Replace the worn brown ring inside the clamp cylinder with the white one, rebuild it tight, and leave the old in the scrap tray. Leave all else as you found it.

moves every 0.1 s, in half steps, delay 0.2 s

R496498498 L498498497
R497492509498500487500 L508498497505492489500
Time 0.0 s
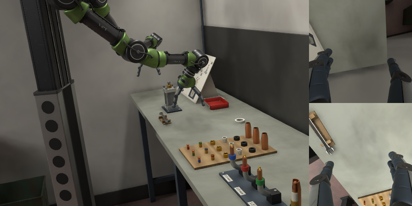C515 R530626686500600500599500489126t500425646i512574647m488574647e471547650 L479613857500600500401500511126t500575645i512426647m488426647e451556781

R494476523496500464500 L525498498511482473500
R482462519495502446500 L550496496517472460500
R462454489495506441500 L573488490520466458500
R445454457497510445500 L594480486523464458500
R433460420498516451500 L613474475523462458500
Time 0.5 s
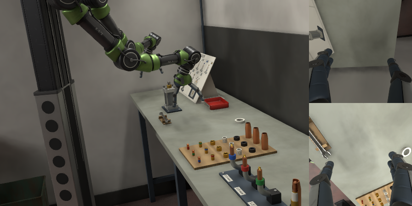C515 R529622689520598498597480489126t500425646i512574647m488574647e461555649 L485613857514599507401514501126t500575645i512426647m488426647e450558779

R425470391498518458500 L631466466523458456500
R419480371498520468500 L641460452521454455500
R417486363496522476500 L642456439516452456500
R413490361493522483500 L634454428512452456500
R409492363492522488500 L628454418506452458500
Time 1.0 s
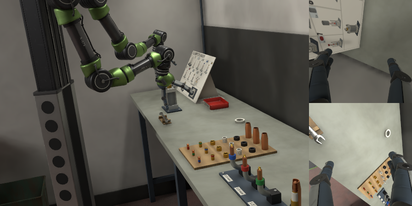C515 R515615670549587492584450479126t500425646i512574647m488574647e430572634 L512607851537587531414545477126t500575645i512426647m488426647e452561772

R406494368493522493500 L619454404500452460500
R403496372494522494500 L614454393495452460500
R397496377493522497500 L604458381490452463500
R391496383493520500500 L592460372485452467500
R385496389492520503500 L579464362480454470500
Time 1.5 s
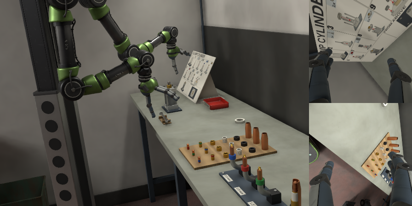C515 R496613642553582481576443468126t500425646i512574647m488574647e403574620 L539597833547574549444567452126t500575645i512426647m488426647e457563762

R380496395492522506500 L569468354475456473500
R373496402493524507500 L555472348473458477500
R367494411492524510500 L546476345470460479500
R365494424493522512500 L533480344468462485500
R368494439494520513500 L525482342466464489500
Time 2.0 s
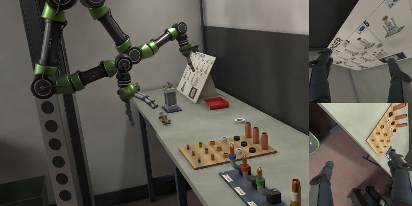C515 R472612619547583469572444459126t500425646i512574647m488574647e376568618 L555590803544573553478566428126t500575645i512426647m488426647e460564752

R386494455498518511500 L514484340464466493500
R412494469498514508500 L505486338463466495500
R445496482499510506500 L497488339462468501500
L489488339462472504500
R488500496 L480488340464474507500
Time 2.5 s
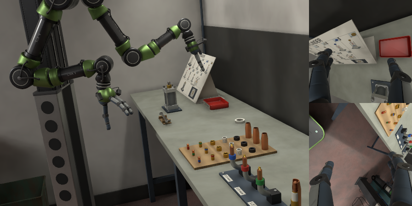C515 R447611608536585462570448451126t500425646i512574647m488574647e355557626 L560587769536582545503547412126t500575645i512426647m488426647e461565743

L473488340463474510500
L464486344464476512500
L456484347464478514500
L448484350466480518500
L442482351466480520500
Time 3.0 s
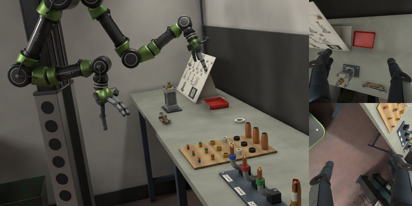C515 R445611607534585461570449451126t500425646i512574647m488574647e352555628 L555585735523593527519523405126t500575645i512426647m488426647e461566735

L439482358469482523500
L438480366469484523500
L444482391476488521500
L454486416479490516500
L470490448488494511500
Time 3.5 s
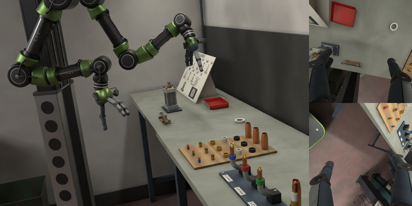C515 R445611607534585461570449451126t500425646i512574647m488574647e352555628 L543582704506600507530505405126t500575645i512426647m488426647e459567728

hold
hold
hold
hold
hold
hold
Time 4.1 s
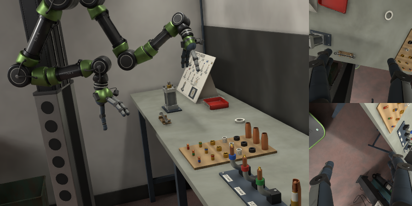C515 R445611607534585461570449451126t500425646i512574647m488574647e352555628 L538580695500600500534500406126t500575645i512426647m488426647e458567725

hold
hold
L496498501
R496498501
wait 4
L497498502
L498498504 B500499500
L499498506 B500498500
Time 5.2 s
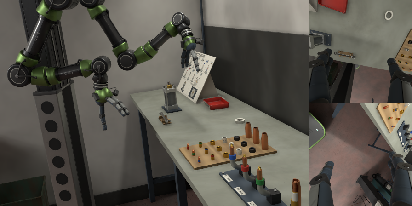C515 R445611607534585461570449450126t500425646i512574647m488574647e352555628 L538580695500600500534500406126t500575645i512426647m488426647e458567726

L498498508 B500497500
L498498508 B499496500
L501498512 B499494500
L500498514 B499493500
L501498516 B500493500
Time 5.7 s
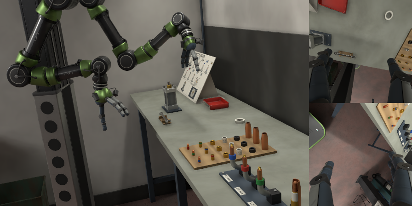C515 R445611606534585461570449451126t500425646i512574647m488574647e352555627 L538580695500600500534500406126t500575645i512426647m488426647e458567725

L502498518 B499492500
L503500522 B499491500
L502500525 B499490500
L502498525 B499489500
L503498527 B499488500
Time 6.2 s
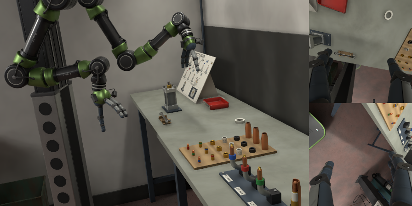C515 R444611601534585461570449451126t500425646i512574647m488574647e351555623 L538580694500600500533500406126t500575645i512426647m488426647e457567722

L504498528 B499488500
L504498531 B499487500
L505498533 B498486500
L504498536 B498485500
L504498536 B499485500
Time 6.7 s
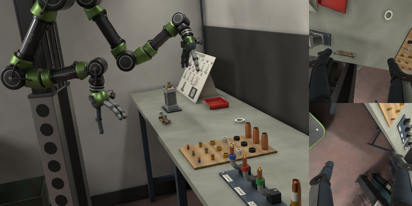C515 R443611595534585461570449451126t500425646i512574647m488574647e350555617 L538580694500600500533500406126t500575645i512426647m488426647e457567718

L503498537 B499485500
L505500537 B498484500
L507500539 B498483500
L506498542 B499483500
L506498542 B499483500
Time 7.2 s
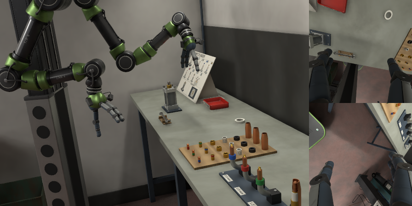C515 R441611587534585461570449451126t500425646i512574647m488574647e348555609 L538580694500600500534500406126t500575645i512426647m488426647e456566713

L507498543 B498483500
L507498543 B498482500
L506498542 B498482500
L506498542 B498482500
L506498542 B498482500
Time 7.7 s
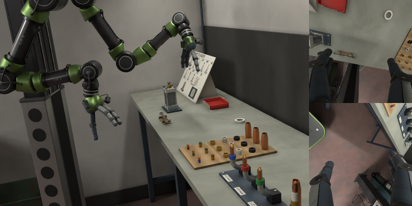C515 R439611578534585461570449451126t500425646i512574647m488574647e346555601 L538580694500600500534500406126t500575645i512426647m488426647e456566707

L507498543 B498482500
L507500543 B499482500
L507500543 B499483500
L506498542 B498483500
L506498542 B498483500
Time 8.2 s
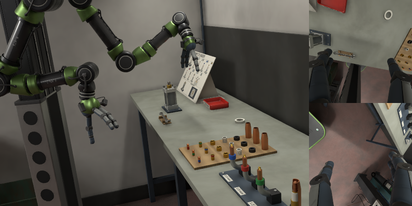C515 R437611569534585461570449451126t500425646i512574647m488574647e344555591 L538580694500600500534500406126t500575645i512426647m488426647e456565701

L503498541 B498483500
L505498540 B499483500
L507498539 B498484500
L507498536 B499485500
L507498536 B499485500
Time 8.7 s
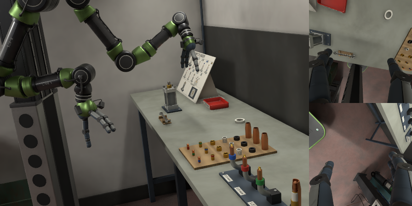C515 R435611560534585461570449451126t500425646i512574647m488574647e342555583 L537580694500600500533500406126t500575645i512426647m488426647e456563696

L504498536 B499485500
L503498534 B498486500
L503498529 B498488500
L503498529 B499488500
L504498528 B499489500
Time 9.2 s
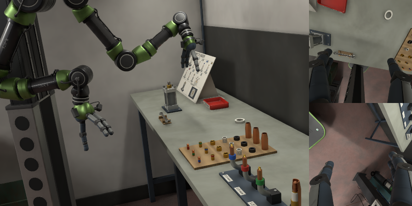C515 R434611553534585461570449450126t500425646i512574647m488574647e341555575 L538580694500600500533500406126t500575645i512426647m488426647e456562691

L505500526 B499489500
L504500524 B499490500
L503498522 B499491500
L501498519 B499492500
L499498517 B499493500
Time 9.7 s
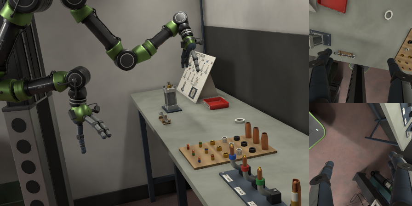C515 R432611547534585461570449451126t500425646i512574647m488574647e340555569 L538580694500600500534500406126t500575645i512426647m488426647e457561688

L500498514 B500494500
L501498512 B500496500
L501498509 B500496500
L500500507
L497498507 B500498500
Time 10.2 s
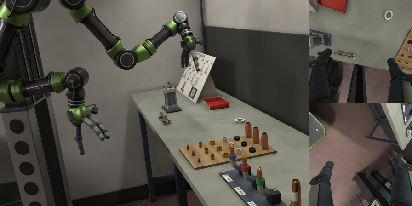C515 R432611544534585461570449451126t500425646i512574647m488574647e339555566 L538580694500600500534500406126t500575645i512426647m488426647e457560686

hold
L497498502
hold
hold
L496500501511512476500t500492500i500508500m500508500
L489500502522526454500t500488500i500512500m500512500
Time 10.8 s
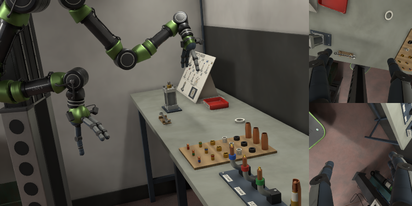C515 R432611544534585461570449451126t500425646i512574647m488574647e339555565 L538580695500600500534500406126t500575645i512426647m488426647e457559686

L482504509536548435500t500489500i500511500m500511500
L477506520547562433500t500496500i500499500m500499500
L476512533557574441500t500491501i500507501m500507501
L477518544566580454500t500498500i500503500m500503500
L478522553573584469500t500498499
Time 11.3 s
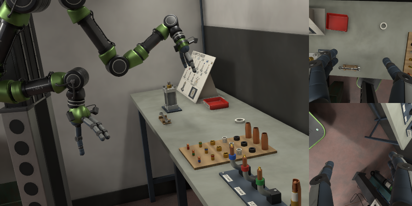C515 R432611544534585461570449451126t500425646i512574647m488574647e339555565 L537581697532594513513510401109t500563646i512437647m488437647e444567682

L476524562577584482500t500498500
L474526565580584495500t500484501i500511501m500511501
L473528571582582508500t500500499i500502500m500502500
L471530572581582518500t500496500i500505500m500505500
L472530574579580529500t500508499i500496499m500496499
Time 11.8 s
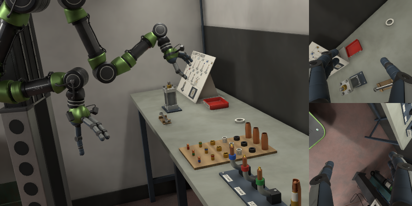C515 R432611544534585461570449451126t500425646i512574647m488574647e339555565 L533585709565571526465558427095t500555646i512443647m488443647e430572678

L474532573576580538500
L475532571571580546500
L477534570563582555500
L479534569554584560500
L483532564543584568500
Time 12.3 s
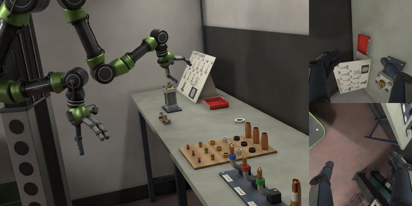C515 R432611544534585461570449451126t500425646i512574647m488574647e339555565 L527592724567570525428569499098t500558646i512443647m488443647e429572678

L485534558530582574500
L492532546513578580500
L497532535500572584500
L498526523489558577500
L501518512484540563500
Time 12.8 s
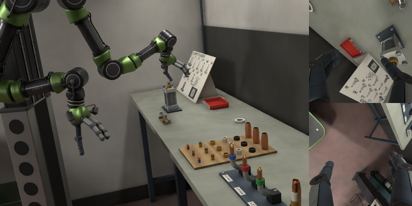C515 R432611544534585461570449451126t500425646i512574647m488574647e339555565 L523600737539591514425523562099t500559646i512442647m488442647e439568684

L501508504488522539500
L497502499
L496498498499502506500
hold
hold
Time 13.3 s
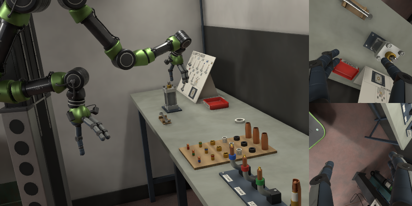C515 R432611544534585461570449451126t500425646i512574647m488574647e339555565 L523605740500600500442501581099t500559646i512442647m488442647e455560690

hold
L499500498
hold
hold
hold
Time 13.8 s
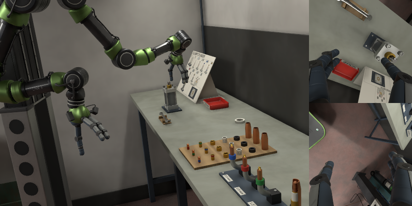C515 R432611544534585461570449451126t500425646i512574647m488574647e339555565 L523604740500600500441500581099t500559646i512442647m488442647e455560690

hold
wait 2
L498498497
L498498497
hold
hold
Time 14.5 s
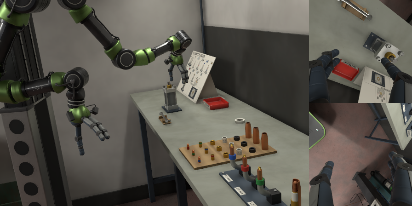C515 R432611544534585461570449451126t500425646i512574647m488574647e339555565 L522605740500600500441500581099t500559646i512442647m488442647e455560690

L506542501
L515578504
L519578504
L519542504
L518512505
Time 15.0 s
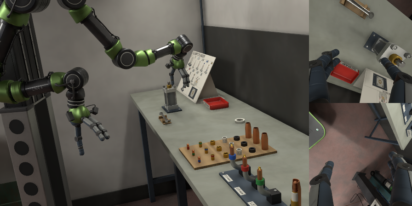C515 R432611544534585461570449451126t500425646i512574647m488574647e339555565 L524613741500600500441500581099t500559646i512442647m488442647e456559691

L514500507
L515498512
L514498514t500502500
L512498518t500503500
L509498521
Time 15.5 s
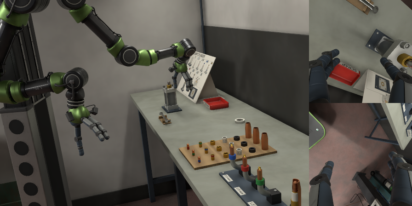C515 R431611543534585461570449450126t500425646i512574647m488574647e339555565 L527616741500600500441500581098t500557646i512442647m488442647e459557692

L502496525t500504499
L495494529t500505499
L479494519500502500500t500507499
L462496501t500506499
L452498479
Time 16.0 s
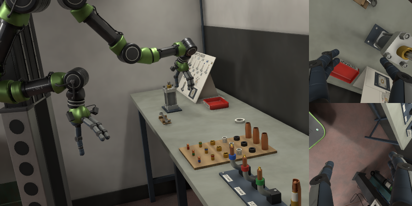C515 R432611544534585461570449450126t500425646i512574647m488574647e339555565 L529616746500600500441500581097t500557646i512442647m488442647e462554694

L451498463
L464498457
L492494462t500495501
L519496485t500496501
L538498503t500496501
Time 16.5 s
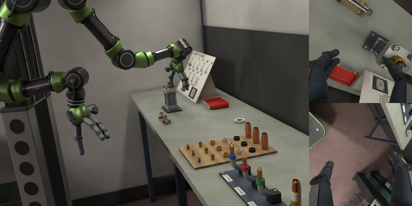C515 R431611544534585461570449451126t500425646i512574647m488574647e339555565 L522615742500600500442500582104t500564645i512442647m488442647e454560691

L543500525
L539498537t500499500
L522498541
L497498531
L473498510
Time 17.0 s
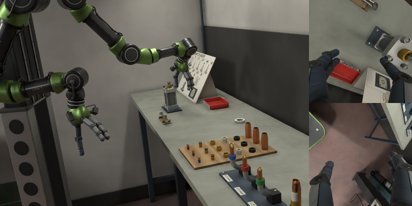C515 R432611544534585461570449450126t500425646i512574647m488574647e339555565 L530615744499600500441500581097t500556646i512442647m488442647e461555693

L460496493
L453496473
L453498462
L467498454
L495496463t500493501
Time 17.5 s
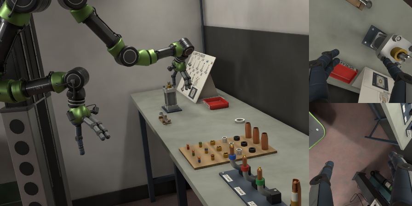C515 R432611544534585461570449451126t500425646i512574647m488574647e339555565 L525615746500600500443500582105t500565644i512442647m488442647e458557693

L521498481t500495501
L538500503t500499500
L544500523
L538500535
L527498537t500503500
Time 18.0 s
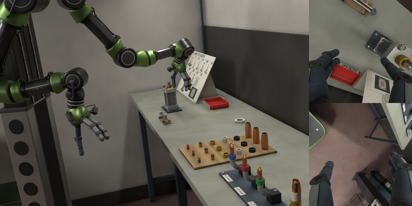C515 R432611543534585461570449450126t500425646i512574647m488574647e339555565 L526615740499600500442500581098t500557646i512442647m488442647e457558691

L509498528
L500498514
hold
hold
hold
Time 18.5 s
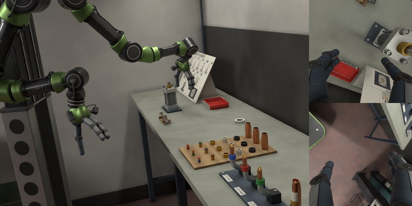C515 R432611544534585461570449451126t500425646i512574647m488574647e339555565 L531615747499600500442500581100t500560646i512442647m488442647e463553695

hold
hold
hold
hold
L491496501
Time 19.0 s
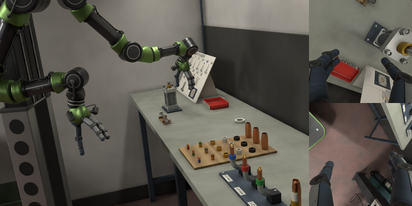C515 R432611544534585461570449451126t500425646i512574647m488574647e339555565 L531615747500600500442500581100t500560646i512442647m488442647e463553695

L484494501
L471494495
L460496486
L453498473
L455500460t500499500
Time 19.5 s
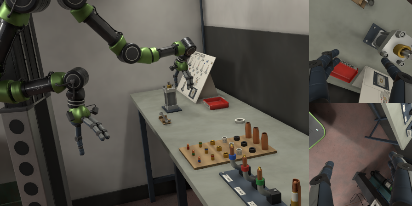C515 R432611544534585461570449451126t500425646i512574647m488574647e339555565 L528615747500600500442500581100t500560646i512442647m488442647e462554695

L470498455t500495501
L495496463t500493501
L521496484t500494501
L538500506t500499500
L543500525
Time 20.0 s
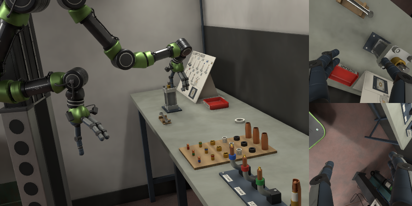C515 R431611544534585461570449450126t500425646i512574647m488574647e339555565 L523615740500600500442500581099t500559646i512442647m488442647e454560690

L538500535
L521498539t500504500
L498498530t500504499
L473498510
L458496492
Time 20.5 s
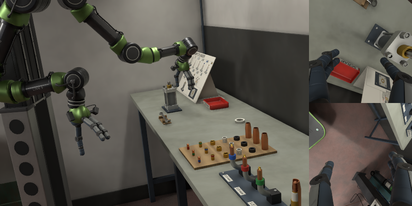C515 R432611544534585461570449451126t500425646i512574647m488574647e339555565 L530615746499600500442500581099t500558646i512442647m488442647e462554694

L453496473
L455498460t500498501
L473498456
L496498464t500493502
L522498486
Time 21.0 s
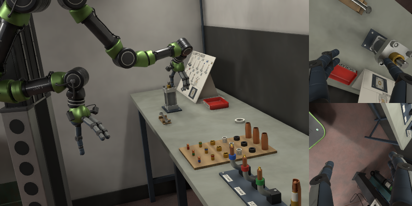C515 R432611544534585461570449451126t500425646i512574647m488574647e339555565 L523615744500600500442500582103t500563645i512442647m488442647e456559692

L538500506t500499500
L542500523t500501500
L537498533
L521498539t500504499
L498498530
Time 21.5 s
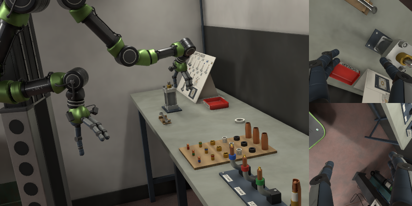C515 R432611543534585461570449450126t500425646i512574647m488574647e339555565 L528615742499600500441500581097t500556646i512442647m488442647e459557692

L474498512
L460496493
L453496476
L455500460t500499500
L470500455t500495501
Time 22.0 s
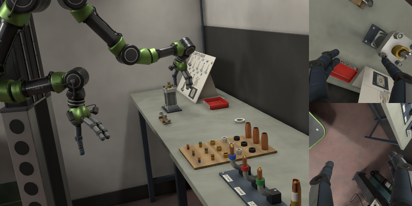C515 R432611544534585461570449451126t500425646i512574647m488574647e339555565 L527615747500600500442500582102t500562645i512442647m488442647e460555694

L496498464t500493502
L521496484t500495501
L539498505t500499500
L542498523t500501500
L537498533
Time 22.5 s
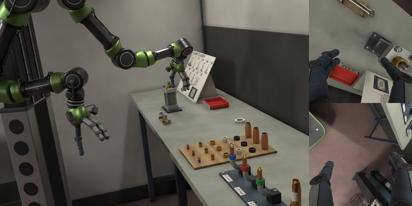C515 R431611543534585461570449450126t500425646i512574647m488574647e339555565 L524615740500600500442500581098t500558646i512442647m488442647e455559690

L521498539
L498500530t500504499
L473498510
L457496493t500501500
L452496474
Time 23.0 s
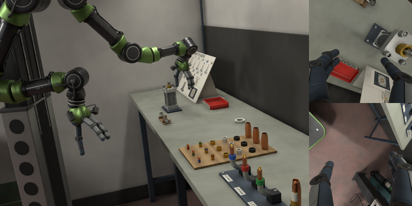C515 R432611544534585461570449451126t500425646i512574647m488574647e339555565 L530615747499600500442500581100t500559646i512442647m488442647e462553695

L455500460t500499500
L473500456t500495501
L496496464t500493501
L521498484
L537498505t500499500
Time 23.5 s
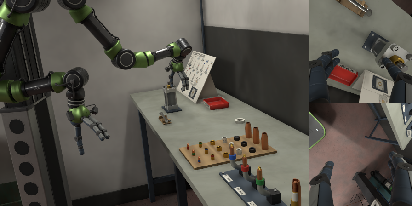C515 R431611544534585461570449451126t500425646i512574647m488574647e339555565 L522615742500600500442500582101t500560645i512442647m488442647e455560691

L543500525t500501500
L537498533
L527498533
Lt500504499
L501498504
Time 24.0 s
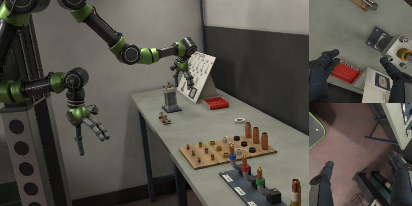C515 R432611544534585461570449450126t500425646i512574647m488574647e339555565 L530615744499600500441500581097t500556646i512442647m488442647e461555693

Lt500501500
hold
hold
hold
hold
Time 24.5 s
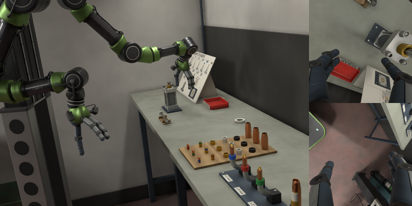C515 R432611544534585461570449451126t500425646i512574647m488574647e339555565 L530615745500600500442500581100t500560645i512442647m488442647e463553695

L499498498
L499498498
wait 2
L492498506
L486498512
L470498505
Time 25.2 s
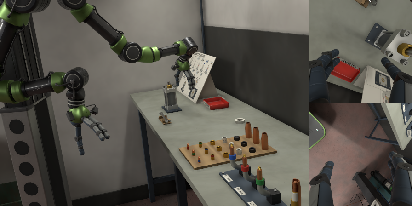C515 R432611544534585461570449451126t500425646i512574647m488574647e339555565 L531615745500600500442500581100t500560646i512442647m488442647e463553694

L460498493
L453498476
L451500463
L465498454
L493494461t500492501
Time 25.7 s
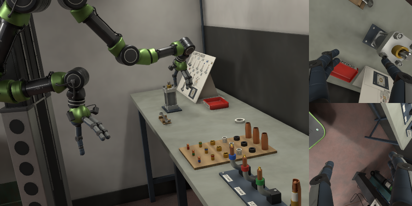C515 R432611544534585461570449451126t500425646i512574647m488574647e339555565 L527614746501600501443500582103t500563645i512442647m488442647e458557693

L521496484
L539500505t500499500
L543502525
L538500535
L517498537t500502500
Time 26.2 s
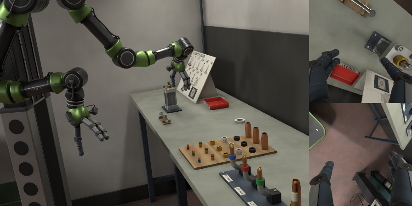C515 R431611543535585461570449450126t500425646i512574647m488574647e339555565 L525614740500600500442500581099t500558645i512442647m488442647e457558691

L496496527
L472496509
L458496492
L455498475
L457500461t500499500
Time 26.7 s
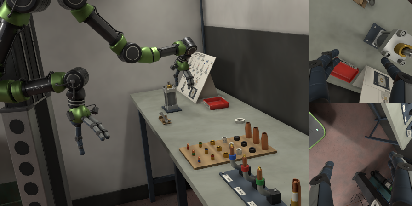C515 R432611544534585461570449451126t500425646i512574647m488574647e339555565 L529615747499600500442500581100t500559646i512442647m488442647e462554695

L474500457
L498496465t500493501
L521498484
L537498505t500499500
L542500523t500501500
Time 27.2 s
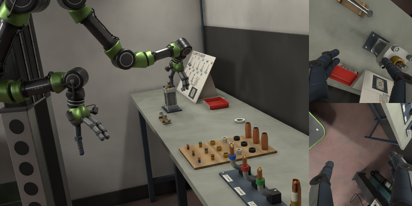C515 R431611544534585461570449451126t500425646i512574647m488574647e339555565 L523614741500600500442500581100t500559645i512442647m488442647e455560690

L537498533
L518498534
L496496527t500503500
L472496509t500501500
L460496493
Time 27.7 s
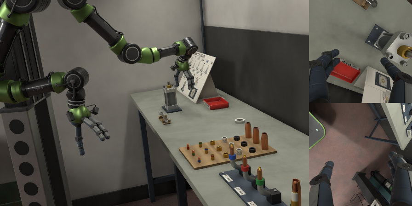C515 R432611544534585461570449451126t500425646i512574647m488574647e339555565 L530615745499600500442500581099t500558645i512442647m488442647e462554694

L455498475
L456500462
L470500455t500495501
L491496461t500493501
L502496474
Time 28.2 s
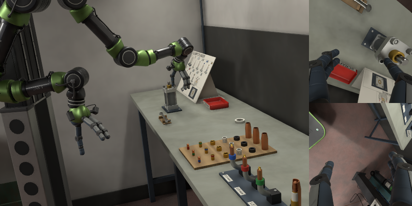C515 R432611544534585461570449451126t500425646i512574647m488574647e339555565 L524614745500600500442500582105t500564644i512442647m488442647e456559692

L504498488t500499500
Lt500501500
hold
hold
hold
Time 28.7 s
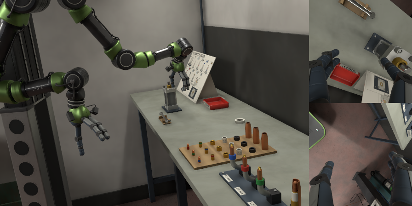C515 R432611544534585461570449451126t500425646i512574647m488574647e339555565 L523614739500600500442500581099t500558645i512442647m488442647e455560690

hold
hold
hold
L496496498
hold
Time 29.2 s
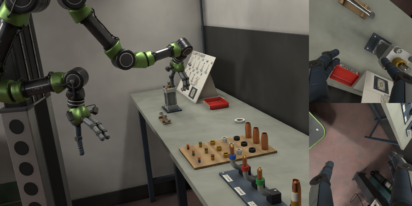C515 R432611544534585461570449451126t500425646i512574647m488574647e339555565 L523614739500600500442500581099t500559645i512442647m488442647e455560690

hold
hold
hold
hold
L497476499
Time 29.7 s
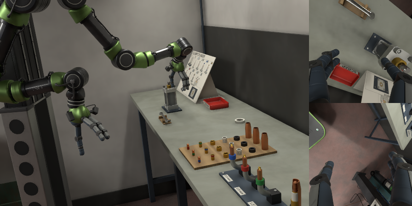C515 R432611544534585461570449451126t500425646i512574647m488574647e339555565 L523614739500600500442500581099t500559645i512442647m488442647e454560690

L496452505
L488428522
L478424546
L467448573
L458486588
L464534576
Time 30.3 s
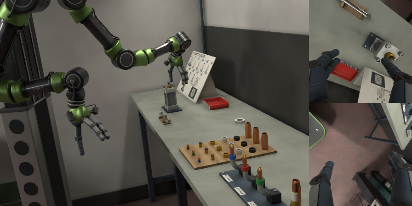C515 R432611544534585461570449451126t500425646i512574647m488574647e339555565 L522605742500600500442500581099t500559645i512442647m488442647e454560691

L475564553
L487572523
L490560507
L486540497
L477520494
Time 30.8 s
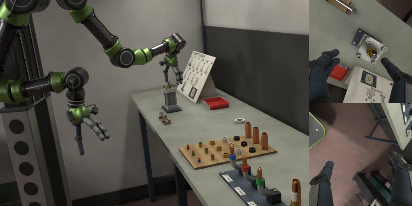C515 R432611544534585461570449451126t500425646i512574647m488574647e339555565 L515610757499600499442500581099t500559645i512442647m488442647e453559697

L471508493
L472500494
L474500493
L473500489
L473500484
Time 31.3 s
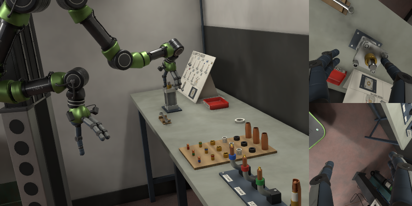C515 R432611544534585461570449451126t500425646i512574647m488574647e339555565 L513616756500600500443500582098t500558646i512442647m488442647e450561695

L471500481t500503500
L467500476
L466500470t500503500
L466498463
L470496455t500499500
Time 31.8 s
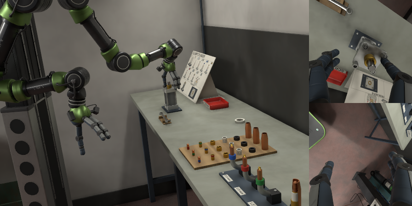C515 R432611544534585461570449451126t500425646i512574647m488574647e339554566 L512615756501600501446500584099t500559646i512442647m488442647e447563693

L505492468t500492502
L534494494t500493501
L548502521t500497500
L541504537
L528500542
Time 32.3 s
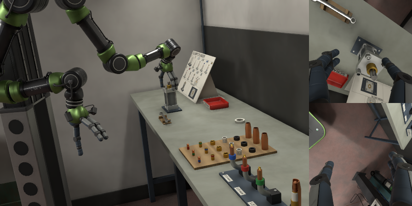C515 R430611543535585461570449450126t500425646i512574647m488574647e339555565 L509614750500600500442500582101t500560646i512442647m488442647e446564692

L499500532
L474496512t500502500
L456496491
L452496472
L455498460
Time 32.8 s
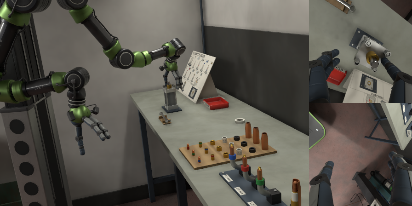C515 R432611544534585461570449451126t500425646i512574647m488574647e339555565 L514615757499600500442500581099t500559645i512442647m488442647e451560696

L467500454t500495501
L495496463t500492502
L521498484t500494501
L539500505t500499500
L543500525
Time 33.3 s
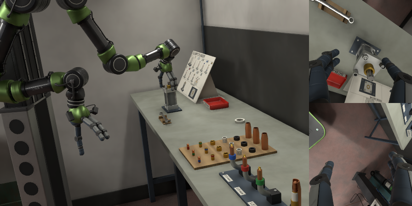C515 R431611544534585461570449450126t500425646i512574647m488574647e339555565 L507615751500600500442500582100t500560646i512442647m488442647e444565691

L538500535
L523498535
L512496528t500503500
hold
L498496504t500501500
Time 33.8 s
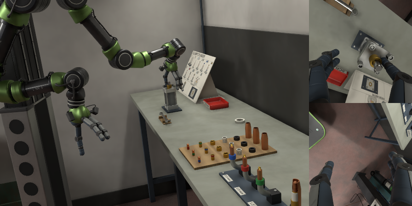C515 R432611544534585461570449451126t500425646i512574647m488574647e339555565 L515615755499600500441500581098t500558646i512442647m488442647e452560695

hold
hold
hold
hold
L491498501
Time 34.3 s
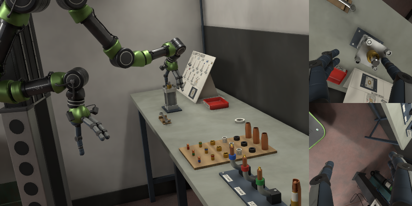C515 R432611544534585461570449451126t500425646i512574647m488574647e339555565 L515615757500600500442500581100t500560646i512442647m488442647e453559697

L484498501
L470498494
L458498484
L453498473
L453500462
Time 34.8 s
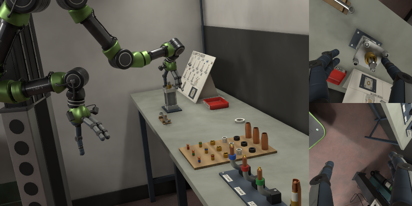C515 R432611544534585461570449451126t500425646i512574647m488574647e339555565 L513615757500600500442500581100t500559646i512442647m488442647e451560696

L466498456t500495501
L493496461t500492501
L522496483t500494501
L538500503t500499500
L545500525
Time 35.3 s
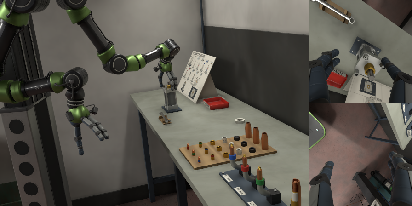C515 R431611544535585461570449450126t500425646i512574647m488574647e339555566 L507615750500600500442500582100t500559646i512442647m488442647e444565691

L538500535
L517498537
L498496530t500504500
L474496512
L461496492t500501500
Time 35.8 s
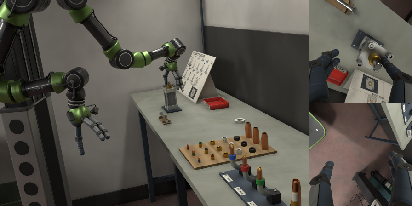C515 R432611544534585461570449451126t500425646i512574647m488574647e339555565 L515615755499600500441500581098t500558646i512442647m488442647e451560695

L455498475
L453500462
L465500454t500496500
L491496461t500491501
L519496482t500493501
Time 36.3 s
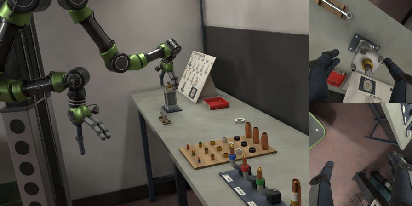C515 R432611545534585461570449451126t500425646i512574647m488574647e339555565 L508615754500600500443500582106t500565644i512442647m488442647e446564693

L538500503t500498501
L544500523t500501500
L538500535
L519498536
L498496530t500504500
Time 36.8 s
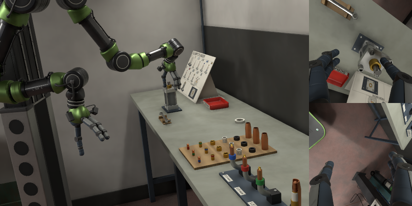C515 R432611544534585461570449450126t500425646i512574647m488574647e339555565 L513615752499600500442500581097t500557646i512442647m488442647e448562693

L474496512t500503500
L460496493t500501500
L455498475
L455500460
L467500454t500495501
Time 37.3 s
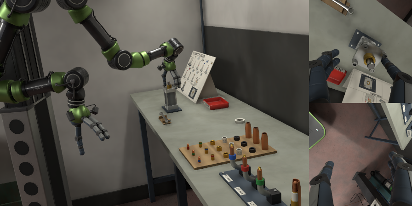C515 R432611544534585461570449451126t500425646i512574647m488574647e339555565 L512614757501600500443500582101t500561646i512442647m488442647e450561695

L492496459t500492501
L519496482t500493501
L538500503t500498500
L544500526t500501500
L538500535
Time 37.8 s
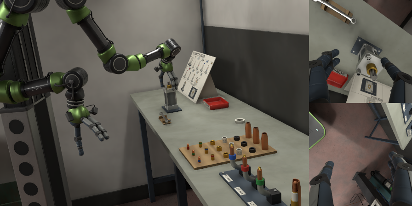C515 R431611543535585461570449450126t500425646i512574647m488574647e339555565 L509614750500600500442500581098t500558646i512442647m488442647e445565691

L517498537
L497496528t500504500
L473496510
L460496490t500501500
L455498475t500499500
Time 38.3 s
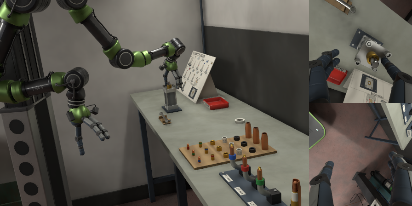C515 R432611544534585461570449451126t500425646i512574647m488574647e339555565 L514615756499600500442500581100t500559646i512442647m488442647e452560696

L453500462
L465500454
L492496459t500492501
L521496481t500493501
L538500503t500498500
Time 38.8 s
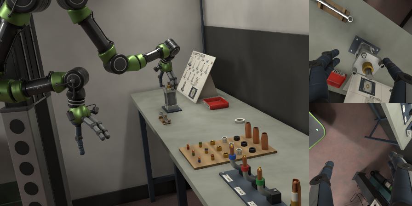C515 R431611544534585461570449451126t500425646i512574647m488574647e339555566 L507615752500600500442500582102t500561645i512442647m488442647e444565692

L544500526t500501500
L539502534
L523498528
L509496518t500503500
Lt500502500
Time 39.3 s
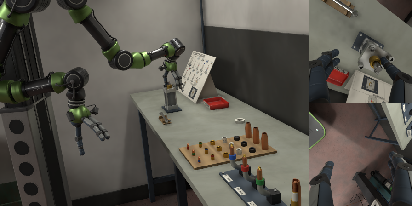C515 R432611544534585461570449451126t500425646i512574647m488574647e339555565 L514615753499600500441500581097t500557646i512442647m488442647e450561694

Lt500501500
L498498497
Lt500499500
hold
L497498499
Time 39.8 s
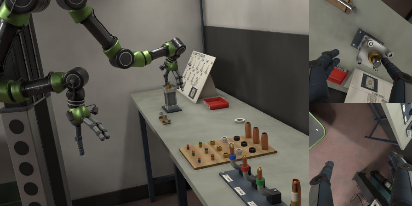C515 R432611544534585461570449451126t500425646i512574647m488574647e339555565 L515615755500600500442500581100t500560646i512442647m488442647e452560696

L492498506
L483496511
L470496505
L460496490
L455498475
L453500462t500501500
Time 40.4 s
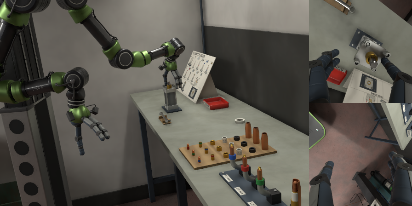C515 R432611544534585461570449451126t500425646i512574647m488574647e339555565 L513614756500600500442500581099t500559646i512442647m488442647e451560696

L459500456t500501500
L468500452t500499500
L501496466t500490502
L533494492t500491502
L548502521t500497501
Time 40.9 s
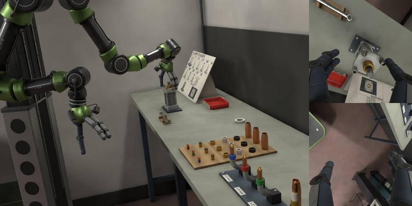C515 R432611545534585460570449451126t500425646i512574647m488574647e339554566 L508615753500600500444500583106t500566644i512442647m488442647e444565691

L544504538
L526502543t500502500
L500500533t500503499
L474496512
L456494491
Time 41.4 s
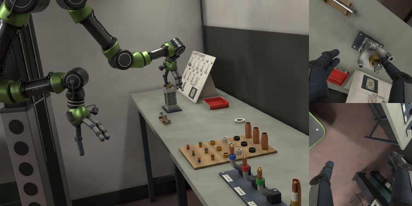C515 R432611544534585461570449451126t500425646i512574647m488574647e339555565 L515615754499600500441499581098t500557646i512442647m488442647e451560695

L452494472
L455498460
L470500455t500495501
L496498464t500493502
L522498486
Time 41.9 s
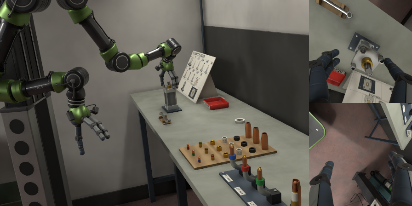C515 R432611544534585461570449451126t500425646i512574647m488574647e339555565 L508614754500600500442500582105t500565644i512442647m488442647e446564693

L539500505t500499500
L544500523
L537500533
L516498535t500502500
L496496527
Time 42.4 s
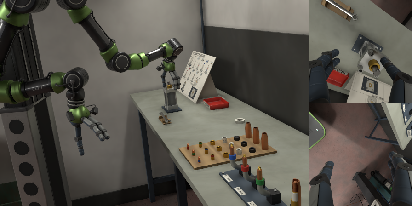C515 R432611544534585461570449451126t500425646i512574647m488574647e339555565 L512614751499600500442500581098t500558646i512442647m488442647e449562693

L472496509t500501500
L460496490
L455496475
L456500462
L470500455t500494501
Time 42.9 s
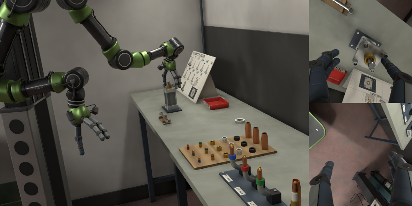C515 R432611544534585461570449451126t500425646i512574647m488574647e339555565 L512614757500600500442500582100t500560646i512442647m488442647e449561695

L496498464t500493501
L521498484
L537500505t500499500
L544498523t500501500
L537500533t500501500
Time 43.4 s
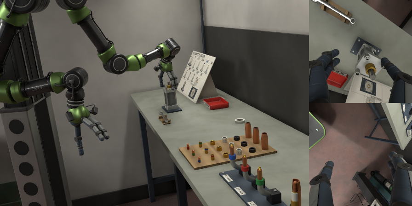C515 R431611544534585461570449450126t500425646i512574647m488574647e339555565 L508614750500600500442500581099t500558645i512442647m488442647e445565691

L520498537
L502496532t500502500
L493494519
hold
hold
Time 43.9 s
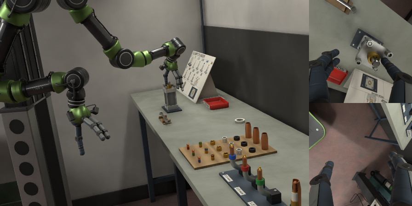C515 R432611544534585461570449451126t500425646i512574647m488574647e339555565 L515614756499600500442500581100t500559646i512442647m488442647e452560696

hold
hold
L497476499500508500500
L496456498500520500500
L494450492500550500500
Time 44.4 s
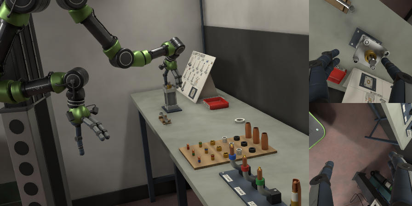C515 R432611544534585461570449451126t500425646i512574647m488574647e339555565 L514614757500600500442500581100t500560646i512442647m488442647e452559697

L493462483500582500500
L493482478500604500500
L492496477502614499500
L491514479501612497500
L491526482501604497500
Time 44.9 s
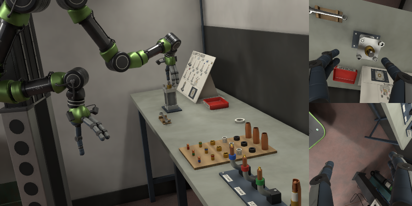C515 R432611544534585461570449451126t500425646i512574647m488574647e339555565 L514607756499600500479500598100t500560646i512442647m488442647e446564693

L492540488502574499500
L495544496502542499500
L490536507
L485522517
L483508518
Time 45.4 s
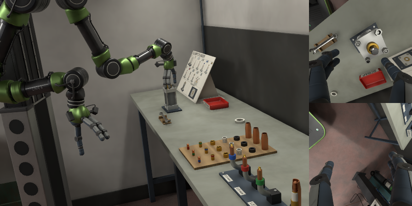C515 R432611544534585461570449451126t500425646i512574647m488574647e339555565 L513613752500600500543500590100t500560646i512442647m488442647e435569688

L482502517
L483498514500500500500
L480498513
L477498513
L473500510
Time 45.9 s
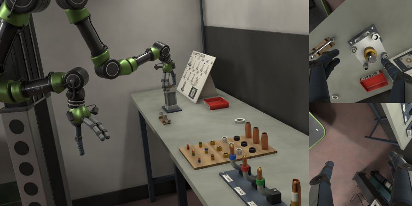C515 R432611544534585461570449450126t500425646i512574647m488574647e339555565 L511616755500600500545500589099t500559646i512442647m488442647e434569688

L469500508t500498500
L468500502
L466496492t500492501
L471494481t500491502
L493494471t500492501
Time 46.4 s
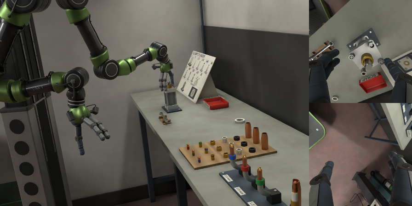C515 R432611544534585461570449451126t500425646i512574647m488574647e339555565 L507616758500600500545500589105t500565644i512442647m488442647e432570688

L518496466t500497501
L539498472t500502500
L546498482
L538498499t500503500
L523498513t500503499
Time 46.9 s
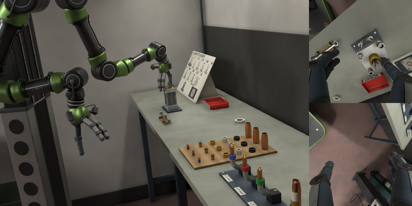C515 R432611544534585461570449451126t500425646i512574647m488574647e339555565 L507615753500600500544500590097t500557646i512442647m488442647e430571686

L498498523
L476498528
L457498526
L447498518t500499501
L446500505t500497501
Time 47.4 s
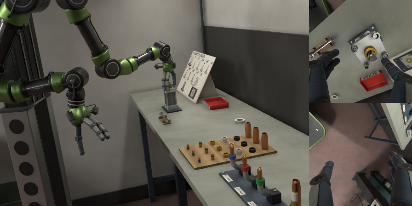C515 R432611544534585461570449451126t500425646i512574647m488574647e339555565 L511615755500600500545500589100t500560645i512442647m488442647e434569688

L460502486t500492502
L491500472t500491502
L520498465
L542498470t500499500
L551500479t500502500
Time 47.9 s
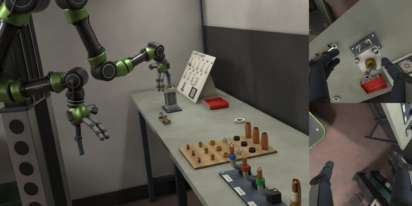C515 R431611544535585461570449451126t500425646i512574647m488574647e339555565 L504615756500600500545500590099t500559646i512442647m488442647e429571686

L547498491t500503499
L529496500t500504499
L512496504t500501500
hold
hold
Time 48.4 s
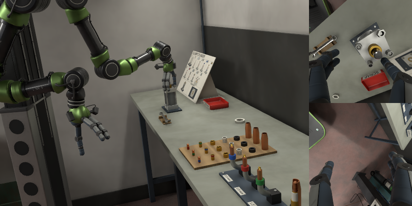C515 R432611544534585461570449451126t500425646i512574647m488574647e339555565 L512615752500600500544500590100t500559646i512442647m488442647e434569687

hold
hold
hold
L499500498
hold
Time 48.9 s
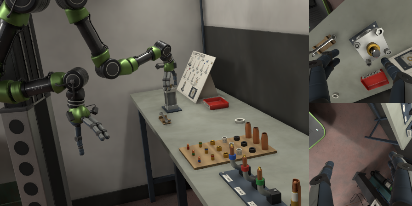C515 R432611544534585461570449451126t500425646i512574647m488574647e339555565 L513615752500600500544500590100t500559646i512442647m488442647e435569687

L499500498
L499500498
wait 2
L496498505
L493498512
L482498519
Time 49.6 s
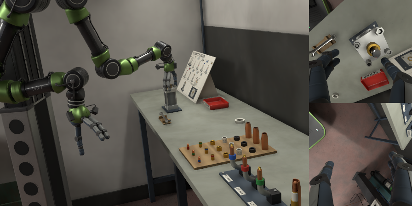C515 R432611544534585461570449451126t500425646i512574647m488574647e339555565 L513615752500600500544500590100t500559646i512442647m488442647e435569687

L469498525
L456498524
L446500519
L447500504t500497500
L460500486t500492501
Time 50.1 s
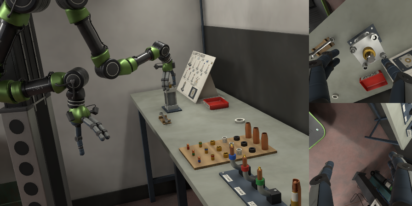C515 R432611544534585461570449450126t500425646i512574647m488574647e339555565 L511615756501600500546500589102t500562645i512442647m488442647e434569688

L493498471t500492501
L520498465
L542498470t500499500
L551500479t500502500
L545498496
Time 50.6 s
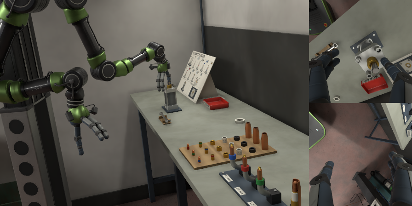C515 R431611544535585461570449451126t500425646i512574647m488574647e339555565 L504615754500600500544500590098t500557646i512442647m488442647e430571686

L526498514t500503500
L498498526
L474498529
L456496524
L446496516
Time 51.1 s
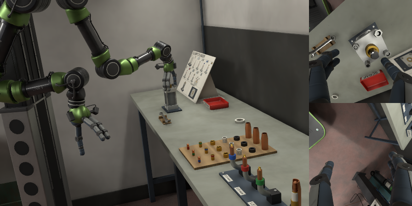C515 R432611544534585461570449451126t500425646i512574647m488574647e339555565 L512615754500600500544500590100t500559646i512442647m488442647e435569688

L449498503t500496501
L464498485t500491502
L493498471t500492501
L520498465t500496500
L539500469t500500499
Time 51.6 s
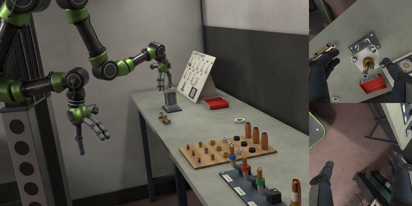C515 R432611544534585461570449451126t500425646i512574647m488574647e339555565 L504615757500600500545500589101t500561646i512442647m488442647e430571687

L551500479t500502500
L545500496t500503500
L526498514t500503500
L498498526
L474496529
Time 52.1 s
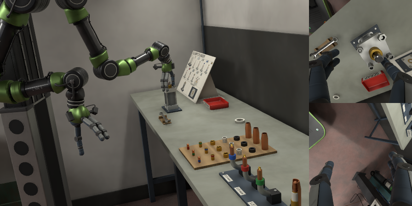C515 R432611544534585461570449451126t500425646i512574647m488574647e339555565 L511615752500600500544500590099t500558646i512442647m488442647e433570687

L456496524
L446498516t500499500
L449500503
L462498487t500491502
L493498471t500492502
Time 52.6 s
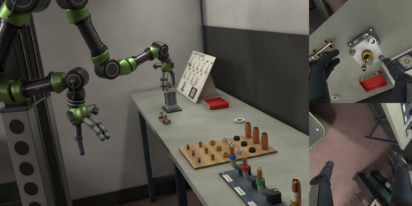C515 R432611544534585461570449450126t500425646i512574647m488574647e339555565 L508615757500600500546500589107t500566644i512442647m488442647e433570688

L520496465t500496501
L539500469t500500499
L551500479
L545500496t500503500
L526498514t500504500
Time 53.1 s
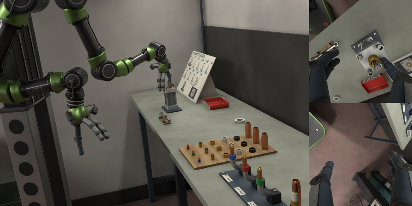C515 R431611544535585461570449451126t500425646i512574647m488574647e339555565 L506615753500600500544500590097t500556646i512442647m488442647e430571686

L498498526t500502500
L474496529
L456496524
L446496516t500499500
L449498503t500496501
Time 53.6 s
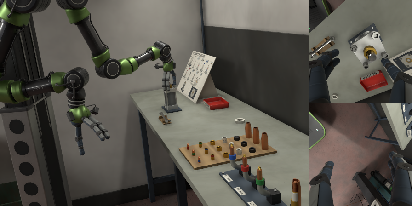C515 R432611544534585461570449451126t500425646i512574647m488574647e339555565 L511615755500600500545500590101t500560645i512442647m488442647e434569688

L464498485t500491502
L495498470t500492502
L520498465t500496501
L539500469t500501500
L551500479
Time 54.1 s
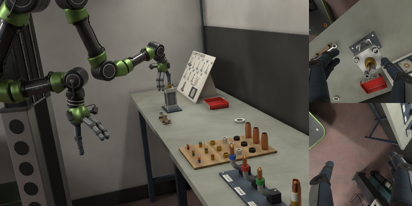C515 R431611544535585461570449451126t500425646i512574647m488574647e339555565 L504615756500600500544500590099t500558646i512442647m488442647e430571686

L540500488t500503499
Lt500503499
L503498498
hold
hold
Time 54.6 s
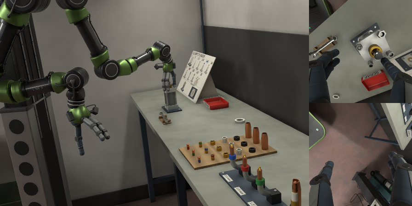C515 R432611544534585461570449451126t500425646i512574647m488574647e339555565 L512615752500600500544500590099t500559645i512442647m488442647e433570687

Lt500499500
hold
hold
hold
L503496508
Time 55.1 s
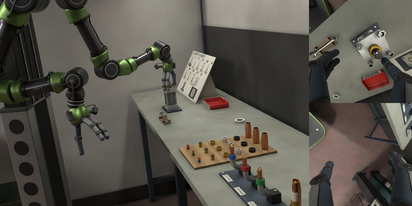C515 R432611544534585461570449451126t500425646i512574647m488574647e339555565 L511615752500600500544500590100t500559645i512442647m488442647e434570687

L501496516
L490496525
L474498529
L459498525
L447498521
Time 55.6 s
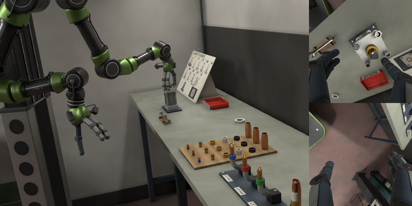C515 R432611544534585461570449451126t500425646i512574647m488574647e339555565 L512615754500600500544500590099t500559645i512442647m488442647e434569688

L445498508t500501500
L455498489t500494502
L487500470t500492502
L517498465t500495501
L542500470t500499500
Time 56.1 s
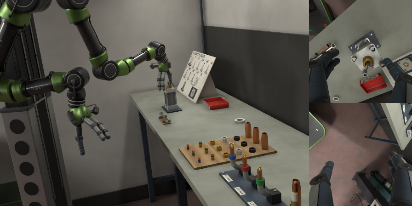C515 R432611544534585461570449451126t500425646i512574647m488574647e339554565 L504614757500600500545500589103t500562645i512442647m488442647e430571687

L552500480
L548500497
L528498513
L498498526
L472496530
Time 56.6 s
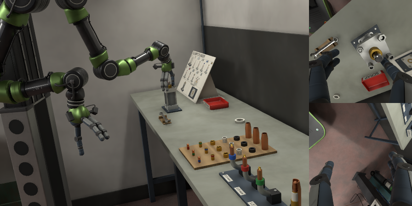C515 R432611544534585461570449451126t500425646i512574647m488574647e339555565 L511614752500600500544500590098t500558646i512442647m488442647e433570687

L454496525
L444498518
L448500501
L463500484t500492502
L495498470t500493502
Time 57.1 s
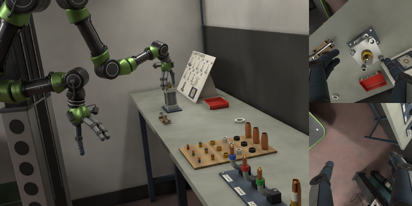C515 R432611544534585461570449450126t500425646i512574647m488574647e339555565 L508614758500600500546500589106t500566644i512442647m488442647e433570688

L521498467t500497501
L541498471t500500499
L550498481t500501499
L545498496t500503499
L528498513t500503500
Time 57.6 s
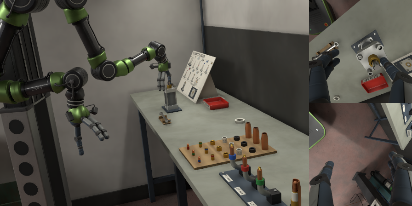C515 R431611544535585461570449451126t500425646i512574647m488574647e339555565 L506614753500600500544500590097t500556646i512442647m488442647e430571686

L498498523
L474496529
L454498525
L446498516t500499500
L452500500t500495501
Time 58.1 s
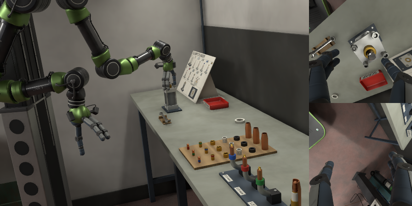C515 R432611544534585461570449451126t500425646i512574647m488574647e339555565 L511614755500600500545500590101t500560645i512442647m488442647e434569688

L467498483t500492501
L497498471
L521498467t500499500
L541500471t500501500
L548498482
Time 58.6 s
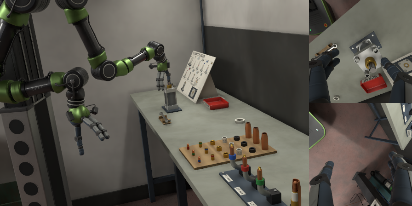C515 R431611544535585461570449451126t500425646i512574647m488574647e339555565 L504614756500600500544500590099t500558645i512442647m488442647e430571686

L542498498
L529496512t500502500
L514498510
hold
hold
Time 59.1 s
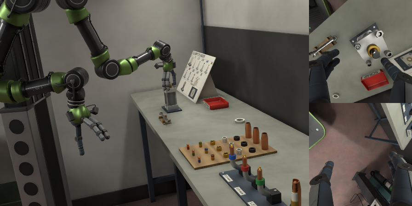C515 R432611544534585461570449451126t500425646i512574647m488574647e339555565 L512614753500600500544500590099t500559645i512442647m488442647e434569687

L499496498
hold
hold
hold
L496474498
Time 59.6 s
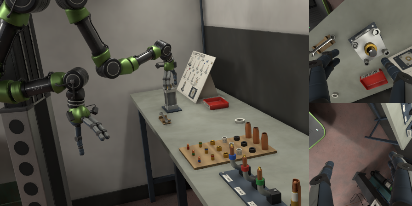C515 R432611544534585461570449451126t500425646i512574647m488574647e339555565 L513614754500600500544500590100t500560646i512442647m488442647e435569688

L491448494
L469426482
L442426467
L414450449
L401484441
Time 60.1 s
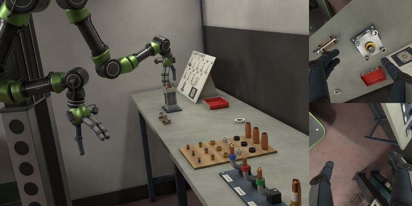C515 R432611544534585461570449451126t500425646i512574647m488574647e339555565 L511606752500600500544500590100t500560646i512442647m488442647e435569688

L410530447
L434564462
L464576478
L485568488
L502546489
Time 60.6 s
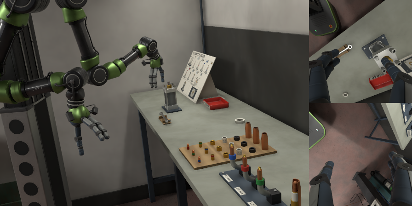C515 R431611544534585461570449451126t500425646i512574647m488574647e339555565 L494608742500600500544499590100t500560646i512442647m488442647e420574678

L512524482
L514510478
L514502478
L512500482
L517498486
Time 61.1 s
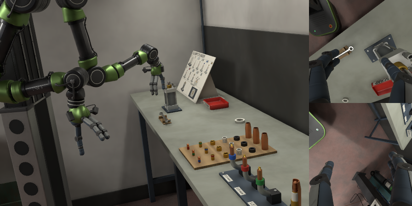C515 R432611544534585461570449451126t500425646i512574647m488574647e339555565 L494616740500600500544500590100t500560646i512442647m488442647e417574675

L519498490
L522498493
L521498496
L522498500t500503499
L523496506
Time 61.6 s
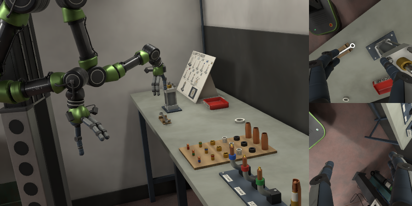C515 R431611544534585461570449450126t500425646i512574647m488574647e339555565 L498616737500600500544500590097t500557646i512442647m488442647e418574675

L522494514t500505499
L504494524
L483496528t500501500
L461498524t500499500
L447500518
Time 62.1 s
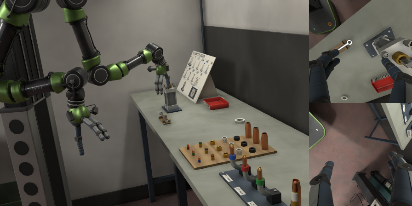C515 R432611544534585461570449451126t500425646i512574647m488574647e339555565 L501615739500600500545500590101t500560645i512442647m488442647e422573677

L448500501
L464500485t500492502
L494500473t500492502
L522498468t500497501
L541500471t500501500
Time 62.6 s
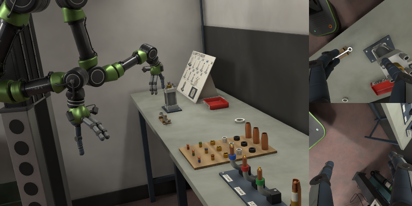C515 R431611544534585461570449451126t500425646i512574647m488574647e339555565 L494615741500600500545500590100t500559645i512442647m488442647e417574676

L551500479
L545500496t500504499
L528500513t500504499
L498500526
L475498531t500501500
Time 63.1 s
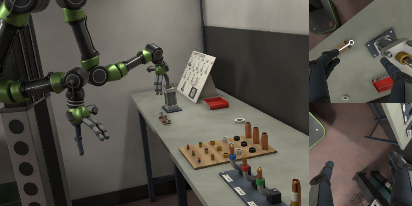C515 R432611544534585461570449451126t500425646i512574647m488574647e339555565 L501615737500600500544500590099t500559646i512442647m488442647e420574676

L456498527t500499500
L447498518
L453500509
Lt500492502
Lt500494502
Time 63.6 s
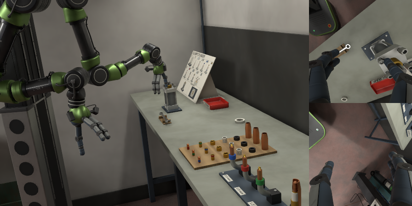C515 R432611544534585461570449451126t500425646i512574647m488574647e339555565 L497615743500600500545500589105t500564644i512442647m488442647e420574677

Lt500498501
Lt500501500
hold
hold
hold
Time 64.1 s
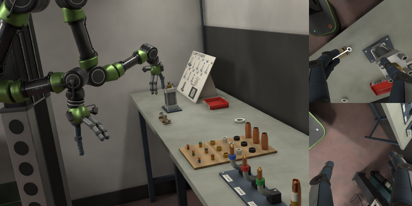C515 R432611544534585461570449451126t500425646i512574647m488574647e339555565 L494615743500600500544500590099t500558646i512442647m488442647e418574676

hold
hold
L496500491
L495500482
L506500472
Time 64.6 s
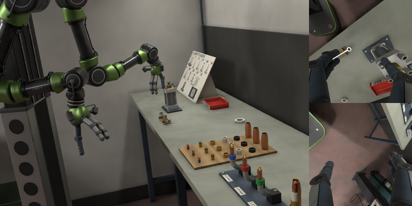C515 R431611544534585461570449451126t500425646i512574647m488574647e339555565 L494615743500600500544500590099t500559646i512442647m488442647e418574676

L521498467
L538498470
L551498479
L548500492t500504499
L534500501
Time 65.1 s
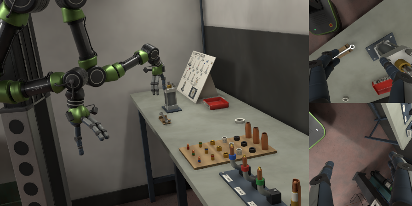C515 R431611544535585461570449451126t500425646i512574647m488574647e339555565 L497615737500600500544500590096t500556646i512442647m488442647e418574675

L517500503
hold
hold
Lt500499500
hold
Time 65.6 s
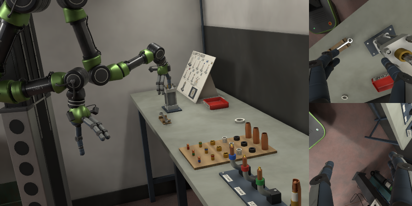C515 R432611544534585461570449451126t500425646i512574647m488574647e339555565 L503615737500600500544500590100t500560645i512442647m488442647e422573677

hold
hold
L499498506
L494498513
L481496522
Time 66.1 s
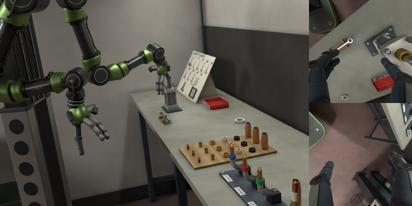C515 R432611544534585461570449451126t500425646i512574647m488574647e339555565 L503615737500600500544500590099t500559645i512442647m488442647e422573677

L468498528
L456498524
L447500518
L451500502
L466500484t500493502
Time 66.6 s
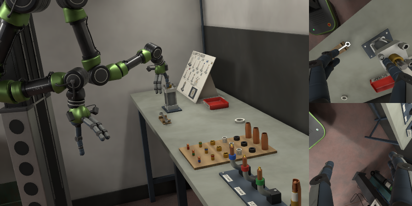C515 R432611544534585461570449450126t500425646i512574647m488574647e339555565 L499615742500600500545499589105t500564644i512442647m488442647e421573678

L496498472t500494502
L521498467t500498501
L541500471
L552500480t500502499
L548500497t500504499
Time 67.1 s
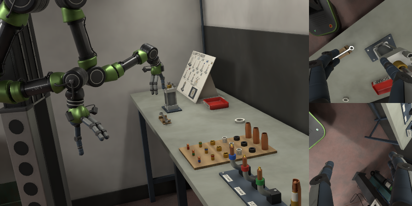C515 R431611544535585461570449451126t500425646i512574647m488574647e339555565 L495615739500600501544500590097t500557646i512442647m488442647e417574675

L528500513t500505499
L499500524t500502500
L475498531
L457498526
L447498518t500499500
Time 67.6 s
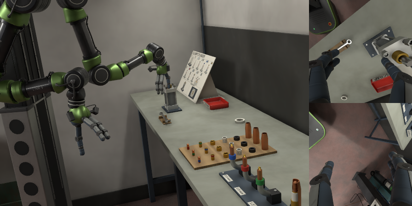C515 R432611544534585461570449451126t500425646i512574647m488574647e339555565 L502615739500600500544500590100t500560646i512442647m488442647e422573678

L450498500
L466496484t500493501
L496496472t500494501
L521498467t500498500
L541500471
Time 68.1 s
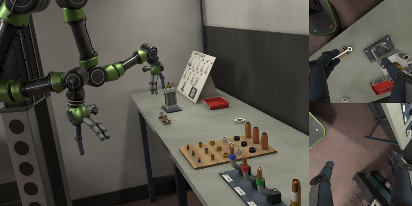C515 R431611544534585461570449451126t500425646i512574647m488574647e339555565 L494615741500600500545500590100t500559645i512442647m488442647e418574676

L552500480t500502500
L548500497
L530500513t500505500
L500500526t500503500
L475498531t500501500
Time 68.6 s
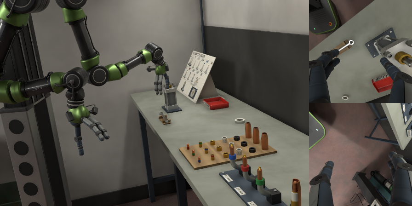C515 R431611544534585461570449451126t500425646i512574647m488574647e339555565 L501615737500600500544500590099t500558646i512442647m488442647e421574677

L454498525t500499500
L446498516
L451498499t500496500
L467498483t500493501
L496498472t500494501
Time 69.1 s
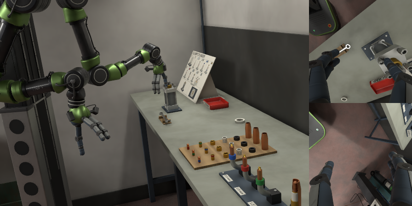C515 R432611544534585461570449451126t500425646i512574647m488574647e339555565 L497615743500600500545500589105t500564645i512442647m488442647e420574677

L522498468t500498500
L542498472t500501500
L552498480
L547500498
L528500513t500505499
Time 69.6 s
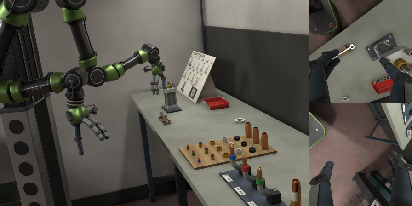C515 R431611544535585461570449451126t500425646i512574647m488574647e339555565 L497615737500600500544500590096t500556646i512442647m488442647e418574675

L500500526t500502500
L477498530
L457498526
L448498515t500499500
L450498500t500496500
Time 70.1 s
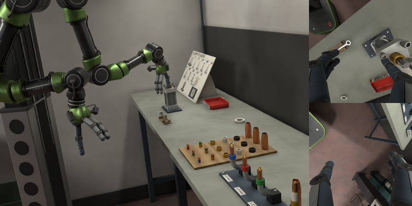C515 R432611544534585461570449451126t500425646i512574647m488574647e339555565 L501615741500600500545500589101t500561645i512442647m488442647e422573678

L466498484t500493501
L496498472t500493501
L521498467t500498501
L541498471
L551498479t500502500
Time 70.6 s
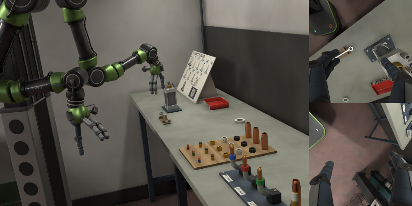C515 R431611544535585461570449451126t500425646i512574647m488574647e339555565 L494614740500600500544500590098t500557646i512442647m488442647e417574675

L541500490t500504499
L524500496t500505499
Lt500502500
hold
hold
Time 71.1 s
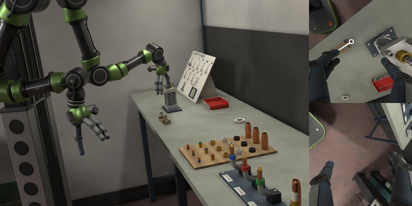C515 R432611544534585461570449451126t500425646i512574647m488574647e339555565 L502615736500600500544500590100t500560646i512442647m488442647e421574677

hold
hold
L503500508
L504500517
L492498527
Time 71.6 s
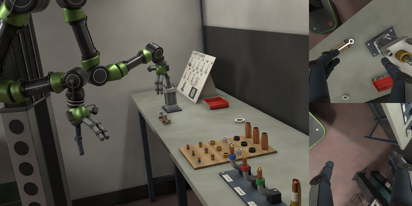C515 R431611544534585461570449451126t500425646i512574647m488574647e339555565 L502614737500600500544500590100t500560646i512442647m488442647e421573677

L475498531
L457498526
L449500517
L450500500t500496500
L466498484t500493501
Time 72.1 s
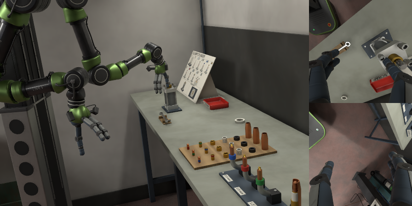C515 R432611544534585461570449450126t500425646i512574647m488574647e339555565 L499614742500600500545500589105t500564645i512442647m488442647e421573678

L495496470t500493501
L521498467t500498500
L541500471
L552500480t500502500
L547500498
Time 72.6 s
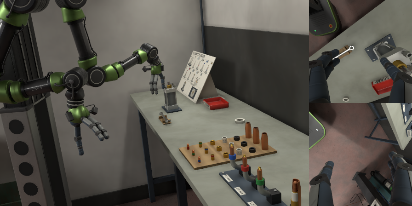C515 R431611544535585461570449451126t500425646i512574647m488574647e339555565 L495614739500600501544500590097t500557646i512442647m488442647e417574675

L529500515t500505500
L500500526t500502500
L475498531
L456498524
L448498515
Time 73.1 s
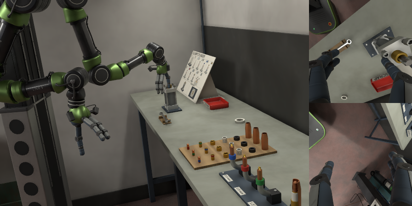C515 R432611544534585461570449451126t500425646i512574647m488574647e339555565 L502615740500600500544500590100t500560646i512442647m488442647e422573678

L451498499t500496500
L466496484t500493501
L496496472t500493501
L520498468t500497501
L541500471t500501500
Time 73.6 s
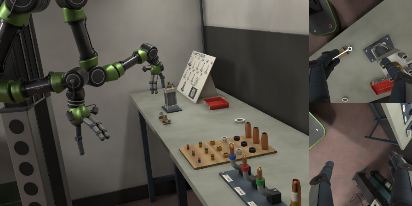C515 R431611544534585461570449451126t500425646i512574647m488574647e339555565 L494614741500600500544500590100t500559645i512442647m488442647e418574676

L552500480
L544500497
L526498514
L498500526
L475498531
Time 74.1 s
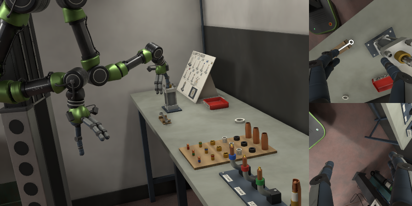C515 R432611544534585461570449451126t500425646i512574647m488574647e339555565 L502614737500600500544500590099t500559646i512442647m488442647e421574677

L456498524
L448498515
L450500500t500496501
L462498487t500493501
L478496486
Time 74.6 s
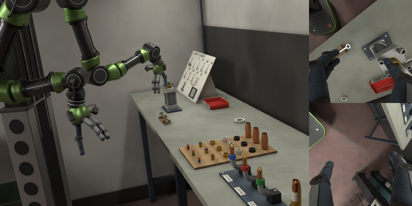C515 R432611544534585461570449451126t500425646i512574647m488574647e339555565 L496614743500600500545500589104t500564645i512442647m488442647e420574677

Lt500499500
hold
Lt500501500
hold
hold
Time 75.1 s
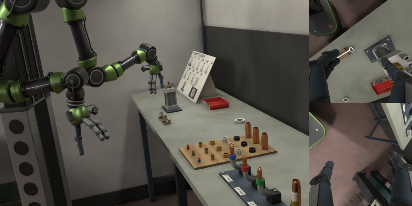C515 R432611544534585461570449451126t500425646i512574647m488574647e339555565 L493614741500600500544500590099t500559645i512442647m488442647e416574675

L499476498500496500500t500491500i500508500m500508500
L502456503500486500500t500488500i500511500m500511500
L519446521500458500500t500488500i500511500m500511500
L535454539500430500500t500488500i500512500m500512500
L552470557500408500500t500488500i500512500m500512500
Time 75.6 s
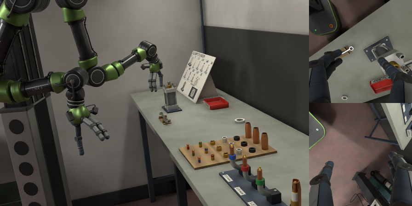C515 R431611544534585461570449451126t500425646i512574647m488574647e339555565 L493610741500600500540500592082t500550646i512450647m488450647e417574675

L555486562500402500500t500488500i500512500m500512500
L548502554500414500500t500488500i500512500m500512500
L533512538501432502500t500488500i500512500m500512500
L515512519501458502500t500488500i500512500m500512500
L504506507t500498500i500501500m500501500
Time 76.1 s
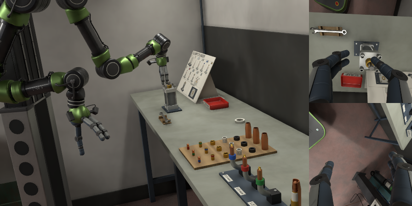C515 R432611544534585461570449451126t500425646i512574647m488574647e339555565 L503606752500600499479501598047t500532646i512468647m488468647e435569687

L500500500502494499500t500491497i500507498m500507498
Lt500496500i500504500m500504500
Li500505500m500505500
Lt500501501i500501501m500501501
Lt500489497i500508498m500508498
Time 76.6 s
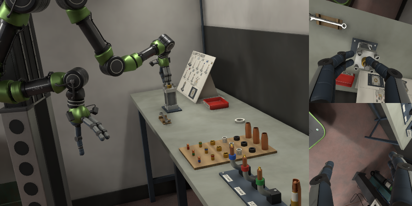C515 R432611544534585461570449451126t500425646i512574647m488574647e339555565 L505608754500600500466500594025t500520645i512478646m488478646e440567690

Lt500499500i500502500m500502500
Lt500502500
hold
Lt500503501
hold
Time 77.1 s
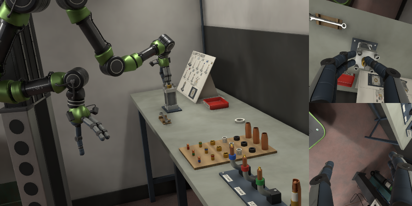C515 R432611544534585461570449451126t500425646i512574647m488574647e339555565 L505608754500600500466500594020t500519645i512481646m488481646e440567690

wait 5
L496500498
L498512497
L498524497
L499534498
L497534499
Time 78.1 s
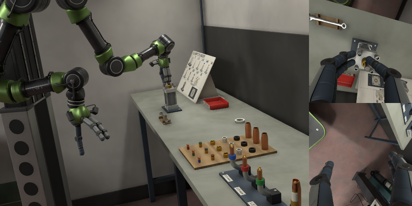C515 R432611544534585461570449451126t500425646i512574647m488574647e339555565 L505609754500600500466500594023t500521646i512481646m488481646e440567690

L497522499
L497510499
hold
hold
hold
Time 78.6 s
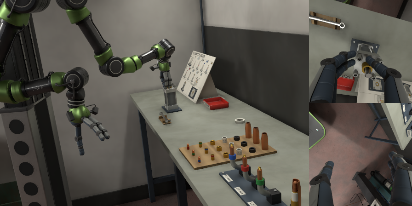C515 R432611544534585461570449451126t500425646i512574647m488574647e339555565 L505614754500600500466500594023t500521646i512481646m488481646e439567690

hold
hold
L498498497
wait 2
Lt500494500i500505500m500505500
hold
Lt500494500i500505500m500505500
Lt500494500i500505500m500505500
Lt500494500i500505500m500505500
Lt500499500i500505500m500505500
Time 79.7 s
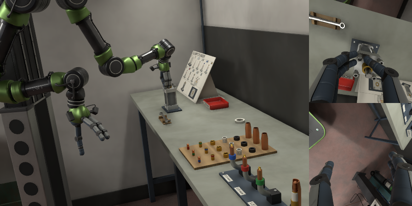C515 R432611544534585461570449451126t500425646i512574647m488574647e339555565 L505614754500600500466500594013t500515646i512485647m488485647e439567689

Li500505500m500505500
Lt500496498i500501499m500501499
Lt500492497i500502498m500502498
Lt500490496i500503498m500503498
hold
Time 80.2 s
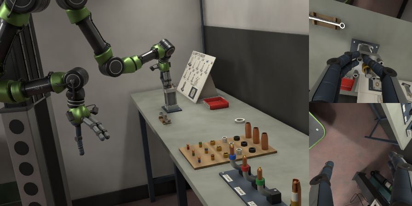C515 R432611544534585461570449451126t500425646i512574647m488574647e339555565 L504614754500600500466500594006t500513646i512490647m488490647e439567689

Lt500493498m500504499
Li500503499
hold
hold
L498484497
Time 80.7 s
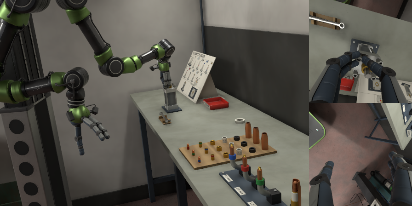C515 R432611544534585461570449451126t500425646i512574647m488574647e339555565 L504614754500600500466500594002t500510645i512491646m488490646e439567689

L498472497
L498462497
L491462494t500496498i500501500m500503498
L472470490500502500500
L446486488500504500500m500504498
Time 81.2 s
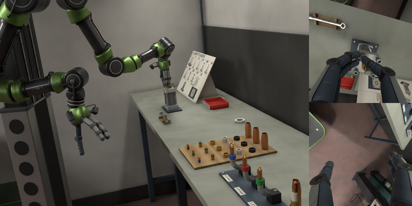C515 R432611544534585461570449451126t500425646i512574647m488574647e339555565 L504611754500600500466500594002t500510645i512491646m488490647e439567690

L425520502500506500500t500497499
L415552520500508500500
L416578539500508500500
L425590550500508500500
L438598558500508500500
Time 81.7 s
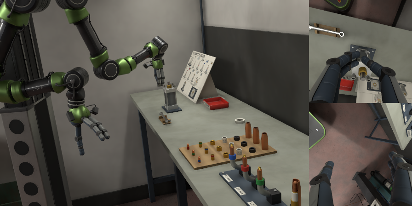C515 R432611544534585461570449451126t500425646i512574647m488574647e339555565 L494611754500600500469500595002t500510645i512491646m488490646e431570686

L450602562500508500500t500496498i500503499m500505498
L465604566t500495498
L478600568502506499500
L495586561
L507568550502504499500
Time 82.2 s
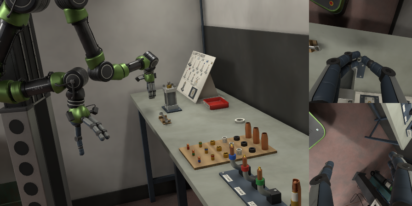C515 R432611544534585461570449451126t500425646i512574647m488574647e339555565 L481632766500600499475501597002t500510645i512491646m488490646e426571687

L511550531
L506538516
L501524502
Lt500497499i500502499m500504499
hold
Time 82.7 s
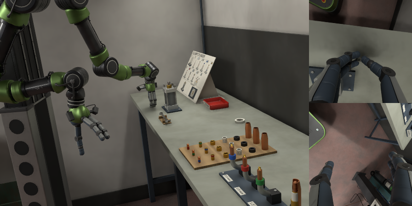C515 R432611544534585461570449451126t500425646i512574647m488574647e339555565 L481647776500600499477501597002t500510645i512491646m488490646e431568696

hold
Lt500498499i500501499m500503499
Lt500499500i500501500m500501500
Lt500501500i500499500m500499500
Lt500502500i500498500m500498500
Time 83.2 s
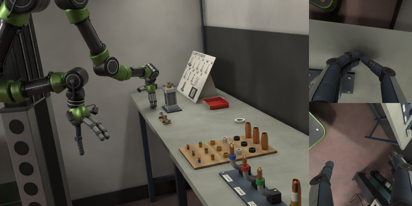C515 R432611544534585461570449451126t500425646i512574647m488574647e339555565 L482648776500600500477500597002t500510645i512491646m488490646e432568696

Lt500503500i500496500m500496500
Lt500504500i500495500m500495500
Lt500508500i500491501m500492500
Li500493501m500495500
hold
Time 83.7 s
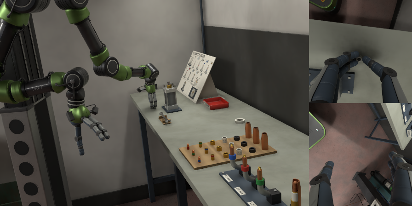C515 R432611544534585461570449451126t500425646i512574647m488574647e339555565 L482648776500600500477500597010t500514646i512487646m488486647e432568696

Lm500499500
hold
hold
L499476498
L499450498500502500500
L501420497500506500500
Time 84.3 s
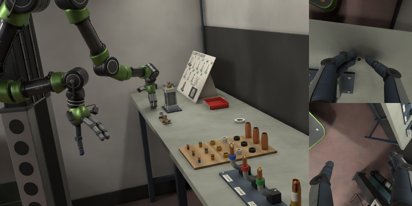C515 R432611544534585461570449451126t500425646i512574647m488574647e339555565 L482648776500600500477500597022t500520646i512481647m488481647e432568696

L504400495500512500500
L510384493500518500500
L519378490500524500500
L531378485500532500500
L543384478500542500500
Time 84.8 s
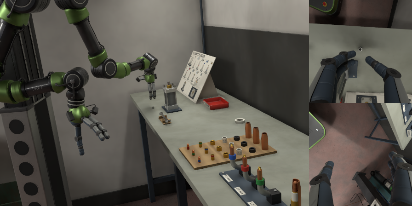C515 R432611544534585461570449451126t500425646i512574647m488574647e339555565 L483630775500600500484500599022t500520646i512481647m488481647e429569693

L561398469500554500500
L575414465500566500500
L578448463500572500500
L572480467500570500500
L547512476500550500500
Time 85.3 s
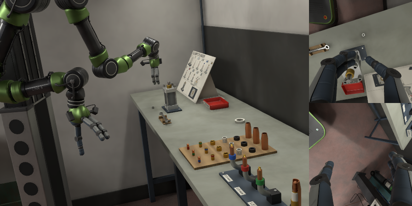C515 R432611544534585461570449451126t500425646i512574647m488574647e339555565 L494608770500600500521500598022t500520646i512481647m488481647e431569692

L523530487500528500500
L504538495
L498536497
L496524498
hold
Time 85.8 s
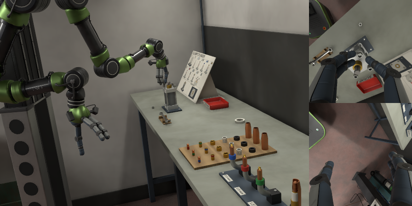C515 R432611544534585461570449451126t500425646i512574647m488574647e339555565 L502612767499600500547500588022t500520646i512481647m488481647e433569692

hold
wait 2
Lt500495500i500506500m500505500
hold
Lt500495500i500506500m500505500
Lt500495500i500506500m500505500
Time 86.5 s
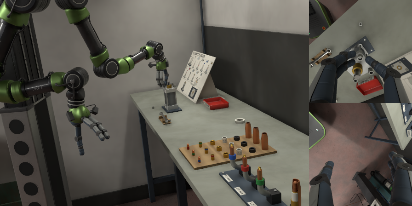C515 R432611544534585461570449451126t500425646i512574647m488574647e339555565 L502614766500600500547500588020t500519646i512482647m488482647e432569692

Lt500495500i500506500m500505500
Lt500495500i500506500m500505500
Lt500499500i500506500m500505500
Li500506499m500505500
Lt500498499i500503499m500503500
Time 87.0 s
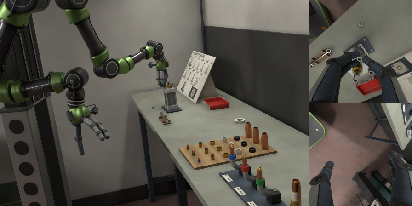C515 R432611544534585461570449451126t500425646i512574647m488574647e339555565 L502614767500600500547500588005t500512646i512490647m488490647e432569692

L499500498t500494498i500504498m500502499
Lt500490496i500506497m500503498
hold
Lt500492497m500504498
Lt500495498i500505498m500502499
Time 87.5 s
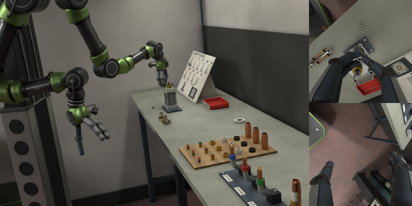C515 R432611544534585461570449451126t500425646i512574647m488574647e339555565 L502614767500600500547500588002t500512646i512492647m488492647e432569692

hold
hold
Lm500503499
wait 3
L499486496
L498474497
L498464497
L494462494500498500500
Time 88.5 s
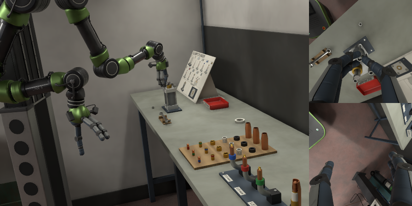C515 R432611544534585461570449451126t500425646i512574647m488574647e339555565 L502614767500600500547500588002t500511645i512492647m488492647e432569692

L481464479500490500500
L470470458500480500500
L470490426500468500500
L481512400500460500500
L500538387500456500500t500494498m500504498
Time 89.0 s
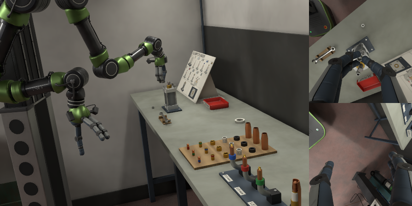C515 R432611544534585461570449451126t500425646i512574647m488574647e339555565 L500607764500600500543500590002t500511645i512492647m488492647e431570690

L513554389500454500500i500506497
L525570397500456500500
L534580406500460500500t500495499i500505498m500503499
L540590419500464500500
L543596431500466500500t500495498
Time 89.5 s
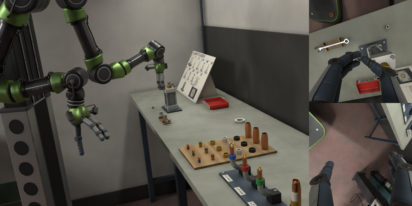C515 R431611544534585461570449451126t500425646i512574647m488574647e339555565 L500614742500600501513499599001t500511645i512492647m488492646e425573679

L547602447499470498500
L547602462499474498500
L541594478499480498500t500494498i500506498m500504498
L534578490500486500500i500507497
L521558496500492500500m500505498
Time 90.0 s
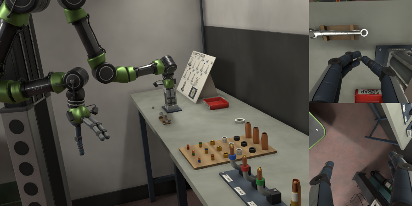C515 R432611544534585461570449451126t500425646i512574647m488574647e339555565 L509635728500600501489499599002t500511646i512492647m488492647e432571678

L509540499t500494497
L499524498
Lt500496498i500505498m500503499
hold
hold
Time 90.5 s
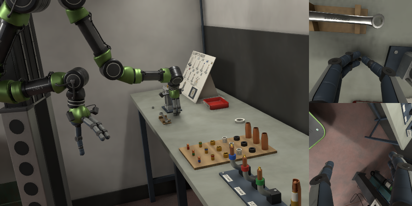C515 R432611544534585461570449451126t500425646i512574647m488574647e339555565 L514648727499600500482499598001t500511645i512492647m488492646e439569681

hold
hold
hold
Lt500496499i500504499m500502499
Lt500499500i500501500m500501500
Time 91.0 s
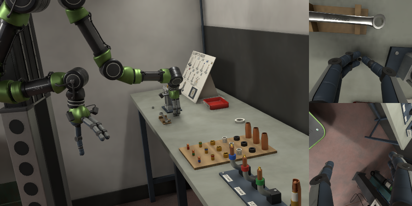C515 R432611544534585461570449451126t500425646i512574647m488574647e339555565 L514648727500600500483500598002t500511645i512492647m488492646e439569680

Lt500501500i500499500m500499500
Lt500502500i500498500m500498500
Lt500503500i500496500m500496500
Lt500504500i500495500m500495500
Lt500510500i500487500m500489500
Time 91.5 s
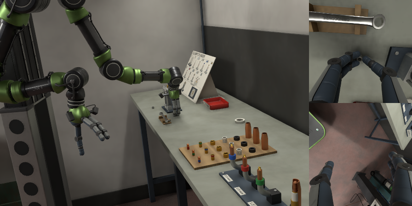C515 R432611544534585461570449451126t500425646i512574647m488574647e339555565 L514648727500600500483500598005t500513646i512491647m488491646e439569680

Lt500510499i500487499m500492500
Lt500509499i500488499
Lt500502500i500496500
Lt500497500i500502500
hold
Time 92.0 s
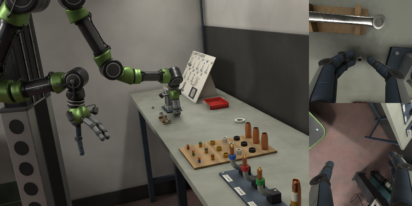C515 R432611544534585461570449451126t500425646i512574647m488574647e339555565 L514649727500600500483500598028t500525645i512477646m488481646e439569680

Lt500497500i500503500
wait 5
L498498501
L499498503
hold
hold
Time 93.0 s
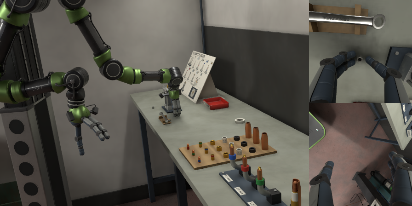C515 R432611544534585461570449451126t500425646i512574647m488574647e339555565 L514649727500600500483500598023t500520645i512480646m488481646e439569680

hold
L497472499
L498444501500498500500
L497408507500492500500
L497386514500486500500
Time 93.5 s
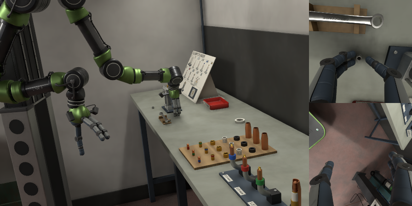C515 R432611544534585461570449451126t500425646i512574647m488574647e339555565 L514646727500600500483500598023t500520645i512480646m488481646e439569681

L499372527500480500500
L499370542500476500500
L499374560500470500500
L499382575498464501500
L499394592498458501500
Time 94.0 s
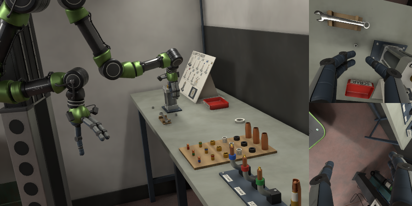C515 R432611544534585461570449451126t500425646i512574647m488574647e339555565 L514622732500600501471500596023t500520645i512480646m488481646e439569681

L499408606498454501500
L499430621500450500500
L499454625500446500500
L499494614501446502500
L499528592501452502500
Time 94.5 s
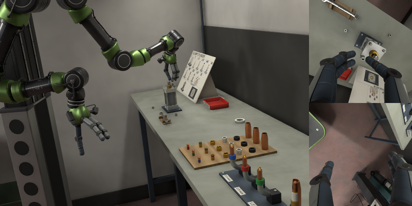C515 R432611544534585461570449451126t500425646i512574647m488574647e339555565 L514603754500600500442501581023t500520645i512480646m488481646e450562693

L497548557500466500500
L496552527502482499500
L496546505502492499500
L496540498
L498526497
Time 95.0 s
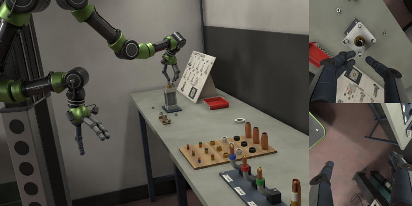C515 R432611544534585461570449451126t500425646i512574647m488574647e339555565 L514610769500600499422500563023t500520645i512480646m488481646e459551707

hold
hold
hold
hold
L496498498
hold
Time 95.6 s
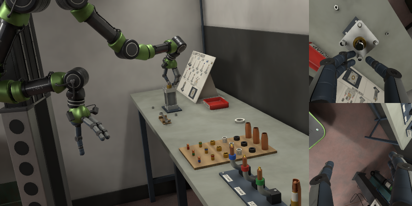C515 R432611544534585461570449451126t500425646i512574647m488574647e339555565 L514614769500600500421500562023t500520645i512480646m488481646e459551707

hold
L495498496
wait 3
Lt500497500i500503500m500504500
Lt500496500i500504500
Lt500496500i500504500m500504500
Lt500496500i500504500m500505500
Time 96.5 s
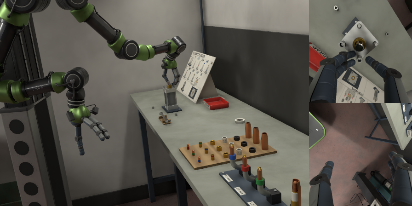C515 R432611544534585461570449451126t500425646i512574647m488574647e339555565 L514614769500600500421500562021t500520645i512481646m488481646e459551707

Lt500496500i500504500
Lt500496500i500504500m500505500
Lt500496500i500504500m500505500
Lt500501500i500504500m500501500
Li500504500m500499499
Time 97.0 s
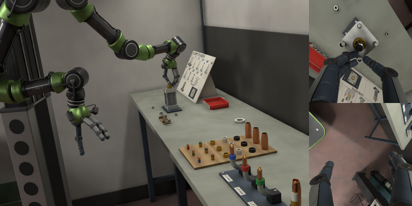C515 R432611544534585461570449451126t500425646i512574647m488574647e339555565 L514614769500600500421500562009t500514645i512487646m488488647e459551707

Li500504500
Li500505500
Li500502500
Lt500497499i500501499m500503500
L497496499t500496499i500501499
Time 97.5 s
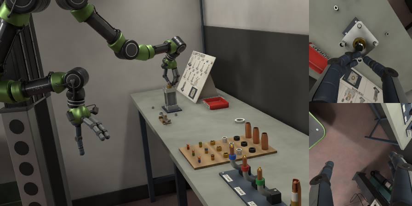C515 R432611544534585461570449451126t500425646i512574647m488574647e339555565 L514614769500600500422500562007t500515645i512492647m488487646e459551707

Lt500497499
hold
Lm500503499
Lt500498499i500502499m500504498
Lt500497499
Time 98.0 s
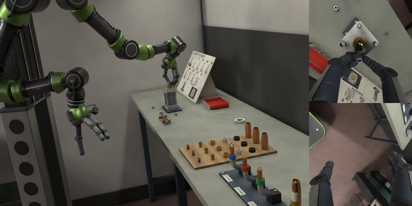C515 R432611544534585461570449451126t500425646i512574647m488574647e339555565 L514614769500600500422500562005t500513645i512493646m488488647e459551707

Lm500504498
hold
L498490497
L498478497
L498466497t500498500i500500501
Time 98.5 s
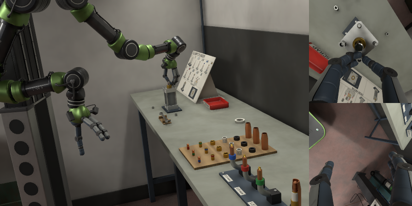C515 R432611544534585461570449451126t500425646i512574647m488574647e339555565 L514614769500600500421500562004t500512644i512494645m488488646e459551707

L498458497500502500500t500499500i500499501
L497450488500506500500
L500438471500514500500m500503499
L502448441500524500500
L503474407500532500500
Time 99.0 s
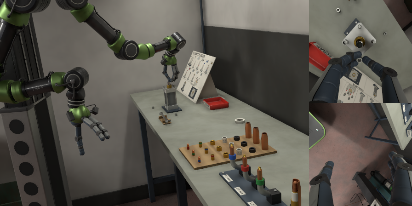C515 R432611544534585461570449451126t500425646i512574647m488574647e339555565 L514608769500600500422500563004t500513645i512494646m488488646e458552706

L505512381500536500500t500498499
L505538374500536500500t500497499i500500499m500504499
L506558376500534500500i500501500
L505568381500532500500t500499500i500499500
L505576384500530500500
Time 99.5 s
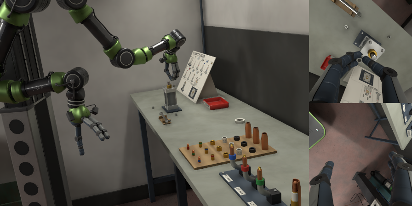C515 R432611544534585461570449451126t500425646i512574647m488574647e339555565 L515605750500600500437500578004t500512645i512494646m488488646e452560694

L505580389500528500500
L506584390499528498500t500498499m500503499
L506588393499528498500
L504592397499530498500
L504594401500530500500
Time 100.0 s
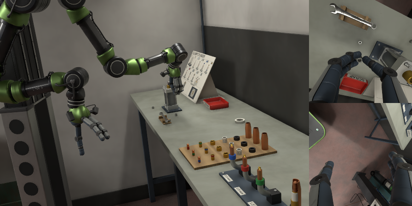C515 R432611544534585461570449451126t500425646i512574647m488574647e339555565 L517621726500600501456499590004t500513645i512494646m488488646e443567681

L504592416500528500500i500501500m500504498
L502584434500526500500t500497499
L500570457499520498500i500502500m500505498
L499554477t500496498
L499536491t500495498i500502499m500506498
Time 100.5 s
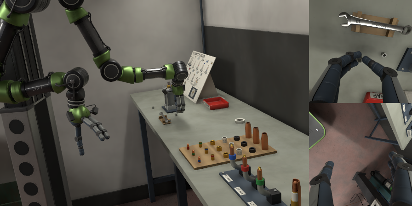C515 R432611544534585461570449451126t500425646i512574647m488574647e339555565 L518640707499600501476499597004t500512645i512494646m488489646e439569675

Lt500496499i500500499m500505499
L499506498t500499500i500498501m500504499
Li500497501
hold
Li500499500
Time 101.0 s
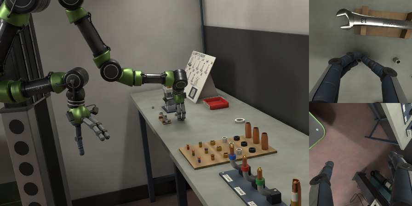C515 R432611544534585461570449451126t500425646i512574647m488574647e339555565 L519648704500600500481500598003t500512645i512495645m488488647e440569674

L498498501i500501499m500504498
hold
L499498503
L499498503
L499498503
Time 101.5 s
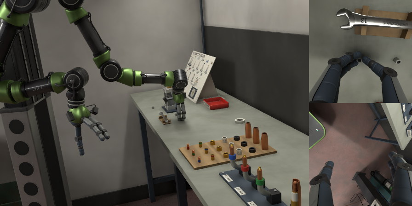C515 R432611544534585461570449451126t500425646i512574647m488574647e339555565 L519648704500600500481500598004t500512645i512494645m488488646e440569674

hold
hold
hold
Lt500499499m500502499
Lt500501500m500501500
Lt500502500i500498500m500498500
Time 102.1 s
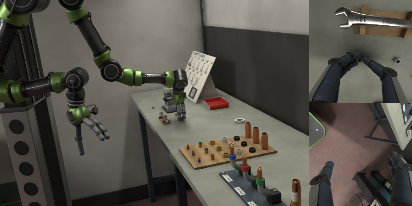C515 R432611544534585461570449451126t500425646i512574647m488574647e339555565 L519648704500600500481500598004t500513645i512494645m488488646e440569674

Lt500503500i500497500m500497500
Lt500504500i500495500m500496500
Lt500506500i500490501m500494500
Lt500504500i500490501
Li500492501
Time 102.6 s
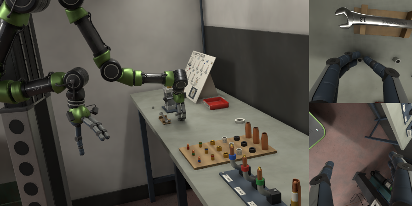C515 R432611544534585461570449451126t500425646i512574647m488574647e339555565 L519648704500600500481500598012t500517645i512491645m488485646e440569674

hold
hold
Li500499500
hold
Li500499500
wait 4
L499500498
hold
hold
hold
L497474499
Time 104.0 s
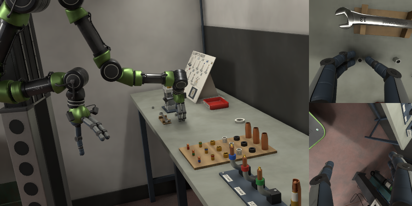C515 R432611544534585461570449451126t500425646i512574647m488574647e339555565 L519648704500600500481500598022t500520645i512480646m488481646e440569674

L498446504500502500500
L497416521500504500500
L496402541500506500500
L494398567498506501500
L494400585500506500500
L497406600500508500500
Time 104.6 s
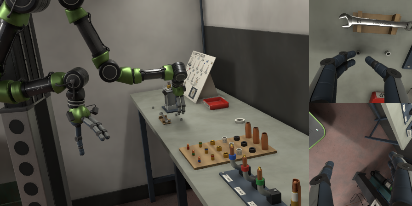C515 R432611544534585461570449451126t500425646i512574647m488574647e339555565 L519637707500600500483500599022t500520645i512480646m488481646e437570674

L497412608500508500500
L495420611501508502500
L494424614501508502500
L495432619501510502500
L494440621502510499500
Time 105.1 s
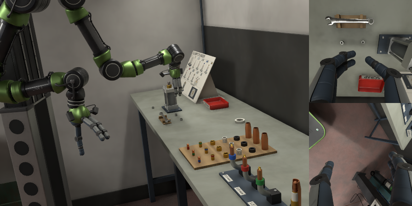C515 R432611544534585461570449451126t500425646i512574647m488574647e339555565 L518618727500600499488501599022t500520645i512480646m488481646e439569680

L492458615502510499500
L494478603502510499500
L496506570
L497526535
L497540509
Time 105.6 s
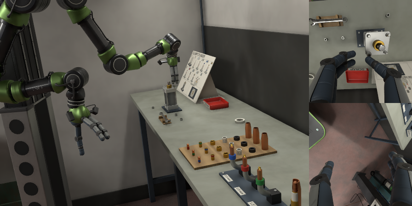C515 R432611544534585461570449451126t500425646i512574647m488574647e339555565 L518607752500600500495500600022t500520645i512480646m488481646e445565691

L497538499
L496526498
L498512497
hold
hold
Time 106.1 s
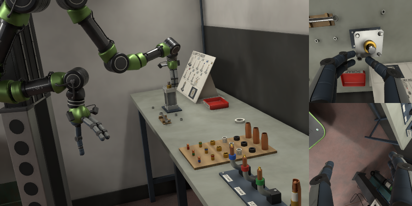C515 R432611544534585461570449451126t500425646i512574647m488574647e339555565 L517614757500600500497500600022t500520645i512480646m488481646e445564693

hold
Lt500497500i500504500m500504500
Li500505500
Lt500497500m500505500
L497498499t500496501i500505500m500505500
Li500505500m500505500
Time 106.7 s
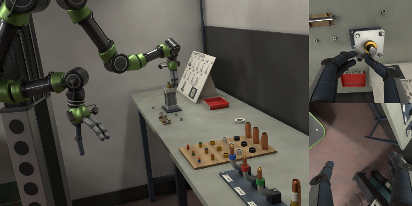C515 R432611544534585461570449451126t500425646i512574647m488574647e339555565 L517614757500600500497500600017t500518645i512483646m488483646e445564693

Lt500496500i500505500m500505500
Lt500495500i500505500m500505500
Lt500495500i500505500m500505500
Lt500500499i500505500m500501500
Lt500498499i500501499m500502499
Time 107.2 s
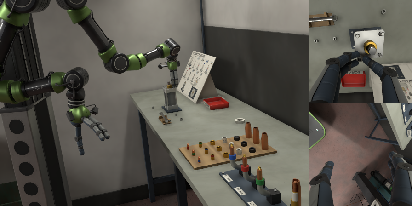C515 R432611544534585461570449451126t500425646i512574647m488574647e339555565 L517614757500600500497500600006t500513646i512490647m488490647e445564693

Lt500494497i500502498m500504498
Lt500492497i500503498m500505498
Lt500494498i500503499m500504499
hold
Lm500504498
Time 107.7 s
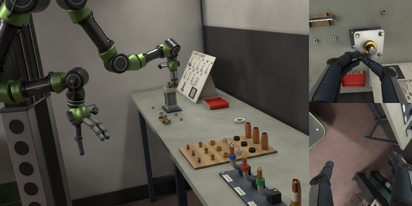C515 R432611544534585461570449451126t500425646i512574647m488574647e339555565 L517614757500600500497500600002t500511645i512492646m488491647e445564693

Li500504499m500505498
hold
hold
Li500504498
hold
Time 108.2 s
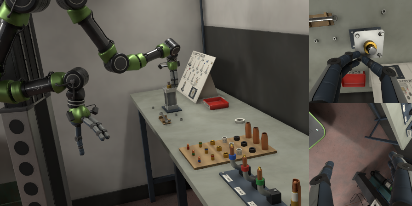C515 R432611544534585461570449451126t500425646i512574647m488574647e339555565 L517614757500600500497500600002t500511645i512492647m488491647e445564693

L498496497
hold
hold
L498498497
hold
hold
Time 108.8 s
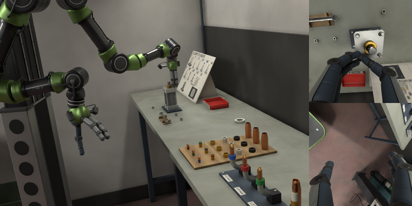C515 R432611544534585461570449451126t500425646i512574647m488574647e339555565 L517614757500600500497500600002t500511645i512492646m488492647e445564693

L498486497
L498472497
L498460497t500494498m500505498
L499458491
L498470468500498500500t500494498
L498486439
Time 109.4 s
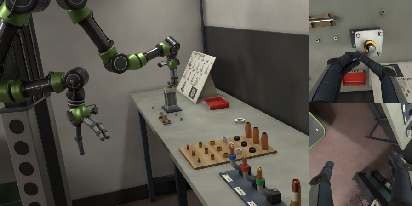C515 R432611544534585461570449451126t500425646i512574647m488574647e339555565 L517611756500600500497500600002t500511645i512492646m488492647e445564693

L496510407500496500500
L497526387500496500500
L496542375498494501500
L496548375
L496554378498494501500
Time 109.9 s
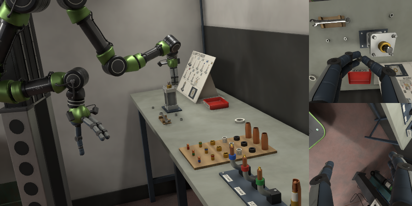C515 R432611544534585461570449451126t500425646i512574647m488574647e339555565 L517609743500600500495500600002t500511645i512492646m488492647e442567686

L497558380
L497562380500496500500
L496564382500496500500
L496566382500496500500
L496570385500496500500
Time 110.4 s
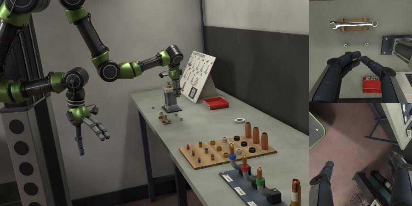C515 R432611544534585461570449451126t500425646i512574647m488574647e339555565 L517621717500600500491500600002t500511645i512492646m488492647e436570677

L498572388499496498500
L498576396497494499500
L497572416
L498566439
L498554465500498500500
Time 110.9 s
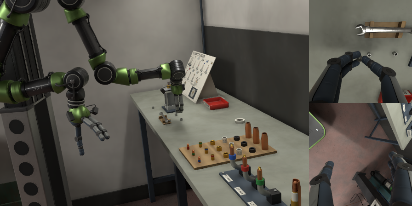C515 R432611544534585461570449451126t500425646i512574647m488574647e339555565 L517636693500600501488499599002t500511645i512492646m488492647e433571671

L499542484
L497526495
hold
L497502499499500498500
hold
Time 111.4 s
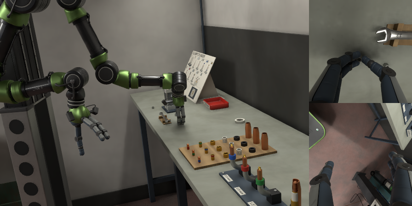C515 R432611544534585461570449451126t500425646i512574647m488574647e339555565 L517648685499600500486499599002t500511645i512492646m488492647e436571669

hold
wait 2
L498500501
L499500503m500506497
hold
hold
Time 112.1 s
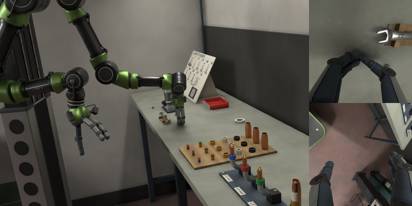C515 R432611544534585461570449451126t500425646i512574647m488574647e339555565 L517648685500600500486500599002t500511645i512492646m488492647e436571669

hold
Lt500496498i500503499m500504498
Lt500499500i500501500m500501500
Lt500501500i500499500m500499500
Lt500502500i500498500m500498500
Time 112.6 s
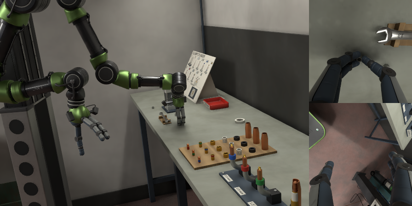C515 R432611544534585461570449451126t500425646i512574647m488574647e339555565 L517648685500600500486500599002t500511645i512492646m488491646e436571669

Lt500503500i500496500m500497500
Lt500504500i500495500m500496500
Lt500508500i500490500m500491500
Lt500506500i500492500
Li500495500
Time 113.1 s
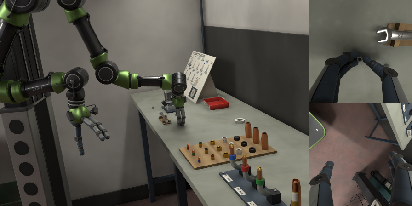C515 R432611544534585461570449451126t500425646i512574647m488574647e339555565 L517648685500600500486500599011t500515646i512487646m488487647e436571669

Lm500498500
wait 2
L497476502t500505500i500495500m500495500
L497450509
L495426532500498500500
L493416558t500502500i500498500
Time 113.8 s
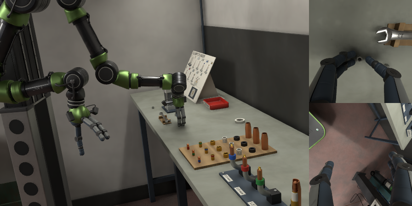C515 R432611544534585461570449451126t500425646i512574647m488574647e339555565 L517648685500600500486500599024t500521646i512480647m488480647e436571669

L490412583
L489414599500498500500
L488418609500496500500
L487422611
L487426614
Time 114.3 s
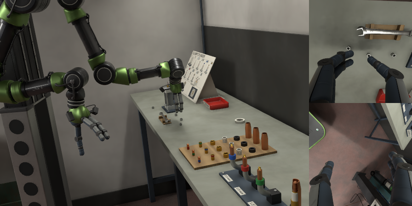C515 R432611544534585461570449451126t500425646i512574647m488574647e339555565 L516631698500600500485500599032t500526646i512476647m488476647e432572672

L487428614501498502500
L488430616
L488432616503496501500
L487436619
L487440621502496499500
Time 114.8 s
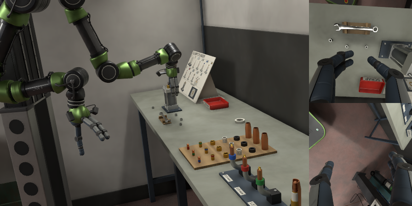C515 R432611544534585461570449451126t500425646i512574647m488574647e339555565 L513615722500600499483501599033t500526646i512476647m488476647e435570678

L485448625
L484456624
L485478615500498500500
L489500599501496502500
L491522566
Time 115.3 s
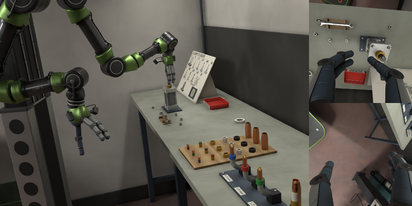C515 R432611544534585461570449451126t500425646i512574647m488574647e339555565 L511604748500600499481501598033t500526646i512476647m488476647e441567688

L496536534
L497542509
L497544499
L496542498502500499500
L498538497
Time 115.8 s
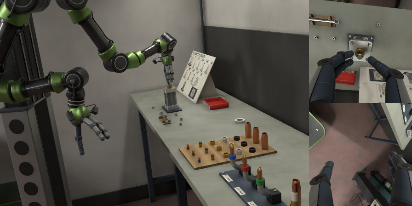C515 R432611544534585461570449451126t500425646i512574647m488574647e339555565 L510608762499600499479501598033t500526646i512476647m488476647e444564695

L498526497
L499512498
hold
hold
hold
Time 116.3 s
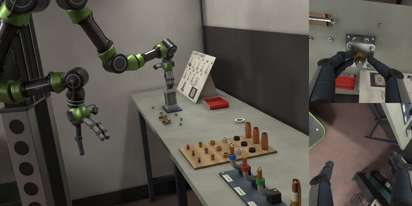C515 R432611544534585461570449451126t500425646i512574647m488574647e339555565 L510615762500600500479500598033t500526646i512476647m488476647e443564694

hold
hold
L498496497
hold
hold
L496498498
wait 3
Lt500494500i500505500m500505500
hold
Lt500494500i500505500m500505500
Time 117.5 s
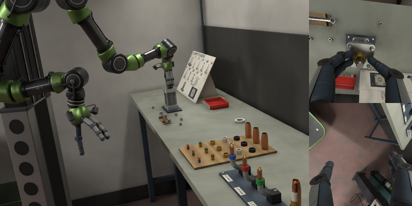C515 R432611544534585461570449451126t500425646i512574647m488574647e339555565 L509615762500600500479500598032t500525646i512476647m488476647e443564694

Lt500494500i500505500m500505500
Lt500499500i500505500m500505500
Lt500498499i500501500m500501500
Lt500493497i500504498m500504498
Lt500487495i500507497m500508497
Lt500485494i500509496m500510496
Lt500486495i500509497
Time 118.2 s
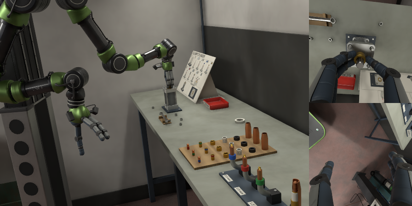C515 R432611544534585461570449451126t500425646i512574647m488574647e339555565 L509615761500600500479500598021t500520646i512482647m488481647e443564694

hold
hold
L498474497t500484494i500511496m500513496
L498452497t500483493i500512496m500513495
L499430498
L499420498
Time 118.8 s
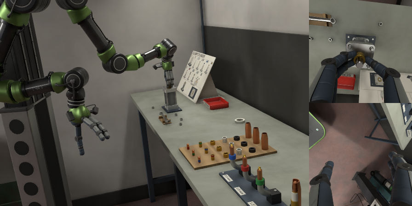C515 R432611544534585461570449451126t500425646i512574647m488574647e339555565 L509614762500600500479500598018t500518645i512483646m488482646e443564694

L498418497
L495420503
L478436529
L460456560500502500500
L444488585
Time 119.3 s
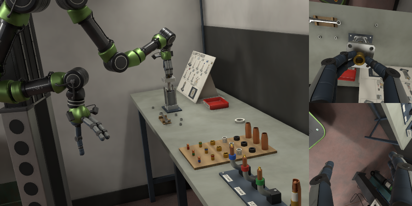C515 R432611544534585461570449451126t500425646i512574647m488574647e339555565 L509598762500600500480500598018t500517645i512482646m488481646e445563695

L439516596500504500500
L437542597
L441560592
L445576584502502499500
L452588573
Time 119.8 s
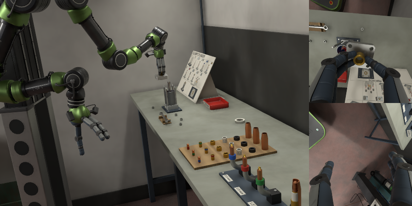C515 R432611544534585461570449451126t500425646i512574647m488574647e339555565 L498600780499600499481501598018t500517645i512482646m488481646e443562702

L459600561502502499500
L465606549
L474610537
L482608527
L487594513
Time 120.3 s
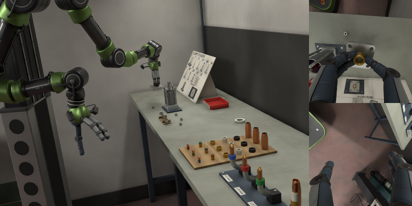C515 R432611544534585461570449451126t500425646i512574647m488574647e339555565 L490620795500600499482501598018t500517645i512482646m488481646e440560709

L494572506
L499542498502502499500t500485494i500513495m500515494
hold
hold
L498496497
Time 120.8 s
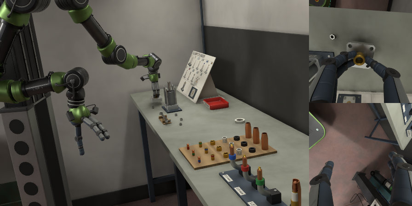C515 R432611544534585461570449451126t500425646i512574647m488574647e339555565 L488637798500600500483500599018t500517645i512483646m488482646e441557714

hold
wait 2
L499508498
L498520497
L498524497
L498520497
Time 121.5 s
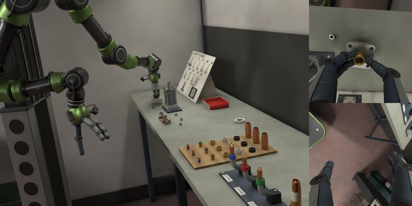C515 R432611544534585461570449451126t500425646i512574647m488574647e339555565 L488638798500600500483500599018t500517645i512483646m488482646e442557714

L497510499
hold
hold
L498496497
hold
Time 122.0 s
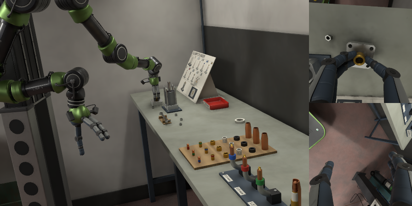C515 R432611544534585461570449451126t500425646i512574647m488574647e339555565 L488642798500600500483500599018t500517645i512483646m488482646e443555715

hold
L499498498t500492498i500506498m500507498
Lt500499500i500501500m500501500
Lt500501500i500498500m500498500
Lt500502500i500497500m500497500
Lt500503500i500496500m500497500
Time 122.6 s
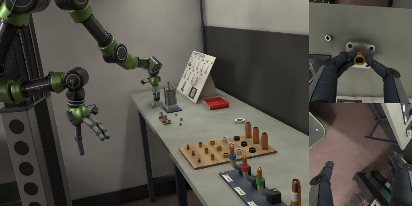C515 R432611544534585461570449451126t500425646i512574647m488574647e339555565 L488642798500600500483500599020t500519645i512482646m488481647e443555715

Lt500505500i500496500m500496500
Li500496500
Lt500503500
hold
hold
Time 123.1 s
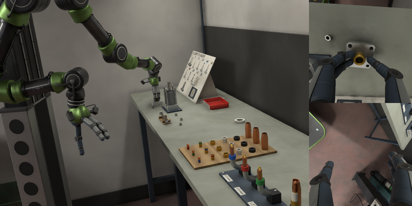C515 R432611544534585461570449451126t500425646i512574647m488574647e339555565 L488642798500600500483500599031t500524645i512476646m488476647e443555715

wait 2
L499472498t500509500i500492500m500492500
L497448495t500517500i500484500m500483500
L488420479500498500500t500517500i500483500m500483500
L478408457
L484400432500498500500
L496398414
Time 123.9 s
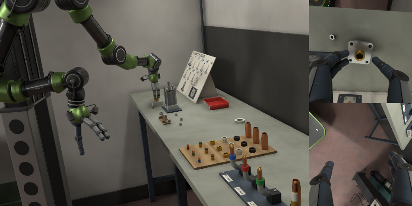C515 R432611544534585461570449451126t500425646i512574647m488574647e339555565 L487635797500600500483500599060t500539646i512463647m488462647e440558712

L517402402500498500500
L534408399
L551418396498498501500
L564428398498496501500
L582444403
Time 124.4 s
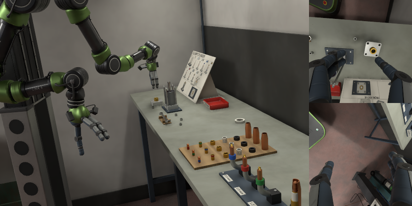C515 R431611544534585461570449451126t500425646i512574647m488574647e339555565 L488615780501600501482499598069t500544646i512457646m488457647e434566698

L593462417
L586496445498498501500
L567530475
L537560495
L516574502
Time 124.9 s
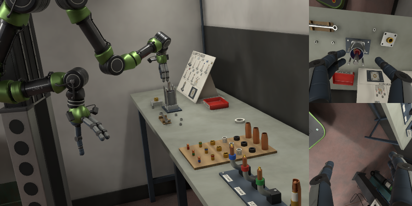C515 R432611544534585461570449451126t500425646i512574647m488574647e339555565 L505604762500600501480499598069t500544646i512457646m488457647e441566693

L503578501
L499578498
L496572498
L498564497
L498542497
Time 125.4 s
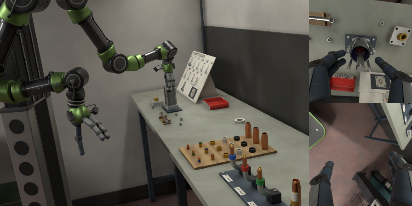C515 R432611544534585461570449451126t500425646i512574647m488574647e339555565 L510619761499600500479500598069t500544646i512457646m488457647e443564694

hold
hold
L497498499
hold
hold
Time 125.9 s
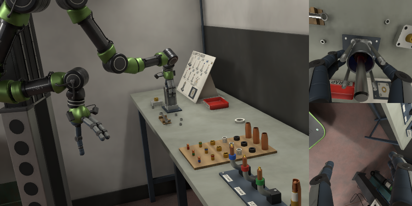C515 R432611544534585461570449451126t500425646i512574647m488574647e339555565 L510628761499600500479500598069t500544646i512457646m488457647e443564694

Lt500495500i500505500m500505500
hold
Lt500495500i500505500m500505500
Lt500495500i500505500m500505500
Lt500495500i500505500m500505500
Lt500495500i500505500m500505500
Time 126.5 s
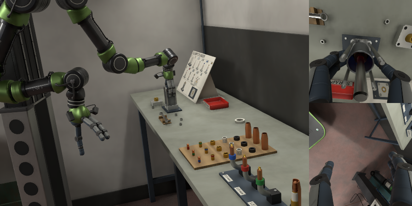C515 R432611544534585461570449451126t500425646i512574647m488574647e339555565 L510628761500600500479500598060t500539646i512462646m488462647e443564694

Lt500499500i500505500m500505500
Li500501500m500501500
Lt500495499i500503499m500503499
Lt500489498i500506499m500506499
Lt500486497i500509498m500509498
hold
Li500510498m500510498
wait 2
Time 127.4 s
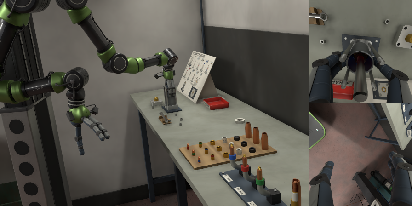C515 R432611544534585461570449451126t500425646i512574647m488574647e339555565 L510628761500600500479500598050t500534645i512467646m488467646e443564694

L499472498t500486497i500511498m500511498
L499448498m500512498
L499426498
L496418498i500512498
L496414498
L497414499
L499416498
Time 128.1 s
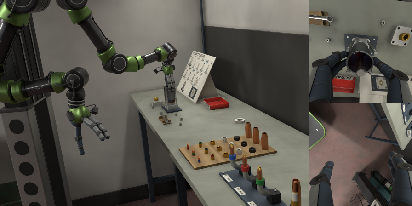C515 R432611544534585461570449451126t500425646i512574647m488574647e339555565 L510618761500600500479500598049t500534645i512467646m488467646e443565694

L499416498
L499416498
L495416496
L479418494
L459428489
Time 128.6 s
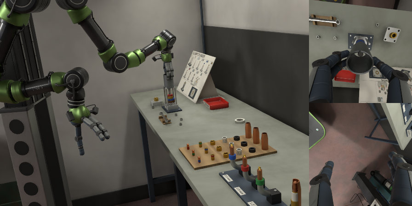C515 R432611544534585461570449451126t500425646i512574647m488574647e339555565 L510601761500600500479500598049t500534645i512467646m488467646e445564695

L428466483
L405510476
L404560478
L420594481
L442618485500502500500
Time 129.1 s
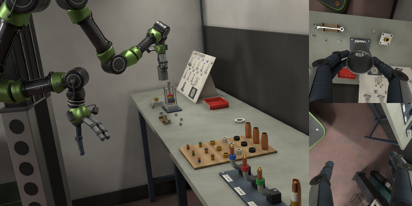C515 R432611544534585461570449451126t500425646i512574647m488574647e339555565 L500590759500600500479500598049t500534645i512467646m488467646e440566693

L462630489
L476634492
L485630496
L488608496
L493582497
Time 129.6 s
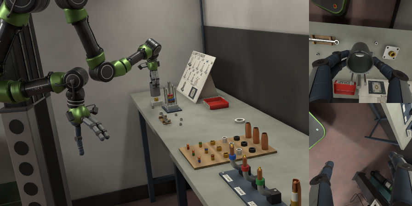C515 R431611544534585461570449451126t500425646i512574647m488574647e339555565 L488614756500600500480500598049t500534645i512467646m488467647e427572684

L496546498
hold
L499504498
hold
hold
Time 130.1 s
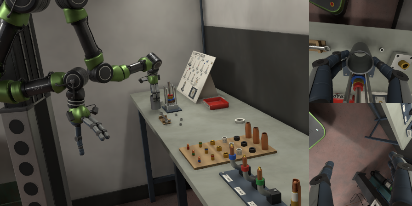C515 R432611544534585461570449451126t500425646i512574647m488574647e339555565 L487631756500600500480500598049t500534645i512467646m488467646e425572683

hold
hold
L499508498
L498520497
L498526497
L496522498
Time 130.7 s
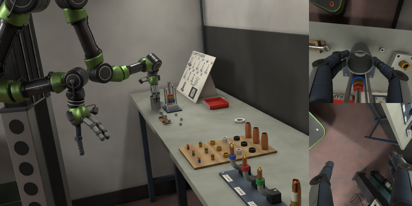C515 R432611544534585461570449451126t500425646i512574647m488574647e339555565 L487632756500600500480500598049t500534645i512467646m488467647e425572683

L497512499
hold
hold
L499498498
hold
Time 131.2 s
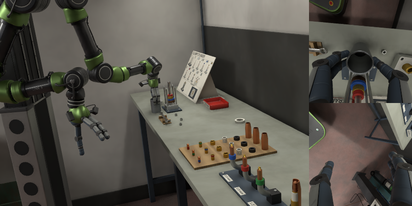C515 R432611544534585461570449451126t500425646i512574647m488574647e339555565 L487636756500600500480500598049t500534645i512467646m488467647e425572683

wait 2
Lt500489498i500509498m500509498
Lt500496500i500503500m500503500
Lt500501500i500499500m500499500
Lt500502500i500498500m500498500
Lt500503500i500497500m500497500
Lt500504500i500496500m500496500
Lt500508500i500493500m500492500
hold
Lt500504500
Li500498500
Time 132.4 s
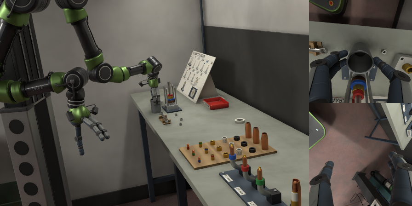C515 R432611544534585461570449451126t500425646i512574647m488574647e339555565 L487636756500600500480500598061t500540645i512461646m488461647e425572683

hold
hold
L499478498
L499456498
L499436498
L502428499
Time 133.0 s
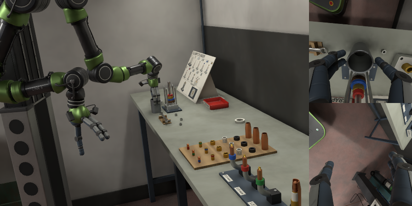C515 R432611544534585461570449451126t500425646i512574647m488574647e339555565 L487634756500600500480500598069t500544645i512457646m488457647e425572683

L511416502
L526406507
L548404511
L569410517
L584424519500498500500
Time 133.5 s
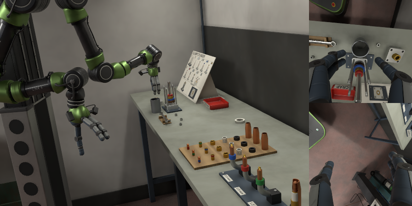C515 R431611544534585461570449451126t500425646i512574647m488574647e339555565 L489618757500600500480500598069t500544645i512457646m488457647e426572684

L588438521
L576456517
L559470513
L533484507
L516490502499500498500
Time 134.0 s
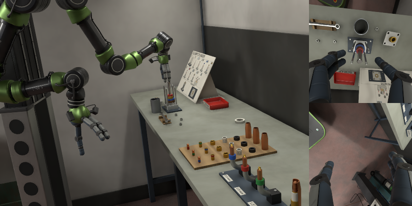C515 R432611544534585461570449451126t500425646i512574647m488574647e339555565 L506604761500600500479500598069t500544645i512457646m488457647e440566693

hold
hold
hold
hold
hold
Lt500491500i500509500m500508500
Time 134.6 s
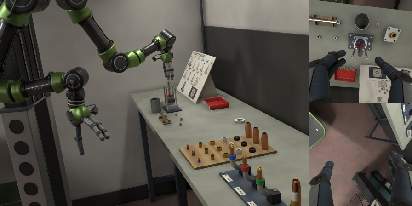C515 R432611544534585461570449451126t500425646i512574647m488574647e339555565 L510602761500600500479500598069t500544645i512457646m488457647e444564695

Lt500488500i500512500m500512500
Lt500489500i500511500m500512500
Lt500492499i500506499m500506499
Lt500498500i500503500m500503500
Lt500492498i500506499m500506499
Lt500501500i500500501m500501500
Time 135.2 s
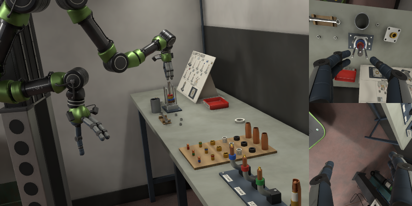C515 R432611544534585461570449451126t500425646i512574647m488574647e339555565 L510602761500600500479500598044t500530645i512469646m488469646e444564695

hold
L496512498t500504501
L496534498i500499500
L494560499
L497574499
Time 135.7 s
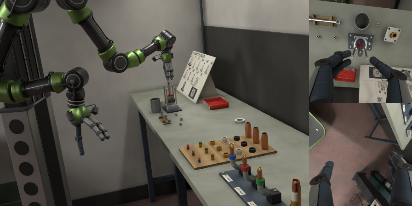C515 R432611544534585461570449451126t500425646i512574647m488574647e339555565 L510604761500600500479500598043t500531645i512470647m488471646e444564695

L497582499
L497582499
L496580498
L496574498
L498560497
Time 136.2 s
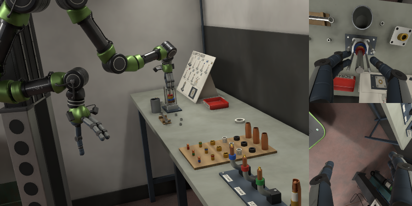C515 R432611544534585461570449451126t500425646i512574647m488574647e339555565 L509620762500600500479500598044t500531645i512470647m488471646e443565694

L499544498
L499526498
hold
hold
hold
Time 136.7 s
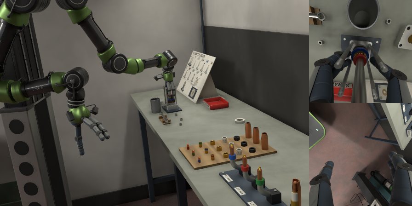C515 R432611544534585461570449451126t500425646i512574647m488574647e339555565 L509631761500600500479500598044t500531645i512470647m488471646e443564694

hold
Lt500496500i500505500m500504500
Lt500495500
Li500505500m500504500
Lt500496500i500505500m500504500
Lt500496500i500505500m500504500
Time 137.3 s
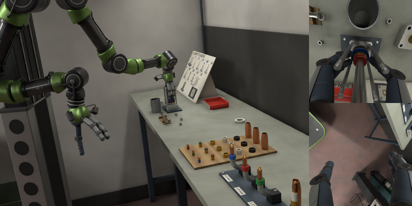C515 R432611544534585461570449451126t500425646i512574647m488574647e339555565 L509631761500600500479500598036t500527645i512474647m488474646e443564694

Lt500496500i500505500m500504500
Lt500496500i500505500m500504500
Lt500501500i500505500m500504500
Lt500497499i500503499m500502500
Lt500489496i500508497m500507498
Lt500481493i500512495m500512496
Lt500481493i500514495m500513495
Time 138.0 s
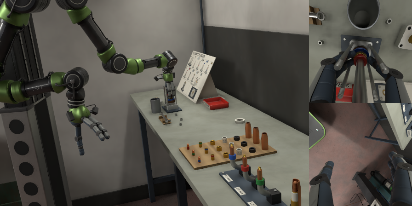C515 R432611544534585461570449451126t500425646i512574647m488574647e339555565 L509631761500600500479500598027t500524645i512480647m488479647e443564694

L499498498t500482493m500514495
Li500514495
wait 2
L499488498t500478491i500517493m500518493
L499480498t500477490i500518493m500519493
L497468499
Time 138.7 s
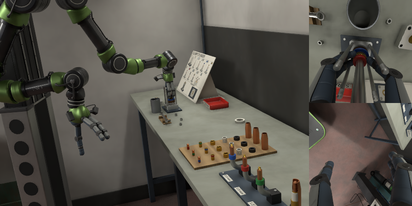C515 R432611544534585461570449451126t500425646i512574647m488574647e339555565 L509631761500600500479500598023t500521644i512482646m488479646e443564694

L497462499
L496468498
hold
L498490497
hold
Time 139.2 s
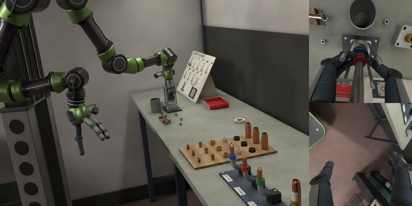C515 R432611544534585461570449451126t500425646i512574647m488574647e339555565 L509627762500600500479500598023t500520644i512482646m488479646e443565694

hold
hold
L497494499
hold
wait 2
L498470497m500520492
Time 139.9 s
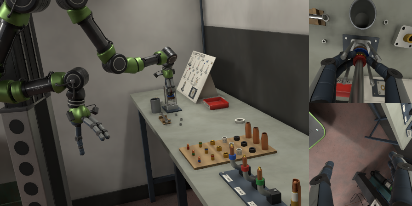C515 R432611544534585461570449451126t500425646i512574647m488574647e339555565 L509626762500600500479500598023t500520644i512482646m488479646e443565694

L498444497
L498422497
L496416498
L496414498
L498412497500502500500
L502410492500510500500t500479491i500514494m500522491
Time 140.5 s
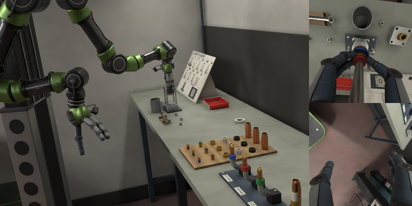C515 R432611544534585461570449451126t500425646i512574647m488574647e339555565 L509616762501600500479500598023t500520644i512482646m488479646e443565694

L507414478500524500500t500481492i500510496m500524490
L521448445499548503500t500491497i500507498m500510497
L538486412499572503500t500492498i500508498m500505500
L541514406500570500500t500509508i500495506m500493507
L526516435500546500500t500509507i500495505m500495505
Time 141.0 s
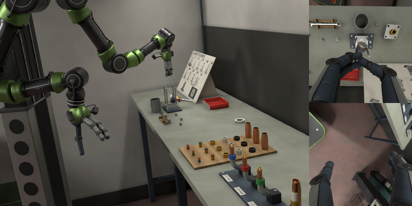C515 R432611544534585461570449451126t500425646i512574647m488574647e339555565 L511599758501600500491500600000t500503638i512496641m488496640e443565693

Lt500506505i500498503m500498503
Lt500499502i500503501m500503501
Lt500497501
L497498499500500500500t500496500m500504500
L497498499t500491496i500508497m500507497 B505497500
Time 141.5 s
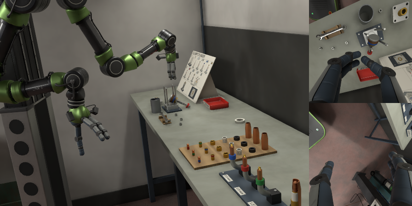C515 R432611544534585461570449451126t500425646i512574647m488574647e339555565 L516601746499600500523500597000t500509645i512493647m488492646e440567687

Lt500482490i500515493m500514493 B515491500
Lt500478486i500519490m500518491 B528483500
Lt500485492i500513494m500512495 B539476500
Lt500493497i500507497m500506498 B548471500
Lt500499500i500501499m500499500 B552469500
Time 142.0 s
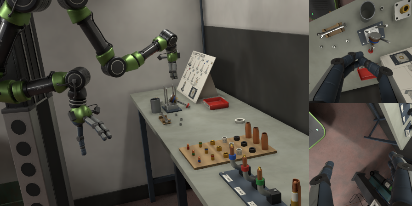C515 R435610541535585460570448451126t500425646i512574647m488574647e344555561 L520601744500600500523500597000t500502643i512499646m488498645e445567683

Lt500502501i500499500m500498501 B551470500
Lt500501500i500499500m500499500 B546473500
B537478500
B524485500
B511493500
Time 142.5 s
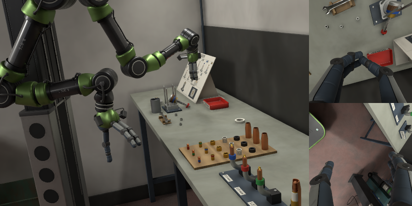C515 R462611521534586461571449450126t500425646i512574647m488574647e368555543 L546601724499600501523500597000t500505644i512497646m488496646e469567666

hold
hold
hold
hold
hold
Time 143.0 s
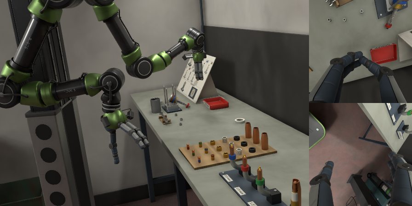C515 R466611517535585461570449451126t500425646i512574647m488574647e373554539 L550601720500600500523500597000t500505644i512497646m488496646e474568661

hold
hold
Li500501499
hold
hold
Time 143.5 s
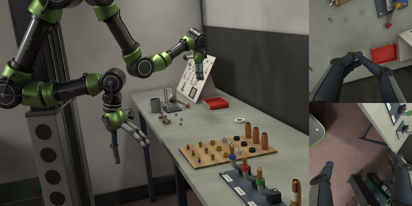C515 R467611517534585461570449451126t500425646i512574647m488574647e374555538 L551601720499600500523500597000t500505644i512497646m488496646e475567661

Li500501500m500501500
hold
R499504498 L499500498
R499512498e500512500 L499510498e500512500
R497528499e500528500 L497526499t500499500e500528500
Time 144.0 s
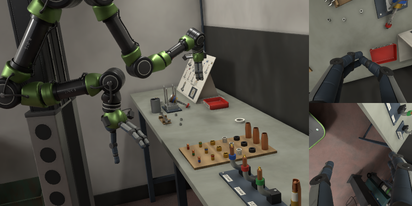C515 R466611517534585461570449451126t500425646i512574647m488574647e374555538 L551601720499600500523500597000t500505644i512497646m488496646e475567661

R497544499e500544500 L496544498e500544500
R497558499e500550500 L497558499e497552499
R497562499e500552500 L499560498e497554499
R499562498e500552500 L499560498e499554498
R499556498e500552500 L496554498e499554498
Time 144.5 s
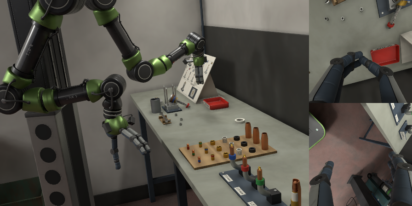C515 R466618517534585461570449451126t500425646i512574647m488574647e374561538 L551607720499600500523500597000t500505644i512497646m488496646e475573661

R499552498e501552502 L496550498e500552500
R497548499e500552500 L497548499e500552500
R497548499e500552500 L497548499e500552500
R497550499e500552500 L499550498e500552500
R499552498e501552502 L499550498e500552500
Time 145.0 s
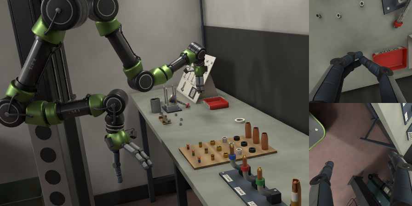C515 R466630517534585461570449451126t500425646i512574647m488574647e374572538 L551620720499600500523500597000t500505644i512497646m488496646e475584661

R499548498e501552502 L499544498e501552502
R499536498e501550502 L497534499e504550502
hold
hold
hold
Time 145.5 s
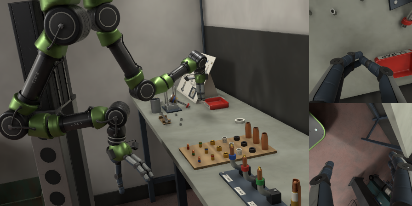C515 R466640517534585461570449451126t500425646i512574647m488574647e374583538 L551630720499600500523500597000t500505644i512497646m488496646e475595661

L499500498
hold
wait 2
L492502520502500511500t500502500i500498500m500498500
L485506543504500521500t500513501i500487501m500488501
L478510572507498532500t500524501i500477501m500477501
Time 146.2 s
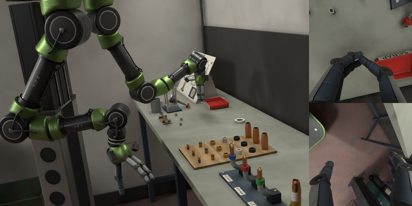C515 R466641517534585461570449451126t500425646i512574647m488574647e374585538 L551631720499600500523500597000t500505644i512497646m488496646e475597661

L471514591509498535500t500525501i500475501m500475501
L468516603510498537500i500482499m500482500
L465516607510498537500
L467516606510498537500
L469514598509500535500
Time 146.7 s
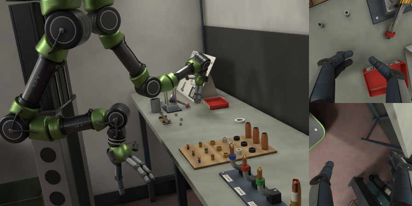C515 R466641517534585461570449451126t500425646i512574647m488574647e374585538 L546633735479598504522500598041t500531646i512472647m488472647e483592668

L474512580508500533500
L479508559507500529500
L486504533
hold
hold
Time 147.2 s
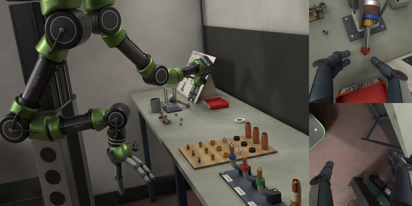C515 R466641518534585461570449451126t500425646i512574647m488574647e374585538 L540637754455589509521501598048t500533646i512468646m488468647e493581680

L499496498
hold
hold
hold
hold
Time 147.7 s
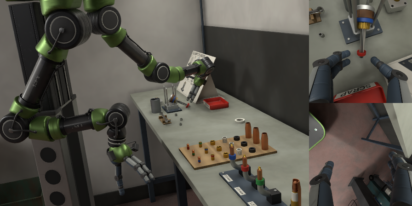C515 R466641517534585461570449451126t500425646i512574647m488574647e374585539 L539637756452587510521500598048t500533646i512468646m488468647e494580681

hold
L492510503501498502500
L487524509501494502500
L483534511
L482534509
L480532506500498500500
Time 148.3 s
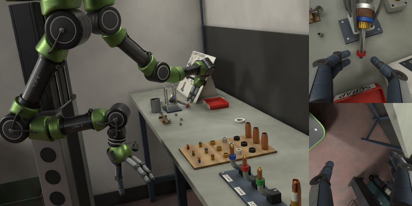C515 R466641517534585461570449451126t500425646i512574647m488574647e374585538 L539639757451587510520500598048t500533646i512468646m488468647e495579682

L481528503
L484522501
L487518499
hold
hold
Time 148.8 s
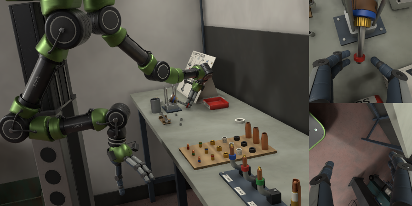C515 R466641517534585461570449451126t500425646i512574647m488574647e374585539 L535646759451586509518500598048t500533646i512468646m488468647e494578684

L497498499
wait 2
Lt500495500i500504501m500505500
hold
Lt500495500i500505500m500505500
Lt500495500i500506500m500505500
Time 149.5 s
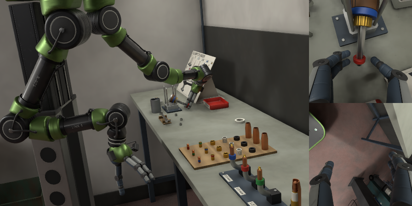C515 R466641517534585461570449451126t500425646i512574647m488574647e374585538 L535647759451586509518500598046t500532646i512469646m488469647e494579684

Lt500495500i500506500m500505500
Lt500495500i500505500m500505500
Lt500495500i500506500m500505500
Lt500495500i500506500m500505500
Lt500495500i500506500m500505500
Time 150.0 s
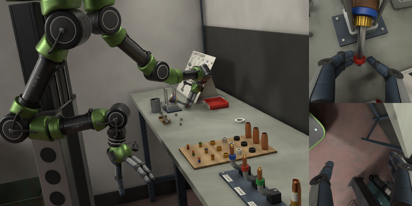C515 R466641517534585461570449451126t500425646i512574647m488574647e374585538 L535647759451586509518500598030t500524646i512477647m488476647e494579684

Lt500495500i500506500m500505500
Lt500500499i500506500m500501500
Lt500497499i500502499m500502499
Lt500493498i500504498m500505499
Lt500489497i500506497m500507498
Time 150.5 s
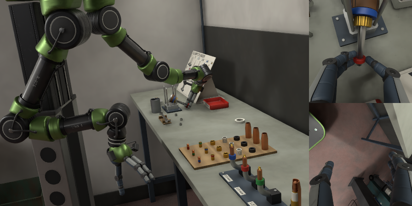C515 R466641517534585461570449451126t500425646i512574647m488574647e374585538 L535647759451586509518500598021t500520646i512483648m488480647e494579684

Lt500489496i500508497m500508497
Li500510497
Lm500506498
hold
hold
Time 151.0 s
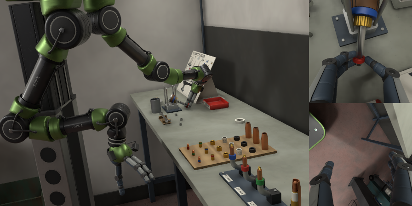C515 R466641517534585461570449451126t500425646i512574647m488574647e374585538 L535647759451586509518500598017t500517645i512483647m488482646e494579684

L500488500499496488500t500486495i500514495m500509497
L504476502496492476500t500484494i500516494m500511497
L504468509496486469500
L503468512495482467500m500511496
L498470516497480471500
L499472517499476469500
L496474519500476471500
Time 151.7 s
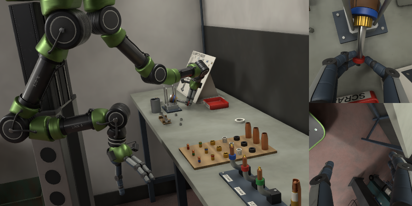C515 R466641517534585461570449451126t500425646i512574647m488574647e374585538 L536643760464593504511500599017t500517645i512483647m488483646e490582683

L493476519500474471500
L491474518501474473500
L489474517503476472500
L488474515506478472500
L486472512509482470500
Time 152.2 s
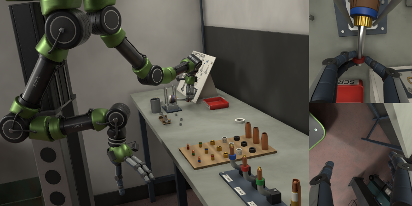C515 R466641517534585461570449451126t500425646i512574647m488574647e374585538 L536639764484599499493500600016t500517645i512483647m488483646e485583685

L486470507515486471500
L487468502519490471500
L488468496524494472500
L488470493527494475500
L490470492529494476500
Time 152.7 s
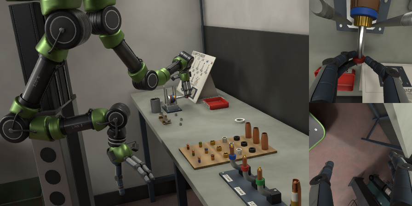C515 R466641518534585461570449451126t500425646i512574647m488574647e374585539 L534633767505600506480495598016t500517645i512483647m488483646e478589682

L490472492531494477500
L490474492532494479500
L490476492533492481500
L489476491531492482500
L489478491531490482500i500517493
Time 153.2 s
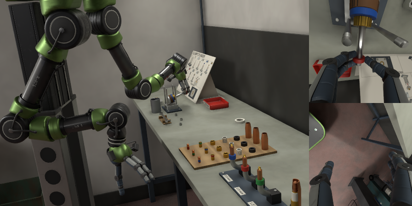C515 R466641517534585461570449451126t500425646i512574647m488574647e374585538 L532627766522594527474479594016t500517645i512483647m488483646e469596671

L489480491531490482500
L489482491531488482500
L487484492532486483500
L487484492532486483500
L487484492529484483500
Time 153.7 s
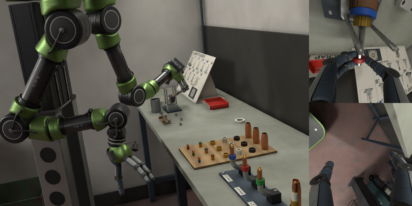C515 R466641517534585461570449451126t500425646i512574647m488574647e374585538 L531623765531581549463463585016t500517645i512483647m488483646e461601662

L487484492529484483500
L490486492529484483500
L490488492526484485500
L491492494518490488500
L495494496510494493500
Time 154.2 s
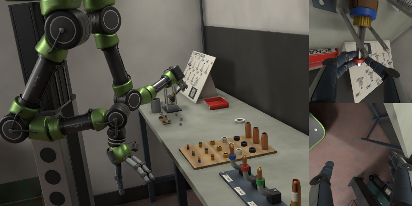C515 R466641517534585461570449451126t500425646i512574647m488574647e374585538 L528620764533564569448451570016t500517645i512484647m488483646e456603655

hold
hold
hold
hold
hold
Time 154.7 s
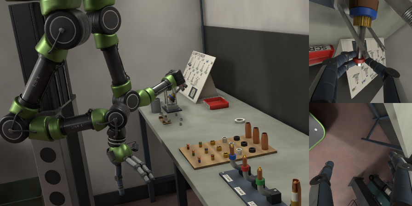C515 R466641517534585461570449451126t500425646i512574647m488574647e374585538 L527619764533557576442449564016t500517645i512484647m488483646e455603653

L493494497508494494500
L489492495517488489500
L487488492523484485500
L486488493524482482500
L486486493523482480500
L484484494523480480500
L483482492522480478500m500509498
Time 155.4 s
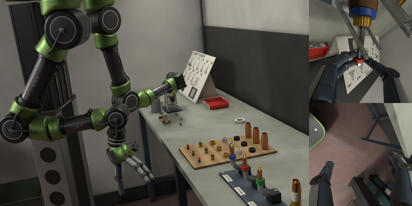C515 R466641517534585461570449451126t500425646i512574647m488574647e374585538 L526617763530546584434447553016t500517645i512483647m488483646e454603652

L483480492521482477500
L483480492518482476500
L480478492517484475500
L478476493514484474500
L476476492513488472500
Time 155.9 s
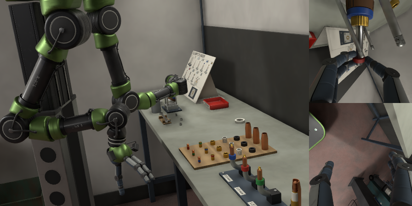C515 R466641517534585461570449451126t500425646i512574647m488574647e374585538 L522614763524528593419453535016t500517645i512483647m488484646e455603651

L474476493512492471500
L473478492509494470500i500518492m500509497
L470480491508496468500
L470482491507498467500
L468488492507500467500
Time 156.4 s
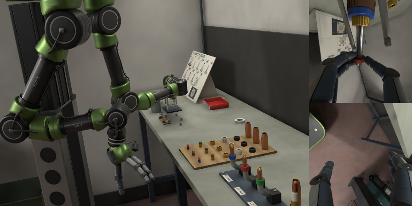C515 R466641517534585461570449451126t500425646i512574647m488574647e374585538 L517609761521515597408468524016t500517645i512483647m488483646e453604650

L468492492507500467500
L468500492507500467500
L471502493508500468500
L479502494506500477500
hold
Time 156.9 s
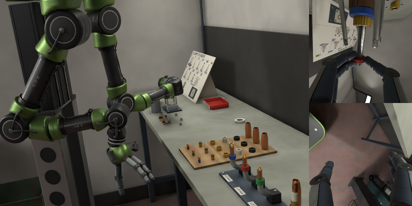C515 R466641517534585461570449451126t500425646i512574647m488574647e374585538 L511607760523505597403491523016t500517645i512484646m488483646e449604647

hold
hold
hold
hold
hold
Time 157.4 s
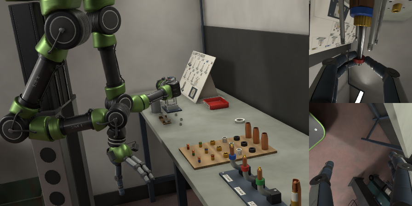C515 R466641517534585461570449451126t500425646i512574647m488574647e374585538 L509608760523500597403500523016t500517645i512484646m488483646e447604646

hold
R499498498 L498494497
R499488498e500488500 L499484498e500488500
R499474498e500472500 L499468498e500472500
R499456498e500456500 L499450498e500456500
R499442498e500448500 L499438498e500448500
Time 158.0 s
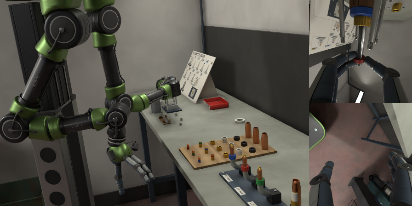C515 R466640517534585461570449451126t500425646i512574647m488574647e374584538 L509607760523500597403500523016t500517645i512484646m488483646e447604646

R499434498e500446500 L498432497e500446500
R499438498e500446500 L498436497e500446500
R499442498e500446500 L499438498e500446500
R498448497e500446500 L499444498e500446500
R499446498e498446501 L499444498e500446500
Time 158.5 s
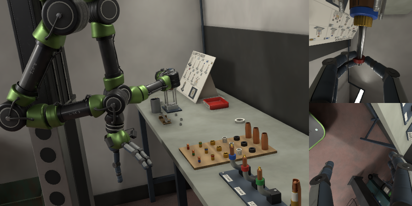C515 R466627517535585461570449451126t500425646i512574647m488574647e374574538 L509594759523500597403500523016t500517645i512484646m488483646e447594646

R499448498e500446500 L499446498e500446500
R499446498e500446500 L499444498e500446500
R499448498e500446500 L499444498e500446500
R498456497e498446501 L499450498e500446500
R499470498e498454501 L498464497e500456500
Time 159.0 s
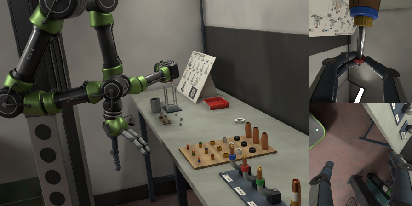C515 R466616517534585461570449451126t500425646i512574647m488574647e374563538 L509583760523500597403500523016t500517645i512484646m488483646e447582646

hold
R499494498
hold
L499496498
hold
hold
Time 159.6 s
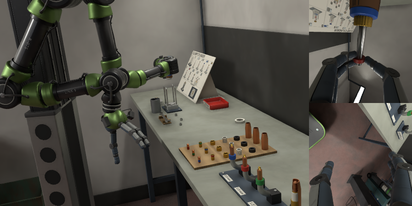C515 R466611517534585461570449451126t500425646i512574647m488574647e374555539 L509578759523500597403500523016t500517645i512484646m488483646e447575646

L513496480500506500500
L530496458500512500500
L544496440500518500500
L551496432500520500500
L555498430500520500500
L556500429500520500500
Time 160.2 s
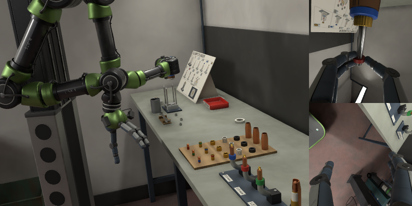C515 R466611517534585461570449451126t500425646i512574647m488574647e374555539 L513578754528500596404500528016t500517645i512484646m488483646e445575644

L555504430500520500500
L553510431502522499500
L552518434502520499500
L552526434500520500500
L551532435500518500500
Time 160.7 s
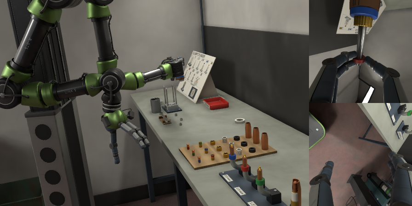C515 R466611517534585461570449451126t500425646i512574647m488574647e374555539 L525579740541500591409500541016t500517645i512484646m488483646e442575642

L547540437500518500500
L545546441500516500500
L545550444500516500500
L543552445500516500500
L543554445500516500500
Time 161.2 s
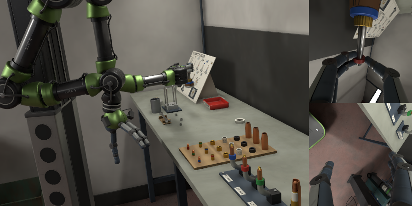C515 R466611517534585461570449451126t500425646i512574647m488574647e374555539 L536586726553500585415500553016t500517645i512484646m488483646e441575642

L543554445500516500500
L543552445500516500500
L543552445500516500500
L543552445500516500500t500485494m500510496
R497500499 L543554445500514500500
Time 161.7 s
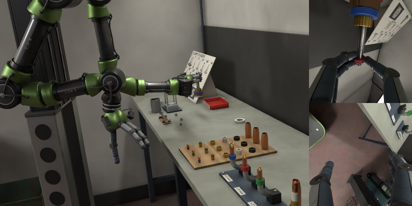C515 R466611517534585461570449451126t500425646i512574647m488574647e374555539 L546598715562500578422500562016t500517645i512484646m488483646e444575643

L542552448500514500500
L537554454498512501500
L528554462498512501500
L518554476
L508550487
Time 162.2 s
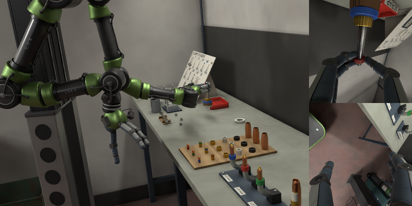C515 R466611517534585461570449451126t500425646i512574647m488574647e374555538 L556610703570499572428500570016t500517645i512484646m488484646e451574643

L502544496
L499536498
L497530499
L497522499
hold
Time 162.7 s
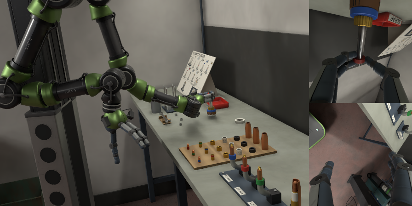C515 R466611517534585461570449451126t500425646i512574647m488574647e374555538 L558621700572500569431500572016t500517645i512484646m488484646e458573644

hold
hold
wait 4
L500500500
hold
hold
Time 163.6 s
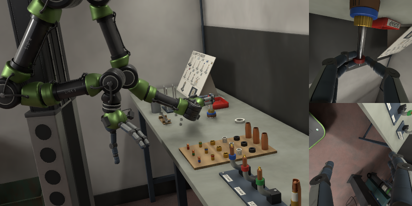C515 R466611517534585461570449451126t500425646i512574647m488574647e374555538 L558624700572500569431500572016t500517645i512484646m488484646e460573644

L498500501
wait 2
L498502501t500492497i500508497m500505498
Lt500499500i500501500m500500501
Lt500501500i500499500m500498500
Lt500502500i500497500m500497500
L500500500t500503500i500496500m500496500
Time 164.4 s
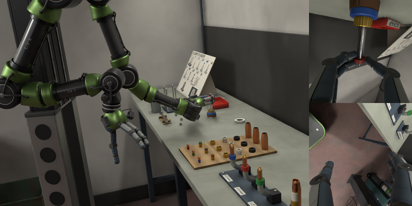C515 R466611517534585461570449451126t500425646i512574647m488574647e374555538 L558624700572500569431500572018t500518645i512484646m488483646e461573644

Lt500508500i500491500m500491500
Lt500511500i500486500m500486500
Li500486500m500486500
Li500489500m500489500
Li500492500m500493500
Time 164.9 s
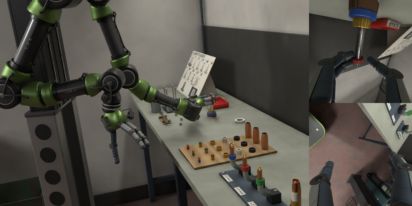C515 R466611517534585461570449451126t500425646i512574647m488574647e374555538 L558624700572500569431500572034t500526646i512475646m488475646e461573644

Lm500497500
Li500498500
Li500502500m500503500
Li500505500m500505500
Li500505500m500505500
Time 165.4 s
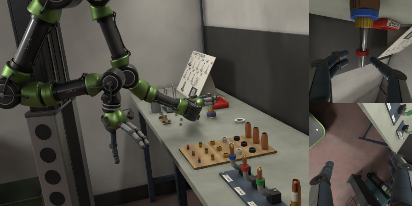C515 R466611517534585461570449451126t500425646i512574647m488574647e374555538 L558624700572500569431500572050t500531645i512464646m488464646e461573644

hold
Li500502500m500502500
L496496498
L487486487
L476472475
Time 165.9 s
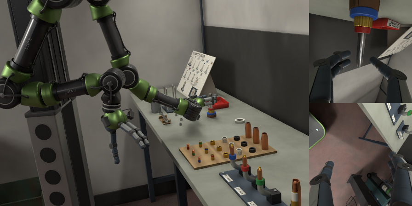C515 R466611517534585461570449451126t500425646i512574647m488574647e374555538 L558624700572500569431500572045t500531645i512469646m488469646e461573644

L477460462497506502500
L487454451493512507500
L516456444483528521500
L540458440476544533500
L553464446472558545500
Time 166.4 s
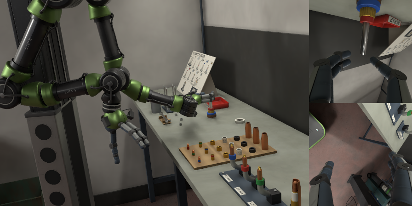C515 R466611517534585461570449451126t500425646i512574647m488574647e374555538 L555618694575504566433500575044t500531645i512469646m488470646e451574643

L551470457472566552500
L542474472477568556500
L535478484483568557500
L527482494488568558500
L524486501494568559500
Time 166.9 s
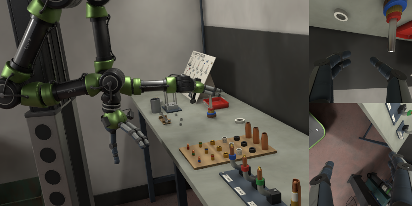C515 R466611517534585461570449451126t500425646i512574647m488574647e374555538 L565613683586543527470500595044t500531645i512469646m488470646e439575642

L520488508499568560500
L516490513506568560500
L510494519512570562500
L505496526519570562500
L498498533525570560500
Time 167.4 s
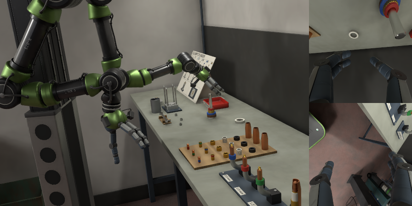C515 R466611517534585461570449451126t500425646i512574647m488574647e374555538 L570611684562577489518499598044t500531645i512469646m488470646e448575644

L489498541530570557500
L477500552535568553500
L464500562536566548500
L458500564534554537500
L457498558528542527500
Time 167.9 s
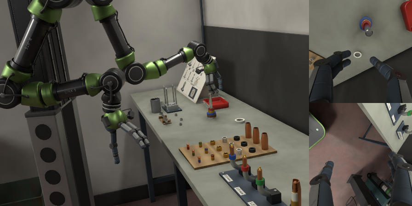C515 R466611517534585461570449451126t500425646i512574647m488574647e374555538 L567612692517598487564499577044t500531645i512469646m488470646e467571652

L468498538517524515500
L480496520
L492498506504504502500
hold
hold
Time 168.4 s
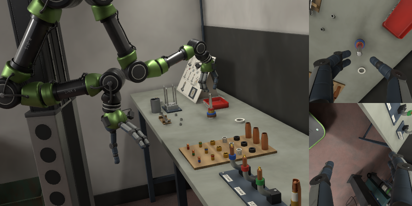C515 R466611517534585461570449451126t500425646i512574647m488574647e374555538 L560612701500600499580500559044t500531645i512469646m488470646e469570655

hold
hold
L497524499
L496548501
L494574499
L494582499
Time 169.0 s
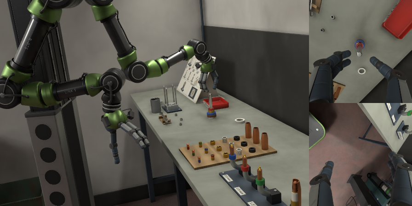C515 R466611517534585461570449451126t500425646i512574647m488574647e374555538 L561613702500600500581500559044t500531645i512469646m488470646e469570655

L496588498
L497586499
L497582499
L497572499
L497556499
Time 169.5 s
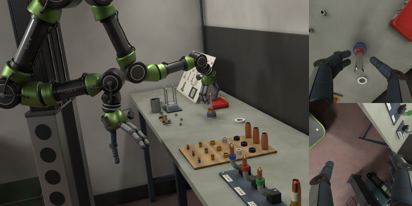C515 R466611517534585461570449451126t500425646i512574647m488574647e374555538 L560630702499600500581500559044t500531645i512469646m488470646e468571654

L499538498
L499520498
hold
hold
L497500499
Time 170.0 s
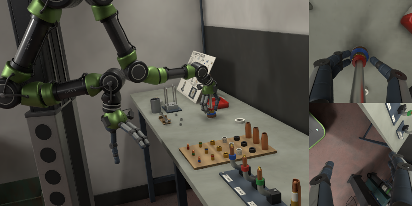C515 R466611517534585461570449451126t500425646i512574647m488574647e374555538 L560642702500600500581500559044t500531645i512469646m488470646e469570655

hold
hold
L497504499
L497508499
hold
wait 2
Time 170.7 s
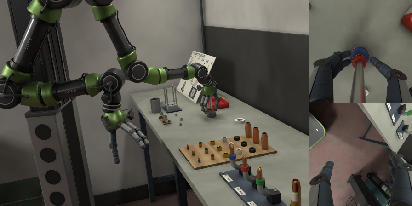C515 R466611517534585461570449451126t500425646i512574647m488574647e374555538 L560642702500600500581500559044t500531645i512469646m488470646e469570655

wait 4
L497500499t500498500i500501500m500501500
L497494499t500494499i500504500m500504500
L499492498500502500500t500498500i500501500m500501500
Lt500501500
L500496500
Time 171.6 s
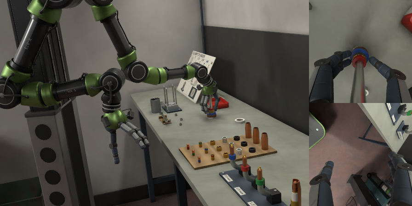C515 R466611517534585461570449451126t500425646i512574647m488574647e374555538 L560642702500600500581500559039t500528645i512471646m488472646e469570655

L499498503500498500500
L499498503
hold
hold
L499498498500498500500t500496500i500503500m500503500
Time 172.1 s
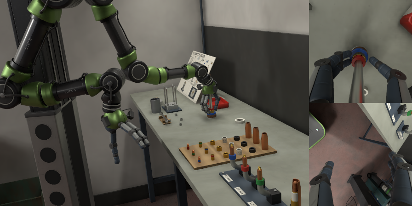C515 R466611517534585461570449451126t500425646i512574647m488574647e374555538 L560641702500600500581500559042t500530645i512471646m488471646e469570655

Li500504500m500504500
Lt500495500i500504500m500504500
Lt500496500i500504500m500499500
L499498498499498498500t500496500i500499500
Lt500496500
Lt500496500
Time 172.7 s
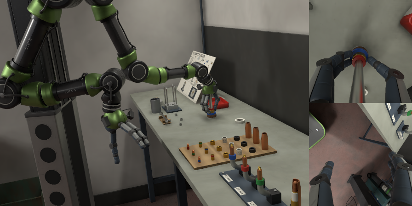C515 R466611517534585461570449451126t500425646i512574647m488574647e374555538 L560641702500600500580500560034t500525645i512474646m488473646e469570655

L499500498500498500500t500496500
L499506498500496500500t500498500i500502500m500502500
L499512498500486500500t500491496i500508498m500508498
L496512498500454500500t500482492i500516496m500516496
L496510498500420500500t500475488i500523493m500522494
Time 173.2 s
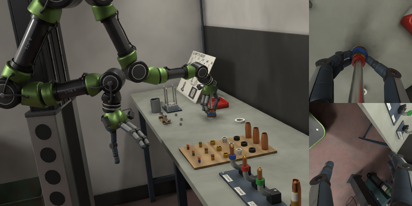C515 R466611517534585461570449451126t500425646i512574647m488574647e374555538 L560641702500600500579500561031t500520645i512473646m488471646e469570655

L496510498500392500500
L497510499500376500500i500522493
L498510501501368502500m500521493
L498510501501364502500
L497510499501364502500
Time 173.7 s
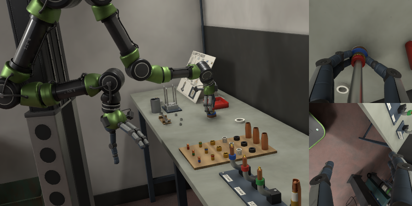C515 R466611517535585461570449451126t500425646i512574647m488574647e374555538 L560642702501600499536501593029t500518644i512473646m488472646e475568655

L496510501498364501500
L494510499496364501500
L493510500494364499500
L492510498493364497500
L491510497495364496500
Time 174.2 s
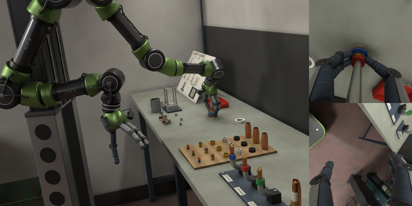C515 R466611517535585461570449450126t500425646i512574647m488574647e374555538 L561642702503600499442503582029t500518644i512472647m488472647e492559660

L491508494495364496500
L491508494496364498500
L493508493496366498500
L496508493497366499500
L497508492497364499500
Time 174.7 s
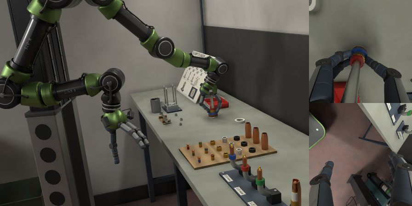C515 R466611517535585461570449451126t500425646i512574647m488574647e374555538 L560642702507600501400507497029t500517643i512471647m488471647e503548670

L498508494497364499500
L497508495496364501500
L498508497493364500500
L499508498493364500500
L499508498492364498500
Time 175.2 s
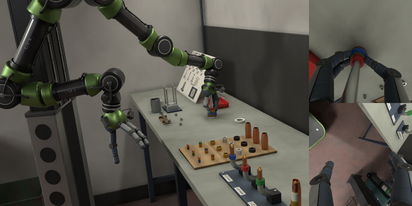C515 R466611517534585461570449451126t500425646i512574647m488574647e374555538 L560642701503600506446506416029t500517643i512471647m488471647e500549675

L496508498492364498500
L495510496491364497500
L492510496493364497500
L494510494495364496500
L494510494496364498500
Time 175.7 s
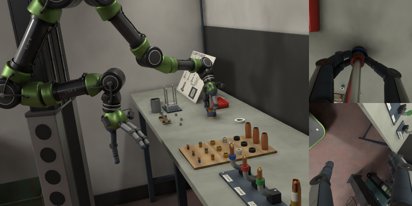C515 R466611517534585461570449451126t500425646i512574647m488574647e374555538 L561642702499600503540503408029t500518644i512472647m488471646e486560671

L494510494498364497500
L496510493498368497500
L497510495499374496500
L498508494499398496500
L501508494499436496500
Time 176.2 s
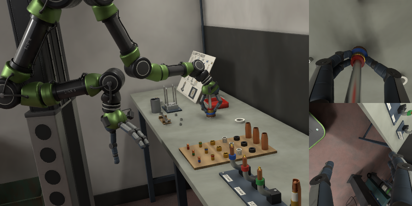C515 R466611517534585461570449451126t500425646i512574647m488574647e374555538 L560642702498600501598502482029t500518644i512472647m488472646e472568661

L501508494499470496500
hold
hold
hold
L499502496t500477489
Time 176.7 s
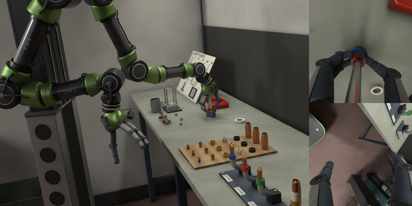C515 R466611517535585461570449451126t500425646i512574647m488574647e374555538 L560642702499600500596501528029t500518644i512472647m488472646e469570657

L499496496t500484493i500518495m500517495
L499496496501502497500t500498499i500508498m500508499
L498496497501510497500t500510502i500500499m500501500
L494496499500540500500t500512502i500498500m500499500
L490496499500576500500t500512501m500497500
L491496501500606500500t500505500m500498500
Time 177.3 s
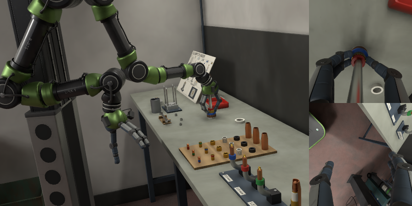C515 R466611517534585461570449451126t500425646i512574647m488574647e374555538 L560642702500600500596500527030t500521644i512474646m488473646e469570656

L494498499499624498500
L497498499499632498500t500499500
L500498500499634498500
L500498500499634498500
L501498497500634500500
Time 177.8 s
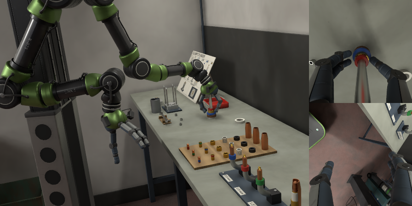C515 R466611517534585461570449451126t500425646i512574647m488574647e374555538 L559641701499600501590501457042t500531645i512471647m488471646e473568662

L498496497502636503500
L495496496505636504500
L495496496507636503500
L495496496507634500500
L496496498507634500500
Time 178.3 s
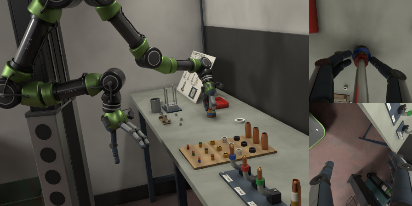C515 R466611517534585461570449451126t500425646i512574647m488574647e374555538 L559641702501600503513503401042t500530645i512471647m488471646e488558672

L494496499504634499500
L496496501503634501500
L494498499501634502500
L496498501501634502500
L497498499502634503500
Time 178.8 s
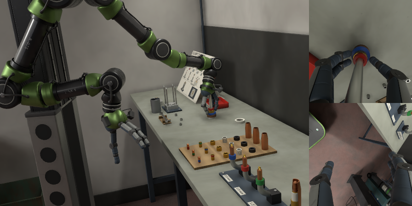C515 R466611517534585461570449451126t500425646i512574647m488574647e374555538 L559641702506600504425507434042t500530645i512471647m488471646e499551673

L498496501502634503500
L497498499503636505500
L499498498504636507500
L499498498507634507500
L499498498506634506500
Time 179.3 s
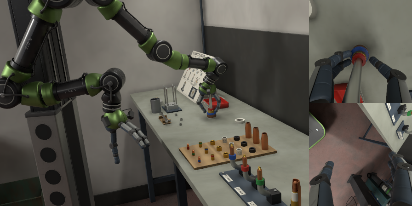C515 R466611517534585461570449451126t500425646i512574647m488574647e373555538 L559641702506600498404506526042t500530645i512471647m488471646e498553666

L499498498507634503500
L499498498506634501500
L499498498504634499500
L499498498503634498500
L499498498501634497500
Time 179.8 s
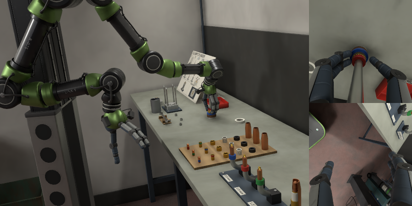C515 R466611517534585461570449451126t500425646i512574647m488574647e374555538 L559641702500600498469501595042t500530645i512471647m488471646e486563658

L500498500501630497500
L500498500501624497500
L501498502501602494500
L501498502501564494500
hold
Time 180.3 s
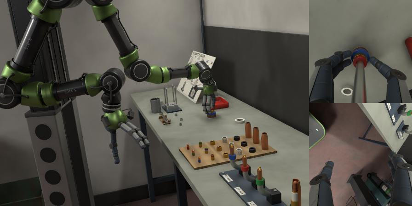C515 R466611517534585461570449451126t500425646i512574647m488574647e374555538 L559641702498600500560502580042t500530645i512471647m488471646e471570655

hold
hold
hold
hold
hold
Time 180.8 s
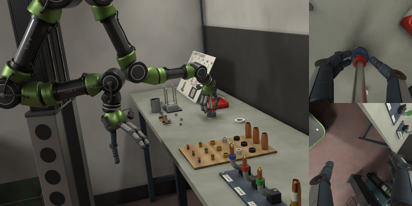C515 R466611517534585461570449451126t500425646i512574647m488574647e374555538 L559641702500600500580500560042t500530645i512471647m488471646e468571655

L496498498
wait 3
L502498496t500497500i500503500m500503500
L504498492t500495500i500505500m500505500
Lt500495500i500505500
Lt500495500i500505500m500504500
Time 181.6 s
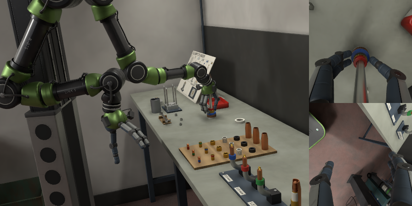C515 R466611517534585461570449451126t500425646i512574647m488574647e374555538 L559641702500600500580500560039t500529645i512472647m488472646e468571654

L499498498498500501500t500495500i500505500m500504500
Lt500495500i500501500m500504500
Lt500501500i500500499m500504500
L499500498500498500500t500501500m500504501
L499506498500494500500m500504500
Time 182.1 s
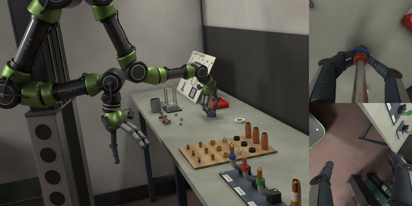C515 R466611517534585461570449451126t500425646i512574647m488574647e374555538 L560641701500600500580500560028t500523646i512476647m488479646e469570655

L497512499502486499500t500498499m500501500
L497514499500454500500t500488496i500508498m500508497
L497514499500422500500t500478492i500515496m500515495
L500512500501392502500t500472487i500520493m500520493
L500512500501376502500
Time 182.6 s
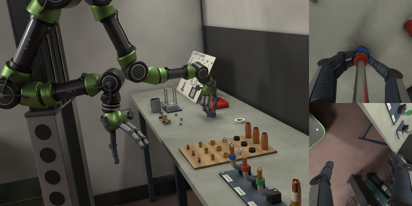C515 R466611517535585461570449450126t500425646i512574647m488574647e374555538 L560641701500600499570501571026t500523645i512477646m488482645e470570655

L500512500503368501500
L497512499503364501500
L496512501501364502500
L497512502500364500500
L497512502497364499500
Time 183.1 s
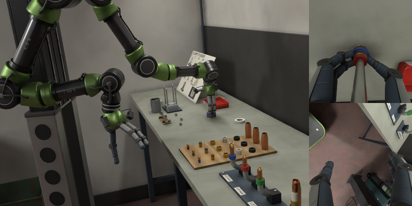C515 R466611517535585461570449450126t500425646i512574647m488574647e374555538 L560641701501600499488501599025t500522645i512476646m488483645e481566656

L496512501496364498500
L494510499496364498500
L492510498495364496500
L491510497495364496500
L491510494495364496500
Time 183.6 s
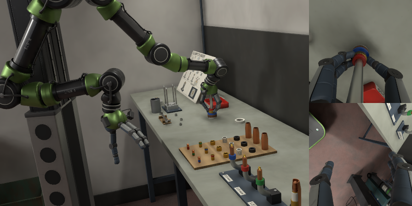C515 R466611517535585461570449450126t500425646i512574647m488574647e374555538 L560642701505600499411505546023t500521644i512479645m488481646e497555663

L493510493496364498500
L493510493497364499500t500476490m500521492
L496510493497364499500
L497510492496364501500
L498510494494364499500
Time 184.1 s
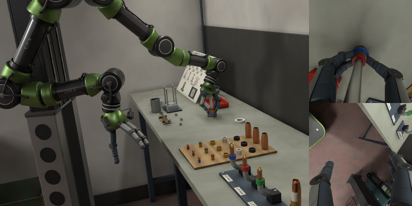C515 R466611517535585461570449451126t500425646i512574647m488574647e374555538 L560641701506600505413507451023t500520644i512479645m488481646e503548672

L499510496493364500500
L501510497493364500500
L499510498492364498500
L499510498492364498500
L496510498492364496500
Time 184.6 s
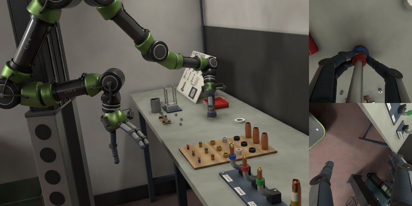C515 R466611517534585461570449450126t500425646i512574647m488574647e374555538 L560641701500600504492504400023t500521644i512479645m488481646e495553674

L496510498495364496500
L495510496498364497500
L497510495498364497500
L497510495499364496500
L498510497501368497500
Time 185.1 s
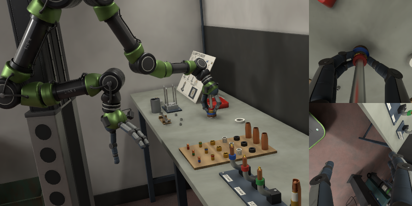C515 R466611517534585461570449451126t500425646i512574647m488574647e374555538 L560642701498600501578502438023t500521644i512480645m488482645e479564667

L498510497501374497500
L501510497501396497500m500519493
L502510499502434496500
hold
hold
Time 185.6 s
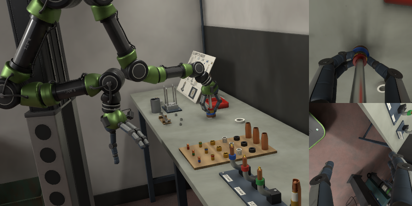C515 R466611517535585461570449451126t500425646i512574647m488574647e374555538 L560642701499600499598501521023t500521644i512480645m488482645e469570657

hold
hold
L499502498t500479492i500514496m500515496
L499496498t500492498i500505499m500506499
L499496498500502500500t500501500i500499500m500499500
L500496500500510500500t500502500i500498500m500498500
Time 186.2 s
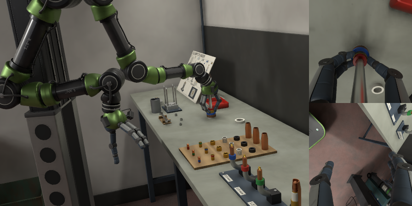C515 R466611517535585461570449451126t500425646i512574647m488574647e374555538 L560641701500600500596500528023t500521644i512480645m488482645e469570656

L497496499500540500500t500503500i500497500m500497500
L497496502500576500500t500504500i500496500m500496500
L497498502499606498500t500506500i500495500m500493500
L498498501499624498500i500496501m500493501
L500498500498632497500i500497501
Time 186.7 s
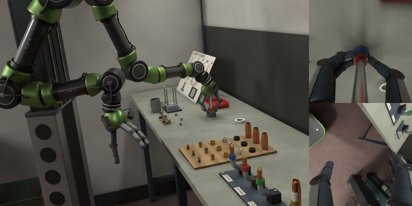C515 R466611517534585461570449451126t500425646i512574647m488574647e374555538 L560641701499600500600501501032t500526645i512476645m488478645e469570657

L502496499499634498500t500501501i500498501
L500496500499634498500
L498498497501634502500m500499500
L498498497504636502500i500499500
L498496497504636502500
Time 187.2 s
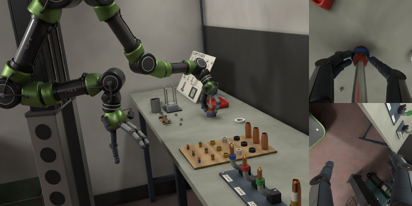C515 R466611517534585461570449451126t500425646i512574647m488574647e374555539 L560641701500600501559501419041t500530646i512472646m488472646e479564667

L496496498506636501500
L495496496506634501500
L493498497507634500500
L493496497504634499500
L494496499504634499500
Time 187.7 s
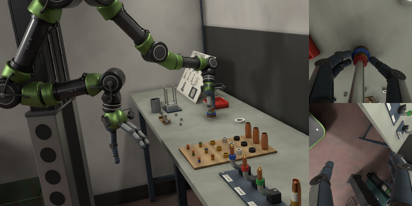C515 R466611517534585461570449451126t500425646i512574647m488574647e374555538 L559641701503600505465505407041t500530646i512471646m488471646e494554674

L496496501503634501500
L497498499501634502500
L498498501501634504500
L498498501501634504500
L498498501502634506500
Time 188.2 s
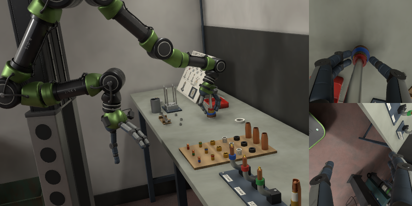C515 R466611517534585461570449451126t500425646i512574647m488574647e373555538 L559641701507600501403507478041t500530646i512471646m488471646e500550671

L497498499504634507500
L499496498506636506500
L499498498508636504500
L499498498507634503500
L499498498506634501500
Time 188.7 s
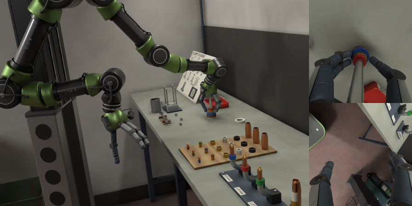C515 R466611517534585461570449451126t500425646i512574647m488574647e373555538 L559641702502600497428503569041t500530646i512471646m488471646e495556663

L499498498504634499500
L499498498502634499500
L499498498501634497500
L500498500501630497500
L500498500499624496500
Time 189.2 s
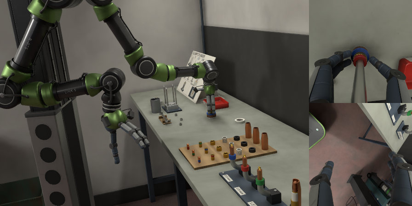C515 R466611517534585461570449451126t500425646i512574647m488574647e374555538 L559641702498600499518501598041t500530646i512471646m488471646e479567656

L503498501501602494500
L503498501501564494500
L500498500
hold
hold
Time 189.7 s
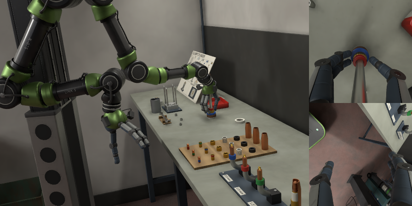C515 R466611517534585461570449451126t500425646i512574647m488574647e374555538 L560641702500600501579500561041t500530646i512471646m488471646e469570655

hold
Lt500496500i500503500m500503500
L499500498498500501500t500494500i500504500m500504500
Li500504500m500504500
Lt500494499i500504500m500504500
Lt500494499i500504500m500504500
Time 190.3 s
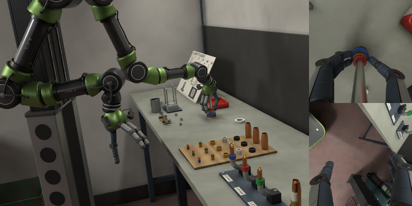C515 R466611517534585461570449451126t500425646i512574647m488574647e374555538 L560641702500600500580500560036t500527646i512473646m488473646e469570655

L499498498500498500500t500495500i500504500m500504500
Lt500497500i500502500m500502500
Lt500489496i500508498m500508498
L497506499500494500500t500480491i500516495m500516495
L497512499500486500500t500474487i500521492m500521492
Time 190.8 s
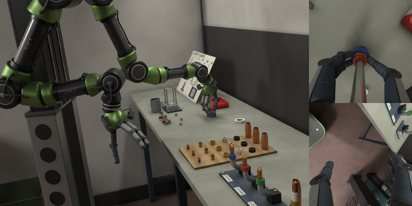C515 R466611517534585461570449451126t500425646i512574647m488574647e374555538 L560641702499600500580501560029t500522646i512476647m488476647e469570655

L497512499500454500500
L496512498500422500500t500475488i500520494m500519494
L496512498500392500500i500519494
L497512499502376499500
L497512499503368501500
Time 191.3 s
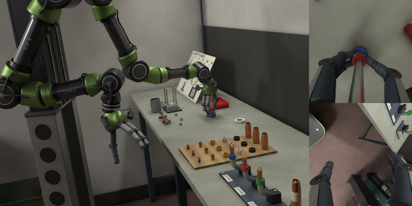C515 R466611517535585461570449451126t500425646i512574647m488574647e374555538 L560641702499600499565501576023t500519644i512479645m488479645e471570655

L498512501503364501500
L498512501501364502500
L497512502498364501500
L496512501496364501500
L493510500494364499500
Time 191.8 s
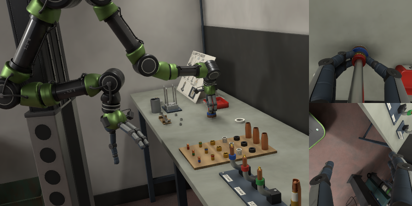C515 R466611517535585461570449450126t500425646i512574647m488574647e374555538 L560641701501600499479502598023t500519644i512479645m488479645e484564657

L492510498496364498500
L492510498496364498500
L492510496496364498500
L492510496496364498500
L493510493496364498500
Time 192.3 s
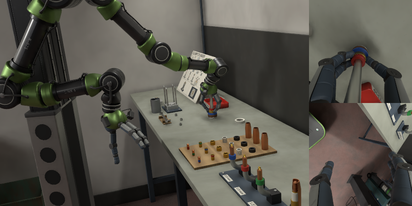C515 R466611517535585461570449451126t500425646i512574647m488574647e374555538 L560641702505600499407505537023t500519644i512478646m488479646e499553665

L494510494499364498500i500521493m500521493
L496510493497364499500
L497510495496364501500
L499510496496364501500
L499510496494364502500
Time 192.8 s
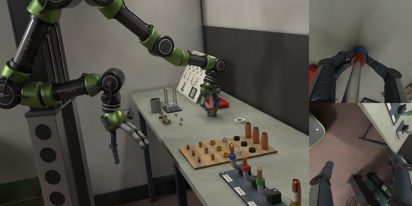C515 R466611517535585461570449451126t500425646i512574647m488574647e374555538 L559641701505600505418507443023t500519644i512478646m488478646e502548673

L498510497493364500500
L496510498490364499500
L494510499490364499500
L493512497492364498500
L493512497493364497500
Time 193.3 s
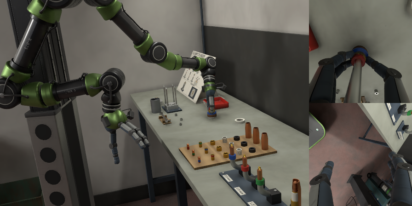C515 R466611517534585461570449450126t500425646i512574647m488574647e374555538 L560641701500600504501504400023t500519644i512478646m488479646e492556673

L494512494496364498500
L495512496498364497500
L497512495498364497500
L497512495498368497500
L497512495501374497500
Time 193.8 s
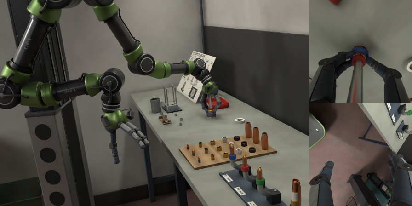C515 R466611517534585461570449451126t500425646i512574647m488574647e374555538 L560641702498600501584502446023t500519644i512479645m488479645e476566665

L499510496501396497500
L501510497501434497500
hold
L501510497501490497500
hold
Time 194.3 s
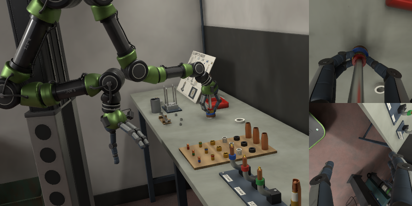C515 R466611517535585461570449451126t500425646i512574647m488574647e374555538 L560641702499600500597501524023t500519644i512479645m488479645e469570657

hold
hold
L498504497t500478491i500517495m500516495
L496498498t500491496i500507498m500507498
L496496498500502500500t500501500i500499500m500499500
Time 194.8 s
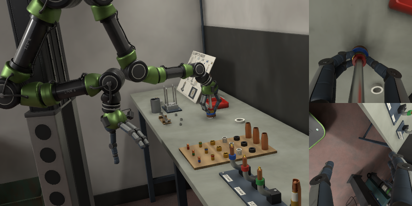C515 R466611517535585461570449451126t500425646i512574647m488574647e374555538 L560641702500600500596500528023t500519644i512479645m488480645e469570657

L497496499500510500500t500502500i500498500m500498500
L497498499500542500500t500502500i500497500m500497500
L496498501500576500500t500503500i500496500m500496500
L496498501499606498500t500507500i500494500m500493500
L497498499499622498500t500508501i500496501m500495501
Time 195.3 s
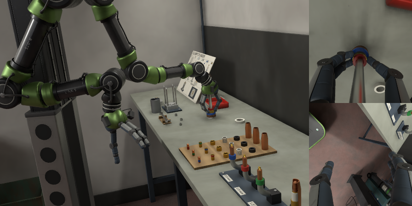C515 R466611517534585461570449451126t500425646i512574647m488574647e374555538 L560641701499600500599501516029t500523645i512477645m488477646e469570657

L499498498498632497500t500505501
L499496498498636497500i500499501
L499496498499636498500
L499496498500634500500
L499498498504634502500
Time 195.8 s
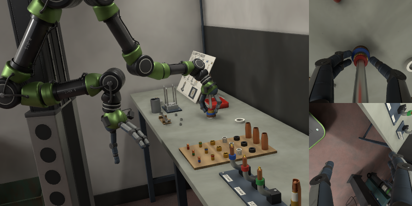C515 R466611517534585461570449451126t500425646i512574647m488574647e374555538 L559641701500600500573501432042t500531646i512472647m488471646e476566665

L496496498506634501500
L495496496507636503500
L495496496507636500500
L496496498507634500500
L494498499504634499500
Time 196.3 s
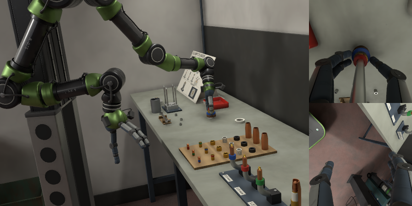C515 R466611517534585461570449451126t500425646i512574647m488574647e374555538 L559641701502600504484504401042t500531646i512471647m488471646e491556673

L496496501503634501500
L496496501501634502500
L497496499501634502500
L497498499501634502500
L497498499501634504500
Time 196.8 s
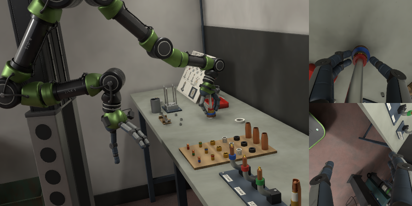C515 R466611517534585461570449451126t500425646i512574647m488574647e374555538 L559641702507600502409507459042t500531646i512471647m488471646e500550672

L498498501503634505500
L500498500504636507500
L499498498506636506500
L499498498506634506500
L499498498507634503500
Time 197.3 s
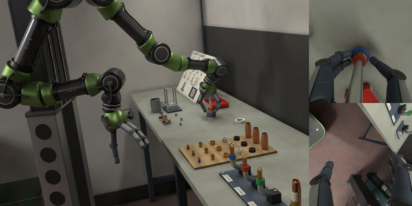C515 R466611517534585461570449451126t500425646i512574647m488574647e373555538 L559641702503600497416504554042t500531646i512471647m488471646e497555665

L499498498506634501500
L497498499503634498500
L499498498502634499500
L499498498501634497500
L500498500501630497500
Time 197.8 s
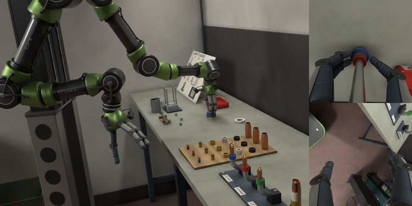C515 R466611517534585461570449451126t500425646i512574647m488574647e374555538 L559641702499600499498501600042t500531646i512471647m488471646e483565657

L500498500499624496500
L501498502501602494500
L501498502501564494500
hold
hold
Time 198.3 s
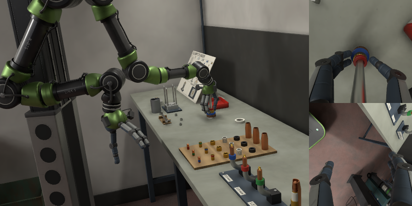C515 R466611517534585461570449451126t500425646i512574647m488574647e374555538 L559641702499600500576501565042t500531646i512471647m488471646e470570655

L499498498499502498500
hold
hold
hold
L498500497t500494500i500505500m500505500
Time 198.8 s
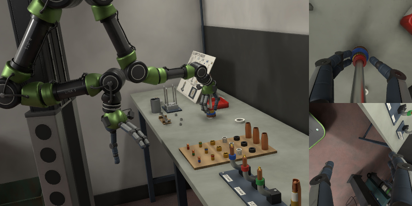C515 R466611517534585461570449451126t500425646i512574647m488574647e374555538 L560641702500600500581500559042t500531646i512471647m488471646e468570655

hold
L499500496500498500500t500494500i500505500m500505500
Lt500494500i500505500m500500501
L499498498t500494500i500505500m500499500
Lt500498499i500502499m500501499
Lt500489496i500509497m500509497
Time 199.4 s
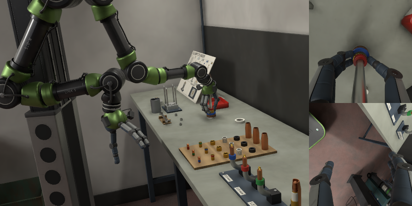C515 R466611517534585461570449451126t500425646i512574647m488574647e374555538 L560641702500600500580500560030t500523646i512476647m488475647e468570655

L499500498500498500500t500479491i500517494m500517495
L499504498500494500500t500473487i500523491m500522492
L497512499500486500500t500476489i500521492m500520493
L497512499500454500500t500480492i500518494m500517495
L497512499500420500500t500477490i500521493m500520494
L499512498501392502500t500474488i500523492m500521493
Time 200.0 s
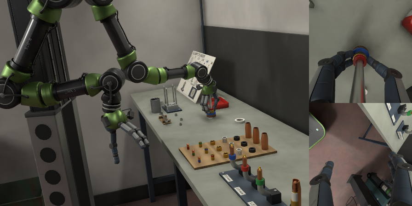C515 R466611517534585461570449451126t500425646i512574647m488574647e374555538 L560641702500600500578500562028t500521645i512476647m488476646e469570655

L499512498501376502500m500522493
L499512498503368501500
L498512501503364501500
L497512502503364501500t500474488i500523491
L497512502499364503500
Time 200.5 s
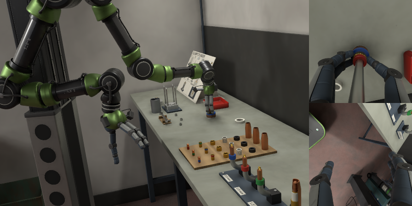C515 R466611517535585461570449450126t500425646i512574647m488574647e374555538 L559641701500600498517502598028t500521645i512476647m488476646e478567656

L496512501498364501500
L496512501494364499500
L496512501496364498500
L494512499496364498500
L493512497496364498500
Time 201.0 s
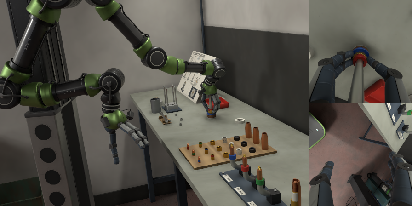C515 R466611517535585461570449450126t500425646i512574647m488574647e374555538 L559641701503600498428504569028t500521645i512476647m488476646e494557662

L492512496498364497500
L492512496499364498500
L492512496497364499500
L495512496496364501500
L495512496494364502500
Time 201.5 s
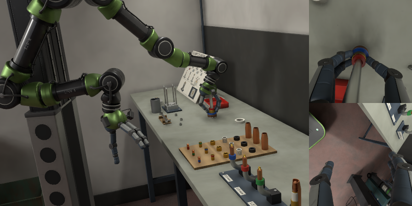C515 R466611517535585461570449451126t500425646i512574647m488574647e374555538 L560641701507600503403508479028t500520644i512474648m488475647e502549670

L495512496494364502500
L495512496492364503500
L495512496491364501500
L493512497489364502500
L493512497490364499500
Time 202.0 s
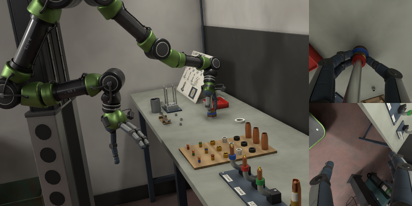C515 R466611517534585461570449450126t500425646i512574647m488574647e374555538 L560641701502600506463506407028t500520644i512474648m488475647e497552674

L492512498492364498500
L492512496493364497500
L492512496495364496500
L493512493495364496500
L494512494498364497500
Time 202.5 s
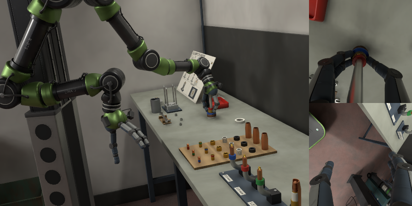C515 R466611517534585461570449451126t500425646i512574647m488574647e374555538 L560641702499600502557503418028t500521644i512475647m488475646e482563669

L496512493498368497500
L498512494499374496500
L500512493498396494500
L501512494498434494500
L501512494499470496500
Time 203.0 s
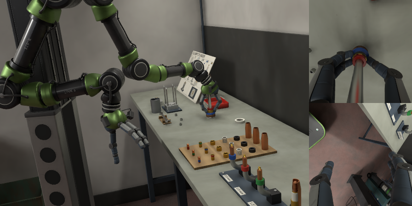C515 R466611517535585461570449451126t500425646i512574647m488574647e374555538 L559641702498600500600502500028t500521644i512475647m488475646e470569659

hold
hold
hold
L499504496
L499498496t500481493i500518494m500517495
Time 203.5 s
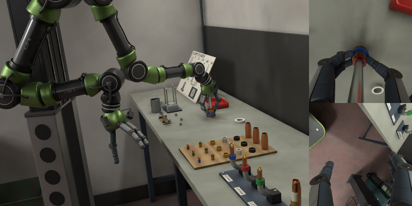C515 R466611517535585461570449451126t500425646i512574647m488574647e374555538 L559641702499600500596501528028t500521644i512475647m488476646e469570657

L499498496501502497500t500496498i500507497m500506498
L501496497501508497500t500508501i500498499m500493501
L497496499501540497500t500510501i500496499m500491501
L491498501500576500500t500510501i500495500m500491501
L491498501500608500500t500505501
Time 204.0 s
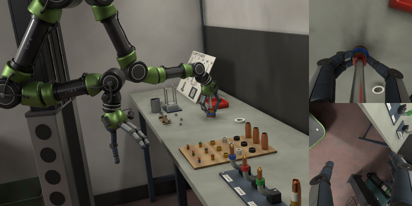C515 R466611517534585461570449451126t500425646i512574647m488574647e374555538 L560641701500600500597500525031t500524645i512474646m488477646e468570656

L496498501499624498500t500501500i500499500m500499500
L500498500499630498500
L500498500499634498500
L500498500499634498500
L499496498500636500500
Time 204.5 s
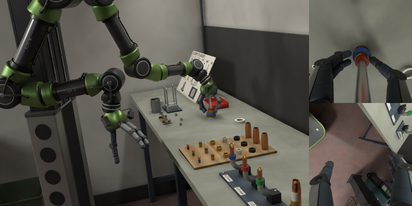C515 R466611517534585461570449451126t500425646i512574647m488574647e374555538 L559641702499600501585501448043t500530645i512471646m488471646e473568662

L498496497501636502500
L496496498505636504500
L495496496507634503500
L495496496507634500500
L496496498504634499500
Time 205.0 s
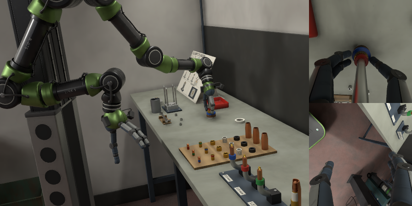C515 R466611517534585461570449451126t500425646i512574647m488574647e374555538 L559641702501600503503503400042t500530645i512471646m488471646e488558672

L494498499504634499500
L494496499503634501500
L494498499503634501500
L498496501501634502500
L497498499501634502500
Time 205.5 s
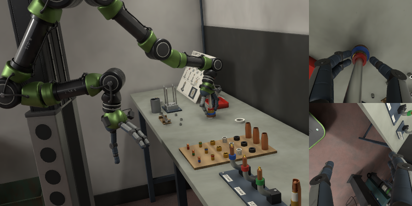C515 R466611517534585461570449451126t500425646i512574647m488574647e374555538 L558641702506600503419507442042t500530645i512471646m488471646e498551673

L497498499501636504500
L497498499502636506500
L500498500504634507500
L499498498506634506500
L499498498508634504500
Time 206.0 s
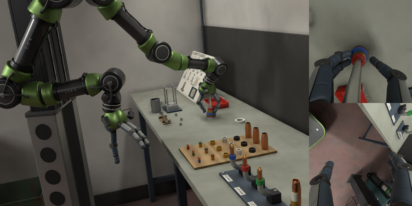C515 R466611517534585461570449451126t500425646i512574647m488574647e373555538 L558641702505600497407505536042t500530645i512471646m488471646e498553666

L499498498507634503500
L499498498506634501500
L499498498504634499500
L499498498502634499500
L499498498501634497500
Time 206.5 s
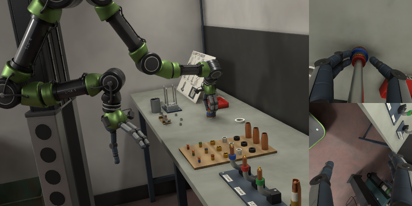C515 R466611517534585461570449451126t500425646i512574647m488574647e374555538 L559641702499600499478501598042t500530645i512471646m488471646e486563658

L500498500499630496500
L500498500499626496500
L501498502501602494500
L501498502501564494500
hold
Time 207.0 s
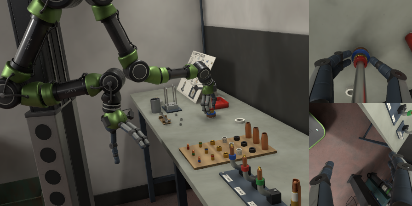C515 R466611517534585461570449451126t500425646i512574647m488574647e374555538 L559641702498600499567502574042t500530645i512471646m488471646e471570655

L499498498499508498500
hold
hold
hold
L502498496t500495500i500505500m500504500
L504500492
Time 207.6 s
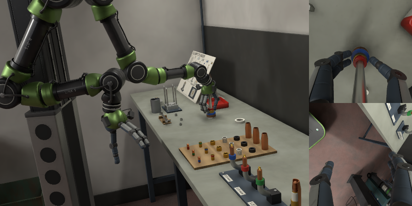C515 R466611517534585461570449451126t500425646i512574647m488574647e374555538 L559641702500600500580500559042t500530645i512471646m488471646e468571655

Lm500504500
Lt500496500i500504500m500504500
L499498498500498500500t500496500i500504500m500504500
Lt500496500i500499500m500504500
Lt500501500i500499500m500504500
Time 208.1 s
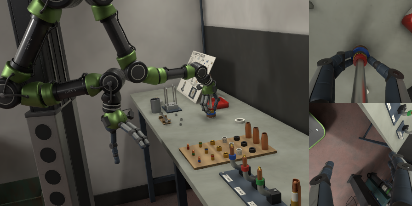C515 R466611517534585461570449451126t500425646i512574647m488574647e374555538 L560641701500600500580500560031t500524645i512476647m488476646e468571655

L499500498500498500500t500497499i500503499m500502499
L499506498500496500500t500495498i500505499m500504499
L500512500500486500500m500503499
L497512499500454500500t500495499
L497512499500420500500
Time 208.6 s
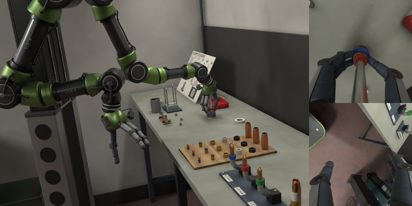C515 R466611517534585461570449451126t500425646i512574647m488574647e374555538 L560641701500600500579500561029t500523645i512476646m488477646e469570655

L497512499500392500500
L497512499500376500500i500505499m500504499
L497512499503368501500t500493498
L497512499503364501500i500506499m500505499
L494512499501364502500t500492498i500507499m500506499
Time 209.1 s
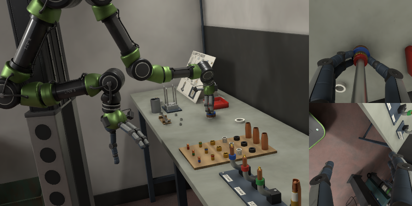C515 R466611517535585461570449451126t500425646i512574647m488574647e374555538 L560641701500600499527501596029t500523645i512476646m488477646e475568655

L494510499498364501500t500491498
L494510499494364499500t500490497i500509498m500507498
L493510497493364497500
L493510497493364497500t500488497i500510498m500509498
L494510494493364497500
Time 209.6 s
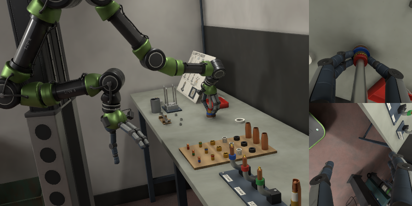C515 R466611517535585461570449451126t500425646i512574647m488574647e374555538 L560642702503600499435503576029t500523644i512476646m488477646e491560660

L494510494495364496500t500487496i500511497m500510497
L496510493497364495500
L496510493498366497500t500485496i500513496m500512496
L496510493497364499500
L497510495497364499500t500484495i500515495m500514495
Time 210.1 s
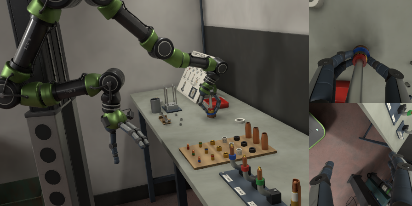C515 R466611517535585461570449451126t500425646i512574647m488574647e374555538 L559642701507600502401507488029t500522644i512475647m488476647e502550669

L498510494496364501500
L499510496496364501500t500483494i500516495m500515495
L499510496494364502500
L499510498493364500500t500481493i500518494m500517494
L499510498490364499500
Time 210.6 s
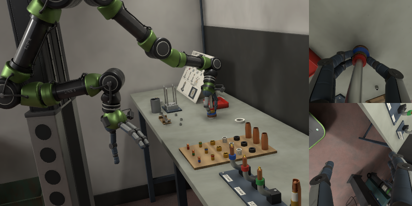C515 R466611517534585461570449450126t500425646i512574647m488574647e374555538 L559642701502600505454506411029t500522644i512475647m488476647e499550674

L498510501492364498500t500480493i500519494m500518494
L498510501493364497500t500479492i500520493
L497510499496364498500t500478491m500519493
L494510499496364498500
L494510499499364498500t500476490i500521493m500520493
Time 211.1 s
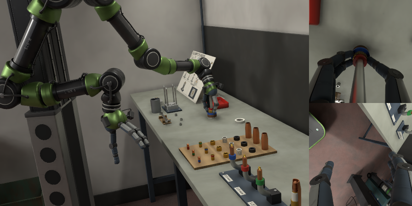C515 R466611517534585461570449450126t500425646i512574647m488574647e374555538 L560642701499600501548501412029t500522644i512476647m488477647e485560670

L494510499499364498500
L495510496499368498500t500475489i500522492m500521492
L496510498499374498500
L498510497501396497500
L498508497501434497500
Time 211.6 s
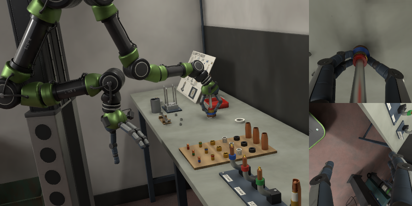C515 R466611517534585461570449451126t500425646i512574647m488574647e374555538 L560642701499600500600501491029t500522644i512476647m488477646e471569660

L498508497
hold
hold
hold
L498500497t500474489
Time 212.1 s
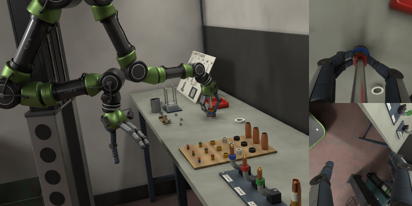C515 R466611517535585461570449451126t500425646i512574647m488574647e374555538 L560642702500600500596500528029t500522644i512475647m488477646e469570656

L498492497t500481493i500517495m500516495
L498490497499502498500t500495498i500506498m500505498
L499490498499510498500t500506501i500497500m500496500
L496492501500542500500t500508502i500495500m500494500
L495494503500576500500t500509502i500494500m500493501
L493498504500608500500t500505500i500497500m500496500
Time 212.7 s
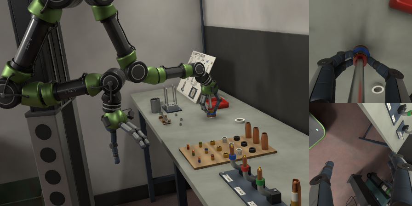C515 R466611517534585461570449451126t500425646i512574647m488574647e374555538 L560641701500600499596501526030t500523644i512476647m488477646e468571656

L498498504499628498500t500501500m500499500
L498498501498638497500
L502498499498642497500
L501498497499642498500
L499498498501642502500
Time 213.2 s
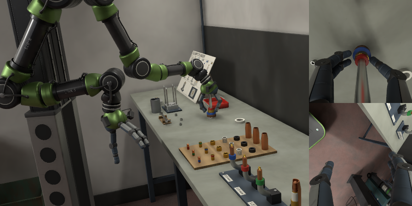C515 R466611517534585461570449451126t500425646i512574647m488574647e374555538 L559641702499600500589501455043t500531646i512471647m488471647e473568663

L496496498504642502500
L495496496507642503500
L495496496508644502500
L495496496507644500500
L494496499504642499500
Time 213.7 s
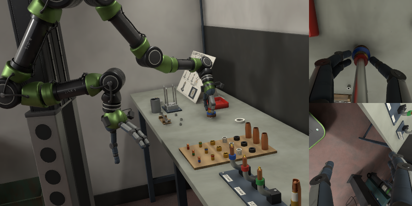C515 R466611517534585461570449451126t500425646i512574647m488574647e374555538 L559641702501600503506503400042t500530646i512471647m488471647e489558673

L494496499503642501500
L494496499503642501500
L496498501503642501500
L496498501502642503500
L497498502503642505500
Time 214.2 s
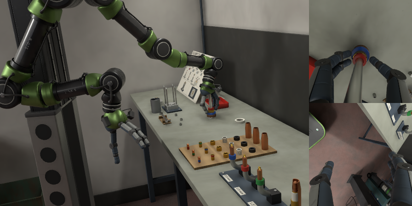C515 R466611517534585461570449451126t500425646i512574647m488574647e374555538 L559641702507600503417507445042t500530646i512471647m488471647e499550672

L498498501504644507500
L498498501504644507500
L499498498507644507500
L499498498508642504500
L499498498507642503500
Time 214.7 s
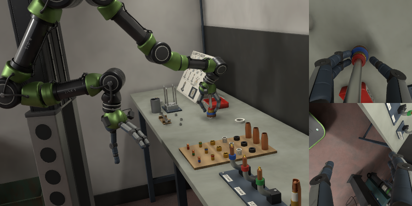C515 R466611517534585461570449451126t500425646i512574647m488574647e373555538 L559641702504600497410505544042t500530646i512471647m488471647e497555665

L500498500506642501500
L500498500504642499500
L500498500502642496500
L500498500502640496500
L500498500501634494500
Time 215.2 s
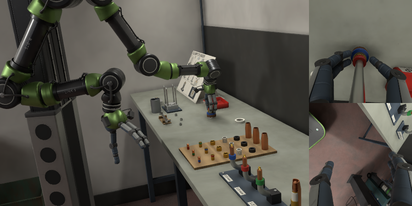C515 R466611517534585461570449451126t500425646i512574647m488574647e374555538 L559641702499600498493502600042t500530646i512471647m488471647e482565657

L500496500501612494500
L501496502501572494500
hold
hold
hold
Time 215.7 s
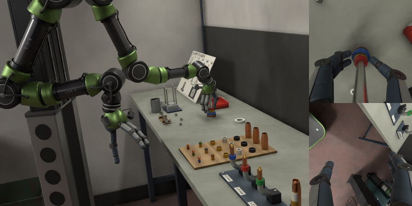C515 R466611517534585461570449451126t500425646i512574647m488574647e374555538 L559640702499600500572501569042t500530646i512471647m488471647e469570655

hold
L501498497t500497500i500503500m500502500
L504498495t500495500i500505500m500505500
Lt500495500i500505500
Lt500495500i500505500m500505500
L500498500500498500500t500495500i500505500m500505500
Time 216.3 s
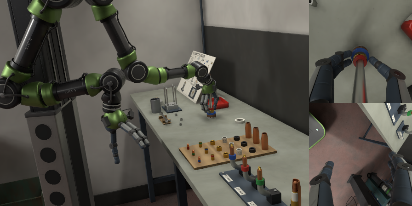C515 R466611517534585461570449451126t500425646i512574647m488574647e374555538 L560640702500600500575500566038t500528646i512473647m488473647e469570655

Lt500495500i500505500m500505500
Lt500495500i500501500m500505500
L499500498500498500500t500496499i500503499m500502499
L499504498500494500500t500489495i500510497m500508497
L499508498500486500500t500485494i500513496m500512496
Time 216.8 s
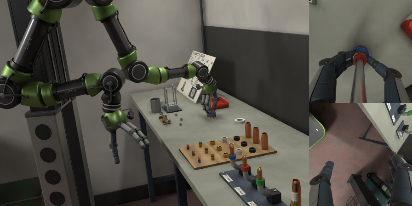C515 R466611517534585461570449451126t500425646i512574647m488574647e374555538 L560640702500600500575500566027t500522646i512477647m488479647e469570655

L497508499500452500500
L496508498500418500500t500484494i500515495m500513496
L496506498500386500500t500482492i500516494m500514495
L496506498501370502500t500480492i500517495m500515495
L497506499501360502500
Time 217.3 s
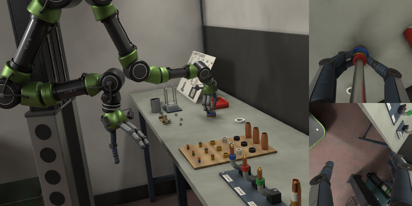C515 R466611517535585461570449451126t500425646i512574647m488574647e374555538 L560641702500600499558501581023t500520645i512479646m488480646e472569655

L497506499501356502500i500516495
L497506499500356500500
L497506499497356499500
L496506498494358499500
L494506499493358497500
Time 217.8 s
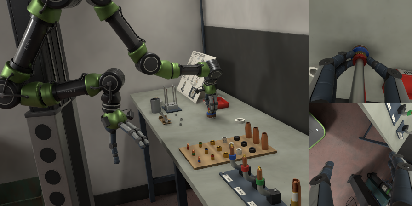C515 R466611517535585461570449451126t500425646i512574647m488574647e374555538 L560641702501600499464501593023t500520644i512479646m488481646e487562658

L494506499495358496500
L496506498497356495500
L495506496498356497500
L495506496497356499500
L495506496497356499500
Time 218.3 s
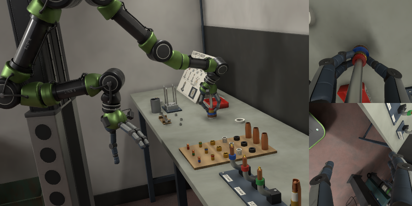C515 R466611517535585461570449451126t500425646i512574647m488574647e374555539 L560641702506600500402506518023t500519644i512479646m488481646e500551667

L498506497496356501500
L499506498496358501500
L500506500494358502500
L498506501492358503500
L498506501491356501500
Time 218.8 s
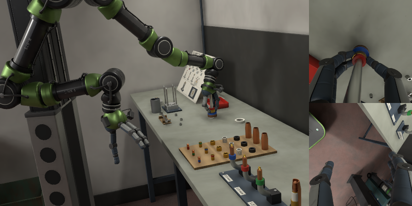C515 R466611517534585461570449450126t500425646i512574647m488574647e374555538 L560641701504600505435507424023t500519644i512478646m488480646e500549674

L497506499490356499500t500482493i500518494
L496506501492356498500
L496506501493356497500
L496506501496356498500
L494508499498356497500
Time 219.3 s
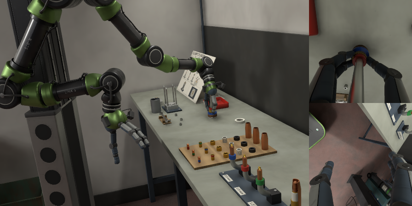C515 R466611517534585461570449450126t500425646i512574647m488574647e374555538 L561641701499600502532502405023t500520644i512479646m488481646e487559671

L494508499499358498500
L494506499501362497500
L494506499501370497500
L496506498501390497500
L496506498501430497500
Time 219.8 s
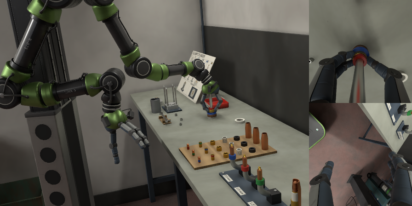C515 R466611517534585461570449451126t500425646i512574647m488574647e374555538 L561641702498600500598501479023t500520644i512479646m488481646e472568661

L498508497
hold
hold
hold
L498496497
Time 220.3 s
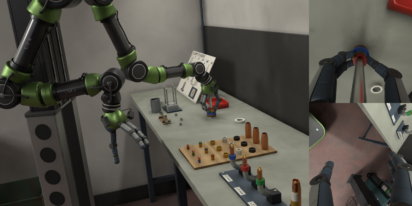C515 R466611517535585461570449451126t500425646i512574647m488574647e374555538 L560641702500600500596500528023t500520644i512479646m488481646e469570657

L498488497t500483494i500515495m500512496
L498480497t500485495i500513496m500511496
L499474498t500488496i500511496m500509497
L497476499i500512496
Lt500487496
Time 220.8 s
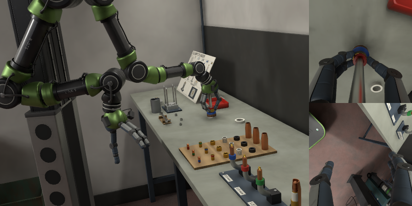C515 R466611517534585461570449451126t500425646i512574647m488574647e374555538 L560640702500600500596501528023t500520645i512479646m488481646e468570656

L496490498
hold
hold
Lt500488496i500511496m500508497
hold
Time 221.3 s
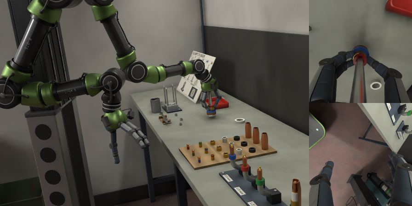C515 R466611517534585461570449451126t500425646i512574647m488574647e374555538 L560637701500600500596500528024t500521645i512479646m488481646e468570656

L497494499
hold
hold
hold
L499504498
L499512498
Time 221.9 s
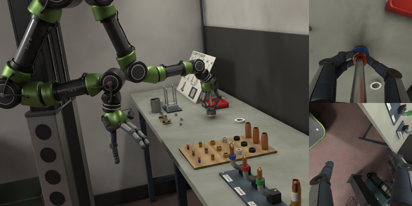C515 R466611517534585461570449451126t500425646i512574647m488574647e374555538 L560637702500600500596500528024t500521645i512479646m488480646e468570656

L499516498
L497516499
L497510499
hold
hold
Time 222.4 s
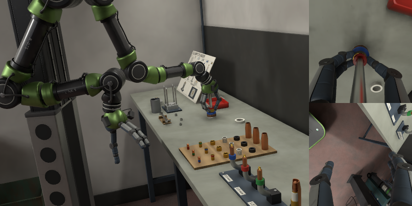C515 R466611517534585461570449451126t500425646i512574647m488574647e374555538 L560640702500600500596500528024t500521645i512479646m488480646e468570656

hold
Lt500491497i500508498m500506498
L499498498t500497499i500503499m500502499
L499498498500502500500t500501500i500499500m500499500
L499498498500510500500t500502500i500498500m500498500
L497498499500540500500t500503500i500497500m500497500
L496498501500576500500t500504500i500496500m500496500
L496498501500606500500t500506500i500495500m500494500
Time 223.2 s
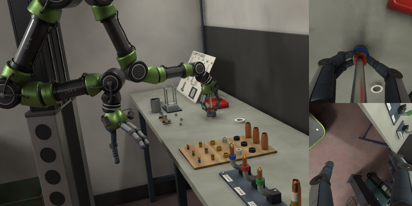C515 R466611517534585461570449451126t500425646i512574647m488574647e374555538 L560640702500600500596500527027t500523645i512477646m488479646e469570656

L497498499499624498500
L499498498499632498500m500496500
L502498499499634498500
L502496499500634500500
L499496498501634502500m500499500
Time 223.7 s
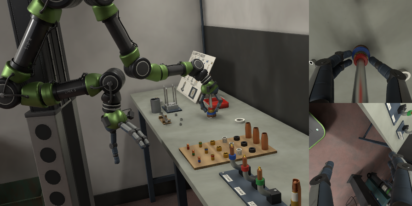C515 R466611517534585461570449451126t500425646i512574647m488574647e374555538 L560641702499600500590501457040t500529645i512472646m488472646e473568662

L498496497505636504500
L495498496508636504500t500501500
L495496496511636502500
L495496496510634501500
L493496497509634499500
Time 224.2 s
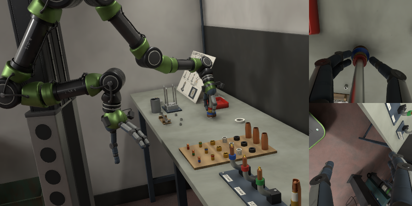C515 R466611517534585461570449451126t500425646i512574647m488574647e374555538 L560641702500600504513504401041t500530645i512471646m488471646e488558672

L493496497506634498500
L494498499503634498500
L496498501502634499500
L498498501501634502500
L496498501501634504500
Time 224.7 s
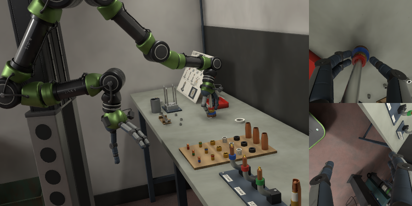C515 R466611517534585461570449451126t500425646i512574647m488574647e374555538 L559641702508599506425511435042t500530645i512471646m488471646e497553671

L497496499502634506500
L497498499504634509500
L500496500507634510500
L500498500508634512500
L501498497508634509500
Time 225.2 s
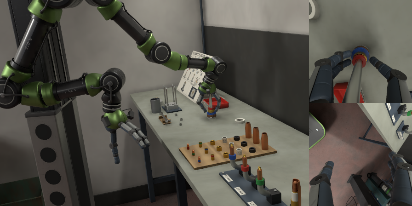C515 R466611517534585461570449451126t500425646i512574647m488574647e374555538 L559641702508600497404509526042t500530645i512471646m488471646e497554666

L499498498509634506500
L499498498507634503500
L499498498504634499500
L499498498501636497500
L499498498501634497500
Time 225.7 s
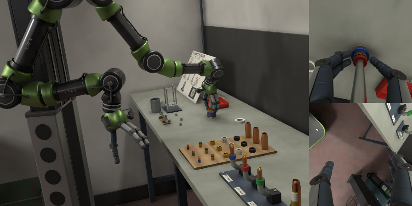C515 R466611517534585461570449451126t500425646i512574647m488574647e374555538 L560641702499600499469501595042t500530645i512471646m488471646e487563658

L500498500501630497500
L500498500499624496500
L500498500501602494500
L500496500501564494500
L500498500
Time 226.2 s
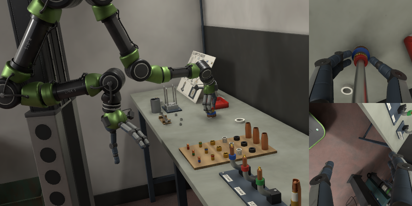C515 R466611517534585461570449451126t500425646i512574647m488574647e374555538 L560641702498600500561502580042t500530645i512471646m488471646e472569655

hold
hold
hold
L499498498t500497500i500503500m500502500
Lt500496500i500504500m500504500
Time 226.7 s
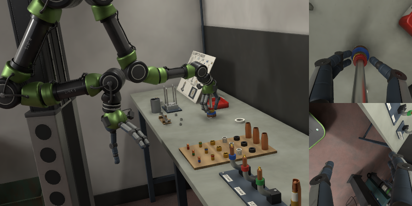C515 R466611517534585461570449451126t500425646i512574647m488574647e374555538 L560640702500600500580500560042t500530645i512471646m488471646e469570655

L499498498t500496500i500504500
Lt500496501i500504501m500504501
Lt500496501i500504501m500503501
L499498498498498501500t500495500i500505500m500504500
Lt500494500i500506500m500505500
L499500498t500497500i500503500m500505500
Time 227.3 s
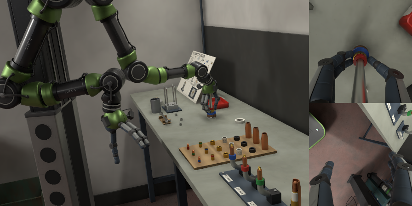C515 R466611517534585461570449451126t500425646i512574647m488574647e374555538 L560640702500600500580500560031t500525646i512477647m488476647e469570655

L497504499500496500500t500500499i500501499m500505500
L497508499500486500500t500495498i500505498m500502499
L497508499500454500500t500486495i500511496m500508497
L497506499500420500500t500479492i500516495m500513495
L497506499500392500500t500477490i500518494m500515494
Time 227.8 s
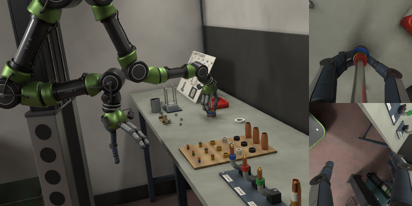C515 R466611517534585461570449451126t500425646i512574647m488574647e374555538 L560641702500600500578500562025t500522645i512479647m488480647e470570655

L497504499500376500500t500478491
L497504499501368502500
L497504499501366502500m500515495
L497504499501364502500
L497504499498364501500
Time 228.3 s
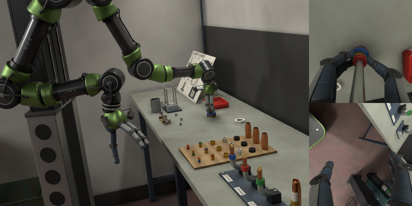C515 R466611517535585461570449451126t500425646i512574647m488574647e374555538 L560641702500600498517502599022t500520645i512480646m488481646e478567656

L496504498494364499500
L496504498492364496500
L494504499493364493500
L493506497493366493500
L492506496496366493500
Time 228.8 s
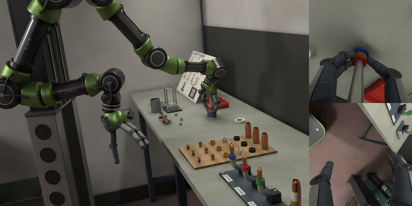C515 R466611517535585461570449451126t500425646i512574647m488574647e374555538 L560641702504600498428504569023t500520644i512480646m488480646e494557662

L493506493496366493500
L494506492497364495500t500480492i500519493m500517493
L496506493498364497500
L498506494497364499500
L499506496496364501500
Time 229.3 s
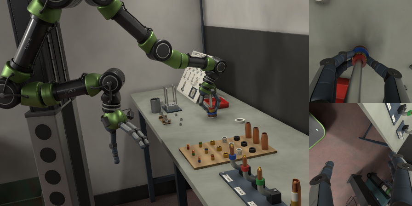C515 R466611517535585461570449451126t500425646i512574647m488574647e374555538 L560641702510599503403510479023t500520644i512479647m488480646e499552669

L502506496494364502500
L502506496491364501500
L502506499488364501500
L500506500487364499500
L500506500489364498500
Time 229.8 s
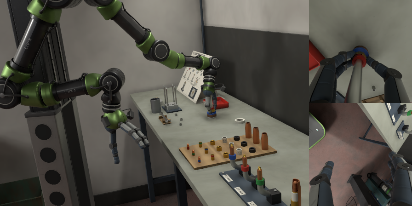C515 R466611517534585461570449451126t500425646i512574647m488574647e374555538 L560641702503600507464508407023t500520644i512479647m488480646e495553673

L499504498491366497500
L499504498493366497500
L496504498496364498500
L496504498499364498500
L496504498501364497500
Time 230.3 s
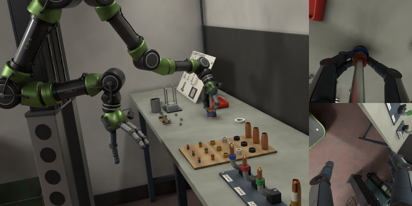C515 R466611517534585461570449451126t500425646i512574647m488574647e374555538 L560641702499600501557501418022t500520644i512480646m488481646e482562669

L496504498501368497500
L496504498501374497500
L498504497501398497500
L501504497501436497500
L501504497501470497500
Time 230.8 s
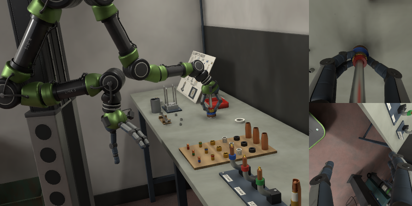C515 R466611517534585461570449451126t500425646i512574647m488574647e374555538 L560641702499600499600501500022t500520644i512480646m488481646e470569659

hold
hold
hold
L499494498
L498484497t500482494i500516495m500514495
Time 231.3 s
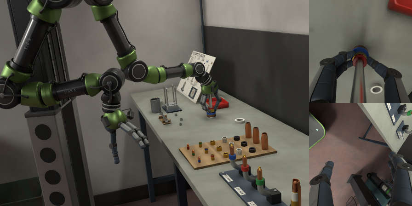C515 R466611517535585461570449451126t500425646i512574647m488574647e374555538 L560641702500600500596500528022t500520644i512480646m488481646e469570657

L499476498t500484495i500515496m500513496
L499472498t500486496i500513496m500511496
L499476498
L497484499
L497490499
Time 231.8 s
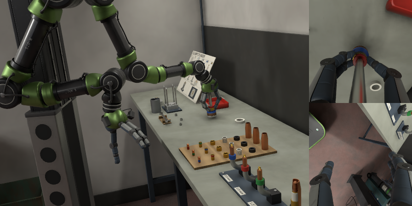C515 R466611517534585461570449451126t500425646i512574647m488574647e374555538 L560638702500600499596500528023t500521645i512480647m488481646e468570656

hold
hold
Lt500487496i500512496m500510497
hold
hold
L498502497
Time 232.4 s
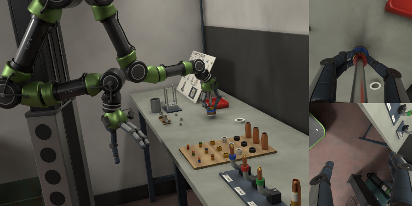C515 R466611517534585461570449451126t500425646i512574647m488574647e374555538 L560637702500600499596500528023t500521645i512480647m488481646e468570656

L498510497
L498516497
L497516499
L497510499
hold
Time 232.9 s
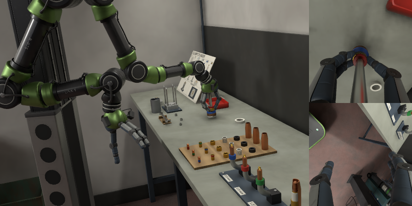C515 R466611517534585461570449451126t500425646i512574647m488574647e374555538 L560640702500600499596500528023t500521646i512480647m488480646e468570656

hold
hold
L499502498t500493498i500506498m500505498
L499502498501502502500t500499500i500501500m500501500
Lt500501500i500498500m500498500
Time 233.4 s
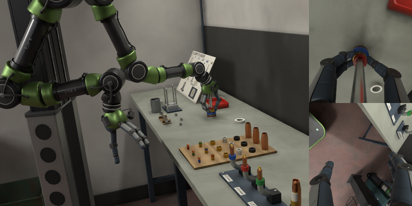C515 R466611517534585461570449451126t500425646i512574647m488574647e374555538 L560641702500600500596500528023t500521646i512480647m488480646e468570656

L497502499500510500500t500503500i500498500m500497500
L497502499500540500500t500504500i500496500m500496500
L497500499500576500500t500508500i500492500m500493500
L497500499500606500500i500491500
L499500498499624498500
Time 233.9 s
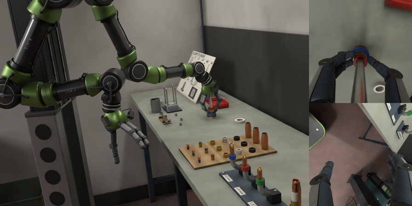C515 R466611517534585461570449451126t500425646i512574647m488574647e374555538 L560641702499600500599501516031t500525646i512477647m488476646e469570657

L500496500499632498500t500501500i500499500
L502496499499634498500
L500496500499634498500
L499496498500636500500
L498496497502636503500
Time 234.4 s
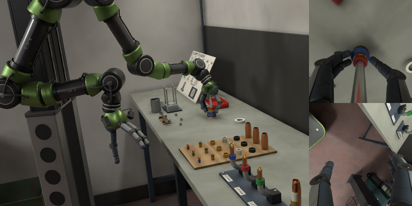C515 R466611517534585461570449451126t500425646i512574647m488574647e374555539 L560641702500600501574501432042t500530646i512470647m488471646e476566665

L498496497505636504500
L495496496507634503500
L493496497507634500500
L493496497504634499500
L494496499504634499500
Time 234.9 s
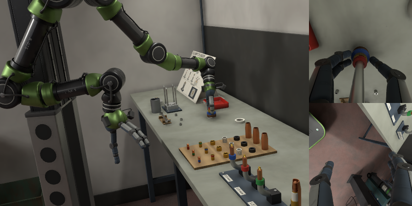C515 R466611517534585461570449451126t500425646i512574647m488574647e374555538 L560641702502600504484504401042t500530646i512471647m488471646e492555674

L496496501503634501500
L496498501503634501500
L497496499501634502500
L497498499502634503500
L497498499501636504500
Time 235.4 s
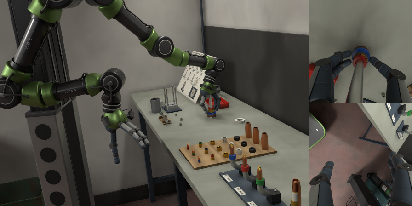C515 R466611517534585461570449451126t500425646i512574647m488574647e374555538 L560641702507600502409507459042t500530646i512471647m488471646e501548673

L497498499503636505500
L499496498504634507500
L499498498507634507500
L500498500506634506500
L499498498507634503500
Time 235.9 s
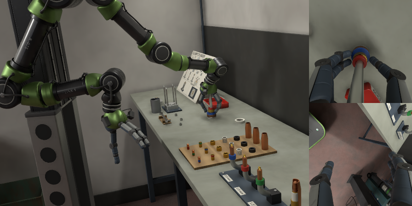C515 R466611517534585461570449451126t500425646i512574647m488574647e373555538 L560641702503600497416504553042t500530646i512471647m488471646e498554665

L500498500506634501500
L499498498504634499500
L499498498502636499500
L499498498501634497500
L500498500499630496500
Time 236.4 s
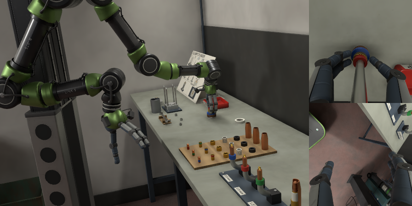C515 R466611517534585461570449451126t500425646i512574647m488574647e374555538 L560641702499600499498501600042t500530646i512471647m488471646e484564657

L500498500499624496500
L500498500501602494500
L501498502501564494500
hold
hold
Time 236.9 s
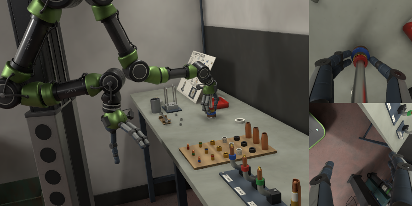C515 R466611517534585461570449451126t500425646i512574647m488574647e374555538 L560641702499600500576501565042t500530646i512471647m488471646e471570655

L499498498
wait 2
Lt500494500i500505500m500504501
L499498498
Lt500494500i500506500m500505500
Lt500494500i500505500m500506500
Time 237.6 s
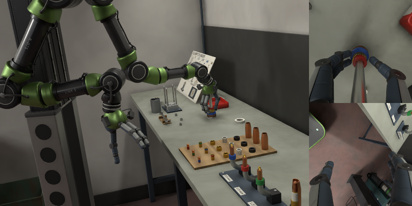C515 R466611517534585461570449451126t500425646i512574647m488574647e374555538 L560641702500600500580500560040t500529646i512472647m488472647e469570655

Lt500494500i500501500m500506500
L499498498500498500500t500498499i500502499m500502499
Lt500492497i500507498m500507498
Lt500482492i500515495m500514494
L499504498500496500500t500473487i500522492m500522492
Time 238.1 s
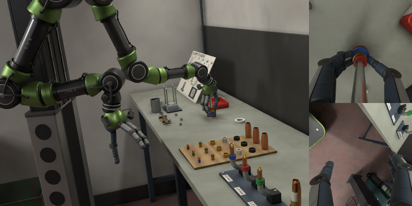C515 R466611517534585461570449451126t500425646i512574647m488574647e374555538 L560641702500600500580500560029t500522646i512475647m488476648e469570655

L499510498500486500500t500473487i500523492m500523491
L497512499500454500500
L496512498500420500500
L496512498500392500500
L497512499500376500500
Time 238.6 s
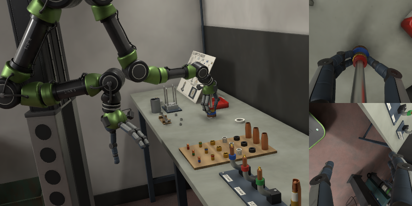C515 R466611517535585461570449451126t500425646i512574647m488574647e374555538 L560641702500600500574500567028t500521645i512475647m488476647e470570655

L497510499501368502500
L497510499501364502500
L496510498500364500500
L494510499497364499500
L494510499494364499500
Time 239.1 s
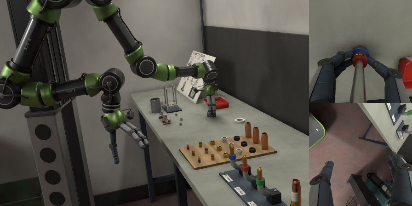C515 R466611517535585461570449451126t500425646i512574647m488574647e374555538 L560641702500600499498501600028t500521645i512475647m488476647e482565657

L493510500491364497500
L492510498491364494500
L491510497493364493500
L492510496496364493500
L491510494497364495500
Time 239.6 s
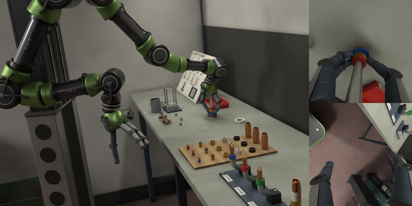C515 R466611517535585461570449451126t500425646i512574647m488574647e374555538 L560641702506600498416506554028t500521644i512475647m488475647e497555664

L493510493498364497500
L494510492499364498500
L497512492497364499500
L498512494496364501500
L499512496492364503500
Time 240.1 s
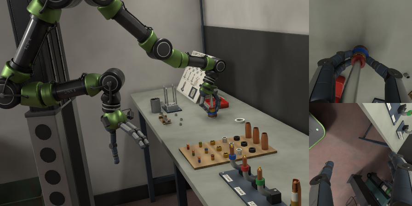C515 R466611517535585461570449451126t500425646i512574647m488574647e374555538 L560641702509599505409511460028t500520644i512474648m488475648e500550671

L498510497492364503500
L499510498489364502500
L499510498488364501500
L497510499489364498500
L497510499491364497500
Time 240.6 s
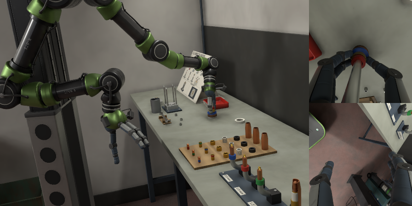C515 R466611517534585461570449450126t500425646i512574647m488574647e374555538 L560642701501600507482507402028t500520644i512474648m488475648e494554674

L494510499492364496500
L493510497495364496500
L492510496498364497500
L494510494499366498500
L495510496499370498500
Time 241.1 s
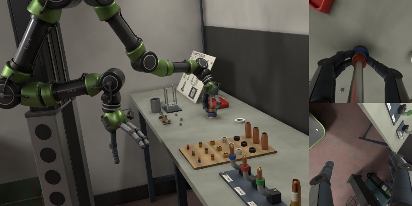C515 R466611517534585461570449451126t500425646i512574647m488574647e374555538 L561642702499600501572501431028t500520644i512474647m488475647e479564667

L497510495499374498500
L498510497499396496500
L499510496499434496500
hold
L498510497
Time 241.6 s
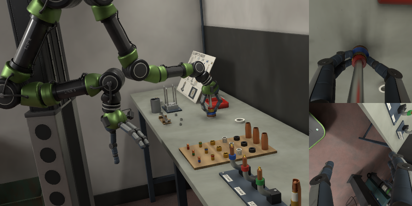C515 R466611517535585461570449451126t500425646i512574647m488574647e374555538 L560642702499600500599501515028t500520644i512474647m488475647e470570658

hold
hold
hold
L495502496t500476490i500523492m500523492
L495496496500500500500t500486495i500515495m500514495
L496496498500502500500t500501499i500503498m500502498
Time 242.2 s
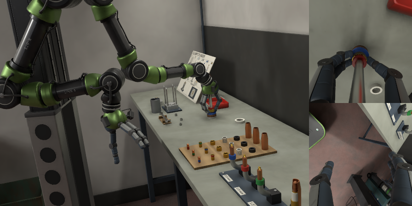C515 R466611517534585461570449451126t500425646i512574647m488574647e374555538 L561641702500600500596500528028t500521644i512474647m488475647e469570657

L498496497500510500500t500509501i500496499m500496499
L497496499500540500500t500510501m500494500
L494496499500576500500i500495500
L496498501499606498500t500503500i500498500m500498500
L497498499499624498500
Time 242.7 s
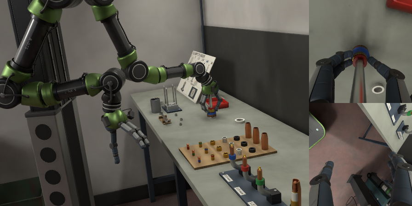C515 R466611517534585461570449451126t500425646i512574647m488574647e374555538 L560641702499600500598501521038t500528645i512473646m488473646e469570657

L500498500498632497500t500499500
L500498500499634498500
L499498498500634500500
L498496497501636502500
L498496497504636502500
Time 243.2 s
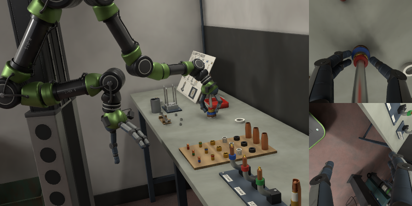C515 R466611517534585461570449451126t500425646i512574647m488574647e374555538 L560641702499600501580501440042t500530645i512471646m488471646e476566665

L496496498507636503500
L495496496511634502500
L495496496510634501500
L493496497509634499500
L494496499506634498500
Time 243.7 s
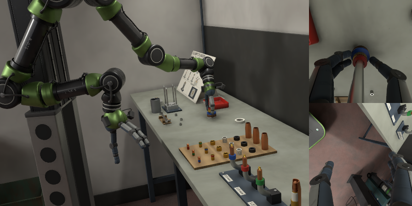C515 R466611517534585461570449451126t500425646i512574647m488574647e374555538 L560641702502600505494505400042t500530645i512471646m488471646e491556673

L494498499504634499500
L496498501503634501500
L496498501501634502500
L498496501499634503500
L498496501502634506500
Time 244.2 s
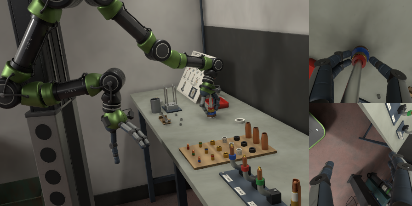C515 R466611517534585461570449451126t500425646i512574647m488574647e374555538 L559641702509599505414510450042t500530645i512471646m488471646e498552671

L500498500503636508500
L499498498506636508500
L499498498507634510500
L499498498508634509500
L499498498509634506500
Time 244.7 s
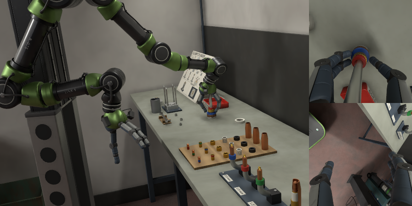C515 R466611517534585461570449451126t500425646i512574647m488574647e374555538 L560641702506600497411507545042t500530645i512471646m488471646e497555665

L499498498508634502500
L499498498504634499500
L499500498501634497500
L499500498501634497500
L499500498501630497500
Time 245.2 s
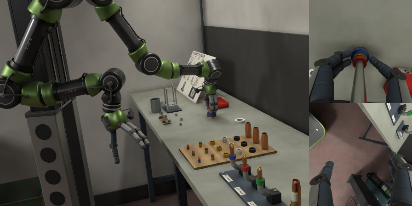C515 R466611517534585461570449451126t500425646i512574647m488574647e374555538 L560641702499600499488501599042t500530645i512471646m488471646e483565657

L499498498499624496500
L500496500499602496500
L501496502501564494500
hold
hold
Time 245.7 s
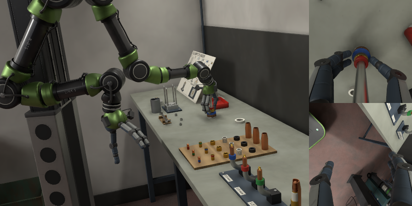C515 R466611517534585461570449451126t500425646i512574647m488574647e374555538 L560641702498600500572502569042t500530645i512471646m488471646e470570655

L499498498499502498500
hold
hold
hold
L499500498t500496500i500504500m500504500
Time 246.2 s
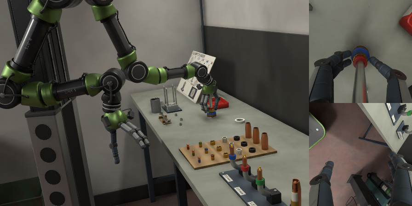C515 R466611517534585461570449451126t500425646i512574647m488574647e374555538 L560641702500600500581500559042t500530645i512471646m488471646e469570655

L499500498498498501500
Lt500495500i500504500m500504500
Lt500496500i500504500m500504500
Lt500496500i500504500m500504500
L499498498t500496500i500504500m500504500
L499498498502498499500t500501500i500504500m500499500
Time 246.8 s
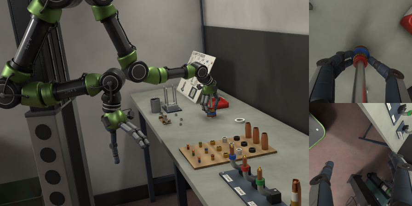C515 R466611517534585461570449451126t500425646i512574647m488574647e374555538 L560641702500600499580501560032t500525645i512475646m488476646e469570655

Lt500495498i500504499m500504499
L499506498500494500500
L500512500500486500500i500503499
L499514498500454500500
L496512498500420500500
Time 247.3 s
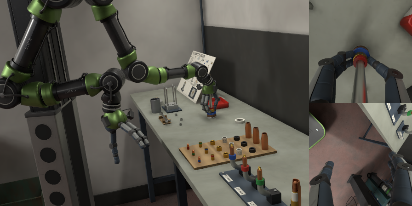C515 R466611517534585461570449451126t500425646i512574647m488574647e374555538 L560641702500600500579500561027t500523645i512477646m488479646e469570655

L496512498500392500500
L497512499500376500500
L497510499503368501500
L497510499503364501500t500493499i500506499m500502501
L497510499501364502500i500507498m500503500
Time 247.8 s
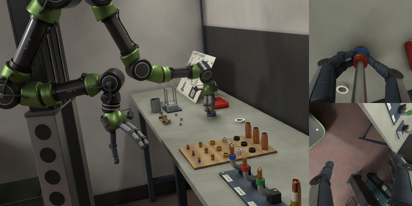C515 R466611517535585461570449451126t500425646i512574647m488574647e374555538 L560642702500600499536501593027t500523644i512476646m488480645e475568655

L496510501497364502500t500492498
L494510499494364499500t500491498i500508498m500504500
L494510499492364496500t500490497m500505499
L493510497491364494500t500490497i500510497m500506499
L493510497493364493500t500489497
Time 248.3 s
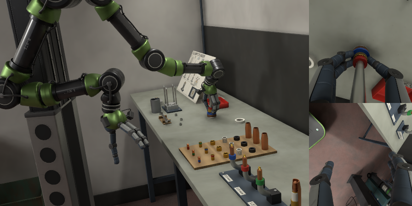C515 R466611517535585461570449451126t500425646i512574647m488574647e374555538 L560641702503600498442503582027t500522644i512476647m488480645e492559661

L492510496494364494500t500489497i500512496m500508498
L491510494497366495500
L493510493498366497500t500488497i500514496m500509498
L494510492498364497500t500487496m500510497
L496510493497364499500
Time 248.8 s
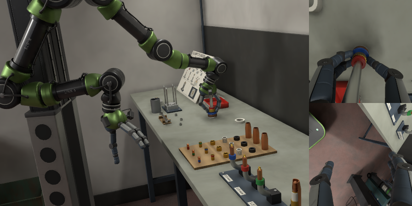C515 R466611517535585461570449451126t500425646i512574647m488574647e374555538 L560642702509600501400510498027t500521644i512474647m488479646e500551669

L498510494496364501500t500486496i500516495m500512497
L499510496492364503500t500485495i500517494m500513496
L499510496489364502500
L498510497488364501500t500484494i500518494m500514496
L499510498487364499500t500483494i500519494m500514496
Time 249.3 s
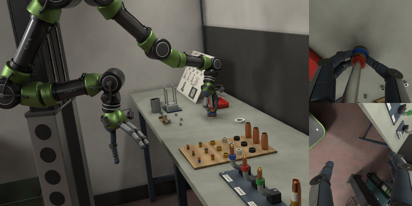C515 R466611517535585461570449451126t500425646i512574647m488574647e374555538 L560642702504600508446509416027t500520643i512474647m488478646e498551673

L497510499489364498500t500482493i500520493m500515495
L496510498491364497500
L495510496493364497500t500480492i500521493m500515495
L495510496495364496500
L495510496496364498500t500478491i500522493m500516495
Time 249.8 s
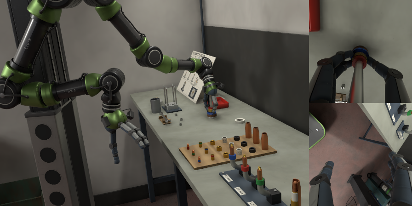C515 R466611517534585461570449450126t500425646i512574647m488574647e374555538 L561642702499600502540503408026t500521644i512475647m488480645e486560671

L495510496499364498500
L495510496499370498500t500476490i500523492m500516495
L495510496501374497500
L497510495501396497500
L497510495501434497500
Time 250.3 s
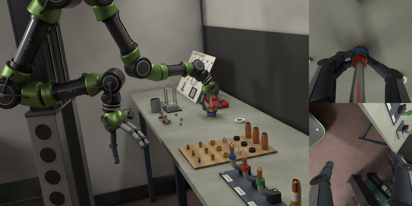C515 R466611517534585461570449451126t500425646i512574647m488574647e374555538 L561642702499600500598501482026t500521644i512475647m488481645e472568661

hold
L498510497
hold
hold
L498500497t500478490i500522492m500515495
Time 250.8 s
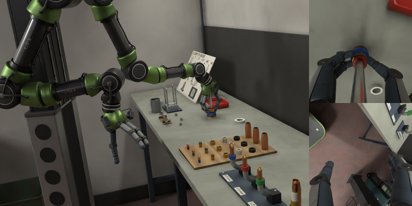C515 R466611517535585461570449451126t500425646i512574647m488574647e374555538 L560642702500600500596500528026t500521644i512475647m488481645e469570657

L497492495t500488496i500513496m500506498
L498490497500502500500t500503500i500501499m500495501
L497490499500510500500t500509502i500496500m500491502
L496492505500540500500t500510502i500495500m500490502
L494496509499576498500t500507501m500493501
L494498509499608498500t500502500i500498500m500498500
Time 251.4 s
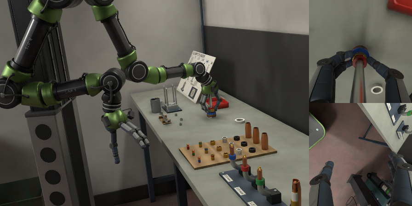C515 R466611517534585461570449451126t500425646i512574647m488574647e374555538 L560641702499600500596501527031t500524644i512474646m488477646e469570656

L497498507499626498500
L499498503499636498500
L500498500499640498500
L501498497500642500500
L498496497502642503500
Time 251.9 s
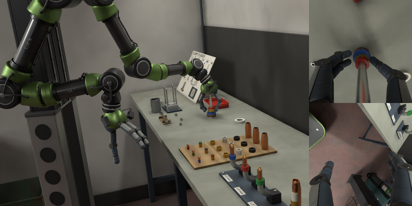C515 R466611517534585461570449451126t500425646i512574647m488574647e374555539 L559641704499600501590501456042t500530646i512471647m488471647e474567663

L498496497505642504500
L495496496509642503500
L495498496510640501500
L493498497510640501500
L494496499509640499500
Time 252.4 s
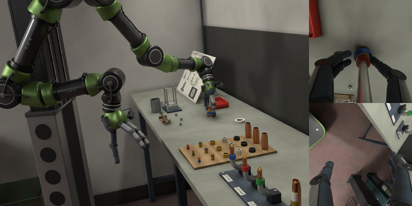C515 R466611517534585461570449451126t500425646i512574647m488574647e374555538 L560641704501600504507504400043t500531646i512471647m488471647e489557673

L494496499506642498500
L494496499503642498500
L494498499501642502500
L497498499501640504500
L498498501502640506500
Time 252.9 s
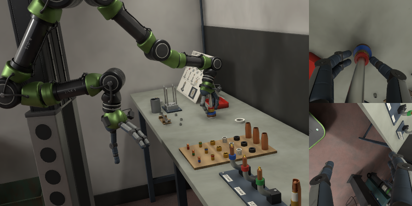C515 R466611517534585461570449451126t500425646i512574647m488574647e374555538 L559641704509599506419511443042t500530646i512471647m488471647e497552672

L500498500503640508500
L500498500504640509500
L500498500507642510500
L500498500509642511500
L499498498511642505500
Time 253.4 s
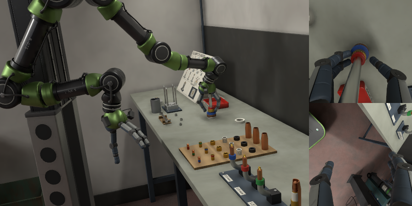C515 R466611517534585461570449451126t500425646i512574647m488574647e374555538 L559641704506600497409507541042t500530646i512471647m488471647e497554666

L499498498508640502500i500501500
L498498497504640499500
L499498498502640499500
L499498498501638497500
L500498500499634496500
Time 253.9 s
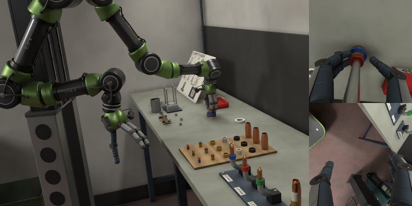C515 R466611517534585461570449451126t500425646i512574647m488574647e374555538 L559641704499600499488501599042t500530646i512471647m488471647e483565658

L502498499501612494500
L503496501501570494500
hold
hold
L497500499499502498500
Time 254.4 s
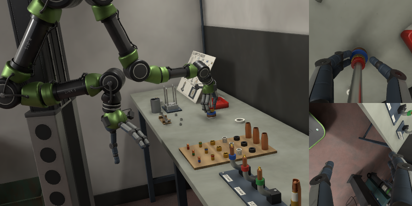C515 R466611517534585461570449451126t500425646i512574647m488574647e374555538 L560640704499600500569501572042t500530646i512471647m488471647e471570655

hold
hold
hold
L500498493t500497500i500503500m500503500
L500498486t500495500i500505500m500505500
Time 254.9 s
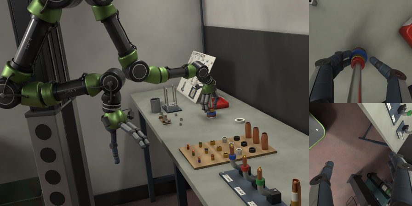C515 R466611517534585461570449451126t500425646i512574647m488574647e374555538 L560640704500600500572500570042t500530646i512471647m488471647e470570655

L500498486500498500500t500495500i500505500m500505500
Lt500495500i500505500m500505500
Lt500495500i500505500m500505500
Lt500495500i500505500m500505500
Lt500499500i500505500m500505500
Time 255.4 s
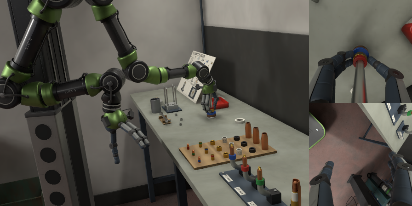C515 R466611517534585461570449451126t500425646i512574647m488574647e374555538 L560640702500600500571500570030t500524646i512477647m488477646e470570655

L499500498500498500500t500499500i500501500m500501500
L499504498500494500500t500491497i500506498m500505498
L500508500500484500500t500483494i500512496m500511496
L497508499500452500500t500478490i500516494m500516494
L497506499500414500500t500479491i500516494
L496506498500384500500i500517494
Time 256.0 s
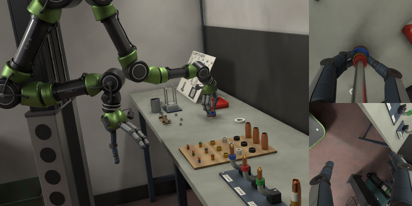C515 R466611517534585461570449451126t500425646i512574647m488574647e374555538 L560641702500600500569500573024t500521645i512480647m488480646e470570655

L497506499501368502500i500516494
L497506499501360502500t500480492
L497504499501358502500
L497504499500358500500
L497504499497358499500
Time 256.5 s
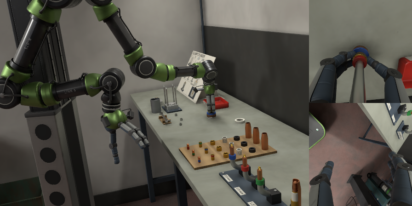C515 R466611517535585461570449451126t500425646i512574647m488574647e374555538 L560641702500600499499501600022t500520644i512481646m488481646e481566657

L496506498493358497500
L494504499493358497500
L494506499495358496500
L493506497498358497500
L495506496498358497500
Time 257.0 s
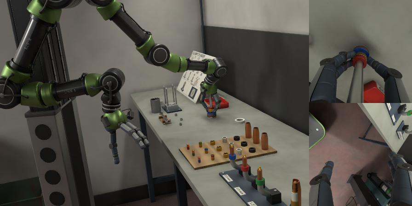C515 R466611517535585461570449451126t500425646i512574647m488574647e374555538 L560641702505600498414505550022t500520644i512480646m488480646e497555664

L495506496499358498500
L498506497497358499500
L498506497496358501500
L498506497496358501500
L497506499494358502500t500482493i500518494m500517494
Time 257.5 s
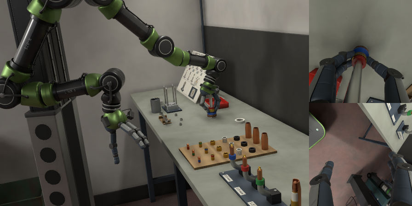C515 R466611517534585461570449450126t500425646i512574647m488574647e374555538 L560641702506600504412507452022t500519644i512480646m488480646e502548672

L497506499491358501500
L497506499490358499500
L496506501490358499500
L496506501492358498500
L496506501493358497500
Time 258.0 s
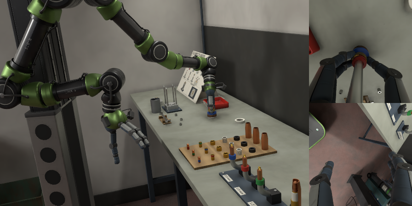C515 R466611517534585461570449450126t500425646i512574647m488574647e374555538 L560641702500600504496504400022t500520644i512480646m488480646e493555674

L494506499498358497500
L494506499499358498500
L494506499499358498500
L496506498501364497500
L496506498501372497500
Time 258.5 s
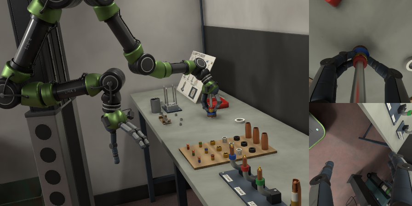C515 R466611517534585461570449450126t500425646i512574647m488574647e374555538 L560641702499600500583501445022t500521644i512481646m488481646e476566665

L499506498501396497500
L499506498501436497500
L498506497501470497500
hold
hold
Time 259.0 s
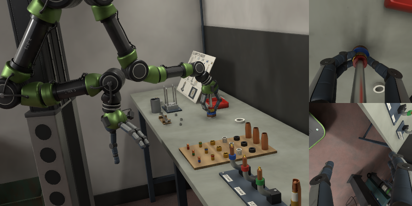C515 R466611517534585461570449451126t500425646i512574647m488574647e374555538 L560641702499600499597501525022t500521644i512481646m488481646e469570657

hold
L496496498
L496486498t500483494i500515495m500514495
L496478498t500484495i500513495m500512496
L499474498t500486496i500513496
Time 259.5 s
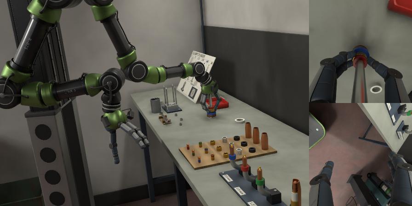C515 R466611517534585461570449451126t500425646i512574647m488574647e374555538 L560641702500600500596500529022t500521644i512481646m488481646e469570657

L499480498i500512496m500511497
L497488499t500487496i500511496m500510497
hold
hold
Lm500510497
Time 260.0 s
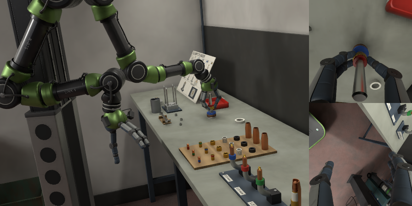C515 R466611517534585461570449451126t500425646i512574647m488574647e374555538 L560637702500600499596500529023t500521645i512481646m488481646e468570656

hold
Lt500488497i500510497
hold
Lt500488496
hold
L499498498
hold
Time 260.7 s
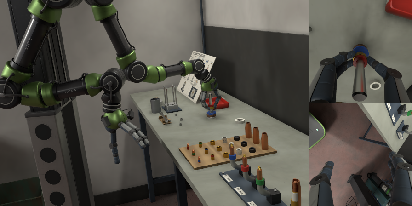C515 R466611517534585461570449451126t500425646i512574647m488574647e374555538 L560637702500600499596500529023t500521645i512481646m488481646e468570656

hold
hold
hold
L500496500
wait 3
L499474498t500486495i500512496m500511496
L499448498t500481493i500516494m500515495
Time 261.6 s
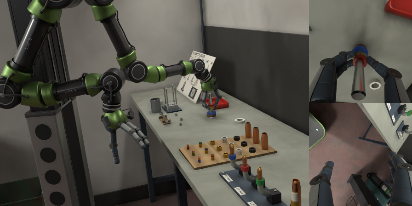C515 R466611517534585461570449451126t500425646i512574647m488574647e374555538 L560637702500600499596500529023t500521645i512480646m488481646e468570656

L499426498t500480492i500517494m500516494
L496420498
L497418499
L495418496501502502500
L482424488501510502500i500517493
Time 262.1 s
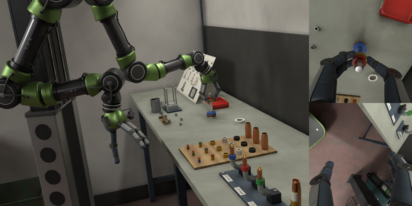C515 R466611517534585461570449451126t500425646i512574647m488574647e374555538 L560625702500600500596500529023t500520645i512481646m488481646e467571656

L462440472500522500500
L437484455498532501500
L419528443500536500500
L414570439500536500500
L421594442500532500500
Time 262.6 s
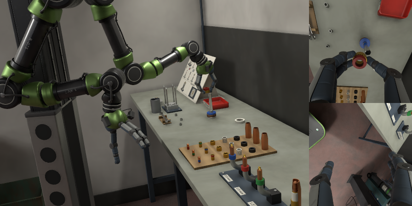C515 R466611517534585461570449451126t500425646i512574647m488574647e374555538 L554614697500600500599500516022t500520645i512481646m488481646e463572654

L436612454498528501500
L451622465498524501500
L468614478498518501500
L481598486500512500500
L491574494
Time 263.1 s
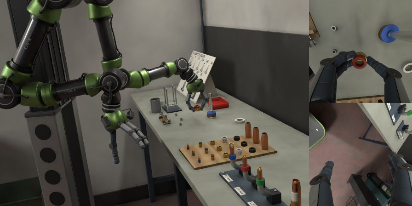C515 R466611517534585461570449451126t500425646i512574647m488574647e374555538 L539636687500600500600500494022t500520645i512481646m488481646e448574646

L495552496
L497528499
L499512498
hold
hold
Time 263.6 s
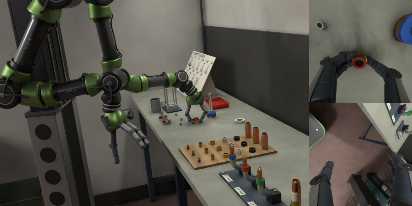C515 R466611517534585461570449451126t500425646i512574647m488574647e374555538 L538649686500600500600500490022t500520645i512480646m488480646e448575645

hold
Lt500486495i500513496m500513496
Lt500495499i500505499m500504499
Lt500501500i500499500m500499500
Lt500502500i500498500m500498500
Lt500503500i500497500m500497500
Lt500504500i500496500m500496500
Lt500509501i500490501m500490501
Lt500511501i500489501m500489501
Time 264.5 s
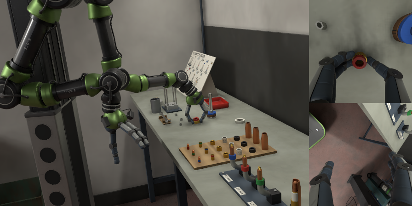C515 R466611517534585461570449451126t500425646i512574647m488574647e374555538 L538649686500600500600500490026t500522645i512479646m488479646e448575645

Lt500511501i500489501m500489501
Lt500509501i500491501m500491501
hold
Lt500502500i500497500m500497500
Lt500493499i500505500m500505500
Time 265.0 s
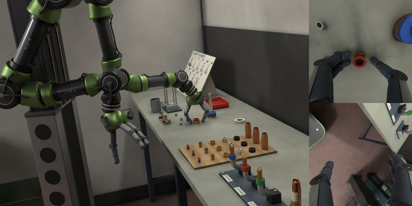C515 R466611517534585461570449450126t500425646i512574647m488574647e374555538 L538649686500600500600500490047t500533645i512469646m488469646e448575645

Lt500485497i500512498m500512498
Lt500478494i500518497m500518497
Li500514497m500514497
Lt500511503i500493502m500492502
Lt500515504i500490502m500490502
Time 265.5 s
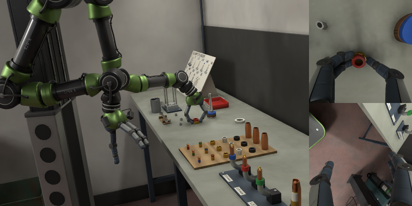C515 R466611517535585461570449451126t500425646i512574647m488574647e374555538 L538649686500600500600500490024t500520642i512478645m488478645e448575645

Lt500515504i500489503m500488503
Lt500512502i500491502m500491502
L497504499t500510501i500492501m500492501
L497500499
L497496499t500503500i500497500m500497500
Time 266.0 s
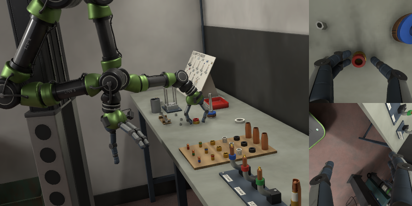C515 R466611517535585461570449450126t500425646i512574647m488574647e374555538 L538648686500600500600500490048t500534646i512469647m488469647e448574645

Lt500492499i500506499m500506499
Lt500481496i500515497m500515497
Lt500472492i500522495m500522495
Lt500502501i500497501m500497501
Lt500511503i500490502
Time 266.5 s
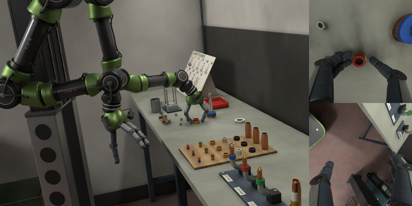C515 R466611517534585461570449451126t500425646i512574647m488574647e374555538 L538648686500600500600500490033t500525644i512475645m488475645e448575645

Lt500514503i500488502m500488502
Lt500506501i500495501m500495501
Lt500501500i500499500m500499500
hold
hold
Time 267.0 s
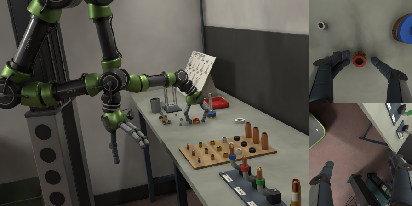C515 R466611517534585461570449451126t500425646i512574647m488574647e374555538 L538648686500600500600500490047t500533646i512468647m488468647e448575645

L501474497t500507500i500493500m500493500
L508450494497500499500
L536432488490500499500
L565432486481498501500i500497500
L596444508471498503500
L609464538464496504500t500501500
L600490578460496505500
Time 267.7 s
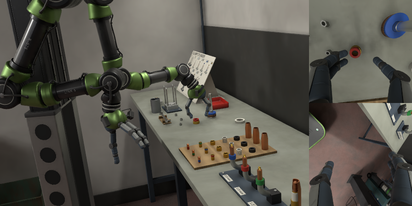C515 R466611517535585461570449451126t500425646i512574647m488574647e374555538 L543639684500600495600500491060t500539646i512462647m488462647e451574647

L576512596461496502500
L537526593469496501500
L507530572480498499500
L490522540490498499500
hold
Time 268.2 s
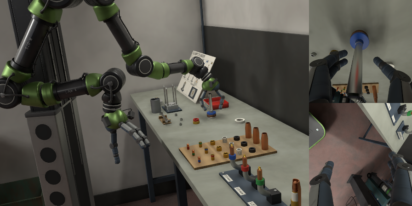C515 R467611517534585461570449451126t500425646i512574647m488574647e374555539 L562637698497595469600500493061t500540646i512461647m488462647e477565667

hold
hold
L499500498
hold
hold
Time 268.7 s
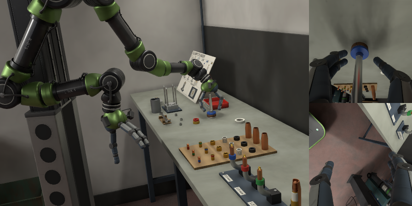C515 R466611517534585461570449450126t500425646i512574647m488574647e374555539 L561640703498594465600500494061t500540646i512461647m488462647e480562672

hold
hold
L496518498
L494536499
L494542499
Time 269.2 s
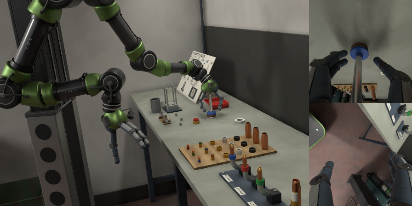C515 R466611517534585461570449451126t500425646i512574647m488574647e374555538 L561640703498594465600500494061t500540646i512461647m488462647e480562672

L497534499
L497520499
hold
hold
L498500497
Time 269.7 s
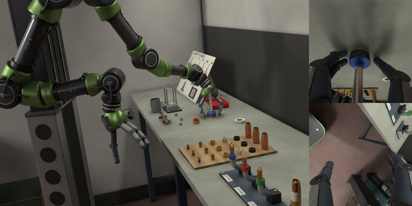C515 R466611517534585461570449451126t500425646i512574647m488574647e374555538 L560647703498594465600500494061t500540646i512461647m488462647e482561674

hold
hold
Lt500495500i500505500m500505500
hold
Lt500495500m500505500
Lt500495500i500505500m500505500
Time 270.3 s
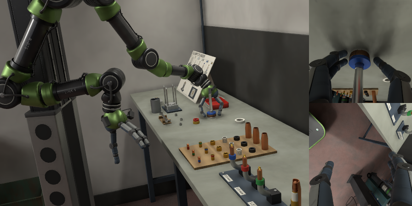C515 R466611517534585461570449451126t500425646i512574647m488574647e374555538 L560647703498594465600500494060t500539646i512461646m488462647e482561674

Lt500495500i500505500m500505500
Lt500495500m500505500
Lt500495500i500505500m500505500
Lt500499500i500505500m500501500
hold
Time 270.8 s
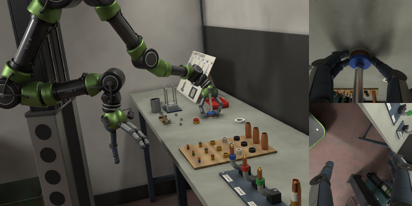C515 R466611517534585461570449451126t500425646i512574647m488574647e374555538 L560647703498594465600500494046t500531646i512466646m488470647e482561674

Li500505500
hold
Li500505500
Lt500497499i500501500m500503499
Lt500493499i500503500m500506499
Lt500492498i500504499
Li500505499
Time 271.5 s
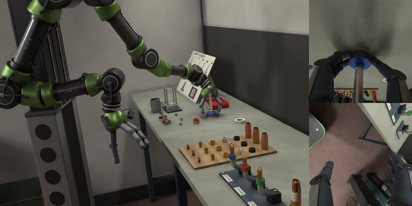C515 R466611517534585461570449451126t500425646i512574647m488574647e374555538 L560647703498594465600500494044t500531646i512470646m488470647e482561674

Lm500507498
hold
hold
L499476498t500491498i500508499m500509498
L499452498
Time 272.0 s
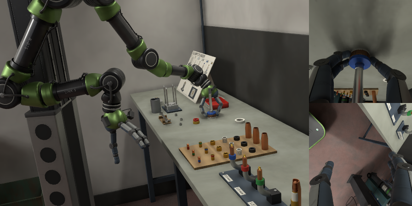C515 R466611517534585461570449451126t500425646i512574647m488574647e374555538 L560647703498594465600500494042t500529645i512470646m488470647e482561674

L500428500t500490498
L497420499
L496416498
L496416498
L499416498
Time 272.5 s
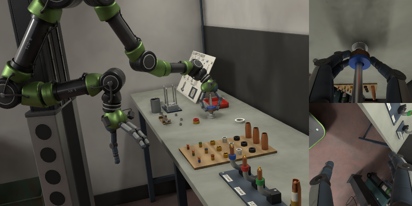C515 R466611517534585461570449451126t500425646i512574647m488574647e374555538 L561638703498594465600500494041t500529645i512470646m488471646e479563671

L499418498
L499418498
L492420503500498500500
L472436523504492499500
L449460546507484500500
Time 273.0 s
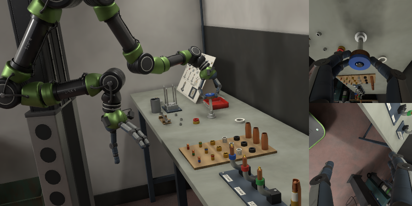C515 R466611517534585461570449451126t500425646i512574647m488574647e374555538 L560621703498594465600500494041t500529645i512470646m488471646e476565669

L429502566510480501500
L421538576513478501500
L426574573511480502500
L434596563510482501500
L448610549508486502500
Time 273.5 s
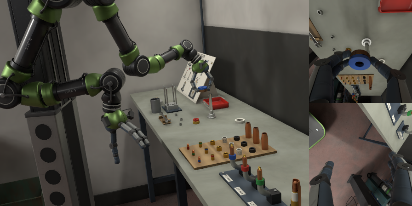C515 R466611517534585461570449451126t500425646i512574647m488574647e374555538 L551615713502595470600500505041t500529645i512470646m488471646e470567668

L461614535508488502500
L477600520
L487578509504494499500
L494544502
hold
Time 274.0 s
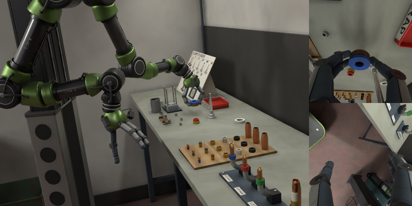C515 R466611517534585461570449451126t500425646i512574647m488574647e374555539 L540638723503597475599500515041t500529645i512470646m488471646e466568669

L497504499
hold
hold
hold
hold
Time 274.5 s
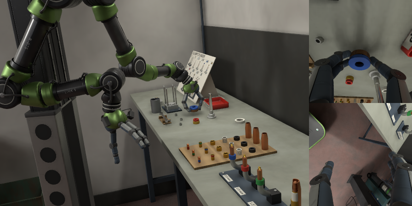C515 R466611517534585461570449451126t500425646i512574647m488574647e374555538 L540644724504597477599500517041t500529645i512470646m488471646e466568670

L499510498
L499520498
L499526498
L500522500
L500514500
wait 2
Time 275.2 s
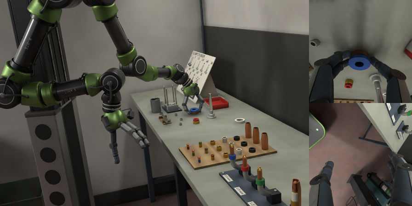C515 R466611517534585461570449451126t500425646i512574647m488574647e374555538 L540648724504597476599500516041t500529645i512470646m488471646e467567671

hold
L499504498500500500500
hold
hold
hold
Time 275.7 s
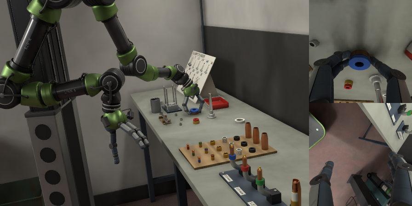C515 R466611517534585461570449451126t500425646i512574647m488574647e374555538 L540648724504597477599500517041t500529645i512470646m488471646e468567671

Lt500495499i500504499m500504499
Lt500499500i500501500m500501500
Lt500501500i500498500m500498500
Lt500503500i500497501m500497500
Lt500503500i500496501m500496500
L496504498t500509500i500491501m500493500
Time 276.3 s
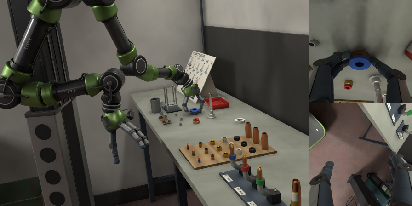C515 R466611517534585461570449451126t500425646i512574647m488574647e374555538 L540648724504597477599500517044t500531646i512470646m488470647e468567671

Li500488501
L496504498i500486501m500495500
Lt500502500i500487501
Li500488501
Li500490501
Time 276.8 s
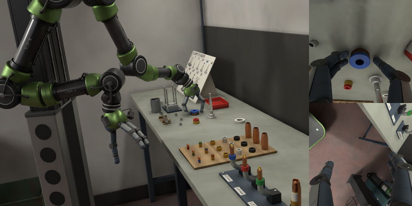C515 R466611517534585461570449451126t500425646i512574647m488574647e374555538 L540648724504597477599500517059t500540646i512464645m488462647e468567671

hold
Li500493501
hold
Li500495502
hold
L495502496t500502500i500495501m500498500
L495482496
L501458497m500499500
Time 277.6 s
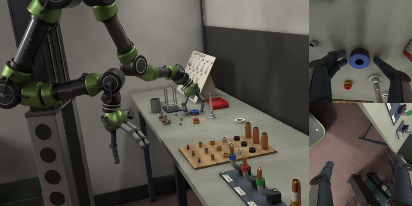C515 R466611517534585461570449451126t500425646i512574647m488574647e374555538 L540648724503597477599500517064t500540646i512457647m488461647e468567672

L527438511502500499500i500501500
L556432523504502499500i500506499
L587434519507506500500
L608438503508506502500
L619446476508508502500i500502500
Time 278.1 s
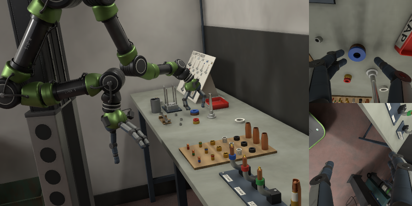C515 R466611517534585461570449451126t500425646i512574647m488574647e374555538 L544640726504597478599500516067t500542646i512455647m488460647e469566672

L621454454510508501500
L614464434510508501500
L607470419512508499500
L601478407512508499500
L593486398512508499500
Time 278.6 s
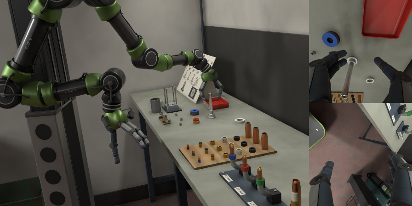C515 R466611518534585461570449451126t500425646i512574647m488574647e374555538 L568630722501599484599501511065t500542646i512459646m488460647e483560675

L585496389512508499500
L574504384511510498500
L560514376511510498500
L543522373509508499500
L517534374509508499500
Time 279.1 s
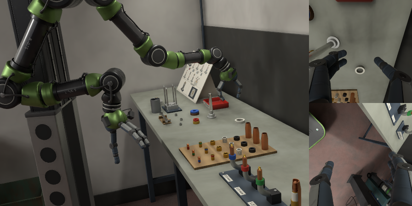C515 R466611517534585461570449451126t500425646i512574647m488574647e374555538 L588627700500600492600500505065t500542646i512459647m488460647e493557667

L496542382509506499500
L479544406507506500500
L473536434504504499500
L476524463
hold
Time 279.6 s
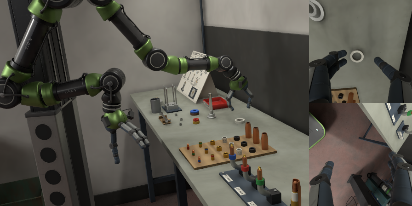C515 R466611517534585461570449451126t500425646i512574647m488574647e373555538 L592635676500600499600500499065t500542646i512459647m488460647e492560655

hold
hold
hold
hold
hold
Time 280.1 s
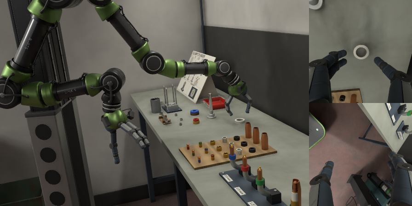C515 R466611517534585461570449451126t500425646i512574647m488574647e374555538 L589638671500600500600500498065t500542646i512459647m488460647e489562653

L502518499
L503536498
L503550498
L502548499
L500538500
L497526499
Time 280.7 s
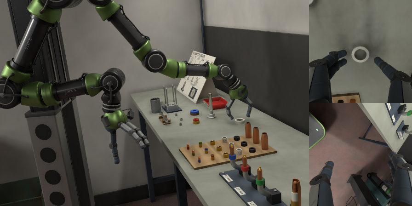C515 R466611517534585461570449451126t500425646i512574647m488574647e374555538 L590644671500600500600500498065t500542646i512459647m488460647e492560654

L496514501
L497506499
hold
hold
hold
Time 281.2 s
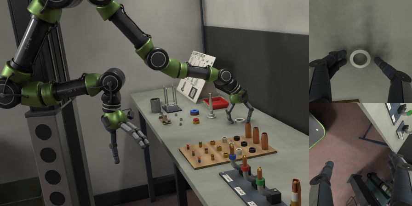C515 R466611517534585461570449451126t500425646i512574647m488574647e373555538 L590649671500600500600500498065t500542646i512459646m488460647e495559654

Lt500496500i500504500m500504500
Lt500495500i500505500m500505500
Lt500495500
Lt500495500i500505500m500505500
Lt500495500i500505500m500505500
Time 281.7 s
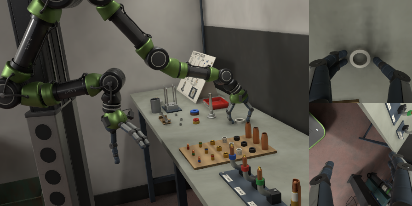C515 R466611517534585461570449451126t500425646i512574647m488574647e374555538 L590649671500600500600500498059t500538646i512462646m488462646e495558654

Lt500495500i500505500m500505500
Lt500495500i500505500m500505500
Lt500495500i500505500m500505500
Lt500495500i500505500m500505500
Lt500495500i500505500m500505500
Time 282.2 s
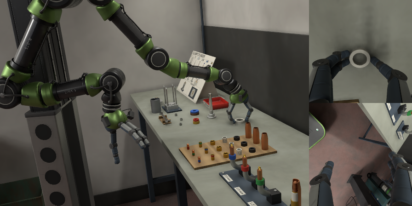C515 R466611517534585461570449451126t500425646i512574647m488574647e374555538 L590649671500600500600500498047t500532646i512467646m488468647e495558654

Lt500499500i500501500m500501500
Lt500496499i500502500m500502500
Lt500494498i500504499m500504499
hold
Lt500494498i500505499
Lt500494499
hold
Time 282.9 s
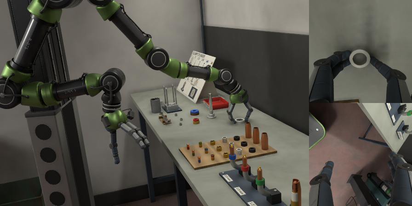C515 R466611517534585461570449451126t500425646i512574647m488574647e374555538 L590649671500600500600500498042t500529645i512469646m488470646e495558654

hold
L502480506t500492498i500506499m500506499
L507460517
L520440544502498499500
L524434573502496499500
L515434598500494500500
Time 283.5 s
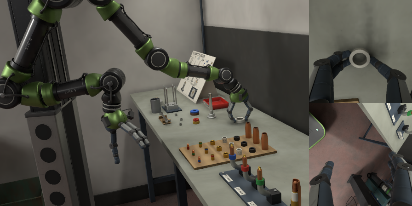C515 R466611517534585461570449451126t500425646i512574647m488574647e374555538 L591646672500600500600500498042t500529645i512469646m488470646e495559654

L496438610500492500500
L472444614500492500500
L453452613500492500500
L436460610500492500500
L425466605500492500500
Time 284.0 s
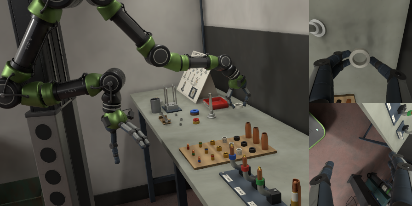C515 R466611517534585461570449451126t500425646i512574647m488574647e373555539 L593633691501600500600499502042t500529645i512469646m488470646e496556662

L415474600500492500500
L406480593500492500500
L398488585500492500500
L391496575501492502500
L382506561501492502500
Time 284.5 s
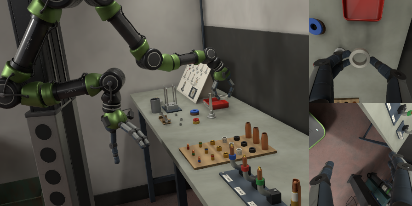C515 R466611517534585461570449451126t500425646i512574647m488574647e374555538 L577627714501600500600499508042t500529645i512469646m488470646e485561668

L377516546501492502500
L378528523500492500500
L387538500500494500500
L410540483
L436534475501496502500
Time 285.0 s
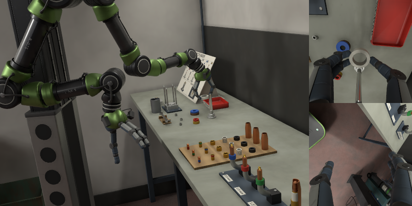C515 R466611517534585461570449451126t500425646i512574647m488574647e374555538 L553629726501600500599499514042t500529645i512469646m488470646e471567667

L464522478
hold
hold
hold
hold
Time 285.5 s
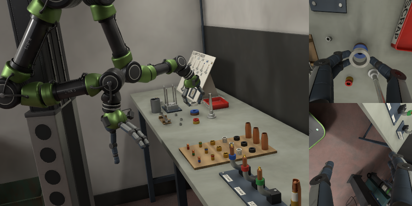C515 R466611517534585461570449451126t500425646i512574647m488574647e374555538 L540635723500600500599500517042t500529645i512469646m488470646e461571660

hold
hold
L500518500
L500538500
L500548500
L500538500
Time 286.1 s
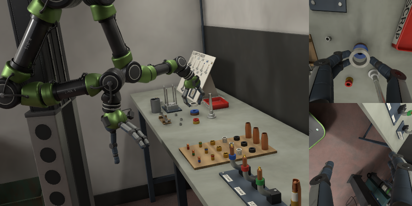C515 R466611517534585461570449451126t500425646i512574647m488574647e374555538 L540637723500600500599500517042t500529645i512469646m488470646e461571660

L500522500
hold
hold
hold
Lt500496500i500503500m500503500
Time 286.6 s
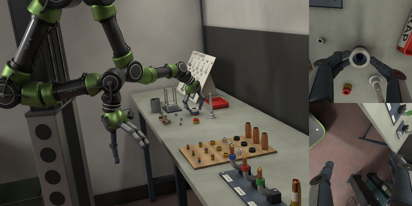C515 R466611517534585461570449451126t500425646i512574647m488574647e374555538 L540643723500600500599500517042t500529645i512469646m488470646e462571661

Lt500499500i500501500m500501500
Lt500501500i500499500m500498500
Lt500503500i500497500m500497500
Lt500504500i500496500m500496500
Lt500509500i500492500m500493500
Li500495500
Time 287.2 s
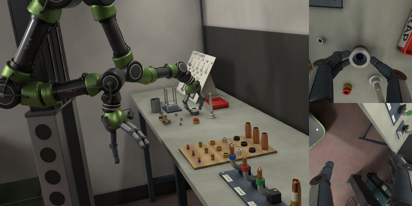C515 R466611517534585461570449451126t500425646i512574647m488574647e374555538 L540643723500600500599500517045t500531645i512468647m488469647e462571661

hold
Li500499500m500498500
hold
Lm500499500
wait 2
L497502502478502495500
L496504505457502493500
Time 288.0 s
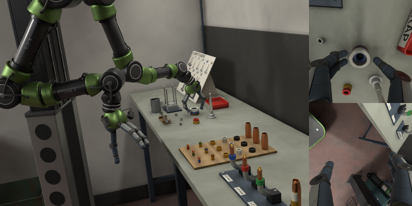C515 R466611517534585461570449451126t500425646i512574647m488574647e374555538 L540643723500600500599500517061t500540645i512462647m488462647e462571661

L497504509443500490500
L497502509446500490500
L497500507462500494500
L497498502481500496500
hold
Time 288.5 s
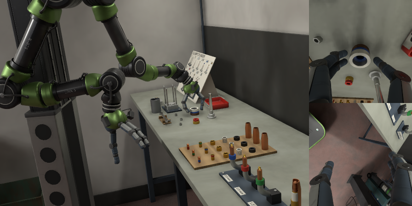C515 R466611517534585461570449451126t500425646i512574647m488574647e374555539 L540644724505596474599500516061t500540645i512462647m488461646e467567671

hold
L498496497
hold
Lt500495500i500505500m500505500
hold
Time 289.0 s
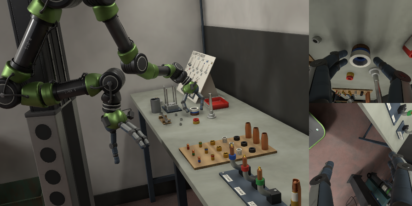C515 R466611517534585461570449451126t500425646i512574647m488574647e374555539 L540644724506594465599500516061t500540645i512462647m488461646e469565675

Lt500495500i500505500m500505500
Lt500495500i500505500m500505500
Lt500495500i500505500m500505500
Lt500495500i500505500m500505500
Lt500495500i500505500m500505500
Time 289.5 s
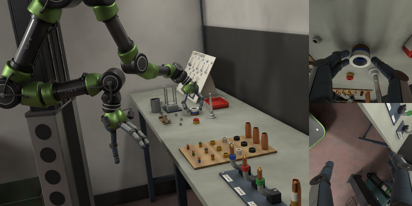C515 R466611518534585461570449451126t500425646i512574647m488574647e374555538 L540644724506594465599500516050t500534645i512467647m488467647e469565675

Lt500499500i500501500m500501500
Lt500496499i500503499m500503499
Lt500493498i500505499m500505499
hold
Li500506499m500505499
hold
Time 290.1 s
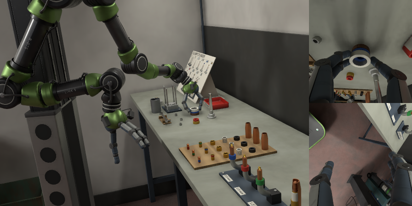C515 R466611517534585461570449451126t500425646i512574647m488574647e374555538 L540644724506594465599500516043t500530645i512470647m488470647e469565675

hold
L499476498t500491498i500508498m500508498
L499452496
L504422492
L509404484
L523392473
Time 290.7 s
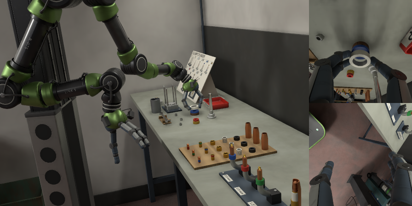C515 R466611518534585461570449451126t500425646i512574647m488574647e374555538 L540640724506594466599500516042t500530645i512470646m488471646e468566674

L533394459
L549404444498502501500
L560420434
L567442424
L567462424
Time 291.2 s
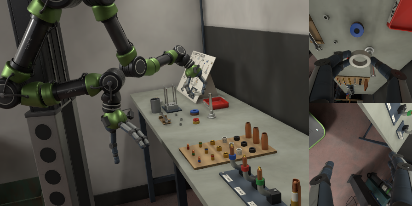C515 R466611517534585461570449451126t500425646i512574647m488574647e374555538 L547619717506594466599500516042t500530645i512470646m488471646e467568670

L558486435499502498500
L543502452
L523508473
hold
hold
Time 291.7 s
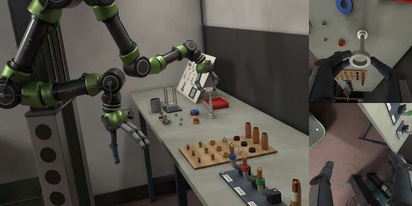C515 R466611517534585461570449451126t500425646i512574647m488574647e374555538 L559614703505594465599500515042t500530645i512470646m488471646e471567666

hold
hold
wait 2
L499518498
L499540498
L499564498501500502500
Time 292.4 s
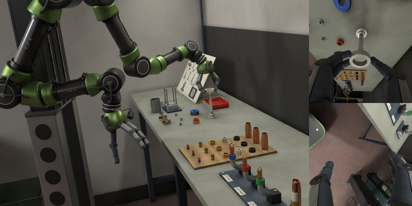C515 R466611517534585461570449451126t500425646i512574647m488574647e374555538 L560614703506593465599499515042t500530645i512470646m488471646e472567666

L500580500
L500590500
L499592498
L497584499
L496574498
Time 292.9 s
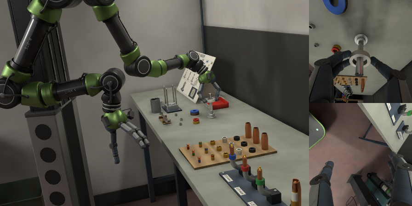C515 R466611517534585461570449451126t500425646i512574647m488574647e374555538 L560630703505594465599501515042t500530645i512470646m488471646e473567666

L497558499
L499540498
L500522500
L501512497
L500504500
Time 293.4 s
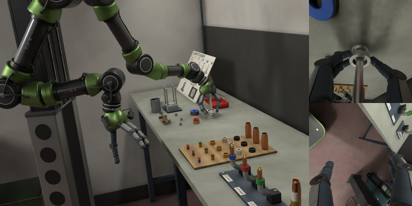C515 R466611517534585461570449451126t500425646i512574647m488574647e374555538 L560643703505594465599500515042t500530645i512470646m488471646e475565668

L498500501
L497500502
L494500502
L494500499
L493500497
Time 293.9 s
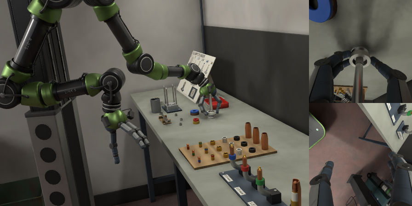C515 R466611517534585461570449451126t500425646i512574647m488574647e374555538 L560645703505594465599500515042t500530645i512470646m488471646e476565669

L496502493
hold
L500502493
L502502496
hold
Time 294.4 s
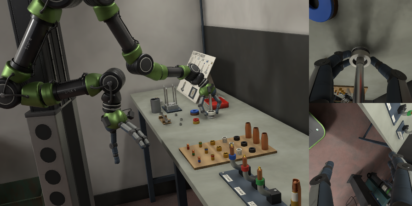C515 R466611517534585461570449451126t500425646i512574647m488574647e374555538 L560645703505594465599500515042t500530645i512471646m488471646e475565668

L503500501
L498504501
L497508502
L496510501
L497510499
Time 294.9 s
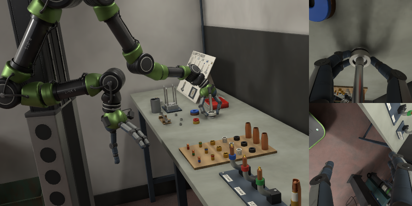C515 R466611517534585461570449451126t500425646i512574647m488574647e374555538 L560646703505594465599500515042t500530645i512471646m488471646e476565669

L497508499
hold
hold
hold
hold
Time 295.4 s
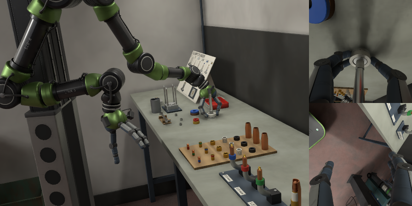C515 R466611517534585461570449451126t500425646i512574647m488574647e374555538 L560648703505594465599500515042t500530645i512471646m488471646e477564669

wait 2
Lt500495499i500504500m500503500
Lt500499500i500500501m500500501
Lt500501500i500498500m500499500
Lt500503500i500497500m500498500
Lt500504500i500495500m500496499
Lt500508500i500491501m500492500
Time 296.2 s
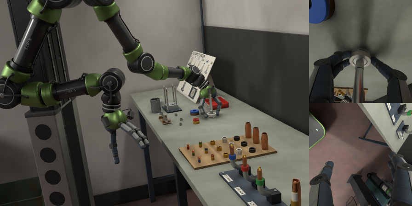C515 R466611517534585461570449451126t500425646i512574647m488574647e374555538 L560648703505594465599501515044t500531645i512470646m488470647e477564669

Li500489501
Li500488501
Li500488501
Li500490501
Li500491501m500499500
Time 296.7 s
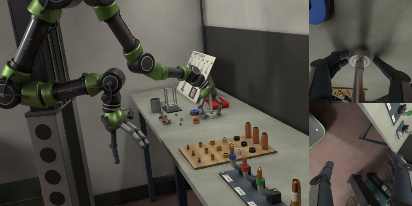C515 R466611517534585461570449451126t500425646i512574647m488574647e374555538 L560648703505594466599500515059t500539645i512464645m488462647e477564669

hold
Li500494501
Li500496502
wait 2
L495482496i500498501
L495458496
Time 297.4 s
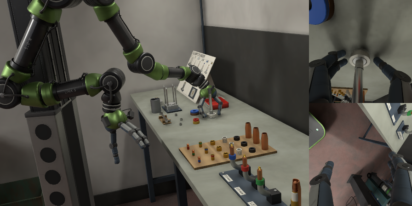C515 R466611517534585461570449451126t500425646i512574647m488574647e374555538 L560647703505594466599501515063t500540645i512458647m488461647e477564669

L499434498i500501500
L496426501502494499500i500504499
L482438512508470502500i500505499
L466456528518444505500
L442480550527440508500
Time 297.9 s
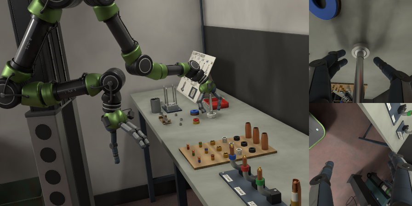C515 R466611517534585461570449451126t500425646i512574647m488574647e374555538 L560639703505594466599500516063t500540645i512458647m488461647e474566667

L427494570534456511500
L417506581535494513500
L419512580536526515500
L438512563529548512500
L461510538522552507500
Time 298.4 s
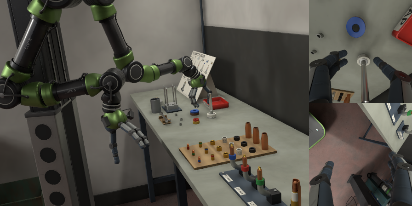C515 R466611517534585461570449451126t500425646i512574647m488574647e374555538 L549634714508599486590499545062t500540645i512461647m488461647e463571659

L482504517512538504500
hold
hold
hold
hold
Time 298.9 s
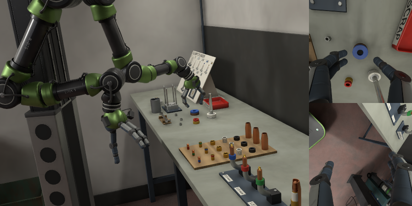C515 R466611517534585461570449451126t500425646i512574647m488574647e374555538 L540636723500600500599500517062t500540645i512461647m488461647e461571660

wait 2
L499518498
L499534498
L499544498
L499542498
L499534498
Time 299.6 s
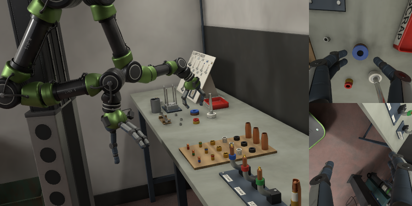C515 R466611517534585461570449451126t500425646i512574647m488574647e374555538 L540639723500600500599500517062t500540645i512461647m488461647e462571661

L497524499
L497514499
hold
L499500498
hold
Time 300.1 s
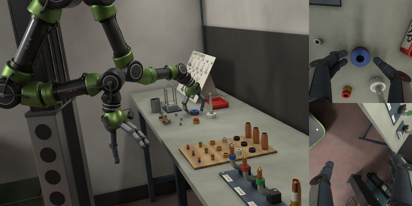C515 R466611517534585461570449451126t500425646i512574647m488574647e374555538 L540646723500600500599500517062t500540645i512461647m488461647e463571661

hold
Lt500495500i500505500m500505500
hold
Lt500495500i500505500m500505500
Lt500495500i500505500m500505500
Lt500495500i500505500m500505500
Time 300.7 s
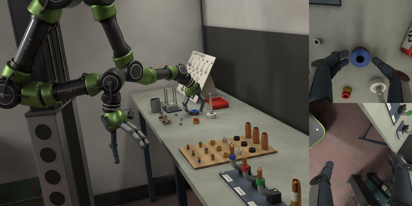C515 R466611517534585461570449451126t500425646i512574647m488574647e374555538 L540646723500600500599500517054t500536645i512465647m488465647e463571661

Lt500495500i500505500m500505500
Lt500495500i500505500m500505500
Lt500495500i500505500m500505500
Lt500499500i500502500m500501500
Lt500495499i500504499m500504499
Lt500494498i500505498m500505498
hold
Lt500493499i500506499m500505499
Lt500493499
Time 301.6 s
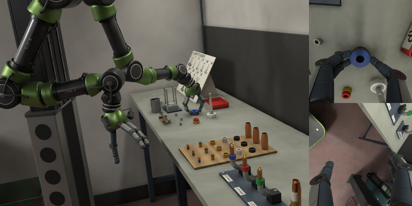C515 R466611517534585461570449451126t500425646i512574647m488574647e374555538 L540646723500600500599500517041t500530645i512471647m488472646e463571661

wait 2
L499476498t500492498i500507499m500507499
L499452498t500490497i500509498m500508498
L501420494
L505400489500502500500t500490498
L513388480
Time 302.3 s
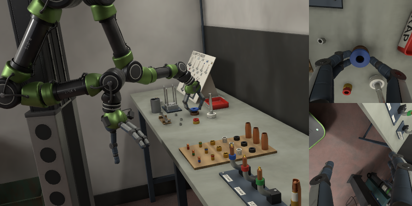C515 R466611517534585461570449451126t500425646i512574647m488574647e374555538 L540642723500600500599500517040t500529645i512471647m488472646e462571661

L520386468
L531394453
L543406438
L555426423
L562448413
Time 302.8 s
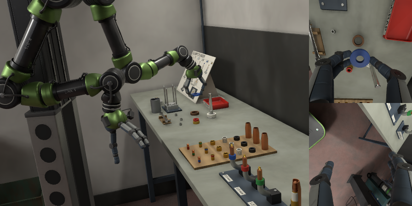C515 R466611517534585461570449451126t500425646i512574647m488574647e374555538 L544619717500600500599500516040t500529645i512471647m488472646e461572659

L565472409500502500500
L564494412
L552512430
L536520450
L517518472
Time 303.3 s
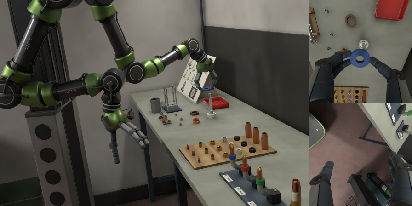C515 R466611517534585461570449451126t500425646i512574647m488574647e374555538 L558612700500600500599500515040t500529645i512471647m488472646e465571656

hold
L499502496
hold
hold
hold
hold
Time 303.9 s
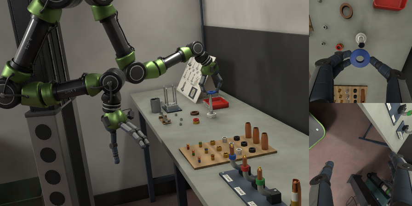C515 R466611517534585461570449451126t500425646i512574647m488574647e374555538 L561615695500600500599500515040t500529645i512471647m488472646e467571654

L496498515
L494500530
L493502540
L492506539
L493508526
L494510513
L497512502
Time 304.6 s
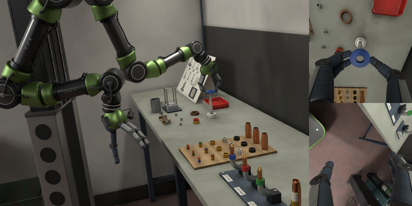C515 R466611517534585461570449451126t500425646i512574647m488574647e374555538 L560615700500600500599500515040t500529645i512471647m488472646e468570656

L499518498
L499528498
L499542498
L497562499
L497578499
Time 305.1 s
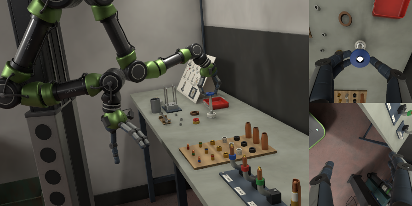C515 R466611517534585461570449451126t500425646i512574647m488574647e374555538 L560619702500600500599500515040t500529645i512471647m488472646e468570657

L497588499
L499586498
L499572498
L499552498
L497530499
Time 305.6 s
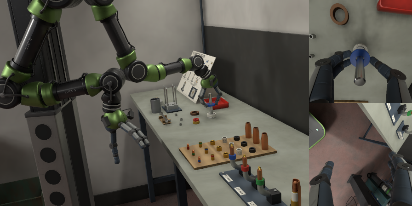C515 R466611517534585461570449451126t500425646i512574647m488574647e374555538 L560635702500600500599500515040t500529645i512471647m488472646e468570657

hold
hold
hold
hold
Lt500493498i500507498m500506499
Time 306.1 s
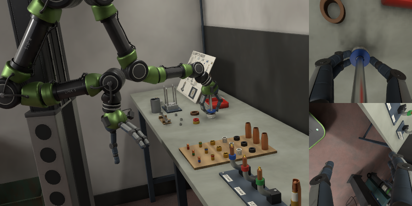C515 R466611517534585461570449451126t500425646i512574647m488574647e374555538 L560642702500600500599500515040t500529645i512471647m488472646e469570657

Lt500498500i500502500m500502500
Lt500501500i500499500m500499500
Lt500502500i500498500m500498500
Lt500503500i500497500m500497500
Lt500504500i500496500m500496500
Lt500504500i500496500m500496500
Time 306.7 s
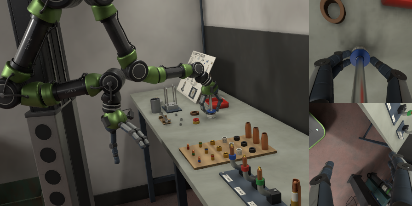C515 R466611517534585461570449451126t500425646i512574647m488574647e374555538 L560642702500600500599500515045t500531645i512469647m488470647e469570657

Lt500503500
hold
hold
Lt500501500
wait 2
L499478498
L499452498
L499430498
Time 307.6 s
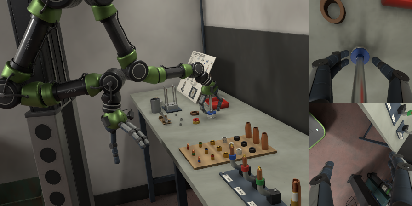C515 R466611517534585461570449451126t500425646i512574647m488574647e374555538 L560642702500600500599500515053t500536645i512465647m488466647e469570657

L497422499
L497420499
L497418499
L499418498
L496420498
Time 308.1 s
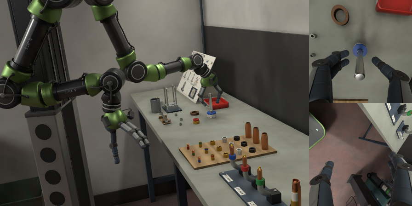C515 R466611517534585461570449451126t500425646i512574647m488574647e374555538 L560629702501600500599499515053t500536645i512465647m488466647e467571656

L481424486498502501500
L462432472
L435466452498504501500
L414504439500504500500
L408548434500504500500
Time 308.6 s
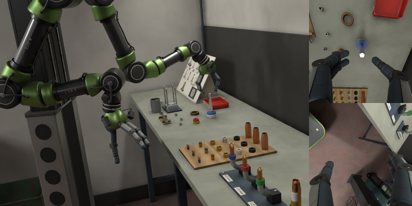C515 R466611517534585461570449451126t500425646i512574647m488574647e374555538 L558613700501600500599500514053t500536645i512465647m488466647e466571656

L417576440500504500500
L436600454
L454610466
L472600480
L485580488500502500500
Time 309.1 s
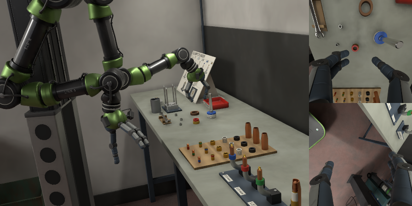C515 R466611517534585461570449451126t500425646i512574647m488574647e374555538 L541622688501600500599499512053t500536645i512465647m488466647e448575645

L495546496
L496522498
hold
hold
hold
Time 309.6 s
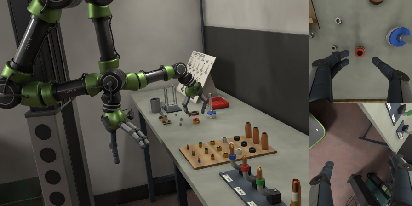C515 R466611517534585461570449451126t500425646i512574647m488574647e374555538 L538637686500600500599500511053t500536645i512465647m488466647e444575643

hold
hold
L500520500t500498500i500502500m500502500
L500538500t500489498i500509498m500508498
L500552500t500497500i500503500m500502500
L500548500t500488498i500510499m500509499
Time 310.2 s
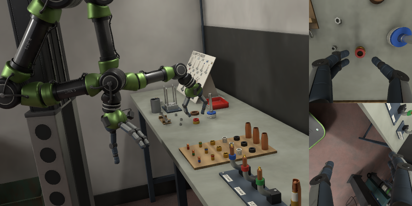C515 R466611517534585461570449451126t500425646i512574647m488574647e374555538 L538639686500600500599500511051t500535645i512466647m488466646e444575643

L500540500500500500500t500502501i500499501m500499501
L500528500
L500516500
Li500498500
hold
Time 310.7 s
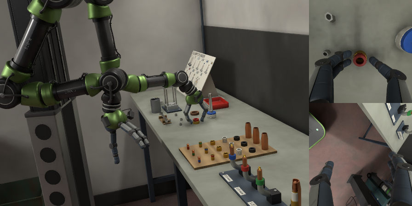C515 R466611517534585461570449451126t500425646i512574647m488574647e374555538 L538648686500600500599500511043t500530645i512471647m488470646e446575644

Lt500501500
Li500499500
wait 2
Lt500496500i500504500m500504500
Lt500495500i500505500m500505500
Lt500495500m500505500
Lt500495500i500505500m500505500
Lt500495500i500505500m500505500
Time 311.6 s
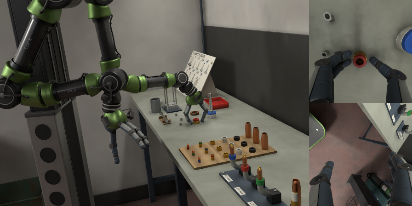C515 R466611517534585461570449451126t500425646i512574647m488574647e374555538 L538649686500600500599500511040t500529645i512472646m488472647e446575644

Lt500495500i500505500m500505500
Lt500495500i500505500m500505500
Lt500498500i500501500m500505500
Li500501499m500501499
Lt500495498i500504499m500503499
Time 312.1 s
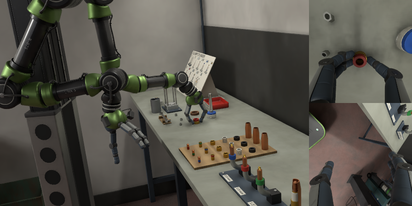C515 R466611517534585461570449451126t500425646i512574647m488574647e374555538 L538648686500600500599500511027t500523646i512478647m488478647e446575644

Lt500492497i500506498m500505498
Lt500494498i500505499m500504499
Li500505499m500505499
hold
hold
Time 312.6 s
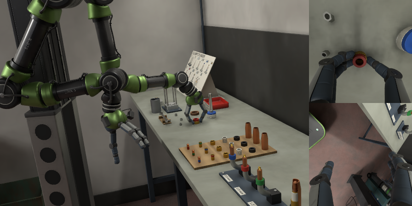C515 R466611517534585461570449451126t500425646i512574647m488574647e374555538 L538649686500600500599500511026t500522645i512478646m488479646e446575644

L500472500t500492498i500507498m500507498
L504444502
L517408508500498500500
L532388515
L553380525500496500500t500491497i500508498m500508498
L567384532i500509498
L582394537500496500500
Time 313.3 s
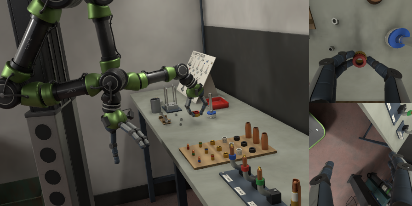C515 R466611517534585461570449451126t500425646i512574647m488574647e374555538 L540636687500600500599500511025t500521645i512478646m488479646e447575644

L586408539
L579434536500496500500
L562460528
L537482516
L514492507500498500500
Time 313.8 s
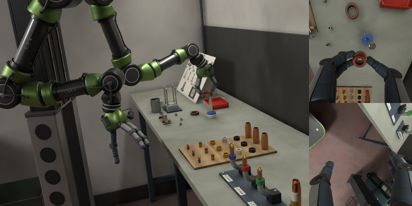C515 R466611517534585461570449451126t500425646i512574647m488574647e374555538 L556615695500600500599500514025t500521645i512479647m488479647e463572653

hold
L497496499
hold
hold
hold
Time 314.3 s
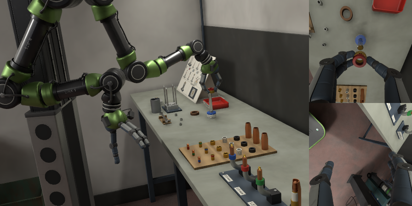C515 R466611517534585461570449451126t500425646i512574647m488574647e374555538 L561613697500600500599500515025t500521645i512479647m488479647e468571655

L496502515
L493504529
L490506533
L494510523
L496514512
L498518504
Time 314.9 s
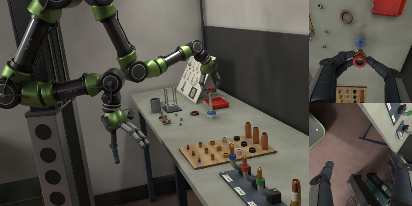C515 R466611517534585461570449451126t500425646i512574647m488574647e374555538 L561614700500600500599500515025t500521645i512479647m488479647e468570657

L497520499
L496524498
L497528499
L497534499
L499552498
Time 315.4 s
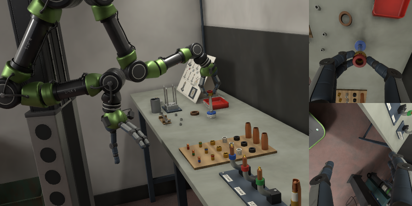C515 R466611517534585461570449451126t500425646i512574647m488574647e374555538 L560618702500600500599500515025t500521645i512479647m488479647e468570657

L499566498
L499578498
L497576499
L497562499
L497546499
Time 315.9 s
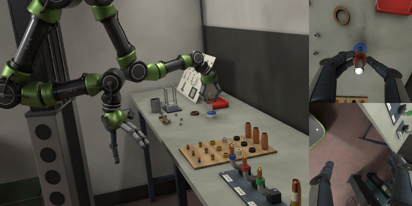C515 R466611517534585461570449451126t500425646i512574647m488574647e374555538 L560630702500600499599501515025t500521645i512479647m488479647e468570657

L497524499
hold
hold
hold
L499502498502506499500t500486495i500512496m500512496
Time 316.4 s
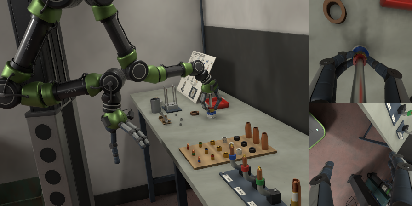C515 R466611517534585461570449451126t500425646i512574647m488574647e374555538 L560640702500600500599500515025t500521645i512479647m488479647e469570657

L499506498502518499500t500485494i500513495m500513495
L498506497500554500500t500484494i500514495
L498504497500592500500m500513496
L498504497500622500500
L499504498499636498500
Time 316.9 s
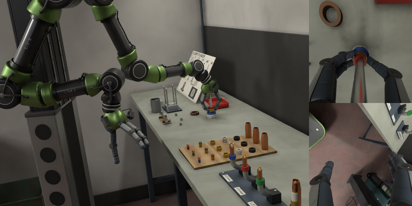C515 R466611517535585461570449451126t500425646i512574647m488574647e374555538 L560640702500600501600500498023t500521645i512480646m488481646e469570658

L499504498497640499500
L499504498497642499500
L499504498501642502500
L499504498504642502500
L498504497507642503500
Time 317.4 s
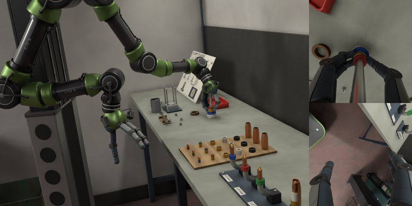C515 R466611517535585461570449451126t500425646i512574647m488574647e374555539 L560640702500600501555501416023t500521644i512480646m488480646e480564668

L498504497507642503500
L496502498506642501500
L496502498504642499500
L496502498503640501500
L496502498501640502500
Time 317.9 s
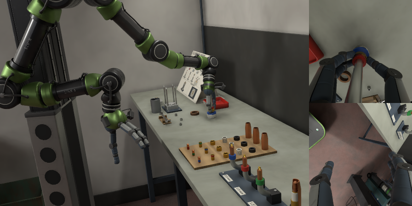C515 R466611517535585461570449451126t500425646i512574647m488574647e374555538 L560640702504600506457507410023t500520644i512480646m488480646e495553674

L496504498501642502500
L497502499501642504500
L497504499501642504500
L497502499502642506500t500486496m500514495
L496504498504642507500
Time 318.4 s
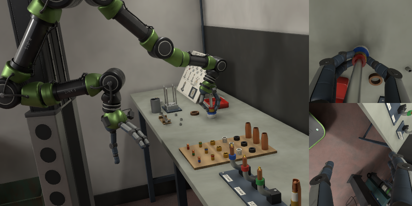C515 R466611517534585461570449451126t500425646i512574647m488574647e374555538 L560640702507600500401507490023t500520644i512479646m488480646e501549671

L496504498507642507500
L496504498507642507500
L496504498508642504500
L496504498507642503500
L495504496506642501500
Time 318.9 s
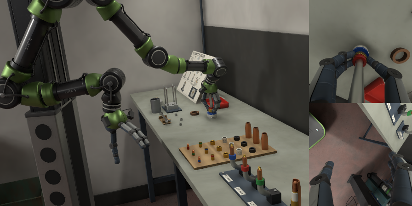C515 R466611517534585461570449451126t500425646i512574647m488574647e374555538 L560640702502600498440503580023t500521645i512480646m488480646e494558662

L495504496503642501500
L494504499502640499500
L496504501502634499500
L496504501501626497500
L498502501502600496500
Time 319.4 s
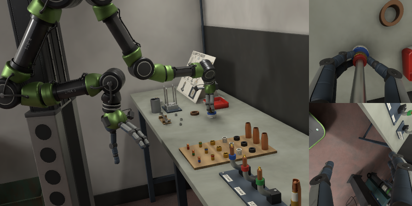C515 R466611517534585461570449450126t500425646i512574647m488574647e374555538 L560640702499600499538501593023t500521645i512480646m488481646e477568655

L498502501502562496500
hold
hold
hold
hold
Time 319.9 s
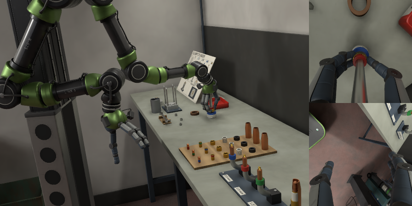C515 R466611517534585461570449451126t500425646i512574647m488574647e374555538 L560640702500600500580500560023t500521645i512480646m488481646e469570655

L498498501t500488496i500510497m500510497
L498496501498498501500t500496499i500503499m500503499
L498494501t500501500i500499500m500499500
L498496501500490500500t500502500i500498500m500498500
L497496499500460500500t500503500i500497500m500497500
L497498499500424500500t500504500i500496500m500497500
L499498498500394500500t500507500i500494500m500494500
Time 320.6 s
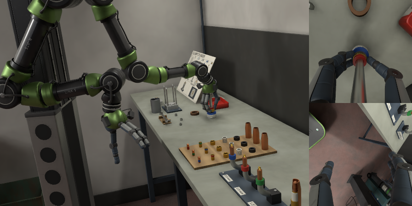C515 R466611517534585461570449451126t500425646i512574647m488574647e374555538 L560640702500600500579500561028t500523645i512478646m488478646e469570655

L500498500501376502500t500505500
L500498500503368501500
L499496503503364501500
L498496501501364502500
L497496499498366501500
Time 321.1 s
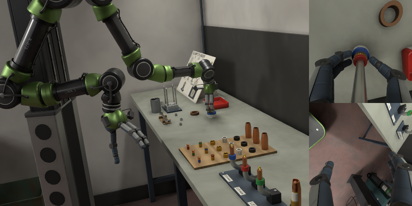C515 R466611517534585461570449451126t500425646i512574647m488574647e374555538 L560640702500600499519501598041t500530645i512472646m488472646e477567656

L496496498497366499500
L494498499495366496500
L494496499495364496500
L493498497494364494500
L495496496495366496500
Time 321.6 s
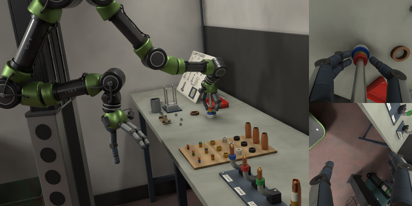C515 R466611517534585461570449451126t500425646i512574647m488574647e374555538 L560640702503600499429503570041t500530645i512471646m488472646e494558661

L495498496497366495500
L498496497498366497500
L498496497499366498500
L498496497498366501500
L499498496497366502500
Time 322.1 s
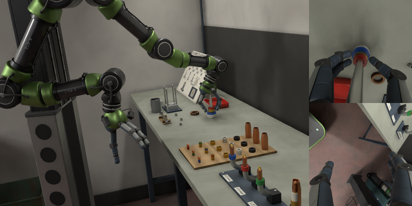C515 R466611517534585461570449451126t500425646i512574647m488574647e373555538 L560640702507600502402507480041t500530645i512471646m488472646e501550670

L501498497494364502500
L501498497493364500500
L497498499493366500500
L497498499492366498500
L497498499492366498500
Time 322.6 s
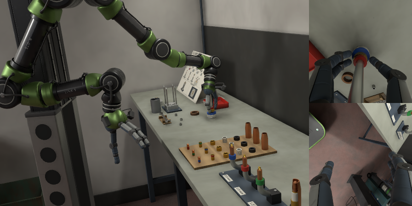C515 R466611517534585461570449451126t500425646i512574647m488574647e374555538 L560640702502600505464506407041t500530645i512471646m488472646e496552674

L499498498493366497500
L499498498495366496500
L499498498498366497500
L497498499501366497500
L497498499502366499500
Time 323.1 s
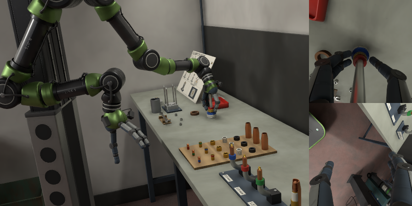C515 R466611517534585461570449451126t500425646i512574647m488574647e374555538 L560640702499600500557501418041t500530645i512471646m488472646e482562669

L499498498503368498500
L500498500503372498500
L503496501503398498500
L501496502503438498500
L502498499503472498500
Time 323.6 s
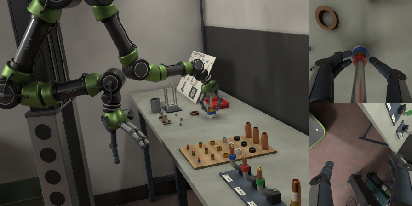C515 R466611517534585461570449451126t500425646i512574647m488574647e374555538 L560640702499600499600501501041t500530645i512471646m488472646e470569659

hold
hold
L497498499
hold
hold
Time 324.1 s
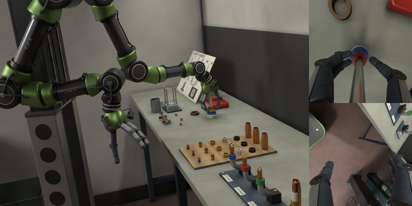C515 R466611517534585461570449451126t500425646i512574647m488574647e374555538 L561640702500600500596500529041t500530645i512471646m488472646e469570656

hold
L497498499500502500500t500496500i500503500m500503500
Li500504500m500504500
Lt500496500i500504500m500504500
Lt500496500i500504500m500504500
Lt500496500i500504500m500504500
L499498498500502500500t500496500i500504500m500504500
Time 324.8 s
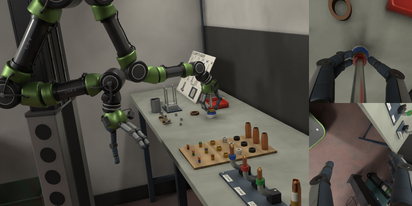C515 R466611517534585461570449451126t500425646i512574647m488574647e374555538 L560640702500600500596500528033t500526645i512475646m488475646e468570656

Lt500496500i500504500m500504500
Lt500500501i500499500m500499500
L499504498500504500500t500491497i500506498m500506498
L499510498500514500500t500482492i500514495m500514495
L496510498500546500500t500476489i500520493m500519493
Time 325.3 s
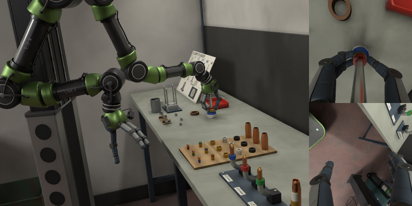C515 R466611517534585461570449451126t500425646i512574647m488574647e374555538 L560640702500600500596500527028t500523646i512478646m488478647e469570656

L496508498500580500500t500478490
L496508498498608501500m500519494
L496506498498624501500
L496506498497632499500m500518494
L496506498499634498500
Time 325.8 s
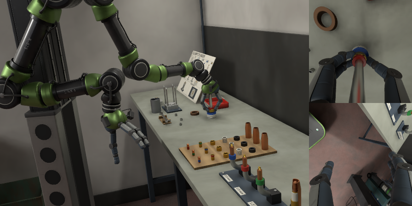C515 R466611517534585461570449450126t500425646i512574647m488574647e374555538 L561640702499600501598501481023t500520644i512479646m488480645e471569659

L496506498499636498500
L496506498500636500500
L497506499502636503500
L497506499505634504500
L497506499507634503500
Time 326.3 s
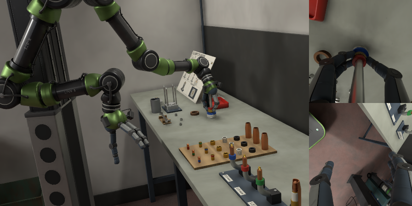C515 R466611517535585461570449450126t500425646i512574647m488574647e374555538 L560640701500600502540502408023t500520644i512479646m488480646e483562669

L496506498506636501500
L494506499503636501500
L494506499503636501500
L494506499503636501500
L494506499501636502500
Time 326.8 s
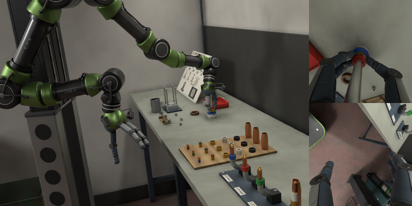C515 R466611517535585461570449451126t500425646i512574647m488574647e374555538 L560641702504600505446507416023t500519643i512479646m488480646e497551674

L497506499499636503500
L497506499501634504500
L499506498501634504500
L497506499502636506500
L498506497504636507500
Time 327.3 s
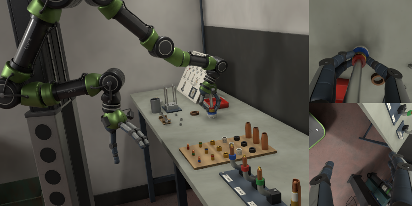C515 R466611517534585461570449451126t500425646i512574647m488574647e374555538 L560641702507600500400507498023t500519643i512479646m488479646e502549670

L496506498507636507500
L498506497507636507500
L496506498506636506500
L495506496507636503500
L493506497504634499500
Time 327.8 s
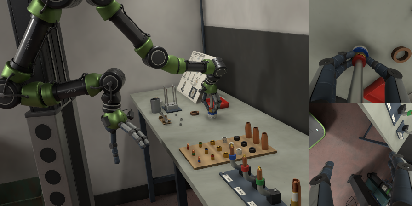C515 R466611517534585461570449451126t500425646i512574647m488574647e374555538 L561641702501600498443503582023t500519643i512479646m488479646e494558662

L493506497503634501500
L493506497503634501500
L494506499502632499500
L494506499503626498500
L496506501502604496500t500480492i500519493m500519493
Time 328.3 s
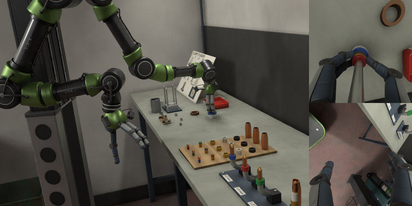C515 R466611517534585461570449450126t500425646i512574647m488574647e374555538 L561641702499600499536502593023t500519644i512479646m488479646e477567656

L497506502502566496500
hold
hold
hold
hold
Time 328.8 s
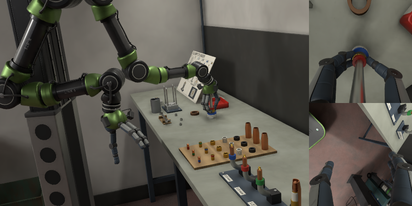C515 R466611517534585461570449450126t500425646i512574647m488574647e374555538 L561641702500600500580500560023t500520644i512480645m488480646e470570655

L497498502t500483494i500515495m500515495
L495492503500498500500t500494498i500506498m500506498
Lt500501500i500499500m500499500
L497494502502490499500t500501500i500498500m500498500
L498494497502460499500t500502500i500497500m500497500
L498496494500424500500t500503500i500496500m500496500
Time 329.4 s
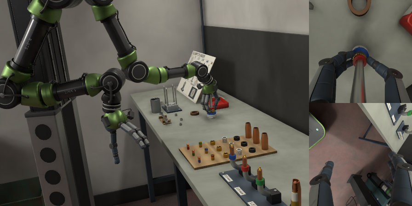C515 R466611517534585461570449451126t500425646i512574647m488574647e374555538 L560640702500600499580501560025t500522644i512479646m488479646e469570655

L500496493500394500500t500506500i500495500m500495500
L501498497501376502500t500507501
L500498500503368501500t500506501i500497501m500497501
L500498500503364501500t500502501
L498498501500364500500
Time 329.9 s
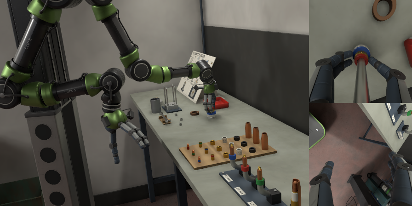C515 R466611517534585461570449451126t500425646i512574647m488574647e374555538 L560640701500600499538501592038t500528645i512473646m488473646e474569655

L497496499498366501500
L497496499496366501500
L496496498494366499500
L494498499495366496500
L493498497496366493500
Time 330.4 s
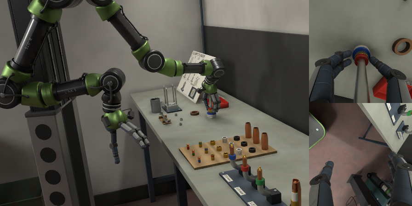C515 R466611517534585461570449451126t500425646i512574647m488574647e374555538 L560640702502600499444502583042t500530646i512471647m488471647e491560660

L495498496497364495500
L495496496497364495500
L498496497498366497500
L498496497499366498500
L498498497498366501500
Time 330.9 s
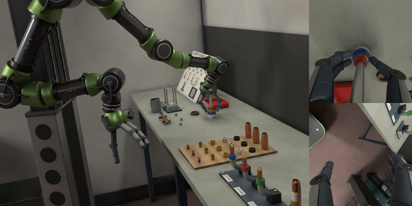C515 R466611517534585461570449451126t500425646i512574647m488574647e373555539 L560640701507600501400507499042t500530646i512471647m488471647e501551668

L498496497497366502500
L499498498494366502500
L499498498494366502500
L499498498493364500500
L499498498492364498500
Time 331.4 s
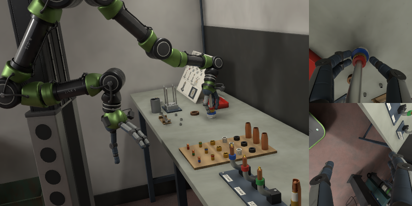C515 R466611517534585461570449451126t500425646i512574647m488574647e374555538 L560640701503600506445506416042t500530646i512471647m488471647e498551673

L499498498492366498500
L499498498493366497500
L498498501498366497500
L497498499499366496500
L497498499501366497500
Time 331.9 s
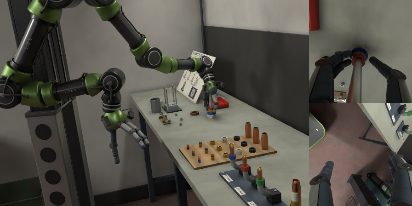C515 R466611517534585461570449451126t500425646i512574647m488574647e374555538 L561640701498600501540501408042t500530646i512471647m488471647e485560670

L499498498501366497500
L500498500503368498500
L500498500503372498500
L500496500503398498500
L503496501503438498500
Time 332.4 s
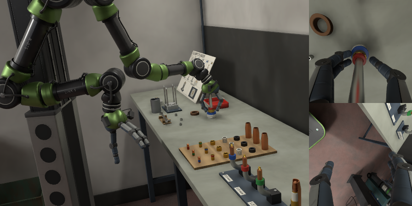C515 R466611517534585461570449451126t500425646i512574647m488574647e374555538 L560640701498600499598501482042t500530646i512471647m488471647e472569660

L500498500503472498500
hold
hold
hold
hold
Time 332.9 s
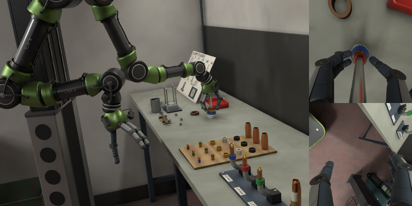C515 R466611517534585461570449451126t500425646i512574647m488574647e374555538 L561640701500600500596500529042t500530646i512471647m488471647e469570656

hold
L498498501500502500500t500495500i500505500m500506500
hold
Lt500495500i500505500m500506500
L497498499t500495500i500505500m500506500
Lt500495500i500505500m500506500
L497498499500502500500t500495500i500501500m500506500
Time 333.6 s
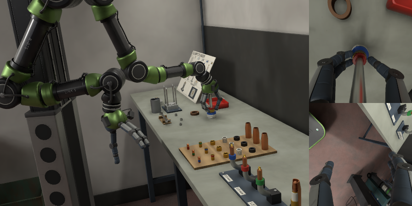C515 R466611517534585461570449451126t500425646i512574647m488574647e374555538 L561640702500600500596500528032t500525646i512476647m488477647e469570656

Lt500499499i500502499m500501499
Lt500490496i500509497m500508497
L500504500500504500500t500481492i500516495m500515494
L499508498500514500500t500475488i500521492m500520492
L499508498500546500500t500476489
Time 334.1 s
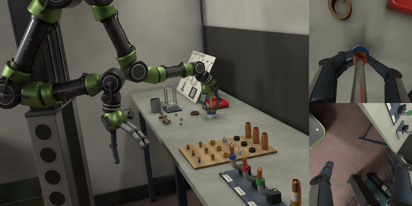C515 R466611517534585461570449451126t500425646i512574647m488574647e374555538 L560640702500600500596500527025t500521645i512478647m488481647e468570656

L496508498500580500500
L496508498500608500500
L496508498500624500500t500478490
L499506498499632498500
L499506498497636499500
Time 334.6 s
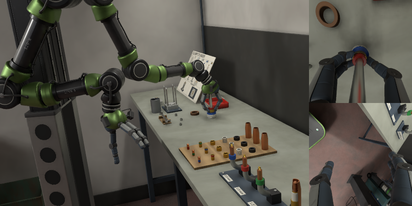C515 R466611517535585461570449450126t500425646i512574647m488574647e374555538 L560640701499600501600501490022t500519644i512479646m488482646e471569659

L499506498497636499500
L499506498498636501500
L499506498501634502500
L501506497504634502500
L498506497506636501500
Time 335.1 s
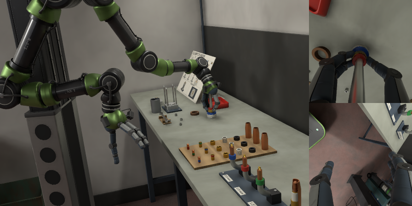C515 R466611517535585461570449451126t500425646i512574647m488574647e374555538 L560641701500600502548502413022t500519644i512479646m488481646e483562669

L497506495506636501500
L495506496506636501500
L495506496503636501500
L495506496501636502500
L495506496501636502500
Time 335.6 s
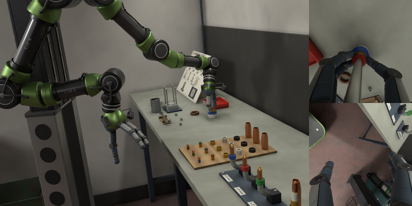C515 R466611517535585461570449451126t500425646i512574647m488574647e374555538 L560641702504600506455507411022t500519643i512479646m488481646e497551674

L495506496499636503500
L493506497501634504500
L495506496500636507500
L495506496503636508500t500479492i500521492m500521492
L495506496503636508500
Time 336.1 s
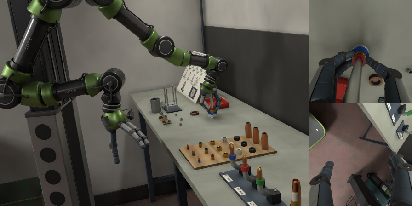C515 R466611517534585461570449451126t500425646i512574647m488574647e374555538 L560641702507600501401507488022t500519643i512478646m488481646e502549670

L493506497506634508500
L493506497507634507500
L493506497508636504500
L492506498505636504500
L492506498504636502500
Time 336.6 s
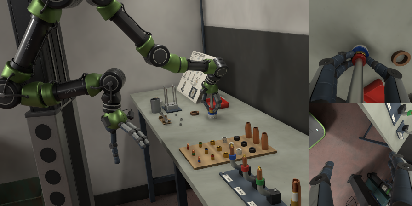C515 R466611517534585461570449450126t500425646i512574647m488574647e374555538 L561641702502600498435503576022t500519644i512479646m488481646e494557661

L492506498503636501500
L493506500502636499500
L493506500502630499500
L494506502502624499500
L496506501502602496500
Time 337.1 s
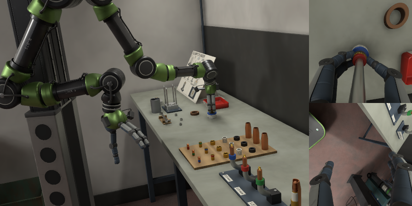C515 R466611517534585461570449450126t500425646i512574647m488574647e374555538 L561641701499600499527501596022t500520644i512479646m488482646e477567655

L497506502502566496500
hold
hold
hold
hold
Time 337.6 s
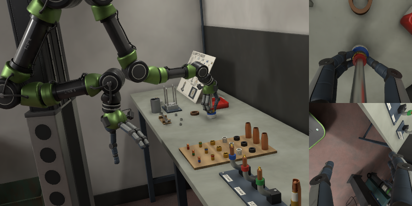C515 R466611517534585461570449450126t500425646i512574647m488574647e374555538 L561641701500600500580500560022t500520644i512479646m488482646e470570655

L497500502t500482493i500516495m500516494
L497494502t500493498i500506498m500506498
L497494502500498500500t500501500i500499500m500499500
L498494501500490500500t500502500i500498500m500498500
L497494499500458500500t500503500i500497500m500497500
L496496498500424500500t500503500i500496500m500497500
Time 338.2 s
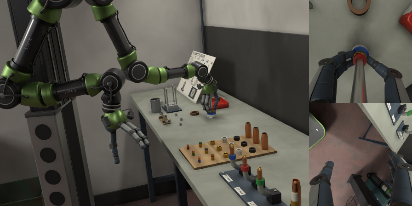C515 R466611517534585461570449451126t500425646i512574647m488574647e374555538 L561640702500600500580500560025t500521645i512478646m488481646e469570655

L496498498500394500500t500506500i500494500m500492500
L496498501501376502500t500506500i500496500m500493500
L498498501503368501500t500506500
L499496503503366501500t500502500
L498498501501366502500
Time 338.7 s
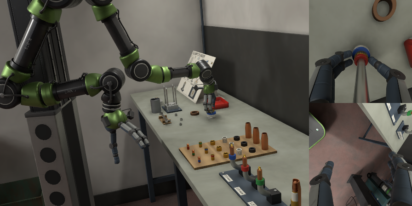C515 R466611517534585461570449451126t500425646i512574647m488574647e374555538 L560640702500600499538501592038t500528645i512472646m488473646e474569655

L497498499498366501500
L496498498497364499500
L496496498495364496500t500500501
L494496499495364496500
L494496499494366494500
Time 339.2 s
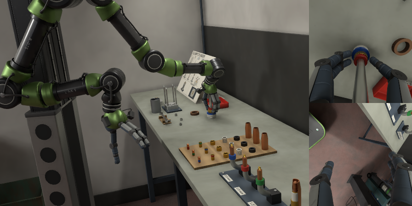C515 R466611517534585461570449451126t500425646i512574647m488574647e374555538 L560640702501600499444502583042t500530645i512471646m488471646e491560660

L496496498495366496500
L495496496497366495500
L497496495498366497500
L497498495499366498500
L498498497498366501500
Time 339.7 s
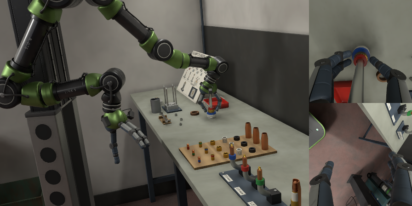C515 R466611517534585461570449451126t500425646i512574647m488574647e373555539 L560640702507600501400507499042t500530646i512471646m488471646e501551668

L498498497497364502500
L499496498496364501500
L501498497494366502500
L499498498493366500500
L500498500492366498500
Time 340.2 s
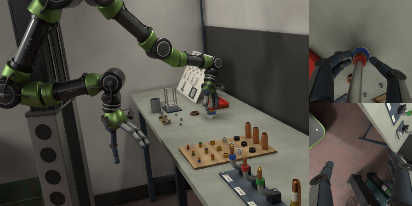C515 R466611517534585461570449451126t500425646i512574647m488574647e374555538 L560640701503600506446506416042t500530646i512471646m488471646e498551673

L498498501492366498500
L499498498493366497500
L499498498495366496500
L499498498499364496500
L497498499501364497500
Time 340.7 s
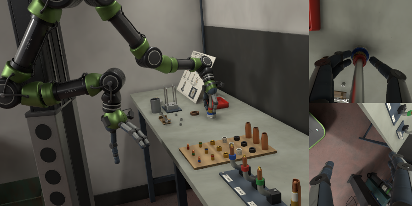C515 R466611517534585461570449451126t500425646i512574647m488574647e374555538 L560640702498600501540502408042t500530646i512471646m488471646e485560671

L497498499503366498500
L499498498503370498500
L500498500503372498500
L501496502503398498500
L501496502503438498500
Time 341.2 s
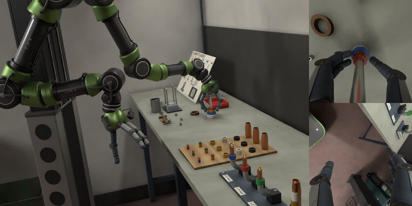C515 R466611517534585461570449451126t500425646i512574647m488574647e374555538 L560640702498600499598501482042t500530646i512471646m488471646e471569660

L500498500503474498500
hold
L499498498502498499500
L499498498
hold
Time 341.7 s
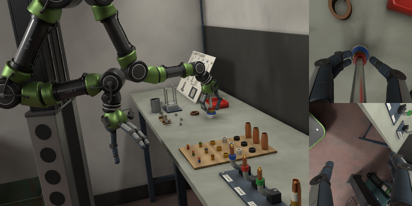C515 R466611517534585461570449451126t500425646i512574647m488574647e374555538 L560640702500600500596500528042t500530646i512471646m488471646e469570656

hold
Lt500495500i500504500m500505500
hold
L497498499t500494500i500504500m500505500
L497498499500502500500t500494500i500504500m500505500
Lt500494500i500504500m500505500
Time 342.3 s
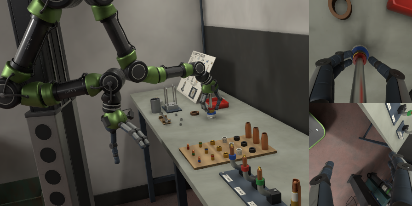C515 R466611517534585461570449451126t500425646i512574647m488574647e374555538 L561640702500600500596500528035t500527646i512474646m488474646e468570656

Lt500494500i500504500m500505500
Lt500500499i500499500m500505500
L497500499500502500500t500494498i500503499m500504499
L497506499500506500500t500484494i500511497m500510496
L499510498500514500500t500477490i500517495m500516494
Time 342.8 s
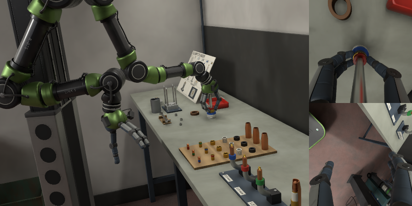C515 R466611517534585461570449451126t500425646i512574647m488574647e374555538 L560640702500600500596500528027t500522646i512476646m488480647e468570656

L499510498500546500500t500482492i500513496m500513495
L496508498500578500500t500480492i500516495m500515495
L496508498498608501500t500479491i500518494m500517494
L496508498498624501500t500477489i500519493m500519493
L497508499497632499500
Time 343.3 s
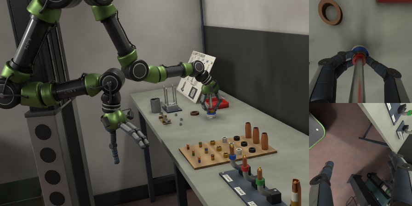C515 R466611517535585461570449450126t500425646i512574647m488574647e374555538 L560640701499600500600501499023t500519644i512478646m488480646e470570658

L497508499499634498500t500477490
L497506499499636498500t500478490
L499506498500636500500
L500506500501636502500
L500506500504636502500
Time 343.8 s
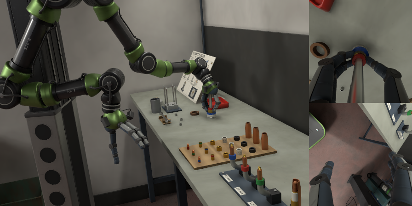C515 R466611517535585461570449450126t500425646i512574647m488574647e374555538 L560641701500600502557502418022t500519644i512478646m488480646e480564667

L499506498504636502500
L498506497506634501500
L495506496506634501500
L495506496503636501500
L495506496501636502500
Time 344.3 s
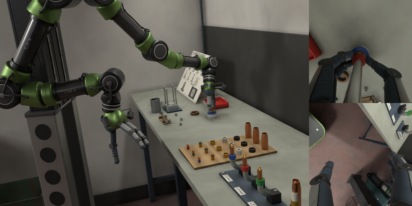C515 R466611517535585461570449451126t500425646i512574647m488574647e374555538 L560641702503600505464506407022t500518644i512478646m488480646e495553674

L495506496501636502500
L495506496499636503500t500479492i500520493m500520492
L493506497501636504500
L495506496500636507500
L495506496503636508500
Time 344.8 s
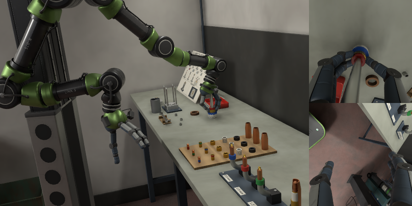C515 R466611517534585461570449451126t500425646i512574647m488574647e374555538 L560641702507600501403508479022t500518644i512477646m488480646e502548672

L495506496503634508500
L496506498506634508500
L494506499506636506500
L493506497506636506500
L493506497505636504500
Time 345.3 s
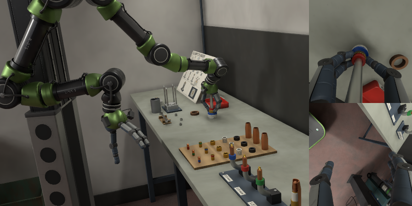C515 R466611517534585461570449451126t500425646i512574647m488574647e374555538 L561641702502600498428503569022t500518644i512477646m488480646e497555663

L493506497504636502500
L494508499503636501500
L493508500502636499500
L493506500501630497500
L493506500501624497500
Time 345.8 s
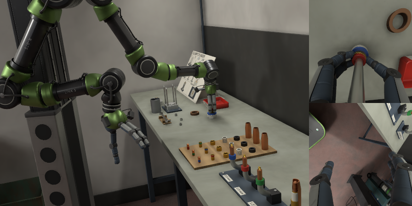C515 R466611517534585461570449450126t500425646i512574647m488574647e374555538 L561641702499600499518501598022t500519644i512478645m488480646e481566656

L497506502502602496500
L497506502502566496500
hold
L497506502
hold
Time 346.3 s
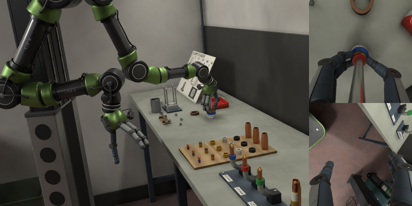C515 R466611517534585461570449450126t500425646i512574647m488574647e374555538 L561641701500600500579500561022t500519644i512478645m488480646e470570655

hold
L497500502t500482493i500516495m500515495
L497494502t500493498i500506499m500506499
L497494502501498502500t500501500i500499500m500499500
L497494502501490502500t500502500i500498500m500498500
L496496498500458500500t500502500i500497500m500497500
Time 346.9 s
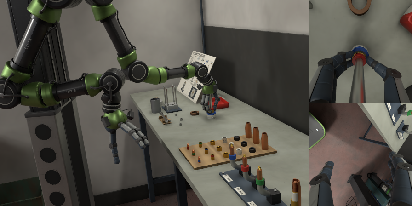C515 R466611517534585461570449451126t500425646i512574647m488574647e374555538 L560641702500600500580500560024t500520645i512477646m488480646e469570655

L495496496500424500500t500503500i500496500m500497500
L495496496500394500500t500508500i500494500m500494500
L497498499502376499500t500509500i500497500
L498498501503368501500
L498498501503366501500t500502500
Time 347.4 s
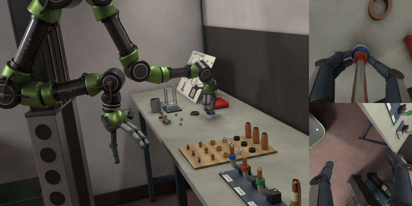C515 R466611517534585461570449451126t500425646i512574647m488574647e374555538 L559640701499600499547501588037t500527645i512471646m488474646e472569655

L498496501501366502500
L497498499500366500500
L497496499497364499500
L496496498495364496500
L496496498495364496500
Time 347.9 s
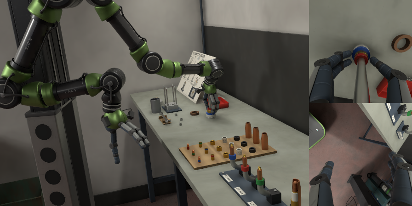C515 R466611517534585461570449451126t500425646i512574647m488574647e374555538 L560640702501600499453501588042t500531645i512471646m488472646e487563658

L494498499494366494500
L496496498497366495500
L496496498497366495500
L497496495498366497500
L498498497499366498500
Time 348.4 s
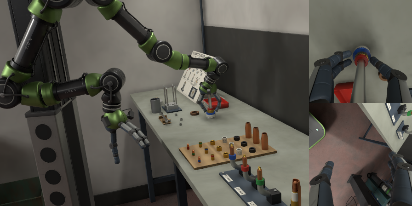C515 R466611517534585461570449451126t500425646i512574647m488574647e373555538 L560640701506600501401506509042t500531645i512471646m488471646e499553667

L498498497498366501500
L498498497497366502500
L499498498494366502500
L499498498494366502500
L499498498493364500500
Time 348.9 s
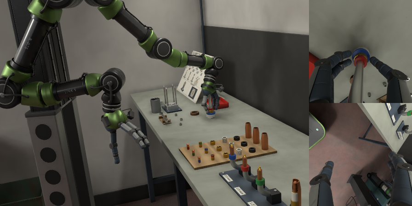C515 R466611517534585461570449451126t500425646i512574647m488574647e373555538 L560640701503600506438507422042t500531645i512471646m488471646e499550673

L499496498493364500500
L497498499493364497500
L499498498495366496500
L497498499497366495500
L499498498498366497500
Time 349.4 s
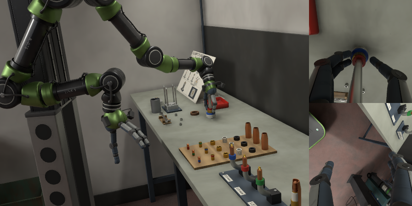C515 R466611517534585461570449451126t500425646i512574647m488574647e374555538 L560640701498600502531502405042t500531645i512471646m488471646e488558672

L498498501501366497500
L500498500502366499500
L500498500503368498500
L500498500503372498500
L500496500505398497500
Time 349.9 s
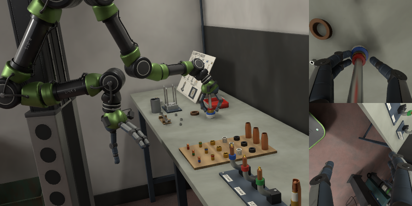C515 R466611517534585461570449451126t500425646i512574647m488574647e374555538 L560640701498600499596502473042t500531645i512471646m488471646e473568662

L501496502505438497500
hold
hold
hold
hold
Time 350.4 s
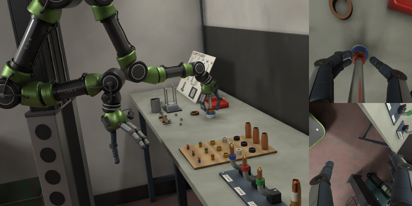C515 R466611517534585461570449451126t500425646i512574647m488574647e374555538 L560640701500600500596500528042t500531645i512471646m488471646e468570656

Lt500497500i500503500m500504500
L494498499t500496500i500504500
Lt500496500m500504500
Lt500496500i500504500m500504500
Lt500496500m500504500
L500498500500502500500t500496500i500504500m500504500
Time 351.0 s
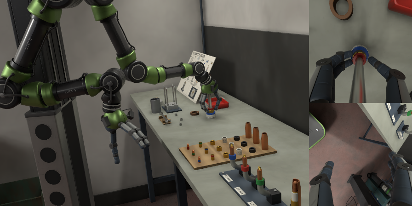C515 R466611517534585461570449451126t500425646i512574647m488574647e374555538 L560640701500600500596500528034t500527645i512475646m488475646e468570656

Lt500496500m500504500
L500500500t500496500i500499500m500504500
L499506498500504500500t500501500i500499500m500500501
L499510498500514500500t500492497i500508498m500507498
L497510499500546500500t500484494i500514496m500513495
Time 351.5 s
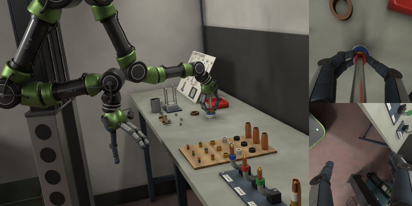C515 R466611517534585461570449451126t500425646i512574647m488574647e374555538 L560640702500600500596500527027t500522645i512476646m488479647e468570656

L497506499500580500500t500486495i500512497
L497504499500608500500t500485494i500514496m500512496
L497504499497624499500t500482493i500515495m500513495
L499504498497632499500t500480491i500518494m500515494
L500504500497634499500t500479491i500519494m500517494
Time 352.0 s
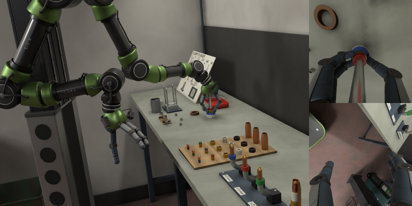C515 R466611517534585461570449450126t500425646i512574647m488574647e374555538 L559641701499600501598501481023t500520644i512478646m488482646e470569659

L500502500499636498500
L501502497500636500500
L501502497501636502500m500516494
L499504496505636504500
L497504495505634504500
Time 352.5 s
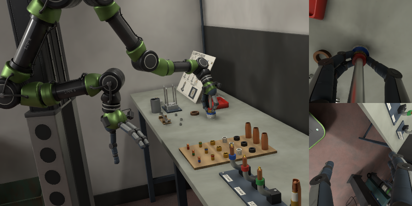C515 R466611517535585461570449451126t500425646i512574647m488574647e374555538 L559641701500600502540502408022t500519643i512478646m488482645e482562669

L494504494506634501500
L492504496504636502500
L491504497503636501500
L492504498503636501500t500481492i500521492m500517493
L491504501501636502500
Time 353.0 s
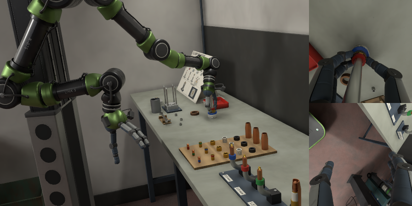C515 R466611517534585461570449451126t500425646i512574647m488574647e374555538 L560641701504600505446507416022t500518643i512477646m488481646e497552674

L491504501502636503500
L494504502502636503500
L496504501503634505500
L497504502503634505500t500482493m500518493
L497504502504636507500
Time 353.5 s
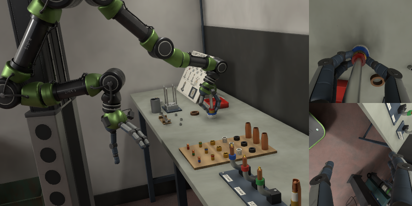C515 R466611517534585461570449451126t500425646i512574647m488574647e374555538 L559641701507600499400507498022t500518643i512477646m488481646e501550670

L497504502506636508500
L496504501507636507500
L497504499508636504500
L496504501506636501500
L496504501504636499500
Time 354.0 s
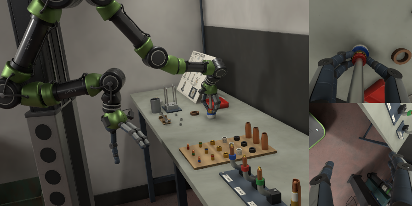C515 R466611517534585461570449451126t500425646i512574647m488574647e374555538 L560641702501600498443502582022t500519643i512478646m488482645e494558661

L494504499502634499500
L494504499502634499500
L496504501502630499500
L498504501503626498500
L499504503502604496500
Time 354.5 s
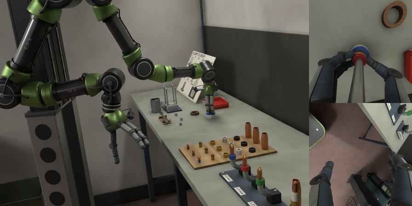C515 R466611517534585461570449451126t500425646i512574647m488574647e374555538 L560641701499600499536502593022t500519643i512478646m488482645e477568655

L499504503502566496500
hold
hold
hold
hold
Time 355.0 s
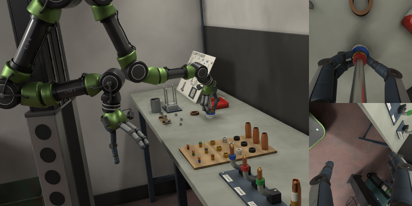C515 R466611517534585461570449450126t500425646i512574647m488574647e374555538 L560641702500600500580500560022t500519644i512478645m488483645e469570655

L498498501t500484494i500516495m500513495
L497494499t500494498i500506498m500505498
L497494499500498500500t500501500i500499500m500499500
L498494501500490500500t500502500i500498500m500498500
L496494501500458500500t500502500i500497500m500498500
L492496503500422500500t500503500i500496500m500497500
L491498501500392500500t500506500i500495500m500492500
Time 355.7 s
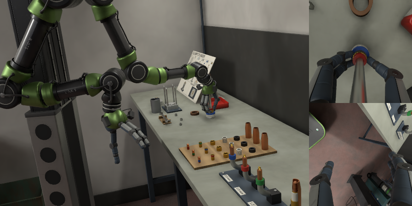C515 R466611517534585461570449451126t500425646i512574647m488574647e374555538 L560641702499600500579500561026t500522644i512476646m488480646e469570655

L494498502502378499500t500507501i500497501
L497498502502370499500m500495501
L499496503503368501500t500502501m500497501
L498498501501368502500
L497498499498368501500
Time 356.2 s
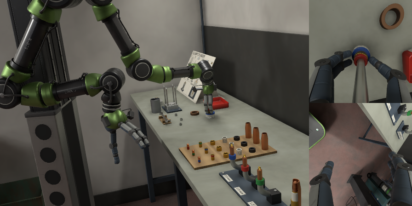C515 R466611517534585461570449451126t500425646i512574647m488574647e374555538 L558641702500600499519501598040t500530645i512471646m488473646e476568655

L497498499497368499500
L496496498496368498500
L494496499495368496500
L493496497494368494500
L495498496497370495500
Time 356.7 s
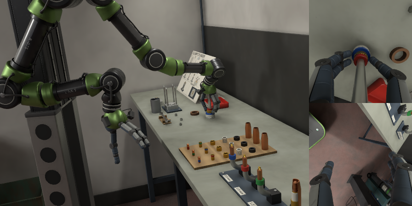C515 R466611517534585461570449451126t500425646i512574647m488574647e374555538 L559641702502600499430502572041t500530645i512471647m488471647e492559661

L496496498498370497500
L498496497498370497500
L498496497499368498500
L498498497497368499500
L498498497498368501500
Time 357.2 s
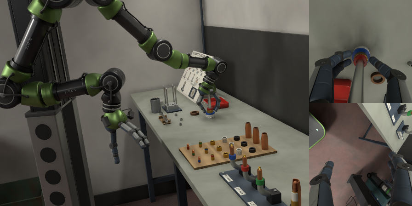C515 R466611517534585461570449451126t500425646i512574647m488574647e373555538 L558641702507600502402507484041t500530645i512471647m488471647e500551669

L499498498496368501500
L498498497494368502500
L500498500493368500500
L499498498493370500500
L500498500492370498500
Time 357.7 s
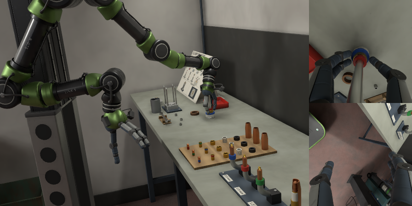C515 R466611517534585461570449451126t500425646i512574647m488574647e374555538 L559641702502600505457506410041t500530645i512471647m488471647e495553674

L499498498493370497500
L497498499495368496500
L497498499498372497500
L497496499501402497500
L499496498501444497500
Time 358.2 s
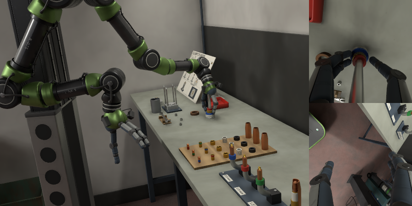C515 R466611517534585461570449451126t500425646i512574647m488574647e374555538 L559641702499600501550501413041t500530645i512471647m488471647e482562669

hold
hold
hold
hold
hold
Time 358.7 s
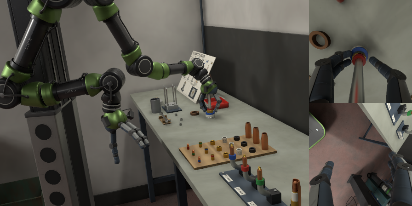C515 R466611517534585461570449451126t500425646i512574647m488574647e374555538 L559640702500600500582500442041t500530645i512471647m488471647e475567664

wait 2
Lt500495500i500505500m500505500
L496500501500502500500
Lt500495500i500505500m500505500
Lt500495500i500505500m500505500
Lt500495500i500505500m500505500
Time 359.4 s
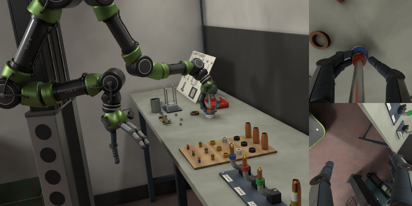C515 R466611517534585461570449451126t500425646i512574647m488574647e374555538 L559641702500600500582500442035t500526645i512475647m488474647e475567664

Lt500495500i500505500m500505500
L498496497500502500500t500499500i500501500m500501500
L498498497t500490496i500508497m500508497
L499504498500506500500t500480491i500516494m500516494
L499510498500516500500t500473487i500521491m500521491
L497510499500554500500t500475488
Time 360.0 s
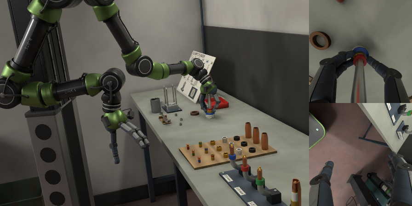C515 R466611517534585461570449451126t500425646i512574647m488574647e374555538 L559641702500600500581500441025t500521645i512479647m488479647e475567664

L497510499500594500500i500521492m500521492
L497508499503626501500
L497508499504638502500m500520493
L496508498507642503500
L495508496507644503500
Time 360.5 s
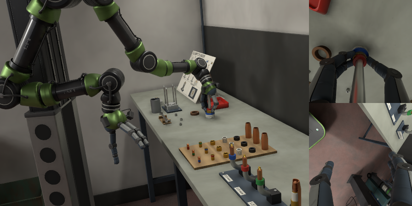C515 R466611517535585461570449450126t500425646i512574647m488574647e374555538 L558641702500600501548501412022t500520644i512480646m488481646e482562669

L492510496506644501500
L491510497506644501500
L490510499504644499500
L491510501503644501500
L492510503503642501500
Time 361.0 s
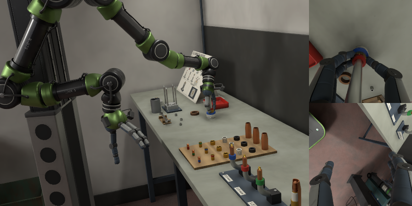C515 R466611517534585461570449450126t500425646i512574647m488574647e374555538 L559641702504600505449506414022t500519643i512479646m488480646e497552674

L493510504502642503500
L495510503502644503500
L498510504503644505500
L498510504504644507500
L499510503506644506500t500477490i500522491m500522491
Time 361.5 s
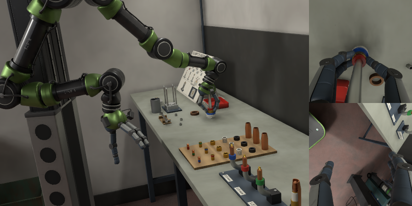C515 R466611517534585461570449450126t500425646i512574647m488574647e374555538 L558641702506600499400506500022t500519643i512479646m488480646e500551669

L498510501506644506500
L497510499507644503500
L496510498507644503500
L494510499504644499500
L494510499503644501500
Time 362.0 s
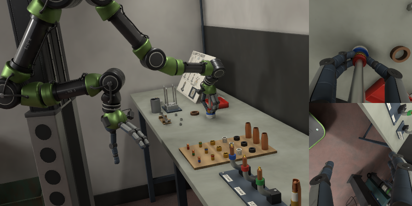C515 R466611517534585461570449451126t500425646i512574647m488574647e374555538 L559641702501600498449502586022t500520644i512480646m488480646e490561660

L494510499502642499500t500476490m500520493
L496510501502636499500
L497510499502628499500
L499510503503598498500
L499510503502558496500
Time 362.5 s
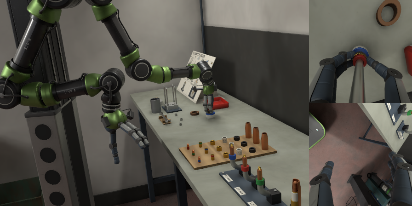C515 R466611517534585461570449450126t500425646i512574647m488574647e374555538 L559641702499600499547501588022t500520644i512480646m488481646e473569655

hold
hold
hold
hold
hold
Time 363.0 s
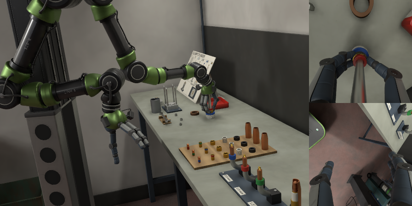C515 R466611517535585461570449450126t500425646i512574647m488574647e374555538 L559641702500600500580500560022t500520644i512480645m488481646e468571655

L497504499t500482493i500515495m500514495
L496498501t500495499i500504499m500504499
L497496499t500501500i500499500m500499500
Lt500502500i500498500m500498500
Lt500503500i500497500m500497500
L497494499
L497472499
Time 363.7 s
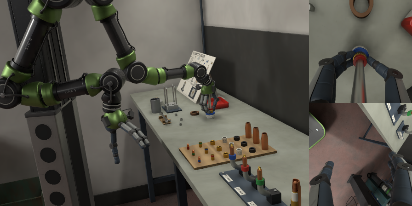C515 R466611517534585461570449451126t500425646i512574647m488574647e374555538 L559641702500600500580500560027t500522645i512478646m488479646e468571654

L500448500i500499500m500499500
L502428499t500501500i500498500m500498500
L502420499t500502501
L501422497i500498501
L499432498m500499501
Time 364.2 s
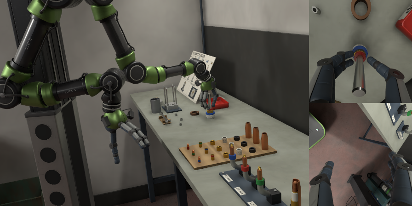C515 R466611517534585461570449451126t500425646i512574647m488574647e374555538 L559634702501600500580499560031t500525645i512476646m488476646e467571654

L499454498t500501500
hold
hold
hold
hold
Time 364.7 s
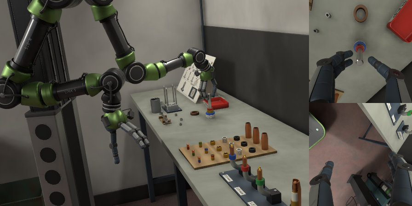C515 R466611517534585461570449451126t500425646i512574647m488574647e374555538 L559622702501600500580499560035t500527645i512474647m488474647e467571654

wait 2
Lt500495500i500506500m500506500
hold
Lt500495500i500506500m500506500
Lt500495500i500506500m500506500
Lt500495500i500506500m500506500
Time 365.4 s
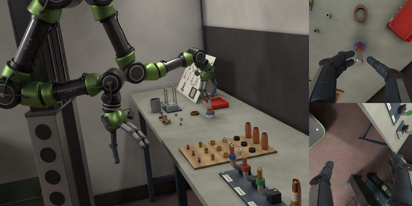C515 R466611517534585461570449451126t500425646i512574647m488574647e374555538 L559622702500600500580500560027t500523645i512479647m488479647e467571654

Lt500495500i500506500m500506500
Lt500495500i500506500m500506500
Lt500495500i500506500m500506500
Lt500495500i500506500m500506500
Lt500495500i500501499m500506499
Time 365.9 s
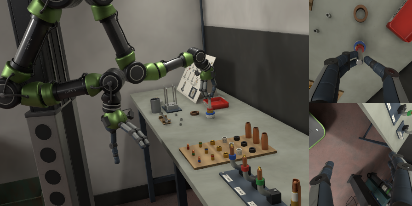C515 R466611517534585461570449451126t500425646i512574647m488574647e374555538 L559622702500600500580500560011t500515645i512487647m488487647e467571654

Lt500497499i500504498m500503498
Lt500491496i500509496m500507496
Lt500488494i500512495m500509495
Lt500489495m500509497
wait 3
L499484498t500488494i500512495m500509496
L499468498t500487494i500513495m500510496
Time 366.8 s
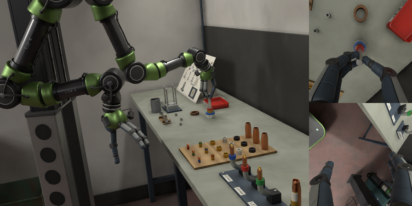C515 R466611517534585461570449451126t500425646i512574647m488574647e374555538 L559622702500600500580500560004t500512645i512489647m488492646e467571654

L500446500t500486493i500514494m500511495
L499432498t500484492i500516493m500513494
L497428499t500482491i500518492m500514493
L496434498m500515493
L497454499t500482491
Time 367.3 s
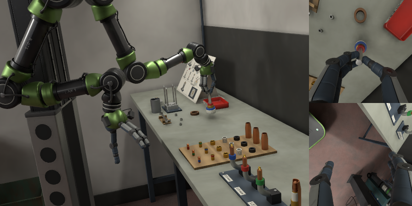C515 R466611517534585461570449451126t500425646i512574647m488574647e374555538 L559614702501600500580500560003t500511644i512489647m488492646e467571654

Li500518492
hold
hold
Lm500512494
hold
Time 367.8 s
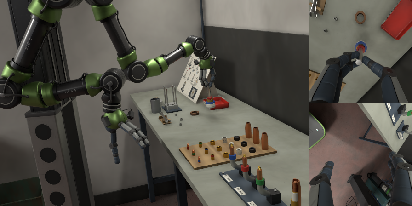C515 R466611517534585461570449451126t500425646i512574647m488574647e374555538 L559608702500600500580500560002t500511644i512489647m488494646e469570655

hold
L492484513501480502500t500484492i500516493m500510496
L483470528501458502500t500485493i500515494m500508496
L475454550500440500500t500486493i500515493
L470442563500434500500t500487494m500507497
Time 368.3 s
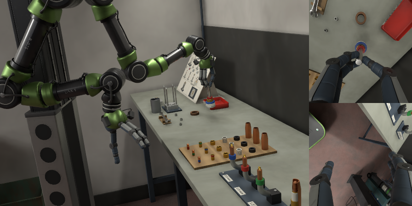C515 R466611517534585461570449451126t500425646i512574647m488574647e374555538 L559607703500600500577500564002t500511644i512489647m488494646e469570655

L465436571500432500500i500515494
L465434574500432500500m500507497
L463434575501434502500t500488495i500514494
L466434575501434502500
L465434574501434502500m500506497
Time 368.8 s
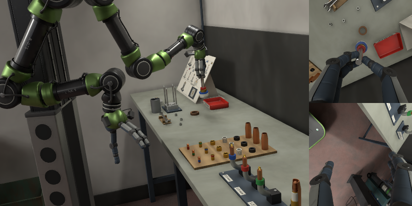C515 R466611517534585461570449451126t500425646i512574647m488574647e374555538 L553595717500600499538500592002t500511644i512489647m488494646e474568660

L465436571501432502500
L471446558503436501500
L478458543503446501500
L487474523501464502500
hold
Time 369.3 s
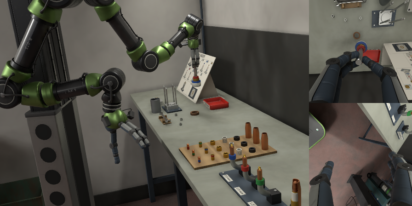C515 R466611518534585461570449451126t500425646i512574647m488574647e374555538 L546583732500600500491500600003t500511645i512489647m488494646e482562669

hold
hold
hold
hold
hold
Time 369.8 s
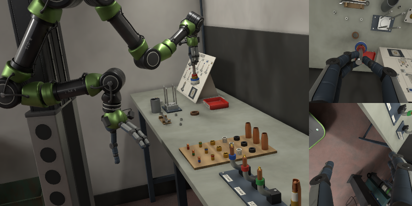C515 R466611517534585461570449451126t500425646i512574647m488574647e374555539 L545581734499600500479500598003t500511645i512489647m488494646e485560672

L495494496
hold
hold
hold
hold
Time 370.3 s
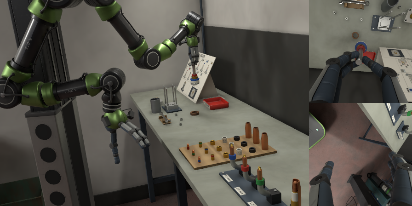C515 R466611518534585461570449451126t500425646i512574647m488574647e374555538 L545581734499600500480500598003t500511645i512489647m488494646e484560671

hold
B493504500
B481511500
B468519500
Li500515493m500505498 B458525499
B450529499
L492498506499500498500 B447531500
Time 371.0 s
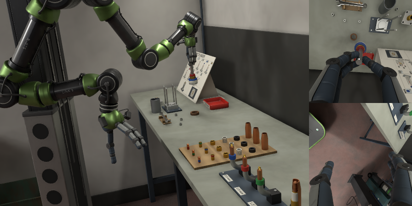C515 R461612521534586461571450450126t500425646i512574647m488574647e367554543 L540581737499600501480499598003t500511645i512489647m488494646e478561676

B450530500
B456526499
B466520499
B478513500
hold
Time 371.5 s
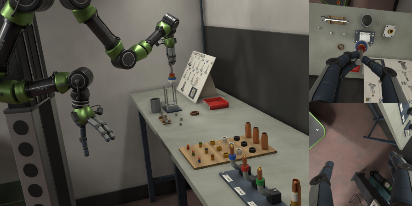C515 R435611541535585460570448451126t500425646i512574647m488574647e343555561 L514581757500600500480500598003t500511645i512489647m488493646e454560694

hold
hold
hold
L495496503
hold
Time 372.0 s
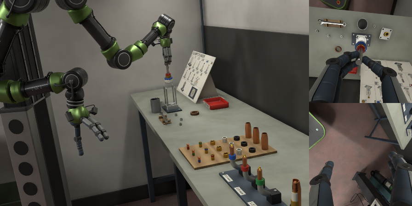C515 R431611543534585461570449450126t500425646i512574647m488574647e339555566 L511581760500600500480500598003t500511645i512489647m488493646e449560697

hold
hold
hold
hold
hold
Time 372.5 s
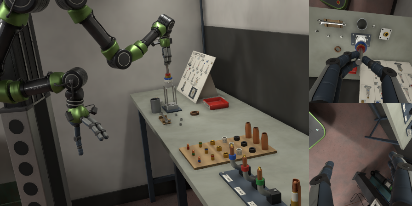C515 R431611544534585461570449451126t500425646i512574647m488574647e338555565 L510581761500600500480500598003t500511645i512489647m488493646e449560698

hold
hold
L494496499
L492508506494500499500
L491522511491498497500
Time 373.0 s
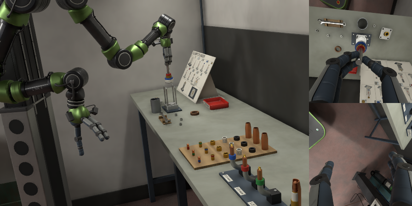C515 R431611544534585461570449450126t500425646i512574647m488574647e338555565 L511581760500600500480500598003t500511645i512489647m488493646e449560698

L492540510
L493554504
L496570501
L496584498
L498590497
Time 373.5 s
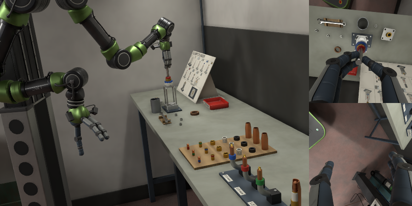C515 R431611544534585461570449450126t500425646i512574647m488574647e338555565 L510588762501600496479504598003t500511645i512489647m488493646e448561699

L498588497
L498572497
L496552498
L496534498
L496524498
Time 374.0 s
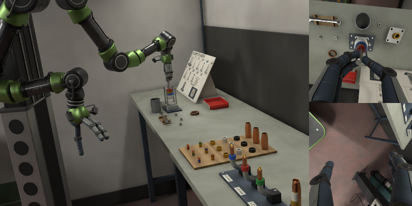C515 R431611544534585461570449450126t500425646i512574647m488574647e338555565 L510607762501600495479505598003t500511645i512489647m488493646e445563696

L498514497
L498504497
hold
hold
Lt500489495i500516493m500504499
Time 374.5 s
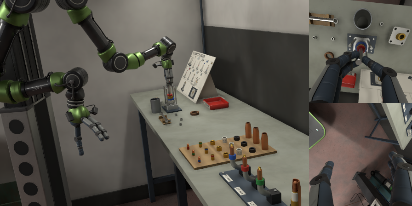C515 R431611544534585461570449450126t500425646i512574647m488574647e338555565 L510613762501600496479504598003t500511645i512489647m488493646e444564695

hold
hold
L496496498t500494498i500508497m500502499
Lt500499500i500500501m500500499
Lt500501500i500499500m500498500
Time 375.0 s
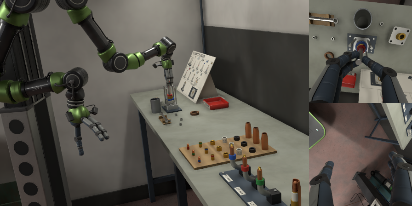C515 R431611544534585461570449450126t500425646i512574647m488574647e338555565 L510613762501600496479504598003t500511645i512489647m488493646e444564695

Lt500503500i500498500m500497500
Lt500504500i500497499m500496500
Lt500508500i500492499m500489500
Lt500513500i500489499m500485500
Lt500510500m500488500
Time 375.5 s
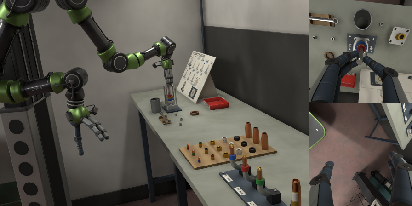C515 R431611544534585461570449450126t500425646i512574647m488574647e338555565 L509613762501600496479504598010t500515645i512486647m488490646e444564695

Lt500504500i500495500m500494500
hold
hold
Lt500499500
hold
L499498498
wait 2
L499476498t500509500i500491500m500491500
L493458497t500517500i500483500m500483500
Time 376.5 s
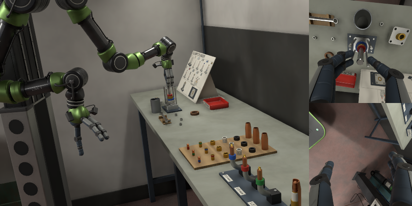C515 R431611544534585461570449450126t500425646i512574647m488574647e338555565 L509613762501600496479504598032t500525645i512476647m488476646e444564695

L474452493t500517500i500483500m500482500
L450470485503502501500m500488500
L421500478
L406528474506502501500
L404552475
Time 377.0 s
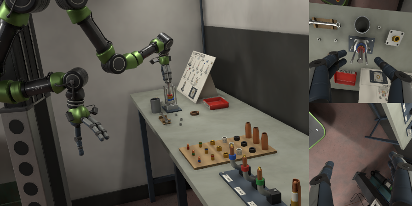C515 R431611544534585461570449450126t500425646i512574647m488574647e338555565 L505606761501600497480504598067t500543645i512459647m488458647e442565694

L412566476504500502500
L438564483
L462556489503500501500
L484536494
hold
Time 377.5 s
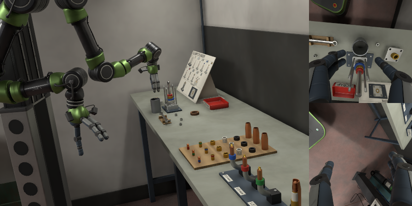C515 R431611544534585461570449450126t500425646i512574647m488574647e338555565 L488618756500600499480501598069t500544645i512458647m488457647e427572685

hold
hold
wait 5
L498498501
hold
hold
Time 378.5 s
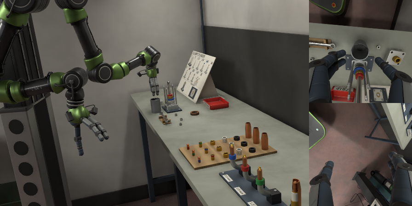C515 R431611544534585461570449450126t500425646i512574647m488574647e338555565 L487621756500600500480500598069t500544645i512458647m488457647e425572683

L499500498
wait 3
L499524498
L501548497
L499568496
L499568498
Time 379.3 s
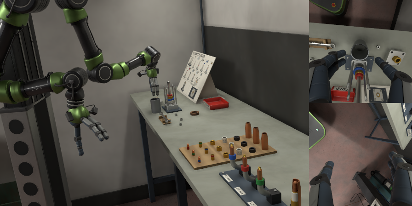C515 R431611544534585461570449450126t500425646i512574647m488574647e338555565 L487622756500600500480500598069t500544645i512458647m488457647e425572683

L499556498
L499540498
L499522498
hold
hold
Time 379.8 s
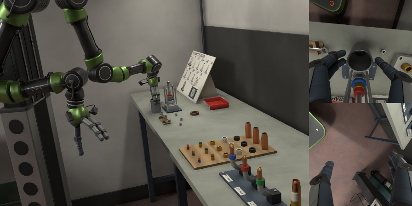C515 R431611544534585461570449450126t500425646i512574647m488574647e338555565 L487635756500600500480500598069t500544645i512458647m488457647e425572683

hold
Lt500496500i500504500m500504500
Lt500495500i500505500m500505500
Lt500495500i500505500m500505500
Lt500495500i500505500m500505500
Lt500495500i500505500m500505500
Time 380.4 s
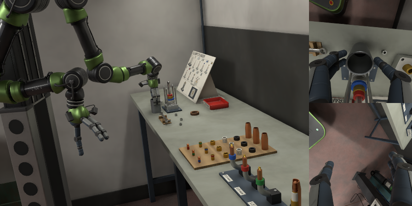C515 R431611544534585461570449450126t500425646i512574647m488574647e338555565 L487636756500600500480500598062t500540645i512461647m488461647e425572683

Lt500495500i500505500m500505500
Lt500495500i500505500m500505500
Lt500499500i500501500m500501500
Lt500495499i500504499m500504499
Lt500490498i500507499m500507499
Lt500487497i500510498m500510498
hold
Li500511498m500511498
Lt500488498
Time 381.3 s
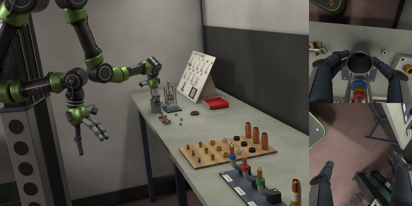C515 R431611544534585461570449450126t500425646i512574647m488574647e338555565 L487636756500600500480500598050t500533645i512467647m488466647e425572683

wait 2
L499470498t500486497i500512498m500512498
L499440498
L502404499
L504380499
L511364502
L519358504
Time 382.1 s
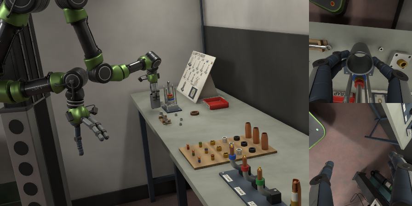C515 R431611544534585461570449450126t500425646i512574647m488574647e338555565 L487626756500600500480500598049t500533645i512467647m488466647e424572683

L533362507
L551370512
L574394518
L593422520
L590462520
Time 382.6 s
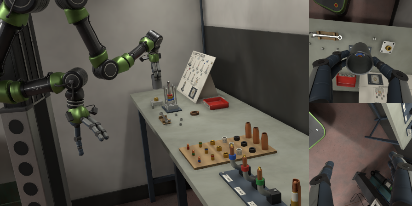C515 R431611544534585461570449450126t500425646i512574647m488574647e338555565 L494598758501600500480500598049t500533645i512467647m488466647e431570688

L576490517500498500500
L544502509
L519502504
L502498499
hold
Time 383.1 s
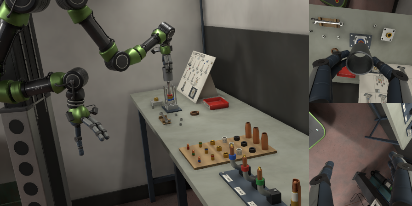C515 R431611544534585461570449450126t500425646i512574647m488574647e338555565 L510592762500600500479500598049t500533645i512467647m488466647e446562696

hold
hold
hold
L498518497
L496542498
L495568496
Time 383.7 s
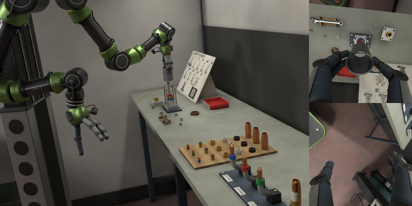C515 R431611544534585461570449450126t500425646i512574647m488574647e338555565 L510592762500600500479500598049t500533645i512467647m488466647e446562696

L494584499
L496592498
L496592498
L498580497
L498564497
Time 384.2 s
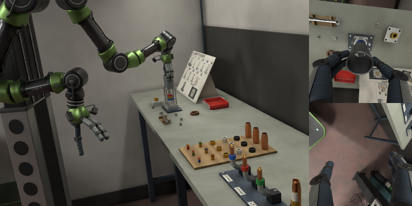C515 R431611544534585461570449450126t500425646i512574647m488574647e338555565 L510606762500600500479500598049t500533645i512467647m488466647e444564695

L499548498
L497540499
L497536499
L496536498
L498534497
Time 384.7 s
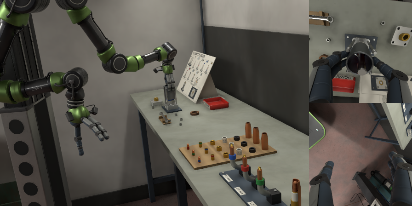C515 R431611544534585461570449450126t500425646i512574647m488574647e338555565 L510620762500600500479500598049t500533645i512467647m488466647e443564694

L498532497
L498522497
hold
hold
hold
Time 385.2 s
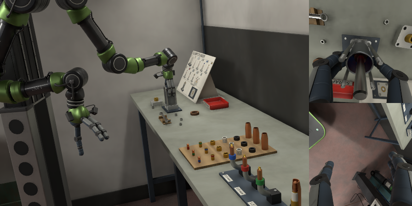C515 R431611544534585461570449450126t500425646i512574647m488574647e338555565 L509628762500600500479500598049t500533645i512467647m488466647e443564694

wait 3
Lt500493499i500506499m500506499
Lt500499500i500501500m500501500
Lt500501500i500498500m500498500
Lt500502500i500497500m500497500
Lt500503500i500496500m500496500
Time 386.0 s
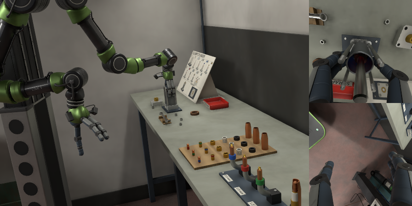C515 R431611544534585461570449450126t500425646i512574647m488574647e338555565 L509628761500600500479500598051t500535645i512467647m488466647e443565694

Lt500508500i500492500m500492500
L499498498t500508500
hold
Lt500502500
hold
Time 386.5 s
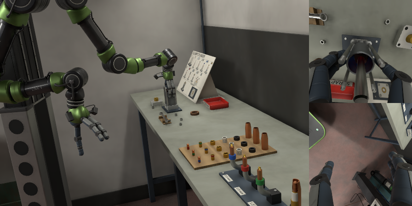C515 R431611544534585461570449450126t500425646i512574647m488574647e338555565 L509629761500600500479500598067t500543645i512459647m488458647e443565694

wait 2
L499474498
L499448498
L499426498
L497418499
L497416499
L494416499
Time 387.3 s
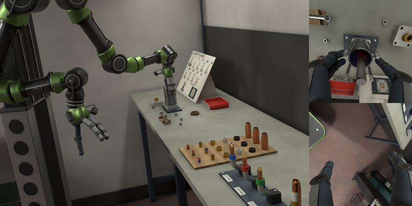C515 R431611544534585461570449450126t500425646i512574647m488574647e338555565 L510622761500600500479500598069t500544645i512458647m488457647e443565694

L476426499
L452442503501502502500
L424476526501504502500
L408510554
L409540580498504501500
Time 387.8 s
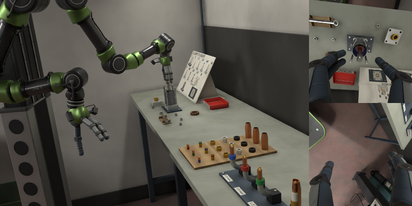C515 R431611544534585461570449450126t500425646i512574647m488574647e338555565 L507606762500600500480500598069t500544645i512458647m488457647e441565694

L420560594498504501500
L435572601500504500500
L450578602502504499500
L468584600502504499500
L484582595502504499500
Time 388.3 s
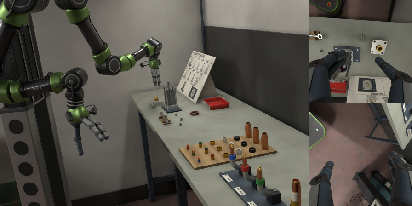C515 R431611544534585461570449450126t500425646i512574647m488574647e338555565 L490614777500600499483501598069t500544645i512458647m488457647e435566697

L502572575502504499500
L515556555
L517532529
hold
L503502501
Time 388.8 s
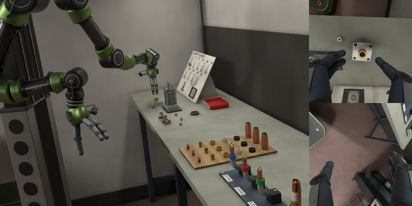C515 R431611544534585461570449450126t500425646i512574647m488574647e338555565 L486630796500600499486501599069t500544645i512458647m488457647e439559710

hold
hold
hold
hold
Lt500491500i500508500m500508500
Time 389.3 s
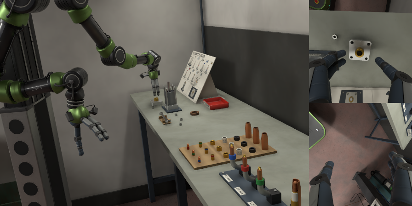C515 R431611544534585461570449450126t500425646i512574647m488574647e338555565 L488632798500600500486500599069t500544645i512458647m488457647e440558712

Lt500488500i500512500m500512500
Lt500488500i500512500m500512500
Lt500488500i500512500m500512500
Lt500496499i500503499m500503499
Lt500486496i500511497m500511497
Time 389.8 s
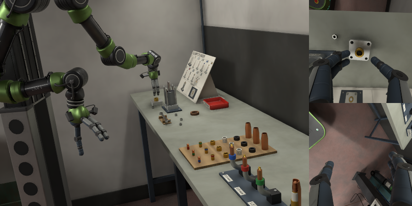C515 R431611544534585461570449450126t500425646i512574647m488574647e338555565 L488632798500600500486500599046t500532645i512469647m488468647e440558712

Lt500498500i500502500m500502500
Lt500490498i500508499m500508499
Lt500503502i500499501m500499501
Lm500499501
Lt500505502i500497501
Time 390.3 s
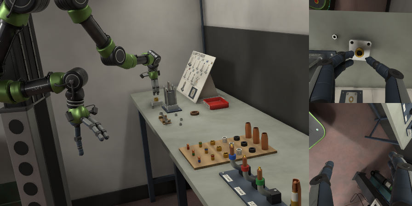C515 R431611544534585461570449450126t500425646i512574647m488574647e338555565 L488632798500600500486500599025t500520644i512478645m488478645e440558712

hold
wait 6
L499508498
L498526497
L499540496500502500500
L498542497
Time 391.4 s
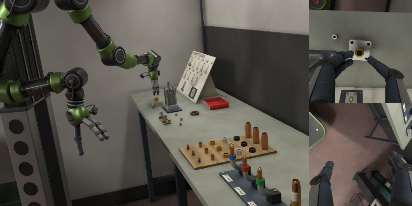C515 R431611544534585461570449450126t500425646i512574647m488574647e338555565 L488633798500600500486500599032t500525646i512476646m488476646e440558712

L499536498
L499528498
L498520497
hold
hold
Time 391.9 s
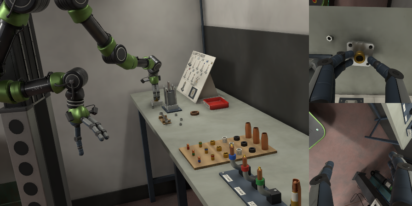C515 R431611544534585461570449450126t500425646i512574647m488574647e338555565 L488641798500600500486500599032t500525646i512476646m488476646e442556715

hold
Lt500495500i500504500m500504500
Lm500505500
Lt500495500i500504500m500505500
Lt500495500i500504500m500505500
Lt500499500i500504500m500505500
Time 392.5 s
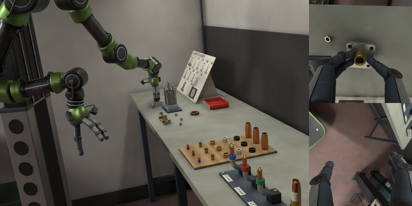C515 R431611544534585461570449450126t500425646i512574647m488574647e338555565 L488642798500600500487500599026t500522646i512478646m488479647e442555715

Li500504500m500500499
L499498498t500496499i500501500m500502499
Lt500490497i500504499m500506498
Lt500486495i500507497m500509497
Lt500490496i500506498m500508498
hold
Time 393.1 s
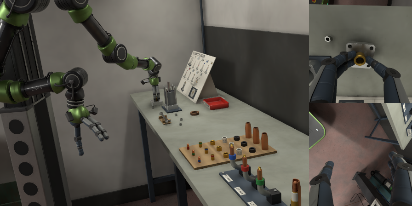C515 R431611544534585461570449450126t500425646i512574647m488574647e338555565 L488642798500600500487500599021t500519646i512482647m488481646e442555715

Li500506498
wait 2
L499474498t500489496i500508497m500510497
L499448498
L503416493t500488496i500509497m500511497
L504394485500498500500m500510497
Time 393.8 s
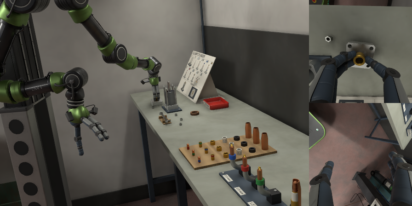C515 R431611544534585461570449450126t500425646i512574647m488574647e338555565 L488641798500600500486500599019t500518645i512482646m488481647e442556715

L511380476t500487495i500510497m500511496
L517378467500498500500t500485494i500511496m500513495
L523382456500498500500t500484493i500512495m500514494
L530390444m500514495
L538398431498496501500
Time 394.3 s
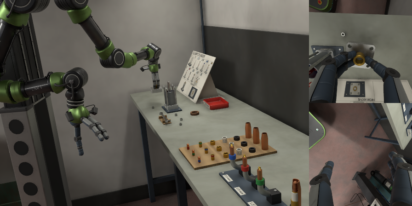C515 R431611544534585461570449450126t500425646i512574647m488574647e338555565 L490619794500600500485500599018t500517645i512482646m488482647e439560709

L545408422498496501500
L552420413498494501500
L555434406
L557454402500496500500
L556474403500496500500
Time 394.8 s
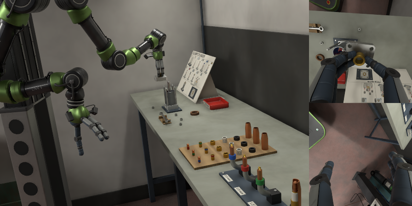C515 R431611544534585461570449450126t500425646i512574647m488574647e338555565 L499599779500600500483500598018t500517645i512482646m488481646e442562703

L545498422500496500500
L528514445498496501500
L513516472
hold
hold
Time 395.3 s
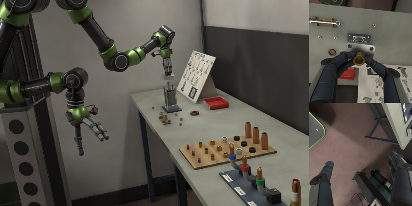C515 R431611544534585461570449450126t500425646i512574647m488574647e338555565 L509597762500600501480499598018t500517645i512482646m488481647e445563696

hold
L498496497
hold
hold
hold
hold
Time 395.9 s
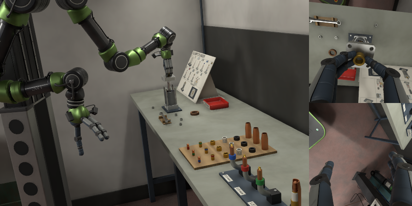C515 R431611544534585461570449450126t500425646i512574647m488574647e338555565 L510598762500600500480500598018t500517645i512482646m488481647e445563696

L496494498
hold
Lt500485494i500513495m500515494
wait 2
L496506498499496498500
L494516499498494497500
L494526499
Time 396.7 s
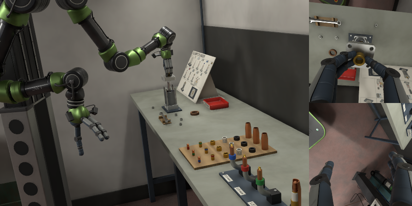C515 R431611544534585461570449450126t500425646i512574647m488574647e338555565 L510598762500600500480500598018t500517645i512482646m488482646e445563695

L494528499
L496532498
L498534497
L498532497
L498530497
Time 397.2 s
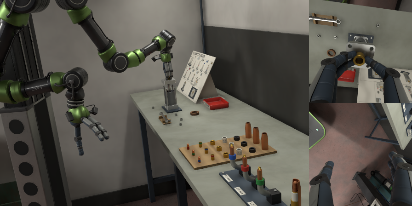C515 R431611544534585461570449450126t500425646i512574647m488574647e338555565 L509604762501600499477501597018t500517645i512482646m488482646e444564695

L498532497
L496534498
L496532498
L496526498
L498516497
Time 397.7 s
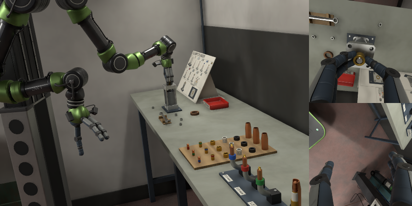C515 R431611544534585461570449450126t500425646i512574647m488574647e338555565 L509612762501600499477501597018t500517645i512482646m488482646e443564694

hold
hold
hold
hold
hold
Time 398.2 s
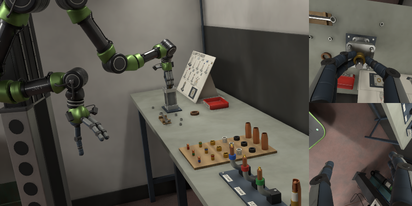C515 R431611544534585461570449450126t500425646i512574647m488574647e338555565 L509615762501600499477501597018t500518645i512483646m488482646e443564694

hold
Lt500492498i500506498m500507498
Lt500499500i500501500m500501500
Lt500501500i500498500m500498500
Lt500502500i500497500m500497500
Lt500503500i500496500m500496500
Lt500503499i500496500
Lt500503499i500498500
Li500499500
Lt500502500i500499500m500499500
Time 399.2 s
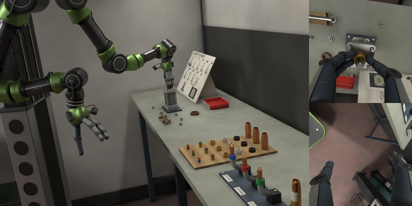C515 R431611544534585461570449450126t500425646i512574647m488574647e338555565 L509615762501600499477501597027t500522645i512478646m488478647e443564694

Lm500499500
Lt500501501i500498501
Lm500499500
Li500499500
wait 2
L497478499
L497454499
L496434501
L489428502500498500500
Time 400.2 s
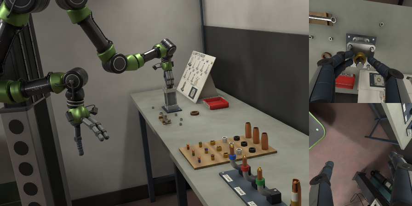C515 R431611544534585461570449450126t500425646i512574647m488574647e338555565 L509614762501600499477501597032t500525646i512476646m488476647e443564694

L462440515500496500500
L432462531500492500500
L409498544501492502500
L402532548501492502500
L409564544501492502500
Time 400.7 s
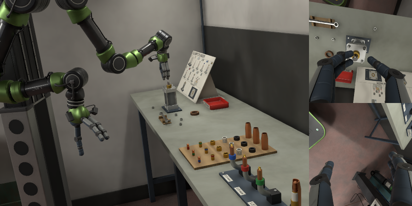C515 R431611544534585461570449450126t500425646i512574647m488574647e338555565 L502602765501600499474501597032t500525646i512476646m488475647e442565695

L421586536501492502500
L437602528
L452610522503496501500
L464614514
L475610509502496499500
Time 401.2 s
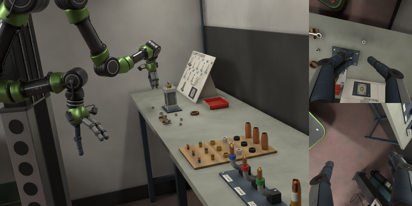C515 R431611544534585461570449450126t500425646i512574647m488574647e338555565 L486618774500600499470501595032t500525646i512476646m488475647e433568694

L486592504
L494570502
L497540499
hold
hold
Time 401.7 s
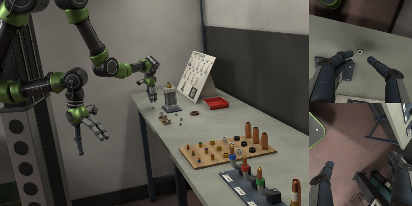C515 R431611544534585461570449450126t500425646i512574647m488574647e338555565 L482639776500600500468500595032t500525646i512476646m488475647e431568695

hold
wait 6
L500498500
hold
hold
hold
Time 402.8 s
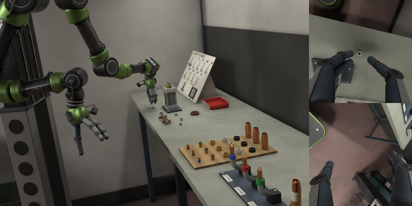C515 R431611544534585461570449450126t500425646i512574647m488574647e338555565 L482640776500600500468500595032t500525646i512476646m488475647e431568695

L499522498t500495500i500504500m500504500
L499544498m500505500
L499552498t500499500i500501500m500501500
L499542498t500495498i500504499m500504499
L499522498t500499500i500502500m500502500
L499508498t500496499i500503500m500504499
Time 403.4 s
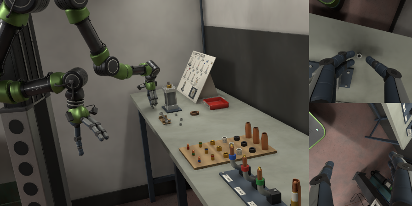C515 R431611544534585461570449450126t500425646i512574647m488574647e338555565 L482646776500600500468500595025t500521646i512479646m488479647e432567696

L499500498t500493498i500505499m500506499
Lt500502500i500500501m500499500
Lm500498501
Lt500505502i500498501
Lt500497501i500504500m500504500
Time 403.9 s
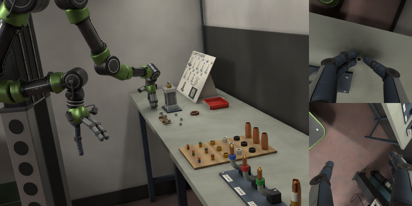C515 R431611544534585461570449450126t500425646i512574647m488574647e338555565 L482649776500600500468500595015t500516644i512483646m488484646e433567697

Li500505500m500505500
Lt500495500m500505500
Lt500495500i500505500m500505500
Lt500495500i500505500m500505500
Lt500495500i500505500m500505500
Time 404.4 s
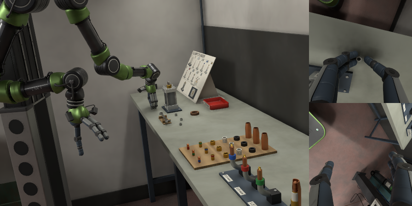C515 R431611544534585461570449450126t500425646i512574647m488574647e338555565 L482648776500600500468500595013t500516645i512486647m488486647e433567697

Lt500495500i500505500m500505500
Lt500500499i500505500m500501500
Lt500498499i500501499m500502499
Lt500495498i500502498m500504498
Lt500492497i500503498m500505498
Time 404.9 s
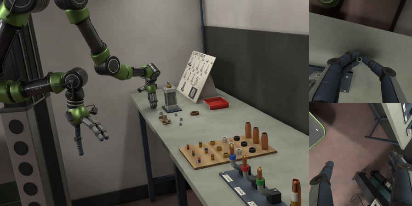C515 R431611544534585461570449450126t500425646i512574647m488574647e338555565 L482648776500600500468500595004t500512646i512492647m488490647e433567697

hold
Lm500505498
Li500504499
Lt500495498
hold
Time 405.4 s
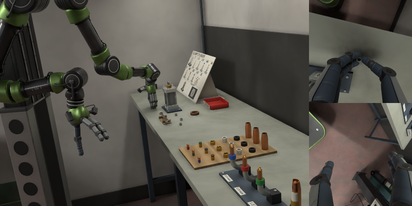C515 R431611544534585461570449450126t500425646i512574647m488574647e338555565 L482649776500600500468500595002t500510645i512492646m488491647e433567697

hold
L496474493
L490448485
L490416466
L491398443
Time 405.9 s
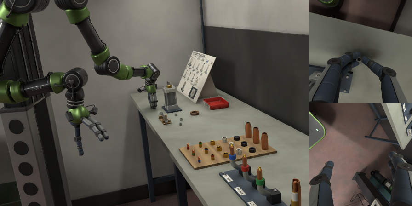C515 R431611544534585461570449450126t500425646i512574647m488574647e338555565 L482648776500600500468500595002t500510645i512492646m488491647e433567697

L507388428
L525386419
L546392421498498501500
L566400425
L583412438
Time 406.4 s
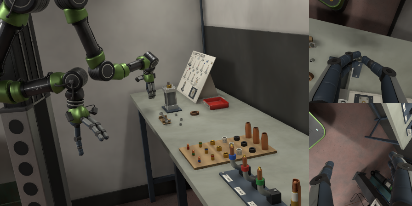C515 R431611544534585461570449450126t500425646i512574647m488574647e338555565 L482628765501600501468500595002t500510645i512492646m488491647e426571687

L595426451
L590452476
L573476497
L543494507
L519498507500498500500
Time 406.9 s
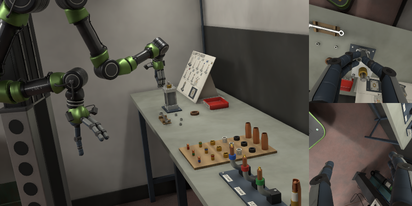C515 R431611544534585461570449450126t500425646i512574647m488574647e338555565 L499610753500600500467500594002t500510645i512492646m488491647e435569687

hold
hold
hold
hold
hold
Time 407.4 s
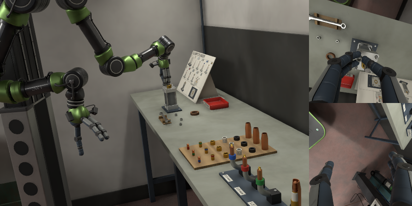C515 R431611544534585461570449450126t500425646i512574647m488574647e338555565 L504610754500600500466500594002t500510645i512492646m488491647e439567690

L499506498
L499514498
L499518498
L499516498
L499516498
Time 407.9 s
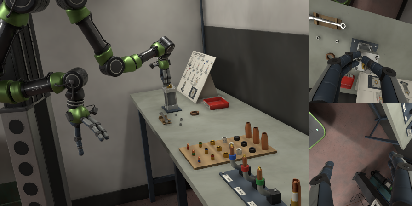C515 R431611544534585461570449450126t500425646i512574647m488574647e338555565 L504611754500600500466500594002t500510645i512492646m488491647e439567690

L499514498
L499510498
hold
hold
Lt500496499i500503499m500504499
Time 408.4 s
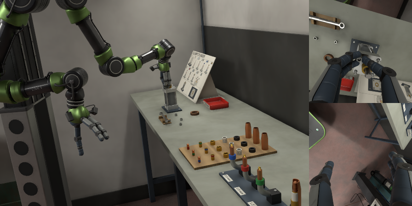C515 R431611544534585461570449450126t500425646i512574647m488574647e338555565 L504614754500600500466500594001t500511645i512493646m488491646e439567690

Lt500499500i500501500m500501500
Lt500501500i500499500m500499500
Lt500502500i500498500m500498500
Lt500503500i500496500m500496500
Lt500504500i500495500m500495500
Lt500508500i500488500m500491500
Lt500506500i500489500
Li500493500
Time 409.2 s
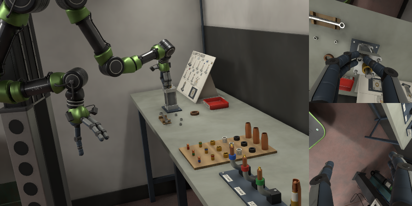C515 R431611544534585461570449450126t500425646i512574647m488574647e338555565 L505615754500600500466500594011t500516645i512488646m488487646e439567690

Li500498500
hold
Li500501500
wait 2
L496474498
L498450494500506500500
L508444468500530500500
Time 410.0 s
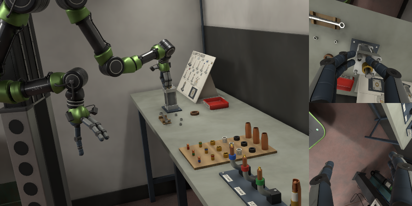C515 R431611544534585461570449450126t500425646i512574647m488574647e338555565 L505615754500600500466500594023t500521645i512481646m488480646e439567690

L520462439500556500500
L530506411500574500500
L532546400500576500500
L531582402500572500500
L529602414499564498500
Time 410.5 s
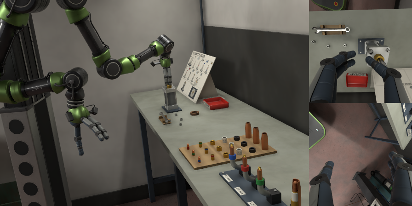C515 R431611544534585461570449450126t500425646i512574647m488574647e338555565 L508609744500600500497500600023t500521645i512481646m488480646e436569685

L522618432499552498500
L516622448499542498500
L508608468499530498500
L503584483499520498500
L500552493
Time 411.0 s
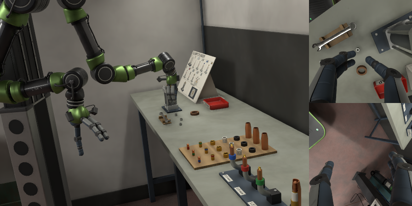C515 R431611544534585461570449450126t500425646i512574647m488574647e338555565 L514631728499600500538500593023t500521645i512481646m488480646e429572678

hold
hold
hold
hold
hold
hold
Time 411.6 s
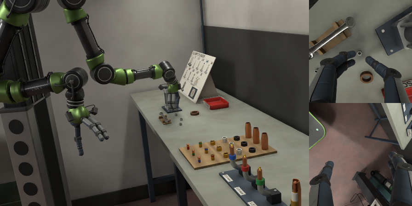C515 R431611544534585461570449450126t500425646i512574647m488574647e338555565 L514640727500600500543500590023t500521645i512481646m488480646e428572677

L497522499
L499544498
L499552498
L499542498502502499500
hold
L497510499
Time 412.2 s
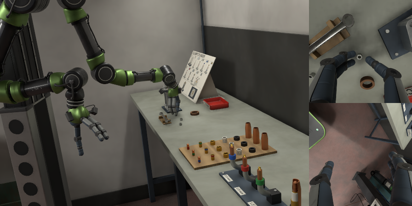C515 R431611544534585461570449450126t500425646i512574647m488574647e338555565 L514646727499600500543500590023t500521645i512481646m488480646e429572678

hold
hold
hold
hold
L500500500
hold
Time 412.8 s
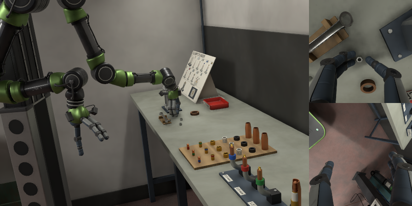C515 R431611544534585461570449450126t500425646i512574647m488574647e338555565 L514649727500600500544499590023t500520645i512481646m488480646e429572678

hold
Lt500496500i500504500m500504500
Lm500505500
L498502501t500495500i500504500
Lt500495500i500504500m500505500
Lt500495500i500504500m500505500
Lt500495500i500504500m500505500
Lt500495500i500505500m500505500
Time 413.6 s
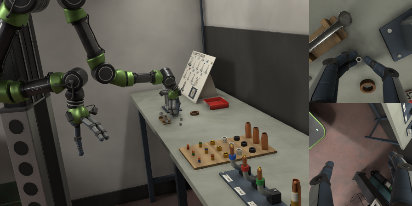C515 R431611544534585461570449450126t500425646i512574647m488574647e338555565 L514649727500600501544499590013t500515645i512485646m488485646e429572678

Lt500501500i500505500m500502500
Lt500499500i500501500
Lt500496498i500502499m500502499
Lt500493497i500502498m500504498
hold
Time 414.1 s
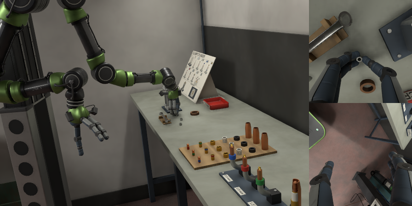C515 R431611543534585461570449450126t500425646i512574647m488574647e338555565 L514648727500600501544499590005t500512645i512490647m488490647e429572678

Li500503498
Li500504499m500504499
hold
hold
L497476499
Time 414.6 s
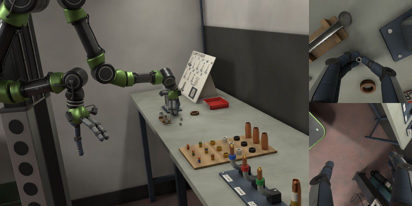C515 R431611543534585461570449450126t500425646i512574647m488574647e338555565 L514649727500600500544500590002t500510644i512490646m488491646e429572678

L498450501
L497416507
L495394511
L491382523
L487378535
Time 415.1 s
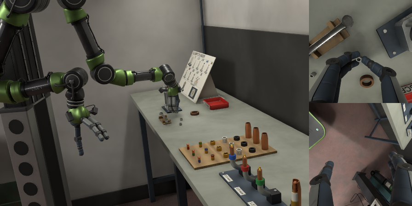C515 R431611544534585461570449450126t500425646i512574647m488574647e338555565 L514642728500600501544499590002t500510644i512490646m488490646e428572678

L483382550498502501500
L479388562
L474400577
L470412589500502500500
L468428600500504500500
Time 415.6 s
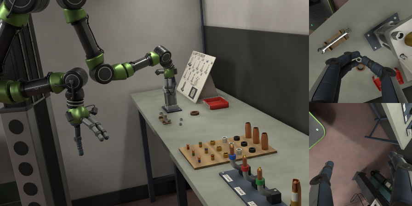C515 R431611543534585461570449450126t500425646i512574647m488574647e338555565 L512617736500600500545500589002t500510644i512490646m488491646e428572679

L465446607
L465476610501504502500
L466506604
L474530577
L485540546502502499500
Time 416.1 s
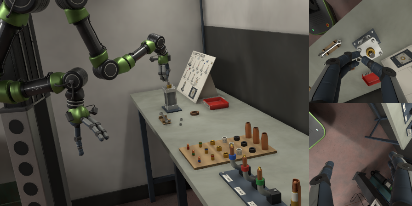C515 R431611544534585461570449450126t500425646i512574647m488574647e338555565 L505603757500600500547500589002t500510644i512490646m488491646e432570688

L492532517
hold
hold
Lt500496499m500505498
hold
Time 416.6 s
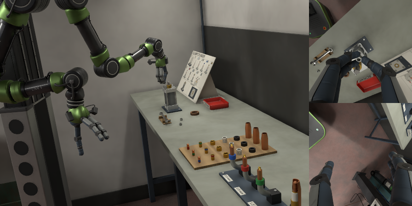C515 R431611544534585461570449450126t500425646i512574647m488574647e338555565 L502610767500600500548500588002t500510644i512490646m488491646e433569692

hold
Lt500497499i500503499m500504498
Lt500498499i500502499
Lm500503499
hold
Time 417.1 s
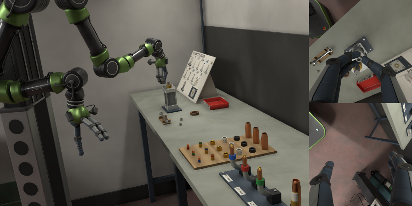C515 R431611544534585461570449450126t500425646i512574647m488574647e338555565 L502610767500600500548500588002t500510645i512491646m488491646e432569692

hold
hold
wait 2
L498496497
hold
hold
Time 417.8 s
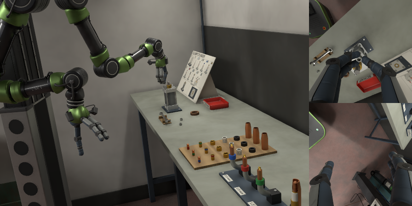C515 R431611544534585461570449450126t500425646i512574647m488574647e338555565 L502610767500600500548500588003t500511645i512491646m488491646e432569692

L499498498
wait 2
L499506498
L501514497
L501518497
L501518497
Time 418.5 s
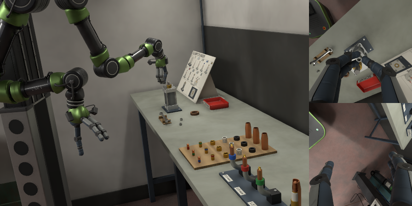C515 R431611544534585461570449450126t500425646i512574647m488574647e338555565 L502610767500600500548500588003t500511645i512491646m488491646e432569692

L499516498
L499514498
L497510499
hold
hold
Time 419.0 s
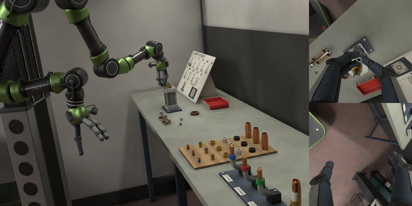C515 R431611544534585461570449450126t500425646i512574647m488574647e338555565 L502614767500600500548500588003t500511645i512491646m488491646e432569692

hold
Lt500499500i500501500m500501500
Lt500499500i500500501m500500501
Lt500502500i500498500m500498500
Lt500503500i500497500m500497500
Lt500504500i500496500m500496500
Lt500507500i500492500m500491500
Lt500506500
Li500495500
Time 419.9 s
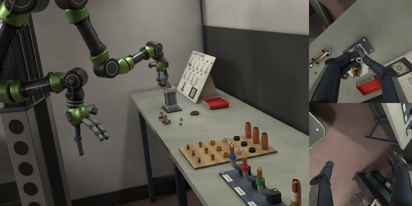C515 R431611544534585461570449450126t500425646i512574647m488574647e338555565 L502615767500600500548500588008t500514645i512488646m488488646e432569692

Lt500502500
hold
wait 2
L499474498
L499448496500498500500
L502424482500484500500
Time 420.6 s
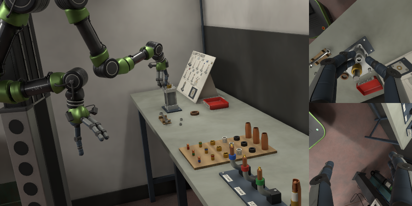C515 R431611544534585461570449450126t500425646i512574647m488574647e338555565 L502615767500600500548500588022t500520645i512481646m488480646e432569692

L508420461500466500500
L517446428500448500500
L525482400500436500500
L530520382498432501500
L530544379498434501500
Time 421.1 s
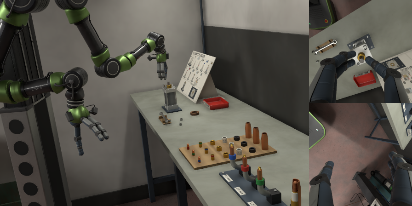C515 R431611544534585461570449450126t500425646i512574647m488574647e338555565 L504602760501600500529500596022t500520645i512481646m488480646e434568691

L530558382498438501500
L529568385500442500500
L527572389500444500500
L526576391500446500500
L527580396500446500500
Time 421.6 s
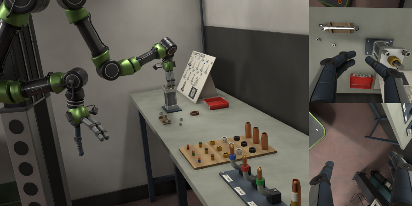C515 R431611544534585461570449450126t500425646i512574647m488574647e338555565 L511612735500600500483500599022t500520645i512481646m488480646e436570682

L526582399500446500500
L526584401498444501500
L523582408498444501500
L518572426499448498500
L511558447499456498500
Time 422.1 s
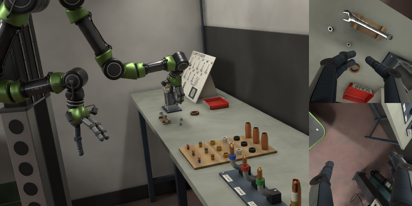C515 R431611544534585461570449450126t500425646i512574647m488574647e338555565 L517630713500600500446500584022t500520645i512481646m488480646e442568678

L505534471499472498500
hold
hold
L497500499
hold
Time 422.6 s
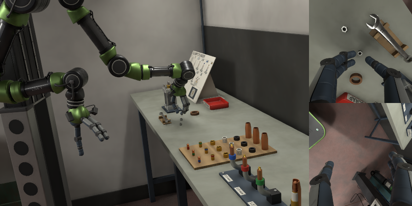C515 R431611544534585461570449450126t500425646i512574647m488574647e338555565 L519640704500600500427500568022t500520645i512481646m488480646e449565676

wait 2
L498522501
L497542502
L497550502
L498540501
L497524499
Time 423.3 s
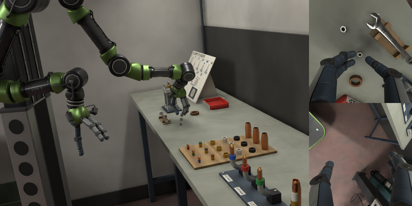C515 R431611543534585461570449450126t500425646i512574647m488574647e338555565 L519643704500600500427500568022t500520645i512481646m488480646e450565677

hold
hold
L497498499
hold
hold
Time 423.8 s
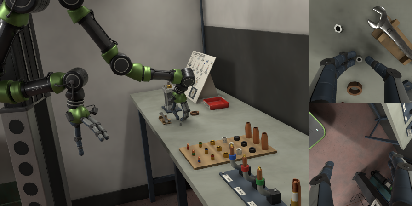C515 R431611544534585461570449450126t500425646i512574647m488574647e338555565 L519649704500600500427500568022t500520645i512481646m488480646e452564677

hold
hold
L498498501
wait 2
Lt500496500i500504500m500505500
hold
Lt500496500i500504500
Lt500496500i500504500m500505500
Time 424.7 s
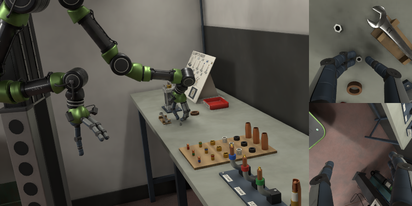C515 R431611544534585461570449450126t500425646i512574647m488574647e338555565 L519648705500600500427500568020t500519645i512482646m488481646e452564677

Lt500496500i500504500m500505500
Lt500496500i500504500m500505500
Lt500496500i500504500m500505500
Lt500496500i500504500m500505500
Lt500501500i500504500m500501500
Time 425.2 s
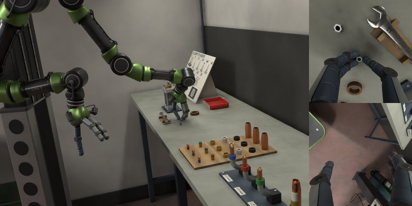C515 R431611544534585461570449450126t500425646i512574647m488574647e338555565 L519648705500600500427500568007t500513645i512488646m488489647e452564677

Li500505500
Li500505500
Lt500497499i500501499m500502499
Lt500494498i500502498m500505498
Lt500493498i500503498
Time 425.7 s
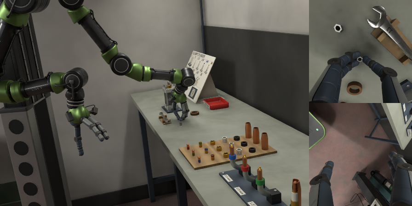C515 R431611544534585461570449450126t500425646i512574647m488574647e338555565 L519648705500600500427500568005t500513646i512492647m488491647e452564677

Li500504498
Lt500496499
Lt500497499
Li500503499
hold
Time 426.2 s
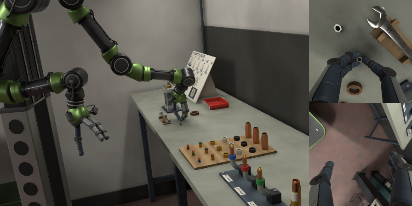C515 R431611544534585461570449450126t500425646i512574647m488574647e338555565 L519648705500600500427500568002t500511645i512492646m488492646e452564677

hold
L499476503
L498450511500498500500
L495422532
L493410555500496500500
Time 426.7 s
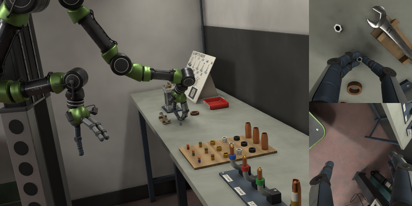C515 R431611544534585461570449450126t500425646i512574647m488574647e338555565 L519648705500600500427500568002t500511645i512492646m488492646e451564677

L493404577t500496498
L490404590500496500500t500495498i500504499m500505498
L490408598t500494498i500504498m500506498
L491412602501496502500
L489416603t500495498
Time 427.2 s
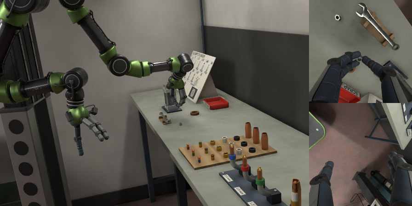C515 R431611543534585461570449450126t500425646i512574647m488574647e338555565 L518630716501600500426501567002t500511645i512492646m488492646e449565681

L489418606501496502500t500496498i500503499m500505498
L488422609m500504498
L489426613500496500500t500497499
L489436618i500503499
L489446620502496499500
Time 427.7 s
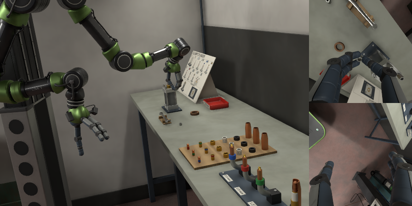C515 R431611544534585461570449450126t500425646i512574647m488574647e338555565 L516612739500600500424500565002t500511645i512492646m488492646e452561690

L487472619502496499500
L488500609502496499500
L491528578
L494540545503498501500t500495498
L497532517t500494498m500505499
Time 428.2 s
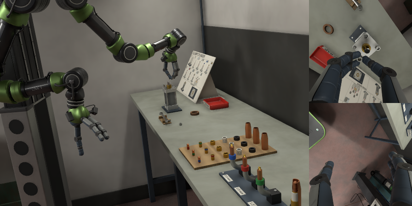C515 R431611544534585461570449450126t500425646i512574647m488574647e338555565 L515604764500600499422501563002t500512645i512492646m488492646e458553703

L497516502502498499500i500504499
Lt500496498i500502499m500504498
Lt500497499i500503499
hold
hold
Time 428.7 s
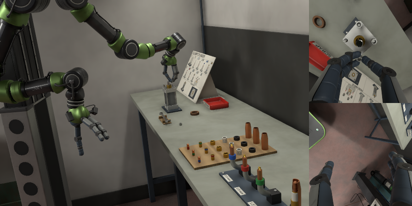C515 R431611544534585461570449450126t500425646i512574647m488574647e338555565 L514610770500600500421500562002t500511645i512492646m488492647e459551707

hold
hold
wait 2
L497496495
hold
hold
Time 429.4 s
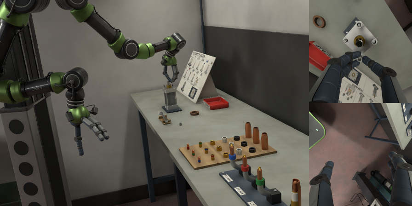C515 R431611544534585461570449450126t500425646i512574647m488574647e338555565 L514610770500600500421500562002t500511645i512492646m488492646e459551707

hold
L499506498
L499514498
L499518498
L498516497
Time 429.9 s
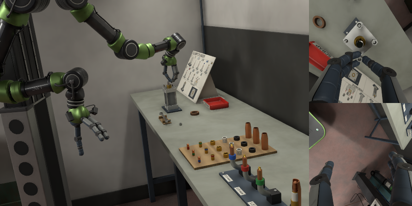C515 R431611544534585461570449450126t500425646i512574647m488574647e338555565 L514610769500600500421500562002t500511645i512492646m488492646e459551707

L498514497
L498512497
L498508497
hold
hold
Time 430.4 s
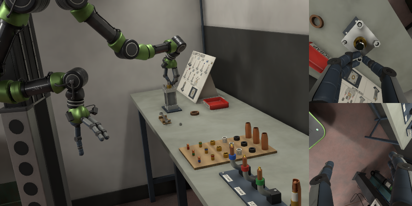C515 R431611544534585461570449450126t500425646i512574647m488574647e338555565 L514614769500600500421500562002t500511645i512492646m488492646e459550707

hold
Lt500498499i500501500m500502500
Lt500499500i500499500m500501500
Lt500501500i500498500m500498500
Lt500503500i500497500m500497500
Lt500504500i500496500m500496500
L497498499t500508500i500490500m500490500
Lt500506500m500490500
Lm500493500
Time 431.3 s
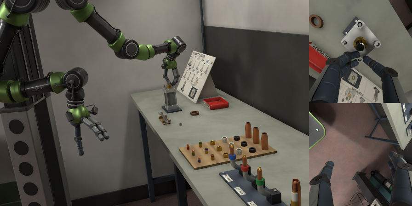C515 R431611544534585461570449450126t500425646i512574647m488574647e338555565 L514615769500600500421500562010t500516646i512489646m488488646e459551707

Lm500497500
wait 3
L498472497
L498448494500502500500
L499426477500512500500
L498424451500522500500
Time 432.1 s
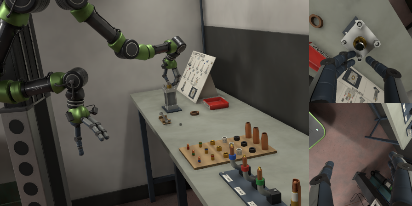C515 R431611544534585461570449450126t500425646i512574647m488574647e338555565 L514614769500600500421500562023t500521646i512481646m488480646e459550707

L499448415501532502500
L499482386501536502500
L501516367500538500500
L501536365500536500500
L502550369498534501500
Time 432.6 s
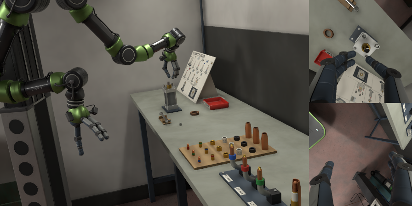C515 R431611544534585461570449450126t500425646i512574647m488574647e338555565 L515602758500600500432500573023t500521646i512481646m488480646e454557698

L501556372498532501500
L501562375498532501500
L501566375500532500500
L500568377499530498500
L500570377499530498500
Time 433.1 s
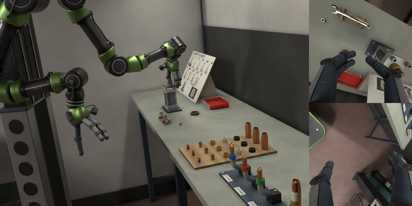C515 R431611544534585461570449450126t500425646i512574647m488574647e338555565 L515612730499600500453499588023t500521646i512481646m488480646e444566683

L501570379499530498500
L500572380500532500500
L500572385500532500500
L501572389499534498500
L500562406497532499500
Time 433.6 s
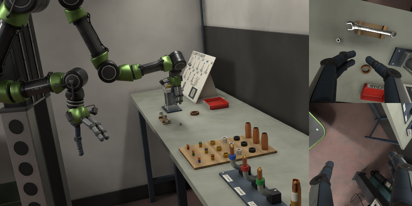C515 R431611543534585461570449450126t500425646i512574647m488574647e338555565 L516627704500600501474499596023t500521646i512481646m488480646e436571673

L499546429497528499500
L500526460499520498500
L498512482
hold
hold
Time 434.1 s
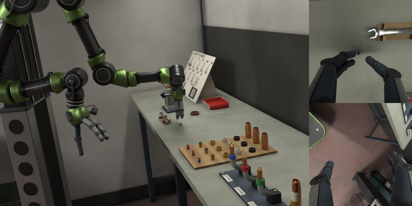C515 R431611543534585461570449450126t500425646i512574647m488574647e338555565 L516639686499600500495500600023t500521646i512481646m488480646e432572669

hold
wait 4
L498500501
L499500503
hold
hold
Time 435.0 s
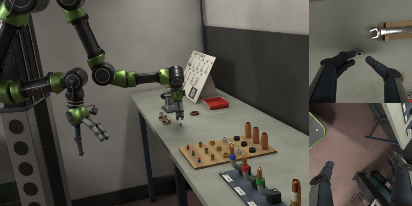C515 R431611543534585461570449450126t500425646i512574647m488574647e338555565 L516640685500600500497500600023t500521646i512481646m488480646e431572669

hold
L500522500
L500544500
L500552500
L500542500
L497524499
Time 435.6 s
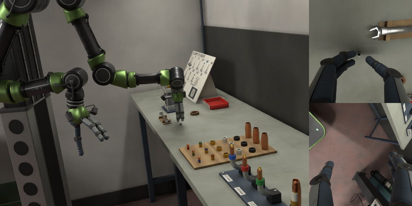C515 R431611543534585461570449450126t500425646i512574647m488574647e338555565 L517643686500600500497500600023t500521646i512481646m488480646e432572669

L497510499
hold
L497500499498500501500
hold
hold
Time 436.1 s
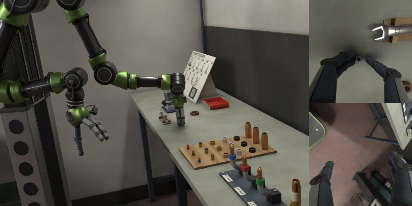C515 R431611543534585461570449450126t500425646i512574647m488574647e338555565 L517649686500600500497500600023t500521645i512481646m488480646e434571669

hold
Lt500495500i500505500m500504500
hold
Lt500495500m500504500
Lt500495500i500505500m500505500
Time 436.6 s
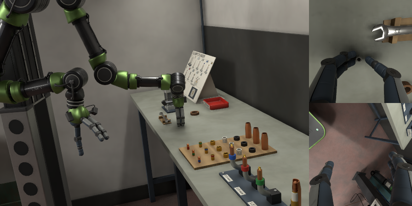C515 R431611543534585461570449450126t500425646i512574647m488574647e338555565 L517648686500600500497500600019t500519645i512483646m488482646e434571669

Lt500495500i500505500
Lt500495500i500505500m500505500
Lt500495500i500505500m500505500
Lt500495500i500505500m500505500
Lt500501500i500500499m500505500
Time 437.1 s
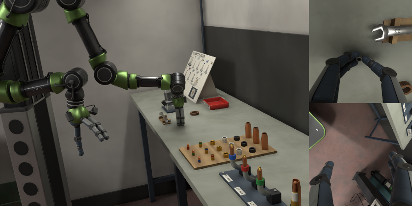C515 R431611543534585461570449450126t500425646i512574647m488574647e338555565 L517648686500600500497500600006t500512645i512490647m488488647e434571669

Li500499500m500506500
Lt500497499i500503499m500502499
Lt500492498i500506499m500502499
Lt500490497i500507498m500505497
Lt500492497m500506497
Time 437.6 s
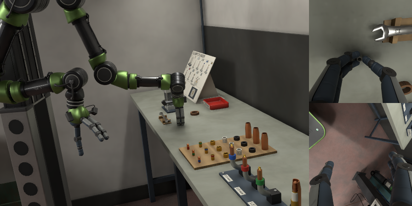C515 R431611543534585461570449450126t500425646i512574647m488574647e338555565 L517648686500600500497500600003t500512646i512491647m488491647e434571669

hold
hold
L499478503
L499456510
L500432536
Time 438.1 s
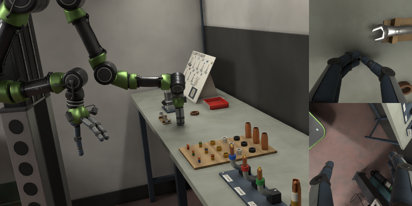C515 R431611543534585461570449450126t500425646i512574647m488574647e338555565 L517648686500600500497500600001t500510646i512491647m488491647e434571669

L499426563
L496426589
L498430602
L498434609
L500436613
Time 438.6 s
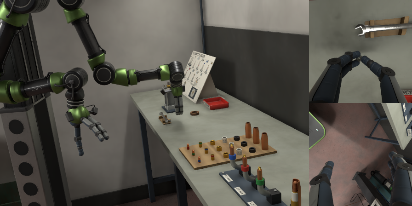C515 R431611543534585461570449450126t500425646i512574647m488574647e338555565 L517635696500600499497501600001t500510646i512491647m488491647e432572671

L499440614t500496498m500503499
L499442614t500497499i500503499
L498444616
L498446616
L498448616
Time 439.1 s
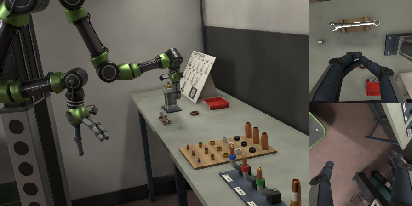C515 R431611544534585461570449450126t500425646i512574647m488574647e338555565 L517622720500600499497501600000t500505644i512496646m488495645e435570677

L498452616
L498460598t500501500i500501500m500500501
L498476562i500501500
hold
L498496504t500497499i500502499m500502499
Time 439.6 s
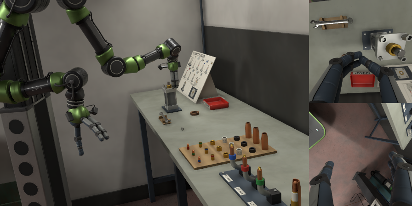C515 R431611544534585461570449450126t500425646i512574647m488574647e338555565 L517612744499600499497501600000t500506644i512495646m488495646e442567686

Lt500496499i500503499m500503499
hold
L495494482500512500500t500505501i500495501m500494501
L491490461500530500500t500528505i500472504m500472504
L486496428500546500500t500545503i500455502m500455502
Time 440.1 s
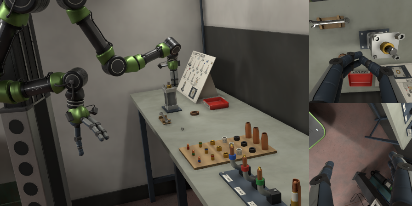C515 R431611544534585461570449450126t500425646i512574647m488574647e338555565 L517612746500600500497500600000t500505644i512496646m488495646e443566688

L480510401500554500500t500545500i500454499m500455499
L476524384500556500500t500530497
L476534377500554500500
L476540377499552498500
L477544378499550498500
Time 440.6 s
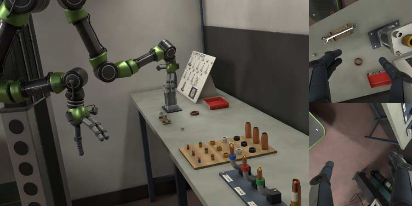C515 R431611544534585461570449450126t500425646i512574647m488574647e338555565 L514614729499600500531500595093t500556646i512446647m488446647e432571680

L478546380499548498500
L478546380500548500500i500499500
L478548380497548499500
L478548380497548499500
L476550381497548499500
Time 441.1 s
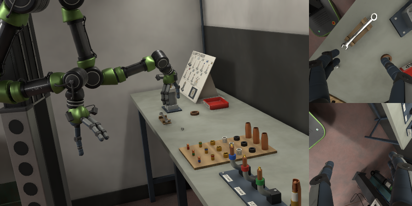C515 R431611544534585461570449450126t500425646i512574647m488574647e338555565 L510623703499600501563500578099t500559646i512442647m488443647e416574671

L476550381499548498500
L479552385500550500500
L481550388499552498500
L483542406497550499500
L485534426497546499500
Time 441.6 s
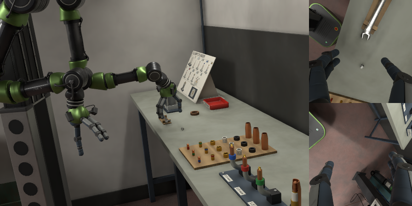C515 R431611543534585461570449450126t500425646i512574647m488574647e338555565 L505634678500600501586500551100t500559646i512442647m488443647e405575669

L492520455497534499500
L497510478
hold
hold
hold
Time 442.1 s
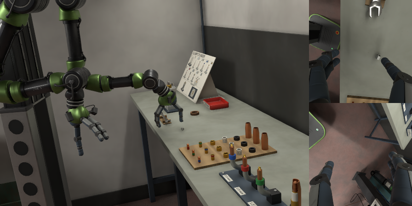C515 R431611543534585461570449450126t500425646i512574647m488574647e338555565 L503639665500600500596500526100t500559646i512442647m488443647e401574670

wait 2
L498510494
L501520490
L501526490
L501524494
L499520498500500500500
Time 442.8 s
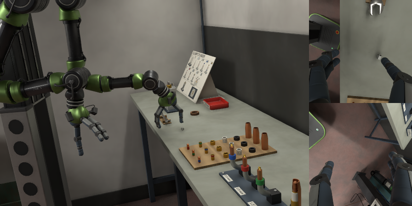C515 R431611543534585461570449450126t500425646i512574647m488574647e338555565 L503641665500600500596500526100t500559646i512442647m488443647e401574670

L500516500
L500510500
L500508500
L500506500
L498506501
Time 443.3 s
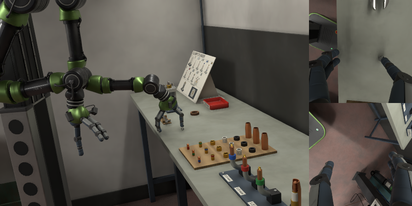C515 R431611543534585461570449450126t500425646i512574647m488574647e338555565 L504645664500600500597500526100t500559646i512442647m488443647e402574670

L499504503
L498502504
L497502507
L497502507
L498502508t500499500
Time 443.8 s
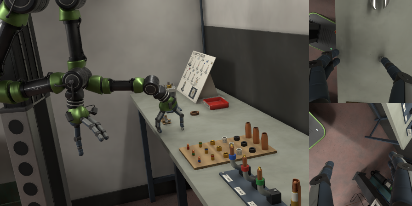C515 R431611543534585461570449450126t500425646i512574647m488574647e338555565 L504646664500600500597500526100t500559646i512442647m488443647e402574670

hold
L499504506
L499504506
L499504506
L499504506
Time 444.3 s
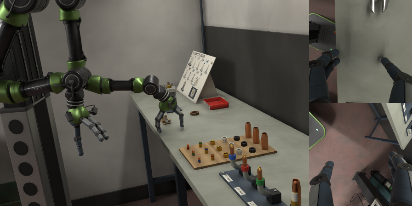C515 R431611543534585461570449450126t500425646i512574647m488574647e338555565 L503646665501600500597499526100t500559645i512442647m488443647e402574670

L498504504
L498506504
L498506504
L498506504
L497502507
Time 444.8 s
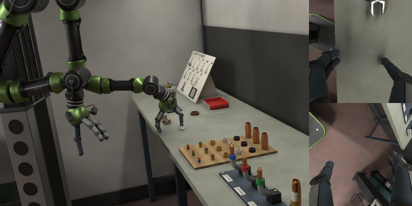C515 R431611543534585461570449450126t500425646i512574647m488574647e338555565 L503646667501600500596499526100t500559645i512442647m488443647e402574670

L497496509
L499482510
L506470506
L516464492
L526466478
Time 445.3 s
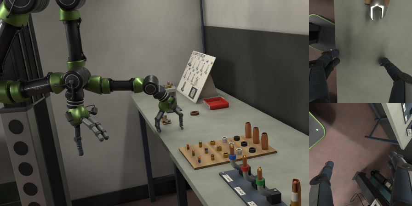C515 R431611543534585461570449450126t500425646i512574647m488574647e338555565 L503646668500600500596500526099t500559646i512442647m488443647e401574670

L532470472
L530476473
L521486484
L509492492
hold
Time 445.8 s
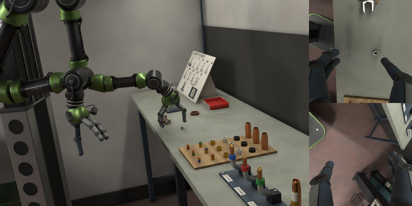C515 R431611543534585461570449450126t500425646i512574647m488574647e338555565 L508640665500600500597500526099t500559646i512442647m488443647e406575669

hold
hold
hold
hold
L504500502500472500500t500492500i500508500m500508500
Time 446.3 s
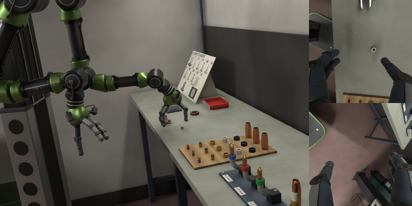C515 R431611543534585461570449450126t500425646i512574647m488574647e338555565 L509639664500600500597500526099t500559646i512442647m488443647e407575669

L509502506500444500500t500488500i500512500m500512500
L515502512500414500500t500488500i500512500m500512500
L521502517500398500500t500488500i500512500m500512500
L525502519502388499500t500488500i500512500m500512500
L528502520502384499500t500488500i500512500m500512500
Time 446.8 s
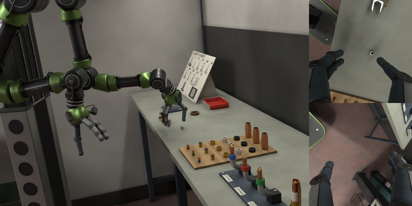C515 R431611543534585461570449450126t500425646i512574647m488574647e338555565 L511639665500600499583501556075t500547646i512454647m488454647e410575669

L528502520503384501500t500488500i500512500m500512500
L525500519501388502500t500488500i500512500m500512500
L520500516501402502500t500488500i500512500m500512500
L512500511500422500500t500497499i500503499m500502499
L504500507500452500500t500487496i500510497m500510497
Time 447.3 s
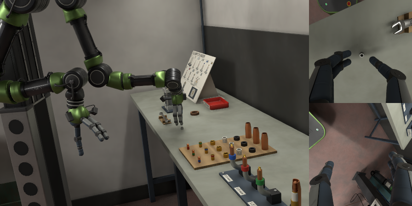C515 R431611543534585461570449450126t500425646i512574647m488574647e338555565 L516640669500600500514500599039t500528646i512472647m488472647e428573666

Lt500498500i500503500m500502500
L498498501t500489497i500509498m500509498
L497498499501498502500t500502502i500500502m500500502
Lt500496499i500504500m500503500
Lt500488495i500510497m500510497
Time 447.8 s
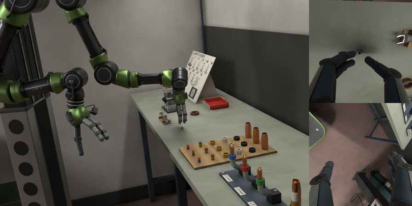C515 R431611543534585461570449450126t500425646i512574647m488574647e338555565 L518640670500600500486500599018t500517643i512482645m488482645e436571665

Lt500503501i500499500m500499500
hold
Lm500494502
Li500497501
hold
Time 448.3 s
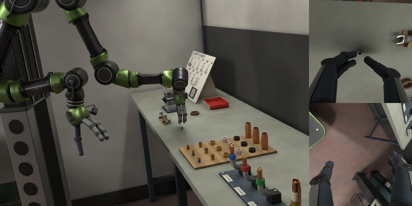C515 R431611543534585461570449450126t500425646i512574647m488574647e338555565 L518640670499600500486500599019t500518645i512482646m488482646e436570665

hold
L498524501
L498546501
L498554501499500498500
L500542500
L497524499
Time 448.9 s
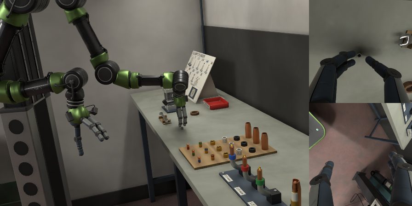C515 R431611543534585461570449450126t500425646i512574647m488574647e338555565 L518645670499600500486500599022t500520645i512481646m488481646e437570665

hold
hold
hold
hold
Lt500496500i500505500m500504500
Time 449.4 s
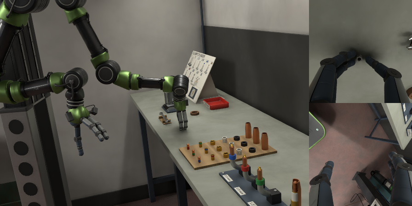C515 R431611543534585461570449450126t500425646i512574647m488574647e338555565 L518649670500600500486500599023t500520645i512481646m488481646e438570665

hold
Lt500496500m500504500
Lt500496500i500505500m500504500
Lt500496500m500504500
Lt500496500i500505500m500504500
Lt500496500i500505500m500504500
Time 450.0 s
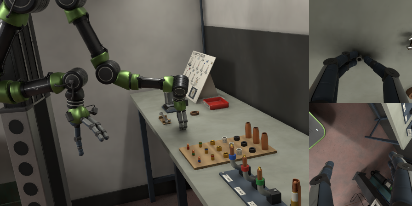C515 R431611543534585461570449450126t500425646i512574647m488574647e338555565 L518649670500600500486500599012t500516645i512487646m488486646e438570665

Lt500496500i500505500m500504500
Lt500496500i500505500m500504500
Lt500501500i500505500m500499500
Lt500497499i500502499m500502499
Lt500494497i500503498m500504498
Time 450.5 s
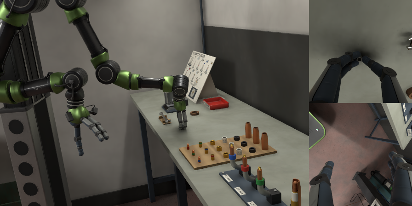C515 R431611543534585461570449450126t500425646i512574647m488574647e338555565 L518648670500600500486500599004t500512646i512492647m488490647e438570665

Lt500493497m500505498
Li500504498
hold
hold
L499478506
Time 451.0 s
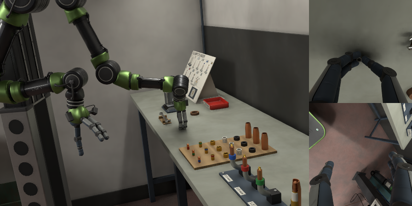C515 R431611543534585461570449450126t500425646i512574647m488574647e338555565 L518649670500600500486500599002t500511644i512493646m488490646e438570665

L497454514500502500500
L499434542
L497428572500504500500
L498430598500504500500
L496434610501504502500
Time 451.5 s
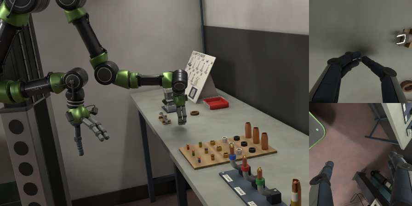C515 R431611543534585461570449450126t500425646i512574647m488574647e338555565 L518641674500600500487500599002t500511644i512493646m488490646e436571666

L498440616503504501500
L497444619502504499500
L497446619502504499500
L497448622500504500500
L497450622
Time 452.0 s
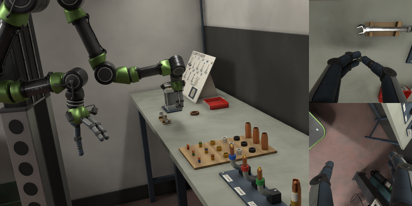C515 R431611544534585461570449450126t500425646i512574647m488574647e338555565 L518628697500600500490500599002t500511644i512493646m488490646e433571671

L498452624502504499500
L497454622502504499500
L498454624503504501500
L498454624503504501500
L497458622503504501500
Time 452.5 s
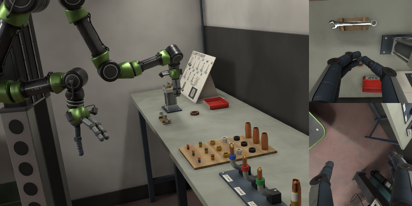C515 R431611544534585461570449450126t500425646i512574647m488574647e338555565 L517618724500600499492501600002t500511644i512493646m488490646e437570678

L496462620502504499500
L495466616502504499500
L498478598500504500500
L496488574500504500500
L497496543
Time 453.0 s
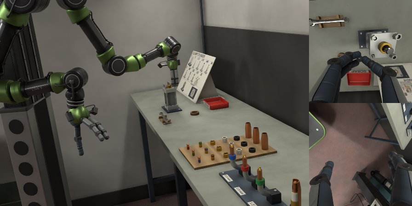C515 R431611544534585461570449450126t500425646i512574647m488574647e338555565 L517610749500600500495500600002t500511644i512493646m488490646e443566688

L498496518502502499500
hold
hold
hold
hold
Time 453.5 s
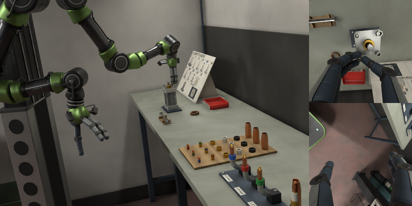C515 R431611544534585461570449450126t500425646i512574647m488574647e338555565 L517610757500600500497500600002t500511644i512493646m488490646e446564693

hold
hold
hold
L498498497
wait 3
L498506497
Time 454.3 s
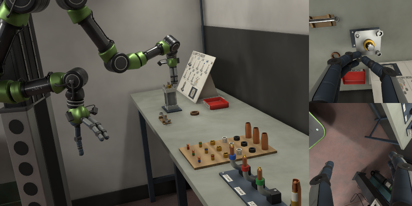C515 R431611544534585461570449450126t500425646i512574647m488574647e338555565 L517610757500600500497500600002t500511644i512493646m488490646e446564693

L498514497
L498520497
L497518499
L497516499
L497514499
hold
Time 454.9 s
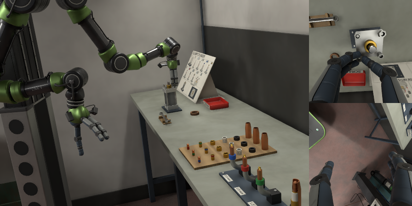C515 R431611544534585461570449450126t500425646i512574647m488574647e338555565 L517613757500600500497500600002t500511644i512493646m488490646e445564693

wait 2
Lt500497499i500503499
Lt500499500i500501500m500501500
Lt500501500i500499500m500499500
Lt500502500i500498500m500498500
Lt500503500i500496500m500496500
Lt500504500i500495500m500495500
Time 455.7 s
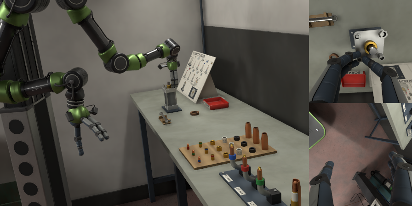C515 R431611544534585461570449450126t500425646i512574647m488574647e338555565 L517614757500600500497500600004t500512645i512492646m488490646e445564693

Lt500507500i500489500m500491500
Lt500505500i500491500
hold
Lm500498501
hold
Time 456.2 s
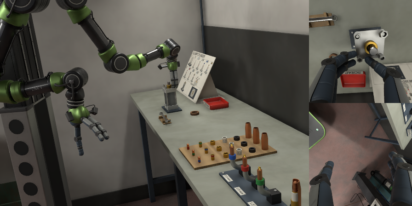C515 R431611544534585461570449450126t500425646i512574647m488574647e338555565 L517615757500600500497500600020t500519645i512482646m488482646e445564693

Lt500501500
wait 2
L497478499t500509501i500491501m500491500
L499456496500496500500t500517501i500483501m500483500
L502438482500480500500t500524500i500476500m500476500
L508436461500460500500t500526500i500473500m500474500
L515448435500436500500t500523499i500476499m500477499
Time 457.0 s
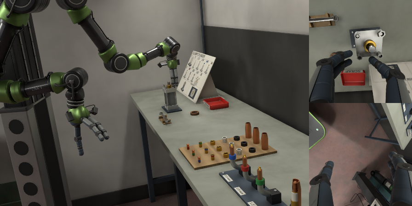C515 R431611544534585461570449450126t500425646i512574647m488574647e338555565 L517611757500600500496500600046t500532646i512469647m488469647e445564693

L520464417500422500500m500485499
L519488423500426500500
L513506441501440502500
L507510467501462502500t500501500i500499500
hold
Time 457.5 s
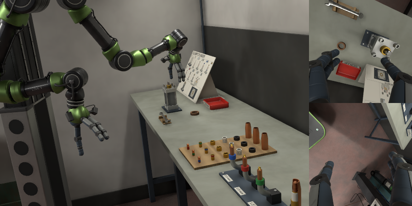C515 R431611544534585461570449450126t500425646i512574647m488574647e338555565 L521603743501600501452500588099t500559645i512442646m488443647e451561691

L498500497498494501500
hold
hold
hold
hold
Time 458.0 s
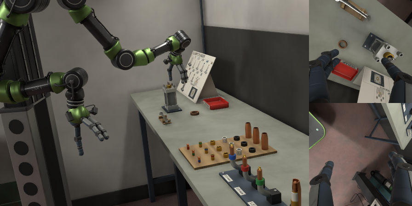C515 R431611544534585461570449450126t500425646i512574647m488574647e338555565 L521604741500600500442500581100t500559645i512442646m488442647e454560690

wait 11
L498500497
hold
hold
hold
L497498499
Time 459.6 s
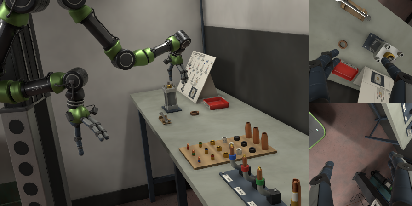C515 R431611544534585461570449450126t500425646i512574647m488574647e338555565 L522604740500600500442500581100t500559645i512442646m488442647e454560690

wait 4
L516502513
L534510526
L548526536
L546540534
L532548522
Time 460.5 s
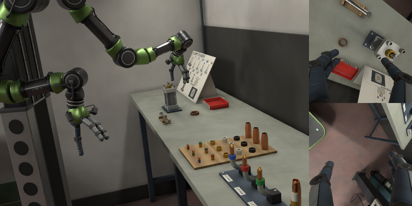C515 R431611544534585461570449450126t500425646i512574647m488574647e338555565 L525606743500600500442500581100t500559645i512442646m488442647e457558692

L514544510501500497500
L502528496
L494512487
L485502474
L472500466
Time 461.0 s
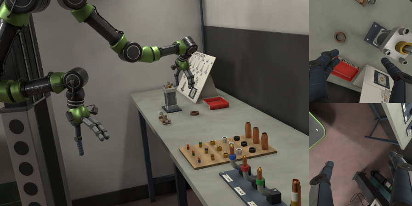C515 R431611544534585461570449450126t500425646i512574647m488574647e338555565 L531614747500600500442500581100t500559645i512442646m488442647e463553695

L461498466
L448500469
L446500483
L463496505t500506499
L489498524
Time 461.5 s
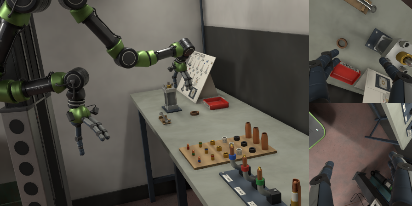C515 R432611544534585461570449450126t500425646i512574647m488574647e338555565 L525615741500600500443500582096t500555646i512442646m488442647e457558691

L516500535t500501500
L538500535
L545500525
L543496507t500496501
L527498487t500495501
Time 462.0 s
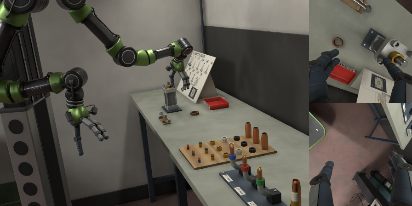C515 R431611544534585461570449450126t500425646i512574647m488574647e338555565 L525615746500600500441500581104t500563645i512442646m488442647e457557693

L502496470
L478496464t500499500
L461496466
L448500472t500502499
L451500487t500505499
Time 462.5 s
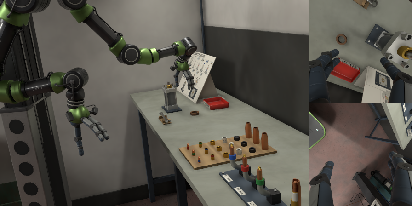C515 R431611544534585461570449450126t500425646i512574647m488574647e338555565 L529615743501600501443500582097t500556646i512442646m488442647e461555693

L467498508t500506499
L492498524t500503500
L516500535
L537500533t500499500
L544498523
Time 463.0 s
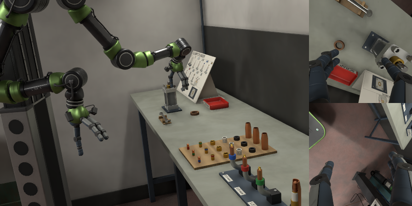C515 R431611544534585461570449450126t500425646i512574647m488574647e338555565 L522615743501600500442500581101t500560645i512442646m488442647e454560691

L542496506
L527498487t500495501
L503498472t500496501
L478496464t500499500
L461496466
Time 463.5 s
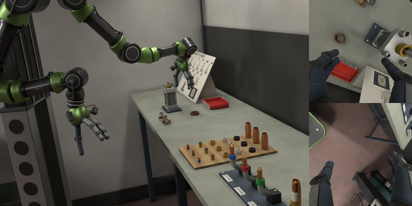C515 R431611544534585461570449450126t500425646i512574647m488574647e338555565 L530615746500600500442500581100t500559645i512442646m488442647e462554695

L448500472t500502500
L451500487t500505500
L467498508t500506499
L492498524t500503499
L516500535
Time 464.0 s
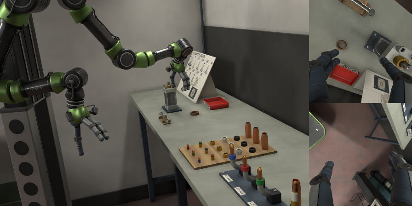C515 R431611543534585461570449450126t500425646i512574647m488574647e338554565 L523615741501600500442500582099t500558646i512442646m488442647e455560690

L537500533t500499500
L544498523
L542496506t500496501
L528498488t500495501
L503498472t500496501
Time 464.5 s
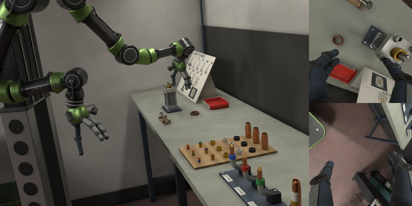C515 R431611544534585461570449450126t500425646i512574647m488574647e338555565 L527615747500600500441500581103t500563644i512442646m488442647e459556694

L478496464t500499500
L460496464
L450500471t500502500
L456500481t500505500
Lt500506499
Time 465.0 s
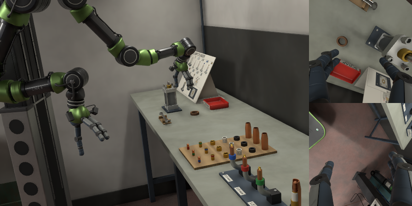C515 R431611544534585461570449450126t500425646i512574647m488574647e338555565 L527615742500600500443500582096t500555646i512442646m488442647e459557692

L491498497t500503499
Lt500500499
Lt500499500
hold
hold
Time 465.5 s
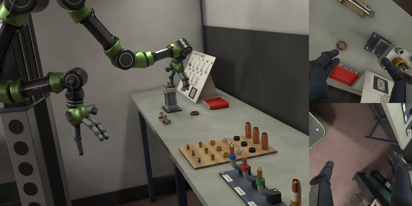C515 R431611544534585461570449450126t500425646i512574647m488574647e338555565 L523615740500600500442500581100t500560645i512442646m488442647e454560690

L490498507
L488498515
L499498527
L518498534
L534498533
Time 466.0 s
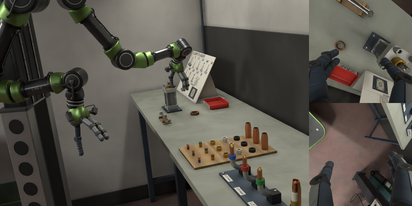C515 R431611544534585461570449450126t500425646i512574647m488574647e338555565 L522615742500600500442500581100t500559645i512442646m488442646e454560690

L545496525
L543496507t500496501
L531500489
L503500472t500495501
L480496463t500499500
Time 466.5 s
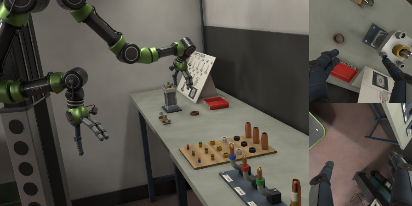C515 R431611544534585461570449450126t500425646i512574647m488574647e338555565 L529615747500600500442500581101t500560645i512442646m488442647e461554695

L460496464
L448498472t500502500
L452498489
L467498508t500506499
L494500523t500503499
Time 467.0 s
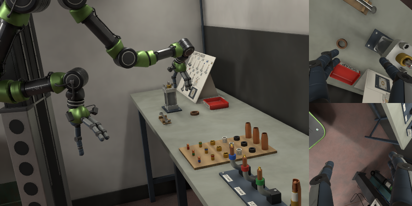C515 R431611544534585461570449450126t500425646i512574647m488574647e338554565 L525615741501600500442500582096t500555646i512442646m488442647e457558691

L516500535t500501500
L537498533t500499500
L544498526
L543496507t500496501
L528498488t500494501
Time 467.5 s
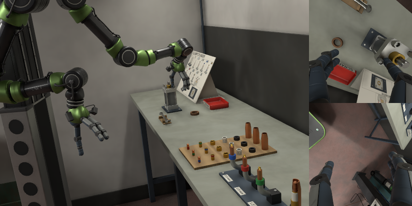C515 R431611544534585461570449450126t500425646i512574647m488574647e338555565 L525615746500600500441500581104t500563644i512442646m488442647e457557693

L502498470
L478498464t500499500
L460498464t500501500
L450500471
L451500487t500505499
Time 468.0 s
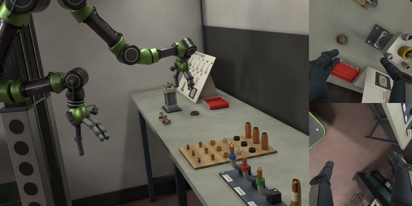C515 R431611544534585461570449450126t500425646i512574647m488574647e338555565 L529615743501600500442500582097t500556646i512442646m488442647e461555693

L467496508t500506499
L492498524t500503500
L516500535t500501500
L537500533t500499500
L544498526
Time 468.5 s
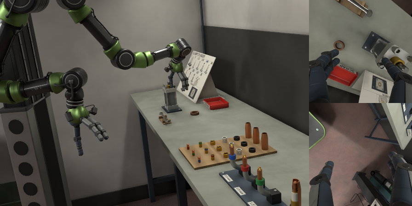C515 R431611544534585461570449450126t500425646i512574647m488574647e338555565 L522615743501600500442500581101t500560645i512442646m488442647e454560691

L543496507t500496501
L528498488t500494501
L502498470
L478496464t500499500
L460496464t500501500
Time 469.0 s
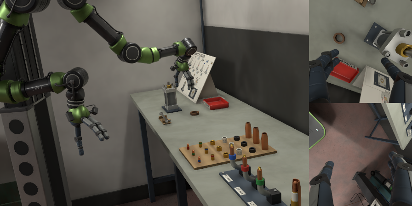C515 R431611544534585461570449450126t500425646i512574647m488574647e338555565 L530616746500600500442500581099t500559645i512442646m488442646e462554695

L450500471
L451500487t500505499
L467498508t500506499
L492498524t500503500
L516500535t500500501
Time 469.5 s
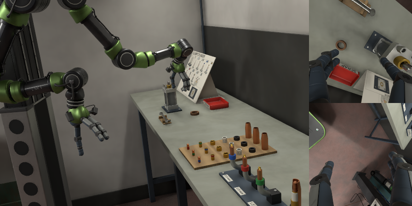C515 R431611543534585461570449450126t500425646i512574647m488574647e338554565 L523615741501600500442500581099t500558645i512442646m488442646e455560690

L537498533t500499500
L544498526
L543496507t500496500
L528498488t500494501
L502498470t500497501
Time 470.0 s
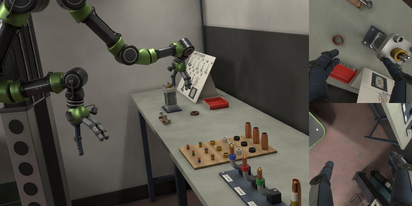C515 R431611544534585461570449450126t500425646i512574647m488574647e338555565 L527616747500600500441500581103t500562645i512442646m488442646e459556694

L478496464
L460496464t500501500
L450500471
L455500479t500505499
Lt500506499
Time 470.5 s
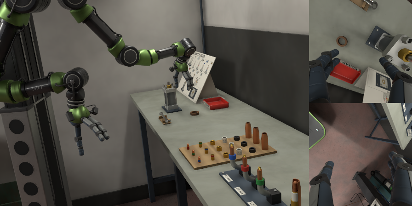C515 R431611544534585461570449450126t500425646i512574647m488574647e338555565 L527616742500600500443500582096t500555646i512442646m488442647e459557692

Lt500503499
Lt500501500
Lt500499500
hold
hold
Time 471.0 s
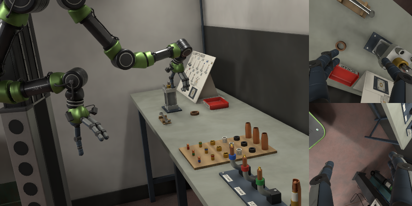C515 R431611544534585461570449450126t500425646i512574647m488574647e338555565 L523616740500600500442500581101t500560645i512442646m488442646e454560690

hold
L494496499
hold
hold
hold
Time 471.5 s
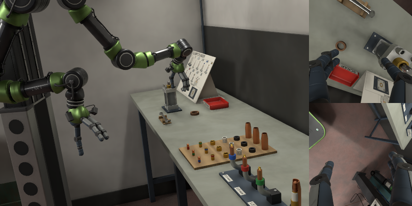C515 R431611544534585461570449450126t500425646i512574647m488574647e338555565 L523615740500600500442500581100t500559645i512442646m488442646e454560690

hold
hold
hold
L492498506
L490498514
L499498527
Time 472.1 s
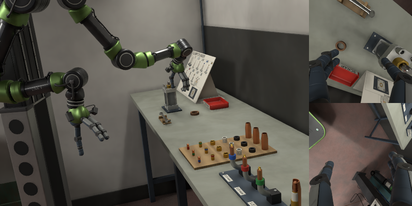C515 R431611544534585461570449450126t500425646i512574647m488574647e338555565 L523615740500600500442500581100t500559645i512442646m488442647e454560690

L515498533
L532498534
L544496526
L545494513t500497501
L534496501t500495501
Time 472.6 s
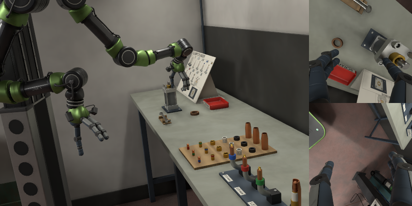C515 R431611544534585461570449450126t500425646i512574647m488574647e338555565 L525616746500600500441500581104t500563644i512442646m488442647e457558693

Lt500496501
Lt500499500
hold
L496496498t500501500
hold
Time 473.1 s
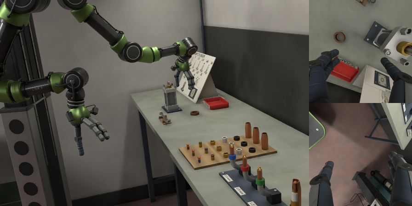C515 R431611544534585461570449450126t500425646i512574647m488574647e338555565 L531615747500600500442500581099t500558646i512442646m488442646e463553695

hold
hold
hold
L497500492
L493500486
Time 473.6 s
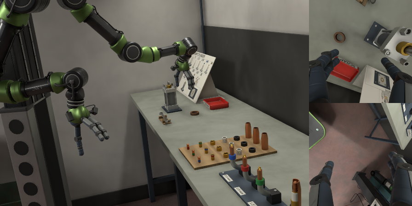C515 R431611544534585461570449450126t500425646i512574647m488574647e338555565 L531615747500600500442500581100t500559646i512442646m488442646e463553695

L483500475
L473500467
L461500466
L449502467
L453502462t500504499
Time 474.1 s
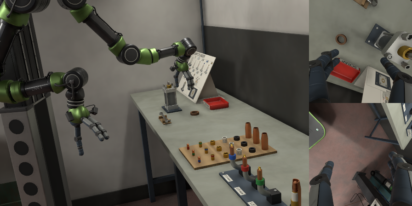C515 R431611544534585461570449450126t500425646i512574647m488574647e338555565 L530615744501600501443500582098t500557646i512442646m488442646e461555693

L481496467t500506499
L519496478
L548498500t500501500
L558500526t500499500
L548500543t500499500
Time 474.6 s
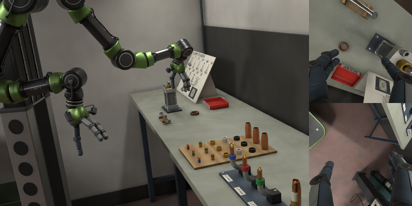C515 R430611543535585461570449450126t500425646i512574647m488574647e338555565 L525615737501600500442500581101t500560645i512442646m488442646e455560689

L517498544
L488496532
L467496505
L459496482
L456498469
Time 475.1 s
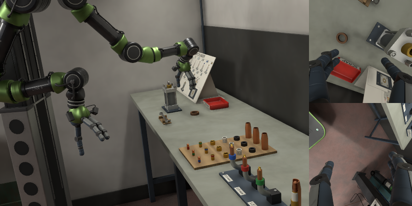C515 R431611544534585461570449450126t500425646i512574647m488574647e338555565 L531616745500600500442500581100t500559645i512442646m488442646e463553694

L449502467
L452502457t500504499
L472500458t500506499
L513494477
L546498501t500501500
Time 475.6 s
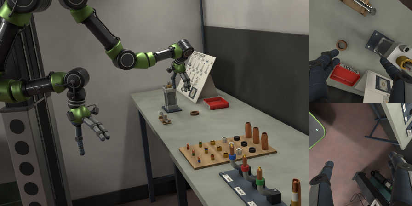C515 R432611544534585461570449450126t500425646i512574647m488574647e338554565 L524616739501600500443500582099t500558645i512442646m488442646e455560690

L559500528t500499500
L550502543
L522500548
L494496542
L482492527
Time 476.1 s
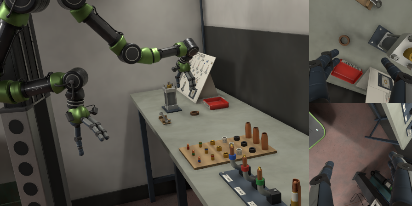C515 R431611544534585461570449450126t500425646i512574647m488574647e338555565 L532616742500600500442500581100t500559645i512442646m488442646e462554692

hold
hold
hold
L502500499
hold
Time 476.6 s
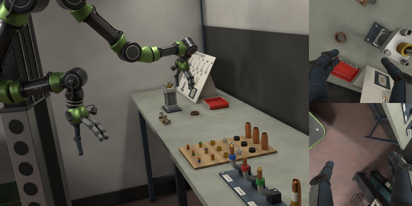C515 R431611544534585461570449450126t500425646i512574647m488574647e338555565 L531615747500600500442500581100t500559645i512442646m488442646e463553695

hold
hold
hold
L496472498
L493446500
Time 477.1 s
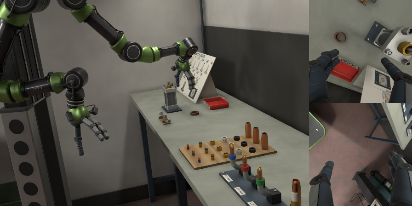C515 R431611544534585461570449450126t500425646i512574647m488574647e338555565 L531615747500600500442500581100t500559645i512442646m488442646e463553695

L471420503
L441416508
L406442514
L384480517
L386528516
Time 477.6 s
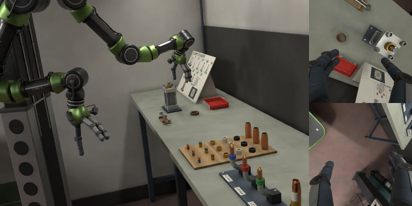C515 R431611544534585461570449450126t500425646i512574647m488574647e338555565 L526603748501600500442500581100t500559645i512442646m488442646e460555694

L405558512
L441568505
L473562503
L493540504
L501520512
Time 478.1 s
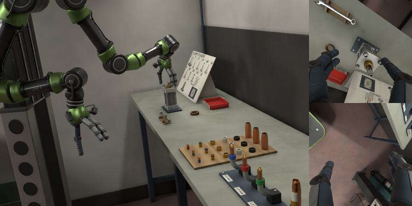C515 R431611544534585461570449450126t500425646i512574647m488574647e338555565 L506611751501600500442500581100t500559645i512442646m488442646e444565691

L510504522
L521498532
L534498530
L544496526
L545496511t500497501
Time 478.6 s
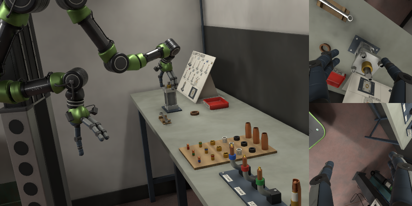C515 R431611544534585461570449450126t500425646i512574647m488574647e338555565 L508615754500600500441500581101t500561645i512442646m488442646e445564693

L532498491t500494502
L507498471
L482496462
L460496462t500501500
L448498472
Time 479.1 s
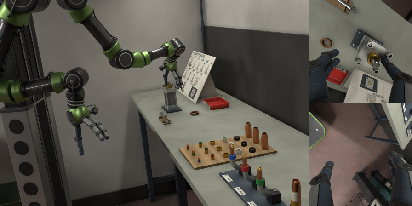C515 R431611544534585461570449450126t500425646i512574647m488574647e338555565 L514615755500600500442500581099t500558646i512442646m488442646e451560695

L449500488
L468498509t500504498
L495500525t500502499
L518500534
L537498533
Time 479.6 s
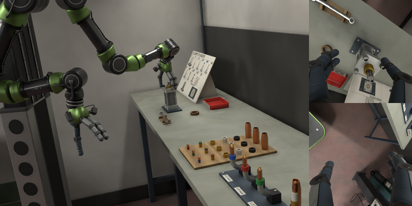C515 R431611543534585461570449450126t500425646i512574647m488574647e338555565 L506614752501600500442500581100t500559645i512442646m488442646e444565691

L545498525
L543496507t500496501
L528498488t500494501
L503498472t500495501
L480496463t500499500
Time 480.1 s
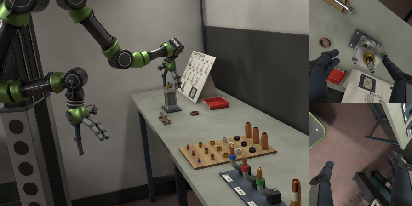C515 R431611544534585461570449450126t500425646i512574647m488574647e338555565 L514615757500600500442500581102t500561645i512442646m488442646e450560696

L461496463
L448498472t500502500
L449500488t500504500
L467498508
L492500524
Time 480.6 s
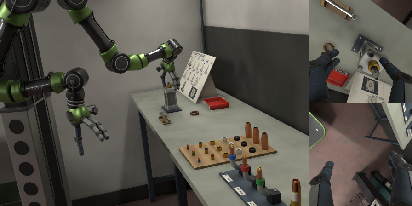C515 R431611544534585461570449450126t500425646i512574647m488574647e338555565 L510615751501600500442500582096t500555646i512442646m488442646e446564692

L518500534
L537500533
L545498525t500499500
L543496507t500496500
L528498488t500494500
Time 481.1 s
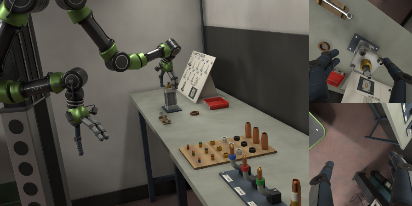C515 R431611544534585461570449450126t500425646i512574647m488574647e338555565 L509615756500600500441500581105t500564645i512442646m488442646e447563694

L502498470t500495500
L480496463t500499500
L461496463
L448500472t500502500
L449500488t500504500
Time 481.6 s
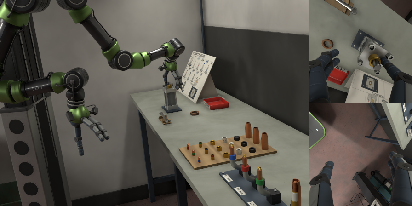C515 R431611544534585461570449450126t500425646i512574647m488574647e338555565 L514615753501600501443500582097t500556645i512442646m488442646e450561694

L466498506t500505500
L482500509t500502500
L493500507
hold
hold
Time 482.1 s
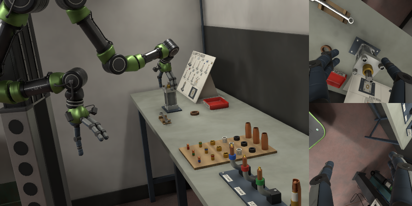C515 R431611544534585461570449450126t500425646i512574647m488574647e338555565 L506615752501600500442500581101t500560646i512442646m488442646e444565691

hold
hold
L511498512
L524498525
L537498531
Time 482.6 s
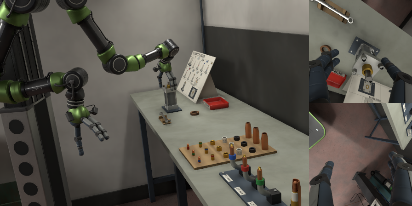C515 R431611544534585461570449450126t500425646i512574647m488574647e338555565 L506615752500600500442500581100t500559645i512442646m488442646e443565691

L544498526t500499500
L544496509
L531498489t500494501
L505498471t500494501
L481496464t500498500
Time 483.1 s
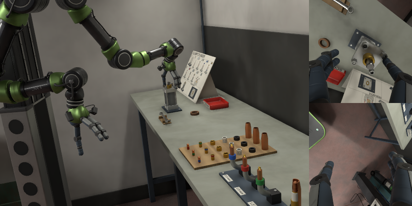C515 R431611544534585461570449450126t500425646i512574647m488574647e338555565 L513615757500600500441500581102t500561645i512442646m488442646e450560696

L461496463
L448498472t500502500
L449500488t500504500
L467498508t500505500
L494500523
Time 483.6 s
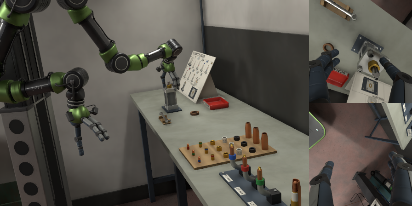C515 R431611544534585461570449450126t500425646i512574647m488574647e338555565 L509615751501600500442500582096t500556646i512442646m488442646e446564692

L519500533t500501500
L537500533t500499500
L544498526
L543496507
L528496488t500494501
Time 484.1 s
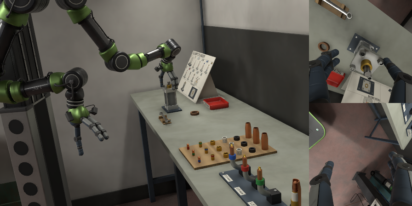C515 R431611544534585461570449450126t500425646i512574647m488574647e338555565 L509615756500600500441500581105t500564645i512442646m488442646e447563694

L503498472t500495500
L480496463t500499500
L461498463
L450500471t500502500
L449500488t500504499
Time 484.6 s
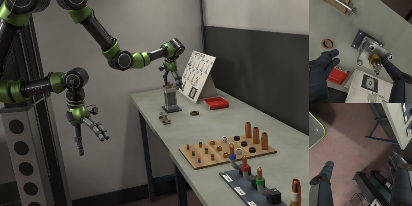C515 R431611544534585461570449450126t500425646i512574647m488574647e338555565 L514615753501600501443500582097t500557646i512442646m488442646e450561694

L467498508t500505499
L492500524t500503500
L517500532t500501500
L537500533t500499500
L544498526
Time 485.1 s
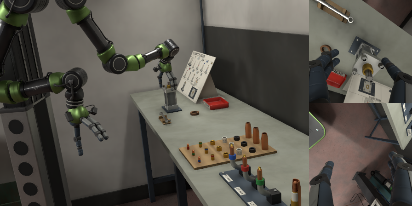C515 R431611544534585461570449450126t500425646i512574647m488574647e338555565 L507615753501600500442500581101t500560645i512442646m488442646e444565692

L544496509t500496501
L528496488t500494501
L503498472t500495501
L480496463t500499500
L461496463t500501500
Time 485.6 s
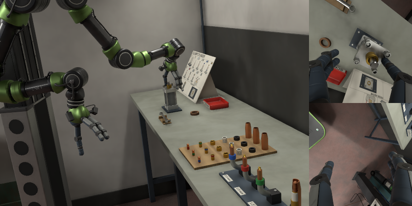C515 R431611544534585461570449450126t500425646i512574647m488574647e338555565 L515615756500600500442500581100t500559645i512442646m488442646e451560696

L448498469
L448500487
L464498507t500505499
L492500524
L518500534t500501500
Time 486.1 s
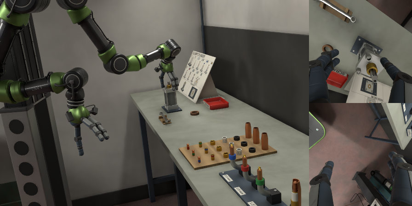C515 R431611543534585461570449450126t500425646i512574647m488574647e338555565 L507615751501600500442500582099t500558646i512442646m488442646e444565691

L537500533
L544498526t500499500
L543496507t500496501
L528498488t500494501
L503498472t500495501
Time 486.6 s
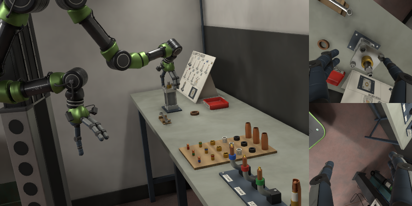C515 R431611544534585461570449450126t500425646i512574647m488574647e338555565 L512615757500600500441500581104t500563645i512442646m488442646e449562695

L480496463t500499500
L461496463
L448500469t500502500
L448500487
L463498505t500505499
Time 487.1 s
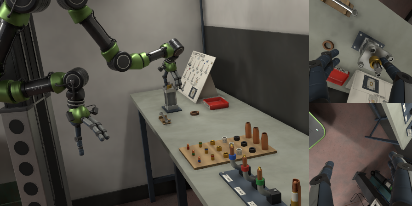C515 R431611544534585461570449450126t500425646i512574647m488574647e338555565 L512615752501600500443500582097t500556646i512442646m488442646e448562693

L481498510t500503499
L493500507t500501500
hold
Lt500499500
hold
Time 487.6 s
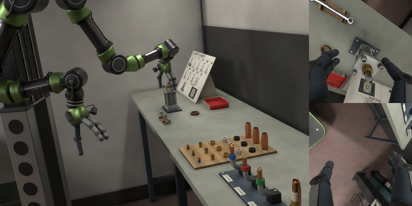C515 R431611544534585461570449450126t500425646i512574647m488574647e338555565 L506615752500600500442500581101t500560645i512442646m488442646e443565691

hold
L508498512
L521498524
L537498531
L545498525
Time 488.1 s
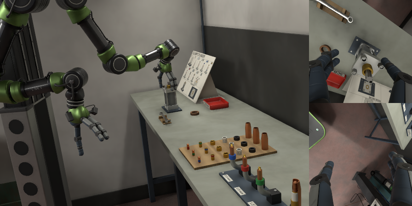C515 R431611544534585461570449450126t500425646i512574647m488574647e338555565 L507616753500600500442500581100t500559645i512442646m488442646e444565692

L545496511t500497501
L532498491t500494501
L505498471t500494501
L482496462t500498500
L460496462t500501500
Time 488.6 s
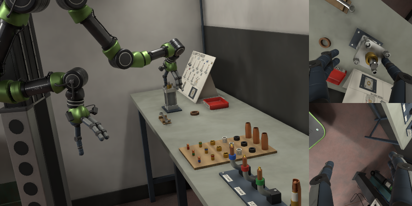C515 R431611544534585461570449450126t500425646i512574647m488574647e338555565 L515616756500600500442500581100t500559645i512442646m488442646e451560696

L448498472
L445500486
L462496508t500505499
L492498524
L518500534t500501500
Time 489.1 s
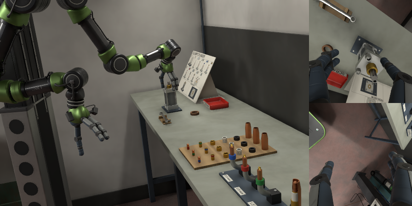C515 R431611544534585461570449450126t500425646i512574647m488574647e338554565 L507615751501600500442500582099t500558645i512442646m488442646e444565691

L537500533
L544500526t500499500
L544498516t500497501
L533498502t500494501
L517498496t500496501
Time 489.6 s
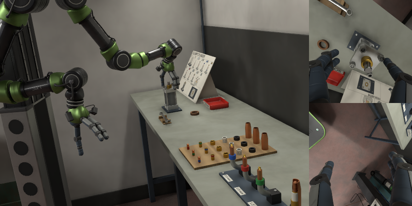C515 R431611544534585461570449450126t500425646i512574647m488574647e338555565 L512615757500600500441500581104t500563645i512442646m488442646e448562695

Lt500499500
hold
Lt500501500
hold
hold
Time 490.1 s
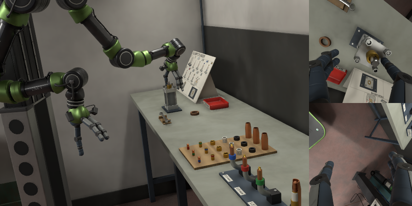C515 R431611544534585461570449450126t500425646i512574647m488574647e338555565 L515615757500600500442500581099t500559645i512442646m488442646e452559697

hold
hold
hold
L464498507
L434498513
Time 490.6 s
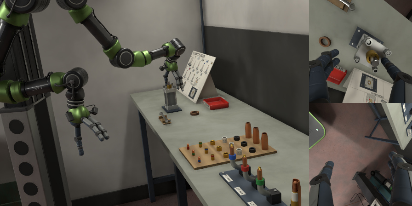C515 R431611544534585461570449450126t500425646i512574647m488574647e338555565 L515616757500600500442500581100t500559645i512442646m488442646e452559697

L421500497
L440498470
L475498459
L506498465
L528498491
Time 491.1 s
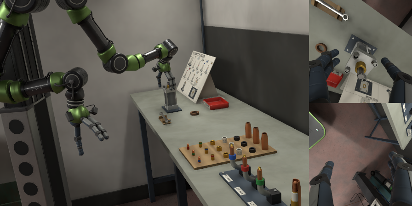C515 R431611544534585461570449450126t500425646i512574647m488574647e338555565 L504616756501600500442500581100t500559645i512442646m488442646e444564693

L536500515
L542498527
L543496529
L533496531t500496501
L511498531t500494501
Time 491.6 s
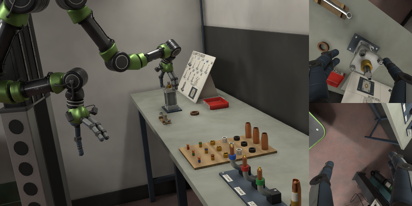C515 R431611544534585461570449450126t500425646i512574647m488574647e338555565 L509616756500600500441500581105t500564645i512442646m488442646e447563694

L476498518
L450498497t500499500
L440498470
L449496455t500501500
L478498452
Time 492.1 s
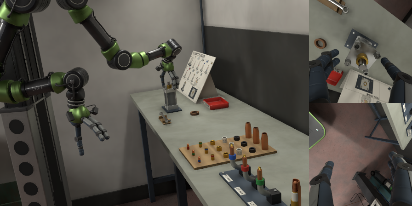C515 R431611544534585461570449450126t500425646i512574647m488574647e338555565 L509616760500600500442500581099t500558646i512442646m488442646e449561697

L507498464
L528498491
L536500515
L542500527
L543498529
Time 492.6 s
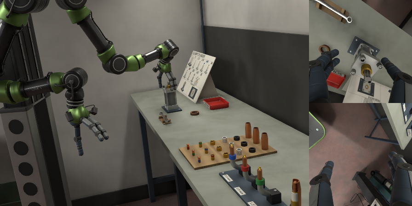C515 R431611543534585461570449450126t500425646i512574647m488574647e338555565 L507616753500600500442500581100t500559646i512442646m488442646e444565692

L534496533t500496501
L511498531t500493501
L476498518
L450498497t500499500
L441496472t500501500
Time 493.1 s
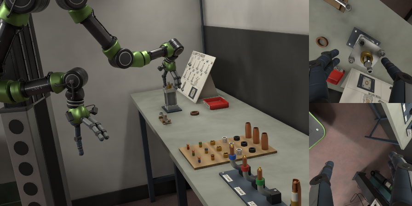C515 R431611544534585461570449450126t500425646i512574647m488574647e338555565 L513616760500600500442500581100t500559645i512442646m488442646e451560697

L449496455
L476496453
L507498464
L528498491
L536500515
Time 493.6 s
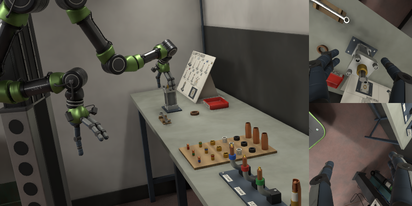C515 R431611544534585461570449450126t500425646i512574647m488574647e338555565 L504615754501600500442500581100t500559645i512442646m488442646e443565692

L542500527
L545498528
L542496520t500496501
L532496508t500493501
Lt500496501
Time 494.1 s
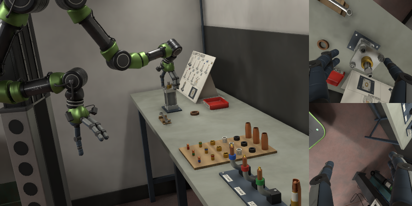C515 R431611544534585461570449450126t500425646i512574647m488574647e338555565 L511616757500600500441500581104t500563645i512442646m488442646e449562695

L503496498t500499500
Lt500501500
hold
hold
hold
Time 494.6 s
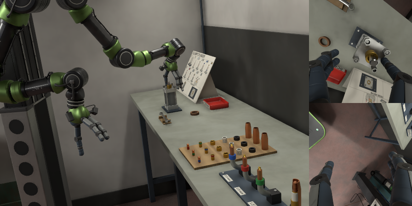C515 R431611544534585461570449450126t500425646i512574647m488574647e338555565 L515615758500600500442500581099t500559646i512442646m488442646e452559697

hold
hold
hold
hold
L496474498500508500500
L492454498500520500500
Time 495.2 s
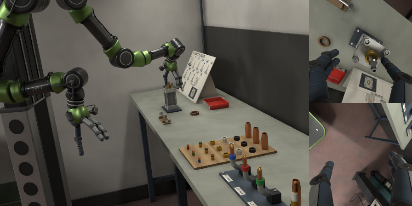C515 R431611544534585461570449450126t500425646i512574647m488574647e338555565 L515616758500600500442500581100t500559646i512442646m488442646e452559697

L480448499500550500500
L466458499500582500500
L453474498500604500500
L447488497502614499500
L448506498502612499500
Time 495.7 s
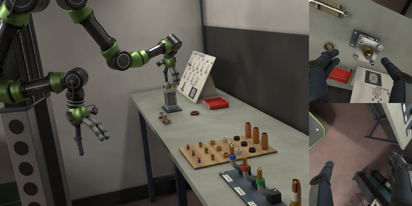C515 R431611544534585461570449450126t500425646i512574647m488574647e338555565 L512609758500600500463501593100t500559646i512442646m488442646e447563694

L456520498502604499500
L471534500502574499500
L486542500502542499500
L501534502
L509518503
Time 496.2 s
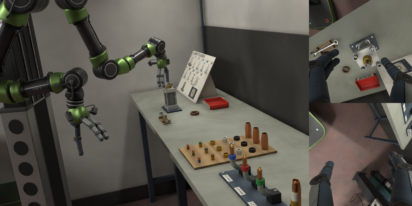C515 R431611544534585461570449450126t500425646i512574647m488574647e338555565 L503610758500600500538500593100t500559646i512442646m488442646e431570688

L525504498
L538498492500500500500
L544496480
L545498470
L532498462
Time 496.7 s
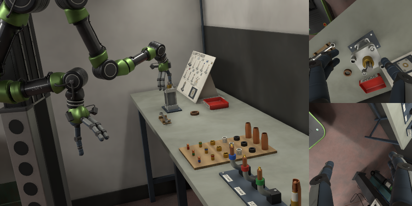C515 R431611544534585461570449450126t500425646i512574647m488574647e338555565 L506615758500600500544500590100t500559646i512442646m488442646e432570688

L511498462t500493501
L479498476t500493501
L459498496
L451498516t500499500
L452498529t500501500
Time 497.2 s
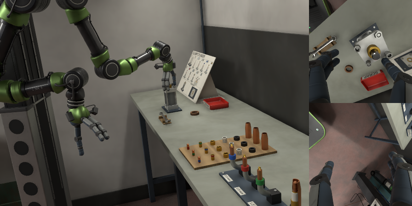C515 R431611543534585461570449450126t500425646i512574647m488574647e338555565 L511615752500600500544500590100t500559645i512442646m488442646e433570687

L470500534t500503500
L491500530t500504500
L519500514t500502500
L537500497
L546498482
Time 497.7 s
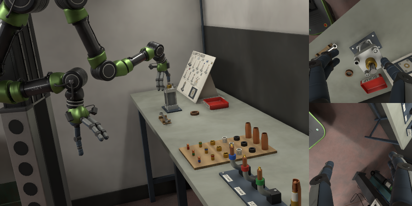C515 R431611544534585461570449450126t500425646i512574647m488574647e338555565 L503615757500600500545500590100t500559646i512442646m488442646e430570687

L545498470
L532496462t500496500
L507498464t500492501
L478498478t500493501
L459498496t500497501
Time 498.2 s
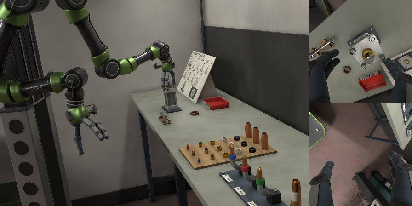C515 R431611544534585461570449450126t500425646i512574647m488574647e338555565 L511615755500600500544500590105t500564645i512442646m488442646e434569688

L449498514t500501500
L451498528
L470498534
L491500530t500504499
L520500516t500502500
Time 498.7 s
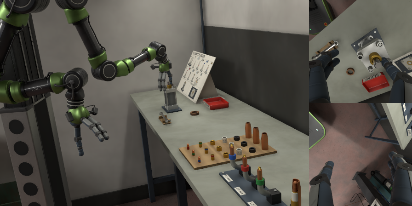C515 R431611543534585461570449450126t500425646i512574647m488574647e338555565 L505615754500600500545500589097t500556646i512442646m488442646e430571686

L538500499
L547498481
L544498469t500499500
L530498461t500496501
L506498465t500492501
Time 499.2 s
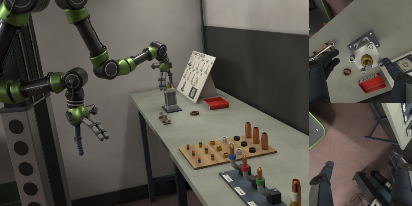C515 R431611544534585461570449451126t500425646i512574647m488574647e338555565 L507615758500600500544500590104t500563645i512442646m488442646e433569689

L477498479t500493501
L459496496t500498500
L451498516
L451500528t500502500
L470500534
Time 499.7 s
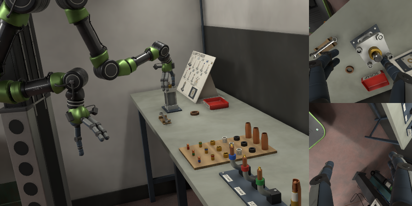C515 R431611543534585461570449450126t500425646i512574647m488574647e338555565 L509615752500600500545500590098t500557645i512442646m488442646e432570686

L488500529t500504500
L501500519
L503498508
Lt500499500
Lt500499500
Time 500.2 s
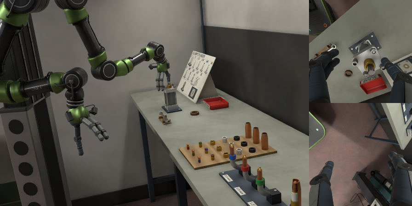C515 R431611544534585461570449450126t500425646i512574647m488574647e338555565 L503615758500600500544500590100t500560646i512442646m488442646e430570687

hold
hold
L516498494
L534500490
L546500479
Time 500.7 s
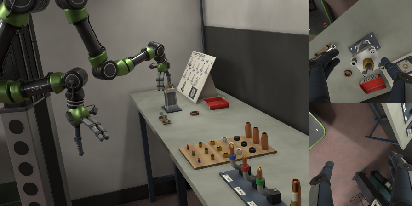C515 R431611544534585461570449450126t500425646i512574647m488574647e338555565 L504615758500600500544500590100t500559646i512442646m488442646e430570687

L547498469
L532498462
L509498463t500493501
L477498477t500493501
L459498496t500497500
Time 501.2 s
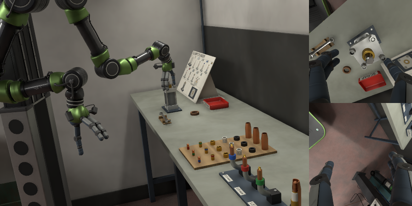C515 R431611544534585460570449451126t500425646i512574647m488574647e338555565 L511615755500600500544500590105t500564645i512442646m488442646e434569688

L451498516t500500501
L452500529t500501500
L470500534t500503500
L491500530t500504499
L519500514
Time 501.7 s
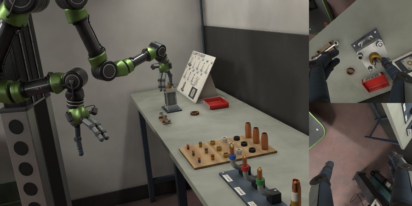C515 R431611543534585461570449450126t500425646i512574647m488574647e338555565 L505615754500600500545500589097t500556646i512442646m488442646e430571686

L538500499t500501500
L546498482
L545498470t500499500
L531496463t500496500
L507498464t500492501
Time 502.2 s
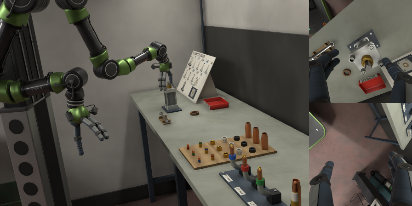C515 R431611544534585461570449451126t500425646i512574647m488574647e338555565 L507615758500600500543500590104t500563645i512442646m488442646e433569688

L478498478t500493501
L459498496t500497501
L449498514t500501500
L451498528t500502500
L469500533
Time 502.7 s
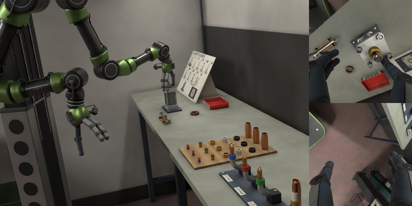C515 R431611543534585461570449450126t500425646i512574647m488574647e338555565 L509615752500600500544500590098t500557645i512442646m488442646e432570686

L491500530t500504499
L520500516t500502500
L538498499
L547498483
L545498470t500499500
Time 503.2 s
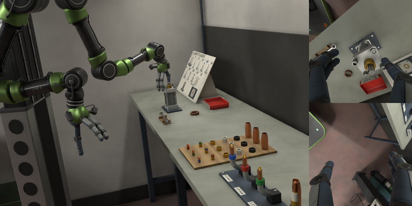C515 R431611544534585461570449450126t500425646i512574647m488574647e338555565 L504615758500600500544500590100t500560645i512442646m488442646e430570687

L531498463t500496500
L507498464t500492501
L477498477t500493501
L459496496t500498501
L449498514t500501500
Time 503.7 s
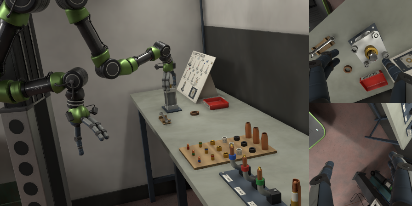C515 R431611544534585461570449450126t500425646i512574647m488574647e338555565 L512615754500600500544500590101t500560645i512442646m488442646e434569687

L452498529
L470500534
L491500530t500504499
L517500515t500502500
L538498499
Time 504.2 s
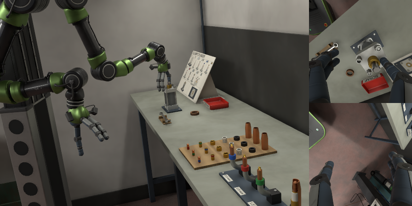C515 R431611543534585461570449450126t500425646i512574647m488574647e338555565 L504615756500600500545500589098t500557646i512442646m488442646e429571686

L546498482
L545498470t500499500
L531498463
L507498464t500492501
L478498478t500493501
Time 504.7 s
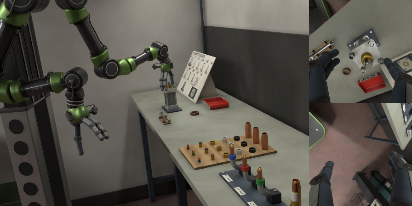C515 R431611544534585461570449451126t500425646i512574647m488574647e338555565 L509616757500600500543500590106t500565644i512442646m488442646e434569689

L459496496t500497501
L449498514t500500501
L451498528t500502500
L469500533
L489500531t500504499
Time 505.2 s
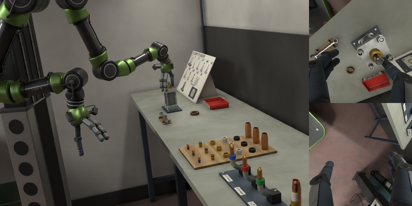C515 R431611543534585461570449450126t500425646i512574647m488574647e338555565 L507615753500600500545500589097t500556646i512442646m488442646e431571686

hold
L503498508t500501500
hold
Lt500499500
hold
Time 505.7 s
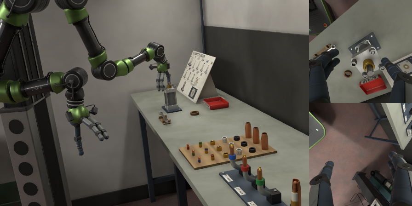C515 R431611544534585461570449450126t500425646i512574647m488574647e338555565 L504616758500600500544500590101t500560645i512442646m488442646e430570687

hold
L517498496
L534500490
L546498479
L547498469
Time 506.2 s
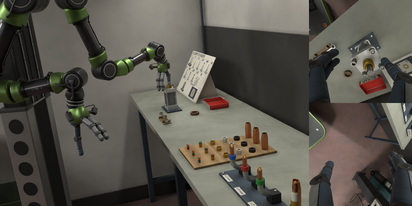C515 R431611544534585461570449450126t500425646i512574647m488574647e338555565 L504615758500600500544500590100t500559645i512442646m488442646e431570687

L537498461
L513498462t500493502
L481498474t500492502
L460498493
L449498514t500499500
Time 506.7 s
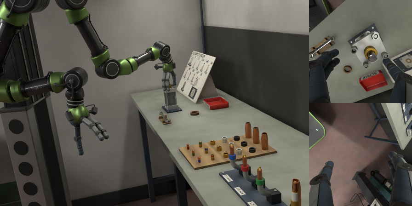C515 R431611544534585461570449450126t500425646i512574647m488574647e338555565 L512616754500600500544500590102t500561645i512442646m488442646e434569687

L452500529t500501499
L468500535t500503499
L490500533
L520498516
L538498499
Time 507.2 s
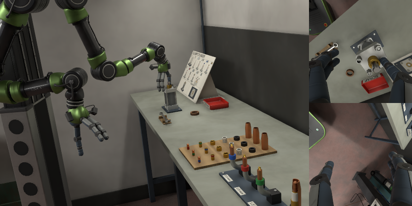C515 R431611543534585461570449450126t500425646i512574647m488574647e338555565 L504615756500600500545500589098t500558645i512442646m488442646e429571686

L546498482
L545496470
L541496464
L532496465t500495501
L511502473t500492502
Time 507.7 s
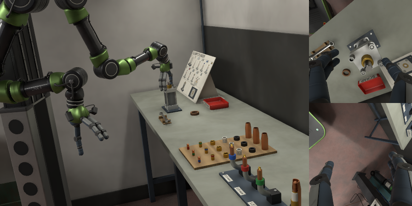C515 R431611544535585461570449451126t500425646i512574647m488574647e338555565 L508616758500600500542500591105t500564644i512442646m488442646e433569689

hold
L498498497t500499500
hold
Lt500501500
hold
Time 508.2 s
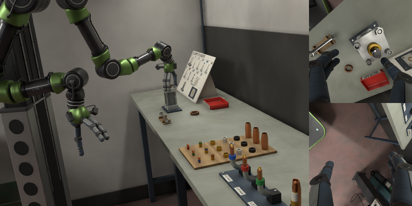C515 R431611543534585461570449450126t500425646i512574647m488574647e338555565 L513616752500600500544500590099t500558646i512442646m488442646e435569687

hold
hold
hold
hold
L490498533
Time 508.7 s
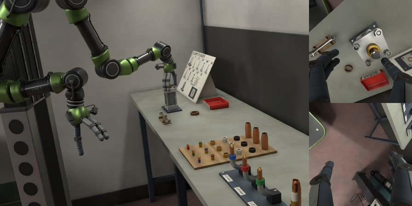C515 R431611544534585461570449450126t500425646i512574647m488574647e338555565 L513616753500600500544500590100t500559645i512442646m488442646e434569687

L482498563
L461498564
L448500537
L452500500
L472498476
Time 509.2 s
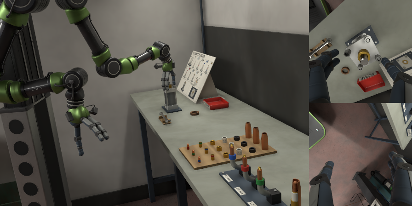C515 R431611544534585461570449450126t500425646i512574647m488574647e338555565 L510616760500600500544500590100t500559645i512442646m488442646e435568691

L502498467
L529498471
L543498474
L547498474
L551498483
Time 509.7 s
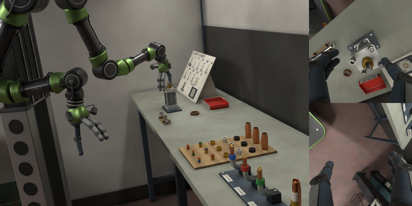C515 R431611544534585461570449450126t500425646i512574647m488574647e338555565 L506616758500600500544500590101t500560645i512442646m488442646e432570688

L542498498t500493501
L510498522t500493501
L478496539t500498500
L448498537
L435498521t500501500
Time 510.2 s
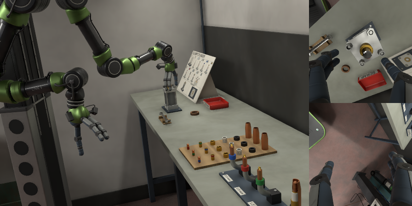C515 R431611543534585461570449450126t500425646i512574647m488574647e338555565 L514616757500600500544500590100t500559645i512442646m488442646e437568690

L447498497
L472498476
L506498470
L532498472
L544498473
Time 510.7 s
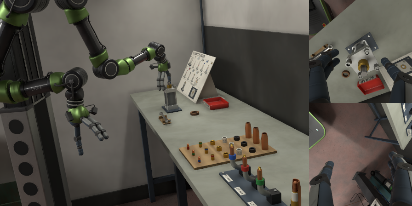C515 R431611544534585461570449450126t500425646i512574647m488574647e338555565 L504616761500600500544500590100t500559645i512442646m488442646e431570689

L545498470
L541498468
L529498471t500493502
Lt500493501
Lt500498500
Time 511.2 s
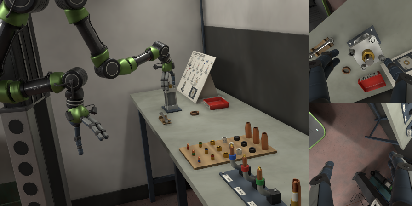C515 R431611544534585460570449451126t500425646i512574647m488574647e338555565 L511616756500600500543500590105t500564644i512442646m488442646e435569688

hold
Lt500501500
Lt500501500
hold
hold
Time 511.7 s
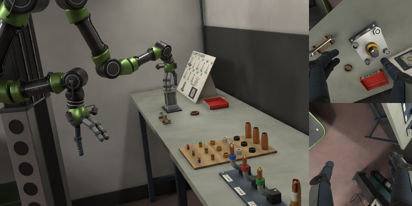C515 R431611543534585461570449450126t500425646i512574647m488574647e338555565 L513615753500600500544500590099t500558645i512442646m488442646e435569688

hold
hold
hold
L497476499
L495456496
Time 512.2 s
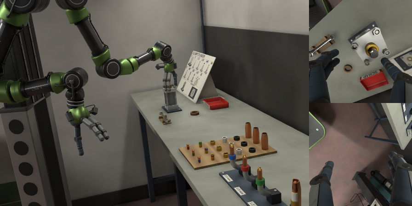C515 R431611544534585461570449450126t500425646i512574647m488574647e338555565 L513616753500600500544500590100t500559645i512442646m488442646e435569688

L487436480
L472434458
L456452433
L444480419
L449518426
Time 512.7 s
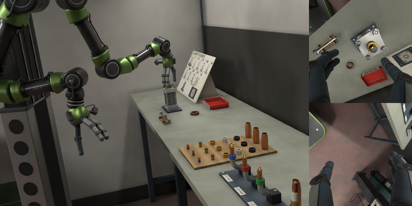C515 R431611544534585461570449450126t500425646i512574647m488574647e338555565 L511607751500600500544500590100t500559645i512442646m488442646e434569687

L462544443
L479556468
L491552487
L492534496
L486516497
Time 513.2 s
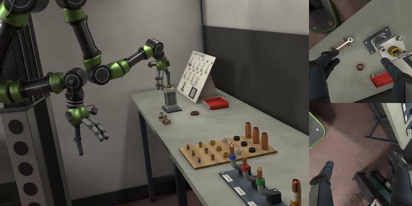C515 R431611543534585461570449450126t500425646i512574647m488574647e338555565 L503610738500600500544500590100t500559645i512442646m488442646e423573678

L471504500
L457500504
L452498515
L449498529
L464498536
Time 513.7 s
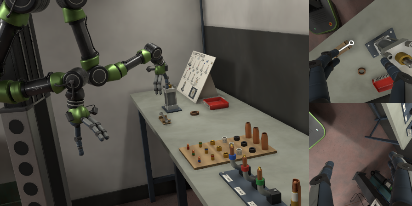C515 R431611544534585461570449450126t500425646i512574647m488574647e338555565 L500615737501600500545500589099t500558646i512442646m488442646e419574676

L490498533t500505499
L519500518t500503500
L539500501t500501500
L547500481t500499500
L542498470
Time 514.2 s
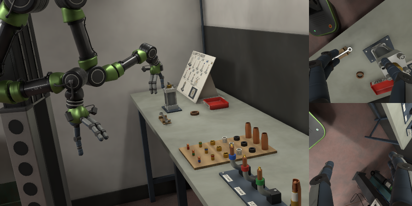C515 R431611544534585461570449450126t500425646i512574647m488574647e338555565 L494614743500600500544500590101t500560645i512442646m488442646e418574676

L528498462t500496501
L504500466t500493501
L477500479t500494501
L460498498
L452498515t500501500
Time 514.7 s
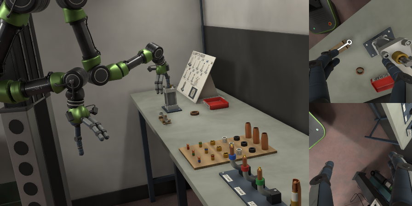C515 R431611544534585461570449450126t500425646i512574647m488574647e338555565 L502615738500600500544500590101t500560645i512442646m488442646e421573677

L452500529t500502500
L469498533t500504500
L491498530t500505499
L520500516t500502500
L539500501
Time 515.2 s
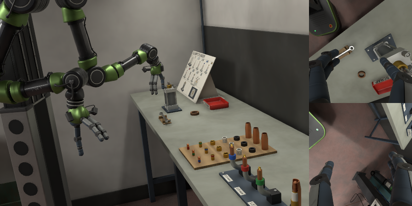C515 R431611543534585461570449450126t500425646i512574647m488574647e338555565 L494615740500600500545500589098t500558646i512442646m488442646e417574675

L547498483
L543498471t500499500
L531498463t500496500
L506500465t500493501
L478500478t500493501
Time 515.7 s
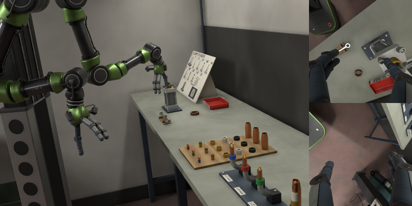C515 R431611544534585461570449451126t500425646i512574647m488574647e338555565 L500615742500600500544500590106t500565645i512442646m488442646e421573678

L459498496t500498500
L452498515
L451500528t500502500
L467498534t500504500
L491498530t500505500
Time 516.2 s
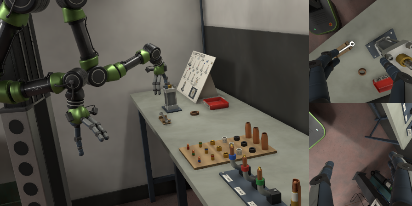C515 R431611543534585461570449450126t500425646i512574647m488574647e338555565 L497615737500600500545500589096t500555646i512442646m488442646e418574675

L520500516t500502500
L539500501
L547498483
L545498470t500499500
L531498463
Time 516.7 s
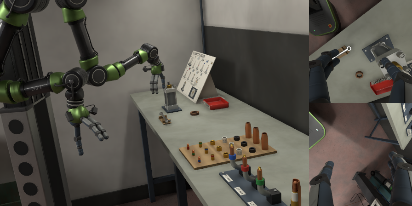C515 R431611544534585461570449450126t500425646i512574647m488574647e338555565 L496615743500600500544500590101t500560646i512442646m488442646e419574677

L509500463t500493501
L495500474t500494501
Lt500497500
Lt500501500
Lt500501500
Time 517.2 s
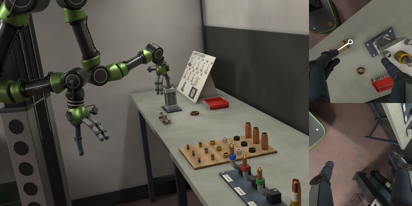C515 R431611543534585461570449450126t500425646i512574647m488574647e338555565 L501615737500600500544500590099t500559645i512442646m488442646e421574677

hold
hold
hold
hold
L500498500
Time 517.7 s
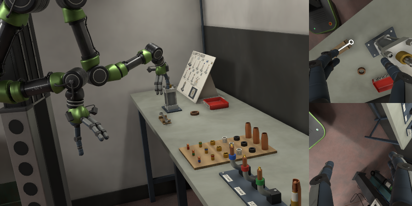C515 R431611544534585461570449450126t500425646i512574647m488574647e338555565 L501615737500600500544500590100t500559646i512442646m488442646e421574676

hold
hold
hold
hold
L481498501
L464498507
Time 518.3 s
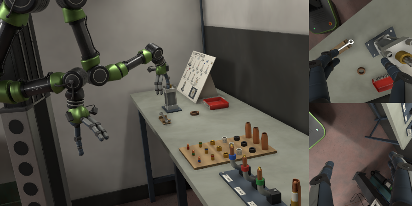C515 R431611544534585461570449450126t500425646i512574647m488574647e338555565 L501615737500600500544500590100t500559646i512442646m488442646e421574677

L452500518
L451500528t500502500
L463500534t500505499
L490498533t500506499
L519500518
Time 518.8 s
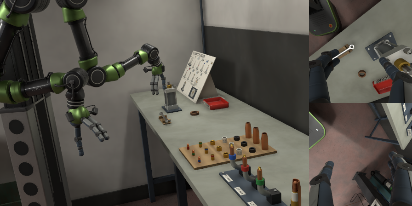C515 R431611543534585461570449450126t500425646i512574647m488574647e338555565 L495615739500600500545500589096t500555646i512442646m488442646e417574675

L538500503t500501500
L547500483t500499500
L542500470
L528498462t500496501
L503500465t500494501
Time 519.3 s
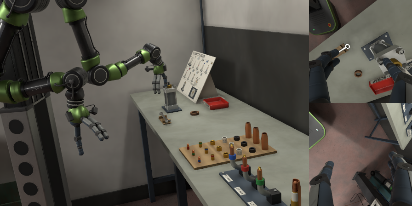C515 R431611544534585461570449451126t500425646i512574647m488574647e338555565 L499615742500600500544500590104t500563645i512442646m488442646e421573678

L477498479
L459498496t500499500
L452498515t500501500
L452500529
L468500535
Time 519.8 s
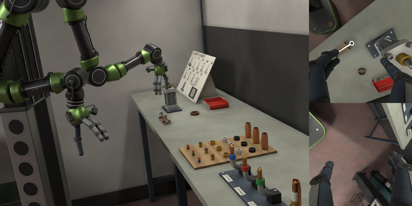C515 R431611543534585461570449450126t500425646i512574647m488574647e338555565 L499615737501600500545500589097t500557646i512442646m488442646e419574676

L492500532t500505499
L519500518
L537500502t500501500
L547498483
L544498469t500498500
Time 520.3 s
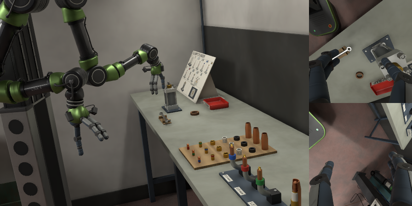C515 R431611544534585461570449450126t500425646i512574647m488574647e338555565 L495615743500600500544500590101t500560645i512442646m488442646e418574676

L530498461t500496501
L504500466t500494501
L478498481t500495501
L460498498t500499500
L452498515
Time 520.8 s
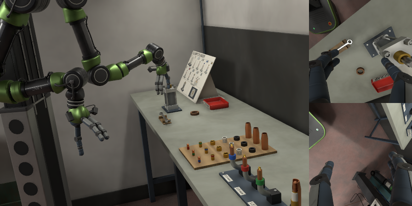C515 R431611544534585461570449450126t500425646i512574647m488574647e338555565 L502615738500600500544500590100t500559645i512442646m488442646e422573677

L452500529t500502500
L466500535t500505499
L490498533t500506499
L518500517t500503499
L539500501
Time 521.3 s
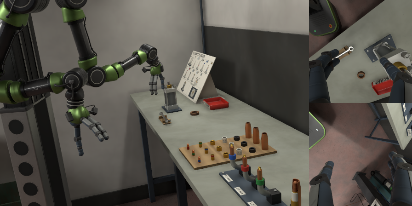C515 R431611543534585461570449450126t500425646i512574647m488574647e338555565 L494615741500600500545500589099t500558645i512442646m488442646e417574675

L548498482t500499500
L545498470
L529498464t500496501
L504500466t500494502
L477498479
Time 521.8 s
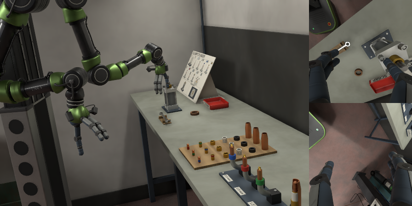C515 R431611544534585461570449450126t500425646i512574647m488574647e338555565 L501615741500600500544500590104t500563644i512442646m488442646e422573678

L459498496t500499500
L452500515
L452500529
L467500537t500504499
L492498532t500505499
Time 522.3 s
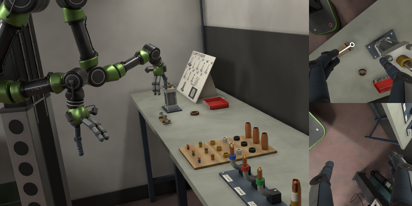C515 R431611543534585461570449450126t500425646i512574647m488574647e338555565 L497616738500600500545500589096t500555646i512442646m488442646e418574675

L518500517t500503500
L539498501
L547498483
L545498470t500499500
L528498462t500496501
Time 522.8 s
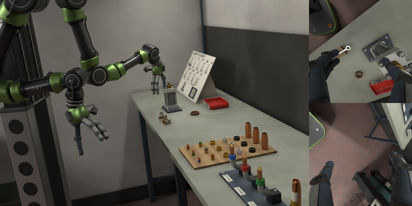C515 R431611544534585461570449450126t500425646i512574647m488574647e338555565 L497616743500600500544500590102t500561645i512442646m488442646e419574677

L507500464t500494501
L495498477t500495501
Lt500499500
hold
Lt500501500
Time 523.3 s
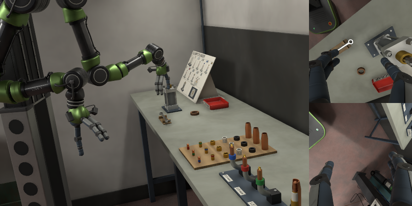C515 R431611543534585461570449450126t500425646i512574647m488574647e338555565 L502616737500600500544500590099t500558646i512442646m488442646e421574677

hold
hold
L482498502
L464498507
L452498518
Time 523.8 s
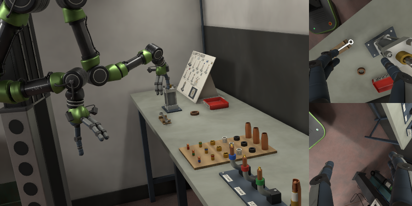C515 R431611544534585461570449450126t500425646i512574647m488574647e338555565 L501616737500600500544500590100t500559646i512442646m488442646e421574677

L451500528
L461500535t500504499
L489500534t500506499
L519500518t500504499
L540500502t500501500
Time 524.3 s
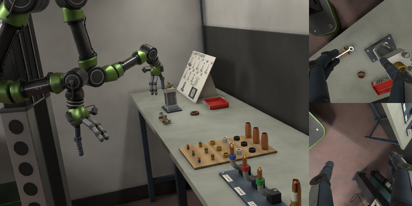C515 R431611543534585461570449450126t500425646i512574647m488574647e338555565 L494615741500600500545500589099t500558646i512442646m488442646e417574675

L548498482
L544498469
L533496463t500496500
L515496468t500494501
hold
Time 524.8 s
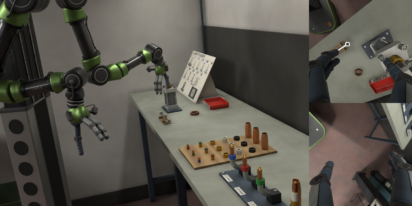C515 R431611544534585461570449450126t500425646i512574647m488574647e338555565 L501616741500600500544500590104t500563645i512442646m488442646e422573678

Lt500499500
Lt500501500
hold
hold
hold
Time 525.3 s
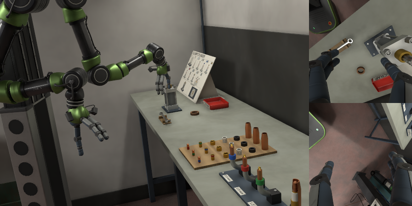C515 R431611543534585461570449450126t500425646i512574647m488574647e338555565 L503615737500600500544500590099t500559645i512442646m488442646e422573677

hold
L494500494
L487502494
L472502497
L458502506
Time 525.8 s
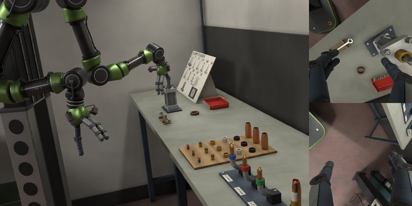C515 R431611544534585461570449450126t500425646i512574647m488574647e338555565 L502615737500600500544500590100t500559645i512442646m488442646e422573677

L452500518
L448500527
L446500519
L458498502t500505499
L490500473
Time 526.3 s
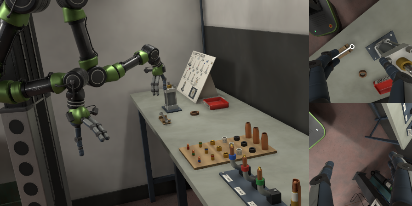C515 R432611543534585461570449450126t500425646i512574647m488574647e338555565 L495616739500600500546500589096t500556646i512442646m488442646e417574675

L523498458t500501500
L550500460
L563498475
L550500503
L525498524
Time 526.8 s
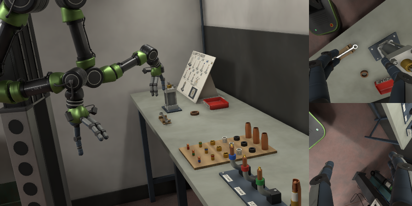C515 R431611544534585461570449450126t500425646i512574647m488574647e338555565 L496616734500600500544500590101t500560645i512442646m488442646e415574673

L490498528
L465498523
L452498522
L447498525
L442498517
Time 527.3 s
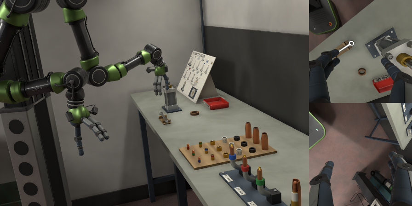C515 R431611544534585461570449450126t500425646i512574647m488574647e338555565 L500616737501600499546500589100t500559646i512442646m488442646e419574676

L440498504
L455498487t500498500
L479496476
L509494477t500491501
L529494486t500487502
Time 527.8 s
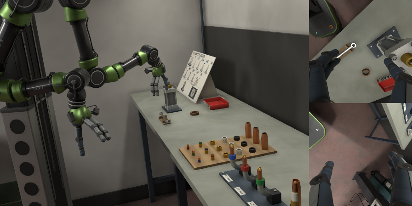C515 R432611543534586461570449450126t500425646i512574647m488574647e337554565 L497616735501600499552500585108t500567644i512442646m488442646e415574673

L546494501t500495501
L544498516t500501500
L530500521
hold
hold
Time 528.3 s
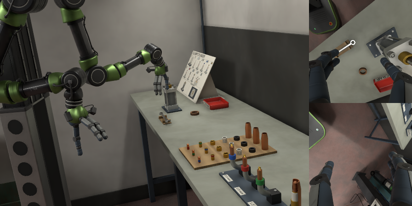C515 R430611544535585461570449451126t500425646i512574647m488574647e338555565 L501615736500600500545500589099t500558645i512442646m488442646e420574676

hold
hold
hold
hold
hold
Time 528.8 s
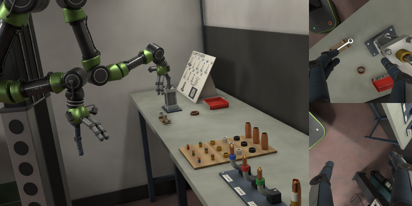C515 R431611544534585461570449450126t500425646i512574647m488574647e338555565 L502615737500600500544500590100t500559645i512442646m488442646e422573677

hold
hold
L501478497500502500500t500491500i500509500m500509500
L505460489500506500500t500487500i500513500m500512500
L514452460500516500500t500488500i500513500m500512500
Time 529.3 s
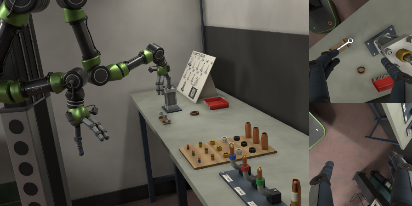C515 R431611544534585461570449450126t500425646i512574647m488574647e338555565 L503616737500600500544500590099t500559645i512442646m488442646e422573677

L518460426500528500500t500488500i500513500m500512500
L510476395500536500500t500488500i500513500m500512500
L497490380500538500500t500488500i500512500m500512500
L485500373500538500500t500488500i500512500m500512500
L475508372500536500500t500499500i500501500m500501500
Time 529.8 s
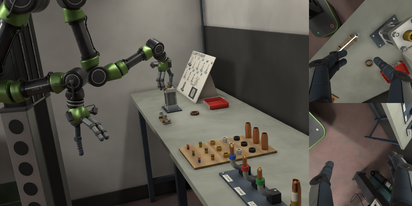C515 R431611544534585461570449450126t500425646i512574647m488574647e338555565 L505608724500600500558500581059t500539645i512462646m488462647e420574675

L469514374499536498500t500491498i500507499m500507499
L464520377497534499500t500496500i500503500m500503500
L463524378497534499500t500496500i500504500m500505500
L459528381498534501500t500497500i500503500m500503500
L456534383498534501500t500485496i500512498m500512498
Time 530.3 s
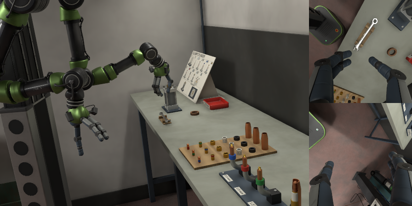C515 R431611543534585461570449450126t500425646i512574647m488574647e338555565 L500611698500600501578499563039t500528645i512472646m488471646e406575668

L454538387497534499500t500497500i500502500m500502500
L449544390497534499500t500504502i500498501
L445550395497534499500t500508502m500496501
L439558408498534501500
L438564424498532501500
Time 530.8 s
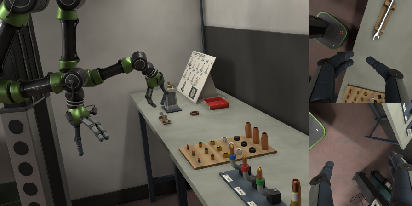C515 R431611543534585461570449450126t500425646i512574647m488574647e338555565 L491618673500600501591499542032t500524645i512475646m488476646e390573670

L445562450498528501500
L458552473497520499500
L475534490
hold
L496506498500502500500
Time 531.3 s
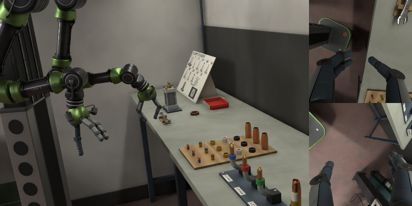C515 R431611543534585461570449450126t500425646i512574647m488574647e338555565 L479630661500600500597500523036t500527645i512474647m488474646e379570676

hold
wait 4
L501500502
hold
L501500502
hold
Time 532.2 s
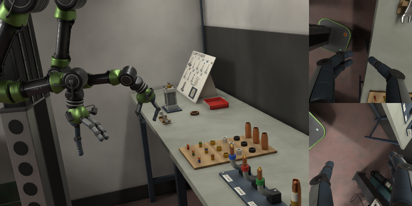C515 R431611543534585461570449450126t500425646i512574647m488574647e338555565 L478632660500600500598500521036t500527645i512474647m488474646e378569676

hold
B500503500
B501510500
B502522500
B504534500
B505544500
B506552500
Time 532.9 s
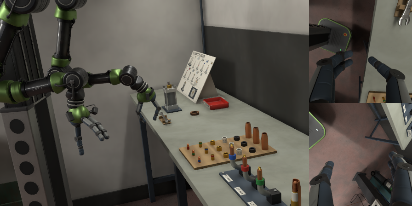C515 R431611546535585461570449450126t500425646i512574647m488574647e339555569 L479631663500600501598500521036t500527645i512474647m488474646e379569680

B506558500
B506563500
B507564500
B507563500
L500500500 B506560500
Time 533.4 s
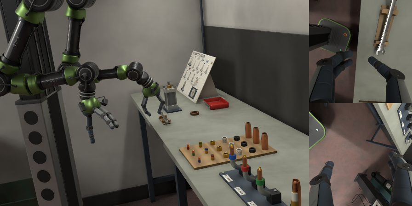C515 R438611575534585461570449450126t500425646i512574647m488574647e345555596 L486632692500600500598500521036t500527645i512474647m488474646e385569707

B506555500
B505548500
B504539500
B503528500
B502516500
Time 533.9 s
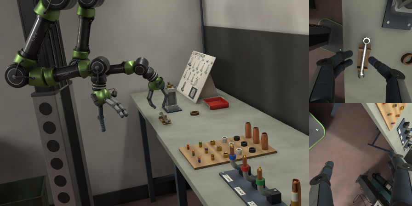C515 R444611605534585460570449451126t500425646i512574647m488574647e352555625 L492632722500600500598500521036t500527645i512474647m488474646e391569737

hold
hold
hold
hold
hold
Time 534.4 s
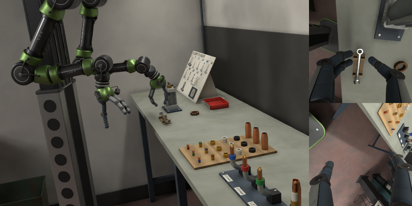C515 R446611612534585461570449450126t500425646i512574647m488574647e354555634 L494632729500600500598500521036t500527645i512474647m488474646e393569745

hold
L501504509
L501508509
L502520506
L501532502
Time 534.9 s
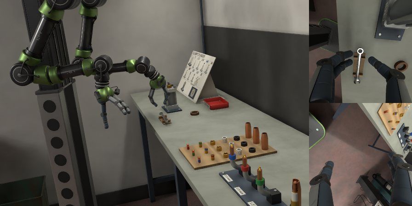C515 R446611612534585461570449450126t500425646i512574647m488574647e353555633 L494632729500600500598500521036t500527645i512474647m488474646e393569744

L500528500
hold
hold
hold
hold
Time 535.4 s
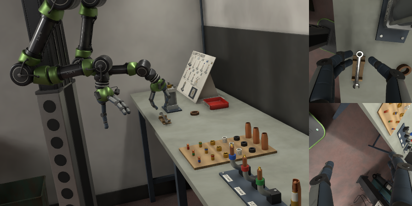C515 R446611612534585461570449450126t500425646i512574647m488574647e353555633 L494636730500600500598500521036t500527645i512474647m488474646e393569744

hold
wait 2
L502520499
L501538497
L501548497
L501544497
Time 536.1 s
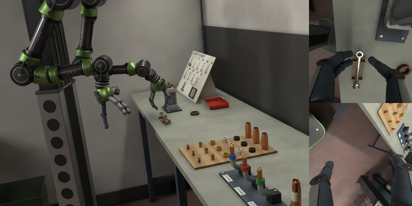C515 R446611612534585461570449450126t500425646i512574647m488574647e353555633 L494637730500600500598500521036t500527645i512474647m488474646e393569744

L502534499
L500526500
hold
hold
L500502500
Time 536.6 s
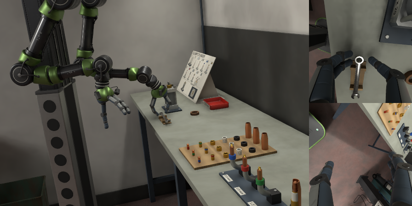C515 R446611612534585461570449450126t500425646i512574647m488574647e353555633 L494646729500600500598500521036t500527645i512474647m488474646e395570744

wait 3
Lt500496500i500504500m500504500
Li500505500m500505500
Lt500495500i500505500
Lt500496500i500505500m500505500
Lt500496500i500505500m500505500
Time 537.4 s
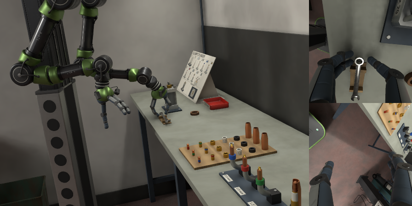C515 R446611612534585461570449450126t500425646i512574647m488574647e353555633 L494647729500600500598500521030t500525645i512477647m488477646e395570744

Lt500496500i500505500m500505500
Lt500496500i500505500m500505500
Lt500496500i500505500m500505500
Lt500496500i500505500m500505500
Lt500501500i500505500m500500499
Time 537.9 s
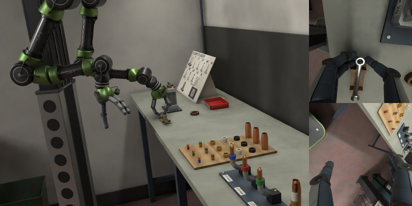C515 R446611612534585461570449450126t500425646i512574647m488574647e353555633 L494647729500600500598500521017t500518645i512484647m488484647e395570744

Lt500501500i500505500
Li500506500
Li500506500
Lt500497499i500502499m500501500
Lt500493497i500504497m500504499
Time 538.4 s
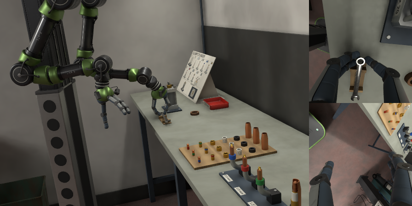C515 R446611612534585461570449450126t500425646i512574647m488574647e353555633 L494647729500600500598500521013t500518646i512491647m488484646e395570744

Lt500492497i500504497
Li500505498m500505499
Lt500493498i500506498m500506498
Lt500492497i500507497m500508497
hold
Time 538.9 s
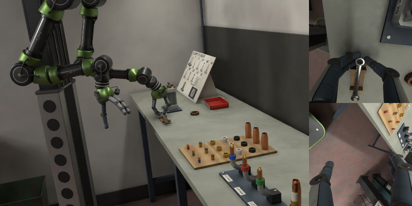C515 R446611612534585461570449450126t500425646i512574647m488574647e353555633 L494647729500600500598500521010t500516644i512493646m488485646e395570744

Lt500492497
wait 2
L500490500t500486494i500510495m500512495
L500480500t500481491i500514493m500516493
L500468500i500514493m500517493
L500460500
L500456500
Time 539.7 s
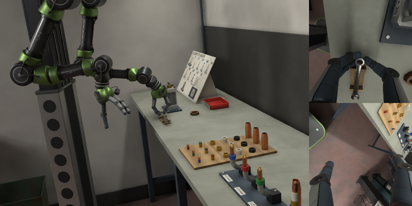C515 R446611612534585461570449450126t500425646i512574647m488574647e353555633 L494646729500600500598500521007t500514644i512494645m488485646e395570744

L500456500
L500470500
L500484500498500501500m500518492
Lt500484493i500510495m500519492
hold
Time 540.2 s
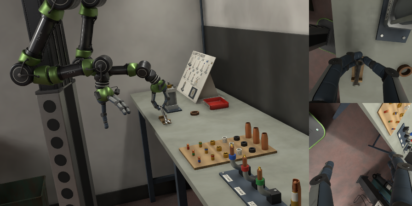C515 R446611612534585461570449450126t500425646i512574647m488574647e354555633 L494637729500600500598500521005t500513643i512496645m488485646e394569744

hold
Lt500487494i500510495m500511496
Li500511495
Lt500495499i500506498m500501501
Lt500506506i500496504m500496505
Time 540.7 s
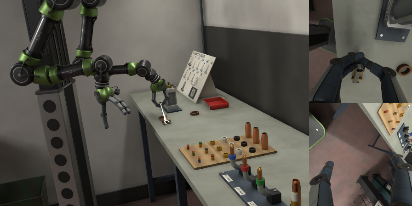C515 R446611612534585461570449450126t500425646i512574647m488574647e353555633 L494637729500600499598500521000t500505640i512500643m488497641e394570744

Lt500505505i500496503
Lt500502503m500500503
Lt500497501
L498504501t500494498i500504498m500505498
L498514501t500484491i500514493m500514493
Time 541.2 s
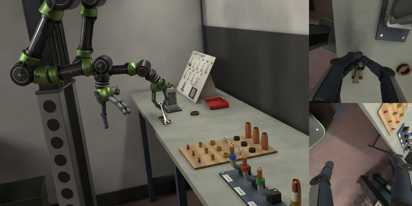C515 R446611612534585461570449450126t500425646i512574647m488574647e353555633 L494637729500600500598500521000t500509645i512496646m488493647e394570744

L499522503t500476484i500522488m500521488
L499528503t500476483i500522487m500520488
L499528503
L499530503t500481488i500517490m500516490
L499528503t500484491i500515492m500515492
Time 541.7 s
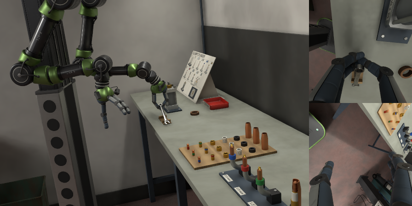C515 R446611612534585461570449450126t500425646i512574647m488574647e353555633 L494640730500600500598500521000t500502642i512501644m488499644e394570743

L499526503t500483490i500516491
L498524501m500516491
L500522500t500482488i500517490
L500516500t500481488m500517490
hold
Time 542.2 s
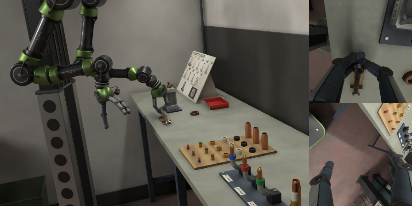C515 R446611612534585461570449450126t500425646i512574647m488574647e353555633 L494646730500600500598500521000t500501641i512502644m488500644e395570743

L500504500i500518489
Lt500480487m500517489
hold
hold
Lt500485491i500514492m500513493
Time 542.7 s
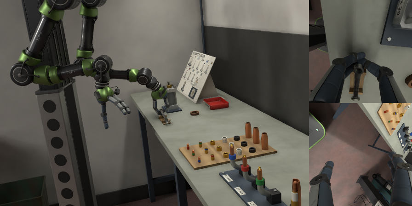C515 R446611612534585461570449450126t500425646i512574647m488574647e353555633 L494648730500600499598500521000t500501641i512503644m488500644e395570743

Lt500495497i500505498m500505498
Lt500501500i500499500m500499500
Lt500502500i500498500m500498500
Lt500502499i500498499m500497499
Lt500503500i500497500m500497500
Lt500515502i500483501m500486501
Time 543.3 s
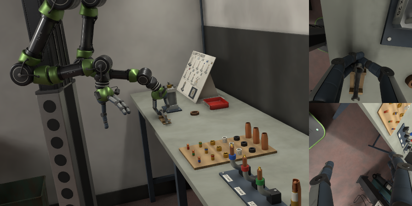C515 R446611612534585461570449450126t500425646i512574647m488574647e353555633 L494648730500600500598500521000t500504642i512500645m488498645e395570743

Lt500522504i500481502m500480502
Li500479502m500481502
Lt500510502
Lt500504501i500492501
Lm500497500
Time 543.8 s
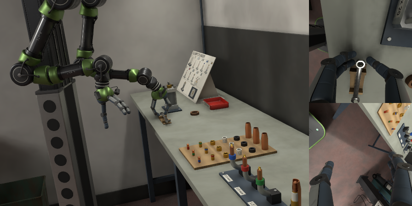C515 R446611612534585461570449450126t500425646i512574647m488574647e353555633 L494648730500600500598500521028t500524645i512480646m488478646e395570743

Lt500501500i500498500
Lt500501500
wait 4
L504494495500504500500
L508488490502506499500
hold
hold
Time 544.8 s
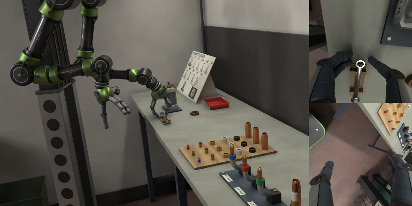C515 R446611612534585461570449450126t500425646i512574647m488574647e353555633 L494647730500600500598500520036t500527645i512474647m488474646e395570743

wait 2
Lt500495500i500505500m500504500
hold
Lt500495500i500505500m500504500
Lt500495500i500505500m500504500
Lt500495500i500505500m500504500
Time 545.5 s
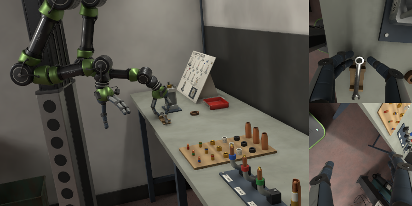C515 R446611612534585461570449450126t500425646i512574647m488574647e353555633 L495646729500600500598500519029t500523645i512477647m488477646e396570743

Lt500495500i500505500m500504500
Lt500495500i500505500m500504500
Lt500495500i500505500m500504500
Lt500495500i500505500m500504500
Lt500501500i500506500m500499500
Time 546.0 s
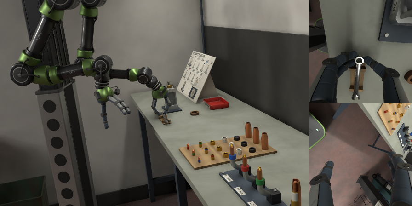C515 R446611612534585461570449450126t500425646i512574647m488574647e353555633 L495646729500600500598500519016t500516645i512484647m488482646e396570743

Lt500496498i500503499m500502499
Lt500490496i500506497m500507498
Lt500489495i500507496m500508497
Lt500492497i500506497m500507498
Lt500492497i500507497m500509497
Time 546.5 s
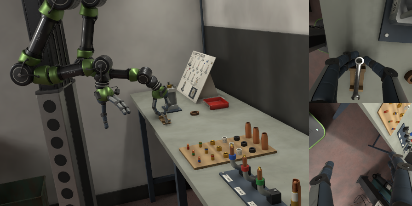C515 R446611612534585461570449450126t500425646i512574647m488574647e353555633 L495646729500600500598500519011t500513645i512488647m488483646e396570743

hold
hold
L500494500t500486494i500511495m500513495
L500490500t500481491i500515493m500517493
L500484500t500481490i500515493
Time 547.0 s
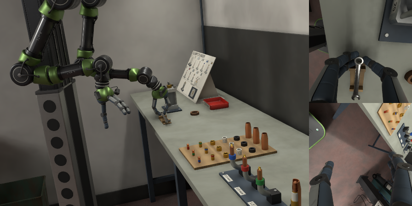C515 R446611612534585461570449450126t500425646i512574647m488574647e353555633 L495646729500600500598500519009t500513645i512488646m488483646e396570743

L500480500m500518493
L500476500t500482491
L500474500m500519492
L500472500
L500474500
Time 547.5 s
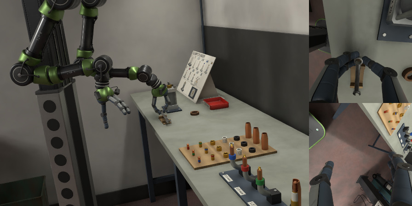C515 R446611612534585461570449450126t500425646i512574647m488574647e353555633 L495643729500600500598500519008t500511644i512489645m488483646e395570744

L500482500
Lt500481491i500515494m500520491
L500496500498500501500t500478488i500518492m500523489
Lt500476486i500520491m500525488
Lt500475485i500521490m500526487
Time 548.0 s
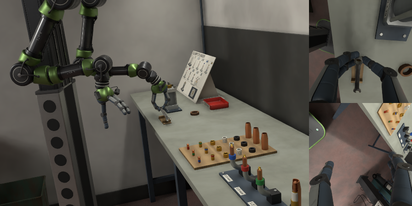C515 R446611612534585461570449450126t500425646i512574647m488574647e353555633 L495639729500600500598500519008t500511644i512489645m488483646e394570744

hold
Lt500475486i500520491
hold
hold
L507476500501494494500
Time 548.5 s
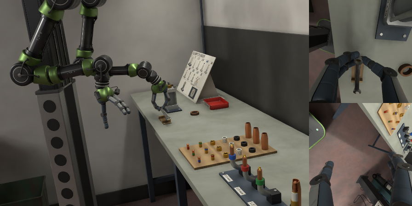C515 R446611612534585461570449450126t500425646i512574647m488574647e353555633 L495639729500600500598500519007t500510643i512490645m488483646e395570743

L514454503503486486500
L532430508507468471500
L546422515510452457500
L558420522506436448500t500476487m500527487
L558424526499428448500
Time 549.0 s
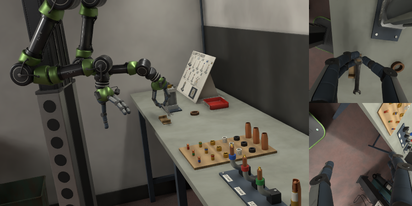C515 R446611612534585461570449450126t500425646i512574647m488574647e353555633 L497633730507600502596493526007t500510643i512490645m488483646e394569745

L557430532490424449500
L552438535484422451500
L544446538481422453500
L539452541475422454500
L533458543470424455500i500519491m500527486
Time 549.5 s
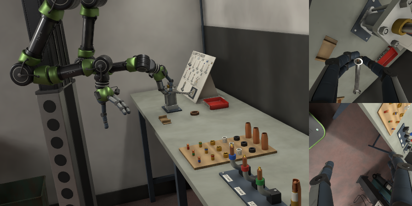C515 R446611612534585461570449450126t500425646i512574647m488574647e353555633 L510617736538592512564465569007t500511643i512490645m488483646e397570748

L530464545464424457500
L525468546461426459500
L522472548459428460500
L519476547457428461500
L518478548453430462500
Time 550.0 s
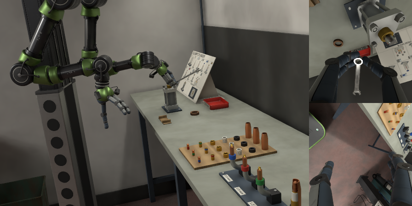C515 R446611612534585461570449450126t500425646i512574647m488574647e353555633 L517608745557580520505473596007t500511644i512490645m488484646e403572744

L513482549451430463500
L512482550449432462500
L509486549447432463500
L507486550445434464500
L505490552445434467500m500528486
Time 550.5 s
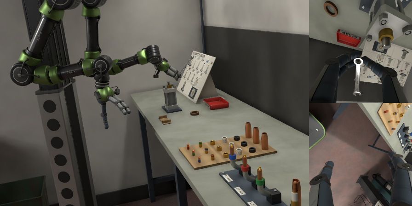C515 R446611612534585461570449450126t500425646i512574647m488574647e353555633 L521604755566570526453512587007t500511644i512490645m488484646e408573740

L503492551443434468500
L500494550443434468500
L500494550441436469500
L495496551440436470500
L495498551441436472500
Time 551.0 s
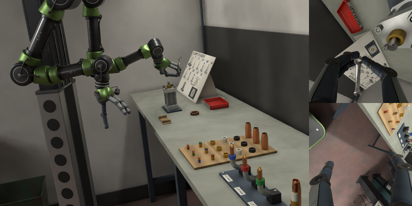C515 R446611612534585461570449450126t500425646i512574647m488574647e353555633 L523602766569565531429556542007t500511644i512490645m488484646e413574737

L493500550439436473500
L493500550440436475500
L490502550438436476500
L489502548441440479500
L490500533457458485500t500476487i500518492m500528485
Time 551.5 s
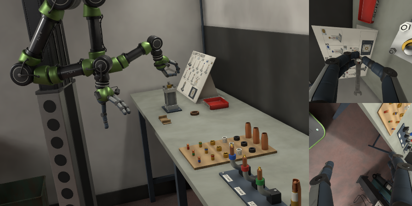C515 R446611612534585461570449450126t500425646i512574647m488574647e353555633 L522601777567565535438575479007t500511644i512490645m488484646e417574735

hold
L498500504
hold
hold
L499498498
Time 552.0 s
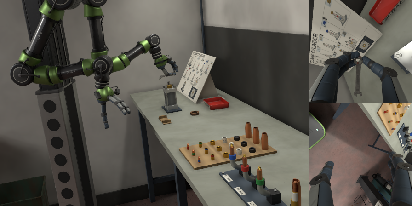C515 R446611612534585461570449450126t500425646i512574647m488574647e353555633 L520602784564569534456569443007t500511644i512490645m488484646e420575735

hold
hold
L498498497
hold
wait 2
L494500516479478494500
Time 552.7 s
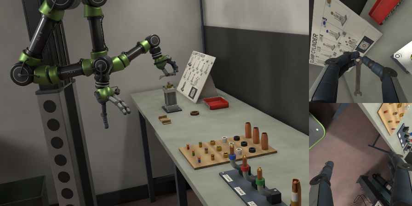C515 R446611612534585461570449450126t500425646i512574647m488574647e353555633 L520602783564569534456569443007t500511644i512490645m488484646e419575735

L488504532458456487500
L483506547443438483500m500528484
L480508549438434483500
L479506548438434486500
L476508547437434489500
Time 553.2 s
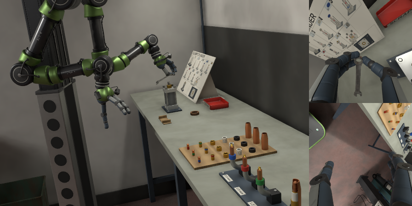C515 R446611612534585461570449450126t500425646i512574647m488574647e353555633 L518603789560572533477556420007t500511644i512490645m488484646e421575735

L475508545438432490500
L472510545440430492500
L471510543441430494500
L468512543440430497500
L464514540442428500500
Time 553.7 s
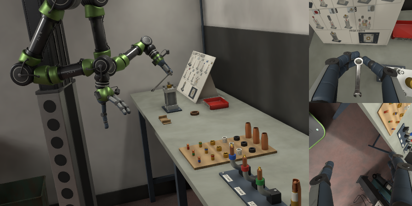C515 R446611612534585461570449450126t500425646i512574647m488574647e353555633 L513605799551582526526514405007t500511644i512490645m488484646e424575738

L462514540443426502500
L459516536447424507500
L456516534448424508500
L453516531450424512500
L448516527452422518500
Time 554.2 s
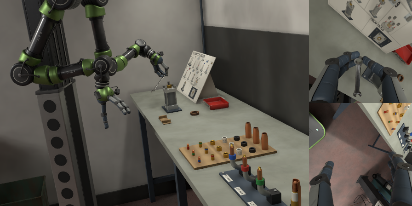C515 R446611612534585461570449450126t500425646i512574647m488574647e353555633 L505609807539591514572479434007t500511644i512490645m488484646e425575739

L443518523455422523500
L438518519458422528500
L435518514463424534500
L433518508467430541500
L445518503473444539500i500517493m500529483
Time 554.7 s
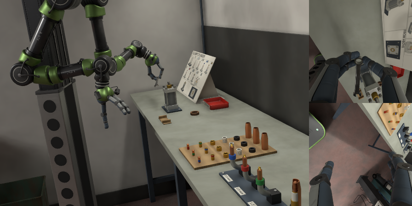C515 R446611612534585461570449450126t500425646i512574647m488574647e353555633 L493613812522598499597478492007t500511644i512490645m488484646e424575739

L458518502480460532500
L476512499489476519500
L487506499495490511500
hold
hold
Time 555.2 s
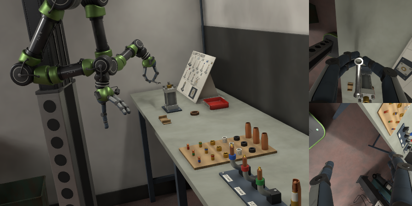C515 R446611612534585461570449450126t500425646i512574647m488574647e353555633 L483617813502599487596502527007t500511644i512490646m488485645e425575741

hold
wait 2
L509500489504500502500
L517500479508500502500
L522500471511502502500
L521500470511502502500
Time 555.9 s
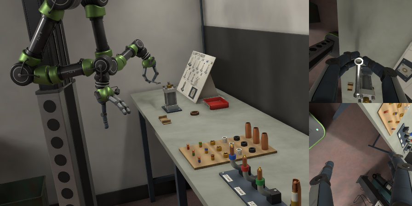C515 R446611612534585461570449450126t500425646i512574647m488574647e353555633 L483617813500599487596503527007t500511644i512490646m488485645e425575741

L518500473508502502500
L512500478
L503498483502494499500
L496498486499490498500
L494500487
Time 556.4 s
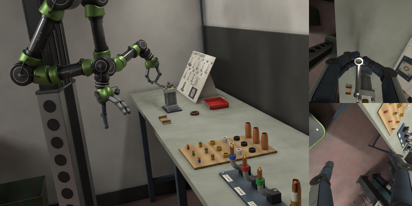C515 R446611612534585461570449450126t500425646i512574647m488574647e354555633 L487617807498600494596503526007t500511644i512490646m488485645e423575736

L499500491
L513498498500508500500
L526498502500518500500
L524498503
L513500498
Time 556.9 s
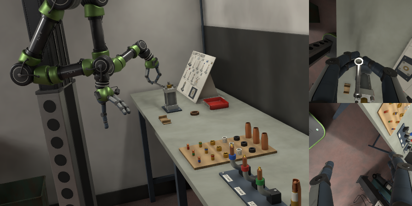C515 R446611612534585461570449450126t500425646i512574647m488574647e354555633 L488617805499600493595503530007t500511644i512490646m488485645e422575735

L497500495500496500500
L485500488500488500500
L488500489
L498500489500496500500
L506500494500502500500
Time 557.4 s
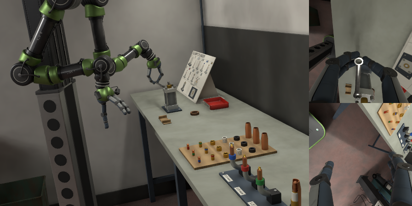C515 R446611612534585461570449450126t500425646i512574647m488574647e353555633 L490618805498600494597503526007t500511644i512490646m488485645e423575736

L507500496
L505500497
hold
hold
hold
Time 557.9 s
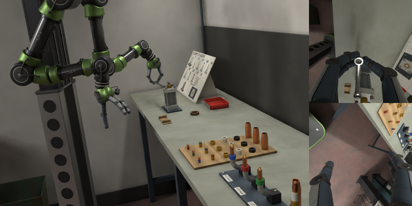C515 R446611612534585461570449450126t500425646i512574647m488574647e353555633 L490618804498600494596503527007t500511644i512490646m488485645e422575735

hold
L519498504500516500500
L542498508500530500500
L560498511500544500500
L565500507499548498500
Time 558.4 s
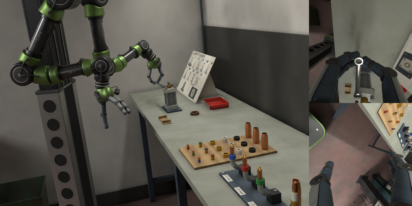C515 R446611612534585461570449450126t500425646i512574647m488574647e353555633 L492618804498600494597503523007t500511644i512490646m488485645e422575736

L562500502499546498500
L555498500499540498500
L544496497500532500500
L533496495500526500500
L527498494500522500500
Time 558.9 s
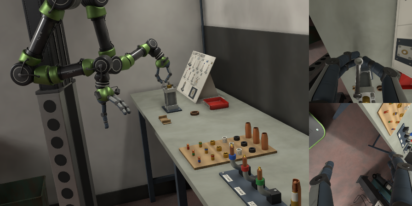C515 R446611612534585461570449450126t500425646i512574647m488574647e353555633 L504618805496600495600503491007t500511644i512490646m488485645e431574746

L527498494499520498500
L527498494499520498500
L524498493499518498500
L517498493500514500500t500476488m500529483
hold
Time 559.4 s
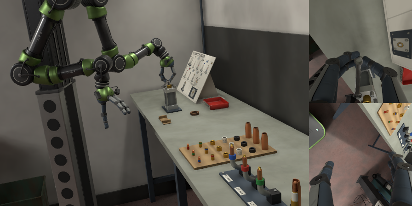C515 R446611612534585461570449450126t500425646i512574647m488574647e353555633 L511618804496600495597503474007t500511644i512490646m488485645e436573750

hold
hold
L493498500500494500500
L488498503500490500500
L486496512
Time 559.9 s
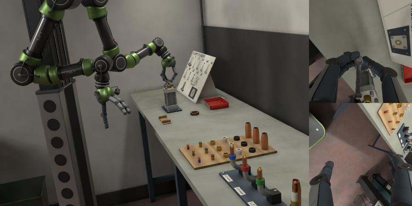C515 R446611612534585461570449450126t500425646i512574647m488574647e353555633 L512618804496600496595503470007t500512644i512490646m488485645e437573751

L490496521
L494494530t500475487i500515494
L498492533
L498484530
L497478521
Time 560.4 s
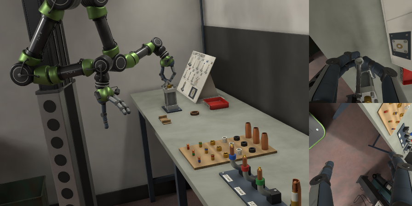C515 R446611612534585461570449450126t500425646i512574647m488574647e353555633 L510617807496600495597503474007t500512645i512490646m488485645e437573752

L497480509
hold
hold
hold
hold
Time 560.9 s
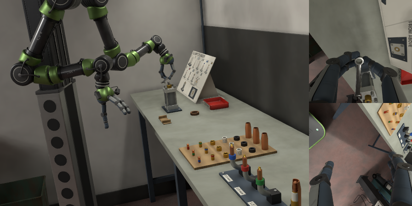C515 R446611612534585461570449450126t500425646i512574647m488574647e353555633 L510614811496600495597503474007t500512645i512490646m488485645e439572755

L492508496502496499500
L487518492505492497500
L487518484
L490510481503494498500
L491502482501494497500
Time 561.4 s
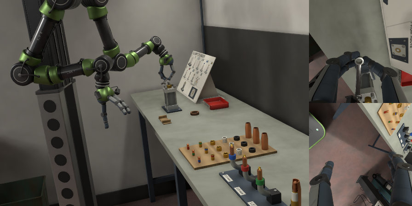C515 R446611612534585461570449450126t500425646i512574647m488574647e353555633 L509616811497600497597502477007t500512645i512490646m488485645e438572753

L486500486500490500500
hold
L496498493500496500500
L511500491500508500500
L524500489500518500500
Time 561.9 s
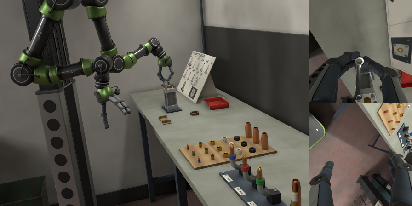C515 R446611612534585461570449450126t500425646i512574647m488574647e354555633 L507617808498600498598502482007t500512645i512490646m488485645e434573749

L522498490
L511498491
L493498493499496498500
L480498492499488498500
L483500489
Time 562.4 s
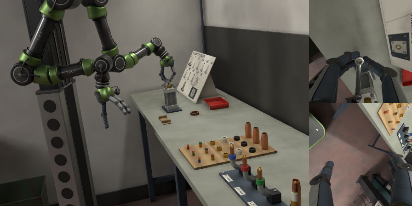C515 R446611612534585461570449450126t500425646i512574647m488574647e353555633 L511617807498600498597502474007t500512645i512490646m488485645e436573750

L493500486498496501500
L501502483
L502500484
hold
hold
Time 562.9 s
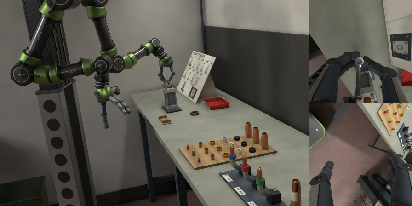C515 R446611612534585461570449450126t500425646i512574647m488574647e354555633 L509618806498600498598501478007t500512645i512490646m488485645e434573748

hold
hold
hold
L516498494500512500500
L529498490500524500500t500474486m500527485
L537498487500528500500
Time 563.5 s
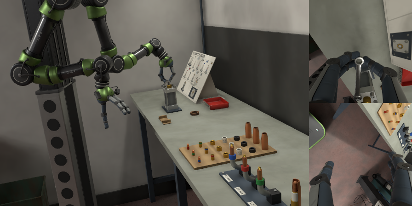C515 R446611612534585461570449450126t500425646i512574647m488574647e353555633 L509618805498600498598502478007t500512645i512490646m488485645e434573748

L533498488500526500500
L528498488500522500500
L524498489499520498500
L522498490499518498500
L521498488500518500500
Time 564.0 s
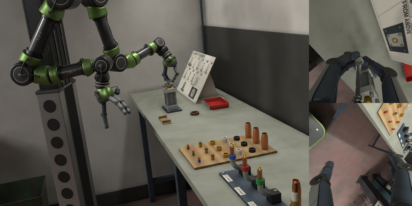C515 R446611612534585461570449450126t500425646i512574647m488574647e353555633 L515618803497600498593502462007t500512645i512490646m488485645e438572751

L516498492500512500500
Lt500476487i500518492m500529484
Lt500478488i500520491
hold
hold
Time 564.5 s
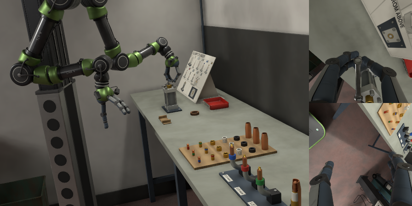C515 R446611612535585461570449450126t500425646i512574647m488574647e354555633 L518618802497600498588502453007t500509644i512488647m488483645e441572753

L500498500500496500500
L493498504500490500500
L494498513500490500500
L498496523
L504494531
L507490539
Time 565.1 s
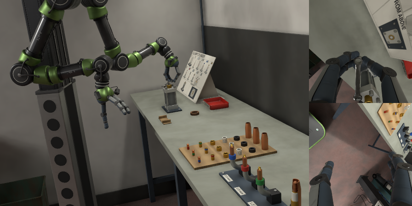C515 R446611612534585461570449450126t500425646i512574647m488574647e353555633 L518618802497600498590502456007t500510644i512489647m488484645e440572753

L508482541t500474484i500520489m500523491
L506478534
L501482516
L499488506t500475485m500526489
hold
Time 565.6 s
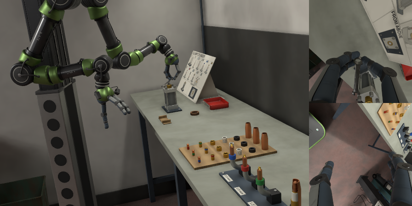C515 R446611612534585461570449450126t500425646i512574647m488574647e354555633 L519615809497600498590502457006t500510643i512490646m488482646e443571756

hold
hold
hold
L507494517500488500500
L513492534500478500500t500476486i500521489m500527487
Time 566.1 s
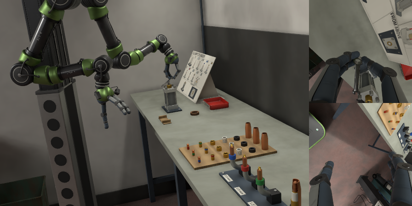C515 R446611612534585461570449450126t500425646i512574647m488574647e354555633 L518614809497600498590502457006t500509643i512490646m488482647e443570757

L519494550500468500500
L519502554500466500500
L515514541500472500500
L508520523500482500500
L502516506
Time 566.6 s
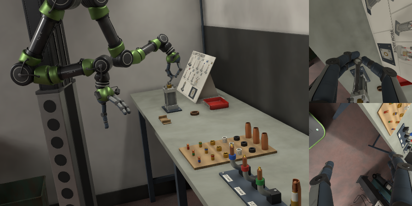C515 R446611612534585461570449450126t500425646i512574647m488574647e353555633 L522614817497600498596502474006t500509643i512490646m488482647e446569761

hold
L499500498
hold
hold
hold
Lt500477487m500528486
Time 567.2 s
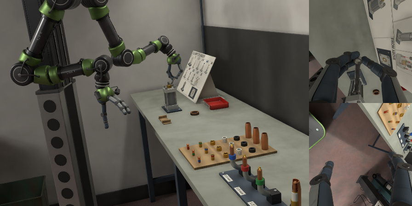C515 R446611612534585461570449450126t500425646i512574647m488574647e353555633 L523617819497600498598502479006t500509643i512490646m488482647e447568762

hold
hold
L496498486494498502500
L495500474489496505500
L494500466484494506500
L496500464487494506500
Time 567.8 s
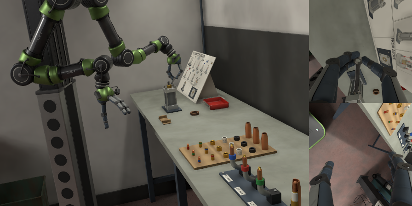C515 R446611612534585461570449450126t500425646i512574647m488574647e353555633 L522617818497600496598502479006t500510643i512490646m488483647e447568762

L496500469491496504500i500520490
L497498473
L492498481496494501500
L487498487497492499500
L487498492500492500500
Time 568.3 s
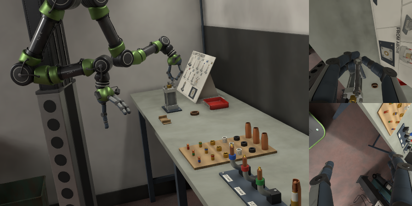C515 R446611612534585461570449450126t500425646i512574647m488574647e354555633 L522617812494599489598504482006t500510643i512490646m488483647e447569761

L493498493500496500500
L511496491500508500500m500529485
L524498489500516500500
L524498489500516500500
L512498492
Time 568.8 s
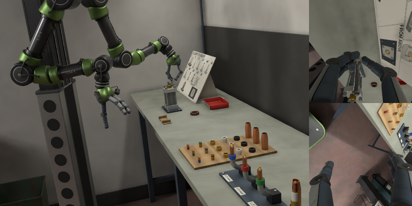C515 R446611612534585461570449450126t500425646i512574647m488574647e354555633 L521617810494599488599504483006t500510643i512490646m488483647e445570759

L491498494500496500500
L479498494500486500500
L483500492500488500500
L493500490500496500500
L503500491500502500500
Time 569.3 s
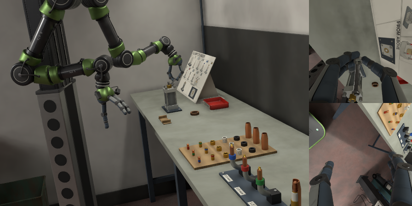C515 R446611612534585461570449450126t500425646i512574647m488574647e353555633 L522618809494599489598504482006t500510643i512490646m488483646e446569759

L504500492
hold
Lt500477488i500519491m500529484
hold
hold
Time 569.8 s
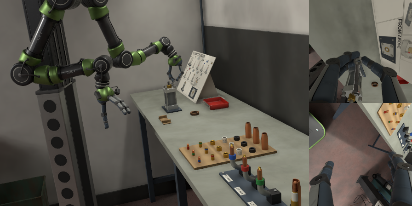C515 R446611612534585461570449450126t500425646i512574647m488574647e353555633 L522618808494599489598504482006t500510643i512490646m488483646e446570758

hold
L519498492500516500500
L541498485500532500500
L559498477500544500500
L565498471499548498500
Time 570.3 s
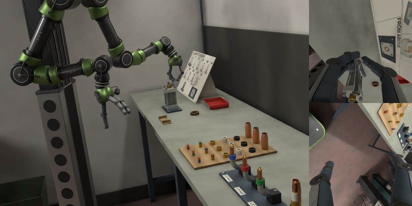C515 R446611612534585461570449450126t500425646i512574647m488574647e354555633 L524618807493599489597504478006t500511644i512491646m488483646e446569758

L566498466499550498500
L563496461499552498500
L556494461500548500500
L545496463500542500500
L536496467500532500500
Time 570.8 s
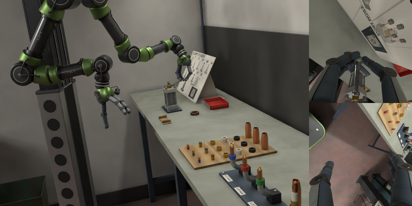C515 R446611612534585461570449450126t500425646i512574647m488574647e353555633 L537618802490599492583504445006t500510644i512491646m488483646e457565763

L528496470499526498500i500517492
L523496473499522498500
L521496474499522498500
L520498472500522500500
L518498473498520501500
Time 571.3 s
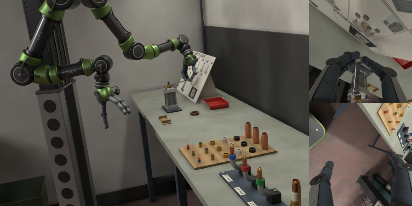C515 R446611612534585461570449450126t500425646i512574647m488574647e353555633 L543618796489599494569504428006t500510644i512490646m488483646e465561764

L513496480
hold
L503496493500502500500
hold
hold
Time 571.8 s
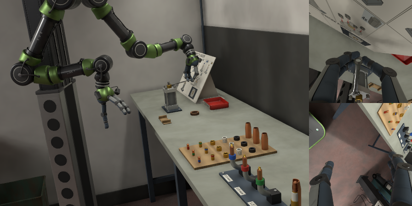C515 R446611612534585461570449450126t500425646i512574647m488574647e354555633 L546618793488599495561504421006t500510644i512490646m488483646e468559764

L497498499500494500500
L494498506500490500500m500530484
L500496514
L506494520
L515492526
L521490532
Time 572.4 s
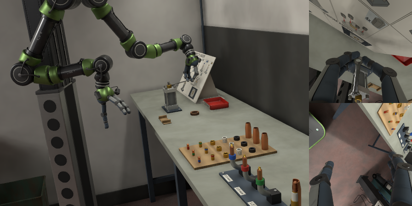C515 R446611612534585461570449450126t500425646i512574647m488574647e353555633 L545618793488599495563504422006t500510644i512490646m488483646e468559765

L522484529
L512478518
L504478509
hold
hold
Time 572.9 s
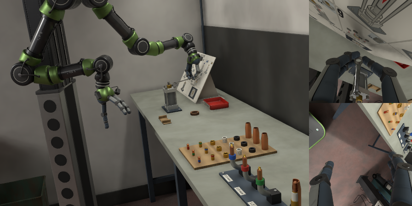C515 R446611612534585461570449450126t500425646i512574647m488574647e353555633 L549616799488599495564504423006t500511644i512490646m488484646e472555768

hold
hold
hold
L499476498
L496454498
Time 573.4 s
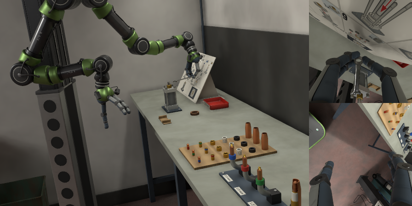C515 R446611612534585461570449450126t500425646i512574647m488574647e353555633 L549614799488599495564504423006t500511644i512490646m488484646e472555769

L496440498
L496444498
L497462499
L499478498i500516493m500529483
L499492498
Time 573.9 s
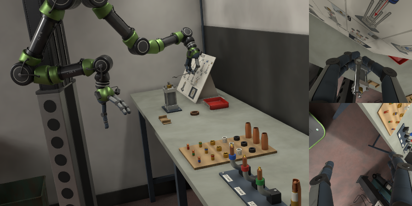C515 R446611612534585461570449450126t500425646i512574647m488574647e353555633 L549607799488599495564504423006t500511644i512490646m488484646e472555769

hold
hold
hold
hold
hold
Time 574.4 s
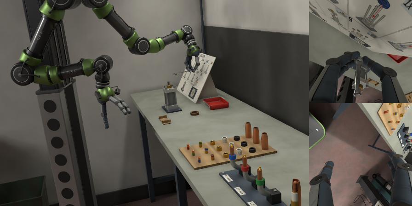C515 R446611612534585461570449450126t500425646i512574647m488574647e354555633 L549604799488599495564504423006t500511644i512491646m488484645e472555769

L496496498
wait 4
L496498498 B500498500
B500492500
B501484500
B502475500
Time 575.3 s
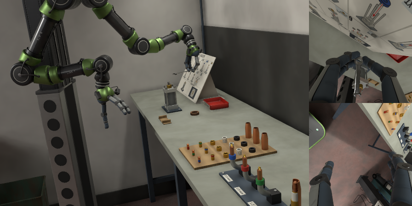C515 R446611612534585461570449450126t500425646i512574647m488574647e353555633 L549604799488599495564504423006t500511644i512491646m488484645e472555768

B502467500
B502459500
B503452500
B504446500
B504441500
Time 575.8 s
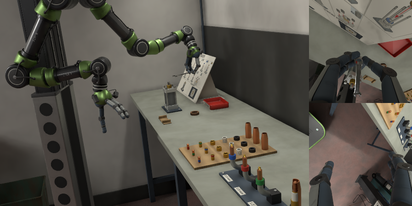C515 R445611595534585460570449450126t500425646i512574647m488574647e353555620 L548604782488599495564504423006t500511644i512491646m488484645e471555754

B504436499
B504432499
B504429500
B504427500
B504426500
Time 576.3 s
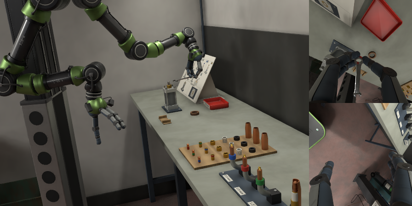C515 R444611563534585461570449450126t500425646i512574647m488574647e351555588 L547605750488599495564504423006t500511644i512491646m488484645e470555723

B504427500
B504428500
B504430499
Lt500475486i500515494 B504433500
B504438500
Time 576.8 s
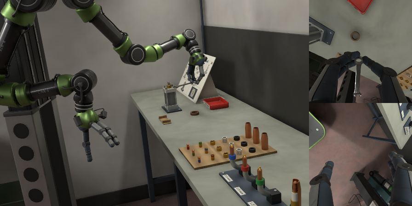C515 R441611524534585461570449450126t500425646i512574647m488574647e349555550 L544604711488599495564504423006t500511644i512491646m488484645e467555685

B504443500
B503449499
B503455500
B502462500
B502470500
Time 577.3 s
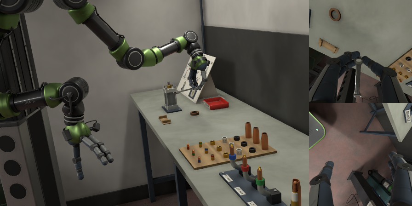C515 R440611493534585461570449450126t500425646i512574647m488574647e347555518 L543604680488599495563504423006t500511644i512490646m488484645e466555653

B501479500
B501488500
hold
hold
hold
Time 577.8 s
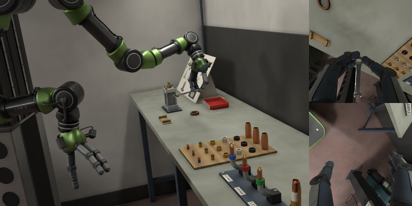C515 R439611481534585461570449450126t500425646i512574647m488574647e346555504 L542604668488599495563504423006t500511644i512490646m488484645e465555639

hold
hold
hold
L494496494515510483500
L490498499529520464500
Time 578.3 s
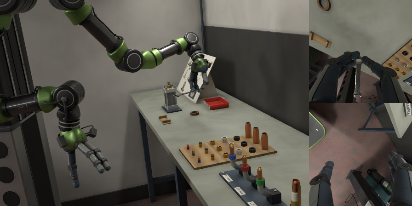C515 R439611482534585460570449450126t500425646i512574647m488574647e346555504 L542604669488599495563504423006t500511644i512490646m488484645e465555639

L483500504543534452500
L477498508551544450500
L471498514556552458500
L468500521559558466500
L465502530559560477500
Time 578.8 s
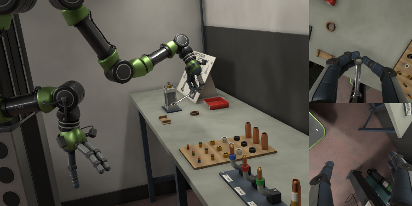C515 R439611482534585460570449450126t500425646i512574647m488574647e346555504 L541605671516597519548509413006t500511644i512490646m488484645e453564631

L461504535562562488500
L458506542563562497500
L455506544564564506500
L453506548563564516500
L451506549562562524500
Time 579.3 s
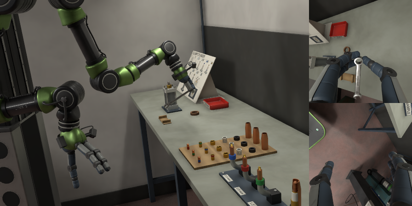C515 R439611482534585461570449450126t500425646i512574647m488574647e346555504 L534605678544578545511545411006t500511644i512490646m488484645e439571622

L452506551557562532500
L452508551554562538500
L453510553549562545500
L454510554542562549500
L456510553535562553500
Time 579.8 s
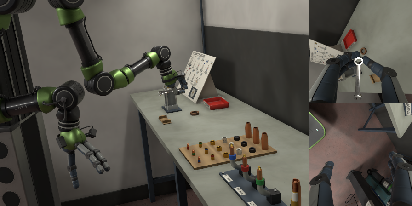C515 R439611482534585461570449450126t500425646i512574647m488574647e346555504 L524607690553566553463574444006t500511644i512490646m488484645e433572620

L459510551529562558500
L462512547519562562500
L465514542510562563500
L469514537500560565500
L476516533491558566500
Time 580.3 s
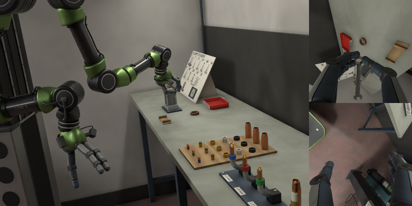C515 R439611482534585461570449450126t500425646i512574647m488574647e346555504 L515610701548576544419558488006t500511644i512490646m488484645e436571623

L484516527479554567500
L491518518469546566500
L495518511470534556500
L498516504476522540500
L498512501487512523500
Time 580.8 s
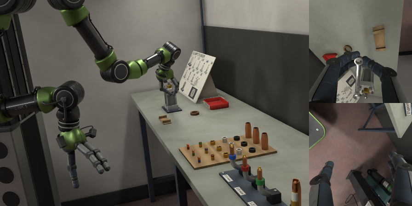C515 R439611482534585461570449450126t500425646i512574647m488574647e346555504 L511614707520596518403516521006t500511644i512490646m488484645e449565635

hold
hold
hold
hold
hold
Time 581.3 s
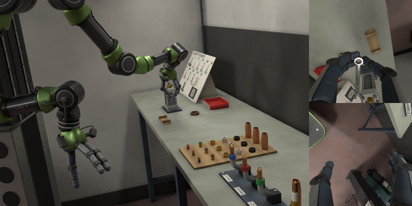C515 R439611482534585461570449450126t500425646i512574647m488574647e346555504 L510617707506599509404504527006t500511644i512490646m488484645e457558641

hold
hold
hold
L499496498
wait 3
L492498510497500499500
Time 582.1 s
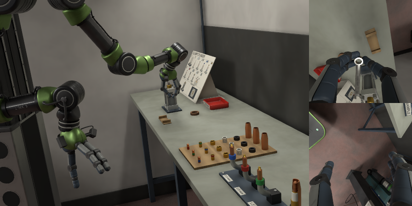C515 R439611482534585461570449450126t500425646i512574647m488574647e346555504 L510617707507599509404504527006t500511644i512490646m488484645e457558642

L486498522494500502500
L481498529491502501500
L481498529489502502500
L486498526
L493498522
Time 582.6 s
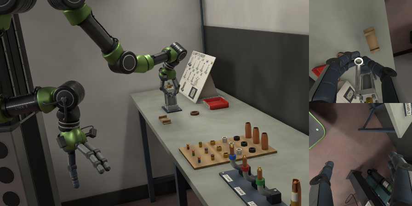C515 R439611482534585461570449450126t500425646i512574647m488574647e346555504 L509617710506600506404504527006t500511644i512490646m488484645e458557644

L503496515500496500500
L508496509503492501500
L508496504503492501500
L502498503
L487498506500508500500
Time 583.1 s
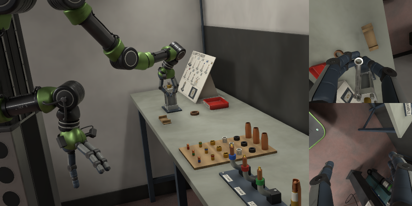C515 R439611482534585461570449450126t500425646i512574647m488574647e346555504 L508617715505600503403504526006t500511644i512490646m488484645e460553649

L473498510500516500500
L474496508500516500500
L484496506
L506498501502496499500
L516500499502488499500
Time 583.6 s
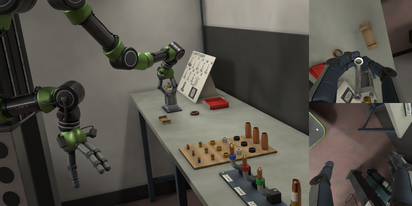C515 R439611482534585461570449450126t500425646i512574647m488574647e346555504 L506617716505600503405504530006t500511644i512490646m488484645e459554649

L513500501
L502498506500498500500
L495498511
hold
L498496511
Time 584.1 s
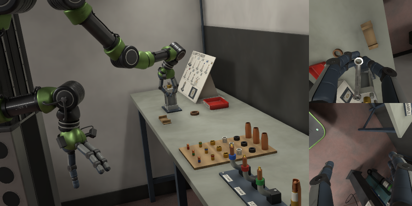C515 R439611482534585461570449450126t500425646i512574647m488574647e346555504 L508618716505600503404504527006t500511644i512490646m488484645e460552650

hold
hold
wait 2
L499496498
L498494487
L499494477
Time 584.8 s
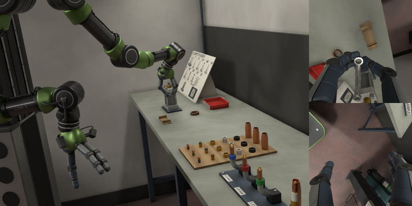C515 R439611482534585461570449450126t500425646i512574647m488574647e346555504 L507618717504600502404504528007t500511644i512490646m488484645e460552651

L501496468502498499500
L510494465502490499500
L520492465500478500500
L533492473500464500500
L543492486500454500500
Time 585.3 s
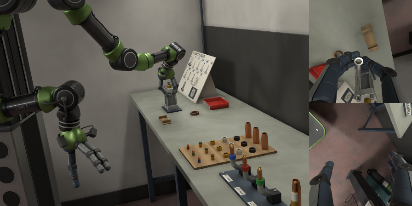C515 R439611483534585460570449450126t500425646i512574647m488574647e346555504 L508617713505600503404504527006t500511644i512490646m488484645e459555647

L549494494500448500500
L547494498499452498500
L531494496499466498500
hold
hold
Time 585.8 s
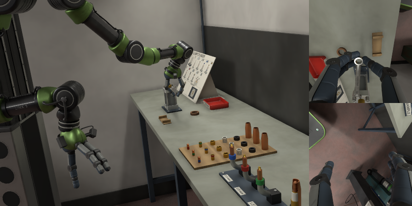C515 R439611482534585461570449450126t500425646i512574647m488574647e346555504 L517616710504600505400504495006t500511644i512490646m488484645e468546652

hold
hold
hold
B504500500
B514500500
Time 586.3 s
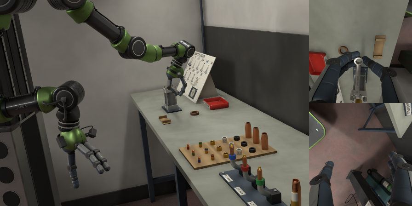C515 R439611482534585461570449450126t500425646i512574647m488574647e346555504 L519616709504600505401504488006t500511644i512490646m488484645e470544653

B525499500
B529499500
B523499500
L505500497501500502500
hold
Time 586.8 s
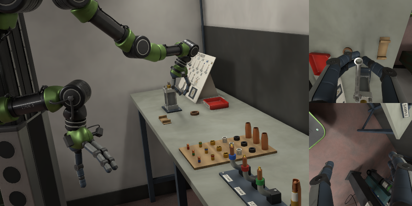C515 R446611481535585460570449450126t500425646i512574647m488574647e355555503 L526616708504600504401505488006t500511644i512490646m488484645e478544652

hold
L481490501t500475485i500516493m500528485
hold
hold
hold
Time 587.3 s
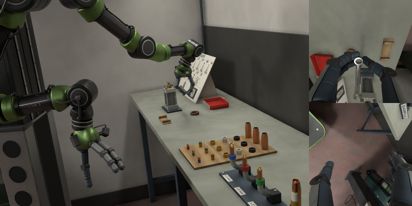C515 R448611481535585460570449450126t500425646i512574647m488574647e356554502 L528616708504600505401505488006t500511644i512490646m488484645e480544651

hold
hold
hold
hold
hold
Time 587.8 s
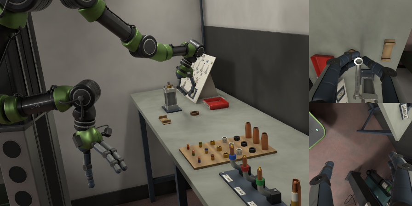C515 R451611480534585461570449450126t500425646i512574647m488574647e357555502 L531616708503600505401504488006t500511644i512490646m488484645e481543652

L490500507500500500500
L481502515498500501500
L472502523498498501500
L469502525498498501500
L472500523
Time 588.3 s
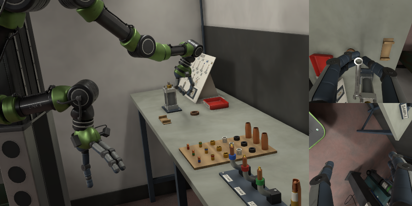C515 R450611480534585461570449450126t500425646i512574647m488574647e357555502 L528616709504600504401504488006t500511644i512490646m488484645e480543652

L480498520
L494496516500496500500
L505496511500492500500
L507498507500492500500
L501498504
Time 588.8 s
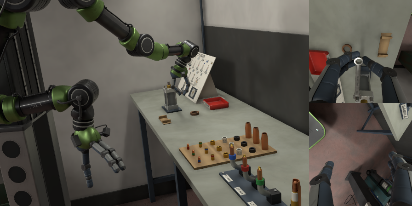C515 R450611481534585461570449450126t500425646i512574647m488574647e357555502 L524617714503600503401503487006t500511644i512490646m488484645e479542656

L484498501502506499500
L470496498502516499500
L470496498502516499500
L481496501
L502498503500496500500
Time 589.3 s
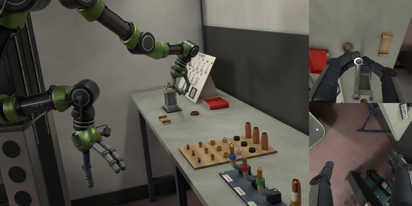C515 R450611481534585460570449450126t500425646i512574647m488574647e357555502 L523617715503600503401504487006t500511644i512490646m488484645e479541656

L514500507501486502500
L510500508501488502500
L497500507500496500500
L491498504
L491496504
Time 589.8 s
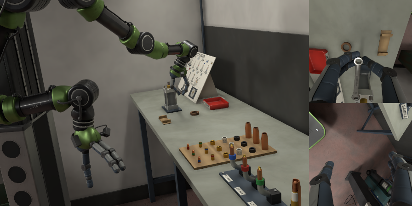C515 R450611481534585461570449450126t500425646i512574647m488574647e357555502 L523617716503600503401503486006t500511644i512490646m488484645e480539658

hold
L496498501
hold
hold
hold
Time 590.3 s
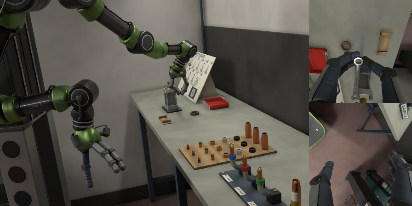C515 R450611480534585461570449450126t500425646i512574647m488574647e357555502 L522617717503600503401503487006t500511644i512490646m488484645e479539658

hold
hold
hold
L476498497502516499500
L456498495502530499500
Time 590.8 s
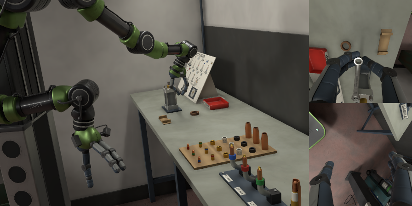C515 R450611481534585461570449450126t500425646i512574647m488574647e357555502 L522617717503600503401503487006t500511644i512490646m488484645e479539658

L435498495501544502500
L430496499501548502500
L428496504501548502500
L429498509500548500500
L430498513500548500500
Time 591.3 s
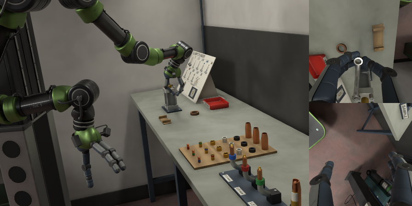C515 R450611481534585460570449450126t500425646i512574647m488574647e357555502 L514617717504600502400503508006t500510644i512490646m488483645e471551652

L433498518500550500500
L433498523501550502500
L436498526503548501500t500476487i500517492
L441500527503544501500
L452500525500538500500
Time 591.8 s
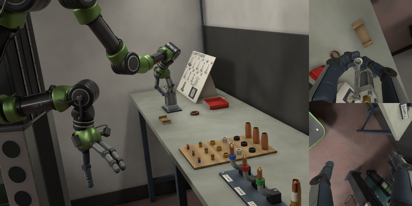C515 R450611481534585460570449450126t500425646i512574647m488574647e357555502 L501617721504600500410504543006t500510644i512490646m488483645e460560646

L461500521500530500500
L466498518500524500500
L469498515502522499500
L472498516500522500500
L472500516500520500500
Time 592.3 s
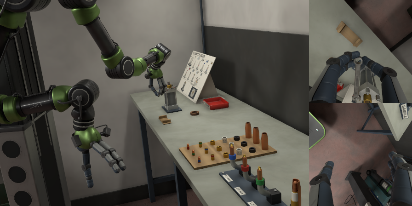C515 R450611481534585460570449450126t500425646i512574647m488574647e357555502 L492617726504600500424503565006t500510644i512490646m488483645e454563644

L474498515500518500500
L481498510500512500500
hold
L490500499
hold
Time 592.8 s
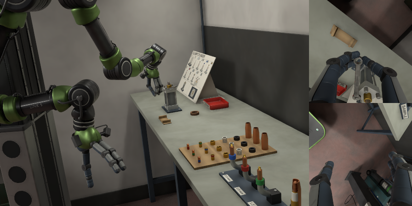C515 R450611481534585460570449450126t500425646i512574647m488574647e357555502 L488617730504600499434503575006t500510644i512490646m488483645e451564644

hold
L496498493500496500500
L498498487500492500500
L496498479500492500500
L488498472
L480496466
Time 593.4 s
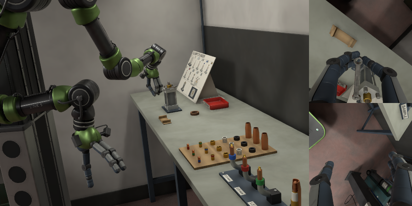C515 R450611481534585460570449450126t500425646i512574647m488574647e357555502 L488617730504600500434503575006t500510644i512490646m488483645e451563644

L475494462
L484482472
L490478481
L496480491
hold
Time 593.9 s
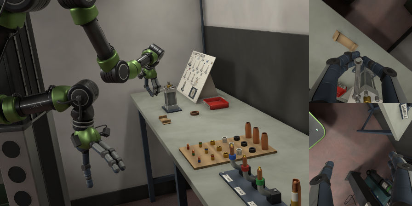C515 R449611480534585461570449450126t500425646i512574647m488574647e357555502 L485616724504600500432503573006t500511644i512490646m488484645e448566639

hold
hold
hold
hold
hold
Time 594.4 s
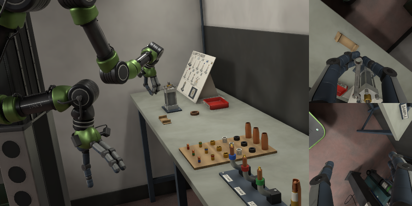C515 R450611481534585460570449450126t500425646i512574647m488574647e357555502 L485614723504600499432503573006t500511644i512490646m488484645e448567638

hold
L502498499
hold
hold
hold
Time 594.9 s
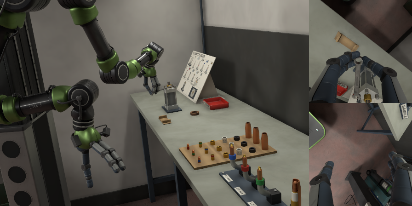C515 R450611481534585460570449450126t500425646i512574647m488574647e357555502 L485614723504600499432503573006t500511644i512490646m488484645e448567638

L474488486
L446480476501500497500
L419484465
L411496463501498497500
L430518470501498497500
L457532483
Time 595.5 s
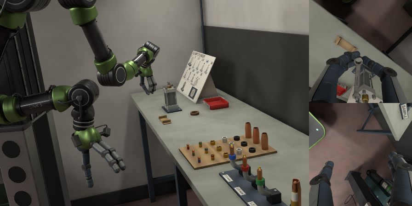C515 R450611481534585460570449450126t500425646i512574647m488574647e357555502 L478612720505600499432504573006t500511644i512490646m488484645e444569634

L483528492
hold
hold
hold
hold
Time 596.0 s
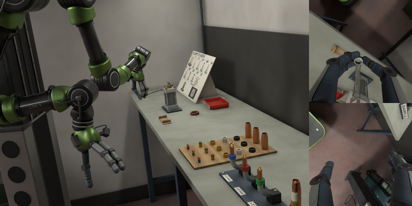C515 R450611481534585461570449450126t500425646i512574647m488574647e357555502 L469616717506600499431504573006t500511644i512490646m488484645e439571628

L498498497
hold
hold
hold
L508498509
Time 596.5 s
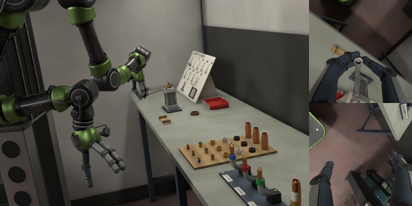C515 R450611481534585461570449450126t500425646i512574647m488574647e357555502 L469617716506600500431504573006t500511644i512490646m488484645e439571628

L515498519500502500500
L520498527
L520498527
L517500522
L514498517500500500500
L514498507500496500500
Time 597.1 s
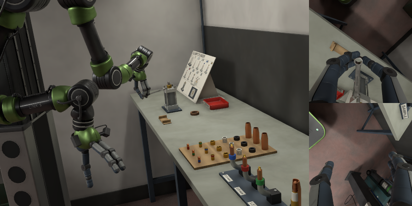C515 R450611481534585461570449450126t500425646i512574647m488574647e357555502 L472617720506600499432504573006t500511644i512490646m488484645e441570632

L514496500500492500500
L512498497500492500500
L504498499
L493498512502508499500
L484496520502516499500
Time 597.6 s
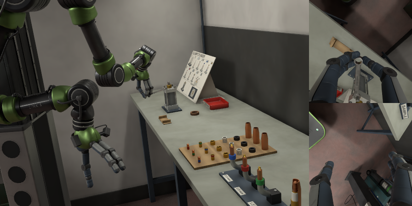C515 R450611481534585461570449450126t500425646i512574647m488574647e357555502 L475617723505600499430504571006t500511644i512490646m488484645e443569635

L484498520500516500500
L493498512
L506498498500496500500
L514498488502488499500
L512498492
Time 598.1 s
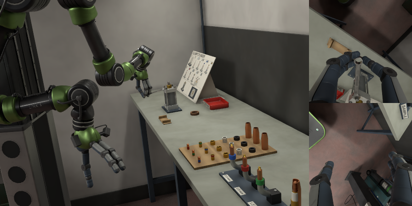C515 R450611481534585461570449450126t500425646i512574647m488574647e357555502 L474617726505600498435505576006t500511644i512490646m488484645e443568637

L506500501502496499500
L500500507500502500500
L499500506
hold
L500498500
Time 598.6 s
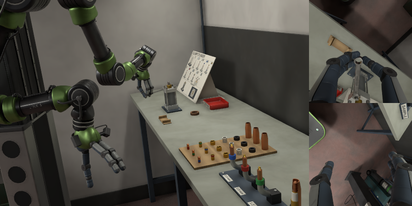C515 R450611481534585461570449450126t500425646i512574647m488574647e357555502 L476617726505600499432504573006t500511644i512491646m488484645e444568637

hold
hold
hold
L486498514502516499500
L472498533502532499500
L461498550500546500500
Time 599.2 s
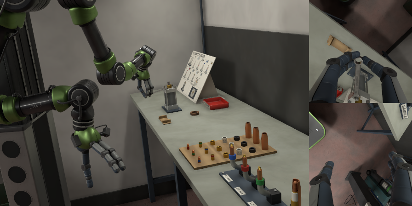C515 R450611481534585460570449450126t500425646i512574647m488574647e357555502 L476617726505600499432504573006t500511644i512490646m488484645e444567638

L459496558500550500500t500477487m500529484
L464496562502552499500
L469498566502550499500
L476498562502546499500
L482496555502542499500
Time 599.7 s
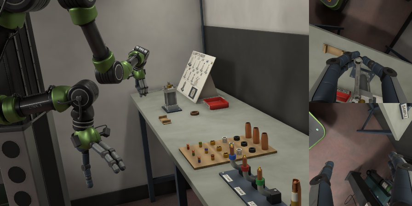C515 R450611480534585461570449450126t500425646i512574647m488574647e357555502 L469617736504600497457505590006t500510644i512490646m488483645e442566642

L489496545502534499500
L492496539502528499500
L495498532502522499500
L497496531502522499500
L498496530502522499500
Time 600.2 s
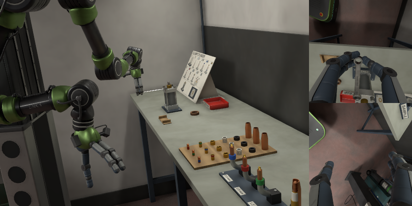C515 R450611480534585461570449450126t500425646i512574647m488574647e357555502 L466617746503600496485505599006t500510644i512490646m488483645e441563649

L497496528502520499500
L499496520
hold
L501496504
Lt500478488i500518491
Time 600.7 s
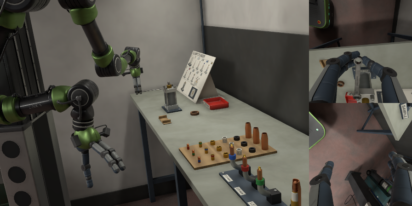C515 R450611480534585461570449450126t500425646i512574647m488574647e357555502 L465617752503600496499504600006t500510644i512490646m488483645e441561654

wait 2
L501498494499496498500
L499498488499492498500
L490496485500492500500
L480496484
L470494484
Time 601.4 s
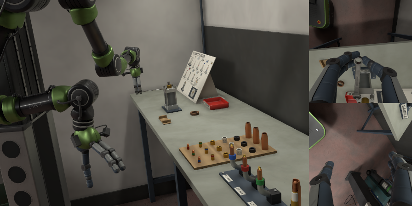C515 R450611481534585461570449450126t500425646i512574647m488574647e357555502 L465617752503600496498505600006t500510644i512490646m488483645e441561654

L463492484
L470482487
L479476490
L488480493
hold
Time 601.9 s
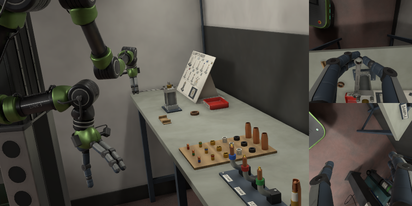C515 R450611481534585461570449450126t500425646i512574647m488574647e357555502 L460616750503600496496504600006t500511644i512491646m488484645e438563650

hold
hold
hold
hold
L505476497
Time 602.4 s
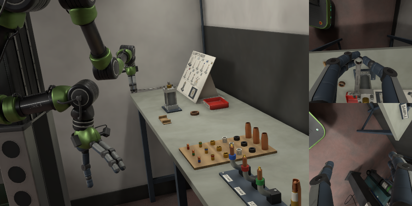C515 R450611481534585460570449450126t500425646i512574647m488574647e357555502 L459614749503600496496504600006t500511644i512491646m488484645e438563650

L514454496499502498500
L547440491500510500500
L579442481500518500500t500476488i500516493
L602444461500524500500
L606444442500526500500
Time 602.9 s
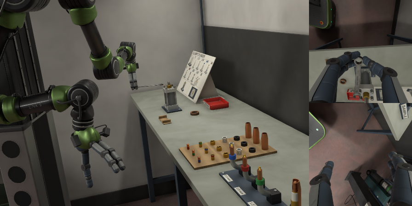C515 R449611481534585460570449450126t500425646i512574647m488574647e357555502 L461608749503600496497505600006t500511644i512491646m488484645e439563651

L597444419500528500500
L587446404502530499500
L575448393502530499500
L568452385500530500500
L560456381500530500500t500475486m500527485
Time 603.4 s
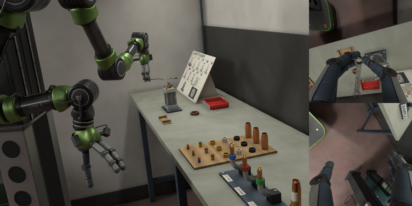C515 R450611481534585460570449450126t500425646i512574647m488574647e357555502 L482597737502600496516504599007t500512644i512491646m488485644e445564645

L558460378499530498500
L550464373499530498500
L545466369499530498500
L540470365500530500500
L536472366500530500500
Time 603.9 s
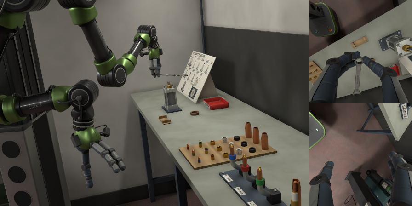C515 R450611481534585460570449450126t500425646i512574647m488574647e357555502 L496588712501600497538502593006t500512644i512491646m488485644e445569633

L532476364500530500500
L529480363500530500500
L525484361497530499500
L521488361497530499500
L515492360499530498500
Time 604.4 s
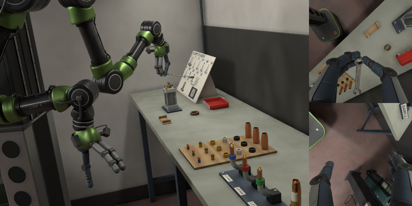C515 R450611480534585460570449450126t500425646i512574647m488574647e357555502 L504582684500600498557502582006t500512644i512491646m488485644e441573619

L513496360500530500500t500483490i500515492m500511498
L507502359500530500500
L504506368498528501500t500507506i500498503m500492507
L501508411497520499500t500506506m500494506
Li500499502m500497504
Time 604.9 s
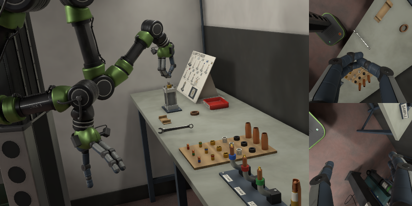C515 R450611480534585460570449450126t500425646i512574647m488574647e357555502 L508581654500600499574501568000t500500639i512498643m488497641e433574609

L499502488t500501502m500501502
Lm500504500
L500500500500500500500t500491496i500507497m500507497
Lt500480488i500517492m500515492
Lt500485492i500513494m500511495
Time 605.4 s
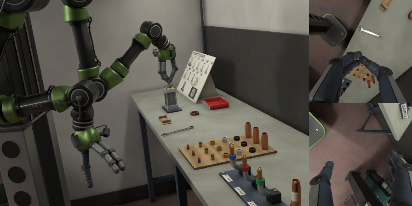C515 R450611480534585461570449450126t500425646i512574647m488574647e357555502 L508582643500600498579501561000t500505645i512495647m488493647e428575606

Lt500492496i500508496m500506497
Lt500496498i500504498m500502499
Lt500514506i500487505m500487505
Lt500539509i500462508m500461508
Lt500561505i500447505m500440503
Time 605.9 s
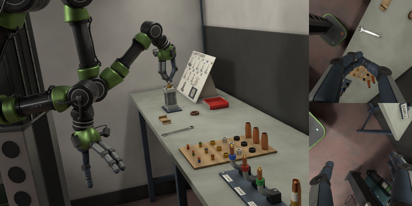C515 R450611480534585461570449450126t500425646i512574647m488574647e357555502 L508582643500600498579501561000t500502644i512497646m488495645e428575606

Lt500555497i500451498
Lt500530495i500468495m500471495
Lt500518494i500478494m500483495
hold
hold
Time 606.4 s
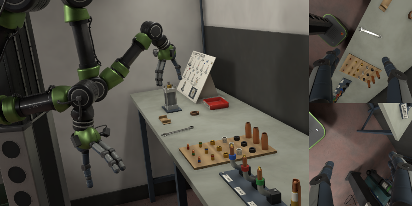C515 R450611480534585461570449450126t500425646i512574647m488574647e357555502 L508582643500600498579501561111t500566649i512439651m488436650e428575606

L499516506500482500500t500494499i500504498m500505498
L501534512500466500500t500488500i500510499m500511499
L502556518500452500500t500489500i500510499m500510499
L503570522502448499500t500489500i500511500m500511500
L502578525502448499500t500489500i500512500m500512500
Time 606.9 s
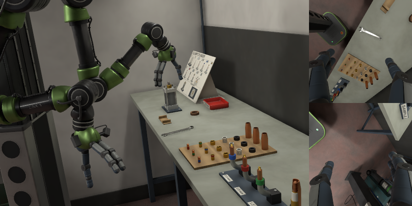C515 R450611480534585461570449450126t500425646i512574647m488574647e357555502 L508584644500600498574502567116t500567646i512434647m488434647e428575606

L503582527503450501500t500489500i500512500m500512500
L503584527503452501500t500489500i500511500m500511500
L503584527503452501500t500489496i500512495m500512495
L503584527502452499500t500489492i500512491m500512491
L504584528502452499500t500487485i500513485m500513485
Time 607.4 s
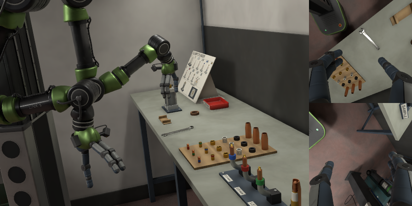C515 R450611480534585461570449450126t500425646i512574647m488574647e357555502 L509600649500600499544501590082t500550646i512451647m488451647e426575605

L504584528500454500500t500488487i500511488m500511488
L504582528500454500500t500489492i500510493m500510493
L503582527500452500500t500489497i500510498m500510498
L503582527503450501500t500494499i500505500m500505500
L503582527503450501500t500495500i500505500m500505500
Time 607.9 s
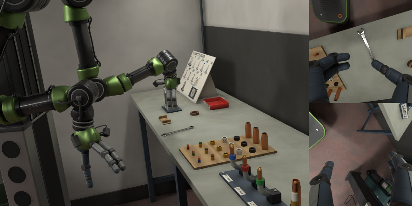C515 R450611480534585461570449450126t500425646i512574647m488574647e357555502 L510618655500600499511501599043t500531630i512471631m488471631e429575606

L503578527503450501500t500495498i500503499m500503499
L503566522500450500500t500498500i500502500m500502500
L501550516500454500500t500496498i500503499m500503499
L501530509500468500500t500500501i500501500m500501500
hold
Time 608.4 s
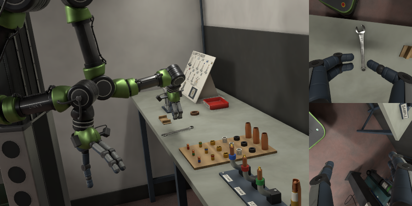C515 R450611480534585461570449450126t500425646i512574647m488574647e357555502 L511636661500600500474500597026t500522629i512478630m488478630e436574610

hold
hold
L497498499
hold
hold
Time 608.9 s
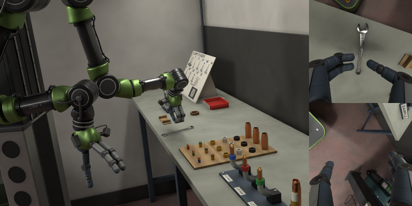C515 R450611480534585461570449450126t500425646i512574647m488574647e357555502 L511639662500600500461500592025t500522630i512480630m488480630e439574611

hold
hold
L497500499
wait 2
L499520498
L498540497
L498556497
L499556498
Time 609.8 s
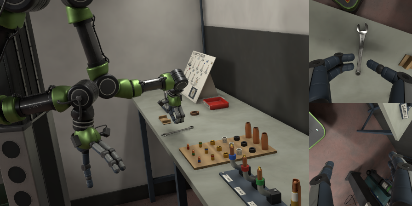C515 R450611480534585461570449450126t500425646i512574647m488574647e357555502 L511641662500600500461500592025t500522630i512480630m488480630e439574611

L499546498
L499534498
L500524500
L500518500
hold
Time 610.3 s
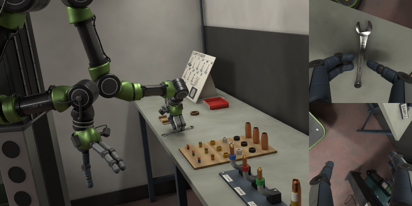C515 R450611480534585461570449450126t500425646i512574647m488574647e357555502 L511651661500600500461500592025t500522630i512480630m488480630e441574612

Lt500501500
L499506498500500500500
hold
Lt500502501
Lt500502502
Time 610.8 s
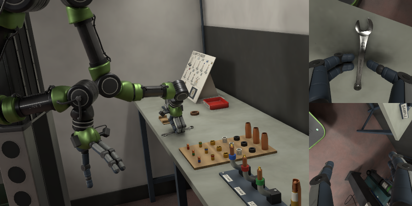C515 R449611480534585461570449450126t500425646i512574647m488574647e357555502 L511653662500600500461500592024t500521628i512480630m488480630e442573612

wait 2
Lt500497501i500504500m500504500
L497504499
Lt500496501i500505500m500505500
L498504497t500496501i500505500m500504500
Lt500496501i500505500m500504500
Lt500496501i500505500m500504500
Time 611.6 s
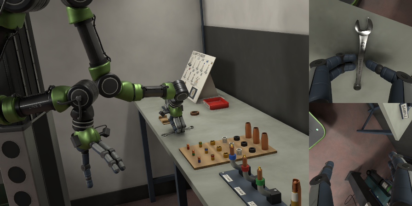C515 R450611480534585461570449450126t500425646i512574647m488574647e357555502 L511653662500600501461500592018t500518628i512483630m488483630e442573612

Lt500496501i500505500m500504500
Lt500496501i500500501m500504500
Lt500501501i500501500m500500501
Lt500499499i500502499m500501499
Lt500498498i500503498m500502498
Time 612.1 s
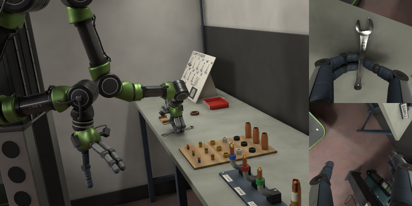C515 R450611480534585461570449450126t500425646i512574647m488574647e357555502 L511653662500600500461500592008t500513629i512488631m488488631e442573612

hold
Li500503499
Lt500498500
Lm500502500
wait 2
L497498499
L497492499
L497484499
L497480499t500498499m500502499
L497476499t500498499i500502499
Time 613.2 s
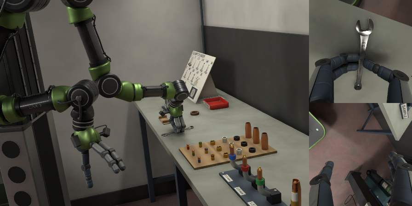C515 R450611480534585461570449450126t500425646i512574647m488574647e357555502 L511652662500600500461500592006t500513628i512489630m488489630e442573612

L497474499m500501499
L499474498i500501500m500501500
L500476500t500498502i500504501m500504501
L500478500t500498502
L499480498t500497502m500504501
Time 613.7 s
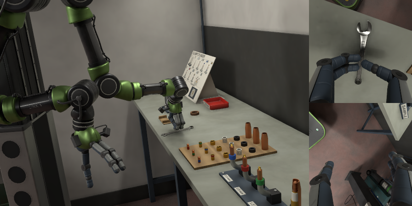C515 R450611480534585461570449450126t500425646i512574647m488574647e357555502 L511648661500600500461500592001t500510627i512492629m488491629e440574611

Lt500500501i500500501m500500501
Lt500498498i500502499m500502499
Lt500496497i500503498m500503498
hold
Lt500498499i500502499m500502499 B501501500
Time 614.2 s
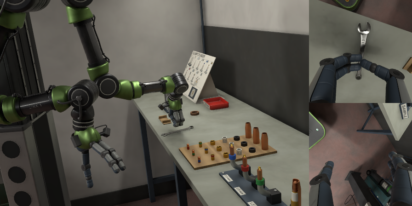C515 R450611480534585461570449450126t500425646i512574647m488574647e357555502 L511644661500600500461500592000t500507629i512496630m488495630e440574611

Lt500500501i500501500m500501500 B507507500
B517518500
B527528500
B532532500
Lt500499499 B530530500
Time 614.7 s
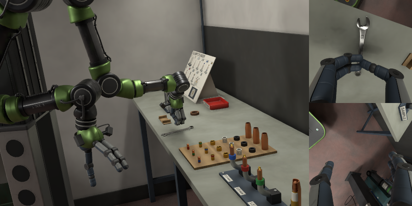C515 R453611483535585461570449450126t500425646i512574647m488574647e360555505 L514643664501600501461500592000t500506629i512496630m488496630e443574614

B521521500
hold
hold
hold
hold
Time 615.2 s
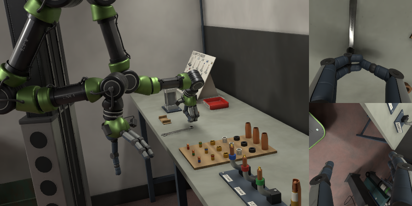C515 R469611496534585460570449451126t500425646i512574647m488574647e374555516 L530646676499600499461500592000t500506629i512496630m488496630e456574625

hold
hold
hold
hold
hold
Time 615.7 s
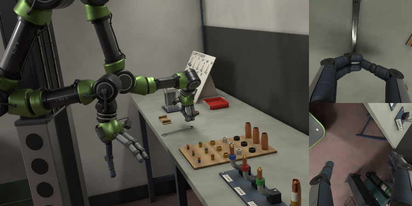C515 R466611493534585461570449450126t500425646i512574647m488574647e373555515 L527644674500600500461500592000t500506628i512496630m488496630e456574624

hold
hold
hold
L503506493500496500500
L506510487500490500500t500502500i500498500m500498500
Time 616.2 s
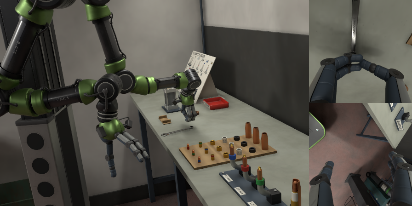C515 R466611493534585461570449450126t500425646i512574647m488574647e374555515 L527644674500600500461500592000t500506629i512496630m488496630e456574624

L508514480500486500500t500510501i500490501m500490501
L507514478500486500500t500516501i500483501m500483501
L506514479500488500500t500515500i500483500m500483500
L503516483500490500500t500510500
L502518489t500504500
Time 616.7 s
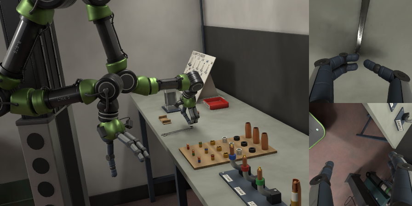C515 R466611494534585461570449450126t500425646i512574647m488574647e374555515 L528647671500600500454500589016t500518629i512485631m488485631e458574625

L501520494
L501514497
hold
hold
hold
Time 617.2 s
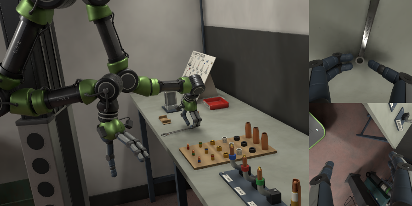C515 R466611494534585461570449450126t500425646i512574647m488574647e374555515 L529651670500600500451500587030t500524629i512477630m488477630e459573625

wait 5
L498506501
L499512503500498500500
L499516503
L501514502
L500508500
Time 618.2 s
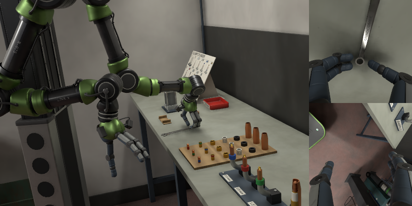C515 R466611494534585461570449450126t500425646i512574647m488574647e374555515 L529652670500600500451500587030t500524629i512477630m488477630e460573625

L499506498
Lt500501501
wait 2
Lt500497501i500505500m500505500
Lt500496501
Li500505500m500505500
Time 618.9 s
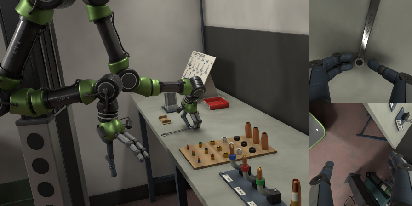C515 R466611493534585461570449450126t500425646i512574647m488574647e374555515 L529653670500600501451499587030t500524628i512477630m488477630e461573625

Lt500496501i500505500m500505500
Lt500496501i500505500m500505500
Li500505500m500505500
Lt500496501i500505500m500505500
Lt500501501i500499500m500505500
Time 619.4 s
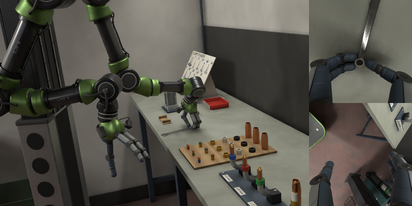C515 R466611494534585461570449450126t500425646i512574647m488574647e374555515 L529653670500600501451499587017t500518628i512484630m488484630e461573625

Li500499500m500505500
Lt500499500i500502499m500501499
Lt500496498i500505498m500501498
Lt500493497i500507497m500503497
Lt500493497m500504498
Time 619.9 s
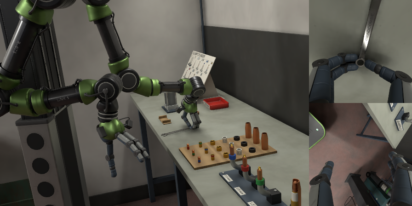C515 R466611493534585461570449450126t500425646i512574647m488574647e374555515 L529653670500600500451500587012t500517628i512486631m488489631e461573625

hold
hold
L499496498502500496500
L499486498504500492500
L497476499506500484500
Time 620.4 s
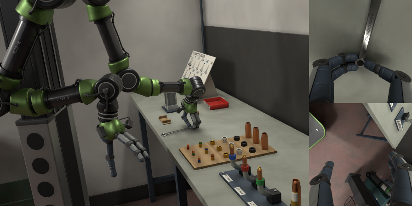C515 R466611493534585461570449450126t500425646i512574647m488574647e374555515 L529653670500600500451500587010t500515628i512486630m488489630e461573625

L497466499508500480500t500496499
L492462498509500477500
L492462496511500476500
L493472497508502483500m500503498
hold
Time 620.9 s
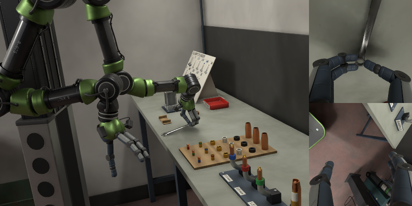C515 R466611494534585461570449450126t500425646i512574647m488574647e374555515 L529647670512599505451502587010t500515628i512486631m488489630e453574623

hold
hold
hold
hold
R497500499 L489496517501486497500
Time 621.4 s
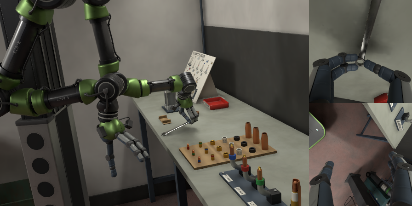C515 R466611494534585461570449450126t500425646i512574647m488574647e374555515 L529645670518598508451502587010t500515628i512486631m488489630e448575621

L482492534501474494500
L475488550503464493500
L475488553504462492500
L473488554506462494500
L472488552506462494500
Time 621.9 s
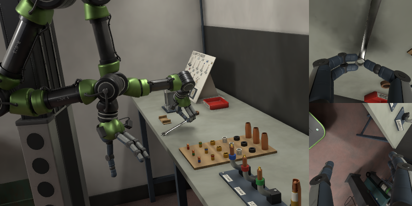C515 R466611494534585461570449450126t500425646i512574647m488574647e373555515 L526644676519597511439503579010t500515628i512486631m488489630e448575621

L470488553506462494500
L469488552506462494500
L467490551505462497500
L465490549505464497500
L465490549505462497500
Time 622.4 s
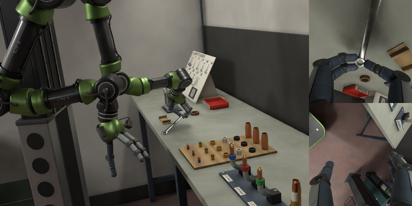C515 R466611494534585461570449450126t500425646i512574647m488574647e373555515 L520641687520596520420504560010t500515628i512486631m488489630e449574622

L464488548507462496500
L464488548508462497500
L462488547508462497500
L460488545508462497500
L459488544508460497500
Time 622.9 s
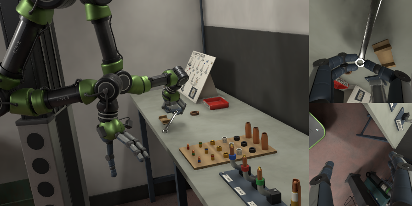C515 R466611494534585461570449450126t500425646i512574647m488574647e373555515 L513639698516594529407504536010t500515628i512486631m488489630e451574624

L459488544508460497500
L460488541509458499500
L459488539509458499500
L458488538507458500500
L459490536507458500500
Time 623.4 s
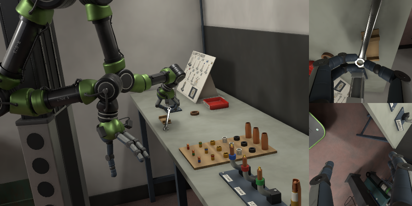C515 R466611494534585461570449450126t500425646i512574647m488574647e373555515 L504637708508592538400505507010t500515628i512486631m488489630e454574628

L461492538506458501500
L464496540503458501500
L469496544501462502500
L485498546500472500500
L498498544500484500500
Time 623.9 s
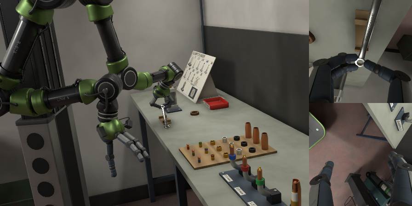C515 R466611494534585461570449450126t500425646i512574647m488574647e373555515 L496636716495591542403506477010t500515628i512486631m488489630e457573633

L504498531
Li500507496m500504498
hold
hold
Li500508496
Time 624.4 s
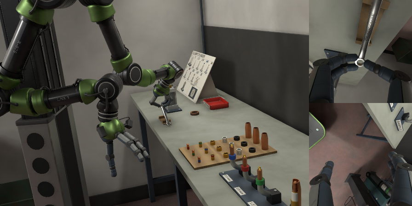C515 R466611494534585460570449450126t500425646i512574647m488574647e373555515 L495636723491591541406505467010t500515628i512486631m488489630e462570641

hold
hold
L497498507
L494498513
L492502520497500499500
L490508521493498497500
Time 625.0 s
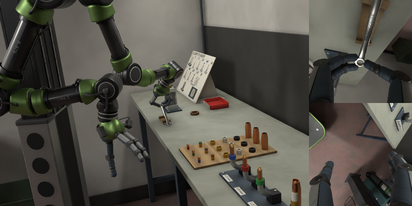C515 R466611494534585461570449450126t500425646i512574647m488574647e373555515 L495636723491591541406505468010t500515628i512486631m488489630e462570641

L492516520482498495500
L494524516474500493500
L496530512468500492500
L497534509466500492500
L497534507467500493500
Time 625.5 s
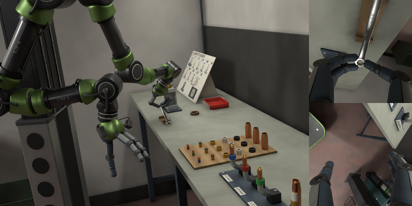C515 R466611494534585461570449450126t500425646i512574647m488574647e373555515 L494638728493594534406505466010t500515628i512486631m488489630e464568647

L497530507470500494500
L498526504474500493500
L498522501477500494500
L497520499479500494500
L499516498482500495500
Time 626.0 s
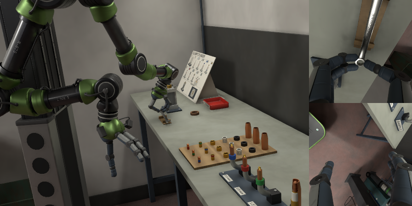C515 R466611494534585461570449450126t500425646i512574647m488574647e373555515 L493646729498599511406502466010t500515628i512486631m488489630e469562659

L497510499489500498500
hold
hold
hold
hold
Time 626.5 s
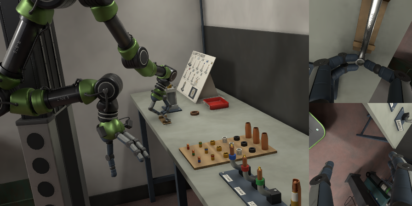C515 R466611494534585461570449450126t500425646i512574647m488574647e373555515 L493649729500600500406500466010t500515628i512486631m488489630e471557667

L499500498504500499500
L501500497508500502500
L501500497508500502500
hold
hold
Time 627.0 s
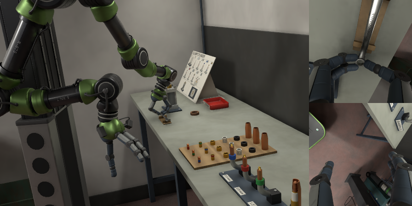C515 R466611494534585460570449450126t500425646i512574647m488574647e373555515 L493649729500600502406501466010t500515628i512486631m488489630e471558666

hold
Lt500498499i500504498m500502499
Lt500499500i500501500m500501500
Lt500501500i500498500m500498500
Lt500503500i500497500m500497500
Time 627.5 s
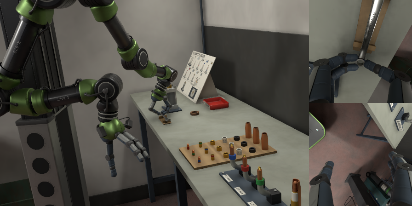C515 R466611494534585460570449450126t500425646i512574647m488574647e373555515 L493649729500600503406501466011t500515628i512486631m488489630e471558665

Lt500504500i500496500m500496500
Lt500509500i500491500m500489500
Lt500506501i500493500
hold
hold
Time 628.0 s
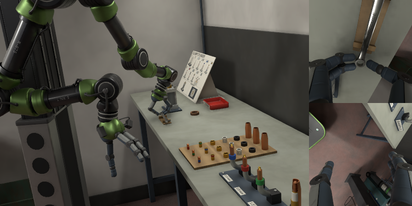C515 R466611494534585461570449450126t500425646i512574647m488574647e373555515 L493650729500600503406501466025t500522629i512479631m488481631e471558665

hold
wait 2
L499474498
L498450497500504500500
L503432491500520500500
L512434478500544500500
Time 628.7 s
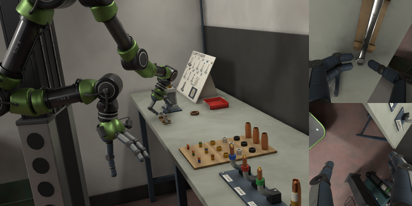C515 R466611494534585460570449450126t500425646i512574647m488574647e373555515 L493648729500600503406501466030t500524629i512476631m488477630e470559664

L530446454500572500500
L547462430498596501500
L563476410498610501500
L572486399498616501500
L578492393498618501500
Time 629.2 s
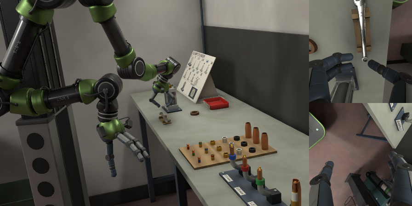C515 R466611494534585460570449450126t500425646i512574647m488574647e373555515 L499636722501600503400501508030t500524629i512476631m488477630e466566651

L579498390499618503500
L579500390501618502500
L579504390500618500500
L579506390500616500500
L578506393498616501500
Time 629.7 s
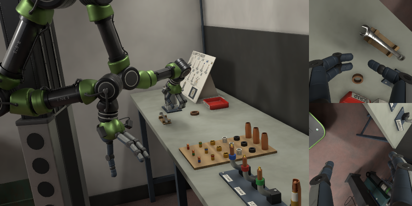C515 R466611494534585460570449450126t500425646i512574647m488574647e373555515 L516635699501600501442500581030t500524629i512476631m488477630e459573632

L572508399498616501500
L566508411500612500500
L550508431499598498500
L534504454499578498500
L518502476499550498500
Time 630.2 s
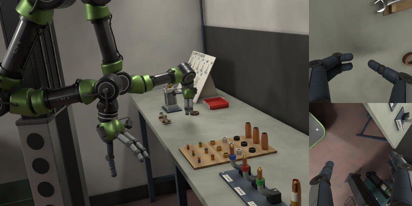C515 R466611494534585461570449450126t500425646i512574647m488574647e373555515 L531637678499600501522500597030t500524629i512476631m488477630e451574623

hold
hold
hold
hold
Lt500503502i500498501m500498502
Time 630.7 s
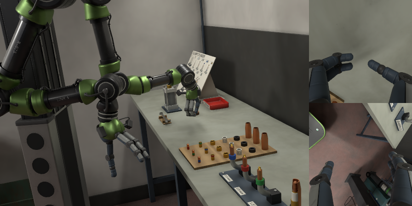C515 R466611494534585461570449450126t500425646i512574647m488574647e373555515 L535637674500600501549500587030t500524629i512476631m488477630e449575621

Lt500514511i500488510m500488511
Lt500531517i500469517m500469517
Lt500541513i500462513m500462513
Lt500534505i500468505m500468505
hold
Lt500509499i500489499m500489499
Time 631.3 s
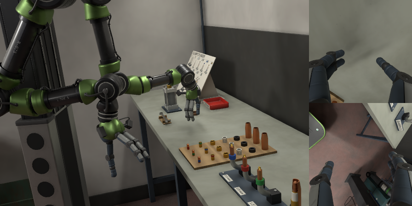C515 R466611494534585461570449450126t500425646i512574647m488574647e373555515 L535637674500600500549500587090t500554646i512448647m488448647e448575621

Lm500494499
hold
Li500499500 B500503500
B500512500
B500525500
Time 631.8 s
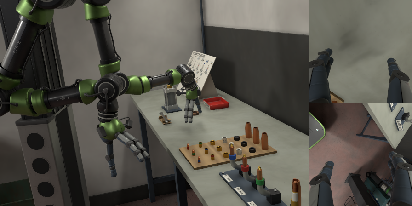C515 R466611494534585461570449450126t500425646i512574647m488574647e373555515 L535637674500600500549500587126t500576646i512426647m488427647e448575621

B500538500
B500548500
B499556500
B499559500
B499559500
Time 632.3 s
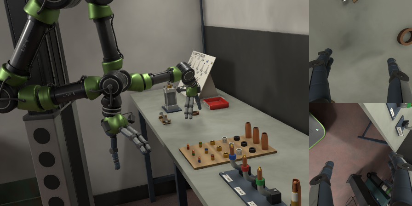C515 R468611510534585461570449450126t500425646i512574647m488574647e375555529 L537637691500600501549500587126t500576646i512426647m488427647e450575636

B500554500
B500547500
B500537500
B500526500
B500513500
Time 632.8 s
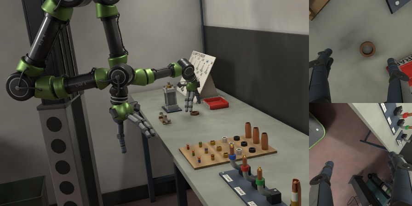C515 R471611540534585460570449450126t500425646i512574647m488574647e378555558 L540638720500600500549500587126t500576646i512426647m488427647e453575664

hold
hold
hold
hold
hold
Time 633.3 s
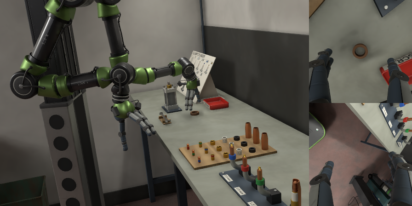C515 R471611543534585461570449450126t500425646i512574647m488574647e379555566 L540637723500600501549500587126t500576646i512426647m488427647e454575671

hold
hold
hold
hold
Lt500497500i500503500m500502500
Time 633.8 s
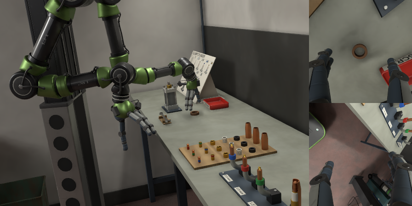C515 R472611544534585460570449450126t500425646i512574647m488574647e379555565 L540637724500600500549500587126t500576646i512426647m488427647e454575671

Lt500489500i500511500m500511500
Lt500489500i500511500m500512500
Lt500490499i500510499m500511499
Lt500491499i500510499m500510499
Lt500490500i500511500m500511500
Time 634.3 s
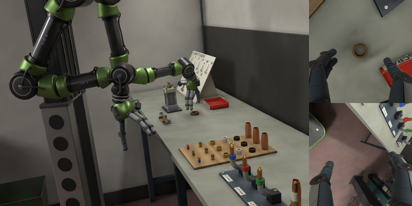C515 R471611543534585461570449450126t500425646i512574647m488574647e379555565 L540637724500600500549500587110t500565646i512437647m488438647e454575671

Lt500489500i500512500m500512500
Lt500489500i500512500m500512500
Lt500489500i500511500m500510500
Lt500496500i500505500m500505500
Lt500496500i500504500m500503500
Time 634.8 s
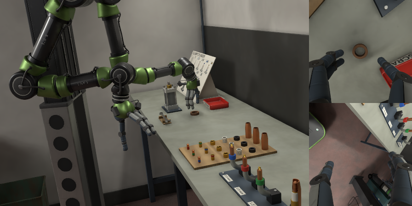C515 R471611543534585461570449450126t500425646i512574647m488574647e379555565 L540637724500600500549500587077t500549646i512454647m488455646e454575671

Lt500499500i500501500
Lt500492499i500506500m500506500
Lt500500499i500501500m500501500
Lt500499500
hold
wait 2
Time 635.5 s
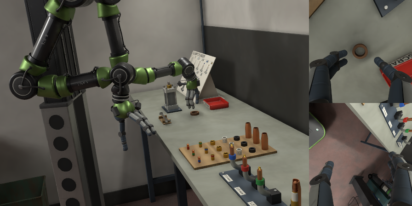C515 R471611544534585461570449450126t500425646i512574647m488574647e379555565 L540637724500600500549500587065t500542646i512460647m488460646e454575671

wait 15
L498516501
L498534501
L498548501
L498548501
L498540501
L497532499
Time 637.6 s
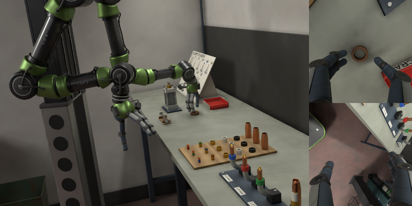C515 R471611544534585461570449450126t500425646i512574647m488574647e379555565 L540643724500600500549500587065t500542646i512460647m488460646e455574671

hold
L499508498
L499502498
hold
hold
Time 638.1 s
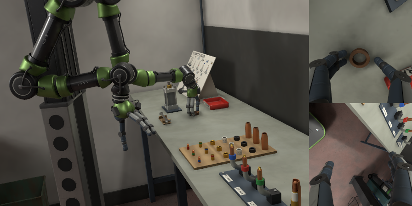C515 R471611544534585461570449450126t500425646i512574647m488574647e379555565 L540648724500600500549500587065t500542646i512460647m488460646e455574672

hold
Lt500495500i500505500m500505500
hold
Lt500495500i500505500m500505500
Lt500495500i500505500m500505500
Lt500495500i500505500m500505500
Lt500495500i500505500m500505500
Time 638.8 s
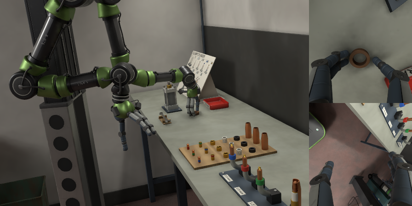C515 R471611544534585461570449450126t500425646i512574647m488574647e379555565 L540648724500600500549500587055t500537646i512465647m488465647e455574672

Lt500495500i500505500m500505500
Lt500495500i500505500m500505500
Lt500499500i500505500m500501500
Lt500497499i500502499m500502499
Lt500493498i500504499m500504499
Li500503499
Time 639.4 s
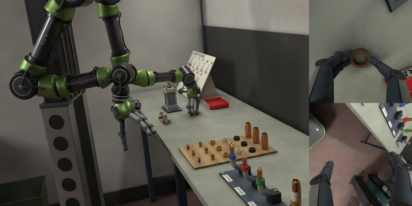C515 R471611544534585461570449450126t500425646i512574647m488574647e379555565 L540648724500600500549500587043t500531646i512471647m488470647e455574672

Li500504499
Li500505499m500505499
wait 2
L501476502t500494499i500506499
L506456506t500493499m500506499
L528440520
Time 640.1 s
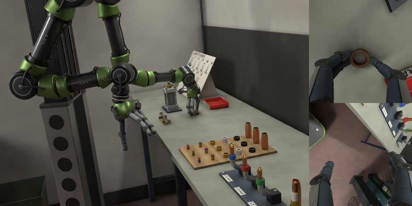C515 R471611544534585461570449450126t500425646i512574647m488574647e379555565 L540648724500600500549500587042t500530645i512471647m488471646e455574672

L552438535499498498500
L578446552
L591458562
L599470569
L600478568500498500500
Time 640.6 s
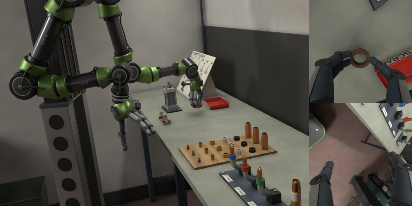C515 R471611543534585461570449450126t500425646i512574647m488574647e379555565 L547638729500600500549500587042t500530645i512471647m488471646e462574675

L597486567
L590494563
L572504551502498499500
L550510536
L527510518
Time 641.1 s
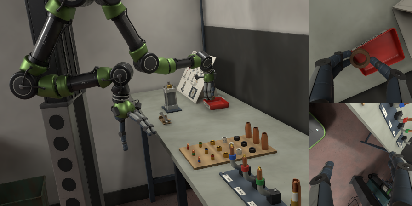C515 R472611544534585461570449450126t500425646i512574647m488574647e379555565 L568634743500600500548500588042t500530645i512471647m488471646e484566688

hold
hold
hold
hold
hold
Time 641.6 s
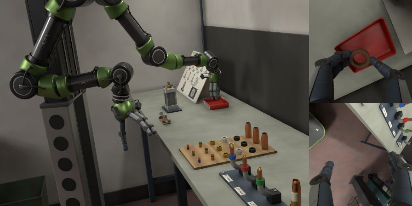C515 R472611544534585461570449450126t500425646i512574647m488574647e379555565 L575636748500600500547500588042t500530645i512471647m488471646e493561692

L499498498
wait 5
L497496499
hold
hold
hold
L495516503
L494536509500498500500
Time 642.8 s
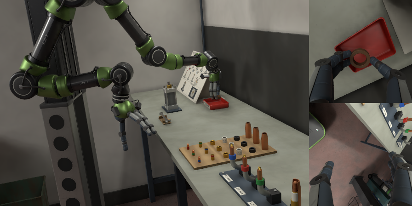C515 R472611544534585461570449450126t500425646i512574647m488574647e379555565 L575636748500600500547500588042t500530645i512471647m488471646e492561692

L494550509
L496548508
L497538502
L497528499
L499514498
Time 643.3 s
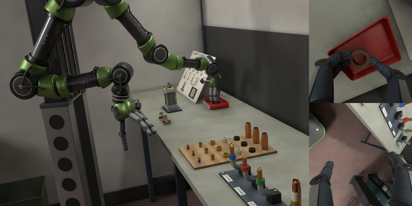C515 R472611544534585461570449450126t500425646i512574647m488574647e379555565 L575644750500600500546500589042t500530645i512471647m488471646e495559694

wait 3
Lt500495499i500505499m500505499
Lt500498500i500502500m500502500
Lt500501500i500499500m500499500
Lt500502500i500498500m500498500
Lt500503500i500496500m500496500
Lt500504500i500496500m500496500
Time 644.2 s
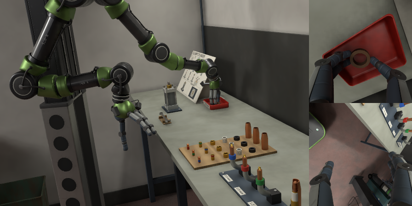C515 R472611544534585461570449450126t500425646i512574647m488574647e379555565 L575647750500600500546500589043t500531646i512470647m488470647e497558695

hold
hold
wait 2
L497476499
L497450499
L493428497
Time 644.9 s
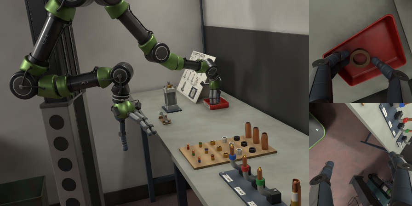C515 R472611544534585461570449450126t500425646i512574647m488574647e379555565 L575647750500600500546500589052t500535646i512466647m488466647e497558695

L486418490
L466412477
L448404465
L432404456
L426408453
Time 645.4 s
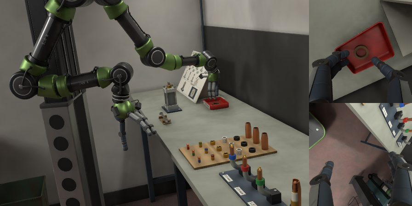C515 R472611544534585460570449450126t500425646i512574647m488574647e379555565 L573634749500600501546499589052t500535646i512466647m488466647e490563692

L434424458
L446444466
L468468478
hold
hold
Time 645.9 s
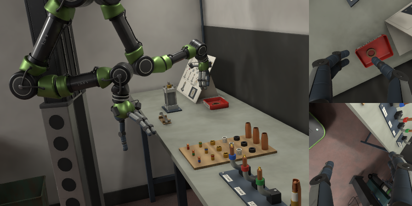C515 R471611543534585461570449450126t500425646i512574647m488574647e379555565 L559616740501600501546499589052t500535646i512466647m488466647e475570683

hold
hold
L497498499
hold
hold
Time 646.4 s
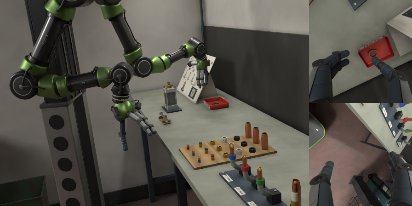C515 R472611544534585461570449450126t500425646i512574647m488574647e379555565 L558615739500600500546500589052t500535646i512466647m488466647e474570682

hold
hold
hold
hold
hold
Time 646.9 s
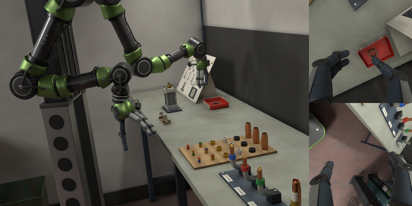C515 R472611544534585461570449450126t500425646i512574647m488574647e379555565 L558615739500600500546500589052t500535646i512466647m488466647e474570682

hold
hold
hold
hold
hold
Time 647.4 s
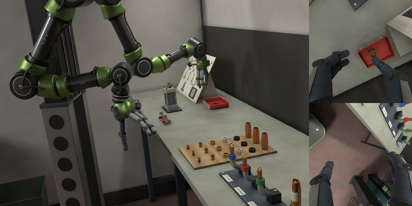C515 R472611544534585461570449450126t500425646i512574647m488574647e379555565 L558615739500600500546500589052t500535646i512466647m488466647e474570682

done
